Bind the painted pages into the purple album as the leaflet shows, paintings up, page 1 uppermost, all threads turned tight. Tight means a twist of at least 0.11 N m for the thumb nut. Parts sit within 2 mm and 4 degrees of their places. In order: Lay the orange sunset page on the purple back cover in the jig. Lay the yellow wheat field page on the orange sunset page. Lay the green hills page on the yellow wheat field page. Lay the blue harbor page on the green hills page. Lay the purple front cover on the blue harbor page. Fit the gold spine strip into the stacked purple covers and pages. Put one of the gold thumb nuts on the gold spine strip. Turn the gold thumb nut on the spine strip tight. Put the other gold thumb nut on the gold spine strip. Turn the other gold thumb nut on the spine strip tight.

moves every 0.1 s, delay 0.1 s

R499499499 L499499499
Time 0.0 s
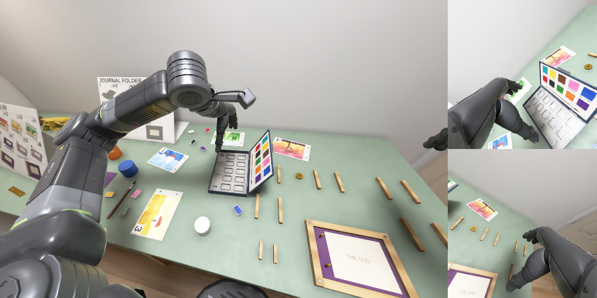C543 R592559292500600500541500591096t515488623i521606624m504606625r487607622l472604602e630542215 L498576341500600500459500409096t515512623i521394624m504394625r487393622l472396602e414557322

R499496499 L499496499
R499488498e499499504 L499488498501500500500e504501500
R499479497501500500500e498494505 L499479498e507497498
R499472497e497487504 L500472498e508491496
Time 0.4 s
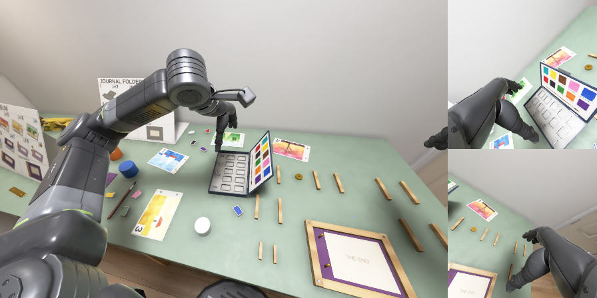C543 R593558293500600500541500591096t515488623i521606624m504606625r487607622l472604602e630543217 L498575342500600501459501409096t515512623i521394624m504394625r487393622l472396602e415559323

R499470498e495482504 L499469498e508486496
R499470499e495481504 L499470499e508486496
R500474500e496480502 L500474500e505485495
R500475501e496480501 L500476500e505485495
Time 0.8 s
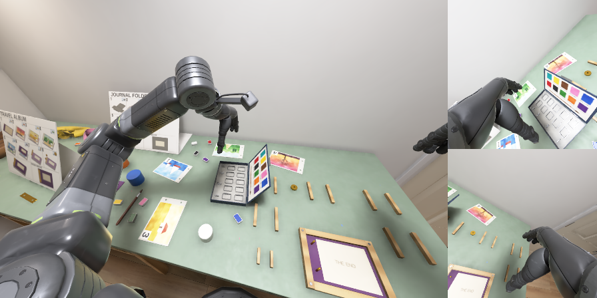C540 R595558299500600501541500591096t515488623i521606624m504606625r487607622l472604602e632549224 L501576348500600501459501409096t515512623i521394624m504394625r487393622l472396602e422566329

R500477501e496480501 L500477500e505486495
R500480500e497482500 L500480500e505488495
R500487500e498487499 L500487500e504493495
Re499495501 L500495500499500500500e505501497
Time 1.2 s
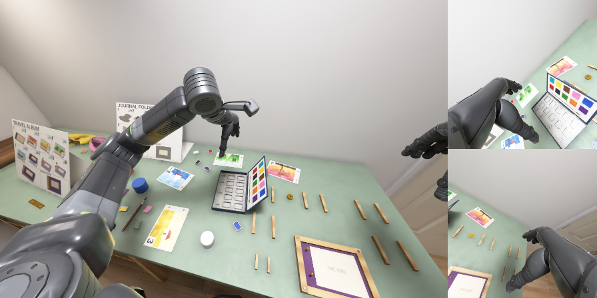C538 R598561304500600500541500591096t515488623i521606624m504606625r487607622l472604602e632553229 L504578353500600501459500409096t515512623i521394624m504394625r487393622l472396602e426572332

R499500500499500500500 Le504505499
hold
hold
hold
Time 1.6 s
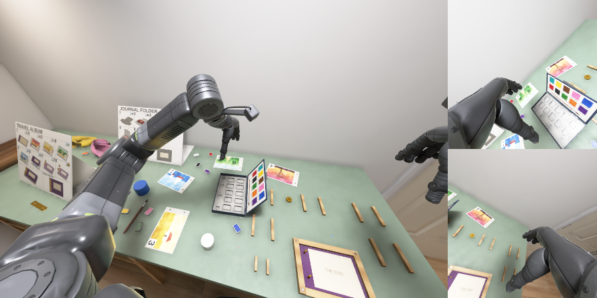C538 R598563305500600499541501591096t515488623i521606624m504606625r487607622l472604602e632554230 L504581354500600499459499409096t515512623i521394624m504394625r487393622l472396602e427575332

hold
R499498498501500500500
R497499499501500502500
R493501501501500505500
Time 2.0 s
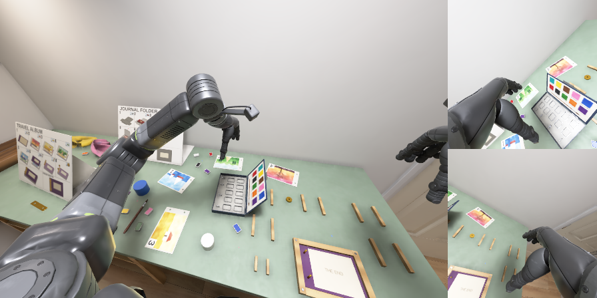C538 R598563305499600500541500591096t515488623i521606624m504606625r487607622l472604602e632554230 L504580354500600500459500409096t515512623i521394624m504394625r487393622l472396602e428574332

R487503502501499509500e501502498
R481505502502499513500e501502496
R476505502502500518500e502501493
R471503502501501522500e502502494
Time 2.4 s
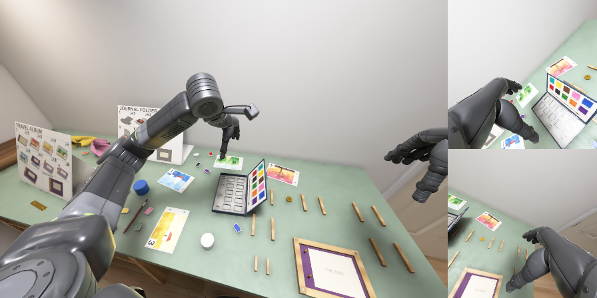C538 R592565306485599502540505591096t515488623i521606624m504606625r487607622l472604602e633554229 L504580354500600499459500409096t515512623i521394624m504394625r487393622l472396602e428574332

R468503501500502526500e502505494
R464500500500503530500e502504492
R460496499499504535500e502505491
R458490498497506540500e502507491
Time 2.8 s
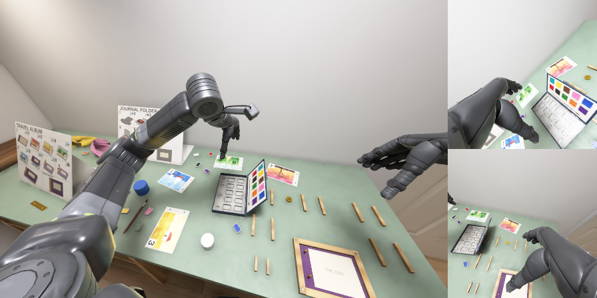C538 R578565307451587503539519590096t515488623i521606624m504606625r487607622l472604602e633555226 L504580354500600500459500409096t515512623i521394624m504394625r487393622l472396602e428574332

R459483498494508544500e502506490
R463476498491510548500e503505486
R469469500488512552500e502505487
R478462503484515555500e502507487
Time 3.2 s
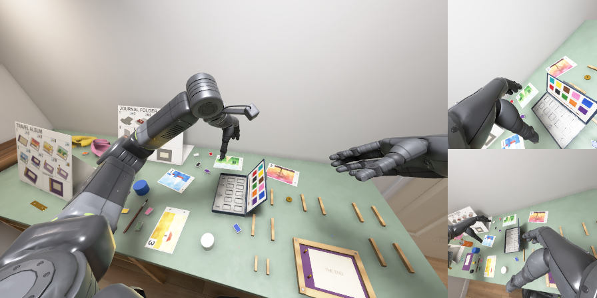C538 R560557306410543504528549583096t515488623i521606624m504606625r487607622l472604602e634557223 L504580354500600500459500409096t515512623i521394624m504394625r487393622l472396602e428574332

R488456507480516559500e502506486
R502455511477517561500e502507485
R517457517474519563500e502508484
R532462521471519565500e501507485
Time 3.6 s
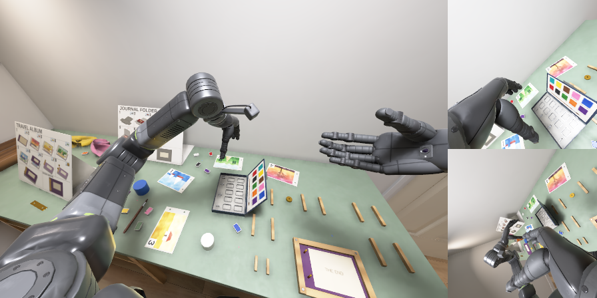C538 R557537311408470525490579561096t515488623i521606624m504606625r487607622l472604602e635559217 L504580354500600500459500409096t515512623i521394624m504394625r487393622l472396602e428574332

R545470524470519567500e500505486
R555479525470519568500
R560489523471518567500
R561497520472517567500
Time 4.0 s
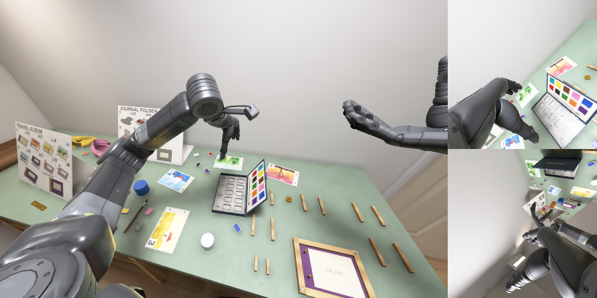C538 R578525322471430565434564539096t515488623i521606624m504606625r487607622l472604602e635562212 L504580354500600500459500409096t515512623i521394624m504394625r487393622l472396602e428574332

R558506515473516566500
R553516510475516565500
R546526505476516562500
R540536500477516560500
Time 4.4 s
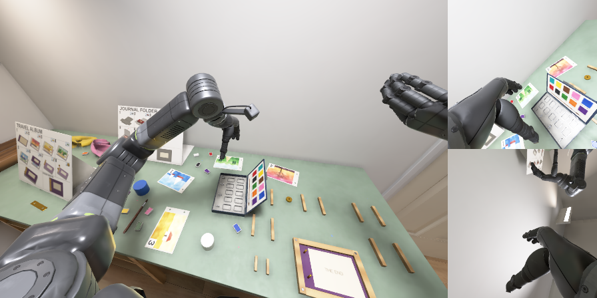C538 R603531329540466585410504543096t515488623i521606624m504606625r487607622l472604602e635563208 L504580354500600500459500409096t515512623i521394624m504394625r487393622l472396602e428574332

R532543494478517558500
R523548488478517554500
R515551483478518550500
R508551478478518547500
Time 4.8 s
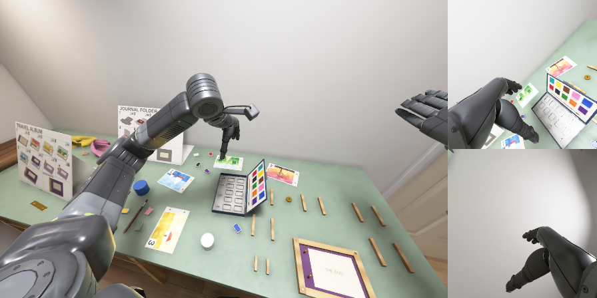C538 R617551326559534573439459568096t515488623i521606624m504606625r487607622l472604602e635563207 L504580354500600500459500409096t515512623i521394624m504394625r487393622l472396602e428574332

R500548474479518542500
R496545471479519538500
R492540469479518534500
R490535469480517530500
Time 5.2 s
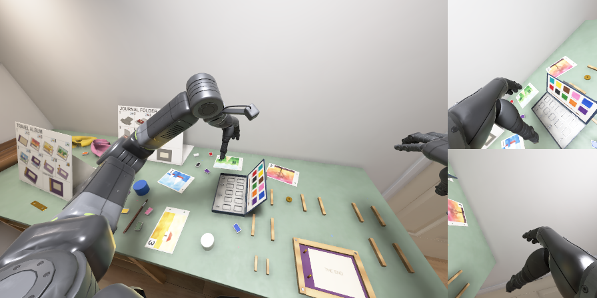C538 R617573315540581542484461591096t515488623i521606624m504606625r487607622l472604602e635564205 L504580354500600500459500409096t515512623i521394624m504394625r487393622l472396602e428574332

R489530470482515526500
R488524472484513521500
R489519475486511518500
R490515479488510514500
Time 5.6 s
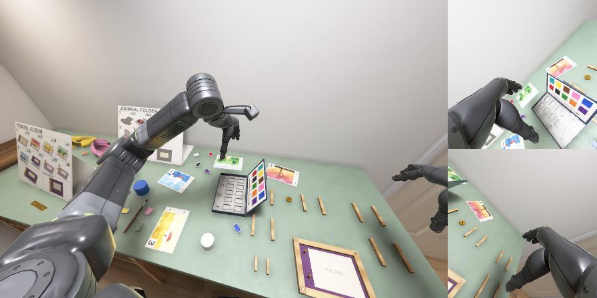C538 R611585302515598515513483598096t515488623i521606624m504606625r487607622l472604602e635564204 L504580354500600500459500409096t515512623i521394624m504394625r487393622l472396602e428574332

R492511483490508511500
R493507487492505508500
R495504492495503505500
R497501496498502503500
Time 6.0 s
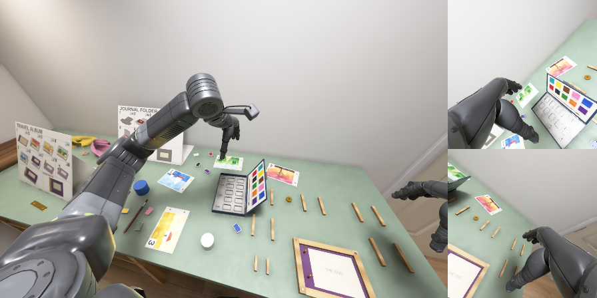C538 R608590296501600501524499597096t515488623i521606624m504606625r487607622l472604602e635564203 L504580354500600500459500409096t515512623i521394624m504394625r487393622l472396602e428574332

hold
R499499499500500500500
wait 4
R499498499
hold
hold
R499498499
hold
hold
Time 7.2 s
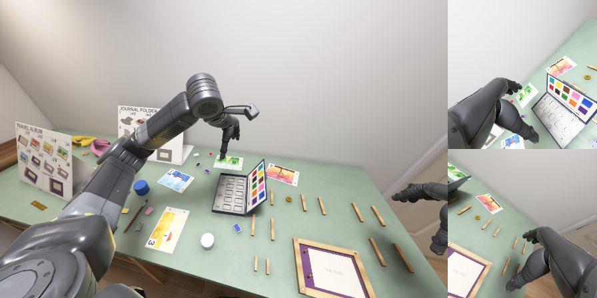C538 R608590295500600500525500597096t515488623i521606624m504606625r487607622l472604602e635564203 L504580354500600500459500409096t515512623i521394624m504394625r487393622l472396602e428574332

R499499500m500499500
Ri498500500m500485500r500492501l500498501
Ri496500500m500453485r500462496l502480507
Ri495500500m501444465r502437471l505448498
Rm502457453r502446450l507438471
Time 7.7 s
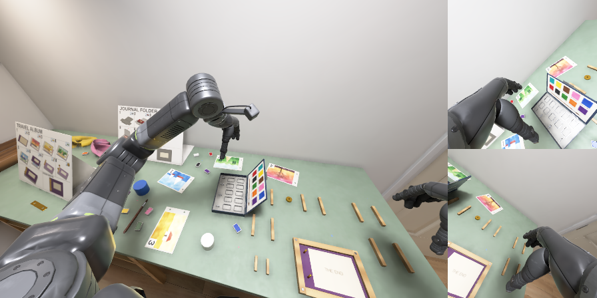C538 R608590295500600500525500597087t515488623i518605624m504574619r487582621l473593607e635564203 L504580354500600500459500409096t515512623i521394624m504394625r487393622l472396602e428574332

Ri498500500m502481463r502472451l505457452
Rm501495482r501495472l502486460
Rm501499494l501500484
Rr500501497l501500498
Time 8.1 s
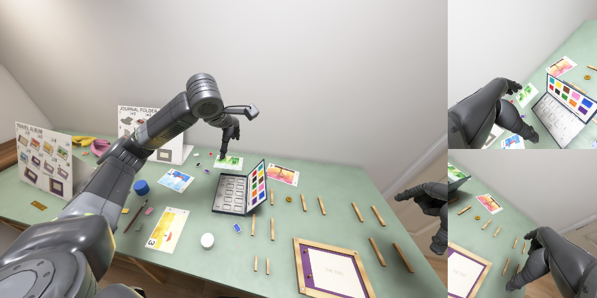C538 R608590295500600500525500597072t515488623i516605624m506544575r490540568l478539563e635564203 L504580354500600500459500409096t515512623i521394624m504394625r487393622l472396602e428574332

R499494499t500505501i500495501r500500498l500500498
R499487499t500511501i500489501
R499481500t500512501i500489501
R499481500t500511500i499488496
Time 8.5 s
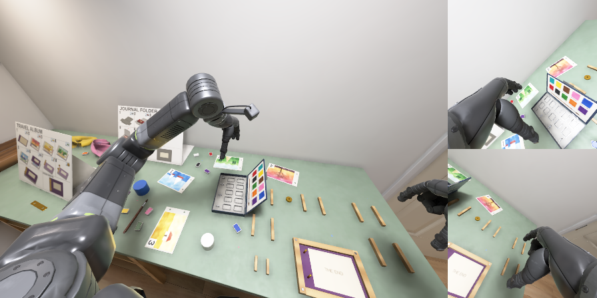C538 R608587295500600500525500597060t515495624i516597625m507544574r490540566l478539560e635563203 L504580354500600500459500409096t515512623i521394624m504394625r487393622l472396602e428574332

R499485500t500510494i500487487
Rt500512487i501486483
R499497499t501513487i500493493
Rt500513496i500491500m500500498r500500498l501501498
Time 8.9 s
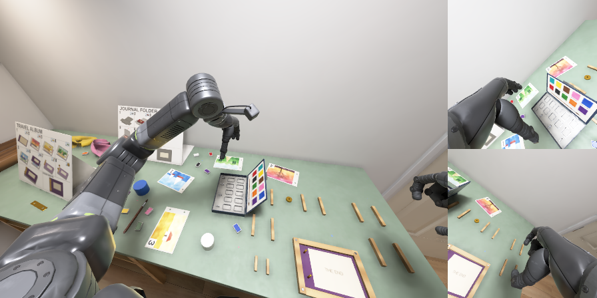C538 R608582295500600500525500597036t516511616i516579611m507544574r490540566l478539560e635562205 L504580354500600500459500409096t515512623i521394624m504394625r487393622l472396602e428574332

Rt500501495i500500497m499500500r500500501l501500500
Rt499502497i500498498r501500500l501500499 B500500501
Rt500496495i500505497m500500501r500500501l500500501 B499501508
Rt500501500i500499500l500500499 B498502521
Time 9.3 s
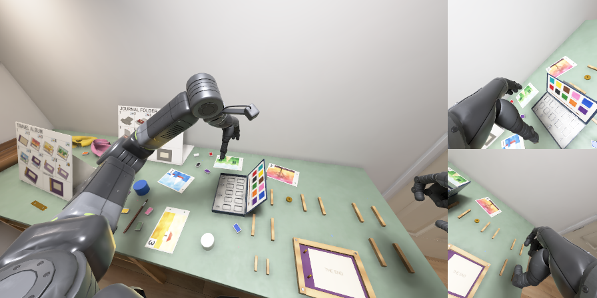C538 R607582295500600500525500597028t515517610i516577610m506544574r490540566l479539559e635562205 L504580354500600500459500409096t515512623i521394624m504394625r487393622l472396602e428574332

Rt500507499i501493497m501500497r500500498l500500498 B497502537
Rt500500499i500499500m500499500r500500501l501500500 B496503551
Rt501504497i501497497m500500498r500500499l500500499 B495504562
Rt500495498i499505499m500500502r500500501l500500501 B494505570
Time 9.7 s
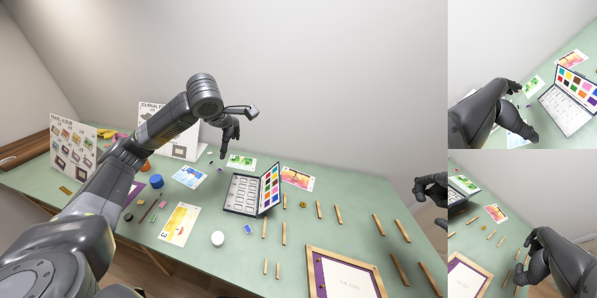C538 R607583295500600500525500597024t515519609i516574609m506543573r490540565l479539559e635562202 L504580354500600500459500409096t515512623i521394624m504394625r487393622l472396602e430574334

Rt500497499l500500501 B493505574
B493505576
B494505572
B495504566
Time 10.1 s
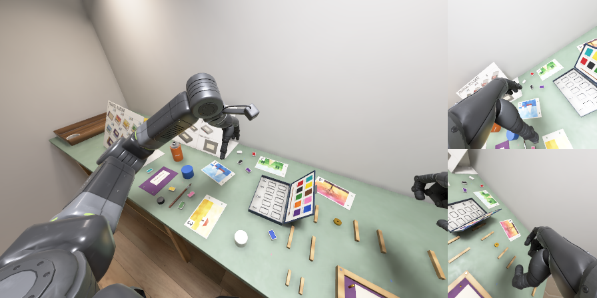C538 R607582295500600500525500597029t516516607i516578607m506544574r490540566l479539560e635562202 L504580354500600500459500409096t515512623i521394624m504394625r487393622l472396602e431574334

B495504555
B496503542
B498502528
hold
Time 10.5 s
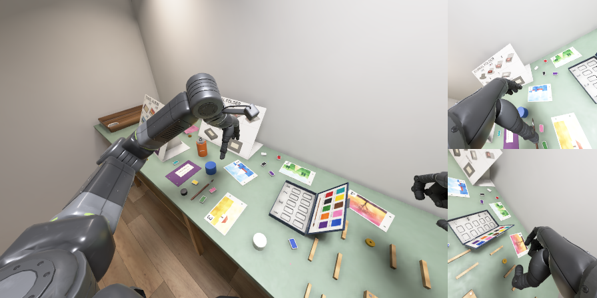C538 R608582295500600500525500597030t516516607i516578607m506544574r490540566l479539560e636562204 L504580354500600500459500409096t515512623i521394624m504394625r487393622l472396602e429574333

hold
hold
hold
hold
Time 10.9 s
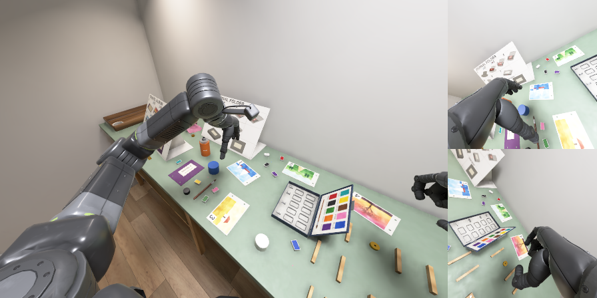C538 R607582295500600500525500597030t516516607i516578607m506544574r490540566l479539560e635562205 L504580354500600500459500409096t515512623i521394624m504394625r487393622l472396602e427574332

hold
Rt513498500i504494504
hold
Rt513498499i504489496
Rt513499498i503489496
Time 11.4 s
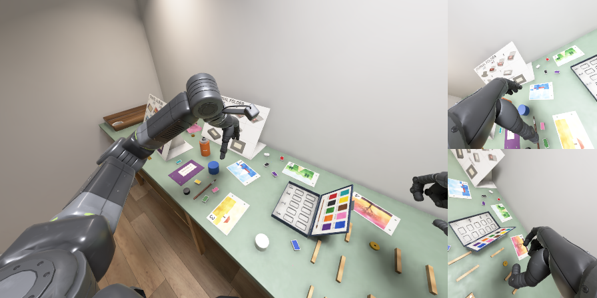C538 R607582295500600500525500597029t525515607i519574611m506544574r490540566l479539560e635562205 L504580354500600500459500409096t515512623i521394624m504394625r487393622l472396602e428574332

Rt513500498i503489495
Rt512500498i502490495
Rt512500497i500490494
Rt512500496i499491493
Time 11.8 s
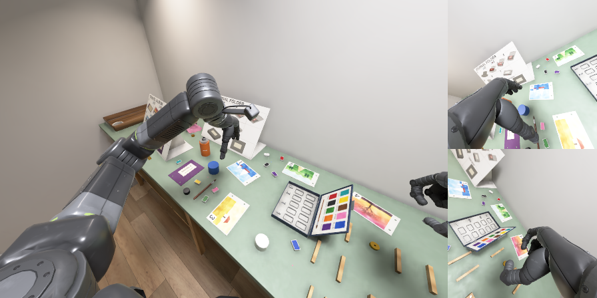C538 R607582295500600500525500597023t540514605i523561604m506544574r490540566l479539560e635562205 L504580354500600500459500409096t515512623i521394624m504394625r487393622l472396602e428574332

Rt512501496i499492493
Rt511501495i499492492
Rt511502494i499493492
Rt511502494i499494492
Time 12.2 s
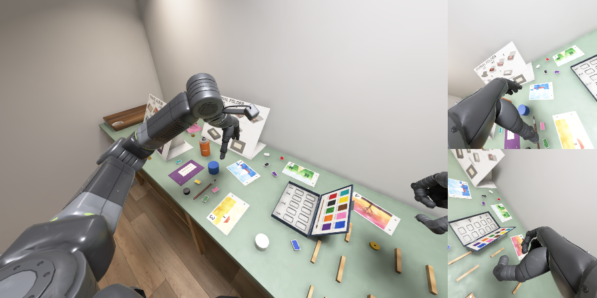C538 R607582295500600500525500597017t555515600i522550595m506544574r490540566l479539560e635562205 L504580354500600500459500409096t515512623i521394624m504394625r487393622l472396602e428574332

Rt510502494i499494492
R503504502t510502493i499495491
R509512508501498499500t510502493i500496492
R517523514502496498500t510503492i500496491
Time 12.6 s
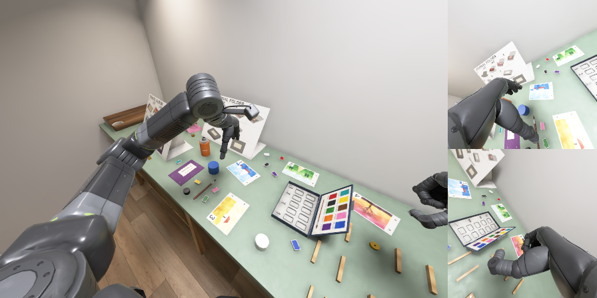C538 R608583295500600500525500597010t568517593i520542585m506544574r490540566l479539560e635562205 L504580354500600500459500409096t515512623i521394624m504394625r487393622l472396602e428574332

R523532520503495497500t507502494i500497491
R528538523503495496500i500498492
R530542526503494496500i499499492
R531543526504494496500i500500494
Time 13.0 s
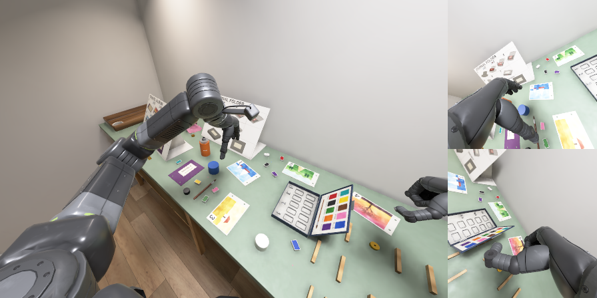C538 R616595303503600503519497598005t578520585i520538573m506544574r490540566l479539560e635566205 L504580354500600500459500409096t515512623i521394624m504394625r487393622l472396602e428574332

R531544527504494496500i500501495
R531543526504494496500i501502497
R531542526504493496500i500503497
R528538524504494497500i500503497e498512515
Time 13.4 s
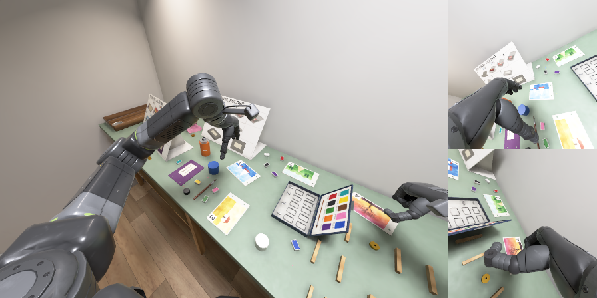C538 R629612314508599507510492599006t579520584i520539567m506544574r490540566l479539560e635572209 L504580354500600500459500409096t515512623i521394624m504394625r487393622l472396602e427574332

R525535522504495497500
R523531520504495497500
R522530519504495497500
R521529519504496498500
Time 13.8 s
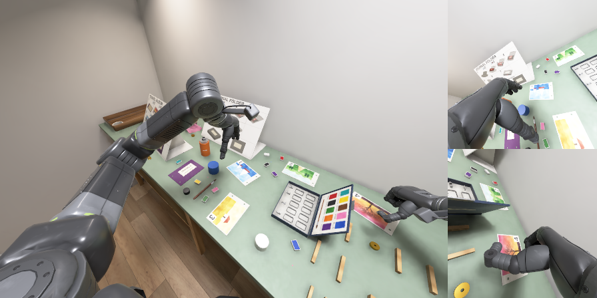C538 R640627323510599512502487599007t579520584i520542564m506544574r490540566l479539560e633577215 L504580354500600500459500409096t515512623i521394624m504394625r487393622l472396602e427574332

R521529519503496498500
R519526517503496498500
R516521514502497498500
R510513508502498498500
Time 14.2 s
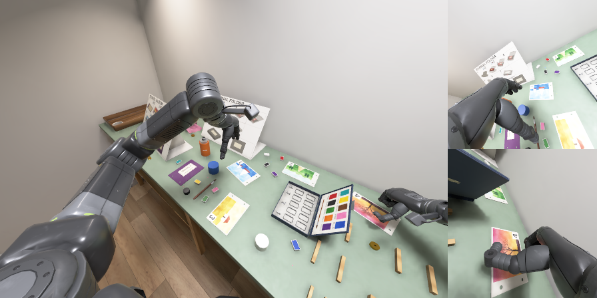C538 R649639330512598517496484599007t579520584i520542564m506544574r490540566l479539560e631584223 L504580354500600500459500409096t515512623i521394624m504394625r487393622l472396602e427574332

R504505504
hold
hold
hold
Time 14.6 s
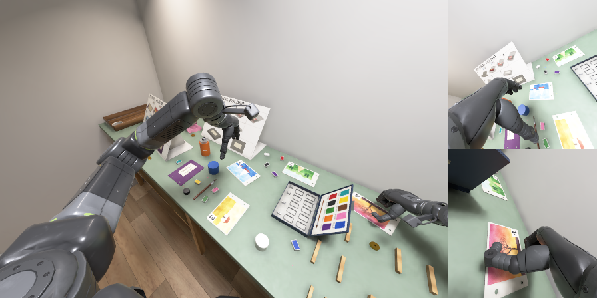C538 R652643333513597519494482598007t579520584i520542564m506544574r490540566l479539560e629586226 L504580354500600500459500409096t515512623i521394624m504394625r487393622l472396602e427574332

hold
Rr500499505
Rr499501508
Rr498501508
Rr498502508
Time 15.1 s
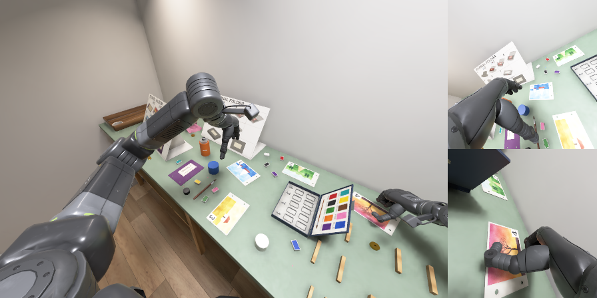C538 R652643333513597519494482598007t579520584i520542564m506544574r490540572l479539560e629586226 L504580354500600500459500409096t515512623i521394624m504394625r487393622l472396602e427574332

Rr499503508
Rr500504508
Rr500504508
Rr500505508
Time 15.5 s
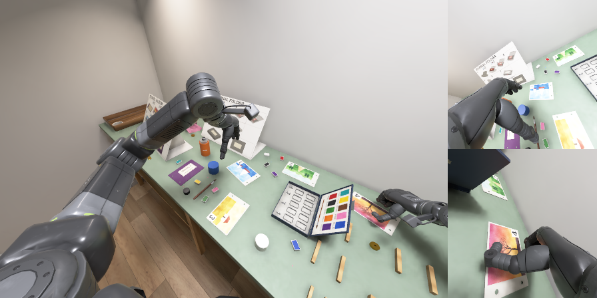C538 R652643333513597519494482598007t579520584i520542564m506544574r488543582l479539560e629586226 L504580354500600500459500409096t515512623i521394624m504394625r487393622l472396602e427574332

Rr500506508
Rr500506508
Rr500507507
Rr500508507
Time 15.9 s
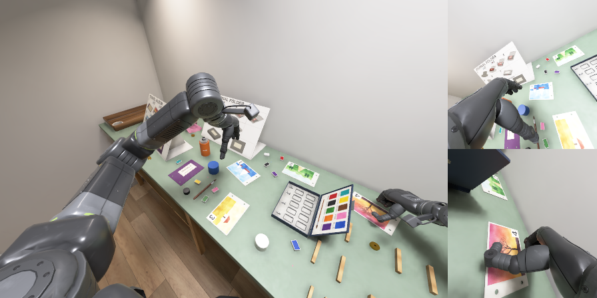C538 R652643333513597519494482598007t579520584i520542564m506544574r488550592l479539560e629586226 L504580354500600500459500409096t515512623i521394624m504394625r487393622l472396602e427574332

Rr500508507
R498504500501500499500
R497513502502500497500r500506504
R495518502503500496500r499506504
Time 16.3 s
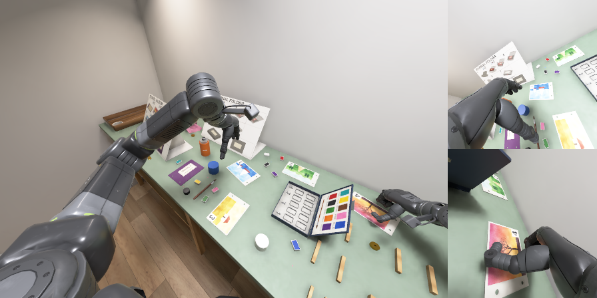C538 R651644333514597519494481598007t579520584i520542564m506544574r488559600l479539560e629586226 L504580354500600500459500409096t515512623i521394624m504394625r487393622l472396602e427574332

R496515502503500496500r499507504
R498510501502500497500r499507503
R499507500r500507503
R499505500r500507503
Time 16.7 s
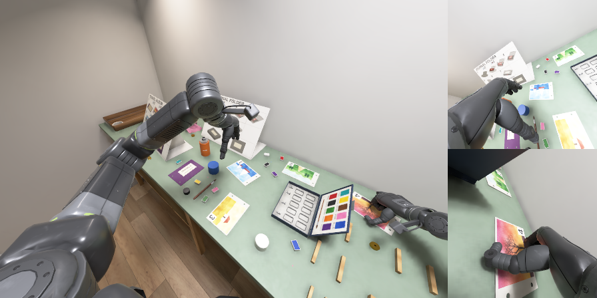C538 R651650334518596522493479597007t579520584i520542564m506544574r487567604l479539560e628590227 L504580354500600500459500409096t515512623i521394624m504394625r487393622l472396602e427574332

R499504499r500507503
R499503500r500508502
Rr499508502
Rr499508502
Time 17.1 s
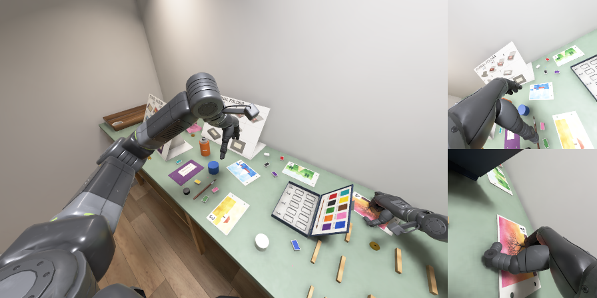C538 R651652334518596522493479597007t579521584i520542564m506544574r487576608l479539560e627591227 L504580354500600500459500409096t515512623i521394624m504394625r487393622l472396602e427574332

R499499499r499508501
Rr500508501
Rr500504500
R499499499499500501500r500504500
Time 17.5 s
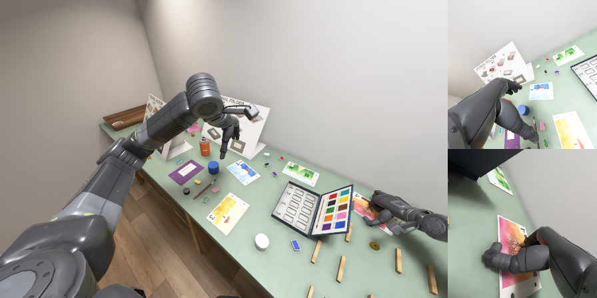C538 R651652334518596522493479597007t579521584i520542564m506544574r487586609l479539560e627591227 L504580354500600500459500409096t515512623i521394624m504394625r487393622l472396602e427574332

R499500499498500502500r500504500
R500501500498500503500
R500501500498500504500r500504500
R499501499498500503500r500504500
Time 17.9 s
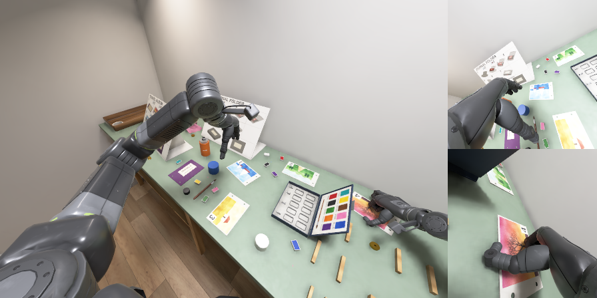C538 R651653334515597520493481598007t579521584i520542564m506544574r487591609l479539560e627591228 L504580354500600500459500409096t515512623i521394624m504394625r487393622l472396602e427574332

Rr500504500
Rr499504500
Rr499504500
Rr499504500
Rr500498501
Rr498498502
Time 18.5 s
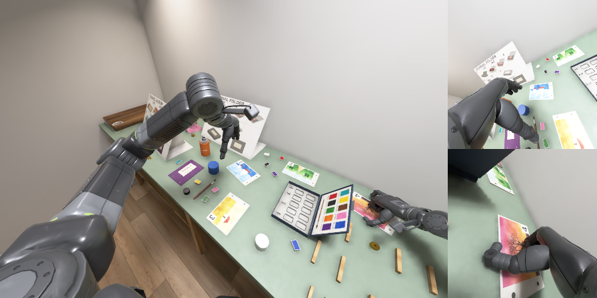C538 R650653334513597519494482598007t579521584i520542564m506544574r486598610l479539560e627591229 L504580354500600500459500409096t515512623i521394624m504394625r487393622l472396602e427574332

Rt499500501
Rr498496500
Rr498496500
Rr499496500
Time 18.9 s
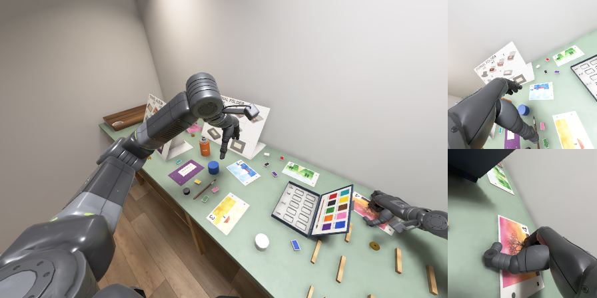C538 R650653334513597519494482598007t578521585i520542564m506544574r483594611l479539560e627591229 L504580354500600500459500409096t515512623i521394624m504394625r487393622l472396602e427574332

Rr500496500
Rr501496500
Rt499499501r501496500
Rr500496500
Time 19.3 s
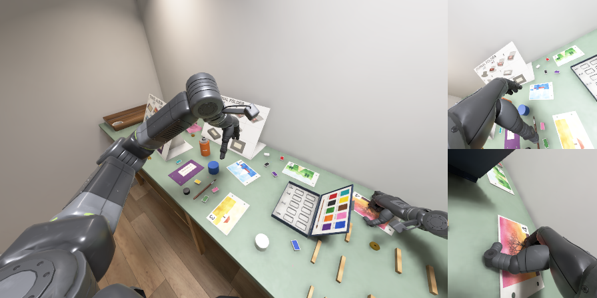C538 R650653334513597519494482598007t578521585i520542564m506544574r483588611l479539560e627591229 L504580354500600500459500409096t515512623i521394624m504394625r487393622l472396602e427574332

Rr500496500
Rr500496500
Rt501500500r501496499
Rt501500499r501494499
R500499500t502501498r501494499
R501499500t501500499r501494499
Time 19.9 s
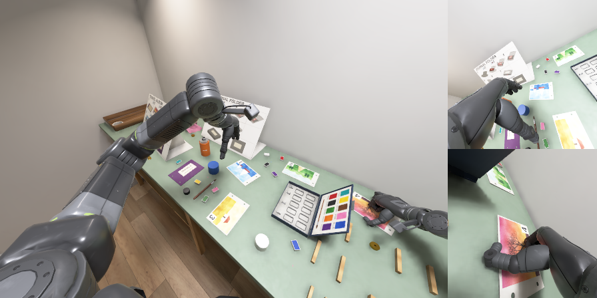C538 R650653334513597519494482598007t579520585i520542564m506544574r484581610l479539560e627591229 L504580354500600500459500409096t515512623i521394624m504394625r487393622l472396602e427574332

R501499501t499500500r501494499
Rt499500501r501494498
R500499500r501494498
Rt498499502r500494498
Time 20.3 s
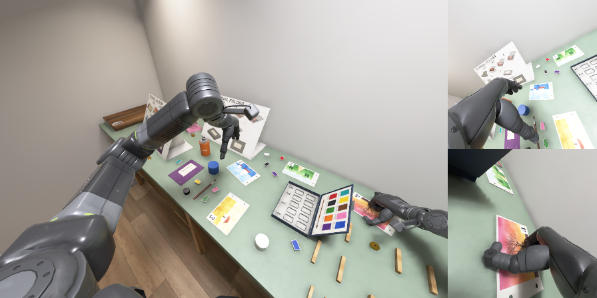C538 R651653334513597519494482598007t579521584i520542564m506544574r485575609l479539560e627591230 L504580354500600500459500409096t515512623i521394624m504394625r487393622l472396602e427574332

Rt496499503r500494498
Rr501494498
Rt495499504
R500499499
R500498499t496500503
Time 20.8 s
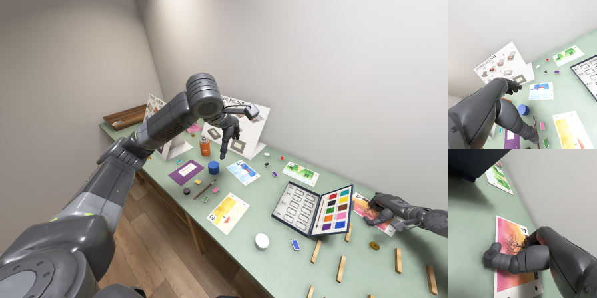C538 R651653335512597518494482598008t579519585i520542564m506544574r484572608l479539560e627591230 L504580354500600500459500409096t515512623i521394624m504394625r487393622l472396602e428574332

R500496499
R500495499
R499491500
R499486500
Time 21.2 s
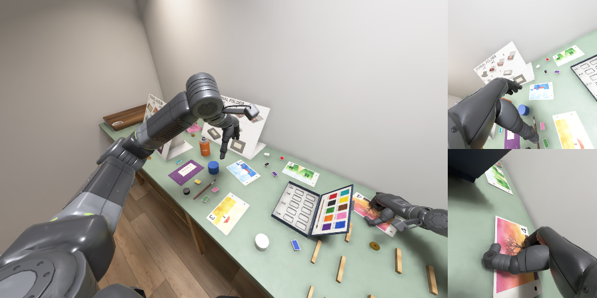C538 R651652334513597518494482598009t579519586i520542564m506544574r484572608l479539560e627591230 L504580354500600500459500409096t515512623i521394624m504394625r487393622l472396602e427574332

R499482500e504489498
R499481499
R499480499
R499479499
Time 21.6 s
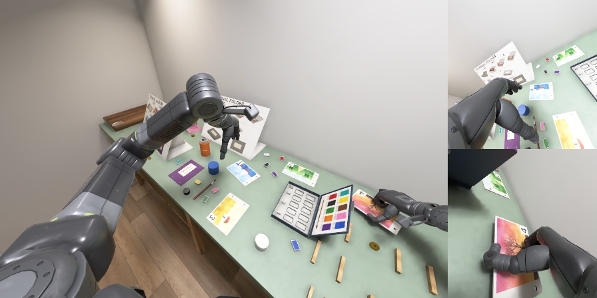C538 R651646334513597519494482598009t579518586i520542564m506544574r484572608l479539560e628588229 L504580354500600500459500409096t515512623i521394624m504394625r487393622l472396602e427574332

R499477500
R499475500
R499479499
hold
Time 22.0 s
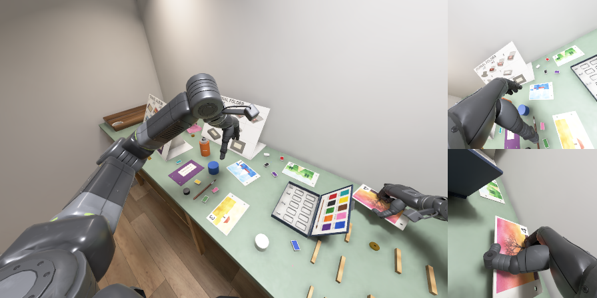C538 R651638335513597519494482598009t579518586i520542564m506544574r484572608l479539560e630584227 L504580354500600500459500409096t515512623i521394624m504394625r487393622l472396602e427574332

hold
hold
R499499500
B497502493
B492505480
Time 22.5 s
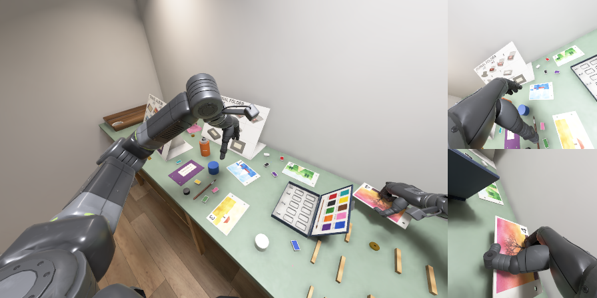C538 R651636334513597519494482598009t579518586i520542564m506544574r484572608l479539560e630583227 L504580354500600500459500409096t515512623i521394624m504394625r487393622l472396602e427574332

B486509465
B481513452
B477516441
B473518432
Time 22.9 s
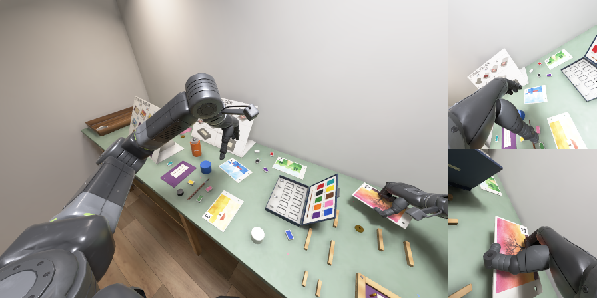C538 R651636334513597519494482598009t579518586i520542564m506544574r484572608l479539560e631583230 L504580353500600500459500409096t515512623i521394624m504394625r487393622l472396602e425574331

B471520426
B470522422
B470521423
B471520425
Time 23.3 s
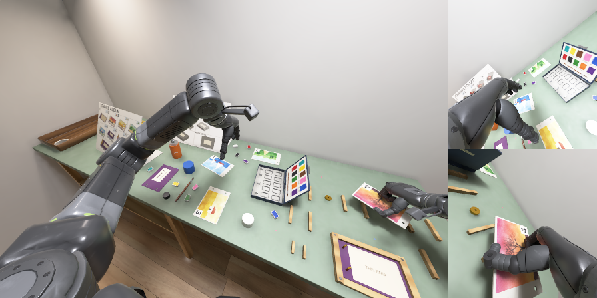C538 R651636335513597519494482598009t579518586i520542564m506544574r484572608l479539560e631583232 L504580354500600500459500409096t515512623i521394624m504394625r487393622l472396602e426574331

R499498500 B474518432
B477516441
B481513452
B486510465
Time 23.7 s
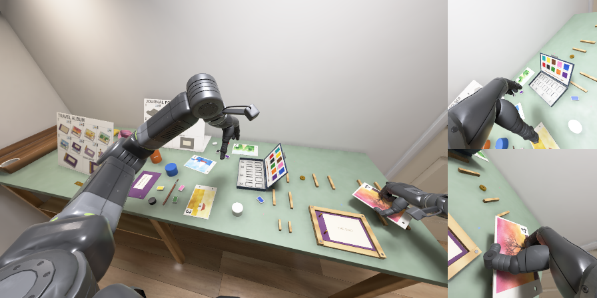C538 R651636335513597519494482598009t579518586i520542564m506544574r484572608l479539560e631583231 L504580354500600500459500409096t515512623i521394624m504394625r487393622l472396602e427574332

B492506478
hold
hold
hold
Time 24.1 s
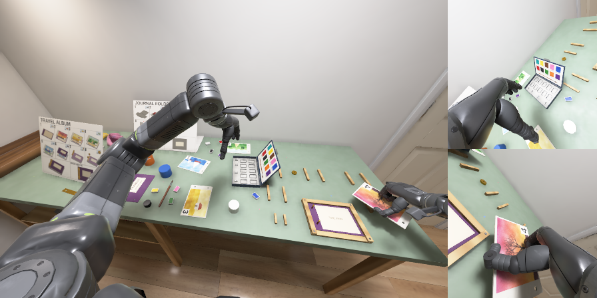C538 R651636335513597519494482598009t579518586i520542564m506544574r484572608l479539560e631583227 L504580354500600500459500409096t515512623i521394624m504394625r487393622l472396602e428574332

hold
hold
hold
hold
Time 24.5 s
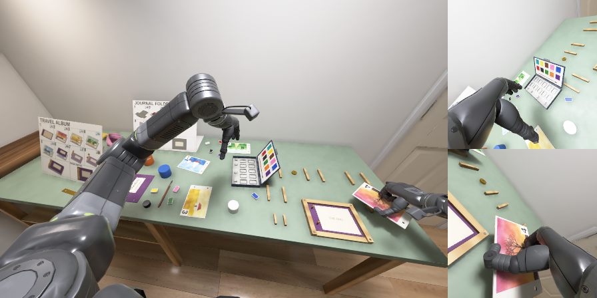C538 R651636335513597519494482598009t579518586i520542564m506544574r484572608l479539560e630583227 L504580354500600500459500409096t515512623i521394624m504394625r487393622l472396602e427574332

hold
R492499498499509500500e500502495
R484499496499519500500e501503492
R477499494500527500500e500507492
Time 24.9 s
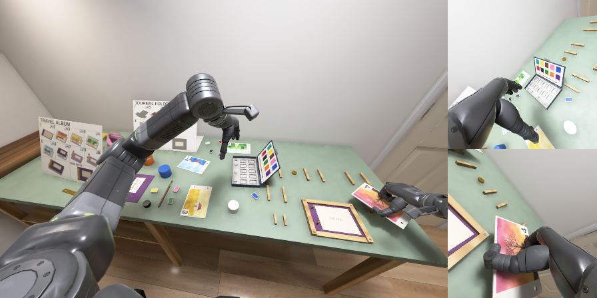C538 R649636334514598517501483599009t579518586i520542564m506544574r484572608l479539560e630584227 L504580354500600500459500409096t515512623i521394624m504394625r487393622l472396602e427574332

R476498494500529500500e497511498
R475498495500531500500e494514506
R476498496500532500500e492514514
R476498495500532500500
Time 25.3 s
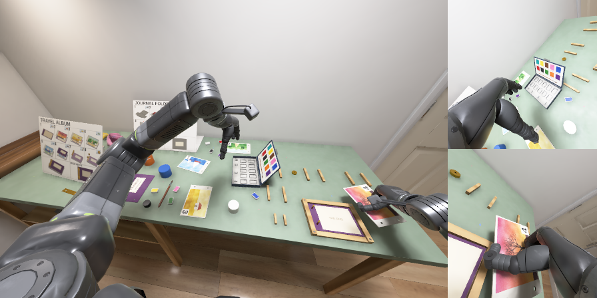C538 R641636332519598510539483591009t579518586i520542564m506544574r484572608l479539560e629587225 L504580354500600500459500409096t515512623i521394624m504394625r487393622l472396602e427574332

R475498494500532500500
R476498494500531500500
R475499494499532501500
R476500494499532501500e481509535
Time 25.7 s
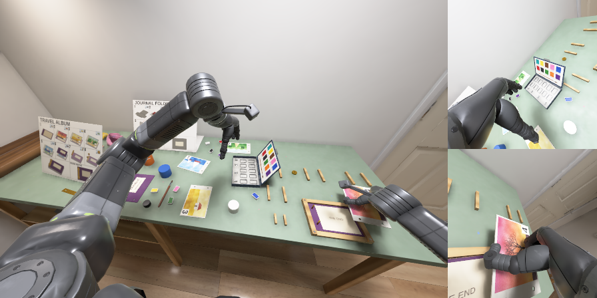C538 R632636329522598502573482566009t579518586i520542564m506544574r484572608l479539560e625593233 L504580354500600500459500409096t515512623i521394624m504394625r487393622l472396602e428574332

R476500494499531501500e480504536
R476499494499531500500e478504536
R477499494499530500500e476506534
R480500495499526501500
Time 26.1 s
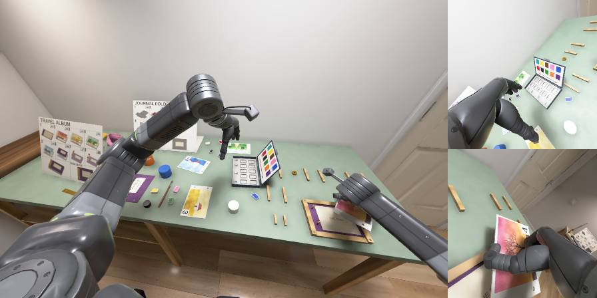C538 R622636327519598493594483529009t579518586i520542564m506544574r484572608l479539560e618596246 L504581354500600500459500409096t515512623i521394624m504394625r487393622l472396602e428574332

R483499496499521501500e485496524
R485500497499518501500e496474524
R485499496499519500500e501455528
R483499494499525501500e496446532
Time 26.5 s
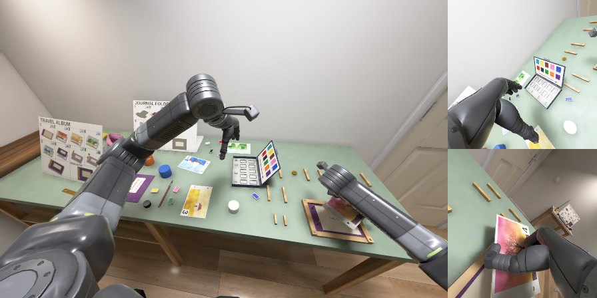C538 R616637325516598488599484501009t579518586i520542564m506544574r484572608l479539560e612594256 L504581354500600500459500409096t515512623i521394624m504394625r487393622l472396602e428574332

R479499493500530501500e487450534
R478497493500532501500e480459532
R479499493500530501500e478472527
R480501494500528501500e479482520
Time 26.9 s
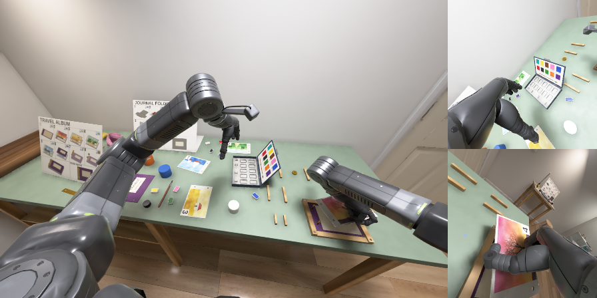C538 R607636322510598483591484463009t579518586i520542564m506544574r484572608l479539560e608575268 L504580354500600500459500409096t515512623i521394624m504394625r487393622l472396602e428574331

R483507495500522501500e481492516
R490513497500513501500e486497511
R496514498e491499507
R500509498e495498504
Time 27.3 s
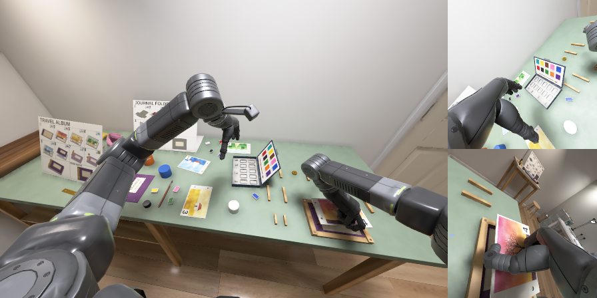C538 R602640321505598481579485440009t579518586i520542564m506544574r484572608l479539560e601570275 L504580354500600500459500409096t515512623i521394624m504394625r487393622l472396602e428574331

Re498497502
hold
hold
hold
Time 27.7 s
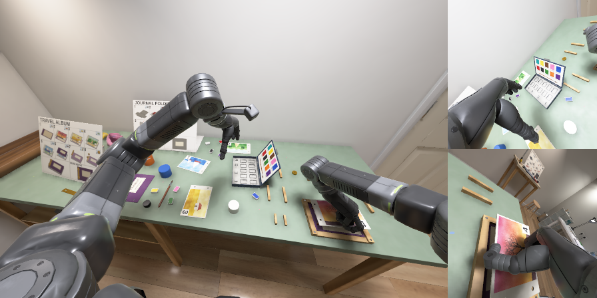C538 R602642321504598481579485440009t579518586i520542564m506544574r484572608l479539560e600569275 L504580354500600500459500409096t515512623i521394624m504394625r487393622l472396602e428574331

hold
R500499499
hold
hold
R501499498
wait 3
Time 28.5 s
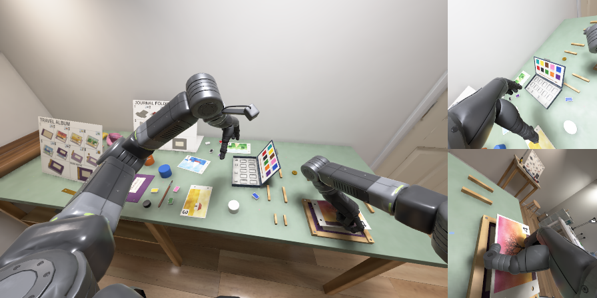C538 R602642320504598481579485441009t579518586i520542564m506544574r484572608l479539560e600569275 L504580354500600500459500409096t515512623i521394624m504394625r487393622l472396602e428574331

R500498498501501505500e504495497
R500498497502501509500e508490495
R501497497502501508500
R500498498
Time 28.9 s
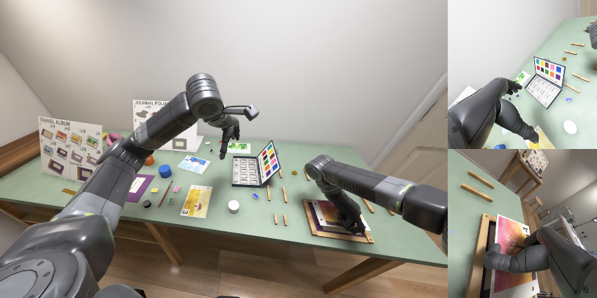C538 R602641320497598482579492440009t579518586i520542564m506544574r484572608l479539560e602567274 L504580354500600499459500409096t515512623i521394624m504394625r487393622l472396602e428574331

hold
hold
R499500499501500501500
R498502499
R499503499
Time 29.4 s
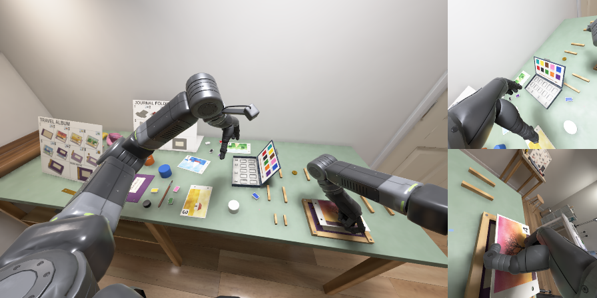C538 R601641320494598483579494439009t579518586i520542564m506544574r484572608l479539560e603566274 L504580354500600499459500409096t515512623i521394624m504394625r487393622l472396602e428574331

R500503499500500501500
R500503499
R500503499
R500503499
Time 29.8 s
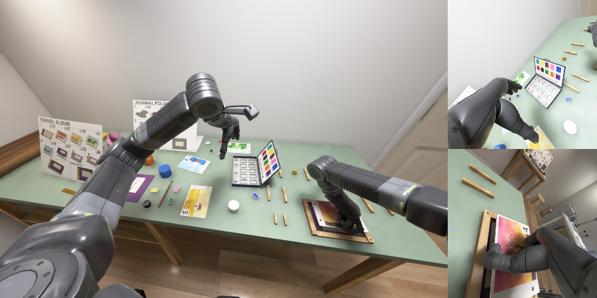C538 R601643320493598483579495439009t579518586i520542564m506544574r484572608l479539560e603567274 L504580354500600500459500409096t515512623i521394624m504394625r487393622l472396602e428574331

R500503499
R500502499
hold
hold
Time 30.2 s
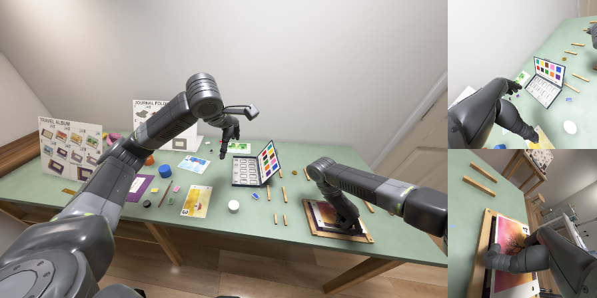C538 R601645320493598483579495439009t579518586i520542564m506544574r484572608l479539560e602568274 L504580354500600500459500409096t515512623i521394624m504394625r487393622l472396602e428574331

R500500499
R500501499
R500502499
R500502498
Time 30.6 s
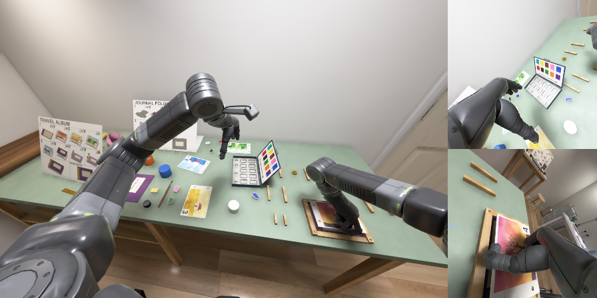C538 R601645320493598483579495439009t579518586i520542564m506544574r484572608l479539560e602569274 L504580354500600500459500409096t515512623i521394624m504394625r487393622l472396602e428574331

R501501498
R501501499
R501501500
hold
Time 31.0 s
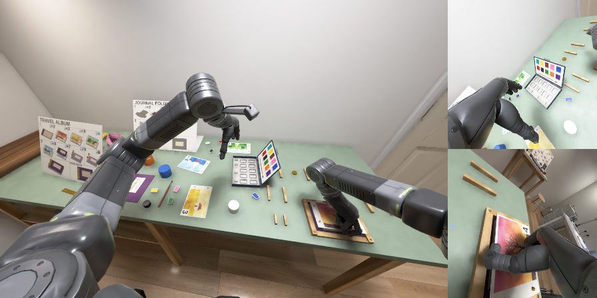C538 R601646320493598483579495439009t579518586i520542564m506544574r484572608l479539560e602569274 L504580354500600500459500409096t515512623i521394624m504394625r487393622l472396602e428574331

R499501499
R499501498
R500502498
R500503499
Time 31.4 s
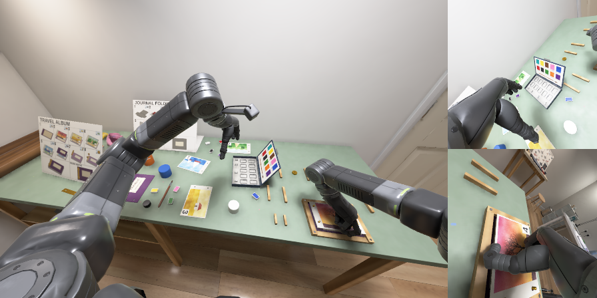C538 R601647320493598483579495439009t579518586i520542564m506544574r484572608l479539560e602570274 L504580354500600500459500409096t515512623i521394624m504394625r487393622l472396602e428574331

R500502499
hold
hold
hold
R501499500
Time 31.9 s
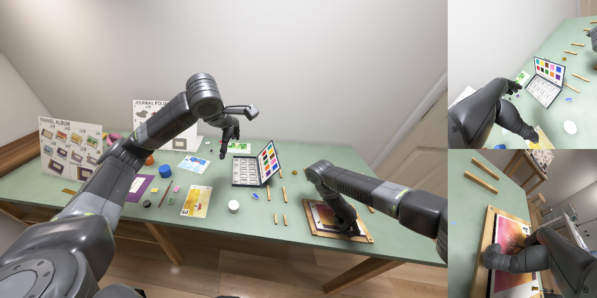C538 R601648320493598483579495439009t579518586i520542564m506544574r484572608l479539560e602571274 L504580354500600500459500409096t515512623i521394624m504394625r487393622l472396602e428574331

hold
hold
hold
Rt501500500r500504499
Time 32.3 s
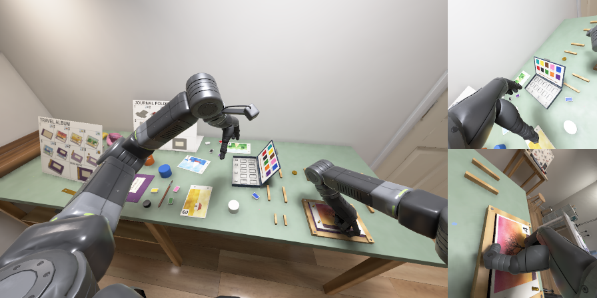C538 R601648320493598483579495439009t579518586i520542564m506544574r484572608l479539560e601571274 L504580354500600500459500409096t515512623i521394624m504394625r487393622l472396602e428574331

Rr501506502
Rr501506502
Rr501506501
Rt499500500r501506501
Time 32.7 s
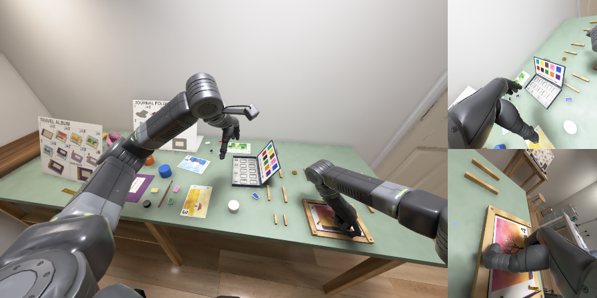C538 R601648320493598483579495439009t580518586i520542564m506544574r485578610l479539560e601571274 L504580354500600500459500409096t515512623i521394624m504394625r487393622l472396602e428574331

Rr501506501
Rt501501498r501506501
Rt504502495r500507501
Rt505503494r500507500
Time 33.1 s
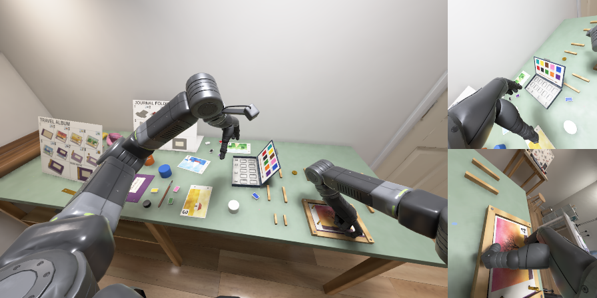C538 R601648320493598483579495439009t580519585i520542564m506544574r486585611l479539560e601571274 L504580354500600500459500409096t515512623i521394624m504394625r487393622l472396602e428574331

Rt506503494r500507500
Rt507503492r500507500
Rt506503492r500507500
Rt505503493r500507500
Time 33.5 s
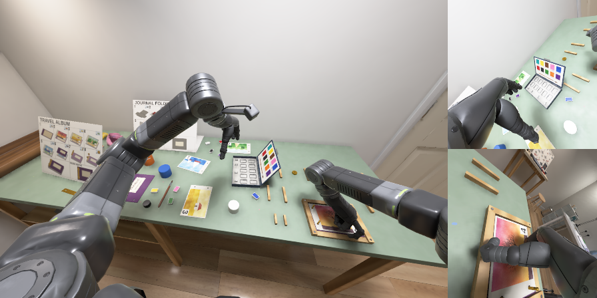C538 R601648320493598483579495439005t588523577i520542564m506544574r486594611l479539560e601571274 L504580354500600500459500409096t515512623i521394624m504394625r487393622l472396602e428574331

Rt504503494r499507499
R500498501t504504493r499507499
R500495502t503503493r499507499
R500490501t503503494r500506499
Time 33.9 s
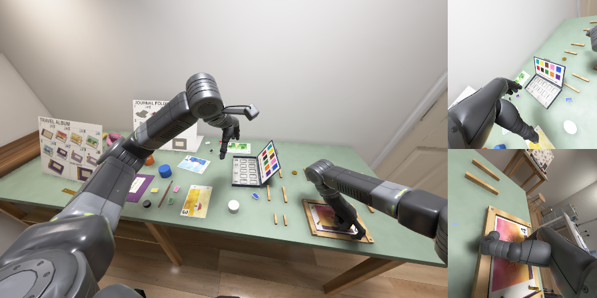C538 R601648321493598483579495439001t594527568i520542564m506544574r485603610l479539560e601571274 L504580354500600500459500409096t515512623i521394624m504394625r487393622l472396602e428574331

R500483500t503503494r500505499
R501477499t504504491r500504499e502484501
R501475499t503504492r500503500e502481500
R501477499r500502500e500481502
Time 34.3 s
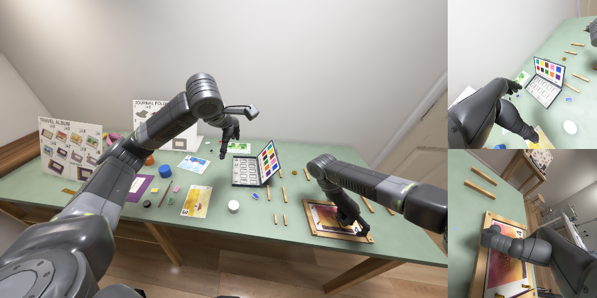C538 R601641321493598483579495439000t598531559i520542564m506544574r485609609l479539560e602567274 L504580354500600500459500409096t515512623i521394624m504394625r487393622l472396602e428574331

R500483499t501502496r500502500e499486502
R500491499t501502497r500502500e499492501
Rt501502497e499498501
Rt500501497r500502500
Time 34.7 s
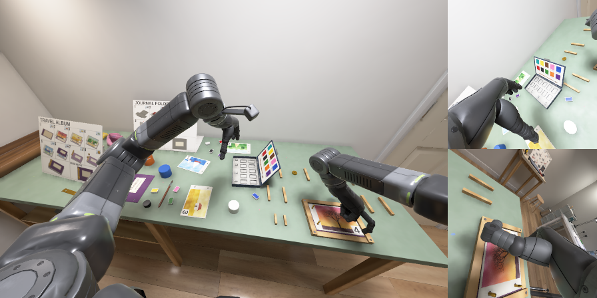C538 R601636321493598483579495439000t600534553i520542564m506544574r485612609l479539560e602561274 L504580354500600499459500409096t515512623i521394624m504394625r487393622l472396602e428574331

Rt500501497r500502500
hold
Rt500499502r500502500
hold
Rt500499502r500502500 Li499500500m500507500r500502500
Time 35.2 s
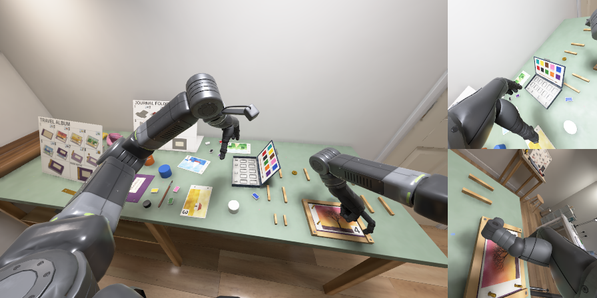C538 R601636321493598483579495439000t600535551i520542564m506544574r485614609l479539560e602561274 L504580354500600500459500409096t515512623i521394624m504394625r487393622l472396602e428574331

Rt500500499r500502500 Li497500500m500533494r500520501l501508504
Rt500501498 Li495500500m501556473r501552487l503537506
Rr500502500 Li495500500m502552457r502563458l507561486
Rt500500501 Lm502529460r502543447l506555457
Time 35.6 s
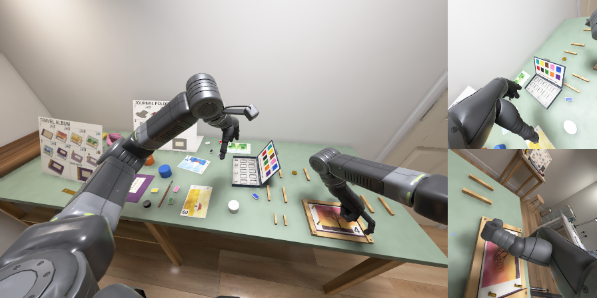C538 R601636321493598483579495439000t600534552i520542564m506544574r485617609l479539560e602561274 L504580354500600500459500409086t515512623i518395624m504427618r488417622l473408607e428574331

Rt500500501r500502500 Lr502515460l505527453
Rt500500499r500502500 Lm501502491r501502486
Rt500501498 Lm500500494r500500498l500499491
Rr499502500 Lm500500496r500500497l500500497
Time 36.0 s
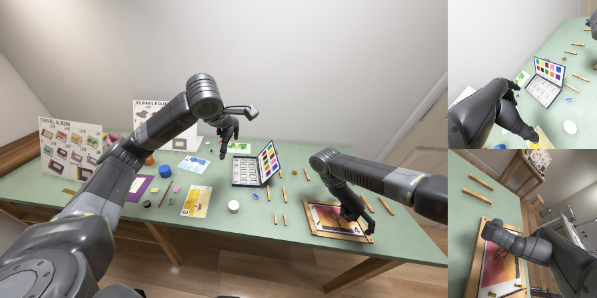C538 R601636321493598483579495439000t600535552i520542564m506544574r485619609l479539560e602561274 L504580354500600500459500409072t515512623i515395624m506456578r490460569l479461562e428574331

Rt500500501r499502500
Rt500499503i501500503r500497502 Li500502501l500500499
R503494494501494500500t487490526i501510531r503446500l501500500 L498504498501505500500t500494502i500512502e489500497
R507488488501485500500t469484542i497534543r505420469 L493512497502514500500t500489501i500517499e476504491
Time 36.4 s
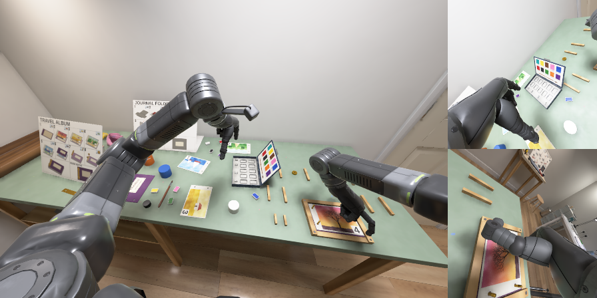C538 R601636321493598483579495439000t600535552i520542564m506544575r484621610l479539560e602561274 L504580354500600500459500409072t515512623i515395624m506456575r490460567l478461560e428574331

R513479481503474499500t448482546i496532535r505432453 L487523497502525500500t500489501i500514497e462511483
R517472474504464499500t434489533i495528515r503471457 L483531496503534499500t500489500i500510490
R520467469504457500500t448496516i497512503 L480538496504540499500t500491496i501510484
R522464466504453501500t469500505e541464434 L479542495505545498500t500489489i500504492
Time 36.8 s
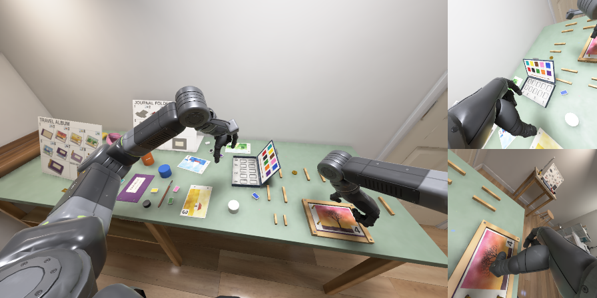C538 R606629315499599486594496467028t550515603i518572606m506544574r490541571l480539560e612552264 L500588353500600502434502425050t515500624i515414621m506456574r490460567l479461560e415577325

R523464465504452502500t487501499l499500500 L478544496504547498500t500488483i500503493
R523465465504452502500t495501499 L478543497504546497500t501490493i500503499m500500499r500500499
R522467466503453503500t497501499 L479542498503544496500t499502501i500502497m500500499
R522467468502454503500e520509398 L479541499503544496500t500499496i500501498m499500500
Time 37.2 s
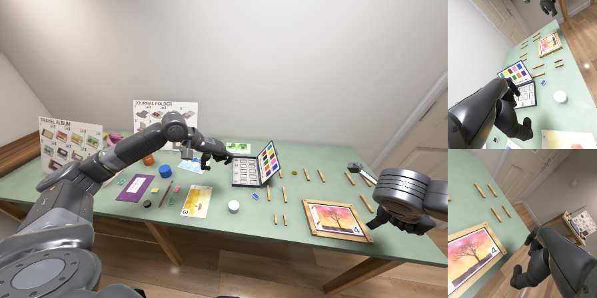C538 R615615303505600493595498531031t518515607i516578608m506544574r490540566l479539560e629541235 L492606352505600506403506478032t516485611i516421610m506456574r490460567l479461560e399582314

R521468469502456504500e509522403 L479540498503543496500t499495497i500504499m500500499r500500499l500500499
R520470471502458504500t499500500e501536415 L480538498502541496500t500498494i500500499m500500501r500500501l501500500
R519473474501463503500 L481537498501539496500t500498501i501503499m501500500r500500499
R516479480501471502500 L482536499500539496500t501502497i500498499m500500501r500500501l500500501
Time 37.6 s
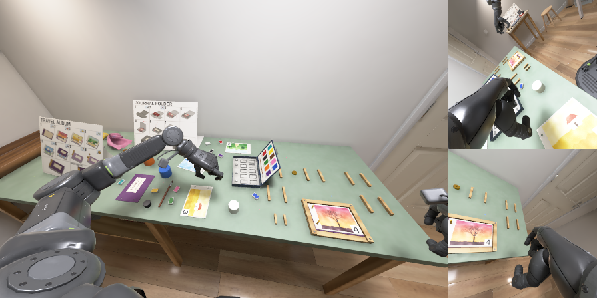C538 R623603291502600498560500580030t516516607i516578608m506544574r490540566l478539560e634549198 L484622352514599504407512535028t515483609i516424608m506456574r490460566l479461559e399587312

R510485488501481501500 L483535500500538497500t500501498
R505492494500490501500 L483534500500536497500e525511514
L484530500500532497500
L487524500500526498500
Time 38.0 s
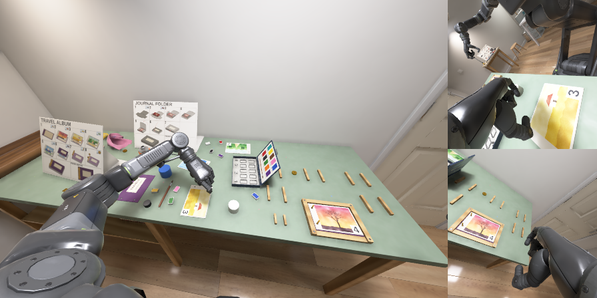C538 R628596286500600500534500594030t516516607i516578608m506544574r490540566l478539560e632556185 L477636351520598495437517576030t516484607i516422607m506456574r490460567l478461560e407594316

L492515500500518499500
L496508500
L498502500501503501500
hold
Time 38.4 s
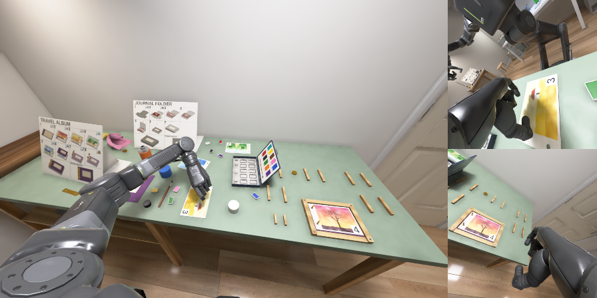C538 R628596285500600500533500594030t516516607i516578608m506544574r490540566l478539560e632556185 L473643350521597489460519590030t516484607i516422607m506456574r490460567l478461560e413596318

hold
L500499500500500500500
hold
R499499501
hold
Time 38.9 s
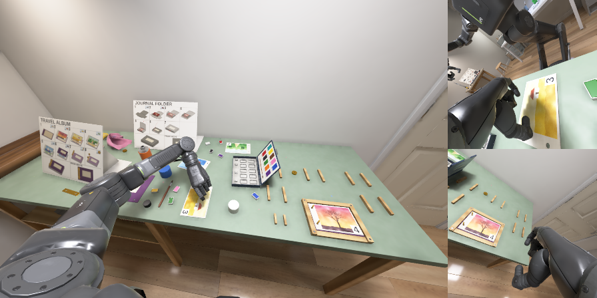C538 R628596285500600500533500594030t516516607i516578608m506544574r490540566l478539560e632556185 L473644351520597490460518590030t516484607i516422607m506456574r490460567l478461560e413596318

hold
hold
Lt512501500i504506503
hold
Lt512501500i504511497
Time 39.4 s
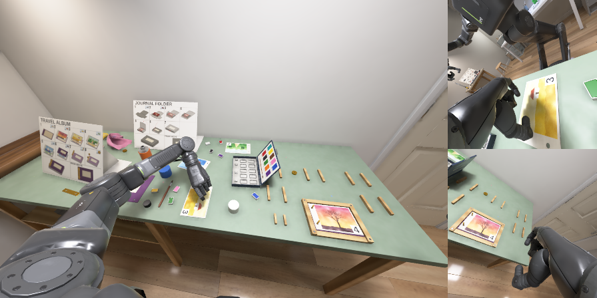C538 R628596286500600500533500594030t516516607i516578608m506544574r490540566l478539560e632556185 L473643351520597490460518590030t518485607i517423608m506456574r490460567l478461560e413596318

Lt512501499i503511496
Lt512501498i502511495
Lt512501498i501510495
Lt512500497i500510494
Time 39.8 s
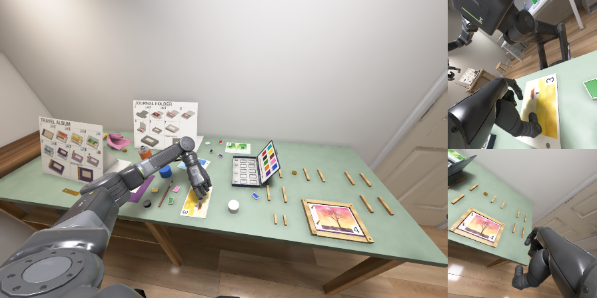C538 R628596286500600500533500594030t516516607i516578608m506544574r490540566l478539560e632556185 L473643351520597490460518590025t535486606i522436606m506456574r490460567l478461560e413596318

Lt512500496i500509493
Lt512499496i500508493
Lt511499495i499508492
Lt511499495i498507492
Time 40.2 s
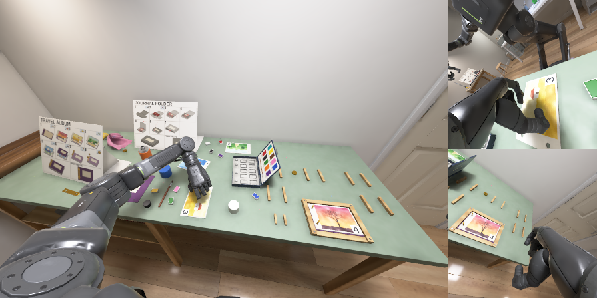C538 R628596286500600500533500594030t516516607i516578608m506544574r490540566l478539560e632556185 L473643351520597490460518590019t550486602i522448597m506456574r490460567l478461560e413596318

Lt511498494i498506492
Lt511498494i500506492
Lt510498494i500505492
Lt510498493i500504491
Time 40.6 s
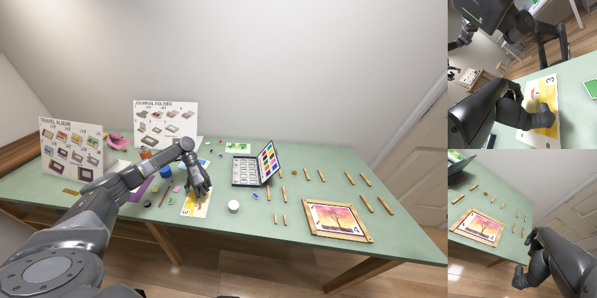C538 R628596286500600500533500594030t516516607i516578608m506544574r490540566l478539560e632556185 L473643351520597490460518590012t564484595i520456587m506456574r490460567l478461560e413596318

Lt510497492i500504491
Lt508497493i499503492
Li500502491
Lt502499498i499501492
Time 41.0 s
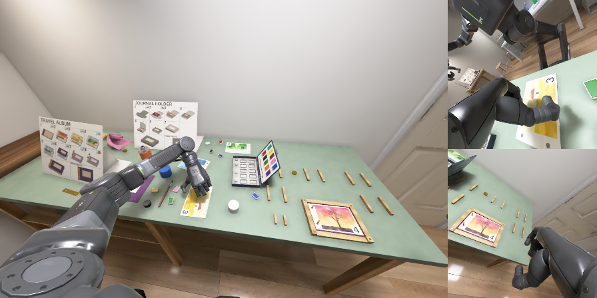C538 R628596286500600500533500594030t516516607i516578608m506544574r490540566l478539560e632556185 L473643351520597490460518590007t577480586i520462576m506456574r490460567l479461560e413596318

Li500500494
Li500499496
Li501498497r500501505
Li500497497r499498508
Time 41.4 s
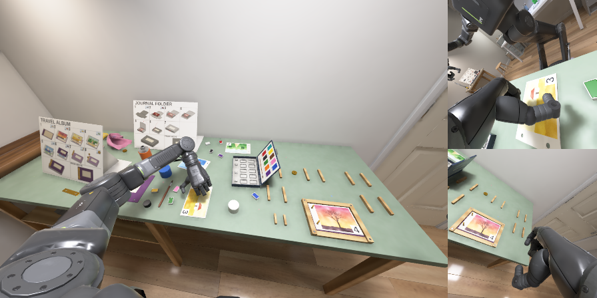C538 R628596286500600500533500594030t516516607i516578608m506544574r490540566l478539560e632556185 L473643351520597490460518590005t578479585i520462568m506456574r490460567l479461560e413596318

Li500497497r498498508
Li500498498r498497508
Lr499497508
Lr500496508
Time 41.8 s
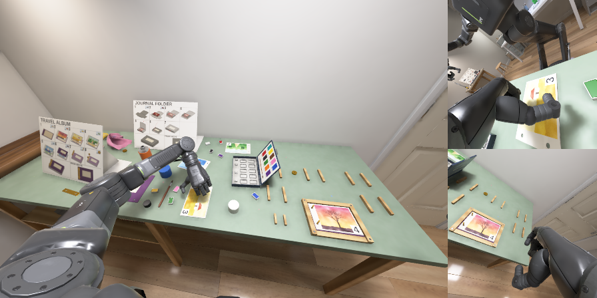C538 R628596286500600500533500594030t516516607i516578608m506544574r490540566l478539560e632556185 L473643351520597490460518590007t578479585i520459564m506456574r488458576l479461560e413596318

Lr500495508
Lr500495508
Lr500494508
Lr500493508
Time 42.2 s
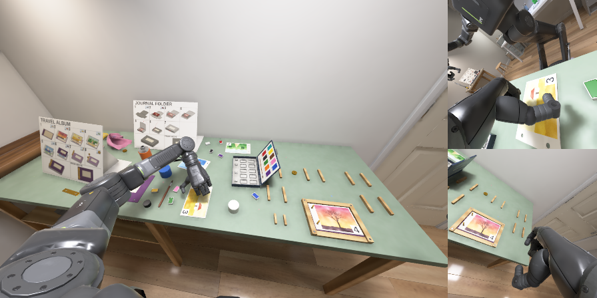C538 R628596286500600500533500594030t516516607i516578608m506544574r490540566l478539560e632556185 L473643351520597490460518590007t578479585i520458564m506456574r488453586l479461560e413596318

Lr500493507
Lr500492507
Lr500492507
L499500499500500499500r500495504
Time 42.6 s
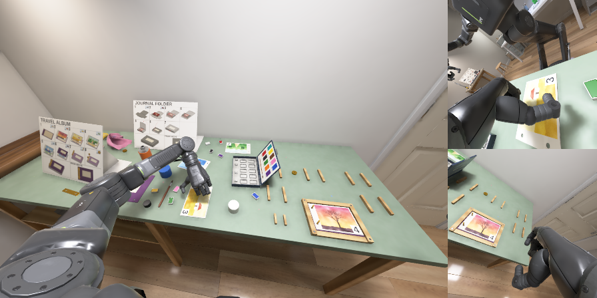C538 R628596286500600500533500594030t516516607i516578608m506544574r490540566l478539560e632556185 L473643351520597490460518590007t578479585i520458564m506456574r488445596l479461560e413596318

L498508499499500497500r500495503
L497516498499500495500r499495503
L498518498499501495500r499494503
L499513499500501496500r499494503
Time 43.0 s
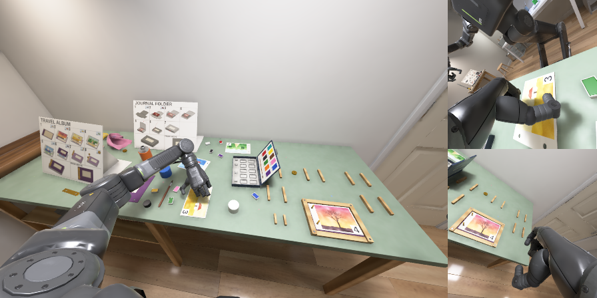C538 R628596286500600500533500594030t516516607i516578608m506544574r490540566l478539560e632556185 L473647350523597489461520590007t578479585i520458564m506456574r488437601l479461560e413597318

L499509499r500494503
L499507499r500494503
L500505500r500494502
L500504500r500494502
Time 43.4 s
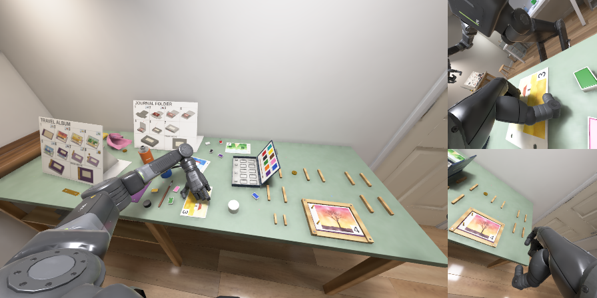C538 R628596286500600500533500594030t516516607i516578608m506544574r490540566l478539560e632556185 L473651350527596488462521590007t578479585i520458564m506456574r487430605l479461560e414599317

Lr500493502
Lr500493502
Lr499493501
Lr499493501
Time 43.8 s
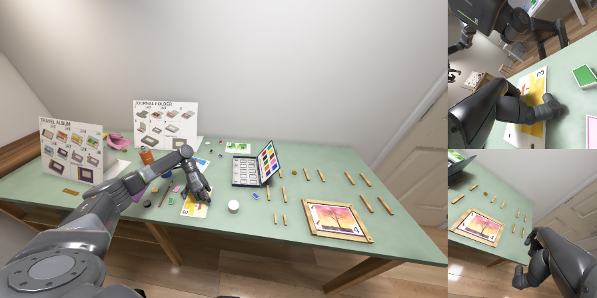C538 R628596286500600500533500594030t516516607i516578608m506544574r490540566l478539560e632556185 L473652350526596488462521590007t579479584i520458564m506456574r487422608l479461560e414600317

Lr499493501
hold
L500499500500500502500r500495500
L500500500500500504500r500495500
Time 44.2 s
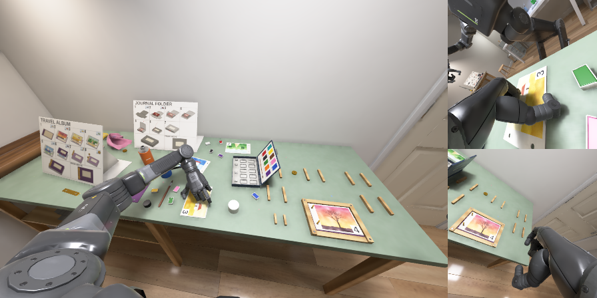C538 R628596286500600500533500594030t516516607i516578608m506544574r490540566l478539560e632556185 L473652350526596488462521590007t579479584i520458564m506456574r486413609l479461560e414600317

L500501500501500505500r500495500
L499502500501500504500r500495500
Lr500495500
L500500499500500501500r500495500
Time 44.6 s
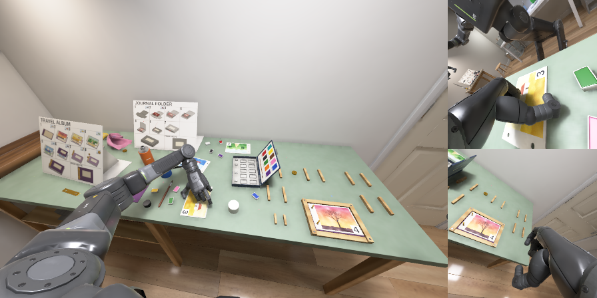C538 R628596286500600500533500594030t516516607i516578608m506544574r490540566l478539560e632556185 L473653350521597489461518590007t579479584i520458564m506456574r486408609l479461560e415599317

Lr499495500
Lr499495500
Lr500502502
Lr499502502
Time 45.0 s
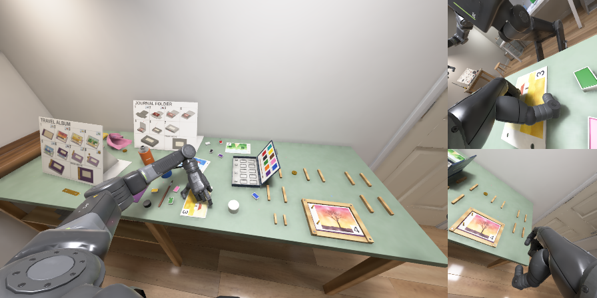C538 R628596286500600500533500594030t516516607i516578608m506544574r490540566l478539560e632556185 L473653350520597489461518590007t579479584i520458564m506456574r486401609l479461560e415599317

Lr498502502
Lr498505500
Lr498505500
Lr499505500
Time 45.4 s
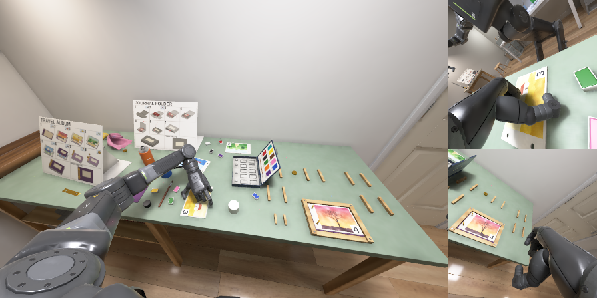C538 R628596286500600500533500594030t516516607i516578608m506544574r490540566l478539560e632556185 L473653350520597489461518590007t579479584i520458564m506456574r484404611l479461560e415599317

Lr499505500
Lr500505500
Lr500505500
Lr501505500
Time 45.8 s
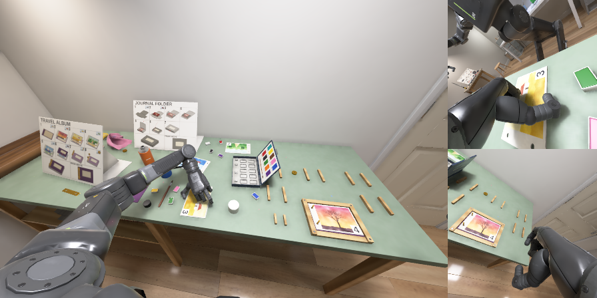C538 R628596286500600500533500594030t516516607i516578608m506544574r490540566l478539560e632556185 L473653350520597489461518590007t579479584i520458564m506456574r483411611l479461560e415599317

Lr501505500
Lr501505499
Lr501505499
Lr501505499
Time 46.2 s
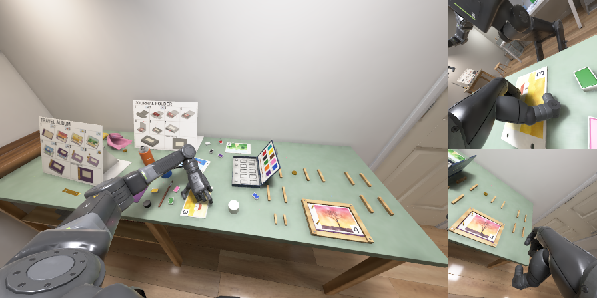C538 R628596286500600500533500594030t516516607i516578608m506544574r490540566l478539560e632556185 L473653350520597489461518590007t579479584i520458564m506456574r484417611l479461560e415599317

Lr501506499
L500499500r501506499
L501499500r501506498
L502499500r500506498
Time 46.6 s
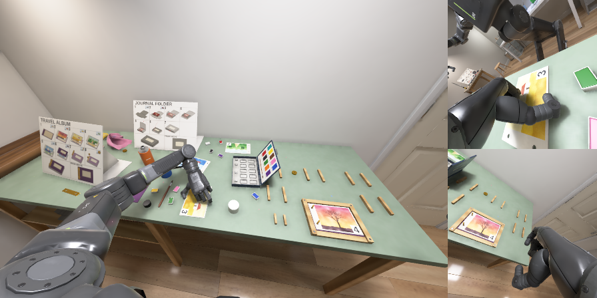C538 R628596286500600500533500594030t516516607i516578608m506544574r490540566l478539560e632556185 L473653350520597489461518590007t579479584i520458564m506456574r485424610l479461560e415599317

Lr500506498
Lr501506498
L500500499r501505498
Lt498500501
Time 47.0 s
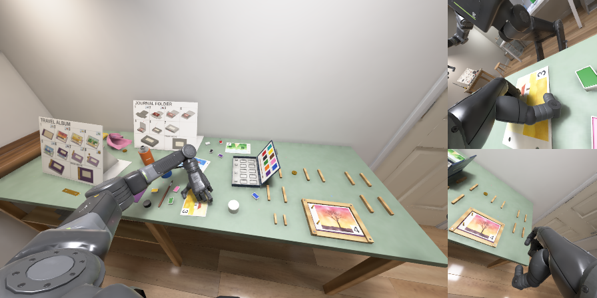C538 R628596286500600500533500594030t516516607i516578608m506544574r490540566l478539560e632556185 L473653350520597489461518590008t580480584i520458564m506456574r484428608l479461560e415599318

Lt496500502
Lr501502499
L500498500
L500496500
L499495500
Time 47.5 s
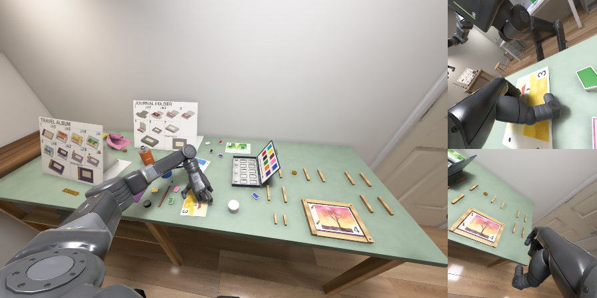C538 R628596286500600500533500594030t516516607i516578608m506544574r490540566l478539560e632556185 L473653350520597489461518590008t580481585i520458564m506456574r484428608l479461560e415599318

L499494500
L499490500
L500485500
L500482500
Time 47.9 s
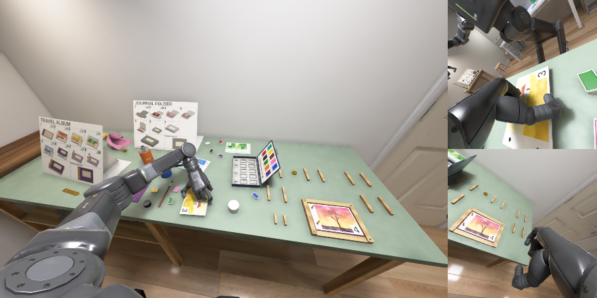C538 R628596286500600500533500594030t516516607i516578608m506544574r490540566l478539560e632556185 L473650350520597489461518590008t580481585i520458564m506456574r484428608l479461560e415599318

L500481500
L499481500
L499479500e495490503
L500472499
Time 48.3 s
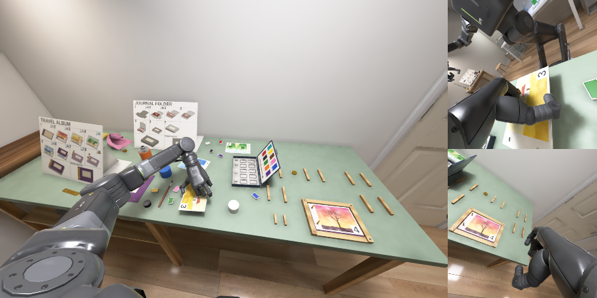C538 R628596286500600500533500594030t516516607i516578608m506544574r490540566l478539560e632556185 L473643350520597489461518590008t580481585i520458564m506456574r484428608l479461560e413596318

L500466500
L500466499
L499473500
L499484499
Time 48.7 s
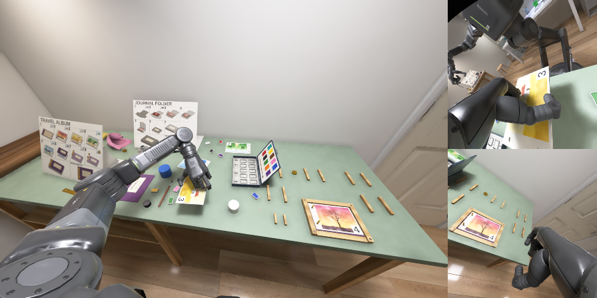C538 R628596286500600500533500594030t516516607i516578608m506544574r490540566l478539560e632556185 L473630350520597489461518590008t580481585i520458564m506456574r484428608l479461560e411592319

hold
hold
hold
B501498495
B503492482
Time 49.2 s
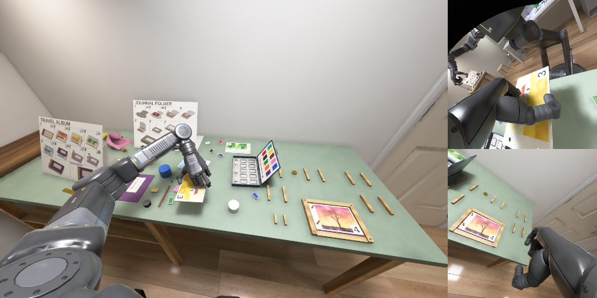C538 R628596286500600500533500594030t516516607i516578608m506544574r490540566l478539560e632556185 L473628350520597489461518590008t580481585i520458564m506456574r484428608l479461560e411591320

B507484464
R503501499 B509477448
B511473438
B511472436
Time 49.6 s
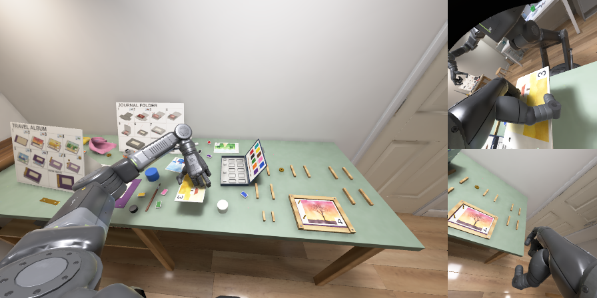C538 R628596286501600500533500594030t516516607i516578608m506544574r490540566l478539560e633556185 L474628350521597489461518590008t580481585i520458564m506456574r484428608l479461560e413591319

B510475441
B508480453
B505488470
hold
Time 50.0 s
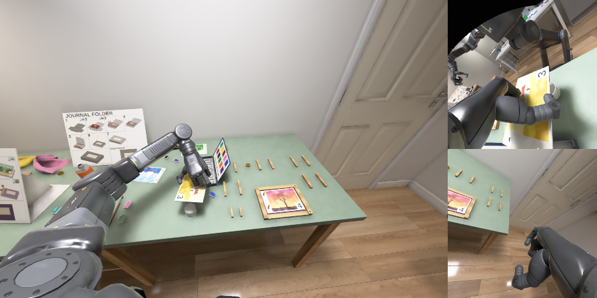C538 R627597286500600500533500594030t516516607i516578608m506544574r490540566l478539560e631556185 L473628350520597489461518590008t580481585i520458564m506456574r484428608l479461560e410591319

hold
hold
hold
hold
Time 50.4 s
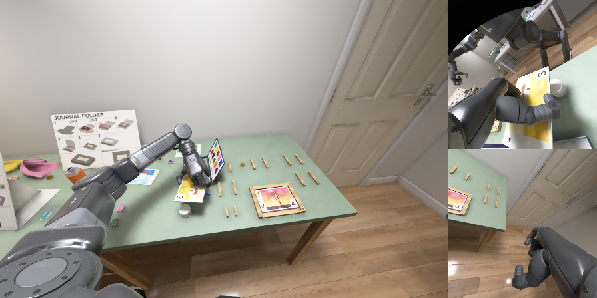C538 R628596286500600500533500594030t516516607i516578608m506544574r490540566l478539560e632556185 L473628350520597489461518590008t580481585i520458564m506456574r484428608l479461560e411591319

hold
hold
hold
hold
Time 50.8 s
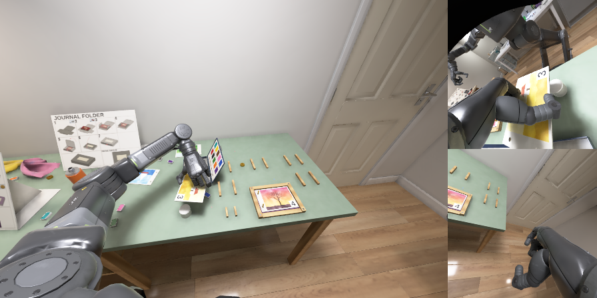C538 R628596286500600500533500594030t516516607i516578608m506544574r490540566l478539560e632556185 L473628350520597489461518590008t580481585i520458564m506456574r484428608l479461560e411591320

L506490500500496500500
L514479500500490500500
L523467500500485500500
L528461499500481500500
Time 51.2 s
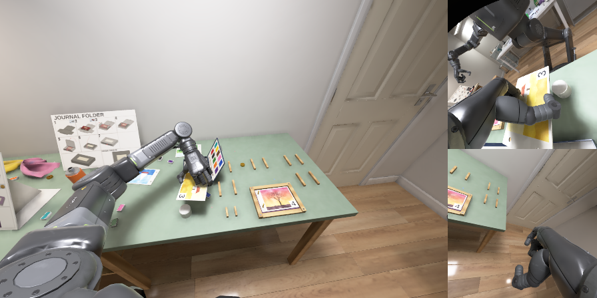C538 R628596286500600500533500594030t516516607i516578608m506544574r490540566l478539560e632556185 L476624350521597490456518588008t580481585i520458564m506456574r484428608l479461560e411590320

L536460500500477500500
L541465500500473500500
L545474500500470500500
L546485500500469499500
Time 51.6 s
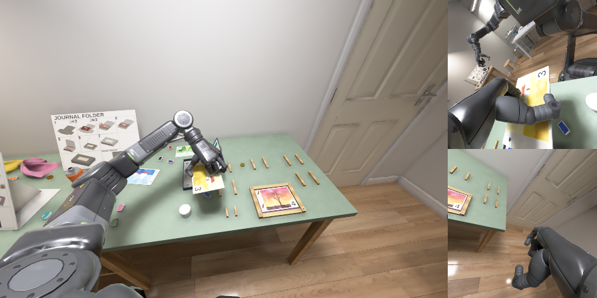C538 R628596286500600500533500594030t516516607i516578608m506544574r490540566l478539560e632556185 L489610350522598497431517571008t580481585i520458564m506456574r484428608l479461560e412587321

L547494500501469499500e505500503
L546498500501469499500
L547499500501469500500
L547500500500469500500
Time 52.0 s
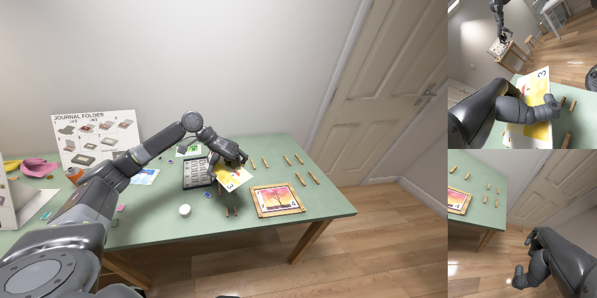C538 R628596286500600500533500594030t516516607i516578608m506544574r490540566l478539560e632556185 L508606351521598507408517536008t580481585i520458564m506456574r484428608l479461560e414587323

L548501501500469500500
L547503501501469499500
L548511501501469500500
L546520500501470500500
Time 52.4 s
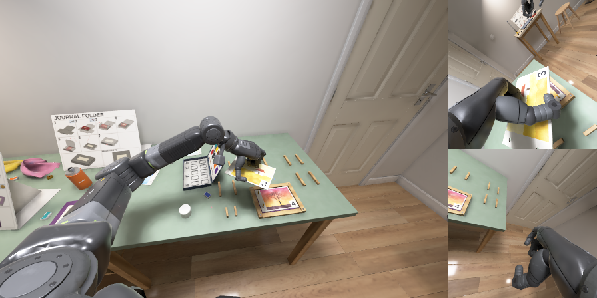C538 R628596286500600500533500594030t516516607i516578608m506544574r490540566l478539560e632556185 L526606352516598514401516495008t580481585i520458564m506456574r484428608l479461560e424588327

L541533500501473500500
L534543501501477499500
L529550501501480500500
L524549501501483500500
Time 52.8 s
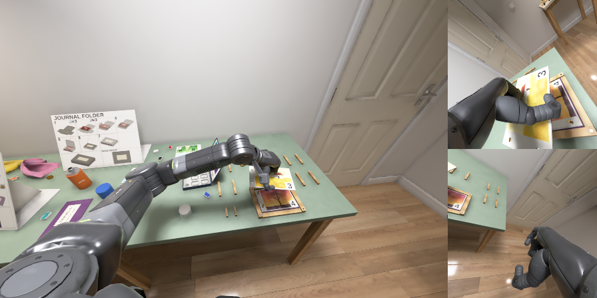C538 R628596286500600500533500594030t516516607i516578608m506544574r490540566l478539560e631556185 L543618352510598518410517460008t580481585i520458564m506456574r484428608l479461560e441596328

L520544500501486501500
L514537500501490500500
L507529500501494500500
L501523500
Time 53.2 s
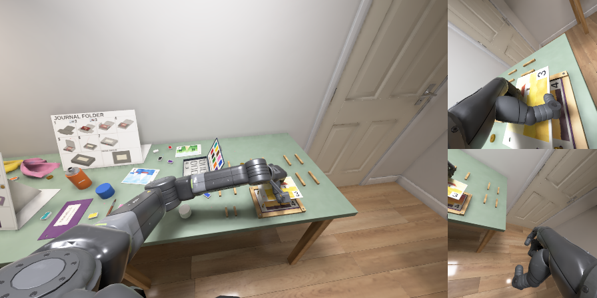C538 R628596286500600500533500594030t516516607i516578608m506544574r490540566l478539560e631556185 L552635353506598520419517443008t580481585i520458564m506456574r484428608l479461560e451606323

L498513500
hold
hold
hold
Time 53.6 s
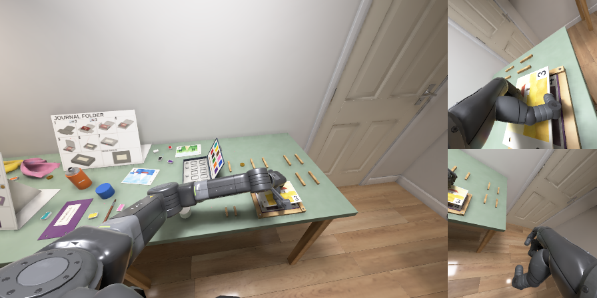C538 R628596286500600500533500594030t516516607i516578608m506544574r490540566l478539560e632556185 L552641353506598521421517442008t580481585i520458564m506456574r484428608l479461560e452609321

hold
L499499500
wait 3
L497500499499500501500
L496501498499501501500
L496502499
L497502499
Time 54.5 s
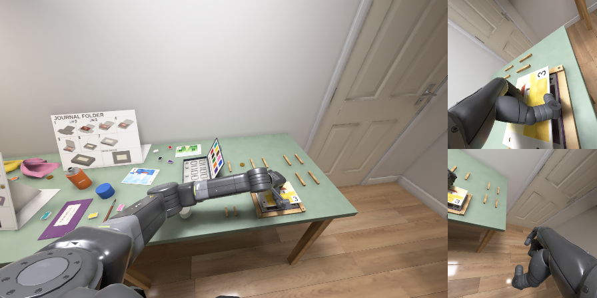C538 R628596286500600500533500594030t516516607i516578608m506544574r490540566l478539560e632556185 L552642353505598520420516442008t580481585i520458564m506456574r484428608l479461560e451609321

L498503500
L499503500
L500504500
L500503499
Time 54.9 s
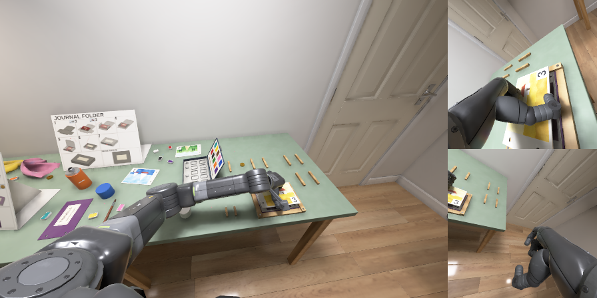C538 R628596286500600500533500594030t516516607i516578608m506544574r490540566l478539560e632556185 L551643353505598520420516442008t580481585i520458564m506456574r484428608l479461560e451610321

L499502499
hold
hold
L499499500
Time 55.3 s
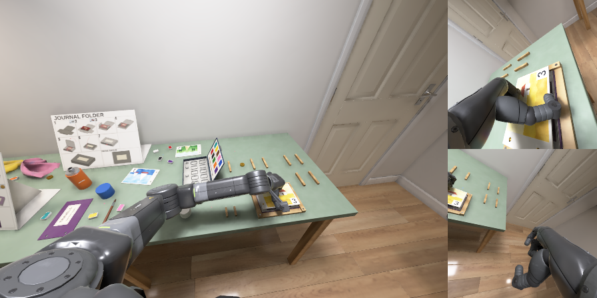C538 R628596286500600500533500594030t516516607i516578608m506544574r490540566l478539560e632556185 L551645352505598520420516442008t580481585i520458564m506456574r484428608l479461560e451610321

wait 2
L499500500
L498501500
L498502499
L499502499
hold
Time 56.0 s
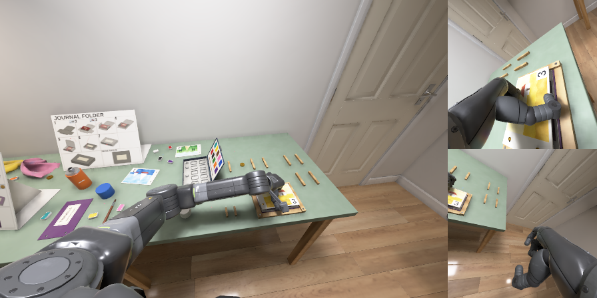C538 R628596286500600500533500594030t516516607i516578608m506544575r490540566l478539560e632556185 L551645352505598520420516442008t580481585i520458564m506456574r484428608l479461560e451611320

L500501500
L500501501
L499501501
L498501500
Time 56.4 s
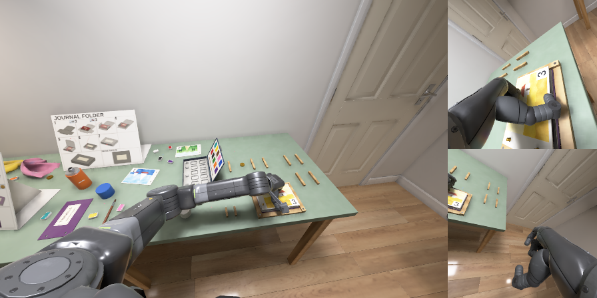C538 R628596286500600500533500594030t516516607i516578608m506544574r490540566l478539560e632556185 L551646352505598520420516442008t580481585i520458564m506456574r484428608l479461560e451611320

L498501499e499498501
L499502499
L499502500
L499502500
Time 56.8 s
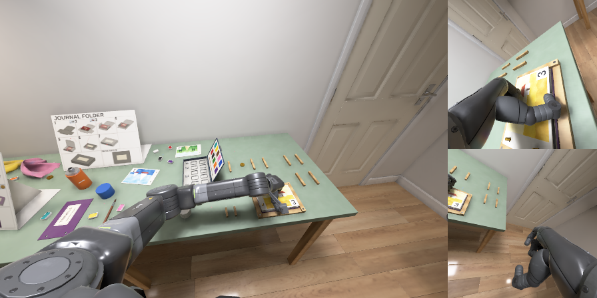C538 R628596286500600500533500594030t516516607i516578608m506544574r490540566l478539560e632556185 L551647352505598520420516442008t580481585i520458564m506456574r484428608l479461560e451611320

hold
hold
L499499499
hold
L499500499
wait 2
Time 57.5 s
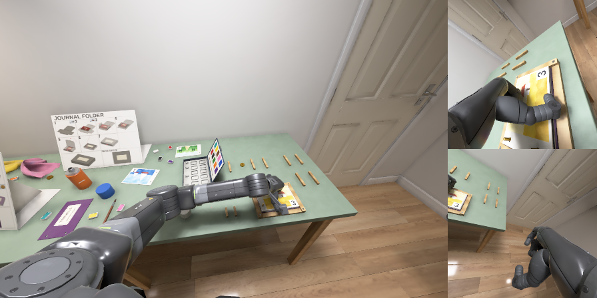C538 R628596286500600500533500594030t516516607i516578608m506544574r490540566l478539560e632556185 L551648352505598520420516442008t580481585i520458564m506456574r484428608l479461560e451611320

hold
Lt501500500r500496499
Lr501495501
Lt501500499r501494502
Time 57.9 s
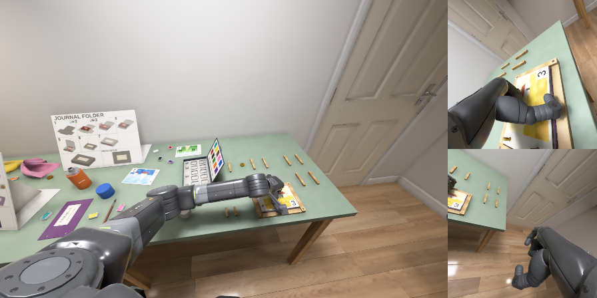C538 R628596286500600500533500594030t516516607i516578608m506544574r490540566l478539560e632556185 L551648352505598520420516442008t580481585i520458564m506456574r485426608l479461560e451611320

Lr501494501
Lr501494501
Lt499500501r501494501
Lt499500501r501494501
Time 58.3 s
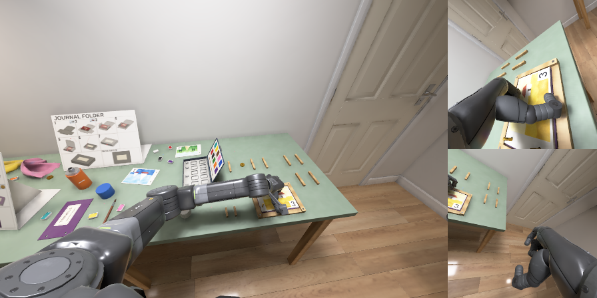C538 R628596286500600500533500594030t516516607i516578608m506544574r490540566l478539560e632556185 L551648352505598520420516442008t581481584i520458564m506456574r486419610l479461560e451611320

Lr500494501
Lr500493500
Lr500493500
Lr500493500
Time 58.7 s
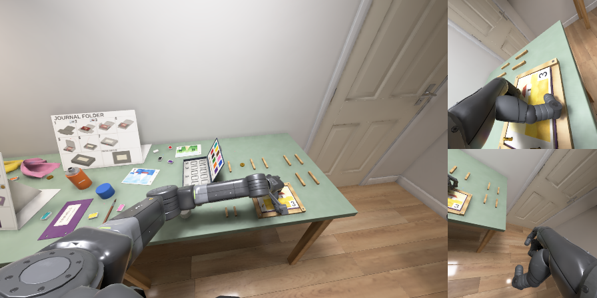C538 R628596286500600500533500594030t516516607i516578608m506544574r490540566l478539560e632556185 L551648352505598520420516442008t580481585i520458564m506456574r486411611l479461560e451611320

Lr500493500
Lr499493500
L499498499r499493499
L499497498r499493499
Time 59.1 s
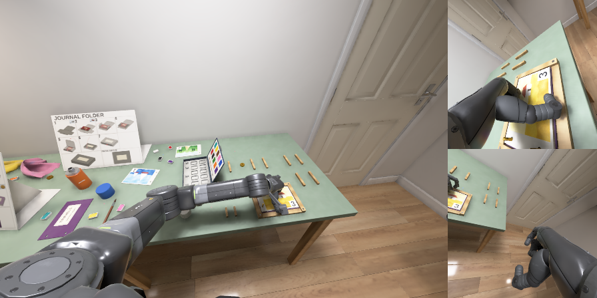C538 R628596286500600500533500594030t516516607i516578608m506544574r490540566l478539560e632556185 L551648352505598520420516442008t580481585i520458564m506456574r486402611l479461560e451611320

L499494497r500493499
L499490497r500493499
L500484498r500495499
L500477499r500496499
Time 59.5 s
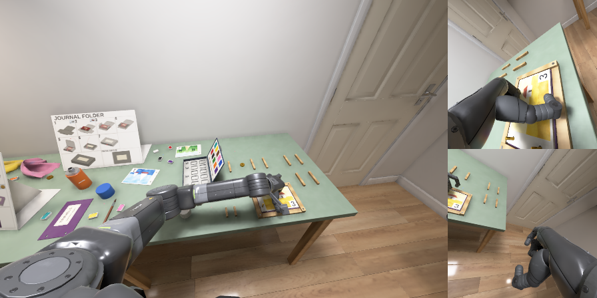C538 R628596286500600500533500594030t516516607i516578608m506544574r490540566l478539560e632556185 L551646351505598520420516442008t580481585i520458564m506456574r485393610l479461560e451611320

L499475500r500497500
L499476500
L499484500r500498500
L499490500r500498500
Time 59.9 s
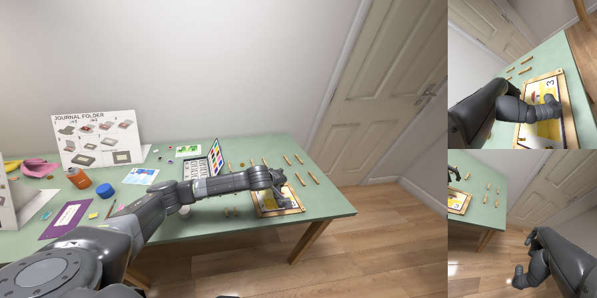C538 R628596286500600500533500594030t516516607i516578608m506544574r490540566l478539560e632556186 L551637351505598520420516442008t580481585i520458564m506456574r485389609l479461560e451608322

Lr500498500
Lr500498500
Lr500498500
hold
Lr500498500
L499498500t489501509i502499514r500523504
L499491500t464502519i499479539r503562487l501500500
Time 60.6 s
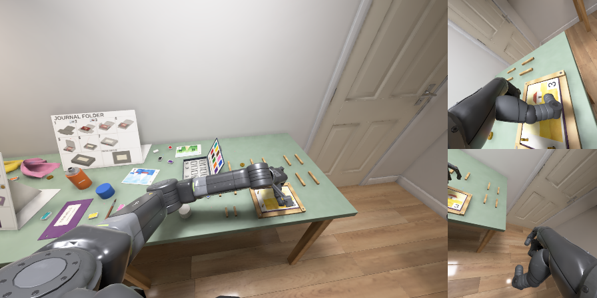C538 R628596286500600500533500594030t516516607i516578608m506544574r490540566l478539560e632556185 L551636351505598520420516442008t580481585i520458564m506456574r485386609l479461560e452607323

L499483499t441503520i496465540r505570455
L500479499t452503513i495465527
L500482500t470501503i495478508
L499489500t489500500
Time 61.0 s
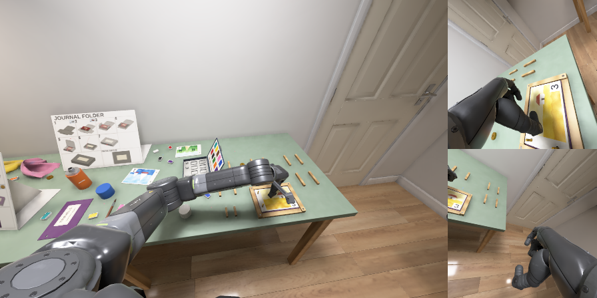C538 R628596286500600500533500594030t516516607i516578608m506544574r490540566l478539560e632556185 L551631351505598520420516442027t527484607i518429606m506456574r490458574l479461560e452605324

hold
Lt497499499
Lt499500500
hold
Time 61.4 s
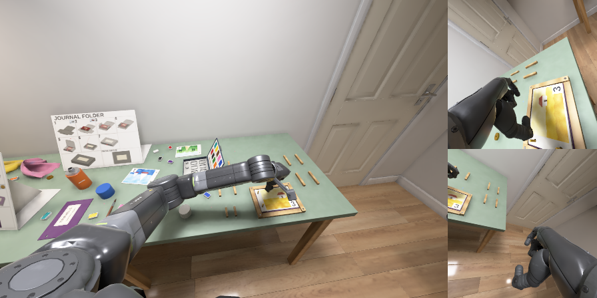C538 R628596286500600500533500594030t516516607i516578608m506544574r490540566l478539560e632556185 L551628351505598520420516442030t516484607i516422607m506456574r490460566l479461560e453604325

B502503500
B507513500
B514528500
B521541500
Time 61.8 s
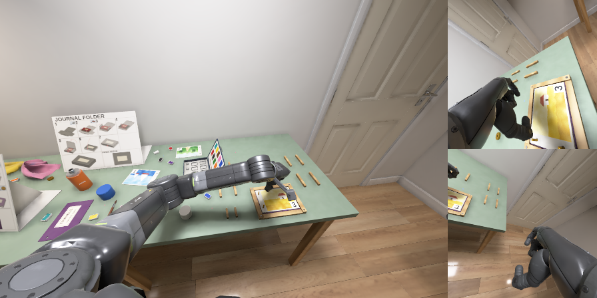C538 R627597286499600500534500594030t516516607i516578608m506544574r490540566l478539560e631556186 L551628352504598521420516442031t516484607i516422607m506456574r490460566l479461560e452604326

B525548500
B526550499
B525548499
B521540500
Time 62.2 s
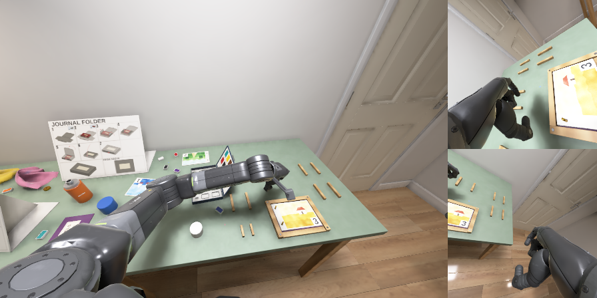C538 R627596286500600499533500594030t516516607i516578608m506544574r490540566l478539560e634555183 L551628351505598520420516442031t516484607i516422607m506456574r490460566l479461560e454604322

B514527500
B506513500
hold
hold
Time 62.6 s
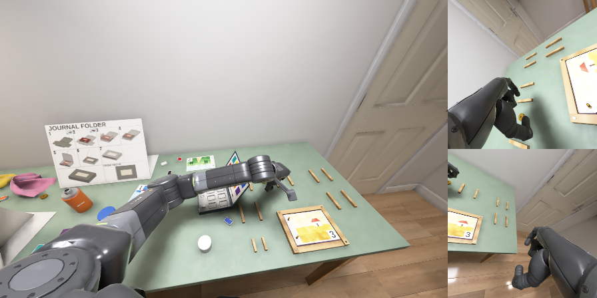C538 R628596285500600499533501594030t516516607i516578608m506544574r490540566l478539560e633556183 L552628350505598520420516442031t516484607i516422607m506456574r490460566l479461560e454604323

hold
hold
hold
hold
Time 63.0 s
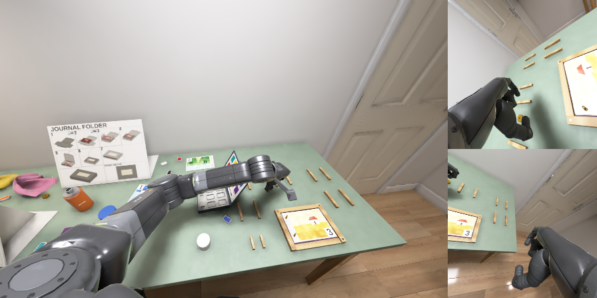C538 R627596286500600500534500594030t516516607i516578608m506544574r490540566l478539560e631556186 L551628351505598520420516442031t516484607i516422607m506456574r490460566l479461560e453604325

hold
hold
hold
hold
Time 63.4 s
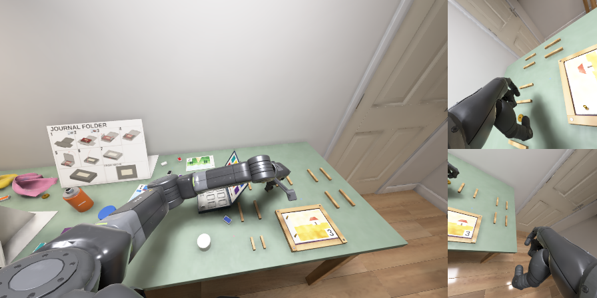C538 R628596286500600500533500594030t516516607i516578608m506544574r490540566l478539560e632556186 L552628351505598520420516442031t516484607i516422607m506456574r490460566l479461560e453604325

Lt511501500i504505503
Lt513501500
Lt513501499i504510498
Lt513501498i503511496
Lt513501498i503511496
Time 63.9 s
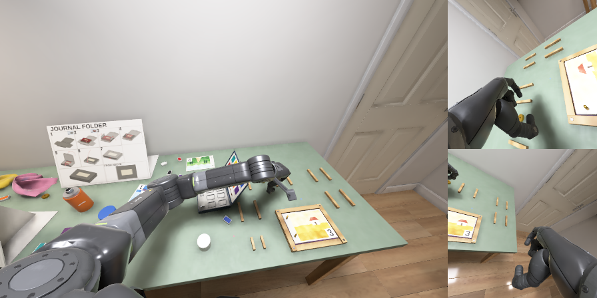C538 R628596286500600500533500594030t516516607i516578608m506544574r490540566l478539560e632556185 L551628351505598520420516442029t528485607i520427609m506456574r490460566l479461560e453604325

Lt512501498i502510495
Lt512500497i501510494
Lt512499497i500509494
Lt512499496i499508493
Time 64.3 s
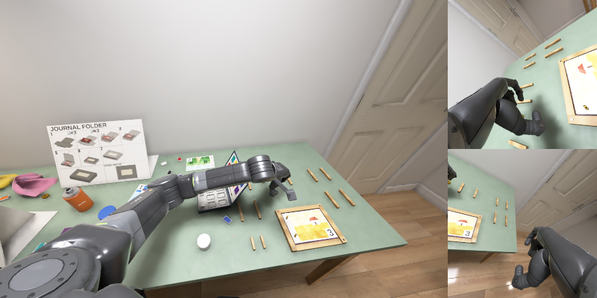C538 R628596286500600500533500594030t516516607i516578608m506544574r490540566l478539560e632556185 L551628351505598520420516442023t543486604i523441602m506456574r490460566l479461560e453604325

Lt511499495i498508493
Lt511499494i499507492
Lt511498494i499506492
Lt511498494i499506492
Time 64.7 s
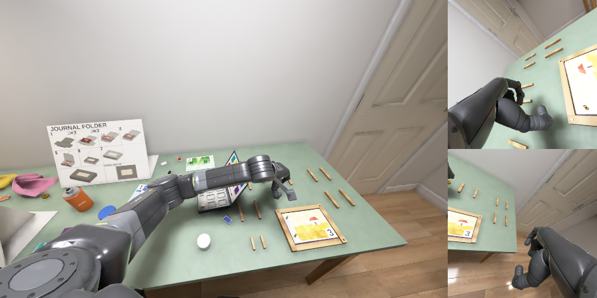C538 R628596286500600500533500594030t516516607i516578608m506544574r490540566l478539560e632556185 L551628351505598520420516442016t558485599i521452593m506456574r490460566l479461560e453604325

L496494502t510498494i499505492
L490485506t510497493i499505492
L482474511t510497492i500504492
L476465515t508497493i500503491
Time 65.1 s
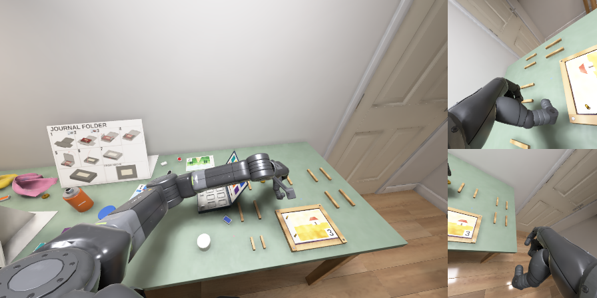C538 R628596286500600500533500594030t516516607i516578608m506544574r490540566l478539560e631556185 L550626352505598520420516442010t571482591i520458583m506456574r490460566l479461560e452603325

L471459519500499500500i500503492
L467457522i500502491
L464461523500499500500i500501493
L459467526i500499494
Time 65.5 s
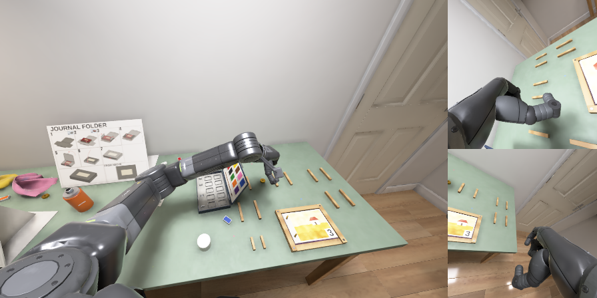C538 R628596286500600500533500594030t516516607i516578608m506544574r490540566l478539560e632556185 L540611359505598520420516442005t579479584i520462573m506456574r490460566l479461560e444596329

L455476529500499500500i500498496
L452486532i500498497
L452493533500499499500i500497497e462490493
L450498533e462490491
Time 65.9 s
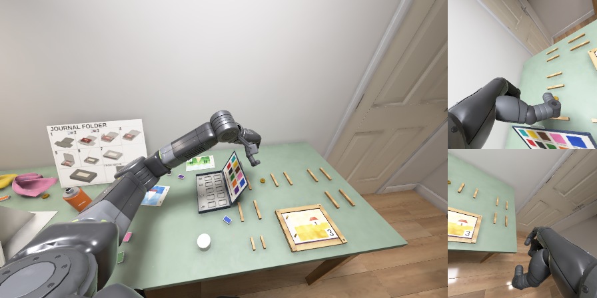C538 R628596286500600500533500594030t516516607i516578608m506544574r490540566l478539560e632556185 L523601370505598520421516441006t579479584i520460566m506456574r490460566l479461560e432590329

L450499532501498500500
L450500532
L450500533
L451500533500499499500
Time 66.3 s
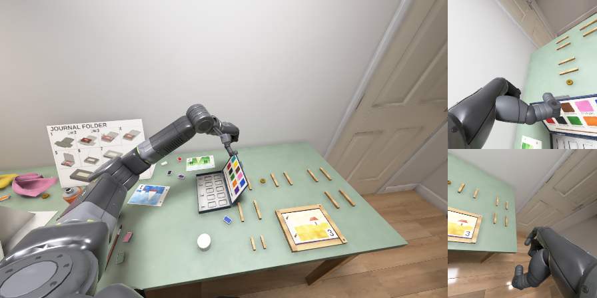C538 R628596286500600500533500594030t516516607i516578608m506544574r490540566l478539560e632556185 L503601383504598521422517439007t579479584i520458564m506456574r490460566l479461560e418586325

L454505531
L456511529
L463517524501499500500
L468523521
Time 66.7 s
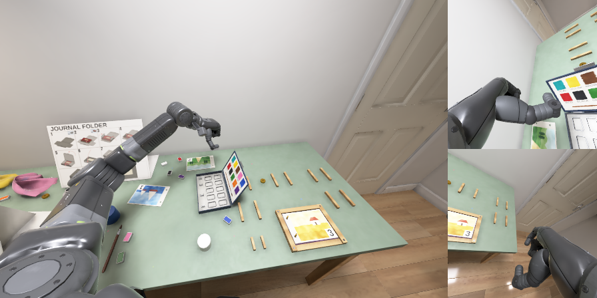C538 R628596286500600500533500594030t516516607i516578608m506544574r490540566l478539560e632556185 L485603396505598521423517439007t579479584i520458564m506456574r490460566l479461560e410585321

L475528516
L479531513500499500500
L482534511
L484535511
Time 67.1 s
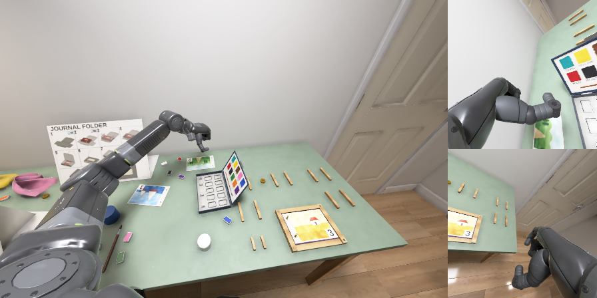C538 R628596286500600500533500594030t516516607i516578608m506544574r490540566l478539560e632556185 L474614403505598522423518438007t579479584i520458564m506456574r490460566l479461560e407587318

L485536510
L484536510
L484536510501499500500
L485535510
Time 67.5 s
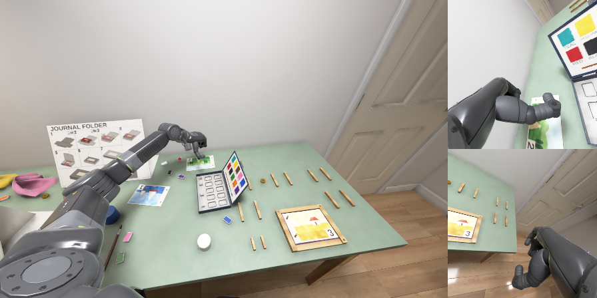C538 R628596286500600500533500594030t516516607i516578608m506544574r490540566l478539560e632556185 L468628407505598521424518438007t579479584i520458564m506456574r490460566l479461560e407591317

L487532509
L489525507e505506501
L492517504
L496507502
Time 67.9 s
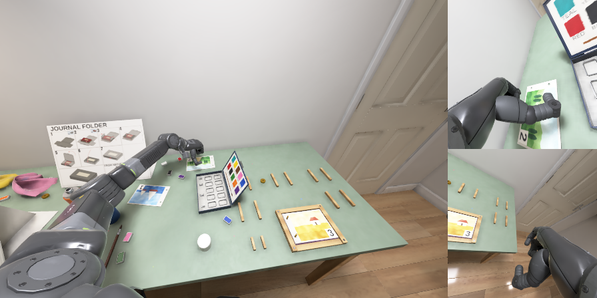C538 R628596286500600500533500594030t516516607i516578608m506544574r490540566l478539560e632556185 L462641411505597522424518437007t579479584i520458564m506456574r490460566l479461560e410596316

hold
L500499500
hold
hold
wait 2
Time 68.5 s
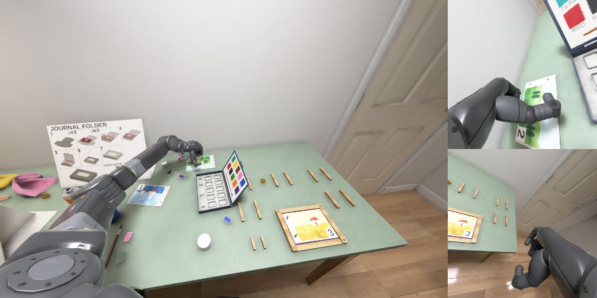C538 R628596286500600500533500594030t516516607i516578608m506544574r490540566l478539560e632556185 L461643411505597522424518437007t579479584i520458564m506456574r490460566l479461560e410596316

hold
L500499499
hold
L500499499
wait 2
Lr500502504
Lr499499508
Lr498499508
Lr498498508
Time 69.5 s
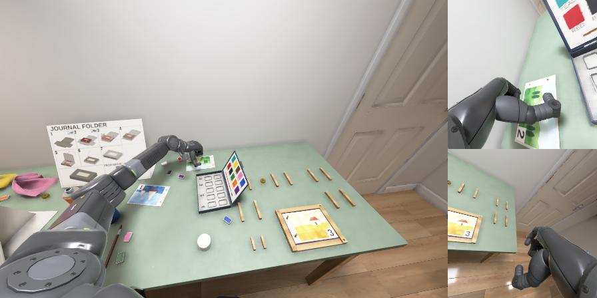C538 R628596286500600500533500594030t516516607i516578608m506544574r490540566l478539560e632556185 L461643411505597522424518437007t579479584i520458564m506456574r490461570l479461560e410596316

Lr499497508l499500500
Lr500496508
Lr500496508
Lr500495508
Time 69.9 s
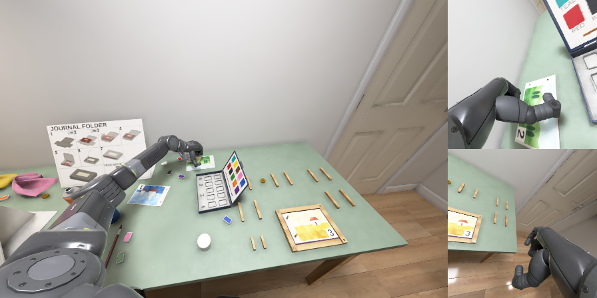C538 R628596286500600500533500594030t516516607i516578608m506544574r490540566l478539560e632556185 L461643411505597522424518437007t579479584i520458564m506456574r488457580l479461560e410596316

Lr500494508
Lr500494508
Lr500493508
Lr500492507
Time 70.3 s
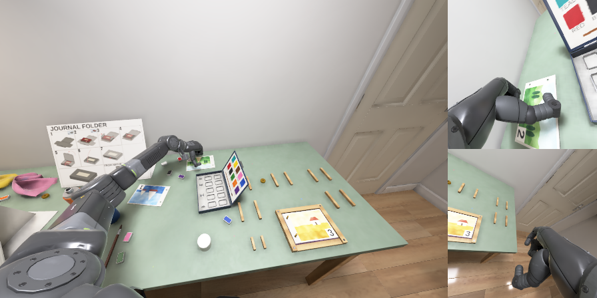C538 R628596286500600500533500594030t516516607i516578608m506544574r490540566l478539560e632556185 L461643411505597522424518437007t579479584i520458564m506456574r488451590l478461560e410596316

Lr500492507
L500504499501500500500
L499512498504499501500r500494504
L499518498505499501500r499494504
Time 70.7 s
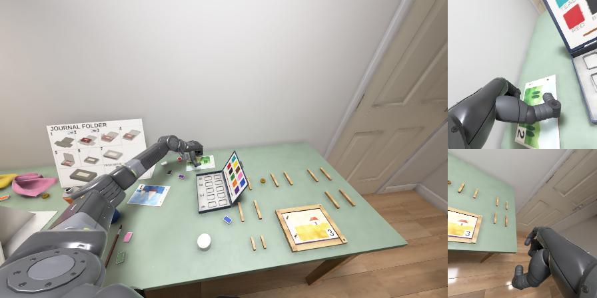C538 R628596286500600500533500594030t516516607i516578608m506544574r490540566l478539560e632556185 L461644411505597523424518437007t579479584i520458564m506456574r488442599l478461560e410596316

L498516498505500501500r499494504
L499510499r499493503
L500507499r500493503
L501505499r500493503
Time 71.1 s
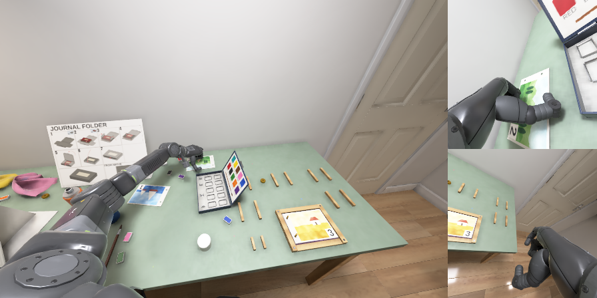C538 R628596286500600500533500594030t516516607i516578608m506544574r490540566l478539560e632556185 L461650411503596528424521438007t579479584i520458564m506456574r487435604l478461560e409599314

L500505499r500493503
Lr500492502
L500502500r500492502
L500500500r500492502
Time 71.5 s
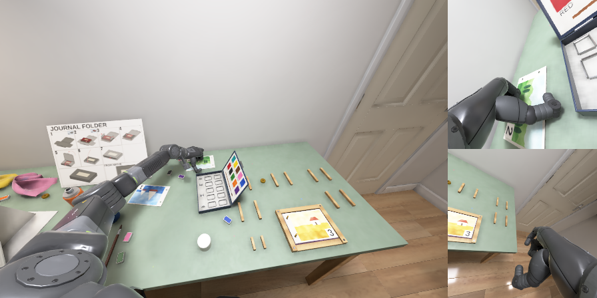C538 R628596286500600500533500594030t516516607i516578608m506544574r490540566l478539560e632556185 L461652411503596528424521438007t579479584i520458564m506456574r487425607l479461560e410600314

Lr499492501
Lt498501502r499492501
Lt499501501r499496501
L499499500499500500500r500496500
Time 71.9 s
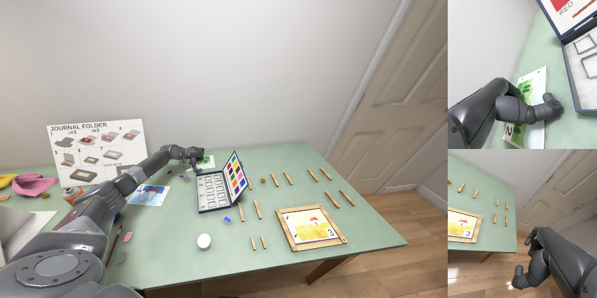C538 R628596286500600500533500594030t516516607i516578608m506544574r490540566l478539560e632556185 L461652411504596528424521438007t579479584i520458564m506456574r487415609l479461560e410600314

L499500500498500500500t499501501r500496500
L500501500496500499500r500496500
L501502499495500499500t500500499r500496500
Lt501499499r500496500
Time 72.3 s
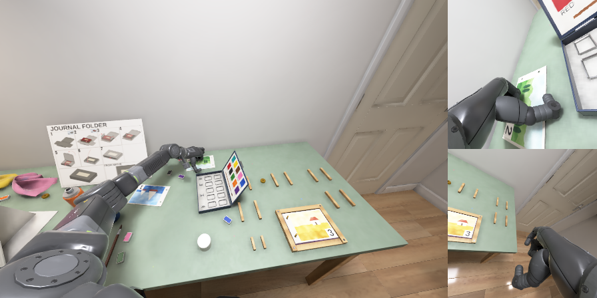C538 R628596286500600500533500594030t516516607i516578608m506544574r490540566l478539560e632556185 L461652411504597525424520437008t578480585i520458564m506456574r486410610l478461560e411600314

L500500499498500500500r500496500
Lr500496500
Lr499496500
Lr499496500
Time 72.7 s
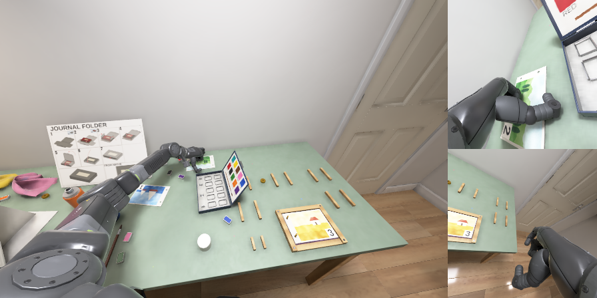C538 R628596286500600500533500594030t516516607i516578608m506544574r490540566l478539560e632556185 L461653411504598522425518437007t579479584i520458564m506456574r486405610l478461560e412600315

Lr500502502
Lr498502502
hold
Lr498505500
Lr498505500
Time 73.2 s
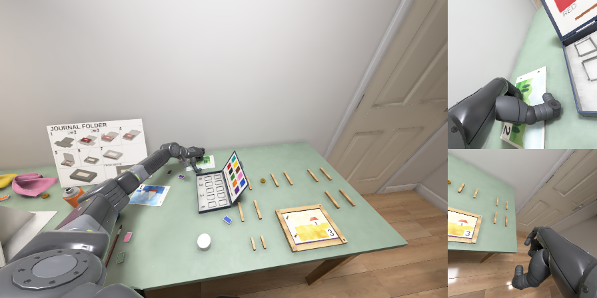C538 R628596286500600500533500594030t516516607i516578608m506544574r490540566l478539560e632556185 L461653411504597522425518437007t579479584i520458564m506456574r484405612l478461560e412600315

hold
Lr500504500
Lr501504500
Lr501504500
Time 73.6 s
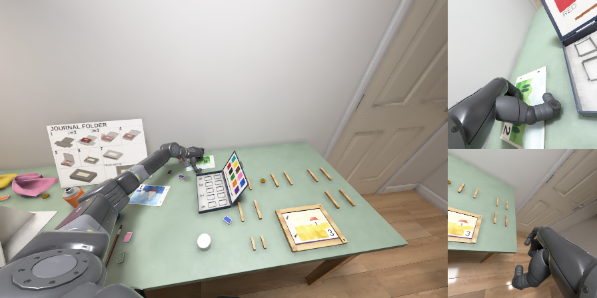C538 R628596286500600500533500594030t516516607i516578608m506544574r490540566l478539560e632556185 L461653411504597522425518437007t579479584i520458564m506456574r483410612l478461560e412600315

Lr500504500
Lr500504500
Lr500504500
Lr500504499
L500500500r501506499
Lr501506499
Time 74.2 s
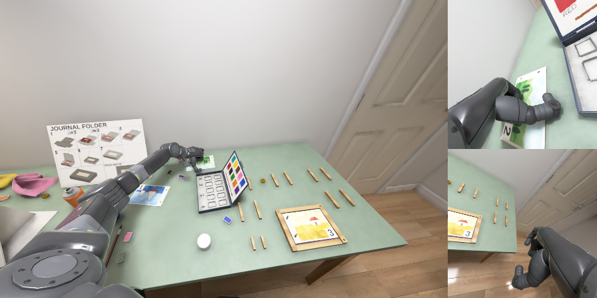C538 R628596286500600500533500594030t516516607i516578608m506544574r490540566l478539560e632556185 L461653411504597522425518437007t579479584i520458564m506456574r483417611l478461560e412600315

L500500501r502506499
L499500501r502506499
L499500502r502506498
Lt499501501r501506498
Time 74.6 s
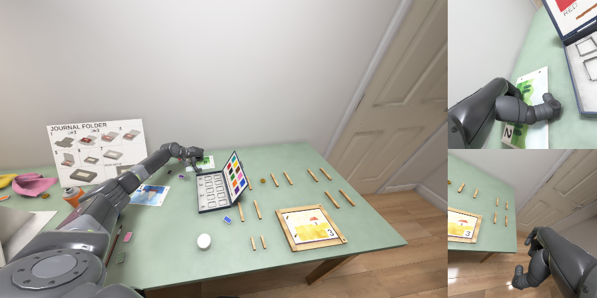C538 R628596286500600500533500594030t516516607i516578608m506544574r490540566l478539560e632556185 L461653411504597522425518437007t579479584i520458564m506456574r485423610l478461560e412600316

Lt498501502r500506498
Lt496501504r500506498
Lr500506498
hold
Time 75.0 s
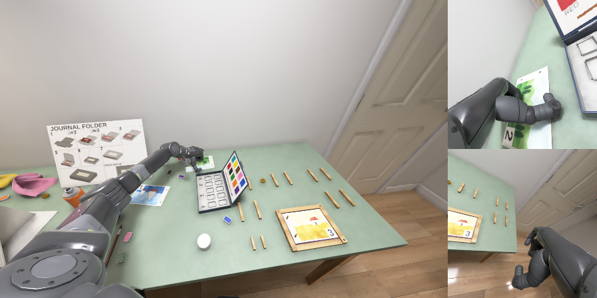C538 R628596286500600500533500594030t516516607i516578608m506544574r490540566l478539560e632556185 L461653411505598522425517437008t580480584i520458564m506456574r485427609l478461560e413600316

L499499500t496500502
L499498500t497500501
L499497500
L500495500
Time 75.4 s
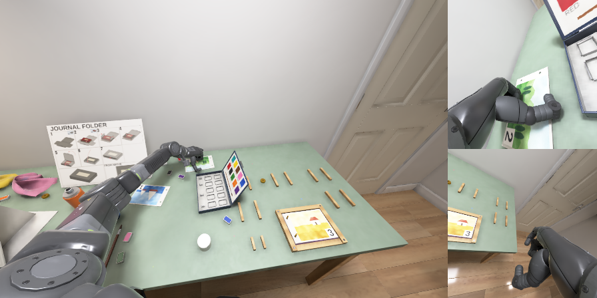C538 R628596286500600500533500594030t516516607i516578608m506544574r490540566l478539560e632556185 L461653411504598521425517437009t579481585i520458564m506456574r484429608l478461560e413599316

L500492500
L500487500
L500484499
L500483499
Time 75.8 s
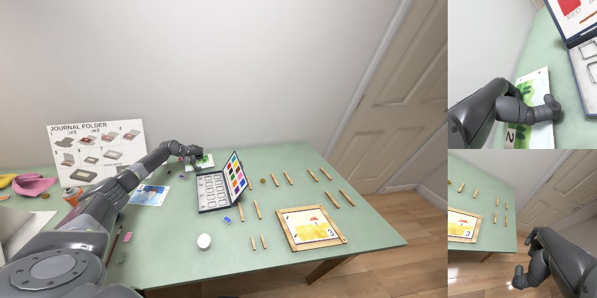C538 R628596286500600500533500594030t516516607i516578608m506544574r490540566l478539560e632556185 L461649411504597522425518437009t579481585i520458564m506456574r484429608l478461560e412599316

L501483498
L501483497
L504479494
L506473489
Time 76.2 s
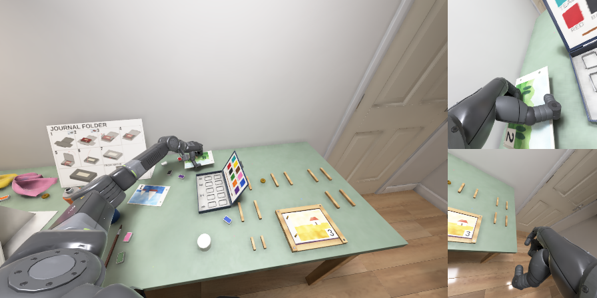C538 R628596286500600500533500594030t516516607i516578608m506544574r490540566l478539560e632556185 L461643411504597522425518437009t579481585i520458564m506456574r484429608l478461560e410596316

L510466482
L513459477
L516454473e482480495
L516451473
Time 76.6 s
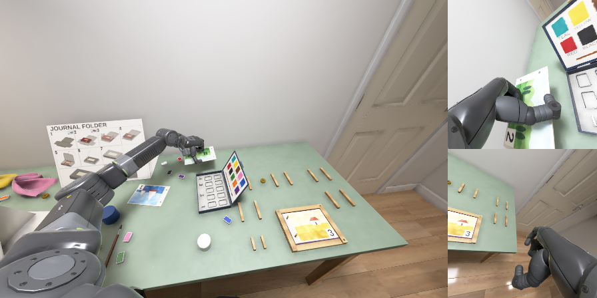C538 R628596286500600500533500594030t516516607i516578608m506544574r490540566l478539560e632556185 L466629404504597522425518437009t579481585i520458564m506456574r484429608l478461560e404592314

L515453474
L514457476
L512465480
L510472485
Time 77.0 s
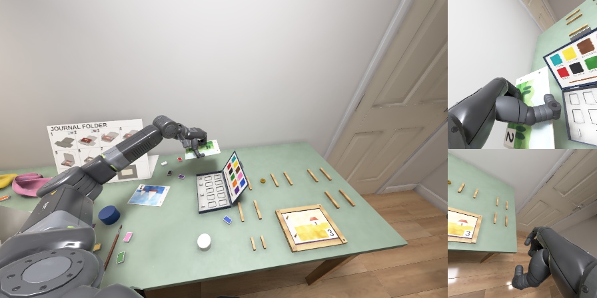C538 R628596286500600500533500594030t516516607i516578608m506544574r490540566l478539560e632556185 L472612394504597522425518437009t579481585i520458564m506456574r484429608l478461560e399585313

L505483491
L502491496
L500497498
hold
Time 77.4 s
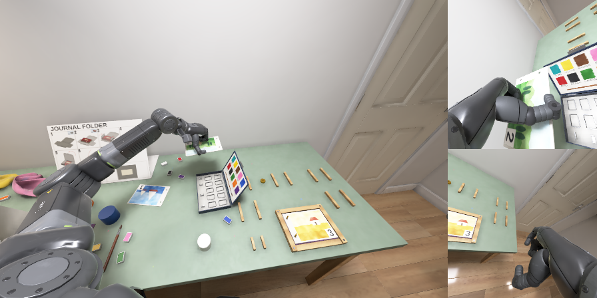C538 R628596286500600500533500594030t516516607i516578608m506544574r490540566l478539560e632556185 L474606390504597522425518437009t579481585i520458564m506456574r484429608l478461560e399583313

hold
hold
B501495500
B503486500
B505476500
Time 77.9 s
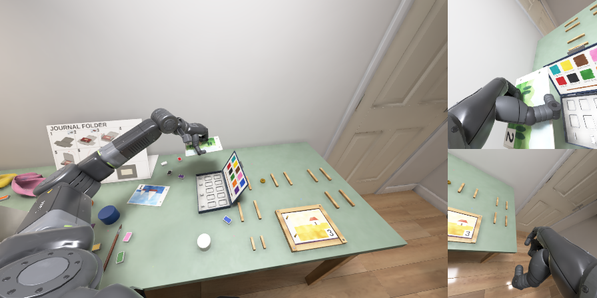C538 R628596286500600500533500594030t516516607i516578608m506544574r490540566l478539560e633556185 L474606390505597522425518437009t579481585i520458564m506456574r484429608l478461560e399583313

B507466500
B509458500
B511449501
B512443501
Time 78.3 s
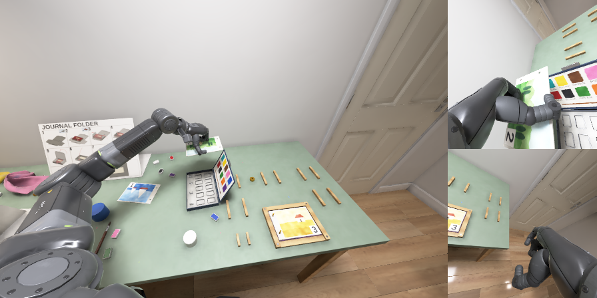C538 R628596286500600500534500594030t516516607i516578608m506544574r490540566l478539560e630556185 L474606390505597522425518437009t579481585i520458564m506456574r484429608l478461560e397583314

B513438500
B514435500
B514432500
B514431501
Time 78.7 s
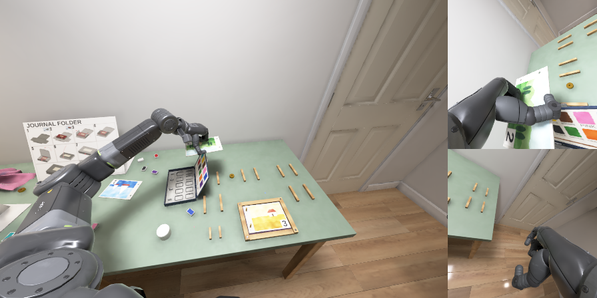C538 R628596286500600500534500594030t516516607i516578608m506544574r490540566l478539560e629556186 L474606390505597522425518437009t579481585i520458564m506456574r484429608l478461560e396583314

B514432500
B513436500
B513440500
B511447501
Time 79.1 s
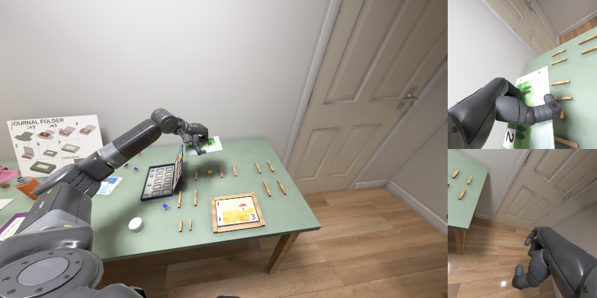C538 R628596286500600500533500594030t516516607i516578608m506544574r490540566l478539560e628556186 L474606390504597522425517437009t579481585i520458564m506456574r484429608l478461560e395583314

B510453500
B508460500
B506470500
B504480500
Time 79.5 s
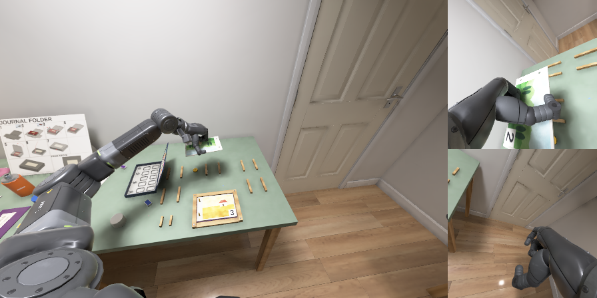C538 R627597286500600500533500594030t516516607i516578608m506544574r490540566l478539560e629556186 L473606391504597522425517437009t579481585i520458564m506456574r484429608l478461560e396583314

B502490500
hold
hold
hold
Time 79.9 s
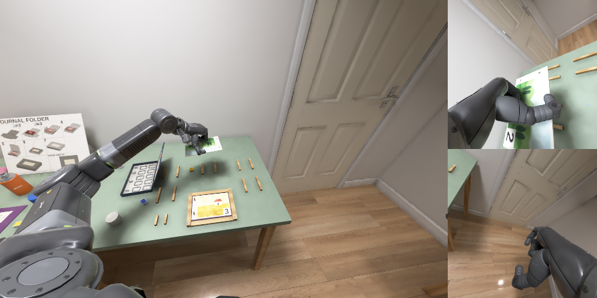C538 R627596286500600500533500594030t516516607i516578608m506544574r490540566l478539560e632556186 L473606391504597522425518437009t579481585i520458564m506456574r484429608l478461560e398583313

hold
hold
hold
hold
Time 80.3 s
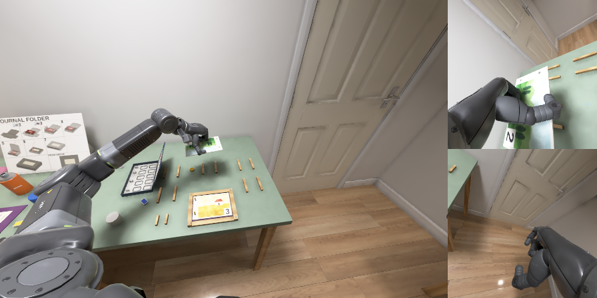C538 R628596286500600500533500594030t516516607i516578608m506544574r490540566l478539560e632556185 L474606390504597522425518437009t579481585i520458564m506456574r484429608l478461560e399583313

hold
L500502494500510500500
L502506488500520500500
L503509483500527500500
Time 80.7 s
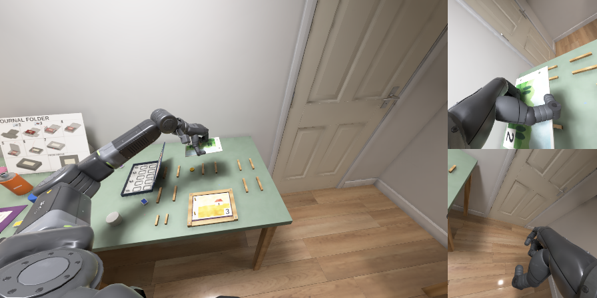C538 R628596286500600500533500594030t516516607i516578608m506544574r490540566l478539560e632556185 L474606389506598521420517443009t579481585i520458564m506456574r484429608l478461560e399583313

L503509482500530500500
L503509481500531500500
L503509481500532500500
L504510481500532501500
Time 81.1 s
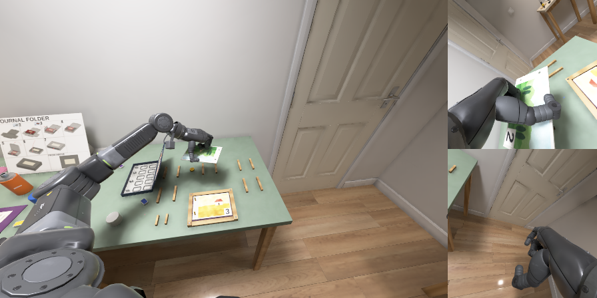C538 R628596286500600500533500594030t516516607i516578608m506544574r490540566l478539560e632556185 L476610382514597518404517479009t579481585i520458564m506456574r484429608l478461560e398584312

L504510481500533501500
L504510481500532501500
L504509482500532501500
L504510482499532501500
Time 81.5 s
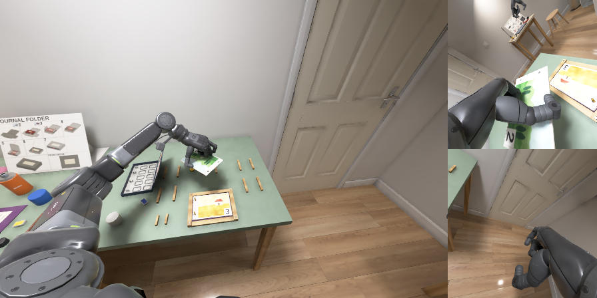C538 R628596286500600500533500594030t516516607i516578608m506544574r490540566l478539560e632556185 L478615374519598511404516523009t579481585i520458564m506456574r484429608l478461560e403588315

L504510481499532501500
L504510481500531500500
L504509481500531500500
L505509482500531501500
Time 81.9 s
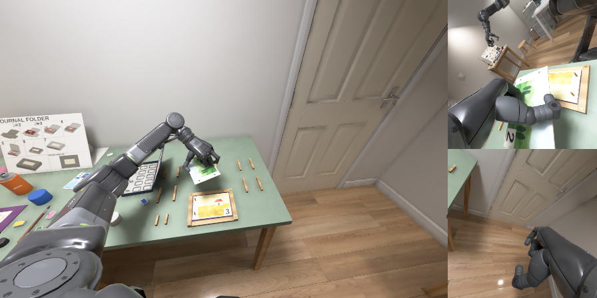C538 R628596286500600500533500594030t516516607i516578608m506544574r490540566l478539560e632556185 L479619366522598501423516562009t579481585i520458564m506456574r484429608l478461560e412590320

L505509482500532501500e522498512
L505510481501532501500e518492512
L504509481501532500500e514486512
L504509481500531500500e513483512
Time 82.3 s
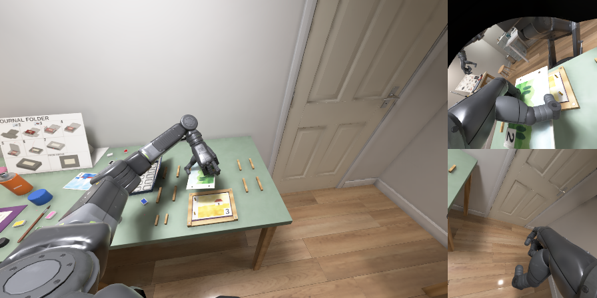C538 R628596286500600500533500594030t516516607i516578608m506544574r490540566l478539560e632556185 L481623358520598493457515589009t579481585i520458564m506456574r484429608l478461560e420590325

L504510481500531500500e514482512
L505510481500532500500e515482511
L505509481500532500500e516482510
L505509481500531500500e517482510
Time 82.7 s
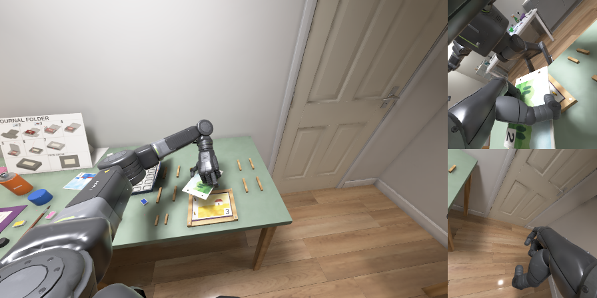C538 R628596286500600500533500594030t516516607i516578608m506544574r490540566l478539560e632556185 L483627351515598486499515599009t579481585i520458564m506456574r484429608l478461560e425583329

L505509480501531500500e516480509
L505509480501531500500e518480509
L505509480500532500500e520479508
L505509480500532500500e522478508
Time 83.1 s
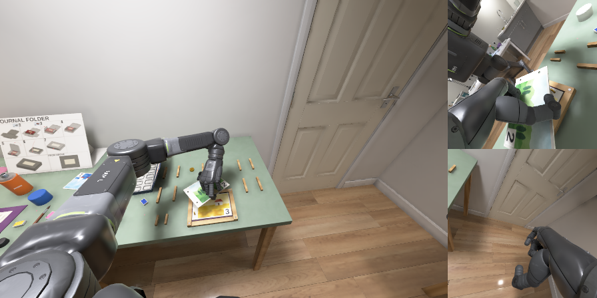C538 R628596286500600500533500594030t516516607i516578608m506544574r490540566l478539560e632556185 L485631343508598481541514590009t579481585i520458564m506456574r484429608l478461560e431575333

L504510481500531500500e523478507
L504511482501530500500e521487505
L503512484501526500500e518497503
L502516488500517500500
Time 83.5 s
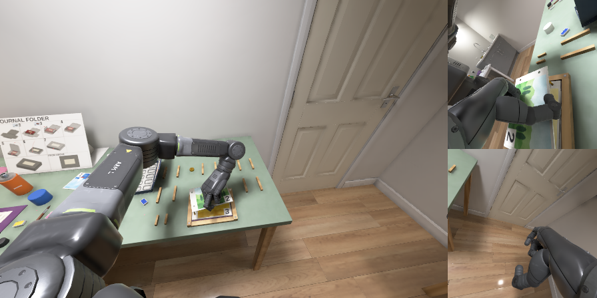C538 R628596286500600500533500594030t516516607i516578608m506544574r490540566l478539560e632556185 L487636336499598480574514565009t579481585i520458564m506456574r484429608l478461560e440567336

L500518494
L499513499
L499506501500500500500
hold
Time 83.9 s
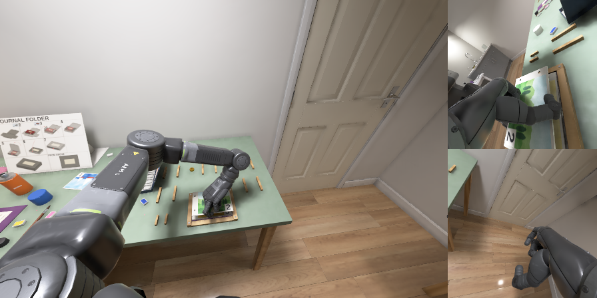C538 R628596286500600500533500594030t516516607i516578608m506544574r490540566l478539560e632556185 L487641334497598480581514557009t579481585i520458564m506456574r484429608l478461560e443570336

L499499499
hold
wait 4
L498500500
hold
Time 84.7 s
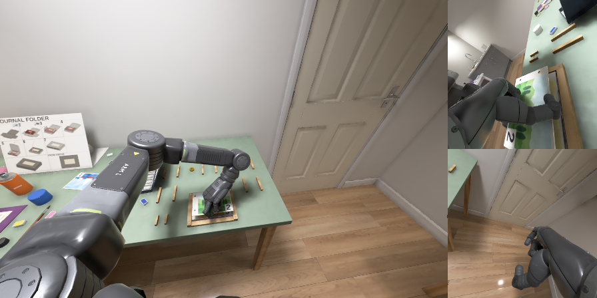C538 R628596286500600500533500594030t516516607i516578608m506544574r490540566l478539560e632556185 L487642334497598480581514557009t579481585i520458564m506456574r484429608l478461560e444570336

hold
hold
L497500501501501498500
L495501502501502497500
L495501502
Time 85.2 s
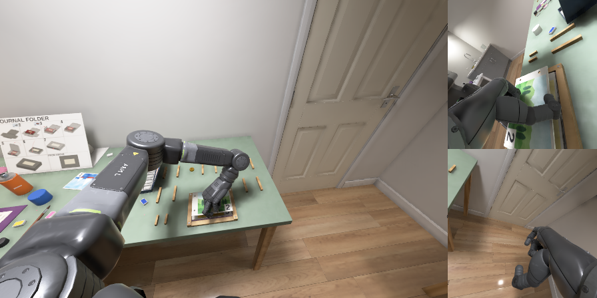C538 R628596286500600500533500594030t516516607i516578608m506544574r490540566l478539560e632556185 L487642334498598481581513557009t579481585i520458564m506456574r484429608l478461560e443570336

L497502501
L499504500
L499504499
L499504499
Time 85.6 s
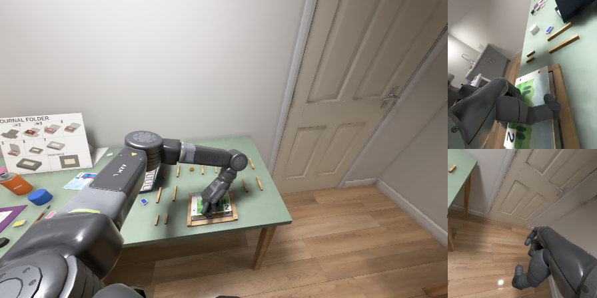C538 R628596286500600500533500594030t516516607i516578608m506544574r490540566l478539560e632556185 L486643334499598481582511556009t579481585i520458564m506456574r484429608l478461560e442571336

L499504500
hold
hold
hold
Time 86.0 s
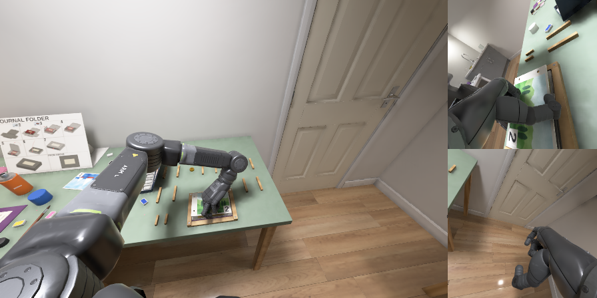C538 R628596286500600500533500594030t516516607i516578608m506544574r490540566l478539560e632556185 L486645334499598481582512556009t579481585i520458564m506456574r484429608l478461560e442572336

hold
L498499500
hold
L498499499
L499499498
L500499498
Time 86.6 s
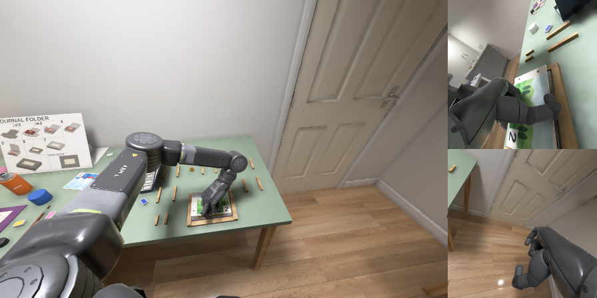C538 R628596286500600500533500594030t516516607i516578608m506544574r490540566l478539560e632556185 L486645334499598481582512556009t579481585i520458564m506456574r484429608l478461560e442572336

L501500499
L501500500
L500500501
hold
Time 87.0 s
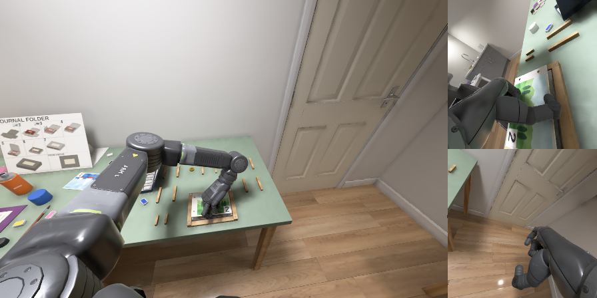C538 R628596286500600500533500594030t516516607i516578608m506544574r490540566l478539560e632556185 L486645334499598481582512556009t579481585i520458564m506456574r484429608l478461560e442572336

L499499501
L498499501
hold
L498500499
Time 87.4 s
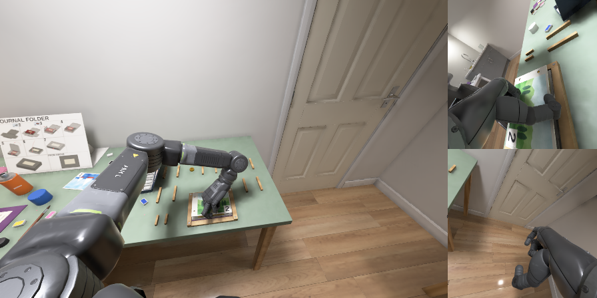C538 R628596286500600500533500594030t516516607i516578608m506544574r490540566l478539560e632556185 L486645335499598481582512556009t579481585i520458564m506456574r484429608l478461560e442572336

hold
hold
hold
L499496500
L499494500
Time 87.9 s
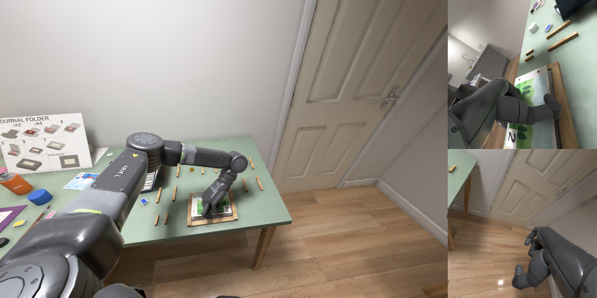C538 R628596286500600500533500594030t516516607i516578608m506544574r490540566l478539560e632556185 L486645334499598481582512556009t579481585i520458564m506456574r484429608l478461560e442572336

L499492500
L499492499
L499492499
L499493500
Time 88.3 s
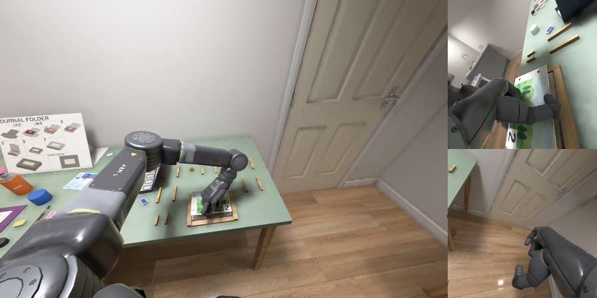C538 R628596286500600500533500594030t516516607i516578608m506544574r490540566l478539560e632556185 L486642334499598481582512556009t579481585i520458564m506456574r484429608l478461560e441571336

L499495500
hold
hold
hold
L499500500501500497500
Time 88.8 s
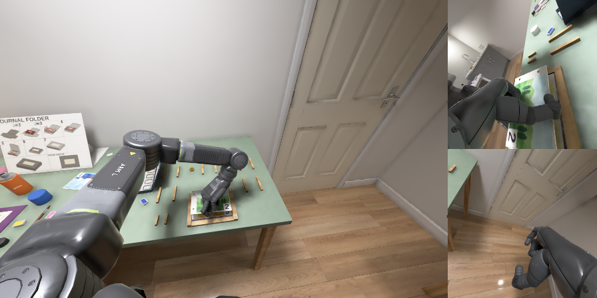C538 R628596286500600500533500594030t516516607i516578608m506544574r490540566l478539560e632556185 L486641334499598481582511556009t579481585i520458564m506456574r484429608l478461560e441570336

L500501500501500495500
L499502499e494498499
L499503499e499498500
L499503499
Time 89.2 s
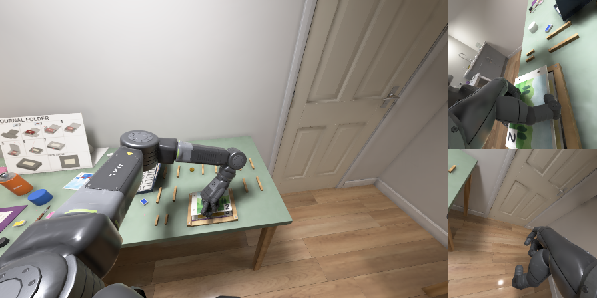C538 R628596286500600500533500594030t516516607i516578608m506544574r490540566l478539560e632556185 L486642334503598482583507556009t579481585i520458564m506456574r484429608l478461560e439570335

L500504500
L499504500
L499504500
L499503499
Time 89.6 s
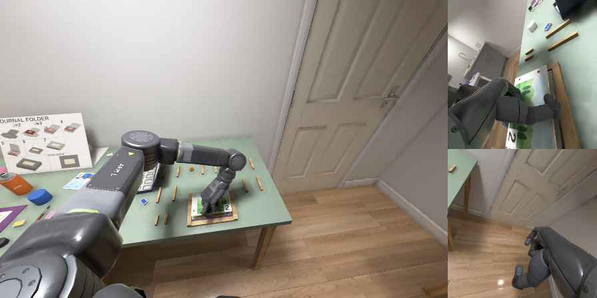C538 R628596286500600500533500594030t516516607i516578608m506544574r490540566l478539560e632556185 L486643334503598482583508556009t579481585i520458564m506456574r484429608l478461560e440570335

hold
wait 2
L498500500
L498501500
L498502500
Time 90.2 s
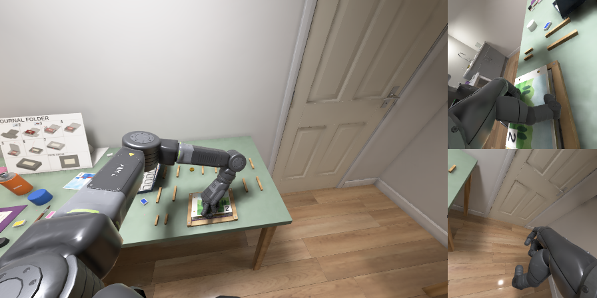C538 R628596286500600500533500594030t516516607i516578608m506544574r490540566l478539560e632556185 L486644334503598482583508556009t579481585i520458564m506456574r484429608l478461560e440571335

L499502499
L500502500
hold
L500501501
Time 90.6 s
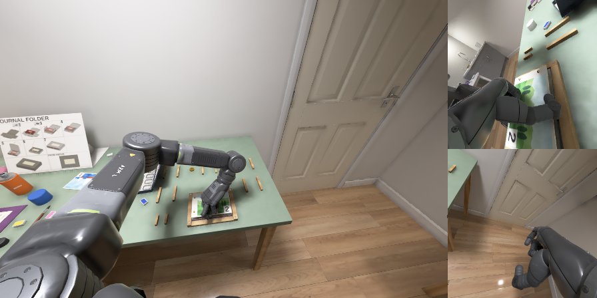C538 R628596286500600500533500594030t516516607i516578608m506544574r490540566l478539560e632556185 L486645334503598482583508556009t579481585i520458564m506456574r484429608l478461560e440571335

L499501500
L499502500
L498502499
L499502499
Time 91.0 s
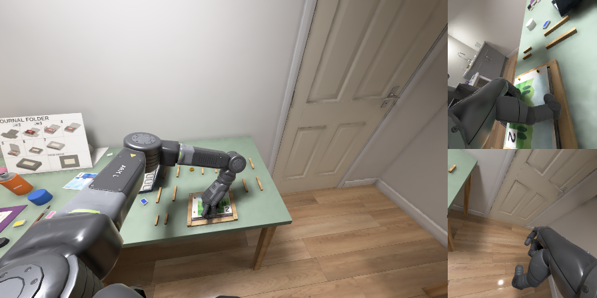C538 R628596286500600500533500594030t516516607i516578608m506544574r490540566l478539560e632556185 L486646334503598482583508556009t579481585i520458564m506456574r484429608l478461560e440572335

L499503499
L499502500
hold
hold
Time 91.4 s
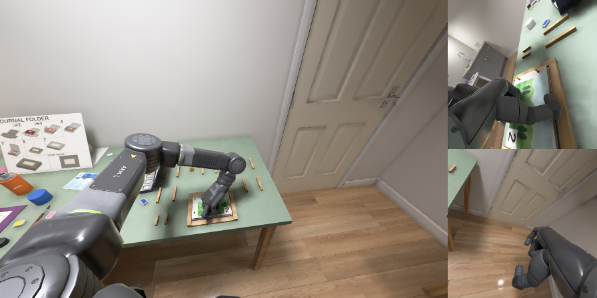C538 R628596286500600500533500594030t516516607i516578608m506544574r490540566l478539560e632556185 L486647334503598482583508556009t579481585i520458564m506456574r484429608l478461560e441573335

L499499500
L499499501
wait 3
Lt501499499r500496499
L499500500r501494502
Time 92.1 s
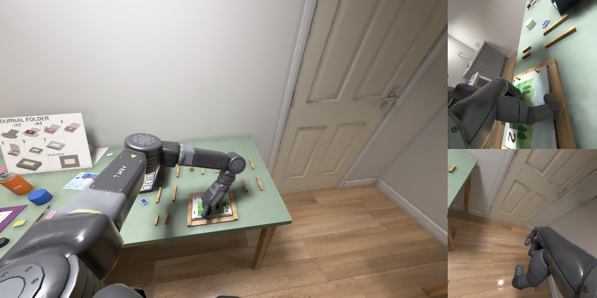C538 R628596286500600500533500594030t516516607i516578608m506544574r490540566l478539560e632556185 L486647335503598482583508556009t579481585i520458564m506456574r484429608l478461560e441572335

Lt502499498r501494502
Lt501500500r501494501
Lt499501500r501494501
Lt499501501r501494501
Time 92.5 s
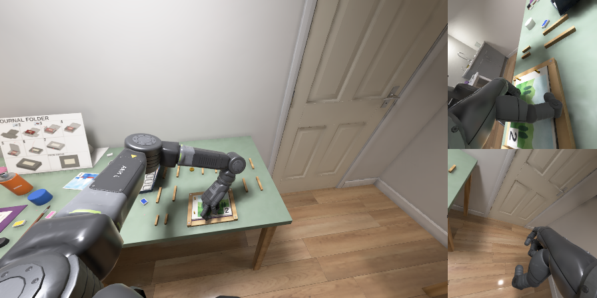C538 R628596286500600500533500594030t516516607i516578608m506544574r490540566l478539560e632556185 L486648335503598482583507556008t581480584i520458564m506456574r485422610l479461560e441573335

Lt503499496r501494501
Lt508495490r501493501
Lt509494488r500493500
Lt508494488r500493500
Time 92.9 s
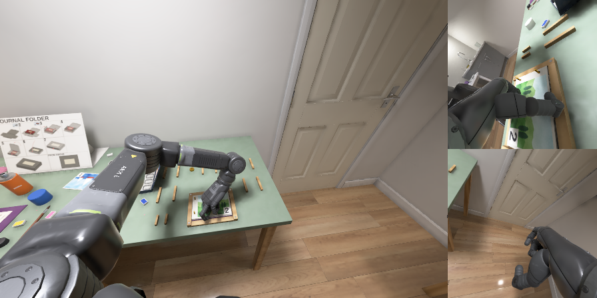C538 R628596286500600500533500594030t516516607i516578608m506544574r490540566l478539560e632556185 L486648335503598482583508556007t584479581i520458564m506456574r486415611l478461560e441573335

Lt507495488r500493500
Lt507494487r500493500
Lt506494487r500493500
L499499501t505493486r499493499
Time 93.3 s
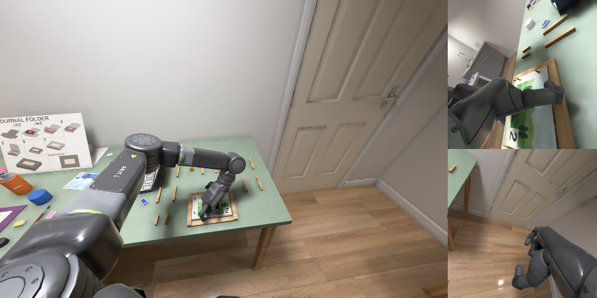C538 R628596286500600500533500594030t516516607i516578608m506544574r490540566l478539560e632556185 L486648335503598482583508556000t594472565i520458564m506456574r486406611l478461560e441573335

L499498502t503494487r499493499
L499494503t502493487r499493499
L499490502t502493486r500493499
L498484501t501492485r500494499
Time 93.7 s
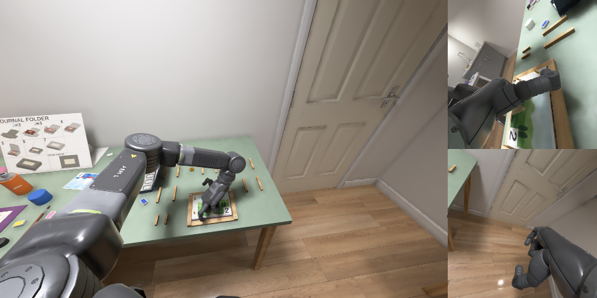C538 R628596286500600500533500594030t516516607i516578608m506544574r490540566l478539560e632556185 L486647335503598482583508556000t599463548i520458564m506456574r485397610l478461560e441572335

L498478500t500492486r500495499
L499475500t499494489r500496500e494486500
L500477500t499497493e496486500
L499483499t499499498r500498500
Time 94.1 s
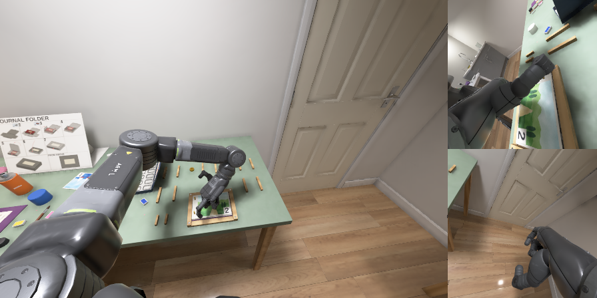C538 R628596286500600500533500594030t516516607i516578608m506544574r490540566l478539560e632556185 L486639336503598482583507556000t600454530i520458564m506456574r485390609l478461560e439569335

Lt500501501r500497500
L499497500t500501502
Lt500502503
Lt500502504r500498500
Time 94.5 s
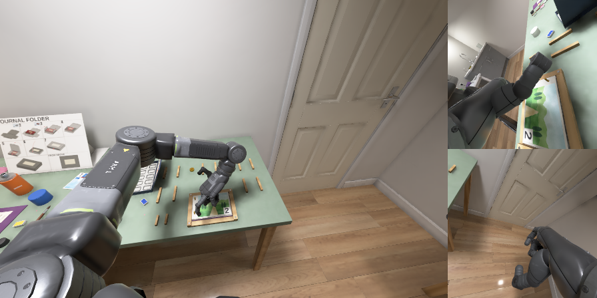C538 R628596286500600500533500594030t516516607i516578608m506544574r490540566l478539560e632556185 L486635336503598482583507556000t600453529i520458564m506456574r485386610l478461560e438566336

Lt501502504r500498500
Lt501503505r500498500
L498499500500498500500t499508517i501500514r500523504l501500500
L496496502501490500500t489517539i499479539r503564487
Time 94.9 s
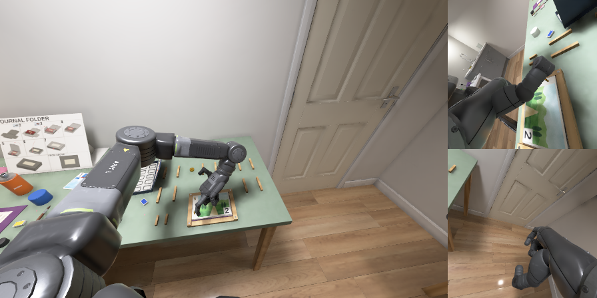C538 R628596286500600500533500594030t516516607i516578608m506544574r490540566l478539560e632556185 L486635336503598482583507556000t600456534i520458564m506456574r485384610l478461560e439566336

L493492504501480500500t472522553i498467541r505571455
L490488507501470501500t451521552
L488485509501461501500t433513537i495478508e472494494
L487483510502455501500t444505519e463492490
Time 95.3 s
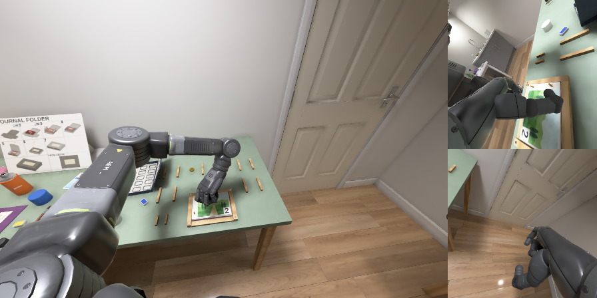C538 R628596286500600500533500594030t516516607i516578608m506544574r490540566l478539560e632556185 L484633337507599484567507574021t575480589i519431606m506456574r490458574l479461560e433566335

L486481511502452501500e459492487
L486481511502451502500t485499500e457493483
L486480511501451502500t496500499e457493480
L486480510501451502500t496500499e457493477
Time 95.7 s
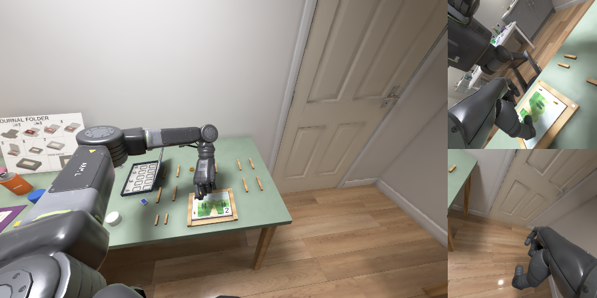C538 R628596286500600500533500594030t516516607i516578608m506544574r490540566l478539560e632556185 L480626342512599493508506599031t520485608i516422607m506456574r490460566l479461560e418563329

L486481511500451502500e457494474
L487480512500450502500e458494471
L488481511499450502500e460495469
L488481511499451502500e465496469
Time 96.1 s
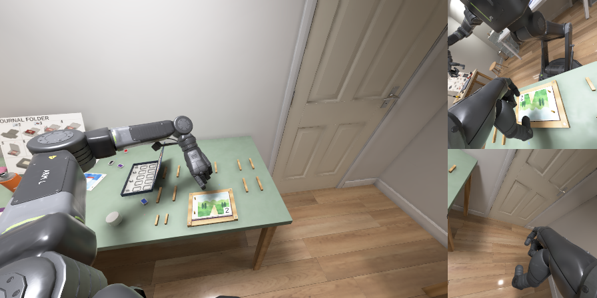C538 R628596286500600499533501594030t516516607i516578608m506544574r490540566l478539560e632556185 L474618347510599502443504582031t516485607i516422607m506456574r490460566l479461560e402560320

L488481511499451502500e467496468
L488480512499450501500
L488482512498451501500
L487481513497450500500
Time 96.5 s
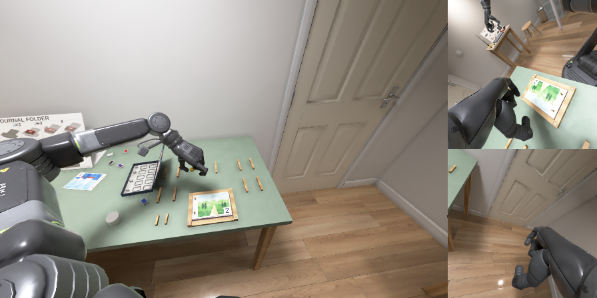C538 R628596286500600500533500594030t516516607i516578608m506544574r490540566l478539560e632556185 L470611352505600506404503529031t516485607i516422607m506456574r490460566l479461560e389559307

L488480513497450500500
L488481512497450500500
L489481512497451500500
L489482512498455499500
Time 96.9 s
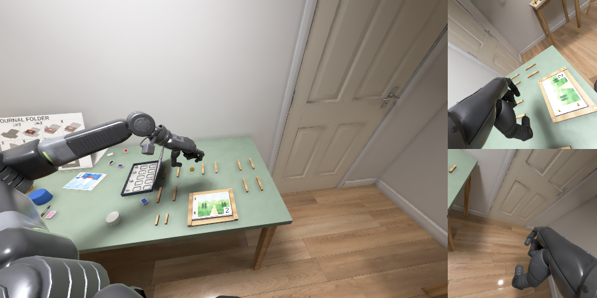C538 R628596286500600500533500594030t516516607i516578608m506544574r490540566l478539560e632556185 L465603357501600504408502461031t516485607i516422607m506456574r490460566l479461560e382560298

L491484511498460499500
L492488508498468500500
L495491506499477500500
L497495504499488500500
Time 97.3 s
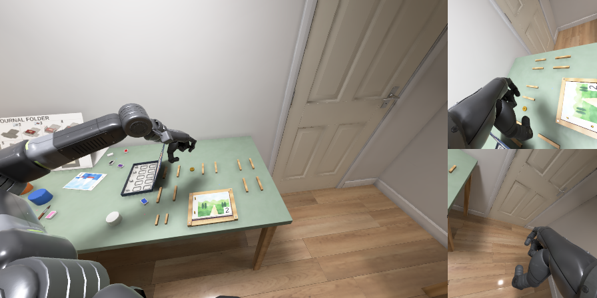C538 R628596286500600500533500594030t516516607i516578608m506544574r490540566l478539560e632556186 L460597361501600501442501418031t516485607i516422607m506456574r490460566l479461560e382559297

L499498502500495500500
hold
hold
hold
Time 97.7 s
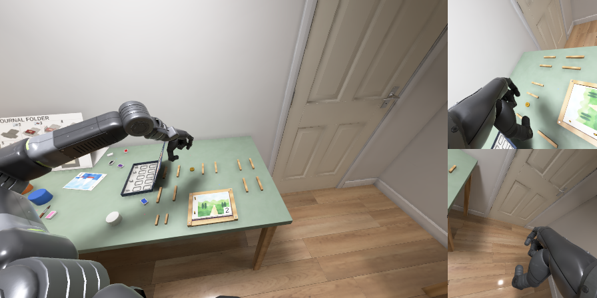C538 R628596286500600500533500594030t516516607i516578608m506544574r490540566l478539560e632556185 L460596362501600501452501412031t516485607i516422607m506456574r490460566l479461560e382559297

hold
L501500500
hold
L502500500
L501500500
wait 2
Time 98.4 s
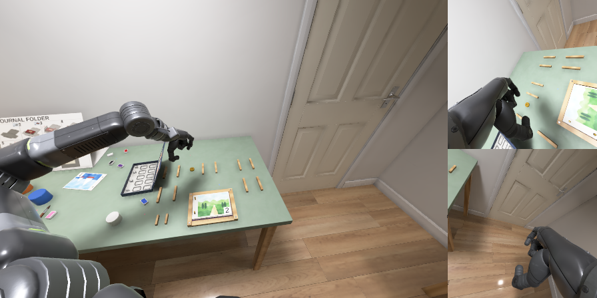C538 R628596286500600500533500594030t516516607i516578608m506544574r490540566l478539560e632556185 L460596362501600501452501412031t516485607i516422607m506456574r490460566l479461560e382559298

B500502502
B500508508
B500516518
L498501501499500500500 B500526529
L496501502 B500535538
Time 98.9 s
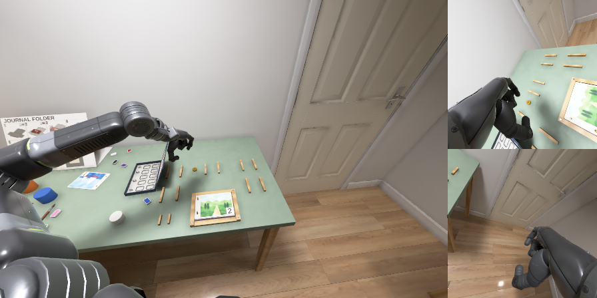C538 R627596286500600500533500594030t516516607i516578608m506544574r490540566l478539560e631556186 L460596362500600501452501413031t516485607i516422607m506456574r490460566l479461560e381559298

B499543546
B499550555
B498555562
B497560566
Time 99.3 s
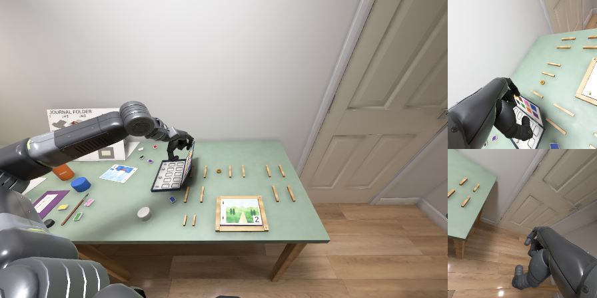C538 R627596286500600500533500594030t516516607i516578608m506544574r490540566l478539560e631556186 L459596362500600500452500412031t516485607i516422607m506456574r490460566l479461560e381559298

B497564570
B497568575
B497569578
B496569577
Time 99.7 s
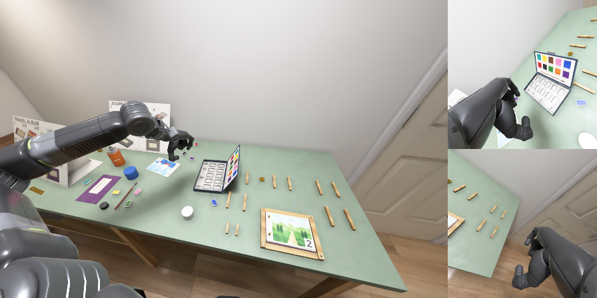C538 R628596286500600500533500594030t516516607i516578608m506544574r490540566l478539560e631556185 L460596362500600500452500413031t516485607i516422607m506456574r490460566l479461560e382559298

B496569576
B497567574
B497563569
B498560566
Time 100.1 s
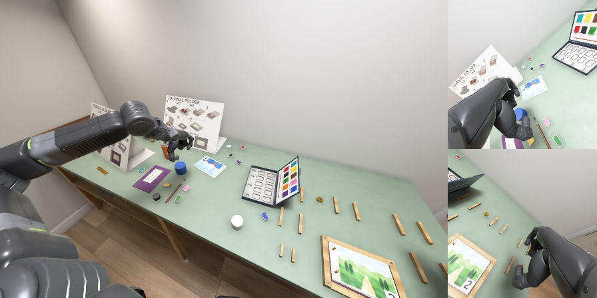C538 R628596286500600499533501594030t516516607i516578608m506544574r490540566l478539560e633556185 L460597361501600500452500412031t516485607i516422607m506456574r490460566l479461560e383559297

B498554559
B499547552
B499540544
B500532536
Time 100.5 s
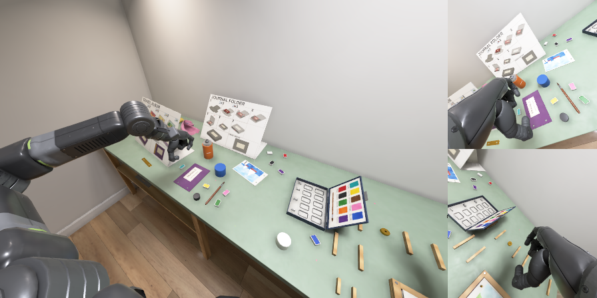C538 R628596285500600499533501594030t516516607i516578608m506544574r490540566l478539560e633556185 L460597361501600500452500412031t516485607i516422607m506456574r490460566l479461560e383559297

B500523525
B500514516
hold
hold
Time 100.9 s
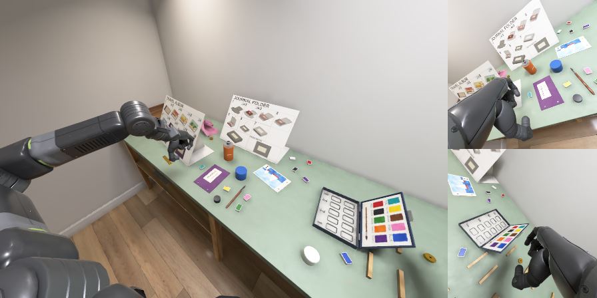C538 R628596285500600499533500594030t516516607i516578608m506544574r490540566l478539560e633556185 L461596361501600500452500413031t516485607i516422607m506456574r490460566l479461560e384559298

hold
hold
hold
hold
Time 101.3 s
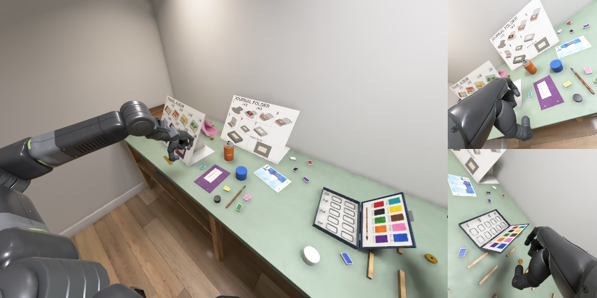C538 R628596286500600500534500594030t516516607i516578608m506544574r490540566l478539560e632556186 L460596362500600500452500413031t516485607i516422607m506456574r490460566l479461560e382559298

hold
hold
Rt503499500i501499501
Rt513498500i504494504
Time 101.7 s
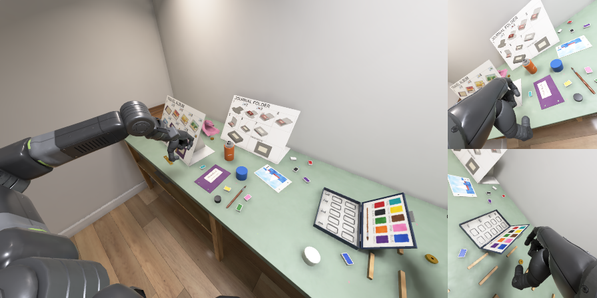C538 R628596286500600500533500594030t516516607i516578608m506544574r490540566l478539560e632556185 L460596362500600500452500412031t516485607i516422607m506456574r490460566l479461560e382559298

hold
Rt512499499i504489496
Rt512500498i503489496
Rt512500498i502489495
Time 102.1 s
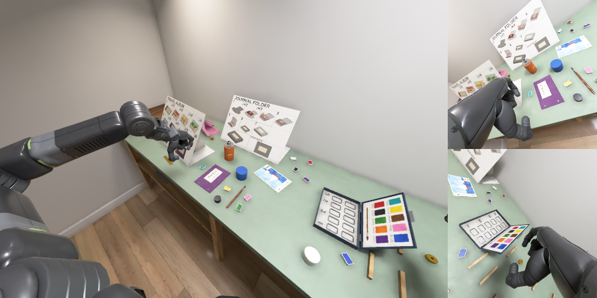C538 R628596286500600500533500594028t529514607i520571610m506544574r490540566l478539560e632556185 L460596362500600500452500412031t516485607i516422607m506456574r490460566l479461560e382559298

Rt512500498i501490495
Rt512500497i500490494
Rt512500496i500491493
Rt512501496i500492493
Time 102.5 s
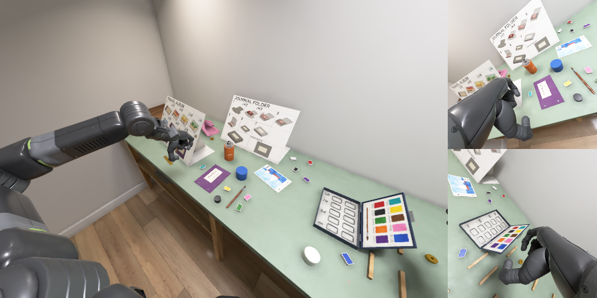C538 R628596286500600500533500594021t544514604i522557603m506544574r490540566l478539560e632556185 L460596362500600500452500412031t516485607i516422607m506456574r490460566l479461560e382559298

Rt511501495i499492492
Rt511501495i498493492
Rt511502494i498494492
Rt511502494i500494492
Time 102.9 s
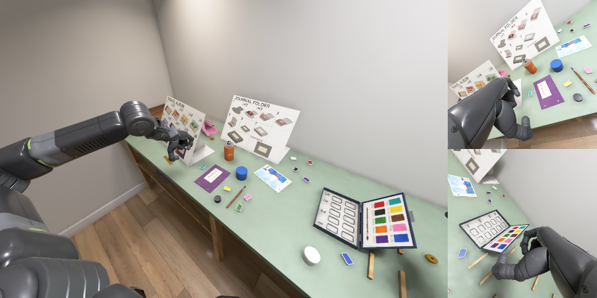C538 R628596286500600500533500594015t558515599i521547593m506544574r490540566l478539560e632556185 L460596362500600500452500412031t516485607i516422607m506456574r490460566l479461560e382559298

R497502505t510502493i500495491
R491506514501498499500t510503493i500495492
R484512525501497498500t509503492i499496491
R478517535501496498500t507502494i499497491
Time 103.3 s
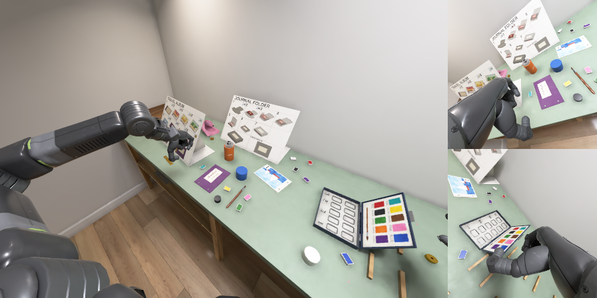C538 R626597288500600500533500594009t572518590i521540582m506544574r490540566l478539560e633555188 L460596362500600500452500412031t516485607i516422607m506456574r490460566l479461560e382559298

R474520541501495498500i500497491
R472522544502494498500i500499492
R471522545503494498500i500500494e500488554
R470522546503494498500i500502496e497489556
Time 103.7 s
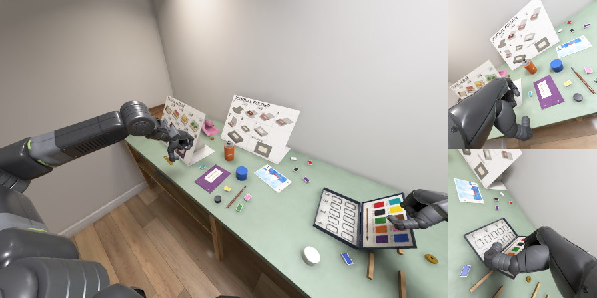C538 R617604303503600501526498596005t578520585i520537571m506544574r490540566l479539560e635549204 L460596361500600500452500412031t516485607i516422607m506456574r490460566l479461560e382559298

R471522545503494497500i500502497
R471522545503495497500i500502497
R471522546503495498500i500503497
R471522546503494498500e485506555
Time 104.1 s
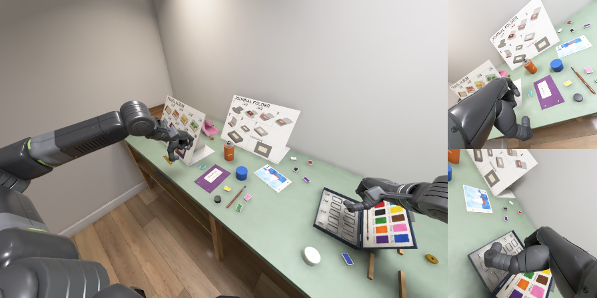C538 R605614321507600505518494598006t579520585i520539566m506544574r490540566l479539560e632546226 L460596361500600500452500412031t516485607i516422607m506456574r490460566l479461560e382559298

R472522545503494498500i501502498
R471522545503494497500
R473520543503495498500
R475518540503495498500
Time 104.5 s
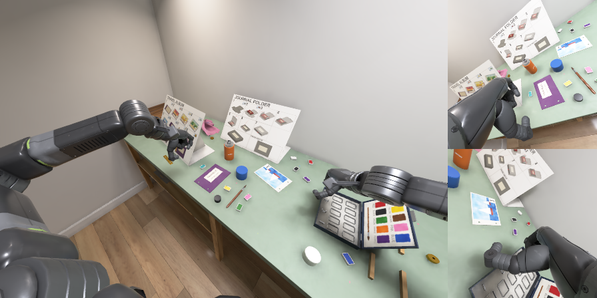C538 R593622339509599508510491599007t579520585i521542564m506544574r490540566l479539560e625549247 L460596361500600500452500412031t516485607i516422607m506456574r490460566l479461560e382559297

R479516536503496498500e478513533
R480515533503496498500e477513531
R481514531503496499500e477513528
R481515531503496499500e476516527
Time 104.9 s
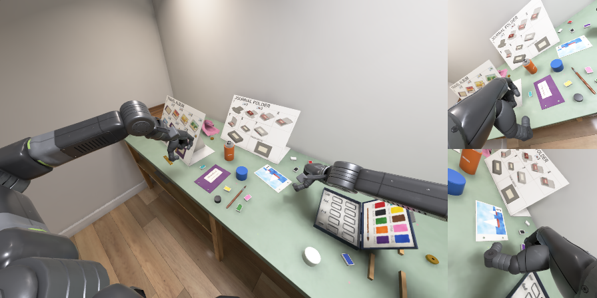C538 R584630354511599512504488599007t579520585i521542563m506544574r490540566l479539560e616556261 L460596361500600500452500412031t516485607i516422607m506456574r490460566l479461560e383559297

R481514532503496499500e475514524
R481515531503496498500
R481514530503496498500
R481514531503496498500
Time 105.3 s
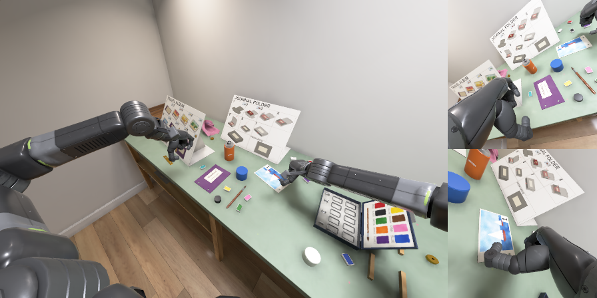C538 R575637367511598515498485599007t579520585i521542563m506544574r490540566l479539560e606561272 L460596361500600500452500412031t516485607i516422607m506456574r490460566l479461560e383559297

R483513528502497499500
R487510522502498499500
R491506515502498499500
hold
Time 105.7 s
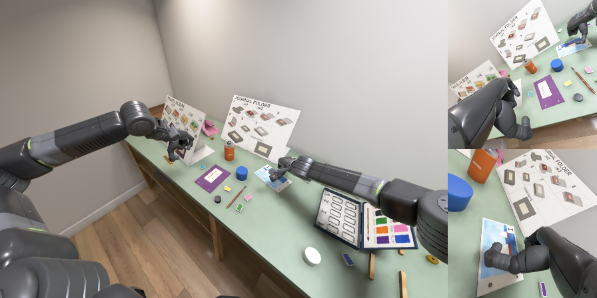C538 R568642378512598518493483598007t579520585i521542563m506544574r490540566l479539560e594568279 L460596361500600500452500412031t516485607i516422607m506456574r490460566l479461560e383559297

hold
R502499499
hold
hold
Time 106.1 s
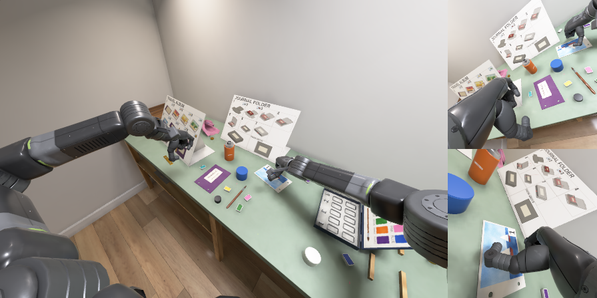C538 R567643380513597519492482598007t579520585i521542563m506544574r490540566l479539560e592570280 L460596361500600500452500412031t516485607i516422607m506456574r490460566l479461560e383559297

hold
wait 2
R501498498
hold
R501498498
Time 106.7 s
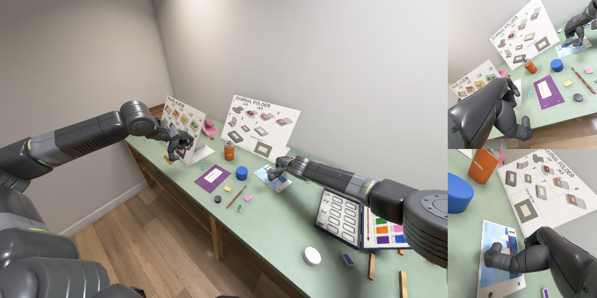C538 R567643380513597519492482598007t579520585i521542563m506544574r490540566l479539560e592570280 L460596361500600500452500412031t516485607i516422607m506456574r490460566l479461560e383559297

hold
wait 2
Rr500498504
Rr499501508
Rr499501508
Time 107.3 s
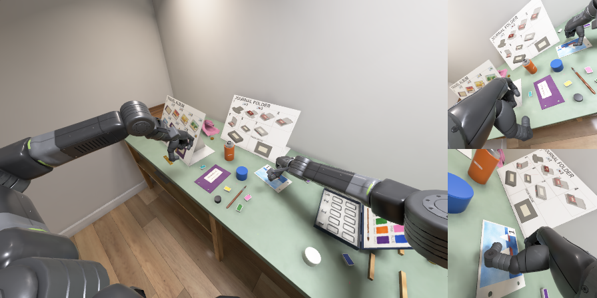C538 R567643380513597519492482598007t579520585i521542563m506544574r490539568l479539560e592570280 L460596361500600500452500412031t516485607i516422607m506456574r490460566l479461560e383559297

Rr498502508
Rr499503508
Rr499504508
Rr500504508
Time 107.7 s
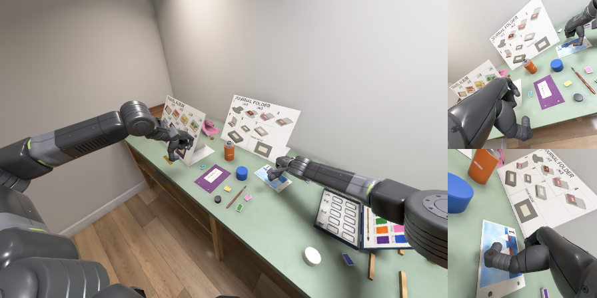C538 R567643380513597519492482598007t579520585i521542563m506544574r488542579l479539560e592570280 L460596361500600500452500412031t516485607i516422607m506456574r490460566l479461560e383559297

Rr500505508
Rr500506508
Rr500506508
Rr500507508
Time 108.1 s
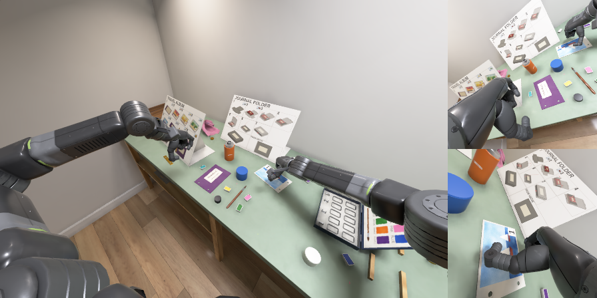C538 R567643380513597519492482598007t579520585i521542563m506544574r489548589l479539560e592570280 L460596361500600500452500412031t516485607i516422607m506456574r490460566l479461560e383559297

Rr500508507
Rr500508507
R498503498501500499500
R493512497502499497500r500506504
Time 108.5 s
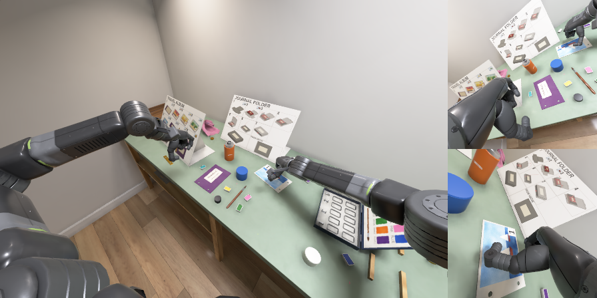C538 R567643380513597519492482598007t579520585i521542563m506544574r488557599l479539560e592570280 L460596361500600500452500412031t516485607i516422607m506456574r490460566l479461560e383559297

R489517496503498496500r500506504e492511503
R490515497503499497500r500506504
R494510498502499498500r499507503
R498507498501500499500r499507503
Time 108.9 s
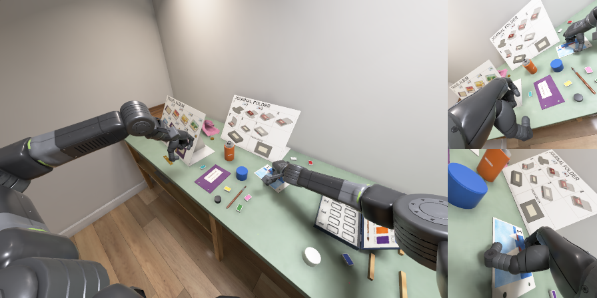C538 R564649379517596522489479597007t579520585i521542563m506544574r488564603l479539560e590573281 L460597361500600500452500412031t516485607i516422607m506456574r490460566l479461560e383559297

R500505499r499507503
R500505499r500507503
R500503499r500507502
Rr500508502
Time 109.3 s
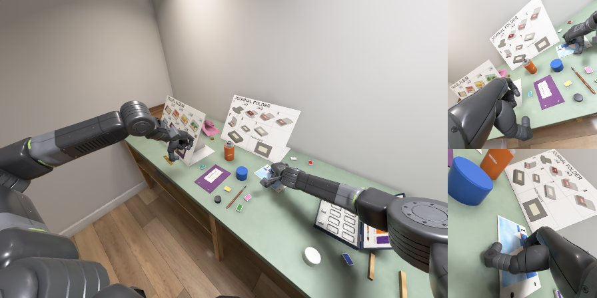C538 R563652379517596523489479597007t579520585i521542563m506544574r487573607l479539560e589576281 L460597361500600500452500412031t516485607i516422607m506456574r490460566l479461560e383559297

Rr500508502
Rr499508501
Rr499508501
Rr499504501
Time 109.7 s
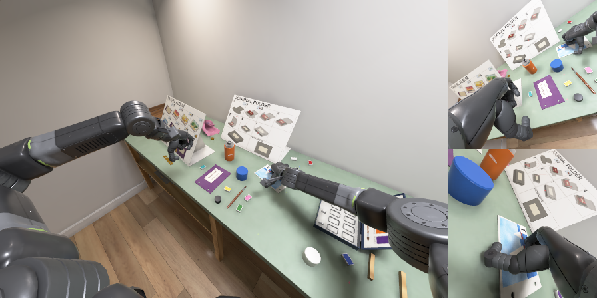C538 R564652379517596523489479597007t579520584i521542563m506544574r487583609l479539560e589576281 L460597361500600500452500412031t516485607i516422607m506456574r490460566l479461560e383559297

R501499499500500501500r500504500
R501499499499500502500r500504500
R501501499497500504500r500504500
R500501499497500504500r500504500
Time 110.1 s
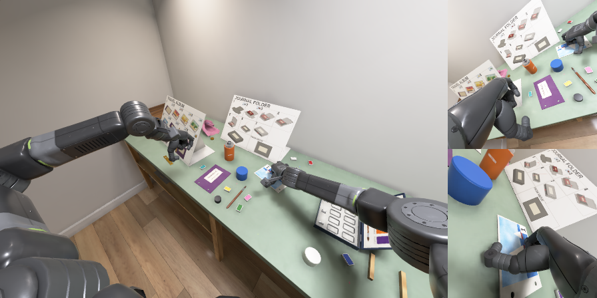C538 R564652379516596522490480597007t579520584i521542563m506544574r486589610l479539560e589576281 L460597361500600500452500412031t516485607i516422607m506456574r490460566l479461560e383559297

R500501499498500503500r500504500
Rr500504500
R500499498r500504500
Rr500504500
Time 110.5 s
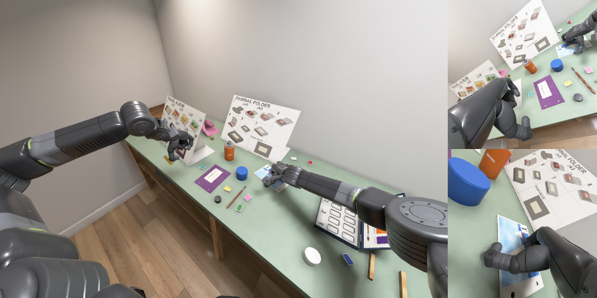C538 R564653379512597519490482598007t579520584i521542563m506544574r486594610l479539560e589576281 L460597361500600500452500412031t516485607i516422607m506456574r490460566l479461560e383559297

Rr500504500
Rr500498502
Rr498498502
hold
Rr498495500
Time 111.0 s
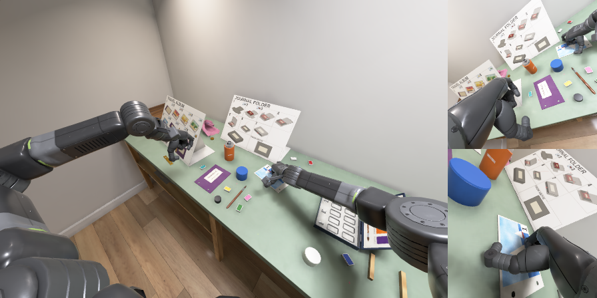C538 R563653379512597519490482598007t579520584i521542563m506544574r486595611l479539560e589576281 L460597361500600500452500412031t516485607i516422607m506456574r490460566l479461560e383559297

Rr498495500
hold
Rr499496500
Rr500496500
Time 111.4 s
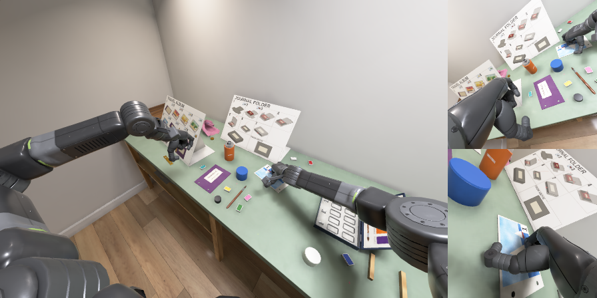C538 R563653379512597519490482598007t579520584i521542563m506544574r483590612l479539560e589576281 L460597361500600500452500412031t516485607i516422607m506456574r490460566l479461560e383559297

Rr500496500
Rr501496500
Rr501496500
Rr501496500
R500499499r501496499
Rr501494499
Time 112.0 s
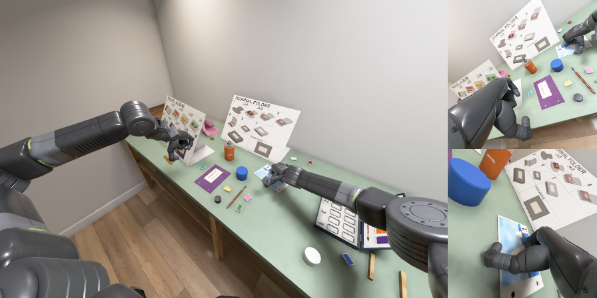C538 R563653379512597519490482598007t579520584i521542563m506544574r484583611l479539560e589576281 L460597361500600500452500412031t516485607i516422607m506456574r490460566l479461560e383559297

R501499499r501494499
Rr500494499
R502499500r500494498
R502499500r500494498
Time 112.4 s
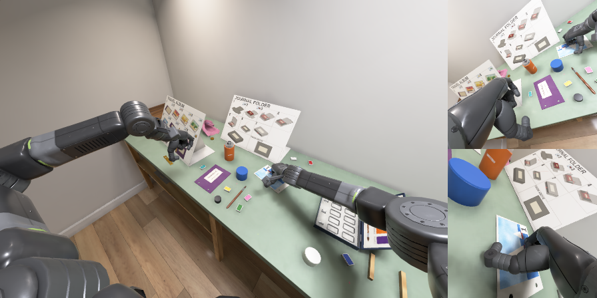C538 R564653379512597519490482598007t579520584i521542563m506544574r484577610l479539560e589576281 L460597361500600500452500412031t516485607i516422607m506456574r490460566l479461560e383559297

Rr501494498
Rr501494498
Rr502494498
hold
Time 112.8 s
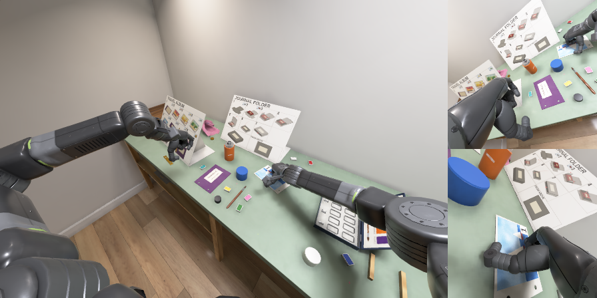C538 R564653380512597519490482598008t580520584i521542563m506544574r485572608l479539560e589576281 L460597361500600500452500412031t516485607i516422607m506456574r490460566l479461560e383559297

Rt498500502r502495498
Rt496500502r502495498
R500497499t495500503r502495498
R500495499
R501493499
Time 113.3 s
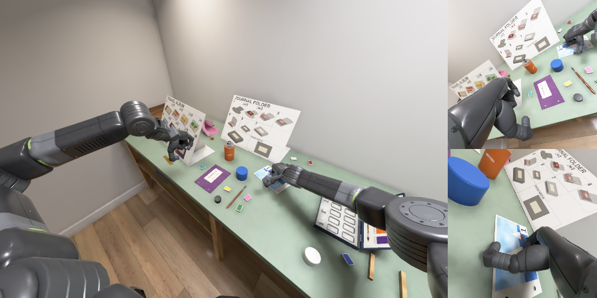C538 R564653379512597519490482598008t581519584i521542563m506544574r486571608l479539560e589576281 L460597361500600500452500413031t516485607i516422607m506456574r490460566l479461560e383559297

R501491499t498502500
R500487499t497502500
R500483499
R501482499t495501502e503486501
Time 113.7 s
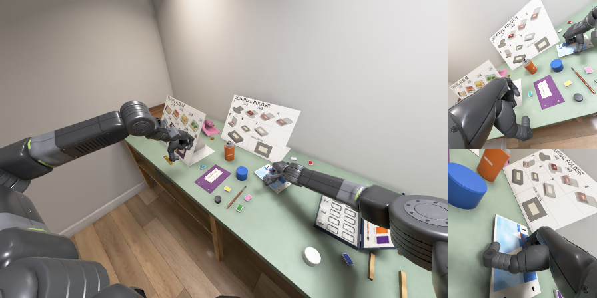C538 R564650380512597519490482598008t582519583i521542563m506544574r486570608l479539560e590574281 L460597361500600500452500412031t516485607i516422607m506456574r490460566l479461560e383559297

R501481498t494500504
R500480499
R500473499
R501465499
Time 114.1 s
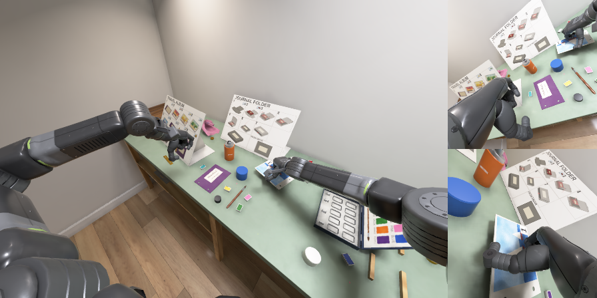C538 R564643379512597519490482598009t581518584i521542563m506544574r486570608l479539560e592568281 L460596361500600500452500412031t516485607i516422607m506456574r490460566l479461560e383559297

R501454498e507471497
R500447498e506465495
R500442499e504464495
R501446499e503470495
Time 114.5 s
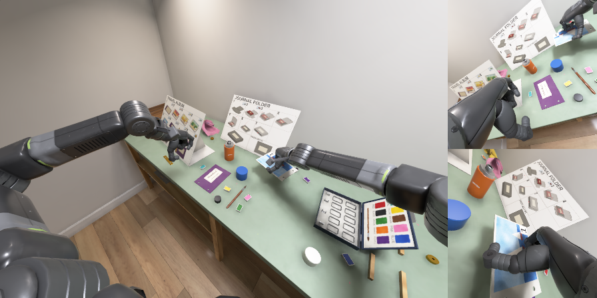C538 R564626380512597520490482598009t581518585i521542563m506544574r486570608l479539560e594558279 L460596361500600500452500413031t516485607i516422607m506456574r490460566l479461560e383559297

R501454499e502476495
R500464498e501482496
R500477498e500488497
R501488499
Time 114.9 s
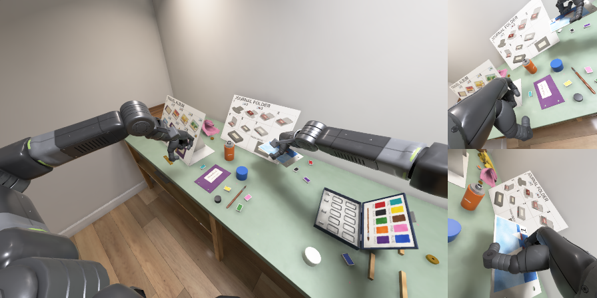C538 R564608380512597519490482598009t581518585i521542563m506544574r486570608l479539560e596547277 L460596361500600500452500412031t516485607i516422607m506456574r490460566l479461560e383559297

hold
hold
hold
R500499498 B500500499
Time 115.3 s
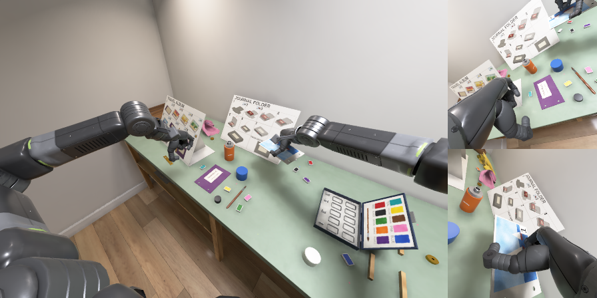C538 R564606380512597519490482598009t581518585i521542563m506544574r486570608l479539560e596546277 L460597361500600500452500412031t516485607i516422607m506456574r490460566l479461560e383559297

B500500493
B500500481
B500501466
B500502452
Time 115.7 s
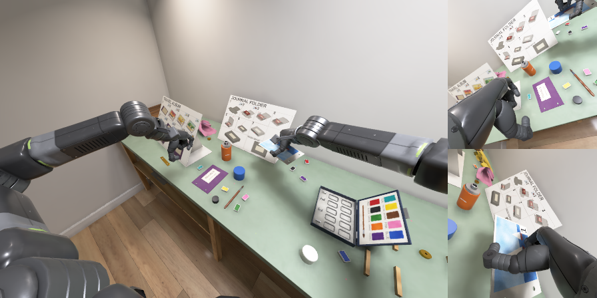C538 R564606380512597519490482598009t581518585i521542563m506544574r486570608l479539560e595546278 L460597361501600500452500412031t516485607i516422607m506456574r490460566l479461560e382559296

B501502441
B501502433
B501502426
B500502422
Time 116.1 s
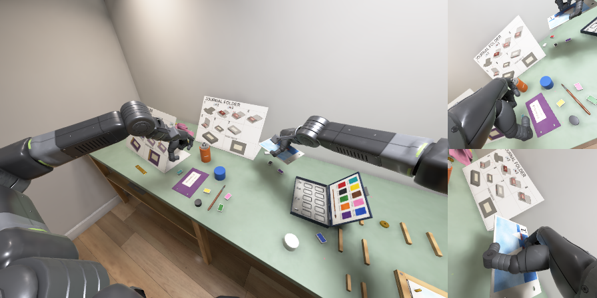C538 R564606380512597519490482598009t581518585i521542563m506544574r486570608l479539560e595546280 L460597361500600500452500413031t516485607i516422607m506456574r490460566l479461560e381559294

B501502421
B501502424
B501502428
B500501437
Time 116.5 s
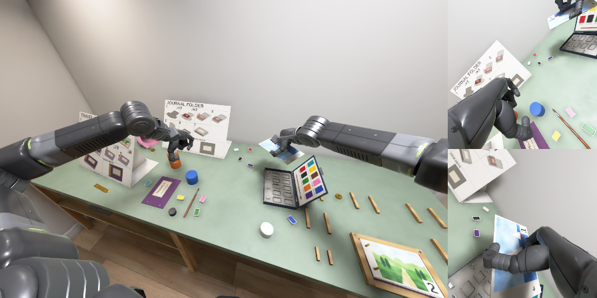C538 R564606380512597519490482598009t581518585i521542563m506544574r486570608l479539560e594546280 L460597361500600500452500413031t516485607i516422607m506456574r490460566l479461560e381559294

B500501447
B500501459
B500501472
B500500487
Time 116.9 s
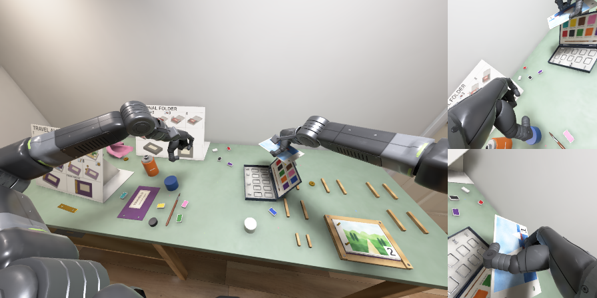C538 R564606380512597519490482598009t581518585i521542563m506544574r486570608l479539560e595546278 L460596361500600500452500413031t516485607i516422607m506456574r490460566l479461560e382559296

hold
hold
hold
R507499489500509500500
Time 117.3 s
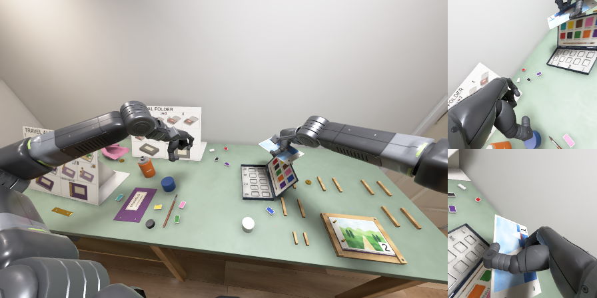C538 R564606380512597519490482598009t581518585i521542563m506544574r486570608l479539560e596546277 L460597361500600500452500412031t516485607i516422607m506456574r490460566l479461560e383559297

R514499479500518500500
R520498469500525500500
R522499466500528500500
R524499464499531500500e504487493
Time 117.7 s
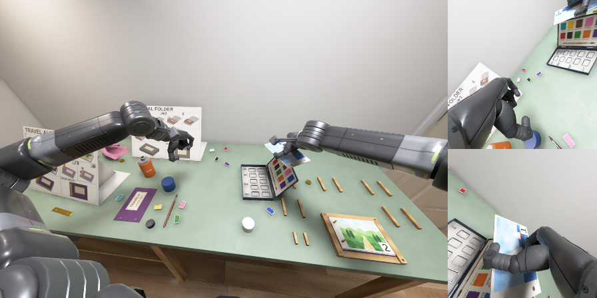C538 R570606371516597515515482597009t581518585i521542563m506544574r486570608l479539560e599543275 L460597361500600500452500412031t516485607i516422607m506456574r490460566l479461560e383559297

R523500464499532500500e501488495
R523499464499532500500e500489496
R524499464499531500500e500491497
R525498464499531500500
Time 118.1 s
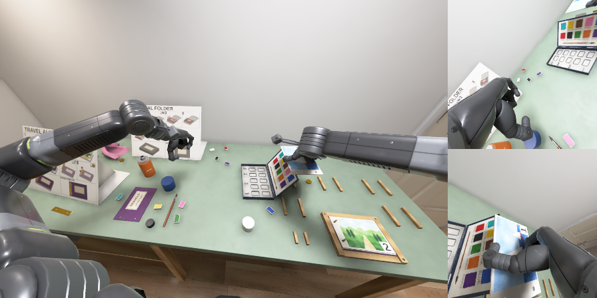C538 R579605357521598507554482582009t581518585i521542563m506544574r486570608l479539560e600538272 L460596361500600500452500412031t516485607i516422607m506456574r490460566l479461560e383559297

R525500463499531500500
R524500463499532501500
R524499464499532501500
R524499464498532501500e503499497
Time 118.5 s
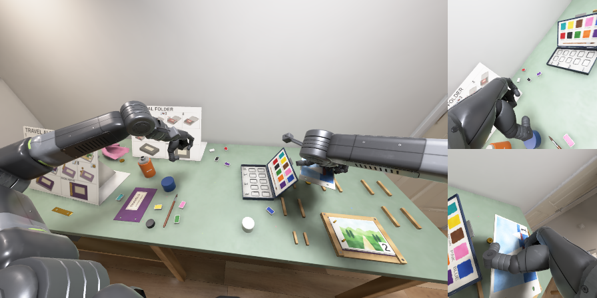C538 R589606343521598498584483552009t581518585i521542563m506544574r486570608l479539560e602537270 L460597361500600500452500412031t516485607i516422607m506456574r490460566l479461560e383559297

R525500463498531500500
R525501463499531500500
R525504463499532501500
R525511463499532501500
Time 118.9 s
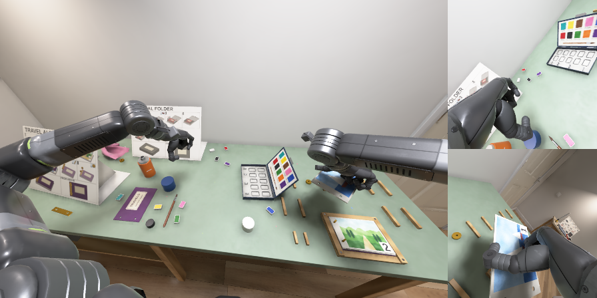C538 R599606329518598489598484513009t581518585i521542563m506544574r486570608l479539560e605537268 L460596361500600500452500412031t516485607i516422607m506456574r490460566l479461560e383559297

R525520464499531501500e512514494
R524533466499529501500e512521495
R521542469499527501500e511527497
R520548471499524500500e510531498
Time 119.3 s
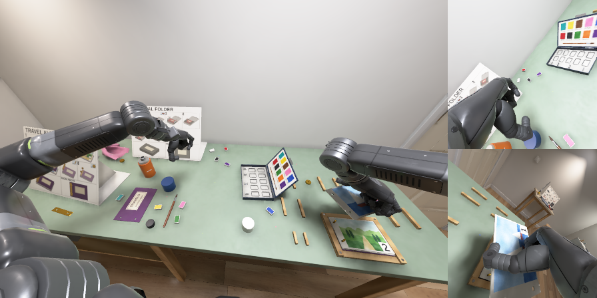C538 R608616316510598483595485473009t581518585i521542563m506544574r486570608l479539560e610543265 L460597361500600500452500413031t516485607i516422607m506456574r490460566l479461560e383559298

R517545475500521500500e509528496
R514541479500517500500e506526498
R510533485500513500500
R506527490500507500500
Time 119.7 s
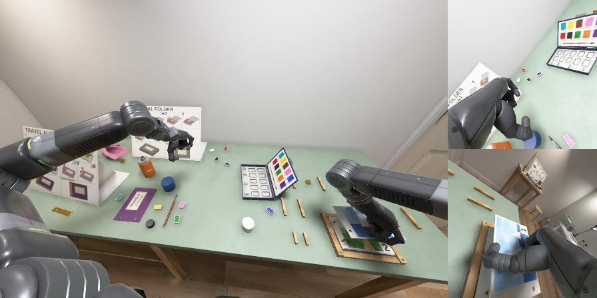C538 R614634306505598480584485448009t581518585i521542563m506544574r486570608l479539560e614554264 L460596361500600500452500413031t516485607i516422607m506456574r490460566l479461560e382559297

R502521495
R501512498
hold
hold
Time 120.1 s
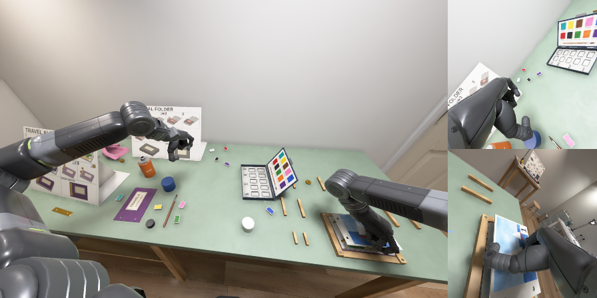C538 R615641305504598480582485444009t581518585i521542563m506544574r486570608l479539560e614560264 L460597361500600500452500412031t516485607i516422607m506456574r490460566l479461560e382559297

R500499499
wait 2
R499501498501501501500
R498502498501502501500
R498503498501502501500
R499502498
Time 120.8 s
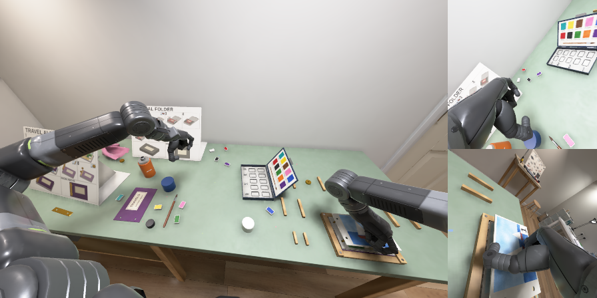C538 R614642305504598481581486443009t581518585i521542563m506544574r486570608l479539560e614561264 L460597361500600500452500412031t516485607i516422607m506456574r490460566l479461560e383559297

R500503498
R501503499
R501504499
R501504499
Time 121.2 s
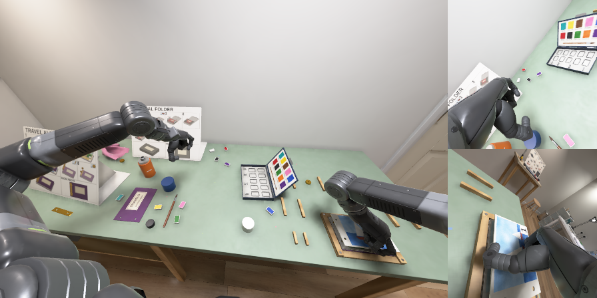C538 R614644305503598481581486443009t581518585i521542563m506544574r486570608l479539560e614562264 L460597361500600500452500412031t516485607i516422607m506456574r490460566l479461560e383559297

hold
hold
R500499499
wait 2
R500501499
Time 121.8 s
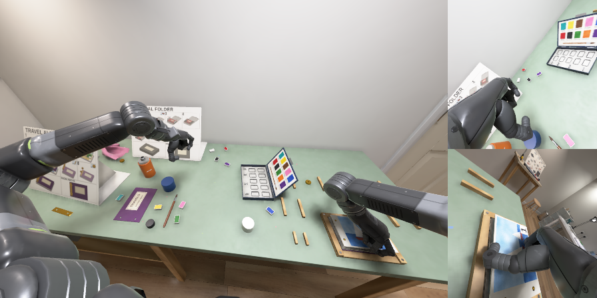C538 R614645305503598481581486443009t581518585i521542563m506544574r486570608l479539560e614563264 L460597361500600500452500412031t516485607i516422607m506456574r490460566l479461560e382559297

R500502499
R500502499
R500502498
R501502498
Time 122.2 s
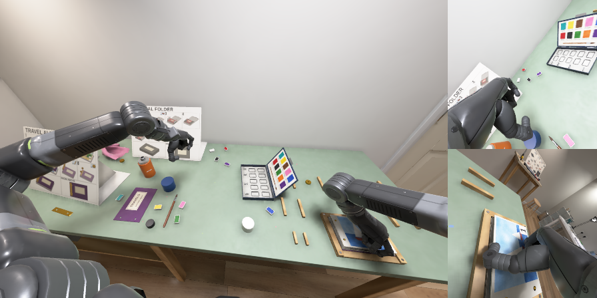C538 R614646305503598481581486443009t581518585i521542563m506544574r486570608l479539560e614563265 L460597361500600500452500412031t516485607i516422607m506456574r490460566l479461560e382559297

hold
R501501500
hold
R500501500
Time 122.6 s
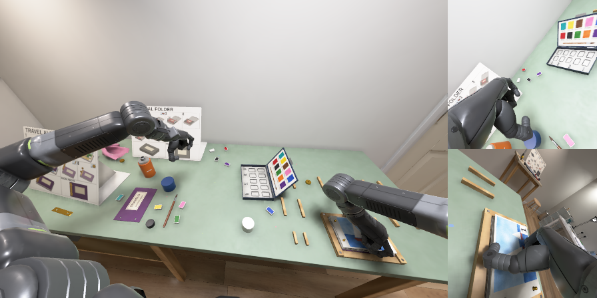C538 R614647305503598481581486443009t581518585i521542563m506544574r486570608l479539560e614564265 L460597361500600500452500412031t516485607i516422607m506456574r490460566l479461560e382559297

R500501499
R500501498
R500501498
hold
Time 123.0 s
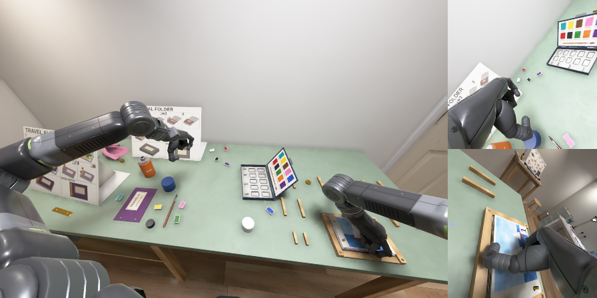C538 R614647305503598481581486443009t581518585i521542563m506544574r486570608l479539560e613564265 L460597361500600500452500412031t516485607i516422607m506456574r490460566l479461560e382559297

hold
R501499499
hold
hold
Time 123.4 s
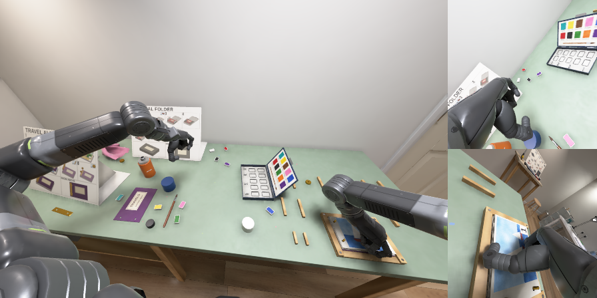C538 R614648305503598481581486443009t581518585i521542563m506544574r486570608l479539560e613564265 L460597361500600500452500412031t516485607i516422607m506456574r490460566l479461560e382559297

R501499500
R501499501
hold
hold
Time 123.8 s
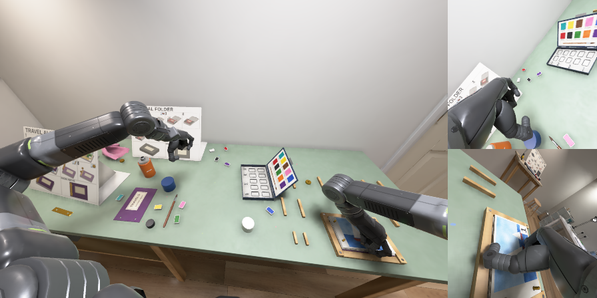C538 R614648305503598481581486443010t581518585i521542563m506544574r486571609l479539560e613564265 L460597361500600500452500412031t516485607i516422607m506456574r490460566l479461560e382559297

hold
Rt499500500r501503499
Rr501506502
Rt499500501r501506502
Rt498499502r500506501
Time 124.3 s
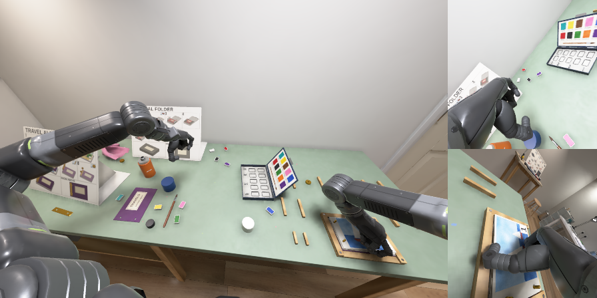C538 R614648305503598481581486443010t580518585i521542563m506544574r487575609l479539560e613564265 L460597361500600500452500412031t516485607i516422607m506456574r490460566l479461560e383559297

Rt500500501r500506501
R500500498t501500499r500506501
Rr500506501
Rt502501498r499506501
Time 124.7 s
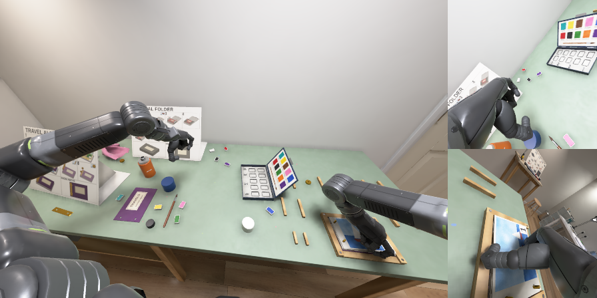C538 R614648305503598481581487443010t581518586i521542563m506544574r487582611l479539560e613564265 L460597361500600500452500412031t516485607i516422607m506456574r490460566l479461560e383559297

Rt503501497r499507501
Rt502501498r499507500
Rr500507500
Rr500507500
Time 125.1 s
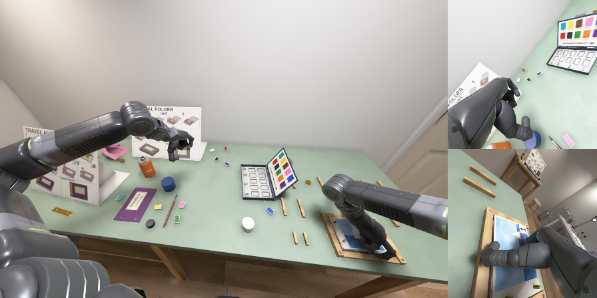C538 R614648305503598481581486443009t583519583i521542563m506544574r486591612l479539560e613564265 L460597361500600500452500413031t516485607i516422607m506456574r490460566l479461560e383559297

Rr500507500
R501499500r500507499
R501498501r500507499
R501495502r499507499
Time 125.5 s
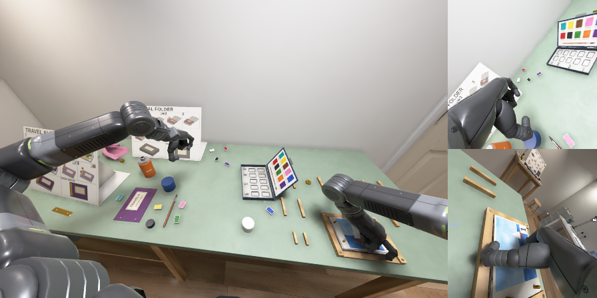C538 R614648305503598481581486443009t583519583i521542563m506544574r486599611l479539560e613565265 L460597361500600500452500412031t516485607i516422607m506456574r490460566l479461560e383559297

R501490501r499507499
R501483500r499507498
R501477499r500506499e502483498
R500475499r500505499e502483498
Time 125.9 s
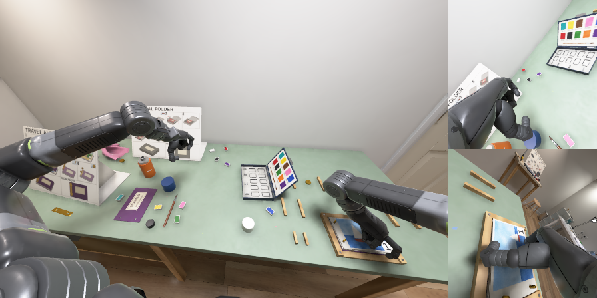C538 R614643306503598481581487443009t583519583i521542563m506544574r485608610l479539560e613563265 L460597361500600500452500412031t516485607i516422607m506456574r490460566l479461560e382559297

R500477499
R500484499r500503500
R501491499
Rr500502500
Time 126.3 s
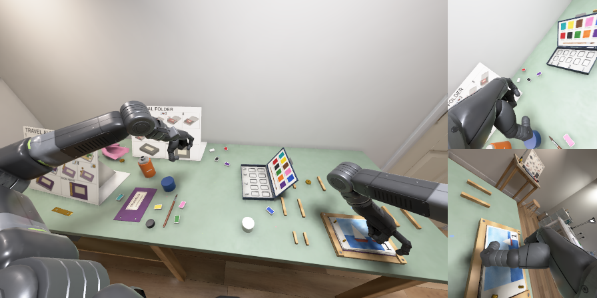C538 R614635306503598481581487443009t583519583i521542563m506544574r485613609l479539560e614557264 L460597361500600500452500412031t516485607i516422607m506456574r490460566l479461560e383559297

Rr500502500
Rr500502500
Rr500502500
Rr500502500
R501497499t489499509i501500514r500477504
R501488499t464498521i498521539r503436487
R501475499t442497523i497532540r505428455
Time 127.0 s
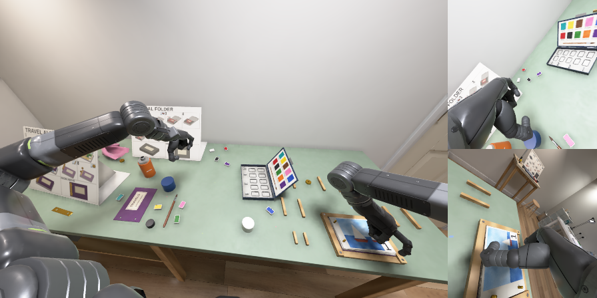C538 R614635306503598481581486443009t581519585i521541566m506544574r485612611l479539560e614557264 L460596361500600500452500412031t516485607i516422607m506456574r490460566l479461560e383559297

R500461499t447498515e502476494
R500453498t467500504i496522509e499465494
R500450498t486500500i497510503e495460495
R501453498t496500499e493461495
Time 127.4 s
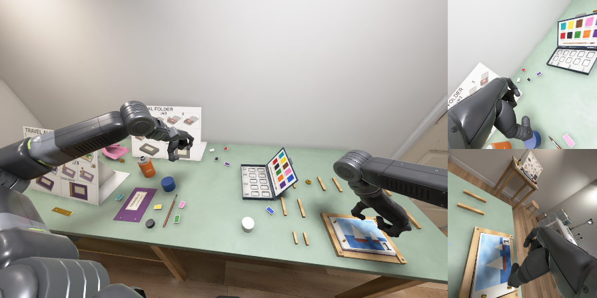C538 R614622306503598481581487443028t521515608i518573606m506544575r490540568l478539560e615548262 L460596361500600500452500412031t516485607i516422607m506456574r490460566l479461560e382559297

R500462499t497500499e494471495
R501472499t499500500e496481496
R501485499t499500500e498493499
hold
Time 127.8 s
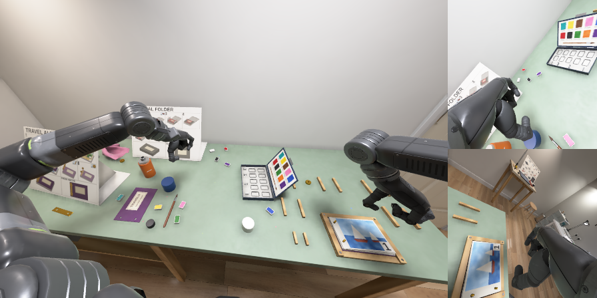C538 R614607306503598481581487443030t516515607i516578608m506544574r490540566l478539560e613536260 L460597361500600500452500412031t516485607i516422607m506456574r490460566l479461560e383559298

hold
hold
hold
B500501502
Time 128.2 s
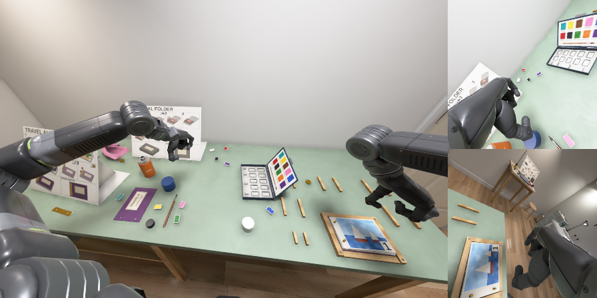C538 R614605306503598481581486443030t516515607i516578608m506544575r490540566l478539560e613535259 L460596361500600500452500413031t516485607i516422607m506456574r490460566l479461560e382559297

B499504509
B498509520
B497515532
B496520543
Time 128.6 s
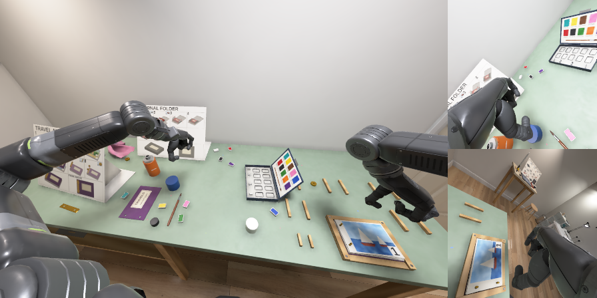C538 R614605306503598481581487443030t516515607i516578608m506544575r490540566l478539560e613535258 L460596361500600500452500412031t516485607i516422607m506456574r490460566l479461560e383559299

B494524553
B493527560
B492531568
B492533574
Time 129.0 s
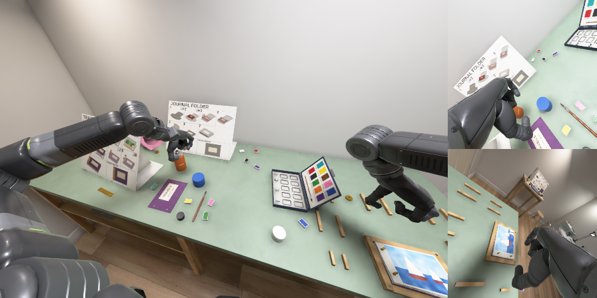C538 R614605306503598481581486443030t516515607i516578608m506544575r490540566l478539560e615535256 L460596361500600500452500412031t516485607i516422607m506456574r490460566l479461560e385559299

B491536580
B490536581
B489538584
R500499498500500500500 B490537584
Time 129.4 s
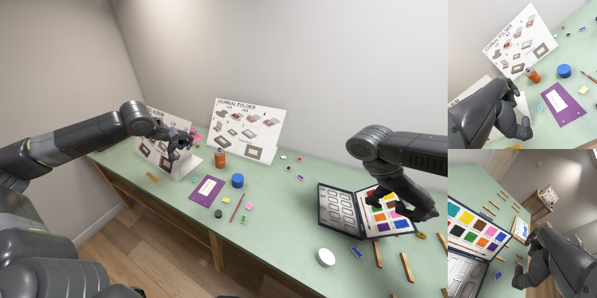C538 R614605306503598481581486443030t516515607i516578608m506544575r490540566l478539560e615535255 L460596361500600500452500412031t516485607i516422607m506456574r490460566l479461560e386559300

B490537582
B491535579
B491533573
B492530568
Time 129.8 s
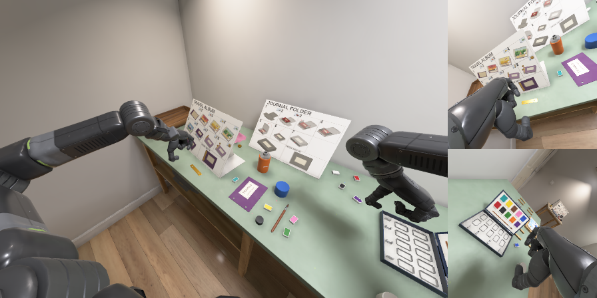C538 R614605306503598480581486443030t516515607i516578608m506544574r490540566l478539560e616535256 L460596361501600500452500412031t516485607i516422607m506456574r490460566l479461560e387559300

B493527560
B495522550
B496519541
B497514530
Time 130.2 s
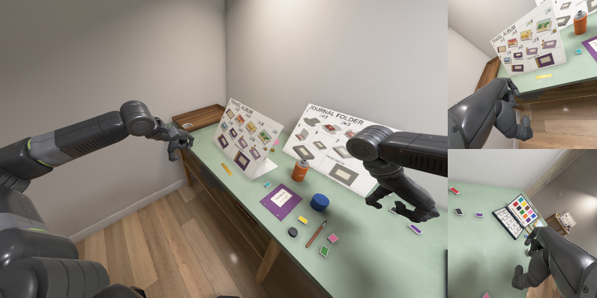C538 R615605306503598481581486443030t516515607i516578608m506544574r490540566l478539560e615535257 L461596361501600500452500413031t516485607i516422607m506456574r490460566l479461560e385559299

B498509519
hold
hold
hold
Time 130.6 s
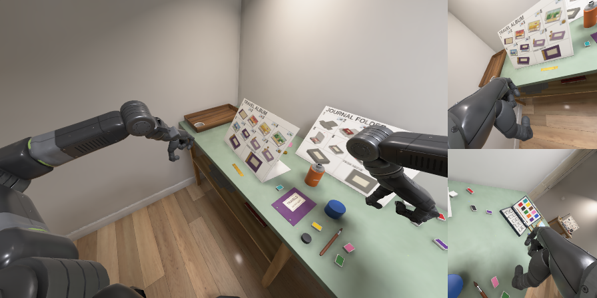C538 R615605306503598481581486443030t516515607i516578608m506544574r490540566l478539560e613535259 L461596361501600500452500413031t516485607i516422607m506456574r490460566l479461560e383559297

hold
hold
hold
hold
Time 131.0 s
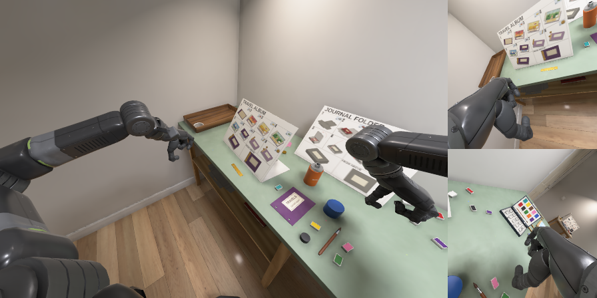C538 R614605306503598481581486443030t516515607i516578608m506544574r490540566l478539560e612535259 L460596361500600500452500412031t516485607i516422607m506456574r490460566l479461560e382559297

hold
hold
Rt513499499i504494503
hold
Rt513499499i504489496
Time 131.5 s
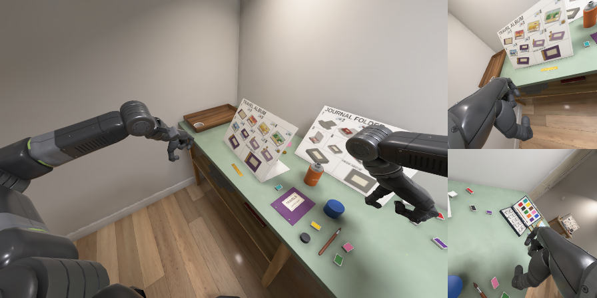C538 R614605306503598481581486443030t518515607i517577608m506544574r490540566l478539560e612535259 L460596361500600500452500412031t516485607i516422607m506456574r490460566l479461560e382559297

Rt512499499i503489496
Rt512499498i502489495
Rt512500498i502490495
Rt512500497i501490494
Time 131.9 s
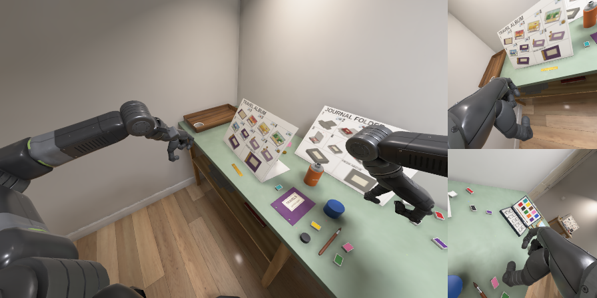C538 R614605306503598481581486443025t536514606i522564606m506544575r490540566l478539560e613535259 L460596361500600500452500412031t516485607i516422607m506456574r490460566l479461560e383559297

Rt512500496i500491493
Rt512501496i499492493
Rt512501495i499492492
Rt511501495i499493492
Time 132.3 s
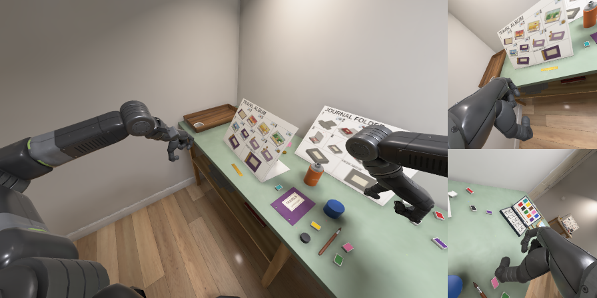C538 R614605306503598481581486443018t551514602i522552597m506544574r490540566l478539560e613535259 L460596361500600500452500412031t516485607i516422607m506456574r490460566l479461560e382559297

Rt511502494i499494492
Rt510502494i499494492
R496503502500498500500t510502494i499495492
R489510508500494500500t510503493i500496492
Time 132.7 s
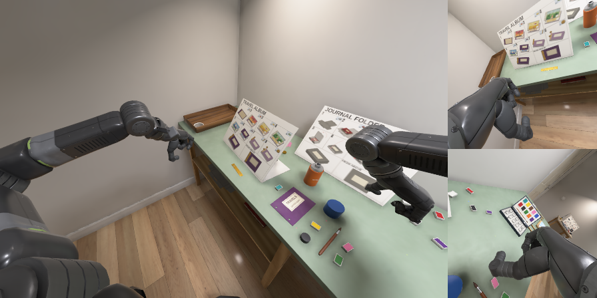C538 R614605306503598481581486443012t565516595i521544587m506544574r490540566l478539560e613535259 L460596361500600500452500412031t516485607i516422607m506456574r490460566l479461560e382559297

R479520515499489500500t509503492i499496491
R471527521499485500500t509503492i499497492
R465533525499482499500t509504491i500498491
R462535527499481499500i500498492e471518529
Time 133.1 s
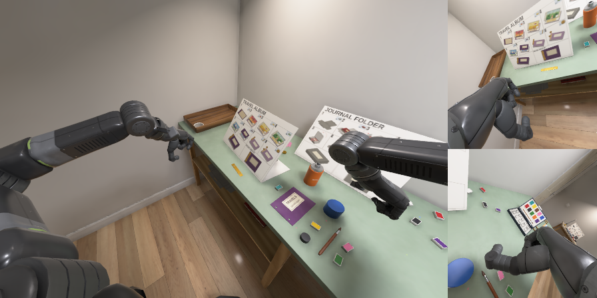C538 R607612312506598480587486454006t577520586i520538577m506544574r490540566l478539560e608539266 L460596361500600500452500412031t516485607i516422607m506456574r490460566l479461560e382559298

R462536528499480499500i500500493e468518529
R464535527499481500500t501500499i500501495
R466532524500482500500i500502497
R469528522500484500500i501503497
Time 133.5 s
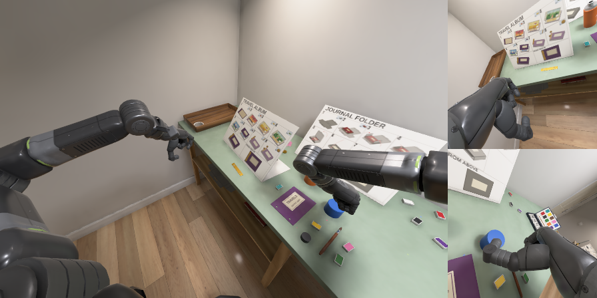C538 R592626323512597480596483479003t583523579i520538567m506544575r490540566l479539560e596546277 L460596361500600500452500412031t516485607i516422607m506456574r490460566l479461560e383559297

R473525520500485499500
R474525519500486499500i501503498
R476522517500488499500e480525509
R480518513500490500500i500501499e486524506
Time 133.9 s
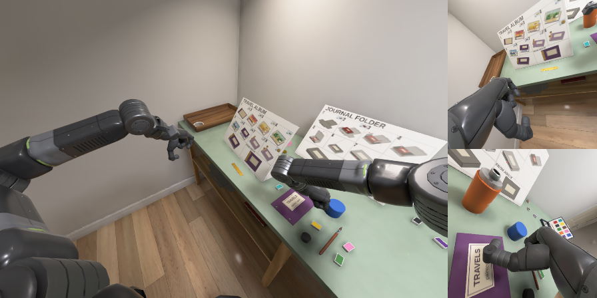C538 R580637331517597482598483500005t583522579i521541564m506544574r490540566l479539560e585555284 L460596361500600500452500412031t516485607i516422607m506456574r490460566l479461560e383559297

R487512508500493500500e491517503
Re497511501
R499500501
R501499499501500500500
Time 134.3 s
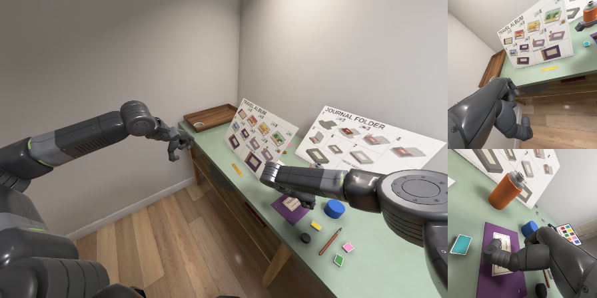C538 R575643336519597483598482510005t583522579i521542563m506544574r490540566l479539560e581563285 L460596361500600500452500412031t516485607i516422607m506456574r490460566l479461560e383559297

hold
hold
hold
Rr500498504
Rr500501508
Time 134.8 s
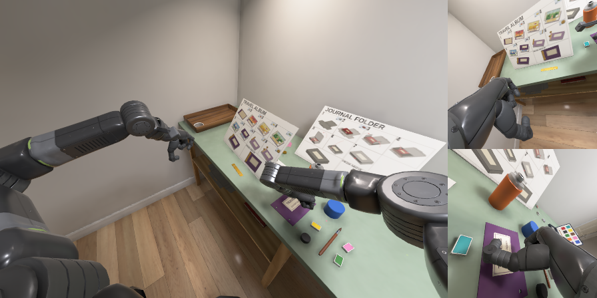C538 R575643336519597484598482510005t583522579i521542563m506544574r490540566l479539560e582563285 L460596361500600500452500413031t516485607i516422607m506456574r490460566l479461560e383559297

Rr499502508
Rr498502508
Rr499503508
Rr499504508
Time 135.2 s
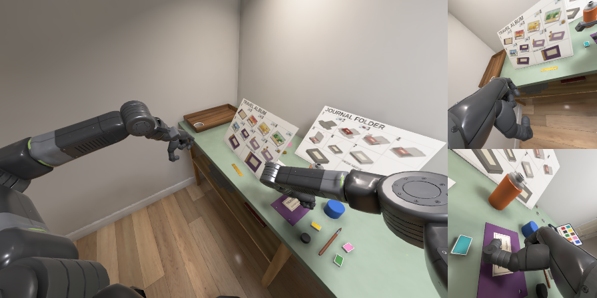C538 R575643336519597484598482510005t583522579i521542563m506544574r489541576l479539560e582563285 L460596361500600500452500412031t516485607i516422607m506456574r490460566l479461560e383559297

Rr500504508
Rr500505508
Rr500506508
Rr500506508
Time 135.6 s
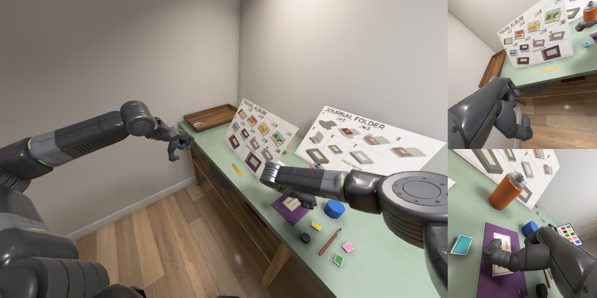C538 R575643336519597484598482510005t583522579i521542563m506544574r488546587l479539560e582563285 L460596361500600500452500412031t516485607i516422607m506456574r490460566l479461560e383559297

Rr500507507
Rr500508507
Rr500508507
R498504499499499499500e497509501
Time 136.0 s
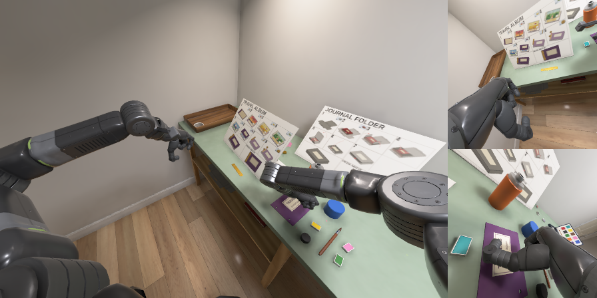C538 R575643336519597484598482510005t583522579i521542563m506544575r488555596l479539560e582563285 L460596361500600500452500412031t516485607i516422607m506456574r490460566l479461560e383559297

R494512499497499498500r500506504e491521502
R492517499496499497500r499506504e487527502
R494515500496499497500r499507504e486523502
R496511499r499507503e491517501
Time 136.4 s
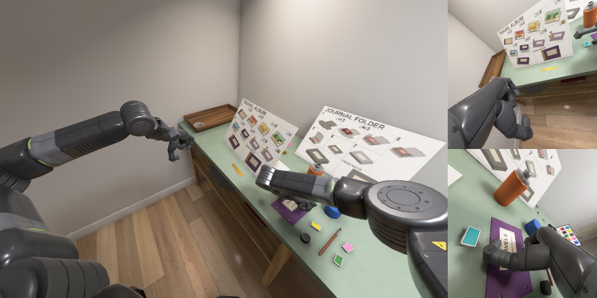C538 R573648336522595480597480512005t583522579i521542563m506544574r488563602l479539560e579570286 L460596361500600500452500412031t516485607i516422607m506456574r490460566l479461560e383559297

R498508499r500507503e496512500
R500505499500500500500r500507503e499510499
R501504499r500508503e500509498
R501503499r500508502e499507498
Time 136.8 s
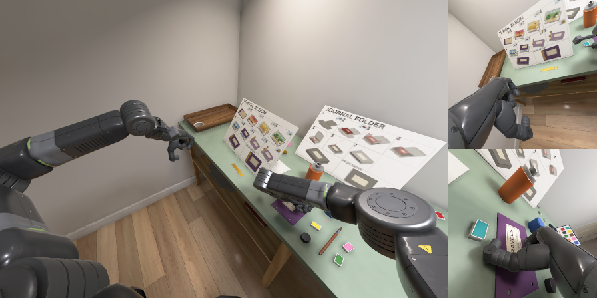C538 R572651336523595479597479513005t583522579i521542563m506544574r487572606l479539560e577575286 L460596361500600500452500412031t516485607i516422607m506456574r490460566l479461560e383559297

Rr500508502
Rr499508502
Rr499508501
Rr499508501
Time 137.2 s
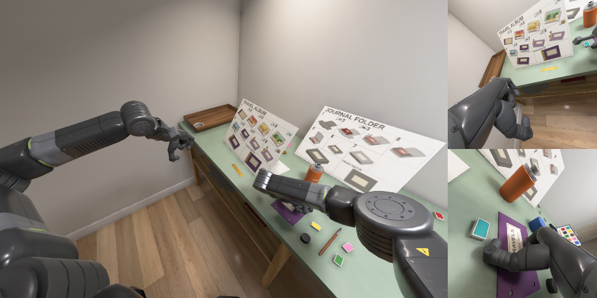C538 R572652336523595479597479513005t583522579i521542563m506544574r487582609l479539560e577577285 L460597361500600500452500413031t516485607i516422607m506456574r490460566l479461560e383559297

Rr500504500
R501499499501500501500r500504500
R501499499503500502500r500504500e506504498
R501501499504500503500e510506496
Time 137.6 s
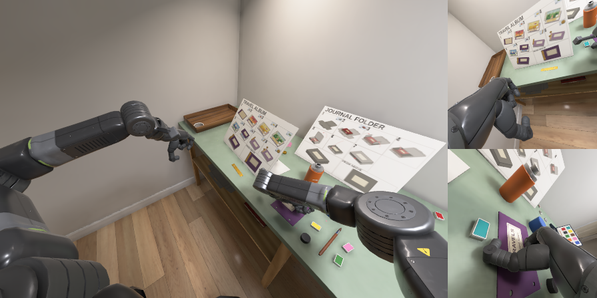C538 R572652336523595480597479513005t583522579i521542563m506544574r486588609l479539560e578577285 L460597361500600500452500412031t516485607i516422607m506456574r490460566l479461560e383559297

R500502498504500503500r500504500
R500501498503500502500r500504500
Rr500504500
Rr500504500
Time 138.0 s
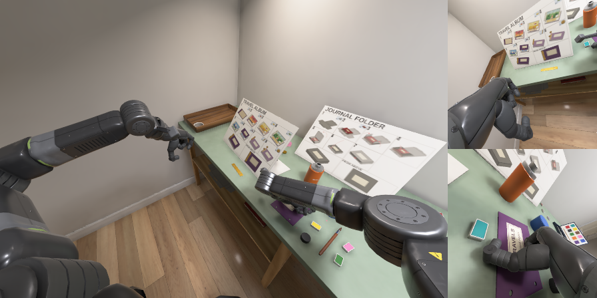C538 R572653336520597484598482512005t583522579i521542563m506544574r486594609l479539560e581578284 L460596361500600500452500413031t516485607i516422607m506456574r490460566l479461560e383559297

Rr499504500
Rr499504500
Rr500499501
Rr498498501
Rr498498501
Rr498496500
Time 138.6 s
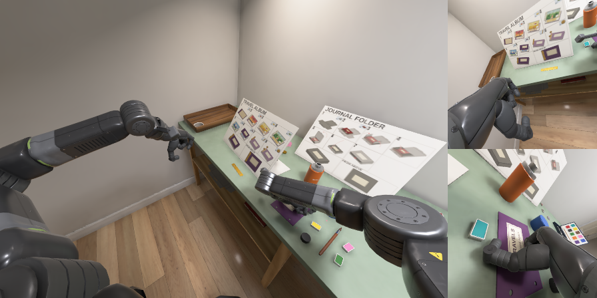C538 R572653336520597484598482512005t583522579i521542563m506544574r485596610l479539560e581578284 L460596361500600500452500412031t516485607i516422607m506456574r490460566l479461560e383559297

Rr499496500
Rr499496500
Rr499496500
Rr500496500
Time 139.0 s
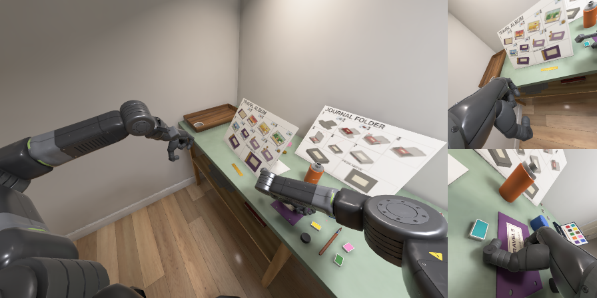C538 R572653336520597484598482512005t583522579i521542563m506544574r483592610l479539560e581578284 L460596361500600500452500412031t516485607i516422607m506456574r490460566l479461560e383559297

Rr500496500
Rr500496500
Rr500496500
Rr501496500
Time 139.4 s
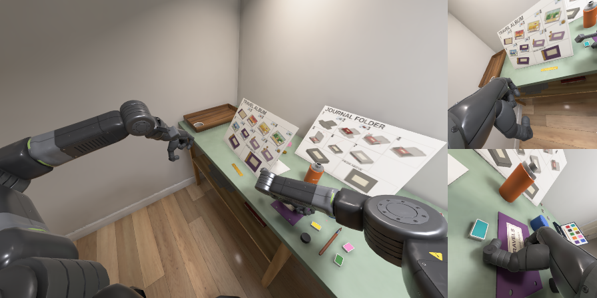C538 R572653336520597484598482512005t583522579i521542563m506544574r483587610l479539560e581578284 L460596361500600500452500412031t516485607i516422607m506456574r490460566l479461560e383559297

Rr501496500
Rr501494499
R501499499r501494499
R502499498r501494499
Rr501494499
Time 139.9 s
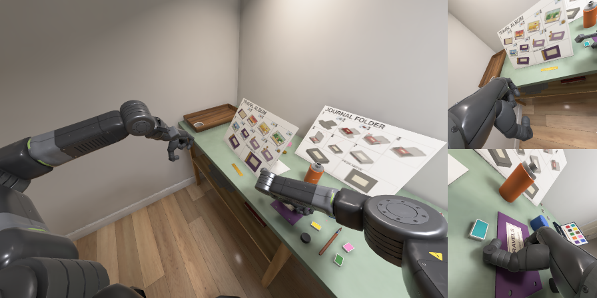C538 R572653336520597484598482512005t583522579i521542563m506544574r484580610l479539560e581578284 L460596361500600500452500412031t516485607i516422607m506456574r490460566l479461560e383559297

R502499497r501494498
R501499498r501494498
Rr501494498
Rt499500501r501494498
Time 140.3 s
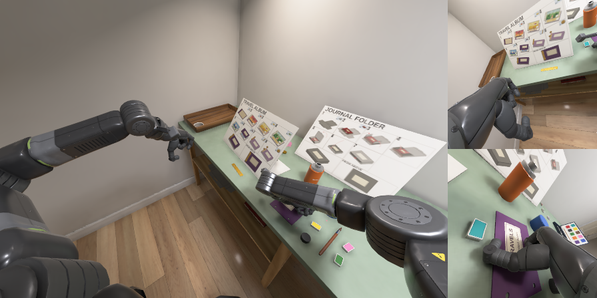C538 R572653336520597484598482512006t584522579i521542563m506544574r485574608l479539560e582578283 L460596361500600500452500412031t516485607i516422607m506456574r490460566l479461560e383559297

Rr501494498
Rt497500502r501494498
Rt496500503
R501497499t495500504
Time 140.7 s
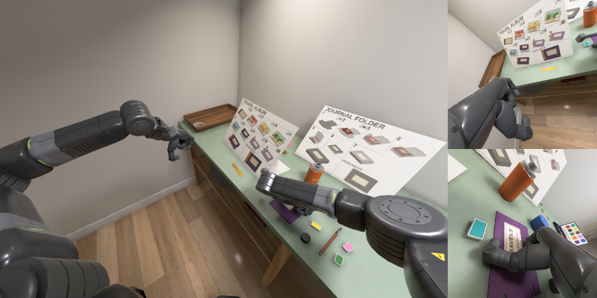C538 R572653336520597484598482512006t585522579i521542563m506544574r485570607l479539560e582578283 L460596361500600500452500412031t516485607i516422607m506456574r490460566l479461560e383559297

R501495499
R500494499
R500492498
R500487498
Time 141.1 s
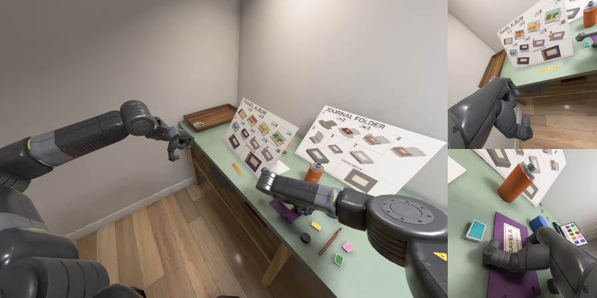C538 R572652336520597484598482512007t585521580i521542563m506544574r485569608l479539560e582577283 L460596361500600500452500412031t516485607i516422607m506456574r490460566l479461560e383559297

R501483499
R500482499
R500482499
R500480499
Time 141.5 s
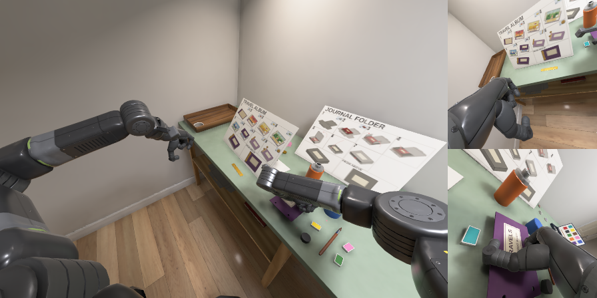C538 R572646336520597484598482512007t585521580i521542563m506544574r485569608l479539560e584574283 L460596361500600500452500412031t516485607i516422607m506456574r490460566l479461560e383559297

R501474499
R501465499
R501455499e503463501
R501446499e499446501
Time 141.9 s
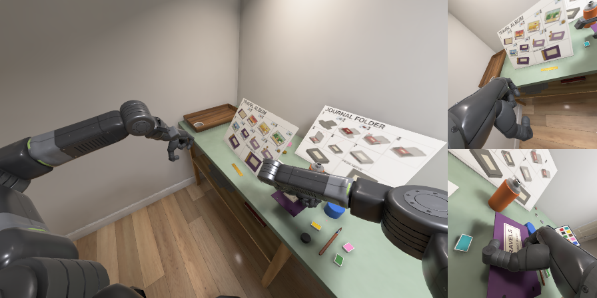C538 R572637336520597484598482512007t585521580i521542563m506544574r485569608l479539560e586569283 L460596361500600500452500412031t516485607i516422607m506456574r490460566l479461560e383559297

R500443499e497441498
R500445498e496452497
R500454498e495460496
R501464499e494467495
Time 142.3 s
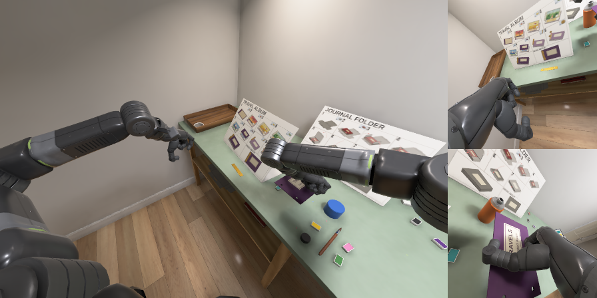C538 R572616336520597485598482512007t585521580i521542563m506544574r485569608l479539560e586549283 L460597361500600500452500412031t516485607i516422607m506456574r490460566l479461560e383559297

R501478499e496482497
R500488499e498493499
Re500501500
hold
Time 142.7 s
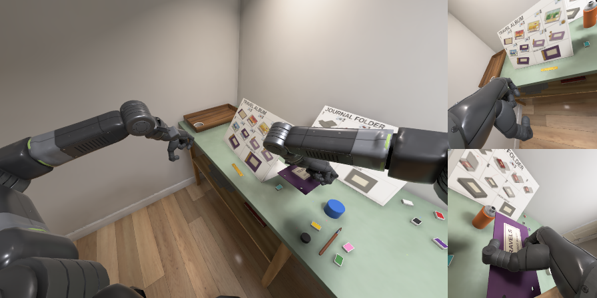C538 R572606336520597484598482512007t585521580i521542563m506544574r485569608l479539560e585540281 L460596361500600500452500412031t516485607i516422607m506456574r490460566l479461560e383559297

hold
R501498499
B500498495
B499495485
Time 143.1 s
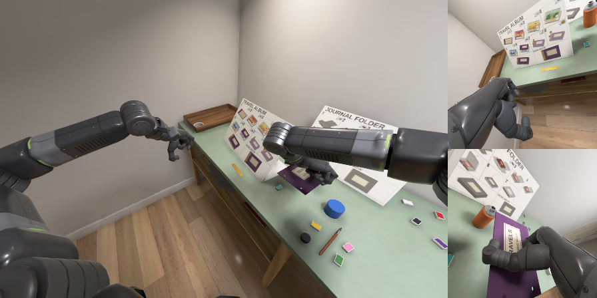C538 R572606336520597484598482512007t585521580i521542563m506544574r485569608l479539560e585540281 L460596361500600500452500412031t516485607i516422607m506456574r490460566l479461560e383559297

B499492473
B499489462
B498486452
B497483442
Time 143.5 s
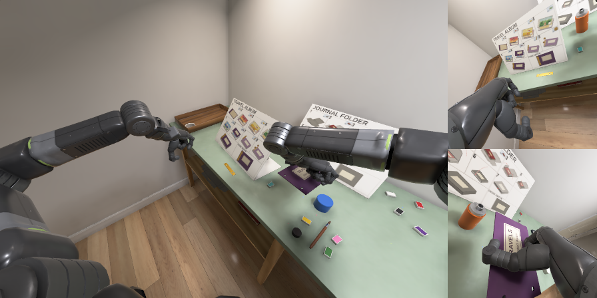C538 R573605336520597484598482512007t585521580i521542563m506544574r485569608l479539560e586540281 L461596361501600500452500413031t516485607i516422607m506456574r490460566l479461560e384559297

B497480435
B497478429
B496477422
B495476419
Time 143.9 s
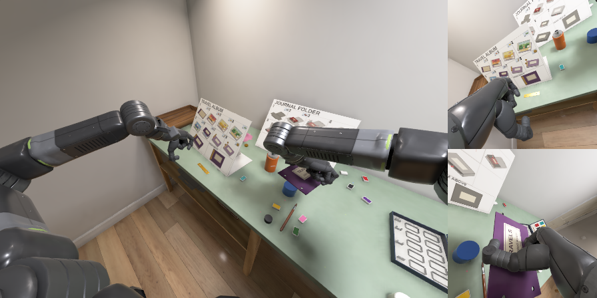C538 R573606336520597484598482512007t585521580i521542563m506544574r485569608l479539560e586540281 L461596361501600500452500412031t516485607i516422607m506456574r490460566l479461560e383559297

B495475417
B496475418
B496476418
B496476420
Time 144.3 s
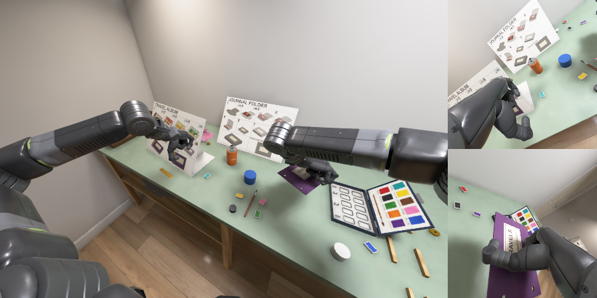C538 R572606336520597484598482512007t585521580i521542563m506544574r485569608l479539560e585540281 L460596361500600500452500412031t516485607i516422607m506456574r490460566l479461560e383559297

B496478425
B496479431
B497482439
B498484446
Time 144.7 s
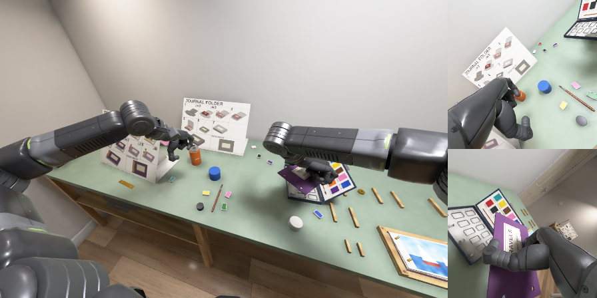C538 R572606336519597484598482512007t585521580i521542563m506544574r485569608l479539560e585540281 L460596361500600500452500412031t516485607i516422607m506456574r490460566l479461560e382559297

B498487455
B498489466
B499493477
B500497489
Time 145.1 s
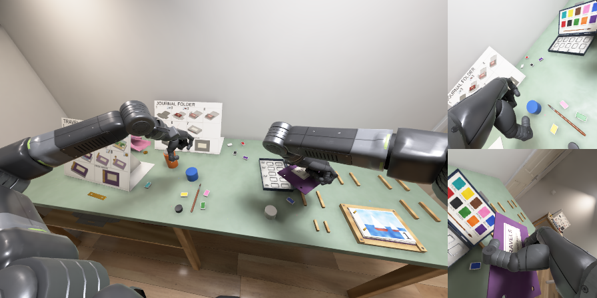C538 R572606336520597484598482512007t585521580i521542563m506544574r485569608l479539560e585540281 L460596361500600500452500412031t516485607i516422607m506456574r490460566l479461560e382559297

hold
hold
hold
hold
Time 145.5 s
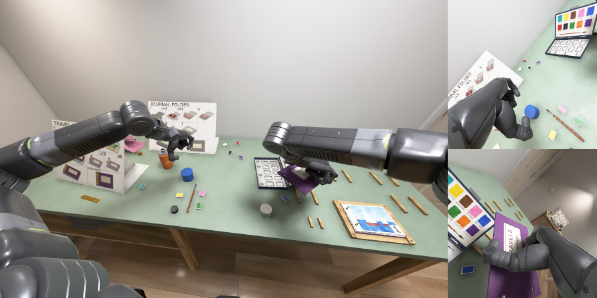C538 R572606336520597484598482512007t585521580i521542563m506544574r485569608l479539560e585540281 L460596361500600500452500412031t516485607i516422607m506456574r490460566l479461560e383559297

hold
hold
hold
hold
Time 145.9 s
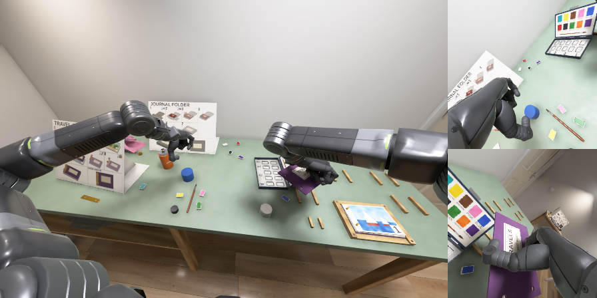C538 R572606336520597484598482512007t585521580i521542563m506544574r485569608l479539560e585540281 L460596361500600500452500413031t516485607i516422607m506456574r490460566l479461560e383559297

R512499495500504500500
R525500491500508500500
R541500487501512500500
R549500484501515500500
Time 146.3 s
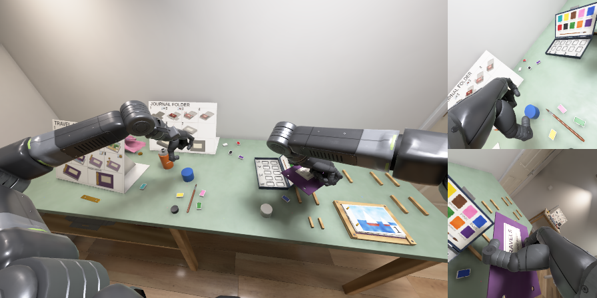C538 R577606334519597483598482507007t585521580i521542563m506544574r485569608l479539560e588541280 L460596361501600500452500412031t516485607i516422607m506456574r490460566l479461560e383559297

R555499482501517500500e528500483
R557500482500518500500e522495484
R558499482500518500500e519492484
R557499482500518500500e518496485
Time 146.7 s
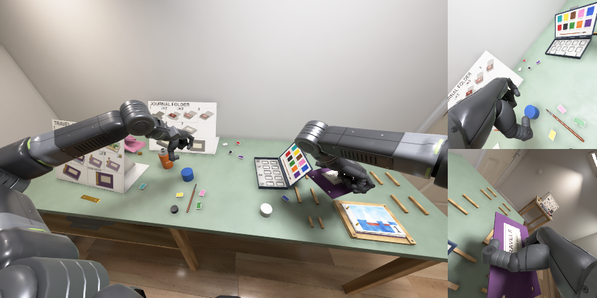C538 R597606328515597480597482485007t585521580i521542563m506544574r485569608l479539560e598540274 L460596361500600500452500413031t516485607i516422607m506456574r490460566l479461560e383559297

R557506481501518500500
R553515483501516500500
R544531486500513500500
R534543489500510500500
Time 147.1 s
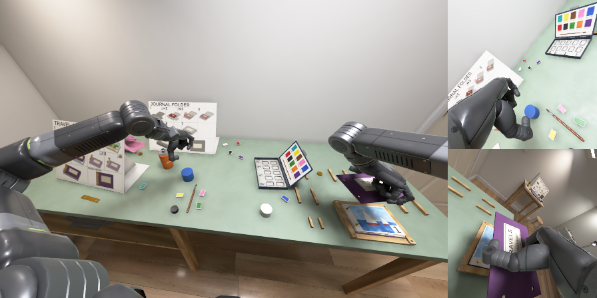C538 R619609322509597478591483462007t585521580i521542563m506544574r485569608l479539560e606542269 L460596361500600500452500412031t516485607i516422607m506456574r490460566l479461560e383559297

R525551491500508499500
R522550492501507499500
R517543493501505499500
R513536495501504500500
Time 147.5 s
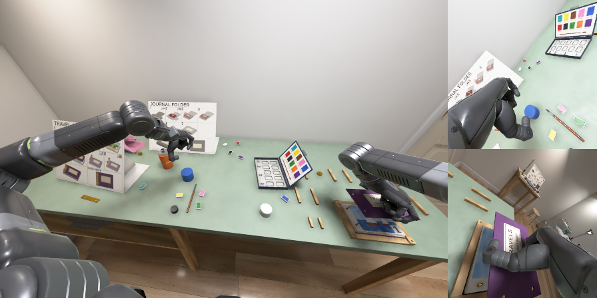C538 R630628318507597476585482451007t585521580i521542563m506544574r485569608l479539560e608555269 L460596361500600500452500412031t516485607i516422607m506456574r490460566l479461560e382559297

R507528497
R503521498
R500512499
R500505499
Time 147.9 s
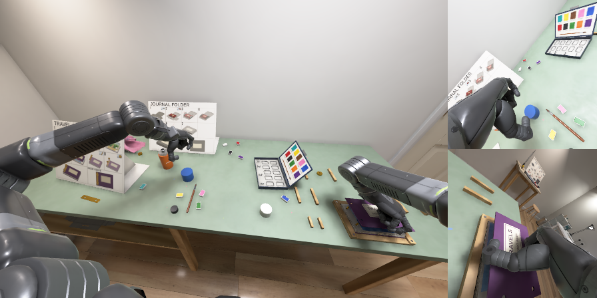C538 R634640317506597477584483448007t585521580i521542563m506544574r485569608l479539560e607564270 L460596361500600500452500412031t516485607i516422607m506456574r490460566l479461560e382559297

hold
hold
hold
R500500498500501500500
R499502498500502500500
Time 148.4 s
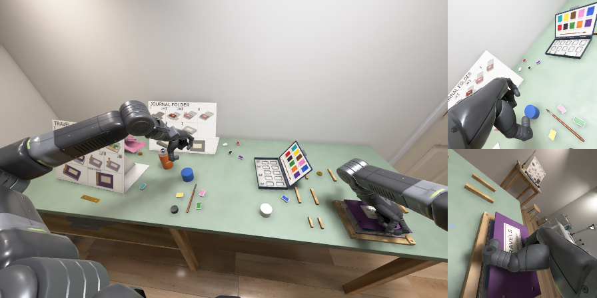C538 R634642317506597477584483448007t585521580i521542563m506544574r485569608l479539560e607565270 L460596361500600500452500412031t516485607i516422607m506456574r490460566l479461560e382559297

R499503498
R500503499
R500503499
R500503499
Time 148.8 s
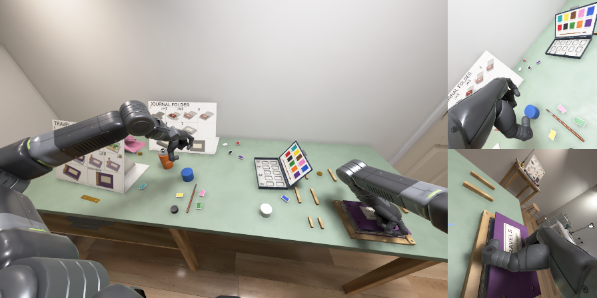C538 R633643317505597477583482447007t585521580i521542563m506544574r485569608l479539560e607566271 L460596361500600500452500412031t516485607i516422607m506456574r490460566l479461560e382559297

R500503499
R501503499
hold
R500501499
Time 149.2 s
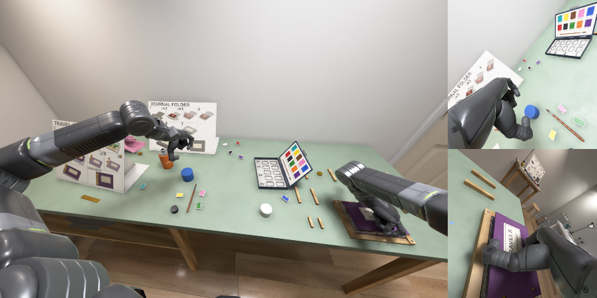C538 R633645317505597477583482446007t585521580i521542563m506544574r485569608l479539560e606567271 L460596361500600500452500412031t516485607i516422607m506456574r490460566l479461560e382559297

hold
hold
hold
R500500499
R500501499
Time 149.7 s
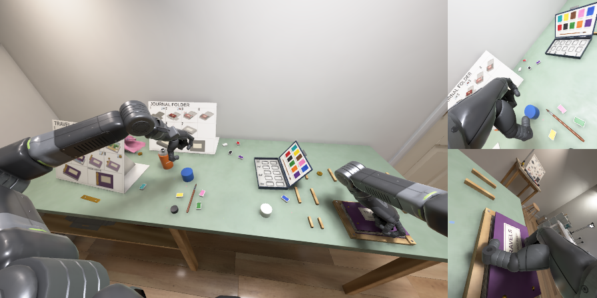C538 R633645317505597477583482447007t585521580i521542563m506544574r485569608l479539560e606568271 L460596361500600500452500412031t516485607i516422607m506456574r490460566l479461560e382559297

R500502498
R501501498
R501501498
R502500499
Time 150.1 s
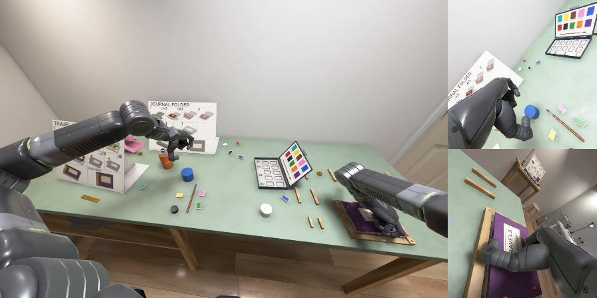C538 R633646317505597477583483447007t585521580i521542563m506544574r485569608l479539560e606568271 L460596361500600500452500412031t516485607i516422607m506456574r490460566l479461560e382559297

R501501500
hold
R500501500
R500500499
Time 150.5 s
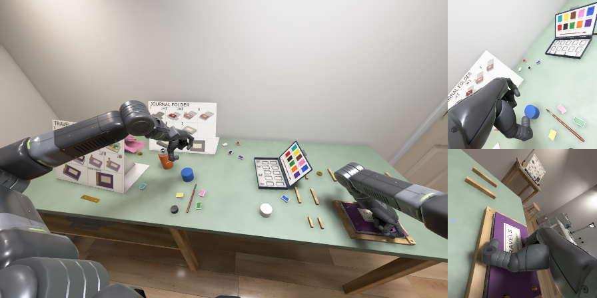C538 R633647317505597477583483447007t585521580i521542563m506544574r485570608l479539560e606569271 L460596361500600500452500412031t516485607i516422607m506456574r490460566l479461560e382559297

hold
hold
hold
R501499500
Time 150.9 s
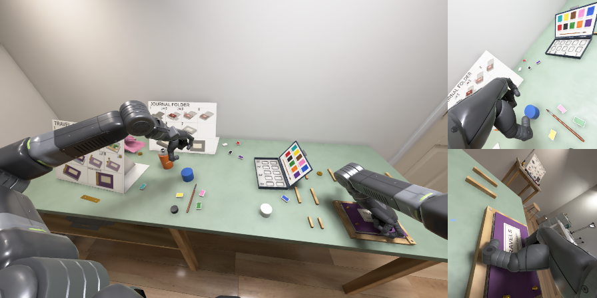C538 R633647317505597477583483447007t585521580i521542563m506544574r485570608l479539560e606569271 L460596361500600500452500412031t516485607i516422607m506456574r490460566l479461560e382559297

hold
R500500500
hold
hold
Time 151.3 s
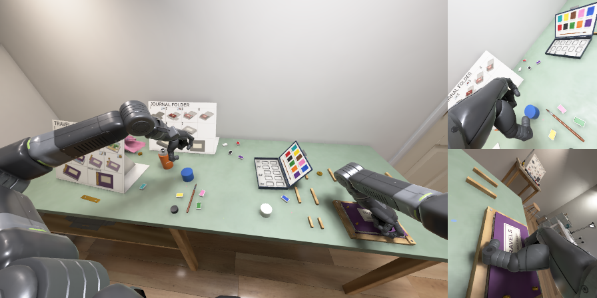C538 R633647317505597477583482447007t585521580i521542563m506544574r485570608l479539560e605569272 L460596361500600500452500412031t516485607i516422607m506456574r490460566l479461560e382559297

hold
Rt500500501r501503499
Rt499500501r501506501
Rr501506502
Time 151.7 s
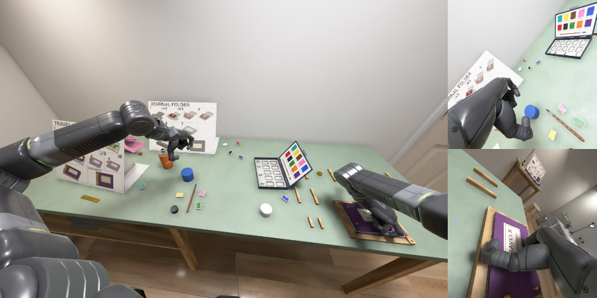C538 R633647318505597477583483447007t585521581i521542563m506544574r485571608l479539560e605569272 L460596361500600500452500412031t516485607i516422607m506456574r490460566l479461560e382559297

Rr500506502
Rt501501499r499506501
Rt502501498r500506501
Rr500506501
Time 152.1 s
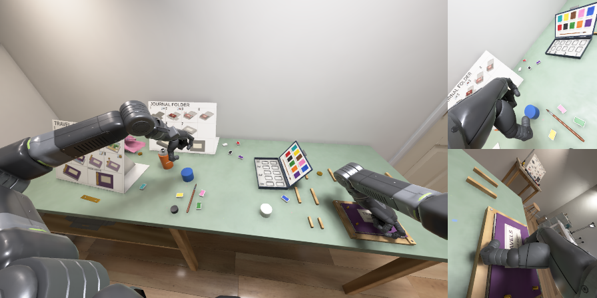C538 R633647318505597477583483447007t585521581i521542563m506544574r485579610l479539560e605570272 L460596361500600500452500412031t516485607i516422607m506456574r490460566l479461560e382559297

Rr501506501
Rr501507501
Rr500507500
Rr500507500
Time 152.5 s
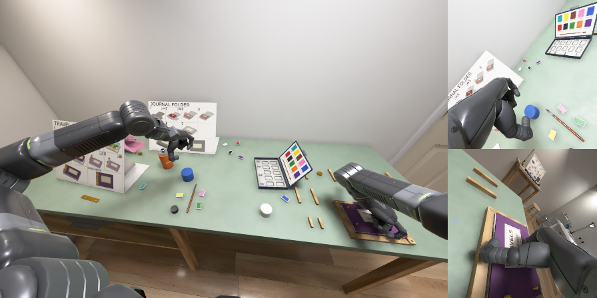C538 R633647318505597477583482447006t586521579i521542563m506544574r486587611l479539560e605570272 L460596361500600500452500412031t516485607i516422607m506456574r490460566l479461560e382559297

Rr500507500
Rr500507500
R501499500r500507500
R501498501r499507499
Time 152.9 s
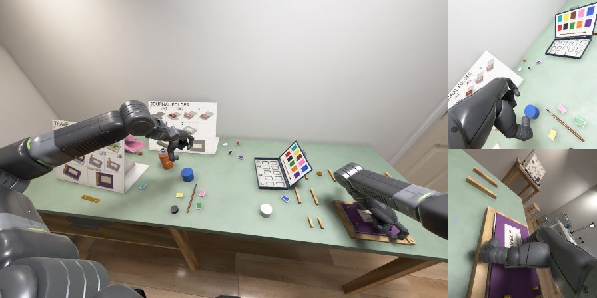C538 R633647318505597477583483447006t586521579i521542563m506544574r486596611l479539560e605570272 L460596361500600500452500412031t516485607i516422607m506456574r490460566l479461560e382559297

R500495502r499507499
R500490501r499507499
R501483501r500507499e501487500
R501477499r500506499
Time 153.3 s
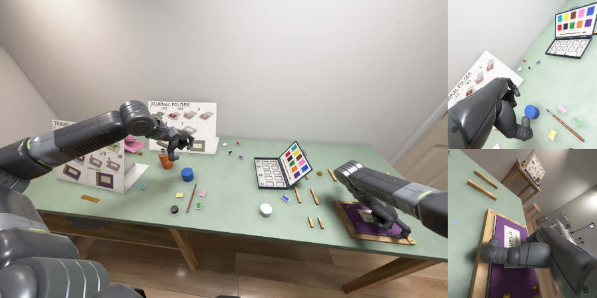C538 R633645318505597477583483447006t586521579i521542563m506544574r485605610l479539560e605569272 L460596361500600500452500412031t516485607i516422607m506456574r490460566l479461560e382559297

R501475499r500505499
R500477498
R500483499r500503500
R500491499
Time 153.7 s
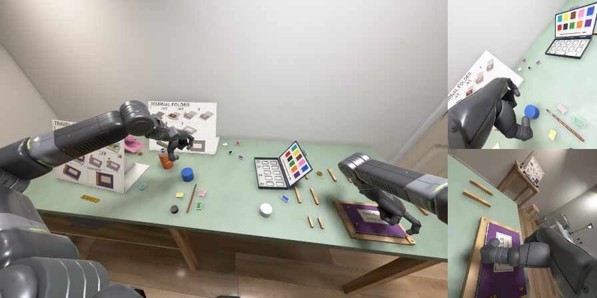C538 R633636319506597477583483447006t586521579i521542563m506544574r485611609l479539560e607562271 L460596361500600500452500412031t516485607i516422607m506456574r490460566l479461560e382559297

Rr500502500
Rr500502500
hold
Rr500502500
Rr500502500
R501498498500498500500t489498510i501500515r500477504
R500492493501491500500t465496523i498521540r503437487l501500500
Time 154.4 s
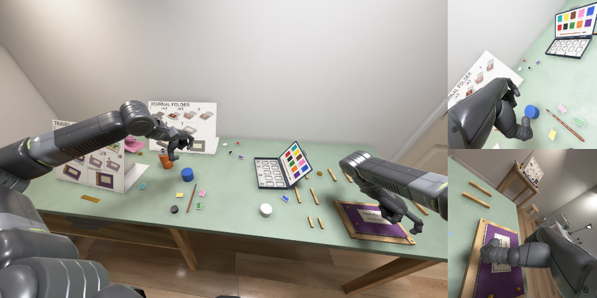C538 R633634319505597477583483447006t586521579i521542563m506544574r485615609l479539560e607561271 L460596361500600500452500412031t516485607i516422607m506456574r490460566l479461560e382559297

R499485486502482501500t443495526i496531540r505430455
R498478479504473502500t443497517i496531526r505453454e532462462
R498475475504467503500i496522508e534461451
R497471471504462504500t483500500e537472436
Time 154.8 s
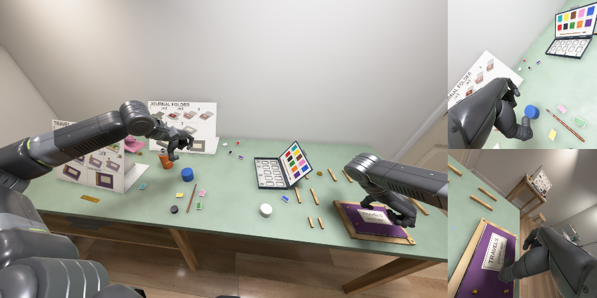C538 R633630314509598481593484466025t534516607i518568605m506544574r490542574l480539560e615552261 L460596361500600500452500412031t516485607i516422607m506456574r490460566l479461560e382559297

R495468468504456504500t495500499e540484420
R495465466504453505500t498500499e536496409
R495464465503452506500
R496464466502453506500t499500500i499500500
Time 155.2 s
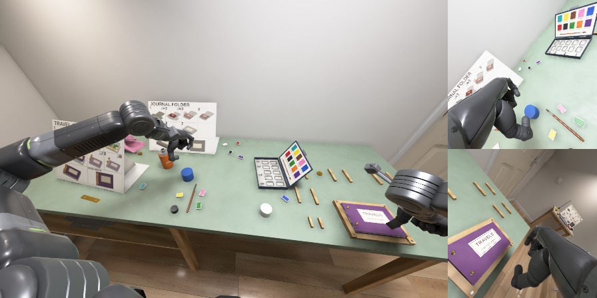C538 R632617303512599493597490522030t517516607i517578607m506544575r490540567l479539560e630544232 L460596361500600500452500412031t516485607i516422607m506456574r490460566l479461560e382559297

R496465467501453507500
R497467469500455506500
R498471473499460506500
R499476479499467505500
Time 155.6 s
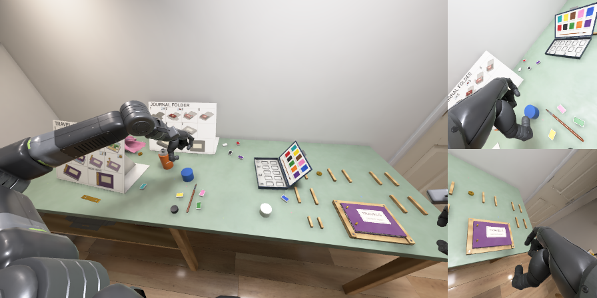C538 R630604291506600500566496575030t516516607i516578607m506544574r490540567l479539560e634551197 L460596362501600500452500413031t516485607i516422607m506456574r490460566l479461560e382559298

R499482485499475504500
R499489492500485502500
R500496497
hold
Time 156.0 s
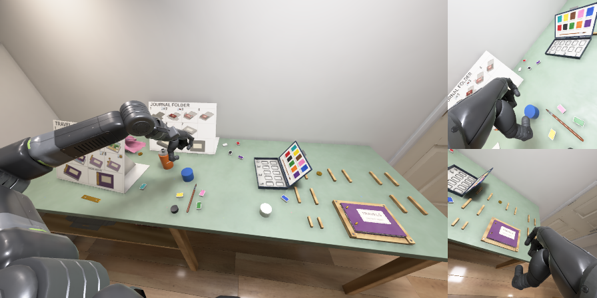C538 R629596285501600501535499594030t516516607i516578607m506544575r490540567l479539560e632557184 L460596361500600500452500412031t516485607i516422607m506456574r490460566l479461560e382559298

R500500500
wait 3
R500501501
R500501501499500500500
hold
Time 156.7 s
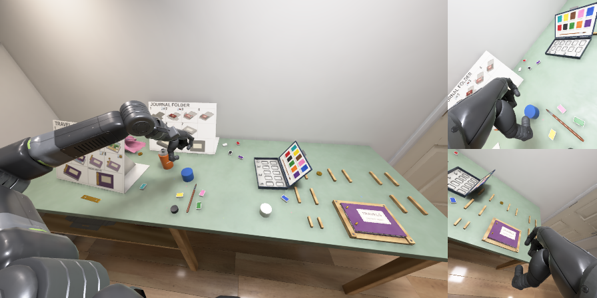C538 R629596284500600501534499594030t516516607i516578607m506544574r490540567l479539560e632557183 L460596361500600500452500412031t516485607i516422607m506456574r490460566l479461560e382559298

hold
B500501502
B498504509
B495509522
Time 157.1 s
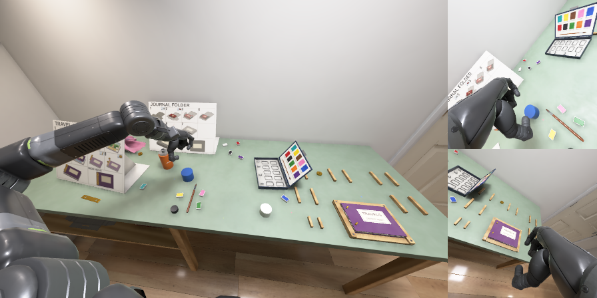C538 R629596284500600500534500594030t516516607i516578607m506544574r490540567l479539560e632557184 L460596361500600500452500412031t516485607i516422607m506456574r490460566l479461560e382559298

B492514536
B490520549
B487525560
B485528569
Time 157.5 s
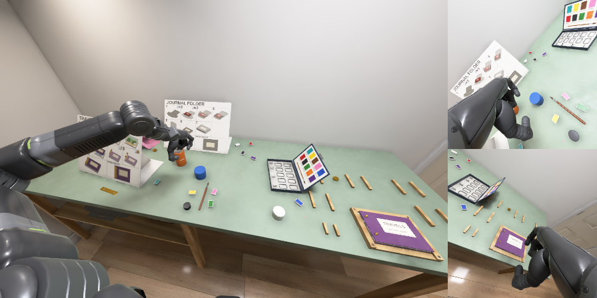C538 R629597285500600500534500594030t516516607i516578607m506544575r490540567l479539560e631557184 L460596362500600500452500412031t516485607i516422607m506456574r490460566l479461560e381559298

B483529574
B483531577
B482531578
B483530576
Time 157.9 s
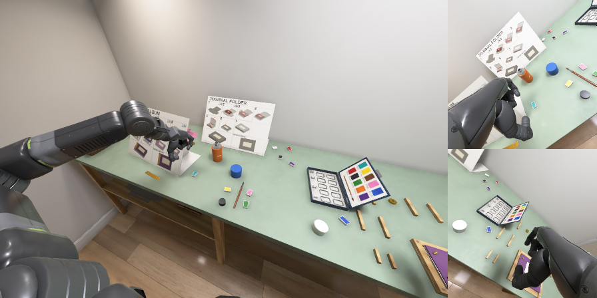C538 R629596284500600500534500594030t516516607i516578607m506544575r490540567l479539560e632557184 L460596361500600500452500412031t516485607i516422607m506456574r490460566l479461560e382559298

B484528570
B487525563
B489521552
B492516540
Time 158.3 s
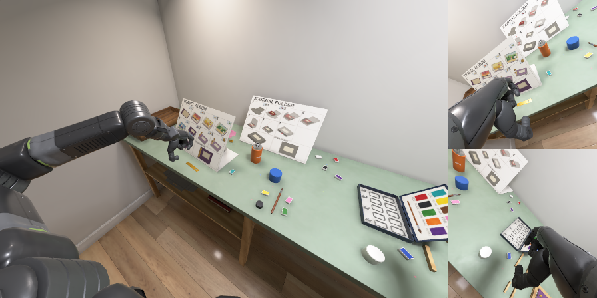C538 R629596284501600500534500594030t516516607i516578607m506544574r490540567l479539560e632557184 L460596361501600500452500412031t516485607i516422607m506456574r490460566l479461560e383559298

B494511526
B497505513
hold
hold
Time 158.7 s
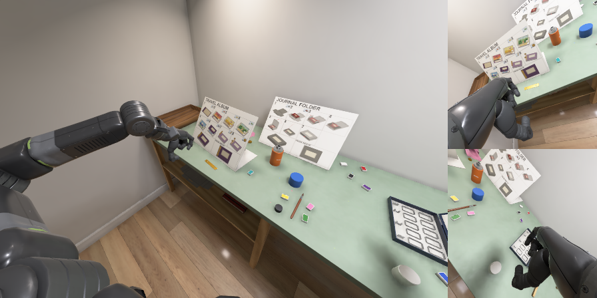C538 R630596284501600500534500594030t516516607i516578607m506544575r490540567l479539560e633557184 L460596361501600500452500413031t516485607i516422607m506456574r490460566l479461560e383559298

hold
hold
hold
L502508508500502500500t500498499i500502500
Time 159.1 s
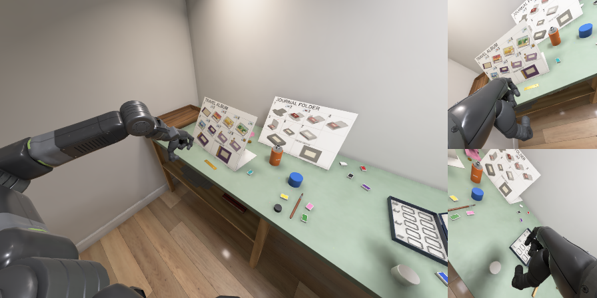C538 R629596284500600500534500594030t516516607i516578607m506544574r490540567l479539560e631557184 L460596361500600500452500413031t516485607i516422607m506456574r490460566l479461560e382559298

L507517517500504500500t501495499i501505500
L511528527500507500500
L513534533500508500500t501495500i501505500
L514540537500509500500i500505500
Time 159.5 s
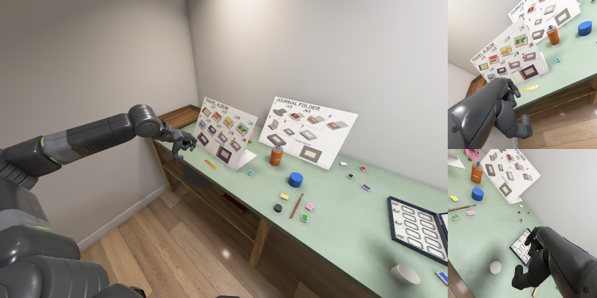C538 R629596284501600500534500594030t516516607i516578607m506544575r490540567l479539560e632557184 L462602367500600500447500415025t516481606i517426607m506456574r490460566l479461560e385559302

L515541538500510500500
L515541538501510500500t500498500
L514539537501509500500
L513535533501508500500t500497500e528508525
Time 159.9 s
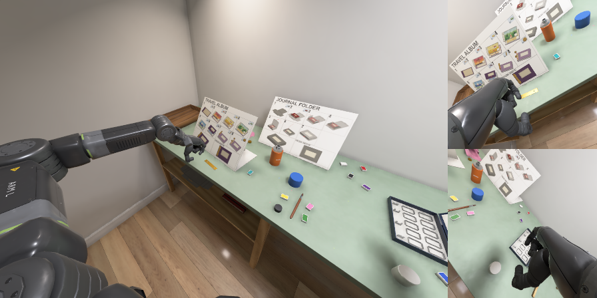C538 R629596284501600500534500594030t516516607i516578607m506544575r490540567l479539560e632557184 L468618382500600499436499423019t517477606i517431607m506456574r490460566l479461560e394561312

L511531529501507500500t500499499i500503499m500500499l500500499e527508522
L510529528501507499500t500499500i500501500m501500500
L509527526501507499500t500499500i500502500m500500499
L508523522501506500500t501495499i501504499m500500498r500500497l500500498
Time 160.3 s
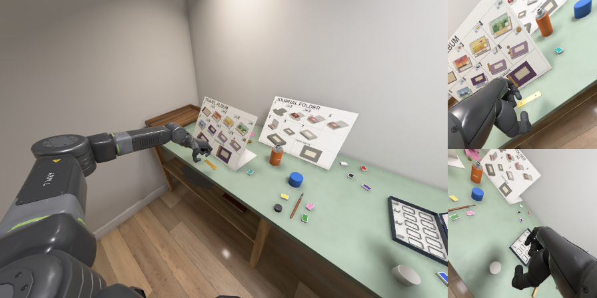C538 R629596284500600500534500594030t516516607i516578607m506544575r490540567l479539560e632557184 L472631394500600499429499430016t517475606i517432607m506456574r490460566l479461559e405564322

L507517516501504500500t501500500i500499500m499500500r500501500l500500501
L504509509t500501500m500500501r500500501l500500501
Li499497501
L499499500
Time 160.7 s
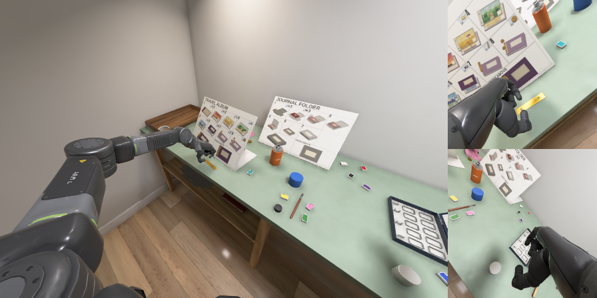C538 R629596284500600500534500594030t516516607i516578607m506544574r490540567l479539560e631557183 L475639401500600500424500435015t517474606i517432607m506456574r490460565l479461560e412570326

hold
hold
L500499500
hold
L502504501
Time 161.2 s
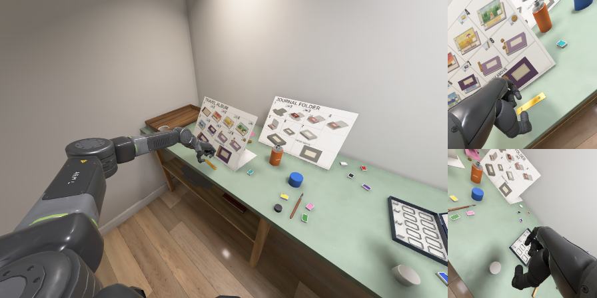C538 R629596284500600500534500594030t516516607i516578607m506544574r490540567l479539560e632557184 L475639402500600500424500434016t517475606i517431608m506456574r490460566l479461560e413570326

L505512503
L507519504
L506520504
L505516503
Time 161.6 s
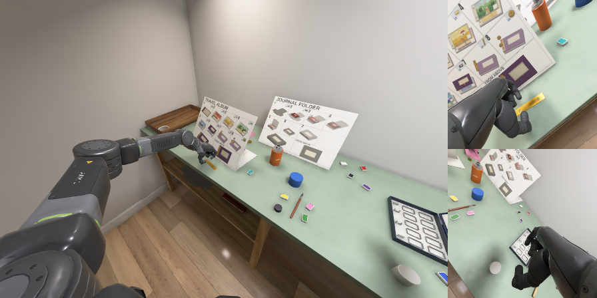C538 R629596284500600500534500594030t516516607i516578607m506544574r490540567l479539560e632557184 L477643403500600500424500435016t517475606i517431608m506456574r490460566l479461560e415572327

L503510502
L501507501500500500500
L499505500
L499505499
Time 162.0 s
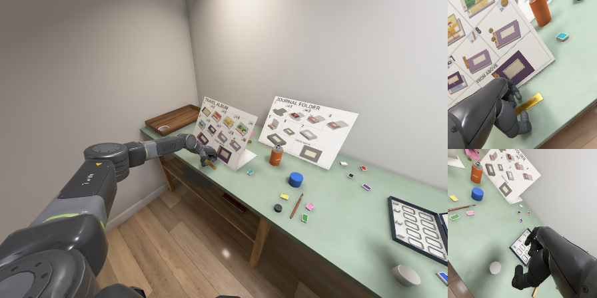C538 R629596284500600500534500594030t516516607i516578607m506544575r490540567l479539560e631557184 L478649404500600500424500434016t517475606i517431608m506456574r490460566l479461560e418575328

L500505499
L500504499
L500502500
hold
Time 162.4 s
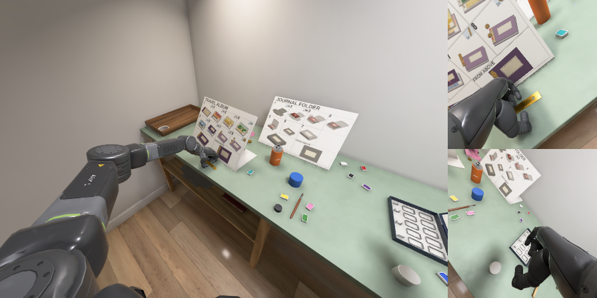C538 R629596284500600500534500594030t516516607i516578607m506544575r490540567l479539560e632557184 L478651404500600500424500435016t517475606i517431607m506456574r490460566l479461560e419577328

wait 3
Lt500498500i500502501
Lt501495501i501504501
Lt501495500
L499500499i500505500
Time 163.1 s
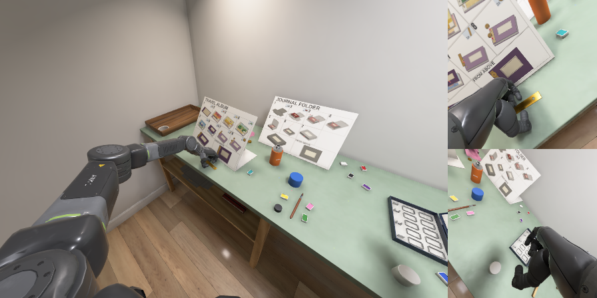C538 R629596284500600500534500594030t516516607i516578607m506544575r490540567l479539560e631557184 L478651404500600500424500434012t517472607i518434608m506456574r490460566l479461560e419577328

Li500505500
Lt500499500i500505500
Lt500498500i501505500
Lt500497500i501504500
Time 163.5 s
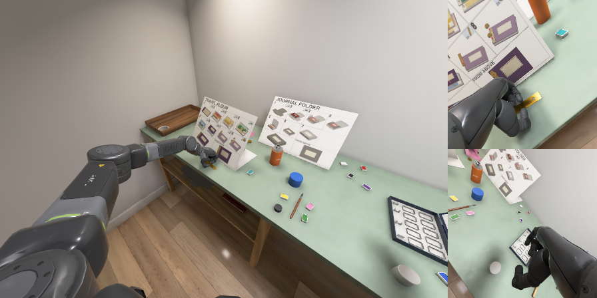C538 R629596284500600500534500594030t516516607i516578607m506544575r490540567l479539560e631557184 L478651404500600500424500434006t518469606i518439607m506456574r490460566l479461560e419577328

Lt500501500i500501500
Lt500498499i500502499m500500499r500500498l500500499
Lt500497498i500503498m500500497r500500497l501500497
Lt500495498i500504498
Lt500496498m500500497r500500497
Li501505498m500500497r500500497l501500497
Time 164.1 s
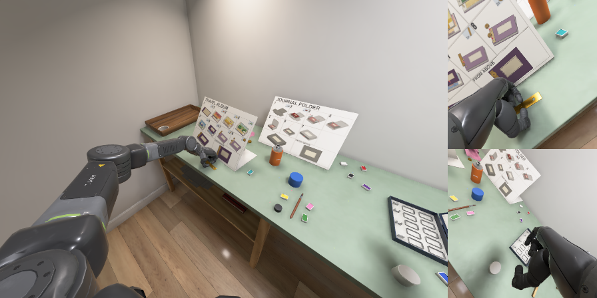C538 R629596284500600500534500594030t516516607i516578607m506544575r490540567l479539560e631557184 L478651404500600500424500435006t518468607i518440608m506456572r490460564l479461558e419577328

Lm500500497
Lm500500497r500500497
L500498500m500500497l500499498
L500496500
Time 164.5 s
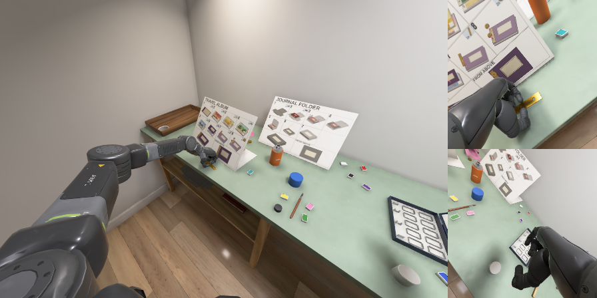C538 R629596284500600500534500594030t516516607i516578607m506544575r490540567l479539560e632557184 L478651404500600500424500435006t518468607i518440608m506456568r490460561l479461555e419577328

L500492500m500500497r500499498
L499488500e498491501
L499486499m500499498l500499499
L500486499
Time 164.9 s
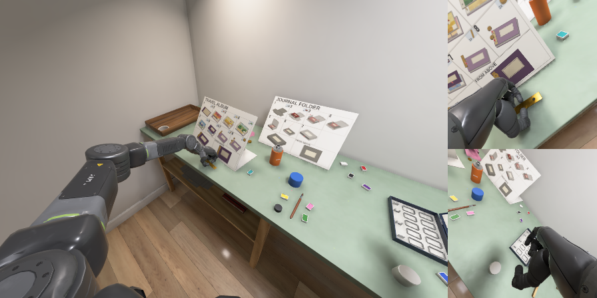C538 R629596284500600500534500594030t516516607i516578607m506544575r490540567l479539560e632557183 L478649404500600500424500434006t518468607i518440608m506456565r490459558l479460553e419575328

L500487499r499499499l500499499
L500487499
L500486498
L501486496
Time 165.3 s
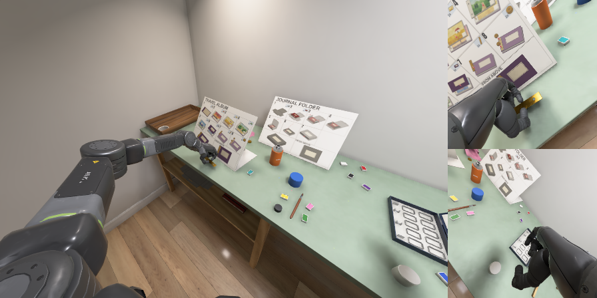C538 R629596284500600500534500594030t516516607i516578607m506544574r490540567l479539560e631557184 L478644404500600500425500434006t518468607i518440608m506455564r490459558l479459552e417572328

L502480493
L504474486
L506464480
L509457473
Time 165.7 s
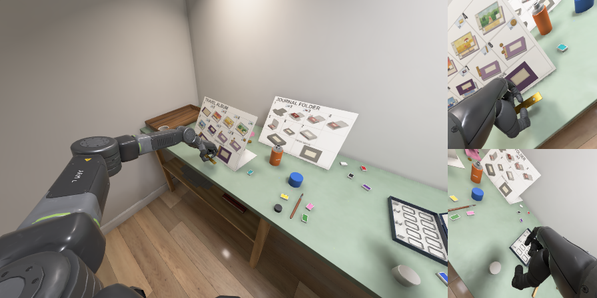C538 R629596284500600500534500594030t516516607i516578607m506544575r490540567l479539560e632557183 L479637401500600500424500434006t518468607i518440608m506455564r490458557l478459552e414568327

L510453471e483477491
L510455472e487477492
L508461477e491482494
L506471482
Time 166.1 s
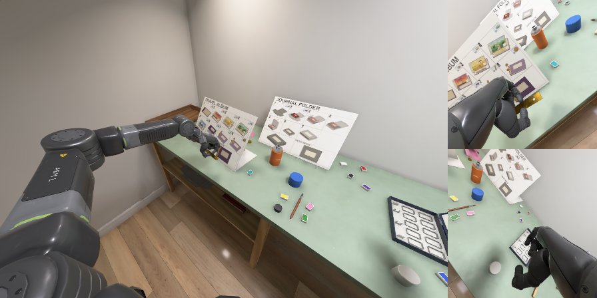C538 R629597284500600500534500594030t516516607i516578607m506544575r490540567l479539560e632557184 L483620391500600500425500434006t518468607i518440608m506455564r490458557l478459552e407560324

L503483488
L501490495
hold
L500499500
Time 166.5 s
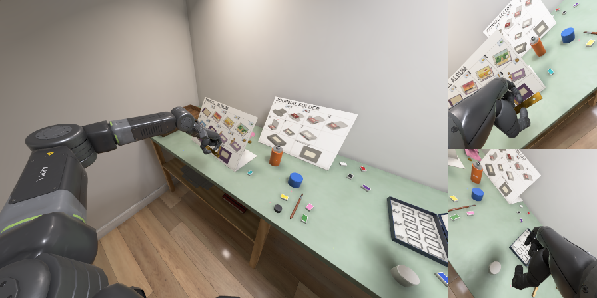C538 R629597285500600500534500594030t516516607i516578607m506544575r490540567l479539560e632557184 L485612386500600500425500434006t518468607i518440608m506455564r490458557l478459552e405557322

hold
hold
B500498495
B501493485
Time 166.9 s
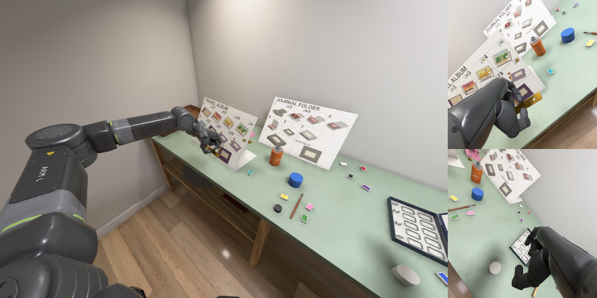C538 R629597284500600500534500594030t516516607i516578607m506544575r490540567l479539560e632557184 L485612386500600500424500434006t518468607i518440608m506455564r490458557l478459552e405557322

B501488473
B501484462
L503498498500500501500 B501480452
B502475442
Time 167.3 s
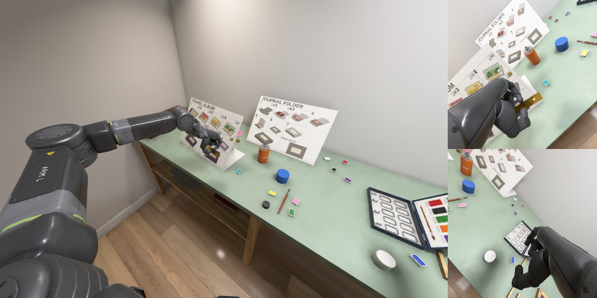C538 R629597284501600500534500594030t516516607i516578607m506544575r490540567l479539560e632557186 L485612386500600500424500434006t518468607i518440608m506455564r490458557l478459552e403557320

B502472435
B502470428
B502468423
B502465419
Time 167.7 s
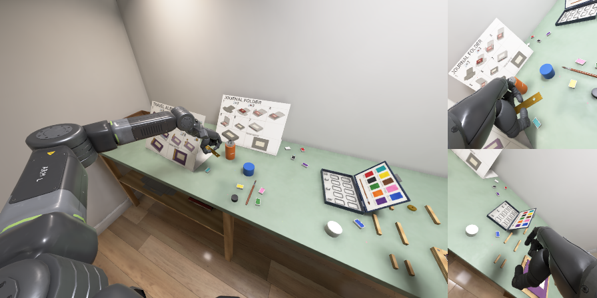C538 R629597284500600500534500594030t516516607i516578607m506544575r490540567l479539560e631557188 L485612385500600500424499435006t518468607i518440608m506455564r490458557l478459552e401557320

B501464417
B501465417
B501466418
B502467421
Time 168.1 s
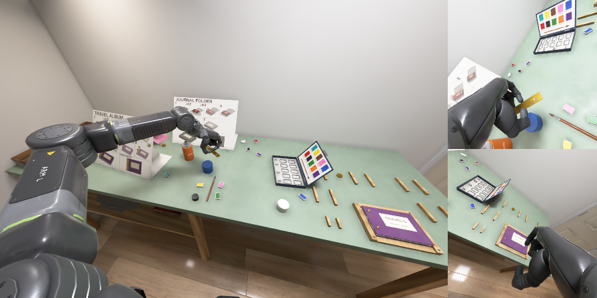C538 R629597284500600500534500594030t516516607i516578607m506544575r490540567l479539560e631557188 L485612385499600500424499435006t518468607i518440608m506455564r490458557l478459552e400557320

B502468425
B502471431
B501474438
B501478448
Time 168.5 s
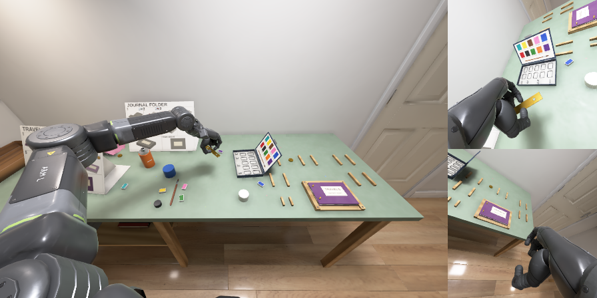C538 R629597284500600500534500594030t516516607i516578607m506544575r490540567l479539560e631557187 L485612385499600500424499435006t518468607i518440608m506455564r490458557l478459552e402557320

B501482457
B502486467
B501491479
B501495490
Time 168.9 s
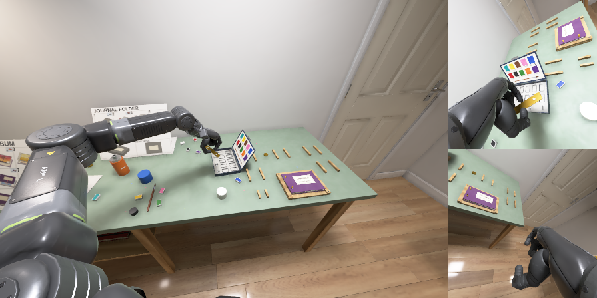C538 R629597285500600500534500594030t516516607i516578607m506544574r490540567l479539560e631557185 L485612386499600500424499434006t518468607i518440608m506455564r490458557l478459552e404557322

hold
hold
hold
hold
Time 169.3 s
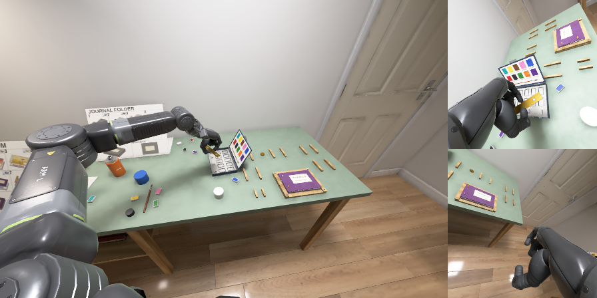C538 R629597285500600500534500594030t516516607i516578607m506544575r490540567l479539560e632557184 L485612386500600500425499434006t518468607i518440608m506455564r490458557l478459552e406557322

hold
L510494497500502500500
L522488495500504500500
L536482493500506500500
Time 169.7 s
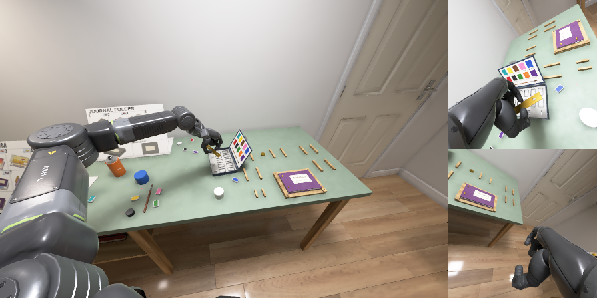C538 R629597284500600500534500594030t516516607i516578607m506544575r490540567l479539560e632557184 L487611385500600500423500436006t518468607i518440608m506455564r490458557l478459552e406557323

L544481491500508500500
L551483489500510500500e533490516
L555488488500510500500
L557493488500510500500
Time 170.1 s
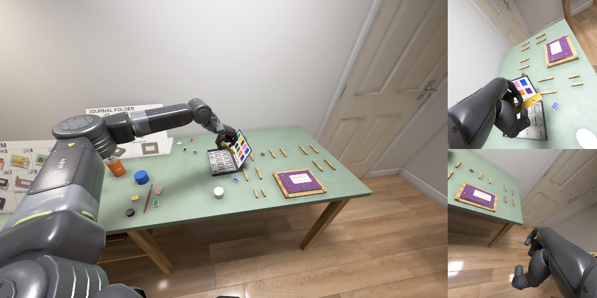C538 R629597285500600500534500594030t516516607i516578607m506544575r490540567l479539560e632557184 L505604382499600500417499445006t518468607i518440608m506455564r490458557l478459552e416555328

L557498487500510500500
L557499487501511499500e544500512
L557499487501511499500e547500510
L556499488500510499500e548502507
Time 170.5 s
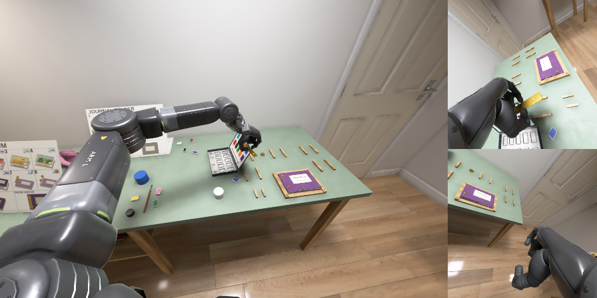C538 R629597284500600500534500594030t516516607i516578607m506544575r490540567l479539560e631557184 L528604377499600500409499458006t518468607i518440608m506455564r490458557l478459552e433553334

L557502488500510499500e552505505
L554511488500510499500e551509502
L550522489501510500500
L543533490501508500500
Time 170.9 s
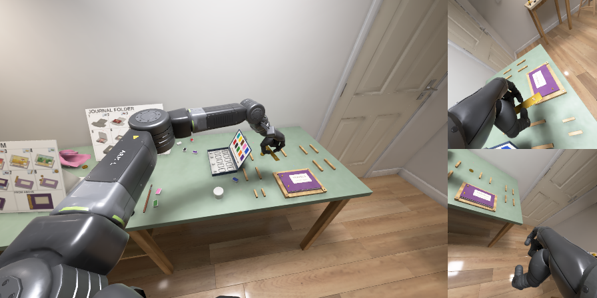C538 R629597284500600500534500594030t516516607i516578607m506544575r490540567l479539560e631557184 L551606373500600499404499471006t518468607i518440608m506455564r490458557l478459552e453555337

L534541492501506499500
L528546494500505499500
L525546495500505499500
L521541495500504500500e530524489
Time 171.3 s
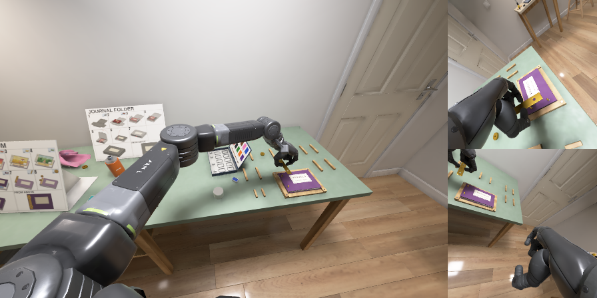C538 R629597284500600500534500594030t516516607i516578607m506544575r490540567l479539560e631557184 L565623370499600499402499479006t518468607i518440608m506455564r490458557l478459552e469565335

L515533496501503499500e523519491
L508526498e514514493
L502521499
L499512499
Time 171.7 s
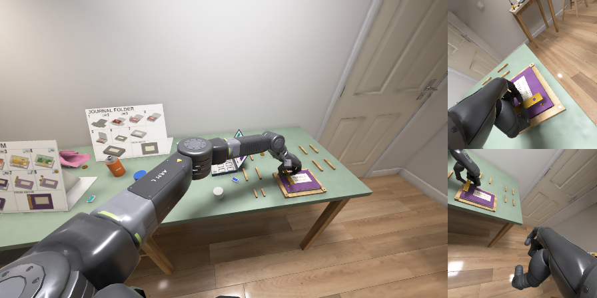C538 R629597284500600500534500594030t516516607i516578607m506544575r490540567l479539560e631557184 L570637369500600500401500483006t518468607i518440608m506455564r490458557l478459552e478574331

L498504500
hold
hold
hold
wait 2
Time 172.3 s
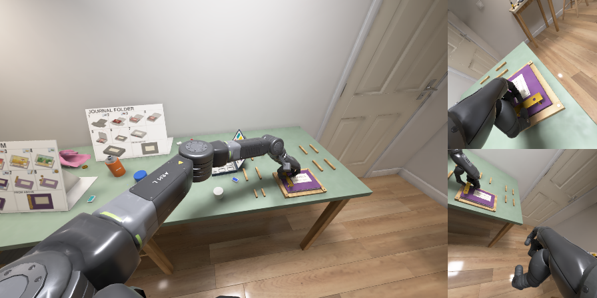C538 R629597284500600500534500594030t516516607i516578607m506544575r490540567l479539560e631557184 L570639369500600500401500483006t518468607i518440608m506455564r490458557l478459552e479576331

L498498499
L498497499
hold
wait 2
L497501498496503500500
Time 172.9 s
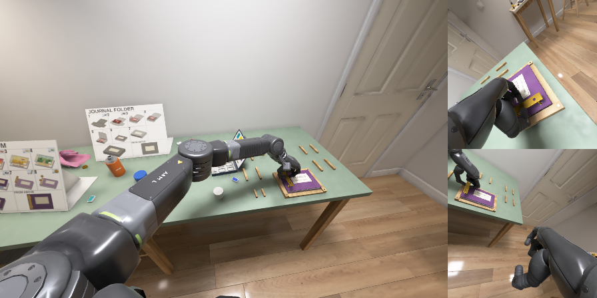C538 R629597284500600500534500594030t516516607i516578607m506544575r490540567l479539560e631557184 L570638369500600500401500483006t518468607i518440608m506455564r490458557l478459552e479575331

L495504497494505499500
L496505498494504499500
L498504499
L499503499
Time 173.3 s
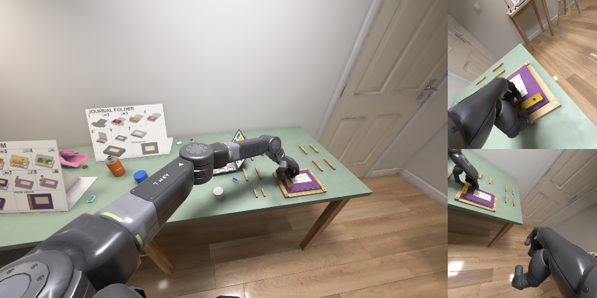C538 R629597284500600500534500594030t516516607i516578607m506544575r490540567l479539560e631557184 L569640368501600494401500487006t518468607i518440608m506455564r490458557l478459552e480578330

L499503500
L499502500
L499502500
L498502499
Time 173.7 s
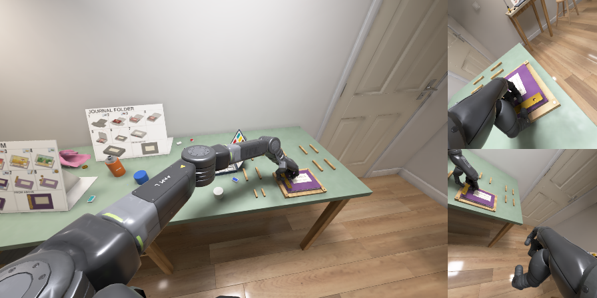C538 R629597284500600500534500594030t516516607i516578607m506544575r490540567l479539560e631557184 L569642368501600493401500488006t518468607i518440608m506455564r490458557l478459552e481579329

L499502499
hold
hold
hold
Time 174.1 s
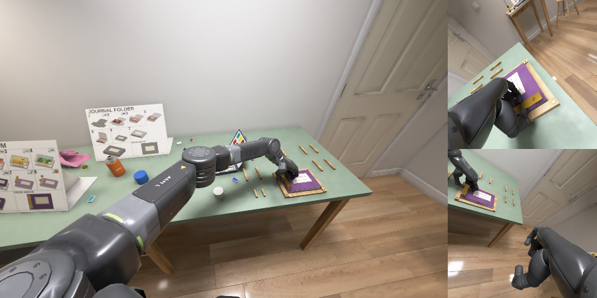C538 R629597284500600500534500594030t516516607i516578607m506544575r490540567l479539560e631557184 L569643368501600493401500487006t518468607i518440608m506455564r490458557l478459552e481580329

L498498500
L497498500
hold
L498498499
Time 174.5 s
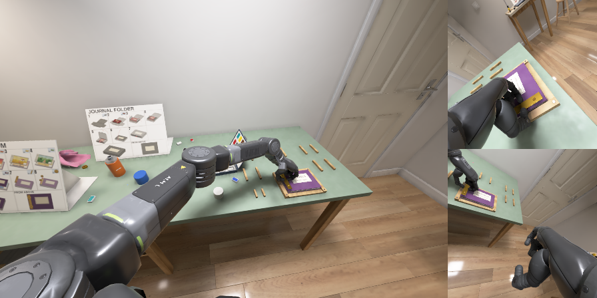C538 R629597284500600500534500594030t516516607i516578607m506544574r490540567l479539560e631557184 L569643368501600493401500488006t518468607i518440608m506455564r490458557l478459552e481580329

L499499498
hold
L500499499
L501499500
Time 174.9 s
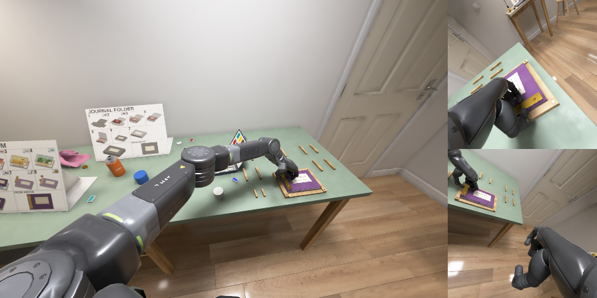C538 R629597284500600500534500594030t516516607i516578607m506544575r490540567l479539560e631557184 L569643368501600493401500488006t518468607i518440608m506455564r490458557l478459552e480580329

hold
L500499501
L498499501
hold
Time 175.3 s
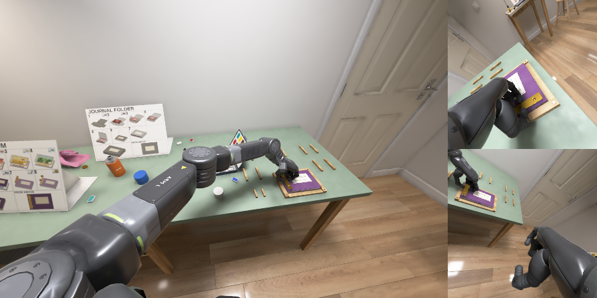C538 R629597284500600500534500594030t516516607i516578607m506544575r490540567l479539560e631557184 L570643368501600493401500487006t518468607i518440608m506455564r490458557l478459552e482580329

hold
L498499498
hold
hold
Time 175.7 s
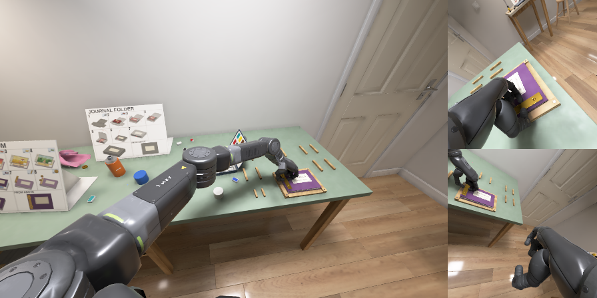C538 R629597284500600500534500594030t516516607i516578607m506544574r490540567l479539560e631557184 L569643368501600493401500488006t518468607i518440608m506455564r490458557l478459552e481580329

hold
L499500500
L499501500
L499502499
L499501499
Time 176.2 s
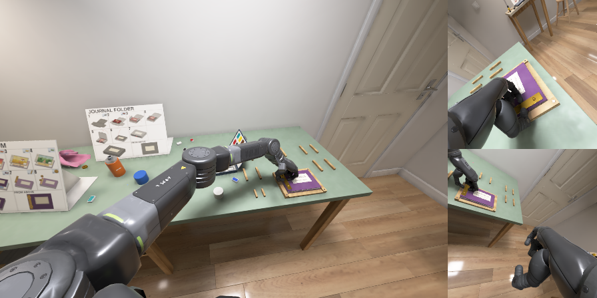C538 R629597284500600500534500594030t516516607i516578607m506544574r490540567l479539560e631557184 L569644368501600493401500488006t518468607i518440608m506455564r490458557l478459552e481580329

hold
L499499500
hold
hold
L499499499
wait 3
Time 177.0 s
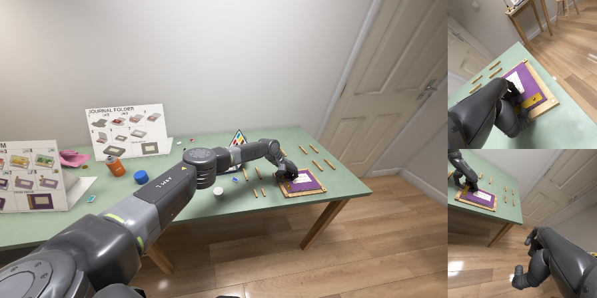C538 R629597284500600500534500594030t516516607i516578607m506544574r490540567l479539560e631557184 L569644368501600493401500488006t518468607i518440608m506455564r490458557l478459552e482581328

L499499499
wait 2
Lt500498499i500502499
Lt501500500i500501500
Lt500501500i500499500
Lt500502500i500498500
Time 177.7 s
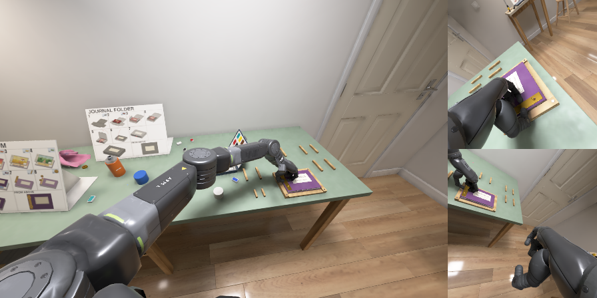C538 R629597284500600500534500594030t516516607i516578607m506544575r490540567l479539560e631557184 L569645368501600493401500488006t518468607i518440608m506455564r490458557l478459552e482581328

Lt500503500i500497500
Lt499506501i499493500m500501504r500501503l500502502
Lt499504500m500500506r501503503l500502504
Lm500500506r500501506l500501504
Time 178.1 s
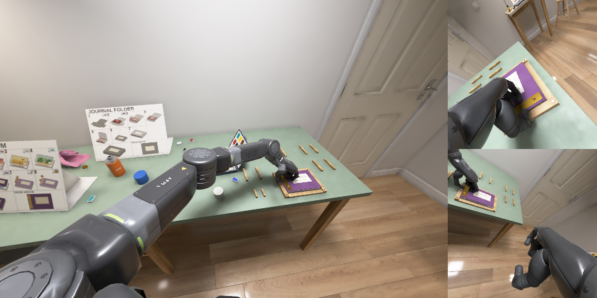C538 R629597284500600500534500594030t516516607i516578607m506544575r490540567l479539560e631557184 L569645368501600493401500488011t518472607i518436608m506456565r490459558l478459553e482581328

Lm500500506l500500502
Ll500500502
Lm500501503r500500502
Lr500500502l501500502
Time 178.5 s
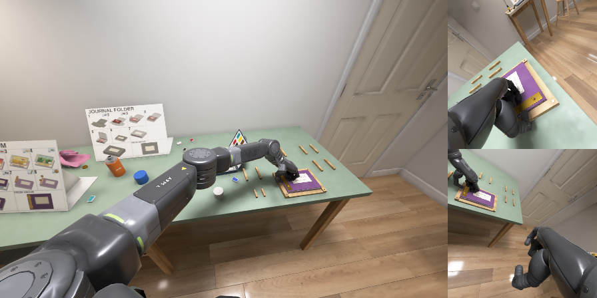C538 R629597284500600500534500594030t516516607i516578607m506544574r490540567l479539560e631557184 L569645368501600493401500488015t517474607i517432608m506456572r490460564l478460556e482581328

L499498500m500500501r500500502
Ll501500501
L499497499l500500501
L499497499
L498495500l500501501
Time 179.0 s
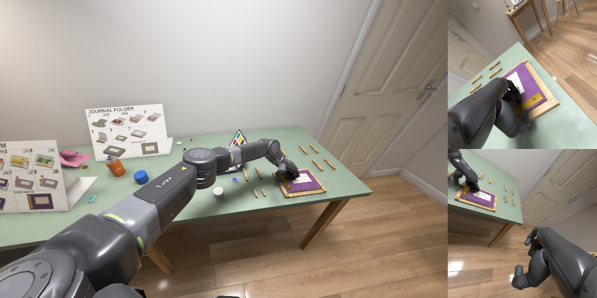C538 R629597284500600500534500594030t516516607i516578607m506544575r490540567l479539560e631557184 L569644368501600493401500488015t517474607i517432608m506456574r490460566l479460559e482581328

L498493500
L499490499
L499488499
L499485500
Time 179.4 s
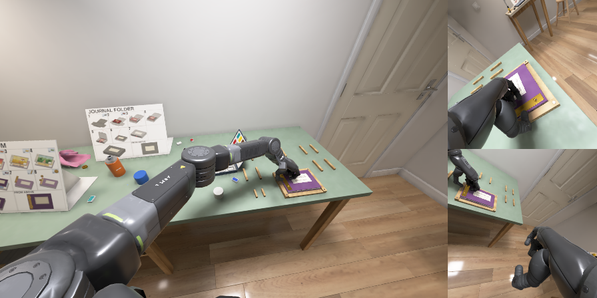C538 R629597284500600500534500594030t516516607i516578607m506544575r490540567l479539560e631557184 L569642368501600493401500488015t517474607i517432608m506456574r490460566l478461560e481579329

L499482500
L499481499
L498483499
L498487500
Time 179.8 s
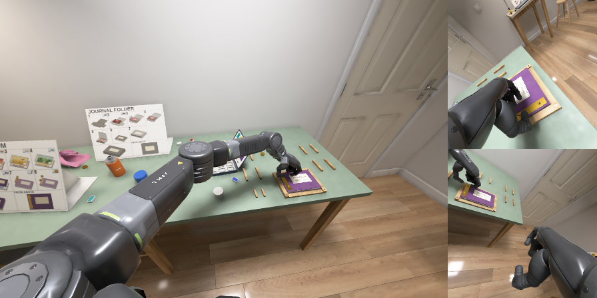C538 R629597284500600500534500594030t516516607i516578607m506544575r490540567l479539560e631557184 L569635368501600493401500487015t517474607i517432608m506456574r490460566l478461560e479576330

L499490500
L499494500
L499496499
hold
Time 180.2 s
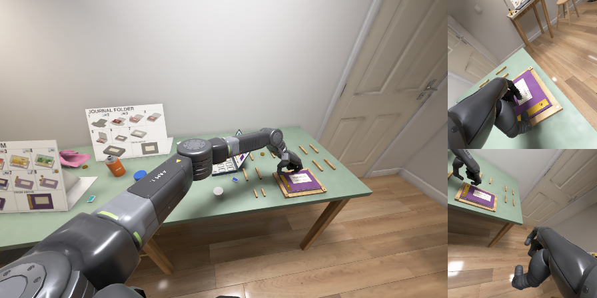C538 R629597284500600500534500594030t516516607i516578607m506544574r490540567l479539560e631557184 L569632368501600493401500487015t517474607i517432608m506456574r490460566l478461560e479574331

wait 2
Rt500500501i500501503
Rt501496507i500507510m499501511
Rt502487515i502517517m498514535
Rt499478515i505523514m499537547
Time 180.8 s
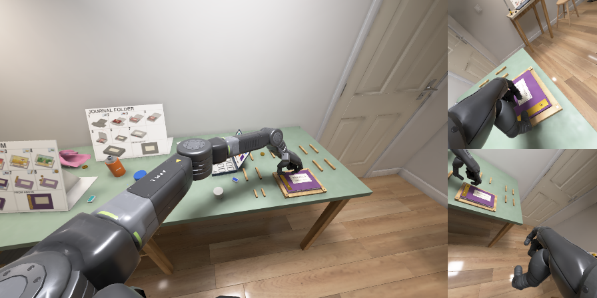C538 R629597284500600500534500594034t516514611i516583614m506543581r490540567l479539560e631557184 L570632368501600493401500488015t517474607i517432608m506456574r490460566l478461560e479574331

Rt499477509i506516507m501558538
Rt499486502i506506501m502544517
Rt499494499i504503499m501527502
Rt499498499m500512499
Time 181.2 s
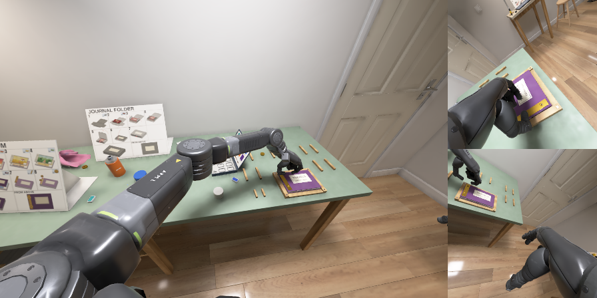C538 R629597284500600500534500594095t516489624i522602625m506597626r490540567l479539560e631557184 L569632368501600493401500487015t517474607i517432608m506456574r490460566l478461560e479574331

hold
hold
L497498500
L487495500501498500500e484492506
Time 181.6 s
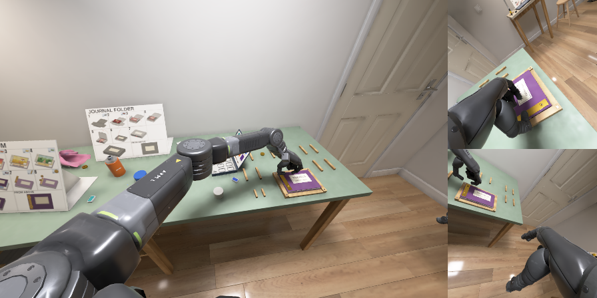C538 R629597284500600500534500594096t515488623i524602626m506606625r490540567l479539560e631557184 L569632368501600493401500488015t517474607i517432608m506456574r490460566l478461560e479574331

L475491499501494500500
L461486498501490500500
L451484497500488500500
L445481497500487500500
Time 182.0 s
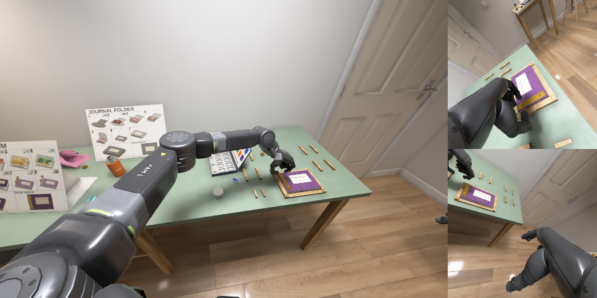C538 R629597285500600500534500594096t515488623i524602625m506606625r490540567l479539560e631557184 L559629367501600495402500478015t517474607i517432608m506456574r490460566l478461560e467570335

L443481497500487500500e439476503
L443481496501487500500
L443480497501487500500
L442480497500486501500
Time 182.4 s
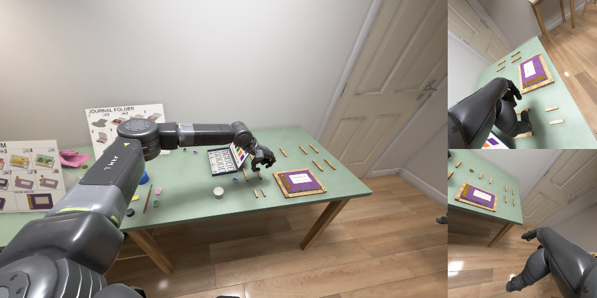C538 R629597284500600500534500594096t515488623i524602625m506606625r490540567l479539560e631557184 L537621366502600497408501461015t517474607i517432608m506456574r490460566l478461560e442561336

L442480497500486501500
L442481497500486501500
L442480498501486501500e451490479
L442481498500486501500e453492476
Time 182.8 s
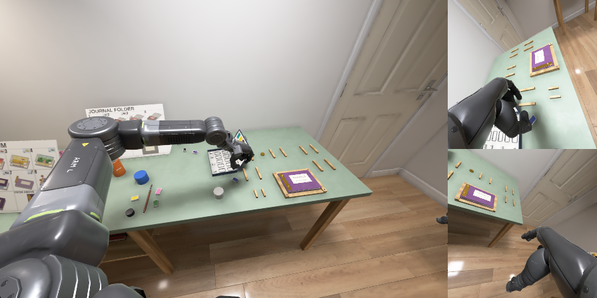C538 R629597284500600500534500594096t515488623i524602625m506606625r490540567l479539560e631557184 L514614365502600498417501444015t517474607i517432608m506456574r490460566l478461560e421557331

L442481498500486501500e454494473
L442481497500487501500e458498471
L443481498500487502500e459500469
L442480498500486502500e462502467
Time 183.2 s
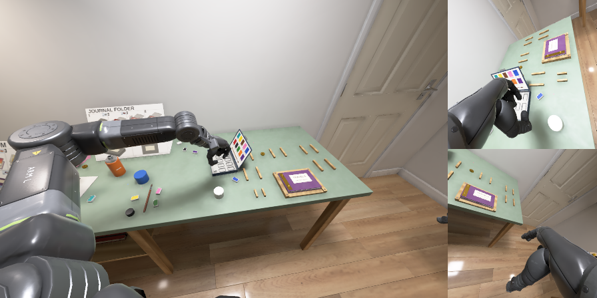C538 R629597284500600500534500594096t515488623i524603625m506606625r490540567l479539560e632557184 L492606364502600499429501429015t517474607i517432608m506456574r490460566l478461560e402554320

L444481498500486501500e466505466
L447481498501487501500
L452484498500489501500
L462488499500491502500
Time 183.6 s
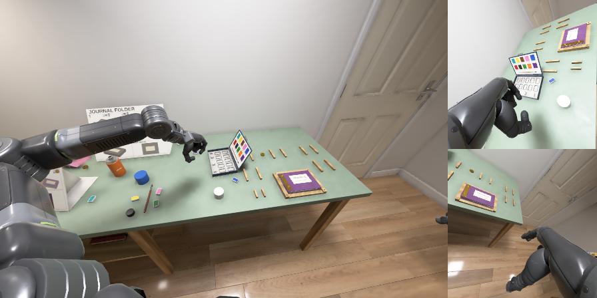C538 R629597285500600500534500594096t515488623i524603625m506606625r490540567l479539560e632557184 L470600363501600501444501417015t517474607i517432608m506456574r490460566l478461560e388557306

L473491500500493501500
L486494500
hold
hold
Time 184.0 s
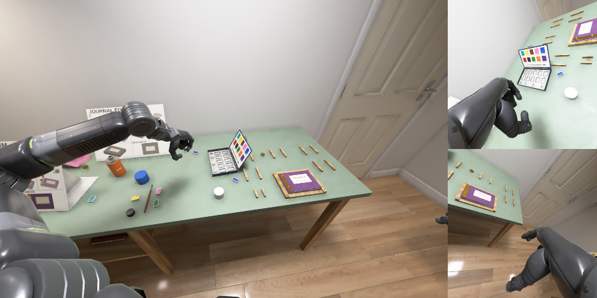C538 R629597285500600500534500594096t515488623i524603625m506606625r490540567l479539560e632557184 L461596362501600501451501413015t517474607i517432608m506456574r490460566l478461560e383559299

L500500501
hold
hold
B499504505
B496516518
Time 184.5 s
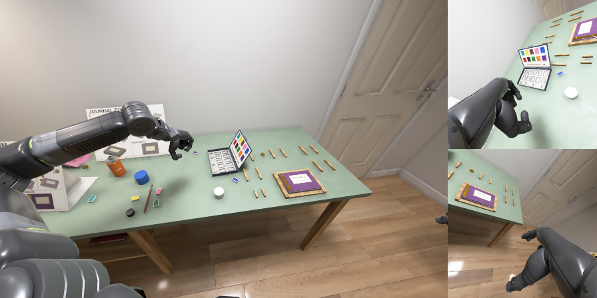C538 R629597285500600500534500594096t515488623i524603625m506606625r490540567l479539560e632557184 L460597363500600501451501413015t517474607i517432608m506456574r490460566l478461560e383559298

B493531534
B490541545
B490541545
B492531535
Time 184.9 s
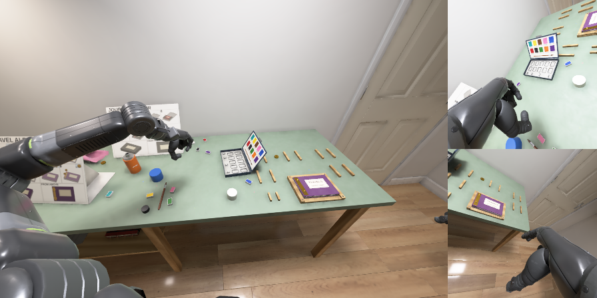C538 R628597285500600500534500594096t515488623i524603625m506606625r490540567l479539560e630557185 L459596363500600501451500413015t517474607i517432608m506456574r490460566l478461560e380559298

B497515517
B500507508
B502509511
B502518521
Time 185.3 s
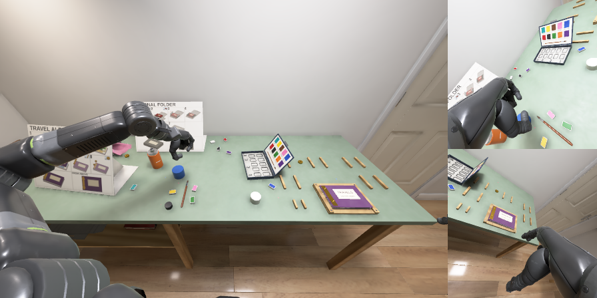C538 R631597284501600500534500594096t515488623i524603625m506606625r490540567l479539560e634558183 L462596362501600501451501413015t517474607i517432608m506456574r490460566l478461560e385558299

B503528530
B504537539
B505544547
B505550554
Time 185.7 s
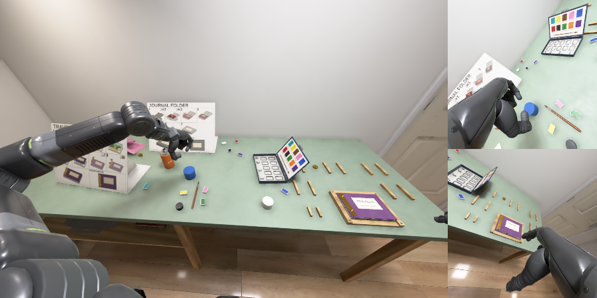C538 R628597285500600500534500594096t515488623i524603625m506606625r490540567l479539560e631557185 L459597363500600501451501413015t517474607i517432608m506456574r490460566l478461560e381559299

B505556560
B505561566
B504564570
B504568574
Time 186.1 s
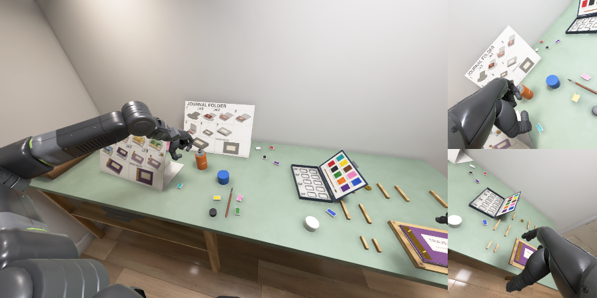C538 R629597285500600500534500594096t515488623i524604625m506606625r490540567l479539560e631557184 L460596363500600501451501413015t517474607i517432608m506456574r490460566l478461560e382559299

B505570575
B505571576
B505571578
B505569576
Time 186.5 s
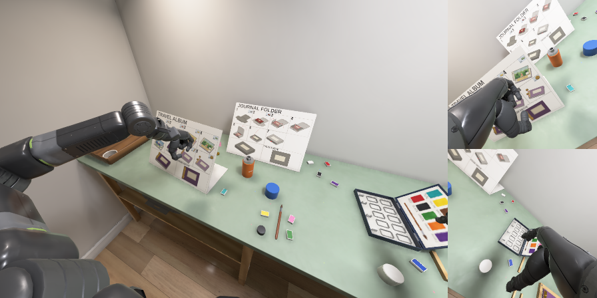C538 R629597285500600500534500594096t515488623i524604625m506606625r490540567l479539560e631557184 L460597362500600500451500413015t517474607i517432608m506456574r490460566l478461560e382559298

B505568574
B505565570
B505561566
B505555560
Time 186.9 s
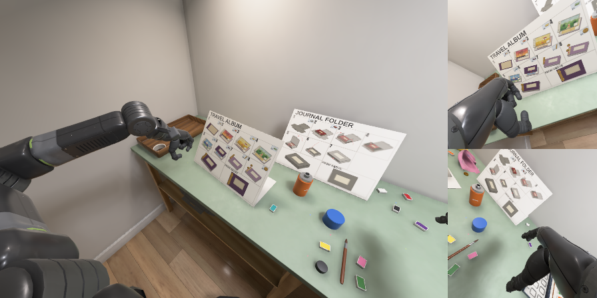C538 R629597285500600500534500594096t515488623i524604625m506606625r490540567l479539560e632557184 L460597362500600500451500413015t517474607i517432608m506456574r490460566l478461560e383559298

B504551555
B504544547
B504536539
B503528531
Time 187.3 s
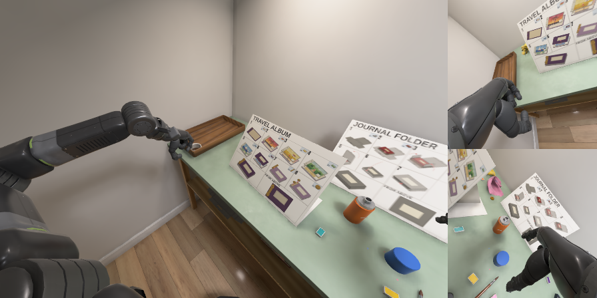C538 R629597284501600500534500594096t515488623i524604625m506606625r490540567l479539560e632557183 L461597362501600500451501413015t517474607i517432608m506456574r490460566l478461560e383559298

B502520522
B501511512
B503504506
B513501508
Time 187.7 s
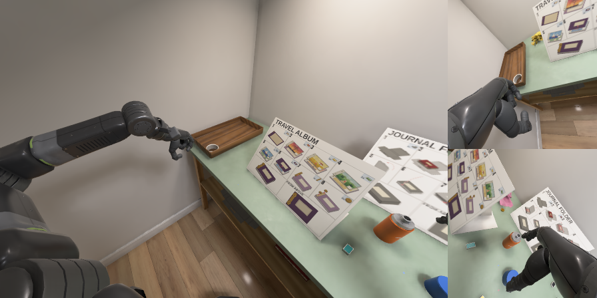C538 R630597284501600500534500594096t515488623i524604625m506606625r490540567l479539560e633557183 L461597362501600500451501413015t517474607i517432608m506456574r490460566l478461560e384558298

B528501517
B542502526
L502504508 B551503533
B555504535
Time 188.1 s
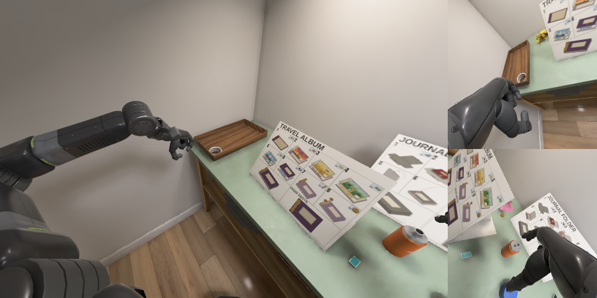C537 R630597286501600501534499594096t515488623i524604625m506606625r490540567l479539560e632557187 L461596364500600501451501413015t517474607i517432608m506456574r490460566l478461560e384559302

B551504532
L498497497500500500500 B541503525
L497497495 B526501517
hold
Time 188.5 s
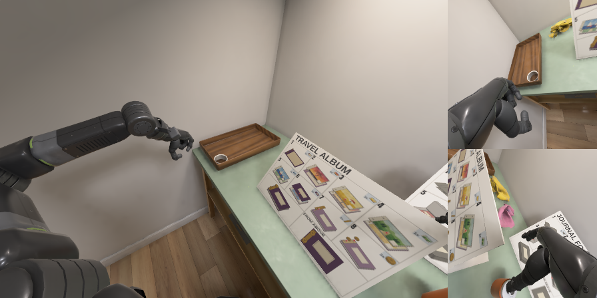C538 R629597284500600500534500594096t515488623i524604625m506606625r490540567l479539560e631557182 L460597362500600500451500413015t517474607i517432608m506456574r490460566l478461560e382558297

hold
hold
hold
hold
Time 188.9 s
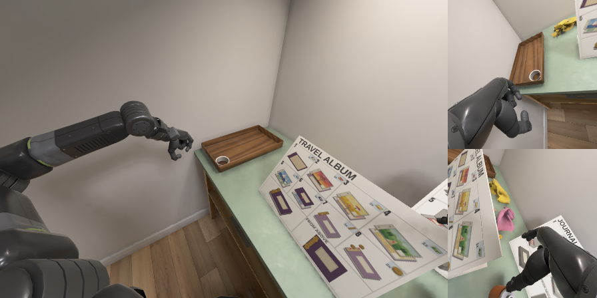C538 R629596284501600501534499594096t515488623i524604625m506606625r490540567l479539560e632558184 L460596362500600501451501413015t517474607i517432608m506456574r490460566l478461560e383559299

hold
hold
hold
hold
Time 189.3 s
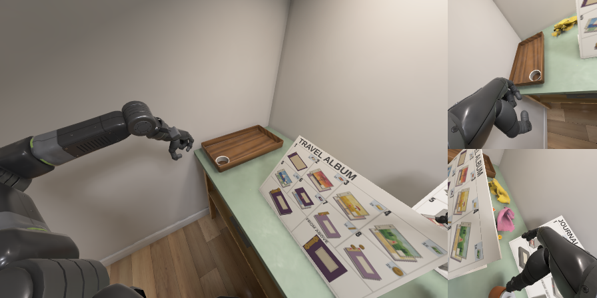C538 R629597285500600500534500594096t515488623i524604625m506606625r490540567l479539560e632557184 L460597362500600500451500413015t517474607i517432608m506456574r490460566l478461560e383558298

hold
hold
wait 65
R500501501500499500500t500502501i500499500m500499500
R500508508500494500500t500512502i500494501m500494500
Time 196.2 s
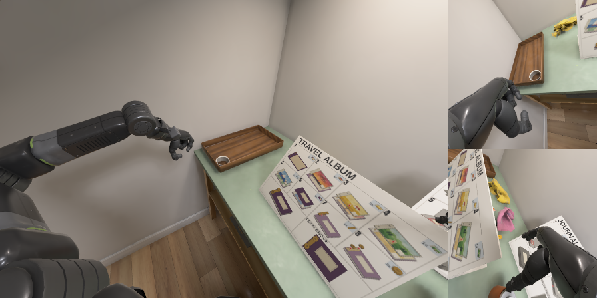C538 R629597285500600500534500594096t515488623i524604625m506606625r490540567l479539560e632557184 L460597363500600500451500413015t517474607i517432608m506456574r490460566l478461560e383558299

R500516516500487500500t500517501i500489500m500488500
R500519528500477500500t500514501m500488500
R500517537500469500500t500510500m500488500
R501510545500462500500t500510500i500494499m500488500
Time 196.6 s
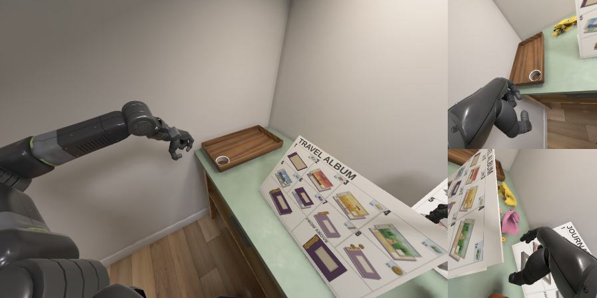C538 R629602290500600500517500598076t515503625i523592626m506596625r490540567l479539560e633555189 L460597363500600500451500413015t517474607i517432608m506456574r490460566l478461560e383558299

R501503549500459500500t500513500i500489500m500488500e507493559
R500503550500459500500t500511500i500487500m500488500e504502565
R498509546501461501500t500508500i500488500m500489500
R498519533501471501500t500502500i500495500m500495500
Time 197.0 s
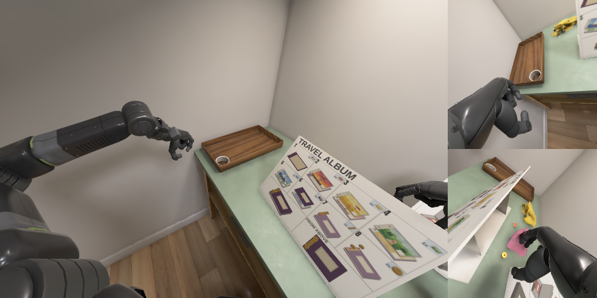C538 R629605309500600499465501594051t515516625i524582625m506581625r490540567l479539560e635552211 L460596362500600500451500413015t517474607i517432608m506456574r490460566l478461560e383558299

R499528518502484500500t500502500i500495500m500496500
R500536505t500503499r500500499
R501538499501499500500t500500499i500499500m500499500
R501537498t500504499i500498499m500498499
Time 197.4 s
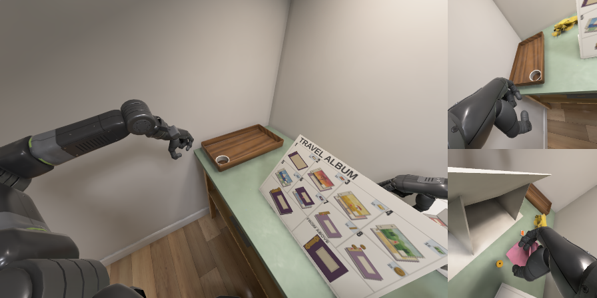C538 R628615317500600500441500581040t515520625i524575625m506575625r490540566l479539560e634557224 L460596362500600500451500413015t517474607i517432608m506456574r490460566l478461560e383558298

R500537499t500499500i500499500m500499500e499513505
R499533500e498509504
R500526499
R500515499
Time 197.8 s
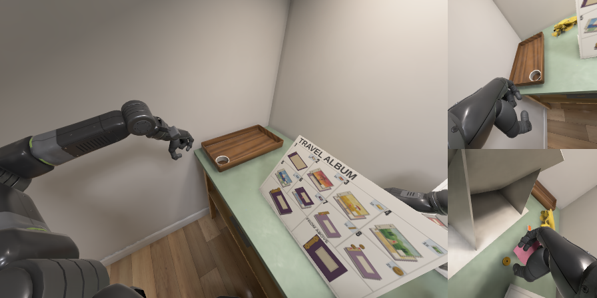C538 R628631318499600500441500581038t515521624i524573625m506573625r490540566l479539560e634563227 L460597362500600500451500413015t517474607i517432608m506456574r490460566l478461560e383558298

R500506499
hold
hold
hold
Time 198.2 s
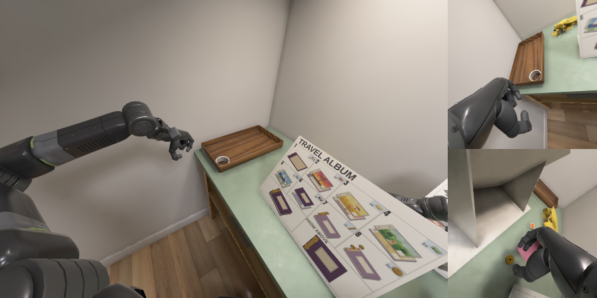C538 R629635318500600500441500581038t515520624i524573625m506573625r490540566l479539560e633565227 L460597362500600500451500413015t517474607i517432608m506456574r490460566l478461560e383558298

hold
R500498499
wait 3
R500509498
R500518498
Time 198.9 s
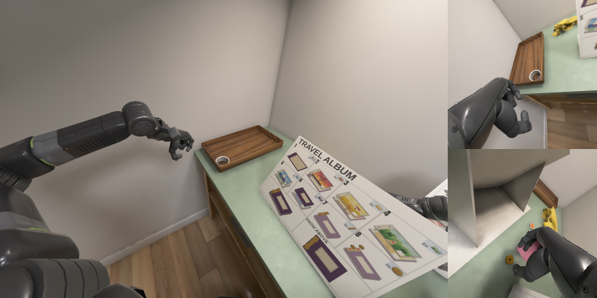C538 R629635318500600500441500581038t515520624i524573625m506573625r490540566l479539560e634565227 L460597362500600500451500413015t517474607i517432608m506456574r490460566l478461560e383558298

R499523498
R500519499500500499500
R500514498
R500508498
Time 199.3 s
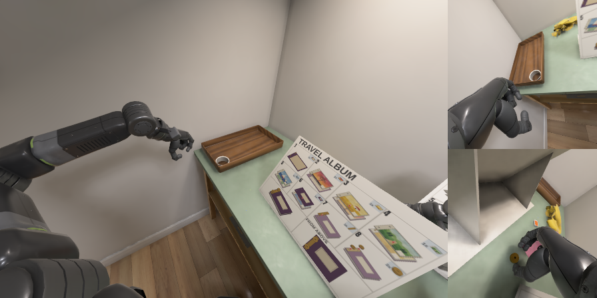C538 R628642317500600500441500581038t515520624i524573625m506573625r490540566l479539560e633569228 L460597362500600500451500413015t517474607i517432608m506456574r490460566l478461560e383558298

R500505499
R500505499
R500506499
R500505499
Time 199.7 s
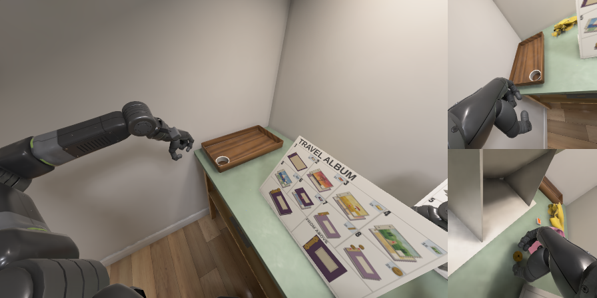C538 R629646317500600500441500581038t515520624i524573625m506573625r490540566l479539560e633570229 L460597363500600500451500413015t517474607i517432608m506456574r490460566l478461560e383559298

R500503500
hold
hold
hold
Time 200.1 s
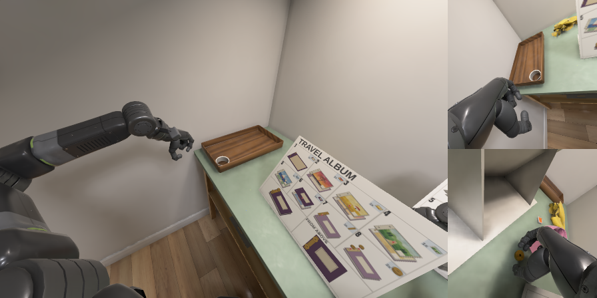C538 R629647317500600500441500581038t515520624i524573625m506573625r490540566l479539560e633571229 L460597362500600500451500413015t517474607i517432608m506456574r490460566l478461560e383558298

Rt500505500i500495500m500494500
Rt500510500i500489500m500489500
Rt500511500i500489500m500489500
Rt500505501i500495500m500495500
Rt500503501i500497500m500498500
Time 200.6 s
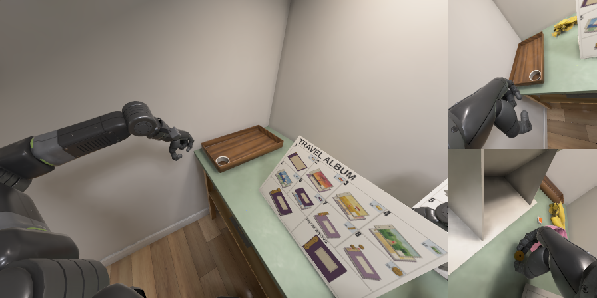C538 R629647317500600500441500581020t515529624i524564626m506563626r490540566l479539560e633571229 L460597362500600500451500413015t517474607i517432608m506456574r490460566l478461560e383558298

Rt501503499i500497499m500497499l500500499
Rt501510496i499494498m500494497r500500497l500500498
Rt502513495i499493497m500494497l500500497
Rt501511496i499495498m500496498r500500497
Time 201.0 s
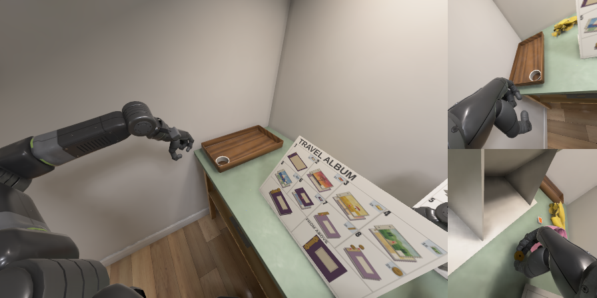C538 R629647317500600500441500581017t515529624i524562625m506561625r490540564l479539558e633571229 L460597362500600500451500413015t517474607i517432608m506456574r490460566l478461560e383558298

Rt501513496i499493498m500495498r500500497l501500497
Rt501513496i499492498r500500497
Rt501514496i499491498m500493498r500500497l501501498
Rr500500497l500500498
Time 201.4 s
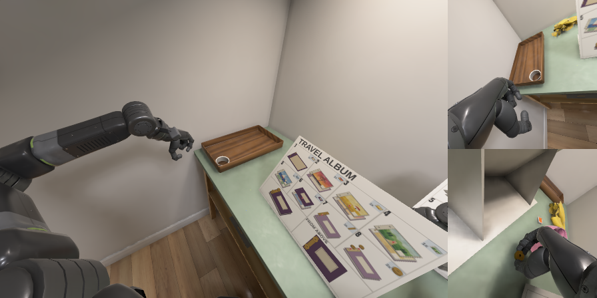C538 R629647317500600500441500581016t515530623i524562625m506561625r490540561l479539555e633571229 L460597362500600500451500413015t517474607i517432608m506456574r490460566l478461560e383558298

R500498499
R500496499r500501497l500500498
R500493499
R500490499
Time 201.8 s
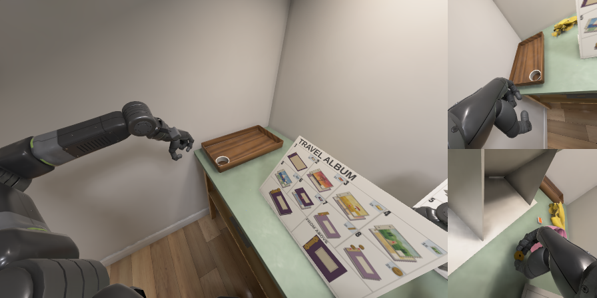C538 R629647317500600500441500581016t515530623i524562625m506561625r491541558l479539553e633571229 L460597362500600500451500413015t517474607i517432608m506456574r490460566l478461560e383558298

R500488499t501513497i498493498m500495498r499501499l500501499
R500487500
R500487500t501512497r499501499
R500487499t501511497i499493498r500502499l500501499e501491498
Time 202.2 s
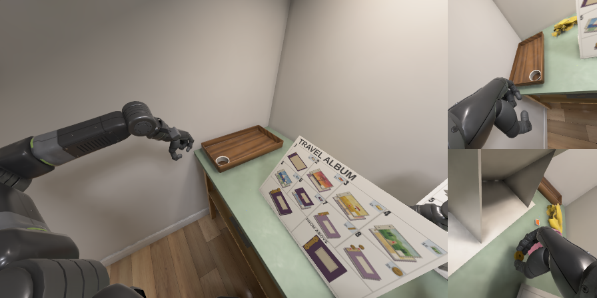C538 R629642317500600500441500581017t515530624i524562625m507561625r490542557l479540552e633569228 L460597363500600500451500413015t517474607i517432608m506456574r490460566l478461560e383558298

R500487499t501510497i499494498m499496498
R500486500t501509497
R499485499l500501500
R500478499m500497499
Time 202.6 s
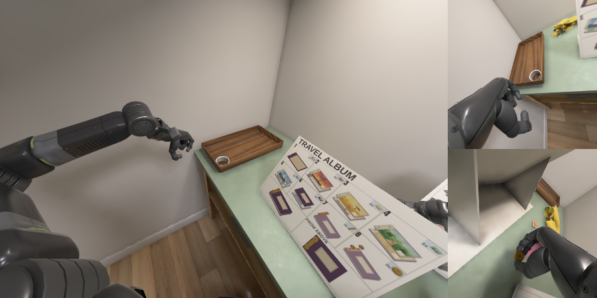C538 R629638317500600500441500581017t515529624i524562625m506561625r490543556l478541551e633567227 L460597363500600500451500413015t517474607i517432608m506456574r490460566l478461560e383559298

R500470499t501513497i499493498m500496499
R500458500t501515496i499492498m500495498
R500450500e501479495
R499444500i499491497m500493497e500476495
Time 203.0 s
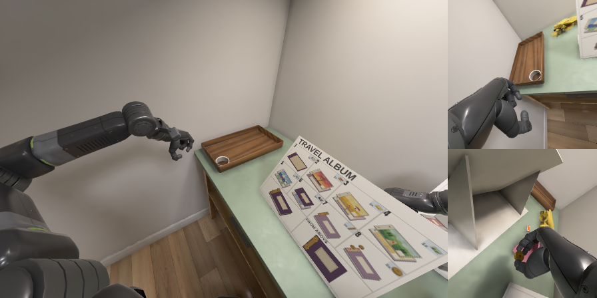C538 R629625317500600500441500581016t515530624i524562626m506561625r490543556l478542551e634562225 L460597363500600500451500413015t517474607i517432608m506456574r490460566l478461560e383558298

R499441499t501513497m500494498e500477498
R499440499t501512497i499492497e499479498
R500442499t502511497i499493498m500495498e498481501
R500440500i499494498m500496498e497480504
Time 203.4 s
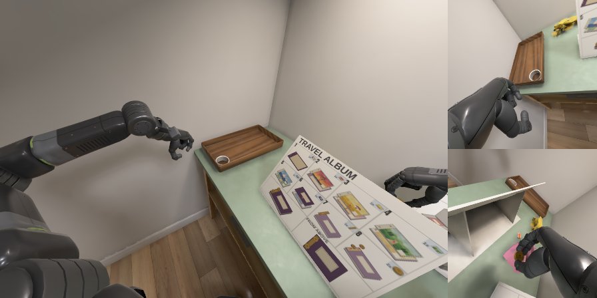C538 R628601317501600500441500581016t514530624i524561625m506561625r490543556l478542551e634553223 L460597362500600500451500413015t517474607i517432608m506456574r490460566l478461560e383558298

R500441500t502510498m500496499e495477505
R500444500m500497499
R499451499t501510498
R499461499t501509498i499495499
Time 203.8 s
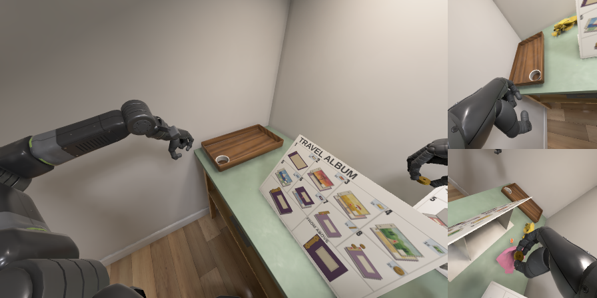C538 R628578317500600500441500581017t515529624i524562625m506561625r490543556l478542551e632544224 L460596362500600500451500413015t517474607i517432608m506456574r490460566l478461560e383558298

R500472499m500497499
R501484499t501508498m500498499
Rt500507498i499496499
Rt500506498r500499501l501499501
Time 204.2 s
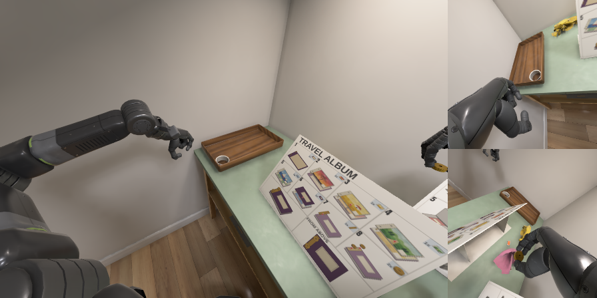C538 R628569317500600500441500581017t515529624i524562626m506561625r490543556l478542551e631540226 L460596362500600500451500413015t517474607i517432608m506456574r490460566l478461560e383558298

Rt500505499r500499502l501499502
Rt501506499
Rt501508498
hold
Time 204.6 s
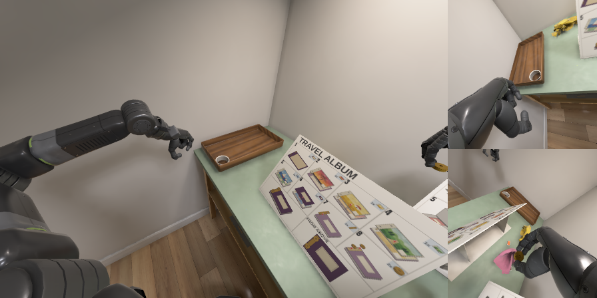C538 R628569317500600500441500581018t515529624i524562626m506561625r490542558l478541552e631540226 L460596362500600500451500413015t517474607i517432608m506456574r490460566l478461560e383558298

R500500499r500500499l500500499
hold
Ri499495498
hold
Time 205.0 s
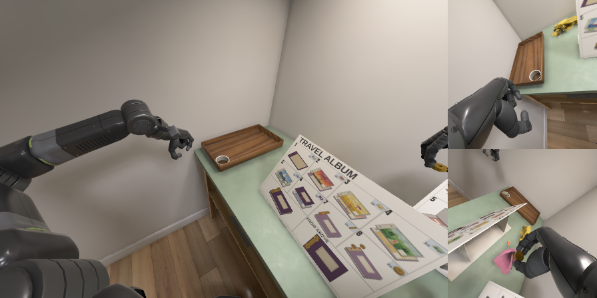C538 R628569317500600500441500581017t515529624i524562626m506561625r490542557l478541552e631540226 L460596362500600500451500413015t517474607i517432608m506456574r490460566l478461560e383558298

hold
Rt501509498i499494499m500497499l500501500 B496499498
Rt501510498m500496499r499501499 B486497494
Rt501510497l500501499 B471494487
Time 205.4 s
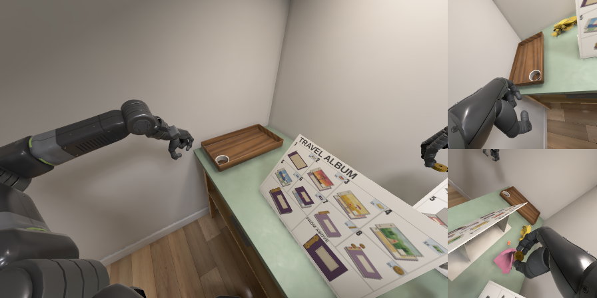C538 R628569317500600500441501581017t515529624i524562626m506561625r490542557l478541552e631540226 L460596362500600500451500413015t517474607i517432608m506456574r490460566l478461560e382558298

R499497494i499494498 B456492481
Rt501508498m500497499 B446491477
Rt501506499i499495498 B443490476
Rr500500501l501499501 B445490476
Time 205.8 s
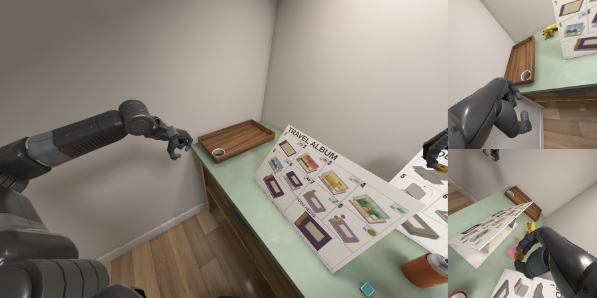C538 R628568316500600500441500581017t515530624i524562626m506561626r489543556l478542551e631540229 L460595361500600500451500413015t517474607i517432608m506456574r490460566l478461560e382559299

Rm500498499 B452491479
Ri499496499r500499501 B465494484
B480496491
B493497496
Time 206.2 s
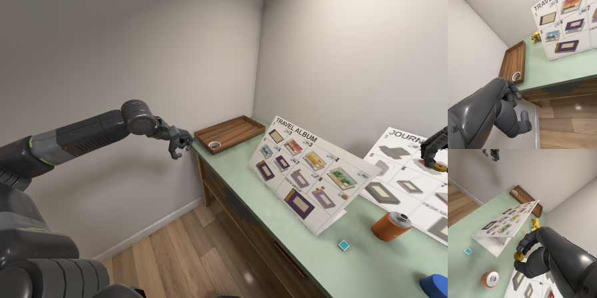C538 R628569317500600500441500581018t515529624i524562625m506561626r490542557l478541552e631540230 L460595363500600501451501413015t517474607i517432608m506456574r490460566l478461560e383558301

B499494497
B499489493
B496482488
B494475484
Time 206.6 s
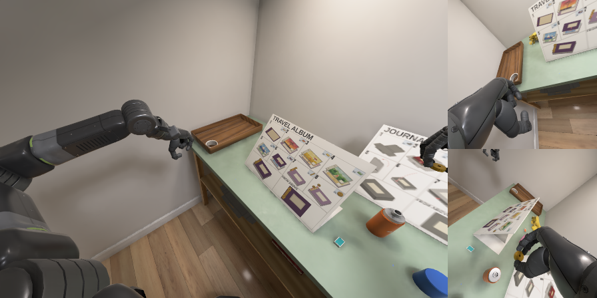C538 R628569317501600499441501580018t515529624i524562626m506561626r490542557l478541552e631540226 L461597362500600500451500413015t517474607i517432608m506456574r490460566l478461560e382558297

Rr500500501l500500501 B492468480
B491462476
B489456473
B488451470
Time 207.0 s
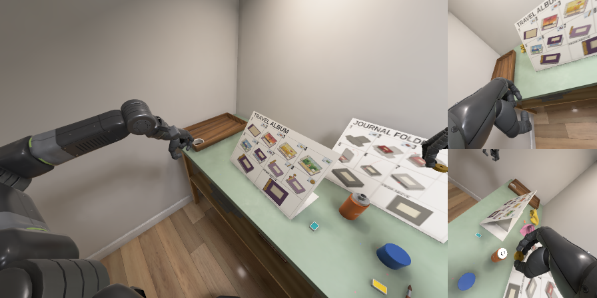C538 R629569317501600500441500581018t515529624i524562626m506561626r490542558l478541553e630540229 L461596362500600500451500413015t517474607i517432608m506456574r490460566l478461560e381558298

B487447466
B485443463
B484439461
B483435459
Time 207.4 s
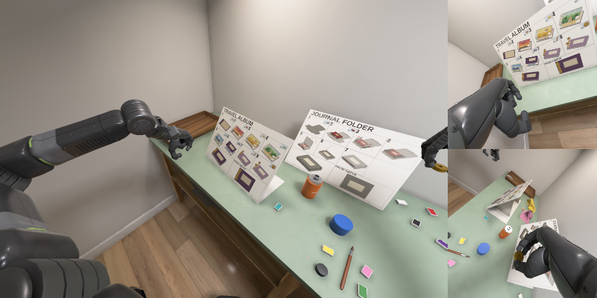C538 R628569317500600500441501581018t515529624i524562626m506561626r490542558l478541553e628540229 L460596362500600500451500413015t517474607i517432608m506456574r490460566l478461560e379558298

B483432457
B482430456
B481429455
B480426453
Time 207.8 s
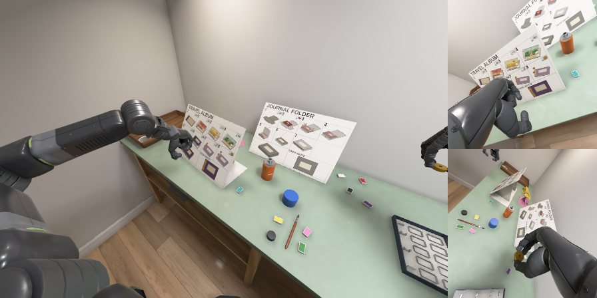C538 R628569317500600500441500581018t515529624i524562626m506561626r490542558l478541553e628540230 L460596362500600500451500413015t517474607i517432608m506456574r490460566l478461560e378558298

B480426453
B481428454
B481427454
B482430455
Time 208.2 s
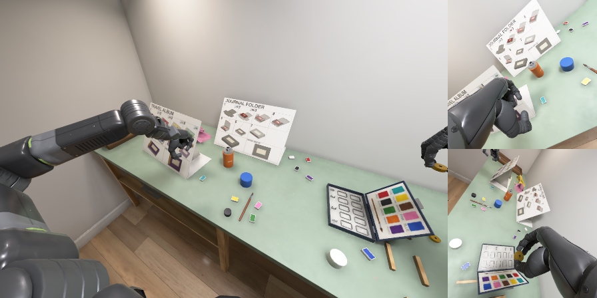C538 R628569317500600500441500581018t515529624i524562626m506561626r490542558l478541553e627540231 L460596362500600500451500413015t517474607i517432608m506456574r490460566l478461560e378558298

B482430456
B483434458
B484437460
B484439461
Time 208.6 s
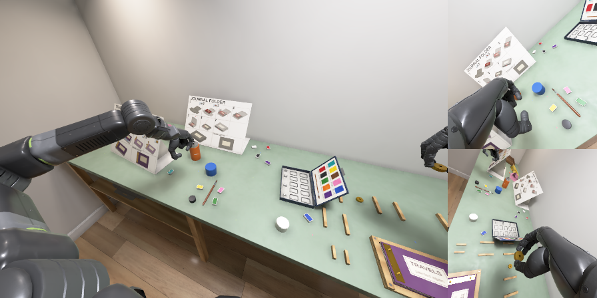C538 R628569317500600500441500581018t515529624i524562626m506561626r490542558l478541553e627540231 L460596362500600500451500413015t517474607i517432608m506456574r490460566l478461560e378558298

B485443464
B487449468
B488453470
B490458474
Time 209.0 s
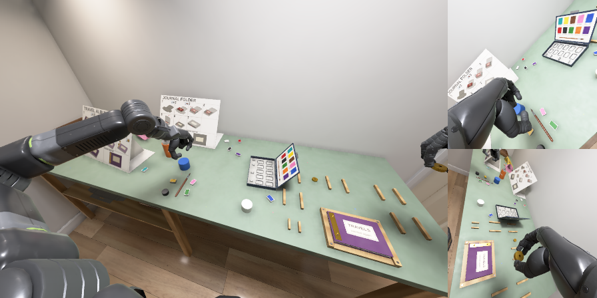C538 R628569317500600500441500581018t515529624i524562626m506561626r490542558l478541553e628540230 L460596362500600500451500413015t517474607i517432608m506456574r490460566l478461560e379558299

B492464477
B493471481
B494477485
B496482490
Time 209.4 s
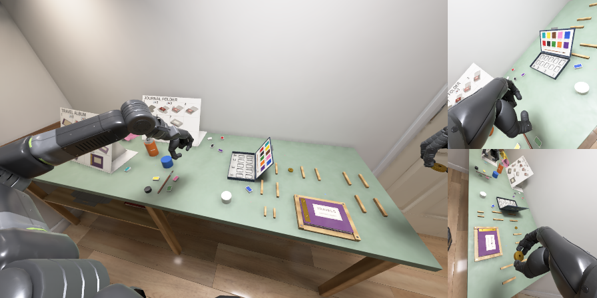C538 R628569317500600500441500581018t515529624i524562626m506561626r490542558l478541553e629540228 L460596362500600500451500413015t517474607i517432608m506456574r490460566l478461560e380558299

B498489494
B499494496
B501489493
B502476485
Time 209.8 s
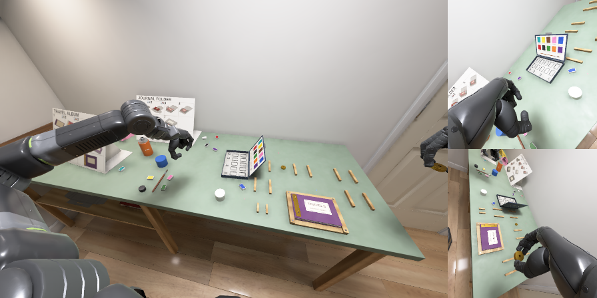C538 R628569317500600500441500581018t515529624i524562626m506561626r490542558l478541553e630540227 L460596362500600500451500413015t517474607i517432608m506456574r490460566l478461560e382558298

B503461476
B503451471
B503450470
B502456474
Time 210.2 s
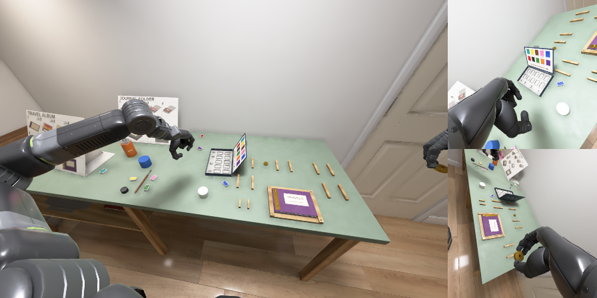C538 R630569316500600500441500581018t515529624i524562626m506561626r490542558l478541553e629540228 L461596362500600500451500413015t517474607i517432608m506456574r490460566l478461560e380558298

B502470482
hold
hold
hold
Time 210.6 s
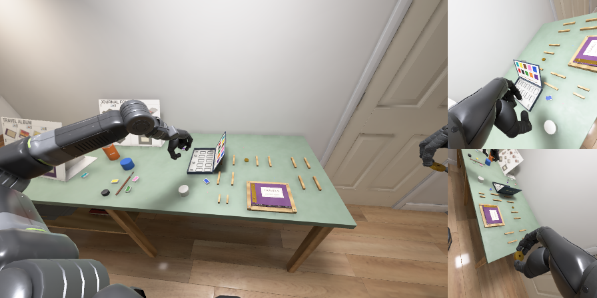C538 R627569317500600500441500581018t515529624i524562626m506561626r490542558l478541553e628540228 L459596363499600500451500413015t517474607i517432608m506456574r490460566l478461560e380559299

hold
hold
hold
hold
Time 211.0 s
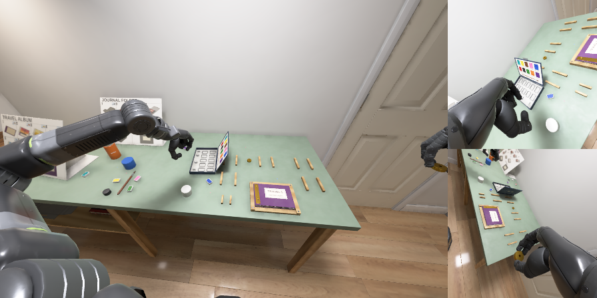C538 R628569317501600500441500581018t515529624i524562626m506561626r490542558l478541553e631540226 L460596362500600500451500413015t517474607i517432608m506456574r490460566l478461560e383558298

hold
R497498500
hold
hold
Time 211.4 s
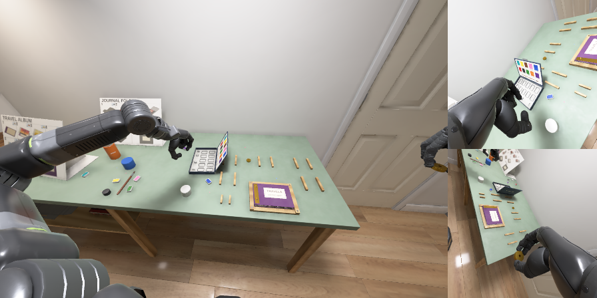C538 R628569317500600500441500581018t515529624i524562626m506561626r490542558l478541553e631540226 L460596362500600500451500413015t517474607i517432608m506456574r490460566l478461560e383558298

R491505502500496500500
R480511505500491500500
R467519509500487500500
R459522512500484500500
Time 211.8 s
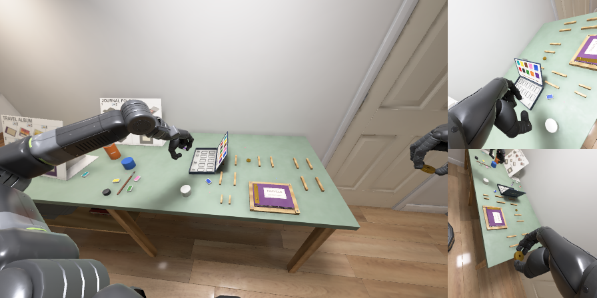C538 R623572318501600500435501576018t515529624i524562626m506561626r490542558l478541553e631541228 L460596362500600500451500413015t517474607i517432608m506456574r490460566l478461560e382558298

R454526514500481500500e495506521
R453527514500480500500
R452528514500480501500
R451528514500480501500
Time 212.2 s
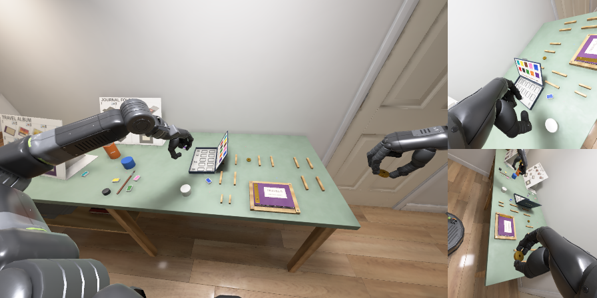C538 R605582323501600500418501557018t515529624i524562626m506561626r490542558l478541553e629543235 L460595362500600500451500413015t517474607i517432608m506456574r490460566l478461560e383558298

R451528514501480501500e488511532
R452527513501480500500e485509534
R451528513500480500500e482512535
R451529513500480500500e479514537
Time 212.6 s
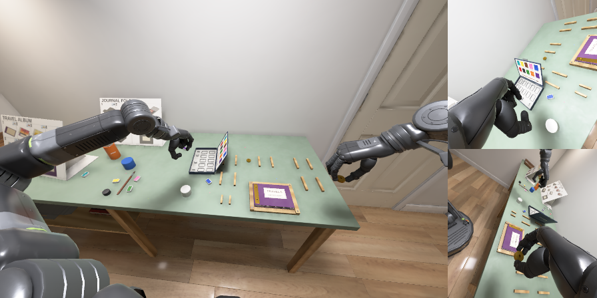C538 R586594330500600500405500532018t515529624i524562626m506561626r490542558l478541553e624548248 L460596362500600500451500413015t517474607i517432608m506456574r490460566l478461560e383558298

R452528514500480501500e475514538
R452527514501480500500
R452527514501480500500
R452528513501480500500
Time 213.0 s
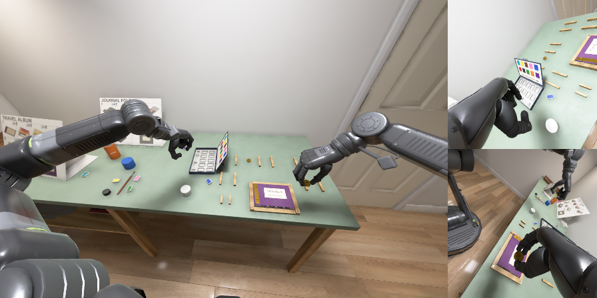C538 R566606335500600500400500505018t515529624i524562626m506561626r490542558l478541553e615554263 L460596362500600500451500413015t517474607i517432608m506456574r490460566l478461560e383558298

R452528513500480500500e458517537
R452527513500480500500e452516536
R453526514500480500500t500507498i500497499l501500500e446517533
R455526513501481500500e443519529
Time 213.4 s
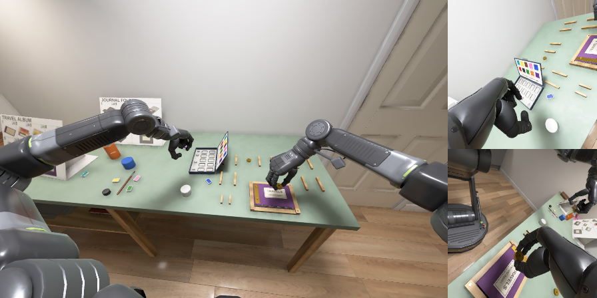C538 R547617341500600500403500477018t515529624i524562626m506561626r490542558l478541553e598561277 L460596362500600500451500413015t517474607i517432608m506456574r490460566l478461560e383558298

R462525510501484500500e446521524
R471522507501488500500t501507498i499496499e454520516
R484521504500493500500t501508498i499495499m500497499r500500499e467517508
R494518501t501509498m500496499l500500499e481511504
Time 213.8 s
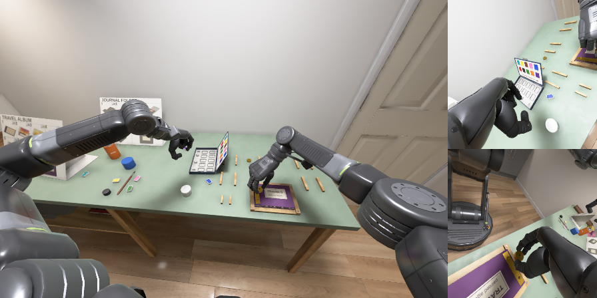C538 R533627345500600500410500457017t515530624i524563626m506562626r490542558l478541553e578569286 L461596362500600500451500413015t517474607i517432608m506456574r490460566l478461560e383558298

R500512499r500501498
Rl500501499
Rt501507498
Rm500497498
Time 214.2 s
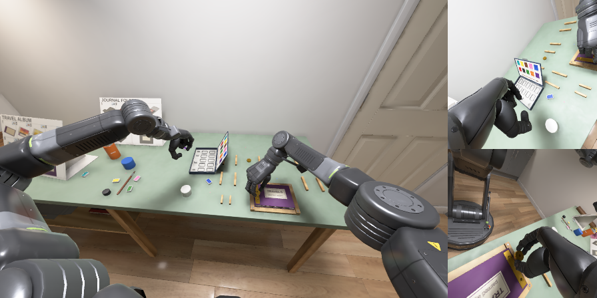C538 R532632345500600500410500456017t515530624i524563626m507562626r490543557l478542552e573572287 L461596362500600500451500413015t517474607i517432608m506456574r490460566l478461560e383558298

Rt501506499l501500500
R501499499i499496499m500498499r500499501l501499501
Rt501507498
hold
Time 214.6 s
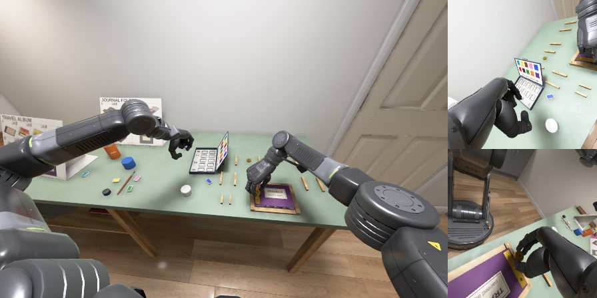C538 R532632345500600500410500456018t515529624i524562626m507561625r490542557l478541552e574572287 L461596362500600500451500413015t517474607i517432608m506456574r490460566l478461560e383558298

R501500497
R502504495
R503507493i499495498m499497499
R503508494t501508498r500501499
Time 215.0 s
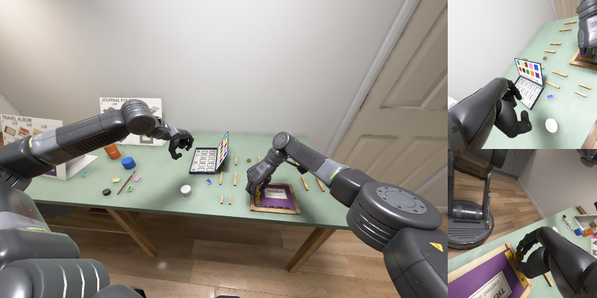C538 R533633344500600500410500456017t515530624i524563626m507562626r490542558l479541552e575572287 L461596362500600500451500413015t517474607i517432608m506456574r490460566l478461560e383558298

R502506496m500496499l500501499
R500505497t501510498i499494499
R500504498t501511497i499493498m500496498r500500499
R500504499
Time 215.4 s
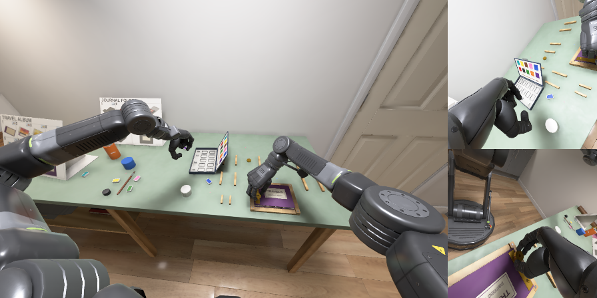C538 R533636343500600500410500456017t515530624i524563626m506561626r490543557l478542551e576574286 L461596362500600500451500413015t517474607i517432608m506456574r490460566l478461560e383558298

R500502499t501509497i499494498
R499502499t501509498m500497499
hold
R500502499t501510497
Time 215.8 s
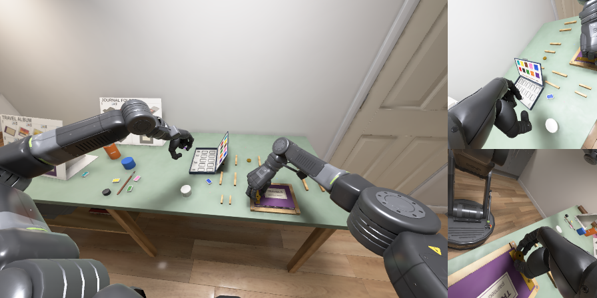C538 R533637344500600500410500456017t515530624i524562626m506561625r490543556l478542551e575575286 L461596362500600500451500413015t517474607i517432608m506456574r490460566l478461560e383558298

R501502498
R501503498
R501502499
hold
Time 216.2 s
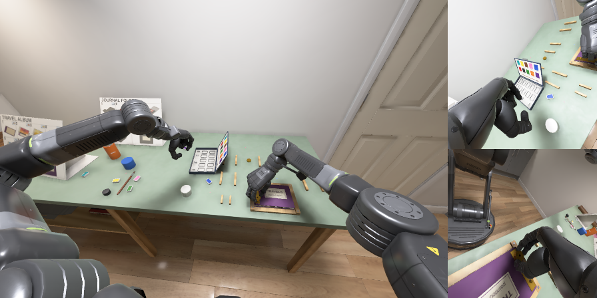C538 R533639343500600500410500456017t515530624i524562626m506561625r490543556l478542551e575576286 L461596362500600500451500413015t517474607i517432608m506456574r490460566l478461560e383558298

Rt501511497i499493498m500496498
hold
Rt501512497
Rm500496499
hold
R500499498500501500500
R502499498500504500500
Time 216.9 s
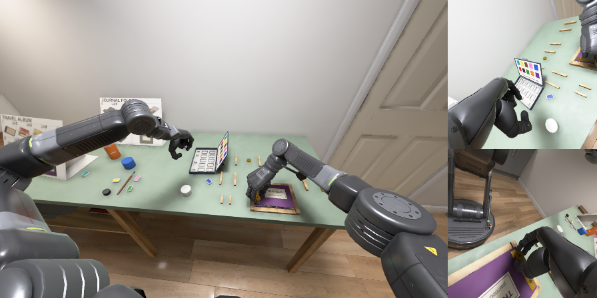C538 R533639344500600500410500456016t515530624i524562625m506561625r490543556l478542551e575576286 L461596362500600500451500413015t517474607i517432608m506456574r490460566l478461560e383558298

R503500498501509500500t501511497m500497499
R503500497501519500500
R502500497500530500500t501509498i499494499e540498485
R502500498500542501500t502509498i499495499
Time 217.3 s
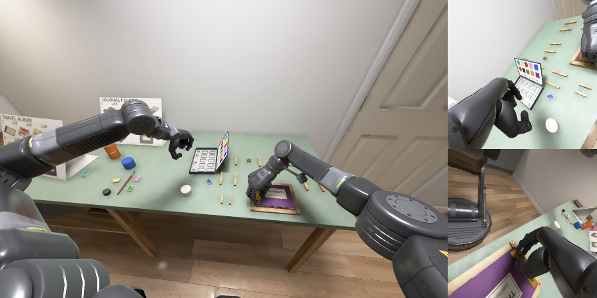C538 R533639343500600500405500468017t514530624i524562625m506561625r490543556l478542551e582576284 L461596362500600500451500413015t517474607i517432608m506456574r490460566l478461560e384558298

R501500498500550501500e546485478
R501500498500549501500t502508498
R501500498500543500500m499497499e522467489
R500500498500539500500t503507498
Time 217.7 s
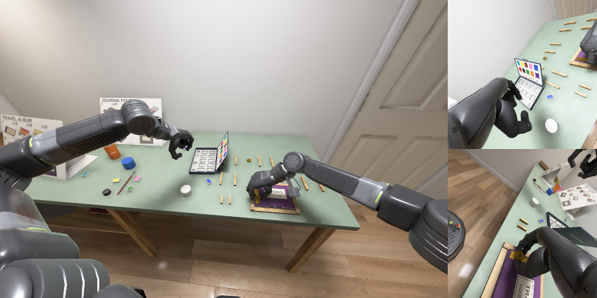C538 R533639343500600500404500528017t514530624i524562626m507561625r490543556l478542551e598571277 L461596362500600500451500413015t517474607i517432608m506456574r490460566l478461560e383558298

R500500498501533500500
R500500498501528501500m500498499e490456505
R501500498500524500500t502509498e485463507
R500500498499523500500t502510497m500497499e487474505
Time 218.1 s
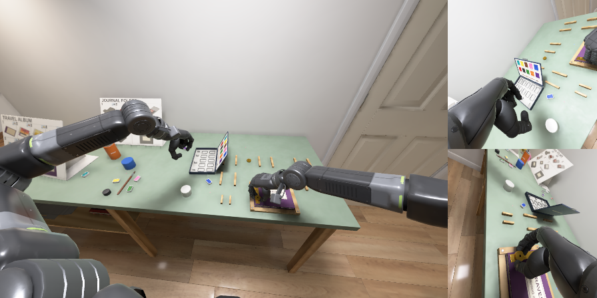C538 R533639343500600501427500568017t515529624i524562626m506561625r490543556l478542551e599556276 L461596362500600500451500413015t517474607i517432608m506456574r490460566l478461560e383558298

R500500497499523500500t502511497i499494498e496495502
R499501497500529500500m500496499e507520498
R500500498500539500500t503510498e509537498
R500500500500548500500t504511498
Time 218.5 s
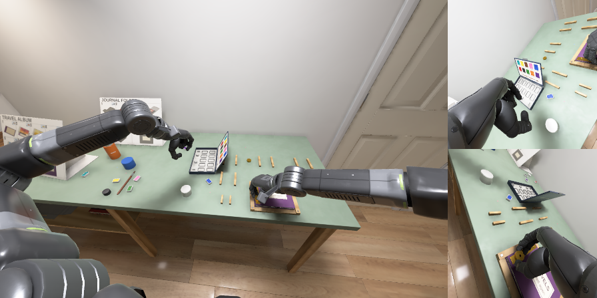C538 R533639343500600500453500588017t514530624i524562626m506562625r490543556l478542551e598552277 L461596362500600500451500413015t517474607i517432608m506456574r490460566l478461560e383558298

R500500500500555500500i498493498m500495498
R499499500500558500500t503510497e467516519
R499499500500559500500t503510497i499494498m500497499
R499499500500559499500t503509498i499495499m500498500
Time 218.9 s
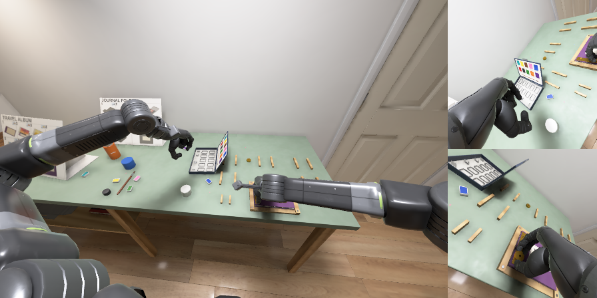C538 R533639343499600500521500598017t515529624i524562625m506561625r490543556l478542551e593563281 L460596362500600500451500413015t517474607i517432608m506456574r490460566l478461560e383558298

R499499500500559499500e454539514
R499499499500554499500e457549507
R500500498499540500500t503509498
R500500498499524500500t503507498i499495498m500498499
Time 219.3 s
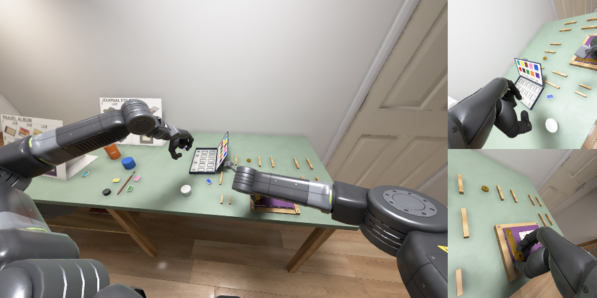C538 R533639343499600501584500555017t515529624i524562626m506561626r490543556l478542551e577576286 L461596362500600500451500413015t517474607i517432608m506456574r490460566l478461560e383558298

R500500498499511500500t503506499i499496499
Rt503505499r500500501l501499501
Rt502507498
Ri500494498
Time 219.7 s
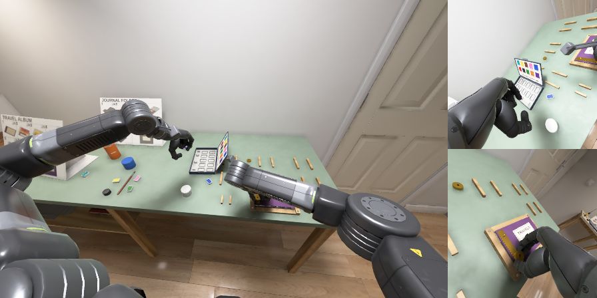C538 R533639343500600501594500535017t515530624i524563626m506561626r490543556l478542551e572580286 L461596362500600500451500413015t517474607i517432608m506456574r490460566l478461560e383558298

Rt501506498i500495498
Rt501502500i500498500m500499500
Rt500499500i499500500m500501500
Rt500499500i499501500
Rt500498500i499502500m500502500
Rt500497500i500502500m500502500
R501499499t500496500i500504500m500504500
Rt500491500i500510499m500511499r500498503l500500502
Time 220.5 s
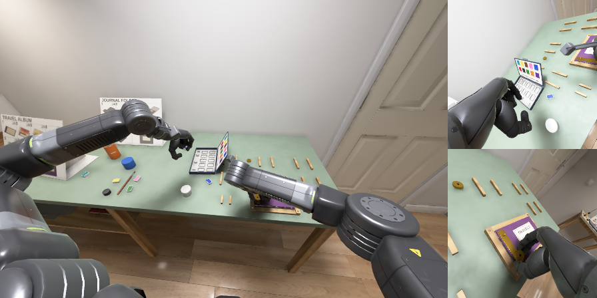C538 R533639343500600500594500535022t515528624i523565626m506564626r490543557l479541552e572580286 L461596362500600500451500413015t517474607i517432608m506456574r490460566l478461560e383558298

Rt500494500i500508499m500509499r500498504l500499503
Rr500500504
Ri500501500r500500504l501498503
Rr500501503l501498503
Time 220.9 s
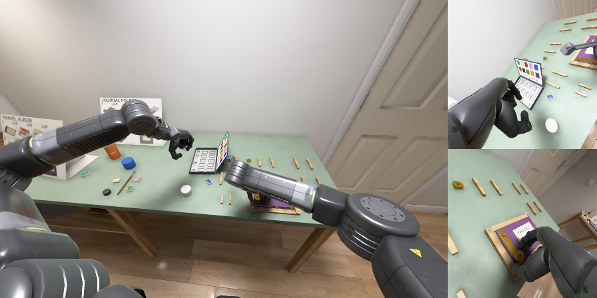C538 R533639343500600500594500535038t515521624i524574625m506573625r490541561l478540555e572580286 L461596362500600500451500413015t517474607i517432608m506456574r490460566l478461560e383558298

Rr500500502
R500498499r500500502l500500502
hold
R500495499
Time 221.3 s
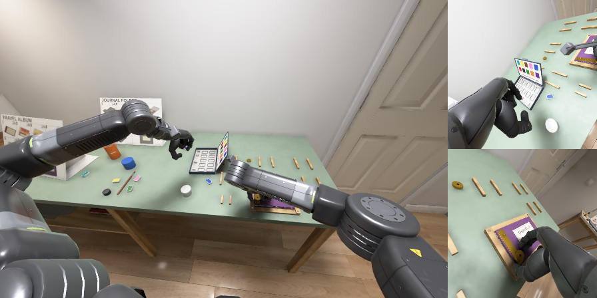C538 R533639343500600500594500535039t515520624i524574625m506574625r490541564l479538558e572580286 L461596362500600500451500413015t517474607i517432608m506456574r490460566l478461560e383558298

R501492499r500499501l500501501
R501485499
R501477499
R500473499
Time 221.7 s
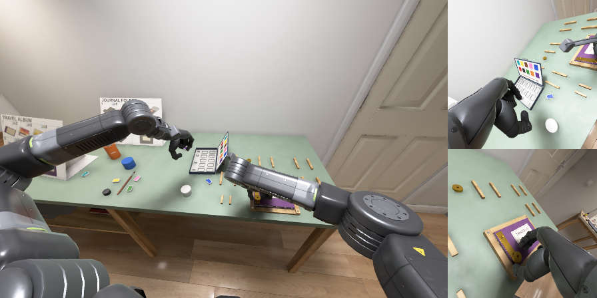C538 R533635343500600500594500535039t515520624i523574625m506574625r490540566l479539559e572578286 L461596362500600500451500413015t517474607i517432608m506456574r490460566l478461560e383558298

R500475498
R500482499
hold
R501497499
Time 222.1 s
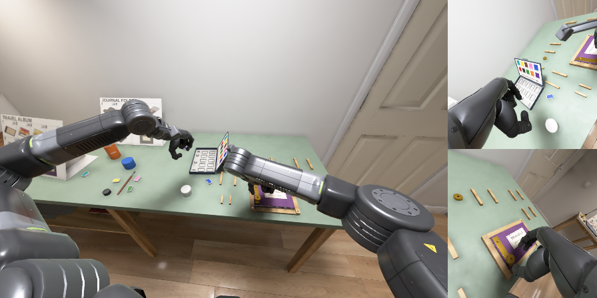C538 R533627343500600500594500535039t515520624i523574625m506574625r490540566l479539559e573574287 L461596362500600500451500413015t517474607i517432608m506456574r490460566l478461560e384558298

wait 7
Rt501500500i500501500
Rt520507500i501515500m501508502r500500502
Rt543530491i502536495m500527504r499502524l500498508
R501498498t551551475i503554483m499560492r495535552l495512534
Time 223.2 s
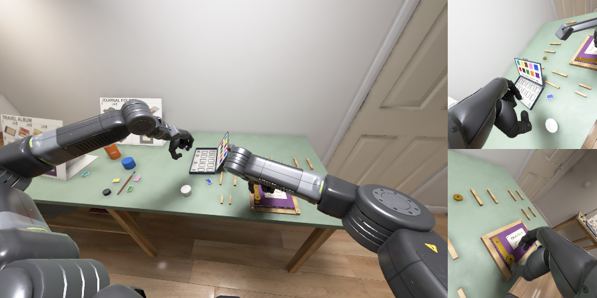C538 R533627343500600500594500535042t526523625i524582626m506578626r490540567l479539560e573574287 L461596362500600500451500413015t517474607i517432608m506456574r490460566l478461560e383558298

Rt532564459i502549477m498562482r493588540l485550543
Rt497561456i501534477m498548476r494596511l480580519
R500499499t488537471i500515487m499518487r497568484l483568495
Rt489516487i499502498m500509492l493534486
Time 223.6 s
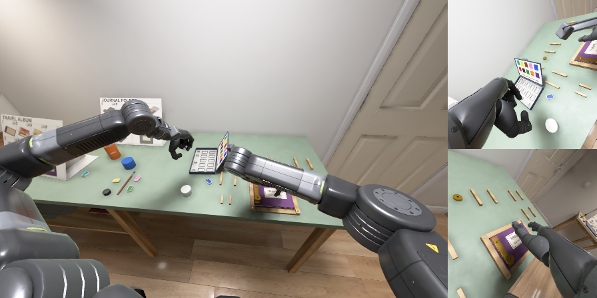C538 R533626343500600500594500535033t567595580i527639602m504646609r483627612l462599602e573574287 L461596362500600500451500413015t517474607i517432608m506456574r490460566l478461560e383558298

Rt497498502i495484514m500491507l500509493
Rt496484511i490453527m499449519r501471515l502492506
Rt487469514i491425524m500406499r504421509l509455513
Rt475458507i496425510m502411464r507405471l516425491
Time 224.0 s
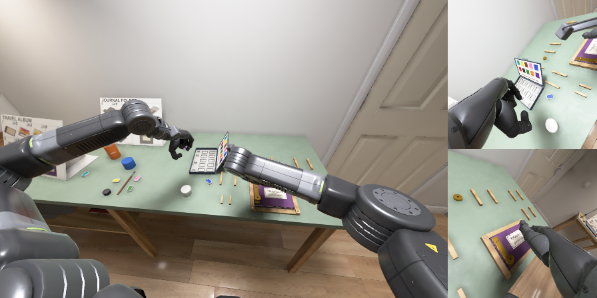C538 R533626343500600500594500535006t556594583i519612621m504618623r483624613l460613594e573574287 L461596362500600500451500413015t517474607i517432608m506456574r490460566l478461560e383558298

Rt470458496i500454500m503447450r506433452l515434464
Rt477470493r503476456l515467461
Rt488485495i500496499
Rt495495499m500499496r500500493l502499493
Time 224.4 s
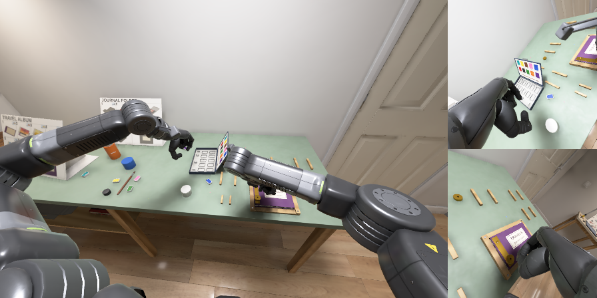C538 R533626343500600500594500535000t526548582i517553626m506544577r490540570l478539566e573574287 L461596362500600500451500413015t517474607i517432608m506456574r490460566l478461560e384558298

Rt497497499i501495499l501500495
Rm500500499l500501496 Lt501503505i500495507m499500506
Rl500500498 Lt501515515i501482516m499496525
Rl500500499 Lt500528517i502470516m499472545
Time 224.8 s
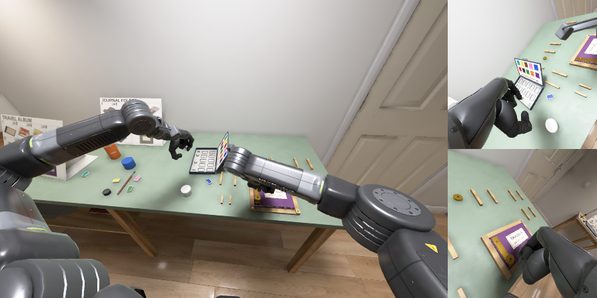C538 R533626343500600500594500535000t521544581i518547624m506543574r490540566l478539560e573574287 L461596362500600500451500413018t518476610i517429613m506457578r490460566l478461560e383558298

Lt499531511i506470508m500448543
Lt498523502m499447526
Lt498511499i505492499m502467507
Lt498505499m501482500
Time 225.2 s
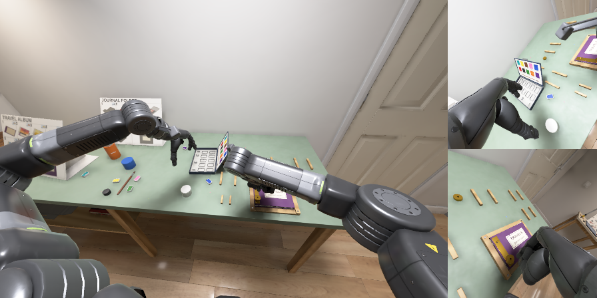C538 R533626343500600500594500535000t521544581i518546624m506543574r490540566l478538560e573574287 L461596362500600500451500413093t517509624i522395625m505406626r490460566l478461560e383558298

hold
R501499499 Lt499496501i500502501m501500500
R505499500501493498500 Lt500489501i500507500m500510499
R510500501503483496500 Lt500489501i500512501m500511500
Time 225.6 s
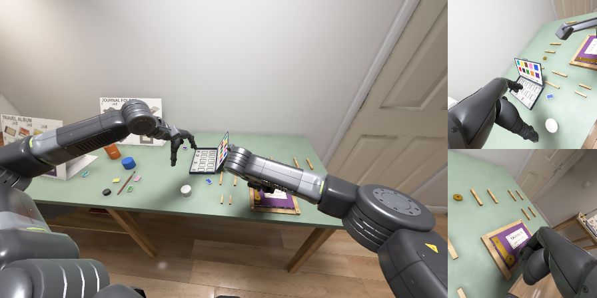C538 R533627343500600500593500536000t521544581i518546624m506543574r490540566l478538560e573574287 L461596362500600500451500413096t515509624i524397625m506397626r490460566l478461560e384558298

R517502502506471493500 Lt500488500i500511500m500511500
R523503502508462491500e544487486 Lt500489500i500511500m500512500
R528504503510455490500e554484478 L510499496500494500500t500488500i500510500m500512500
R530503503511451491500e560485469 L522501493500486500500t500488500i500511500m500512500
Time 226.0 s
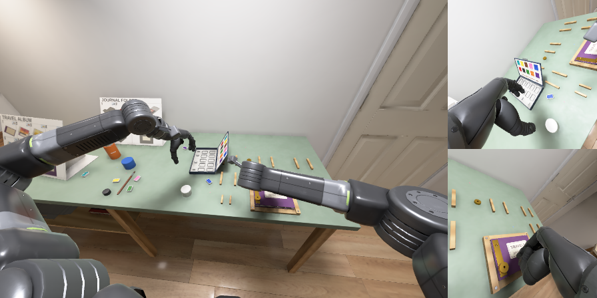C538 R541627345508599511570487570000t521544581i518546624m506543574r490540566l478538560e585571284 L461596362500600500451500413067t515494625i524412626m506412625r490460566l478461560e384558298

R531504503512450493500e562491460 L537503489500477501500t500489500i500511500m500512500
R531505503513451496500e562494452 L547505487500470501500t500491500i500510500m500505500
R530504503514454499500e555502448 L551505486500468500500t500498500i500505500m500505500
R528503503513457502500e545508449 L550506487501468500500t500498500i500503500
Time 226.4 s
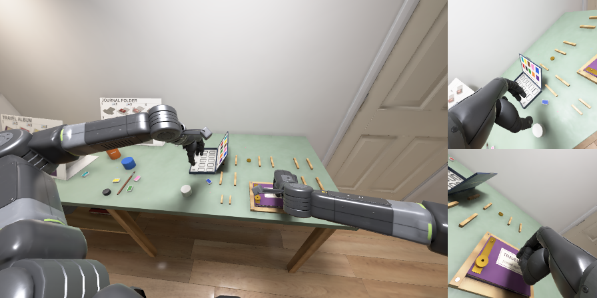C538 R552629348503595531510469594000t521544581i518546624m506543574r490540566l478538560e608566270 L476598358500600500482500402042t515482625i524425626m506424625r490460566l478461560e392554310

R527503503512460503500e532511457 L547507487501469500500t500498499i500503499m500503499
R526503504512462504500e521510468 L547510487501469500500t500499500i500501500m500501500
R527504504512462505500 L548513485500468500500t500499500
R522510503509469504500 L548516486500469500500e581489523
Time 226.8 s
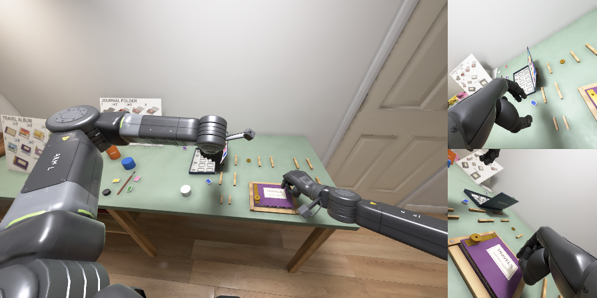C538 R561631350479588542462453580000t521544581i518546624m506543574r490540566l478538560e622569253 L494602354500600500525500403039t515480624i524427625m506427625r490460566l478461560e417549328

R515517502505481503500 L547519486500470500500e579481513
R506520500502491502500 L542521488500472500500e575479504
R502516500 L538523488500474500500e568488499
R500510500 L533524490500477499500e559498496
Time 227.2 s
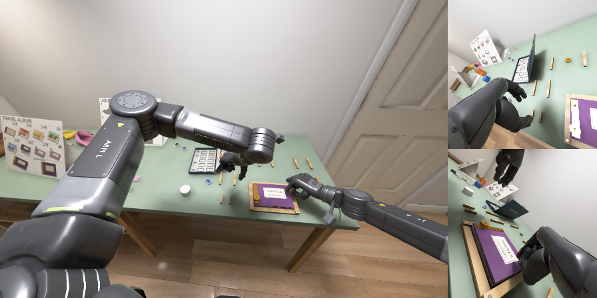C538 R565637350466585540446447565000t521544581i518546624m506543574r490540566l478538560e621577250 L512610349499600500561500420039t515480624i524426626m506426625r490460566l478461560e448543334

R499507500 L532526490500478499500e555503493
R499507500 L531528491500479499500e553512492
R499504500 L532526491500479500500e549520491
R499503500 L528524492500481500500e540523491
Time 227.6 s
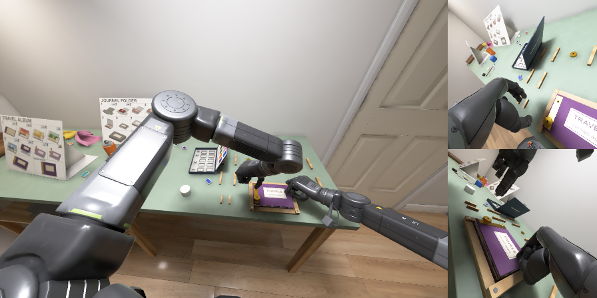C538 R565640350466585541446447565000t521544581i518546624m506543574r490540566l478538560e621580251 L525621345500600500582500442039t515480624i524426626m506426625r490460566l478461560e471544332

L522520493500485499500e531521492
Ri499502501 L513513496501491499500e520514494
L505506498500496500500e510508497
L501500500e503503499
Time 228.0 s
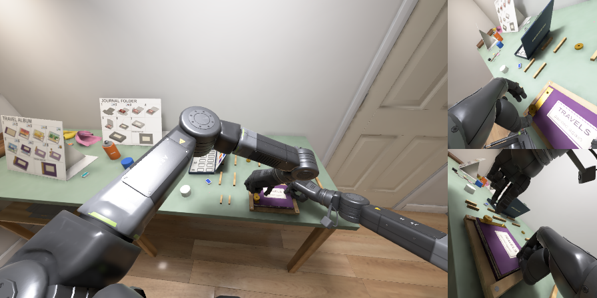C538 R565641351466585541446447565000t521544581i517547624m506543574r490540566l478538560e620581251 L533628343499600500591501459039t515480624i524426626m506426625r490460566l478461560e484552329

L499499500500500499500
Ri500499500
hold
Ri499500500 L499499499500500500500
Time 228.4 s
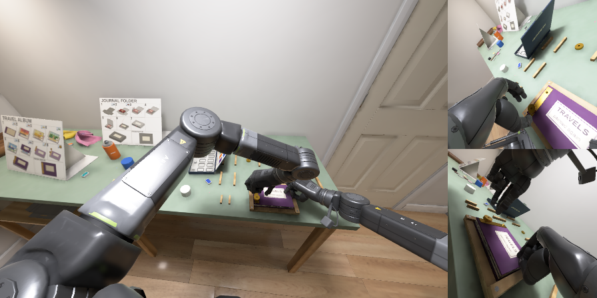C538 R565641351466585541446447565000t521544581i517548625m506543574r490540566l478538560e620581251 L533628343500600500591500459039t515480624i524426626m506426625r490460566l478461560e484552329

Ri500501500 L499501499i500501500
L498506500t500495499i500503499m500503499r500500499
L498512500t500498500i500502500m500502500r500499500
Ri499502501 L498515500t500495499i500503499m500502499r500500499
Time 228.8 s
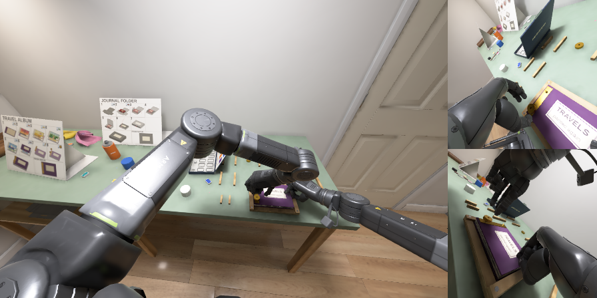C538 R565641351466585541446447565000t521544580i517547624m506543574r490540566l478538560e620581251 L533630343500600500591500459035t515478624i524428625m506428625r490460566l478461560e484553329

L498515500t500501500i500499500m500499500r500500501
Ri499503501 L498512500i500499500m501500500
L498510500i500499501m500500501
L498508499
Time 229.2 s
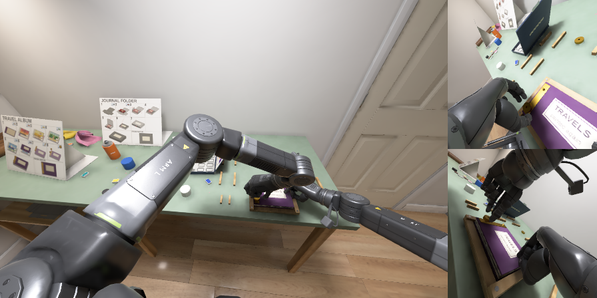C538 R565641351466585541446447565000t521544580i517549625m506543574r490540566l478538560e620581251 L533636343500600500591500459035t515477624i524428625m506428625r490460566l478461560e485557329

L498507500
Ri499500500 L499506500
L499505500
Ri500499500
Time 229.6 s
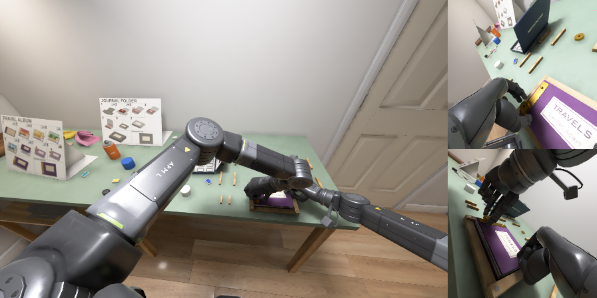C538 R565641351466585541446447565000t521544580i517549625m506543574r490540566l478538560e620581251 L533639344500600500591500459035t515478624i524428626m506429626r490460566l478461560e485559329

L499500499
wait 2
Ri500499500 Li500502500m500501500
L499499500500501500500t500495501i500507500m500507500
L499499500500502500500t500489501m500511500
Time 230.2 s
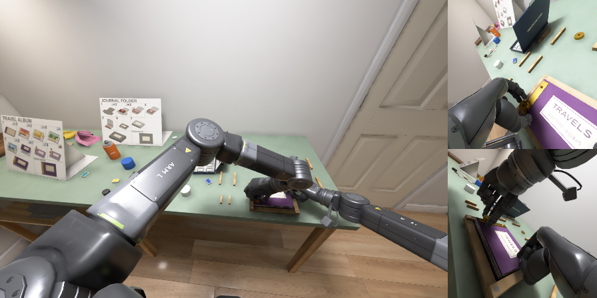C538 R565641351466585541446447565000t521544580i517548625m506543574r490540566l478538560e620581251 L533639343500600500591500459034t515478624i524430626m506429626r490460566l478461560e485560329

L498499500500502500500i500507499m500506499
L498499500500502500500t500494499i500506499m500501499
L499499499500503500500i500503500m500503499
R499500499 L500500499500504500500t500494497i499504499m500506498r500500498l501499498
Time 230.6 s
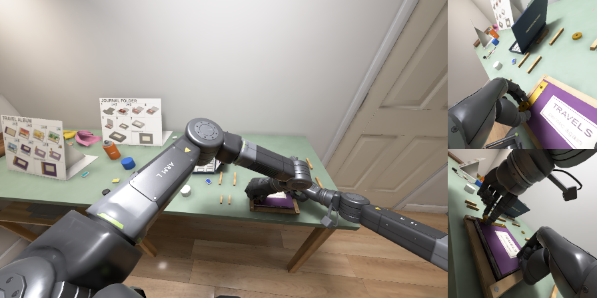C538 R565641351466585541446447565000t521544580i517547624m506543574r490540566l478538560e620581251 L533639344500600500590500456019t515470625i524437625m506435625r490460566l478461560e485559329

L499500499500507500500t501489496i499505498m500508497r500500497
L499500499500514500500t501486496i499507498m500509497l501499497
L499500499500532500500t501483494i499509497m500510496r500500497
L499500499500548500500t500484495i499507498m500508497r500500497l501500498e476490509
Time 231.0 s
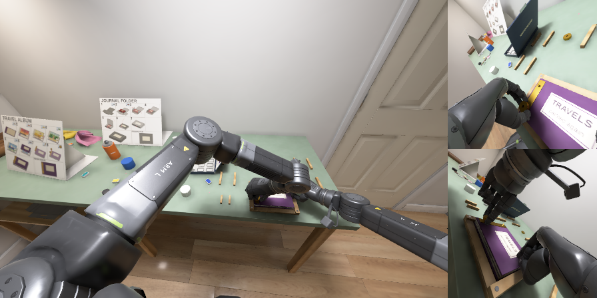C538 R565641351466585541446447565000t521544580i517547624m506543574r490540566l478538560e620581251 L533640343499600500583501444017t516469624i524438625m506437625r490460564l479460557e484559330

L499500499499558499500t500482494i499508497m499509496r500500497l500500498e463497513
Ri500501500 L498499500499559499500t501481493i498509497m499511496r500500497l500500498
L498499500500559499500t501479493i498510497r500500497l500500498
L498499500500559500500i499509497l500499498
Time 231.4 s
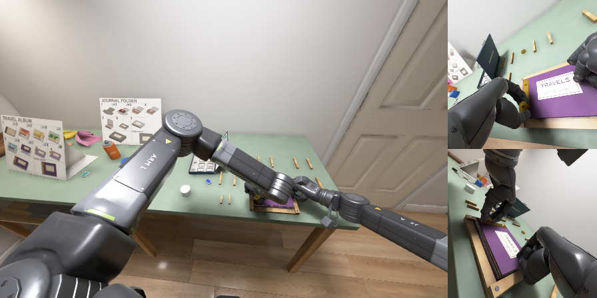C538 R565641351466585541446447565000t521544580i517547624m506543574r490540566l478538560e620581251 L533640343500600500519500402016t516469624i523439625m506437625r490460560l479460555e471556334

Ri499502501 L499500500500559500500i499509497r500499497l500499498e453488505
L498500500500560500500t500483494i499507498m500508497l500499498
Ri499503501 L498500500499559499500t500484495i499506498m500507497l500499498e455495500
L498500500499556499500t499485495i499505498r500499499
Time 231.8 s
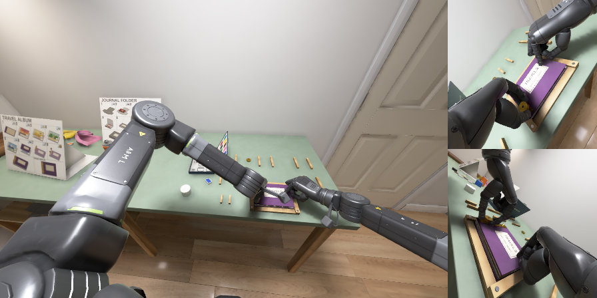C538 R565641351466585541446447565000t521544580i517547624m506543574r490540566l478538560e621581251 L533639343499600500442500418016t516469624i524439625m506438625r490459557l478459552e454551336

L499500501500540499500t499484495i499506498
L499499501500523499500
L500499501500511500500t499482494i499508498m500508497r499499499
L500499501500508500500t499484495i499507498m500507498
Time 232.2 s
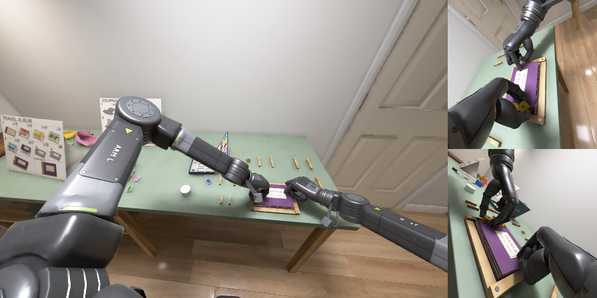C538 R565642351466585541446447565000t521544580i517548625m506543574r490540566l478538560e620581251 L532640343499600500411500455016t516469624i524438625m506437625r490458557l478458551e446547335

L500499501500509500500t499483494m500508497r500498499
L500499501499509499500
L500500501499509500500
L499500501500508500500
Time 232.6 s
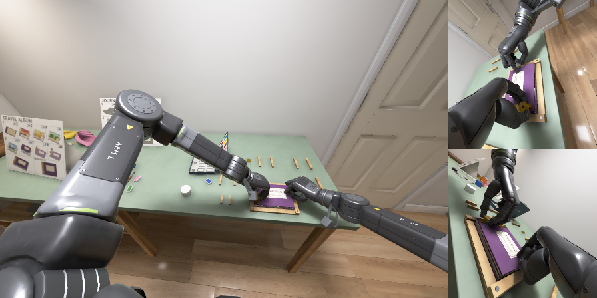C538 R565642351466585541446447565000t521544580i517549625m506543574r490540566l478538560e621581251 L532640343500600500406500467016t516469624i524439625m506438625r490457556l478458551e448544335

Ri499500500 L499500500500509500500
Ri500500499 L499500500500509500500e517483495
L500499501500509500500t499482494i499507498e516488496
Ri500499500 L500499502501508500500e504499499
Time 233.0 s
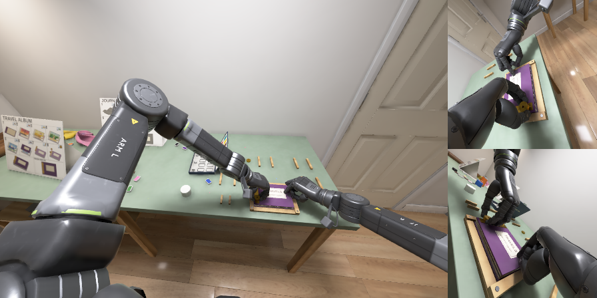C538 R565641351466585541446447565000t521544580i517548624m506543574r490540566l478538560e620581251 L532640343500600500402500479016t516469624i524439625m506438625r490456556l478458551e453537333

Ri500499500 L500499501501509500500e493510503
L501500500500514500500e472536509
Ri500501500 L501500501499519500500
L499499501499523500500e463562507
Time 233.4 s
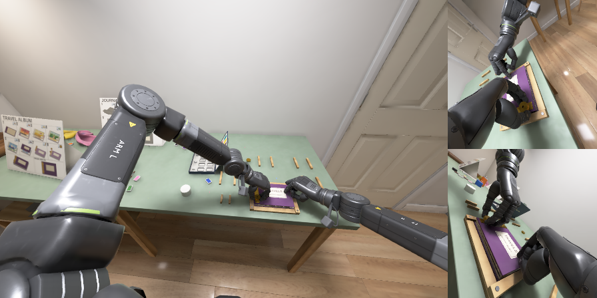C538 R565641351466585541446447565000t521544580i517549625m506543574r490540566l478538560e620581251 L533639343499600500400499495016t516469624i524440625m506438625r490456556l478458551e450540334

Ri499502501 L499499501500524500500t498482494m500507498
Ri499503501 L499499502500525500500e490545500
Ri499502501 L500499501500535500500e503547499
Ri500496499 L499499502499547500500t498484495i498506498
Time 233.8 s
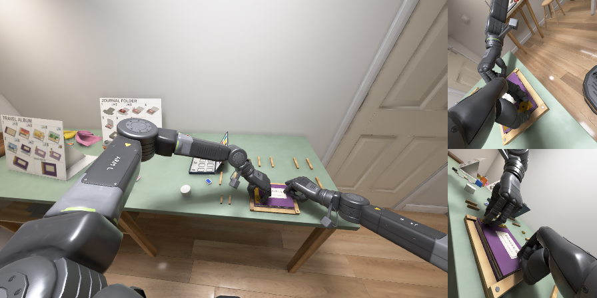C538 R565641351466585541446447565000t521544580i517550625m506543574r490540566l478538560e621581251 L533640343499600500404499528016t515469624i524439625m506437625r490456556l478458551e441561336

L500499502499556500500
Ri501496499 L500500501499559500500e552514498
Ri500496499 L500499500500559500500t497485495i499511496m500507497
L500499500500559500500e564501492
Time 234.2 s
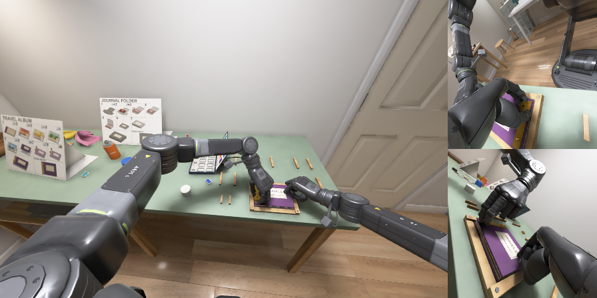C538 R565641351466585541446447565000t521544580i517548625m506543574r490540566l478538560e621581251 L532640344500600500449500586018t516469624i523435626m506437626r490456556l478458551e453573335

L501500500500560501500e566496487
L500500500500561501500t497483494i498511496m500508496
L499500499500560501500t495482494i498513496m500509497e552495482
L498499499500559501500t495481493i498517494m500507497
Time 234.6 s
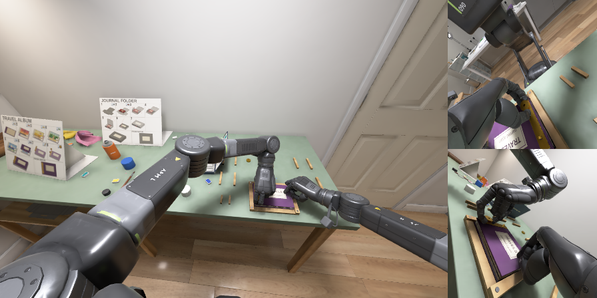C538 R565641351466585541446447565000t521544580i517548625m506543574r490540566l478538560e620581251 L533640344501600500528500596017t517468624i524434626m506439625r490456556l478458551e476573332

L498499500501546501500t497480493i498518494
L499499500501530501500t500480493i498515495m500508497
Ri500497499 L499499500501515501500t502483495i497512497m500507498
hold
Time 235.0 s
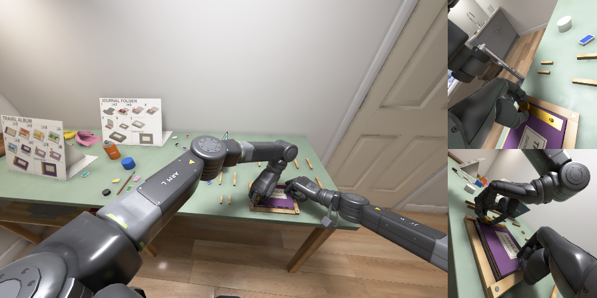C538 R565641351466585541446447565000t521544580i517548624m506543574r490540566l478538560e620581251 L533640344501600500574500567015t512467623i525437625m506438625r490456556l478458551e487571328

Lt503484495
Lt503485495i498511496m500506498
Ri500498499 Lt503487496i498510496
L499499500500499500500t502492498i499506498m500503499
L499499500500497500500t500498500i500501500m500501500
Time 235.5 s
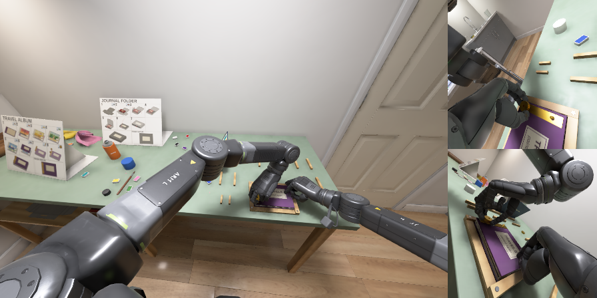C538 R565641351466585541446447565000t521544580i517546624m506543574r490540566l478538560e620581251 L533640344500600500576500565016t513468624i524436625m506438625r490456556l478458551e488571327

L498499500500492500500t500501500i500499500m500499500
Ri500499500 L498499500501484500500t500501500i500499500m500499500
L498499500501473500500t500502500i499498500m500498500e490502505
Ri500501500 L498499500500456500500t500502500i500497500m500498500
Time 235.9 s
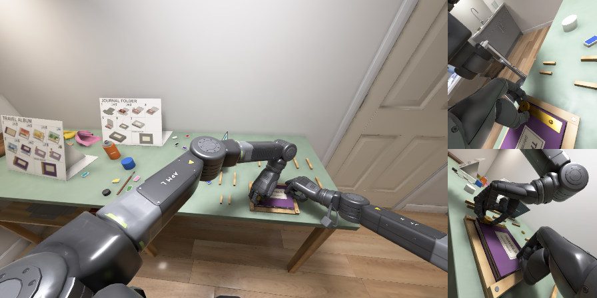C538 R565641351466585541446447565000t521543580i517546624m506543574r490540566l478538560e620581251 L533640344500600500565500576020t512470624i524435626m506436625r490456556l478458551e487572328

L498499500500443500500t501507500i500494500m500493500r500502502l500501502e463504515
L498499500500437500500t502506500m500493500r500501504l500501503
Ri499501501 L498499500500436500500t503506500i500497500m500494500r500502507l501503504e439501516
Ri499502501 L498499500500435499500t503504500m500498500l501501505
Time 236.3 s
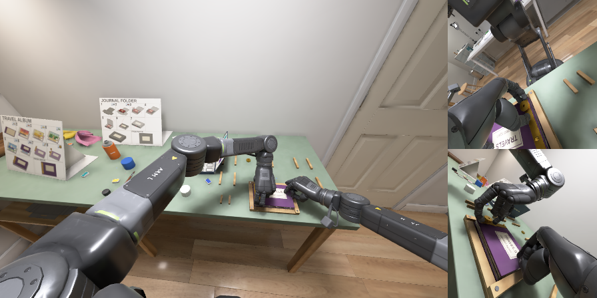C538 R565641350466585541446447565000t521544580i517548624m506543574r490540566l478538560e620581251 L533639344499600501495499600032t513476624i524429626m506429625r490458558l478459553e474573332

L498499499500437499500i500501500m500501500r499500504e433494507
Ri500499500 L498498498500437499500t501500500r500500502l500500503
Ri500497499 L499498498500441499500t500499500r500500502e449484500
L499498498500452498500l500500502
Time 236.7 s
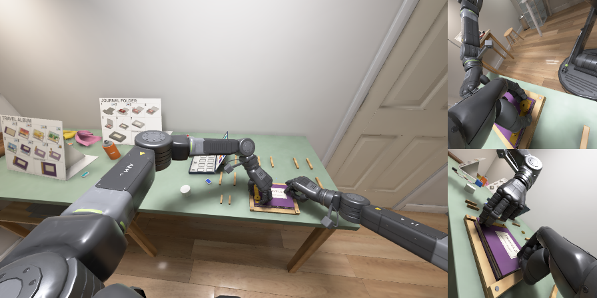C538 R565641350466585541446447565000t521544580i517549625m506543574r490540566l478538560e621581251 L532640344498600500420498560034t515478624i524430626m506429625r490459564l479461558e449571336

L500498498500462498500e480474499
Ri500498499 L500499499500466499500r500501501
L500499499501469500500e505461500
L500499498500472500500r500501501e507465499
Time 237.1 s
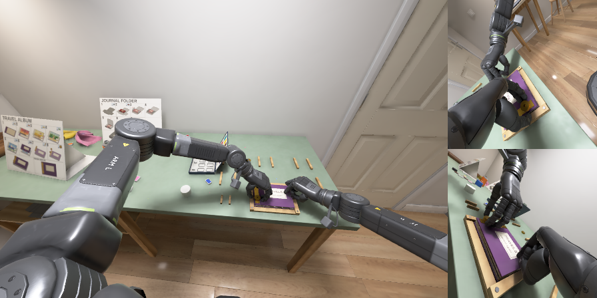C538 R565641351466585541446447565000t521544580i517548624m506543574r490540566l478538560e621581251 L532640344499600500401499511033t515477624i524430626m506429625r490459565l478461559e439561335

L500498498500475500500e505479499
Ri499500500 L499499498500476500500e498502500
Ri499500500 L499500498500476500500e490519500
Ri499500500 L500499499500475499500e488528500
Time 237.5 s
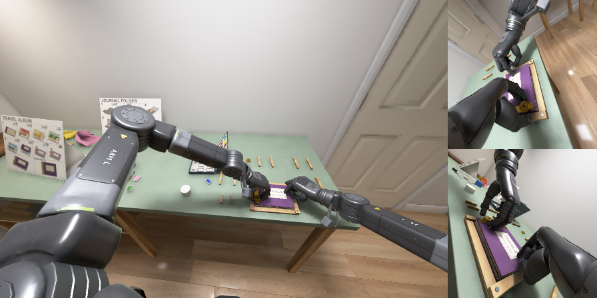C538 R565641351466585541446447565000t521544580i517548625m506543574r490540566l478538560e620581251 L532639343499600500403499477033t515477624i524430626m506429625r490460566l478461559e441552335

Ri500499499 L500498500500468500500
L500500500500459500500
L501498500501451500500
Ri499503501 L501499500501444500500e532520502
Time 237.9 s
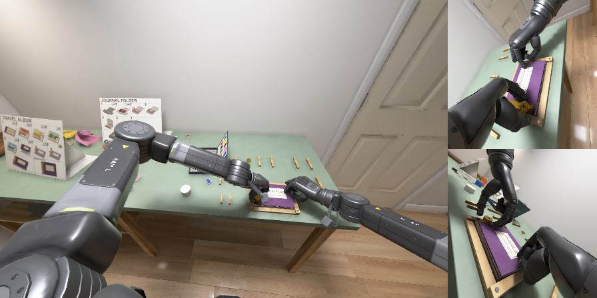C538 R565641351466585541446447565000t521544580i517549624m506543574r490540566l478538560e621581251 L533639343500600499424499435034t515477624i524430626m507427626r490460566l478461559e439563335

Ri501496499 L499499500501439501500m499504499
Ri501494498 L497500501501436501500e552516499
Ri501492497 L494501502501434502500m497508498
Ri501492497 L497500500500435501500m499503499e555515492
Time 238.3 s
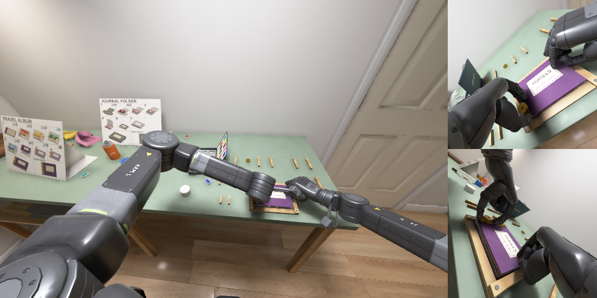C538 R565641351466585541446447565000t521544580i517548624m506543574r490540566l478538560e620581251 L532639344501600500496500400033t515477624i524430626m507429625r490460566l478461559e453571336

Ri501496498 L499499499500436501500m499500500e555499490
Ri501496498 L500499499500435501500m500499500e552493488
Ri501495498 L501499499500441501500e543490488
Ri500496498 L500499499499458501500e528493491
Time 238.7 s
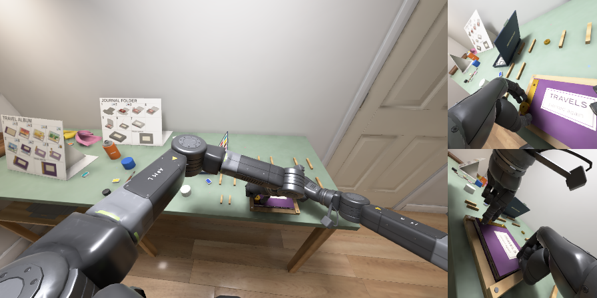C538 R565641351466585541446447565000t521544580i518546623m506543574r490540566l478538560e620581251 L532639344500600500575500434032t515477624i524430626m506430625r490460566l478461559e474573333

Ri501495498 L499498500500477500500m500499500e517493495
Ri501493497 L498499500500490500500
hold
Ri501492497
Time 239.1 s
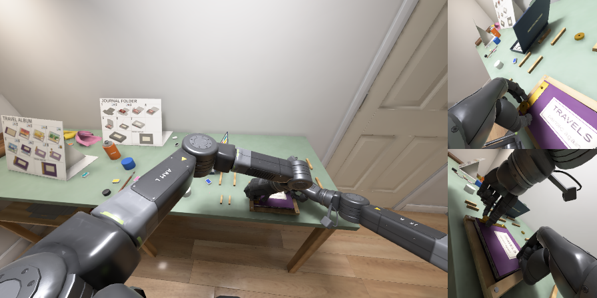C538 R565641351466585541446447565000t521544580i518545623m506543574r490540566l478538560e620582251 L533640344500600500591500459033t515477624i524430626m506429625r490460566l478461559e482571330

Ri502491496 L500499499
Ri502490495
hold
Ri501493496 Lt500497500i500505499m500503500
Ri501495497 L499499500500501500500t500491500i500506499m500509500
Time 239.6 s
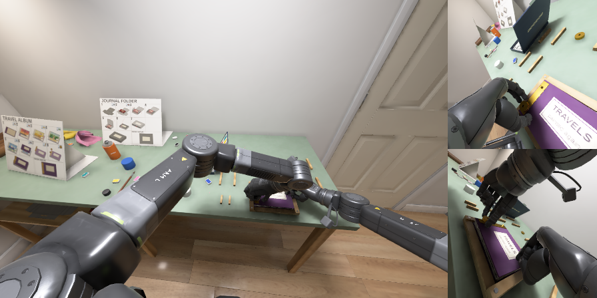C538 R565641351466585541446447565000t521544580i519540621m506543574r490540566l478538560e620581251 L533640344500600500591500459033t515477624i524430626m506429625r490460566l478461559e482571330

L499499500500502500500t500490500i500506500m500510500
Ri500496498 L499499500500503500500t500496500i500504500m500505500
L499499499500503500500t500497500i500504500m500499499
Ri501496498 L500500499500503500500t500494498i499502499m500505498
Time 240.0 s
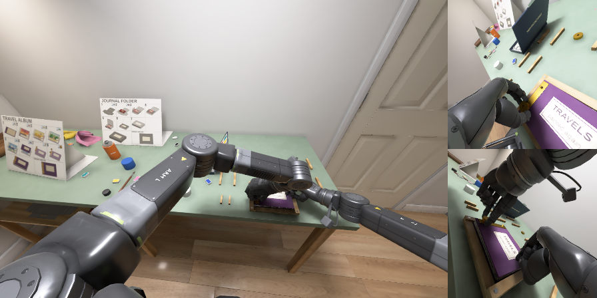C538 R565641351466585541446447565000t521544580i519539620m506543574r490540566l478538560e620581251 L533640344499600500590500457019t515470624i524436625m506436626r490460566l478461559e482571330

L500500499500504500500t501483494i498507498m500510496r500500497l501500498
L499500499500508500500t501482494i498508497m500511496
L499500500500517499500m499511496r500500497l501500497
Ri501497499 L499500500500535499500m499511496r500500497e483486508
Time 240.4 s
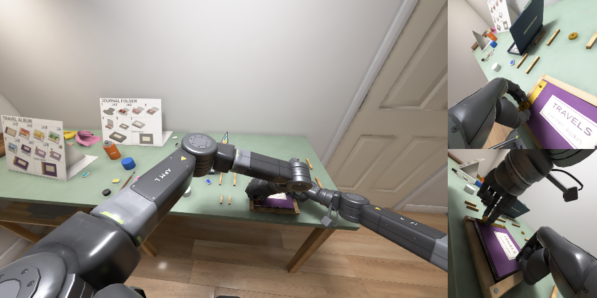C538 R565641351466585541446447565000t521544580i519539620m506543574r490540566l478538560e620581251 L533640344499600500587501451016t516468624i523437625m506436625r490460564l479461558e481570331

L499499499500550500500t500484495r500500497l500500498
Ri500498499 L499499499500557500500t500482494i499508498m500511496r500500497l500500498
Ri500496498 L499499500500560500500t500480492i499509497m500512495r500500497l500500498e461480510
Ri500496498 L498500500500560500500t501477491i499510497m500513495l500499498
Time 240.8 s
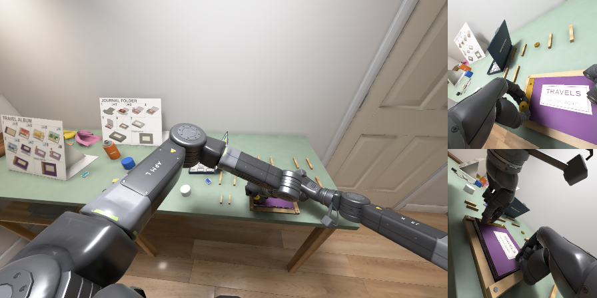C538 R565641351466585541446447565000t521544580i519539621m506543574r490540566l478538560e620581251 L533639344500600500545500411016t516468624i523438625m506437625r490460561l479460555e472564334

Ri501496498 L498499500500559500500t501478492i499509497m500512495r500499497l500499498e454482506
Ri500499499 L498499500499559500500t501479493i499508498m500511496l500499498
Rt500501500i500497498 L499499500499558500500t500480493i499507498m500510496l500499498e454485501
Ri499501500 L499500501499558499500t500481493i499506498r499499499e462482498
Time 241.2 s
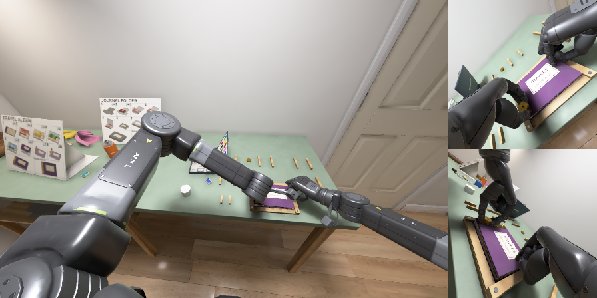C538 R565641351466585541446447565000t521543580i519539621m506543574r490540566l478538560e621581251 L533639343499600500465500406015t516468624i524439625m506437625r490459557l479459553e454557336

Ri499502501 L499500501500553499500t500482494l500499499
L499500501500536499500t500483494i499505498m500509497r499498499
Ri499502501 L500500501500519499500
L500499501499510499500
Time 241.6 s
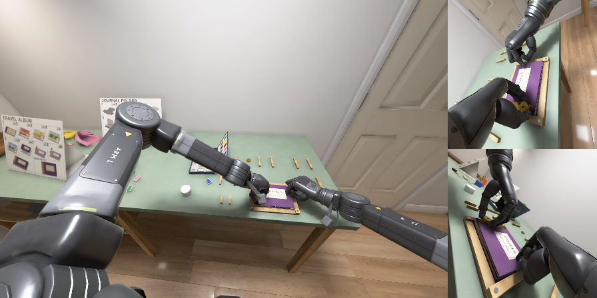C538 R566641351466585541446447565000t521544580i519540621m506543574r490540566l478538560e621581251 L533640343499600501413500451016t516468624i524439625m506437625r490458556l478458551e444550336

L500499501499508500500t500482493i499506498
Ri499502501 L500500501500508500500t500481493m499510496
L500500501500508500500t500480493i499507498e509488499
Ri498502501 L500500501500509500500t500478492m499510496
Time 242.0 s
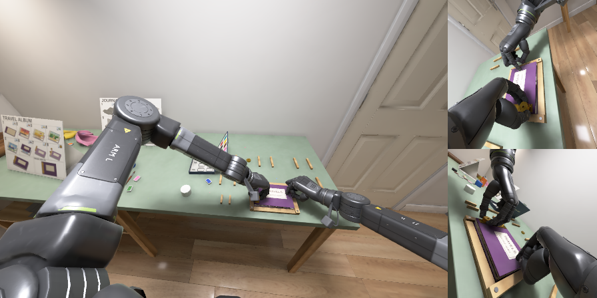C538 R565641351466585541446447565000t521544580i519540621m506543574r490540566l478538560e621581251 L532640343500600500407500463016t516469624i524439624m506438625r490457556l478458551e445547335

L500499501500509500500
Ri498502500 L500500500500509500500
L500500500499509500500
Ri498502500 L500499502500508500500e521480494
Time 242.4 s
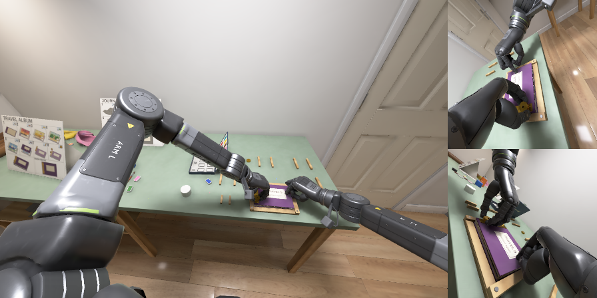C538 R566641351466585541446447565000t521544580i518542622m506543574r490540566l478538560e621581251 L532640343500600500403500475016t516469624i524439625m506438625r490457556l478458551e449541334

L500499503501507500500e505496498
Ri498502501 L501500501501509500500t499479493e486517505
L501500500500515500500
L500499501499521500500
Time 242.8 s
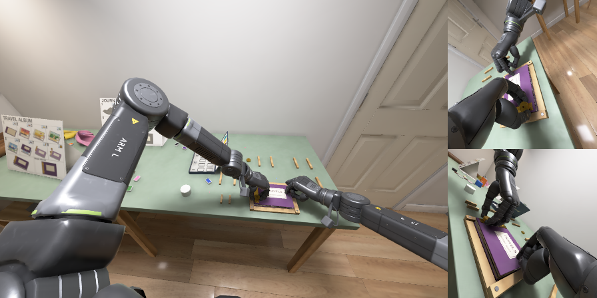C538 R565641351466585541446447565000t521544580i518544622m506543574r490540566l478538560e620581251 L532640344500600501401500486016t517469624i524439625m506438625r490457556l478458551e452538334

Ri499499499 L499499502499524500500t498480493i499505498m500508497e468556505
Ri499498499 L500499501500524500500e484549502
L500499501500526500500t498481494e494545500
L500499502500537500500t498482494e507549499
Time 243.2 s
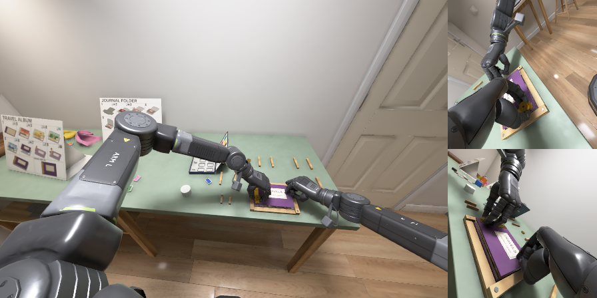C538 R566641351466585541446447565000t521544580i518544622m506543574r490540566l478538560e621581251 L533640343499600500401499516016t516469624i524439624m506438625r490457556l478458551e441558336

Ri500497499 L500499502499549500500t498481494
Ri500496498 L500500501499556500500
Ri500495498 L501500501499559500500
L501500500499560500500e563505495
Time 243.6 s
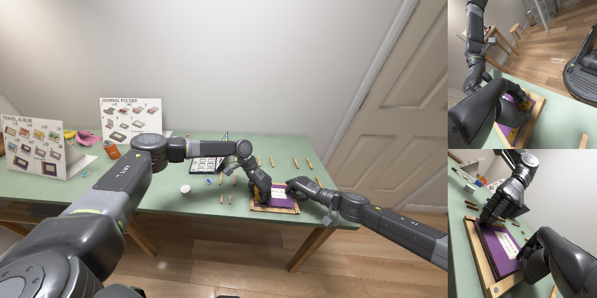C538 R566641351466585541446447565000t521544580i518543622m506543574r490540566l478538560e621581251 L532640344500600501428499570016t516468624i524438625m506437625r490457556l478458551e449573336

Ri501496498 L501500500499560500500t497483494
L501500500500560501500e565493487
L501500499500560501500
Ri500496498 L500500498500560501500
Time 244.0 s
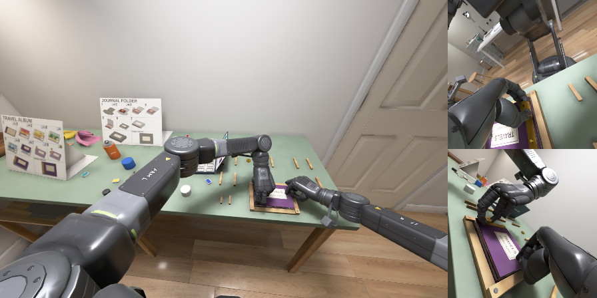C538 R565641351466585541446447565000t521544580i519541622m506543574r490540566l478538560e621581251 L533640344501600500501500600016t518467624i525437625m505437625r490457556l478458551e472574333

L499499498500558501500i498510497m501510496e539494484
L499499499500543501500t496483494
Ri501495498 L499499499501526501500
L499499499500512501500i498508498
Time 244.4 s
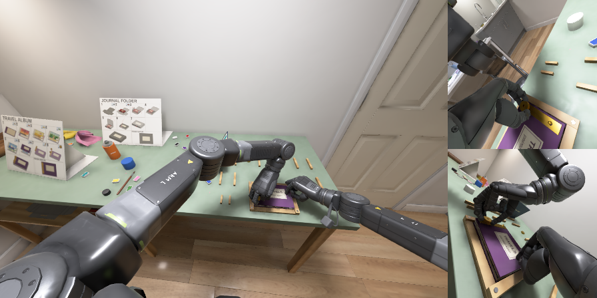C538 R565641351466585541446447565000t521544580i518541622m506543574r490540566l478538560e620581251 L533640344501600500568500573016t515467624i525438625m506437625r490457556l478458551e487571328

Lt498484494i498506498m500510496
hold
Ri500496498
Ri500497498 L499499499501500500500t501484495
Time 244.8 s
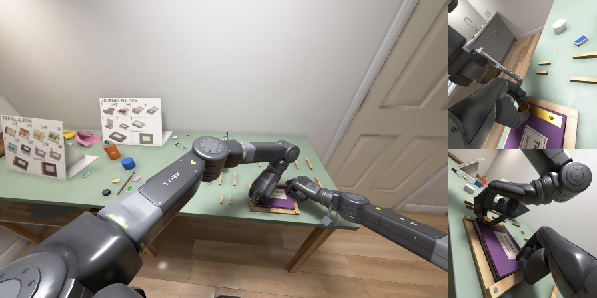C538 R565641351466585541446447565000t521544580i519541622m506543574r490540566l478538560e620581251 L533640344500600499576501565015t513468624i525438625m506436625r490457556l478458551e488571327

hold
Ri500498499 Lt501483494i498506498
L499499499500499500500t500491497i499503499m500505498
L499499499500497500500t499500500i501500500m500501500
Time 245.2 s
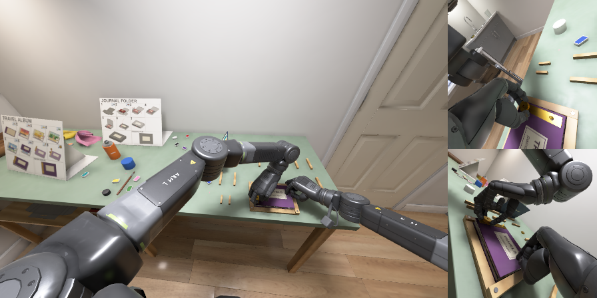C538 R565641351466585541446447565000t521544580i518541622m506543574r490540566l478538560e620581251 L533640344500600500576500565016t513468624i524438625m506437625r490457556l478458551e488571327

L499499499500491500500t500501500i500499500m500499500
L499499499500483500500t500501500i500498500m500498500
L499499500500469500500t500502500i499498500m500498500
L499499500501453500500t500502500i500497500m500497500e474504511
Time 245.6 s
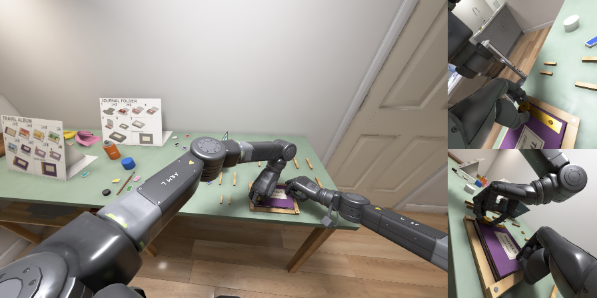C538 R565641351466585541446447565000t521544580i518542622m506543574r490540566l478538560e620581251 L533640344499600500564501577020t513470624i525436625m506435625r490457556l478458551e487572328

L498499500501442499500t501506500i499494500m500495500r500500503l501502502
Ri500498499 L498499500500437499500t502506500i499493500r500501504l500501503e444502518
L497499500500436499500t502505500i499496500m501496500r500502507l501502506
L498499500500436500500m501499500l500500504e433498510
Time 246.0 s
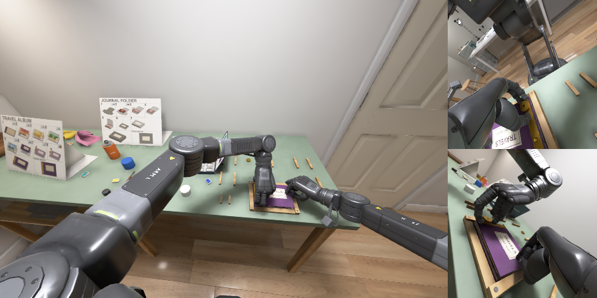C538 R565641351466585541446447565000t521544580i518541622m506543574r490540566l478538560e621581251 L533639344499600501491499600031t514476624i524429625m506430625r490458559l478460553e472573333

L498499499500436499500r500499504l500500502
L499498499500437499500r500500502l500500502e439489502
Ri499499499 L499498498500443498500r500500502
L500498498500453498500r500501502e467480499
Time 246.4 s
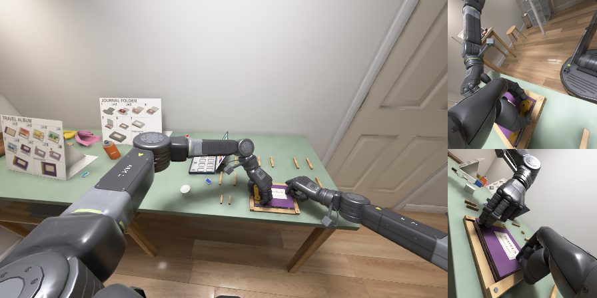C538 R565641351466585541446447565000t521544580i518541622m506543574r490540566l478538560e621581251 L533640344498600500418499558033t515477624i524429625m507429625r490459564l478460557e448572336

L500499498500462499500l501500501e483473500
L500499499501466500500
L499499499501468500500
Ri500498499 L499499498500471499500l500501501e501474499
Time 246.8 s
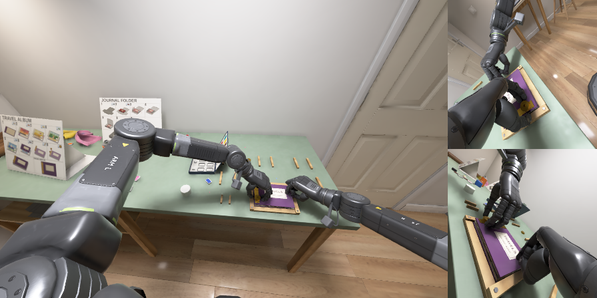C538 R565641351466585541446447565000t521544580i518542622m506543574r490540566l478538560e621581251 L532639344499600500400499508033t515477624i524429625m507429625r490460566l479460559e439561335

L499499498499473499500e497493499
Ri500497499 L500499498499474500500e494512500
L500499499500473500500
Ri500497499 L500500500501468501500
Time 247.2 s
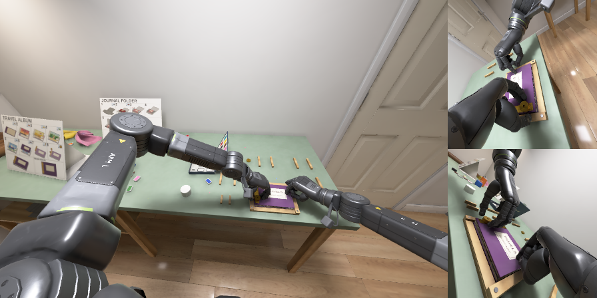C538 R565640351466585541446447565000t521544580i518541622m506543574r490540566l478538560e621581251 L532639343499600499404499472033t515477624i524429625m507429625r490460566l478461560e438557335

Ri500497498 L500498500501460500500
L501499500501453500500
L500499500501445500500i500500501e530520502
L501499499500440500500
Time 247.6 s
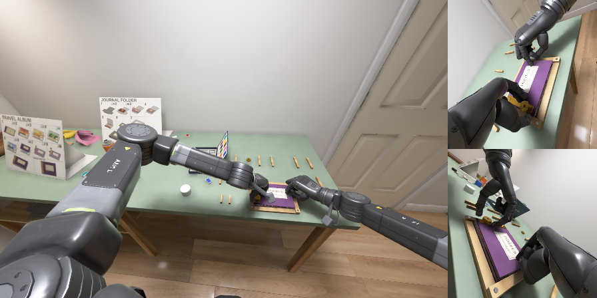C538 R565640351466585541446447565000t521544580i518541621m506543574r490540566l478538560e621581251 L532639343499600500434499425033t515477624i524429625m507429625r490460566l478461560e440565335

Ri500497499 L501499499501437500500e553516499
L501500499500435501500
L501500499500436501500e555516492
L500500498500435501500e555505490
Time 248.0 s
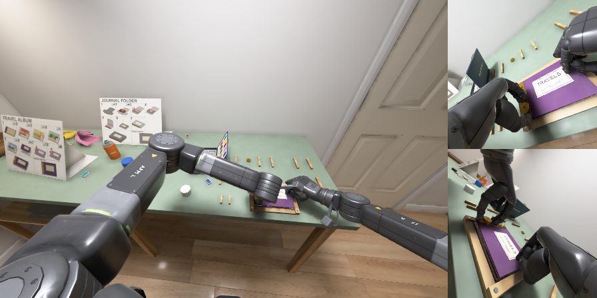C538 R565641351466585541446447565000t521544580i518541621m506543574r490540566l478538560e621581251 L533639344501600500514500401033t515477624i524429626m507429625r490460566l478461560e457573336

L500500499500436501500e552494489
L500499499500439502500e546488488
L499499499500455501500e533487491
L499498499500473501500e519488494
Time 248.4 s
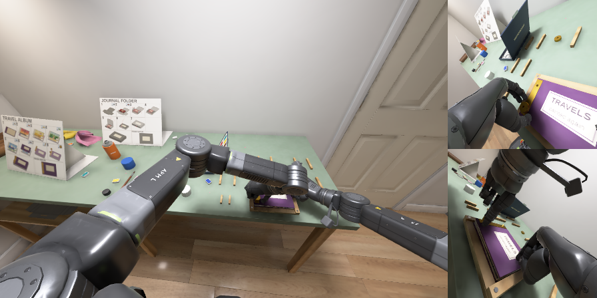C538 R565641351466585541446447565000t521544580i518541622m506543574r490540566l478538560e620581251 L533640344500600500584500445033t515477624i524429626m507429625r490460566l478461560e477573332

Ri500498499 L499499500500488500500
hold
hold
hold
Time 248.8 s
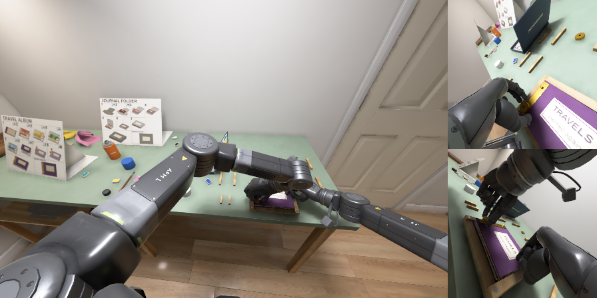C538 R565641351466585541446447565000t521544580i518541622m506543574r490540566l478538560e620581251 L533640344499600500591501459033t515477624i524429626m507429625r490460566l478461560e482570330

Ri500499499
hold
Lt500495500i500506499m500506500
L499499499500502500500t500490500m500510500
Li500506500m500505500
Ri500498499 L499499500500503500500t500497500i500504500m500505500
Ri500497499 Lt500502500i500504500m500500499
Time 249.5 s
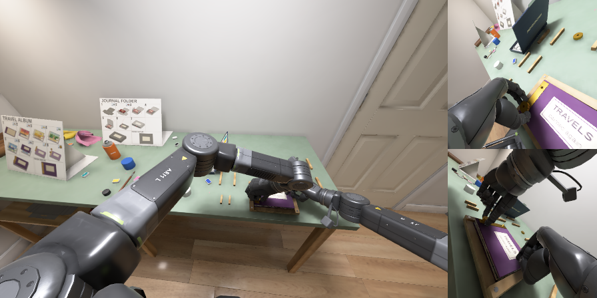C538 R565641351466585541446447565000t521544580i518541621m506543574r490540566l478538560e620581251 L533640343499600500591501458020t515471624i524435625m507436626r490460566l478461560e482570330

L498500500500503500500t501495498i500502499m500504498
Ri500496498 L499500499500505499500t502482495i499506498m499508497r500500498l501499498
L499500499500510499500t503472490i498510496m499513495r500500497
L499499500500522500500t503471488i498513495m499514494l501499497e492490504
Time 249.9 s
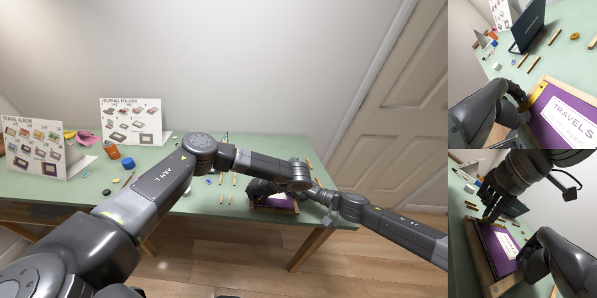C538 R565641351466585541446447565000t521544580i518541621m506543574r490540566l478538560e620581251 L533640343500600500589500453018t515470624i524437625m507437625r490460566l479461559e481570330

Ri500497499 L499499500500540500500t503472489r500500497
L499499500500553500500t503474490i498513496m500513495r500500497l500500498
L498499500500559500500t502475490i498512496m500512495l500500498e465479511
L498499501500559500500t502476491m500511495r500500497l500500498
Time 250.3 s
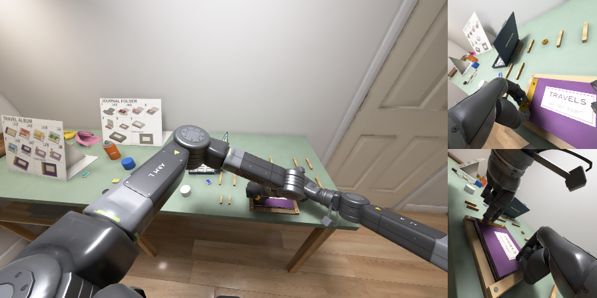C538 R565641351466585541446447565000t521544580i518541622m506543574r490540566l478538560e620581251 L533640344500600500557500418016t515468624i524437625m506438625r490460562l479460556e474565333

L499500501499559500500t502478492i498510497m499510496l500499498e456480508
Ri500498499 L499499500499559500500t501480493i498509497m499509496r500499497l500499498
L498499500500559500500t501481494i498508498m500508497r500499497l500499498e452484503
Ri500499499 L498500500500559499500t501482494l500499498
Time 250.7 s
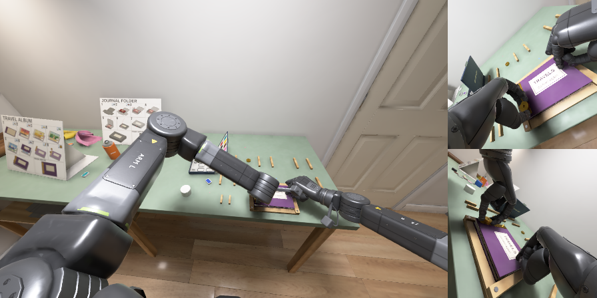C538 R565641351466585541446447565000t521544580i518540622m506543574r490540566l478538560e621581251 L533640344499600500480500402016t515469624i524437625m506438625r490459559l478459553e458557336

Ri500500499 L499500500499559499500m500507497r500499498l500499498e466481497
Ri499501500 L499500500499549499500t500485495i499507497m500507497
L499499500500530499500i499508497r500499499
L500500500500516499500t500483494i499509497m500508497r500499499
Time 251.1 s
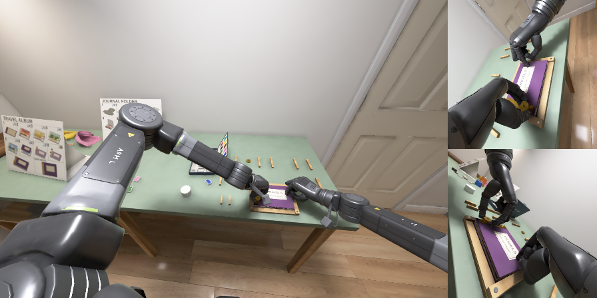C538 R566642351466585541446447565000t521544580i519541621m506543574r490540566l478538560e620582251 L533641344499600500417499445017t515469624i523437625m506438625r490458556l478458551e446551336

L500499500499510500500t500481493i499510497m499509496
Ri500499500 L500499500499508500500t500478492i498511497m499510496
L500499500500508500500t501478492
Ri500499499 L500499500500509500500m500510496
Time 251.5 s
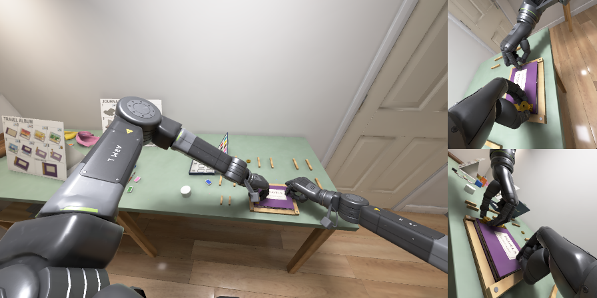C538 R566642351466585541446447565000t521544580i518541622m506543574r490540566l478538560e620582251 L533641344500600500408500461016t515468624i524437625m506438625r490457556l478458551e446547335

L500500500500509500500
L499499500500509500500
L499500499500509500500
L499500499500509500500t500480493m500509497e520480494
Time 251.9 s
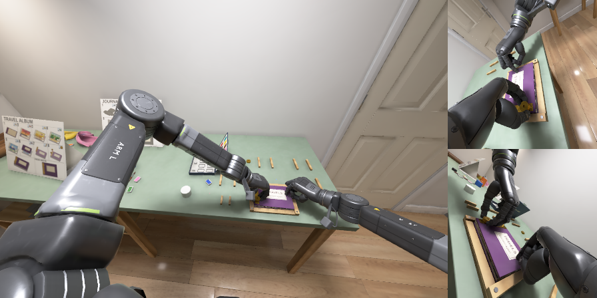C538 R566642351466585541446447565000t521544580i518541621m506543574r490540566l478538560e620582251 L533641344500600500404500473016t515468624i523437625m506438625r490457556l478458551e449542334

L499499501500508500500e513489496
Ri500498500 L499499501500508500500
Ri500497499 L501500499500511500500t500481494i499510497m500508497e483522506
Ri501496498 L500500499500516500500i499509497
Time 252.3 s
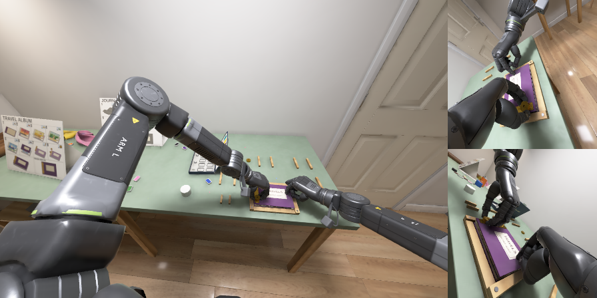C538 R565641351466585541446447565000t521544580i518542622m506543574r490540566l478538560e620581251 L532640344500600500401500484016t515469624i523437625m506439625r490457556l478458551e453537333

L500500500500520500500t499482494m500507497e463555508
L499499500499521500500i499507498m500506498e471553504
L499499500500521500500t500482494e484544501
Ri500497499 L499500500500522500500e493540500
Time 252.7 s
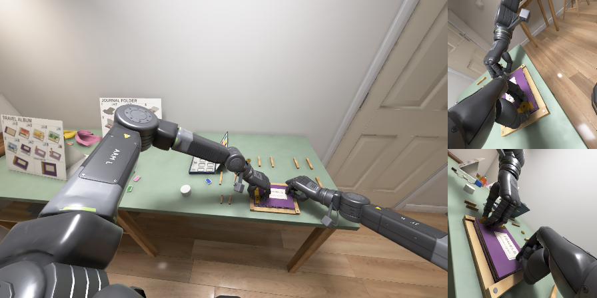C538 R566641351466585541446447565000t521544580i519540621m506543574r490540566l478538560e621581251 L533640344500600500400500508016t515469624i524438625m506439625r490457556l478458551e442555336

L499499500500532500500t500483494e505542500
L499499500500545500500t500483495
L499500500499555500500
L500500500499559500500
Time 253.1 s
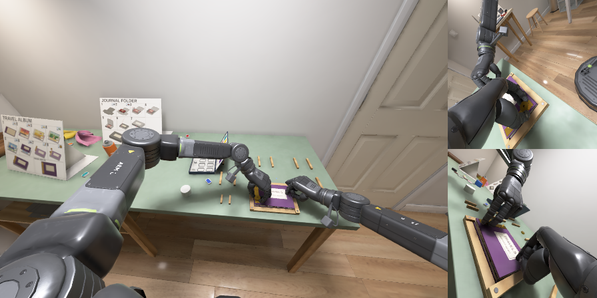C538 R565641351466585541446447565000t521544580i519540621m506543574r490540566l478538560e621581251 L533640344500600501413499549016t514469624i524437625m506438625r490457556l478458551e443570336

L500500500500560501500e562508496
Ri500498499 L499500500500560501500t499486495m500506497
L499500499500560501500t499487496e566495488
Ri500499499 L499500499500560501500
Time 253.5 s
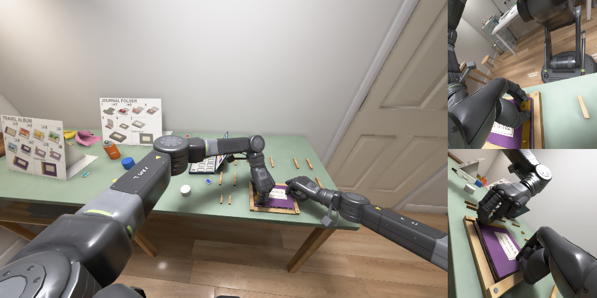C538 R565641351466585541446447565000t521544580i519540621m506543574r490540566l478538560e621581251 L533640344501600500475500597017t515468624i524436626m506437626r490457556l478458551e464574334

L499500499501560501500t498485495i498510497m500507497
L499500500501559501500t498483494i498512496m499508497e543494484
L499500500500548502500i498514495
L499499500500532502500t498482494i498511496m500509497
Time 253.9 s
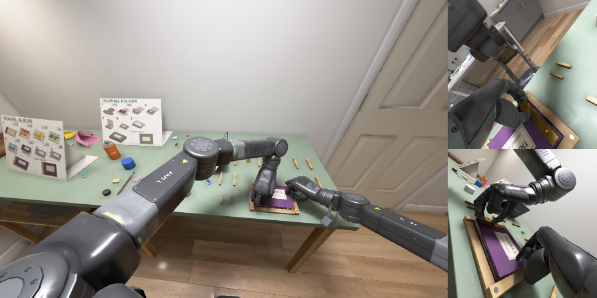C538 R565641351466585541446447565000t521544580i519541621m506543574r490540566l478538560e620581251 L533640344501600500553499585016t516468624i524436625m506438625r490457556l478458551e484572329

L498499500500516501500t499481494
L498499500i498511497m500509497
Ri500497499
Lt500481494
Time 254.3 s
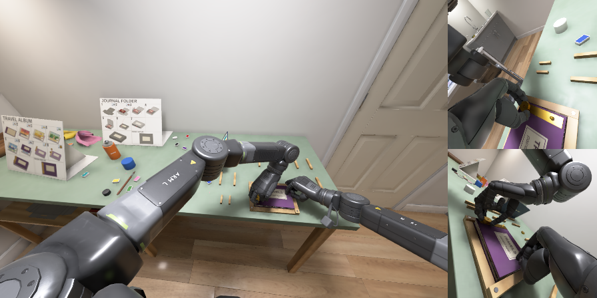C538 R565641351466585541446447565000t521544580i519541621m506543574r490540566l478538560e620581251 L533640344500600499576500566016t514468624i523437625m507438625r490457556l478458551e488571327

Lt500483494i499510497m500508497
Lt501484495i499509497
Lt501485495
Ri500498499 Lt501486495i499508497m500507497
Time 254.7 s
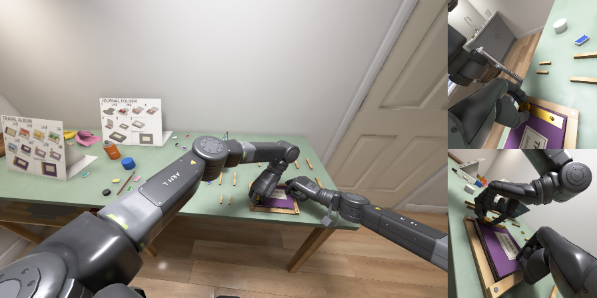C538 R565641351466585541446447565000t521544580i519540621m506543574r490540566l478538560e620581251 L533640344500600500575500566016t513468624i524437625m507438625r490457556l478458551e488571327

Lt501486496m500507498
Ri500499499
Lt501484495m499507498
L499500501t501483495i498509498
hold
Lt501489497i499506498m500505498
L499500500501498500500t500498499i500502499m500502499
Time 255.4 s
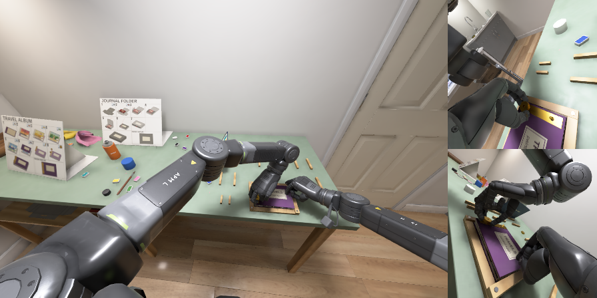C538 R565641351466585541446447565000t521544580i518541621m506543574r490540566l478538560e620581251 L533640344500600499575501566016t513468624i524437626m506438625r490457556l478458551e489571327

Ri500498499 L499500500501494500500t500501500i500500499m501500500
Ri500497499 L499499500500486500500t500502500i500499500m500499500
L499499500500474500500t500502500i500498500m500498500
L498500500500457499500t501502500i500497500m500498500e478504511
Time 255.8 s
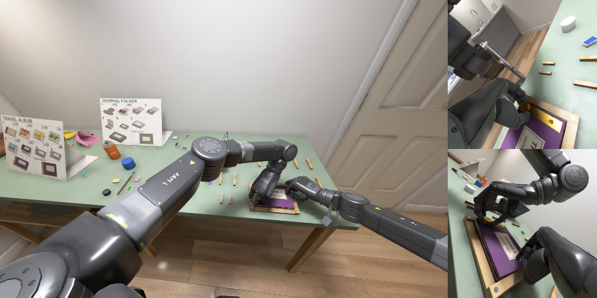C538 R565641351466585541446447565000t521544580i518541621m506543574r490540566l478538560e620581251 L533640344499600500566501575020t513471624i524436625m506436625r490457556l478458551e488572327

L498500500501444499500t501506500i500494500m500494500r500501502l500501501
L498499501501437500500t502505500i500496500m500493500r500502506l501503503
L497499501500436500500t505505500i500497500m500493500r500501505l500501504e438502516
L498499500500435499500t503502500r500501503l500501503
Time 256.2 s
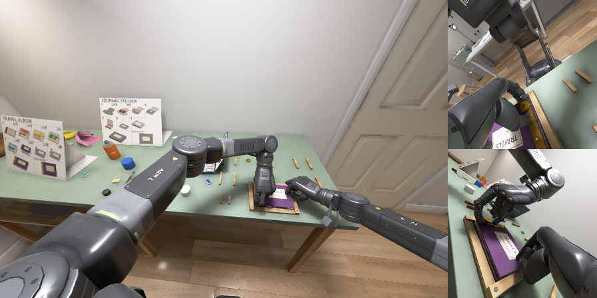C538 R565641351466585541446447565000t521544580i518541622m506543574r490540566l478538560e620581251 L533640344499600501498499600031t513476624i524430625m506430625r490459559l478460553e475573332

Ri500498499 L498499499500435499500m500500501r500500502l501501505e432494509
Ri500499499 L499498498500438499500m500502500r500500502
L499498498500441498500t500499500r500500502l501500504e446484500
L499498498500450498500r500500502l500500502
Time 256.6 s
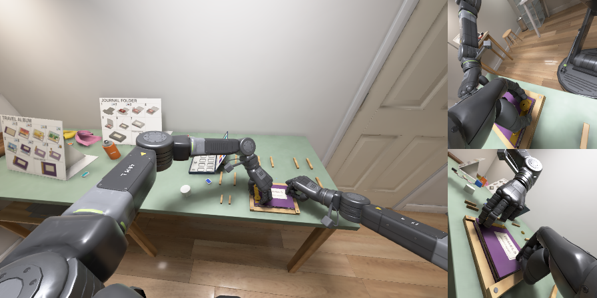C538 R565641351466585541446447565000t521544580i519541621m506543574r490540566l478538560e621581251 L532640344498600500422498563034t515478624i524430625m506428625r490459562l479461558e450571336

Ri500499500 L500498498500460498500m500501500r500500502e478474499
L500499498500465499500r500500502
L500499499500467500500r500500502
Ri500499499 L499499498500471500500
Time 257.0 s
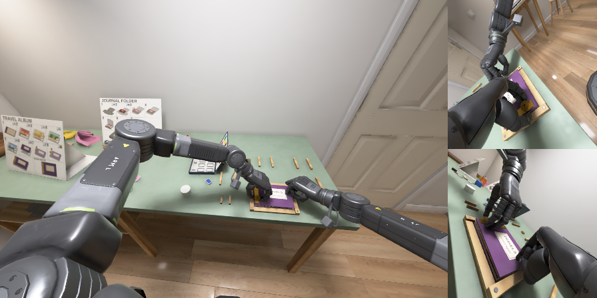C538 R565641351466585541446447565000t521544580i518541622m506543574r490540566l478538560e621581251 L532640344499600500401499511032t515477624i524430625m506429625r490459565l479461559e439562336

L500498498500474500500e504478499
Ri500500499 L500499498500476500500e498502500
L500500498500475500500e489521500
Ri500499500 L499500499500473500500e489530500
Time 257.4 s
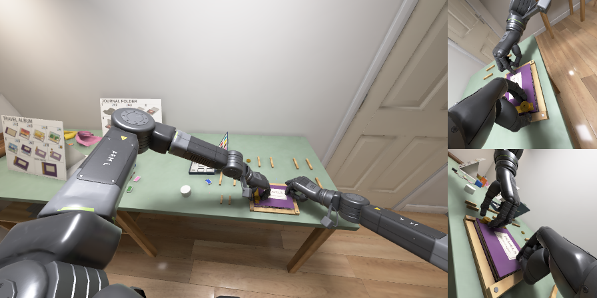C538 R565641351466585541446447565000t521544580i518541621m506543574r490540566l478538560e620581251 L532640344499600500403499476032t515477624i524430625m506430625r490459566l479461559e440554335

R499501499i500499500 L500498500501465500500
Ri500498500 L500499501501457500500
Ri500498499 L501498500501450500500
L500499500501444500500e535518502
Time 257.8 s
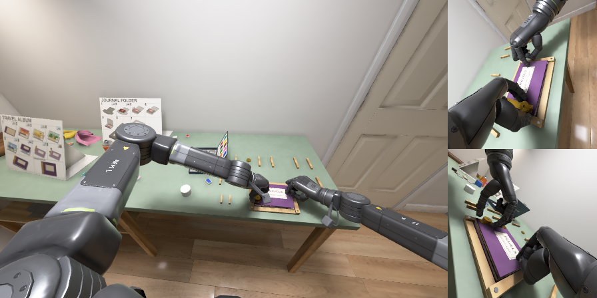C538 R565641351466585541446447565000t521544580i518541622m506543574r490540566l478538560e621581251 L533639343500600500426499432034t515477624i524430625m507427626r490459566l479461559e439565335

L499500500501438500500m498504499
L497500502501435501500m498507498e553516498
L494501503500433501500m496508498
Ri500497498 L498500499500435501500m500501499e556511491
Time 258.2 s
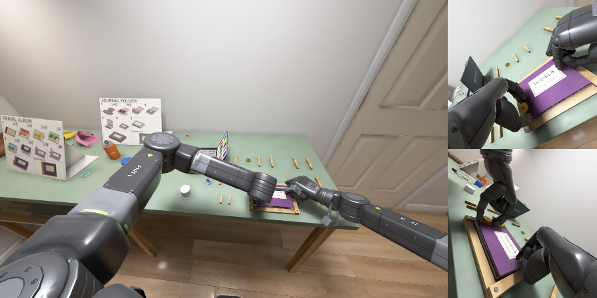C538 R565641351466585541446447565000t521544580i518541622m506543574r490540566l478538560e620581251 L533639344501600500500500400032t515477624i524430625m506430625r490459566l479461559e454572336

Ri500497499 L499501498499435501500m500499500e555498490
L500499499500436501500e551489489
Ri500497499 L500499499500444501500m500499501e542487489
L500499499500462501500e527488492
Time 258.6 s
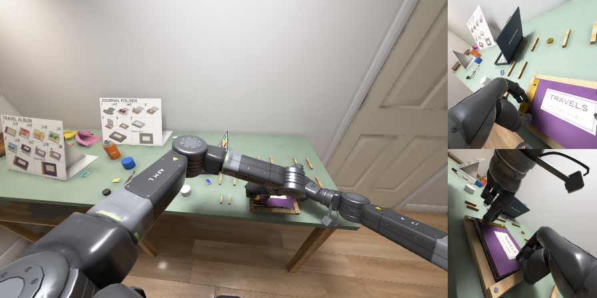C538 R565641351466585541446447565000t521544580i518541622m506543574r490540566l478538560e620581251 L532639344500600500578500437032t515477624i524430625m506430625r490459566l479461559e474573332

L499498500500480500500
Ri500498499 L499499500499492500500e506495498
hold
Ri500499499
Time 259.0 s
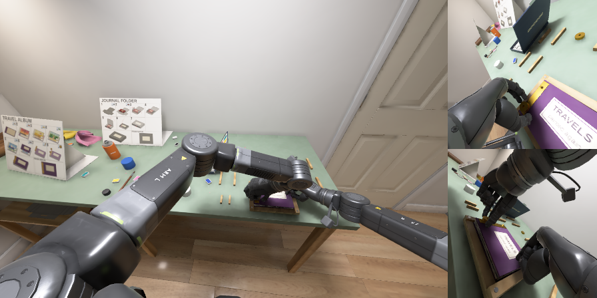C538 R565641351466585541446447565000t521544580i518541622m506543574r490540566l478538560e620581251 L533640344500600500591500460032t515477624i524430625m506430625r490459566l479461559e482570330

hold
Ri500499499 Lt500499500i500502500m500503500
L499499500500501500500t500493500i500507500m500505500
L499499500500502500500t500490500i500505500m500505500
L499499500501503500500t500496500i500505500m500505500
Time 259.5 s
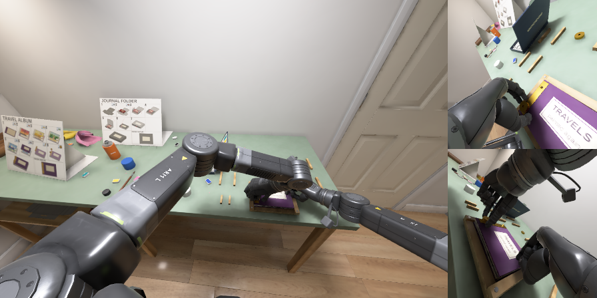C538 R565641351466585541446447565000t521544580i518541621m506543574r490540566l478538560e620581251 L533640344500600500591500459028t515475624i524432625m506432625r490459566l479461559e482570330

Ri500498499 L499499499501503500500t500497500i500505500m500501500
Ri500497499 L499499499500503500500t500498499i499502500m500503499
L499500499499503500500t501485496i499506498m500508497r500500498l500499498
L499500500500507500500t502475491i498510496m499513494r500500497l501500497
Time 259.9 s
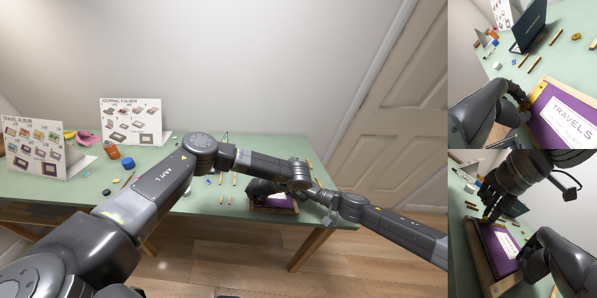C538 R565641351466585541446447565000t521544580i518541621m506543574r490540566l478538560e620581251 L533640344499600500590501456019t515470624i524438626m506434626r490459566l479461559e482570330

Ri500497498 L499500500500513499500t502474490i498512495m499513494
L499500500500529499500i498512496m499514494r500500497l501499497
Ri500497499 L498499500500546500500t501477491i498511496m500513495r500500497l501500498e478483509
L498499499500557500500l500500498
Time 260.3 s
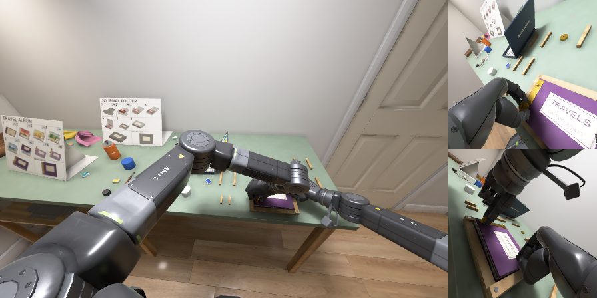C538 R565641351466585541446447565000t521544580i518541621m506543574r490540566l478538560e620581251 L533640344500600500579500439015t516467624i523439624m505436625r490459563l479461556e479568332

L498500500500559500500t501478492i499509497m501511496r500500497l500500498e464479510
Ri501497498 L498500500500559500500t500479492l500500498
Ri501495497 L498500500500559500500t499484494i499507498m500508497r499499497l500499498e455482507
Ri500497498 L498500501499559500500i499506498l500499498
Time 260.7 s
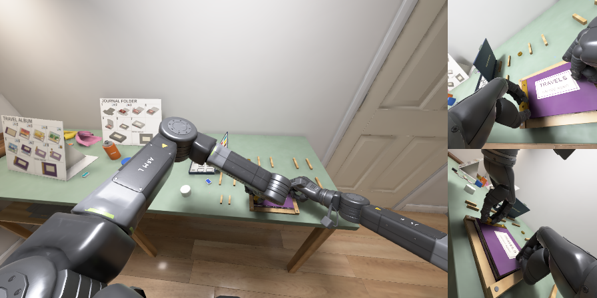C538 R565641351466585541446447565000t521544580i518541622m506543574r490540566l478538560e620581251 L533640344499600500512500401015t517468624i524439624m506437625r491460559l479460553e465560336

Ri500499499 L498500501499560500500t499485495i499505499m500507498e451485502
L498500501500560499500t499483494i499506498m500507497r500499498l500499499e457484499
L498500501500557499500t499480493i499507498m500508497
L499500501500542499500r500499499l500499499
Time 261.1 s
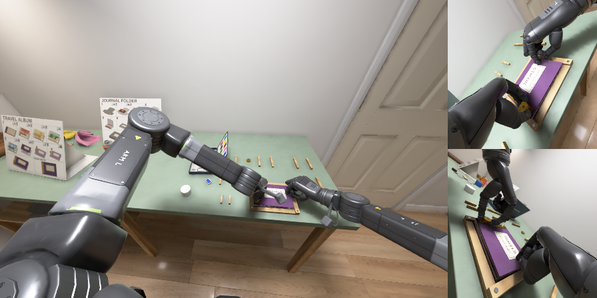C538 R565641351466585541446447565000t521544580i519541621m506543574r490540566l478538560e621581251 L533640343499600500436499424016t517468624i524439625m506437625r490459557l479459552e448553336

L499499502500524499500i498508497m500509497r500499499
Ri500498499 L500499502499512499500t498480493
Ri500497499 L500499502499508500500
L500500502500508500500
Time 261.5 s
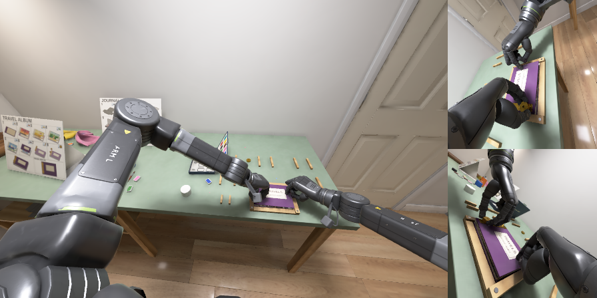C538 R565641351466585541446447565000t521544580i519541621m506543574r490540566l478538560e621581251 L532640343500600500410500457015t517468624i523439625m506437625r490457556l478458551e445548335

L500500502500508500500e508489499
L500500502500508500500
L500500502500508500500
L500500502499508500500
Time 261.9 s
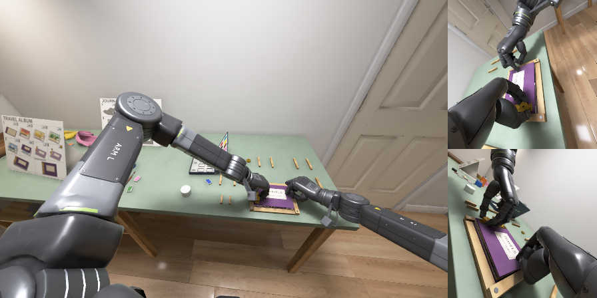C538 R565641351466585541446447565000t521544580i519540621m506543574r490540566l478538560e620582251 L533640343499600500405500468015t516468624i523439625m506437625r490457556l478458551e447544335

L500500501499509500500
L500500502500508500500e521481494
Ri500498499 L500500503501507500500e507495498
L500500503501508500500e492510503
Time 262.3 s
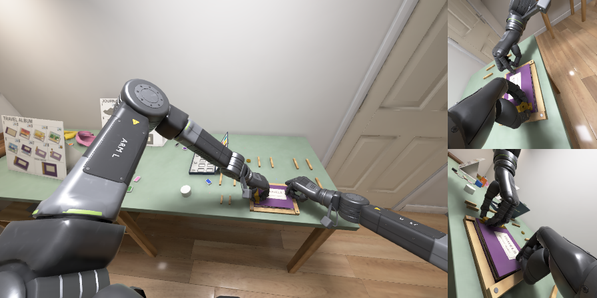C538 R565641351466585541446447565000t521544580i519540621m506543574r490540566l478538560e620581251 L532640343500600500402500481015t516468624i523439624m506437625r490457556l478458551e454537333

Ri500498499 L501500502500512500500t497479493i499507498
Ri500498499 L501500502499517500500
L500499503499520500500e467557507
Ri500499499 L500499503500521500500t497480493m500508497
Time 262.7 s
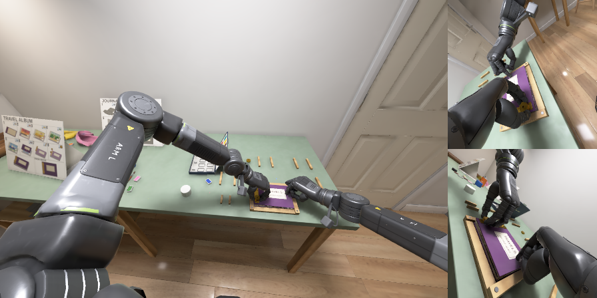C538 R565641351466585541446447565000t521544580i519541621m506543574r490540566l478538560e621581252 L533640344499600500400499497016t516469624i523439625m506437625r490457556l478458551e446547335

L500499502500521500500e489541501
L501499502500525500500t496483494i499506498m499507497e495542499
L500500503499536500500
L501500503499549500500
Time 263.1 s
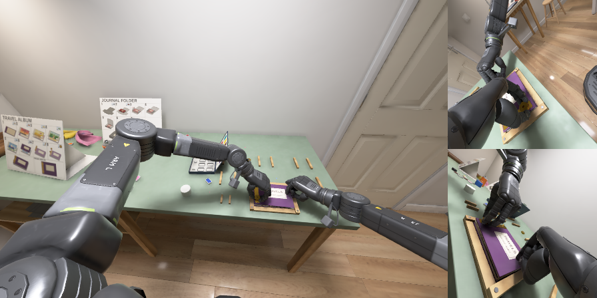C538 R565641351466585541446447565000t521544580i519541621m506543574r490540566l478538560e621581251 L532640343499600501404499527016t515468624i523439625m507436625r490457556l478458551e440564336

Ri500498499 L501500503499556500500t497484494
L502499502499559500500t497483494i499510497m500509497
Ri500497499 L501500501499559500500t497482494i499513496e563506495
L501500500499560501500t498482493i498516495
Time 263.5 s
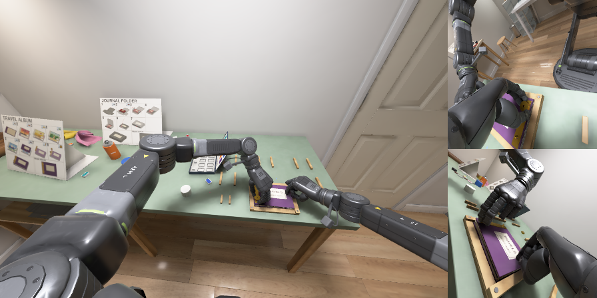C538 R565641351466585541446447565000t521544580i519541621m506543574r490540566l478538560e621581251 L532640344500600501446499584017t515467624i524434626m506437625r490457556l478458551e455574336

L501500499500560501500t499482494i498514496e565495486
L501500499500560501500t499483494
L499500499500559501500t497483494i498512496
L499500500500556501500t498484494i498512496m500505498e538494485
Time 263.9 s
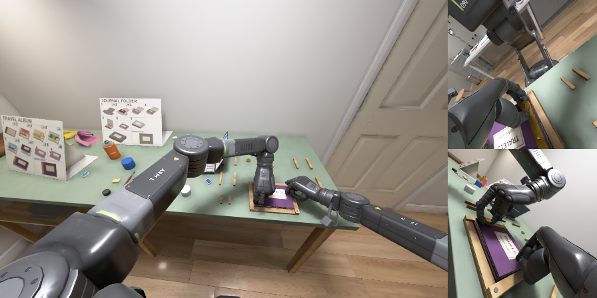C538 R565641351466585541446447565000t521544580i519540621m506543574r490540566l478538560e620581251 L533640344501600500523499597016t515467624i525434626m506438625r490457556l478458551e478573331

L499500499500542501500t498485495i497511496
L499499499500525501500t499486495
Ri500498499 L499499500500511501500t500485495
Lt500490497i498509498m501503500
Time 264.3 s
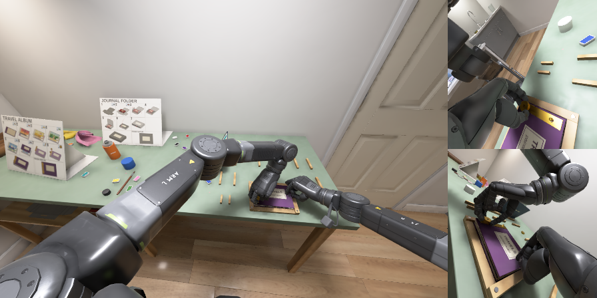C538 R565641351466585541446447565000t521544580i519540621m506543574r490540566l478538560e620581251 L533640344500600500573500568015t513467624i524436625m505438625r490457556l478458551e488571328

Lt501489497
Ri500499499 Lt501487496i498510497m501505499
Lt502486496
L499500500500499500500t501493498i499505498m500503499
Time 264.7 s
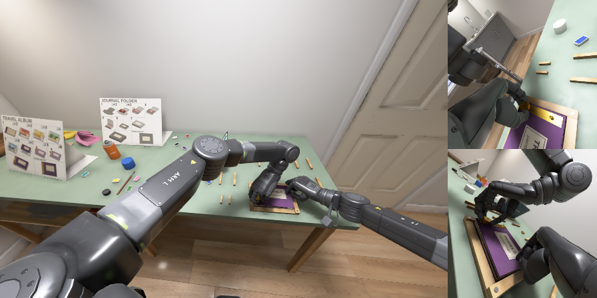C538 R565641351466585541446447565000t521544580i519541621m506543574r490540566l478538560e620581251 L533640344500600500576500565016t513467624i524436626m506437625r490457556l478458551e489571327

L499500500500497500500t500501500i500499500m499500500
L499499500500491500500i500499500m500499500
Ri500498499 L499499500501482500500t500502500i500498500m500498500
Ri500497499 L499499500501467500500t500502500i500498500m500498500
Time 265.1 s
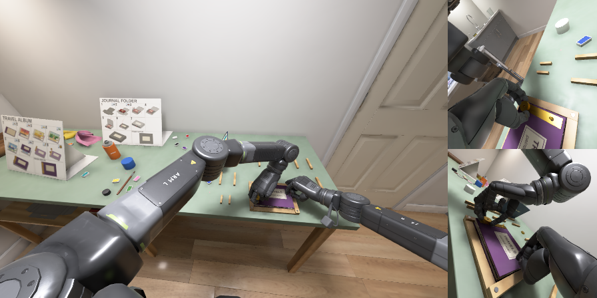C538 R565641351466585541446447565000t521544580i519541621m506543574r490540566l478538560e620581251 L533640344499600500572501569019t513469624i524435626m505436625r490457556l478458551e488571327

L498499499500451499500t500503500i500497500m500497500e471504513
L498499500500440499500t501506500i500495500m500494500r500502503l500501501
Ri501497498 L498499500500436499500t502506500m501493500r500502506l501502505e443501518
L498499500500435499500i499498500r500501505l500502504
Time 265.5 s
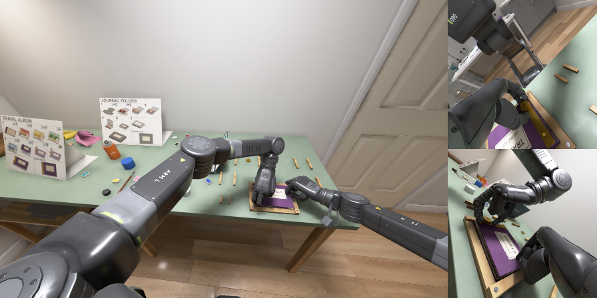C538 R565641351466585541446447565000t521544580i519541621m506543574r490540566l478538560e620581251 L532640344499600500522500598026t512472624i524431626m506432625r490458556l478459551e478573331

L498499499500436499500t502502500r500500503l501501506e433498511
Ri500497499 L498499498500437499500m500501500r500500502
Ri500496499 L499498498500438499500t501501501m500502500r500500502l501500504e441488502
L499498498500444499500r500500502l500500502
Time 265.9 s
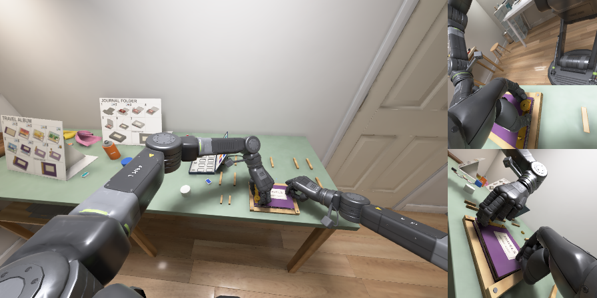C538 R565641351466585541446447565000t521544580i519540621m506543574r490540566l478538560e621581251 L532640344499600501439499579033t515476624i523429626m507427625r490459562l479461557e453572335

L500498498500454499500r500500502e469478499
Ri501495497 L500499498500463499500r500500502l500500501e486472500
L500499499500466499500r500500502
Ri501496498 L499499499500469499500
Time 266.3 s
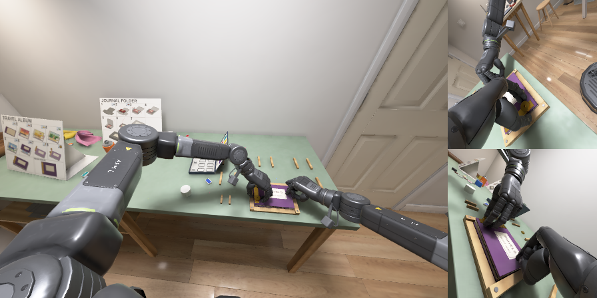C538 R565641351466585541446447565000t521544580i519540621m506543574r490540566l478538560e621581251 L532640344499600500403499524033t515477625i523429626m507429625r490459564l479461559e440563336

Ri500498499 L500499498500472500500e506472499
Ri500499500 L500499497500475500500e501487499
Ri499500500 L500499498500476500500e495509500
L499500499500475500500e489525500
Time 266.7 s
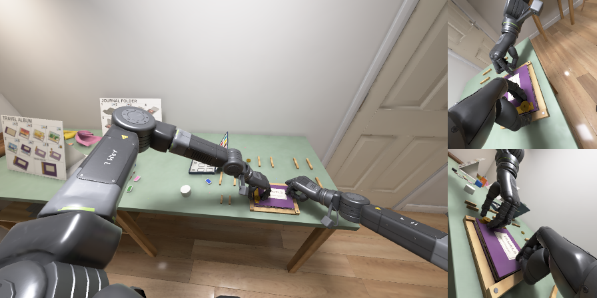C538 R565641351466585541446447565000t521544580i519540621m506543574r490540566l478538560e620581251 L532640344499600500401499485033t515477625i523429626m507429625r490459565l479461560e441553335

Ri499501500 L499500500500470500500
Ri499501500 L500498501501462500500
Ri499502500 L501498500501455500500
Ri498503500 L501499500501448500500
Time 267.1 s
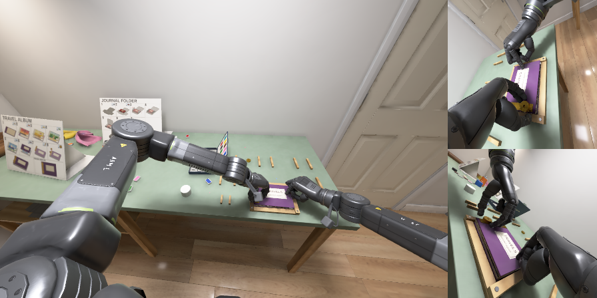C538 R566641351466585541446447566000t521543581i518542622m506543574r490540566l478538560e621581251 L532640344499600499415499447033t515477625i523429626m507429625r490459565l479461560e438563335

Ri498503501 L500500500501441500500e540520502
Ri498504501 L501499499501437500500
L501499499501435500500e557518496
Ri498504501 L500500499500435501500
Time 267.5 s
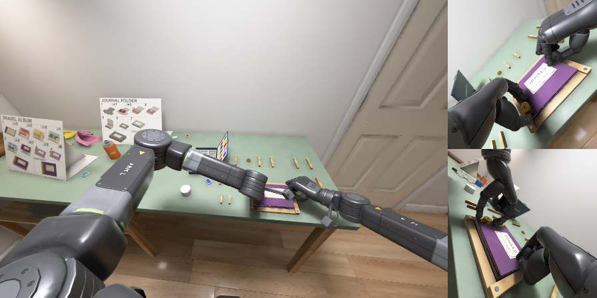C538 R565641351466585541446447565000t521543580i518543623m506543574r490540566l478538560e621581251 L533639344500600500476500403033t515477625i523429626m507429625r490459565l479461560e451571336

Ri497505501 L500500499500435501500e556504491
L500500498499435501500e554496489
Ri497506501 L499500499500437501500e548488489
L499499499500451501500e535487490
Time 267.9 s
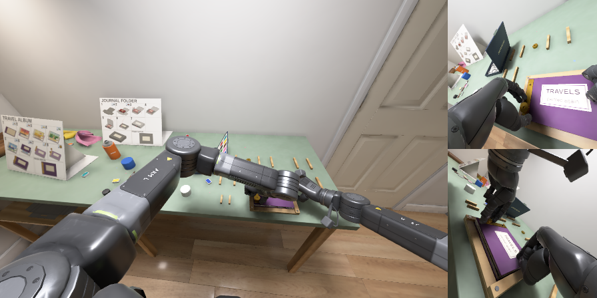C538 R565641351466585541446447565000t521543580i518544623m506543574r490540566l478538560e620581251 L533639344501600500560500420033t515477625i523430626m507429625r490459565l479461560e472574333

Ri498504501 L499499499500469501500e522487494
L499498500500486500500
hold
Ri497504501
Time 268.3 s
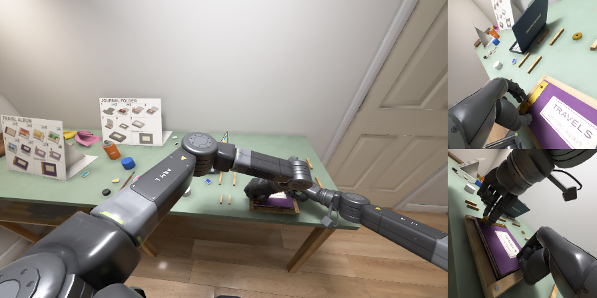C538 R565641350466585541446447565000t521544580i518545624m506543574r490540566l478538560e620581251 L532639344499600500591501458033t515477625i523429626m507429625r490459565l479461560e481570330

Ri497505501
hold
Ri497505501 Lt500494499i500506499m500504500
Ri497506501 L499499500500501500500m500510500
L499499500500502500500t500494500i500506500m500505500
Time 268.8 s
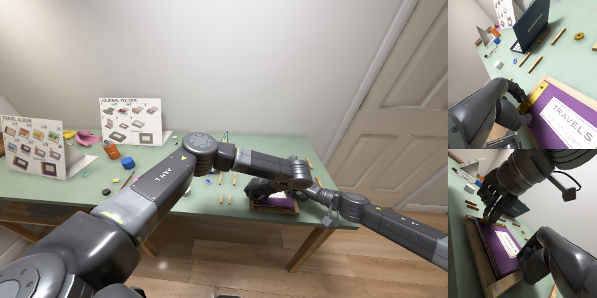C538 R565641350466585541446447565000t521544580i517546624m506543574r490540566l478538560e620581251 L532639344499600500591501459028t515475624i523432625m507431625r490459565l479461560e482570330

L499499500500503500500i500504500m500505500
Ri497507502 Lt500497500i500504500m500500499
L499499499500502499500t500496500
L499500499500505499500t501491498i500504499m499505498l500500499
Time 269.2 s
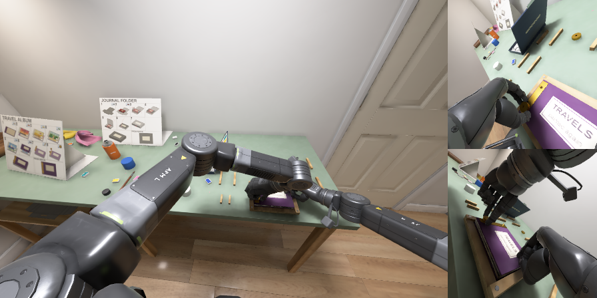C538 R565641350466585541446447565000t521544580i517549625m506543574r490540566l478538560e620581251 L533639344499600500590501456020t515471625i524437625m507435625r490459565l479461560e481570330

L499500499500509500500t502481494i499509497m499511496r500500497l500500497
L499500500500520500500t502475490i498512495m499514494l501500497e493491503
L499500500500539500500t501478491i498511496m500512495
L498500500500555500500t501479492m500512496r500500497l501499498
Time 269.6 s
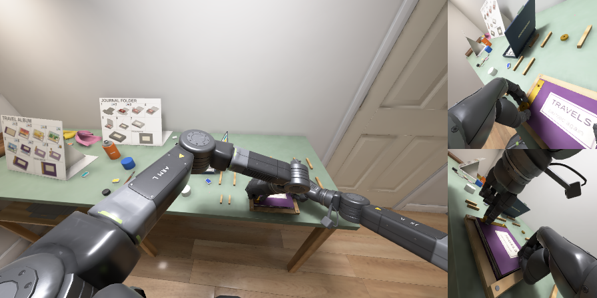C538 R565642350466585541446447565000t521544580i516553626m506543574r490540566l478538560e620581251 L533640344500600500579500439015t516468624i524439625m506437625r490459563l479461557e480569331

Ri498500500 L498499500500562500500t501479492l501500498e464478511
Ri498499499 L498499500499564500500r500500497l500500498
Ri498498499 L498499500499564500500t498482494i499507498m499508497r500500497l500500498e453479508
Ri499496499 L498500500500564500500t498483494l500500498
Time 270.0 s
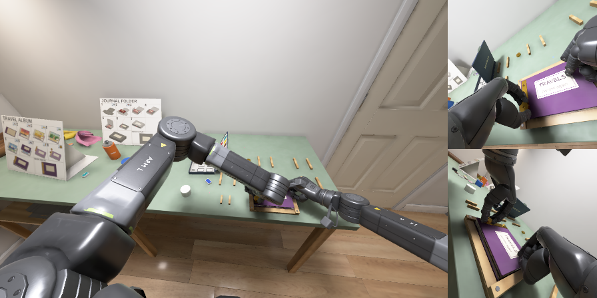C538 R565642351466585541446447565000t521544580i516553626m506543574r490540566l478538560e620582251 L533640344499600500507500400015t517469624i523439624m506438625r490459560l479460555e467561335

Ri499495499 L498500500500564499500m500507497r500499497l500499498e450484502
L498500500500563499500t497483494l500499498
L498500501499559499500e469479497
Ri499497499 L498500500499554500500t497482494m500508497r499499499l500499499
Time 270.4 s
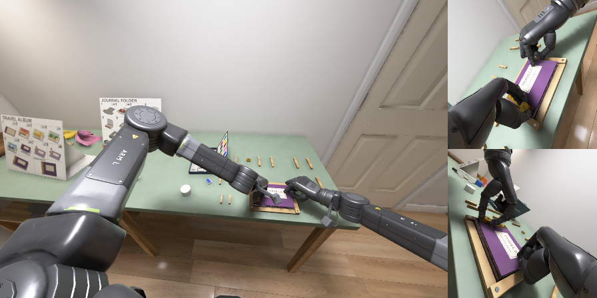C538 R565641351466585541446447565000t521544580i517549625m506543574r490540566l478538560e621581251 L533640343499600500429499430016t517469624i524439625m506438625r491459557l479459552e448553336

L499500501500540499500
Ri499498499 L499499501500524499500t497481493i499509497r499499499l500499499
L499499501499514499500r500499499e512484497
L499500500499512500500t496481493e518483496
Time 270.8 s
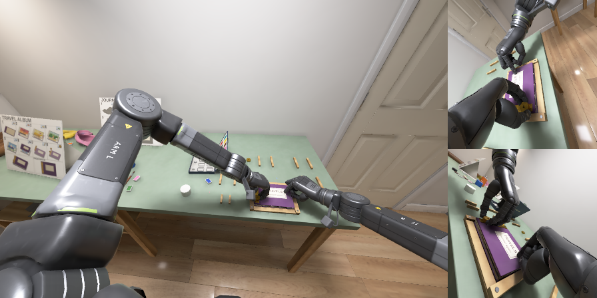C538 R565641350466585541446447565000t521544580i517549625m506543574r490540566l478538560e621581251 L532639343499600500404499472016t517468624i524439625m506438625r490458556l478458551e447543334

L500500501500512500500t496482494e517485496
L501500501501513500500e496510502
L501499501501515500500
L499499502500517500500
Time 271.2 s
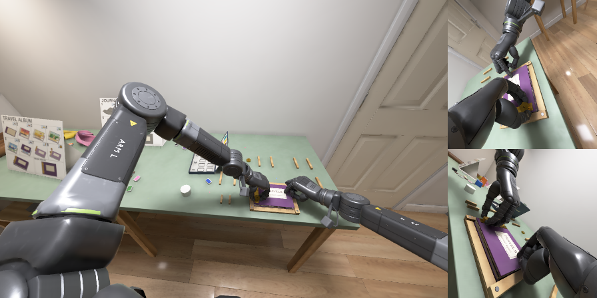C538 R565641351466585541446447565000t521544580i517548624m506543574r490540566l478538560e620581251 L532639343499600500401500489016t517469624i524440625m506438625r490457556l478458551e451539334

Ri499499499 L499499502500519500500t496482494i498506498m500507498
L499499502500524500500t495482494
Ri499500500 L499499502500528500500t495483494
Ri499498499 L499499502499530500500t495483494m499507497
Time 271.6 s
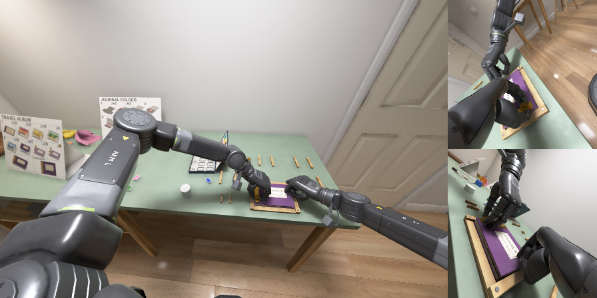C538 R565640350466585541446447565000t521544580i517548624m506543574r490540566l478538560e621581251 L532639343499600500402499518016t517469624i523439625m507438625r490457556l478458551e441555336

Ri498502500 L500499502499531499500t494484494i499508498
Ri499500500 L500499501500531499500
Ri498502500 L500499501500530500500t494483494e522513500
Ri500494498 L500499501500530500500
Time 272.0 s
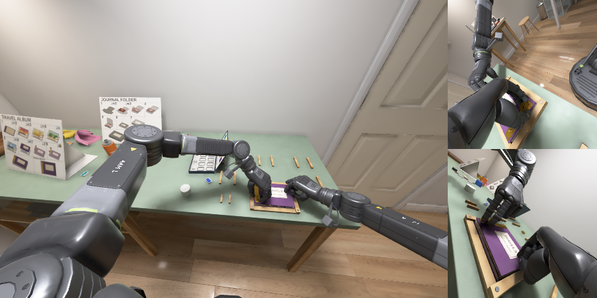C538 R565640350466585541446447565000t521544580i517549624m506543574r490540566l478538560e621581251 L532639343500600500417500556016t517469624i523438625m506438625r490457556l478458551e444566336

Ri501493497 L501500502500531500500
Ri501493497 L501500501500531500500t492483494i499510497e531506498
Ri500496498 L500500501501531501500
Ri500496499 L501499501501531501500
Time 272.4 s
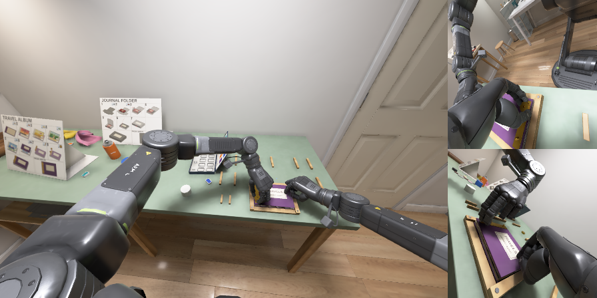C538 R565641351466585541446447565000t521544580i518545623m506543574r490540566l478538560e621581251 L533640344501600499446501584016t518469624i524438625m506438625r490457556l478458551e454571336

Ri500496499 L501500501501531501500
Ri501494498 L501500501500531500500
Ri501492496 L500500501500531500500t491484494i499508497e535499493
L500500501501531501500
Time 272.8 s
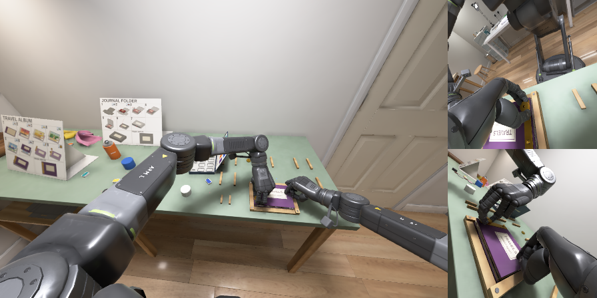C538 R565641351466585541446447565000t521544580i518544623m506543574r490540566l478538560e621581251 L533640344501600499485501599016t518468624i524438625m506438625r490457556l478458551e467572335

Ri501494497 L501499500501531501500
L501499500501531501500t491484494i498511497m501509497e530498489
L500500499501531501500t496484494i497512496
L499500499501531501500t498484495i497513496
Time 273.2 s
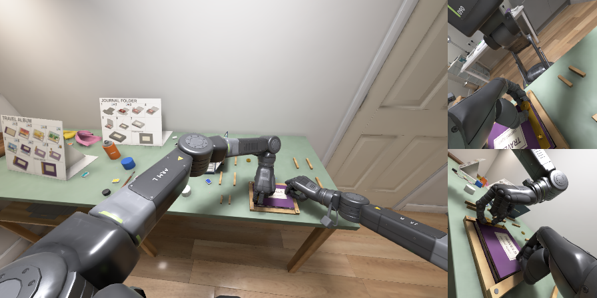C538 R565641351465585541446447565000t521544580i518541622m506543574r490540566l478538560e620581251 L533640344500600500526500597015t512467623i525436626m506438625r490457556l478458551e478571331

L498500500500530500500t499485495i498512496m500506497e521497491
L497500502500530500500t504489497i498511497m500503498
L497500503501528500500t504491497i498510497m500501499
L496500503501523501500t503492498m501500500
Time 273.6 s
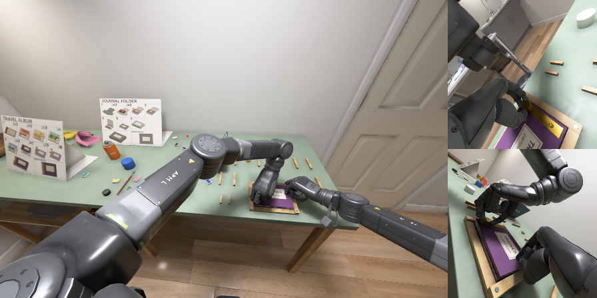C538 R565641351465585541446447565000t521544580i518541622m506543574r490540566l478538560e620581251 L533640344500600499562501578012t510465623i524435626m506442624r490457556l478458551e487570328

L496500503501515501500m500499500
L496499503501507501500i498514496
Ri500497498 Lm500498501
hold
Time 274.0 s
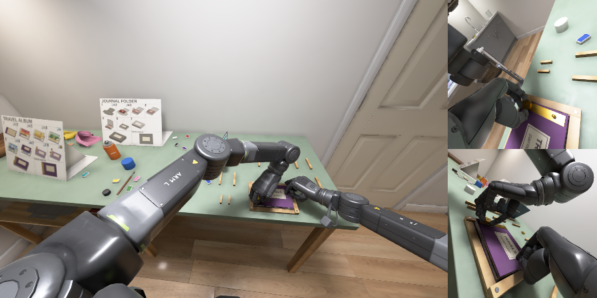C538 R565641351465585541446447565000t521544580i518541621m506543574r490540566l478538560e620581252 L533640343500600499576501566013t512466623i524434626m506443624r490457556l478458551e489570327

hold
L496499504501498500500t501495499i499507498m500499500
L496499504501495500500t500499500i500501500m500500499
Ri501496498 L495499504501487500500t500501500i500499500m500499500
L495499503501478501500t500502500i500499500m500498500
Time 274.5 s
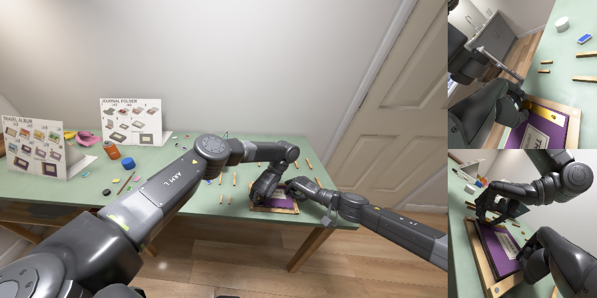C538 R565641351465585541446447565000t521544580i518541621m506543574r490540566l478538560e620581252 L533640344500600499574500567013t512466623i523433626m505442624r490457556l478458551e489570327

Ri501495498 L495499503501463501500t500503500i500498500m500497500e482502508
L495499502501451500500t500503500i500498500m500497500e469501514
Ri501492496 L496498502501444500500t501507500i500495499m501490500r500501502l500501501e457500517
Ri501493497 L497498501500441500500t502507501m501489501r500502506l501502505e448500517
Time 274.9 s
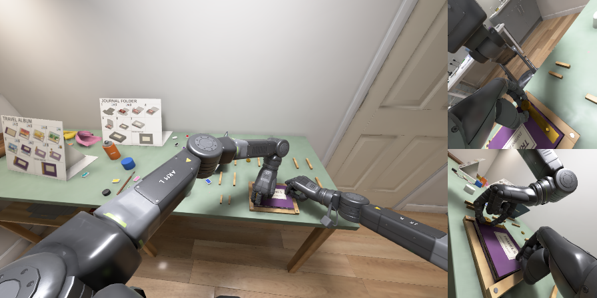C538 R565641351466585541446447565000t521544580i519540621m506543574r490540566l478538560e620581251 L533640344500600500538500592019t512469623i524431626m505439624r490457556l478458551e482570330

Ri501495497 L498498500499442500500t503506501m501489501r500501504l500502504
Ri501497498 L498498499500442499500t503505501i500501500m501496501r500502504l501502504e438496511
Ri501496498 L498498499500442499500t503503500m500500501r500501505l500501504
Ri500499499 L498498499500441499500t503503500m500502500e444487504
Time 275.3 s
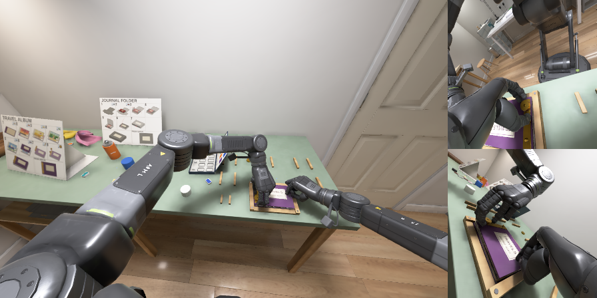C538 R565641351466585541446447565000t521544580i519539621m506543574r490540566l478538560e621581251 L533640344499600501462499593034t514476624i524427625m506427625r490459560l478460555e462570335

L499498498499443499500t501500500r500499503
L500498498499446499500t499499500m500501500r500500502l501500502e465474499
Ri500499500 L500497498499458498500r500500501
L500497498500473498500
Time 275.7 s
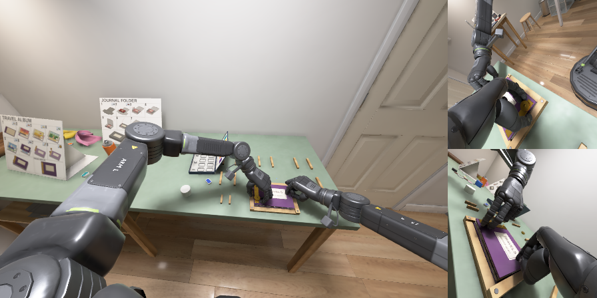C538 R565641351466585541446447565000t521544580i519540621m506543574r490540566l478538560e621581251 L532640344498600501409498541034t516477624i524429625m506429625r490460565l478461559e444563336

L500498498500487499500
Ri500499499
hold
Ri499500500 L500499500500500500500
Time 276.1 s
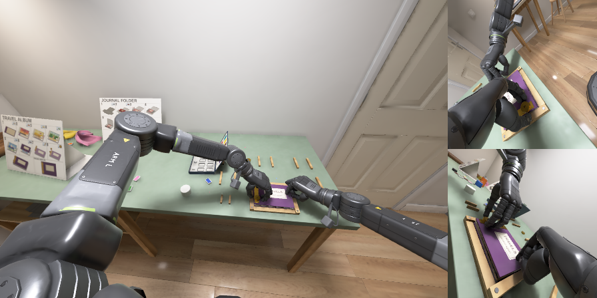C538 R565641351466585541446447565000t521544580i519540621m506543574r490540566l478538560e621581251 L532639344500600500401500516033t515477624i524429625m506429626r490460566l479461560e441557336

hold
Lt500497500i500504500m500505500
L499499499500501500500t500491500i500510500
Ri499500500 L499499499500502500500t500491500i500507500m500506500
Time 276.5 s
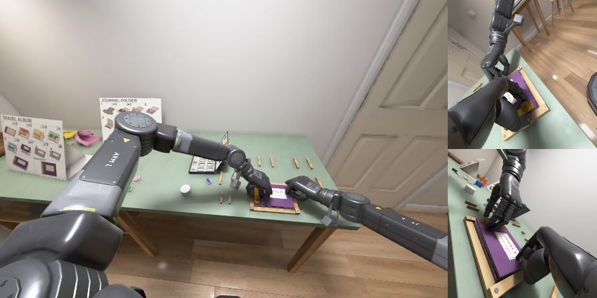C538 R565641351466585541446447565000t521544580i519540621m506543574r490540566l478538560e621581251 L532639344500600500401500516031t515476624i524430625m506430626r490460566l479461560e441557336

Ri499501500 L499499500500502500500t500497500i500505500m500506500
L500499500500502500500t500499499m500502499
Ri499502500 L500500500500503500500t501488496i499508497m500505497r500500498l500500498
L500500499500505500500t502477492i498513496m499509495r500500497l500500497
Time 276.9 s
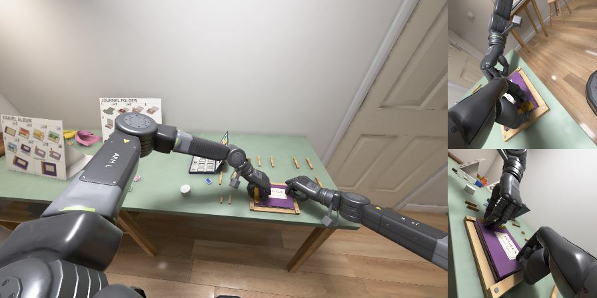C538 R565641351466585541446447565000t521544580i519541621m506543574r490540566l478538560e621581251 L532639344500600500402500519020t515471624i524436626m506437626r490460566l479461560e441558336

L499500499500509500500t503472490i498515495m499511495
L500500500500515500500t503472489i497515495m499511496r500500497l501500497
Ri499501501 L500500500500522500500t503474490m500510496r500500497e510515501
L500500499500527500500t500482494i498512496m501506498l501499498
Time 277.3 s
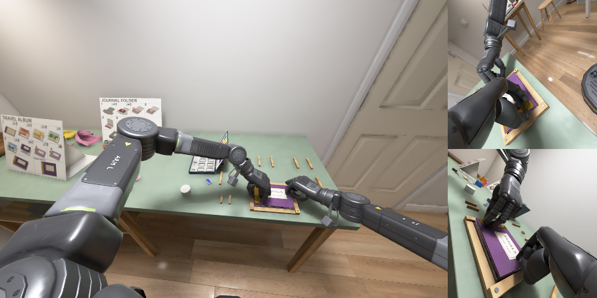C538 R565641351466585541446447565000t521544580i518541621m506543574r490540566l478538560e621581251 L532639344500600500405500531015t516468624i524437625m505439624r490460563l479461557e441562336

Ri499499500 L500500499500530500500i498513496r500500497l500500498
Ri500499499 L500500499500531500500t496481493l500500498
L500500498500531500500m500505498r500499497l500500498e527509500
Ri500499499 L499500498500530500500t493483494i499512496m500504498l500499498
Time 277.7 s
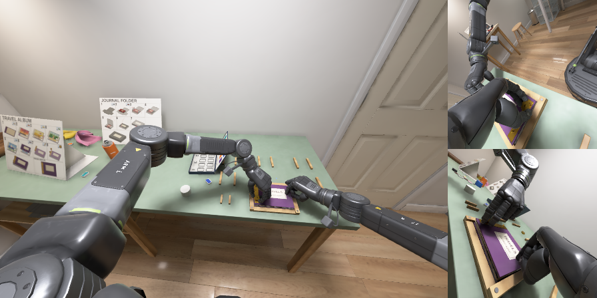C538 R565641350466585541446447565000t521544580i518541621m506543574r490540566l478538560e621581251 L532639344500600500423500564015t520468624i523436626m506440624r490460559l479461554e448567336

L499500498500530500500i499513496
Ri500498500 L499500499500531501500t491484495r499499499l500499499
L499500499500531501500i498512496l500499499e534503495
Ri500497499 L499500499501531500500t490484494r499499499
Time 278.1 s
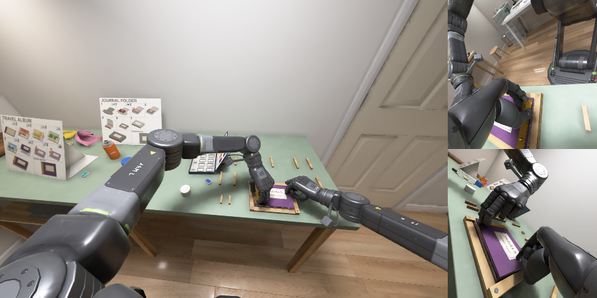C538 R565641350466585541446447565000t521544580i519541621m506543574r490540566l478538560e620581251 L532639344500600499455501589015t521468624i524437626m505439624r490459557l479460552e459570335

L500500500501531500500
L500500500500531500500t488484494r500499499l500499499
Ri500498499 L500500500500531501500e533500490
L499500500501530501500t495483494i499513496r500498499
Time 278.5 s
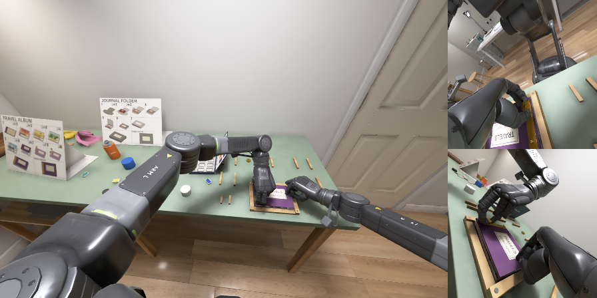C538 R565641351466585541446447565000t521544580i519540621m506543574r490540566l478538560e620581251 L533640344500600500496500600015t515468624i524436626m506440624r490458556l478459551e471571333

Ri500499499 L498500500501530500500
L497500501501528500500t503487496m501502499r500499500
L496500501501523500500m500502500
L496500502501516501500t504488497m500500501
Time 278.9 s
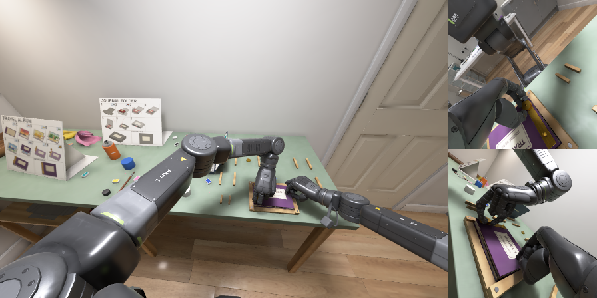C538 R565641351465585541446447565000t521544580i518542622m506543574r490540566l478538560e620581251 L533640343500600499535501594011t509465622i525436626m506443623r490457556l478458550e482571330

Ri500497499 L495500503501508501500t508489497i498512497m500501500
Lt508491498i498511498
Ri500496498 L495500504501500500500t507493499i498510498m500499500
L495500504t506495499i498509498m500498501
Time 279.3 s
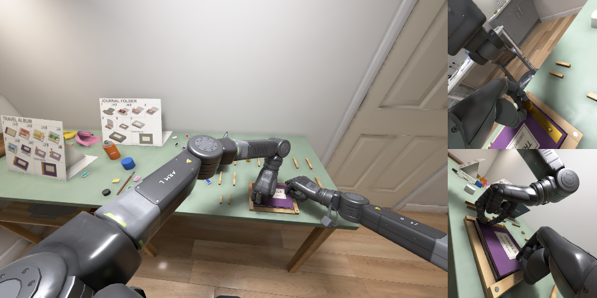C538 R565641351465585541446447565000t521544580i518542622m506543574r490540566l478538560e620581251 L533640343500600499549501587008t509464622i524436626m506445623r490457556l478458550e485571329

Lt505497499i499507498m500497501
L495499503t502498499i500503499m500499500
L495498503t500499500i501500500m500500499
Ri501496498 L496495504t500501500i500499500m500499500e498493500
L496493503i500498500m500498500
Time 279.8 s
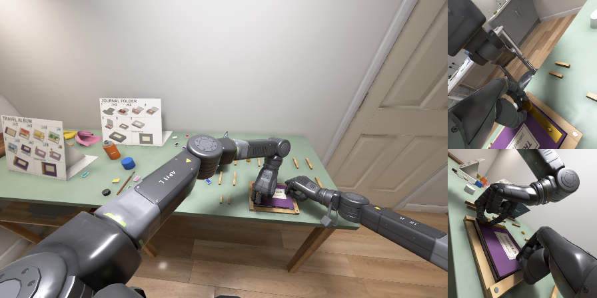C538 R565641351465585541446447565000t521544580i518541621m506543574r490540566l478538560e620581251 L533639343500600499549501587011t508465623i525435627m505444623r490457556l478458550e484571329

L496492503501498500500t501502500i500498500m501497500
L496494502501496500500t501505500i500496499m501495500
Ri500495498 L496495502501488500500t503509501i499494499m501488501r500500503l500501501
L496496502501480500500t504509501i499496499m501487501r500501504l501502505
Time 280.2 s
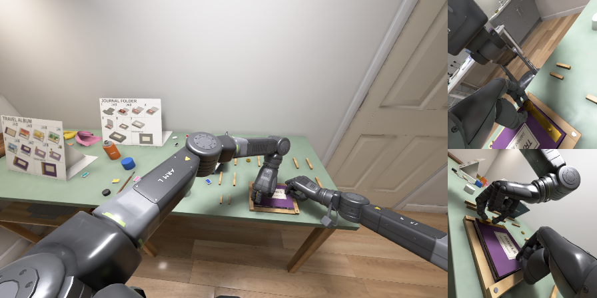C538 R565641351466585541446447565000t521544580i519541621m506543574r490540566l478538560e620581251 L533637344500600500546501589018t509468623i524431626m506439623r490457556l478458550e484569329

L498498500500468500500t504506502i499499500m500492502r500503507l501503505
L499499499500459500500t503503501i500501500m500498501r500502504l501502506e468500512
L499499500500454500500
L499498500500452500500t502501500r500500502l500500503
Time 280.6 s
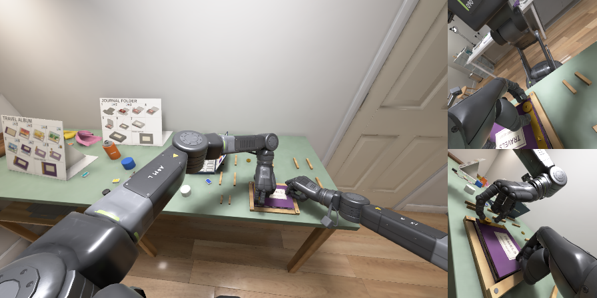C538 R565641351466585541446447565000t521544580i519540621m506543574r490540566l478538560e620581251 L532637344499600500502500600032t514476624i524429626m506429625r490459562l479461557e475570332

Ri500497498 L499498499500451499500e449496509
L499498499500451499500r500500502l500500502
Ri500499499 L499498499500462499500r500500502
L499499499500474499500
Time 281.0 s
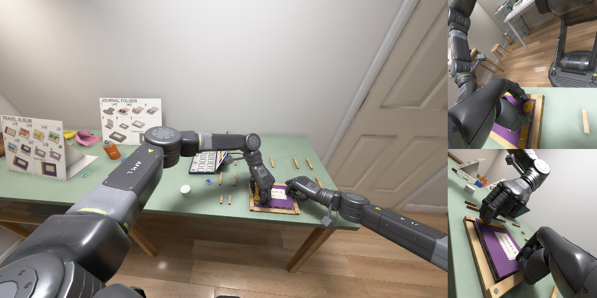C538 R565641351466585541446447565000t521544580i519540621m506543574r490540566l478538560e621581251 L532637344499600500441500581032t515477624i524429626m506430625r490459564l478461559e456568336

L500501499500487499500
Ri500499500 L500505500r500501501
L500507499500499500500e501500500
L500505499
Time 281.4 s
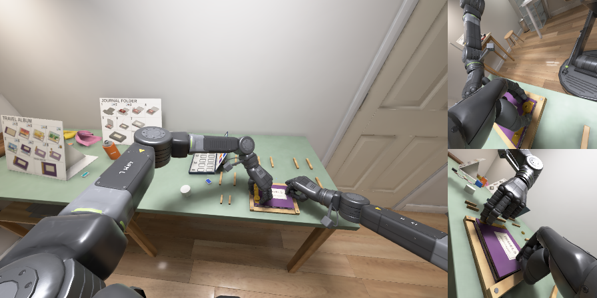C538 R565641351466585541446447565000t521544580i519540621m506543574r490540566l478538560e621581251 L532638344500600500428500570032t515477624i524429626m506430625r490460566l478461560e449568336

L499502499
Ri500500499
Ri499500500 L499500500
Ri499501500
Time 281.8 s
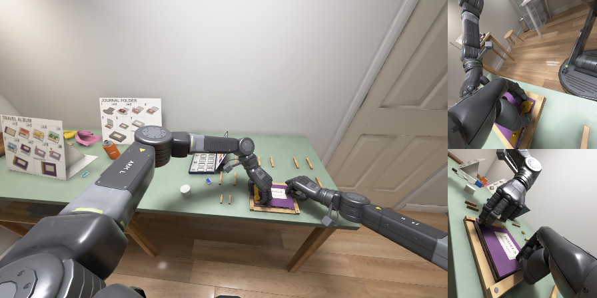C538 R565641351466585541446447565000t521544580i519541621m506543574r490540566l478538560e621581251 L532639344500600500428500570032t515477624i524429626m506430625r490460566l478461560e450567336

Ri499500500
hold
Ri499500500
L500498499
L501498499
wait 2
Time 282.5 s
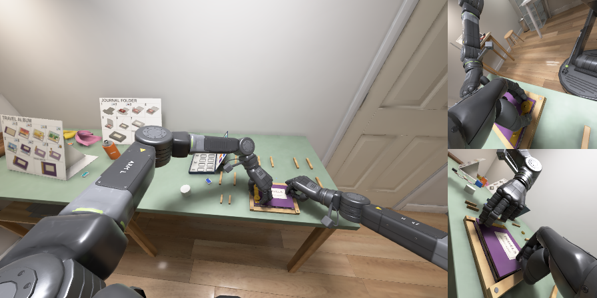C538 R565641351466585541446447565000t521544580i518541621m506543574r490540566l478538560e621581251 L533639344500600500428500570032t515477624i524429626m506430625r490460566l478461560e450567336

hold
L499499499500501500500t500495500i500505500m500504500
L499499499500502500500i500506500m500510500
L500499499500502500500t500495500i500506500m500505500
L500499500500502500500t500496500i500506500m500505500
Ri499501500 L500500500500503500500t500496500i500505500m500503500
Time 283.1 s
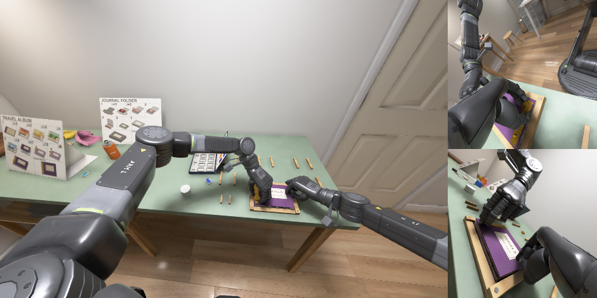C538 R565641351466585541446447565000t521544580i518541621m506543574r490540566l478538560e621581251 L533639344499600500430500571022t515472624i524435626m506437625r490460566l478461560e451567336

L499500500501504500500t500495499i499503499m500503499
L499500499500507500500t501488496i499506497m500505497r500500497l501499498
Ri499500500 L499500500500512500500t501485495i499507497m500506497
L500500499500520500500i499508497r500500497l501499497
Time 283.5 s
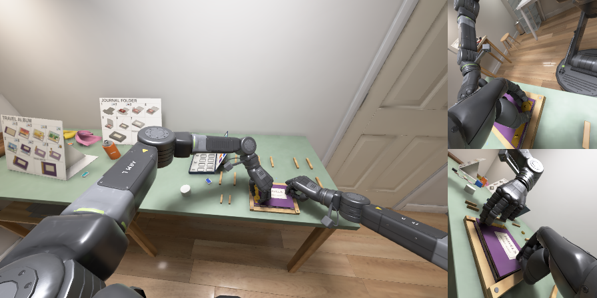C538 R565641351466585541446447565000t521544580i518541621m506543574r490540566l478538560e621581251 L533639344500600500434500575018t516470624i524436626m506438625r490460566l479461559e452568336

Ri500499500 L500500499500527500500t500484495i498509497m500507497r500500497l501500497
L500500499500530500500t499481494i498511497m500508497r500500497e533503496
Ri500499499 L499500499500531500500t498478492i498512496m500509496r500500497l500500498
L499499499500531500500t497477492i499513496r500500497l500500498
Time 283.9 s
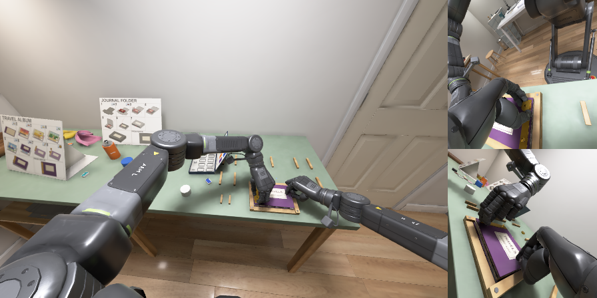C538 R565641350466585541446447565000t521544580i518541621m506543574r490540566l478538560e621581251 L533640344500600500461500592016t519469624i523436625m506440624r490460562l479460556e461570335

L498499499500530501500t498479492m499507497l500500498
L497499499500530501500m499505498r500499497l500499498
Ri500498500 L497499500500531500500t497481493i499512496m500503498l500499498e530498491
L497499500501532500500t497483494m500502499
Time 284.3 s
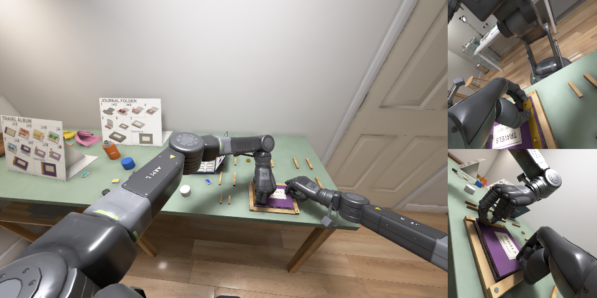C538 R565641350465585541446447565000t521544580i518541621m506543574r490540566l478538560e620581251 L533640344500600500502500600014t518468624i524436625m505443623r490460559l479460553e473571333

Ri500497499 L497499500501530501500t495484494i498512496m501501499r499499499l500499498
L497499500501525501500t494485495i498512497
L497499500500519500500t493486495i498514496m501500500r500499499
L496499501501511500500t495485495i498516496m500501500r500498499
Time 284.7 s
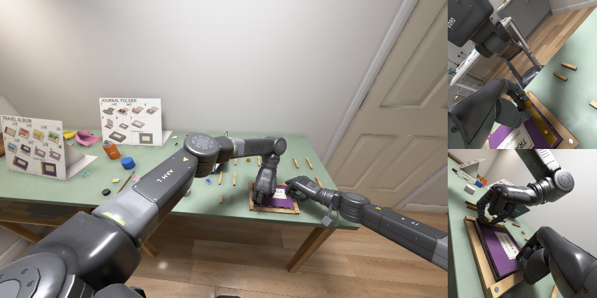C538 R565641350465585541446447565000t521544580i518541622m506543574r490540566l478538560e620581251 L533639343500600499540501592014t517467623i524434626m506443623r490459557l478459551e483571329

Ri500498499 Lt500487496
Li498514496
Lt501488497i498512497m501499501
Lt501489497i499511497m501497501
Ri500499499 Lt500495499i499506499m500499501
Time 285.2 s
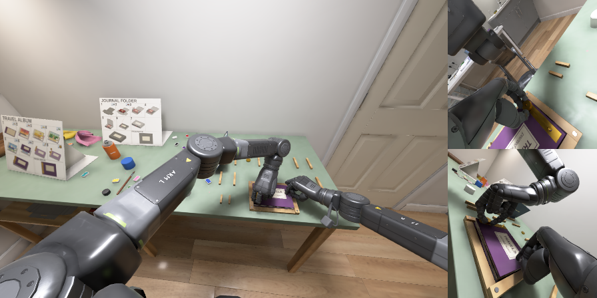C538 R565641351466585541446447565000t521544580i518541622m506543574r490540566l478538560e620581251 L533639343500600499549501587012t513467623i524435626m506445624r490457556l478458551e485571329

Lt499500500i500501500m499500500
Lt499501500i500499500m500499500
Lt500502499i500499499m500498499
Ri500498499 Li500498500m500497500
Lt500503500i500497500m500496500
Ri500497499 Lt501509501i500492500m501485502r500501504l500501503
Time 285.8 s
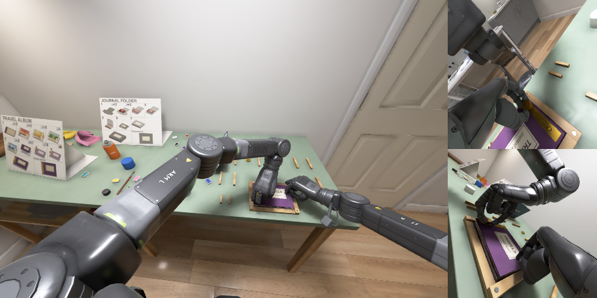C538 R565641351466585541446447565000t521544580i518541621m506543574r490540566l478538560e620581251 L533639343500600499549500587015t513469623i524433626m505444623r490457556l478458551e485571329

Lt501510501i500491499m501480502
Ri500496499 Li500495499m502479501r500502507l501502506
Lt501504500i500499499m501492500l500501504
Li500501500m500501500r500499503l500500502
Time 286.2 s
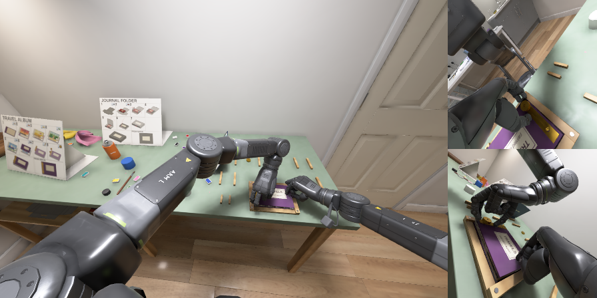C538 R565641351466585541446447565000t521544580i519540621m506543574r490540566l478538560e620581251 L533639344500600500549500587038t514478624i524425625m506425625r490459560l478460554e485570329

Ri501496497 L500499499500500500500r500500502l500500502
Ri501496497 Li500501500r500500502
Ri500497498 L499499500
Ri499501500 Ll501500501
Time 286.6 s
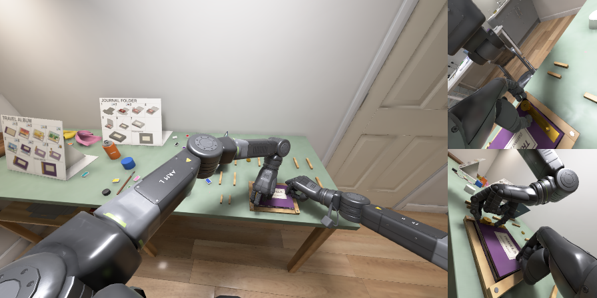C538 R565641351466585541446447565000t521544580i519540621m506543574r490540566l478538560e620581251 L533639344500600500549500587039t515479624i524426625m506426625r490459564l478460558e485570329

Lr500501501l501500501
L499498499
Ri500499500 L499497499l500500501
R499496500 L499492499
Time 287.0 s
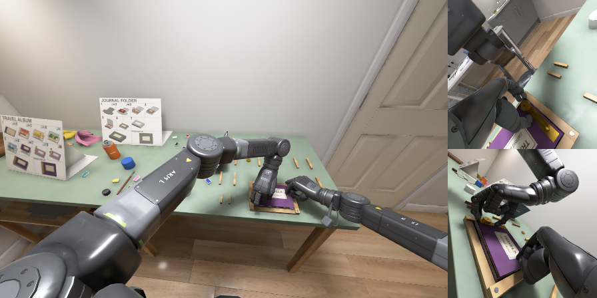C538 R565641350466585541446447565000t521544580i518542621m506543574r490540566l478538560e620581251 L533639344500600500549500587039t515479624i524426625m506426625r490460566l479461559e485570329

R499488500i500498499 L499485500
R499478500i500499500 L499478500
R499473499i499505503 L498474499e497484502
R499474499i499507503 L498474499e498483502
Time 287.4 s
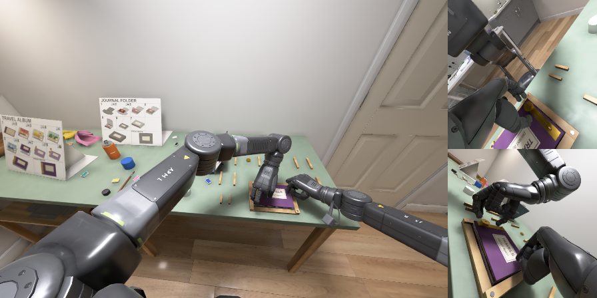C538 R565637350466585541446447565000t521544580i519540621m506543574r490540566l478538560e621578250 L533634344500600500549500587039t515479624i524426625m506426625r490460566l479461559e484568329

R500477499 L498477499
R500483499 L499484499
L499490499
R498496500
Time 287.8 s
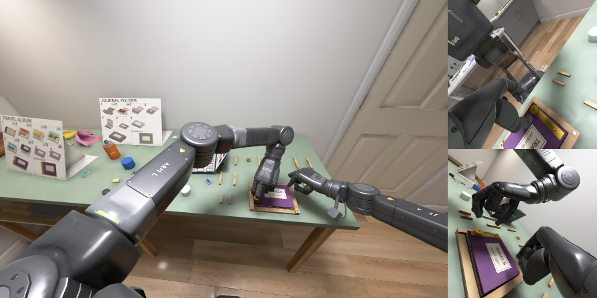C538 R565628350466585541446447565000t521544580i518546624m506543574r490540566l478538560e623571250 L533626344500600500549500587039t515479624i524426625m506426625r490460566l479461559e482562330

hold
hold
R499499499
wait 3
R498499500
hold
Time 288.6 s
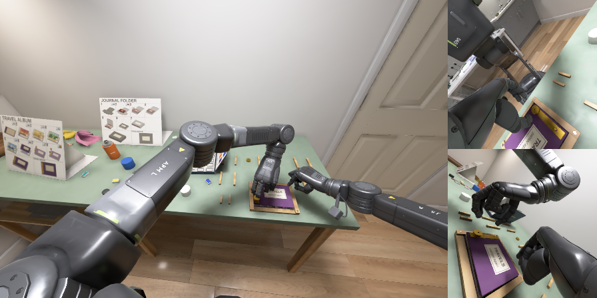C538 R565628350466585541446447565000t521544580i518545624m506543574r490540566l478538560e623570250 L533625344500600500549500587039t515479624i524426625m506426625r490460566l479461559e482562330

hold
hold
R505495491499503499500
R513491483497507498500
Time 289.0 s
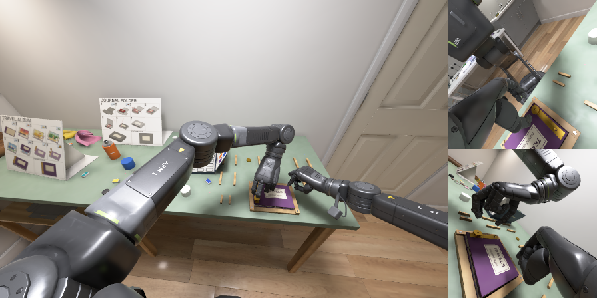C538 R565628350466585541446447566000t521544580i518545624m506543574r490540566l478538560e623570250 L533625344500600500549500587039t515479624i524426625m506426625r490460566l479461559e482562330

R523485474495512497500 L498499499
R528483468493514496500
R532481464492516495500
R534480462492517495500
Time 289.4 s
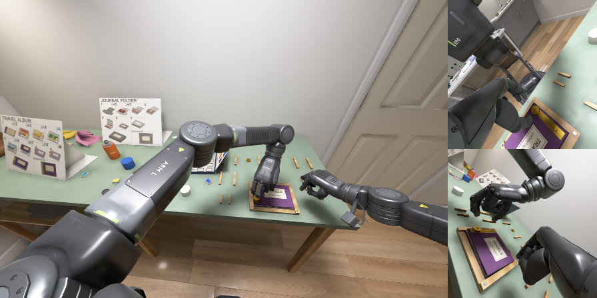C538 R575622340476589539456454577000t521544580i518545624m506543574r490540566l478538560e628560242 L532625344500600500549500587039t515479624i524426625m506426625r490460566l479461559e482562330

R535480461491517496500
R534481463491516496500
R529483469492514497500
R522487477494511498500e497475479
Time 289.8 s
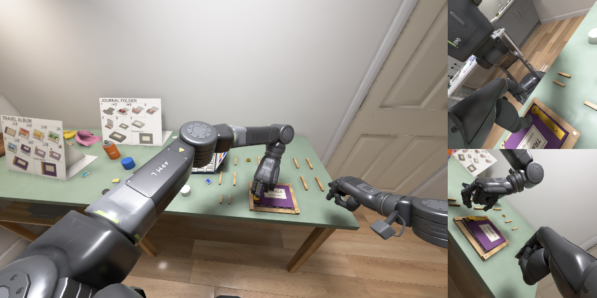C538 R589615325489594533473465590000t521544580i518545624m506543574r490540566l478538560e630541228 L532625344500600500549500587039t515479624i524426625m506426625r490460566l479461559e482562331

R517490482494508498500e501491479
R516490482494508498500e503499477
R521487477494510499500e504502468
R528483469492514499500e504505459
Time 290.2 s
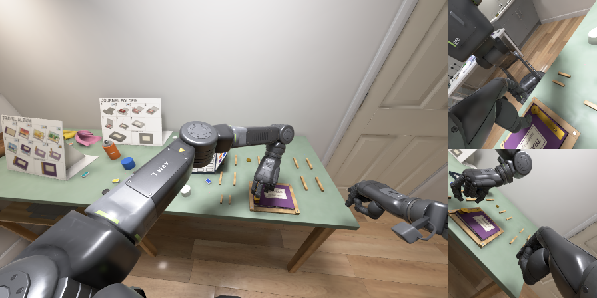C538 R597611317495596527484472595000t521544580i518545624m506543574r490540566l478538560e630535219 L532625344500600500549500587039t515479624i524426625m506426625r490460566l479461559e482562330

R534481463491516499500e504513451
R534480462490516500500e503522453
R535480462490517501500e502532455
R535480463490517501500e500534462
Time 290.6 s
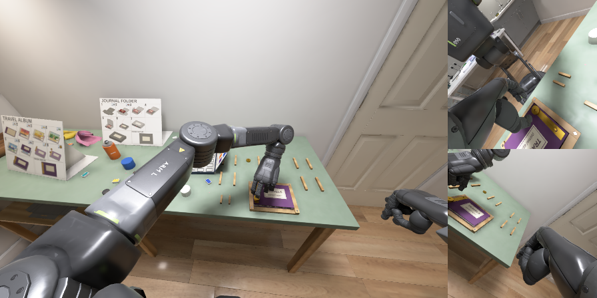C538 R611605303500599516505484599000t521544580i518545624m506543574r490540566l478538560e632541200 L532625344500600500549500587039t515479624i524426625m506426625r490460566l479461559e482562331

R534481464490517501500e499532468 L499499500
R531483467491515501500e497524477
R526486473493513501500e497516484
R521488480495510500500e498510490
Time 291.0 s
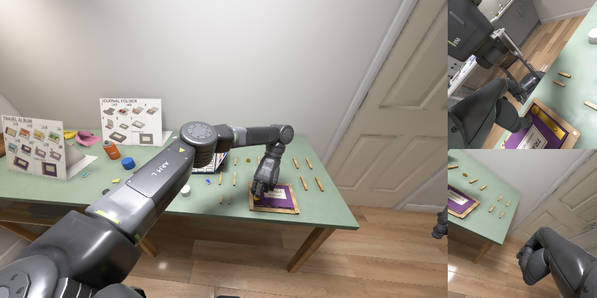C538 R624598289500600504526496596000t521544580i518545624m506543574r490540566l478538560e632553187 L532625344500600500549500587039t515479624i524426625m506426625r490460566l479461559e482562331

R512492489496506500500e500504496
R505496495
hold
hold
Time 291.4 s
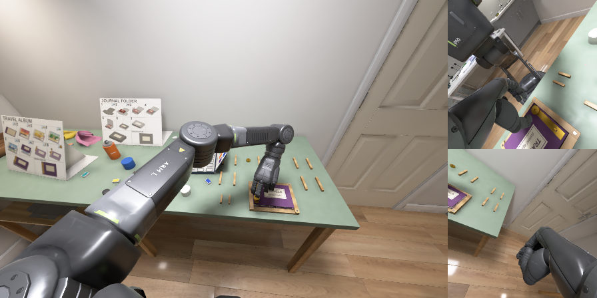C538 R629596285499600500533500595000t521544580i518545624m506543574r490540566l478538560e631556184 L532625344500600500549500587039t515479624i524426625m506426625r490460566l479461559e482562331

hold
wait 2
B506500500
B518500500
B531500500
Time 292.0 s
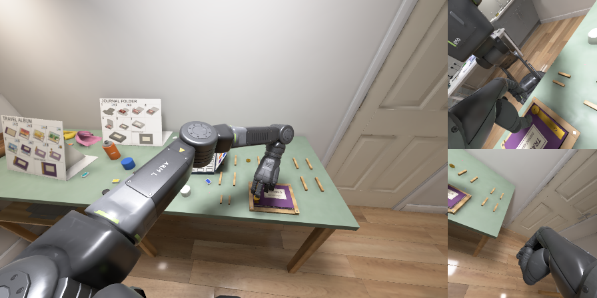C538 R629596285500600500533500594000t521544580i518545624m506543574r490540566l478538560e631556185 L533625345500600500549500587039t515479624i524426625m506426625r490460566l479461559e482562331

B535500500
B529500500
B515500500
hold
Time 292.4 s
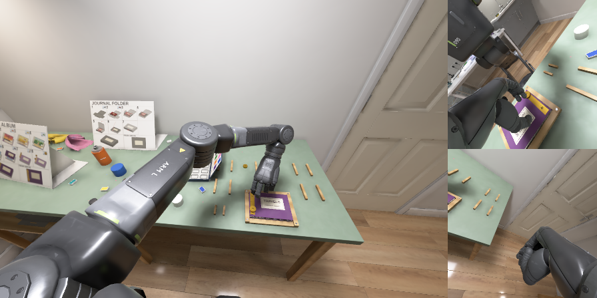C538 R628597284499600499533501594000t521544580i518545624m506543574r490540566l478538560e630556181 L532626343499600499549501587039t515479624i524426625m506426625r490460566l479461559e480562327

hold
hold
hold
hold
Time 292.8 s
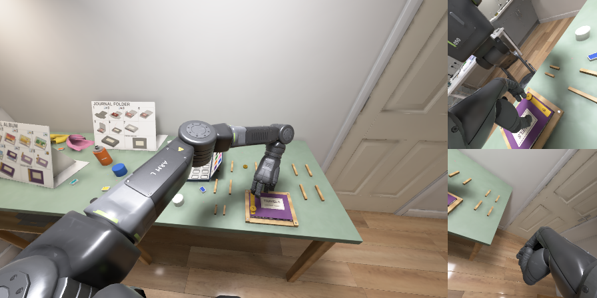C538 R629595285500600501533500594000t521544580i518545624m506543574r490540566l478538560e632557185 L533624344500600500549500587039t515479624i524426625m506426625r490460566l479461559e482562333

hold
hold
hold
hold
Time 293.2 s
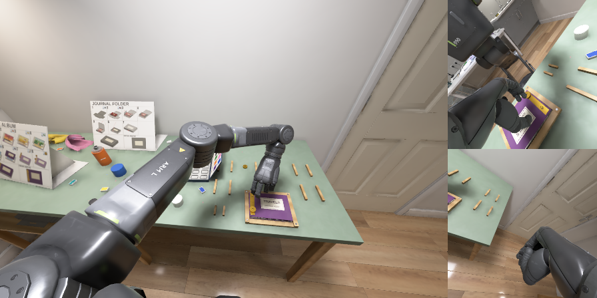C538 R629596285499600500533500595000t521544580i518545624m506543574r490540566l478538560e631556184 L532625344500600500549500587039t515479624i524426625m506426625r490460566l479461559e482562330

hold
L499500504500491500500
L498501509500480500500
L497502515500469500500
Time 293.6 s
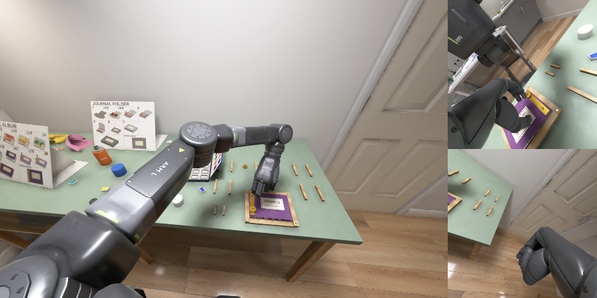C538 R629596285499600500533500594000t521544580i518545624m506543574r490540566l478538560e631556184 L532625345500600500542500591039t515479624i524426625m506426625r490460566l479461559e482562331

L496502518500462500500e480505506
L496502520500456500500e474503508
L496502522500452499500e465501510
L497503522500451499500e460501509
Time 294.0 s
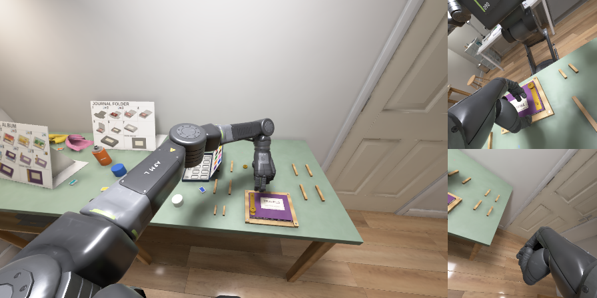C538 R629596285499600500533500594000t521544580i518545624m506543574r490540566l478538560e631556184 L532627352499600500490500599039t515479624i524426625m506426625r490460566l479461559e474564333

L497503522500450499500e457500508
L497502522501451499500e456499506
L496502523501450500500e457497504
L496502522501451500500e461492502
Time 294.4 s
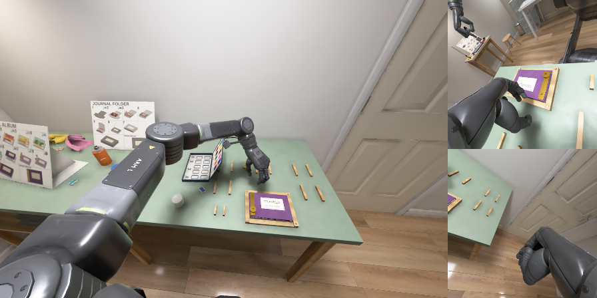C538 R629596285499600500533500594000t521544580i518545624m506543574r490540566l478538560e631556184 L531628361499600500429500571039t515479624i524426625m506426625r490460566l479461559e459565336

L497502522500451499500e465488500
L497502522501451499500e471484499
L497503522501451499500e480478498
L497502520501454499500e492471498
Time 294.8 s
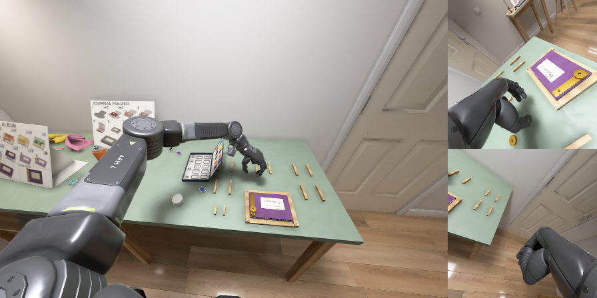C538 R629596285499600500533500594000t521544580i518545624m506543574r490540566l478538560e631556184 L530629370499600499401499510039t515479624i524426625m506426625r490460566l479461559e445560336

L497502518501457499500e506462497
L498502516501463500500e519458496
L499501513501469500500e530457493
L498501511501473500500e535463492
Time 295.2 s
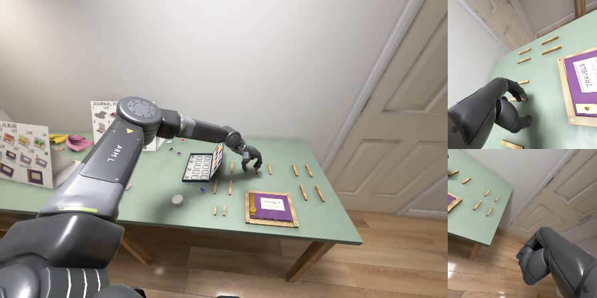C538 R629596285499600500533500594000t521544580i518545624m506543574r490540566l478538560e631556184 L530631378500600500410500456039t515479624i524426625m506426625r490460566l479461559e446547335

L497500511500475500500e529475493
L497499512500474500500e520487495
L497502513500472500500e515498498
L498500514501470500500e510504500
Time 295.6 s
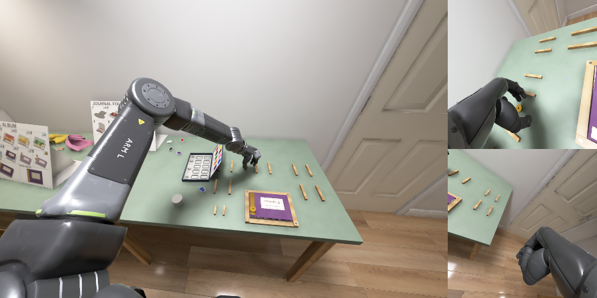C538 R629596285499600500533500594000t521544580i518545624m506543574r490540566l478538560e631556184 L528632383500600499431500427039t515479624i524426625m506426625r490460566l479461559e456537333

L499500515501467500500e508513503
Re500499501 L498502518500460500500e508526506
L498502520500456500500e512534506
L497503520500457500500e517536504
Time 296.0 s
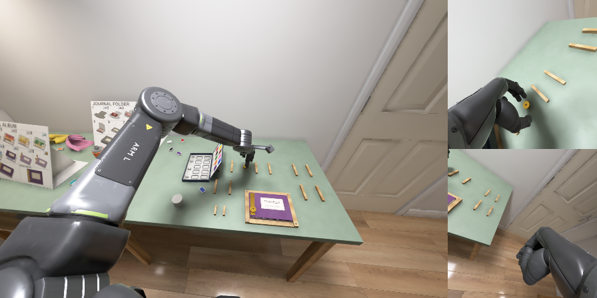C538 R629596285499600500533500594000t521544580i518545624m506543574r490540566l478538560e631556184 L528632389500600500474500404039t515479624i524426625m506426625r490460566l479461559e460542334

L497502517501463500500e520531501
L497502512500472500500e520523499
L498501507500481500500
L498500503500490500500
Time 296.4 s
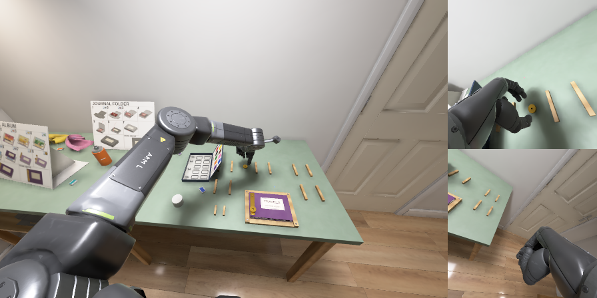C538 R629596285499600500533500594000t521544580i518545624m506543574r490540566l478538560e631556184 L527634396500600500520500402039t515479624i524426625m506426625r490460566l479461559e467554335

hold
L499499500
hold
hold
L498508500
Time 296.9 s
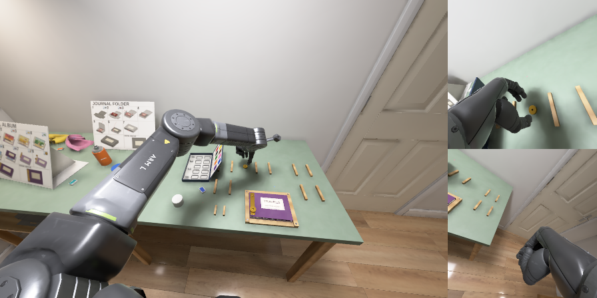C538 R629596285499600500533500594000t521544580i518545624m506543574r490540566l478538560e631556184 L527634396500600500525500403039t515479624i524426625m506426625r490460566l479461559e469556334

L498518500
L497523500
L498519501
L497513501
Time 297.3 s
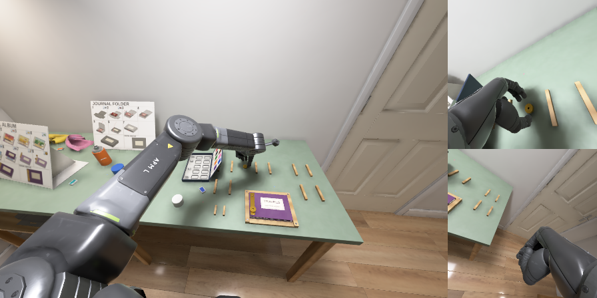C538 R629596285499600500533500594000t521544580i518545624m506543574r490540566l478538560e631556184 L527641397500600500525500403039t515479624i524426625m506426625r490460566l479461559e470560334

L498508500
L499504500
L499505499
L499505499
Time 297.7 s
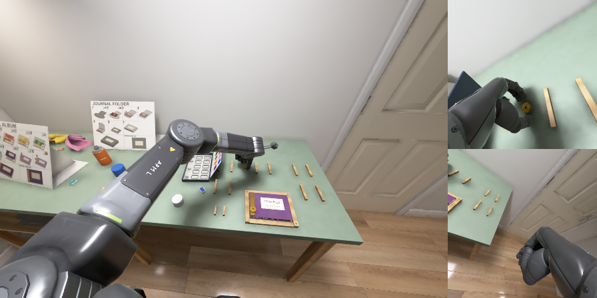C538 R629596285499600500533500594000t521544580i518545624m506543574r490540566l478538560e631556184 L527644397500600500525500403039t515479624i524426625m506426625r490460566l479461559e471563334

L499505499e499509500
L499503500
hold
hold
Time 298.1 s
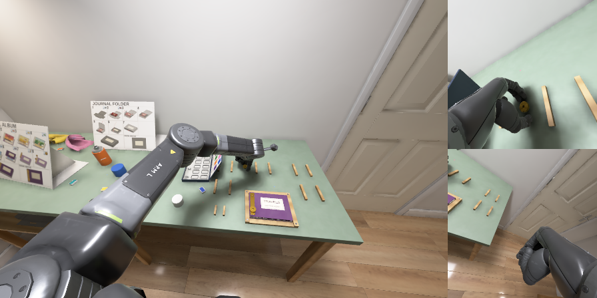C538 R629596285499600500533500594000t521544580i518545624m506543574r490540566l478538560e631556184 L527646397500600500525500403039t515479624i524426625m506426625r490460566l479461559e471565334

hold
Lt500496500i500505500m500505500
Lt500490500i500511500m500510500
Lt500490500i500511500m500511500
Lt500499500i499500500m500501500
Lt501493499i499502499m500503499r500500498l500500499
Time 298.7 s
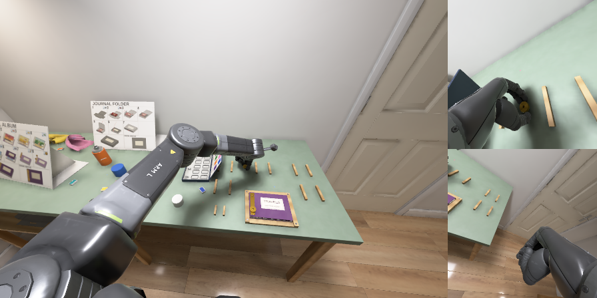C538 R629596285499600500533500594000t521544580i518545624m506543574r490540566l478538560e631556184 L527646397500600500525500403022t515472624i524435625m506434625r490460566l479461559e471565334

Lt501487496i499506498m500506497r500500497l500500497
Lt502483495i499509498m500509497r500500497l501500497
Lt501487496r500500497
Lr500500497l501499498
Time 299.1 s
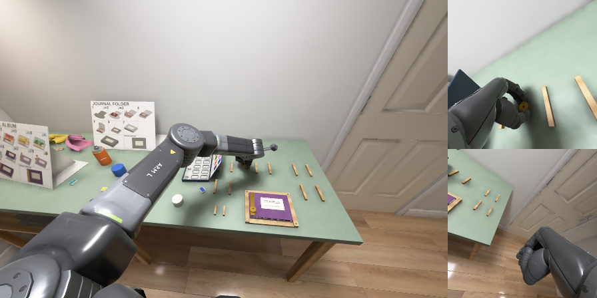C538 R629596285499600500533500594000t521544580i518545624m506543574r490540566l478538560e631556184 L527646397500600500525500403017t515468623i524437625m506435624r490460563l479461557e471565334

Ll500500498
Lt501487496r500500497l500500498
Li499506498m500508497l500500498
Lt501486496r500499497l500499498
L499498499
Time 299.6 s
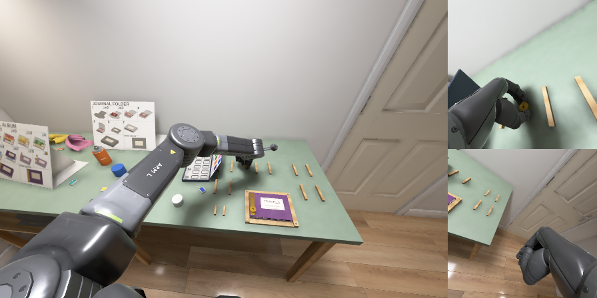C538 R629596285499600500533500594000t521544580i518545624m506543574r490540566l478538560e631556184 L527646397500600500525500403016t515468623i523438625m506436624r490460559l479460554e471565334

L499496499l500499498
L498493500r500499498
L498490500
L499488499
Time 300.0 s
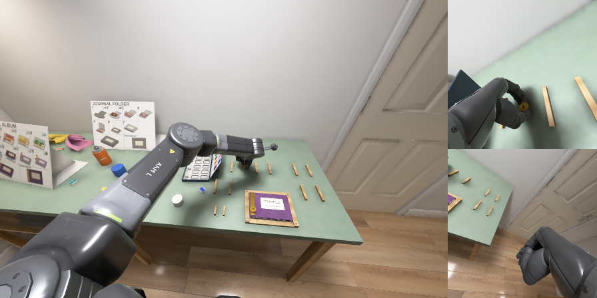C538 R629596285499600500533500594000t521544580i518545624m506543574r490540566l478538560e631556184 L527645397500600500525500403016t515468624i523438624m507436624r490459557l478459552e470565334

L499487499r499498499l500499499
L499487500
L499487500
L499487499
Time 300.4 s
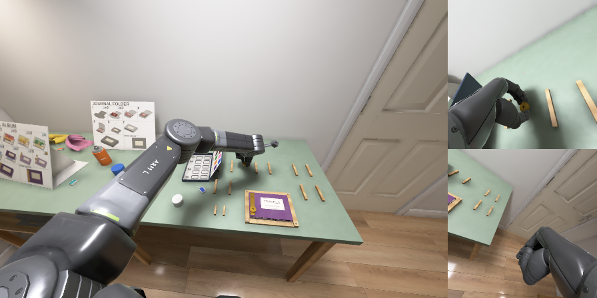C538 R629596285499600500533500594000t521544580i518545624m506543574r490540566l478538560e631556184 L526641397500600500525500403016t515468624i523438624m507436624r490457556l478458551e469562335

L499487499
L499486500
L499483500
L499482500
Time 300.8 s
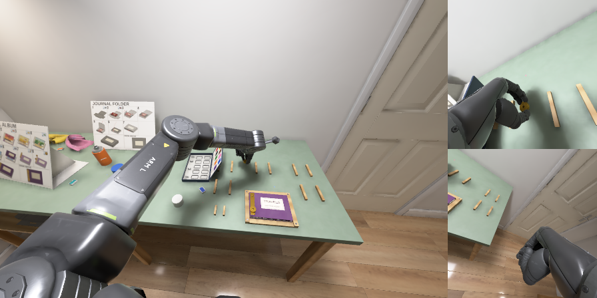C538 R629596285499600500533500594000t521544580i518545624m506543574r490540566l478538560e631556184 L527636397500600500525500403016t515468624i523438624m507436624r490457556l478458551e468560335

L499486499
hold
hold
hold
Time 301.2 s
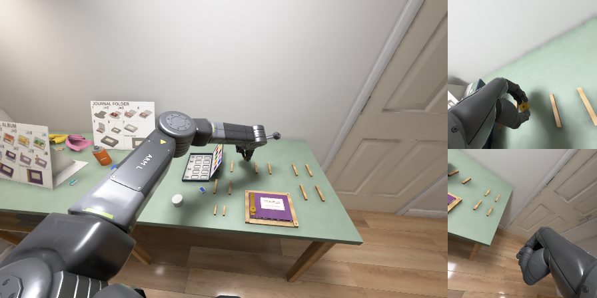C538 R629596285499600500533500594000t521544580i518545624m506543574r490540566l478538560e631556184 L527631397500600500525500403016t515468624i523438624m507436624r490457556l478458551e467557335

L499498487500493500500e504494499
L499496473500486500500e505490498
L500494457500479500500e507487497
L500493448500475500500
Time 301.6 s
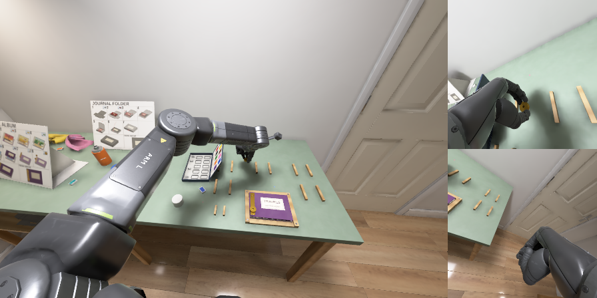C538 R629596285499600500533500594000t521544580i518545624m506543574r490540566l478538560e631556184 L527631392500600500534500406016t515468624i523438624m507436624r490457556l478458551e468555335

L500494441500471500500
L501493439500470500500
L500494438500469501500e519496494
L500494438499469501500
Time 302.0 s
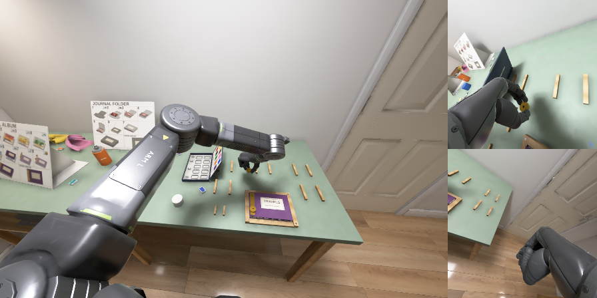C538 R629596285499600500533500594000t521544580i518545624m506543574r490540566l478538560e631556184 L527629370501600501565500424016t515468624i523438624m507436624r490457556l478458551e472552334

L500496443499472501500
L500499452499477500500
L499508471499485500500
L499514487
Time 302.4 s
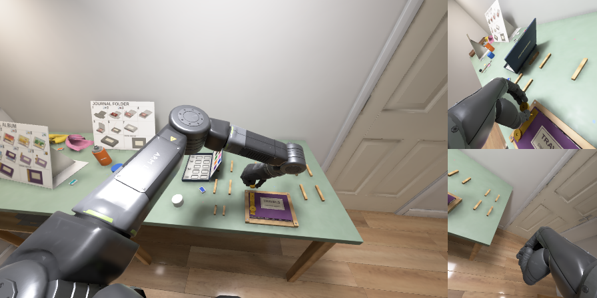C538 R629596285499600500533500594000t521544580i518545624m506543574r490540566l478538560e631556184 L528627349500600501589500453016t515468624i523438624m507436624r490457556l478458551e477553332

L498513497
hold
hold
L499499499
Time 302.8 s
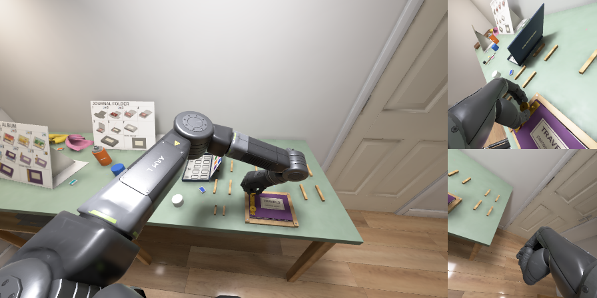C538 R629596285499600500533500594000t521544580i518545624m506543574r490540566l478538560e631556184 L528632345500600500591500459016t515468624i523438624m507436624r490457556l478458551e479556332

hold
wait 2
L499503502
L499506504
L499508504
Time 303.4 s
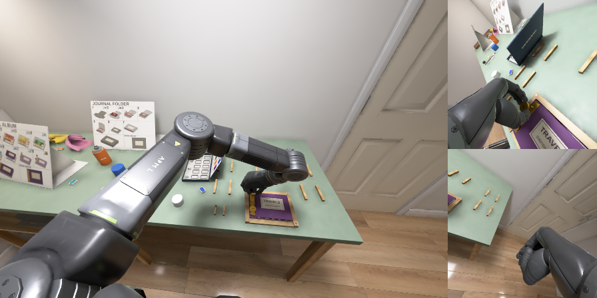C538 R629596285499600500533500594000t521544580i518545624m506543574r490540566l478538560e631556184 L528633346500600500591500459016t515468624i523438624m507436624r490457556l478458551e479556332

L499507502
L499506501
L499505500
L498504499
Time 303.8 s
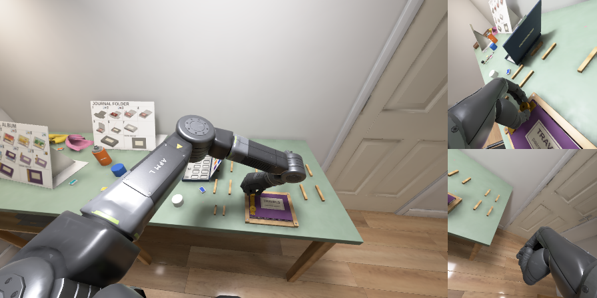C538 R629596285499600500533500594000t521544580i518545624m506543574r490540566l478538560e631556184 L528636347500600500591500459016t515468624i523438624m507436624r490457556l478458551e479558332

hold
L498501499
L498501500e503498499
L498502500
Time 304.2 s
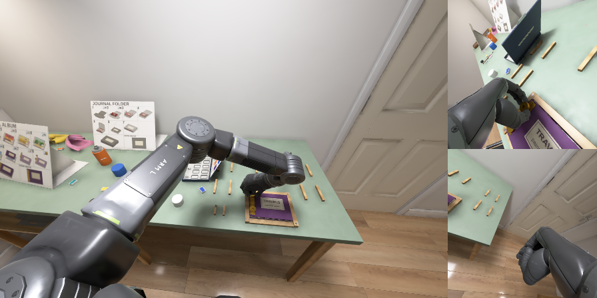C538 R629596285499600500533500594000t521544580i518545624m506543574r490540566l478538560e631556184 L528637347500600500591500459016t515468624i523438624m507436624r490457556l478458551e479559332

L499502500
L499504500
L499504500
L499504500
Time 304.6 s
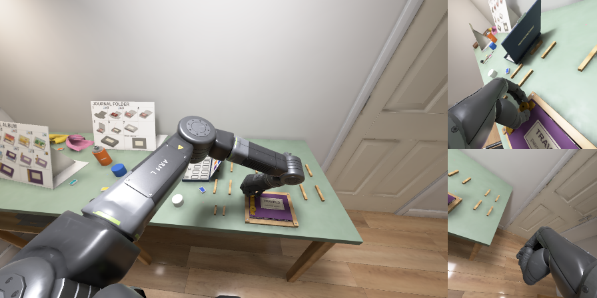C538 R629596285499600500533500594000t521544580i518545624m506543574r490540566l478538560e631556185 L528638347500600500591500459016t515468624i523438624m507436624r490457556l478458551e480559332

hold
hold
L498502500
L498500501
L498500500
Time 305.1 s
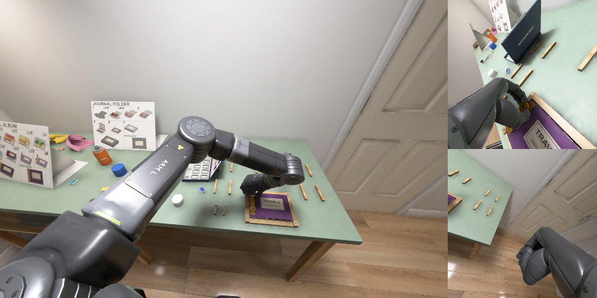C538 R629596285499600500533500594000t521544580i518545624m506543574r490540566l478538560e631556185 L528638347500600500591500459016t515468624i523438624m507436624r490457556l478458551e480559332

L498500499i500504499m499507498
hold
L499501498
L500501499
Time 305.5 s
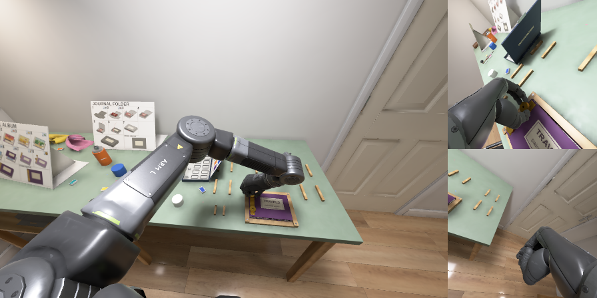C538 R629596285499600500533500594000t521544580i518545624m506543574r490540566l478538560e631556184 L528637347500600500591500459016t515468624i524438624m506436625r490457556l478458551e480559332

L501501499
L501501500
L500501500500500500500
L499501501
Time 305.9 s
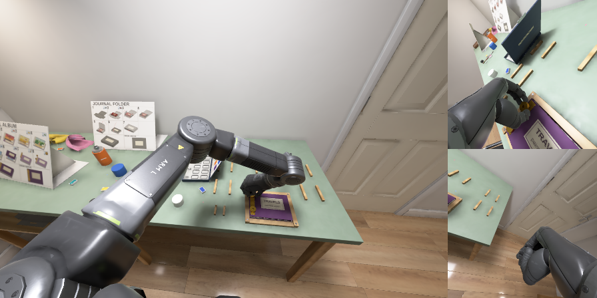C538 R629596285499600500533500594000t521544580i518545624m506543574r490540566l478538560e631556184 L528637347500600500591500459016t515467623i524438624m506436625r490457556l478458551e480559332

hold
L498502501
L498502500
L498502499
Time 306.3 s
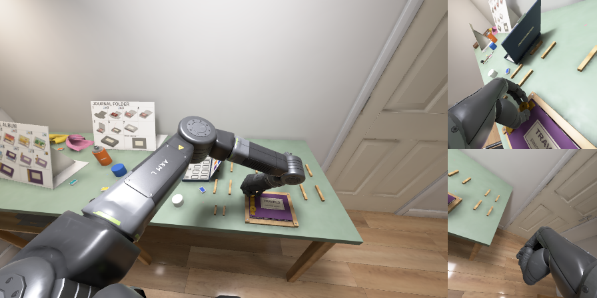C538 R629596285499600500533500594000t521544580i518545624m506543574r490540566l478538560e631556184 L528637347500600500591500459016t515467623i524438624m506436625r490457556l478458551e480559332

L498503499
L498504500
hold
hold
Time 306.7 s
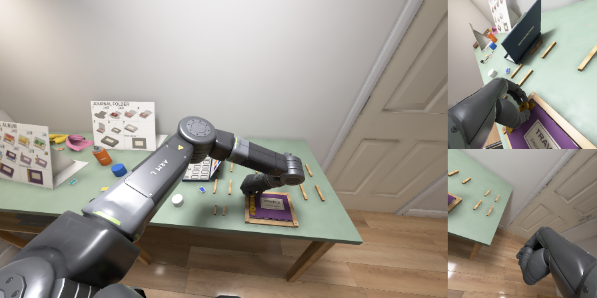C538 R629596285499600500533500594000t521544580i518545624m506543574r490540566l478538560e631556185 L528638347500600500591500459016t515468623i524438624m506436625r490457556l478458551e480559332

hold
hold
L499500500
L499496500
L498493500
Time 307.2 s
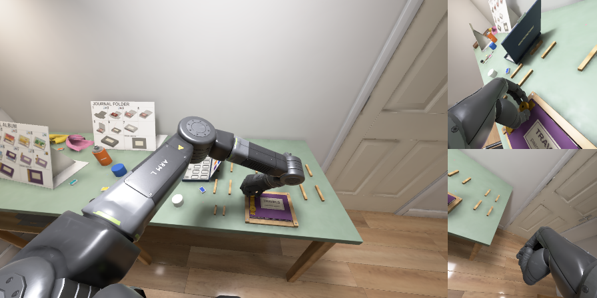C538 R629596285499600500533500594000t521544580i518545624m506543574r490540566l478538560e631556185 L528638347500600500591500459016t515468623i524438624m506436625r490457556l478458551e480559332

L498490499
L498489497
L498489496
L497490496
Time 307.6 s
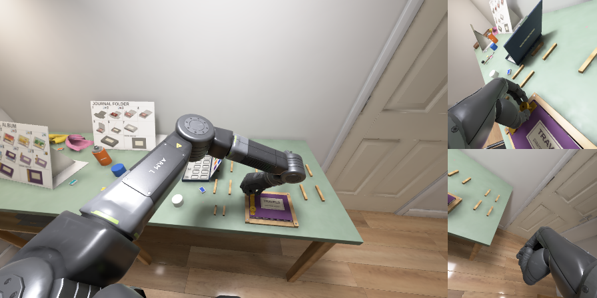C538 R629596285499600500533500594000t521544580i518545624m506543574r490540566l478538560e631556184 L528635346500600500591500459016t515467623i524438625m506436625r490457556l478458551e479557332

L497492496
L497495497
L498497498
Li499506499m500509497
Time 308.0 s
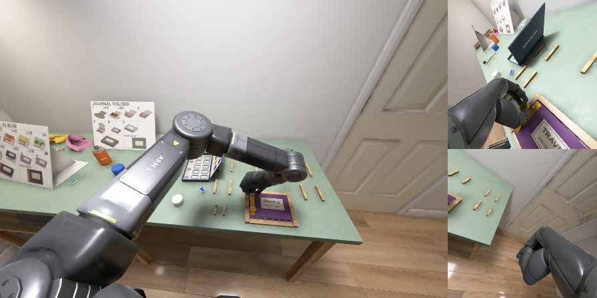C538 R629596285499600500533500594000t521544580i518545624m506543574r490540566l478538560e631556184 L527632345500600500591500459016t515467623i524438625m506436625r490457556l478458551e478556332

hold
hold
hold
L501502503
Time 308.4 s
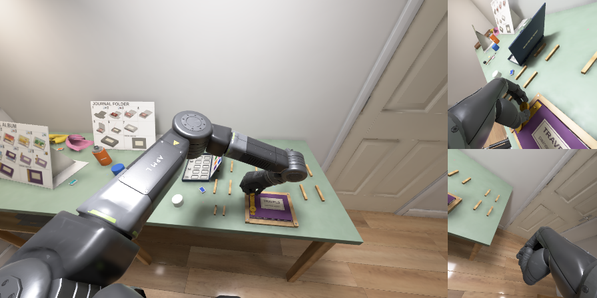C538 R629596285499600500533500594000t521544580i518545624m506543574r490540566l478538560e631556184 L527632345500600500591500459016t515468624i524438625m506436625r490457556l478458551e478556332

L502505506
L503507506t501488496i499505498
L502507505
L501507503
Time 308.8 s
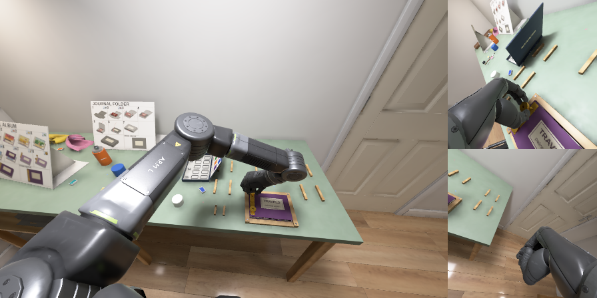C538 R629596285499600500533500594000t521544580i518545624m506543574r490540566l478538560e631556184 L528633347500600500591500459016t515468624i524438625m506436625r490457556l478458551e479557332

L500506501
L499505500
L499504499t501486496
L498502499
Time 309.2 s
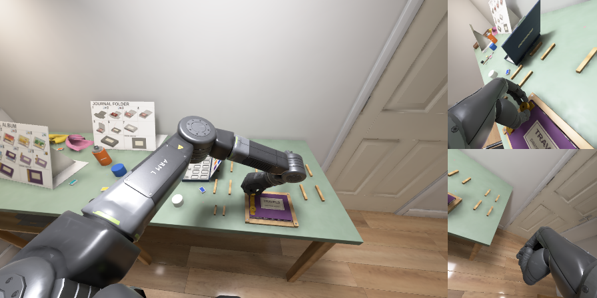C538 R629596285499600500533500594000t521544580i518545624m506543574r490540566l478538560e631556184 L529636348500600500591500459016t515468624i524438625m506436625r490457556l478458551e480559331

L498501499
L498502500
L498503499
L499503500
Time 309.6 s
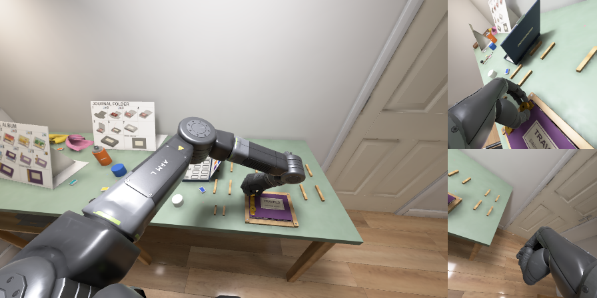C538 R629596285499600500533500594000t521544580i518545624m506543574r490540566l478538560e631556184 L528637348500600500591500459016t515468624i524438625m506436625r490457556l478458551e480560332

L499502500
hold
hold
hold
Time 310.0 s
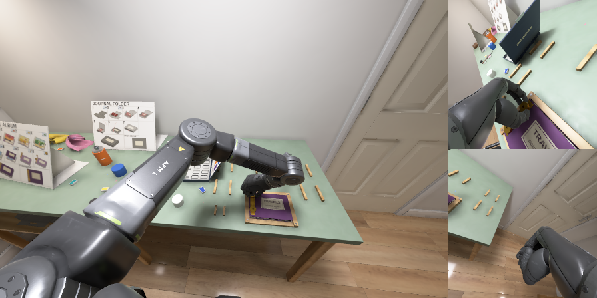C538 R629596285499600500533500594000t521544580i518545624m506543574r490540566l478538560e631556184 L528639348500600500591500459016t515468624i524438625m506436625r490457556l478458551e480561332

L499500499500504500500e502495499
L498500499500509500500
L498500499500519500500
L498500499500530500500
L498500499500545500500e475492508
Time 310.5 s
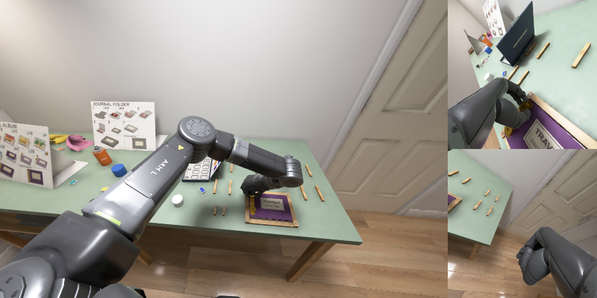C538 R629596285499600500533500594000t521544580i518545624m506543574r490540566l478538560e631556184 L528639347500600500585500448016t516468624i524438625m506436625r490457556l478458551e479559332

L497500500500556499500
L497500500500561499500
L498499500500562500500
L498500500500562500500t498486495m500506497e454484504
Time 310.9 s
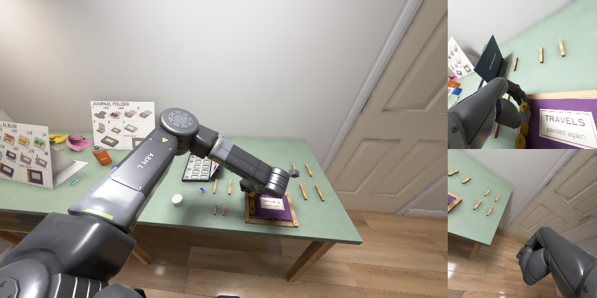C538 R629596285499600500533500594000t521544580i518545624m506543574r490540566l478538560e631556185 L528639347500600500531500405016t517468624i524438625m506437625r490457556l478458551e467554335

L498500500500563500500e446493503
L498500501500564500500
L497500501500561499500
L498499502500549499500t500483494i499506498m500509497
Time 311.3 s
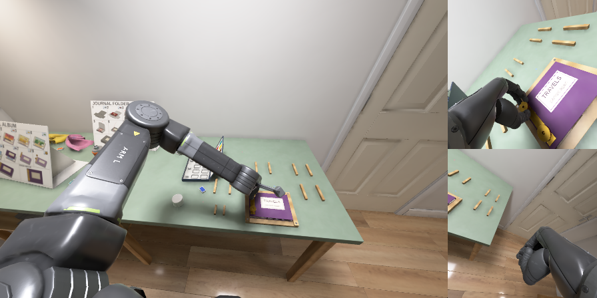C538 R629596285499600500533500594000t521544580i518545624m506543574r490540566l478538560e631556184 L528638347499600500449499414016t516468624i524438625m506437624r490457556l478458551e447550336

L498499502500536499500t500481494i498507498
L499499502500527499500t500481493i498508497m500510496e507477496
L499500501500526500500
L499500502500524500500t499482494i499508498e528467493
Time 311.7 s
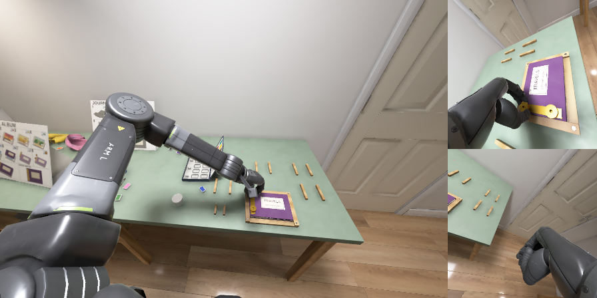C538 R629596285499600500533500594000t521544580i518545624m506543574r490540566l478538560e631556184 L528639346500600500411500455016t516468623i523438625m506436624r490457556l478458551e442544334

L499500503500518500500e517483496
L500499503500512499500
L500499502500509499500
L499499502500509499500t499483494i499505498m499508497
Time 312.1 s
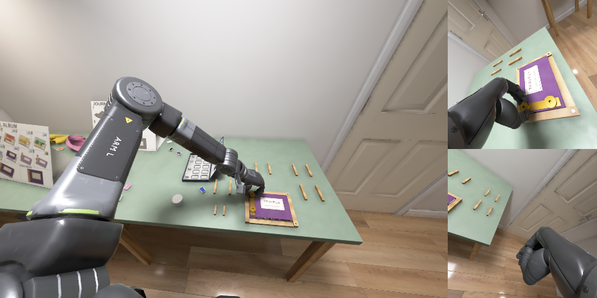C538 R629596285499600500533500594000t521544580i518545624m506543574r490540566l478538560e631556185 L528639347499600500402500480016t516469624i524439625m507437624r490457556l478458551e449537334

L499499502500509500500t499484495m499507498e474534505
L499499502500509500500t499485495
L500499502500509500500
L500499502500509500500
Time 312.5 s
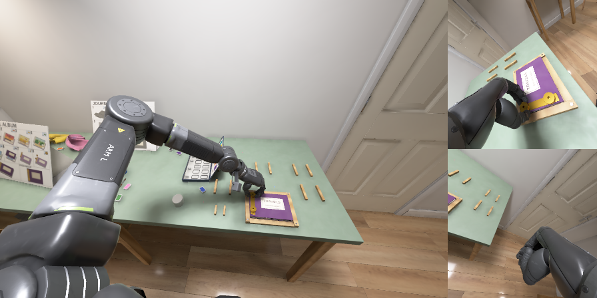C538 R629596285499600500533500595000t521544580i518545624m506543574r490540566l478538560e631556184 L528639347500600500400500493016t516468624i524439625m506437624r490457556l478458551e440548335

L500499502500509500500e491523501
L499499502500509500500
L499499503499509500500
L500499503499509500500
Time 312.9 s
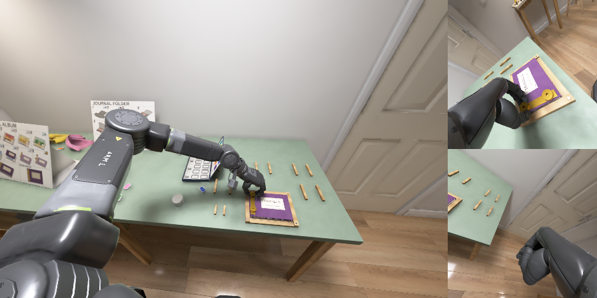C538 R629596285499600500533500594000t521544580i518545624m506543574r490540566l478538560e631556184 L528639347500600501400500505016t516469624i524439624m506437625r490457556l478458551e436556335

L500499502500510499500
L500499502500520499500t498484494
L500499503500533500500e514523502
L500500503500543500500
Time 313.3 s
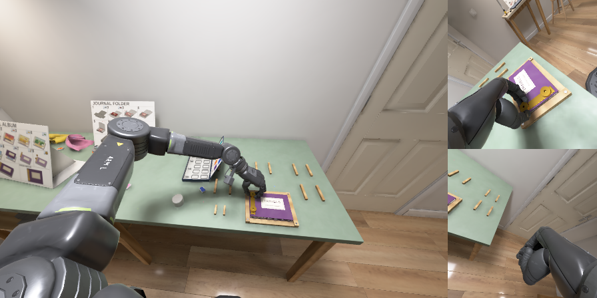C538 R629596285500600500533500594000t521544580i518545624m506543574r490540566l478538560e631556184 L528639347500600500403500523016t516469624i524439624m506437625r490457556l478458551e436562335

L500499502500552500500
L501499502500558500500t498483494i499507498m500508496e552515501
L501499502499562500500
L501499501500563501500m500509497e569504494
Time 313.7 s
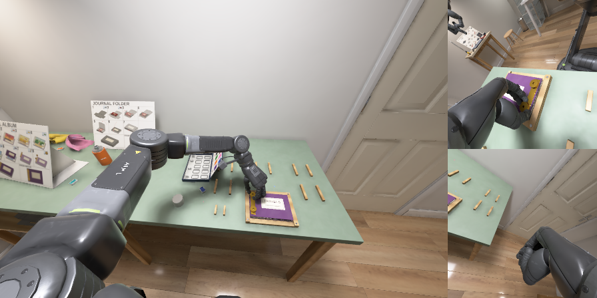C538 R629596285500600500533500594000t521544580i518545624m506543574r490540566l478538560e632556184 L528639347500600501438499578016t516468623i524438625m506437625r490457556l478458551e449570336

L501499500500563501500t498483494i498508497
L501499500500563501500e562498485
L501499499500563501500m500511496
L500499499500560501500
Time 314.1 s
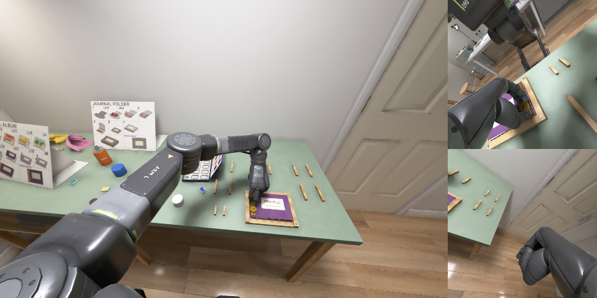C538 R629596285499600500533500594000t521544580i518545624m506543574r490540566l478538560e631556184 L528639348501600500519500598016t516468623i524438624m506436625r490457556l478458551e474571333

L500499499500546501500e527494491
L500498499500528501500t498482494i499508498
L499498499501512501500
hold
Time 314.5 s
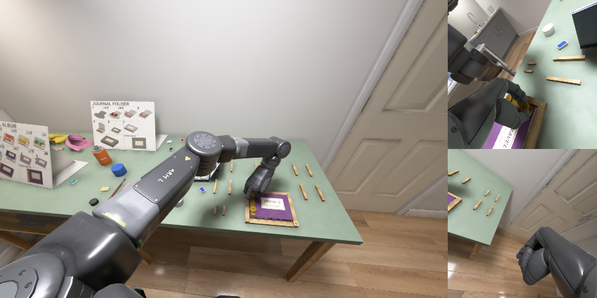C538 R629596285499600500533500594000t521544580i518545624m506543574r490540566l478538560e631556184 L528639348501600500573500568016t515468623i524438624m507436625r490457556l478458551e484569330

Lm499510496
L500499499500500500500t500483495i498506498
Lt500484495
Lt500485495
L500499499500499500500t500492498i500503499m500505498
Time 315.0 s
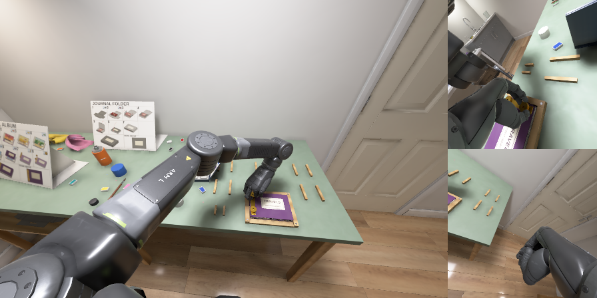C538 R629596285499600500533500594000t521544580i518545624m506543574r490540566l478538560e631556184 L528639348500600500576500565016t514468624i523439625m506436625r490457556l478458551e485568329

L500500499500497500500t500500499i501500500m500501500
L500500499500491500500t500501500i500499500m500499500
L499500499500483500500t500502500i500499500m500499500
L499501499500469500500t500502500i500498500m500498500
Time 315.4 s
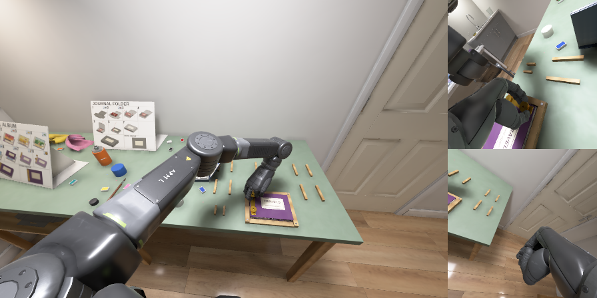C538 R629596285499600500533500594000t521544580i518545624m506543574r490540566l478538560e631556184 L528639348500600500571500571019t514469623i524437625m506434625r490457556l478458551e485569329

L498501499500453499500t500503500i500498500m500498500e475505510
L498500500500441499500t500505500i500494500m500495500r500502504l500502503
L497498500500436500500t501505501i499494500m500496500r500501504l500501503
L497499500500435500500t501504501r500502507l501502506e437500513
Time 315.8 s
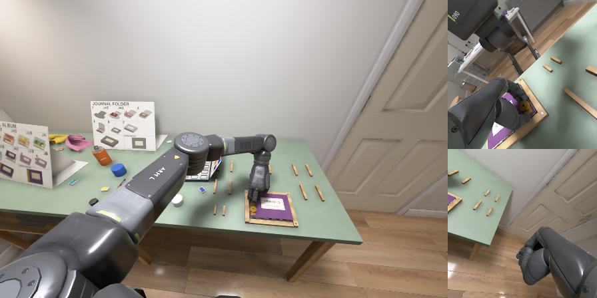C538 R629596285499600500533500594000t521544580i518545624m506543574r490540566l478538560e631556184 L528640347500600500513500599027t514473624i524432625m506430625r490458557l478459552e475571332

L497499500500436499500i500498500l501500504
L498498500500435499500t500501500r500500504l500500503e433491505
L498499499500435499500t500501500r500500502l500500502
L499498499500441499500m500501500r500500502e451481498
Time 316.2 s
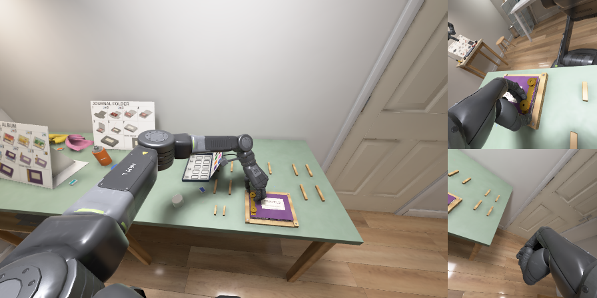C538 R629596285499600500533500595000t521544580i518545624m506543574r490540566l478538560e631556184 L528639348499600500431499573032t515476624i524429625m506429625r490459563l478460557e451570336

L499498498500452498500
L499498498500459499500r500500502l501500501
L498500499501464499500e492466498
L499499499501469499500l500501501
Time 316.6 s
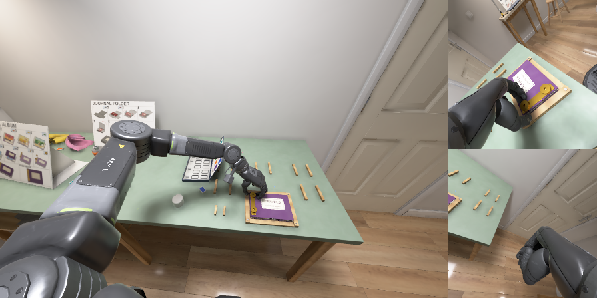C538 R629596285499600500533500594000t521544580i518545624m506543574r490540566l478538560e631556184 L528639347499600500401499516032t515477624i524429625m506430625r490459565l478460558e436562335

L499498499500475499500l500501501
L499499498499478500500e510476499
L499499499499479500500e500492499
L499500499499479500500e491512500
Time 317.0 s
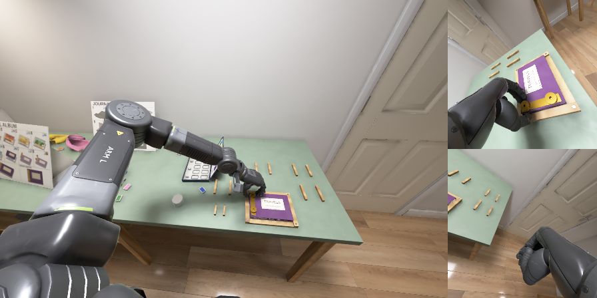C538 R629596285499600500533500594000t521544580i518545624m506543574r490540566l478538560e631556184 L528639347500600500402500482032t515477624i524429625m506430625r490459566l478461560e439549335

L499499500500476500500e486528501
L499501499500465501500e486545501
L499499500501453500500
L499497502501443500500
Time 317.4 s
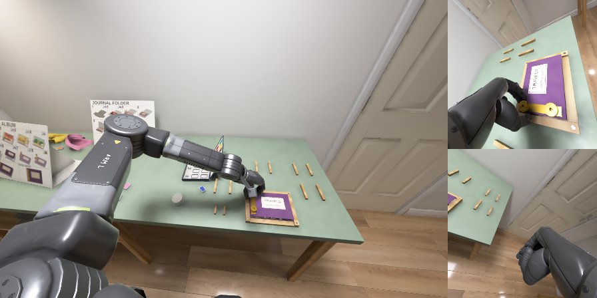C538 R629595285499600500533500594000t521544580i518545624m506543574r490540566l478538560e631556184 L528639346499600499417499445033t515477624i524429625m506429625r490459566l478461560e435558335

L500499501501439500500
L501499500501436500500e549519503
L501499499501435500500e558515500
L500499499500436501500e558511497
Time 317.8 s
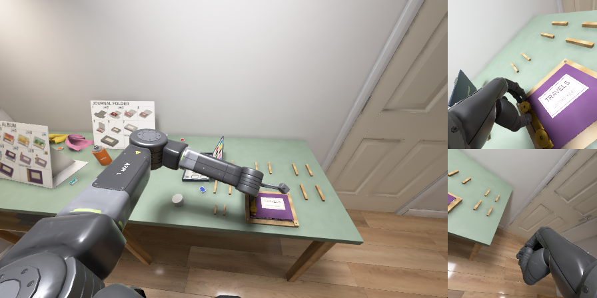C538 R629596285499600500533500594000t521544580i518545624m506543574r490540566l478538560e631556184 L528639347501600500486500401033t515477624i524429625m506430625r490459566l478461560e445570336

L499500499500436501500e556511494
L499500499500436501500e555496492
L499500499499437501500e551487491
L500498500500449501500
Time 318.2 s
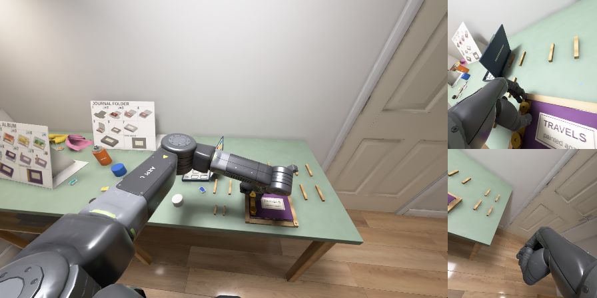C538 R629596285499600500533500594000t521544580i518545624m506543574r490540566l478538560e631556184 L528640347501600500567500425033t515477624i524429625m506430625r490459566l478461560e466573335

L499498499499467501500e522500494
L499498499499484501500
hold
L499499499500499500500
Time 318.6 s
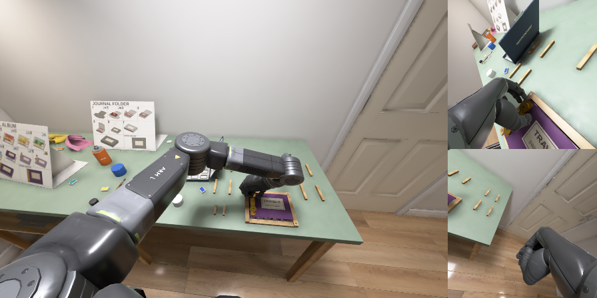C538 R629596285499600500533500594000t521544580i518545624m506543574r490540566l478538560e631556184 L528639347500600500591500459033t515477624i524429625m506430625r490459566l478461560e476571332

L499500499
hold
hold
L499499500500501500500t500499500m500501500
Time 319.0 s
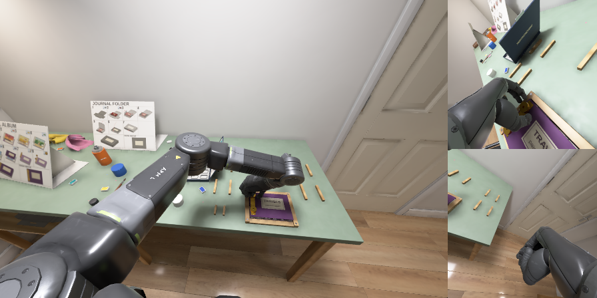C538 R629596285499600500533500594000t521544580i518545624m506543574r490540566l478538560e631556184 L528639347500600500591500459033t515477624i524429625m506430625r490459566l478461560e477571332

L499499500500502500500t500495500i500506500m500505500
L499499500500503500500i500510500
Lt500495500m500505500
L499499499500502499500t500495500i500505500m500505500
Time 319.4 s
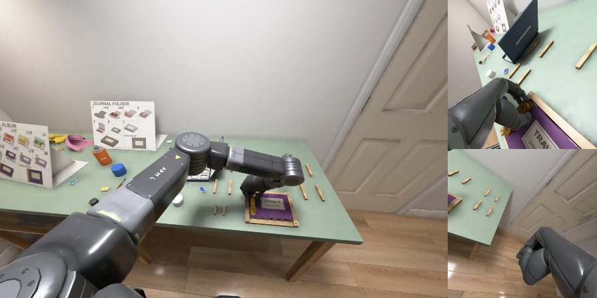C538 R629596285499600500533500594000t521544580i518545624m506543574r490540566l478538560e631556184 L528639347500600500590500457023t515473624i524436625m506434625r490459566l478461560e477571332

L499499499500503499500m500505500
L499499500500508500500t501492498i499504499m500503499r500500499l501500499
L498500500500515500500t501485495i498508497m500506496r500500497l501500497
L498500500500531500500t501483494i498508497m500507496
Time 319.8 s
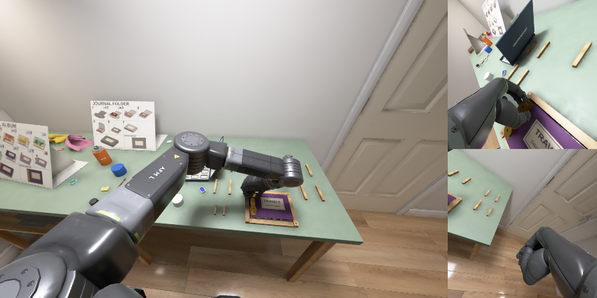C538 R629596285499600500533500594000t521544580i518545624m506543574r490540566l478538560e631556184 L528639347500600500586500450018t515470625i524439625m506437625r490459566l479461559e476570333

L498499500500547500500t501486496i499507498m500505498r500500497e475483508
L498499500500557500500t500484495i499508498m500507498r500500497l501500497
L498499499500560500500t501481494i499510497m500509497e461478508
L498499499500559499500t501479493i498510497r500500497
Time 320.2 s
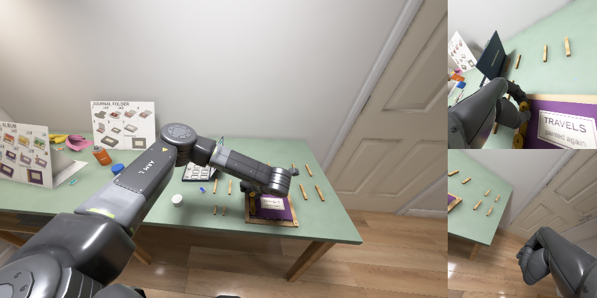C538 R629596285499600500533500594000t521544580i518545624m506543574r490540566l478538560e631556184 L528640347500600500539500408016t516470624i524440625m506438625r490460562l479461555e467565335

L498499499500559499500t500481494i498509497m500508497r500500497l500500498e452481504
L498500500500560499500t500482494l500500498
L498500500500560500500t499483495i498509497m500507497r500499497l500499498e454485498
L498500500500558500500t499484495i498508497
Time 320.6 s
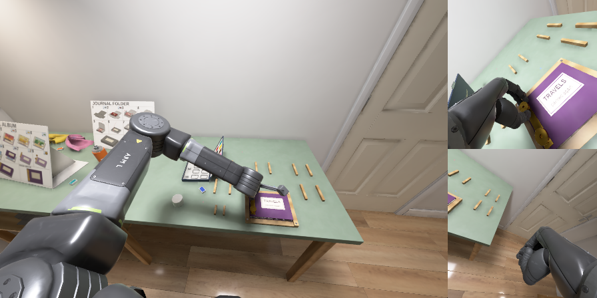C538 R629596285499600500533500594000t521544580i518545624m506543574r490540566l478538560e631556184 L528639347500600500460500408016t516469624i524439625m506438625r490460559l479461553e449558337

L498500500500556500500t499485495l500499499e477479496
Re500501500 L498500501500541499500r500499499l500499499
L499499502499525499500
L499499501499514499500t500483494i499509497r500499499l500499499
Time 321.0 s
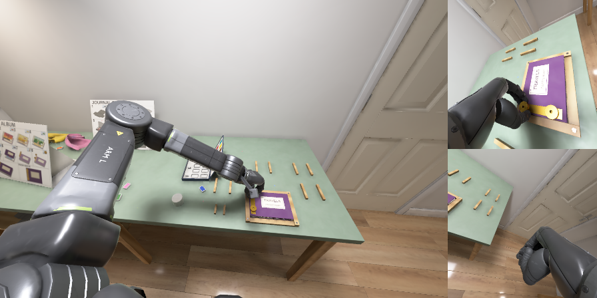C538 R629595285499600500533500594000t521544580i518545624m506543574r490540566l478538560e631556184 L528639346499600500412500452016t516469624i524439625m506437625r490459557l479459551e439551335

L499500501500511499500t500482494m499508497r499499499
L499499501500511500500t500481494
L499499500500511500500
L499499500499511500500
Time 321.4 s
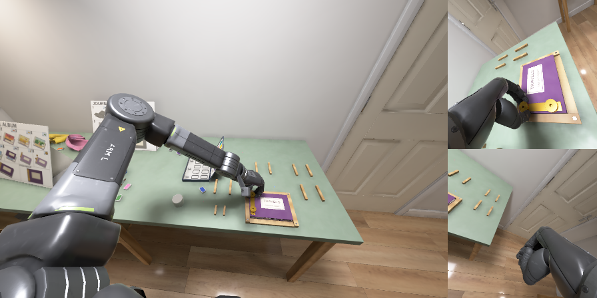C538 R629596285499600500533500594000t521544580i518545624m506543574r490540566l478538560e631556184 L528640347500600500405500468016t515469624i525440625m506438625r490458556l478459551e442546335

L499500499499511500500e522479496
L500499501501511500500e513490498
L500499501501511500500
L500499501500515500500
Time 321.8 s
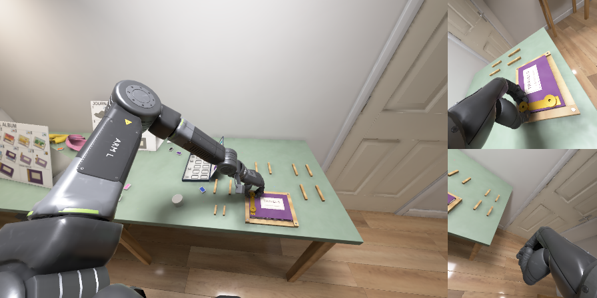C538 R629596285499600500533500594000t521544580i518545624m506543574r490540566l478538560e631556184 L528640347500600500402500482015t515469624i525440625m505438625r490458556l478458551e448538334

L499499501499521500500t500483495e463560506
L498499502500526500500
L498499502500528499500e488547501
L498499502500532500500t499485495i498508498m501506498
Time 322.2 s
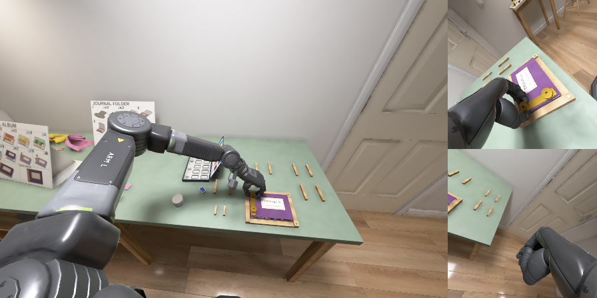C538 R629596285500600500533500595000t521544580i518545624m506543574r490540566l478538560e632556184 L528640347499600500401499511015t516469624i525440625m505438625r490458556l478458551e437556335

L498499502500541500500
L499499502500550500500
L499500501499556500500t498486495i498508497e546518502
L499500501500559500500t498487496i498507498
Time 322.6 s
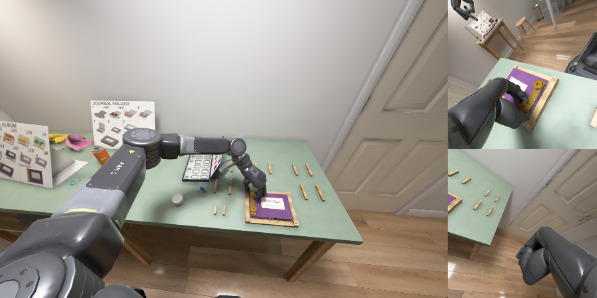C538 R629596285500600500533500594000t521544580i518545624m506543574r490540566l478538560e631556184 L528639347500600500423500564016t516469624i525439625m506437625r490458556l478458551e442569336

L499500501500560500500m500506498e563505497
L499500501500561500500
L499500501500560501500
L500500501501560501500e557499485
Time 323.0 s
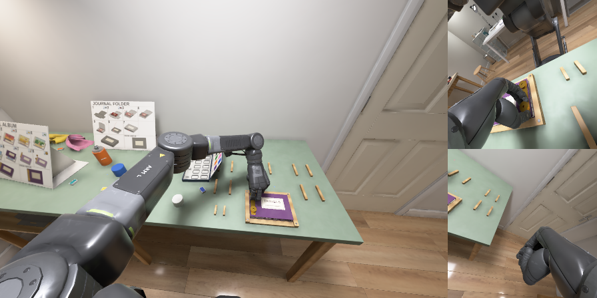C538 R629596285500600500533500594000t521544580i518545624m506543574r490540566l478538560e631556184 L528640347501600500493501600016t516469624i524439626m507437626r490458556l478458551e464572335

L500500500501560501500t497489497i499507498
L499500500501557501500
L499499500501542501500i498508497m500505498e521493492
L499499500501525501500t497490497
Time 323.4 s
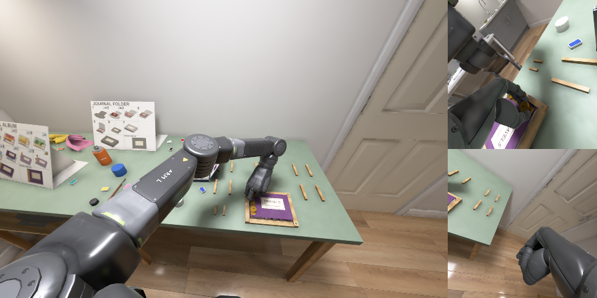C538 R629596285499600500533500594000t521544580i518545624m506543574r490540566l478538560e631556184 L528640347501600499565500576016t516469624i525439626m507437625r490458556l478458551e482571330

L499500500501511501500
Lt499489497
Lt499488497m500506498
Lt499487496i498508498m500507498
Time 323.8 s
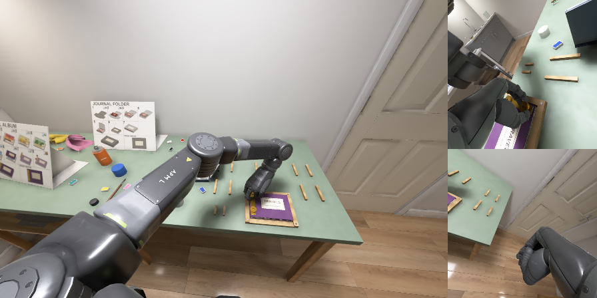C538 R629596285499600500533500594000t521544580i518545624m506543574r490540566l478538560e631556184 L528640347500600499576500565016t515469624i524439625m507437625r490458556l478458551e485570329

hold
R493501503501498500500 L499499500501499500500t500494498i499504499m500503499
R484506509503496499500 L499499500501497500500t500501500i500500499m500500499
R473512516506493498500 L499499500500490500500i500499500m500499500
R465516522508491498500 L499499500500482500500t500502500i500499500m500499500
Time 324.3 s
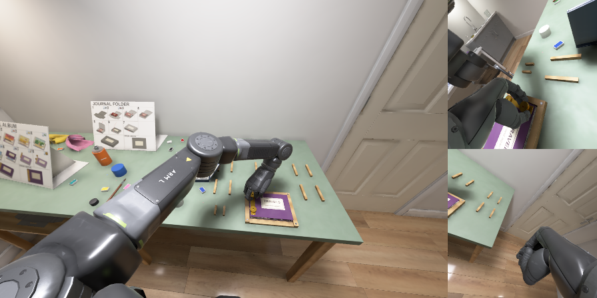C538 R625598287500600502529498596000t521544580i518545624m506543574r490540566l478538560e631555185 L528640348500600500574500567019t515470624i524438625m507436625r490458556l478458551e485570329

R459518526509489498500 L498499499500467500500t500502500i500498500m500498500
R456520528510488498500 L498499499501451500500t500504500i500497500m500497500e473504511
R455521528510488498500 L497499500500441500500t500506500i499493499m500494500r500502503l500501501
R453522528510488498500 L498498501500436500500i499493499m500494500r500502506l500502505e446501515
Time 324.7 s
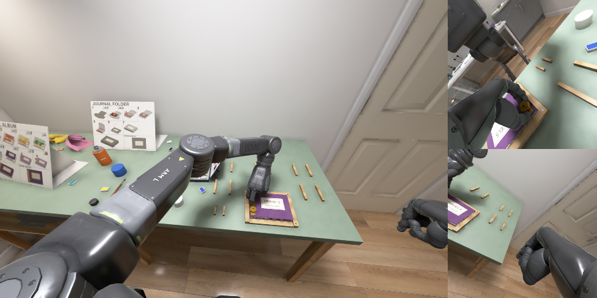C538 R610606298502599515515485598000t521544580i518545624m506543574r490540566l478538560e633553192 L528640347500600500532500595024t515473624i525435626m507433625r490458556l478459551e479571331

R453521529511488499500 L498499500500436499500i499495500m500495500r500502506l500501504
R454521529511488500500 L498498500500435500500i500499500r500500503l500500505e434496509
R455521529511488500500 L497499499500435499500m500501500r500500502l501501504
R455521528511488501500 L498499499500436499500i500501500r500500502l501501504e439487500
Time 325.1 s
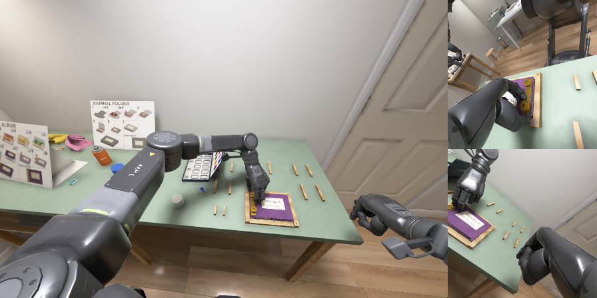C538 R592614310499596528498472596000t521544580i518545624m506543574r490540566l478538560e635553207 L528639347499600500447499585034t515477624i524429625m507427625r490460562l478460556e457571336

R459520525510489501500 L498499498500442499500
R467516521508491501500 L499498498500453499500r500500502
R475512518507493501500 L499499498501461499500r500500502e482476498
R478511516506493501500 L499499499501465499500
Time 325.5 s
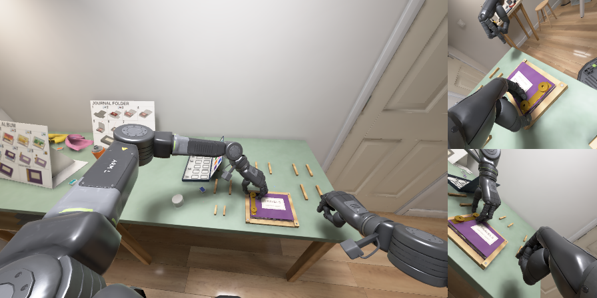C538 R577622320494592538485461591000t521544580i518545624m506543574r490540566l478538560e634561222 L528639347499600500404499527033t515477624i524430625m507429625r490460565l478461559e438565335

R480509513506494501500 L499498499500470499500e504460499
R483508511505495501500 L499498499500475500500e512462499
R485506509504496501500 L499499499500478500500e512474499
R486507509503496501500 L500500497499478500500e501492499
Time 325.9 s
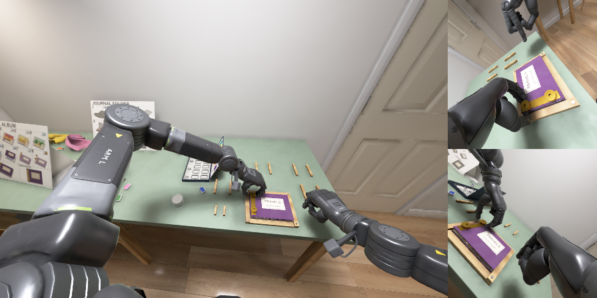C538 R569626325489589544479455587000t521544580i518545624m506543574r490540566l478538560e632568229 L528639347499600501401500489033t515477624i524430625m507429625r490460566l478461559e438552335

R485506509504496501500 L500499498499478500500e491512500
R484507510504496501500 L500499499500475500500e487529501
R483511510504496501500 L499501500500467500500
R482512512504495501500 L500498500501457500500
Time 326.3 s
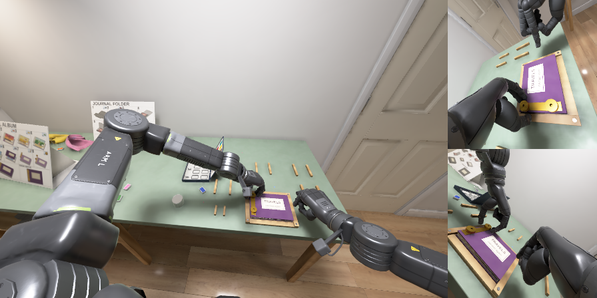C538 R563629329485587547475451583000t521544580i518545624m506543574r490540566l478538560e630573233 L528639346499600499409499458033t515477624i524430625m507429625r490460566l478461559e436554335

R485515510504496501500 L500497501501448500500
R491519505 L501498499501442500500
R496520501501499500500 L501499499501437500500e547518503
R499514499 L502499499501435500500
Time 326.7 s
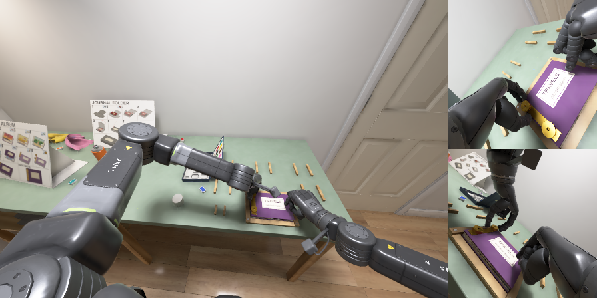C538 R558635333482585550472447580000t521544580i518545624m506543574r490540566l478538560e627582237 L528639347500600499460500408033t515477624i524430625m507429625r490460566l479461559e441565335

R501509499 L501500499500436501500e557516497
R500507499 L500501498499436501500
R499505500 L500500498499435501500e555503492
R498504500 L500500498500435501500e551496490
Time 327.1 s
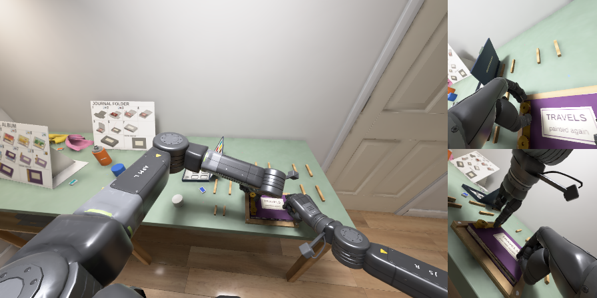C538 R558640333482585550471447580000t521544580i518545624m506543574r490540566l478538560e626587237 L528639347501600500545499411033t515477624i524430625m507429625r490460566l479461559e461572335

R499503499 L500498499500445502500e540495491
L499499499499464501500
Ri499502501 L499499499500482500500
Ri499502501 L499499499500493500500
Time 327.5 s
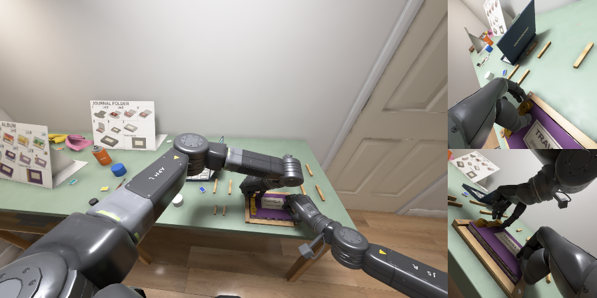C538 R557641333482585550471447580000t521544580i518546624m506543574r490540566l478538560e625588236 L528639347500600500590500456033t515477624i524430625m507429625r490460566l479461559e475572332

Ri499503501
hold
hold
L499499500500501500500t500498500i500502500m500503500
L499499500500502500500t500492500i500507500m500508500
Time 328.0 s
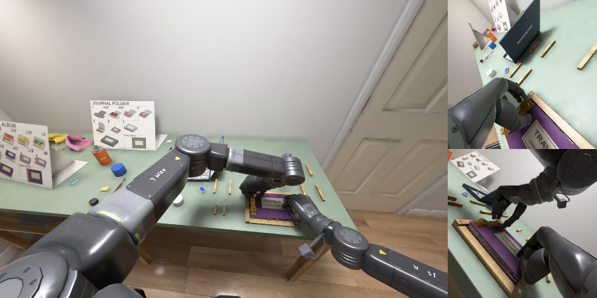C538 R558641333482585550471447580000t521544580i517548625m506543574r490540566l478538560e626588236 L528639347500600500591500459033t515477624i524430625m507429625r490460566l479461559e477572332

R499500500 L499499500500503500500t501497500i500501500m500501500
Lt501487497i499505499m499505498r500500499l500500499e499495500
L499499500500502500500t500498500i500503500m500504500r500500501l501500500
L499499500500503500500t500502500m500504500
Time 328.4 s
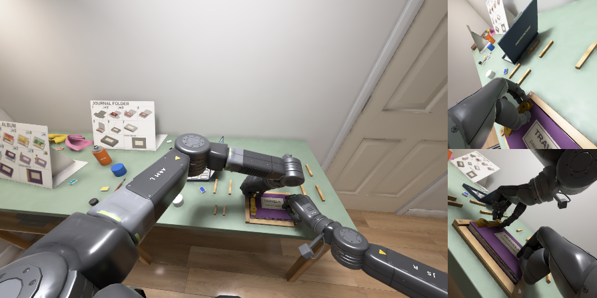C538 R558641333482585550471447580000t521544580i517548625m506543574r490540566l478538560e626588236 L528639347500600500590500456021t515470624i523435625m506434624r490460565l478461559e477572332

L498500500500508500500i500497501m500500501r500500501
L499500500500515499500t501489497i499503499m500502498r500500499l500500499
L499500500500531499500t502477493i498509497m499508496r500500497l500500498
L499499499500547500500t503470489i498514495m499512494l500500497e475485508
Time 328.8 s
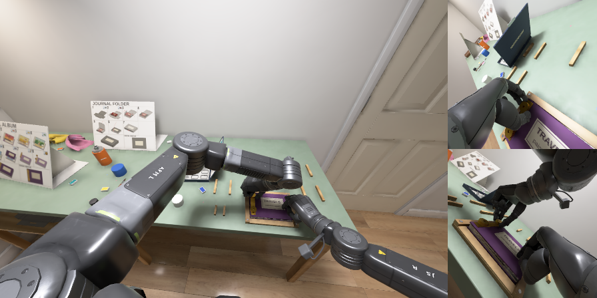C538 R558641333482585550471447580000t521544580i517548625m506543574r490540566l478538560e625588237 L528640347500600500582500443019t515470623i523436625m506437624r490460566l479461559e475571333

L498499500500558500500t502476491i499512496m500510496r500500497
L498499501500559500500t502474490i499512496m500512495r500500497l501499497e459478509
L498499501500560500500r500500497
L498499501500559500500i498511496r500500497l501499498e453482504
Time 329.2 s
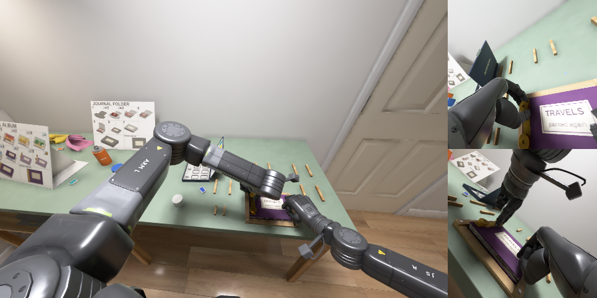C538 R558641333482585550471447580000t521544580i517548625m506543574r490540566l478538560e626588237 L528640347500600500520500402015t516468624i524438624m506438624r490460562l479460555e463564336

L498499501500560499500t501478491i498509497m500509496r500499497l500500498
L498499501500559499500i498508497l500500498e453484498
L498499501500558499500t500479492r500499497l500500498
L498499501500556500500t500479492i498510497l500499498e476476495
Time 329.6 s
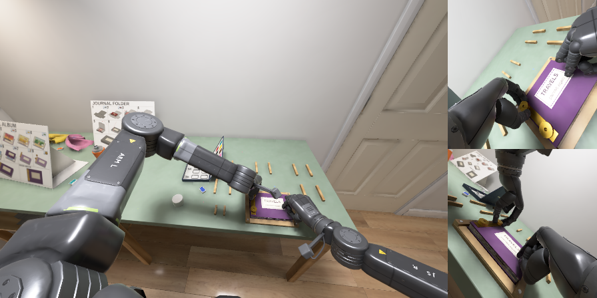C538 R558641333482585550471447580000t521544580i517548625m506543574r490540566l478538560e626588237 L528640347499600500443499418015t517467623i523437625m505438624r490460559l479460553e445558336

L499499501500542499500
L500499501500526499500t500478491i498512496m500510496r500499499
L500499501500516499500
Ri499500500 L500499501500514500500
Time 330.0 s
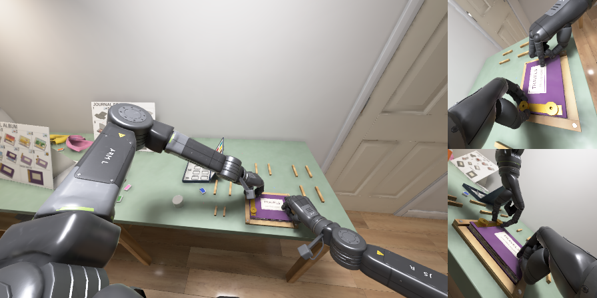C538 R558642333482585550471447580000t521544580i517549625m506543574r490540566l478538560e626589237 L528641347499600500410499457015t516467623i523437625m505437624r490459557l478459551e440551335

Ri500499500 L500499500500514500500t499481493i499510497m501509497r500499499l500499499
L499499500500514500500t499478491i499511496m501510496
L499499500500513500500t499480493i499510497m501509497r499499499e519480497
L500499501500513500500t499484494i498508497m500508496
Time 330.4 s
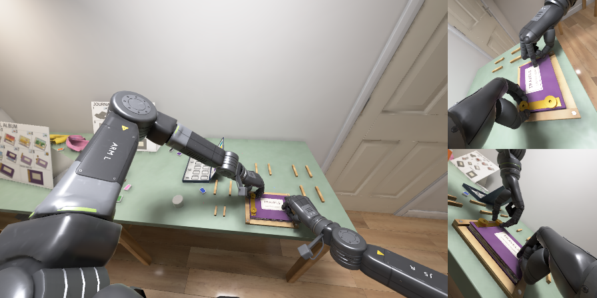C538 R558642333482585550471447580000t521544580i517548625m506543574r490540566l478538560e626589237 L528641347500600500403500476015t515467623i524437625m506437624r490458556l478458550e444544334

L501499501500515500500t499487495i498506498m500507497
L500499501500521500500t499484494i498507498r500499500
L499499501500525499500t500479492i499508497m500508497e470560504
L499499501500528499500t501474490i499511497m500510496e480555501
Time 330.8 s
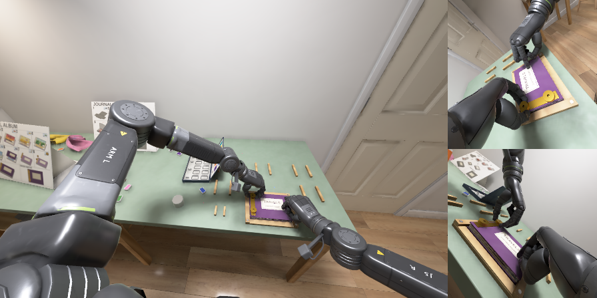C538 R558642333482585550471447580000t521544580i517549625m506543574r490540566l478538560e626589237 L528641347499600500400499499016t515468623i523437624m506437624r490457556l478458550e441549335

Ri500498500 L499499501500530500500i498512496m500511496e494549500
L500498501500540500500t501473489i498513496m500513495e510544499
L500499501500551500500
L500499500500558500500t500475490m499513495
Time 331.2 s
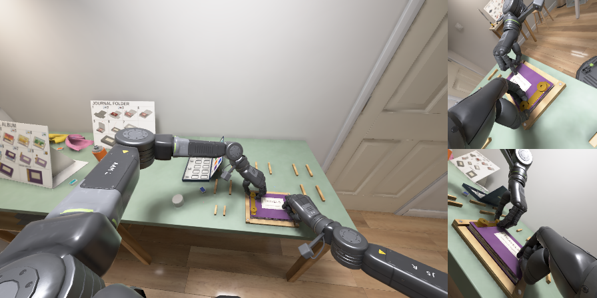C538 R558641333482585550471447580000t521544580i517548624m506543574r490540566l478538560e626588237 L528640347500600500411500545015t515467623i524437625m507437624r490457556l478458550e438568335

L500499500500560500500t500477491i497512496m499512495e557510501
L500499500500560500500t500478492i497511497m499511496
L500499500500561501500t500479493i498510497m500510496e565499493
L500499500500560501500t500480493e564495489
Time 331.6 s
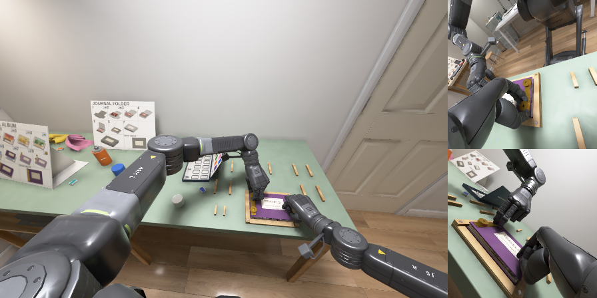C538 R558641333482585550471447580000t521544580i517547624m506543574r490540566l478538560e626588236 L528640347501600500471500596015t515467623i524437625m506437625r490457556l478458550e457574335

Ri500501500 L500499499501560501500t500481493i498510497m500510496
L499499499501560501500t499485495i498508498m500508497
L499499499501557501500t499486495i498507498e536493488
L499499499501543502500t499485495
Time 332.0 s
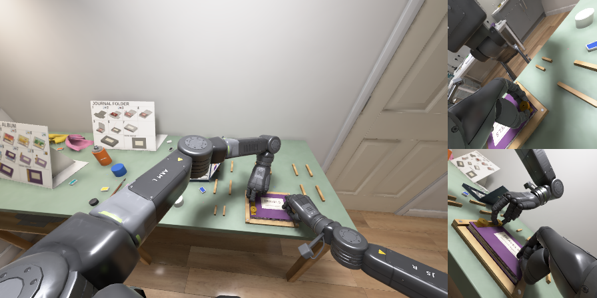C538 R558641333482585550471447580000t521544580i517547624m506543574r490540566l478538560e625588236 L528640347501600499550500587016t515468624i524437625m506437625r490457556l478458550e478573331

Ri499502501 L499499500501527502500
L498499500500512501500
Lt499486495m500507497
hold
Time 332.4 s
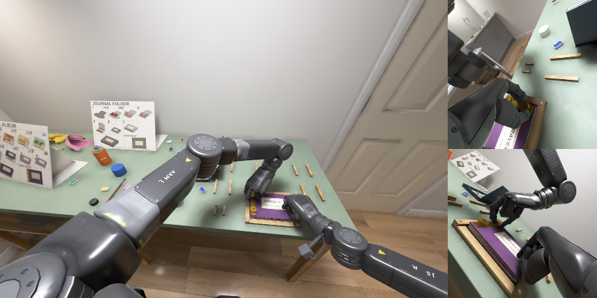C538 R558641333482585550471447580000t521544580i517548625m506543574r490540566l478538560e625588237 L528640347500600499576500565016t515468624i524437625m506437625r490457556l478458550e485570329

hold
Lt501484495m500508497
hold
Lt502483494i498508497m499509496
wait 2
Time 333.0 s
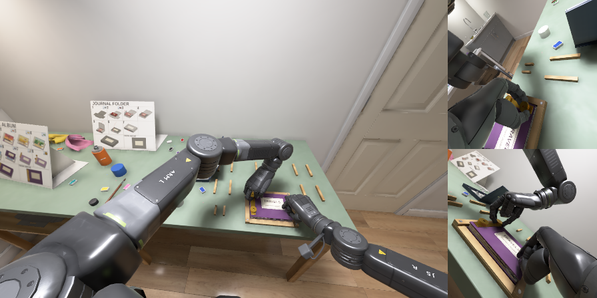C538 R558641333482585550471447580000t521544580i517548625m506543574r490540566l478538560e625588236 L528640347500600500576500565016t514468624i523438625m506437625r490457556l478458550e485571329

Ri500500499 L498498500501498500500t501491498i500504499m500504499
L498498500501495500500t500500501i501500500m501500500
L499498500500487500500t500501500i500499500m501499500
Ri499502501 L499499500500477500500t500501500i500498500m501498500
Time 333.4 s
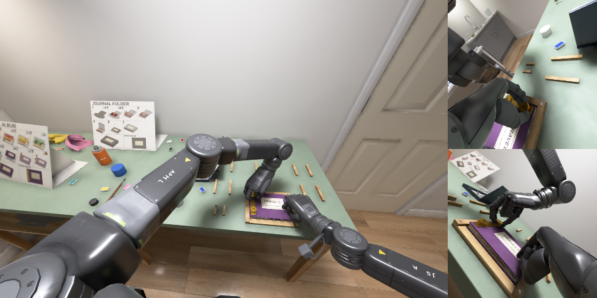C538 R558641333482585550471447580000t521544580i517547624m506543574r490540566l478538560e625588236 L528639347500600500573500569018t514470624i524437625m506436625r490457556l478458550e484571329

L498499500500461499500t501502499i499498500m500498500e483504507
L498499500500447499500t501502500i500497500m500498500
Ri500501500 L498498500500438499500t501505500i500495500m500495500r500502504l500502503e452503515
L498499500500435500500l500501503
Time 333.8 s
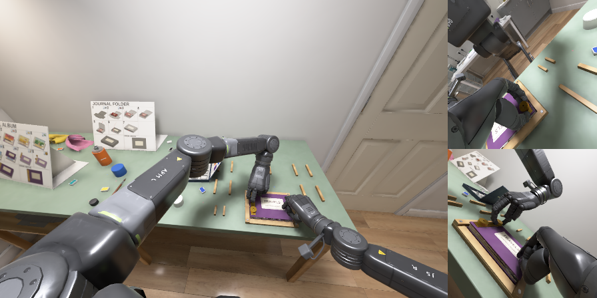C538 R558642333482585550471447580000t521544580i517548625m506543574r490540566l478538560e625588236 L528640347500600500524500597024t514472624i524434625m506433625r490457556l478458550e478572331

L498498500500435499500t501504500i500497500r500502507l501502506e435500512
Ri499503501 L498498499500436499500r500500504l501501503
L499498498500436499500r500500504l501502503e433493501
L499499498500437499500r500500502l501501503
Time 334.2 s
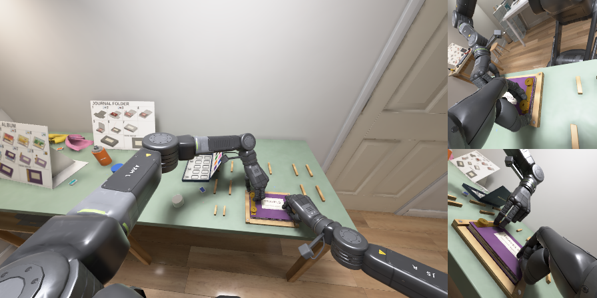C538 R558641333482585550471447580000t521544580i517548625m506543574r490540566l478538560e626588236 L528639348499600501440499580032t515476624i524430625m507429625r490459562l478460556e454572335

Ri500501500 L500498498500446498500r500500502e456483497
L500498498500457498500r500500502
L500499498500463499500l500500501e486470499
Ri500498499 L500499499500466499500r500501501
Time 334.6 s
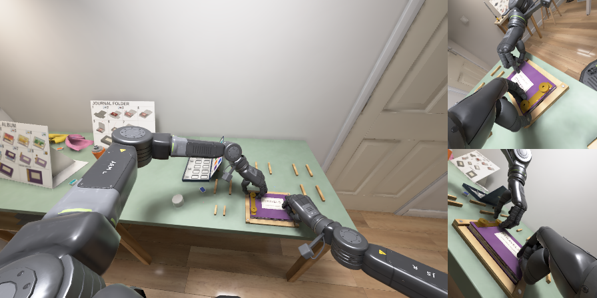C538 R558641333482585550471447580000t521544580i517549625m506543574r490540566l478538560e626588236 L528639347499600500403499523032t515476624i524430625m507429625r490459565l479461559e436566335

Ri500499499 L500498499500470499500
L500499498500473499500e502476499
Ri499500500 L499499497500475500500e498493499
Ri500499500 L500499498500475500500e492515499
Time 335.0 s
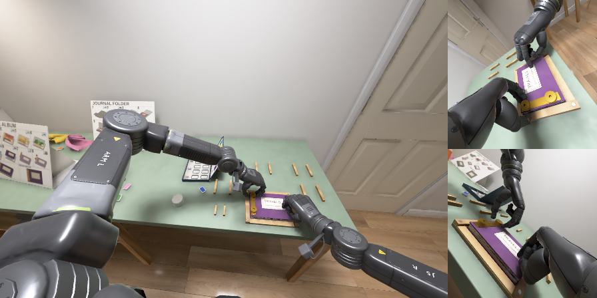C538 R558641333482585550471447580000t521544580i517549624m506543574r490540566l478538560e626588236 L528639347500600500401500483032t515476624i524430625m507429625r490460566l479461559e436555335

Ri500498500 L500500499500471500500e490531499
L500500500500463500500
Ri500498499 L500498501501456500500
Ri500497499 L501498500501449500500
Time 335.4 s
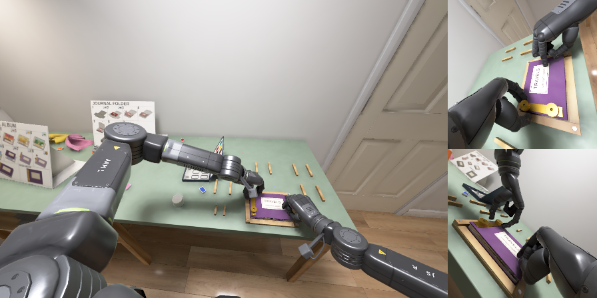C538 R558641333482585550471447580000t521544580i517548625m506543574r490540566l478538560e626588236 L528640347500600499418499443032t515476624i524430625m507429625r490460566l479461559e433563334

L501498499501442500500e536519504
L501499499500437500500
L501499500501436500500e555516501
Ri500497499 L501500499500435501500
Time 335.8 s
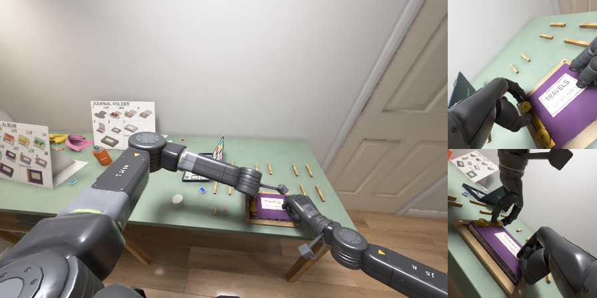C538 R558642333482585550471447580000t521544580i517548624m506543574r490540566l478538560e626588237 L528639347501600499483500401032t515476624i524430625m507429625r490460566l479461559e444572336

L500499498500436501500e557512494
Ri500498499 L500500497499435501500e557495493
L500499499500437502500e552480493
L500497500500447502500e541484492
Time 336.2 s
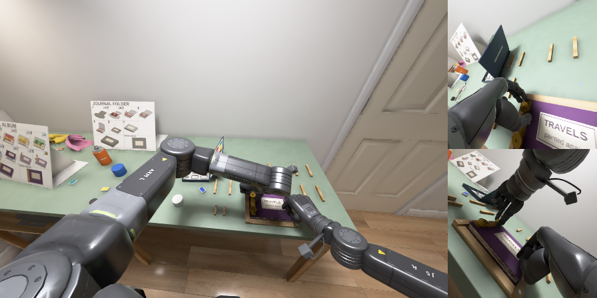C538 R558641333482585550471447580000t521544580i517548624m506543574r490540566l478538560e626588237 L528640347501600500565499424032t515476624i524430625m507429625r490460566l479461559e465576334

Ri500499500 L500497499500465501500e525490494
Ri500500501 L499498499499482500500
Ri500499500
Ri500498499
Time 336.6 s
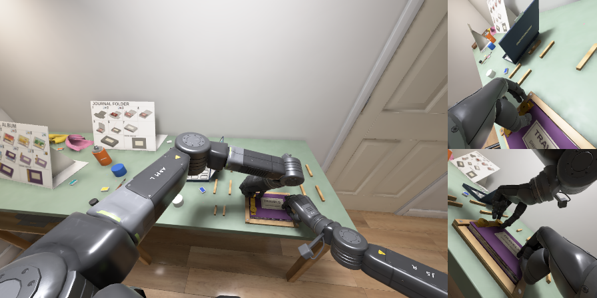C538 R558641333482585550471447580000t521544580i517549625m506543574r490540566l478538560e625588237 L528639347500600500591500459032t515476624i524430625m507429625r490460566l479461559e477571332

hold
Ri500498499
Ri501496499
Ri500497499
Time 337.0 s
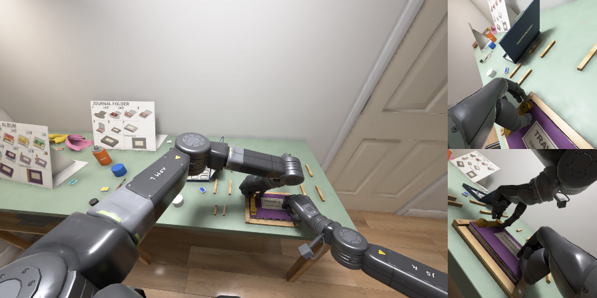C538 R558641333482585550471447580000t521544580i517548625m506543574r490540566l478538560e625588236 L528639347500600500591500459032t515476624i524430625m507429625r490460566l479461559e477571332

Ri501496499
Ri500498499 L500499499
hold
hold
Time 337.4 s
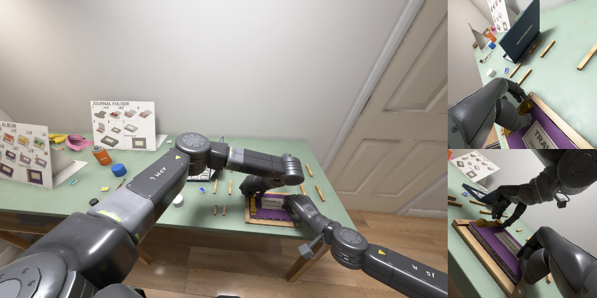C538 R558641333482585550471447580000t521544580i517548624m506543574r490540566l478538560e625588236 L528639347500600500591500459032t515476624i524430625m507429625r490460566l479461559e477571332

hold
Ri500499500 L499499500500501500500t500498500i500502500m500503500
Ri500500499 Lt500492500i500508500m500509500
Ri500499499 L499499500501502500500t500498500i500501500m500501500e500496500
Ri500498499 L499500500501503500500t501488497i499505499m499505498r500500498l500499499e500496500
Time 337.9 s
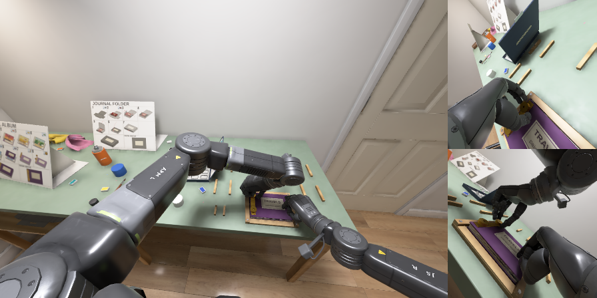C538 R558641333482585550471447580000t521544580i517548624m506543574r490540566l478538560e625588236 L528639347500600500591500458023t515472624i524434625m507434625r490460566l479461559e477571332

Ri500500499 L499500500500503500500t500502500i500503500m500503500r500500501l500500501
Ri500499499 L499500499500503500500i500503501r500500501l500500501
L498499500500507500500i500503501m500498501
L499499499500515500500t500495499i500501499m500502499
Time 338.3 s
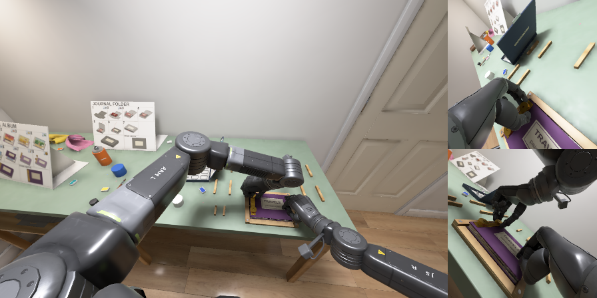C538 R558642333482585550471447580000t521544580i517547624m506543574r490540566l478538560e625588237 L528640347500600500589500454021t515473624i524437626m507436625r490460566l478461560e477570332

L499499500500531500500t501484496i499506497m499507497r500500497l501499498
L499499499500548500500t502476493i498510496m499512496e474483509
L498499500500557500500t502477493i498511497m499511496r500500497l501499497
L497499500500559500500t502475491i498512496m500511495r500500497l501500497e459478509
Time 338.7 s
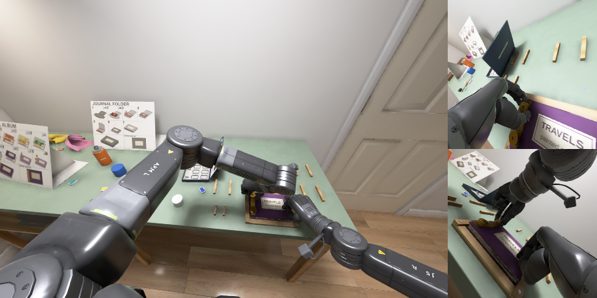C538 R557641333482585550471447580000t521544580i517546624m506543574r490540566l478538560e625588236 L528640347500600500557500418017t516470624i523438625m505438624r490460564l479460558e471566334

L497499500500559500500t501472489i498514495m500512494r500500497
L497499500500559500500t500476491i499511496m500509496r500500497l500500498e451482504
L497499500500559500500t499478492i499510496m500508496r500500497l500500498
Ri500501500 L497499500500559500500l500500498e453485498
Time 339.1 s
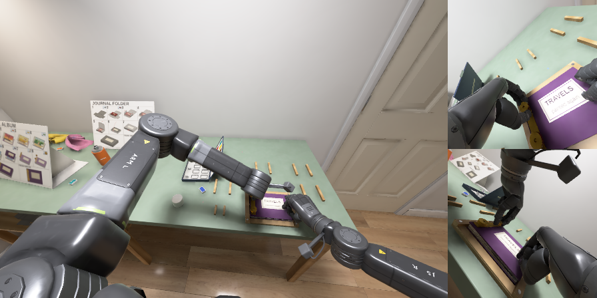C538 R558641333482585550471447580000t521544580i517546624m506543574r490540566l478538560e626588237 L528639347499600500479500402016t517470624i524439625m505439624r490460561l479460555e455559336

L498499501499559499500t498480493i498510497m500508497r500499497l500499498
L498500501499557499500e475476495
L498499501500541499500
L499499501501523499500m500509496r500499499l500499498
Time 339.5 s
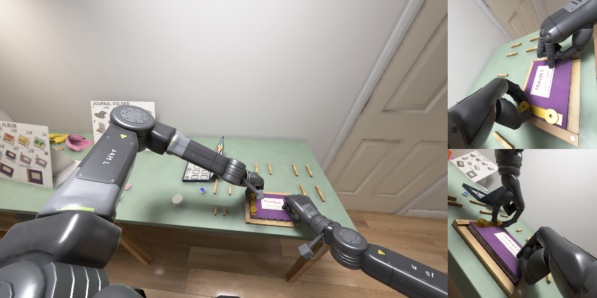C538 R558642333482585550471447580000t521544580i518546624m506543574r490540566l478538560e626588237 L528640347499600500416499445016t517469624i524438625m505438625r490459558l479459553e441553335

L499499501500512500500
L499499501499510500500t498481493
L499499501500510500500r499499499
L499499501500510500500t497482494m500508497
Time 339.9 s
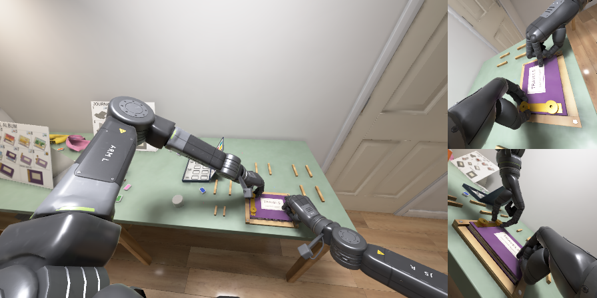C538 R558642333482585550471447580000t521544580i518546624m506543574r490540566l478538560e625588237 L528640347500600500407500463016t517469624i524438625m505438624r490458557l478459551e442547335

Ri499502501 L499499501500510500500
L499499501500510500500
Ri499503501e501500500 L498500500500510500500e518483496
L500499501500509500500r500499499e507496499
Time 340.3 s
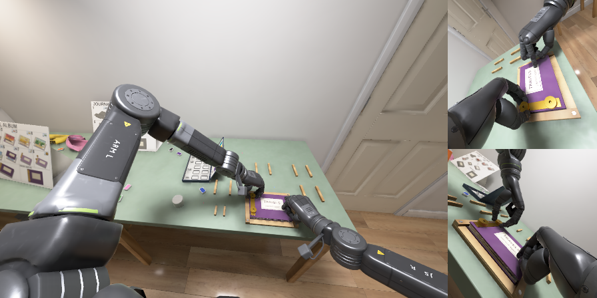C538 R558642333482585550471447580000t521544580i517548624m506543574r490540566l478538560e626588237 L528640347500600500403500477016t515469624i524438625m505438625r490458556l478458551e447540334

L500499502500509500500
L500499502500513500500t499482494i498510497
L499499502500520500500i499509497e464557506
L499499502500525500500e473558503
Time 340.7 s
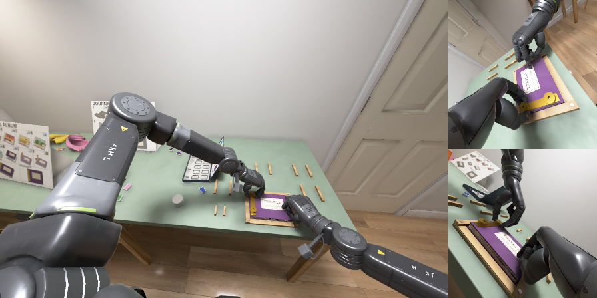C538 R558642333482585550471447580000t521544580i517549625m506543574r490540566l478538560e626588237 L528640347500600500400500492016t515470624i523438625m505439625r490457556l478458551e443545335

L499499502500528500500e484553500
L500499502500533500500e499549499
L499499502500544500500
L499499502499554500500t499483495i498509497
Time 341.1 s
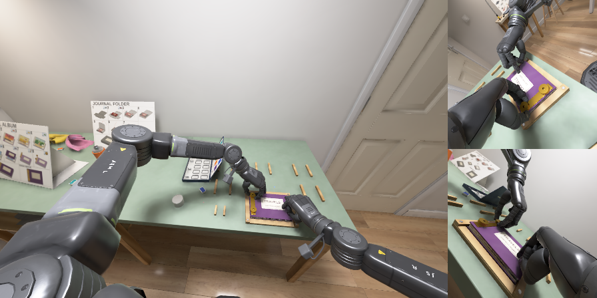C538 R558642333482585550471447580000t521544580i517549625m506543574r490540566l478538560e626588237 L528640347499600501406499534016t515469624i525438625m506439625r490457556l478458551e437565335

Ri499500500 L500499501499559500500
Ri500499500 L500500500499560500500t499485495i498514495m501506497
L498500498499561501500t502485495i499513496m500504498e564503496
L495500497500561502500t504489496e564496493
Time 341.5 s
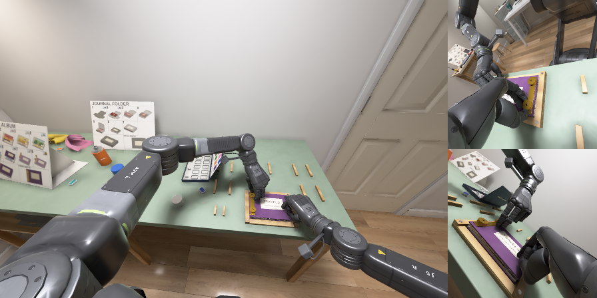C538 R557641333482585550471447580000t521544580i517549625m506543574r490540566l478538560e625588236 L529640348502600500458500591010t512464622i522433626m506445622r490457556l478458551e453575335

L492500498501560502500t505490497i500514496m500502500e560493490
Ri500498499 L489500500501560503500e553493486
L486499503501560503500i502512497m500501500e543493486
Ri500497499 L490500505501554502500t504498500i501509498e532494488
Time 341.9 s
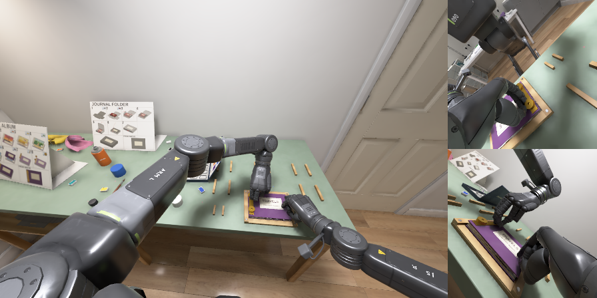C538 R557641333482585550471447580000t521544580i517550625m506543574r490540566l478538560e624588237 L529640346502600499537500593000t511456620i522438625m506446622r490457556l478458551e475573332

Ri501496499 L492500507502537502500t505501501i500508498m500500501
Ri501496499 L494501508502521502500t505505502i500507498m500499501
Ri500497499 L495501508502509502500t506507503i500506498m500498501
Lt506509504i500505499m500498501r500500501l500500501
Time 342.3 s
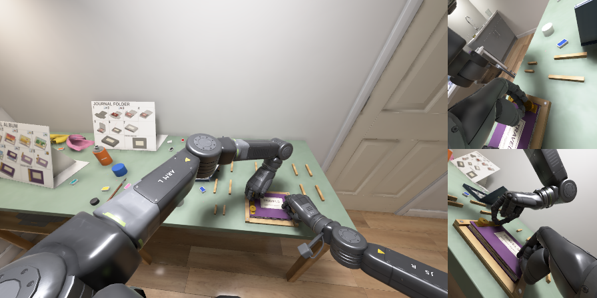C538 R557641334482585550471447580000t521544580i518548624m506543574r490540566l478538560e625588238 L529639346501600498575501566000t509456620i523437626m506444624r490457556l478458551e484571330

Lt507510504i500504499m500498501r500501502l501500502
Ri500499500 Lt507510504r500501503l501501503
Lm500498501l500500501
L498501506t507511504i500503499m500497501r500500502l500500502
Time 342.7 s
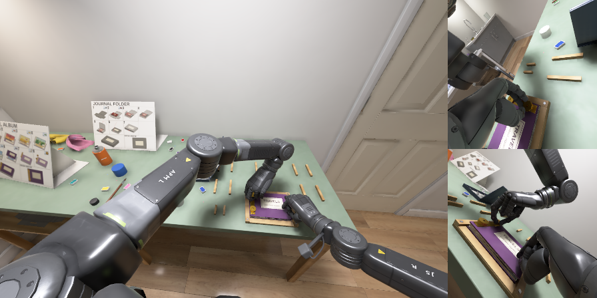C538 R557641333482585550471447580000t521544580i517547624m506543574r490540566l478538560e625588238 L529639346500600499576501565004t508458620i524436626m506442625r490458558l479459553e485570330

L498500505t507514503i500498499m500493500r500500503l500500503
L498498504t507515503i500495499m500490500r500500504l501502506
L498495503t506511502i500495499r500500504
Ri500501500 L499493501501498500500i500495500r500500502
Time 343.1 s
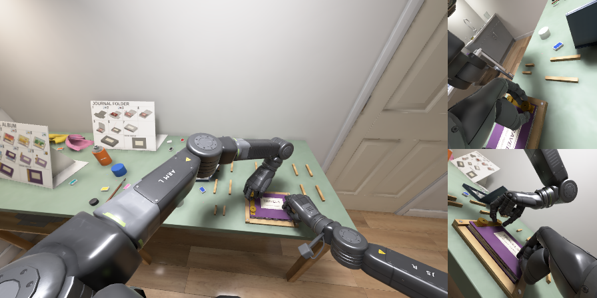C538 R557641333482585550471447580000t521544580i517546624m506543574r490540566l478538560e625588237 L528638347500600499576501565026t514473624i524433625m506433625r490458562l479460557e485570329

L499494499501496500500i500498500m500498500r500500502
L499497499500489500500l500500501
Ri499502501 L499498499500480499500r500501501
L498499500500464499500r500501501e484504506
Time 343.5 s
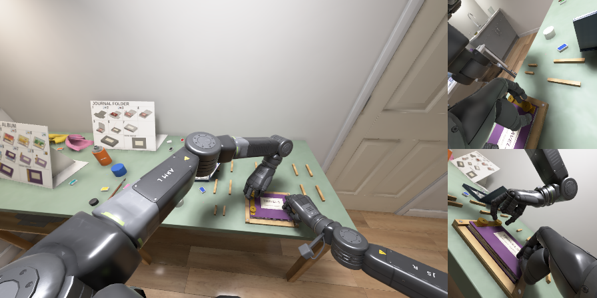C538 R558641333482585550471447580000t521544580i518546624m506543574r490540566l478538560e625588237 L528637347500600500569500572032t515477625i524429625m506430625r490458564l479461559e484569329

Ri499502501 L498499500500449500500
L498499500500438500500r500501501e456504513
Ri499502500 L498499499500436499500
L498498500500436499500e435500512
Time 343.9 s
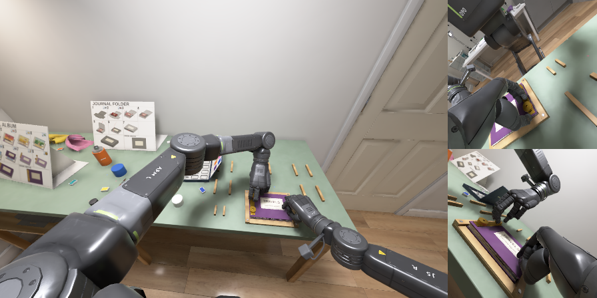C538 R558641333482585550471447580000t521544580i517548624m506543574r490540566l478538560e625588236 L528637347499600501506499600033t515477625i524430625m506430625r490460566l479461560e474571333

L498498499500435499500
Ri499505502 L498498499500436499500e433494502
Ri499506502 L499498499500435499500
Ri500499500 L499498499500444498500e454484497
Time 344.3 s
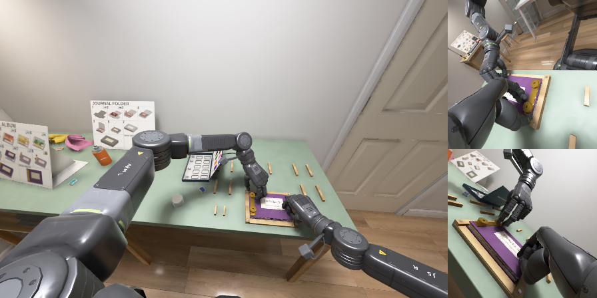C538 R558641333482585550471447580000t521544580i517551625m506543574r490540566l478538560e626588236 L528637347499600501427498568033t515477625i524430625m506430625r490460566l479461560e448571336

L500499498500455498500
Ri500496499 L500499498500461499500e484471498
Ri500497499 L500499498500465499500
Ri500497499 L500498498500468499500
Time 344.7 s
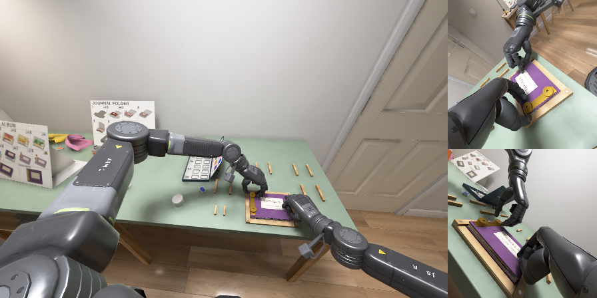C538 R558641333482585550471447580000t521544580i517550625m506543574r490540566l478538560e626588236 L528637347499600500401499512033t515477625i524430625m506430625r490460566l479461560e435563335

Ri500496499 L500499497500472500500e502477499
L500499498500474500500e501494500
Ri501495498 L500499499500474500500e495511500
L499500499500471500500
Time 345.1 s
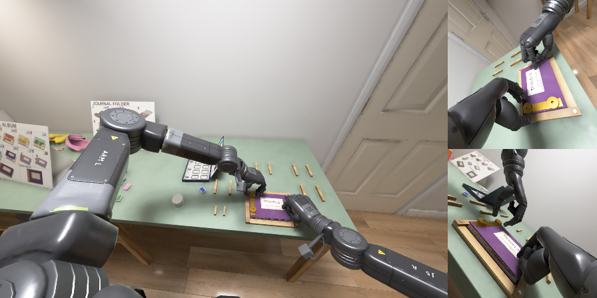C538 R558641333482585550471447580000t521544580i517548625m506543574r490540566l478538560e626587237 L528636347500600500403500474033t515477625i524430625m506430625r490460566l479461560e435553334

Ri500498499 L500498500500465500500
L500499500500459500500
Ri500499500 L501498500501453500500
L501499499501446500500e533514505
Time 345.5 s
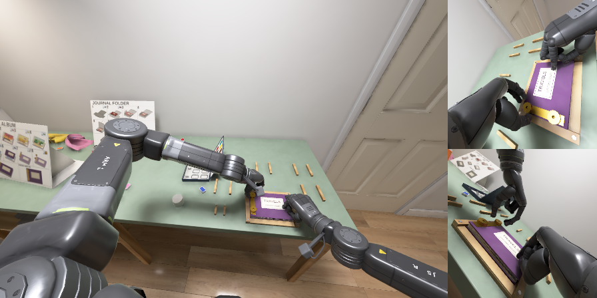C538 R558641333482585550471447580000t521544580i517546624m506543574r490540566l478538560e626587236 L528636347500600499427499431033t515477625i524430625m506430625r490460566l479461560e434561334

L502499499501439500500
Ri500499500 L502499499501436500500e555514502
L501500499500435501500
L500500499500435501500e555513495
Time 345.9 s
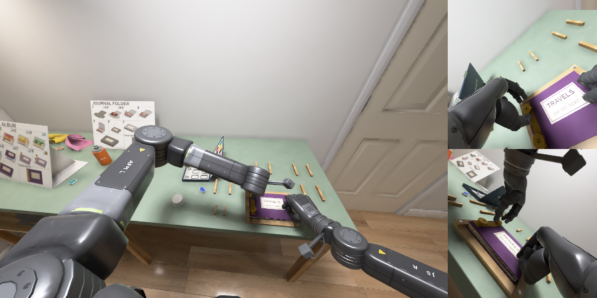C538 R558641333482585550471447580000t521544580i517548624m506543574r490540566l478538560e626588237 L528636347501600500501500400033t515477625i524430625m506430625r490460566l479461560e450567336

L499501498499436501500e556498493
L500499499500436501500e552491491
L500497499500443501500e541495490
L500498498499461501500e527498492
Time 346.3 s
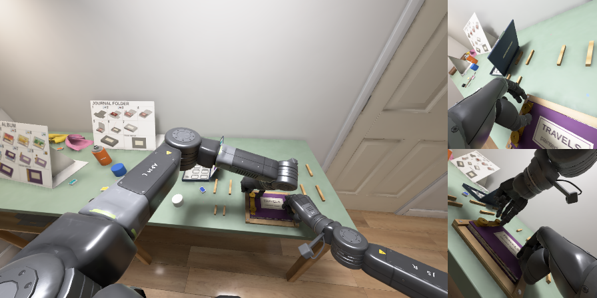C538 R558641333482585550471447580000t521544580i517548625m506543574r490540566l478538560e626588237 L528636347501600501577500436033t515477625i524430625m506430625r490460566l479461560e470568334

L499501499499480501500
L498504500e507498498
L498506500500498500500
L499505499
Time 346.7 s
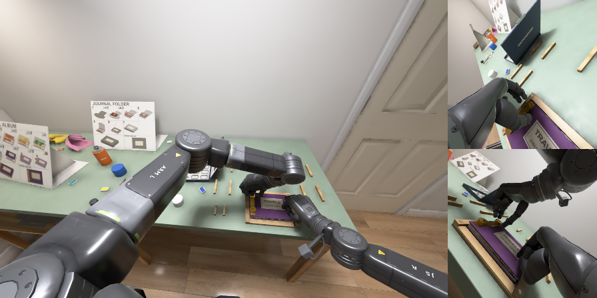C538 R558641333482585550471447580000t521544580i517548625m506543574r490540566l478538560e625588237 L528638347500600500591500459033t515477625i524430625m506430625r490460566l479461560e477568332

L500504499
hold
hold
hold
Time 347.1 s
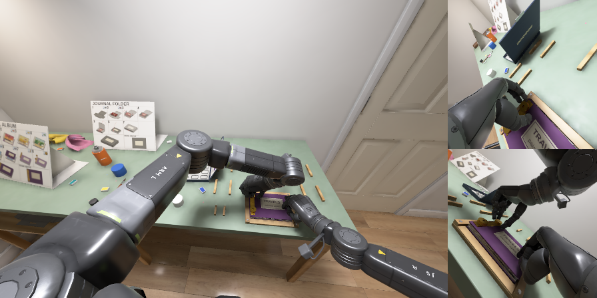C538 R558641333482585550471447580000t521544580i517548625m506543574r490540566l478538560e625588237 L528639347500600500591500459033t515477625i524430625m506430625r490460566l479461560e478569332

L499499499500501500500t500493499i500505500m500505500
L499499500500502500500i500510500m500510500
L499499500500503500500t500494500i500505500m500505500
Lt500496500i500505500m501500500
L499500499500502499500t500497500i500503500
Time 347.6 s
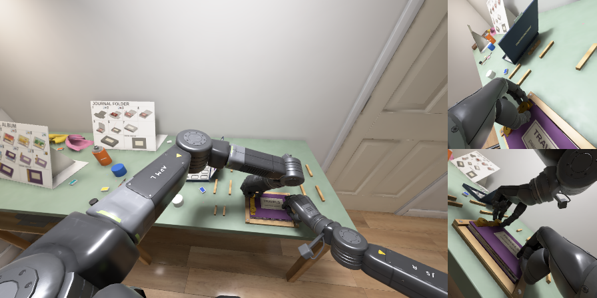C538 R558641333482585550471447580000t521544580i517548625m506543574r490540566l478538560e626588237 L528639347499600500590501457020t515471624i524437625m506435626r490460566l479461560e478569332

L499500499500503499500t500497499i499502499m500503499
L499500499500508500500t501487496i498507498m499510497r500500498l500500498
L499500499500515500500t502479492i498511496m499513495r500500497l501500497
L499500499500531500500t501483494i499509497m500510496
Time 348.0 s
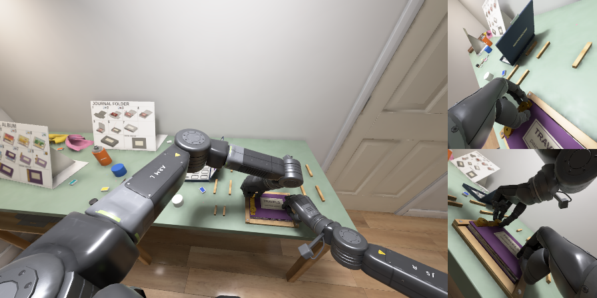C538 R558641333482585550471447580000t521544580i517548625m506543574r490540566l478538560e626588237 L528640347500600500587500450016t516468624i523438625m506436625r490460565l479461559e477568332

L499499500500547500500m500509497r500500497l501499497e476482508
L499499500500557500500t500485495m500508497r500500497
L498499500500559500500t501482494m499509497l500500498e461479508
L498499500500559500500t501480493i498508497m500510496r500500497l500500498
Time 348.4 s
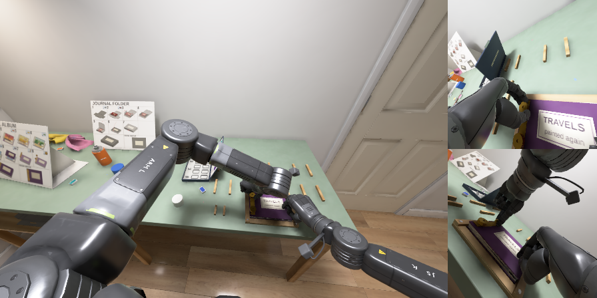C538 R558641333482585550471447580000t521544580i517548625m506543574r490540566l478538560e626588237 L528639347500600500539500408016t516468624i524439625m506437625r490460561l479460555e468562335

L498499500500559500500t501479492i498509497l500500498e453483504
L498499501500559499500m500509496r500499497l500499498
L498499501500559499500t500480493i499508497l500499498e454484498
L498499501500559499500
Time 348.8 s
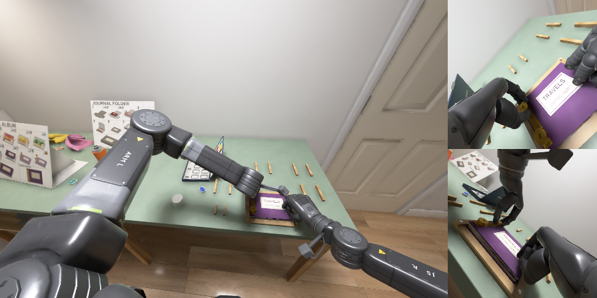C538 R558641333482585550471447580000t521544580i517548625m506543574r490540566l478538560e626588237 L528639347499600500460499409015t516468624i523439625m506437625r490460558l479460553e451556337

L498500501500556500500t500481494r500499499l500499498
L499499502500540499500t499482494i499507498m500508497e491481497
L499499503500522499500
Ri500498499 L500499502500512499500r499499499
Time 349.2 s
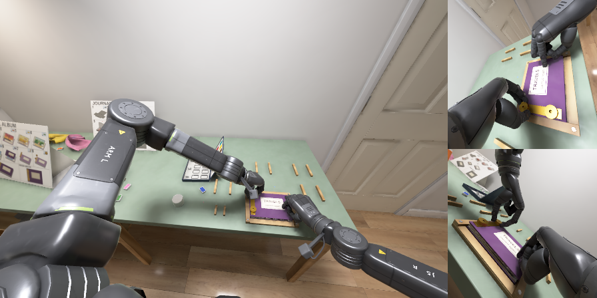C538 R558640333482585550471447580000t521544580i517548624m506543574r490540566l478538560e626587236 L528639346500600500412500452015t516468624i524439625m506437625r490459557l478458551e441548335

L500499502500509500500
Ri500497499 L500499502500509500500
Ri500499500 L500499502499509500500
Ri500498499 L500500502499509500500t499483494r500499500
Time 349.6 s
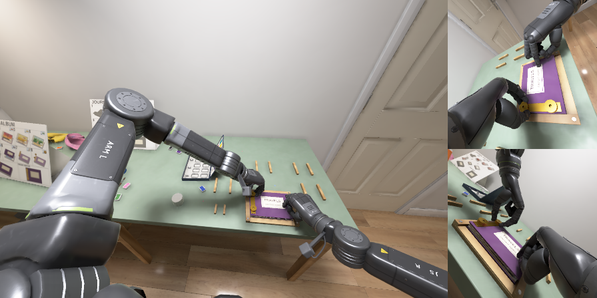C538 R558640332482585550471447580000t521544580i517548625m506543574r490540566l478538560e626587236 L528638346500600500406500466016t515468624i524439625m507437625r490458556l478458551e443543334

L500499502500508500500
L499499503500508500500i498506498m499508497e514486497
Ri500496499 L500499503500509500500e505498500
Ri501496499 L501500502501509500500
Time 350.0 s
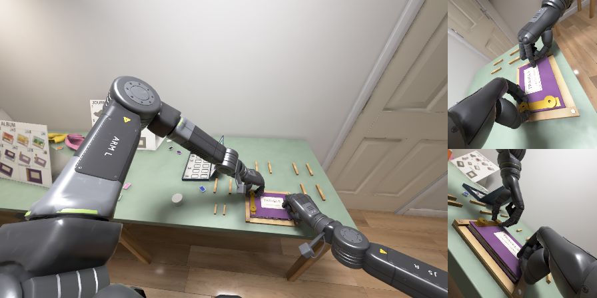C538 R558641333482585550471447580000t521544580i517548624m506543574r490540566l478538560e626588237 L528639346500600500402500478016t515468624i524439625m506436625r490457556l478458551e449537333

L501500502501510500500
Ri500498499 L501499503500515500500e464552507
L500499503499522500500t499481494i499507498m500508497
L500499503499527499500e478558502
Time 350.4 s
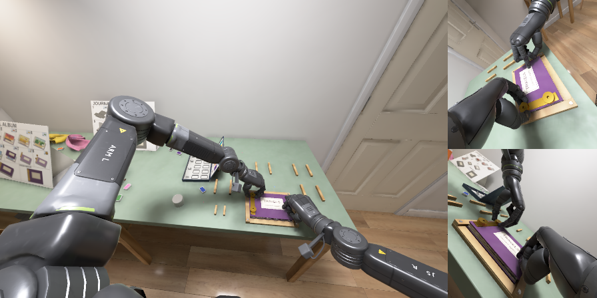C538 R558641333482585550471447580000t521544580i517546624m506543574r490540566l478538560e626588237 L528640347499600501400499496016t516469624i523440625m506438625r490457556l478458551e442547335

L500499503500528499500e491549500
L501499503500536500500e505549499
L501499503500547500500t498482494
L501499503499557500500
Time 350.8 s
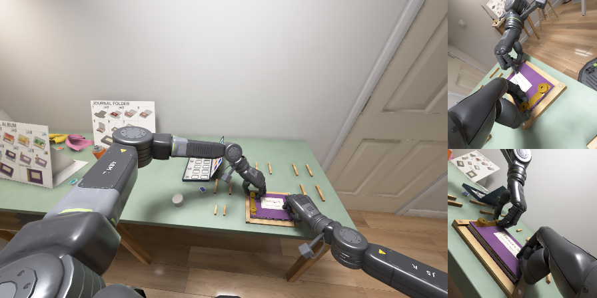C538 R558641333482585550471447580000t521544580i518546624m506543574r490540566l478538560e626588237 L528640347499600501408499540016t517468624i524439625m506437625r490457556l478458551e437567335

Ri500501500 L502500502499560500500t497484494m500507497
L502500502499559500500t496485495e563506499
L502500501499560500500
L502500501500560501500e566494491
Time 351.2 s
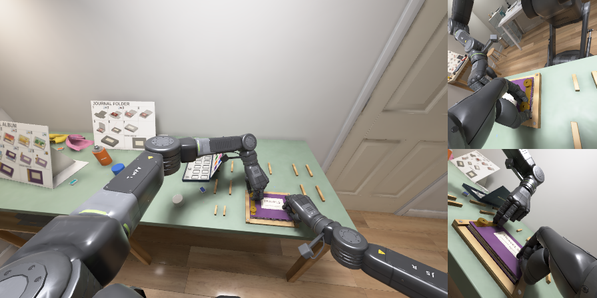C538 R558641333482585550471447580000t521544580i518546624m506543574r490540566l478538560e626588237 L528640347501600500466500594016t516468624i524438625m507436625r490457556l478458551e455575336

L502500500500559501500
L503499500500559501500
L502499499500559500500e543493487
Ri499502500 L502499499500547500500t498485495m499510497
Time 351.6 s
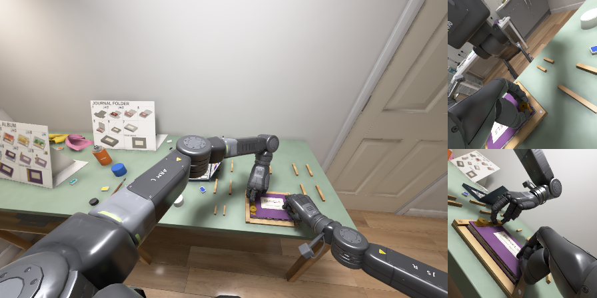C538 R558641333482585550471447580000t521544580i518546624m506543574r490540566l478538560e626587237 L528639348500600500545500589016t515467624i524438625m507435625r490457556l478458551e478573332

L501499498501531501500
L501499498500515501500
hold
Ri499502501
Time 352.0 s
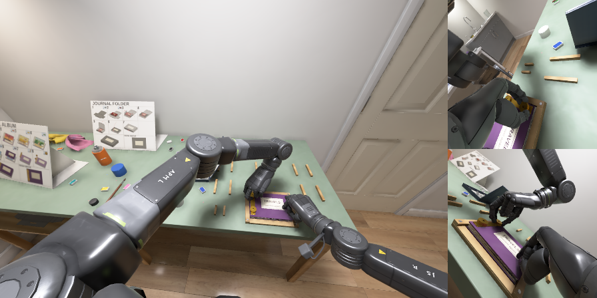C538 R558641333482585550471447580000t521544580i518546624m506543574r490540566l478538560e626588237 L528640348500600500576500565016t514468624i524439625m506436625r490457556l478458551e484570329

Lt499486495m500509496
Ri499503501
Lt500491497i499505498m500506498
L501499498500497500500t500498500i500501500m500502500
Ri499502501 L501499498500493500500t500501500i500499500m500499500
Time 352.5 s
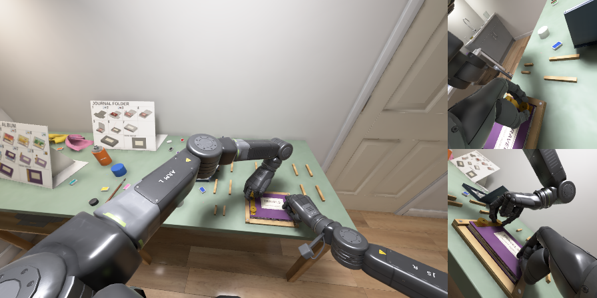C538 R558641333482585550471447580000t521544580i517547624m506543574r490540566l478538560e626588236 L528640348500600500576500565016t514468624i524439625m507435625r490457556l478458551e485571329

L500499498500485500500t500501500i500498500m500499500
Ri499502501 L500499499500474500500t500502500i500498500m499498500
Ri499501500 L500499499500457500500t500502500i500498500m499498500e480505506
L499499499500443500500t500506500i500494500m499495500r500501502l500501501
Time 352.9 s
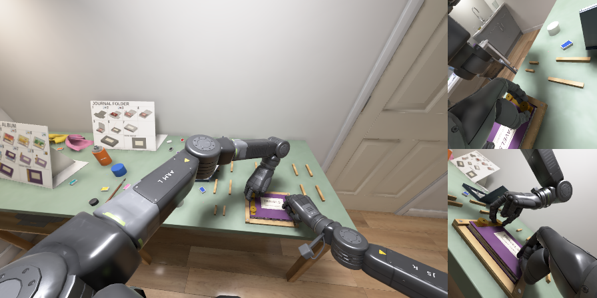C538 R558641333482585550471447580000t521544580i517548625m506543574r490540566l478538560e626588237 L528639347500600500563500578021t514470624i524436625m507433625r490457556l478458551e483572330

Ri499502501 L498499500500437499500i499493500m500494500r500502504l501502505e451503516
Ri499504501 L498499500500437499500t501505500r500501503l500501504
Ri499503501 L497499500500436499500m500498500r500501506l501502504e433499511
L498499499500435499500m500501500l500501504
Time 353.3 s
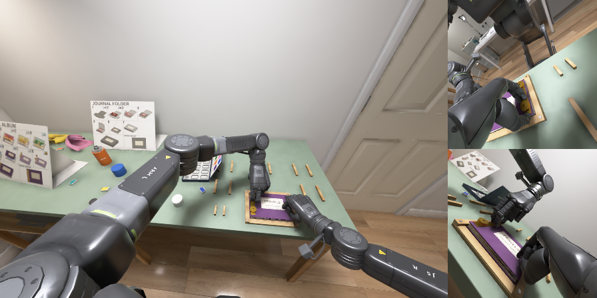C538 R558641333482585550471447580000t521544580i517548624m506543574r490540566l478538560e626588236 L528639348499600501487499599032t514475624i524429625m506428625r490459560l478460554e466573334

Ri499503501 L498499499500435499500m500502500r500501505l501501504e434492501
Ri499501500 L499499498500438499500m500502500r500500502
L499498498500448499500i500501500r500500502
L500498498500459499500r500500501l500500501e476478498
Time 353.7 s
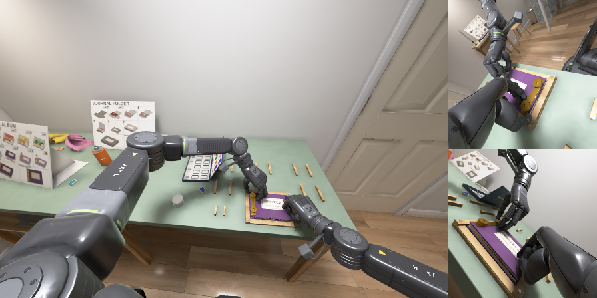C538 R558641333482585550471447580000t521544580i517549625m506543574r490540566l478538560e626588236 L528640348499600500415499553033t515476624i523428625m506429625r490460565l479461559e441570335

L500499499500464499500e487470499
Ri500499500 L499499499500467499500
L499499499500471499500
Ri500498499 L499499498500474500500e503484500
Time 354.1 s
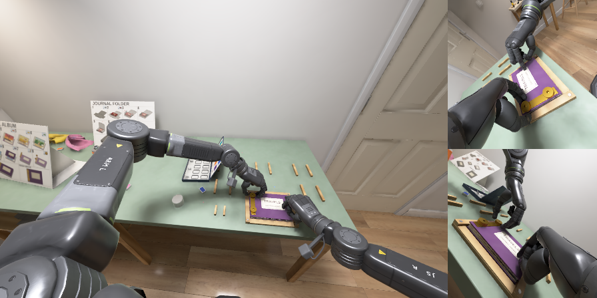C538 R558641333482585550471447580000t521544580i517549625m506543574r490540566l478538560e626588237 L528639347500600500400500503033t515476624i523429625m506429625r490460566l478461559e435560335

Ri499500500 L500499498500474500500e496500499
Ri499500500 L500500499500474500500e492516499
Ri500501500 L500499500500470500500
Ri500499500 L500500499500464500500
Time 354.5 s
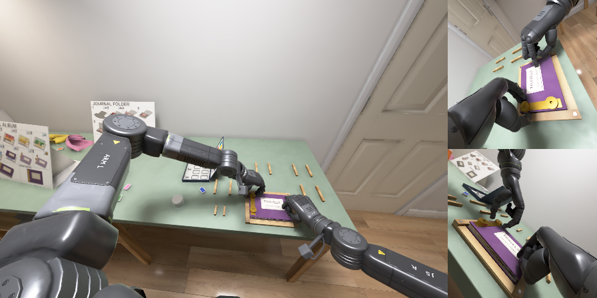C538 R558642333482585550471447580000t521544580i517549625m506543574r490540566l478538560e626588237 L528640347500600500405500468032t515476624i523429625m506429625r490460566l478461559e434559335

L500498500501459500500
Ri500501500 L500498499501452500500e521518503
L501498499500443500500
Ri500499500 L501499499500438500500e549516504
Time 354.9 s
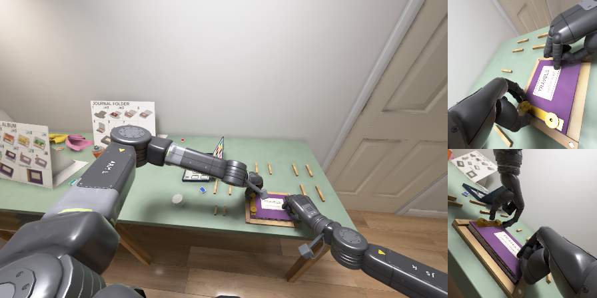C538 R558641333482585550471447580000t521544580i517548625m506543574r490540566l478538560e626588237 L528640347500600500436499423032t515476624i523429625m506429625r490460566l478461559e437567335

Ri499502501 L501500499500435500500
L501499500501436501500e557517497
Ri500498499 L500499499500436502500e558513493
Ri500498499 L500500498499436502500e558494492
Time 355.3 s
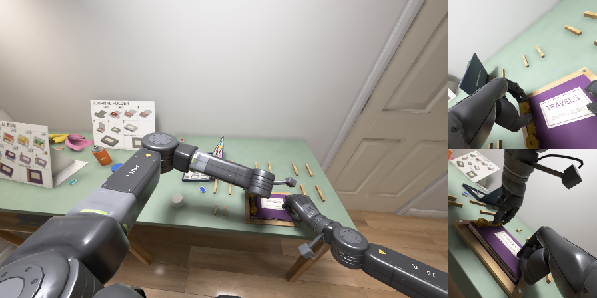C538 R558641333482585550471447580000t521544580i517549625m506543574r490540566l478538560e626588237 L528639347501600500516500401032t515476624i523429625m506429625r490460566l478461559e455573336

L499500498499436501500e553483492
Ri500501500 L500498499500447501500e539487492
Ri500500499 L500498499500465501500
L499499499500482501500
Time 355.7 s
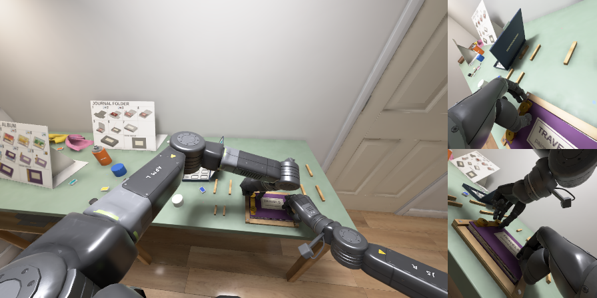C538 R557641333482585550471447580000t521544580i517547624m506543574r490540566l478538560e625588237 L528639347500600500584500445032t515476624i523429625m506429625r490460566l478461559e474570333

hold
hold
hold
Ri500501500 L500498500500501499500t500498500i500503500m500503500
L499498500500502499500t500492500i500509500m500509500
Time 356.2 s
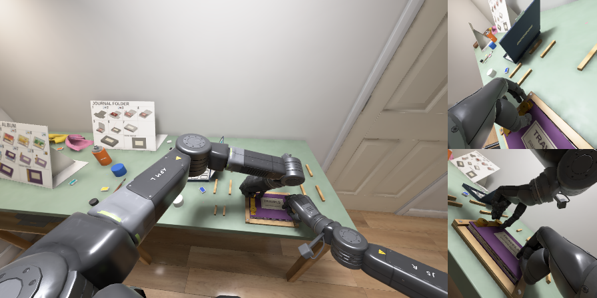C538 R558641333482585550471447580000t521544580i517547624m506543574r490540566l478538560e626588237 L528639347499600500591501459032t515476624i523429625m506429625r490460566l478461559e477572332

L499499500500503500500t500498500i500501500m500501500
L499500499500503500500t501488497i500506498m500505498r500500498l501499499
L499500499500503500500t500499500i500504500m500504500r500500501l501500500
L499499499500503500500t500499501i500504500m500504500r500500501
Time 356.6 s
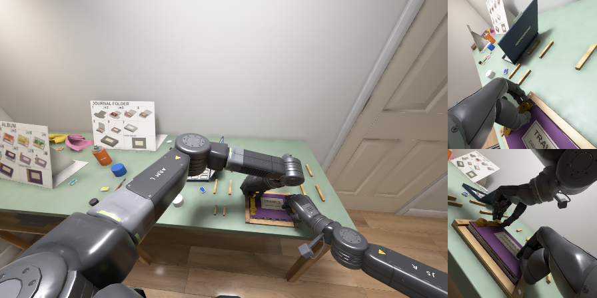C538 R558641333482585550471447580000t521544580i517547624m506543574r490540566l478538560e626588237 L528639347500600500590500456022t515471624i523434625m506434625r490460566l479461559e477571332

Ri499502501 L499499500500507500500t500501500i500498500m501500500r500500501
L499500499500513500500t501487496i499502498m500504497r500500498l500500499
Ri499503501 L499500499500524500500t502476491i499509496m499510495r500500497l500500497
L499500500500533500500t503473489i498512496m499513494r500500497e484487506
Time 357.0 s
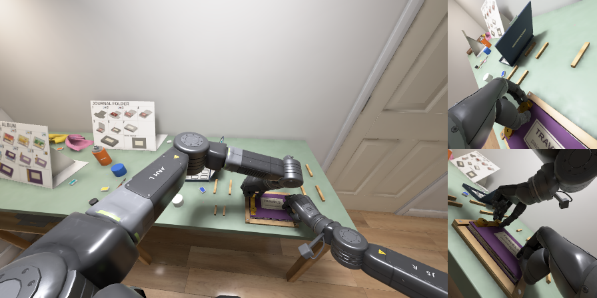C538 R558641333482585550471447580000t521544580i517548624m506543574r490540566l478538560e626588237 L528639347500600500585500447019t516470624i523436625m507435625r490460566l479461559e475571332

L498499500500536500500t502475490r500500497l501500497
L498499500500534500500t501475490i498512497m500513495r500500497l501499497
Ri500499500 L498499500500532500500r500500497
L498499500500532500500r500500497l500500498e476488505
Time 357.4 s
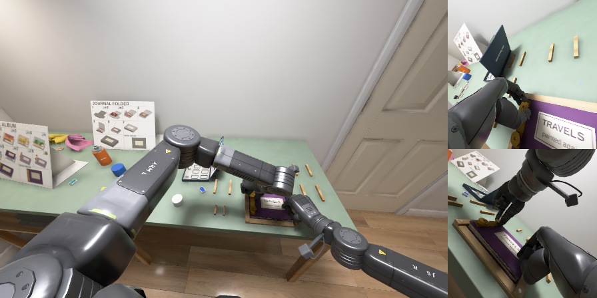C538 R558641333482585550471447580000t521544580i517550625m506543574r490540566l478538560e625588237 L528639347500600500553500416015t518467623i523438624m506437624r490460562l479461556e468566335

L498499500500531499500t499475489i499511496r500499497l500500498
L498499500500532500500t499476490i499510496m500511495l500500498
Ri500499500 L498499501500532500500t498477491m500510496r500499498l500499498e475491502
L498499501500532500500t498478492i499509497r500499498
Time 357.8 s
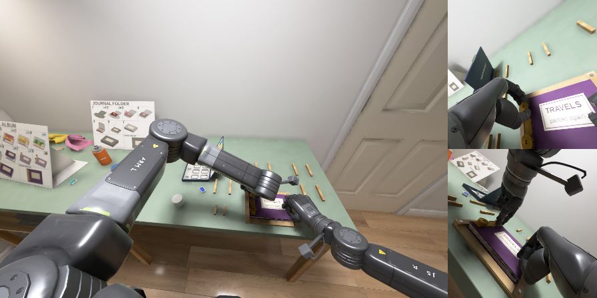C538 R558641333482585550471447580000t521544580i517549625m506543574r490540566l478538560e626588237 L528639347500600500512500401015t518468623i523439624m506437624r490459558l479460553e459562336

L498499501500531499500i499508497l500499499
Ri500499500 L498499501500531499500t498479492r499499499l500499499e473492500
L498499501500532500500m500509497r499499499
L498499501500532500500
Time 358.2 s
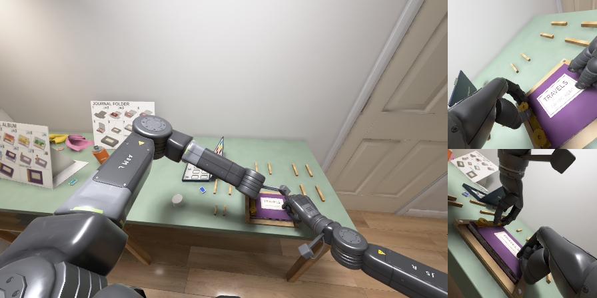C538 R558641333482585550471447580000t521544580i517548625m506543574r490540566l478538560e626588237 L528640347500600500469500405015t518468623i524439624m506437624r490458557l478459551e449559337

L499499502500531500500e477491498
L499499502500532499500
Ri500498500 L499499502500532499500
L499499502500532500500t496479492m500509496r500499500l500499500
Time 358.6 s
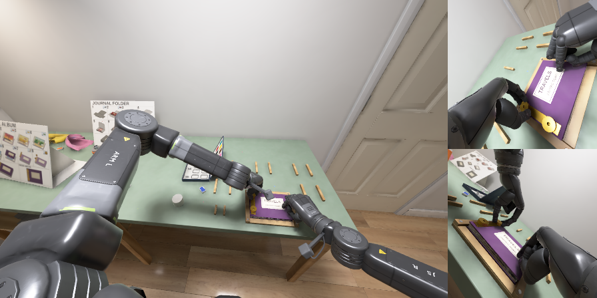C538 R558641333482585550471447580000t521544580i517548625m506543574r490540566l478538560e626587237 L528639346499600500432500427015t518468623i524438624m506437625r490458556l478459551e441555336

L499500502499532500500e493494498
L499500501499532500500e495492498
L499499501500528499500
L499499502501524499500t495478491m499510496e505492500
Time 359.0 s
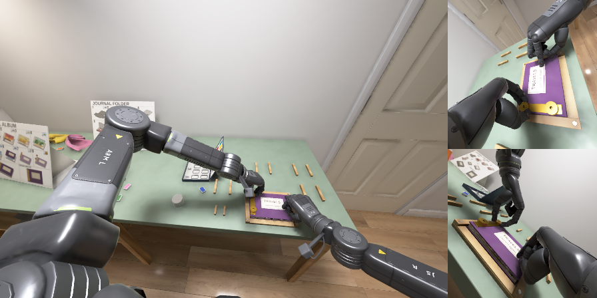C538 R558642333482585550471447580000t521544580i517547624m506543574r490540566l478538560e626588237 L528640347499600499407499463015t518467623i524438624m506437624r490457556l478458551e437553335

L500499502500522500500e496512501
L500499502500524500500e487534501
L500499502499527499500
L500499502499530499500t494477491i499510497
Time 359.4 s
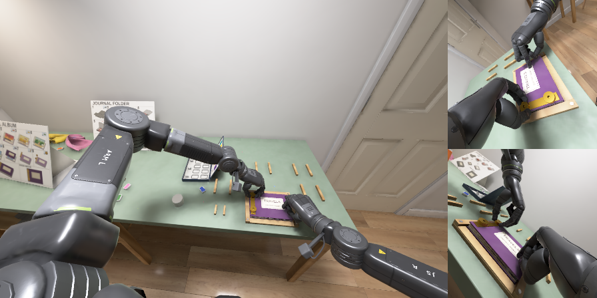C538 R558641333482585550471447580000t521544580i517548624m506543574r490540566l478538560e626588237 L528639347499600500400499495015t519467623i523438624m505438624r490457556l478458551e436555335

L500499502500532500500
L501499501500532500500t492478491i498512497
Ri499500500 L501499501500532500500
L501499501499533500500t490479491i498512496e523512501
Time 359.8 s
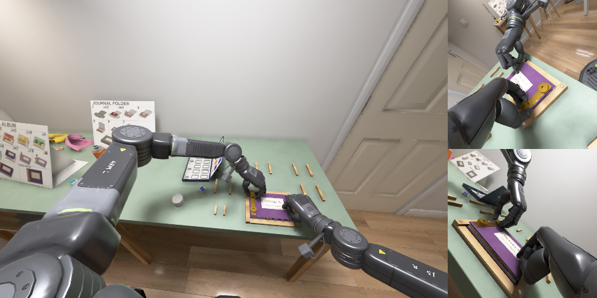C538 R558641333482585550471447580000t521544580i517547624m506543574r490540566l478538560e626588237 L528639347500600501407499536014t520466623i524437625m505438624r490457556l478458551e437567335

L501499501500533500500t489480492m501508497
L501499501500533500500t488481492i499512496
L501499500500532500500
L501499500500533500500t486482492i499511496e535503500
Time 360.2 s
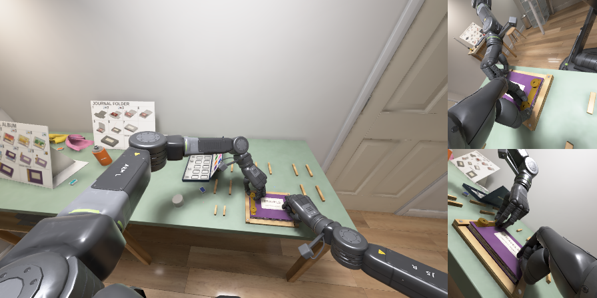C538 R558641333482585550471447580000t521544580i517548625m506543574r490540566l478538560e626588237 L528640347500600500431500572014t521466623i523436625m506438624r490457556l478458551e447572336

L501499501500533500500i499509497
L502499501500533500500
L502499501500533500500t486482492
L502499500500533501500t486482492m501510495e539498494
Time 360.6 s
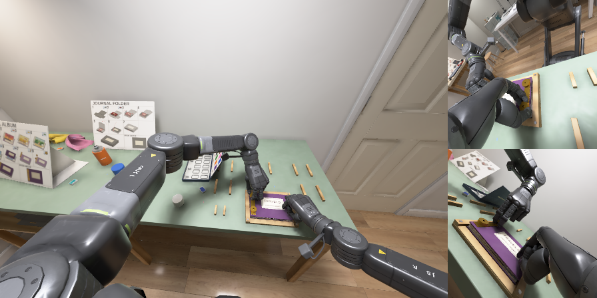C538 R558641333482585550471447580000t521544580i517548625m506543574r490540566l478538560e626588237 L528640347500600500467500594013t522465623i524438624m506436625r490457556l478458551e459573336

L500499499500533501500e539494494
L499499498500533501500t493481492i497513496m500509496
Ri500499500 L497499500500532501500t503484495i497515495m500508497
L497499501500532501500t512491498i497513496m499508497
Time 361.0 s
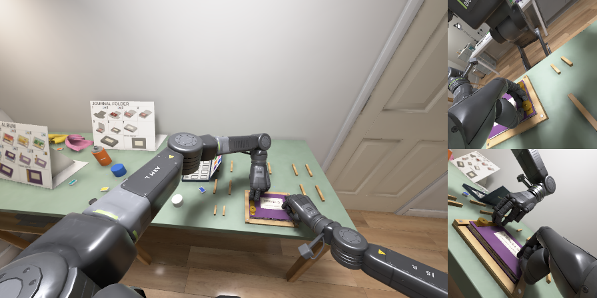C538 R557641333482585550471447580000t521544580i517549625m506543574r490540566l478538560e625588237 L529640347501600500512500599002t504455618i525436625m506441623r490457556l478458551e472572333

L497499502501532501500t512496500i498512497m500506498
L497500503501532500500t511497500i498511497e520494493
Ri500497499 L496500504501532500500t509498501i498511497m500504499
L495501505501527501500t507502502i499510497m500500501
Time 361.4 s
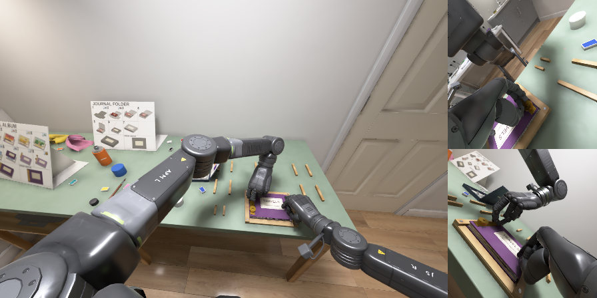C538 R557641333482585550471447580000t521544580i517549625m506543574r490540566l478538560e625588237 L529639347501600499553500585000t508453618i524436626m506445622r490457556l478458551e482571331

L495501505501520501500t506504503i499509498m500498502
Ri500496499 L495502506501512501500t506506503i500508498m500496502
L496502505t506507503i499507498m500496501
Lt506508503m500496501r500501501l501501501
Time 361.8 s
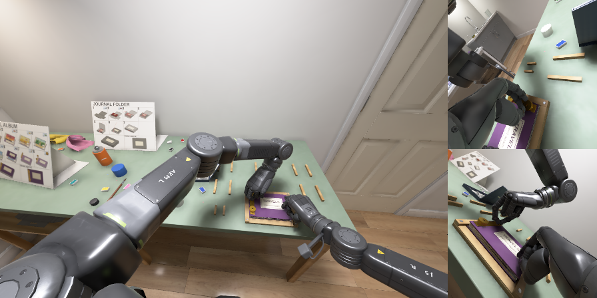C538 R557642333482585550471447580000t521544580i517549625m506543574r490540566l478538560e625588238 L529639347501600499575500566001t509456620i524435626m506446623r490457556l478458551e485570330

Ri500497499 Lt506509504i499506499m500496502r500501503l501501502
Ri500498499 Ll501502503
Li500505499m501496502
L497502504t506512504i500502499m501493502r500502503l501502502
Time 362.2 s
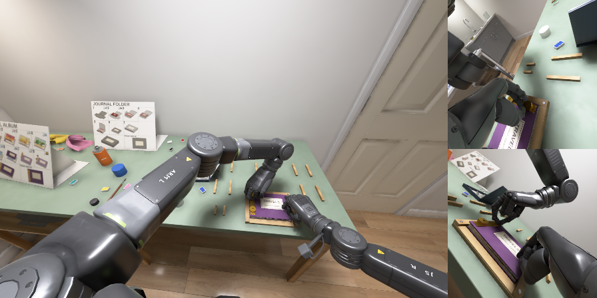C538 R558641333482585550471447580000t521544580i517547624m506543574r490540566l478538560e625588238 L529639347501600499576500565003t509457621i524435626m506444623r490458559l478459553e485569330

L497500504t506517504i500497499m501488502r500502504l501502503
Ri500498499 L497497505t506519503i500495499m500487501r500501503l500501505
L498496503501498500500t506518503i500494500m500490501r500500502l500499504
L500495499500497500500i500497500m500496500r500500502l500499503
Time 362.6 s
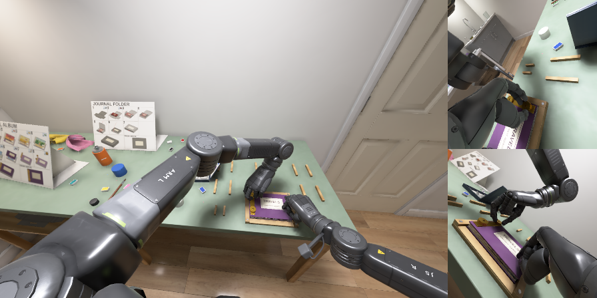C538 R558641333482585550471447580000t521544580i518546624m506543574r490540566l478538560e625588237 L528638348500600500576500565022t513470624i524433625m507433625r490460562l479462557e485569329

L500495498500493500500t500502500r500500502
L499497499500485500500r500500502
L498498500500475500500r500500502e492502504
Ri500501500 L498499500500463500500
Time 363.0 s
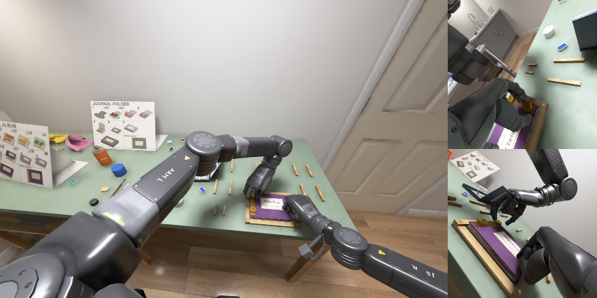C538 R558641333482585550471447580000t521544580i518545624m506543574r490540566l478538560e625588237 L528637347500600500569500572033t515477624i524430625m506429625r490460565l479461560e484569330

L498499500500455500500
L498499499500452500500e465503511
L498498499500452500500
L499498499500451499500e454498511
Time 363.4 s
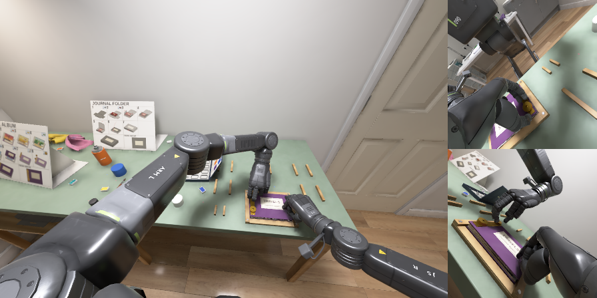C538 R558641333482585550471447580000t521544580i518545624m506543574r490540566l478538560e626587236 L528637347499600500520500598033t515477624i524430625m506429625r490460566l479461560e474570333

L499499499500451499500
Ri500501500 L499499500500451499500
Ri499502500 L499498499500455499500e453496503
L499498499500467499500
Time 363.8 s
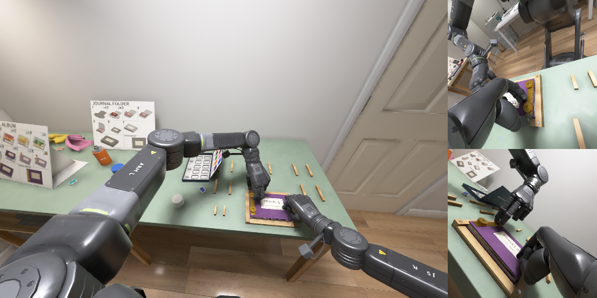C538 R558641333482585550471447580000t521544580i518546624m506543574r490540566l478538560e626588236 L528637347499600500455500589033t515477624i524430625m506429625r490460566l479461560e456570336

Ri499503500 L500499499500481499500
Ri499504501 L500504499
L500507499
Ri499505501 L499506499
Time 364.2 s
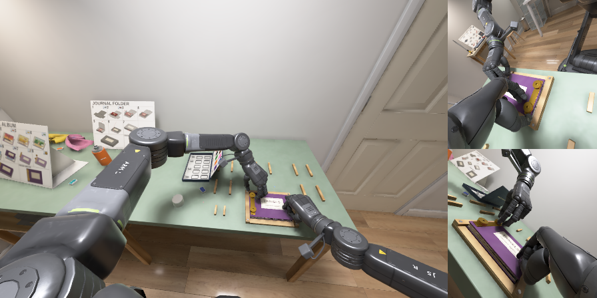C538 R558641333482585550471447580000t521544580i517546624m506543574r490540566l478538560e626588236 L528637347500600500428500570033t515477624i524430625m506429625r490460566l479461560e446568336

Ri499505501 L499503499
Ri499506501 L499501499
Ri499507501
Ri499507501 L500500500
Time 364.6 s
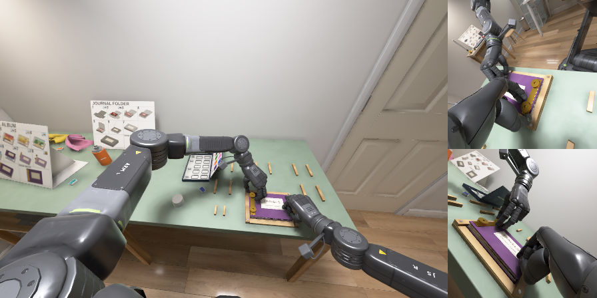C538 R558641333482585550471447580000t521544580i517547624m506543574r490540566l478538560e626587236 L528639347500600500429500570033t515477624i524430625m506429625r490460566l479461560e446570336

Ri498509502
Ri498509502 Lt500499500i500502500m500502500
Ri498509502 Lt500493500i500505500m500507500
L499499499500501500500t500490500m500505500
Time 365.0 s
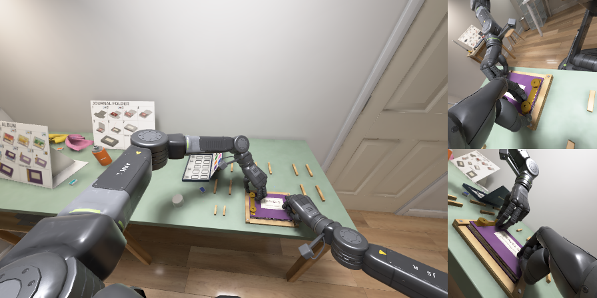C538 R558641333482585550471447580000t521544580i517550625m506543574r490540566l478538560e626588236 L528639347500600500429500570032t515477624i524430625m506429625r490460566l479461560e447570336

L499499499500502500500t500496500i500505500m500505500
L500499499500503500500t500496500i500505500m500505500
Ri499505501 L500499499500503500500t501496499i499502499m500503499
Ri499504500 L500499499501503500500t502485496i499506498m499506497r500500498l500500498
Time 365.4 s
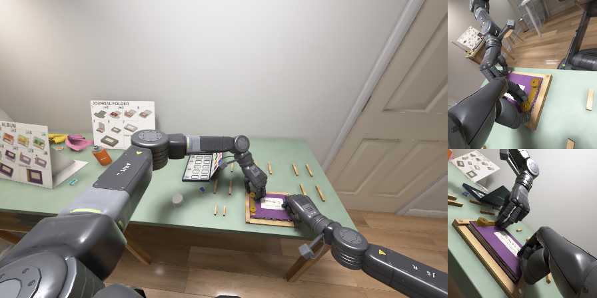C538 R558641333482585550471447580000t521544580i516552626m506543574r490540566l478538560e626588236 L528639347500600500430500572020t515471624i524436626m506436625r490460566l479461560e447570336

L499500499500506500500t503476491i498510496m499509495r500500497
Ri499503500 L500500499500511500500l501500497
L500499499500519500500i498512496m500510496r500500497e521501500
Ri499503500 L500499499500526500500t503476491i498514496m500511496r500500497l501499498
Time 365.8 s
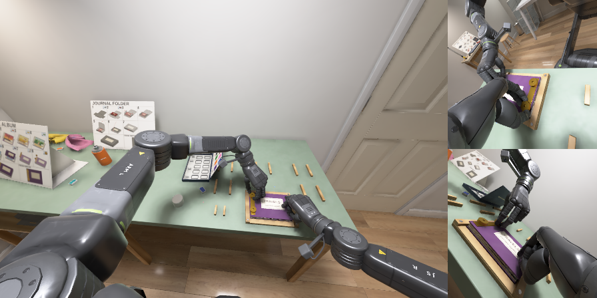C538 R558641333482585550471447580000t521544580i517552626m506543574r490540566l478538560e626588236 L528640347500600500437500578016t515468624i524436625m506438624r490460563l479461558e450571336

L500499499500530500500l501500498
Ri499503500 L499499499500530500500t499477491m500508496r500500497l500500498
L498499499501530500500t497478492m500506498l500500498e533500497
L498499499501531501500t495481493i499513496m500504498r500499497l500500498
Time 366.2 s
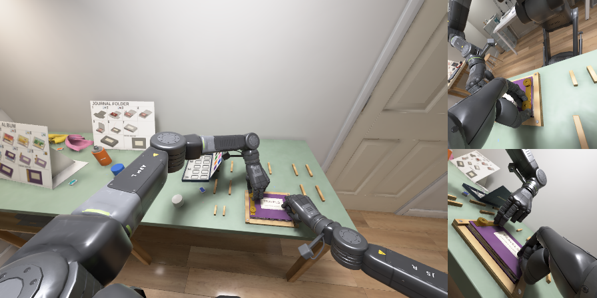C538 R557641333482585550471447580000t521544580i517551625m506543574r490540566l478538560e625588236 L528640347501600500470501595014t520467624i523435626m506441624r490460560l479460555e460572335

Ri499502500 L497499499501531501500t493482493i500512496m500502499l500499498
L498500499500531500500t492484494i499511497m500501499r500499498l500499498
L497500499500531500500t490486495i499510497m501500500
L497499499501530501500t489487495m501499500r500499499l500499499e526496492
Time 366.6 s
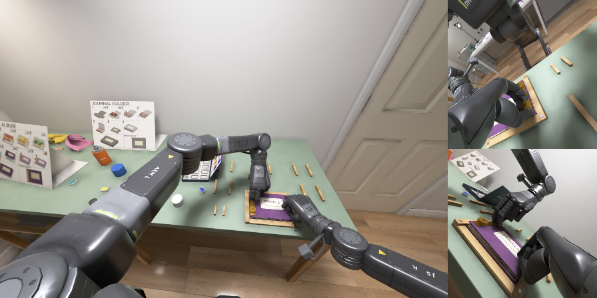C538 R557641333482585550471447580000t521544580i517551625m506543574r490540566l478538560e625588236 L528639347501600500511500599014t522467624i524434626m505443624r490459558l479459552e472572333

L496499500501526501500t496488496m501497501l500499499
L495499501501521501500t499489496i499511497m501496501r499499499
L494500503501512500500t504493499i498515496m500499501r499499499
L495500503m500502500r499499499
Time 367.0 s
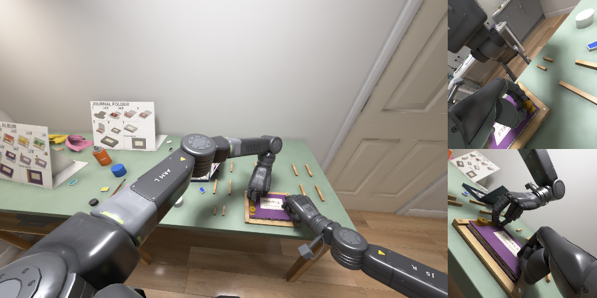C538 R557642333482585550471447580000t521544580i517551625m506543574r490540566l478538560e625588237 L529640347500600499545501589010t509462622i524435626m506441624r490458557l478458551e480571331

Lt505492498m500503499
L496500503501500501500t506492498i499510497m500501499
Lt506494498i500509497m500499500r500499500
Lt506496499i500508498m500498501
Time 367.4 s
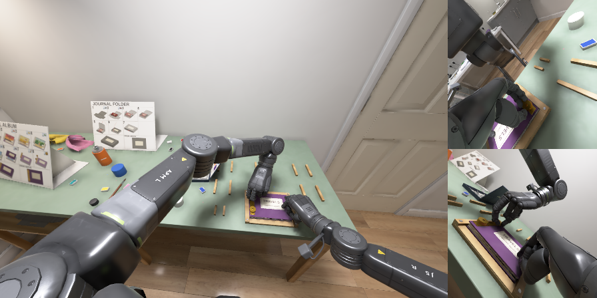C538 R557642333482585550471447580000t521544580i517551625m506543574r490540566l478538560e625588237 L529639347501600499549501587010t510464623i523436626m506442624r490458556l478458551e481571331

L495500504501499500500t503497500i500505499m500499501
Ri499502500 L495500504501497500500t500499500i499501500m500501500r500501500
L495500503501492500500t499500500i499500500m500501499
L496500503501484501500t500501500i499499500m500500499
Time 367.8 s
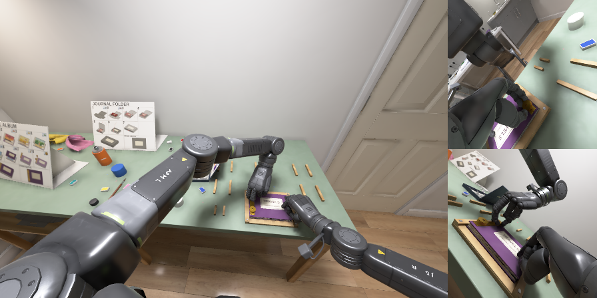C538 R557642333482585550471447580000t521544580i517550625m506543574r490540566l478538560e625588237 L529639347500600499548501587012t510465623i524434626m506441625r490457556l478458551e481571331

L496500502501473501500t501502500i500499499m500498499
L497500502501458500500t502503500i500498499m500498499e466500511
L496499501501446500500t504509501i500494500m500491500r500501502l500501502
L497498501500441500500t507511501i501494500m500490501r500501504l500501503e441497512
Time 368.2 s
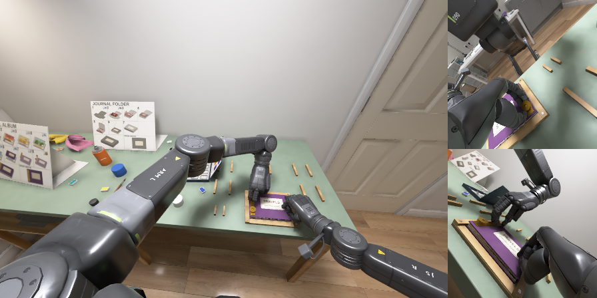C538 R557641333482585550471447580000t521544580i517550625m506543574r490540566l478538560e625588237 L528640347500600500517500599017t508467623i523433625m506438624r490458556l478458551e474572333

L498498500500440499500t505508501m500491501l501502506
L499499500500440499500m500497501r500501506l500501504e438493504
Ri499504501 L499498499500440499500i501500500l500500503
L499498499500442499500i500501500m500502500r500500504l500500502
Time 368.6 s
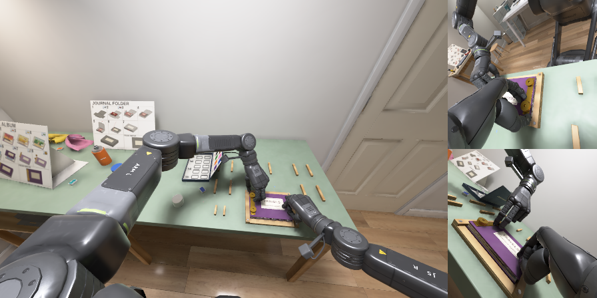C538 R558641333482585550471447580000t521544580i517550625m506543574r490540566l478538560e626587236 L528639347499600500442499581034t514477624i524428625m506428625r490459561l478460556e451570336

L500498499500447498500i500502500m500501500r500500502e463479497
L500498499500462498500r500500502
Ri500502500 L500497498500477498500l501500501
L500498498500489499500
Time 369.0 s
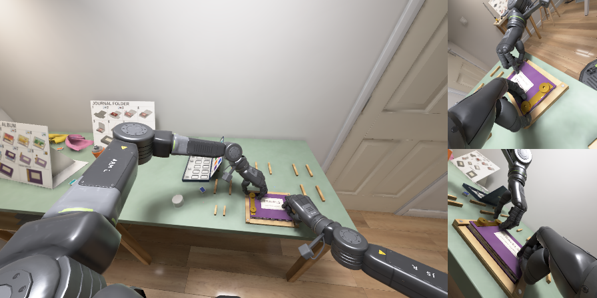C538 R558641333482585550471447580000t521544580i517551625m506543574r490540566l478538560e626588236 L528639347499600500403499526033t514477624i524429625m506429625r490460565l478460558e437563335

Lt501500500
Ll500501501
hold
hold
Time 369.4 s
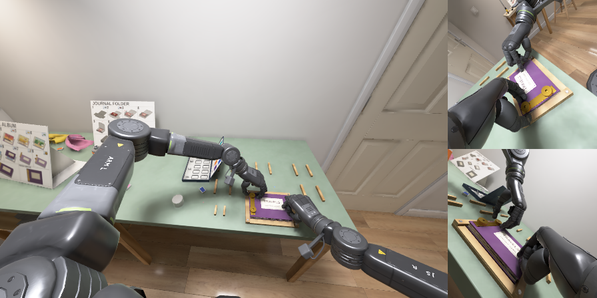C538 R558641333482585550471447580000t521544580i517550625m506543574r490540566l478538560e626588236 L528639347500600500401500516033t515477624i524430625m506429625r490460566l478461559e436561335

Ri499504500 Lt500495500i500506500m500506500
L500499500500501500500t500490500i500510500m500510500
L500499500500502500500t500492499i499504499m500504499l501500499
L500499499500503500500t500500501i500501500m500501500l501500500
L500500499500503500500t500499500i500501500m500501500
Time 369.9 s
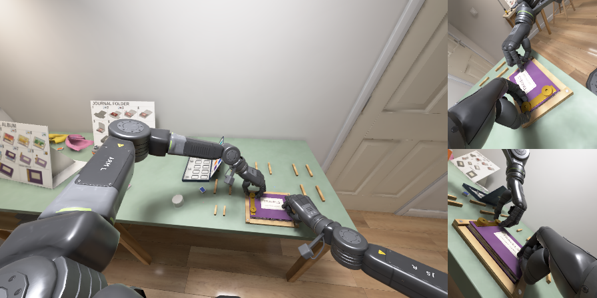C538 R558641333482585550471447580000t521544580i517550625m506543574r490540566l478538560e626588236 L528639347500600500402500518020t515471624i524436625m506436625r490460566l479461559e436561335

L500500499500503500500t501487496i499508498m500508498r500500499l500500499
L500500499500505500500t502475491i498514496m499513495r500500497l500500497
L500499499500510500500t503471488i498515495m499513494l501500497
L500499499500518500500t503474490m500510495r500500497
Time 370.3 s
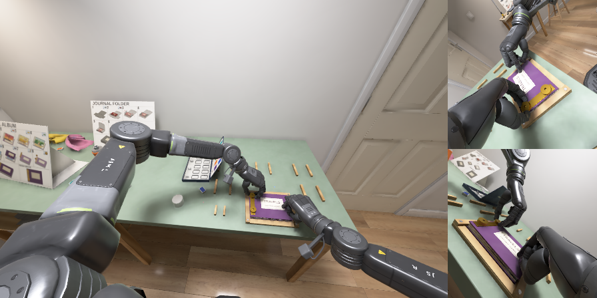C538 R558641333482585550471447580000t521544580i517550625m506543574r490540566l478538560e626588236 L528640347500600500403500524015t515469624i524437625m506440624r490460564l479461557e436563335

Ri499504501 L500499499500524500500t503475491m500509496r500500497l501499497
L500499499500529500500t501477492m500508497e519512502
L500499499500530500500t499479492i497514495m500506497r500500497
Ri499503500 L500499499500530500500t497481493i498512496m500505498r500499497l500500498
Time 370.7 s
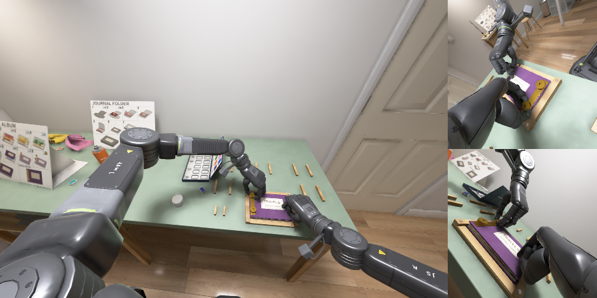C538 R558641333482585550471447580000t521544580i517551625m506543574r490540566l478538560e626588236 L528639347500600500416500555014t519468624i525437625m506442624r490460561l479460554e440568335

L500499498500530500500t495484495i498511497m500503499l500500498
L499499498500531500500t492486495i499510497m500502499r500499497e531504500
L499499498501531500500t490487495m501500499l500499499
L499499499501531501500t488489496m501499500r500499498l500499499
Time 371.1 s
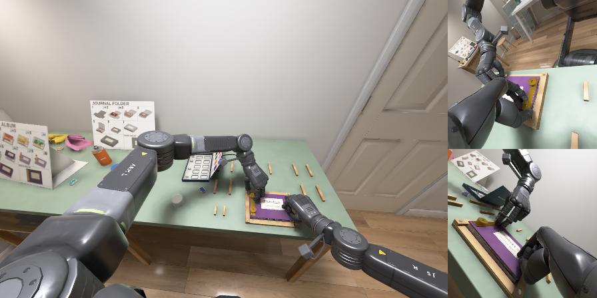C538 R558641333482585550471447580000t521544580i517549625m506543574r490540566l478538560e626588236 L528640347501600499445501583014t523468624i524435626m505443624r490459558l479460552e451571336

L498500498501531501500t491490497i498512497
Ri499505501 L497500498500531501500t497490497r499499499l500499499
L495500500501531501500t503491498i498514496m500499501r499498499e534499496
L496500501501530501500t505491498m500502500e532497494
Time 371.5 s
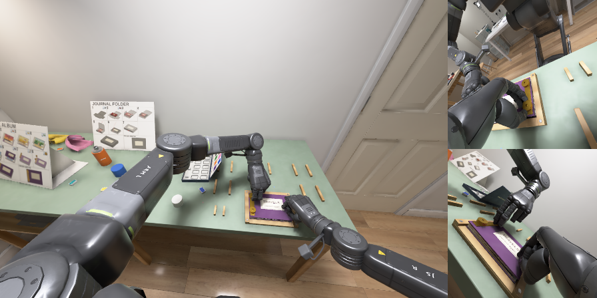C538 R557642333482585550471447580000t521544580i517550625m506543574r490540566l478538560e625588236 L529640347501600499483501599011t510465623i523436626m506443624r490458556l478459551e463573335

L496500502501531501500t505492499i499512497m500503499e531497493
L495500502501530501500t503493498i499511497e528499493
L496500502501530501500t503493498m500501499e526499492
L496500503501527501500t501495498i499510497m500499500e521498492
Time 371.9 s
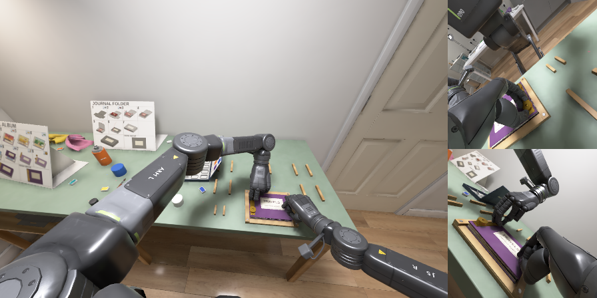C538 R557641333482585550471447580000t521544580i517550625m506543574r490540566l478538560e625588237 L529639347501600499524501597012t513467624i524435626m506445623r490457556l478458551e475571333

L495501503501522501500t500496499i499509497m500497501
L495500503502513501500
L495500504502506501500t499494499i499511497
Lt500493498i499512496m501497501
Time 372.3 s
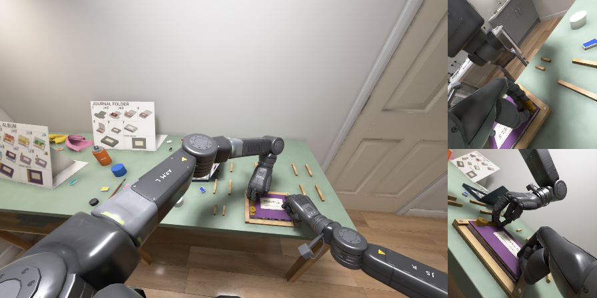C538 R557641333482585550471447580000t521544580i517550625m506543574r490540566l478538560e625588237 L529639346500600499548501588013t514468624i524435626m505445623r490457556l478458551e481571331

Lt502492498i499512497m500501500
Li499511497
Lt502495499i499507499
Lt500499500i500502500m501500500
Lt500501500i500499500m500499500
Lt500501500i500499499m500498500
Lt500502500i500498499m500497500
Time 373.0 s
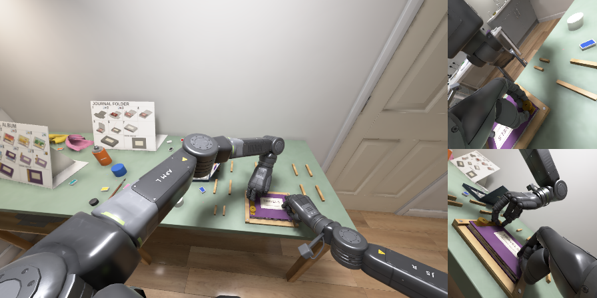C538 R557641333482585550471447580000t521544580i517551625m506543574r490540566l478538560e625588237 L529639347500600499549501587016t512469624i524434626m506442624r490457556l478458551e482571330

Lt500503500i500498500m500497500
Ri499503500 Lt501507500i500495500m500491500r500501502l500501501
Lt502509500i500492499m501485500r500502504l500501504
Li500495499m501484500r501503505l500501503
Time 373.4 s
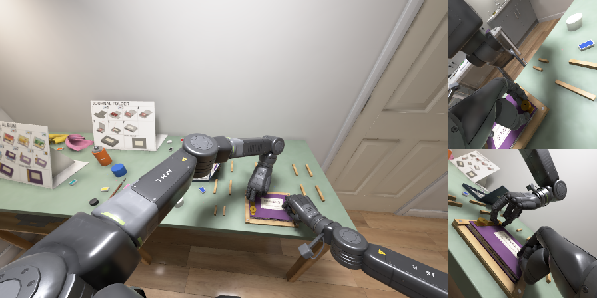C538 R558641333482585550471447580000t521544580i517550625m506543574r490540566l478538560e625588237 L528640347500600500549500587026t512474624i524430626m506435624r490457557l478459551e482571330

Lt502505500m501492501r500501506l501501505
Lm500499501
Lm500503501r500500504l500500503
Ll500500502
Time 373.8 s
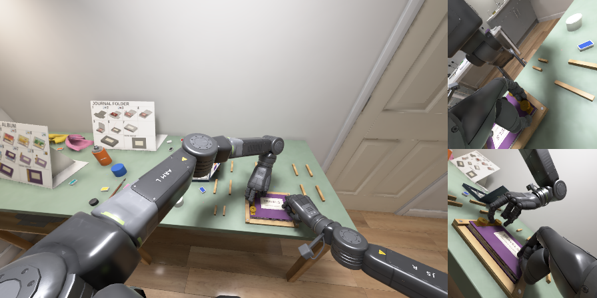C538 R558641333482585550471447580000t521544580i517550625m506543574r490540566l478538560e625588236 L528640347500600500549500587040t515480624i524426625m507425625r490459563l479460557e481571330

Lr500500502l500500502
hold
L499498499r500500501
Ll501501501
L499497499
R499498499 L499495500
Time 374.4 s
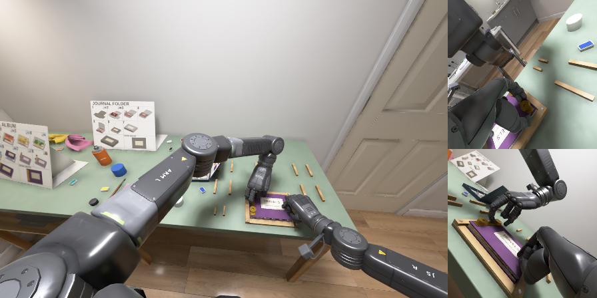C538 R558641333482585550471447580000t521544580i517550625m506543574r490540566l478538560e625588236 L528639347500600500549500587039t515480624i524426625m507426625r490459566l478460559e481571330

R499490499 L499488500
R499481500 L499481499
R499474500i500501500 L499476499
R499473500i500499500e505477504 L498474499
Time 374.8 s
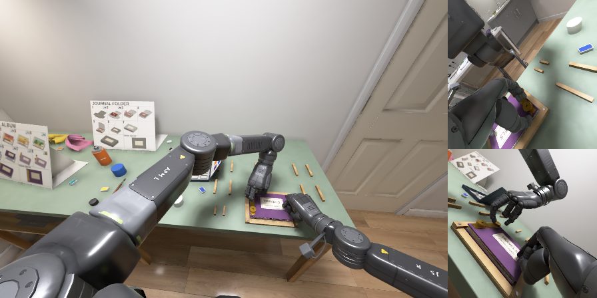C538 R557638332482585550471447580000t521544580i517550625m506543574r490540566l478538560e626585237 L528635347500600500549500587039t515480624i524426625m507426625r490460566l479461560e480569331

R499475500 L498476499
R499479500 L499479499
R499488499 L499488499
Ri500499500 L499494500
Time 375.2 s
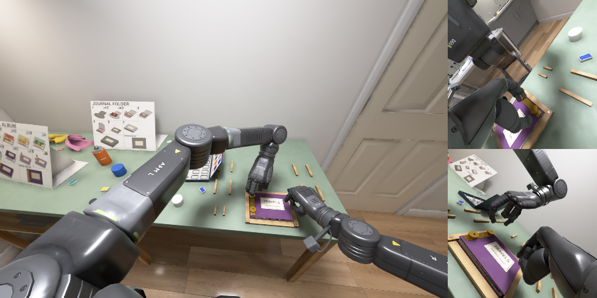C538 R558629333482585550471447580000t521544580i517548625m506543574r490540566l478538560e628578238 L528627347500600500549500587039t515480624i524426625m507426625r490460566l479461560e479564332

hold
hold
hold
R508494494498503500500 L491496501500490500500e487496504
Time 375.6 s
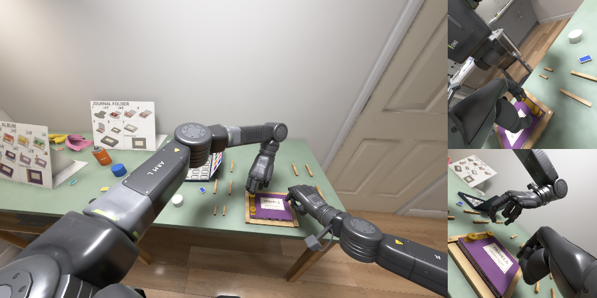C538 R558628333482585550471447580000t521544580i517547624m506543574r490540566l478538560e628577238 L528625347500600500549500587039t515480624i524426625m507426625r490460566l479461560e478563332

R518489487496506499500 L483492503500478500500e470494509
R530484479493509498500 L472487506500465500500e450493513
R535482474491510498500 L466485507500458499500e435492511
R541478472490512498500 L461483508500451499500e424492507
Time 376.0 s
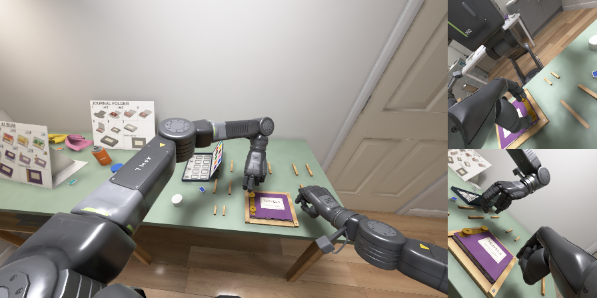C538 R566624327487588545478453585000t521544580i517547624m506543574r490540566l478538560e631570233 L521622349499600500517500599039t515480624i524426625m507426625r490460566l479461560e468561335

R542478471490512497500 L460482508500449499500e421491500
R545477470489513498500 L459481509499447500500e419493492
R546477470489513498500 L459481509499446500500e420492484
R547477470489513499500 L459482509499446499500e422491476
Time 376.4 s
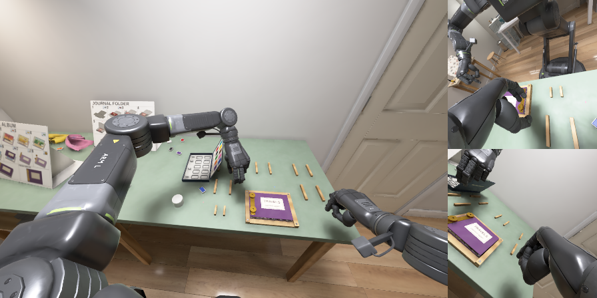C538 R584615315496594534492465594000t521544580i517547624m506543574r490540566l478538560e635557218 L506615352499600500449500586039t515480624i524426625m507426625r490460566l479461560e438558335

R545478470489513500500 L459482508500447499500e429490471
R546478470489513500500e497497459 L460482508500448500500e435491465
R546478470488513501500 L460482508500448500500
R548478470488513501500 L460482509500447500500
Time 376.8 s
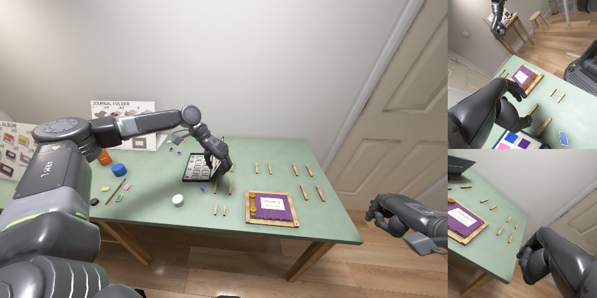C538 R603608303502598521509479597000t521544580i517547624m506543574r490540566l478538560e635552202 L490609356500600500405500530039t515480624i524426625m507426625r490460566l479461560e409554324

R546478470489513502500 L461483508500447500500
R544479472490512502500 L461482508500447500500
R539481475491510502500 L462482508500448500500
R532485481493508501500 L464483508499451500500
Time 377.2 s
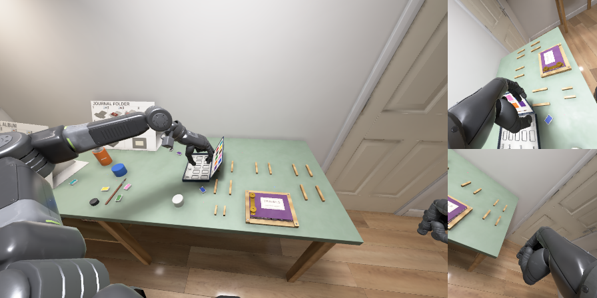C538 R621600292501600507526493596000t521544580i517547624m506543574r490540566l478538560e633555189 L474602360500600500408500460039t515480624i524426625m507426625r490460566l479461560e390555308

R524489486494507501500 L467485509499455500500
R513494493 L475489507500465500500
L482492505500475500500
L490495503500486501500
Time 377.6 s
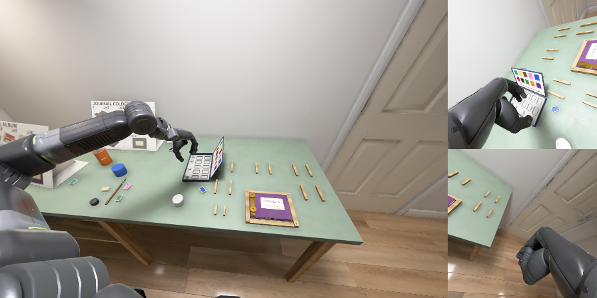C538 R629596287500600500533500594000t521544580i517547624m506543574r490540566l478538560e632556186 L463597362501600500444501417039t515480624i524426625m507426625r490460566l479461560e383557300

hold
hold
hold
hold
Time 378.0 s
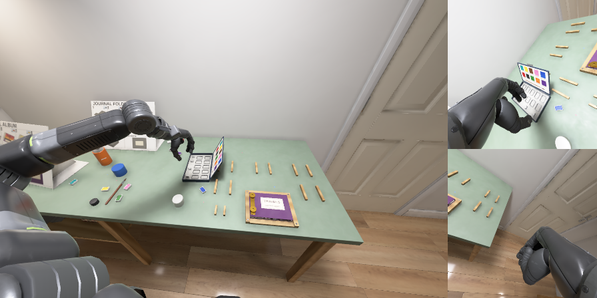C538 R629596287500600500533500594000t521544580i517547624m506543574r490540566l478538560e632556186 L461596363500600500451500413039t515480624i524426625m507426625r490460566l479461560e383558299

L500500500
R501500501 L501501500
hold
hold
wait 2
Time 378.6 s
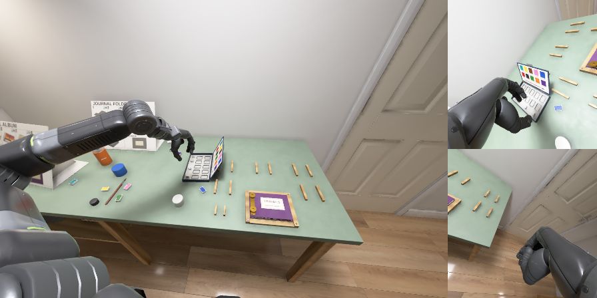C538 R629596287500600500533500594000t521544580i517547624m506543574r490540566l478538560e632556186 L461596363500600500451500413039t515480624i524426625m507426625r490460566l479461560e383557299

hold
hold
hold
hold
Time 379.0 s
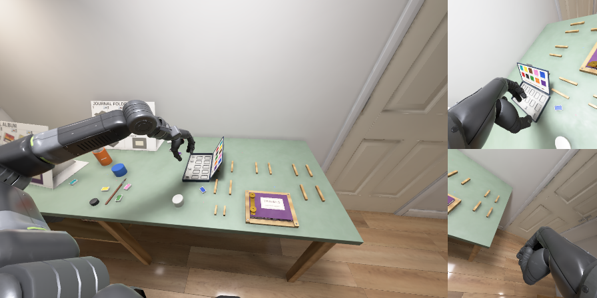C538 R629596287500600500533500594000t521544580i517547624m506543574r490540566l478538560e632556186 L461596363500600500451500413039t515480624i524426625m507426625r490460566l479461560e383557299

hold
hold
hold
hold
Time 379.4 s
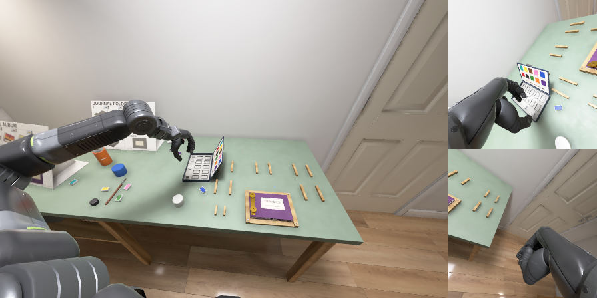C538 R629596287500600500533500594000t521544580i517547624m506543574r490540566l478538560e632556186 L461596363500600500451500413039t515480624i524426625m507426625r490460566l479461560e383557299

done
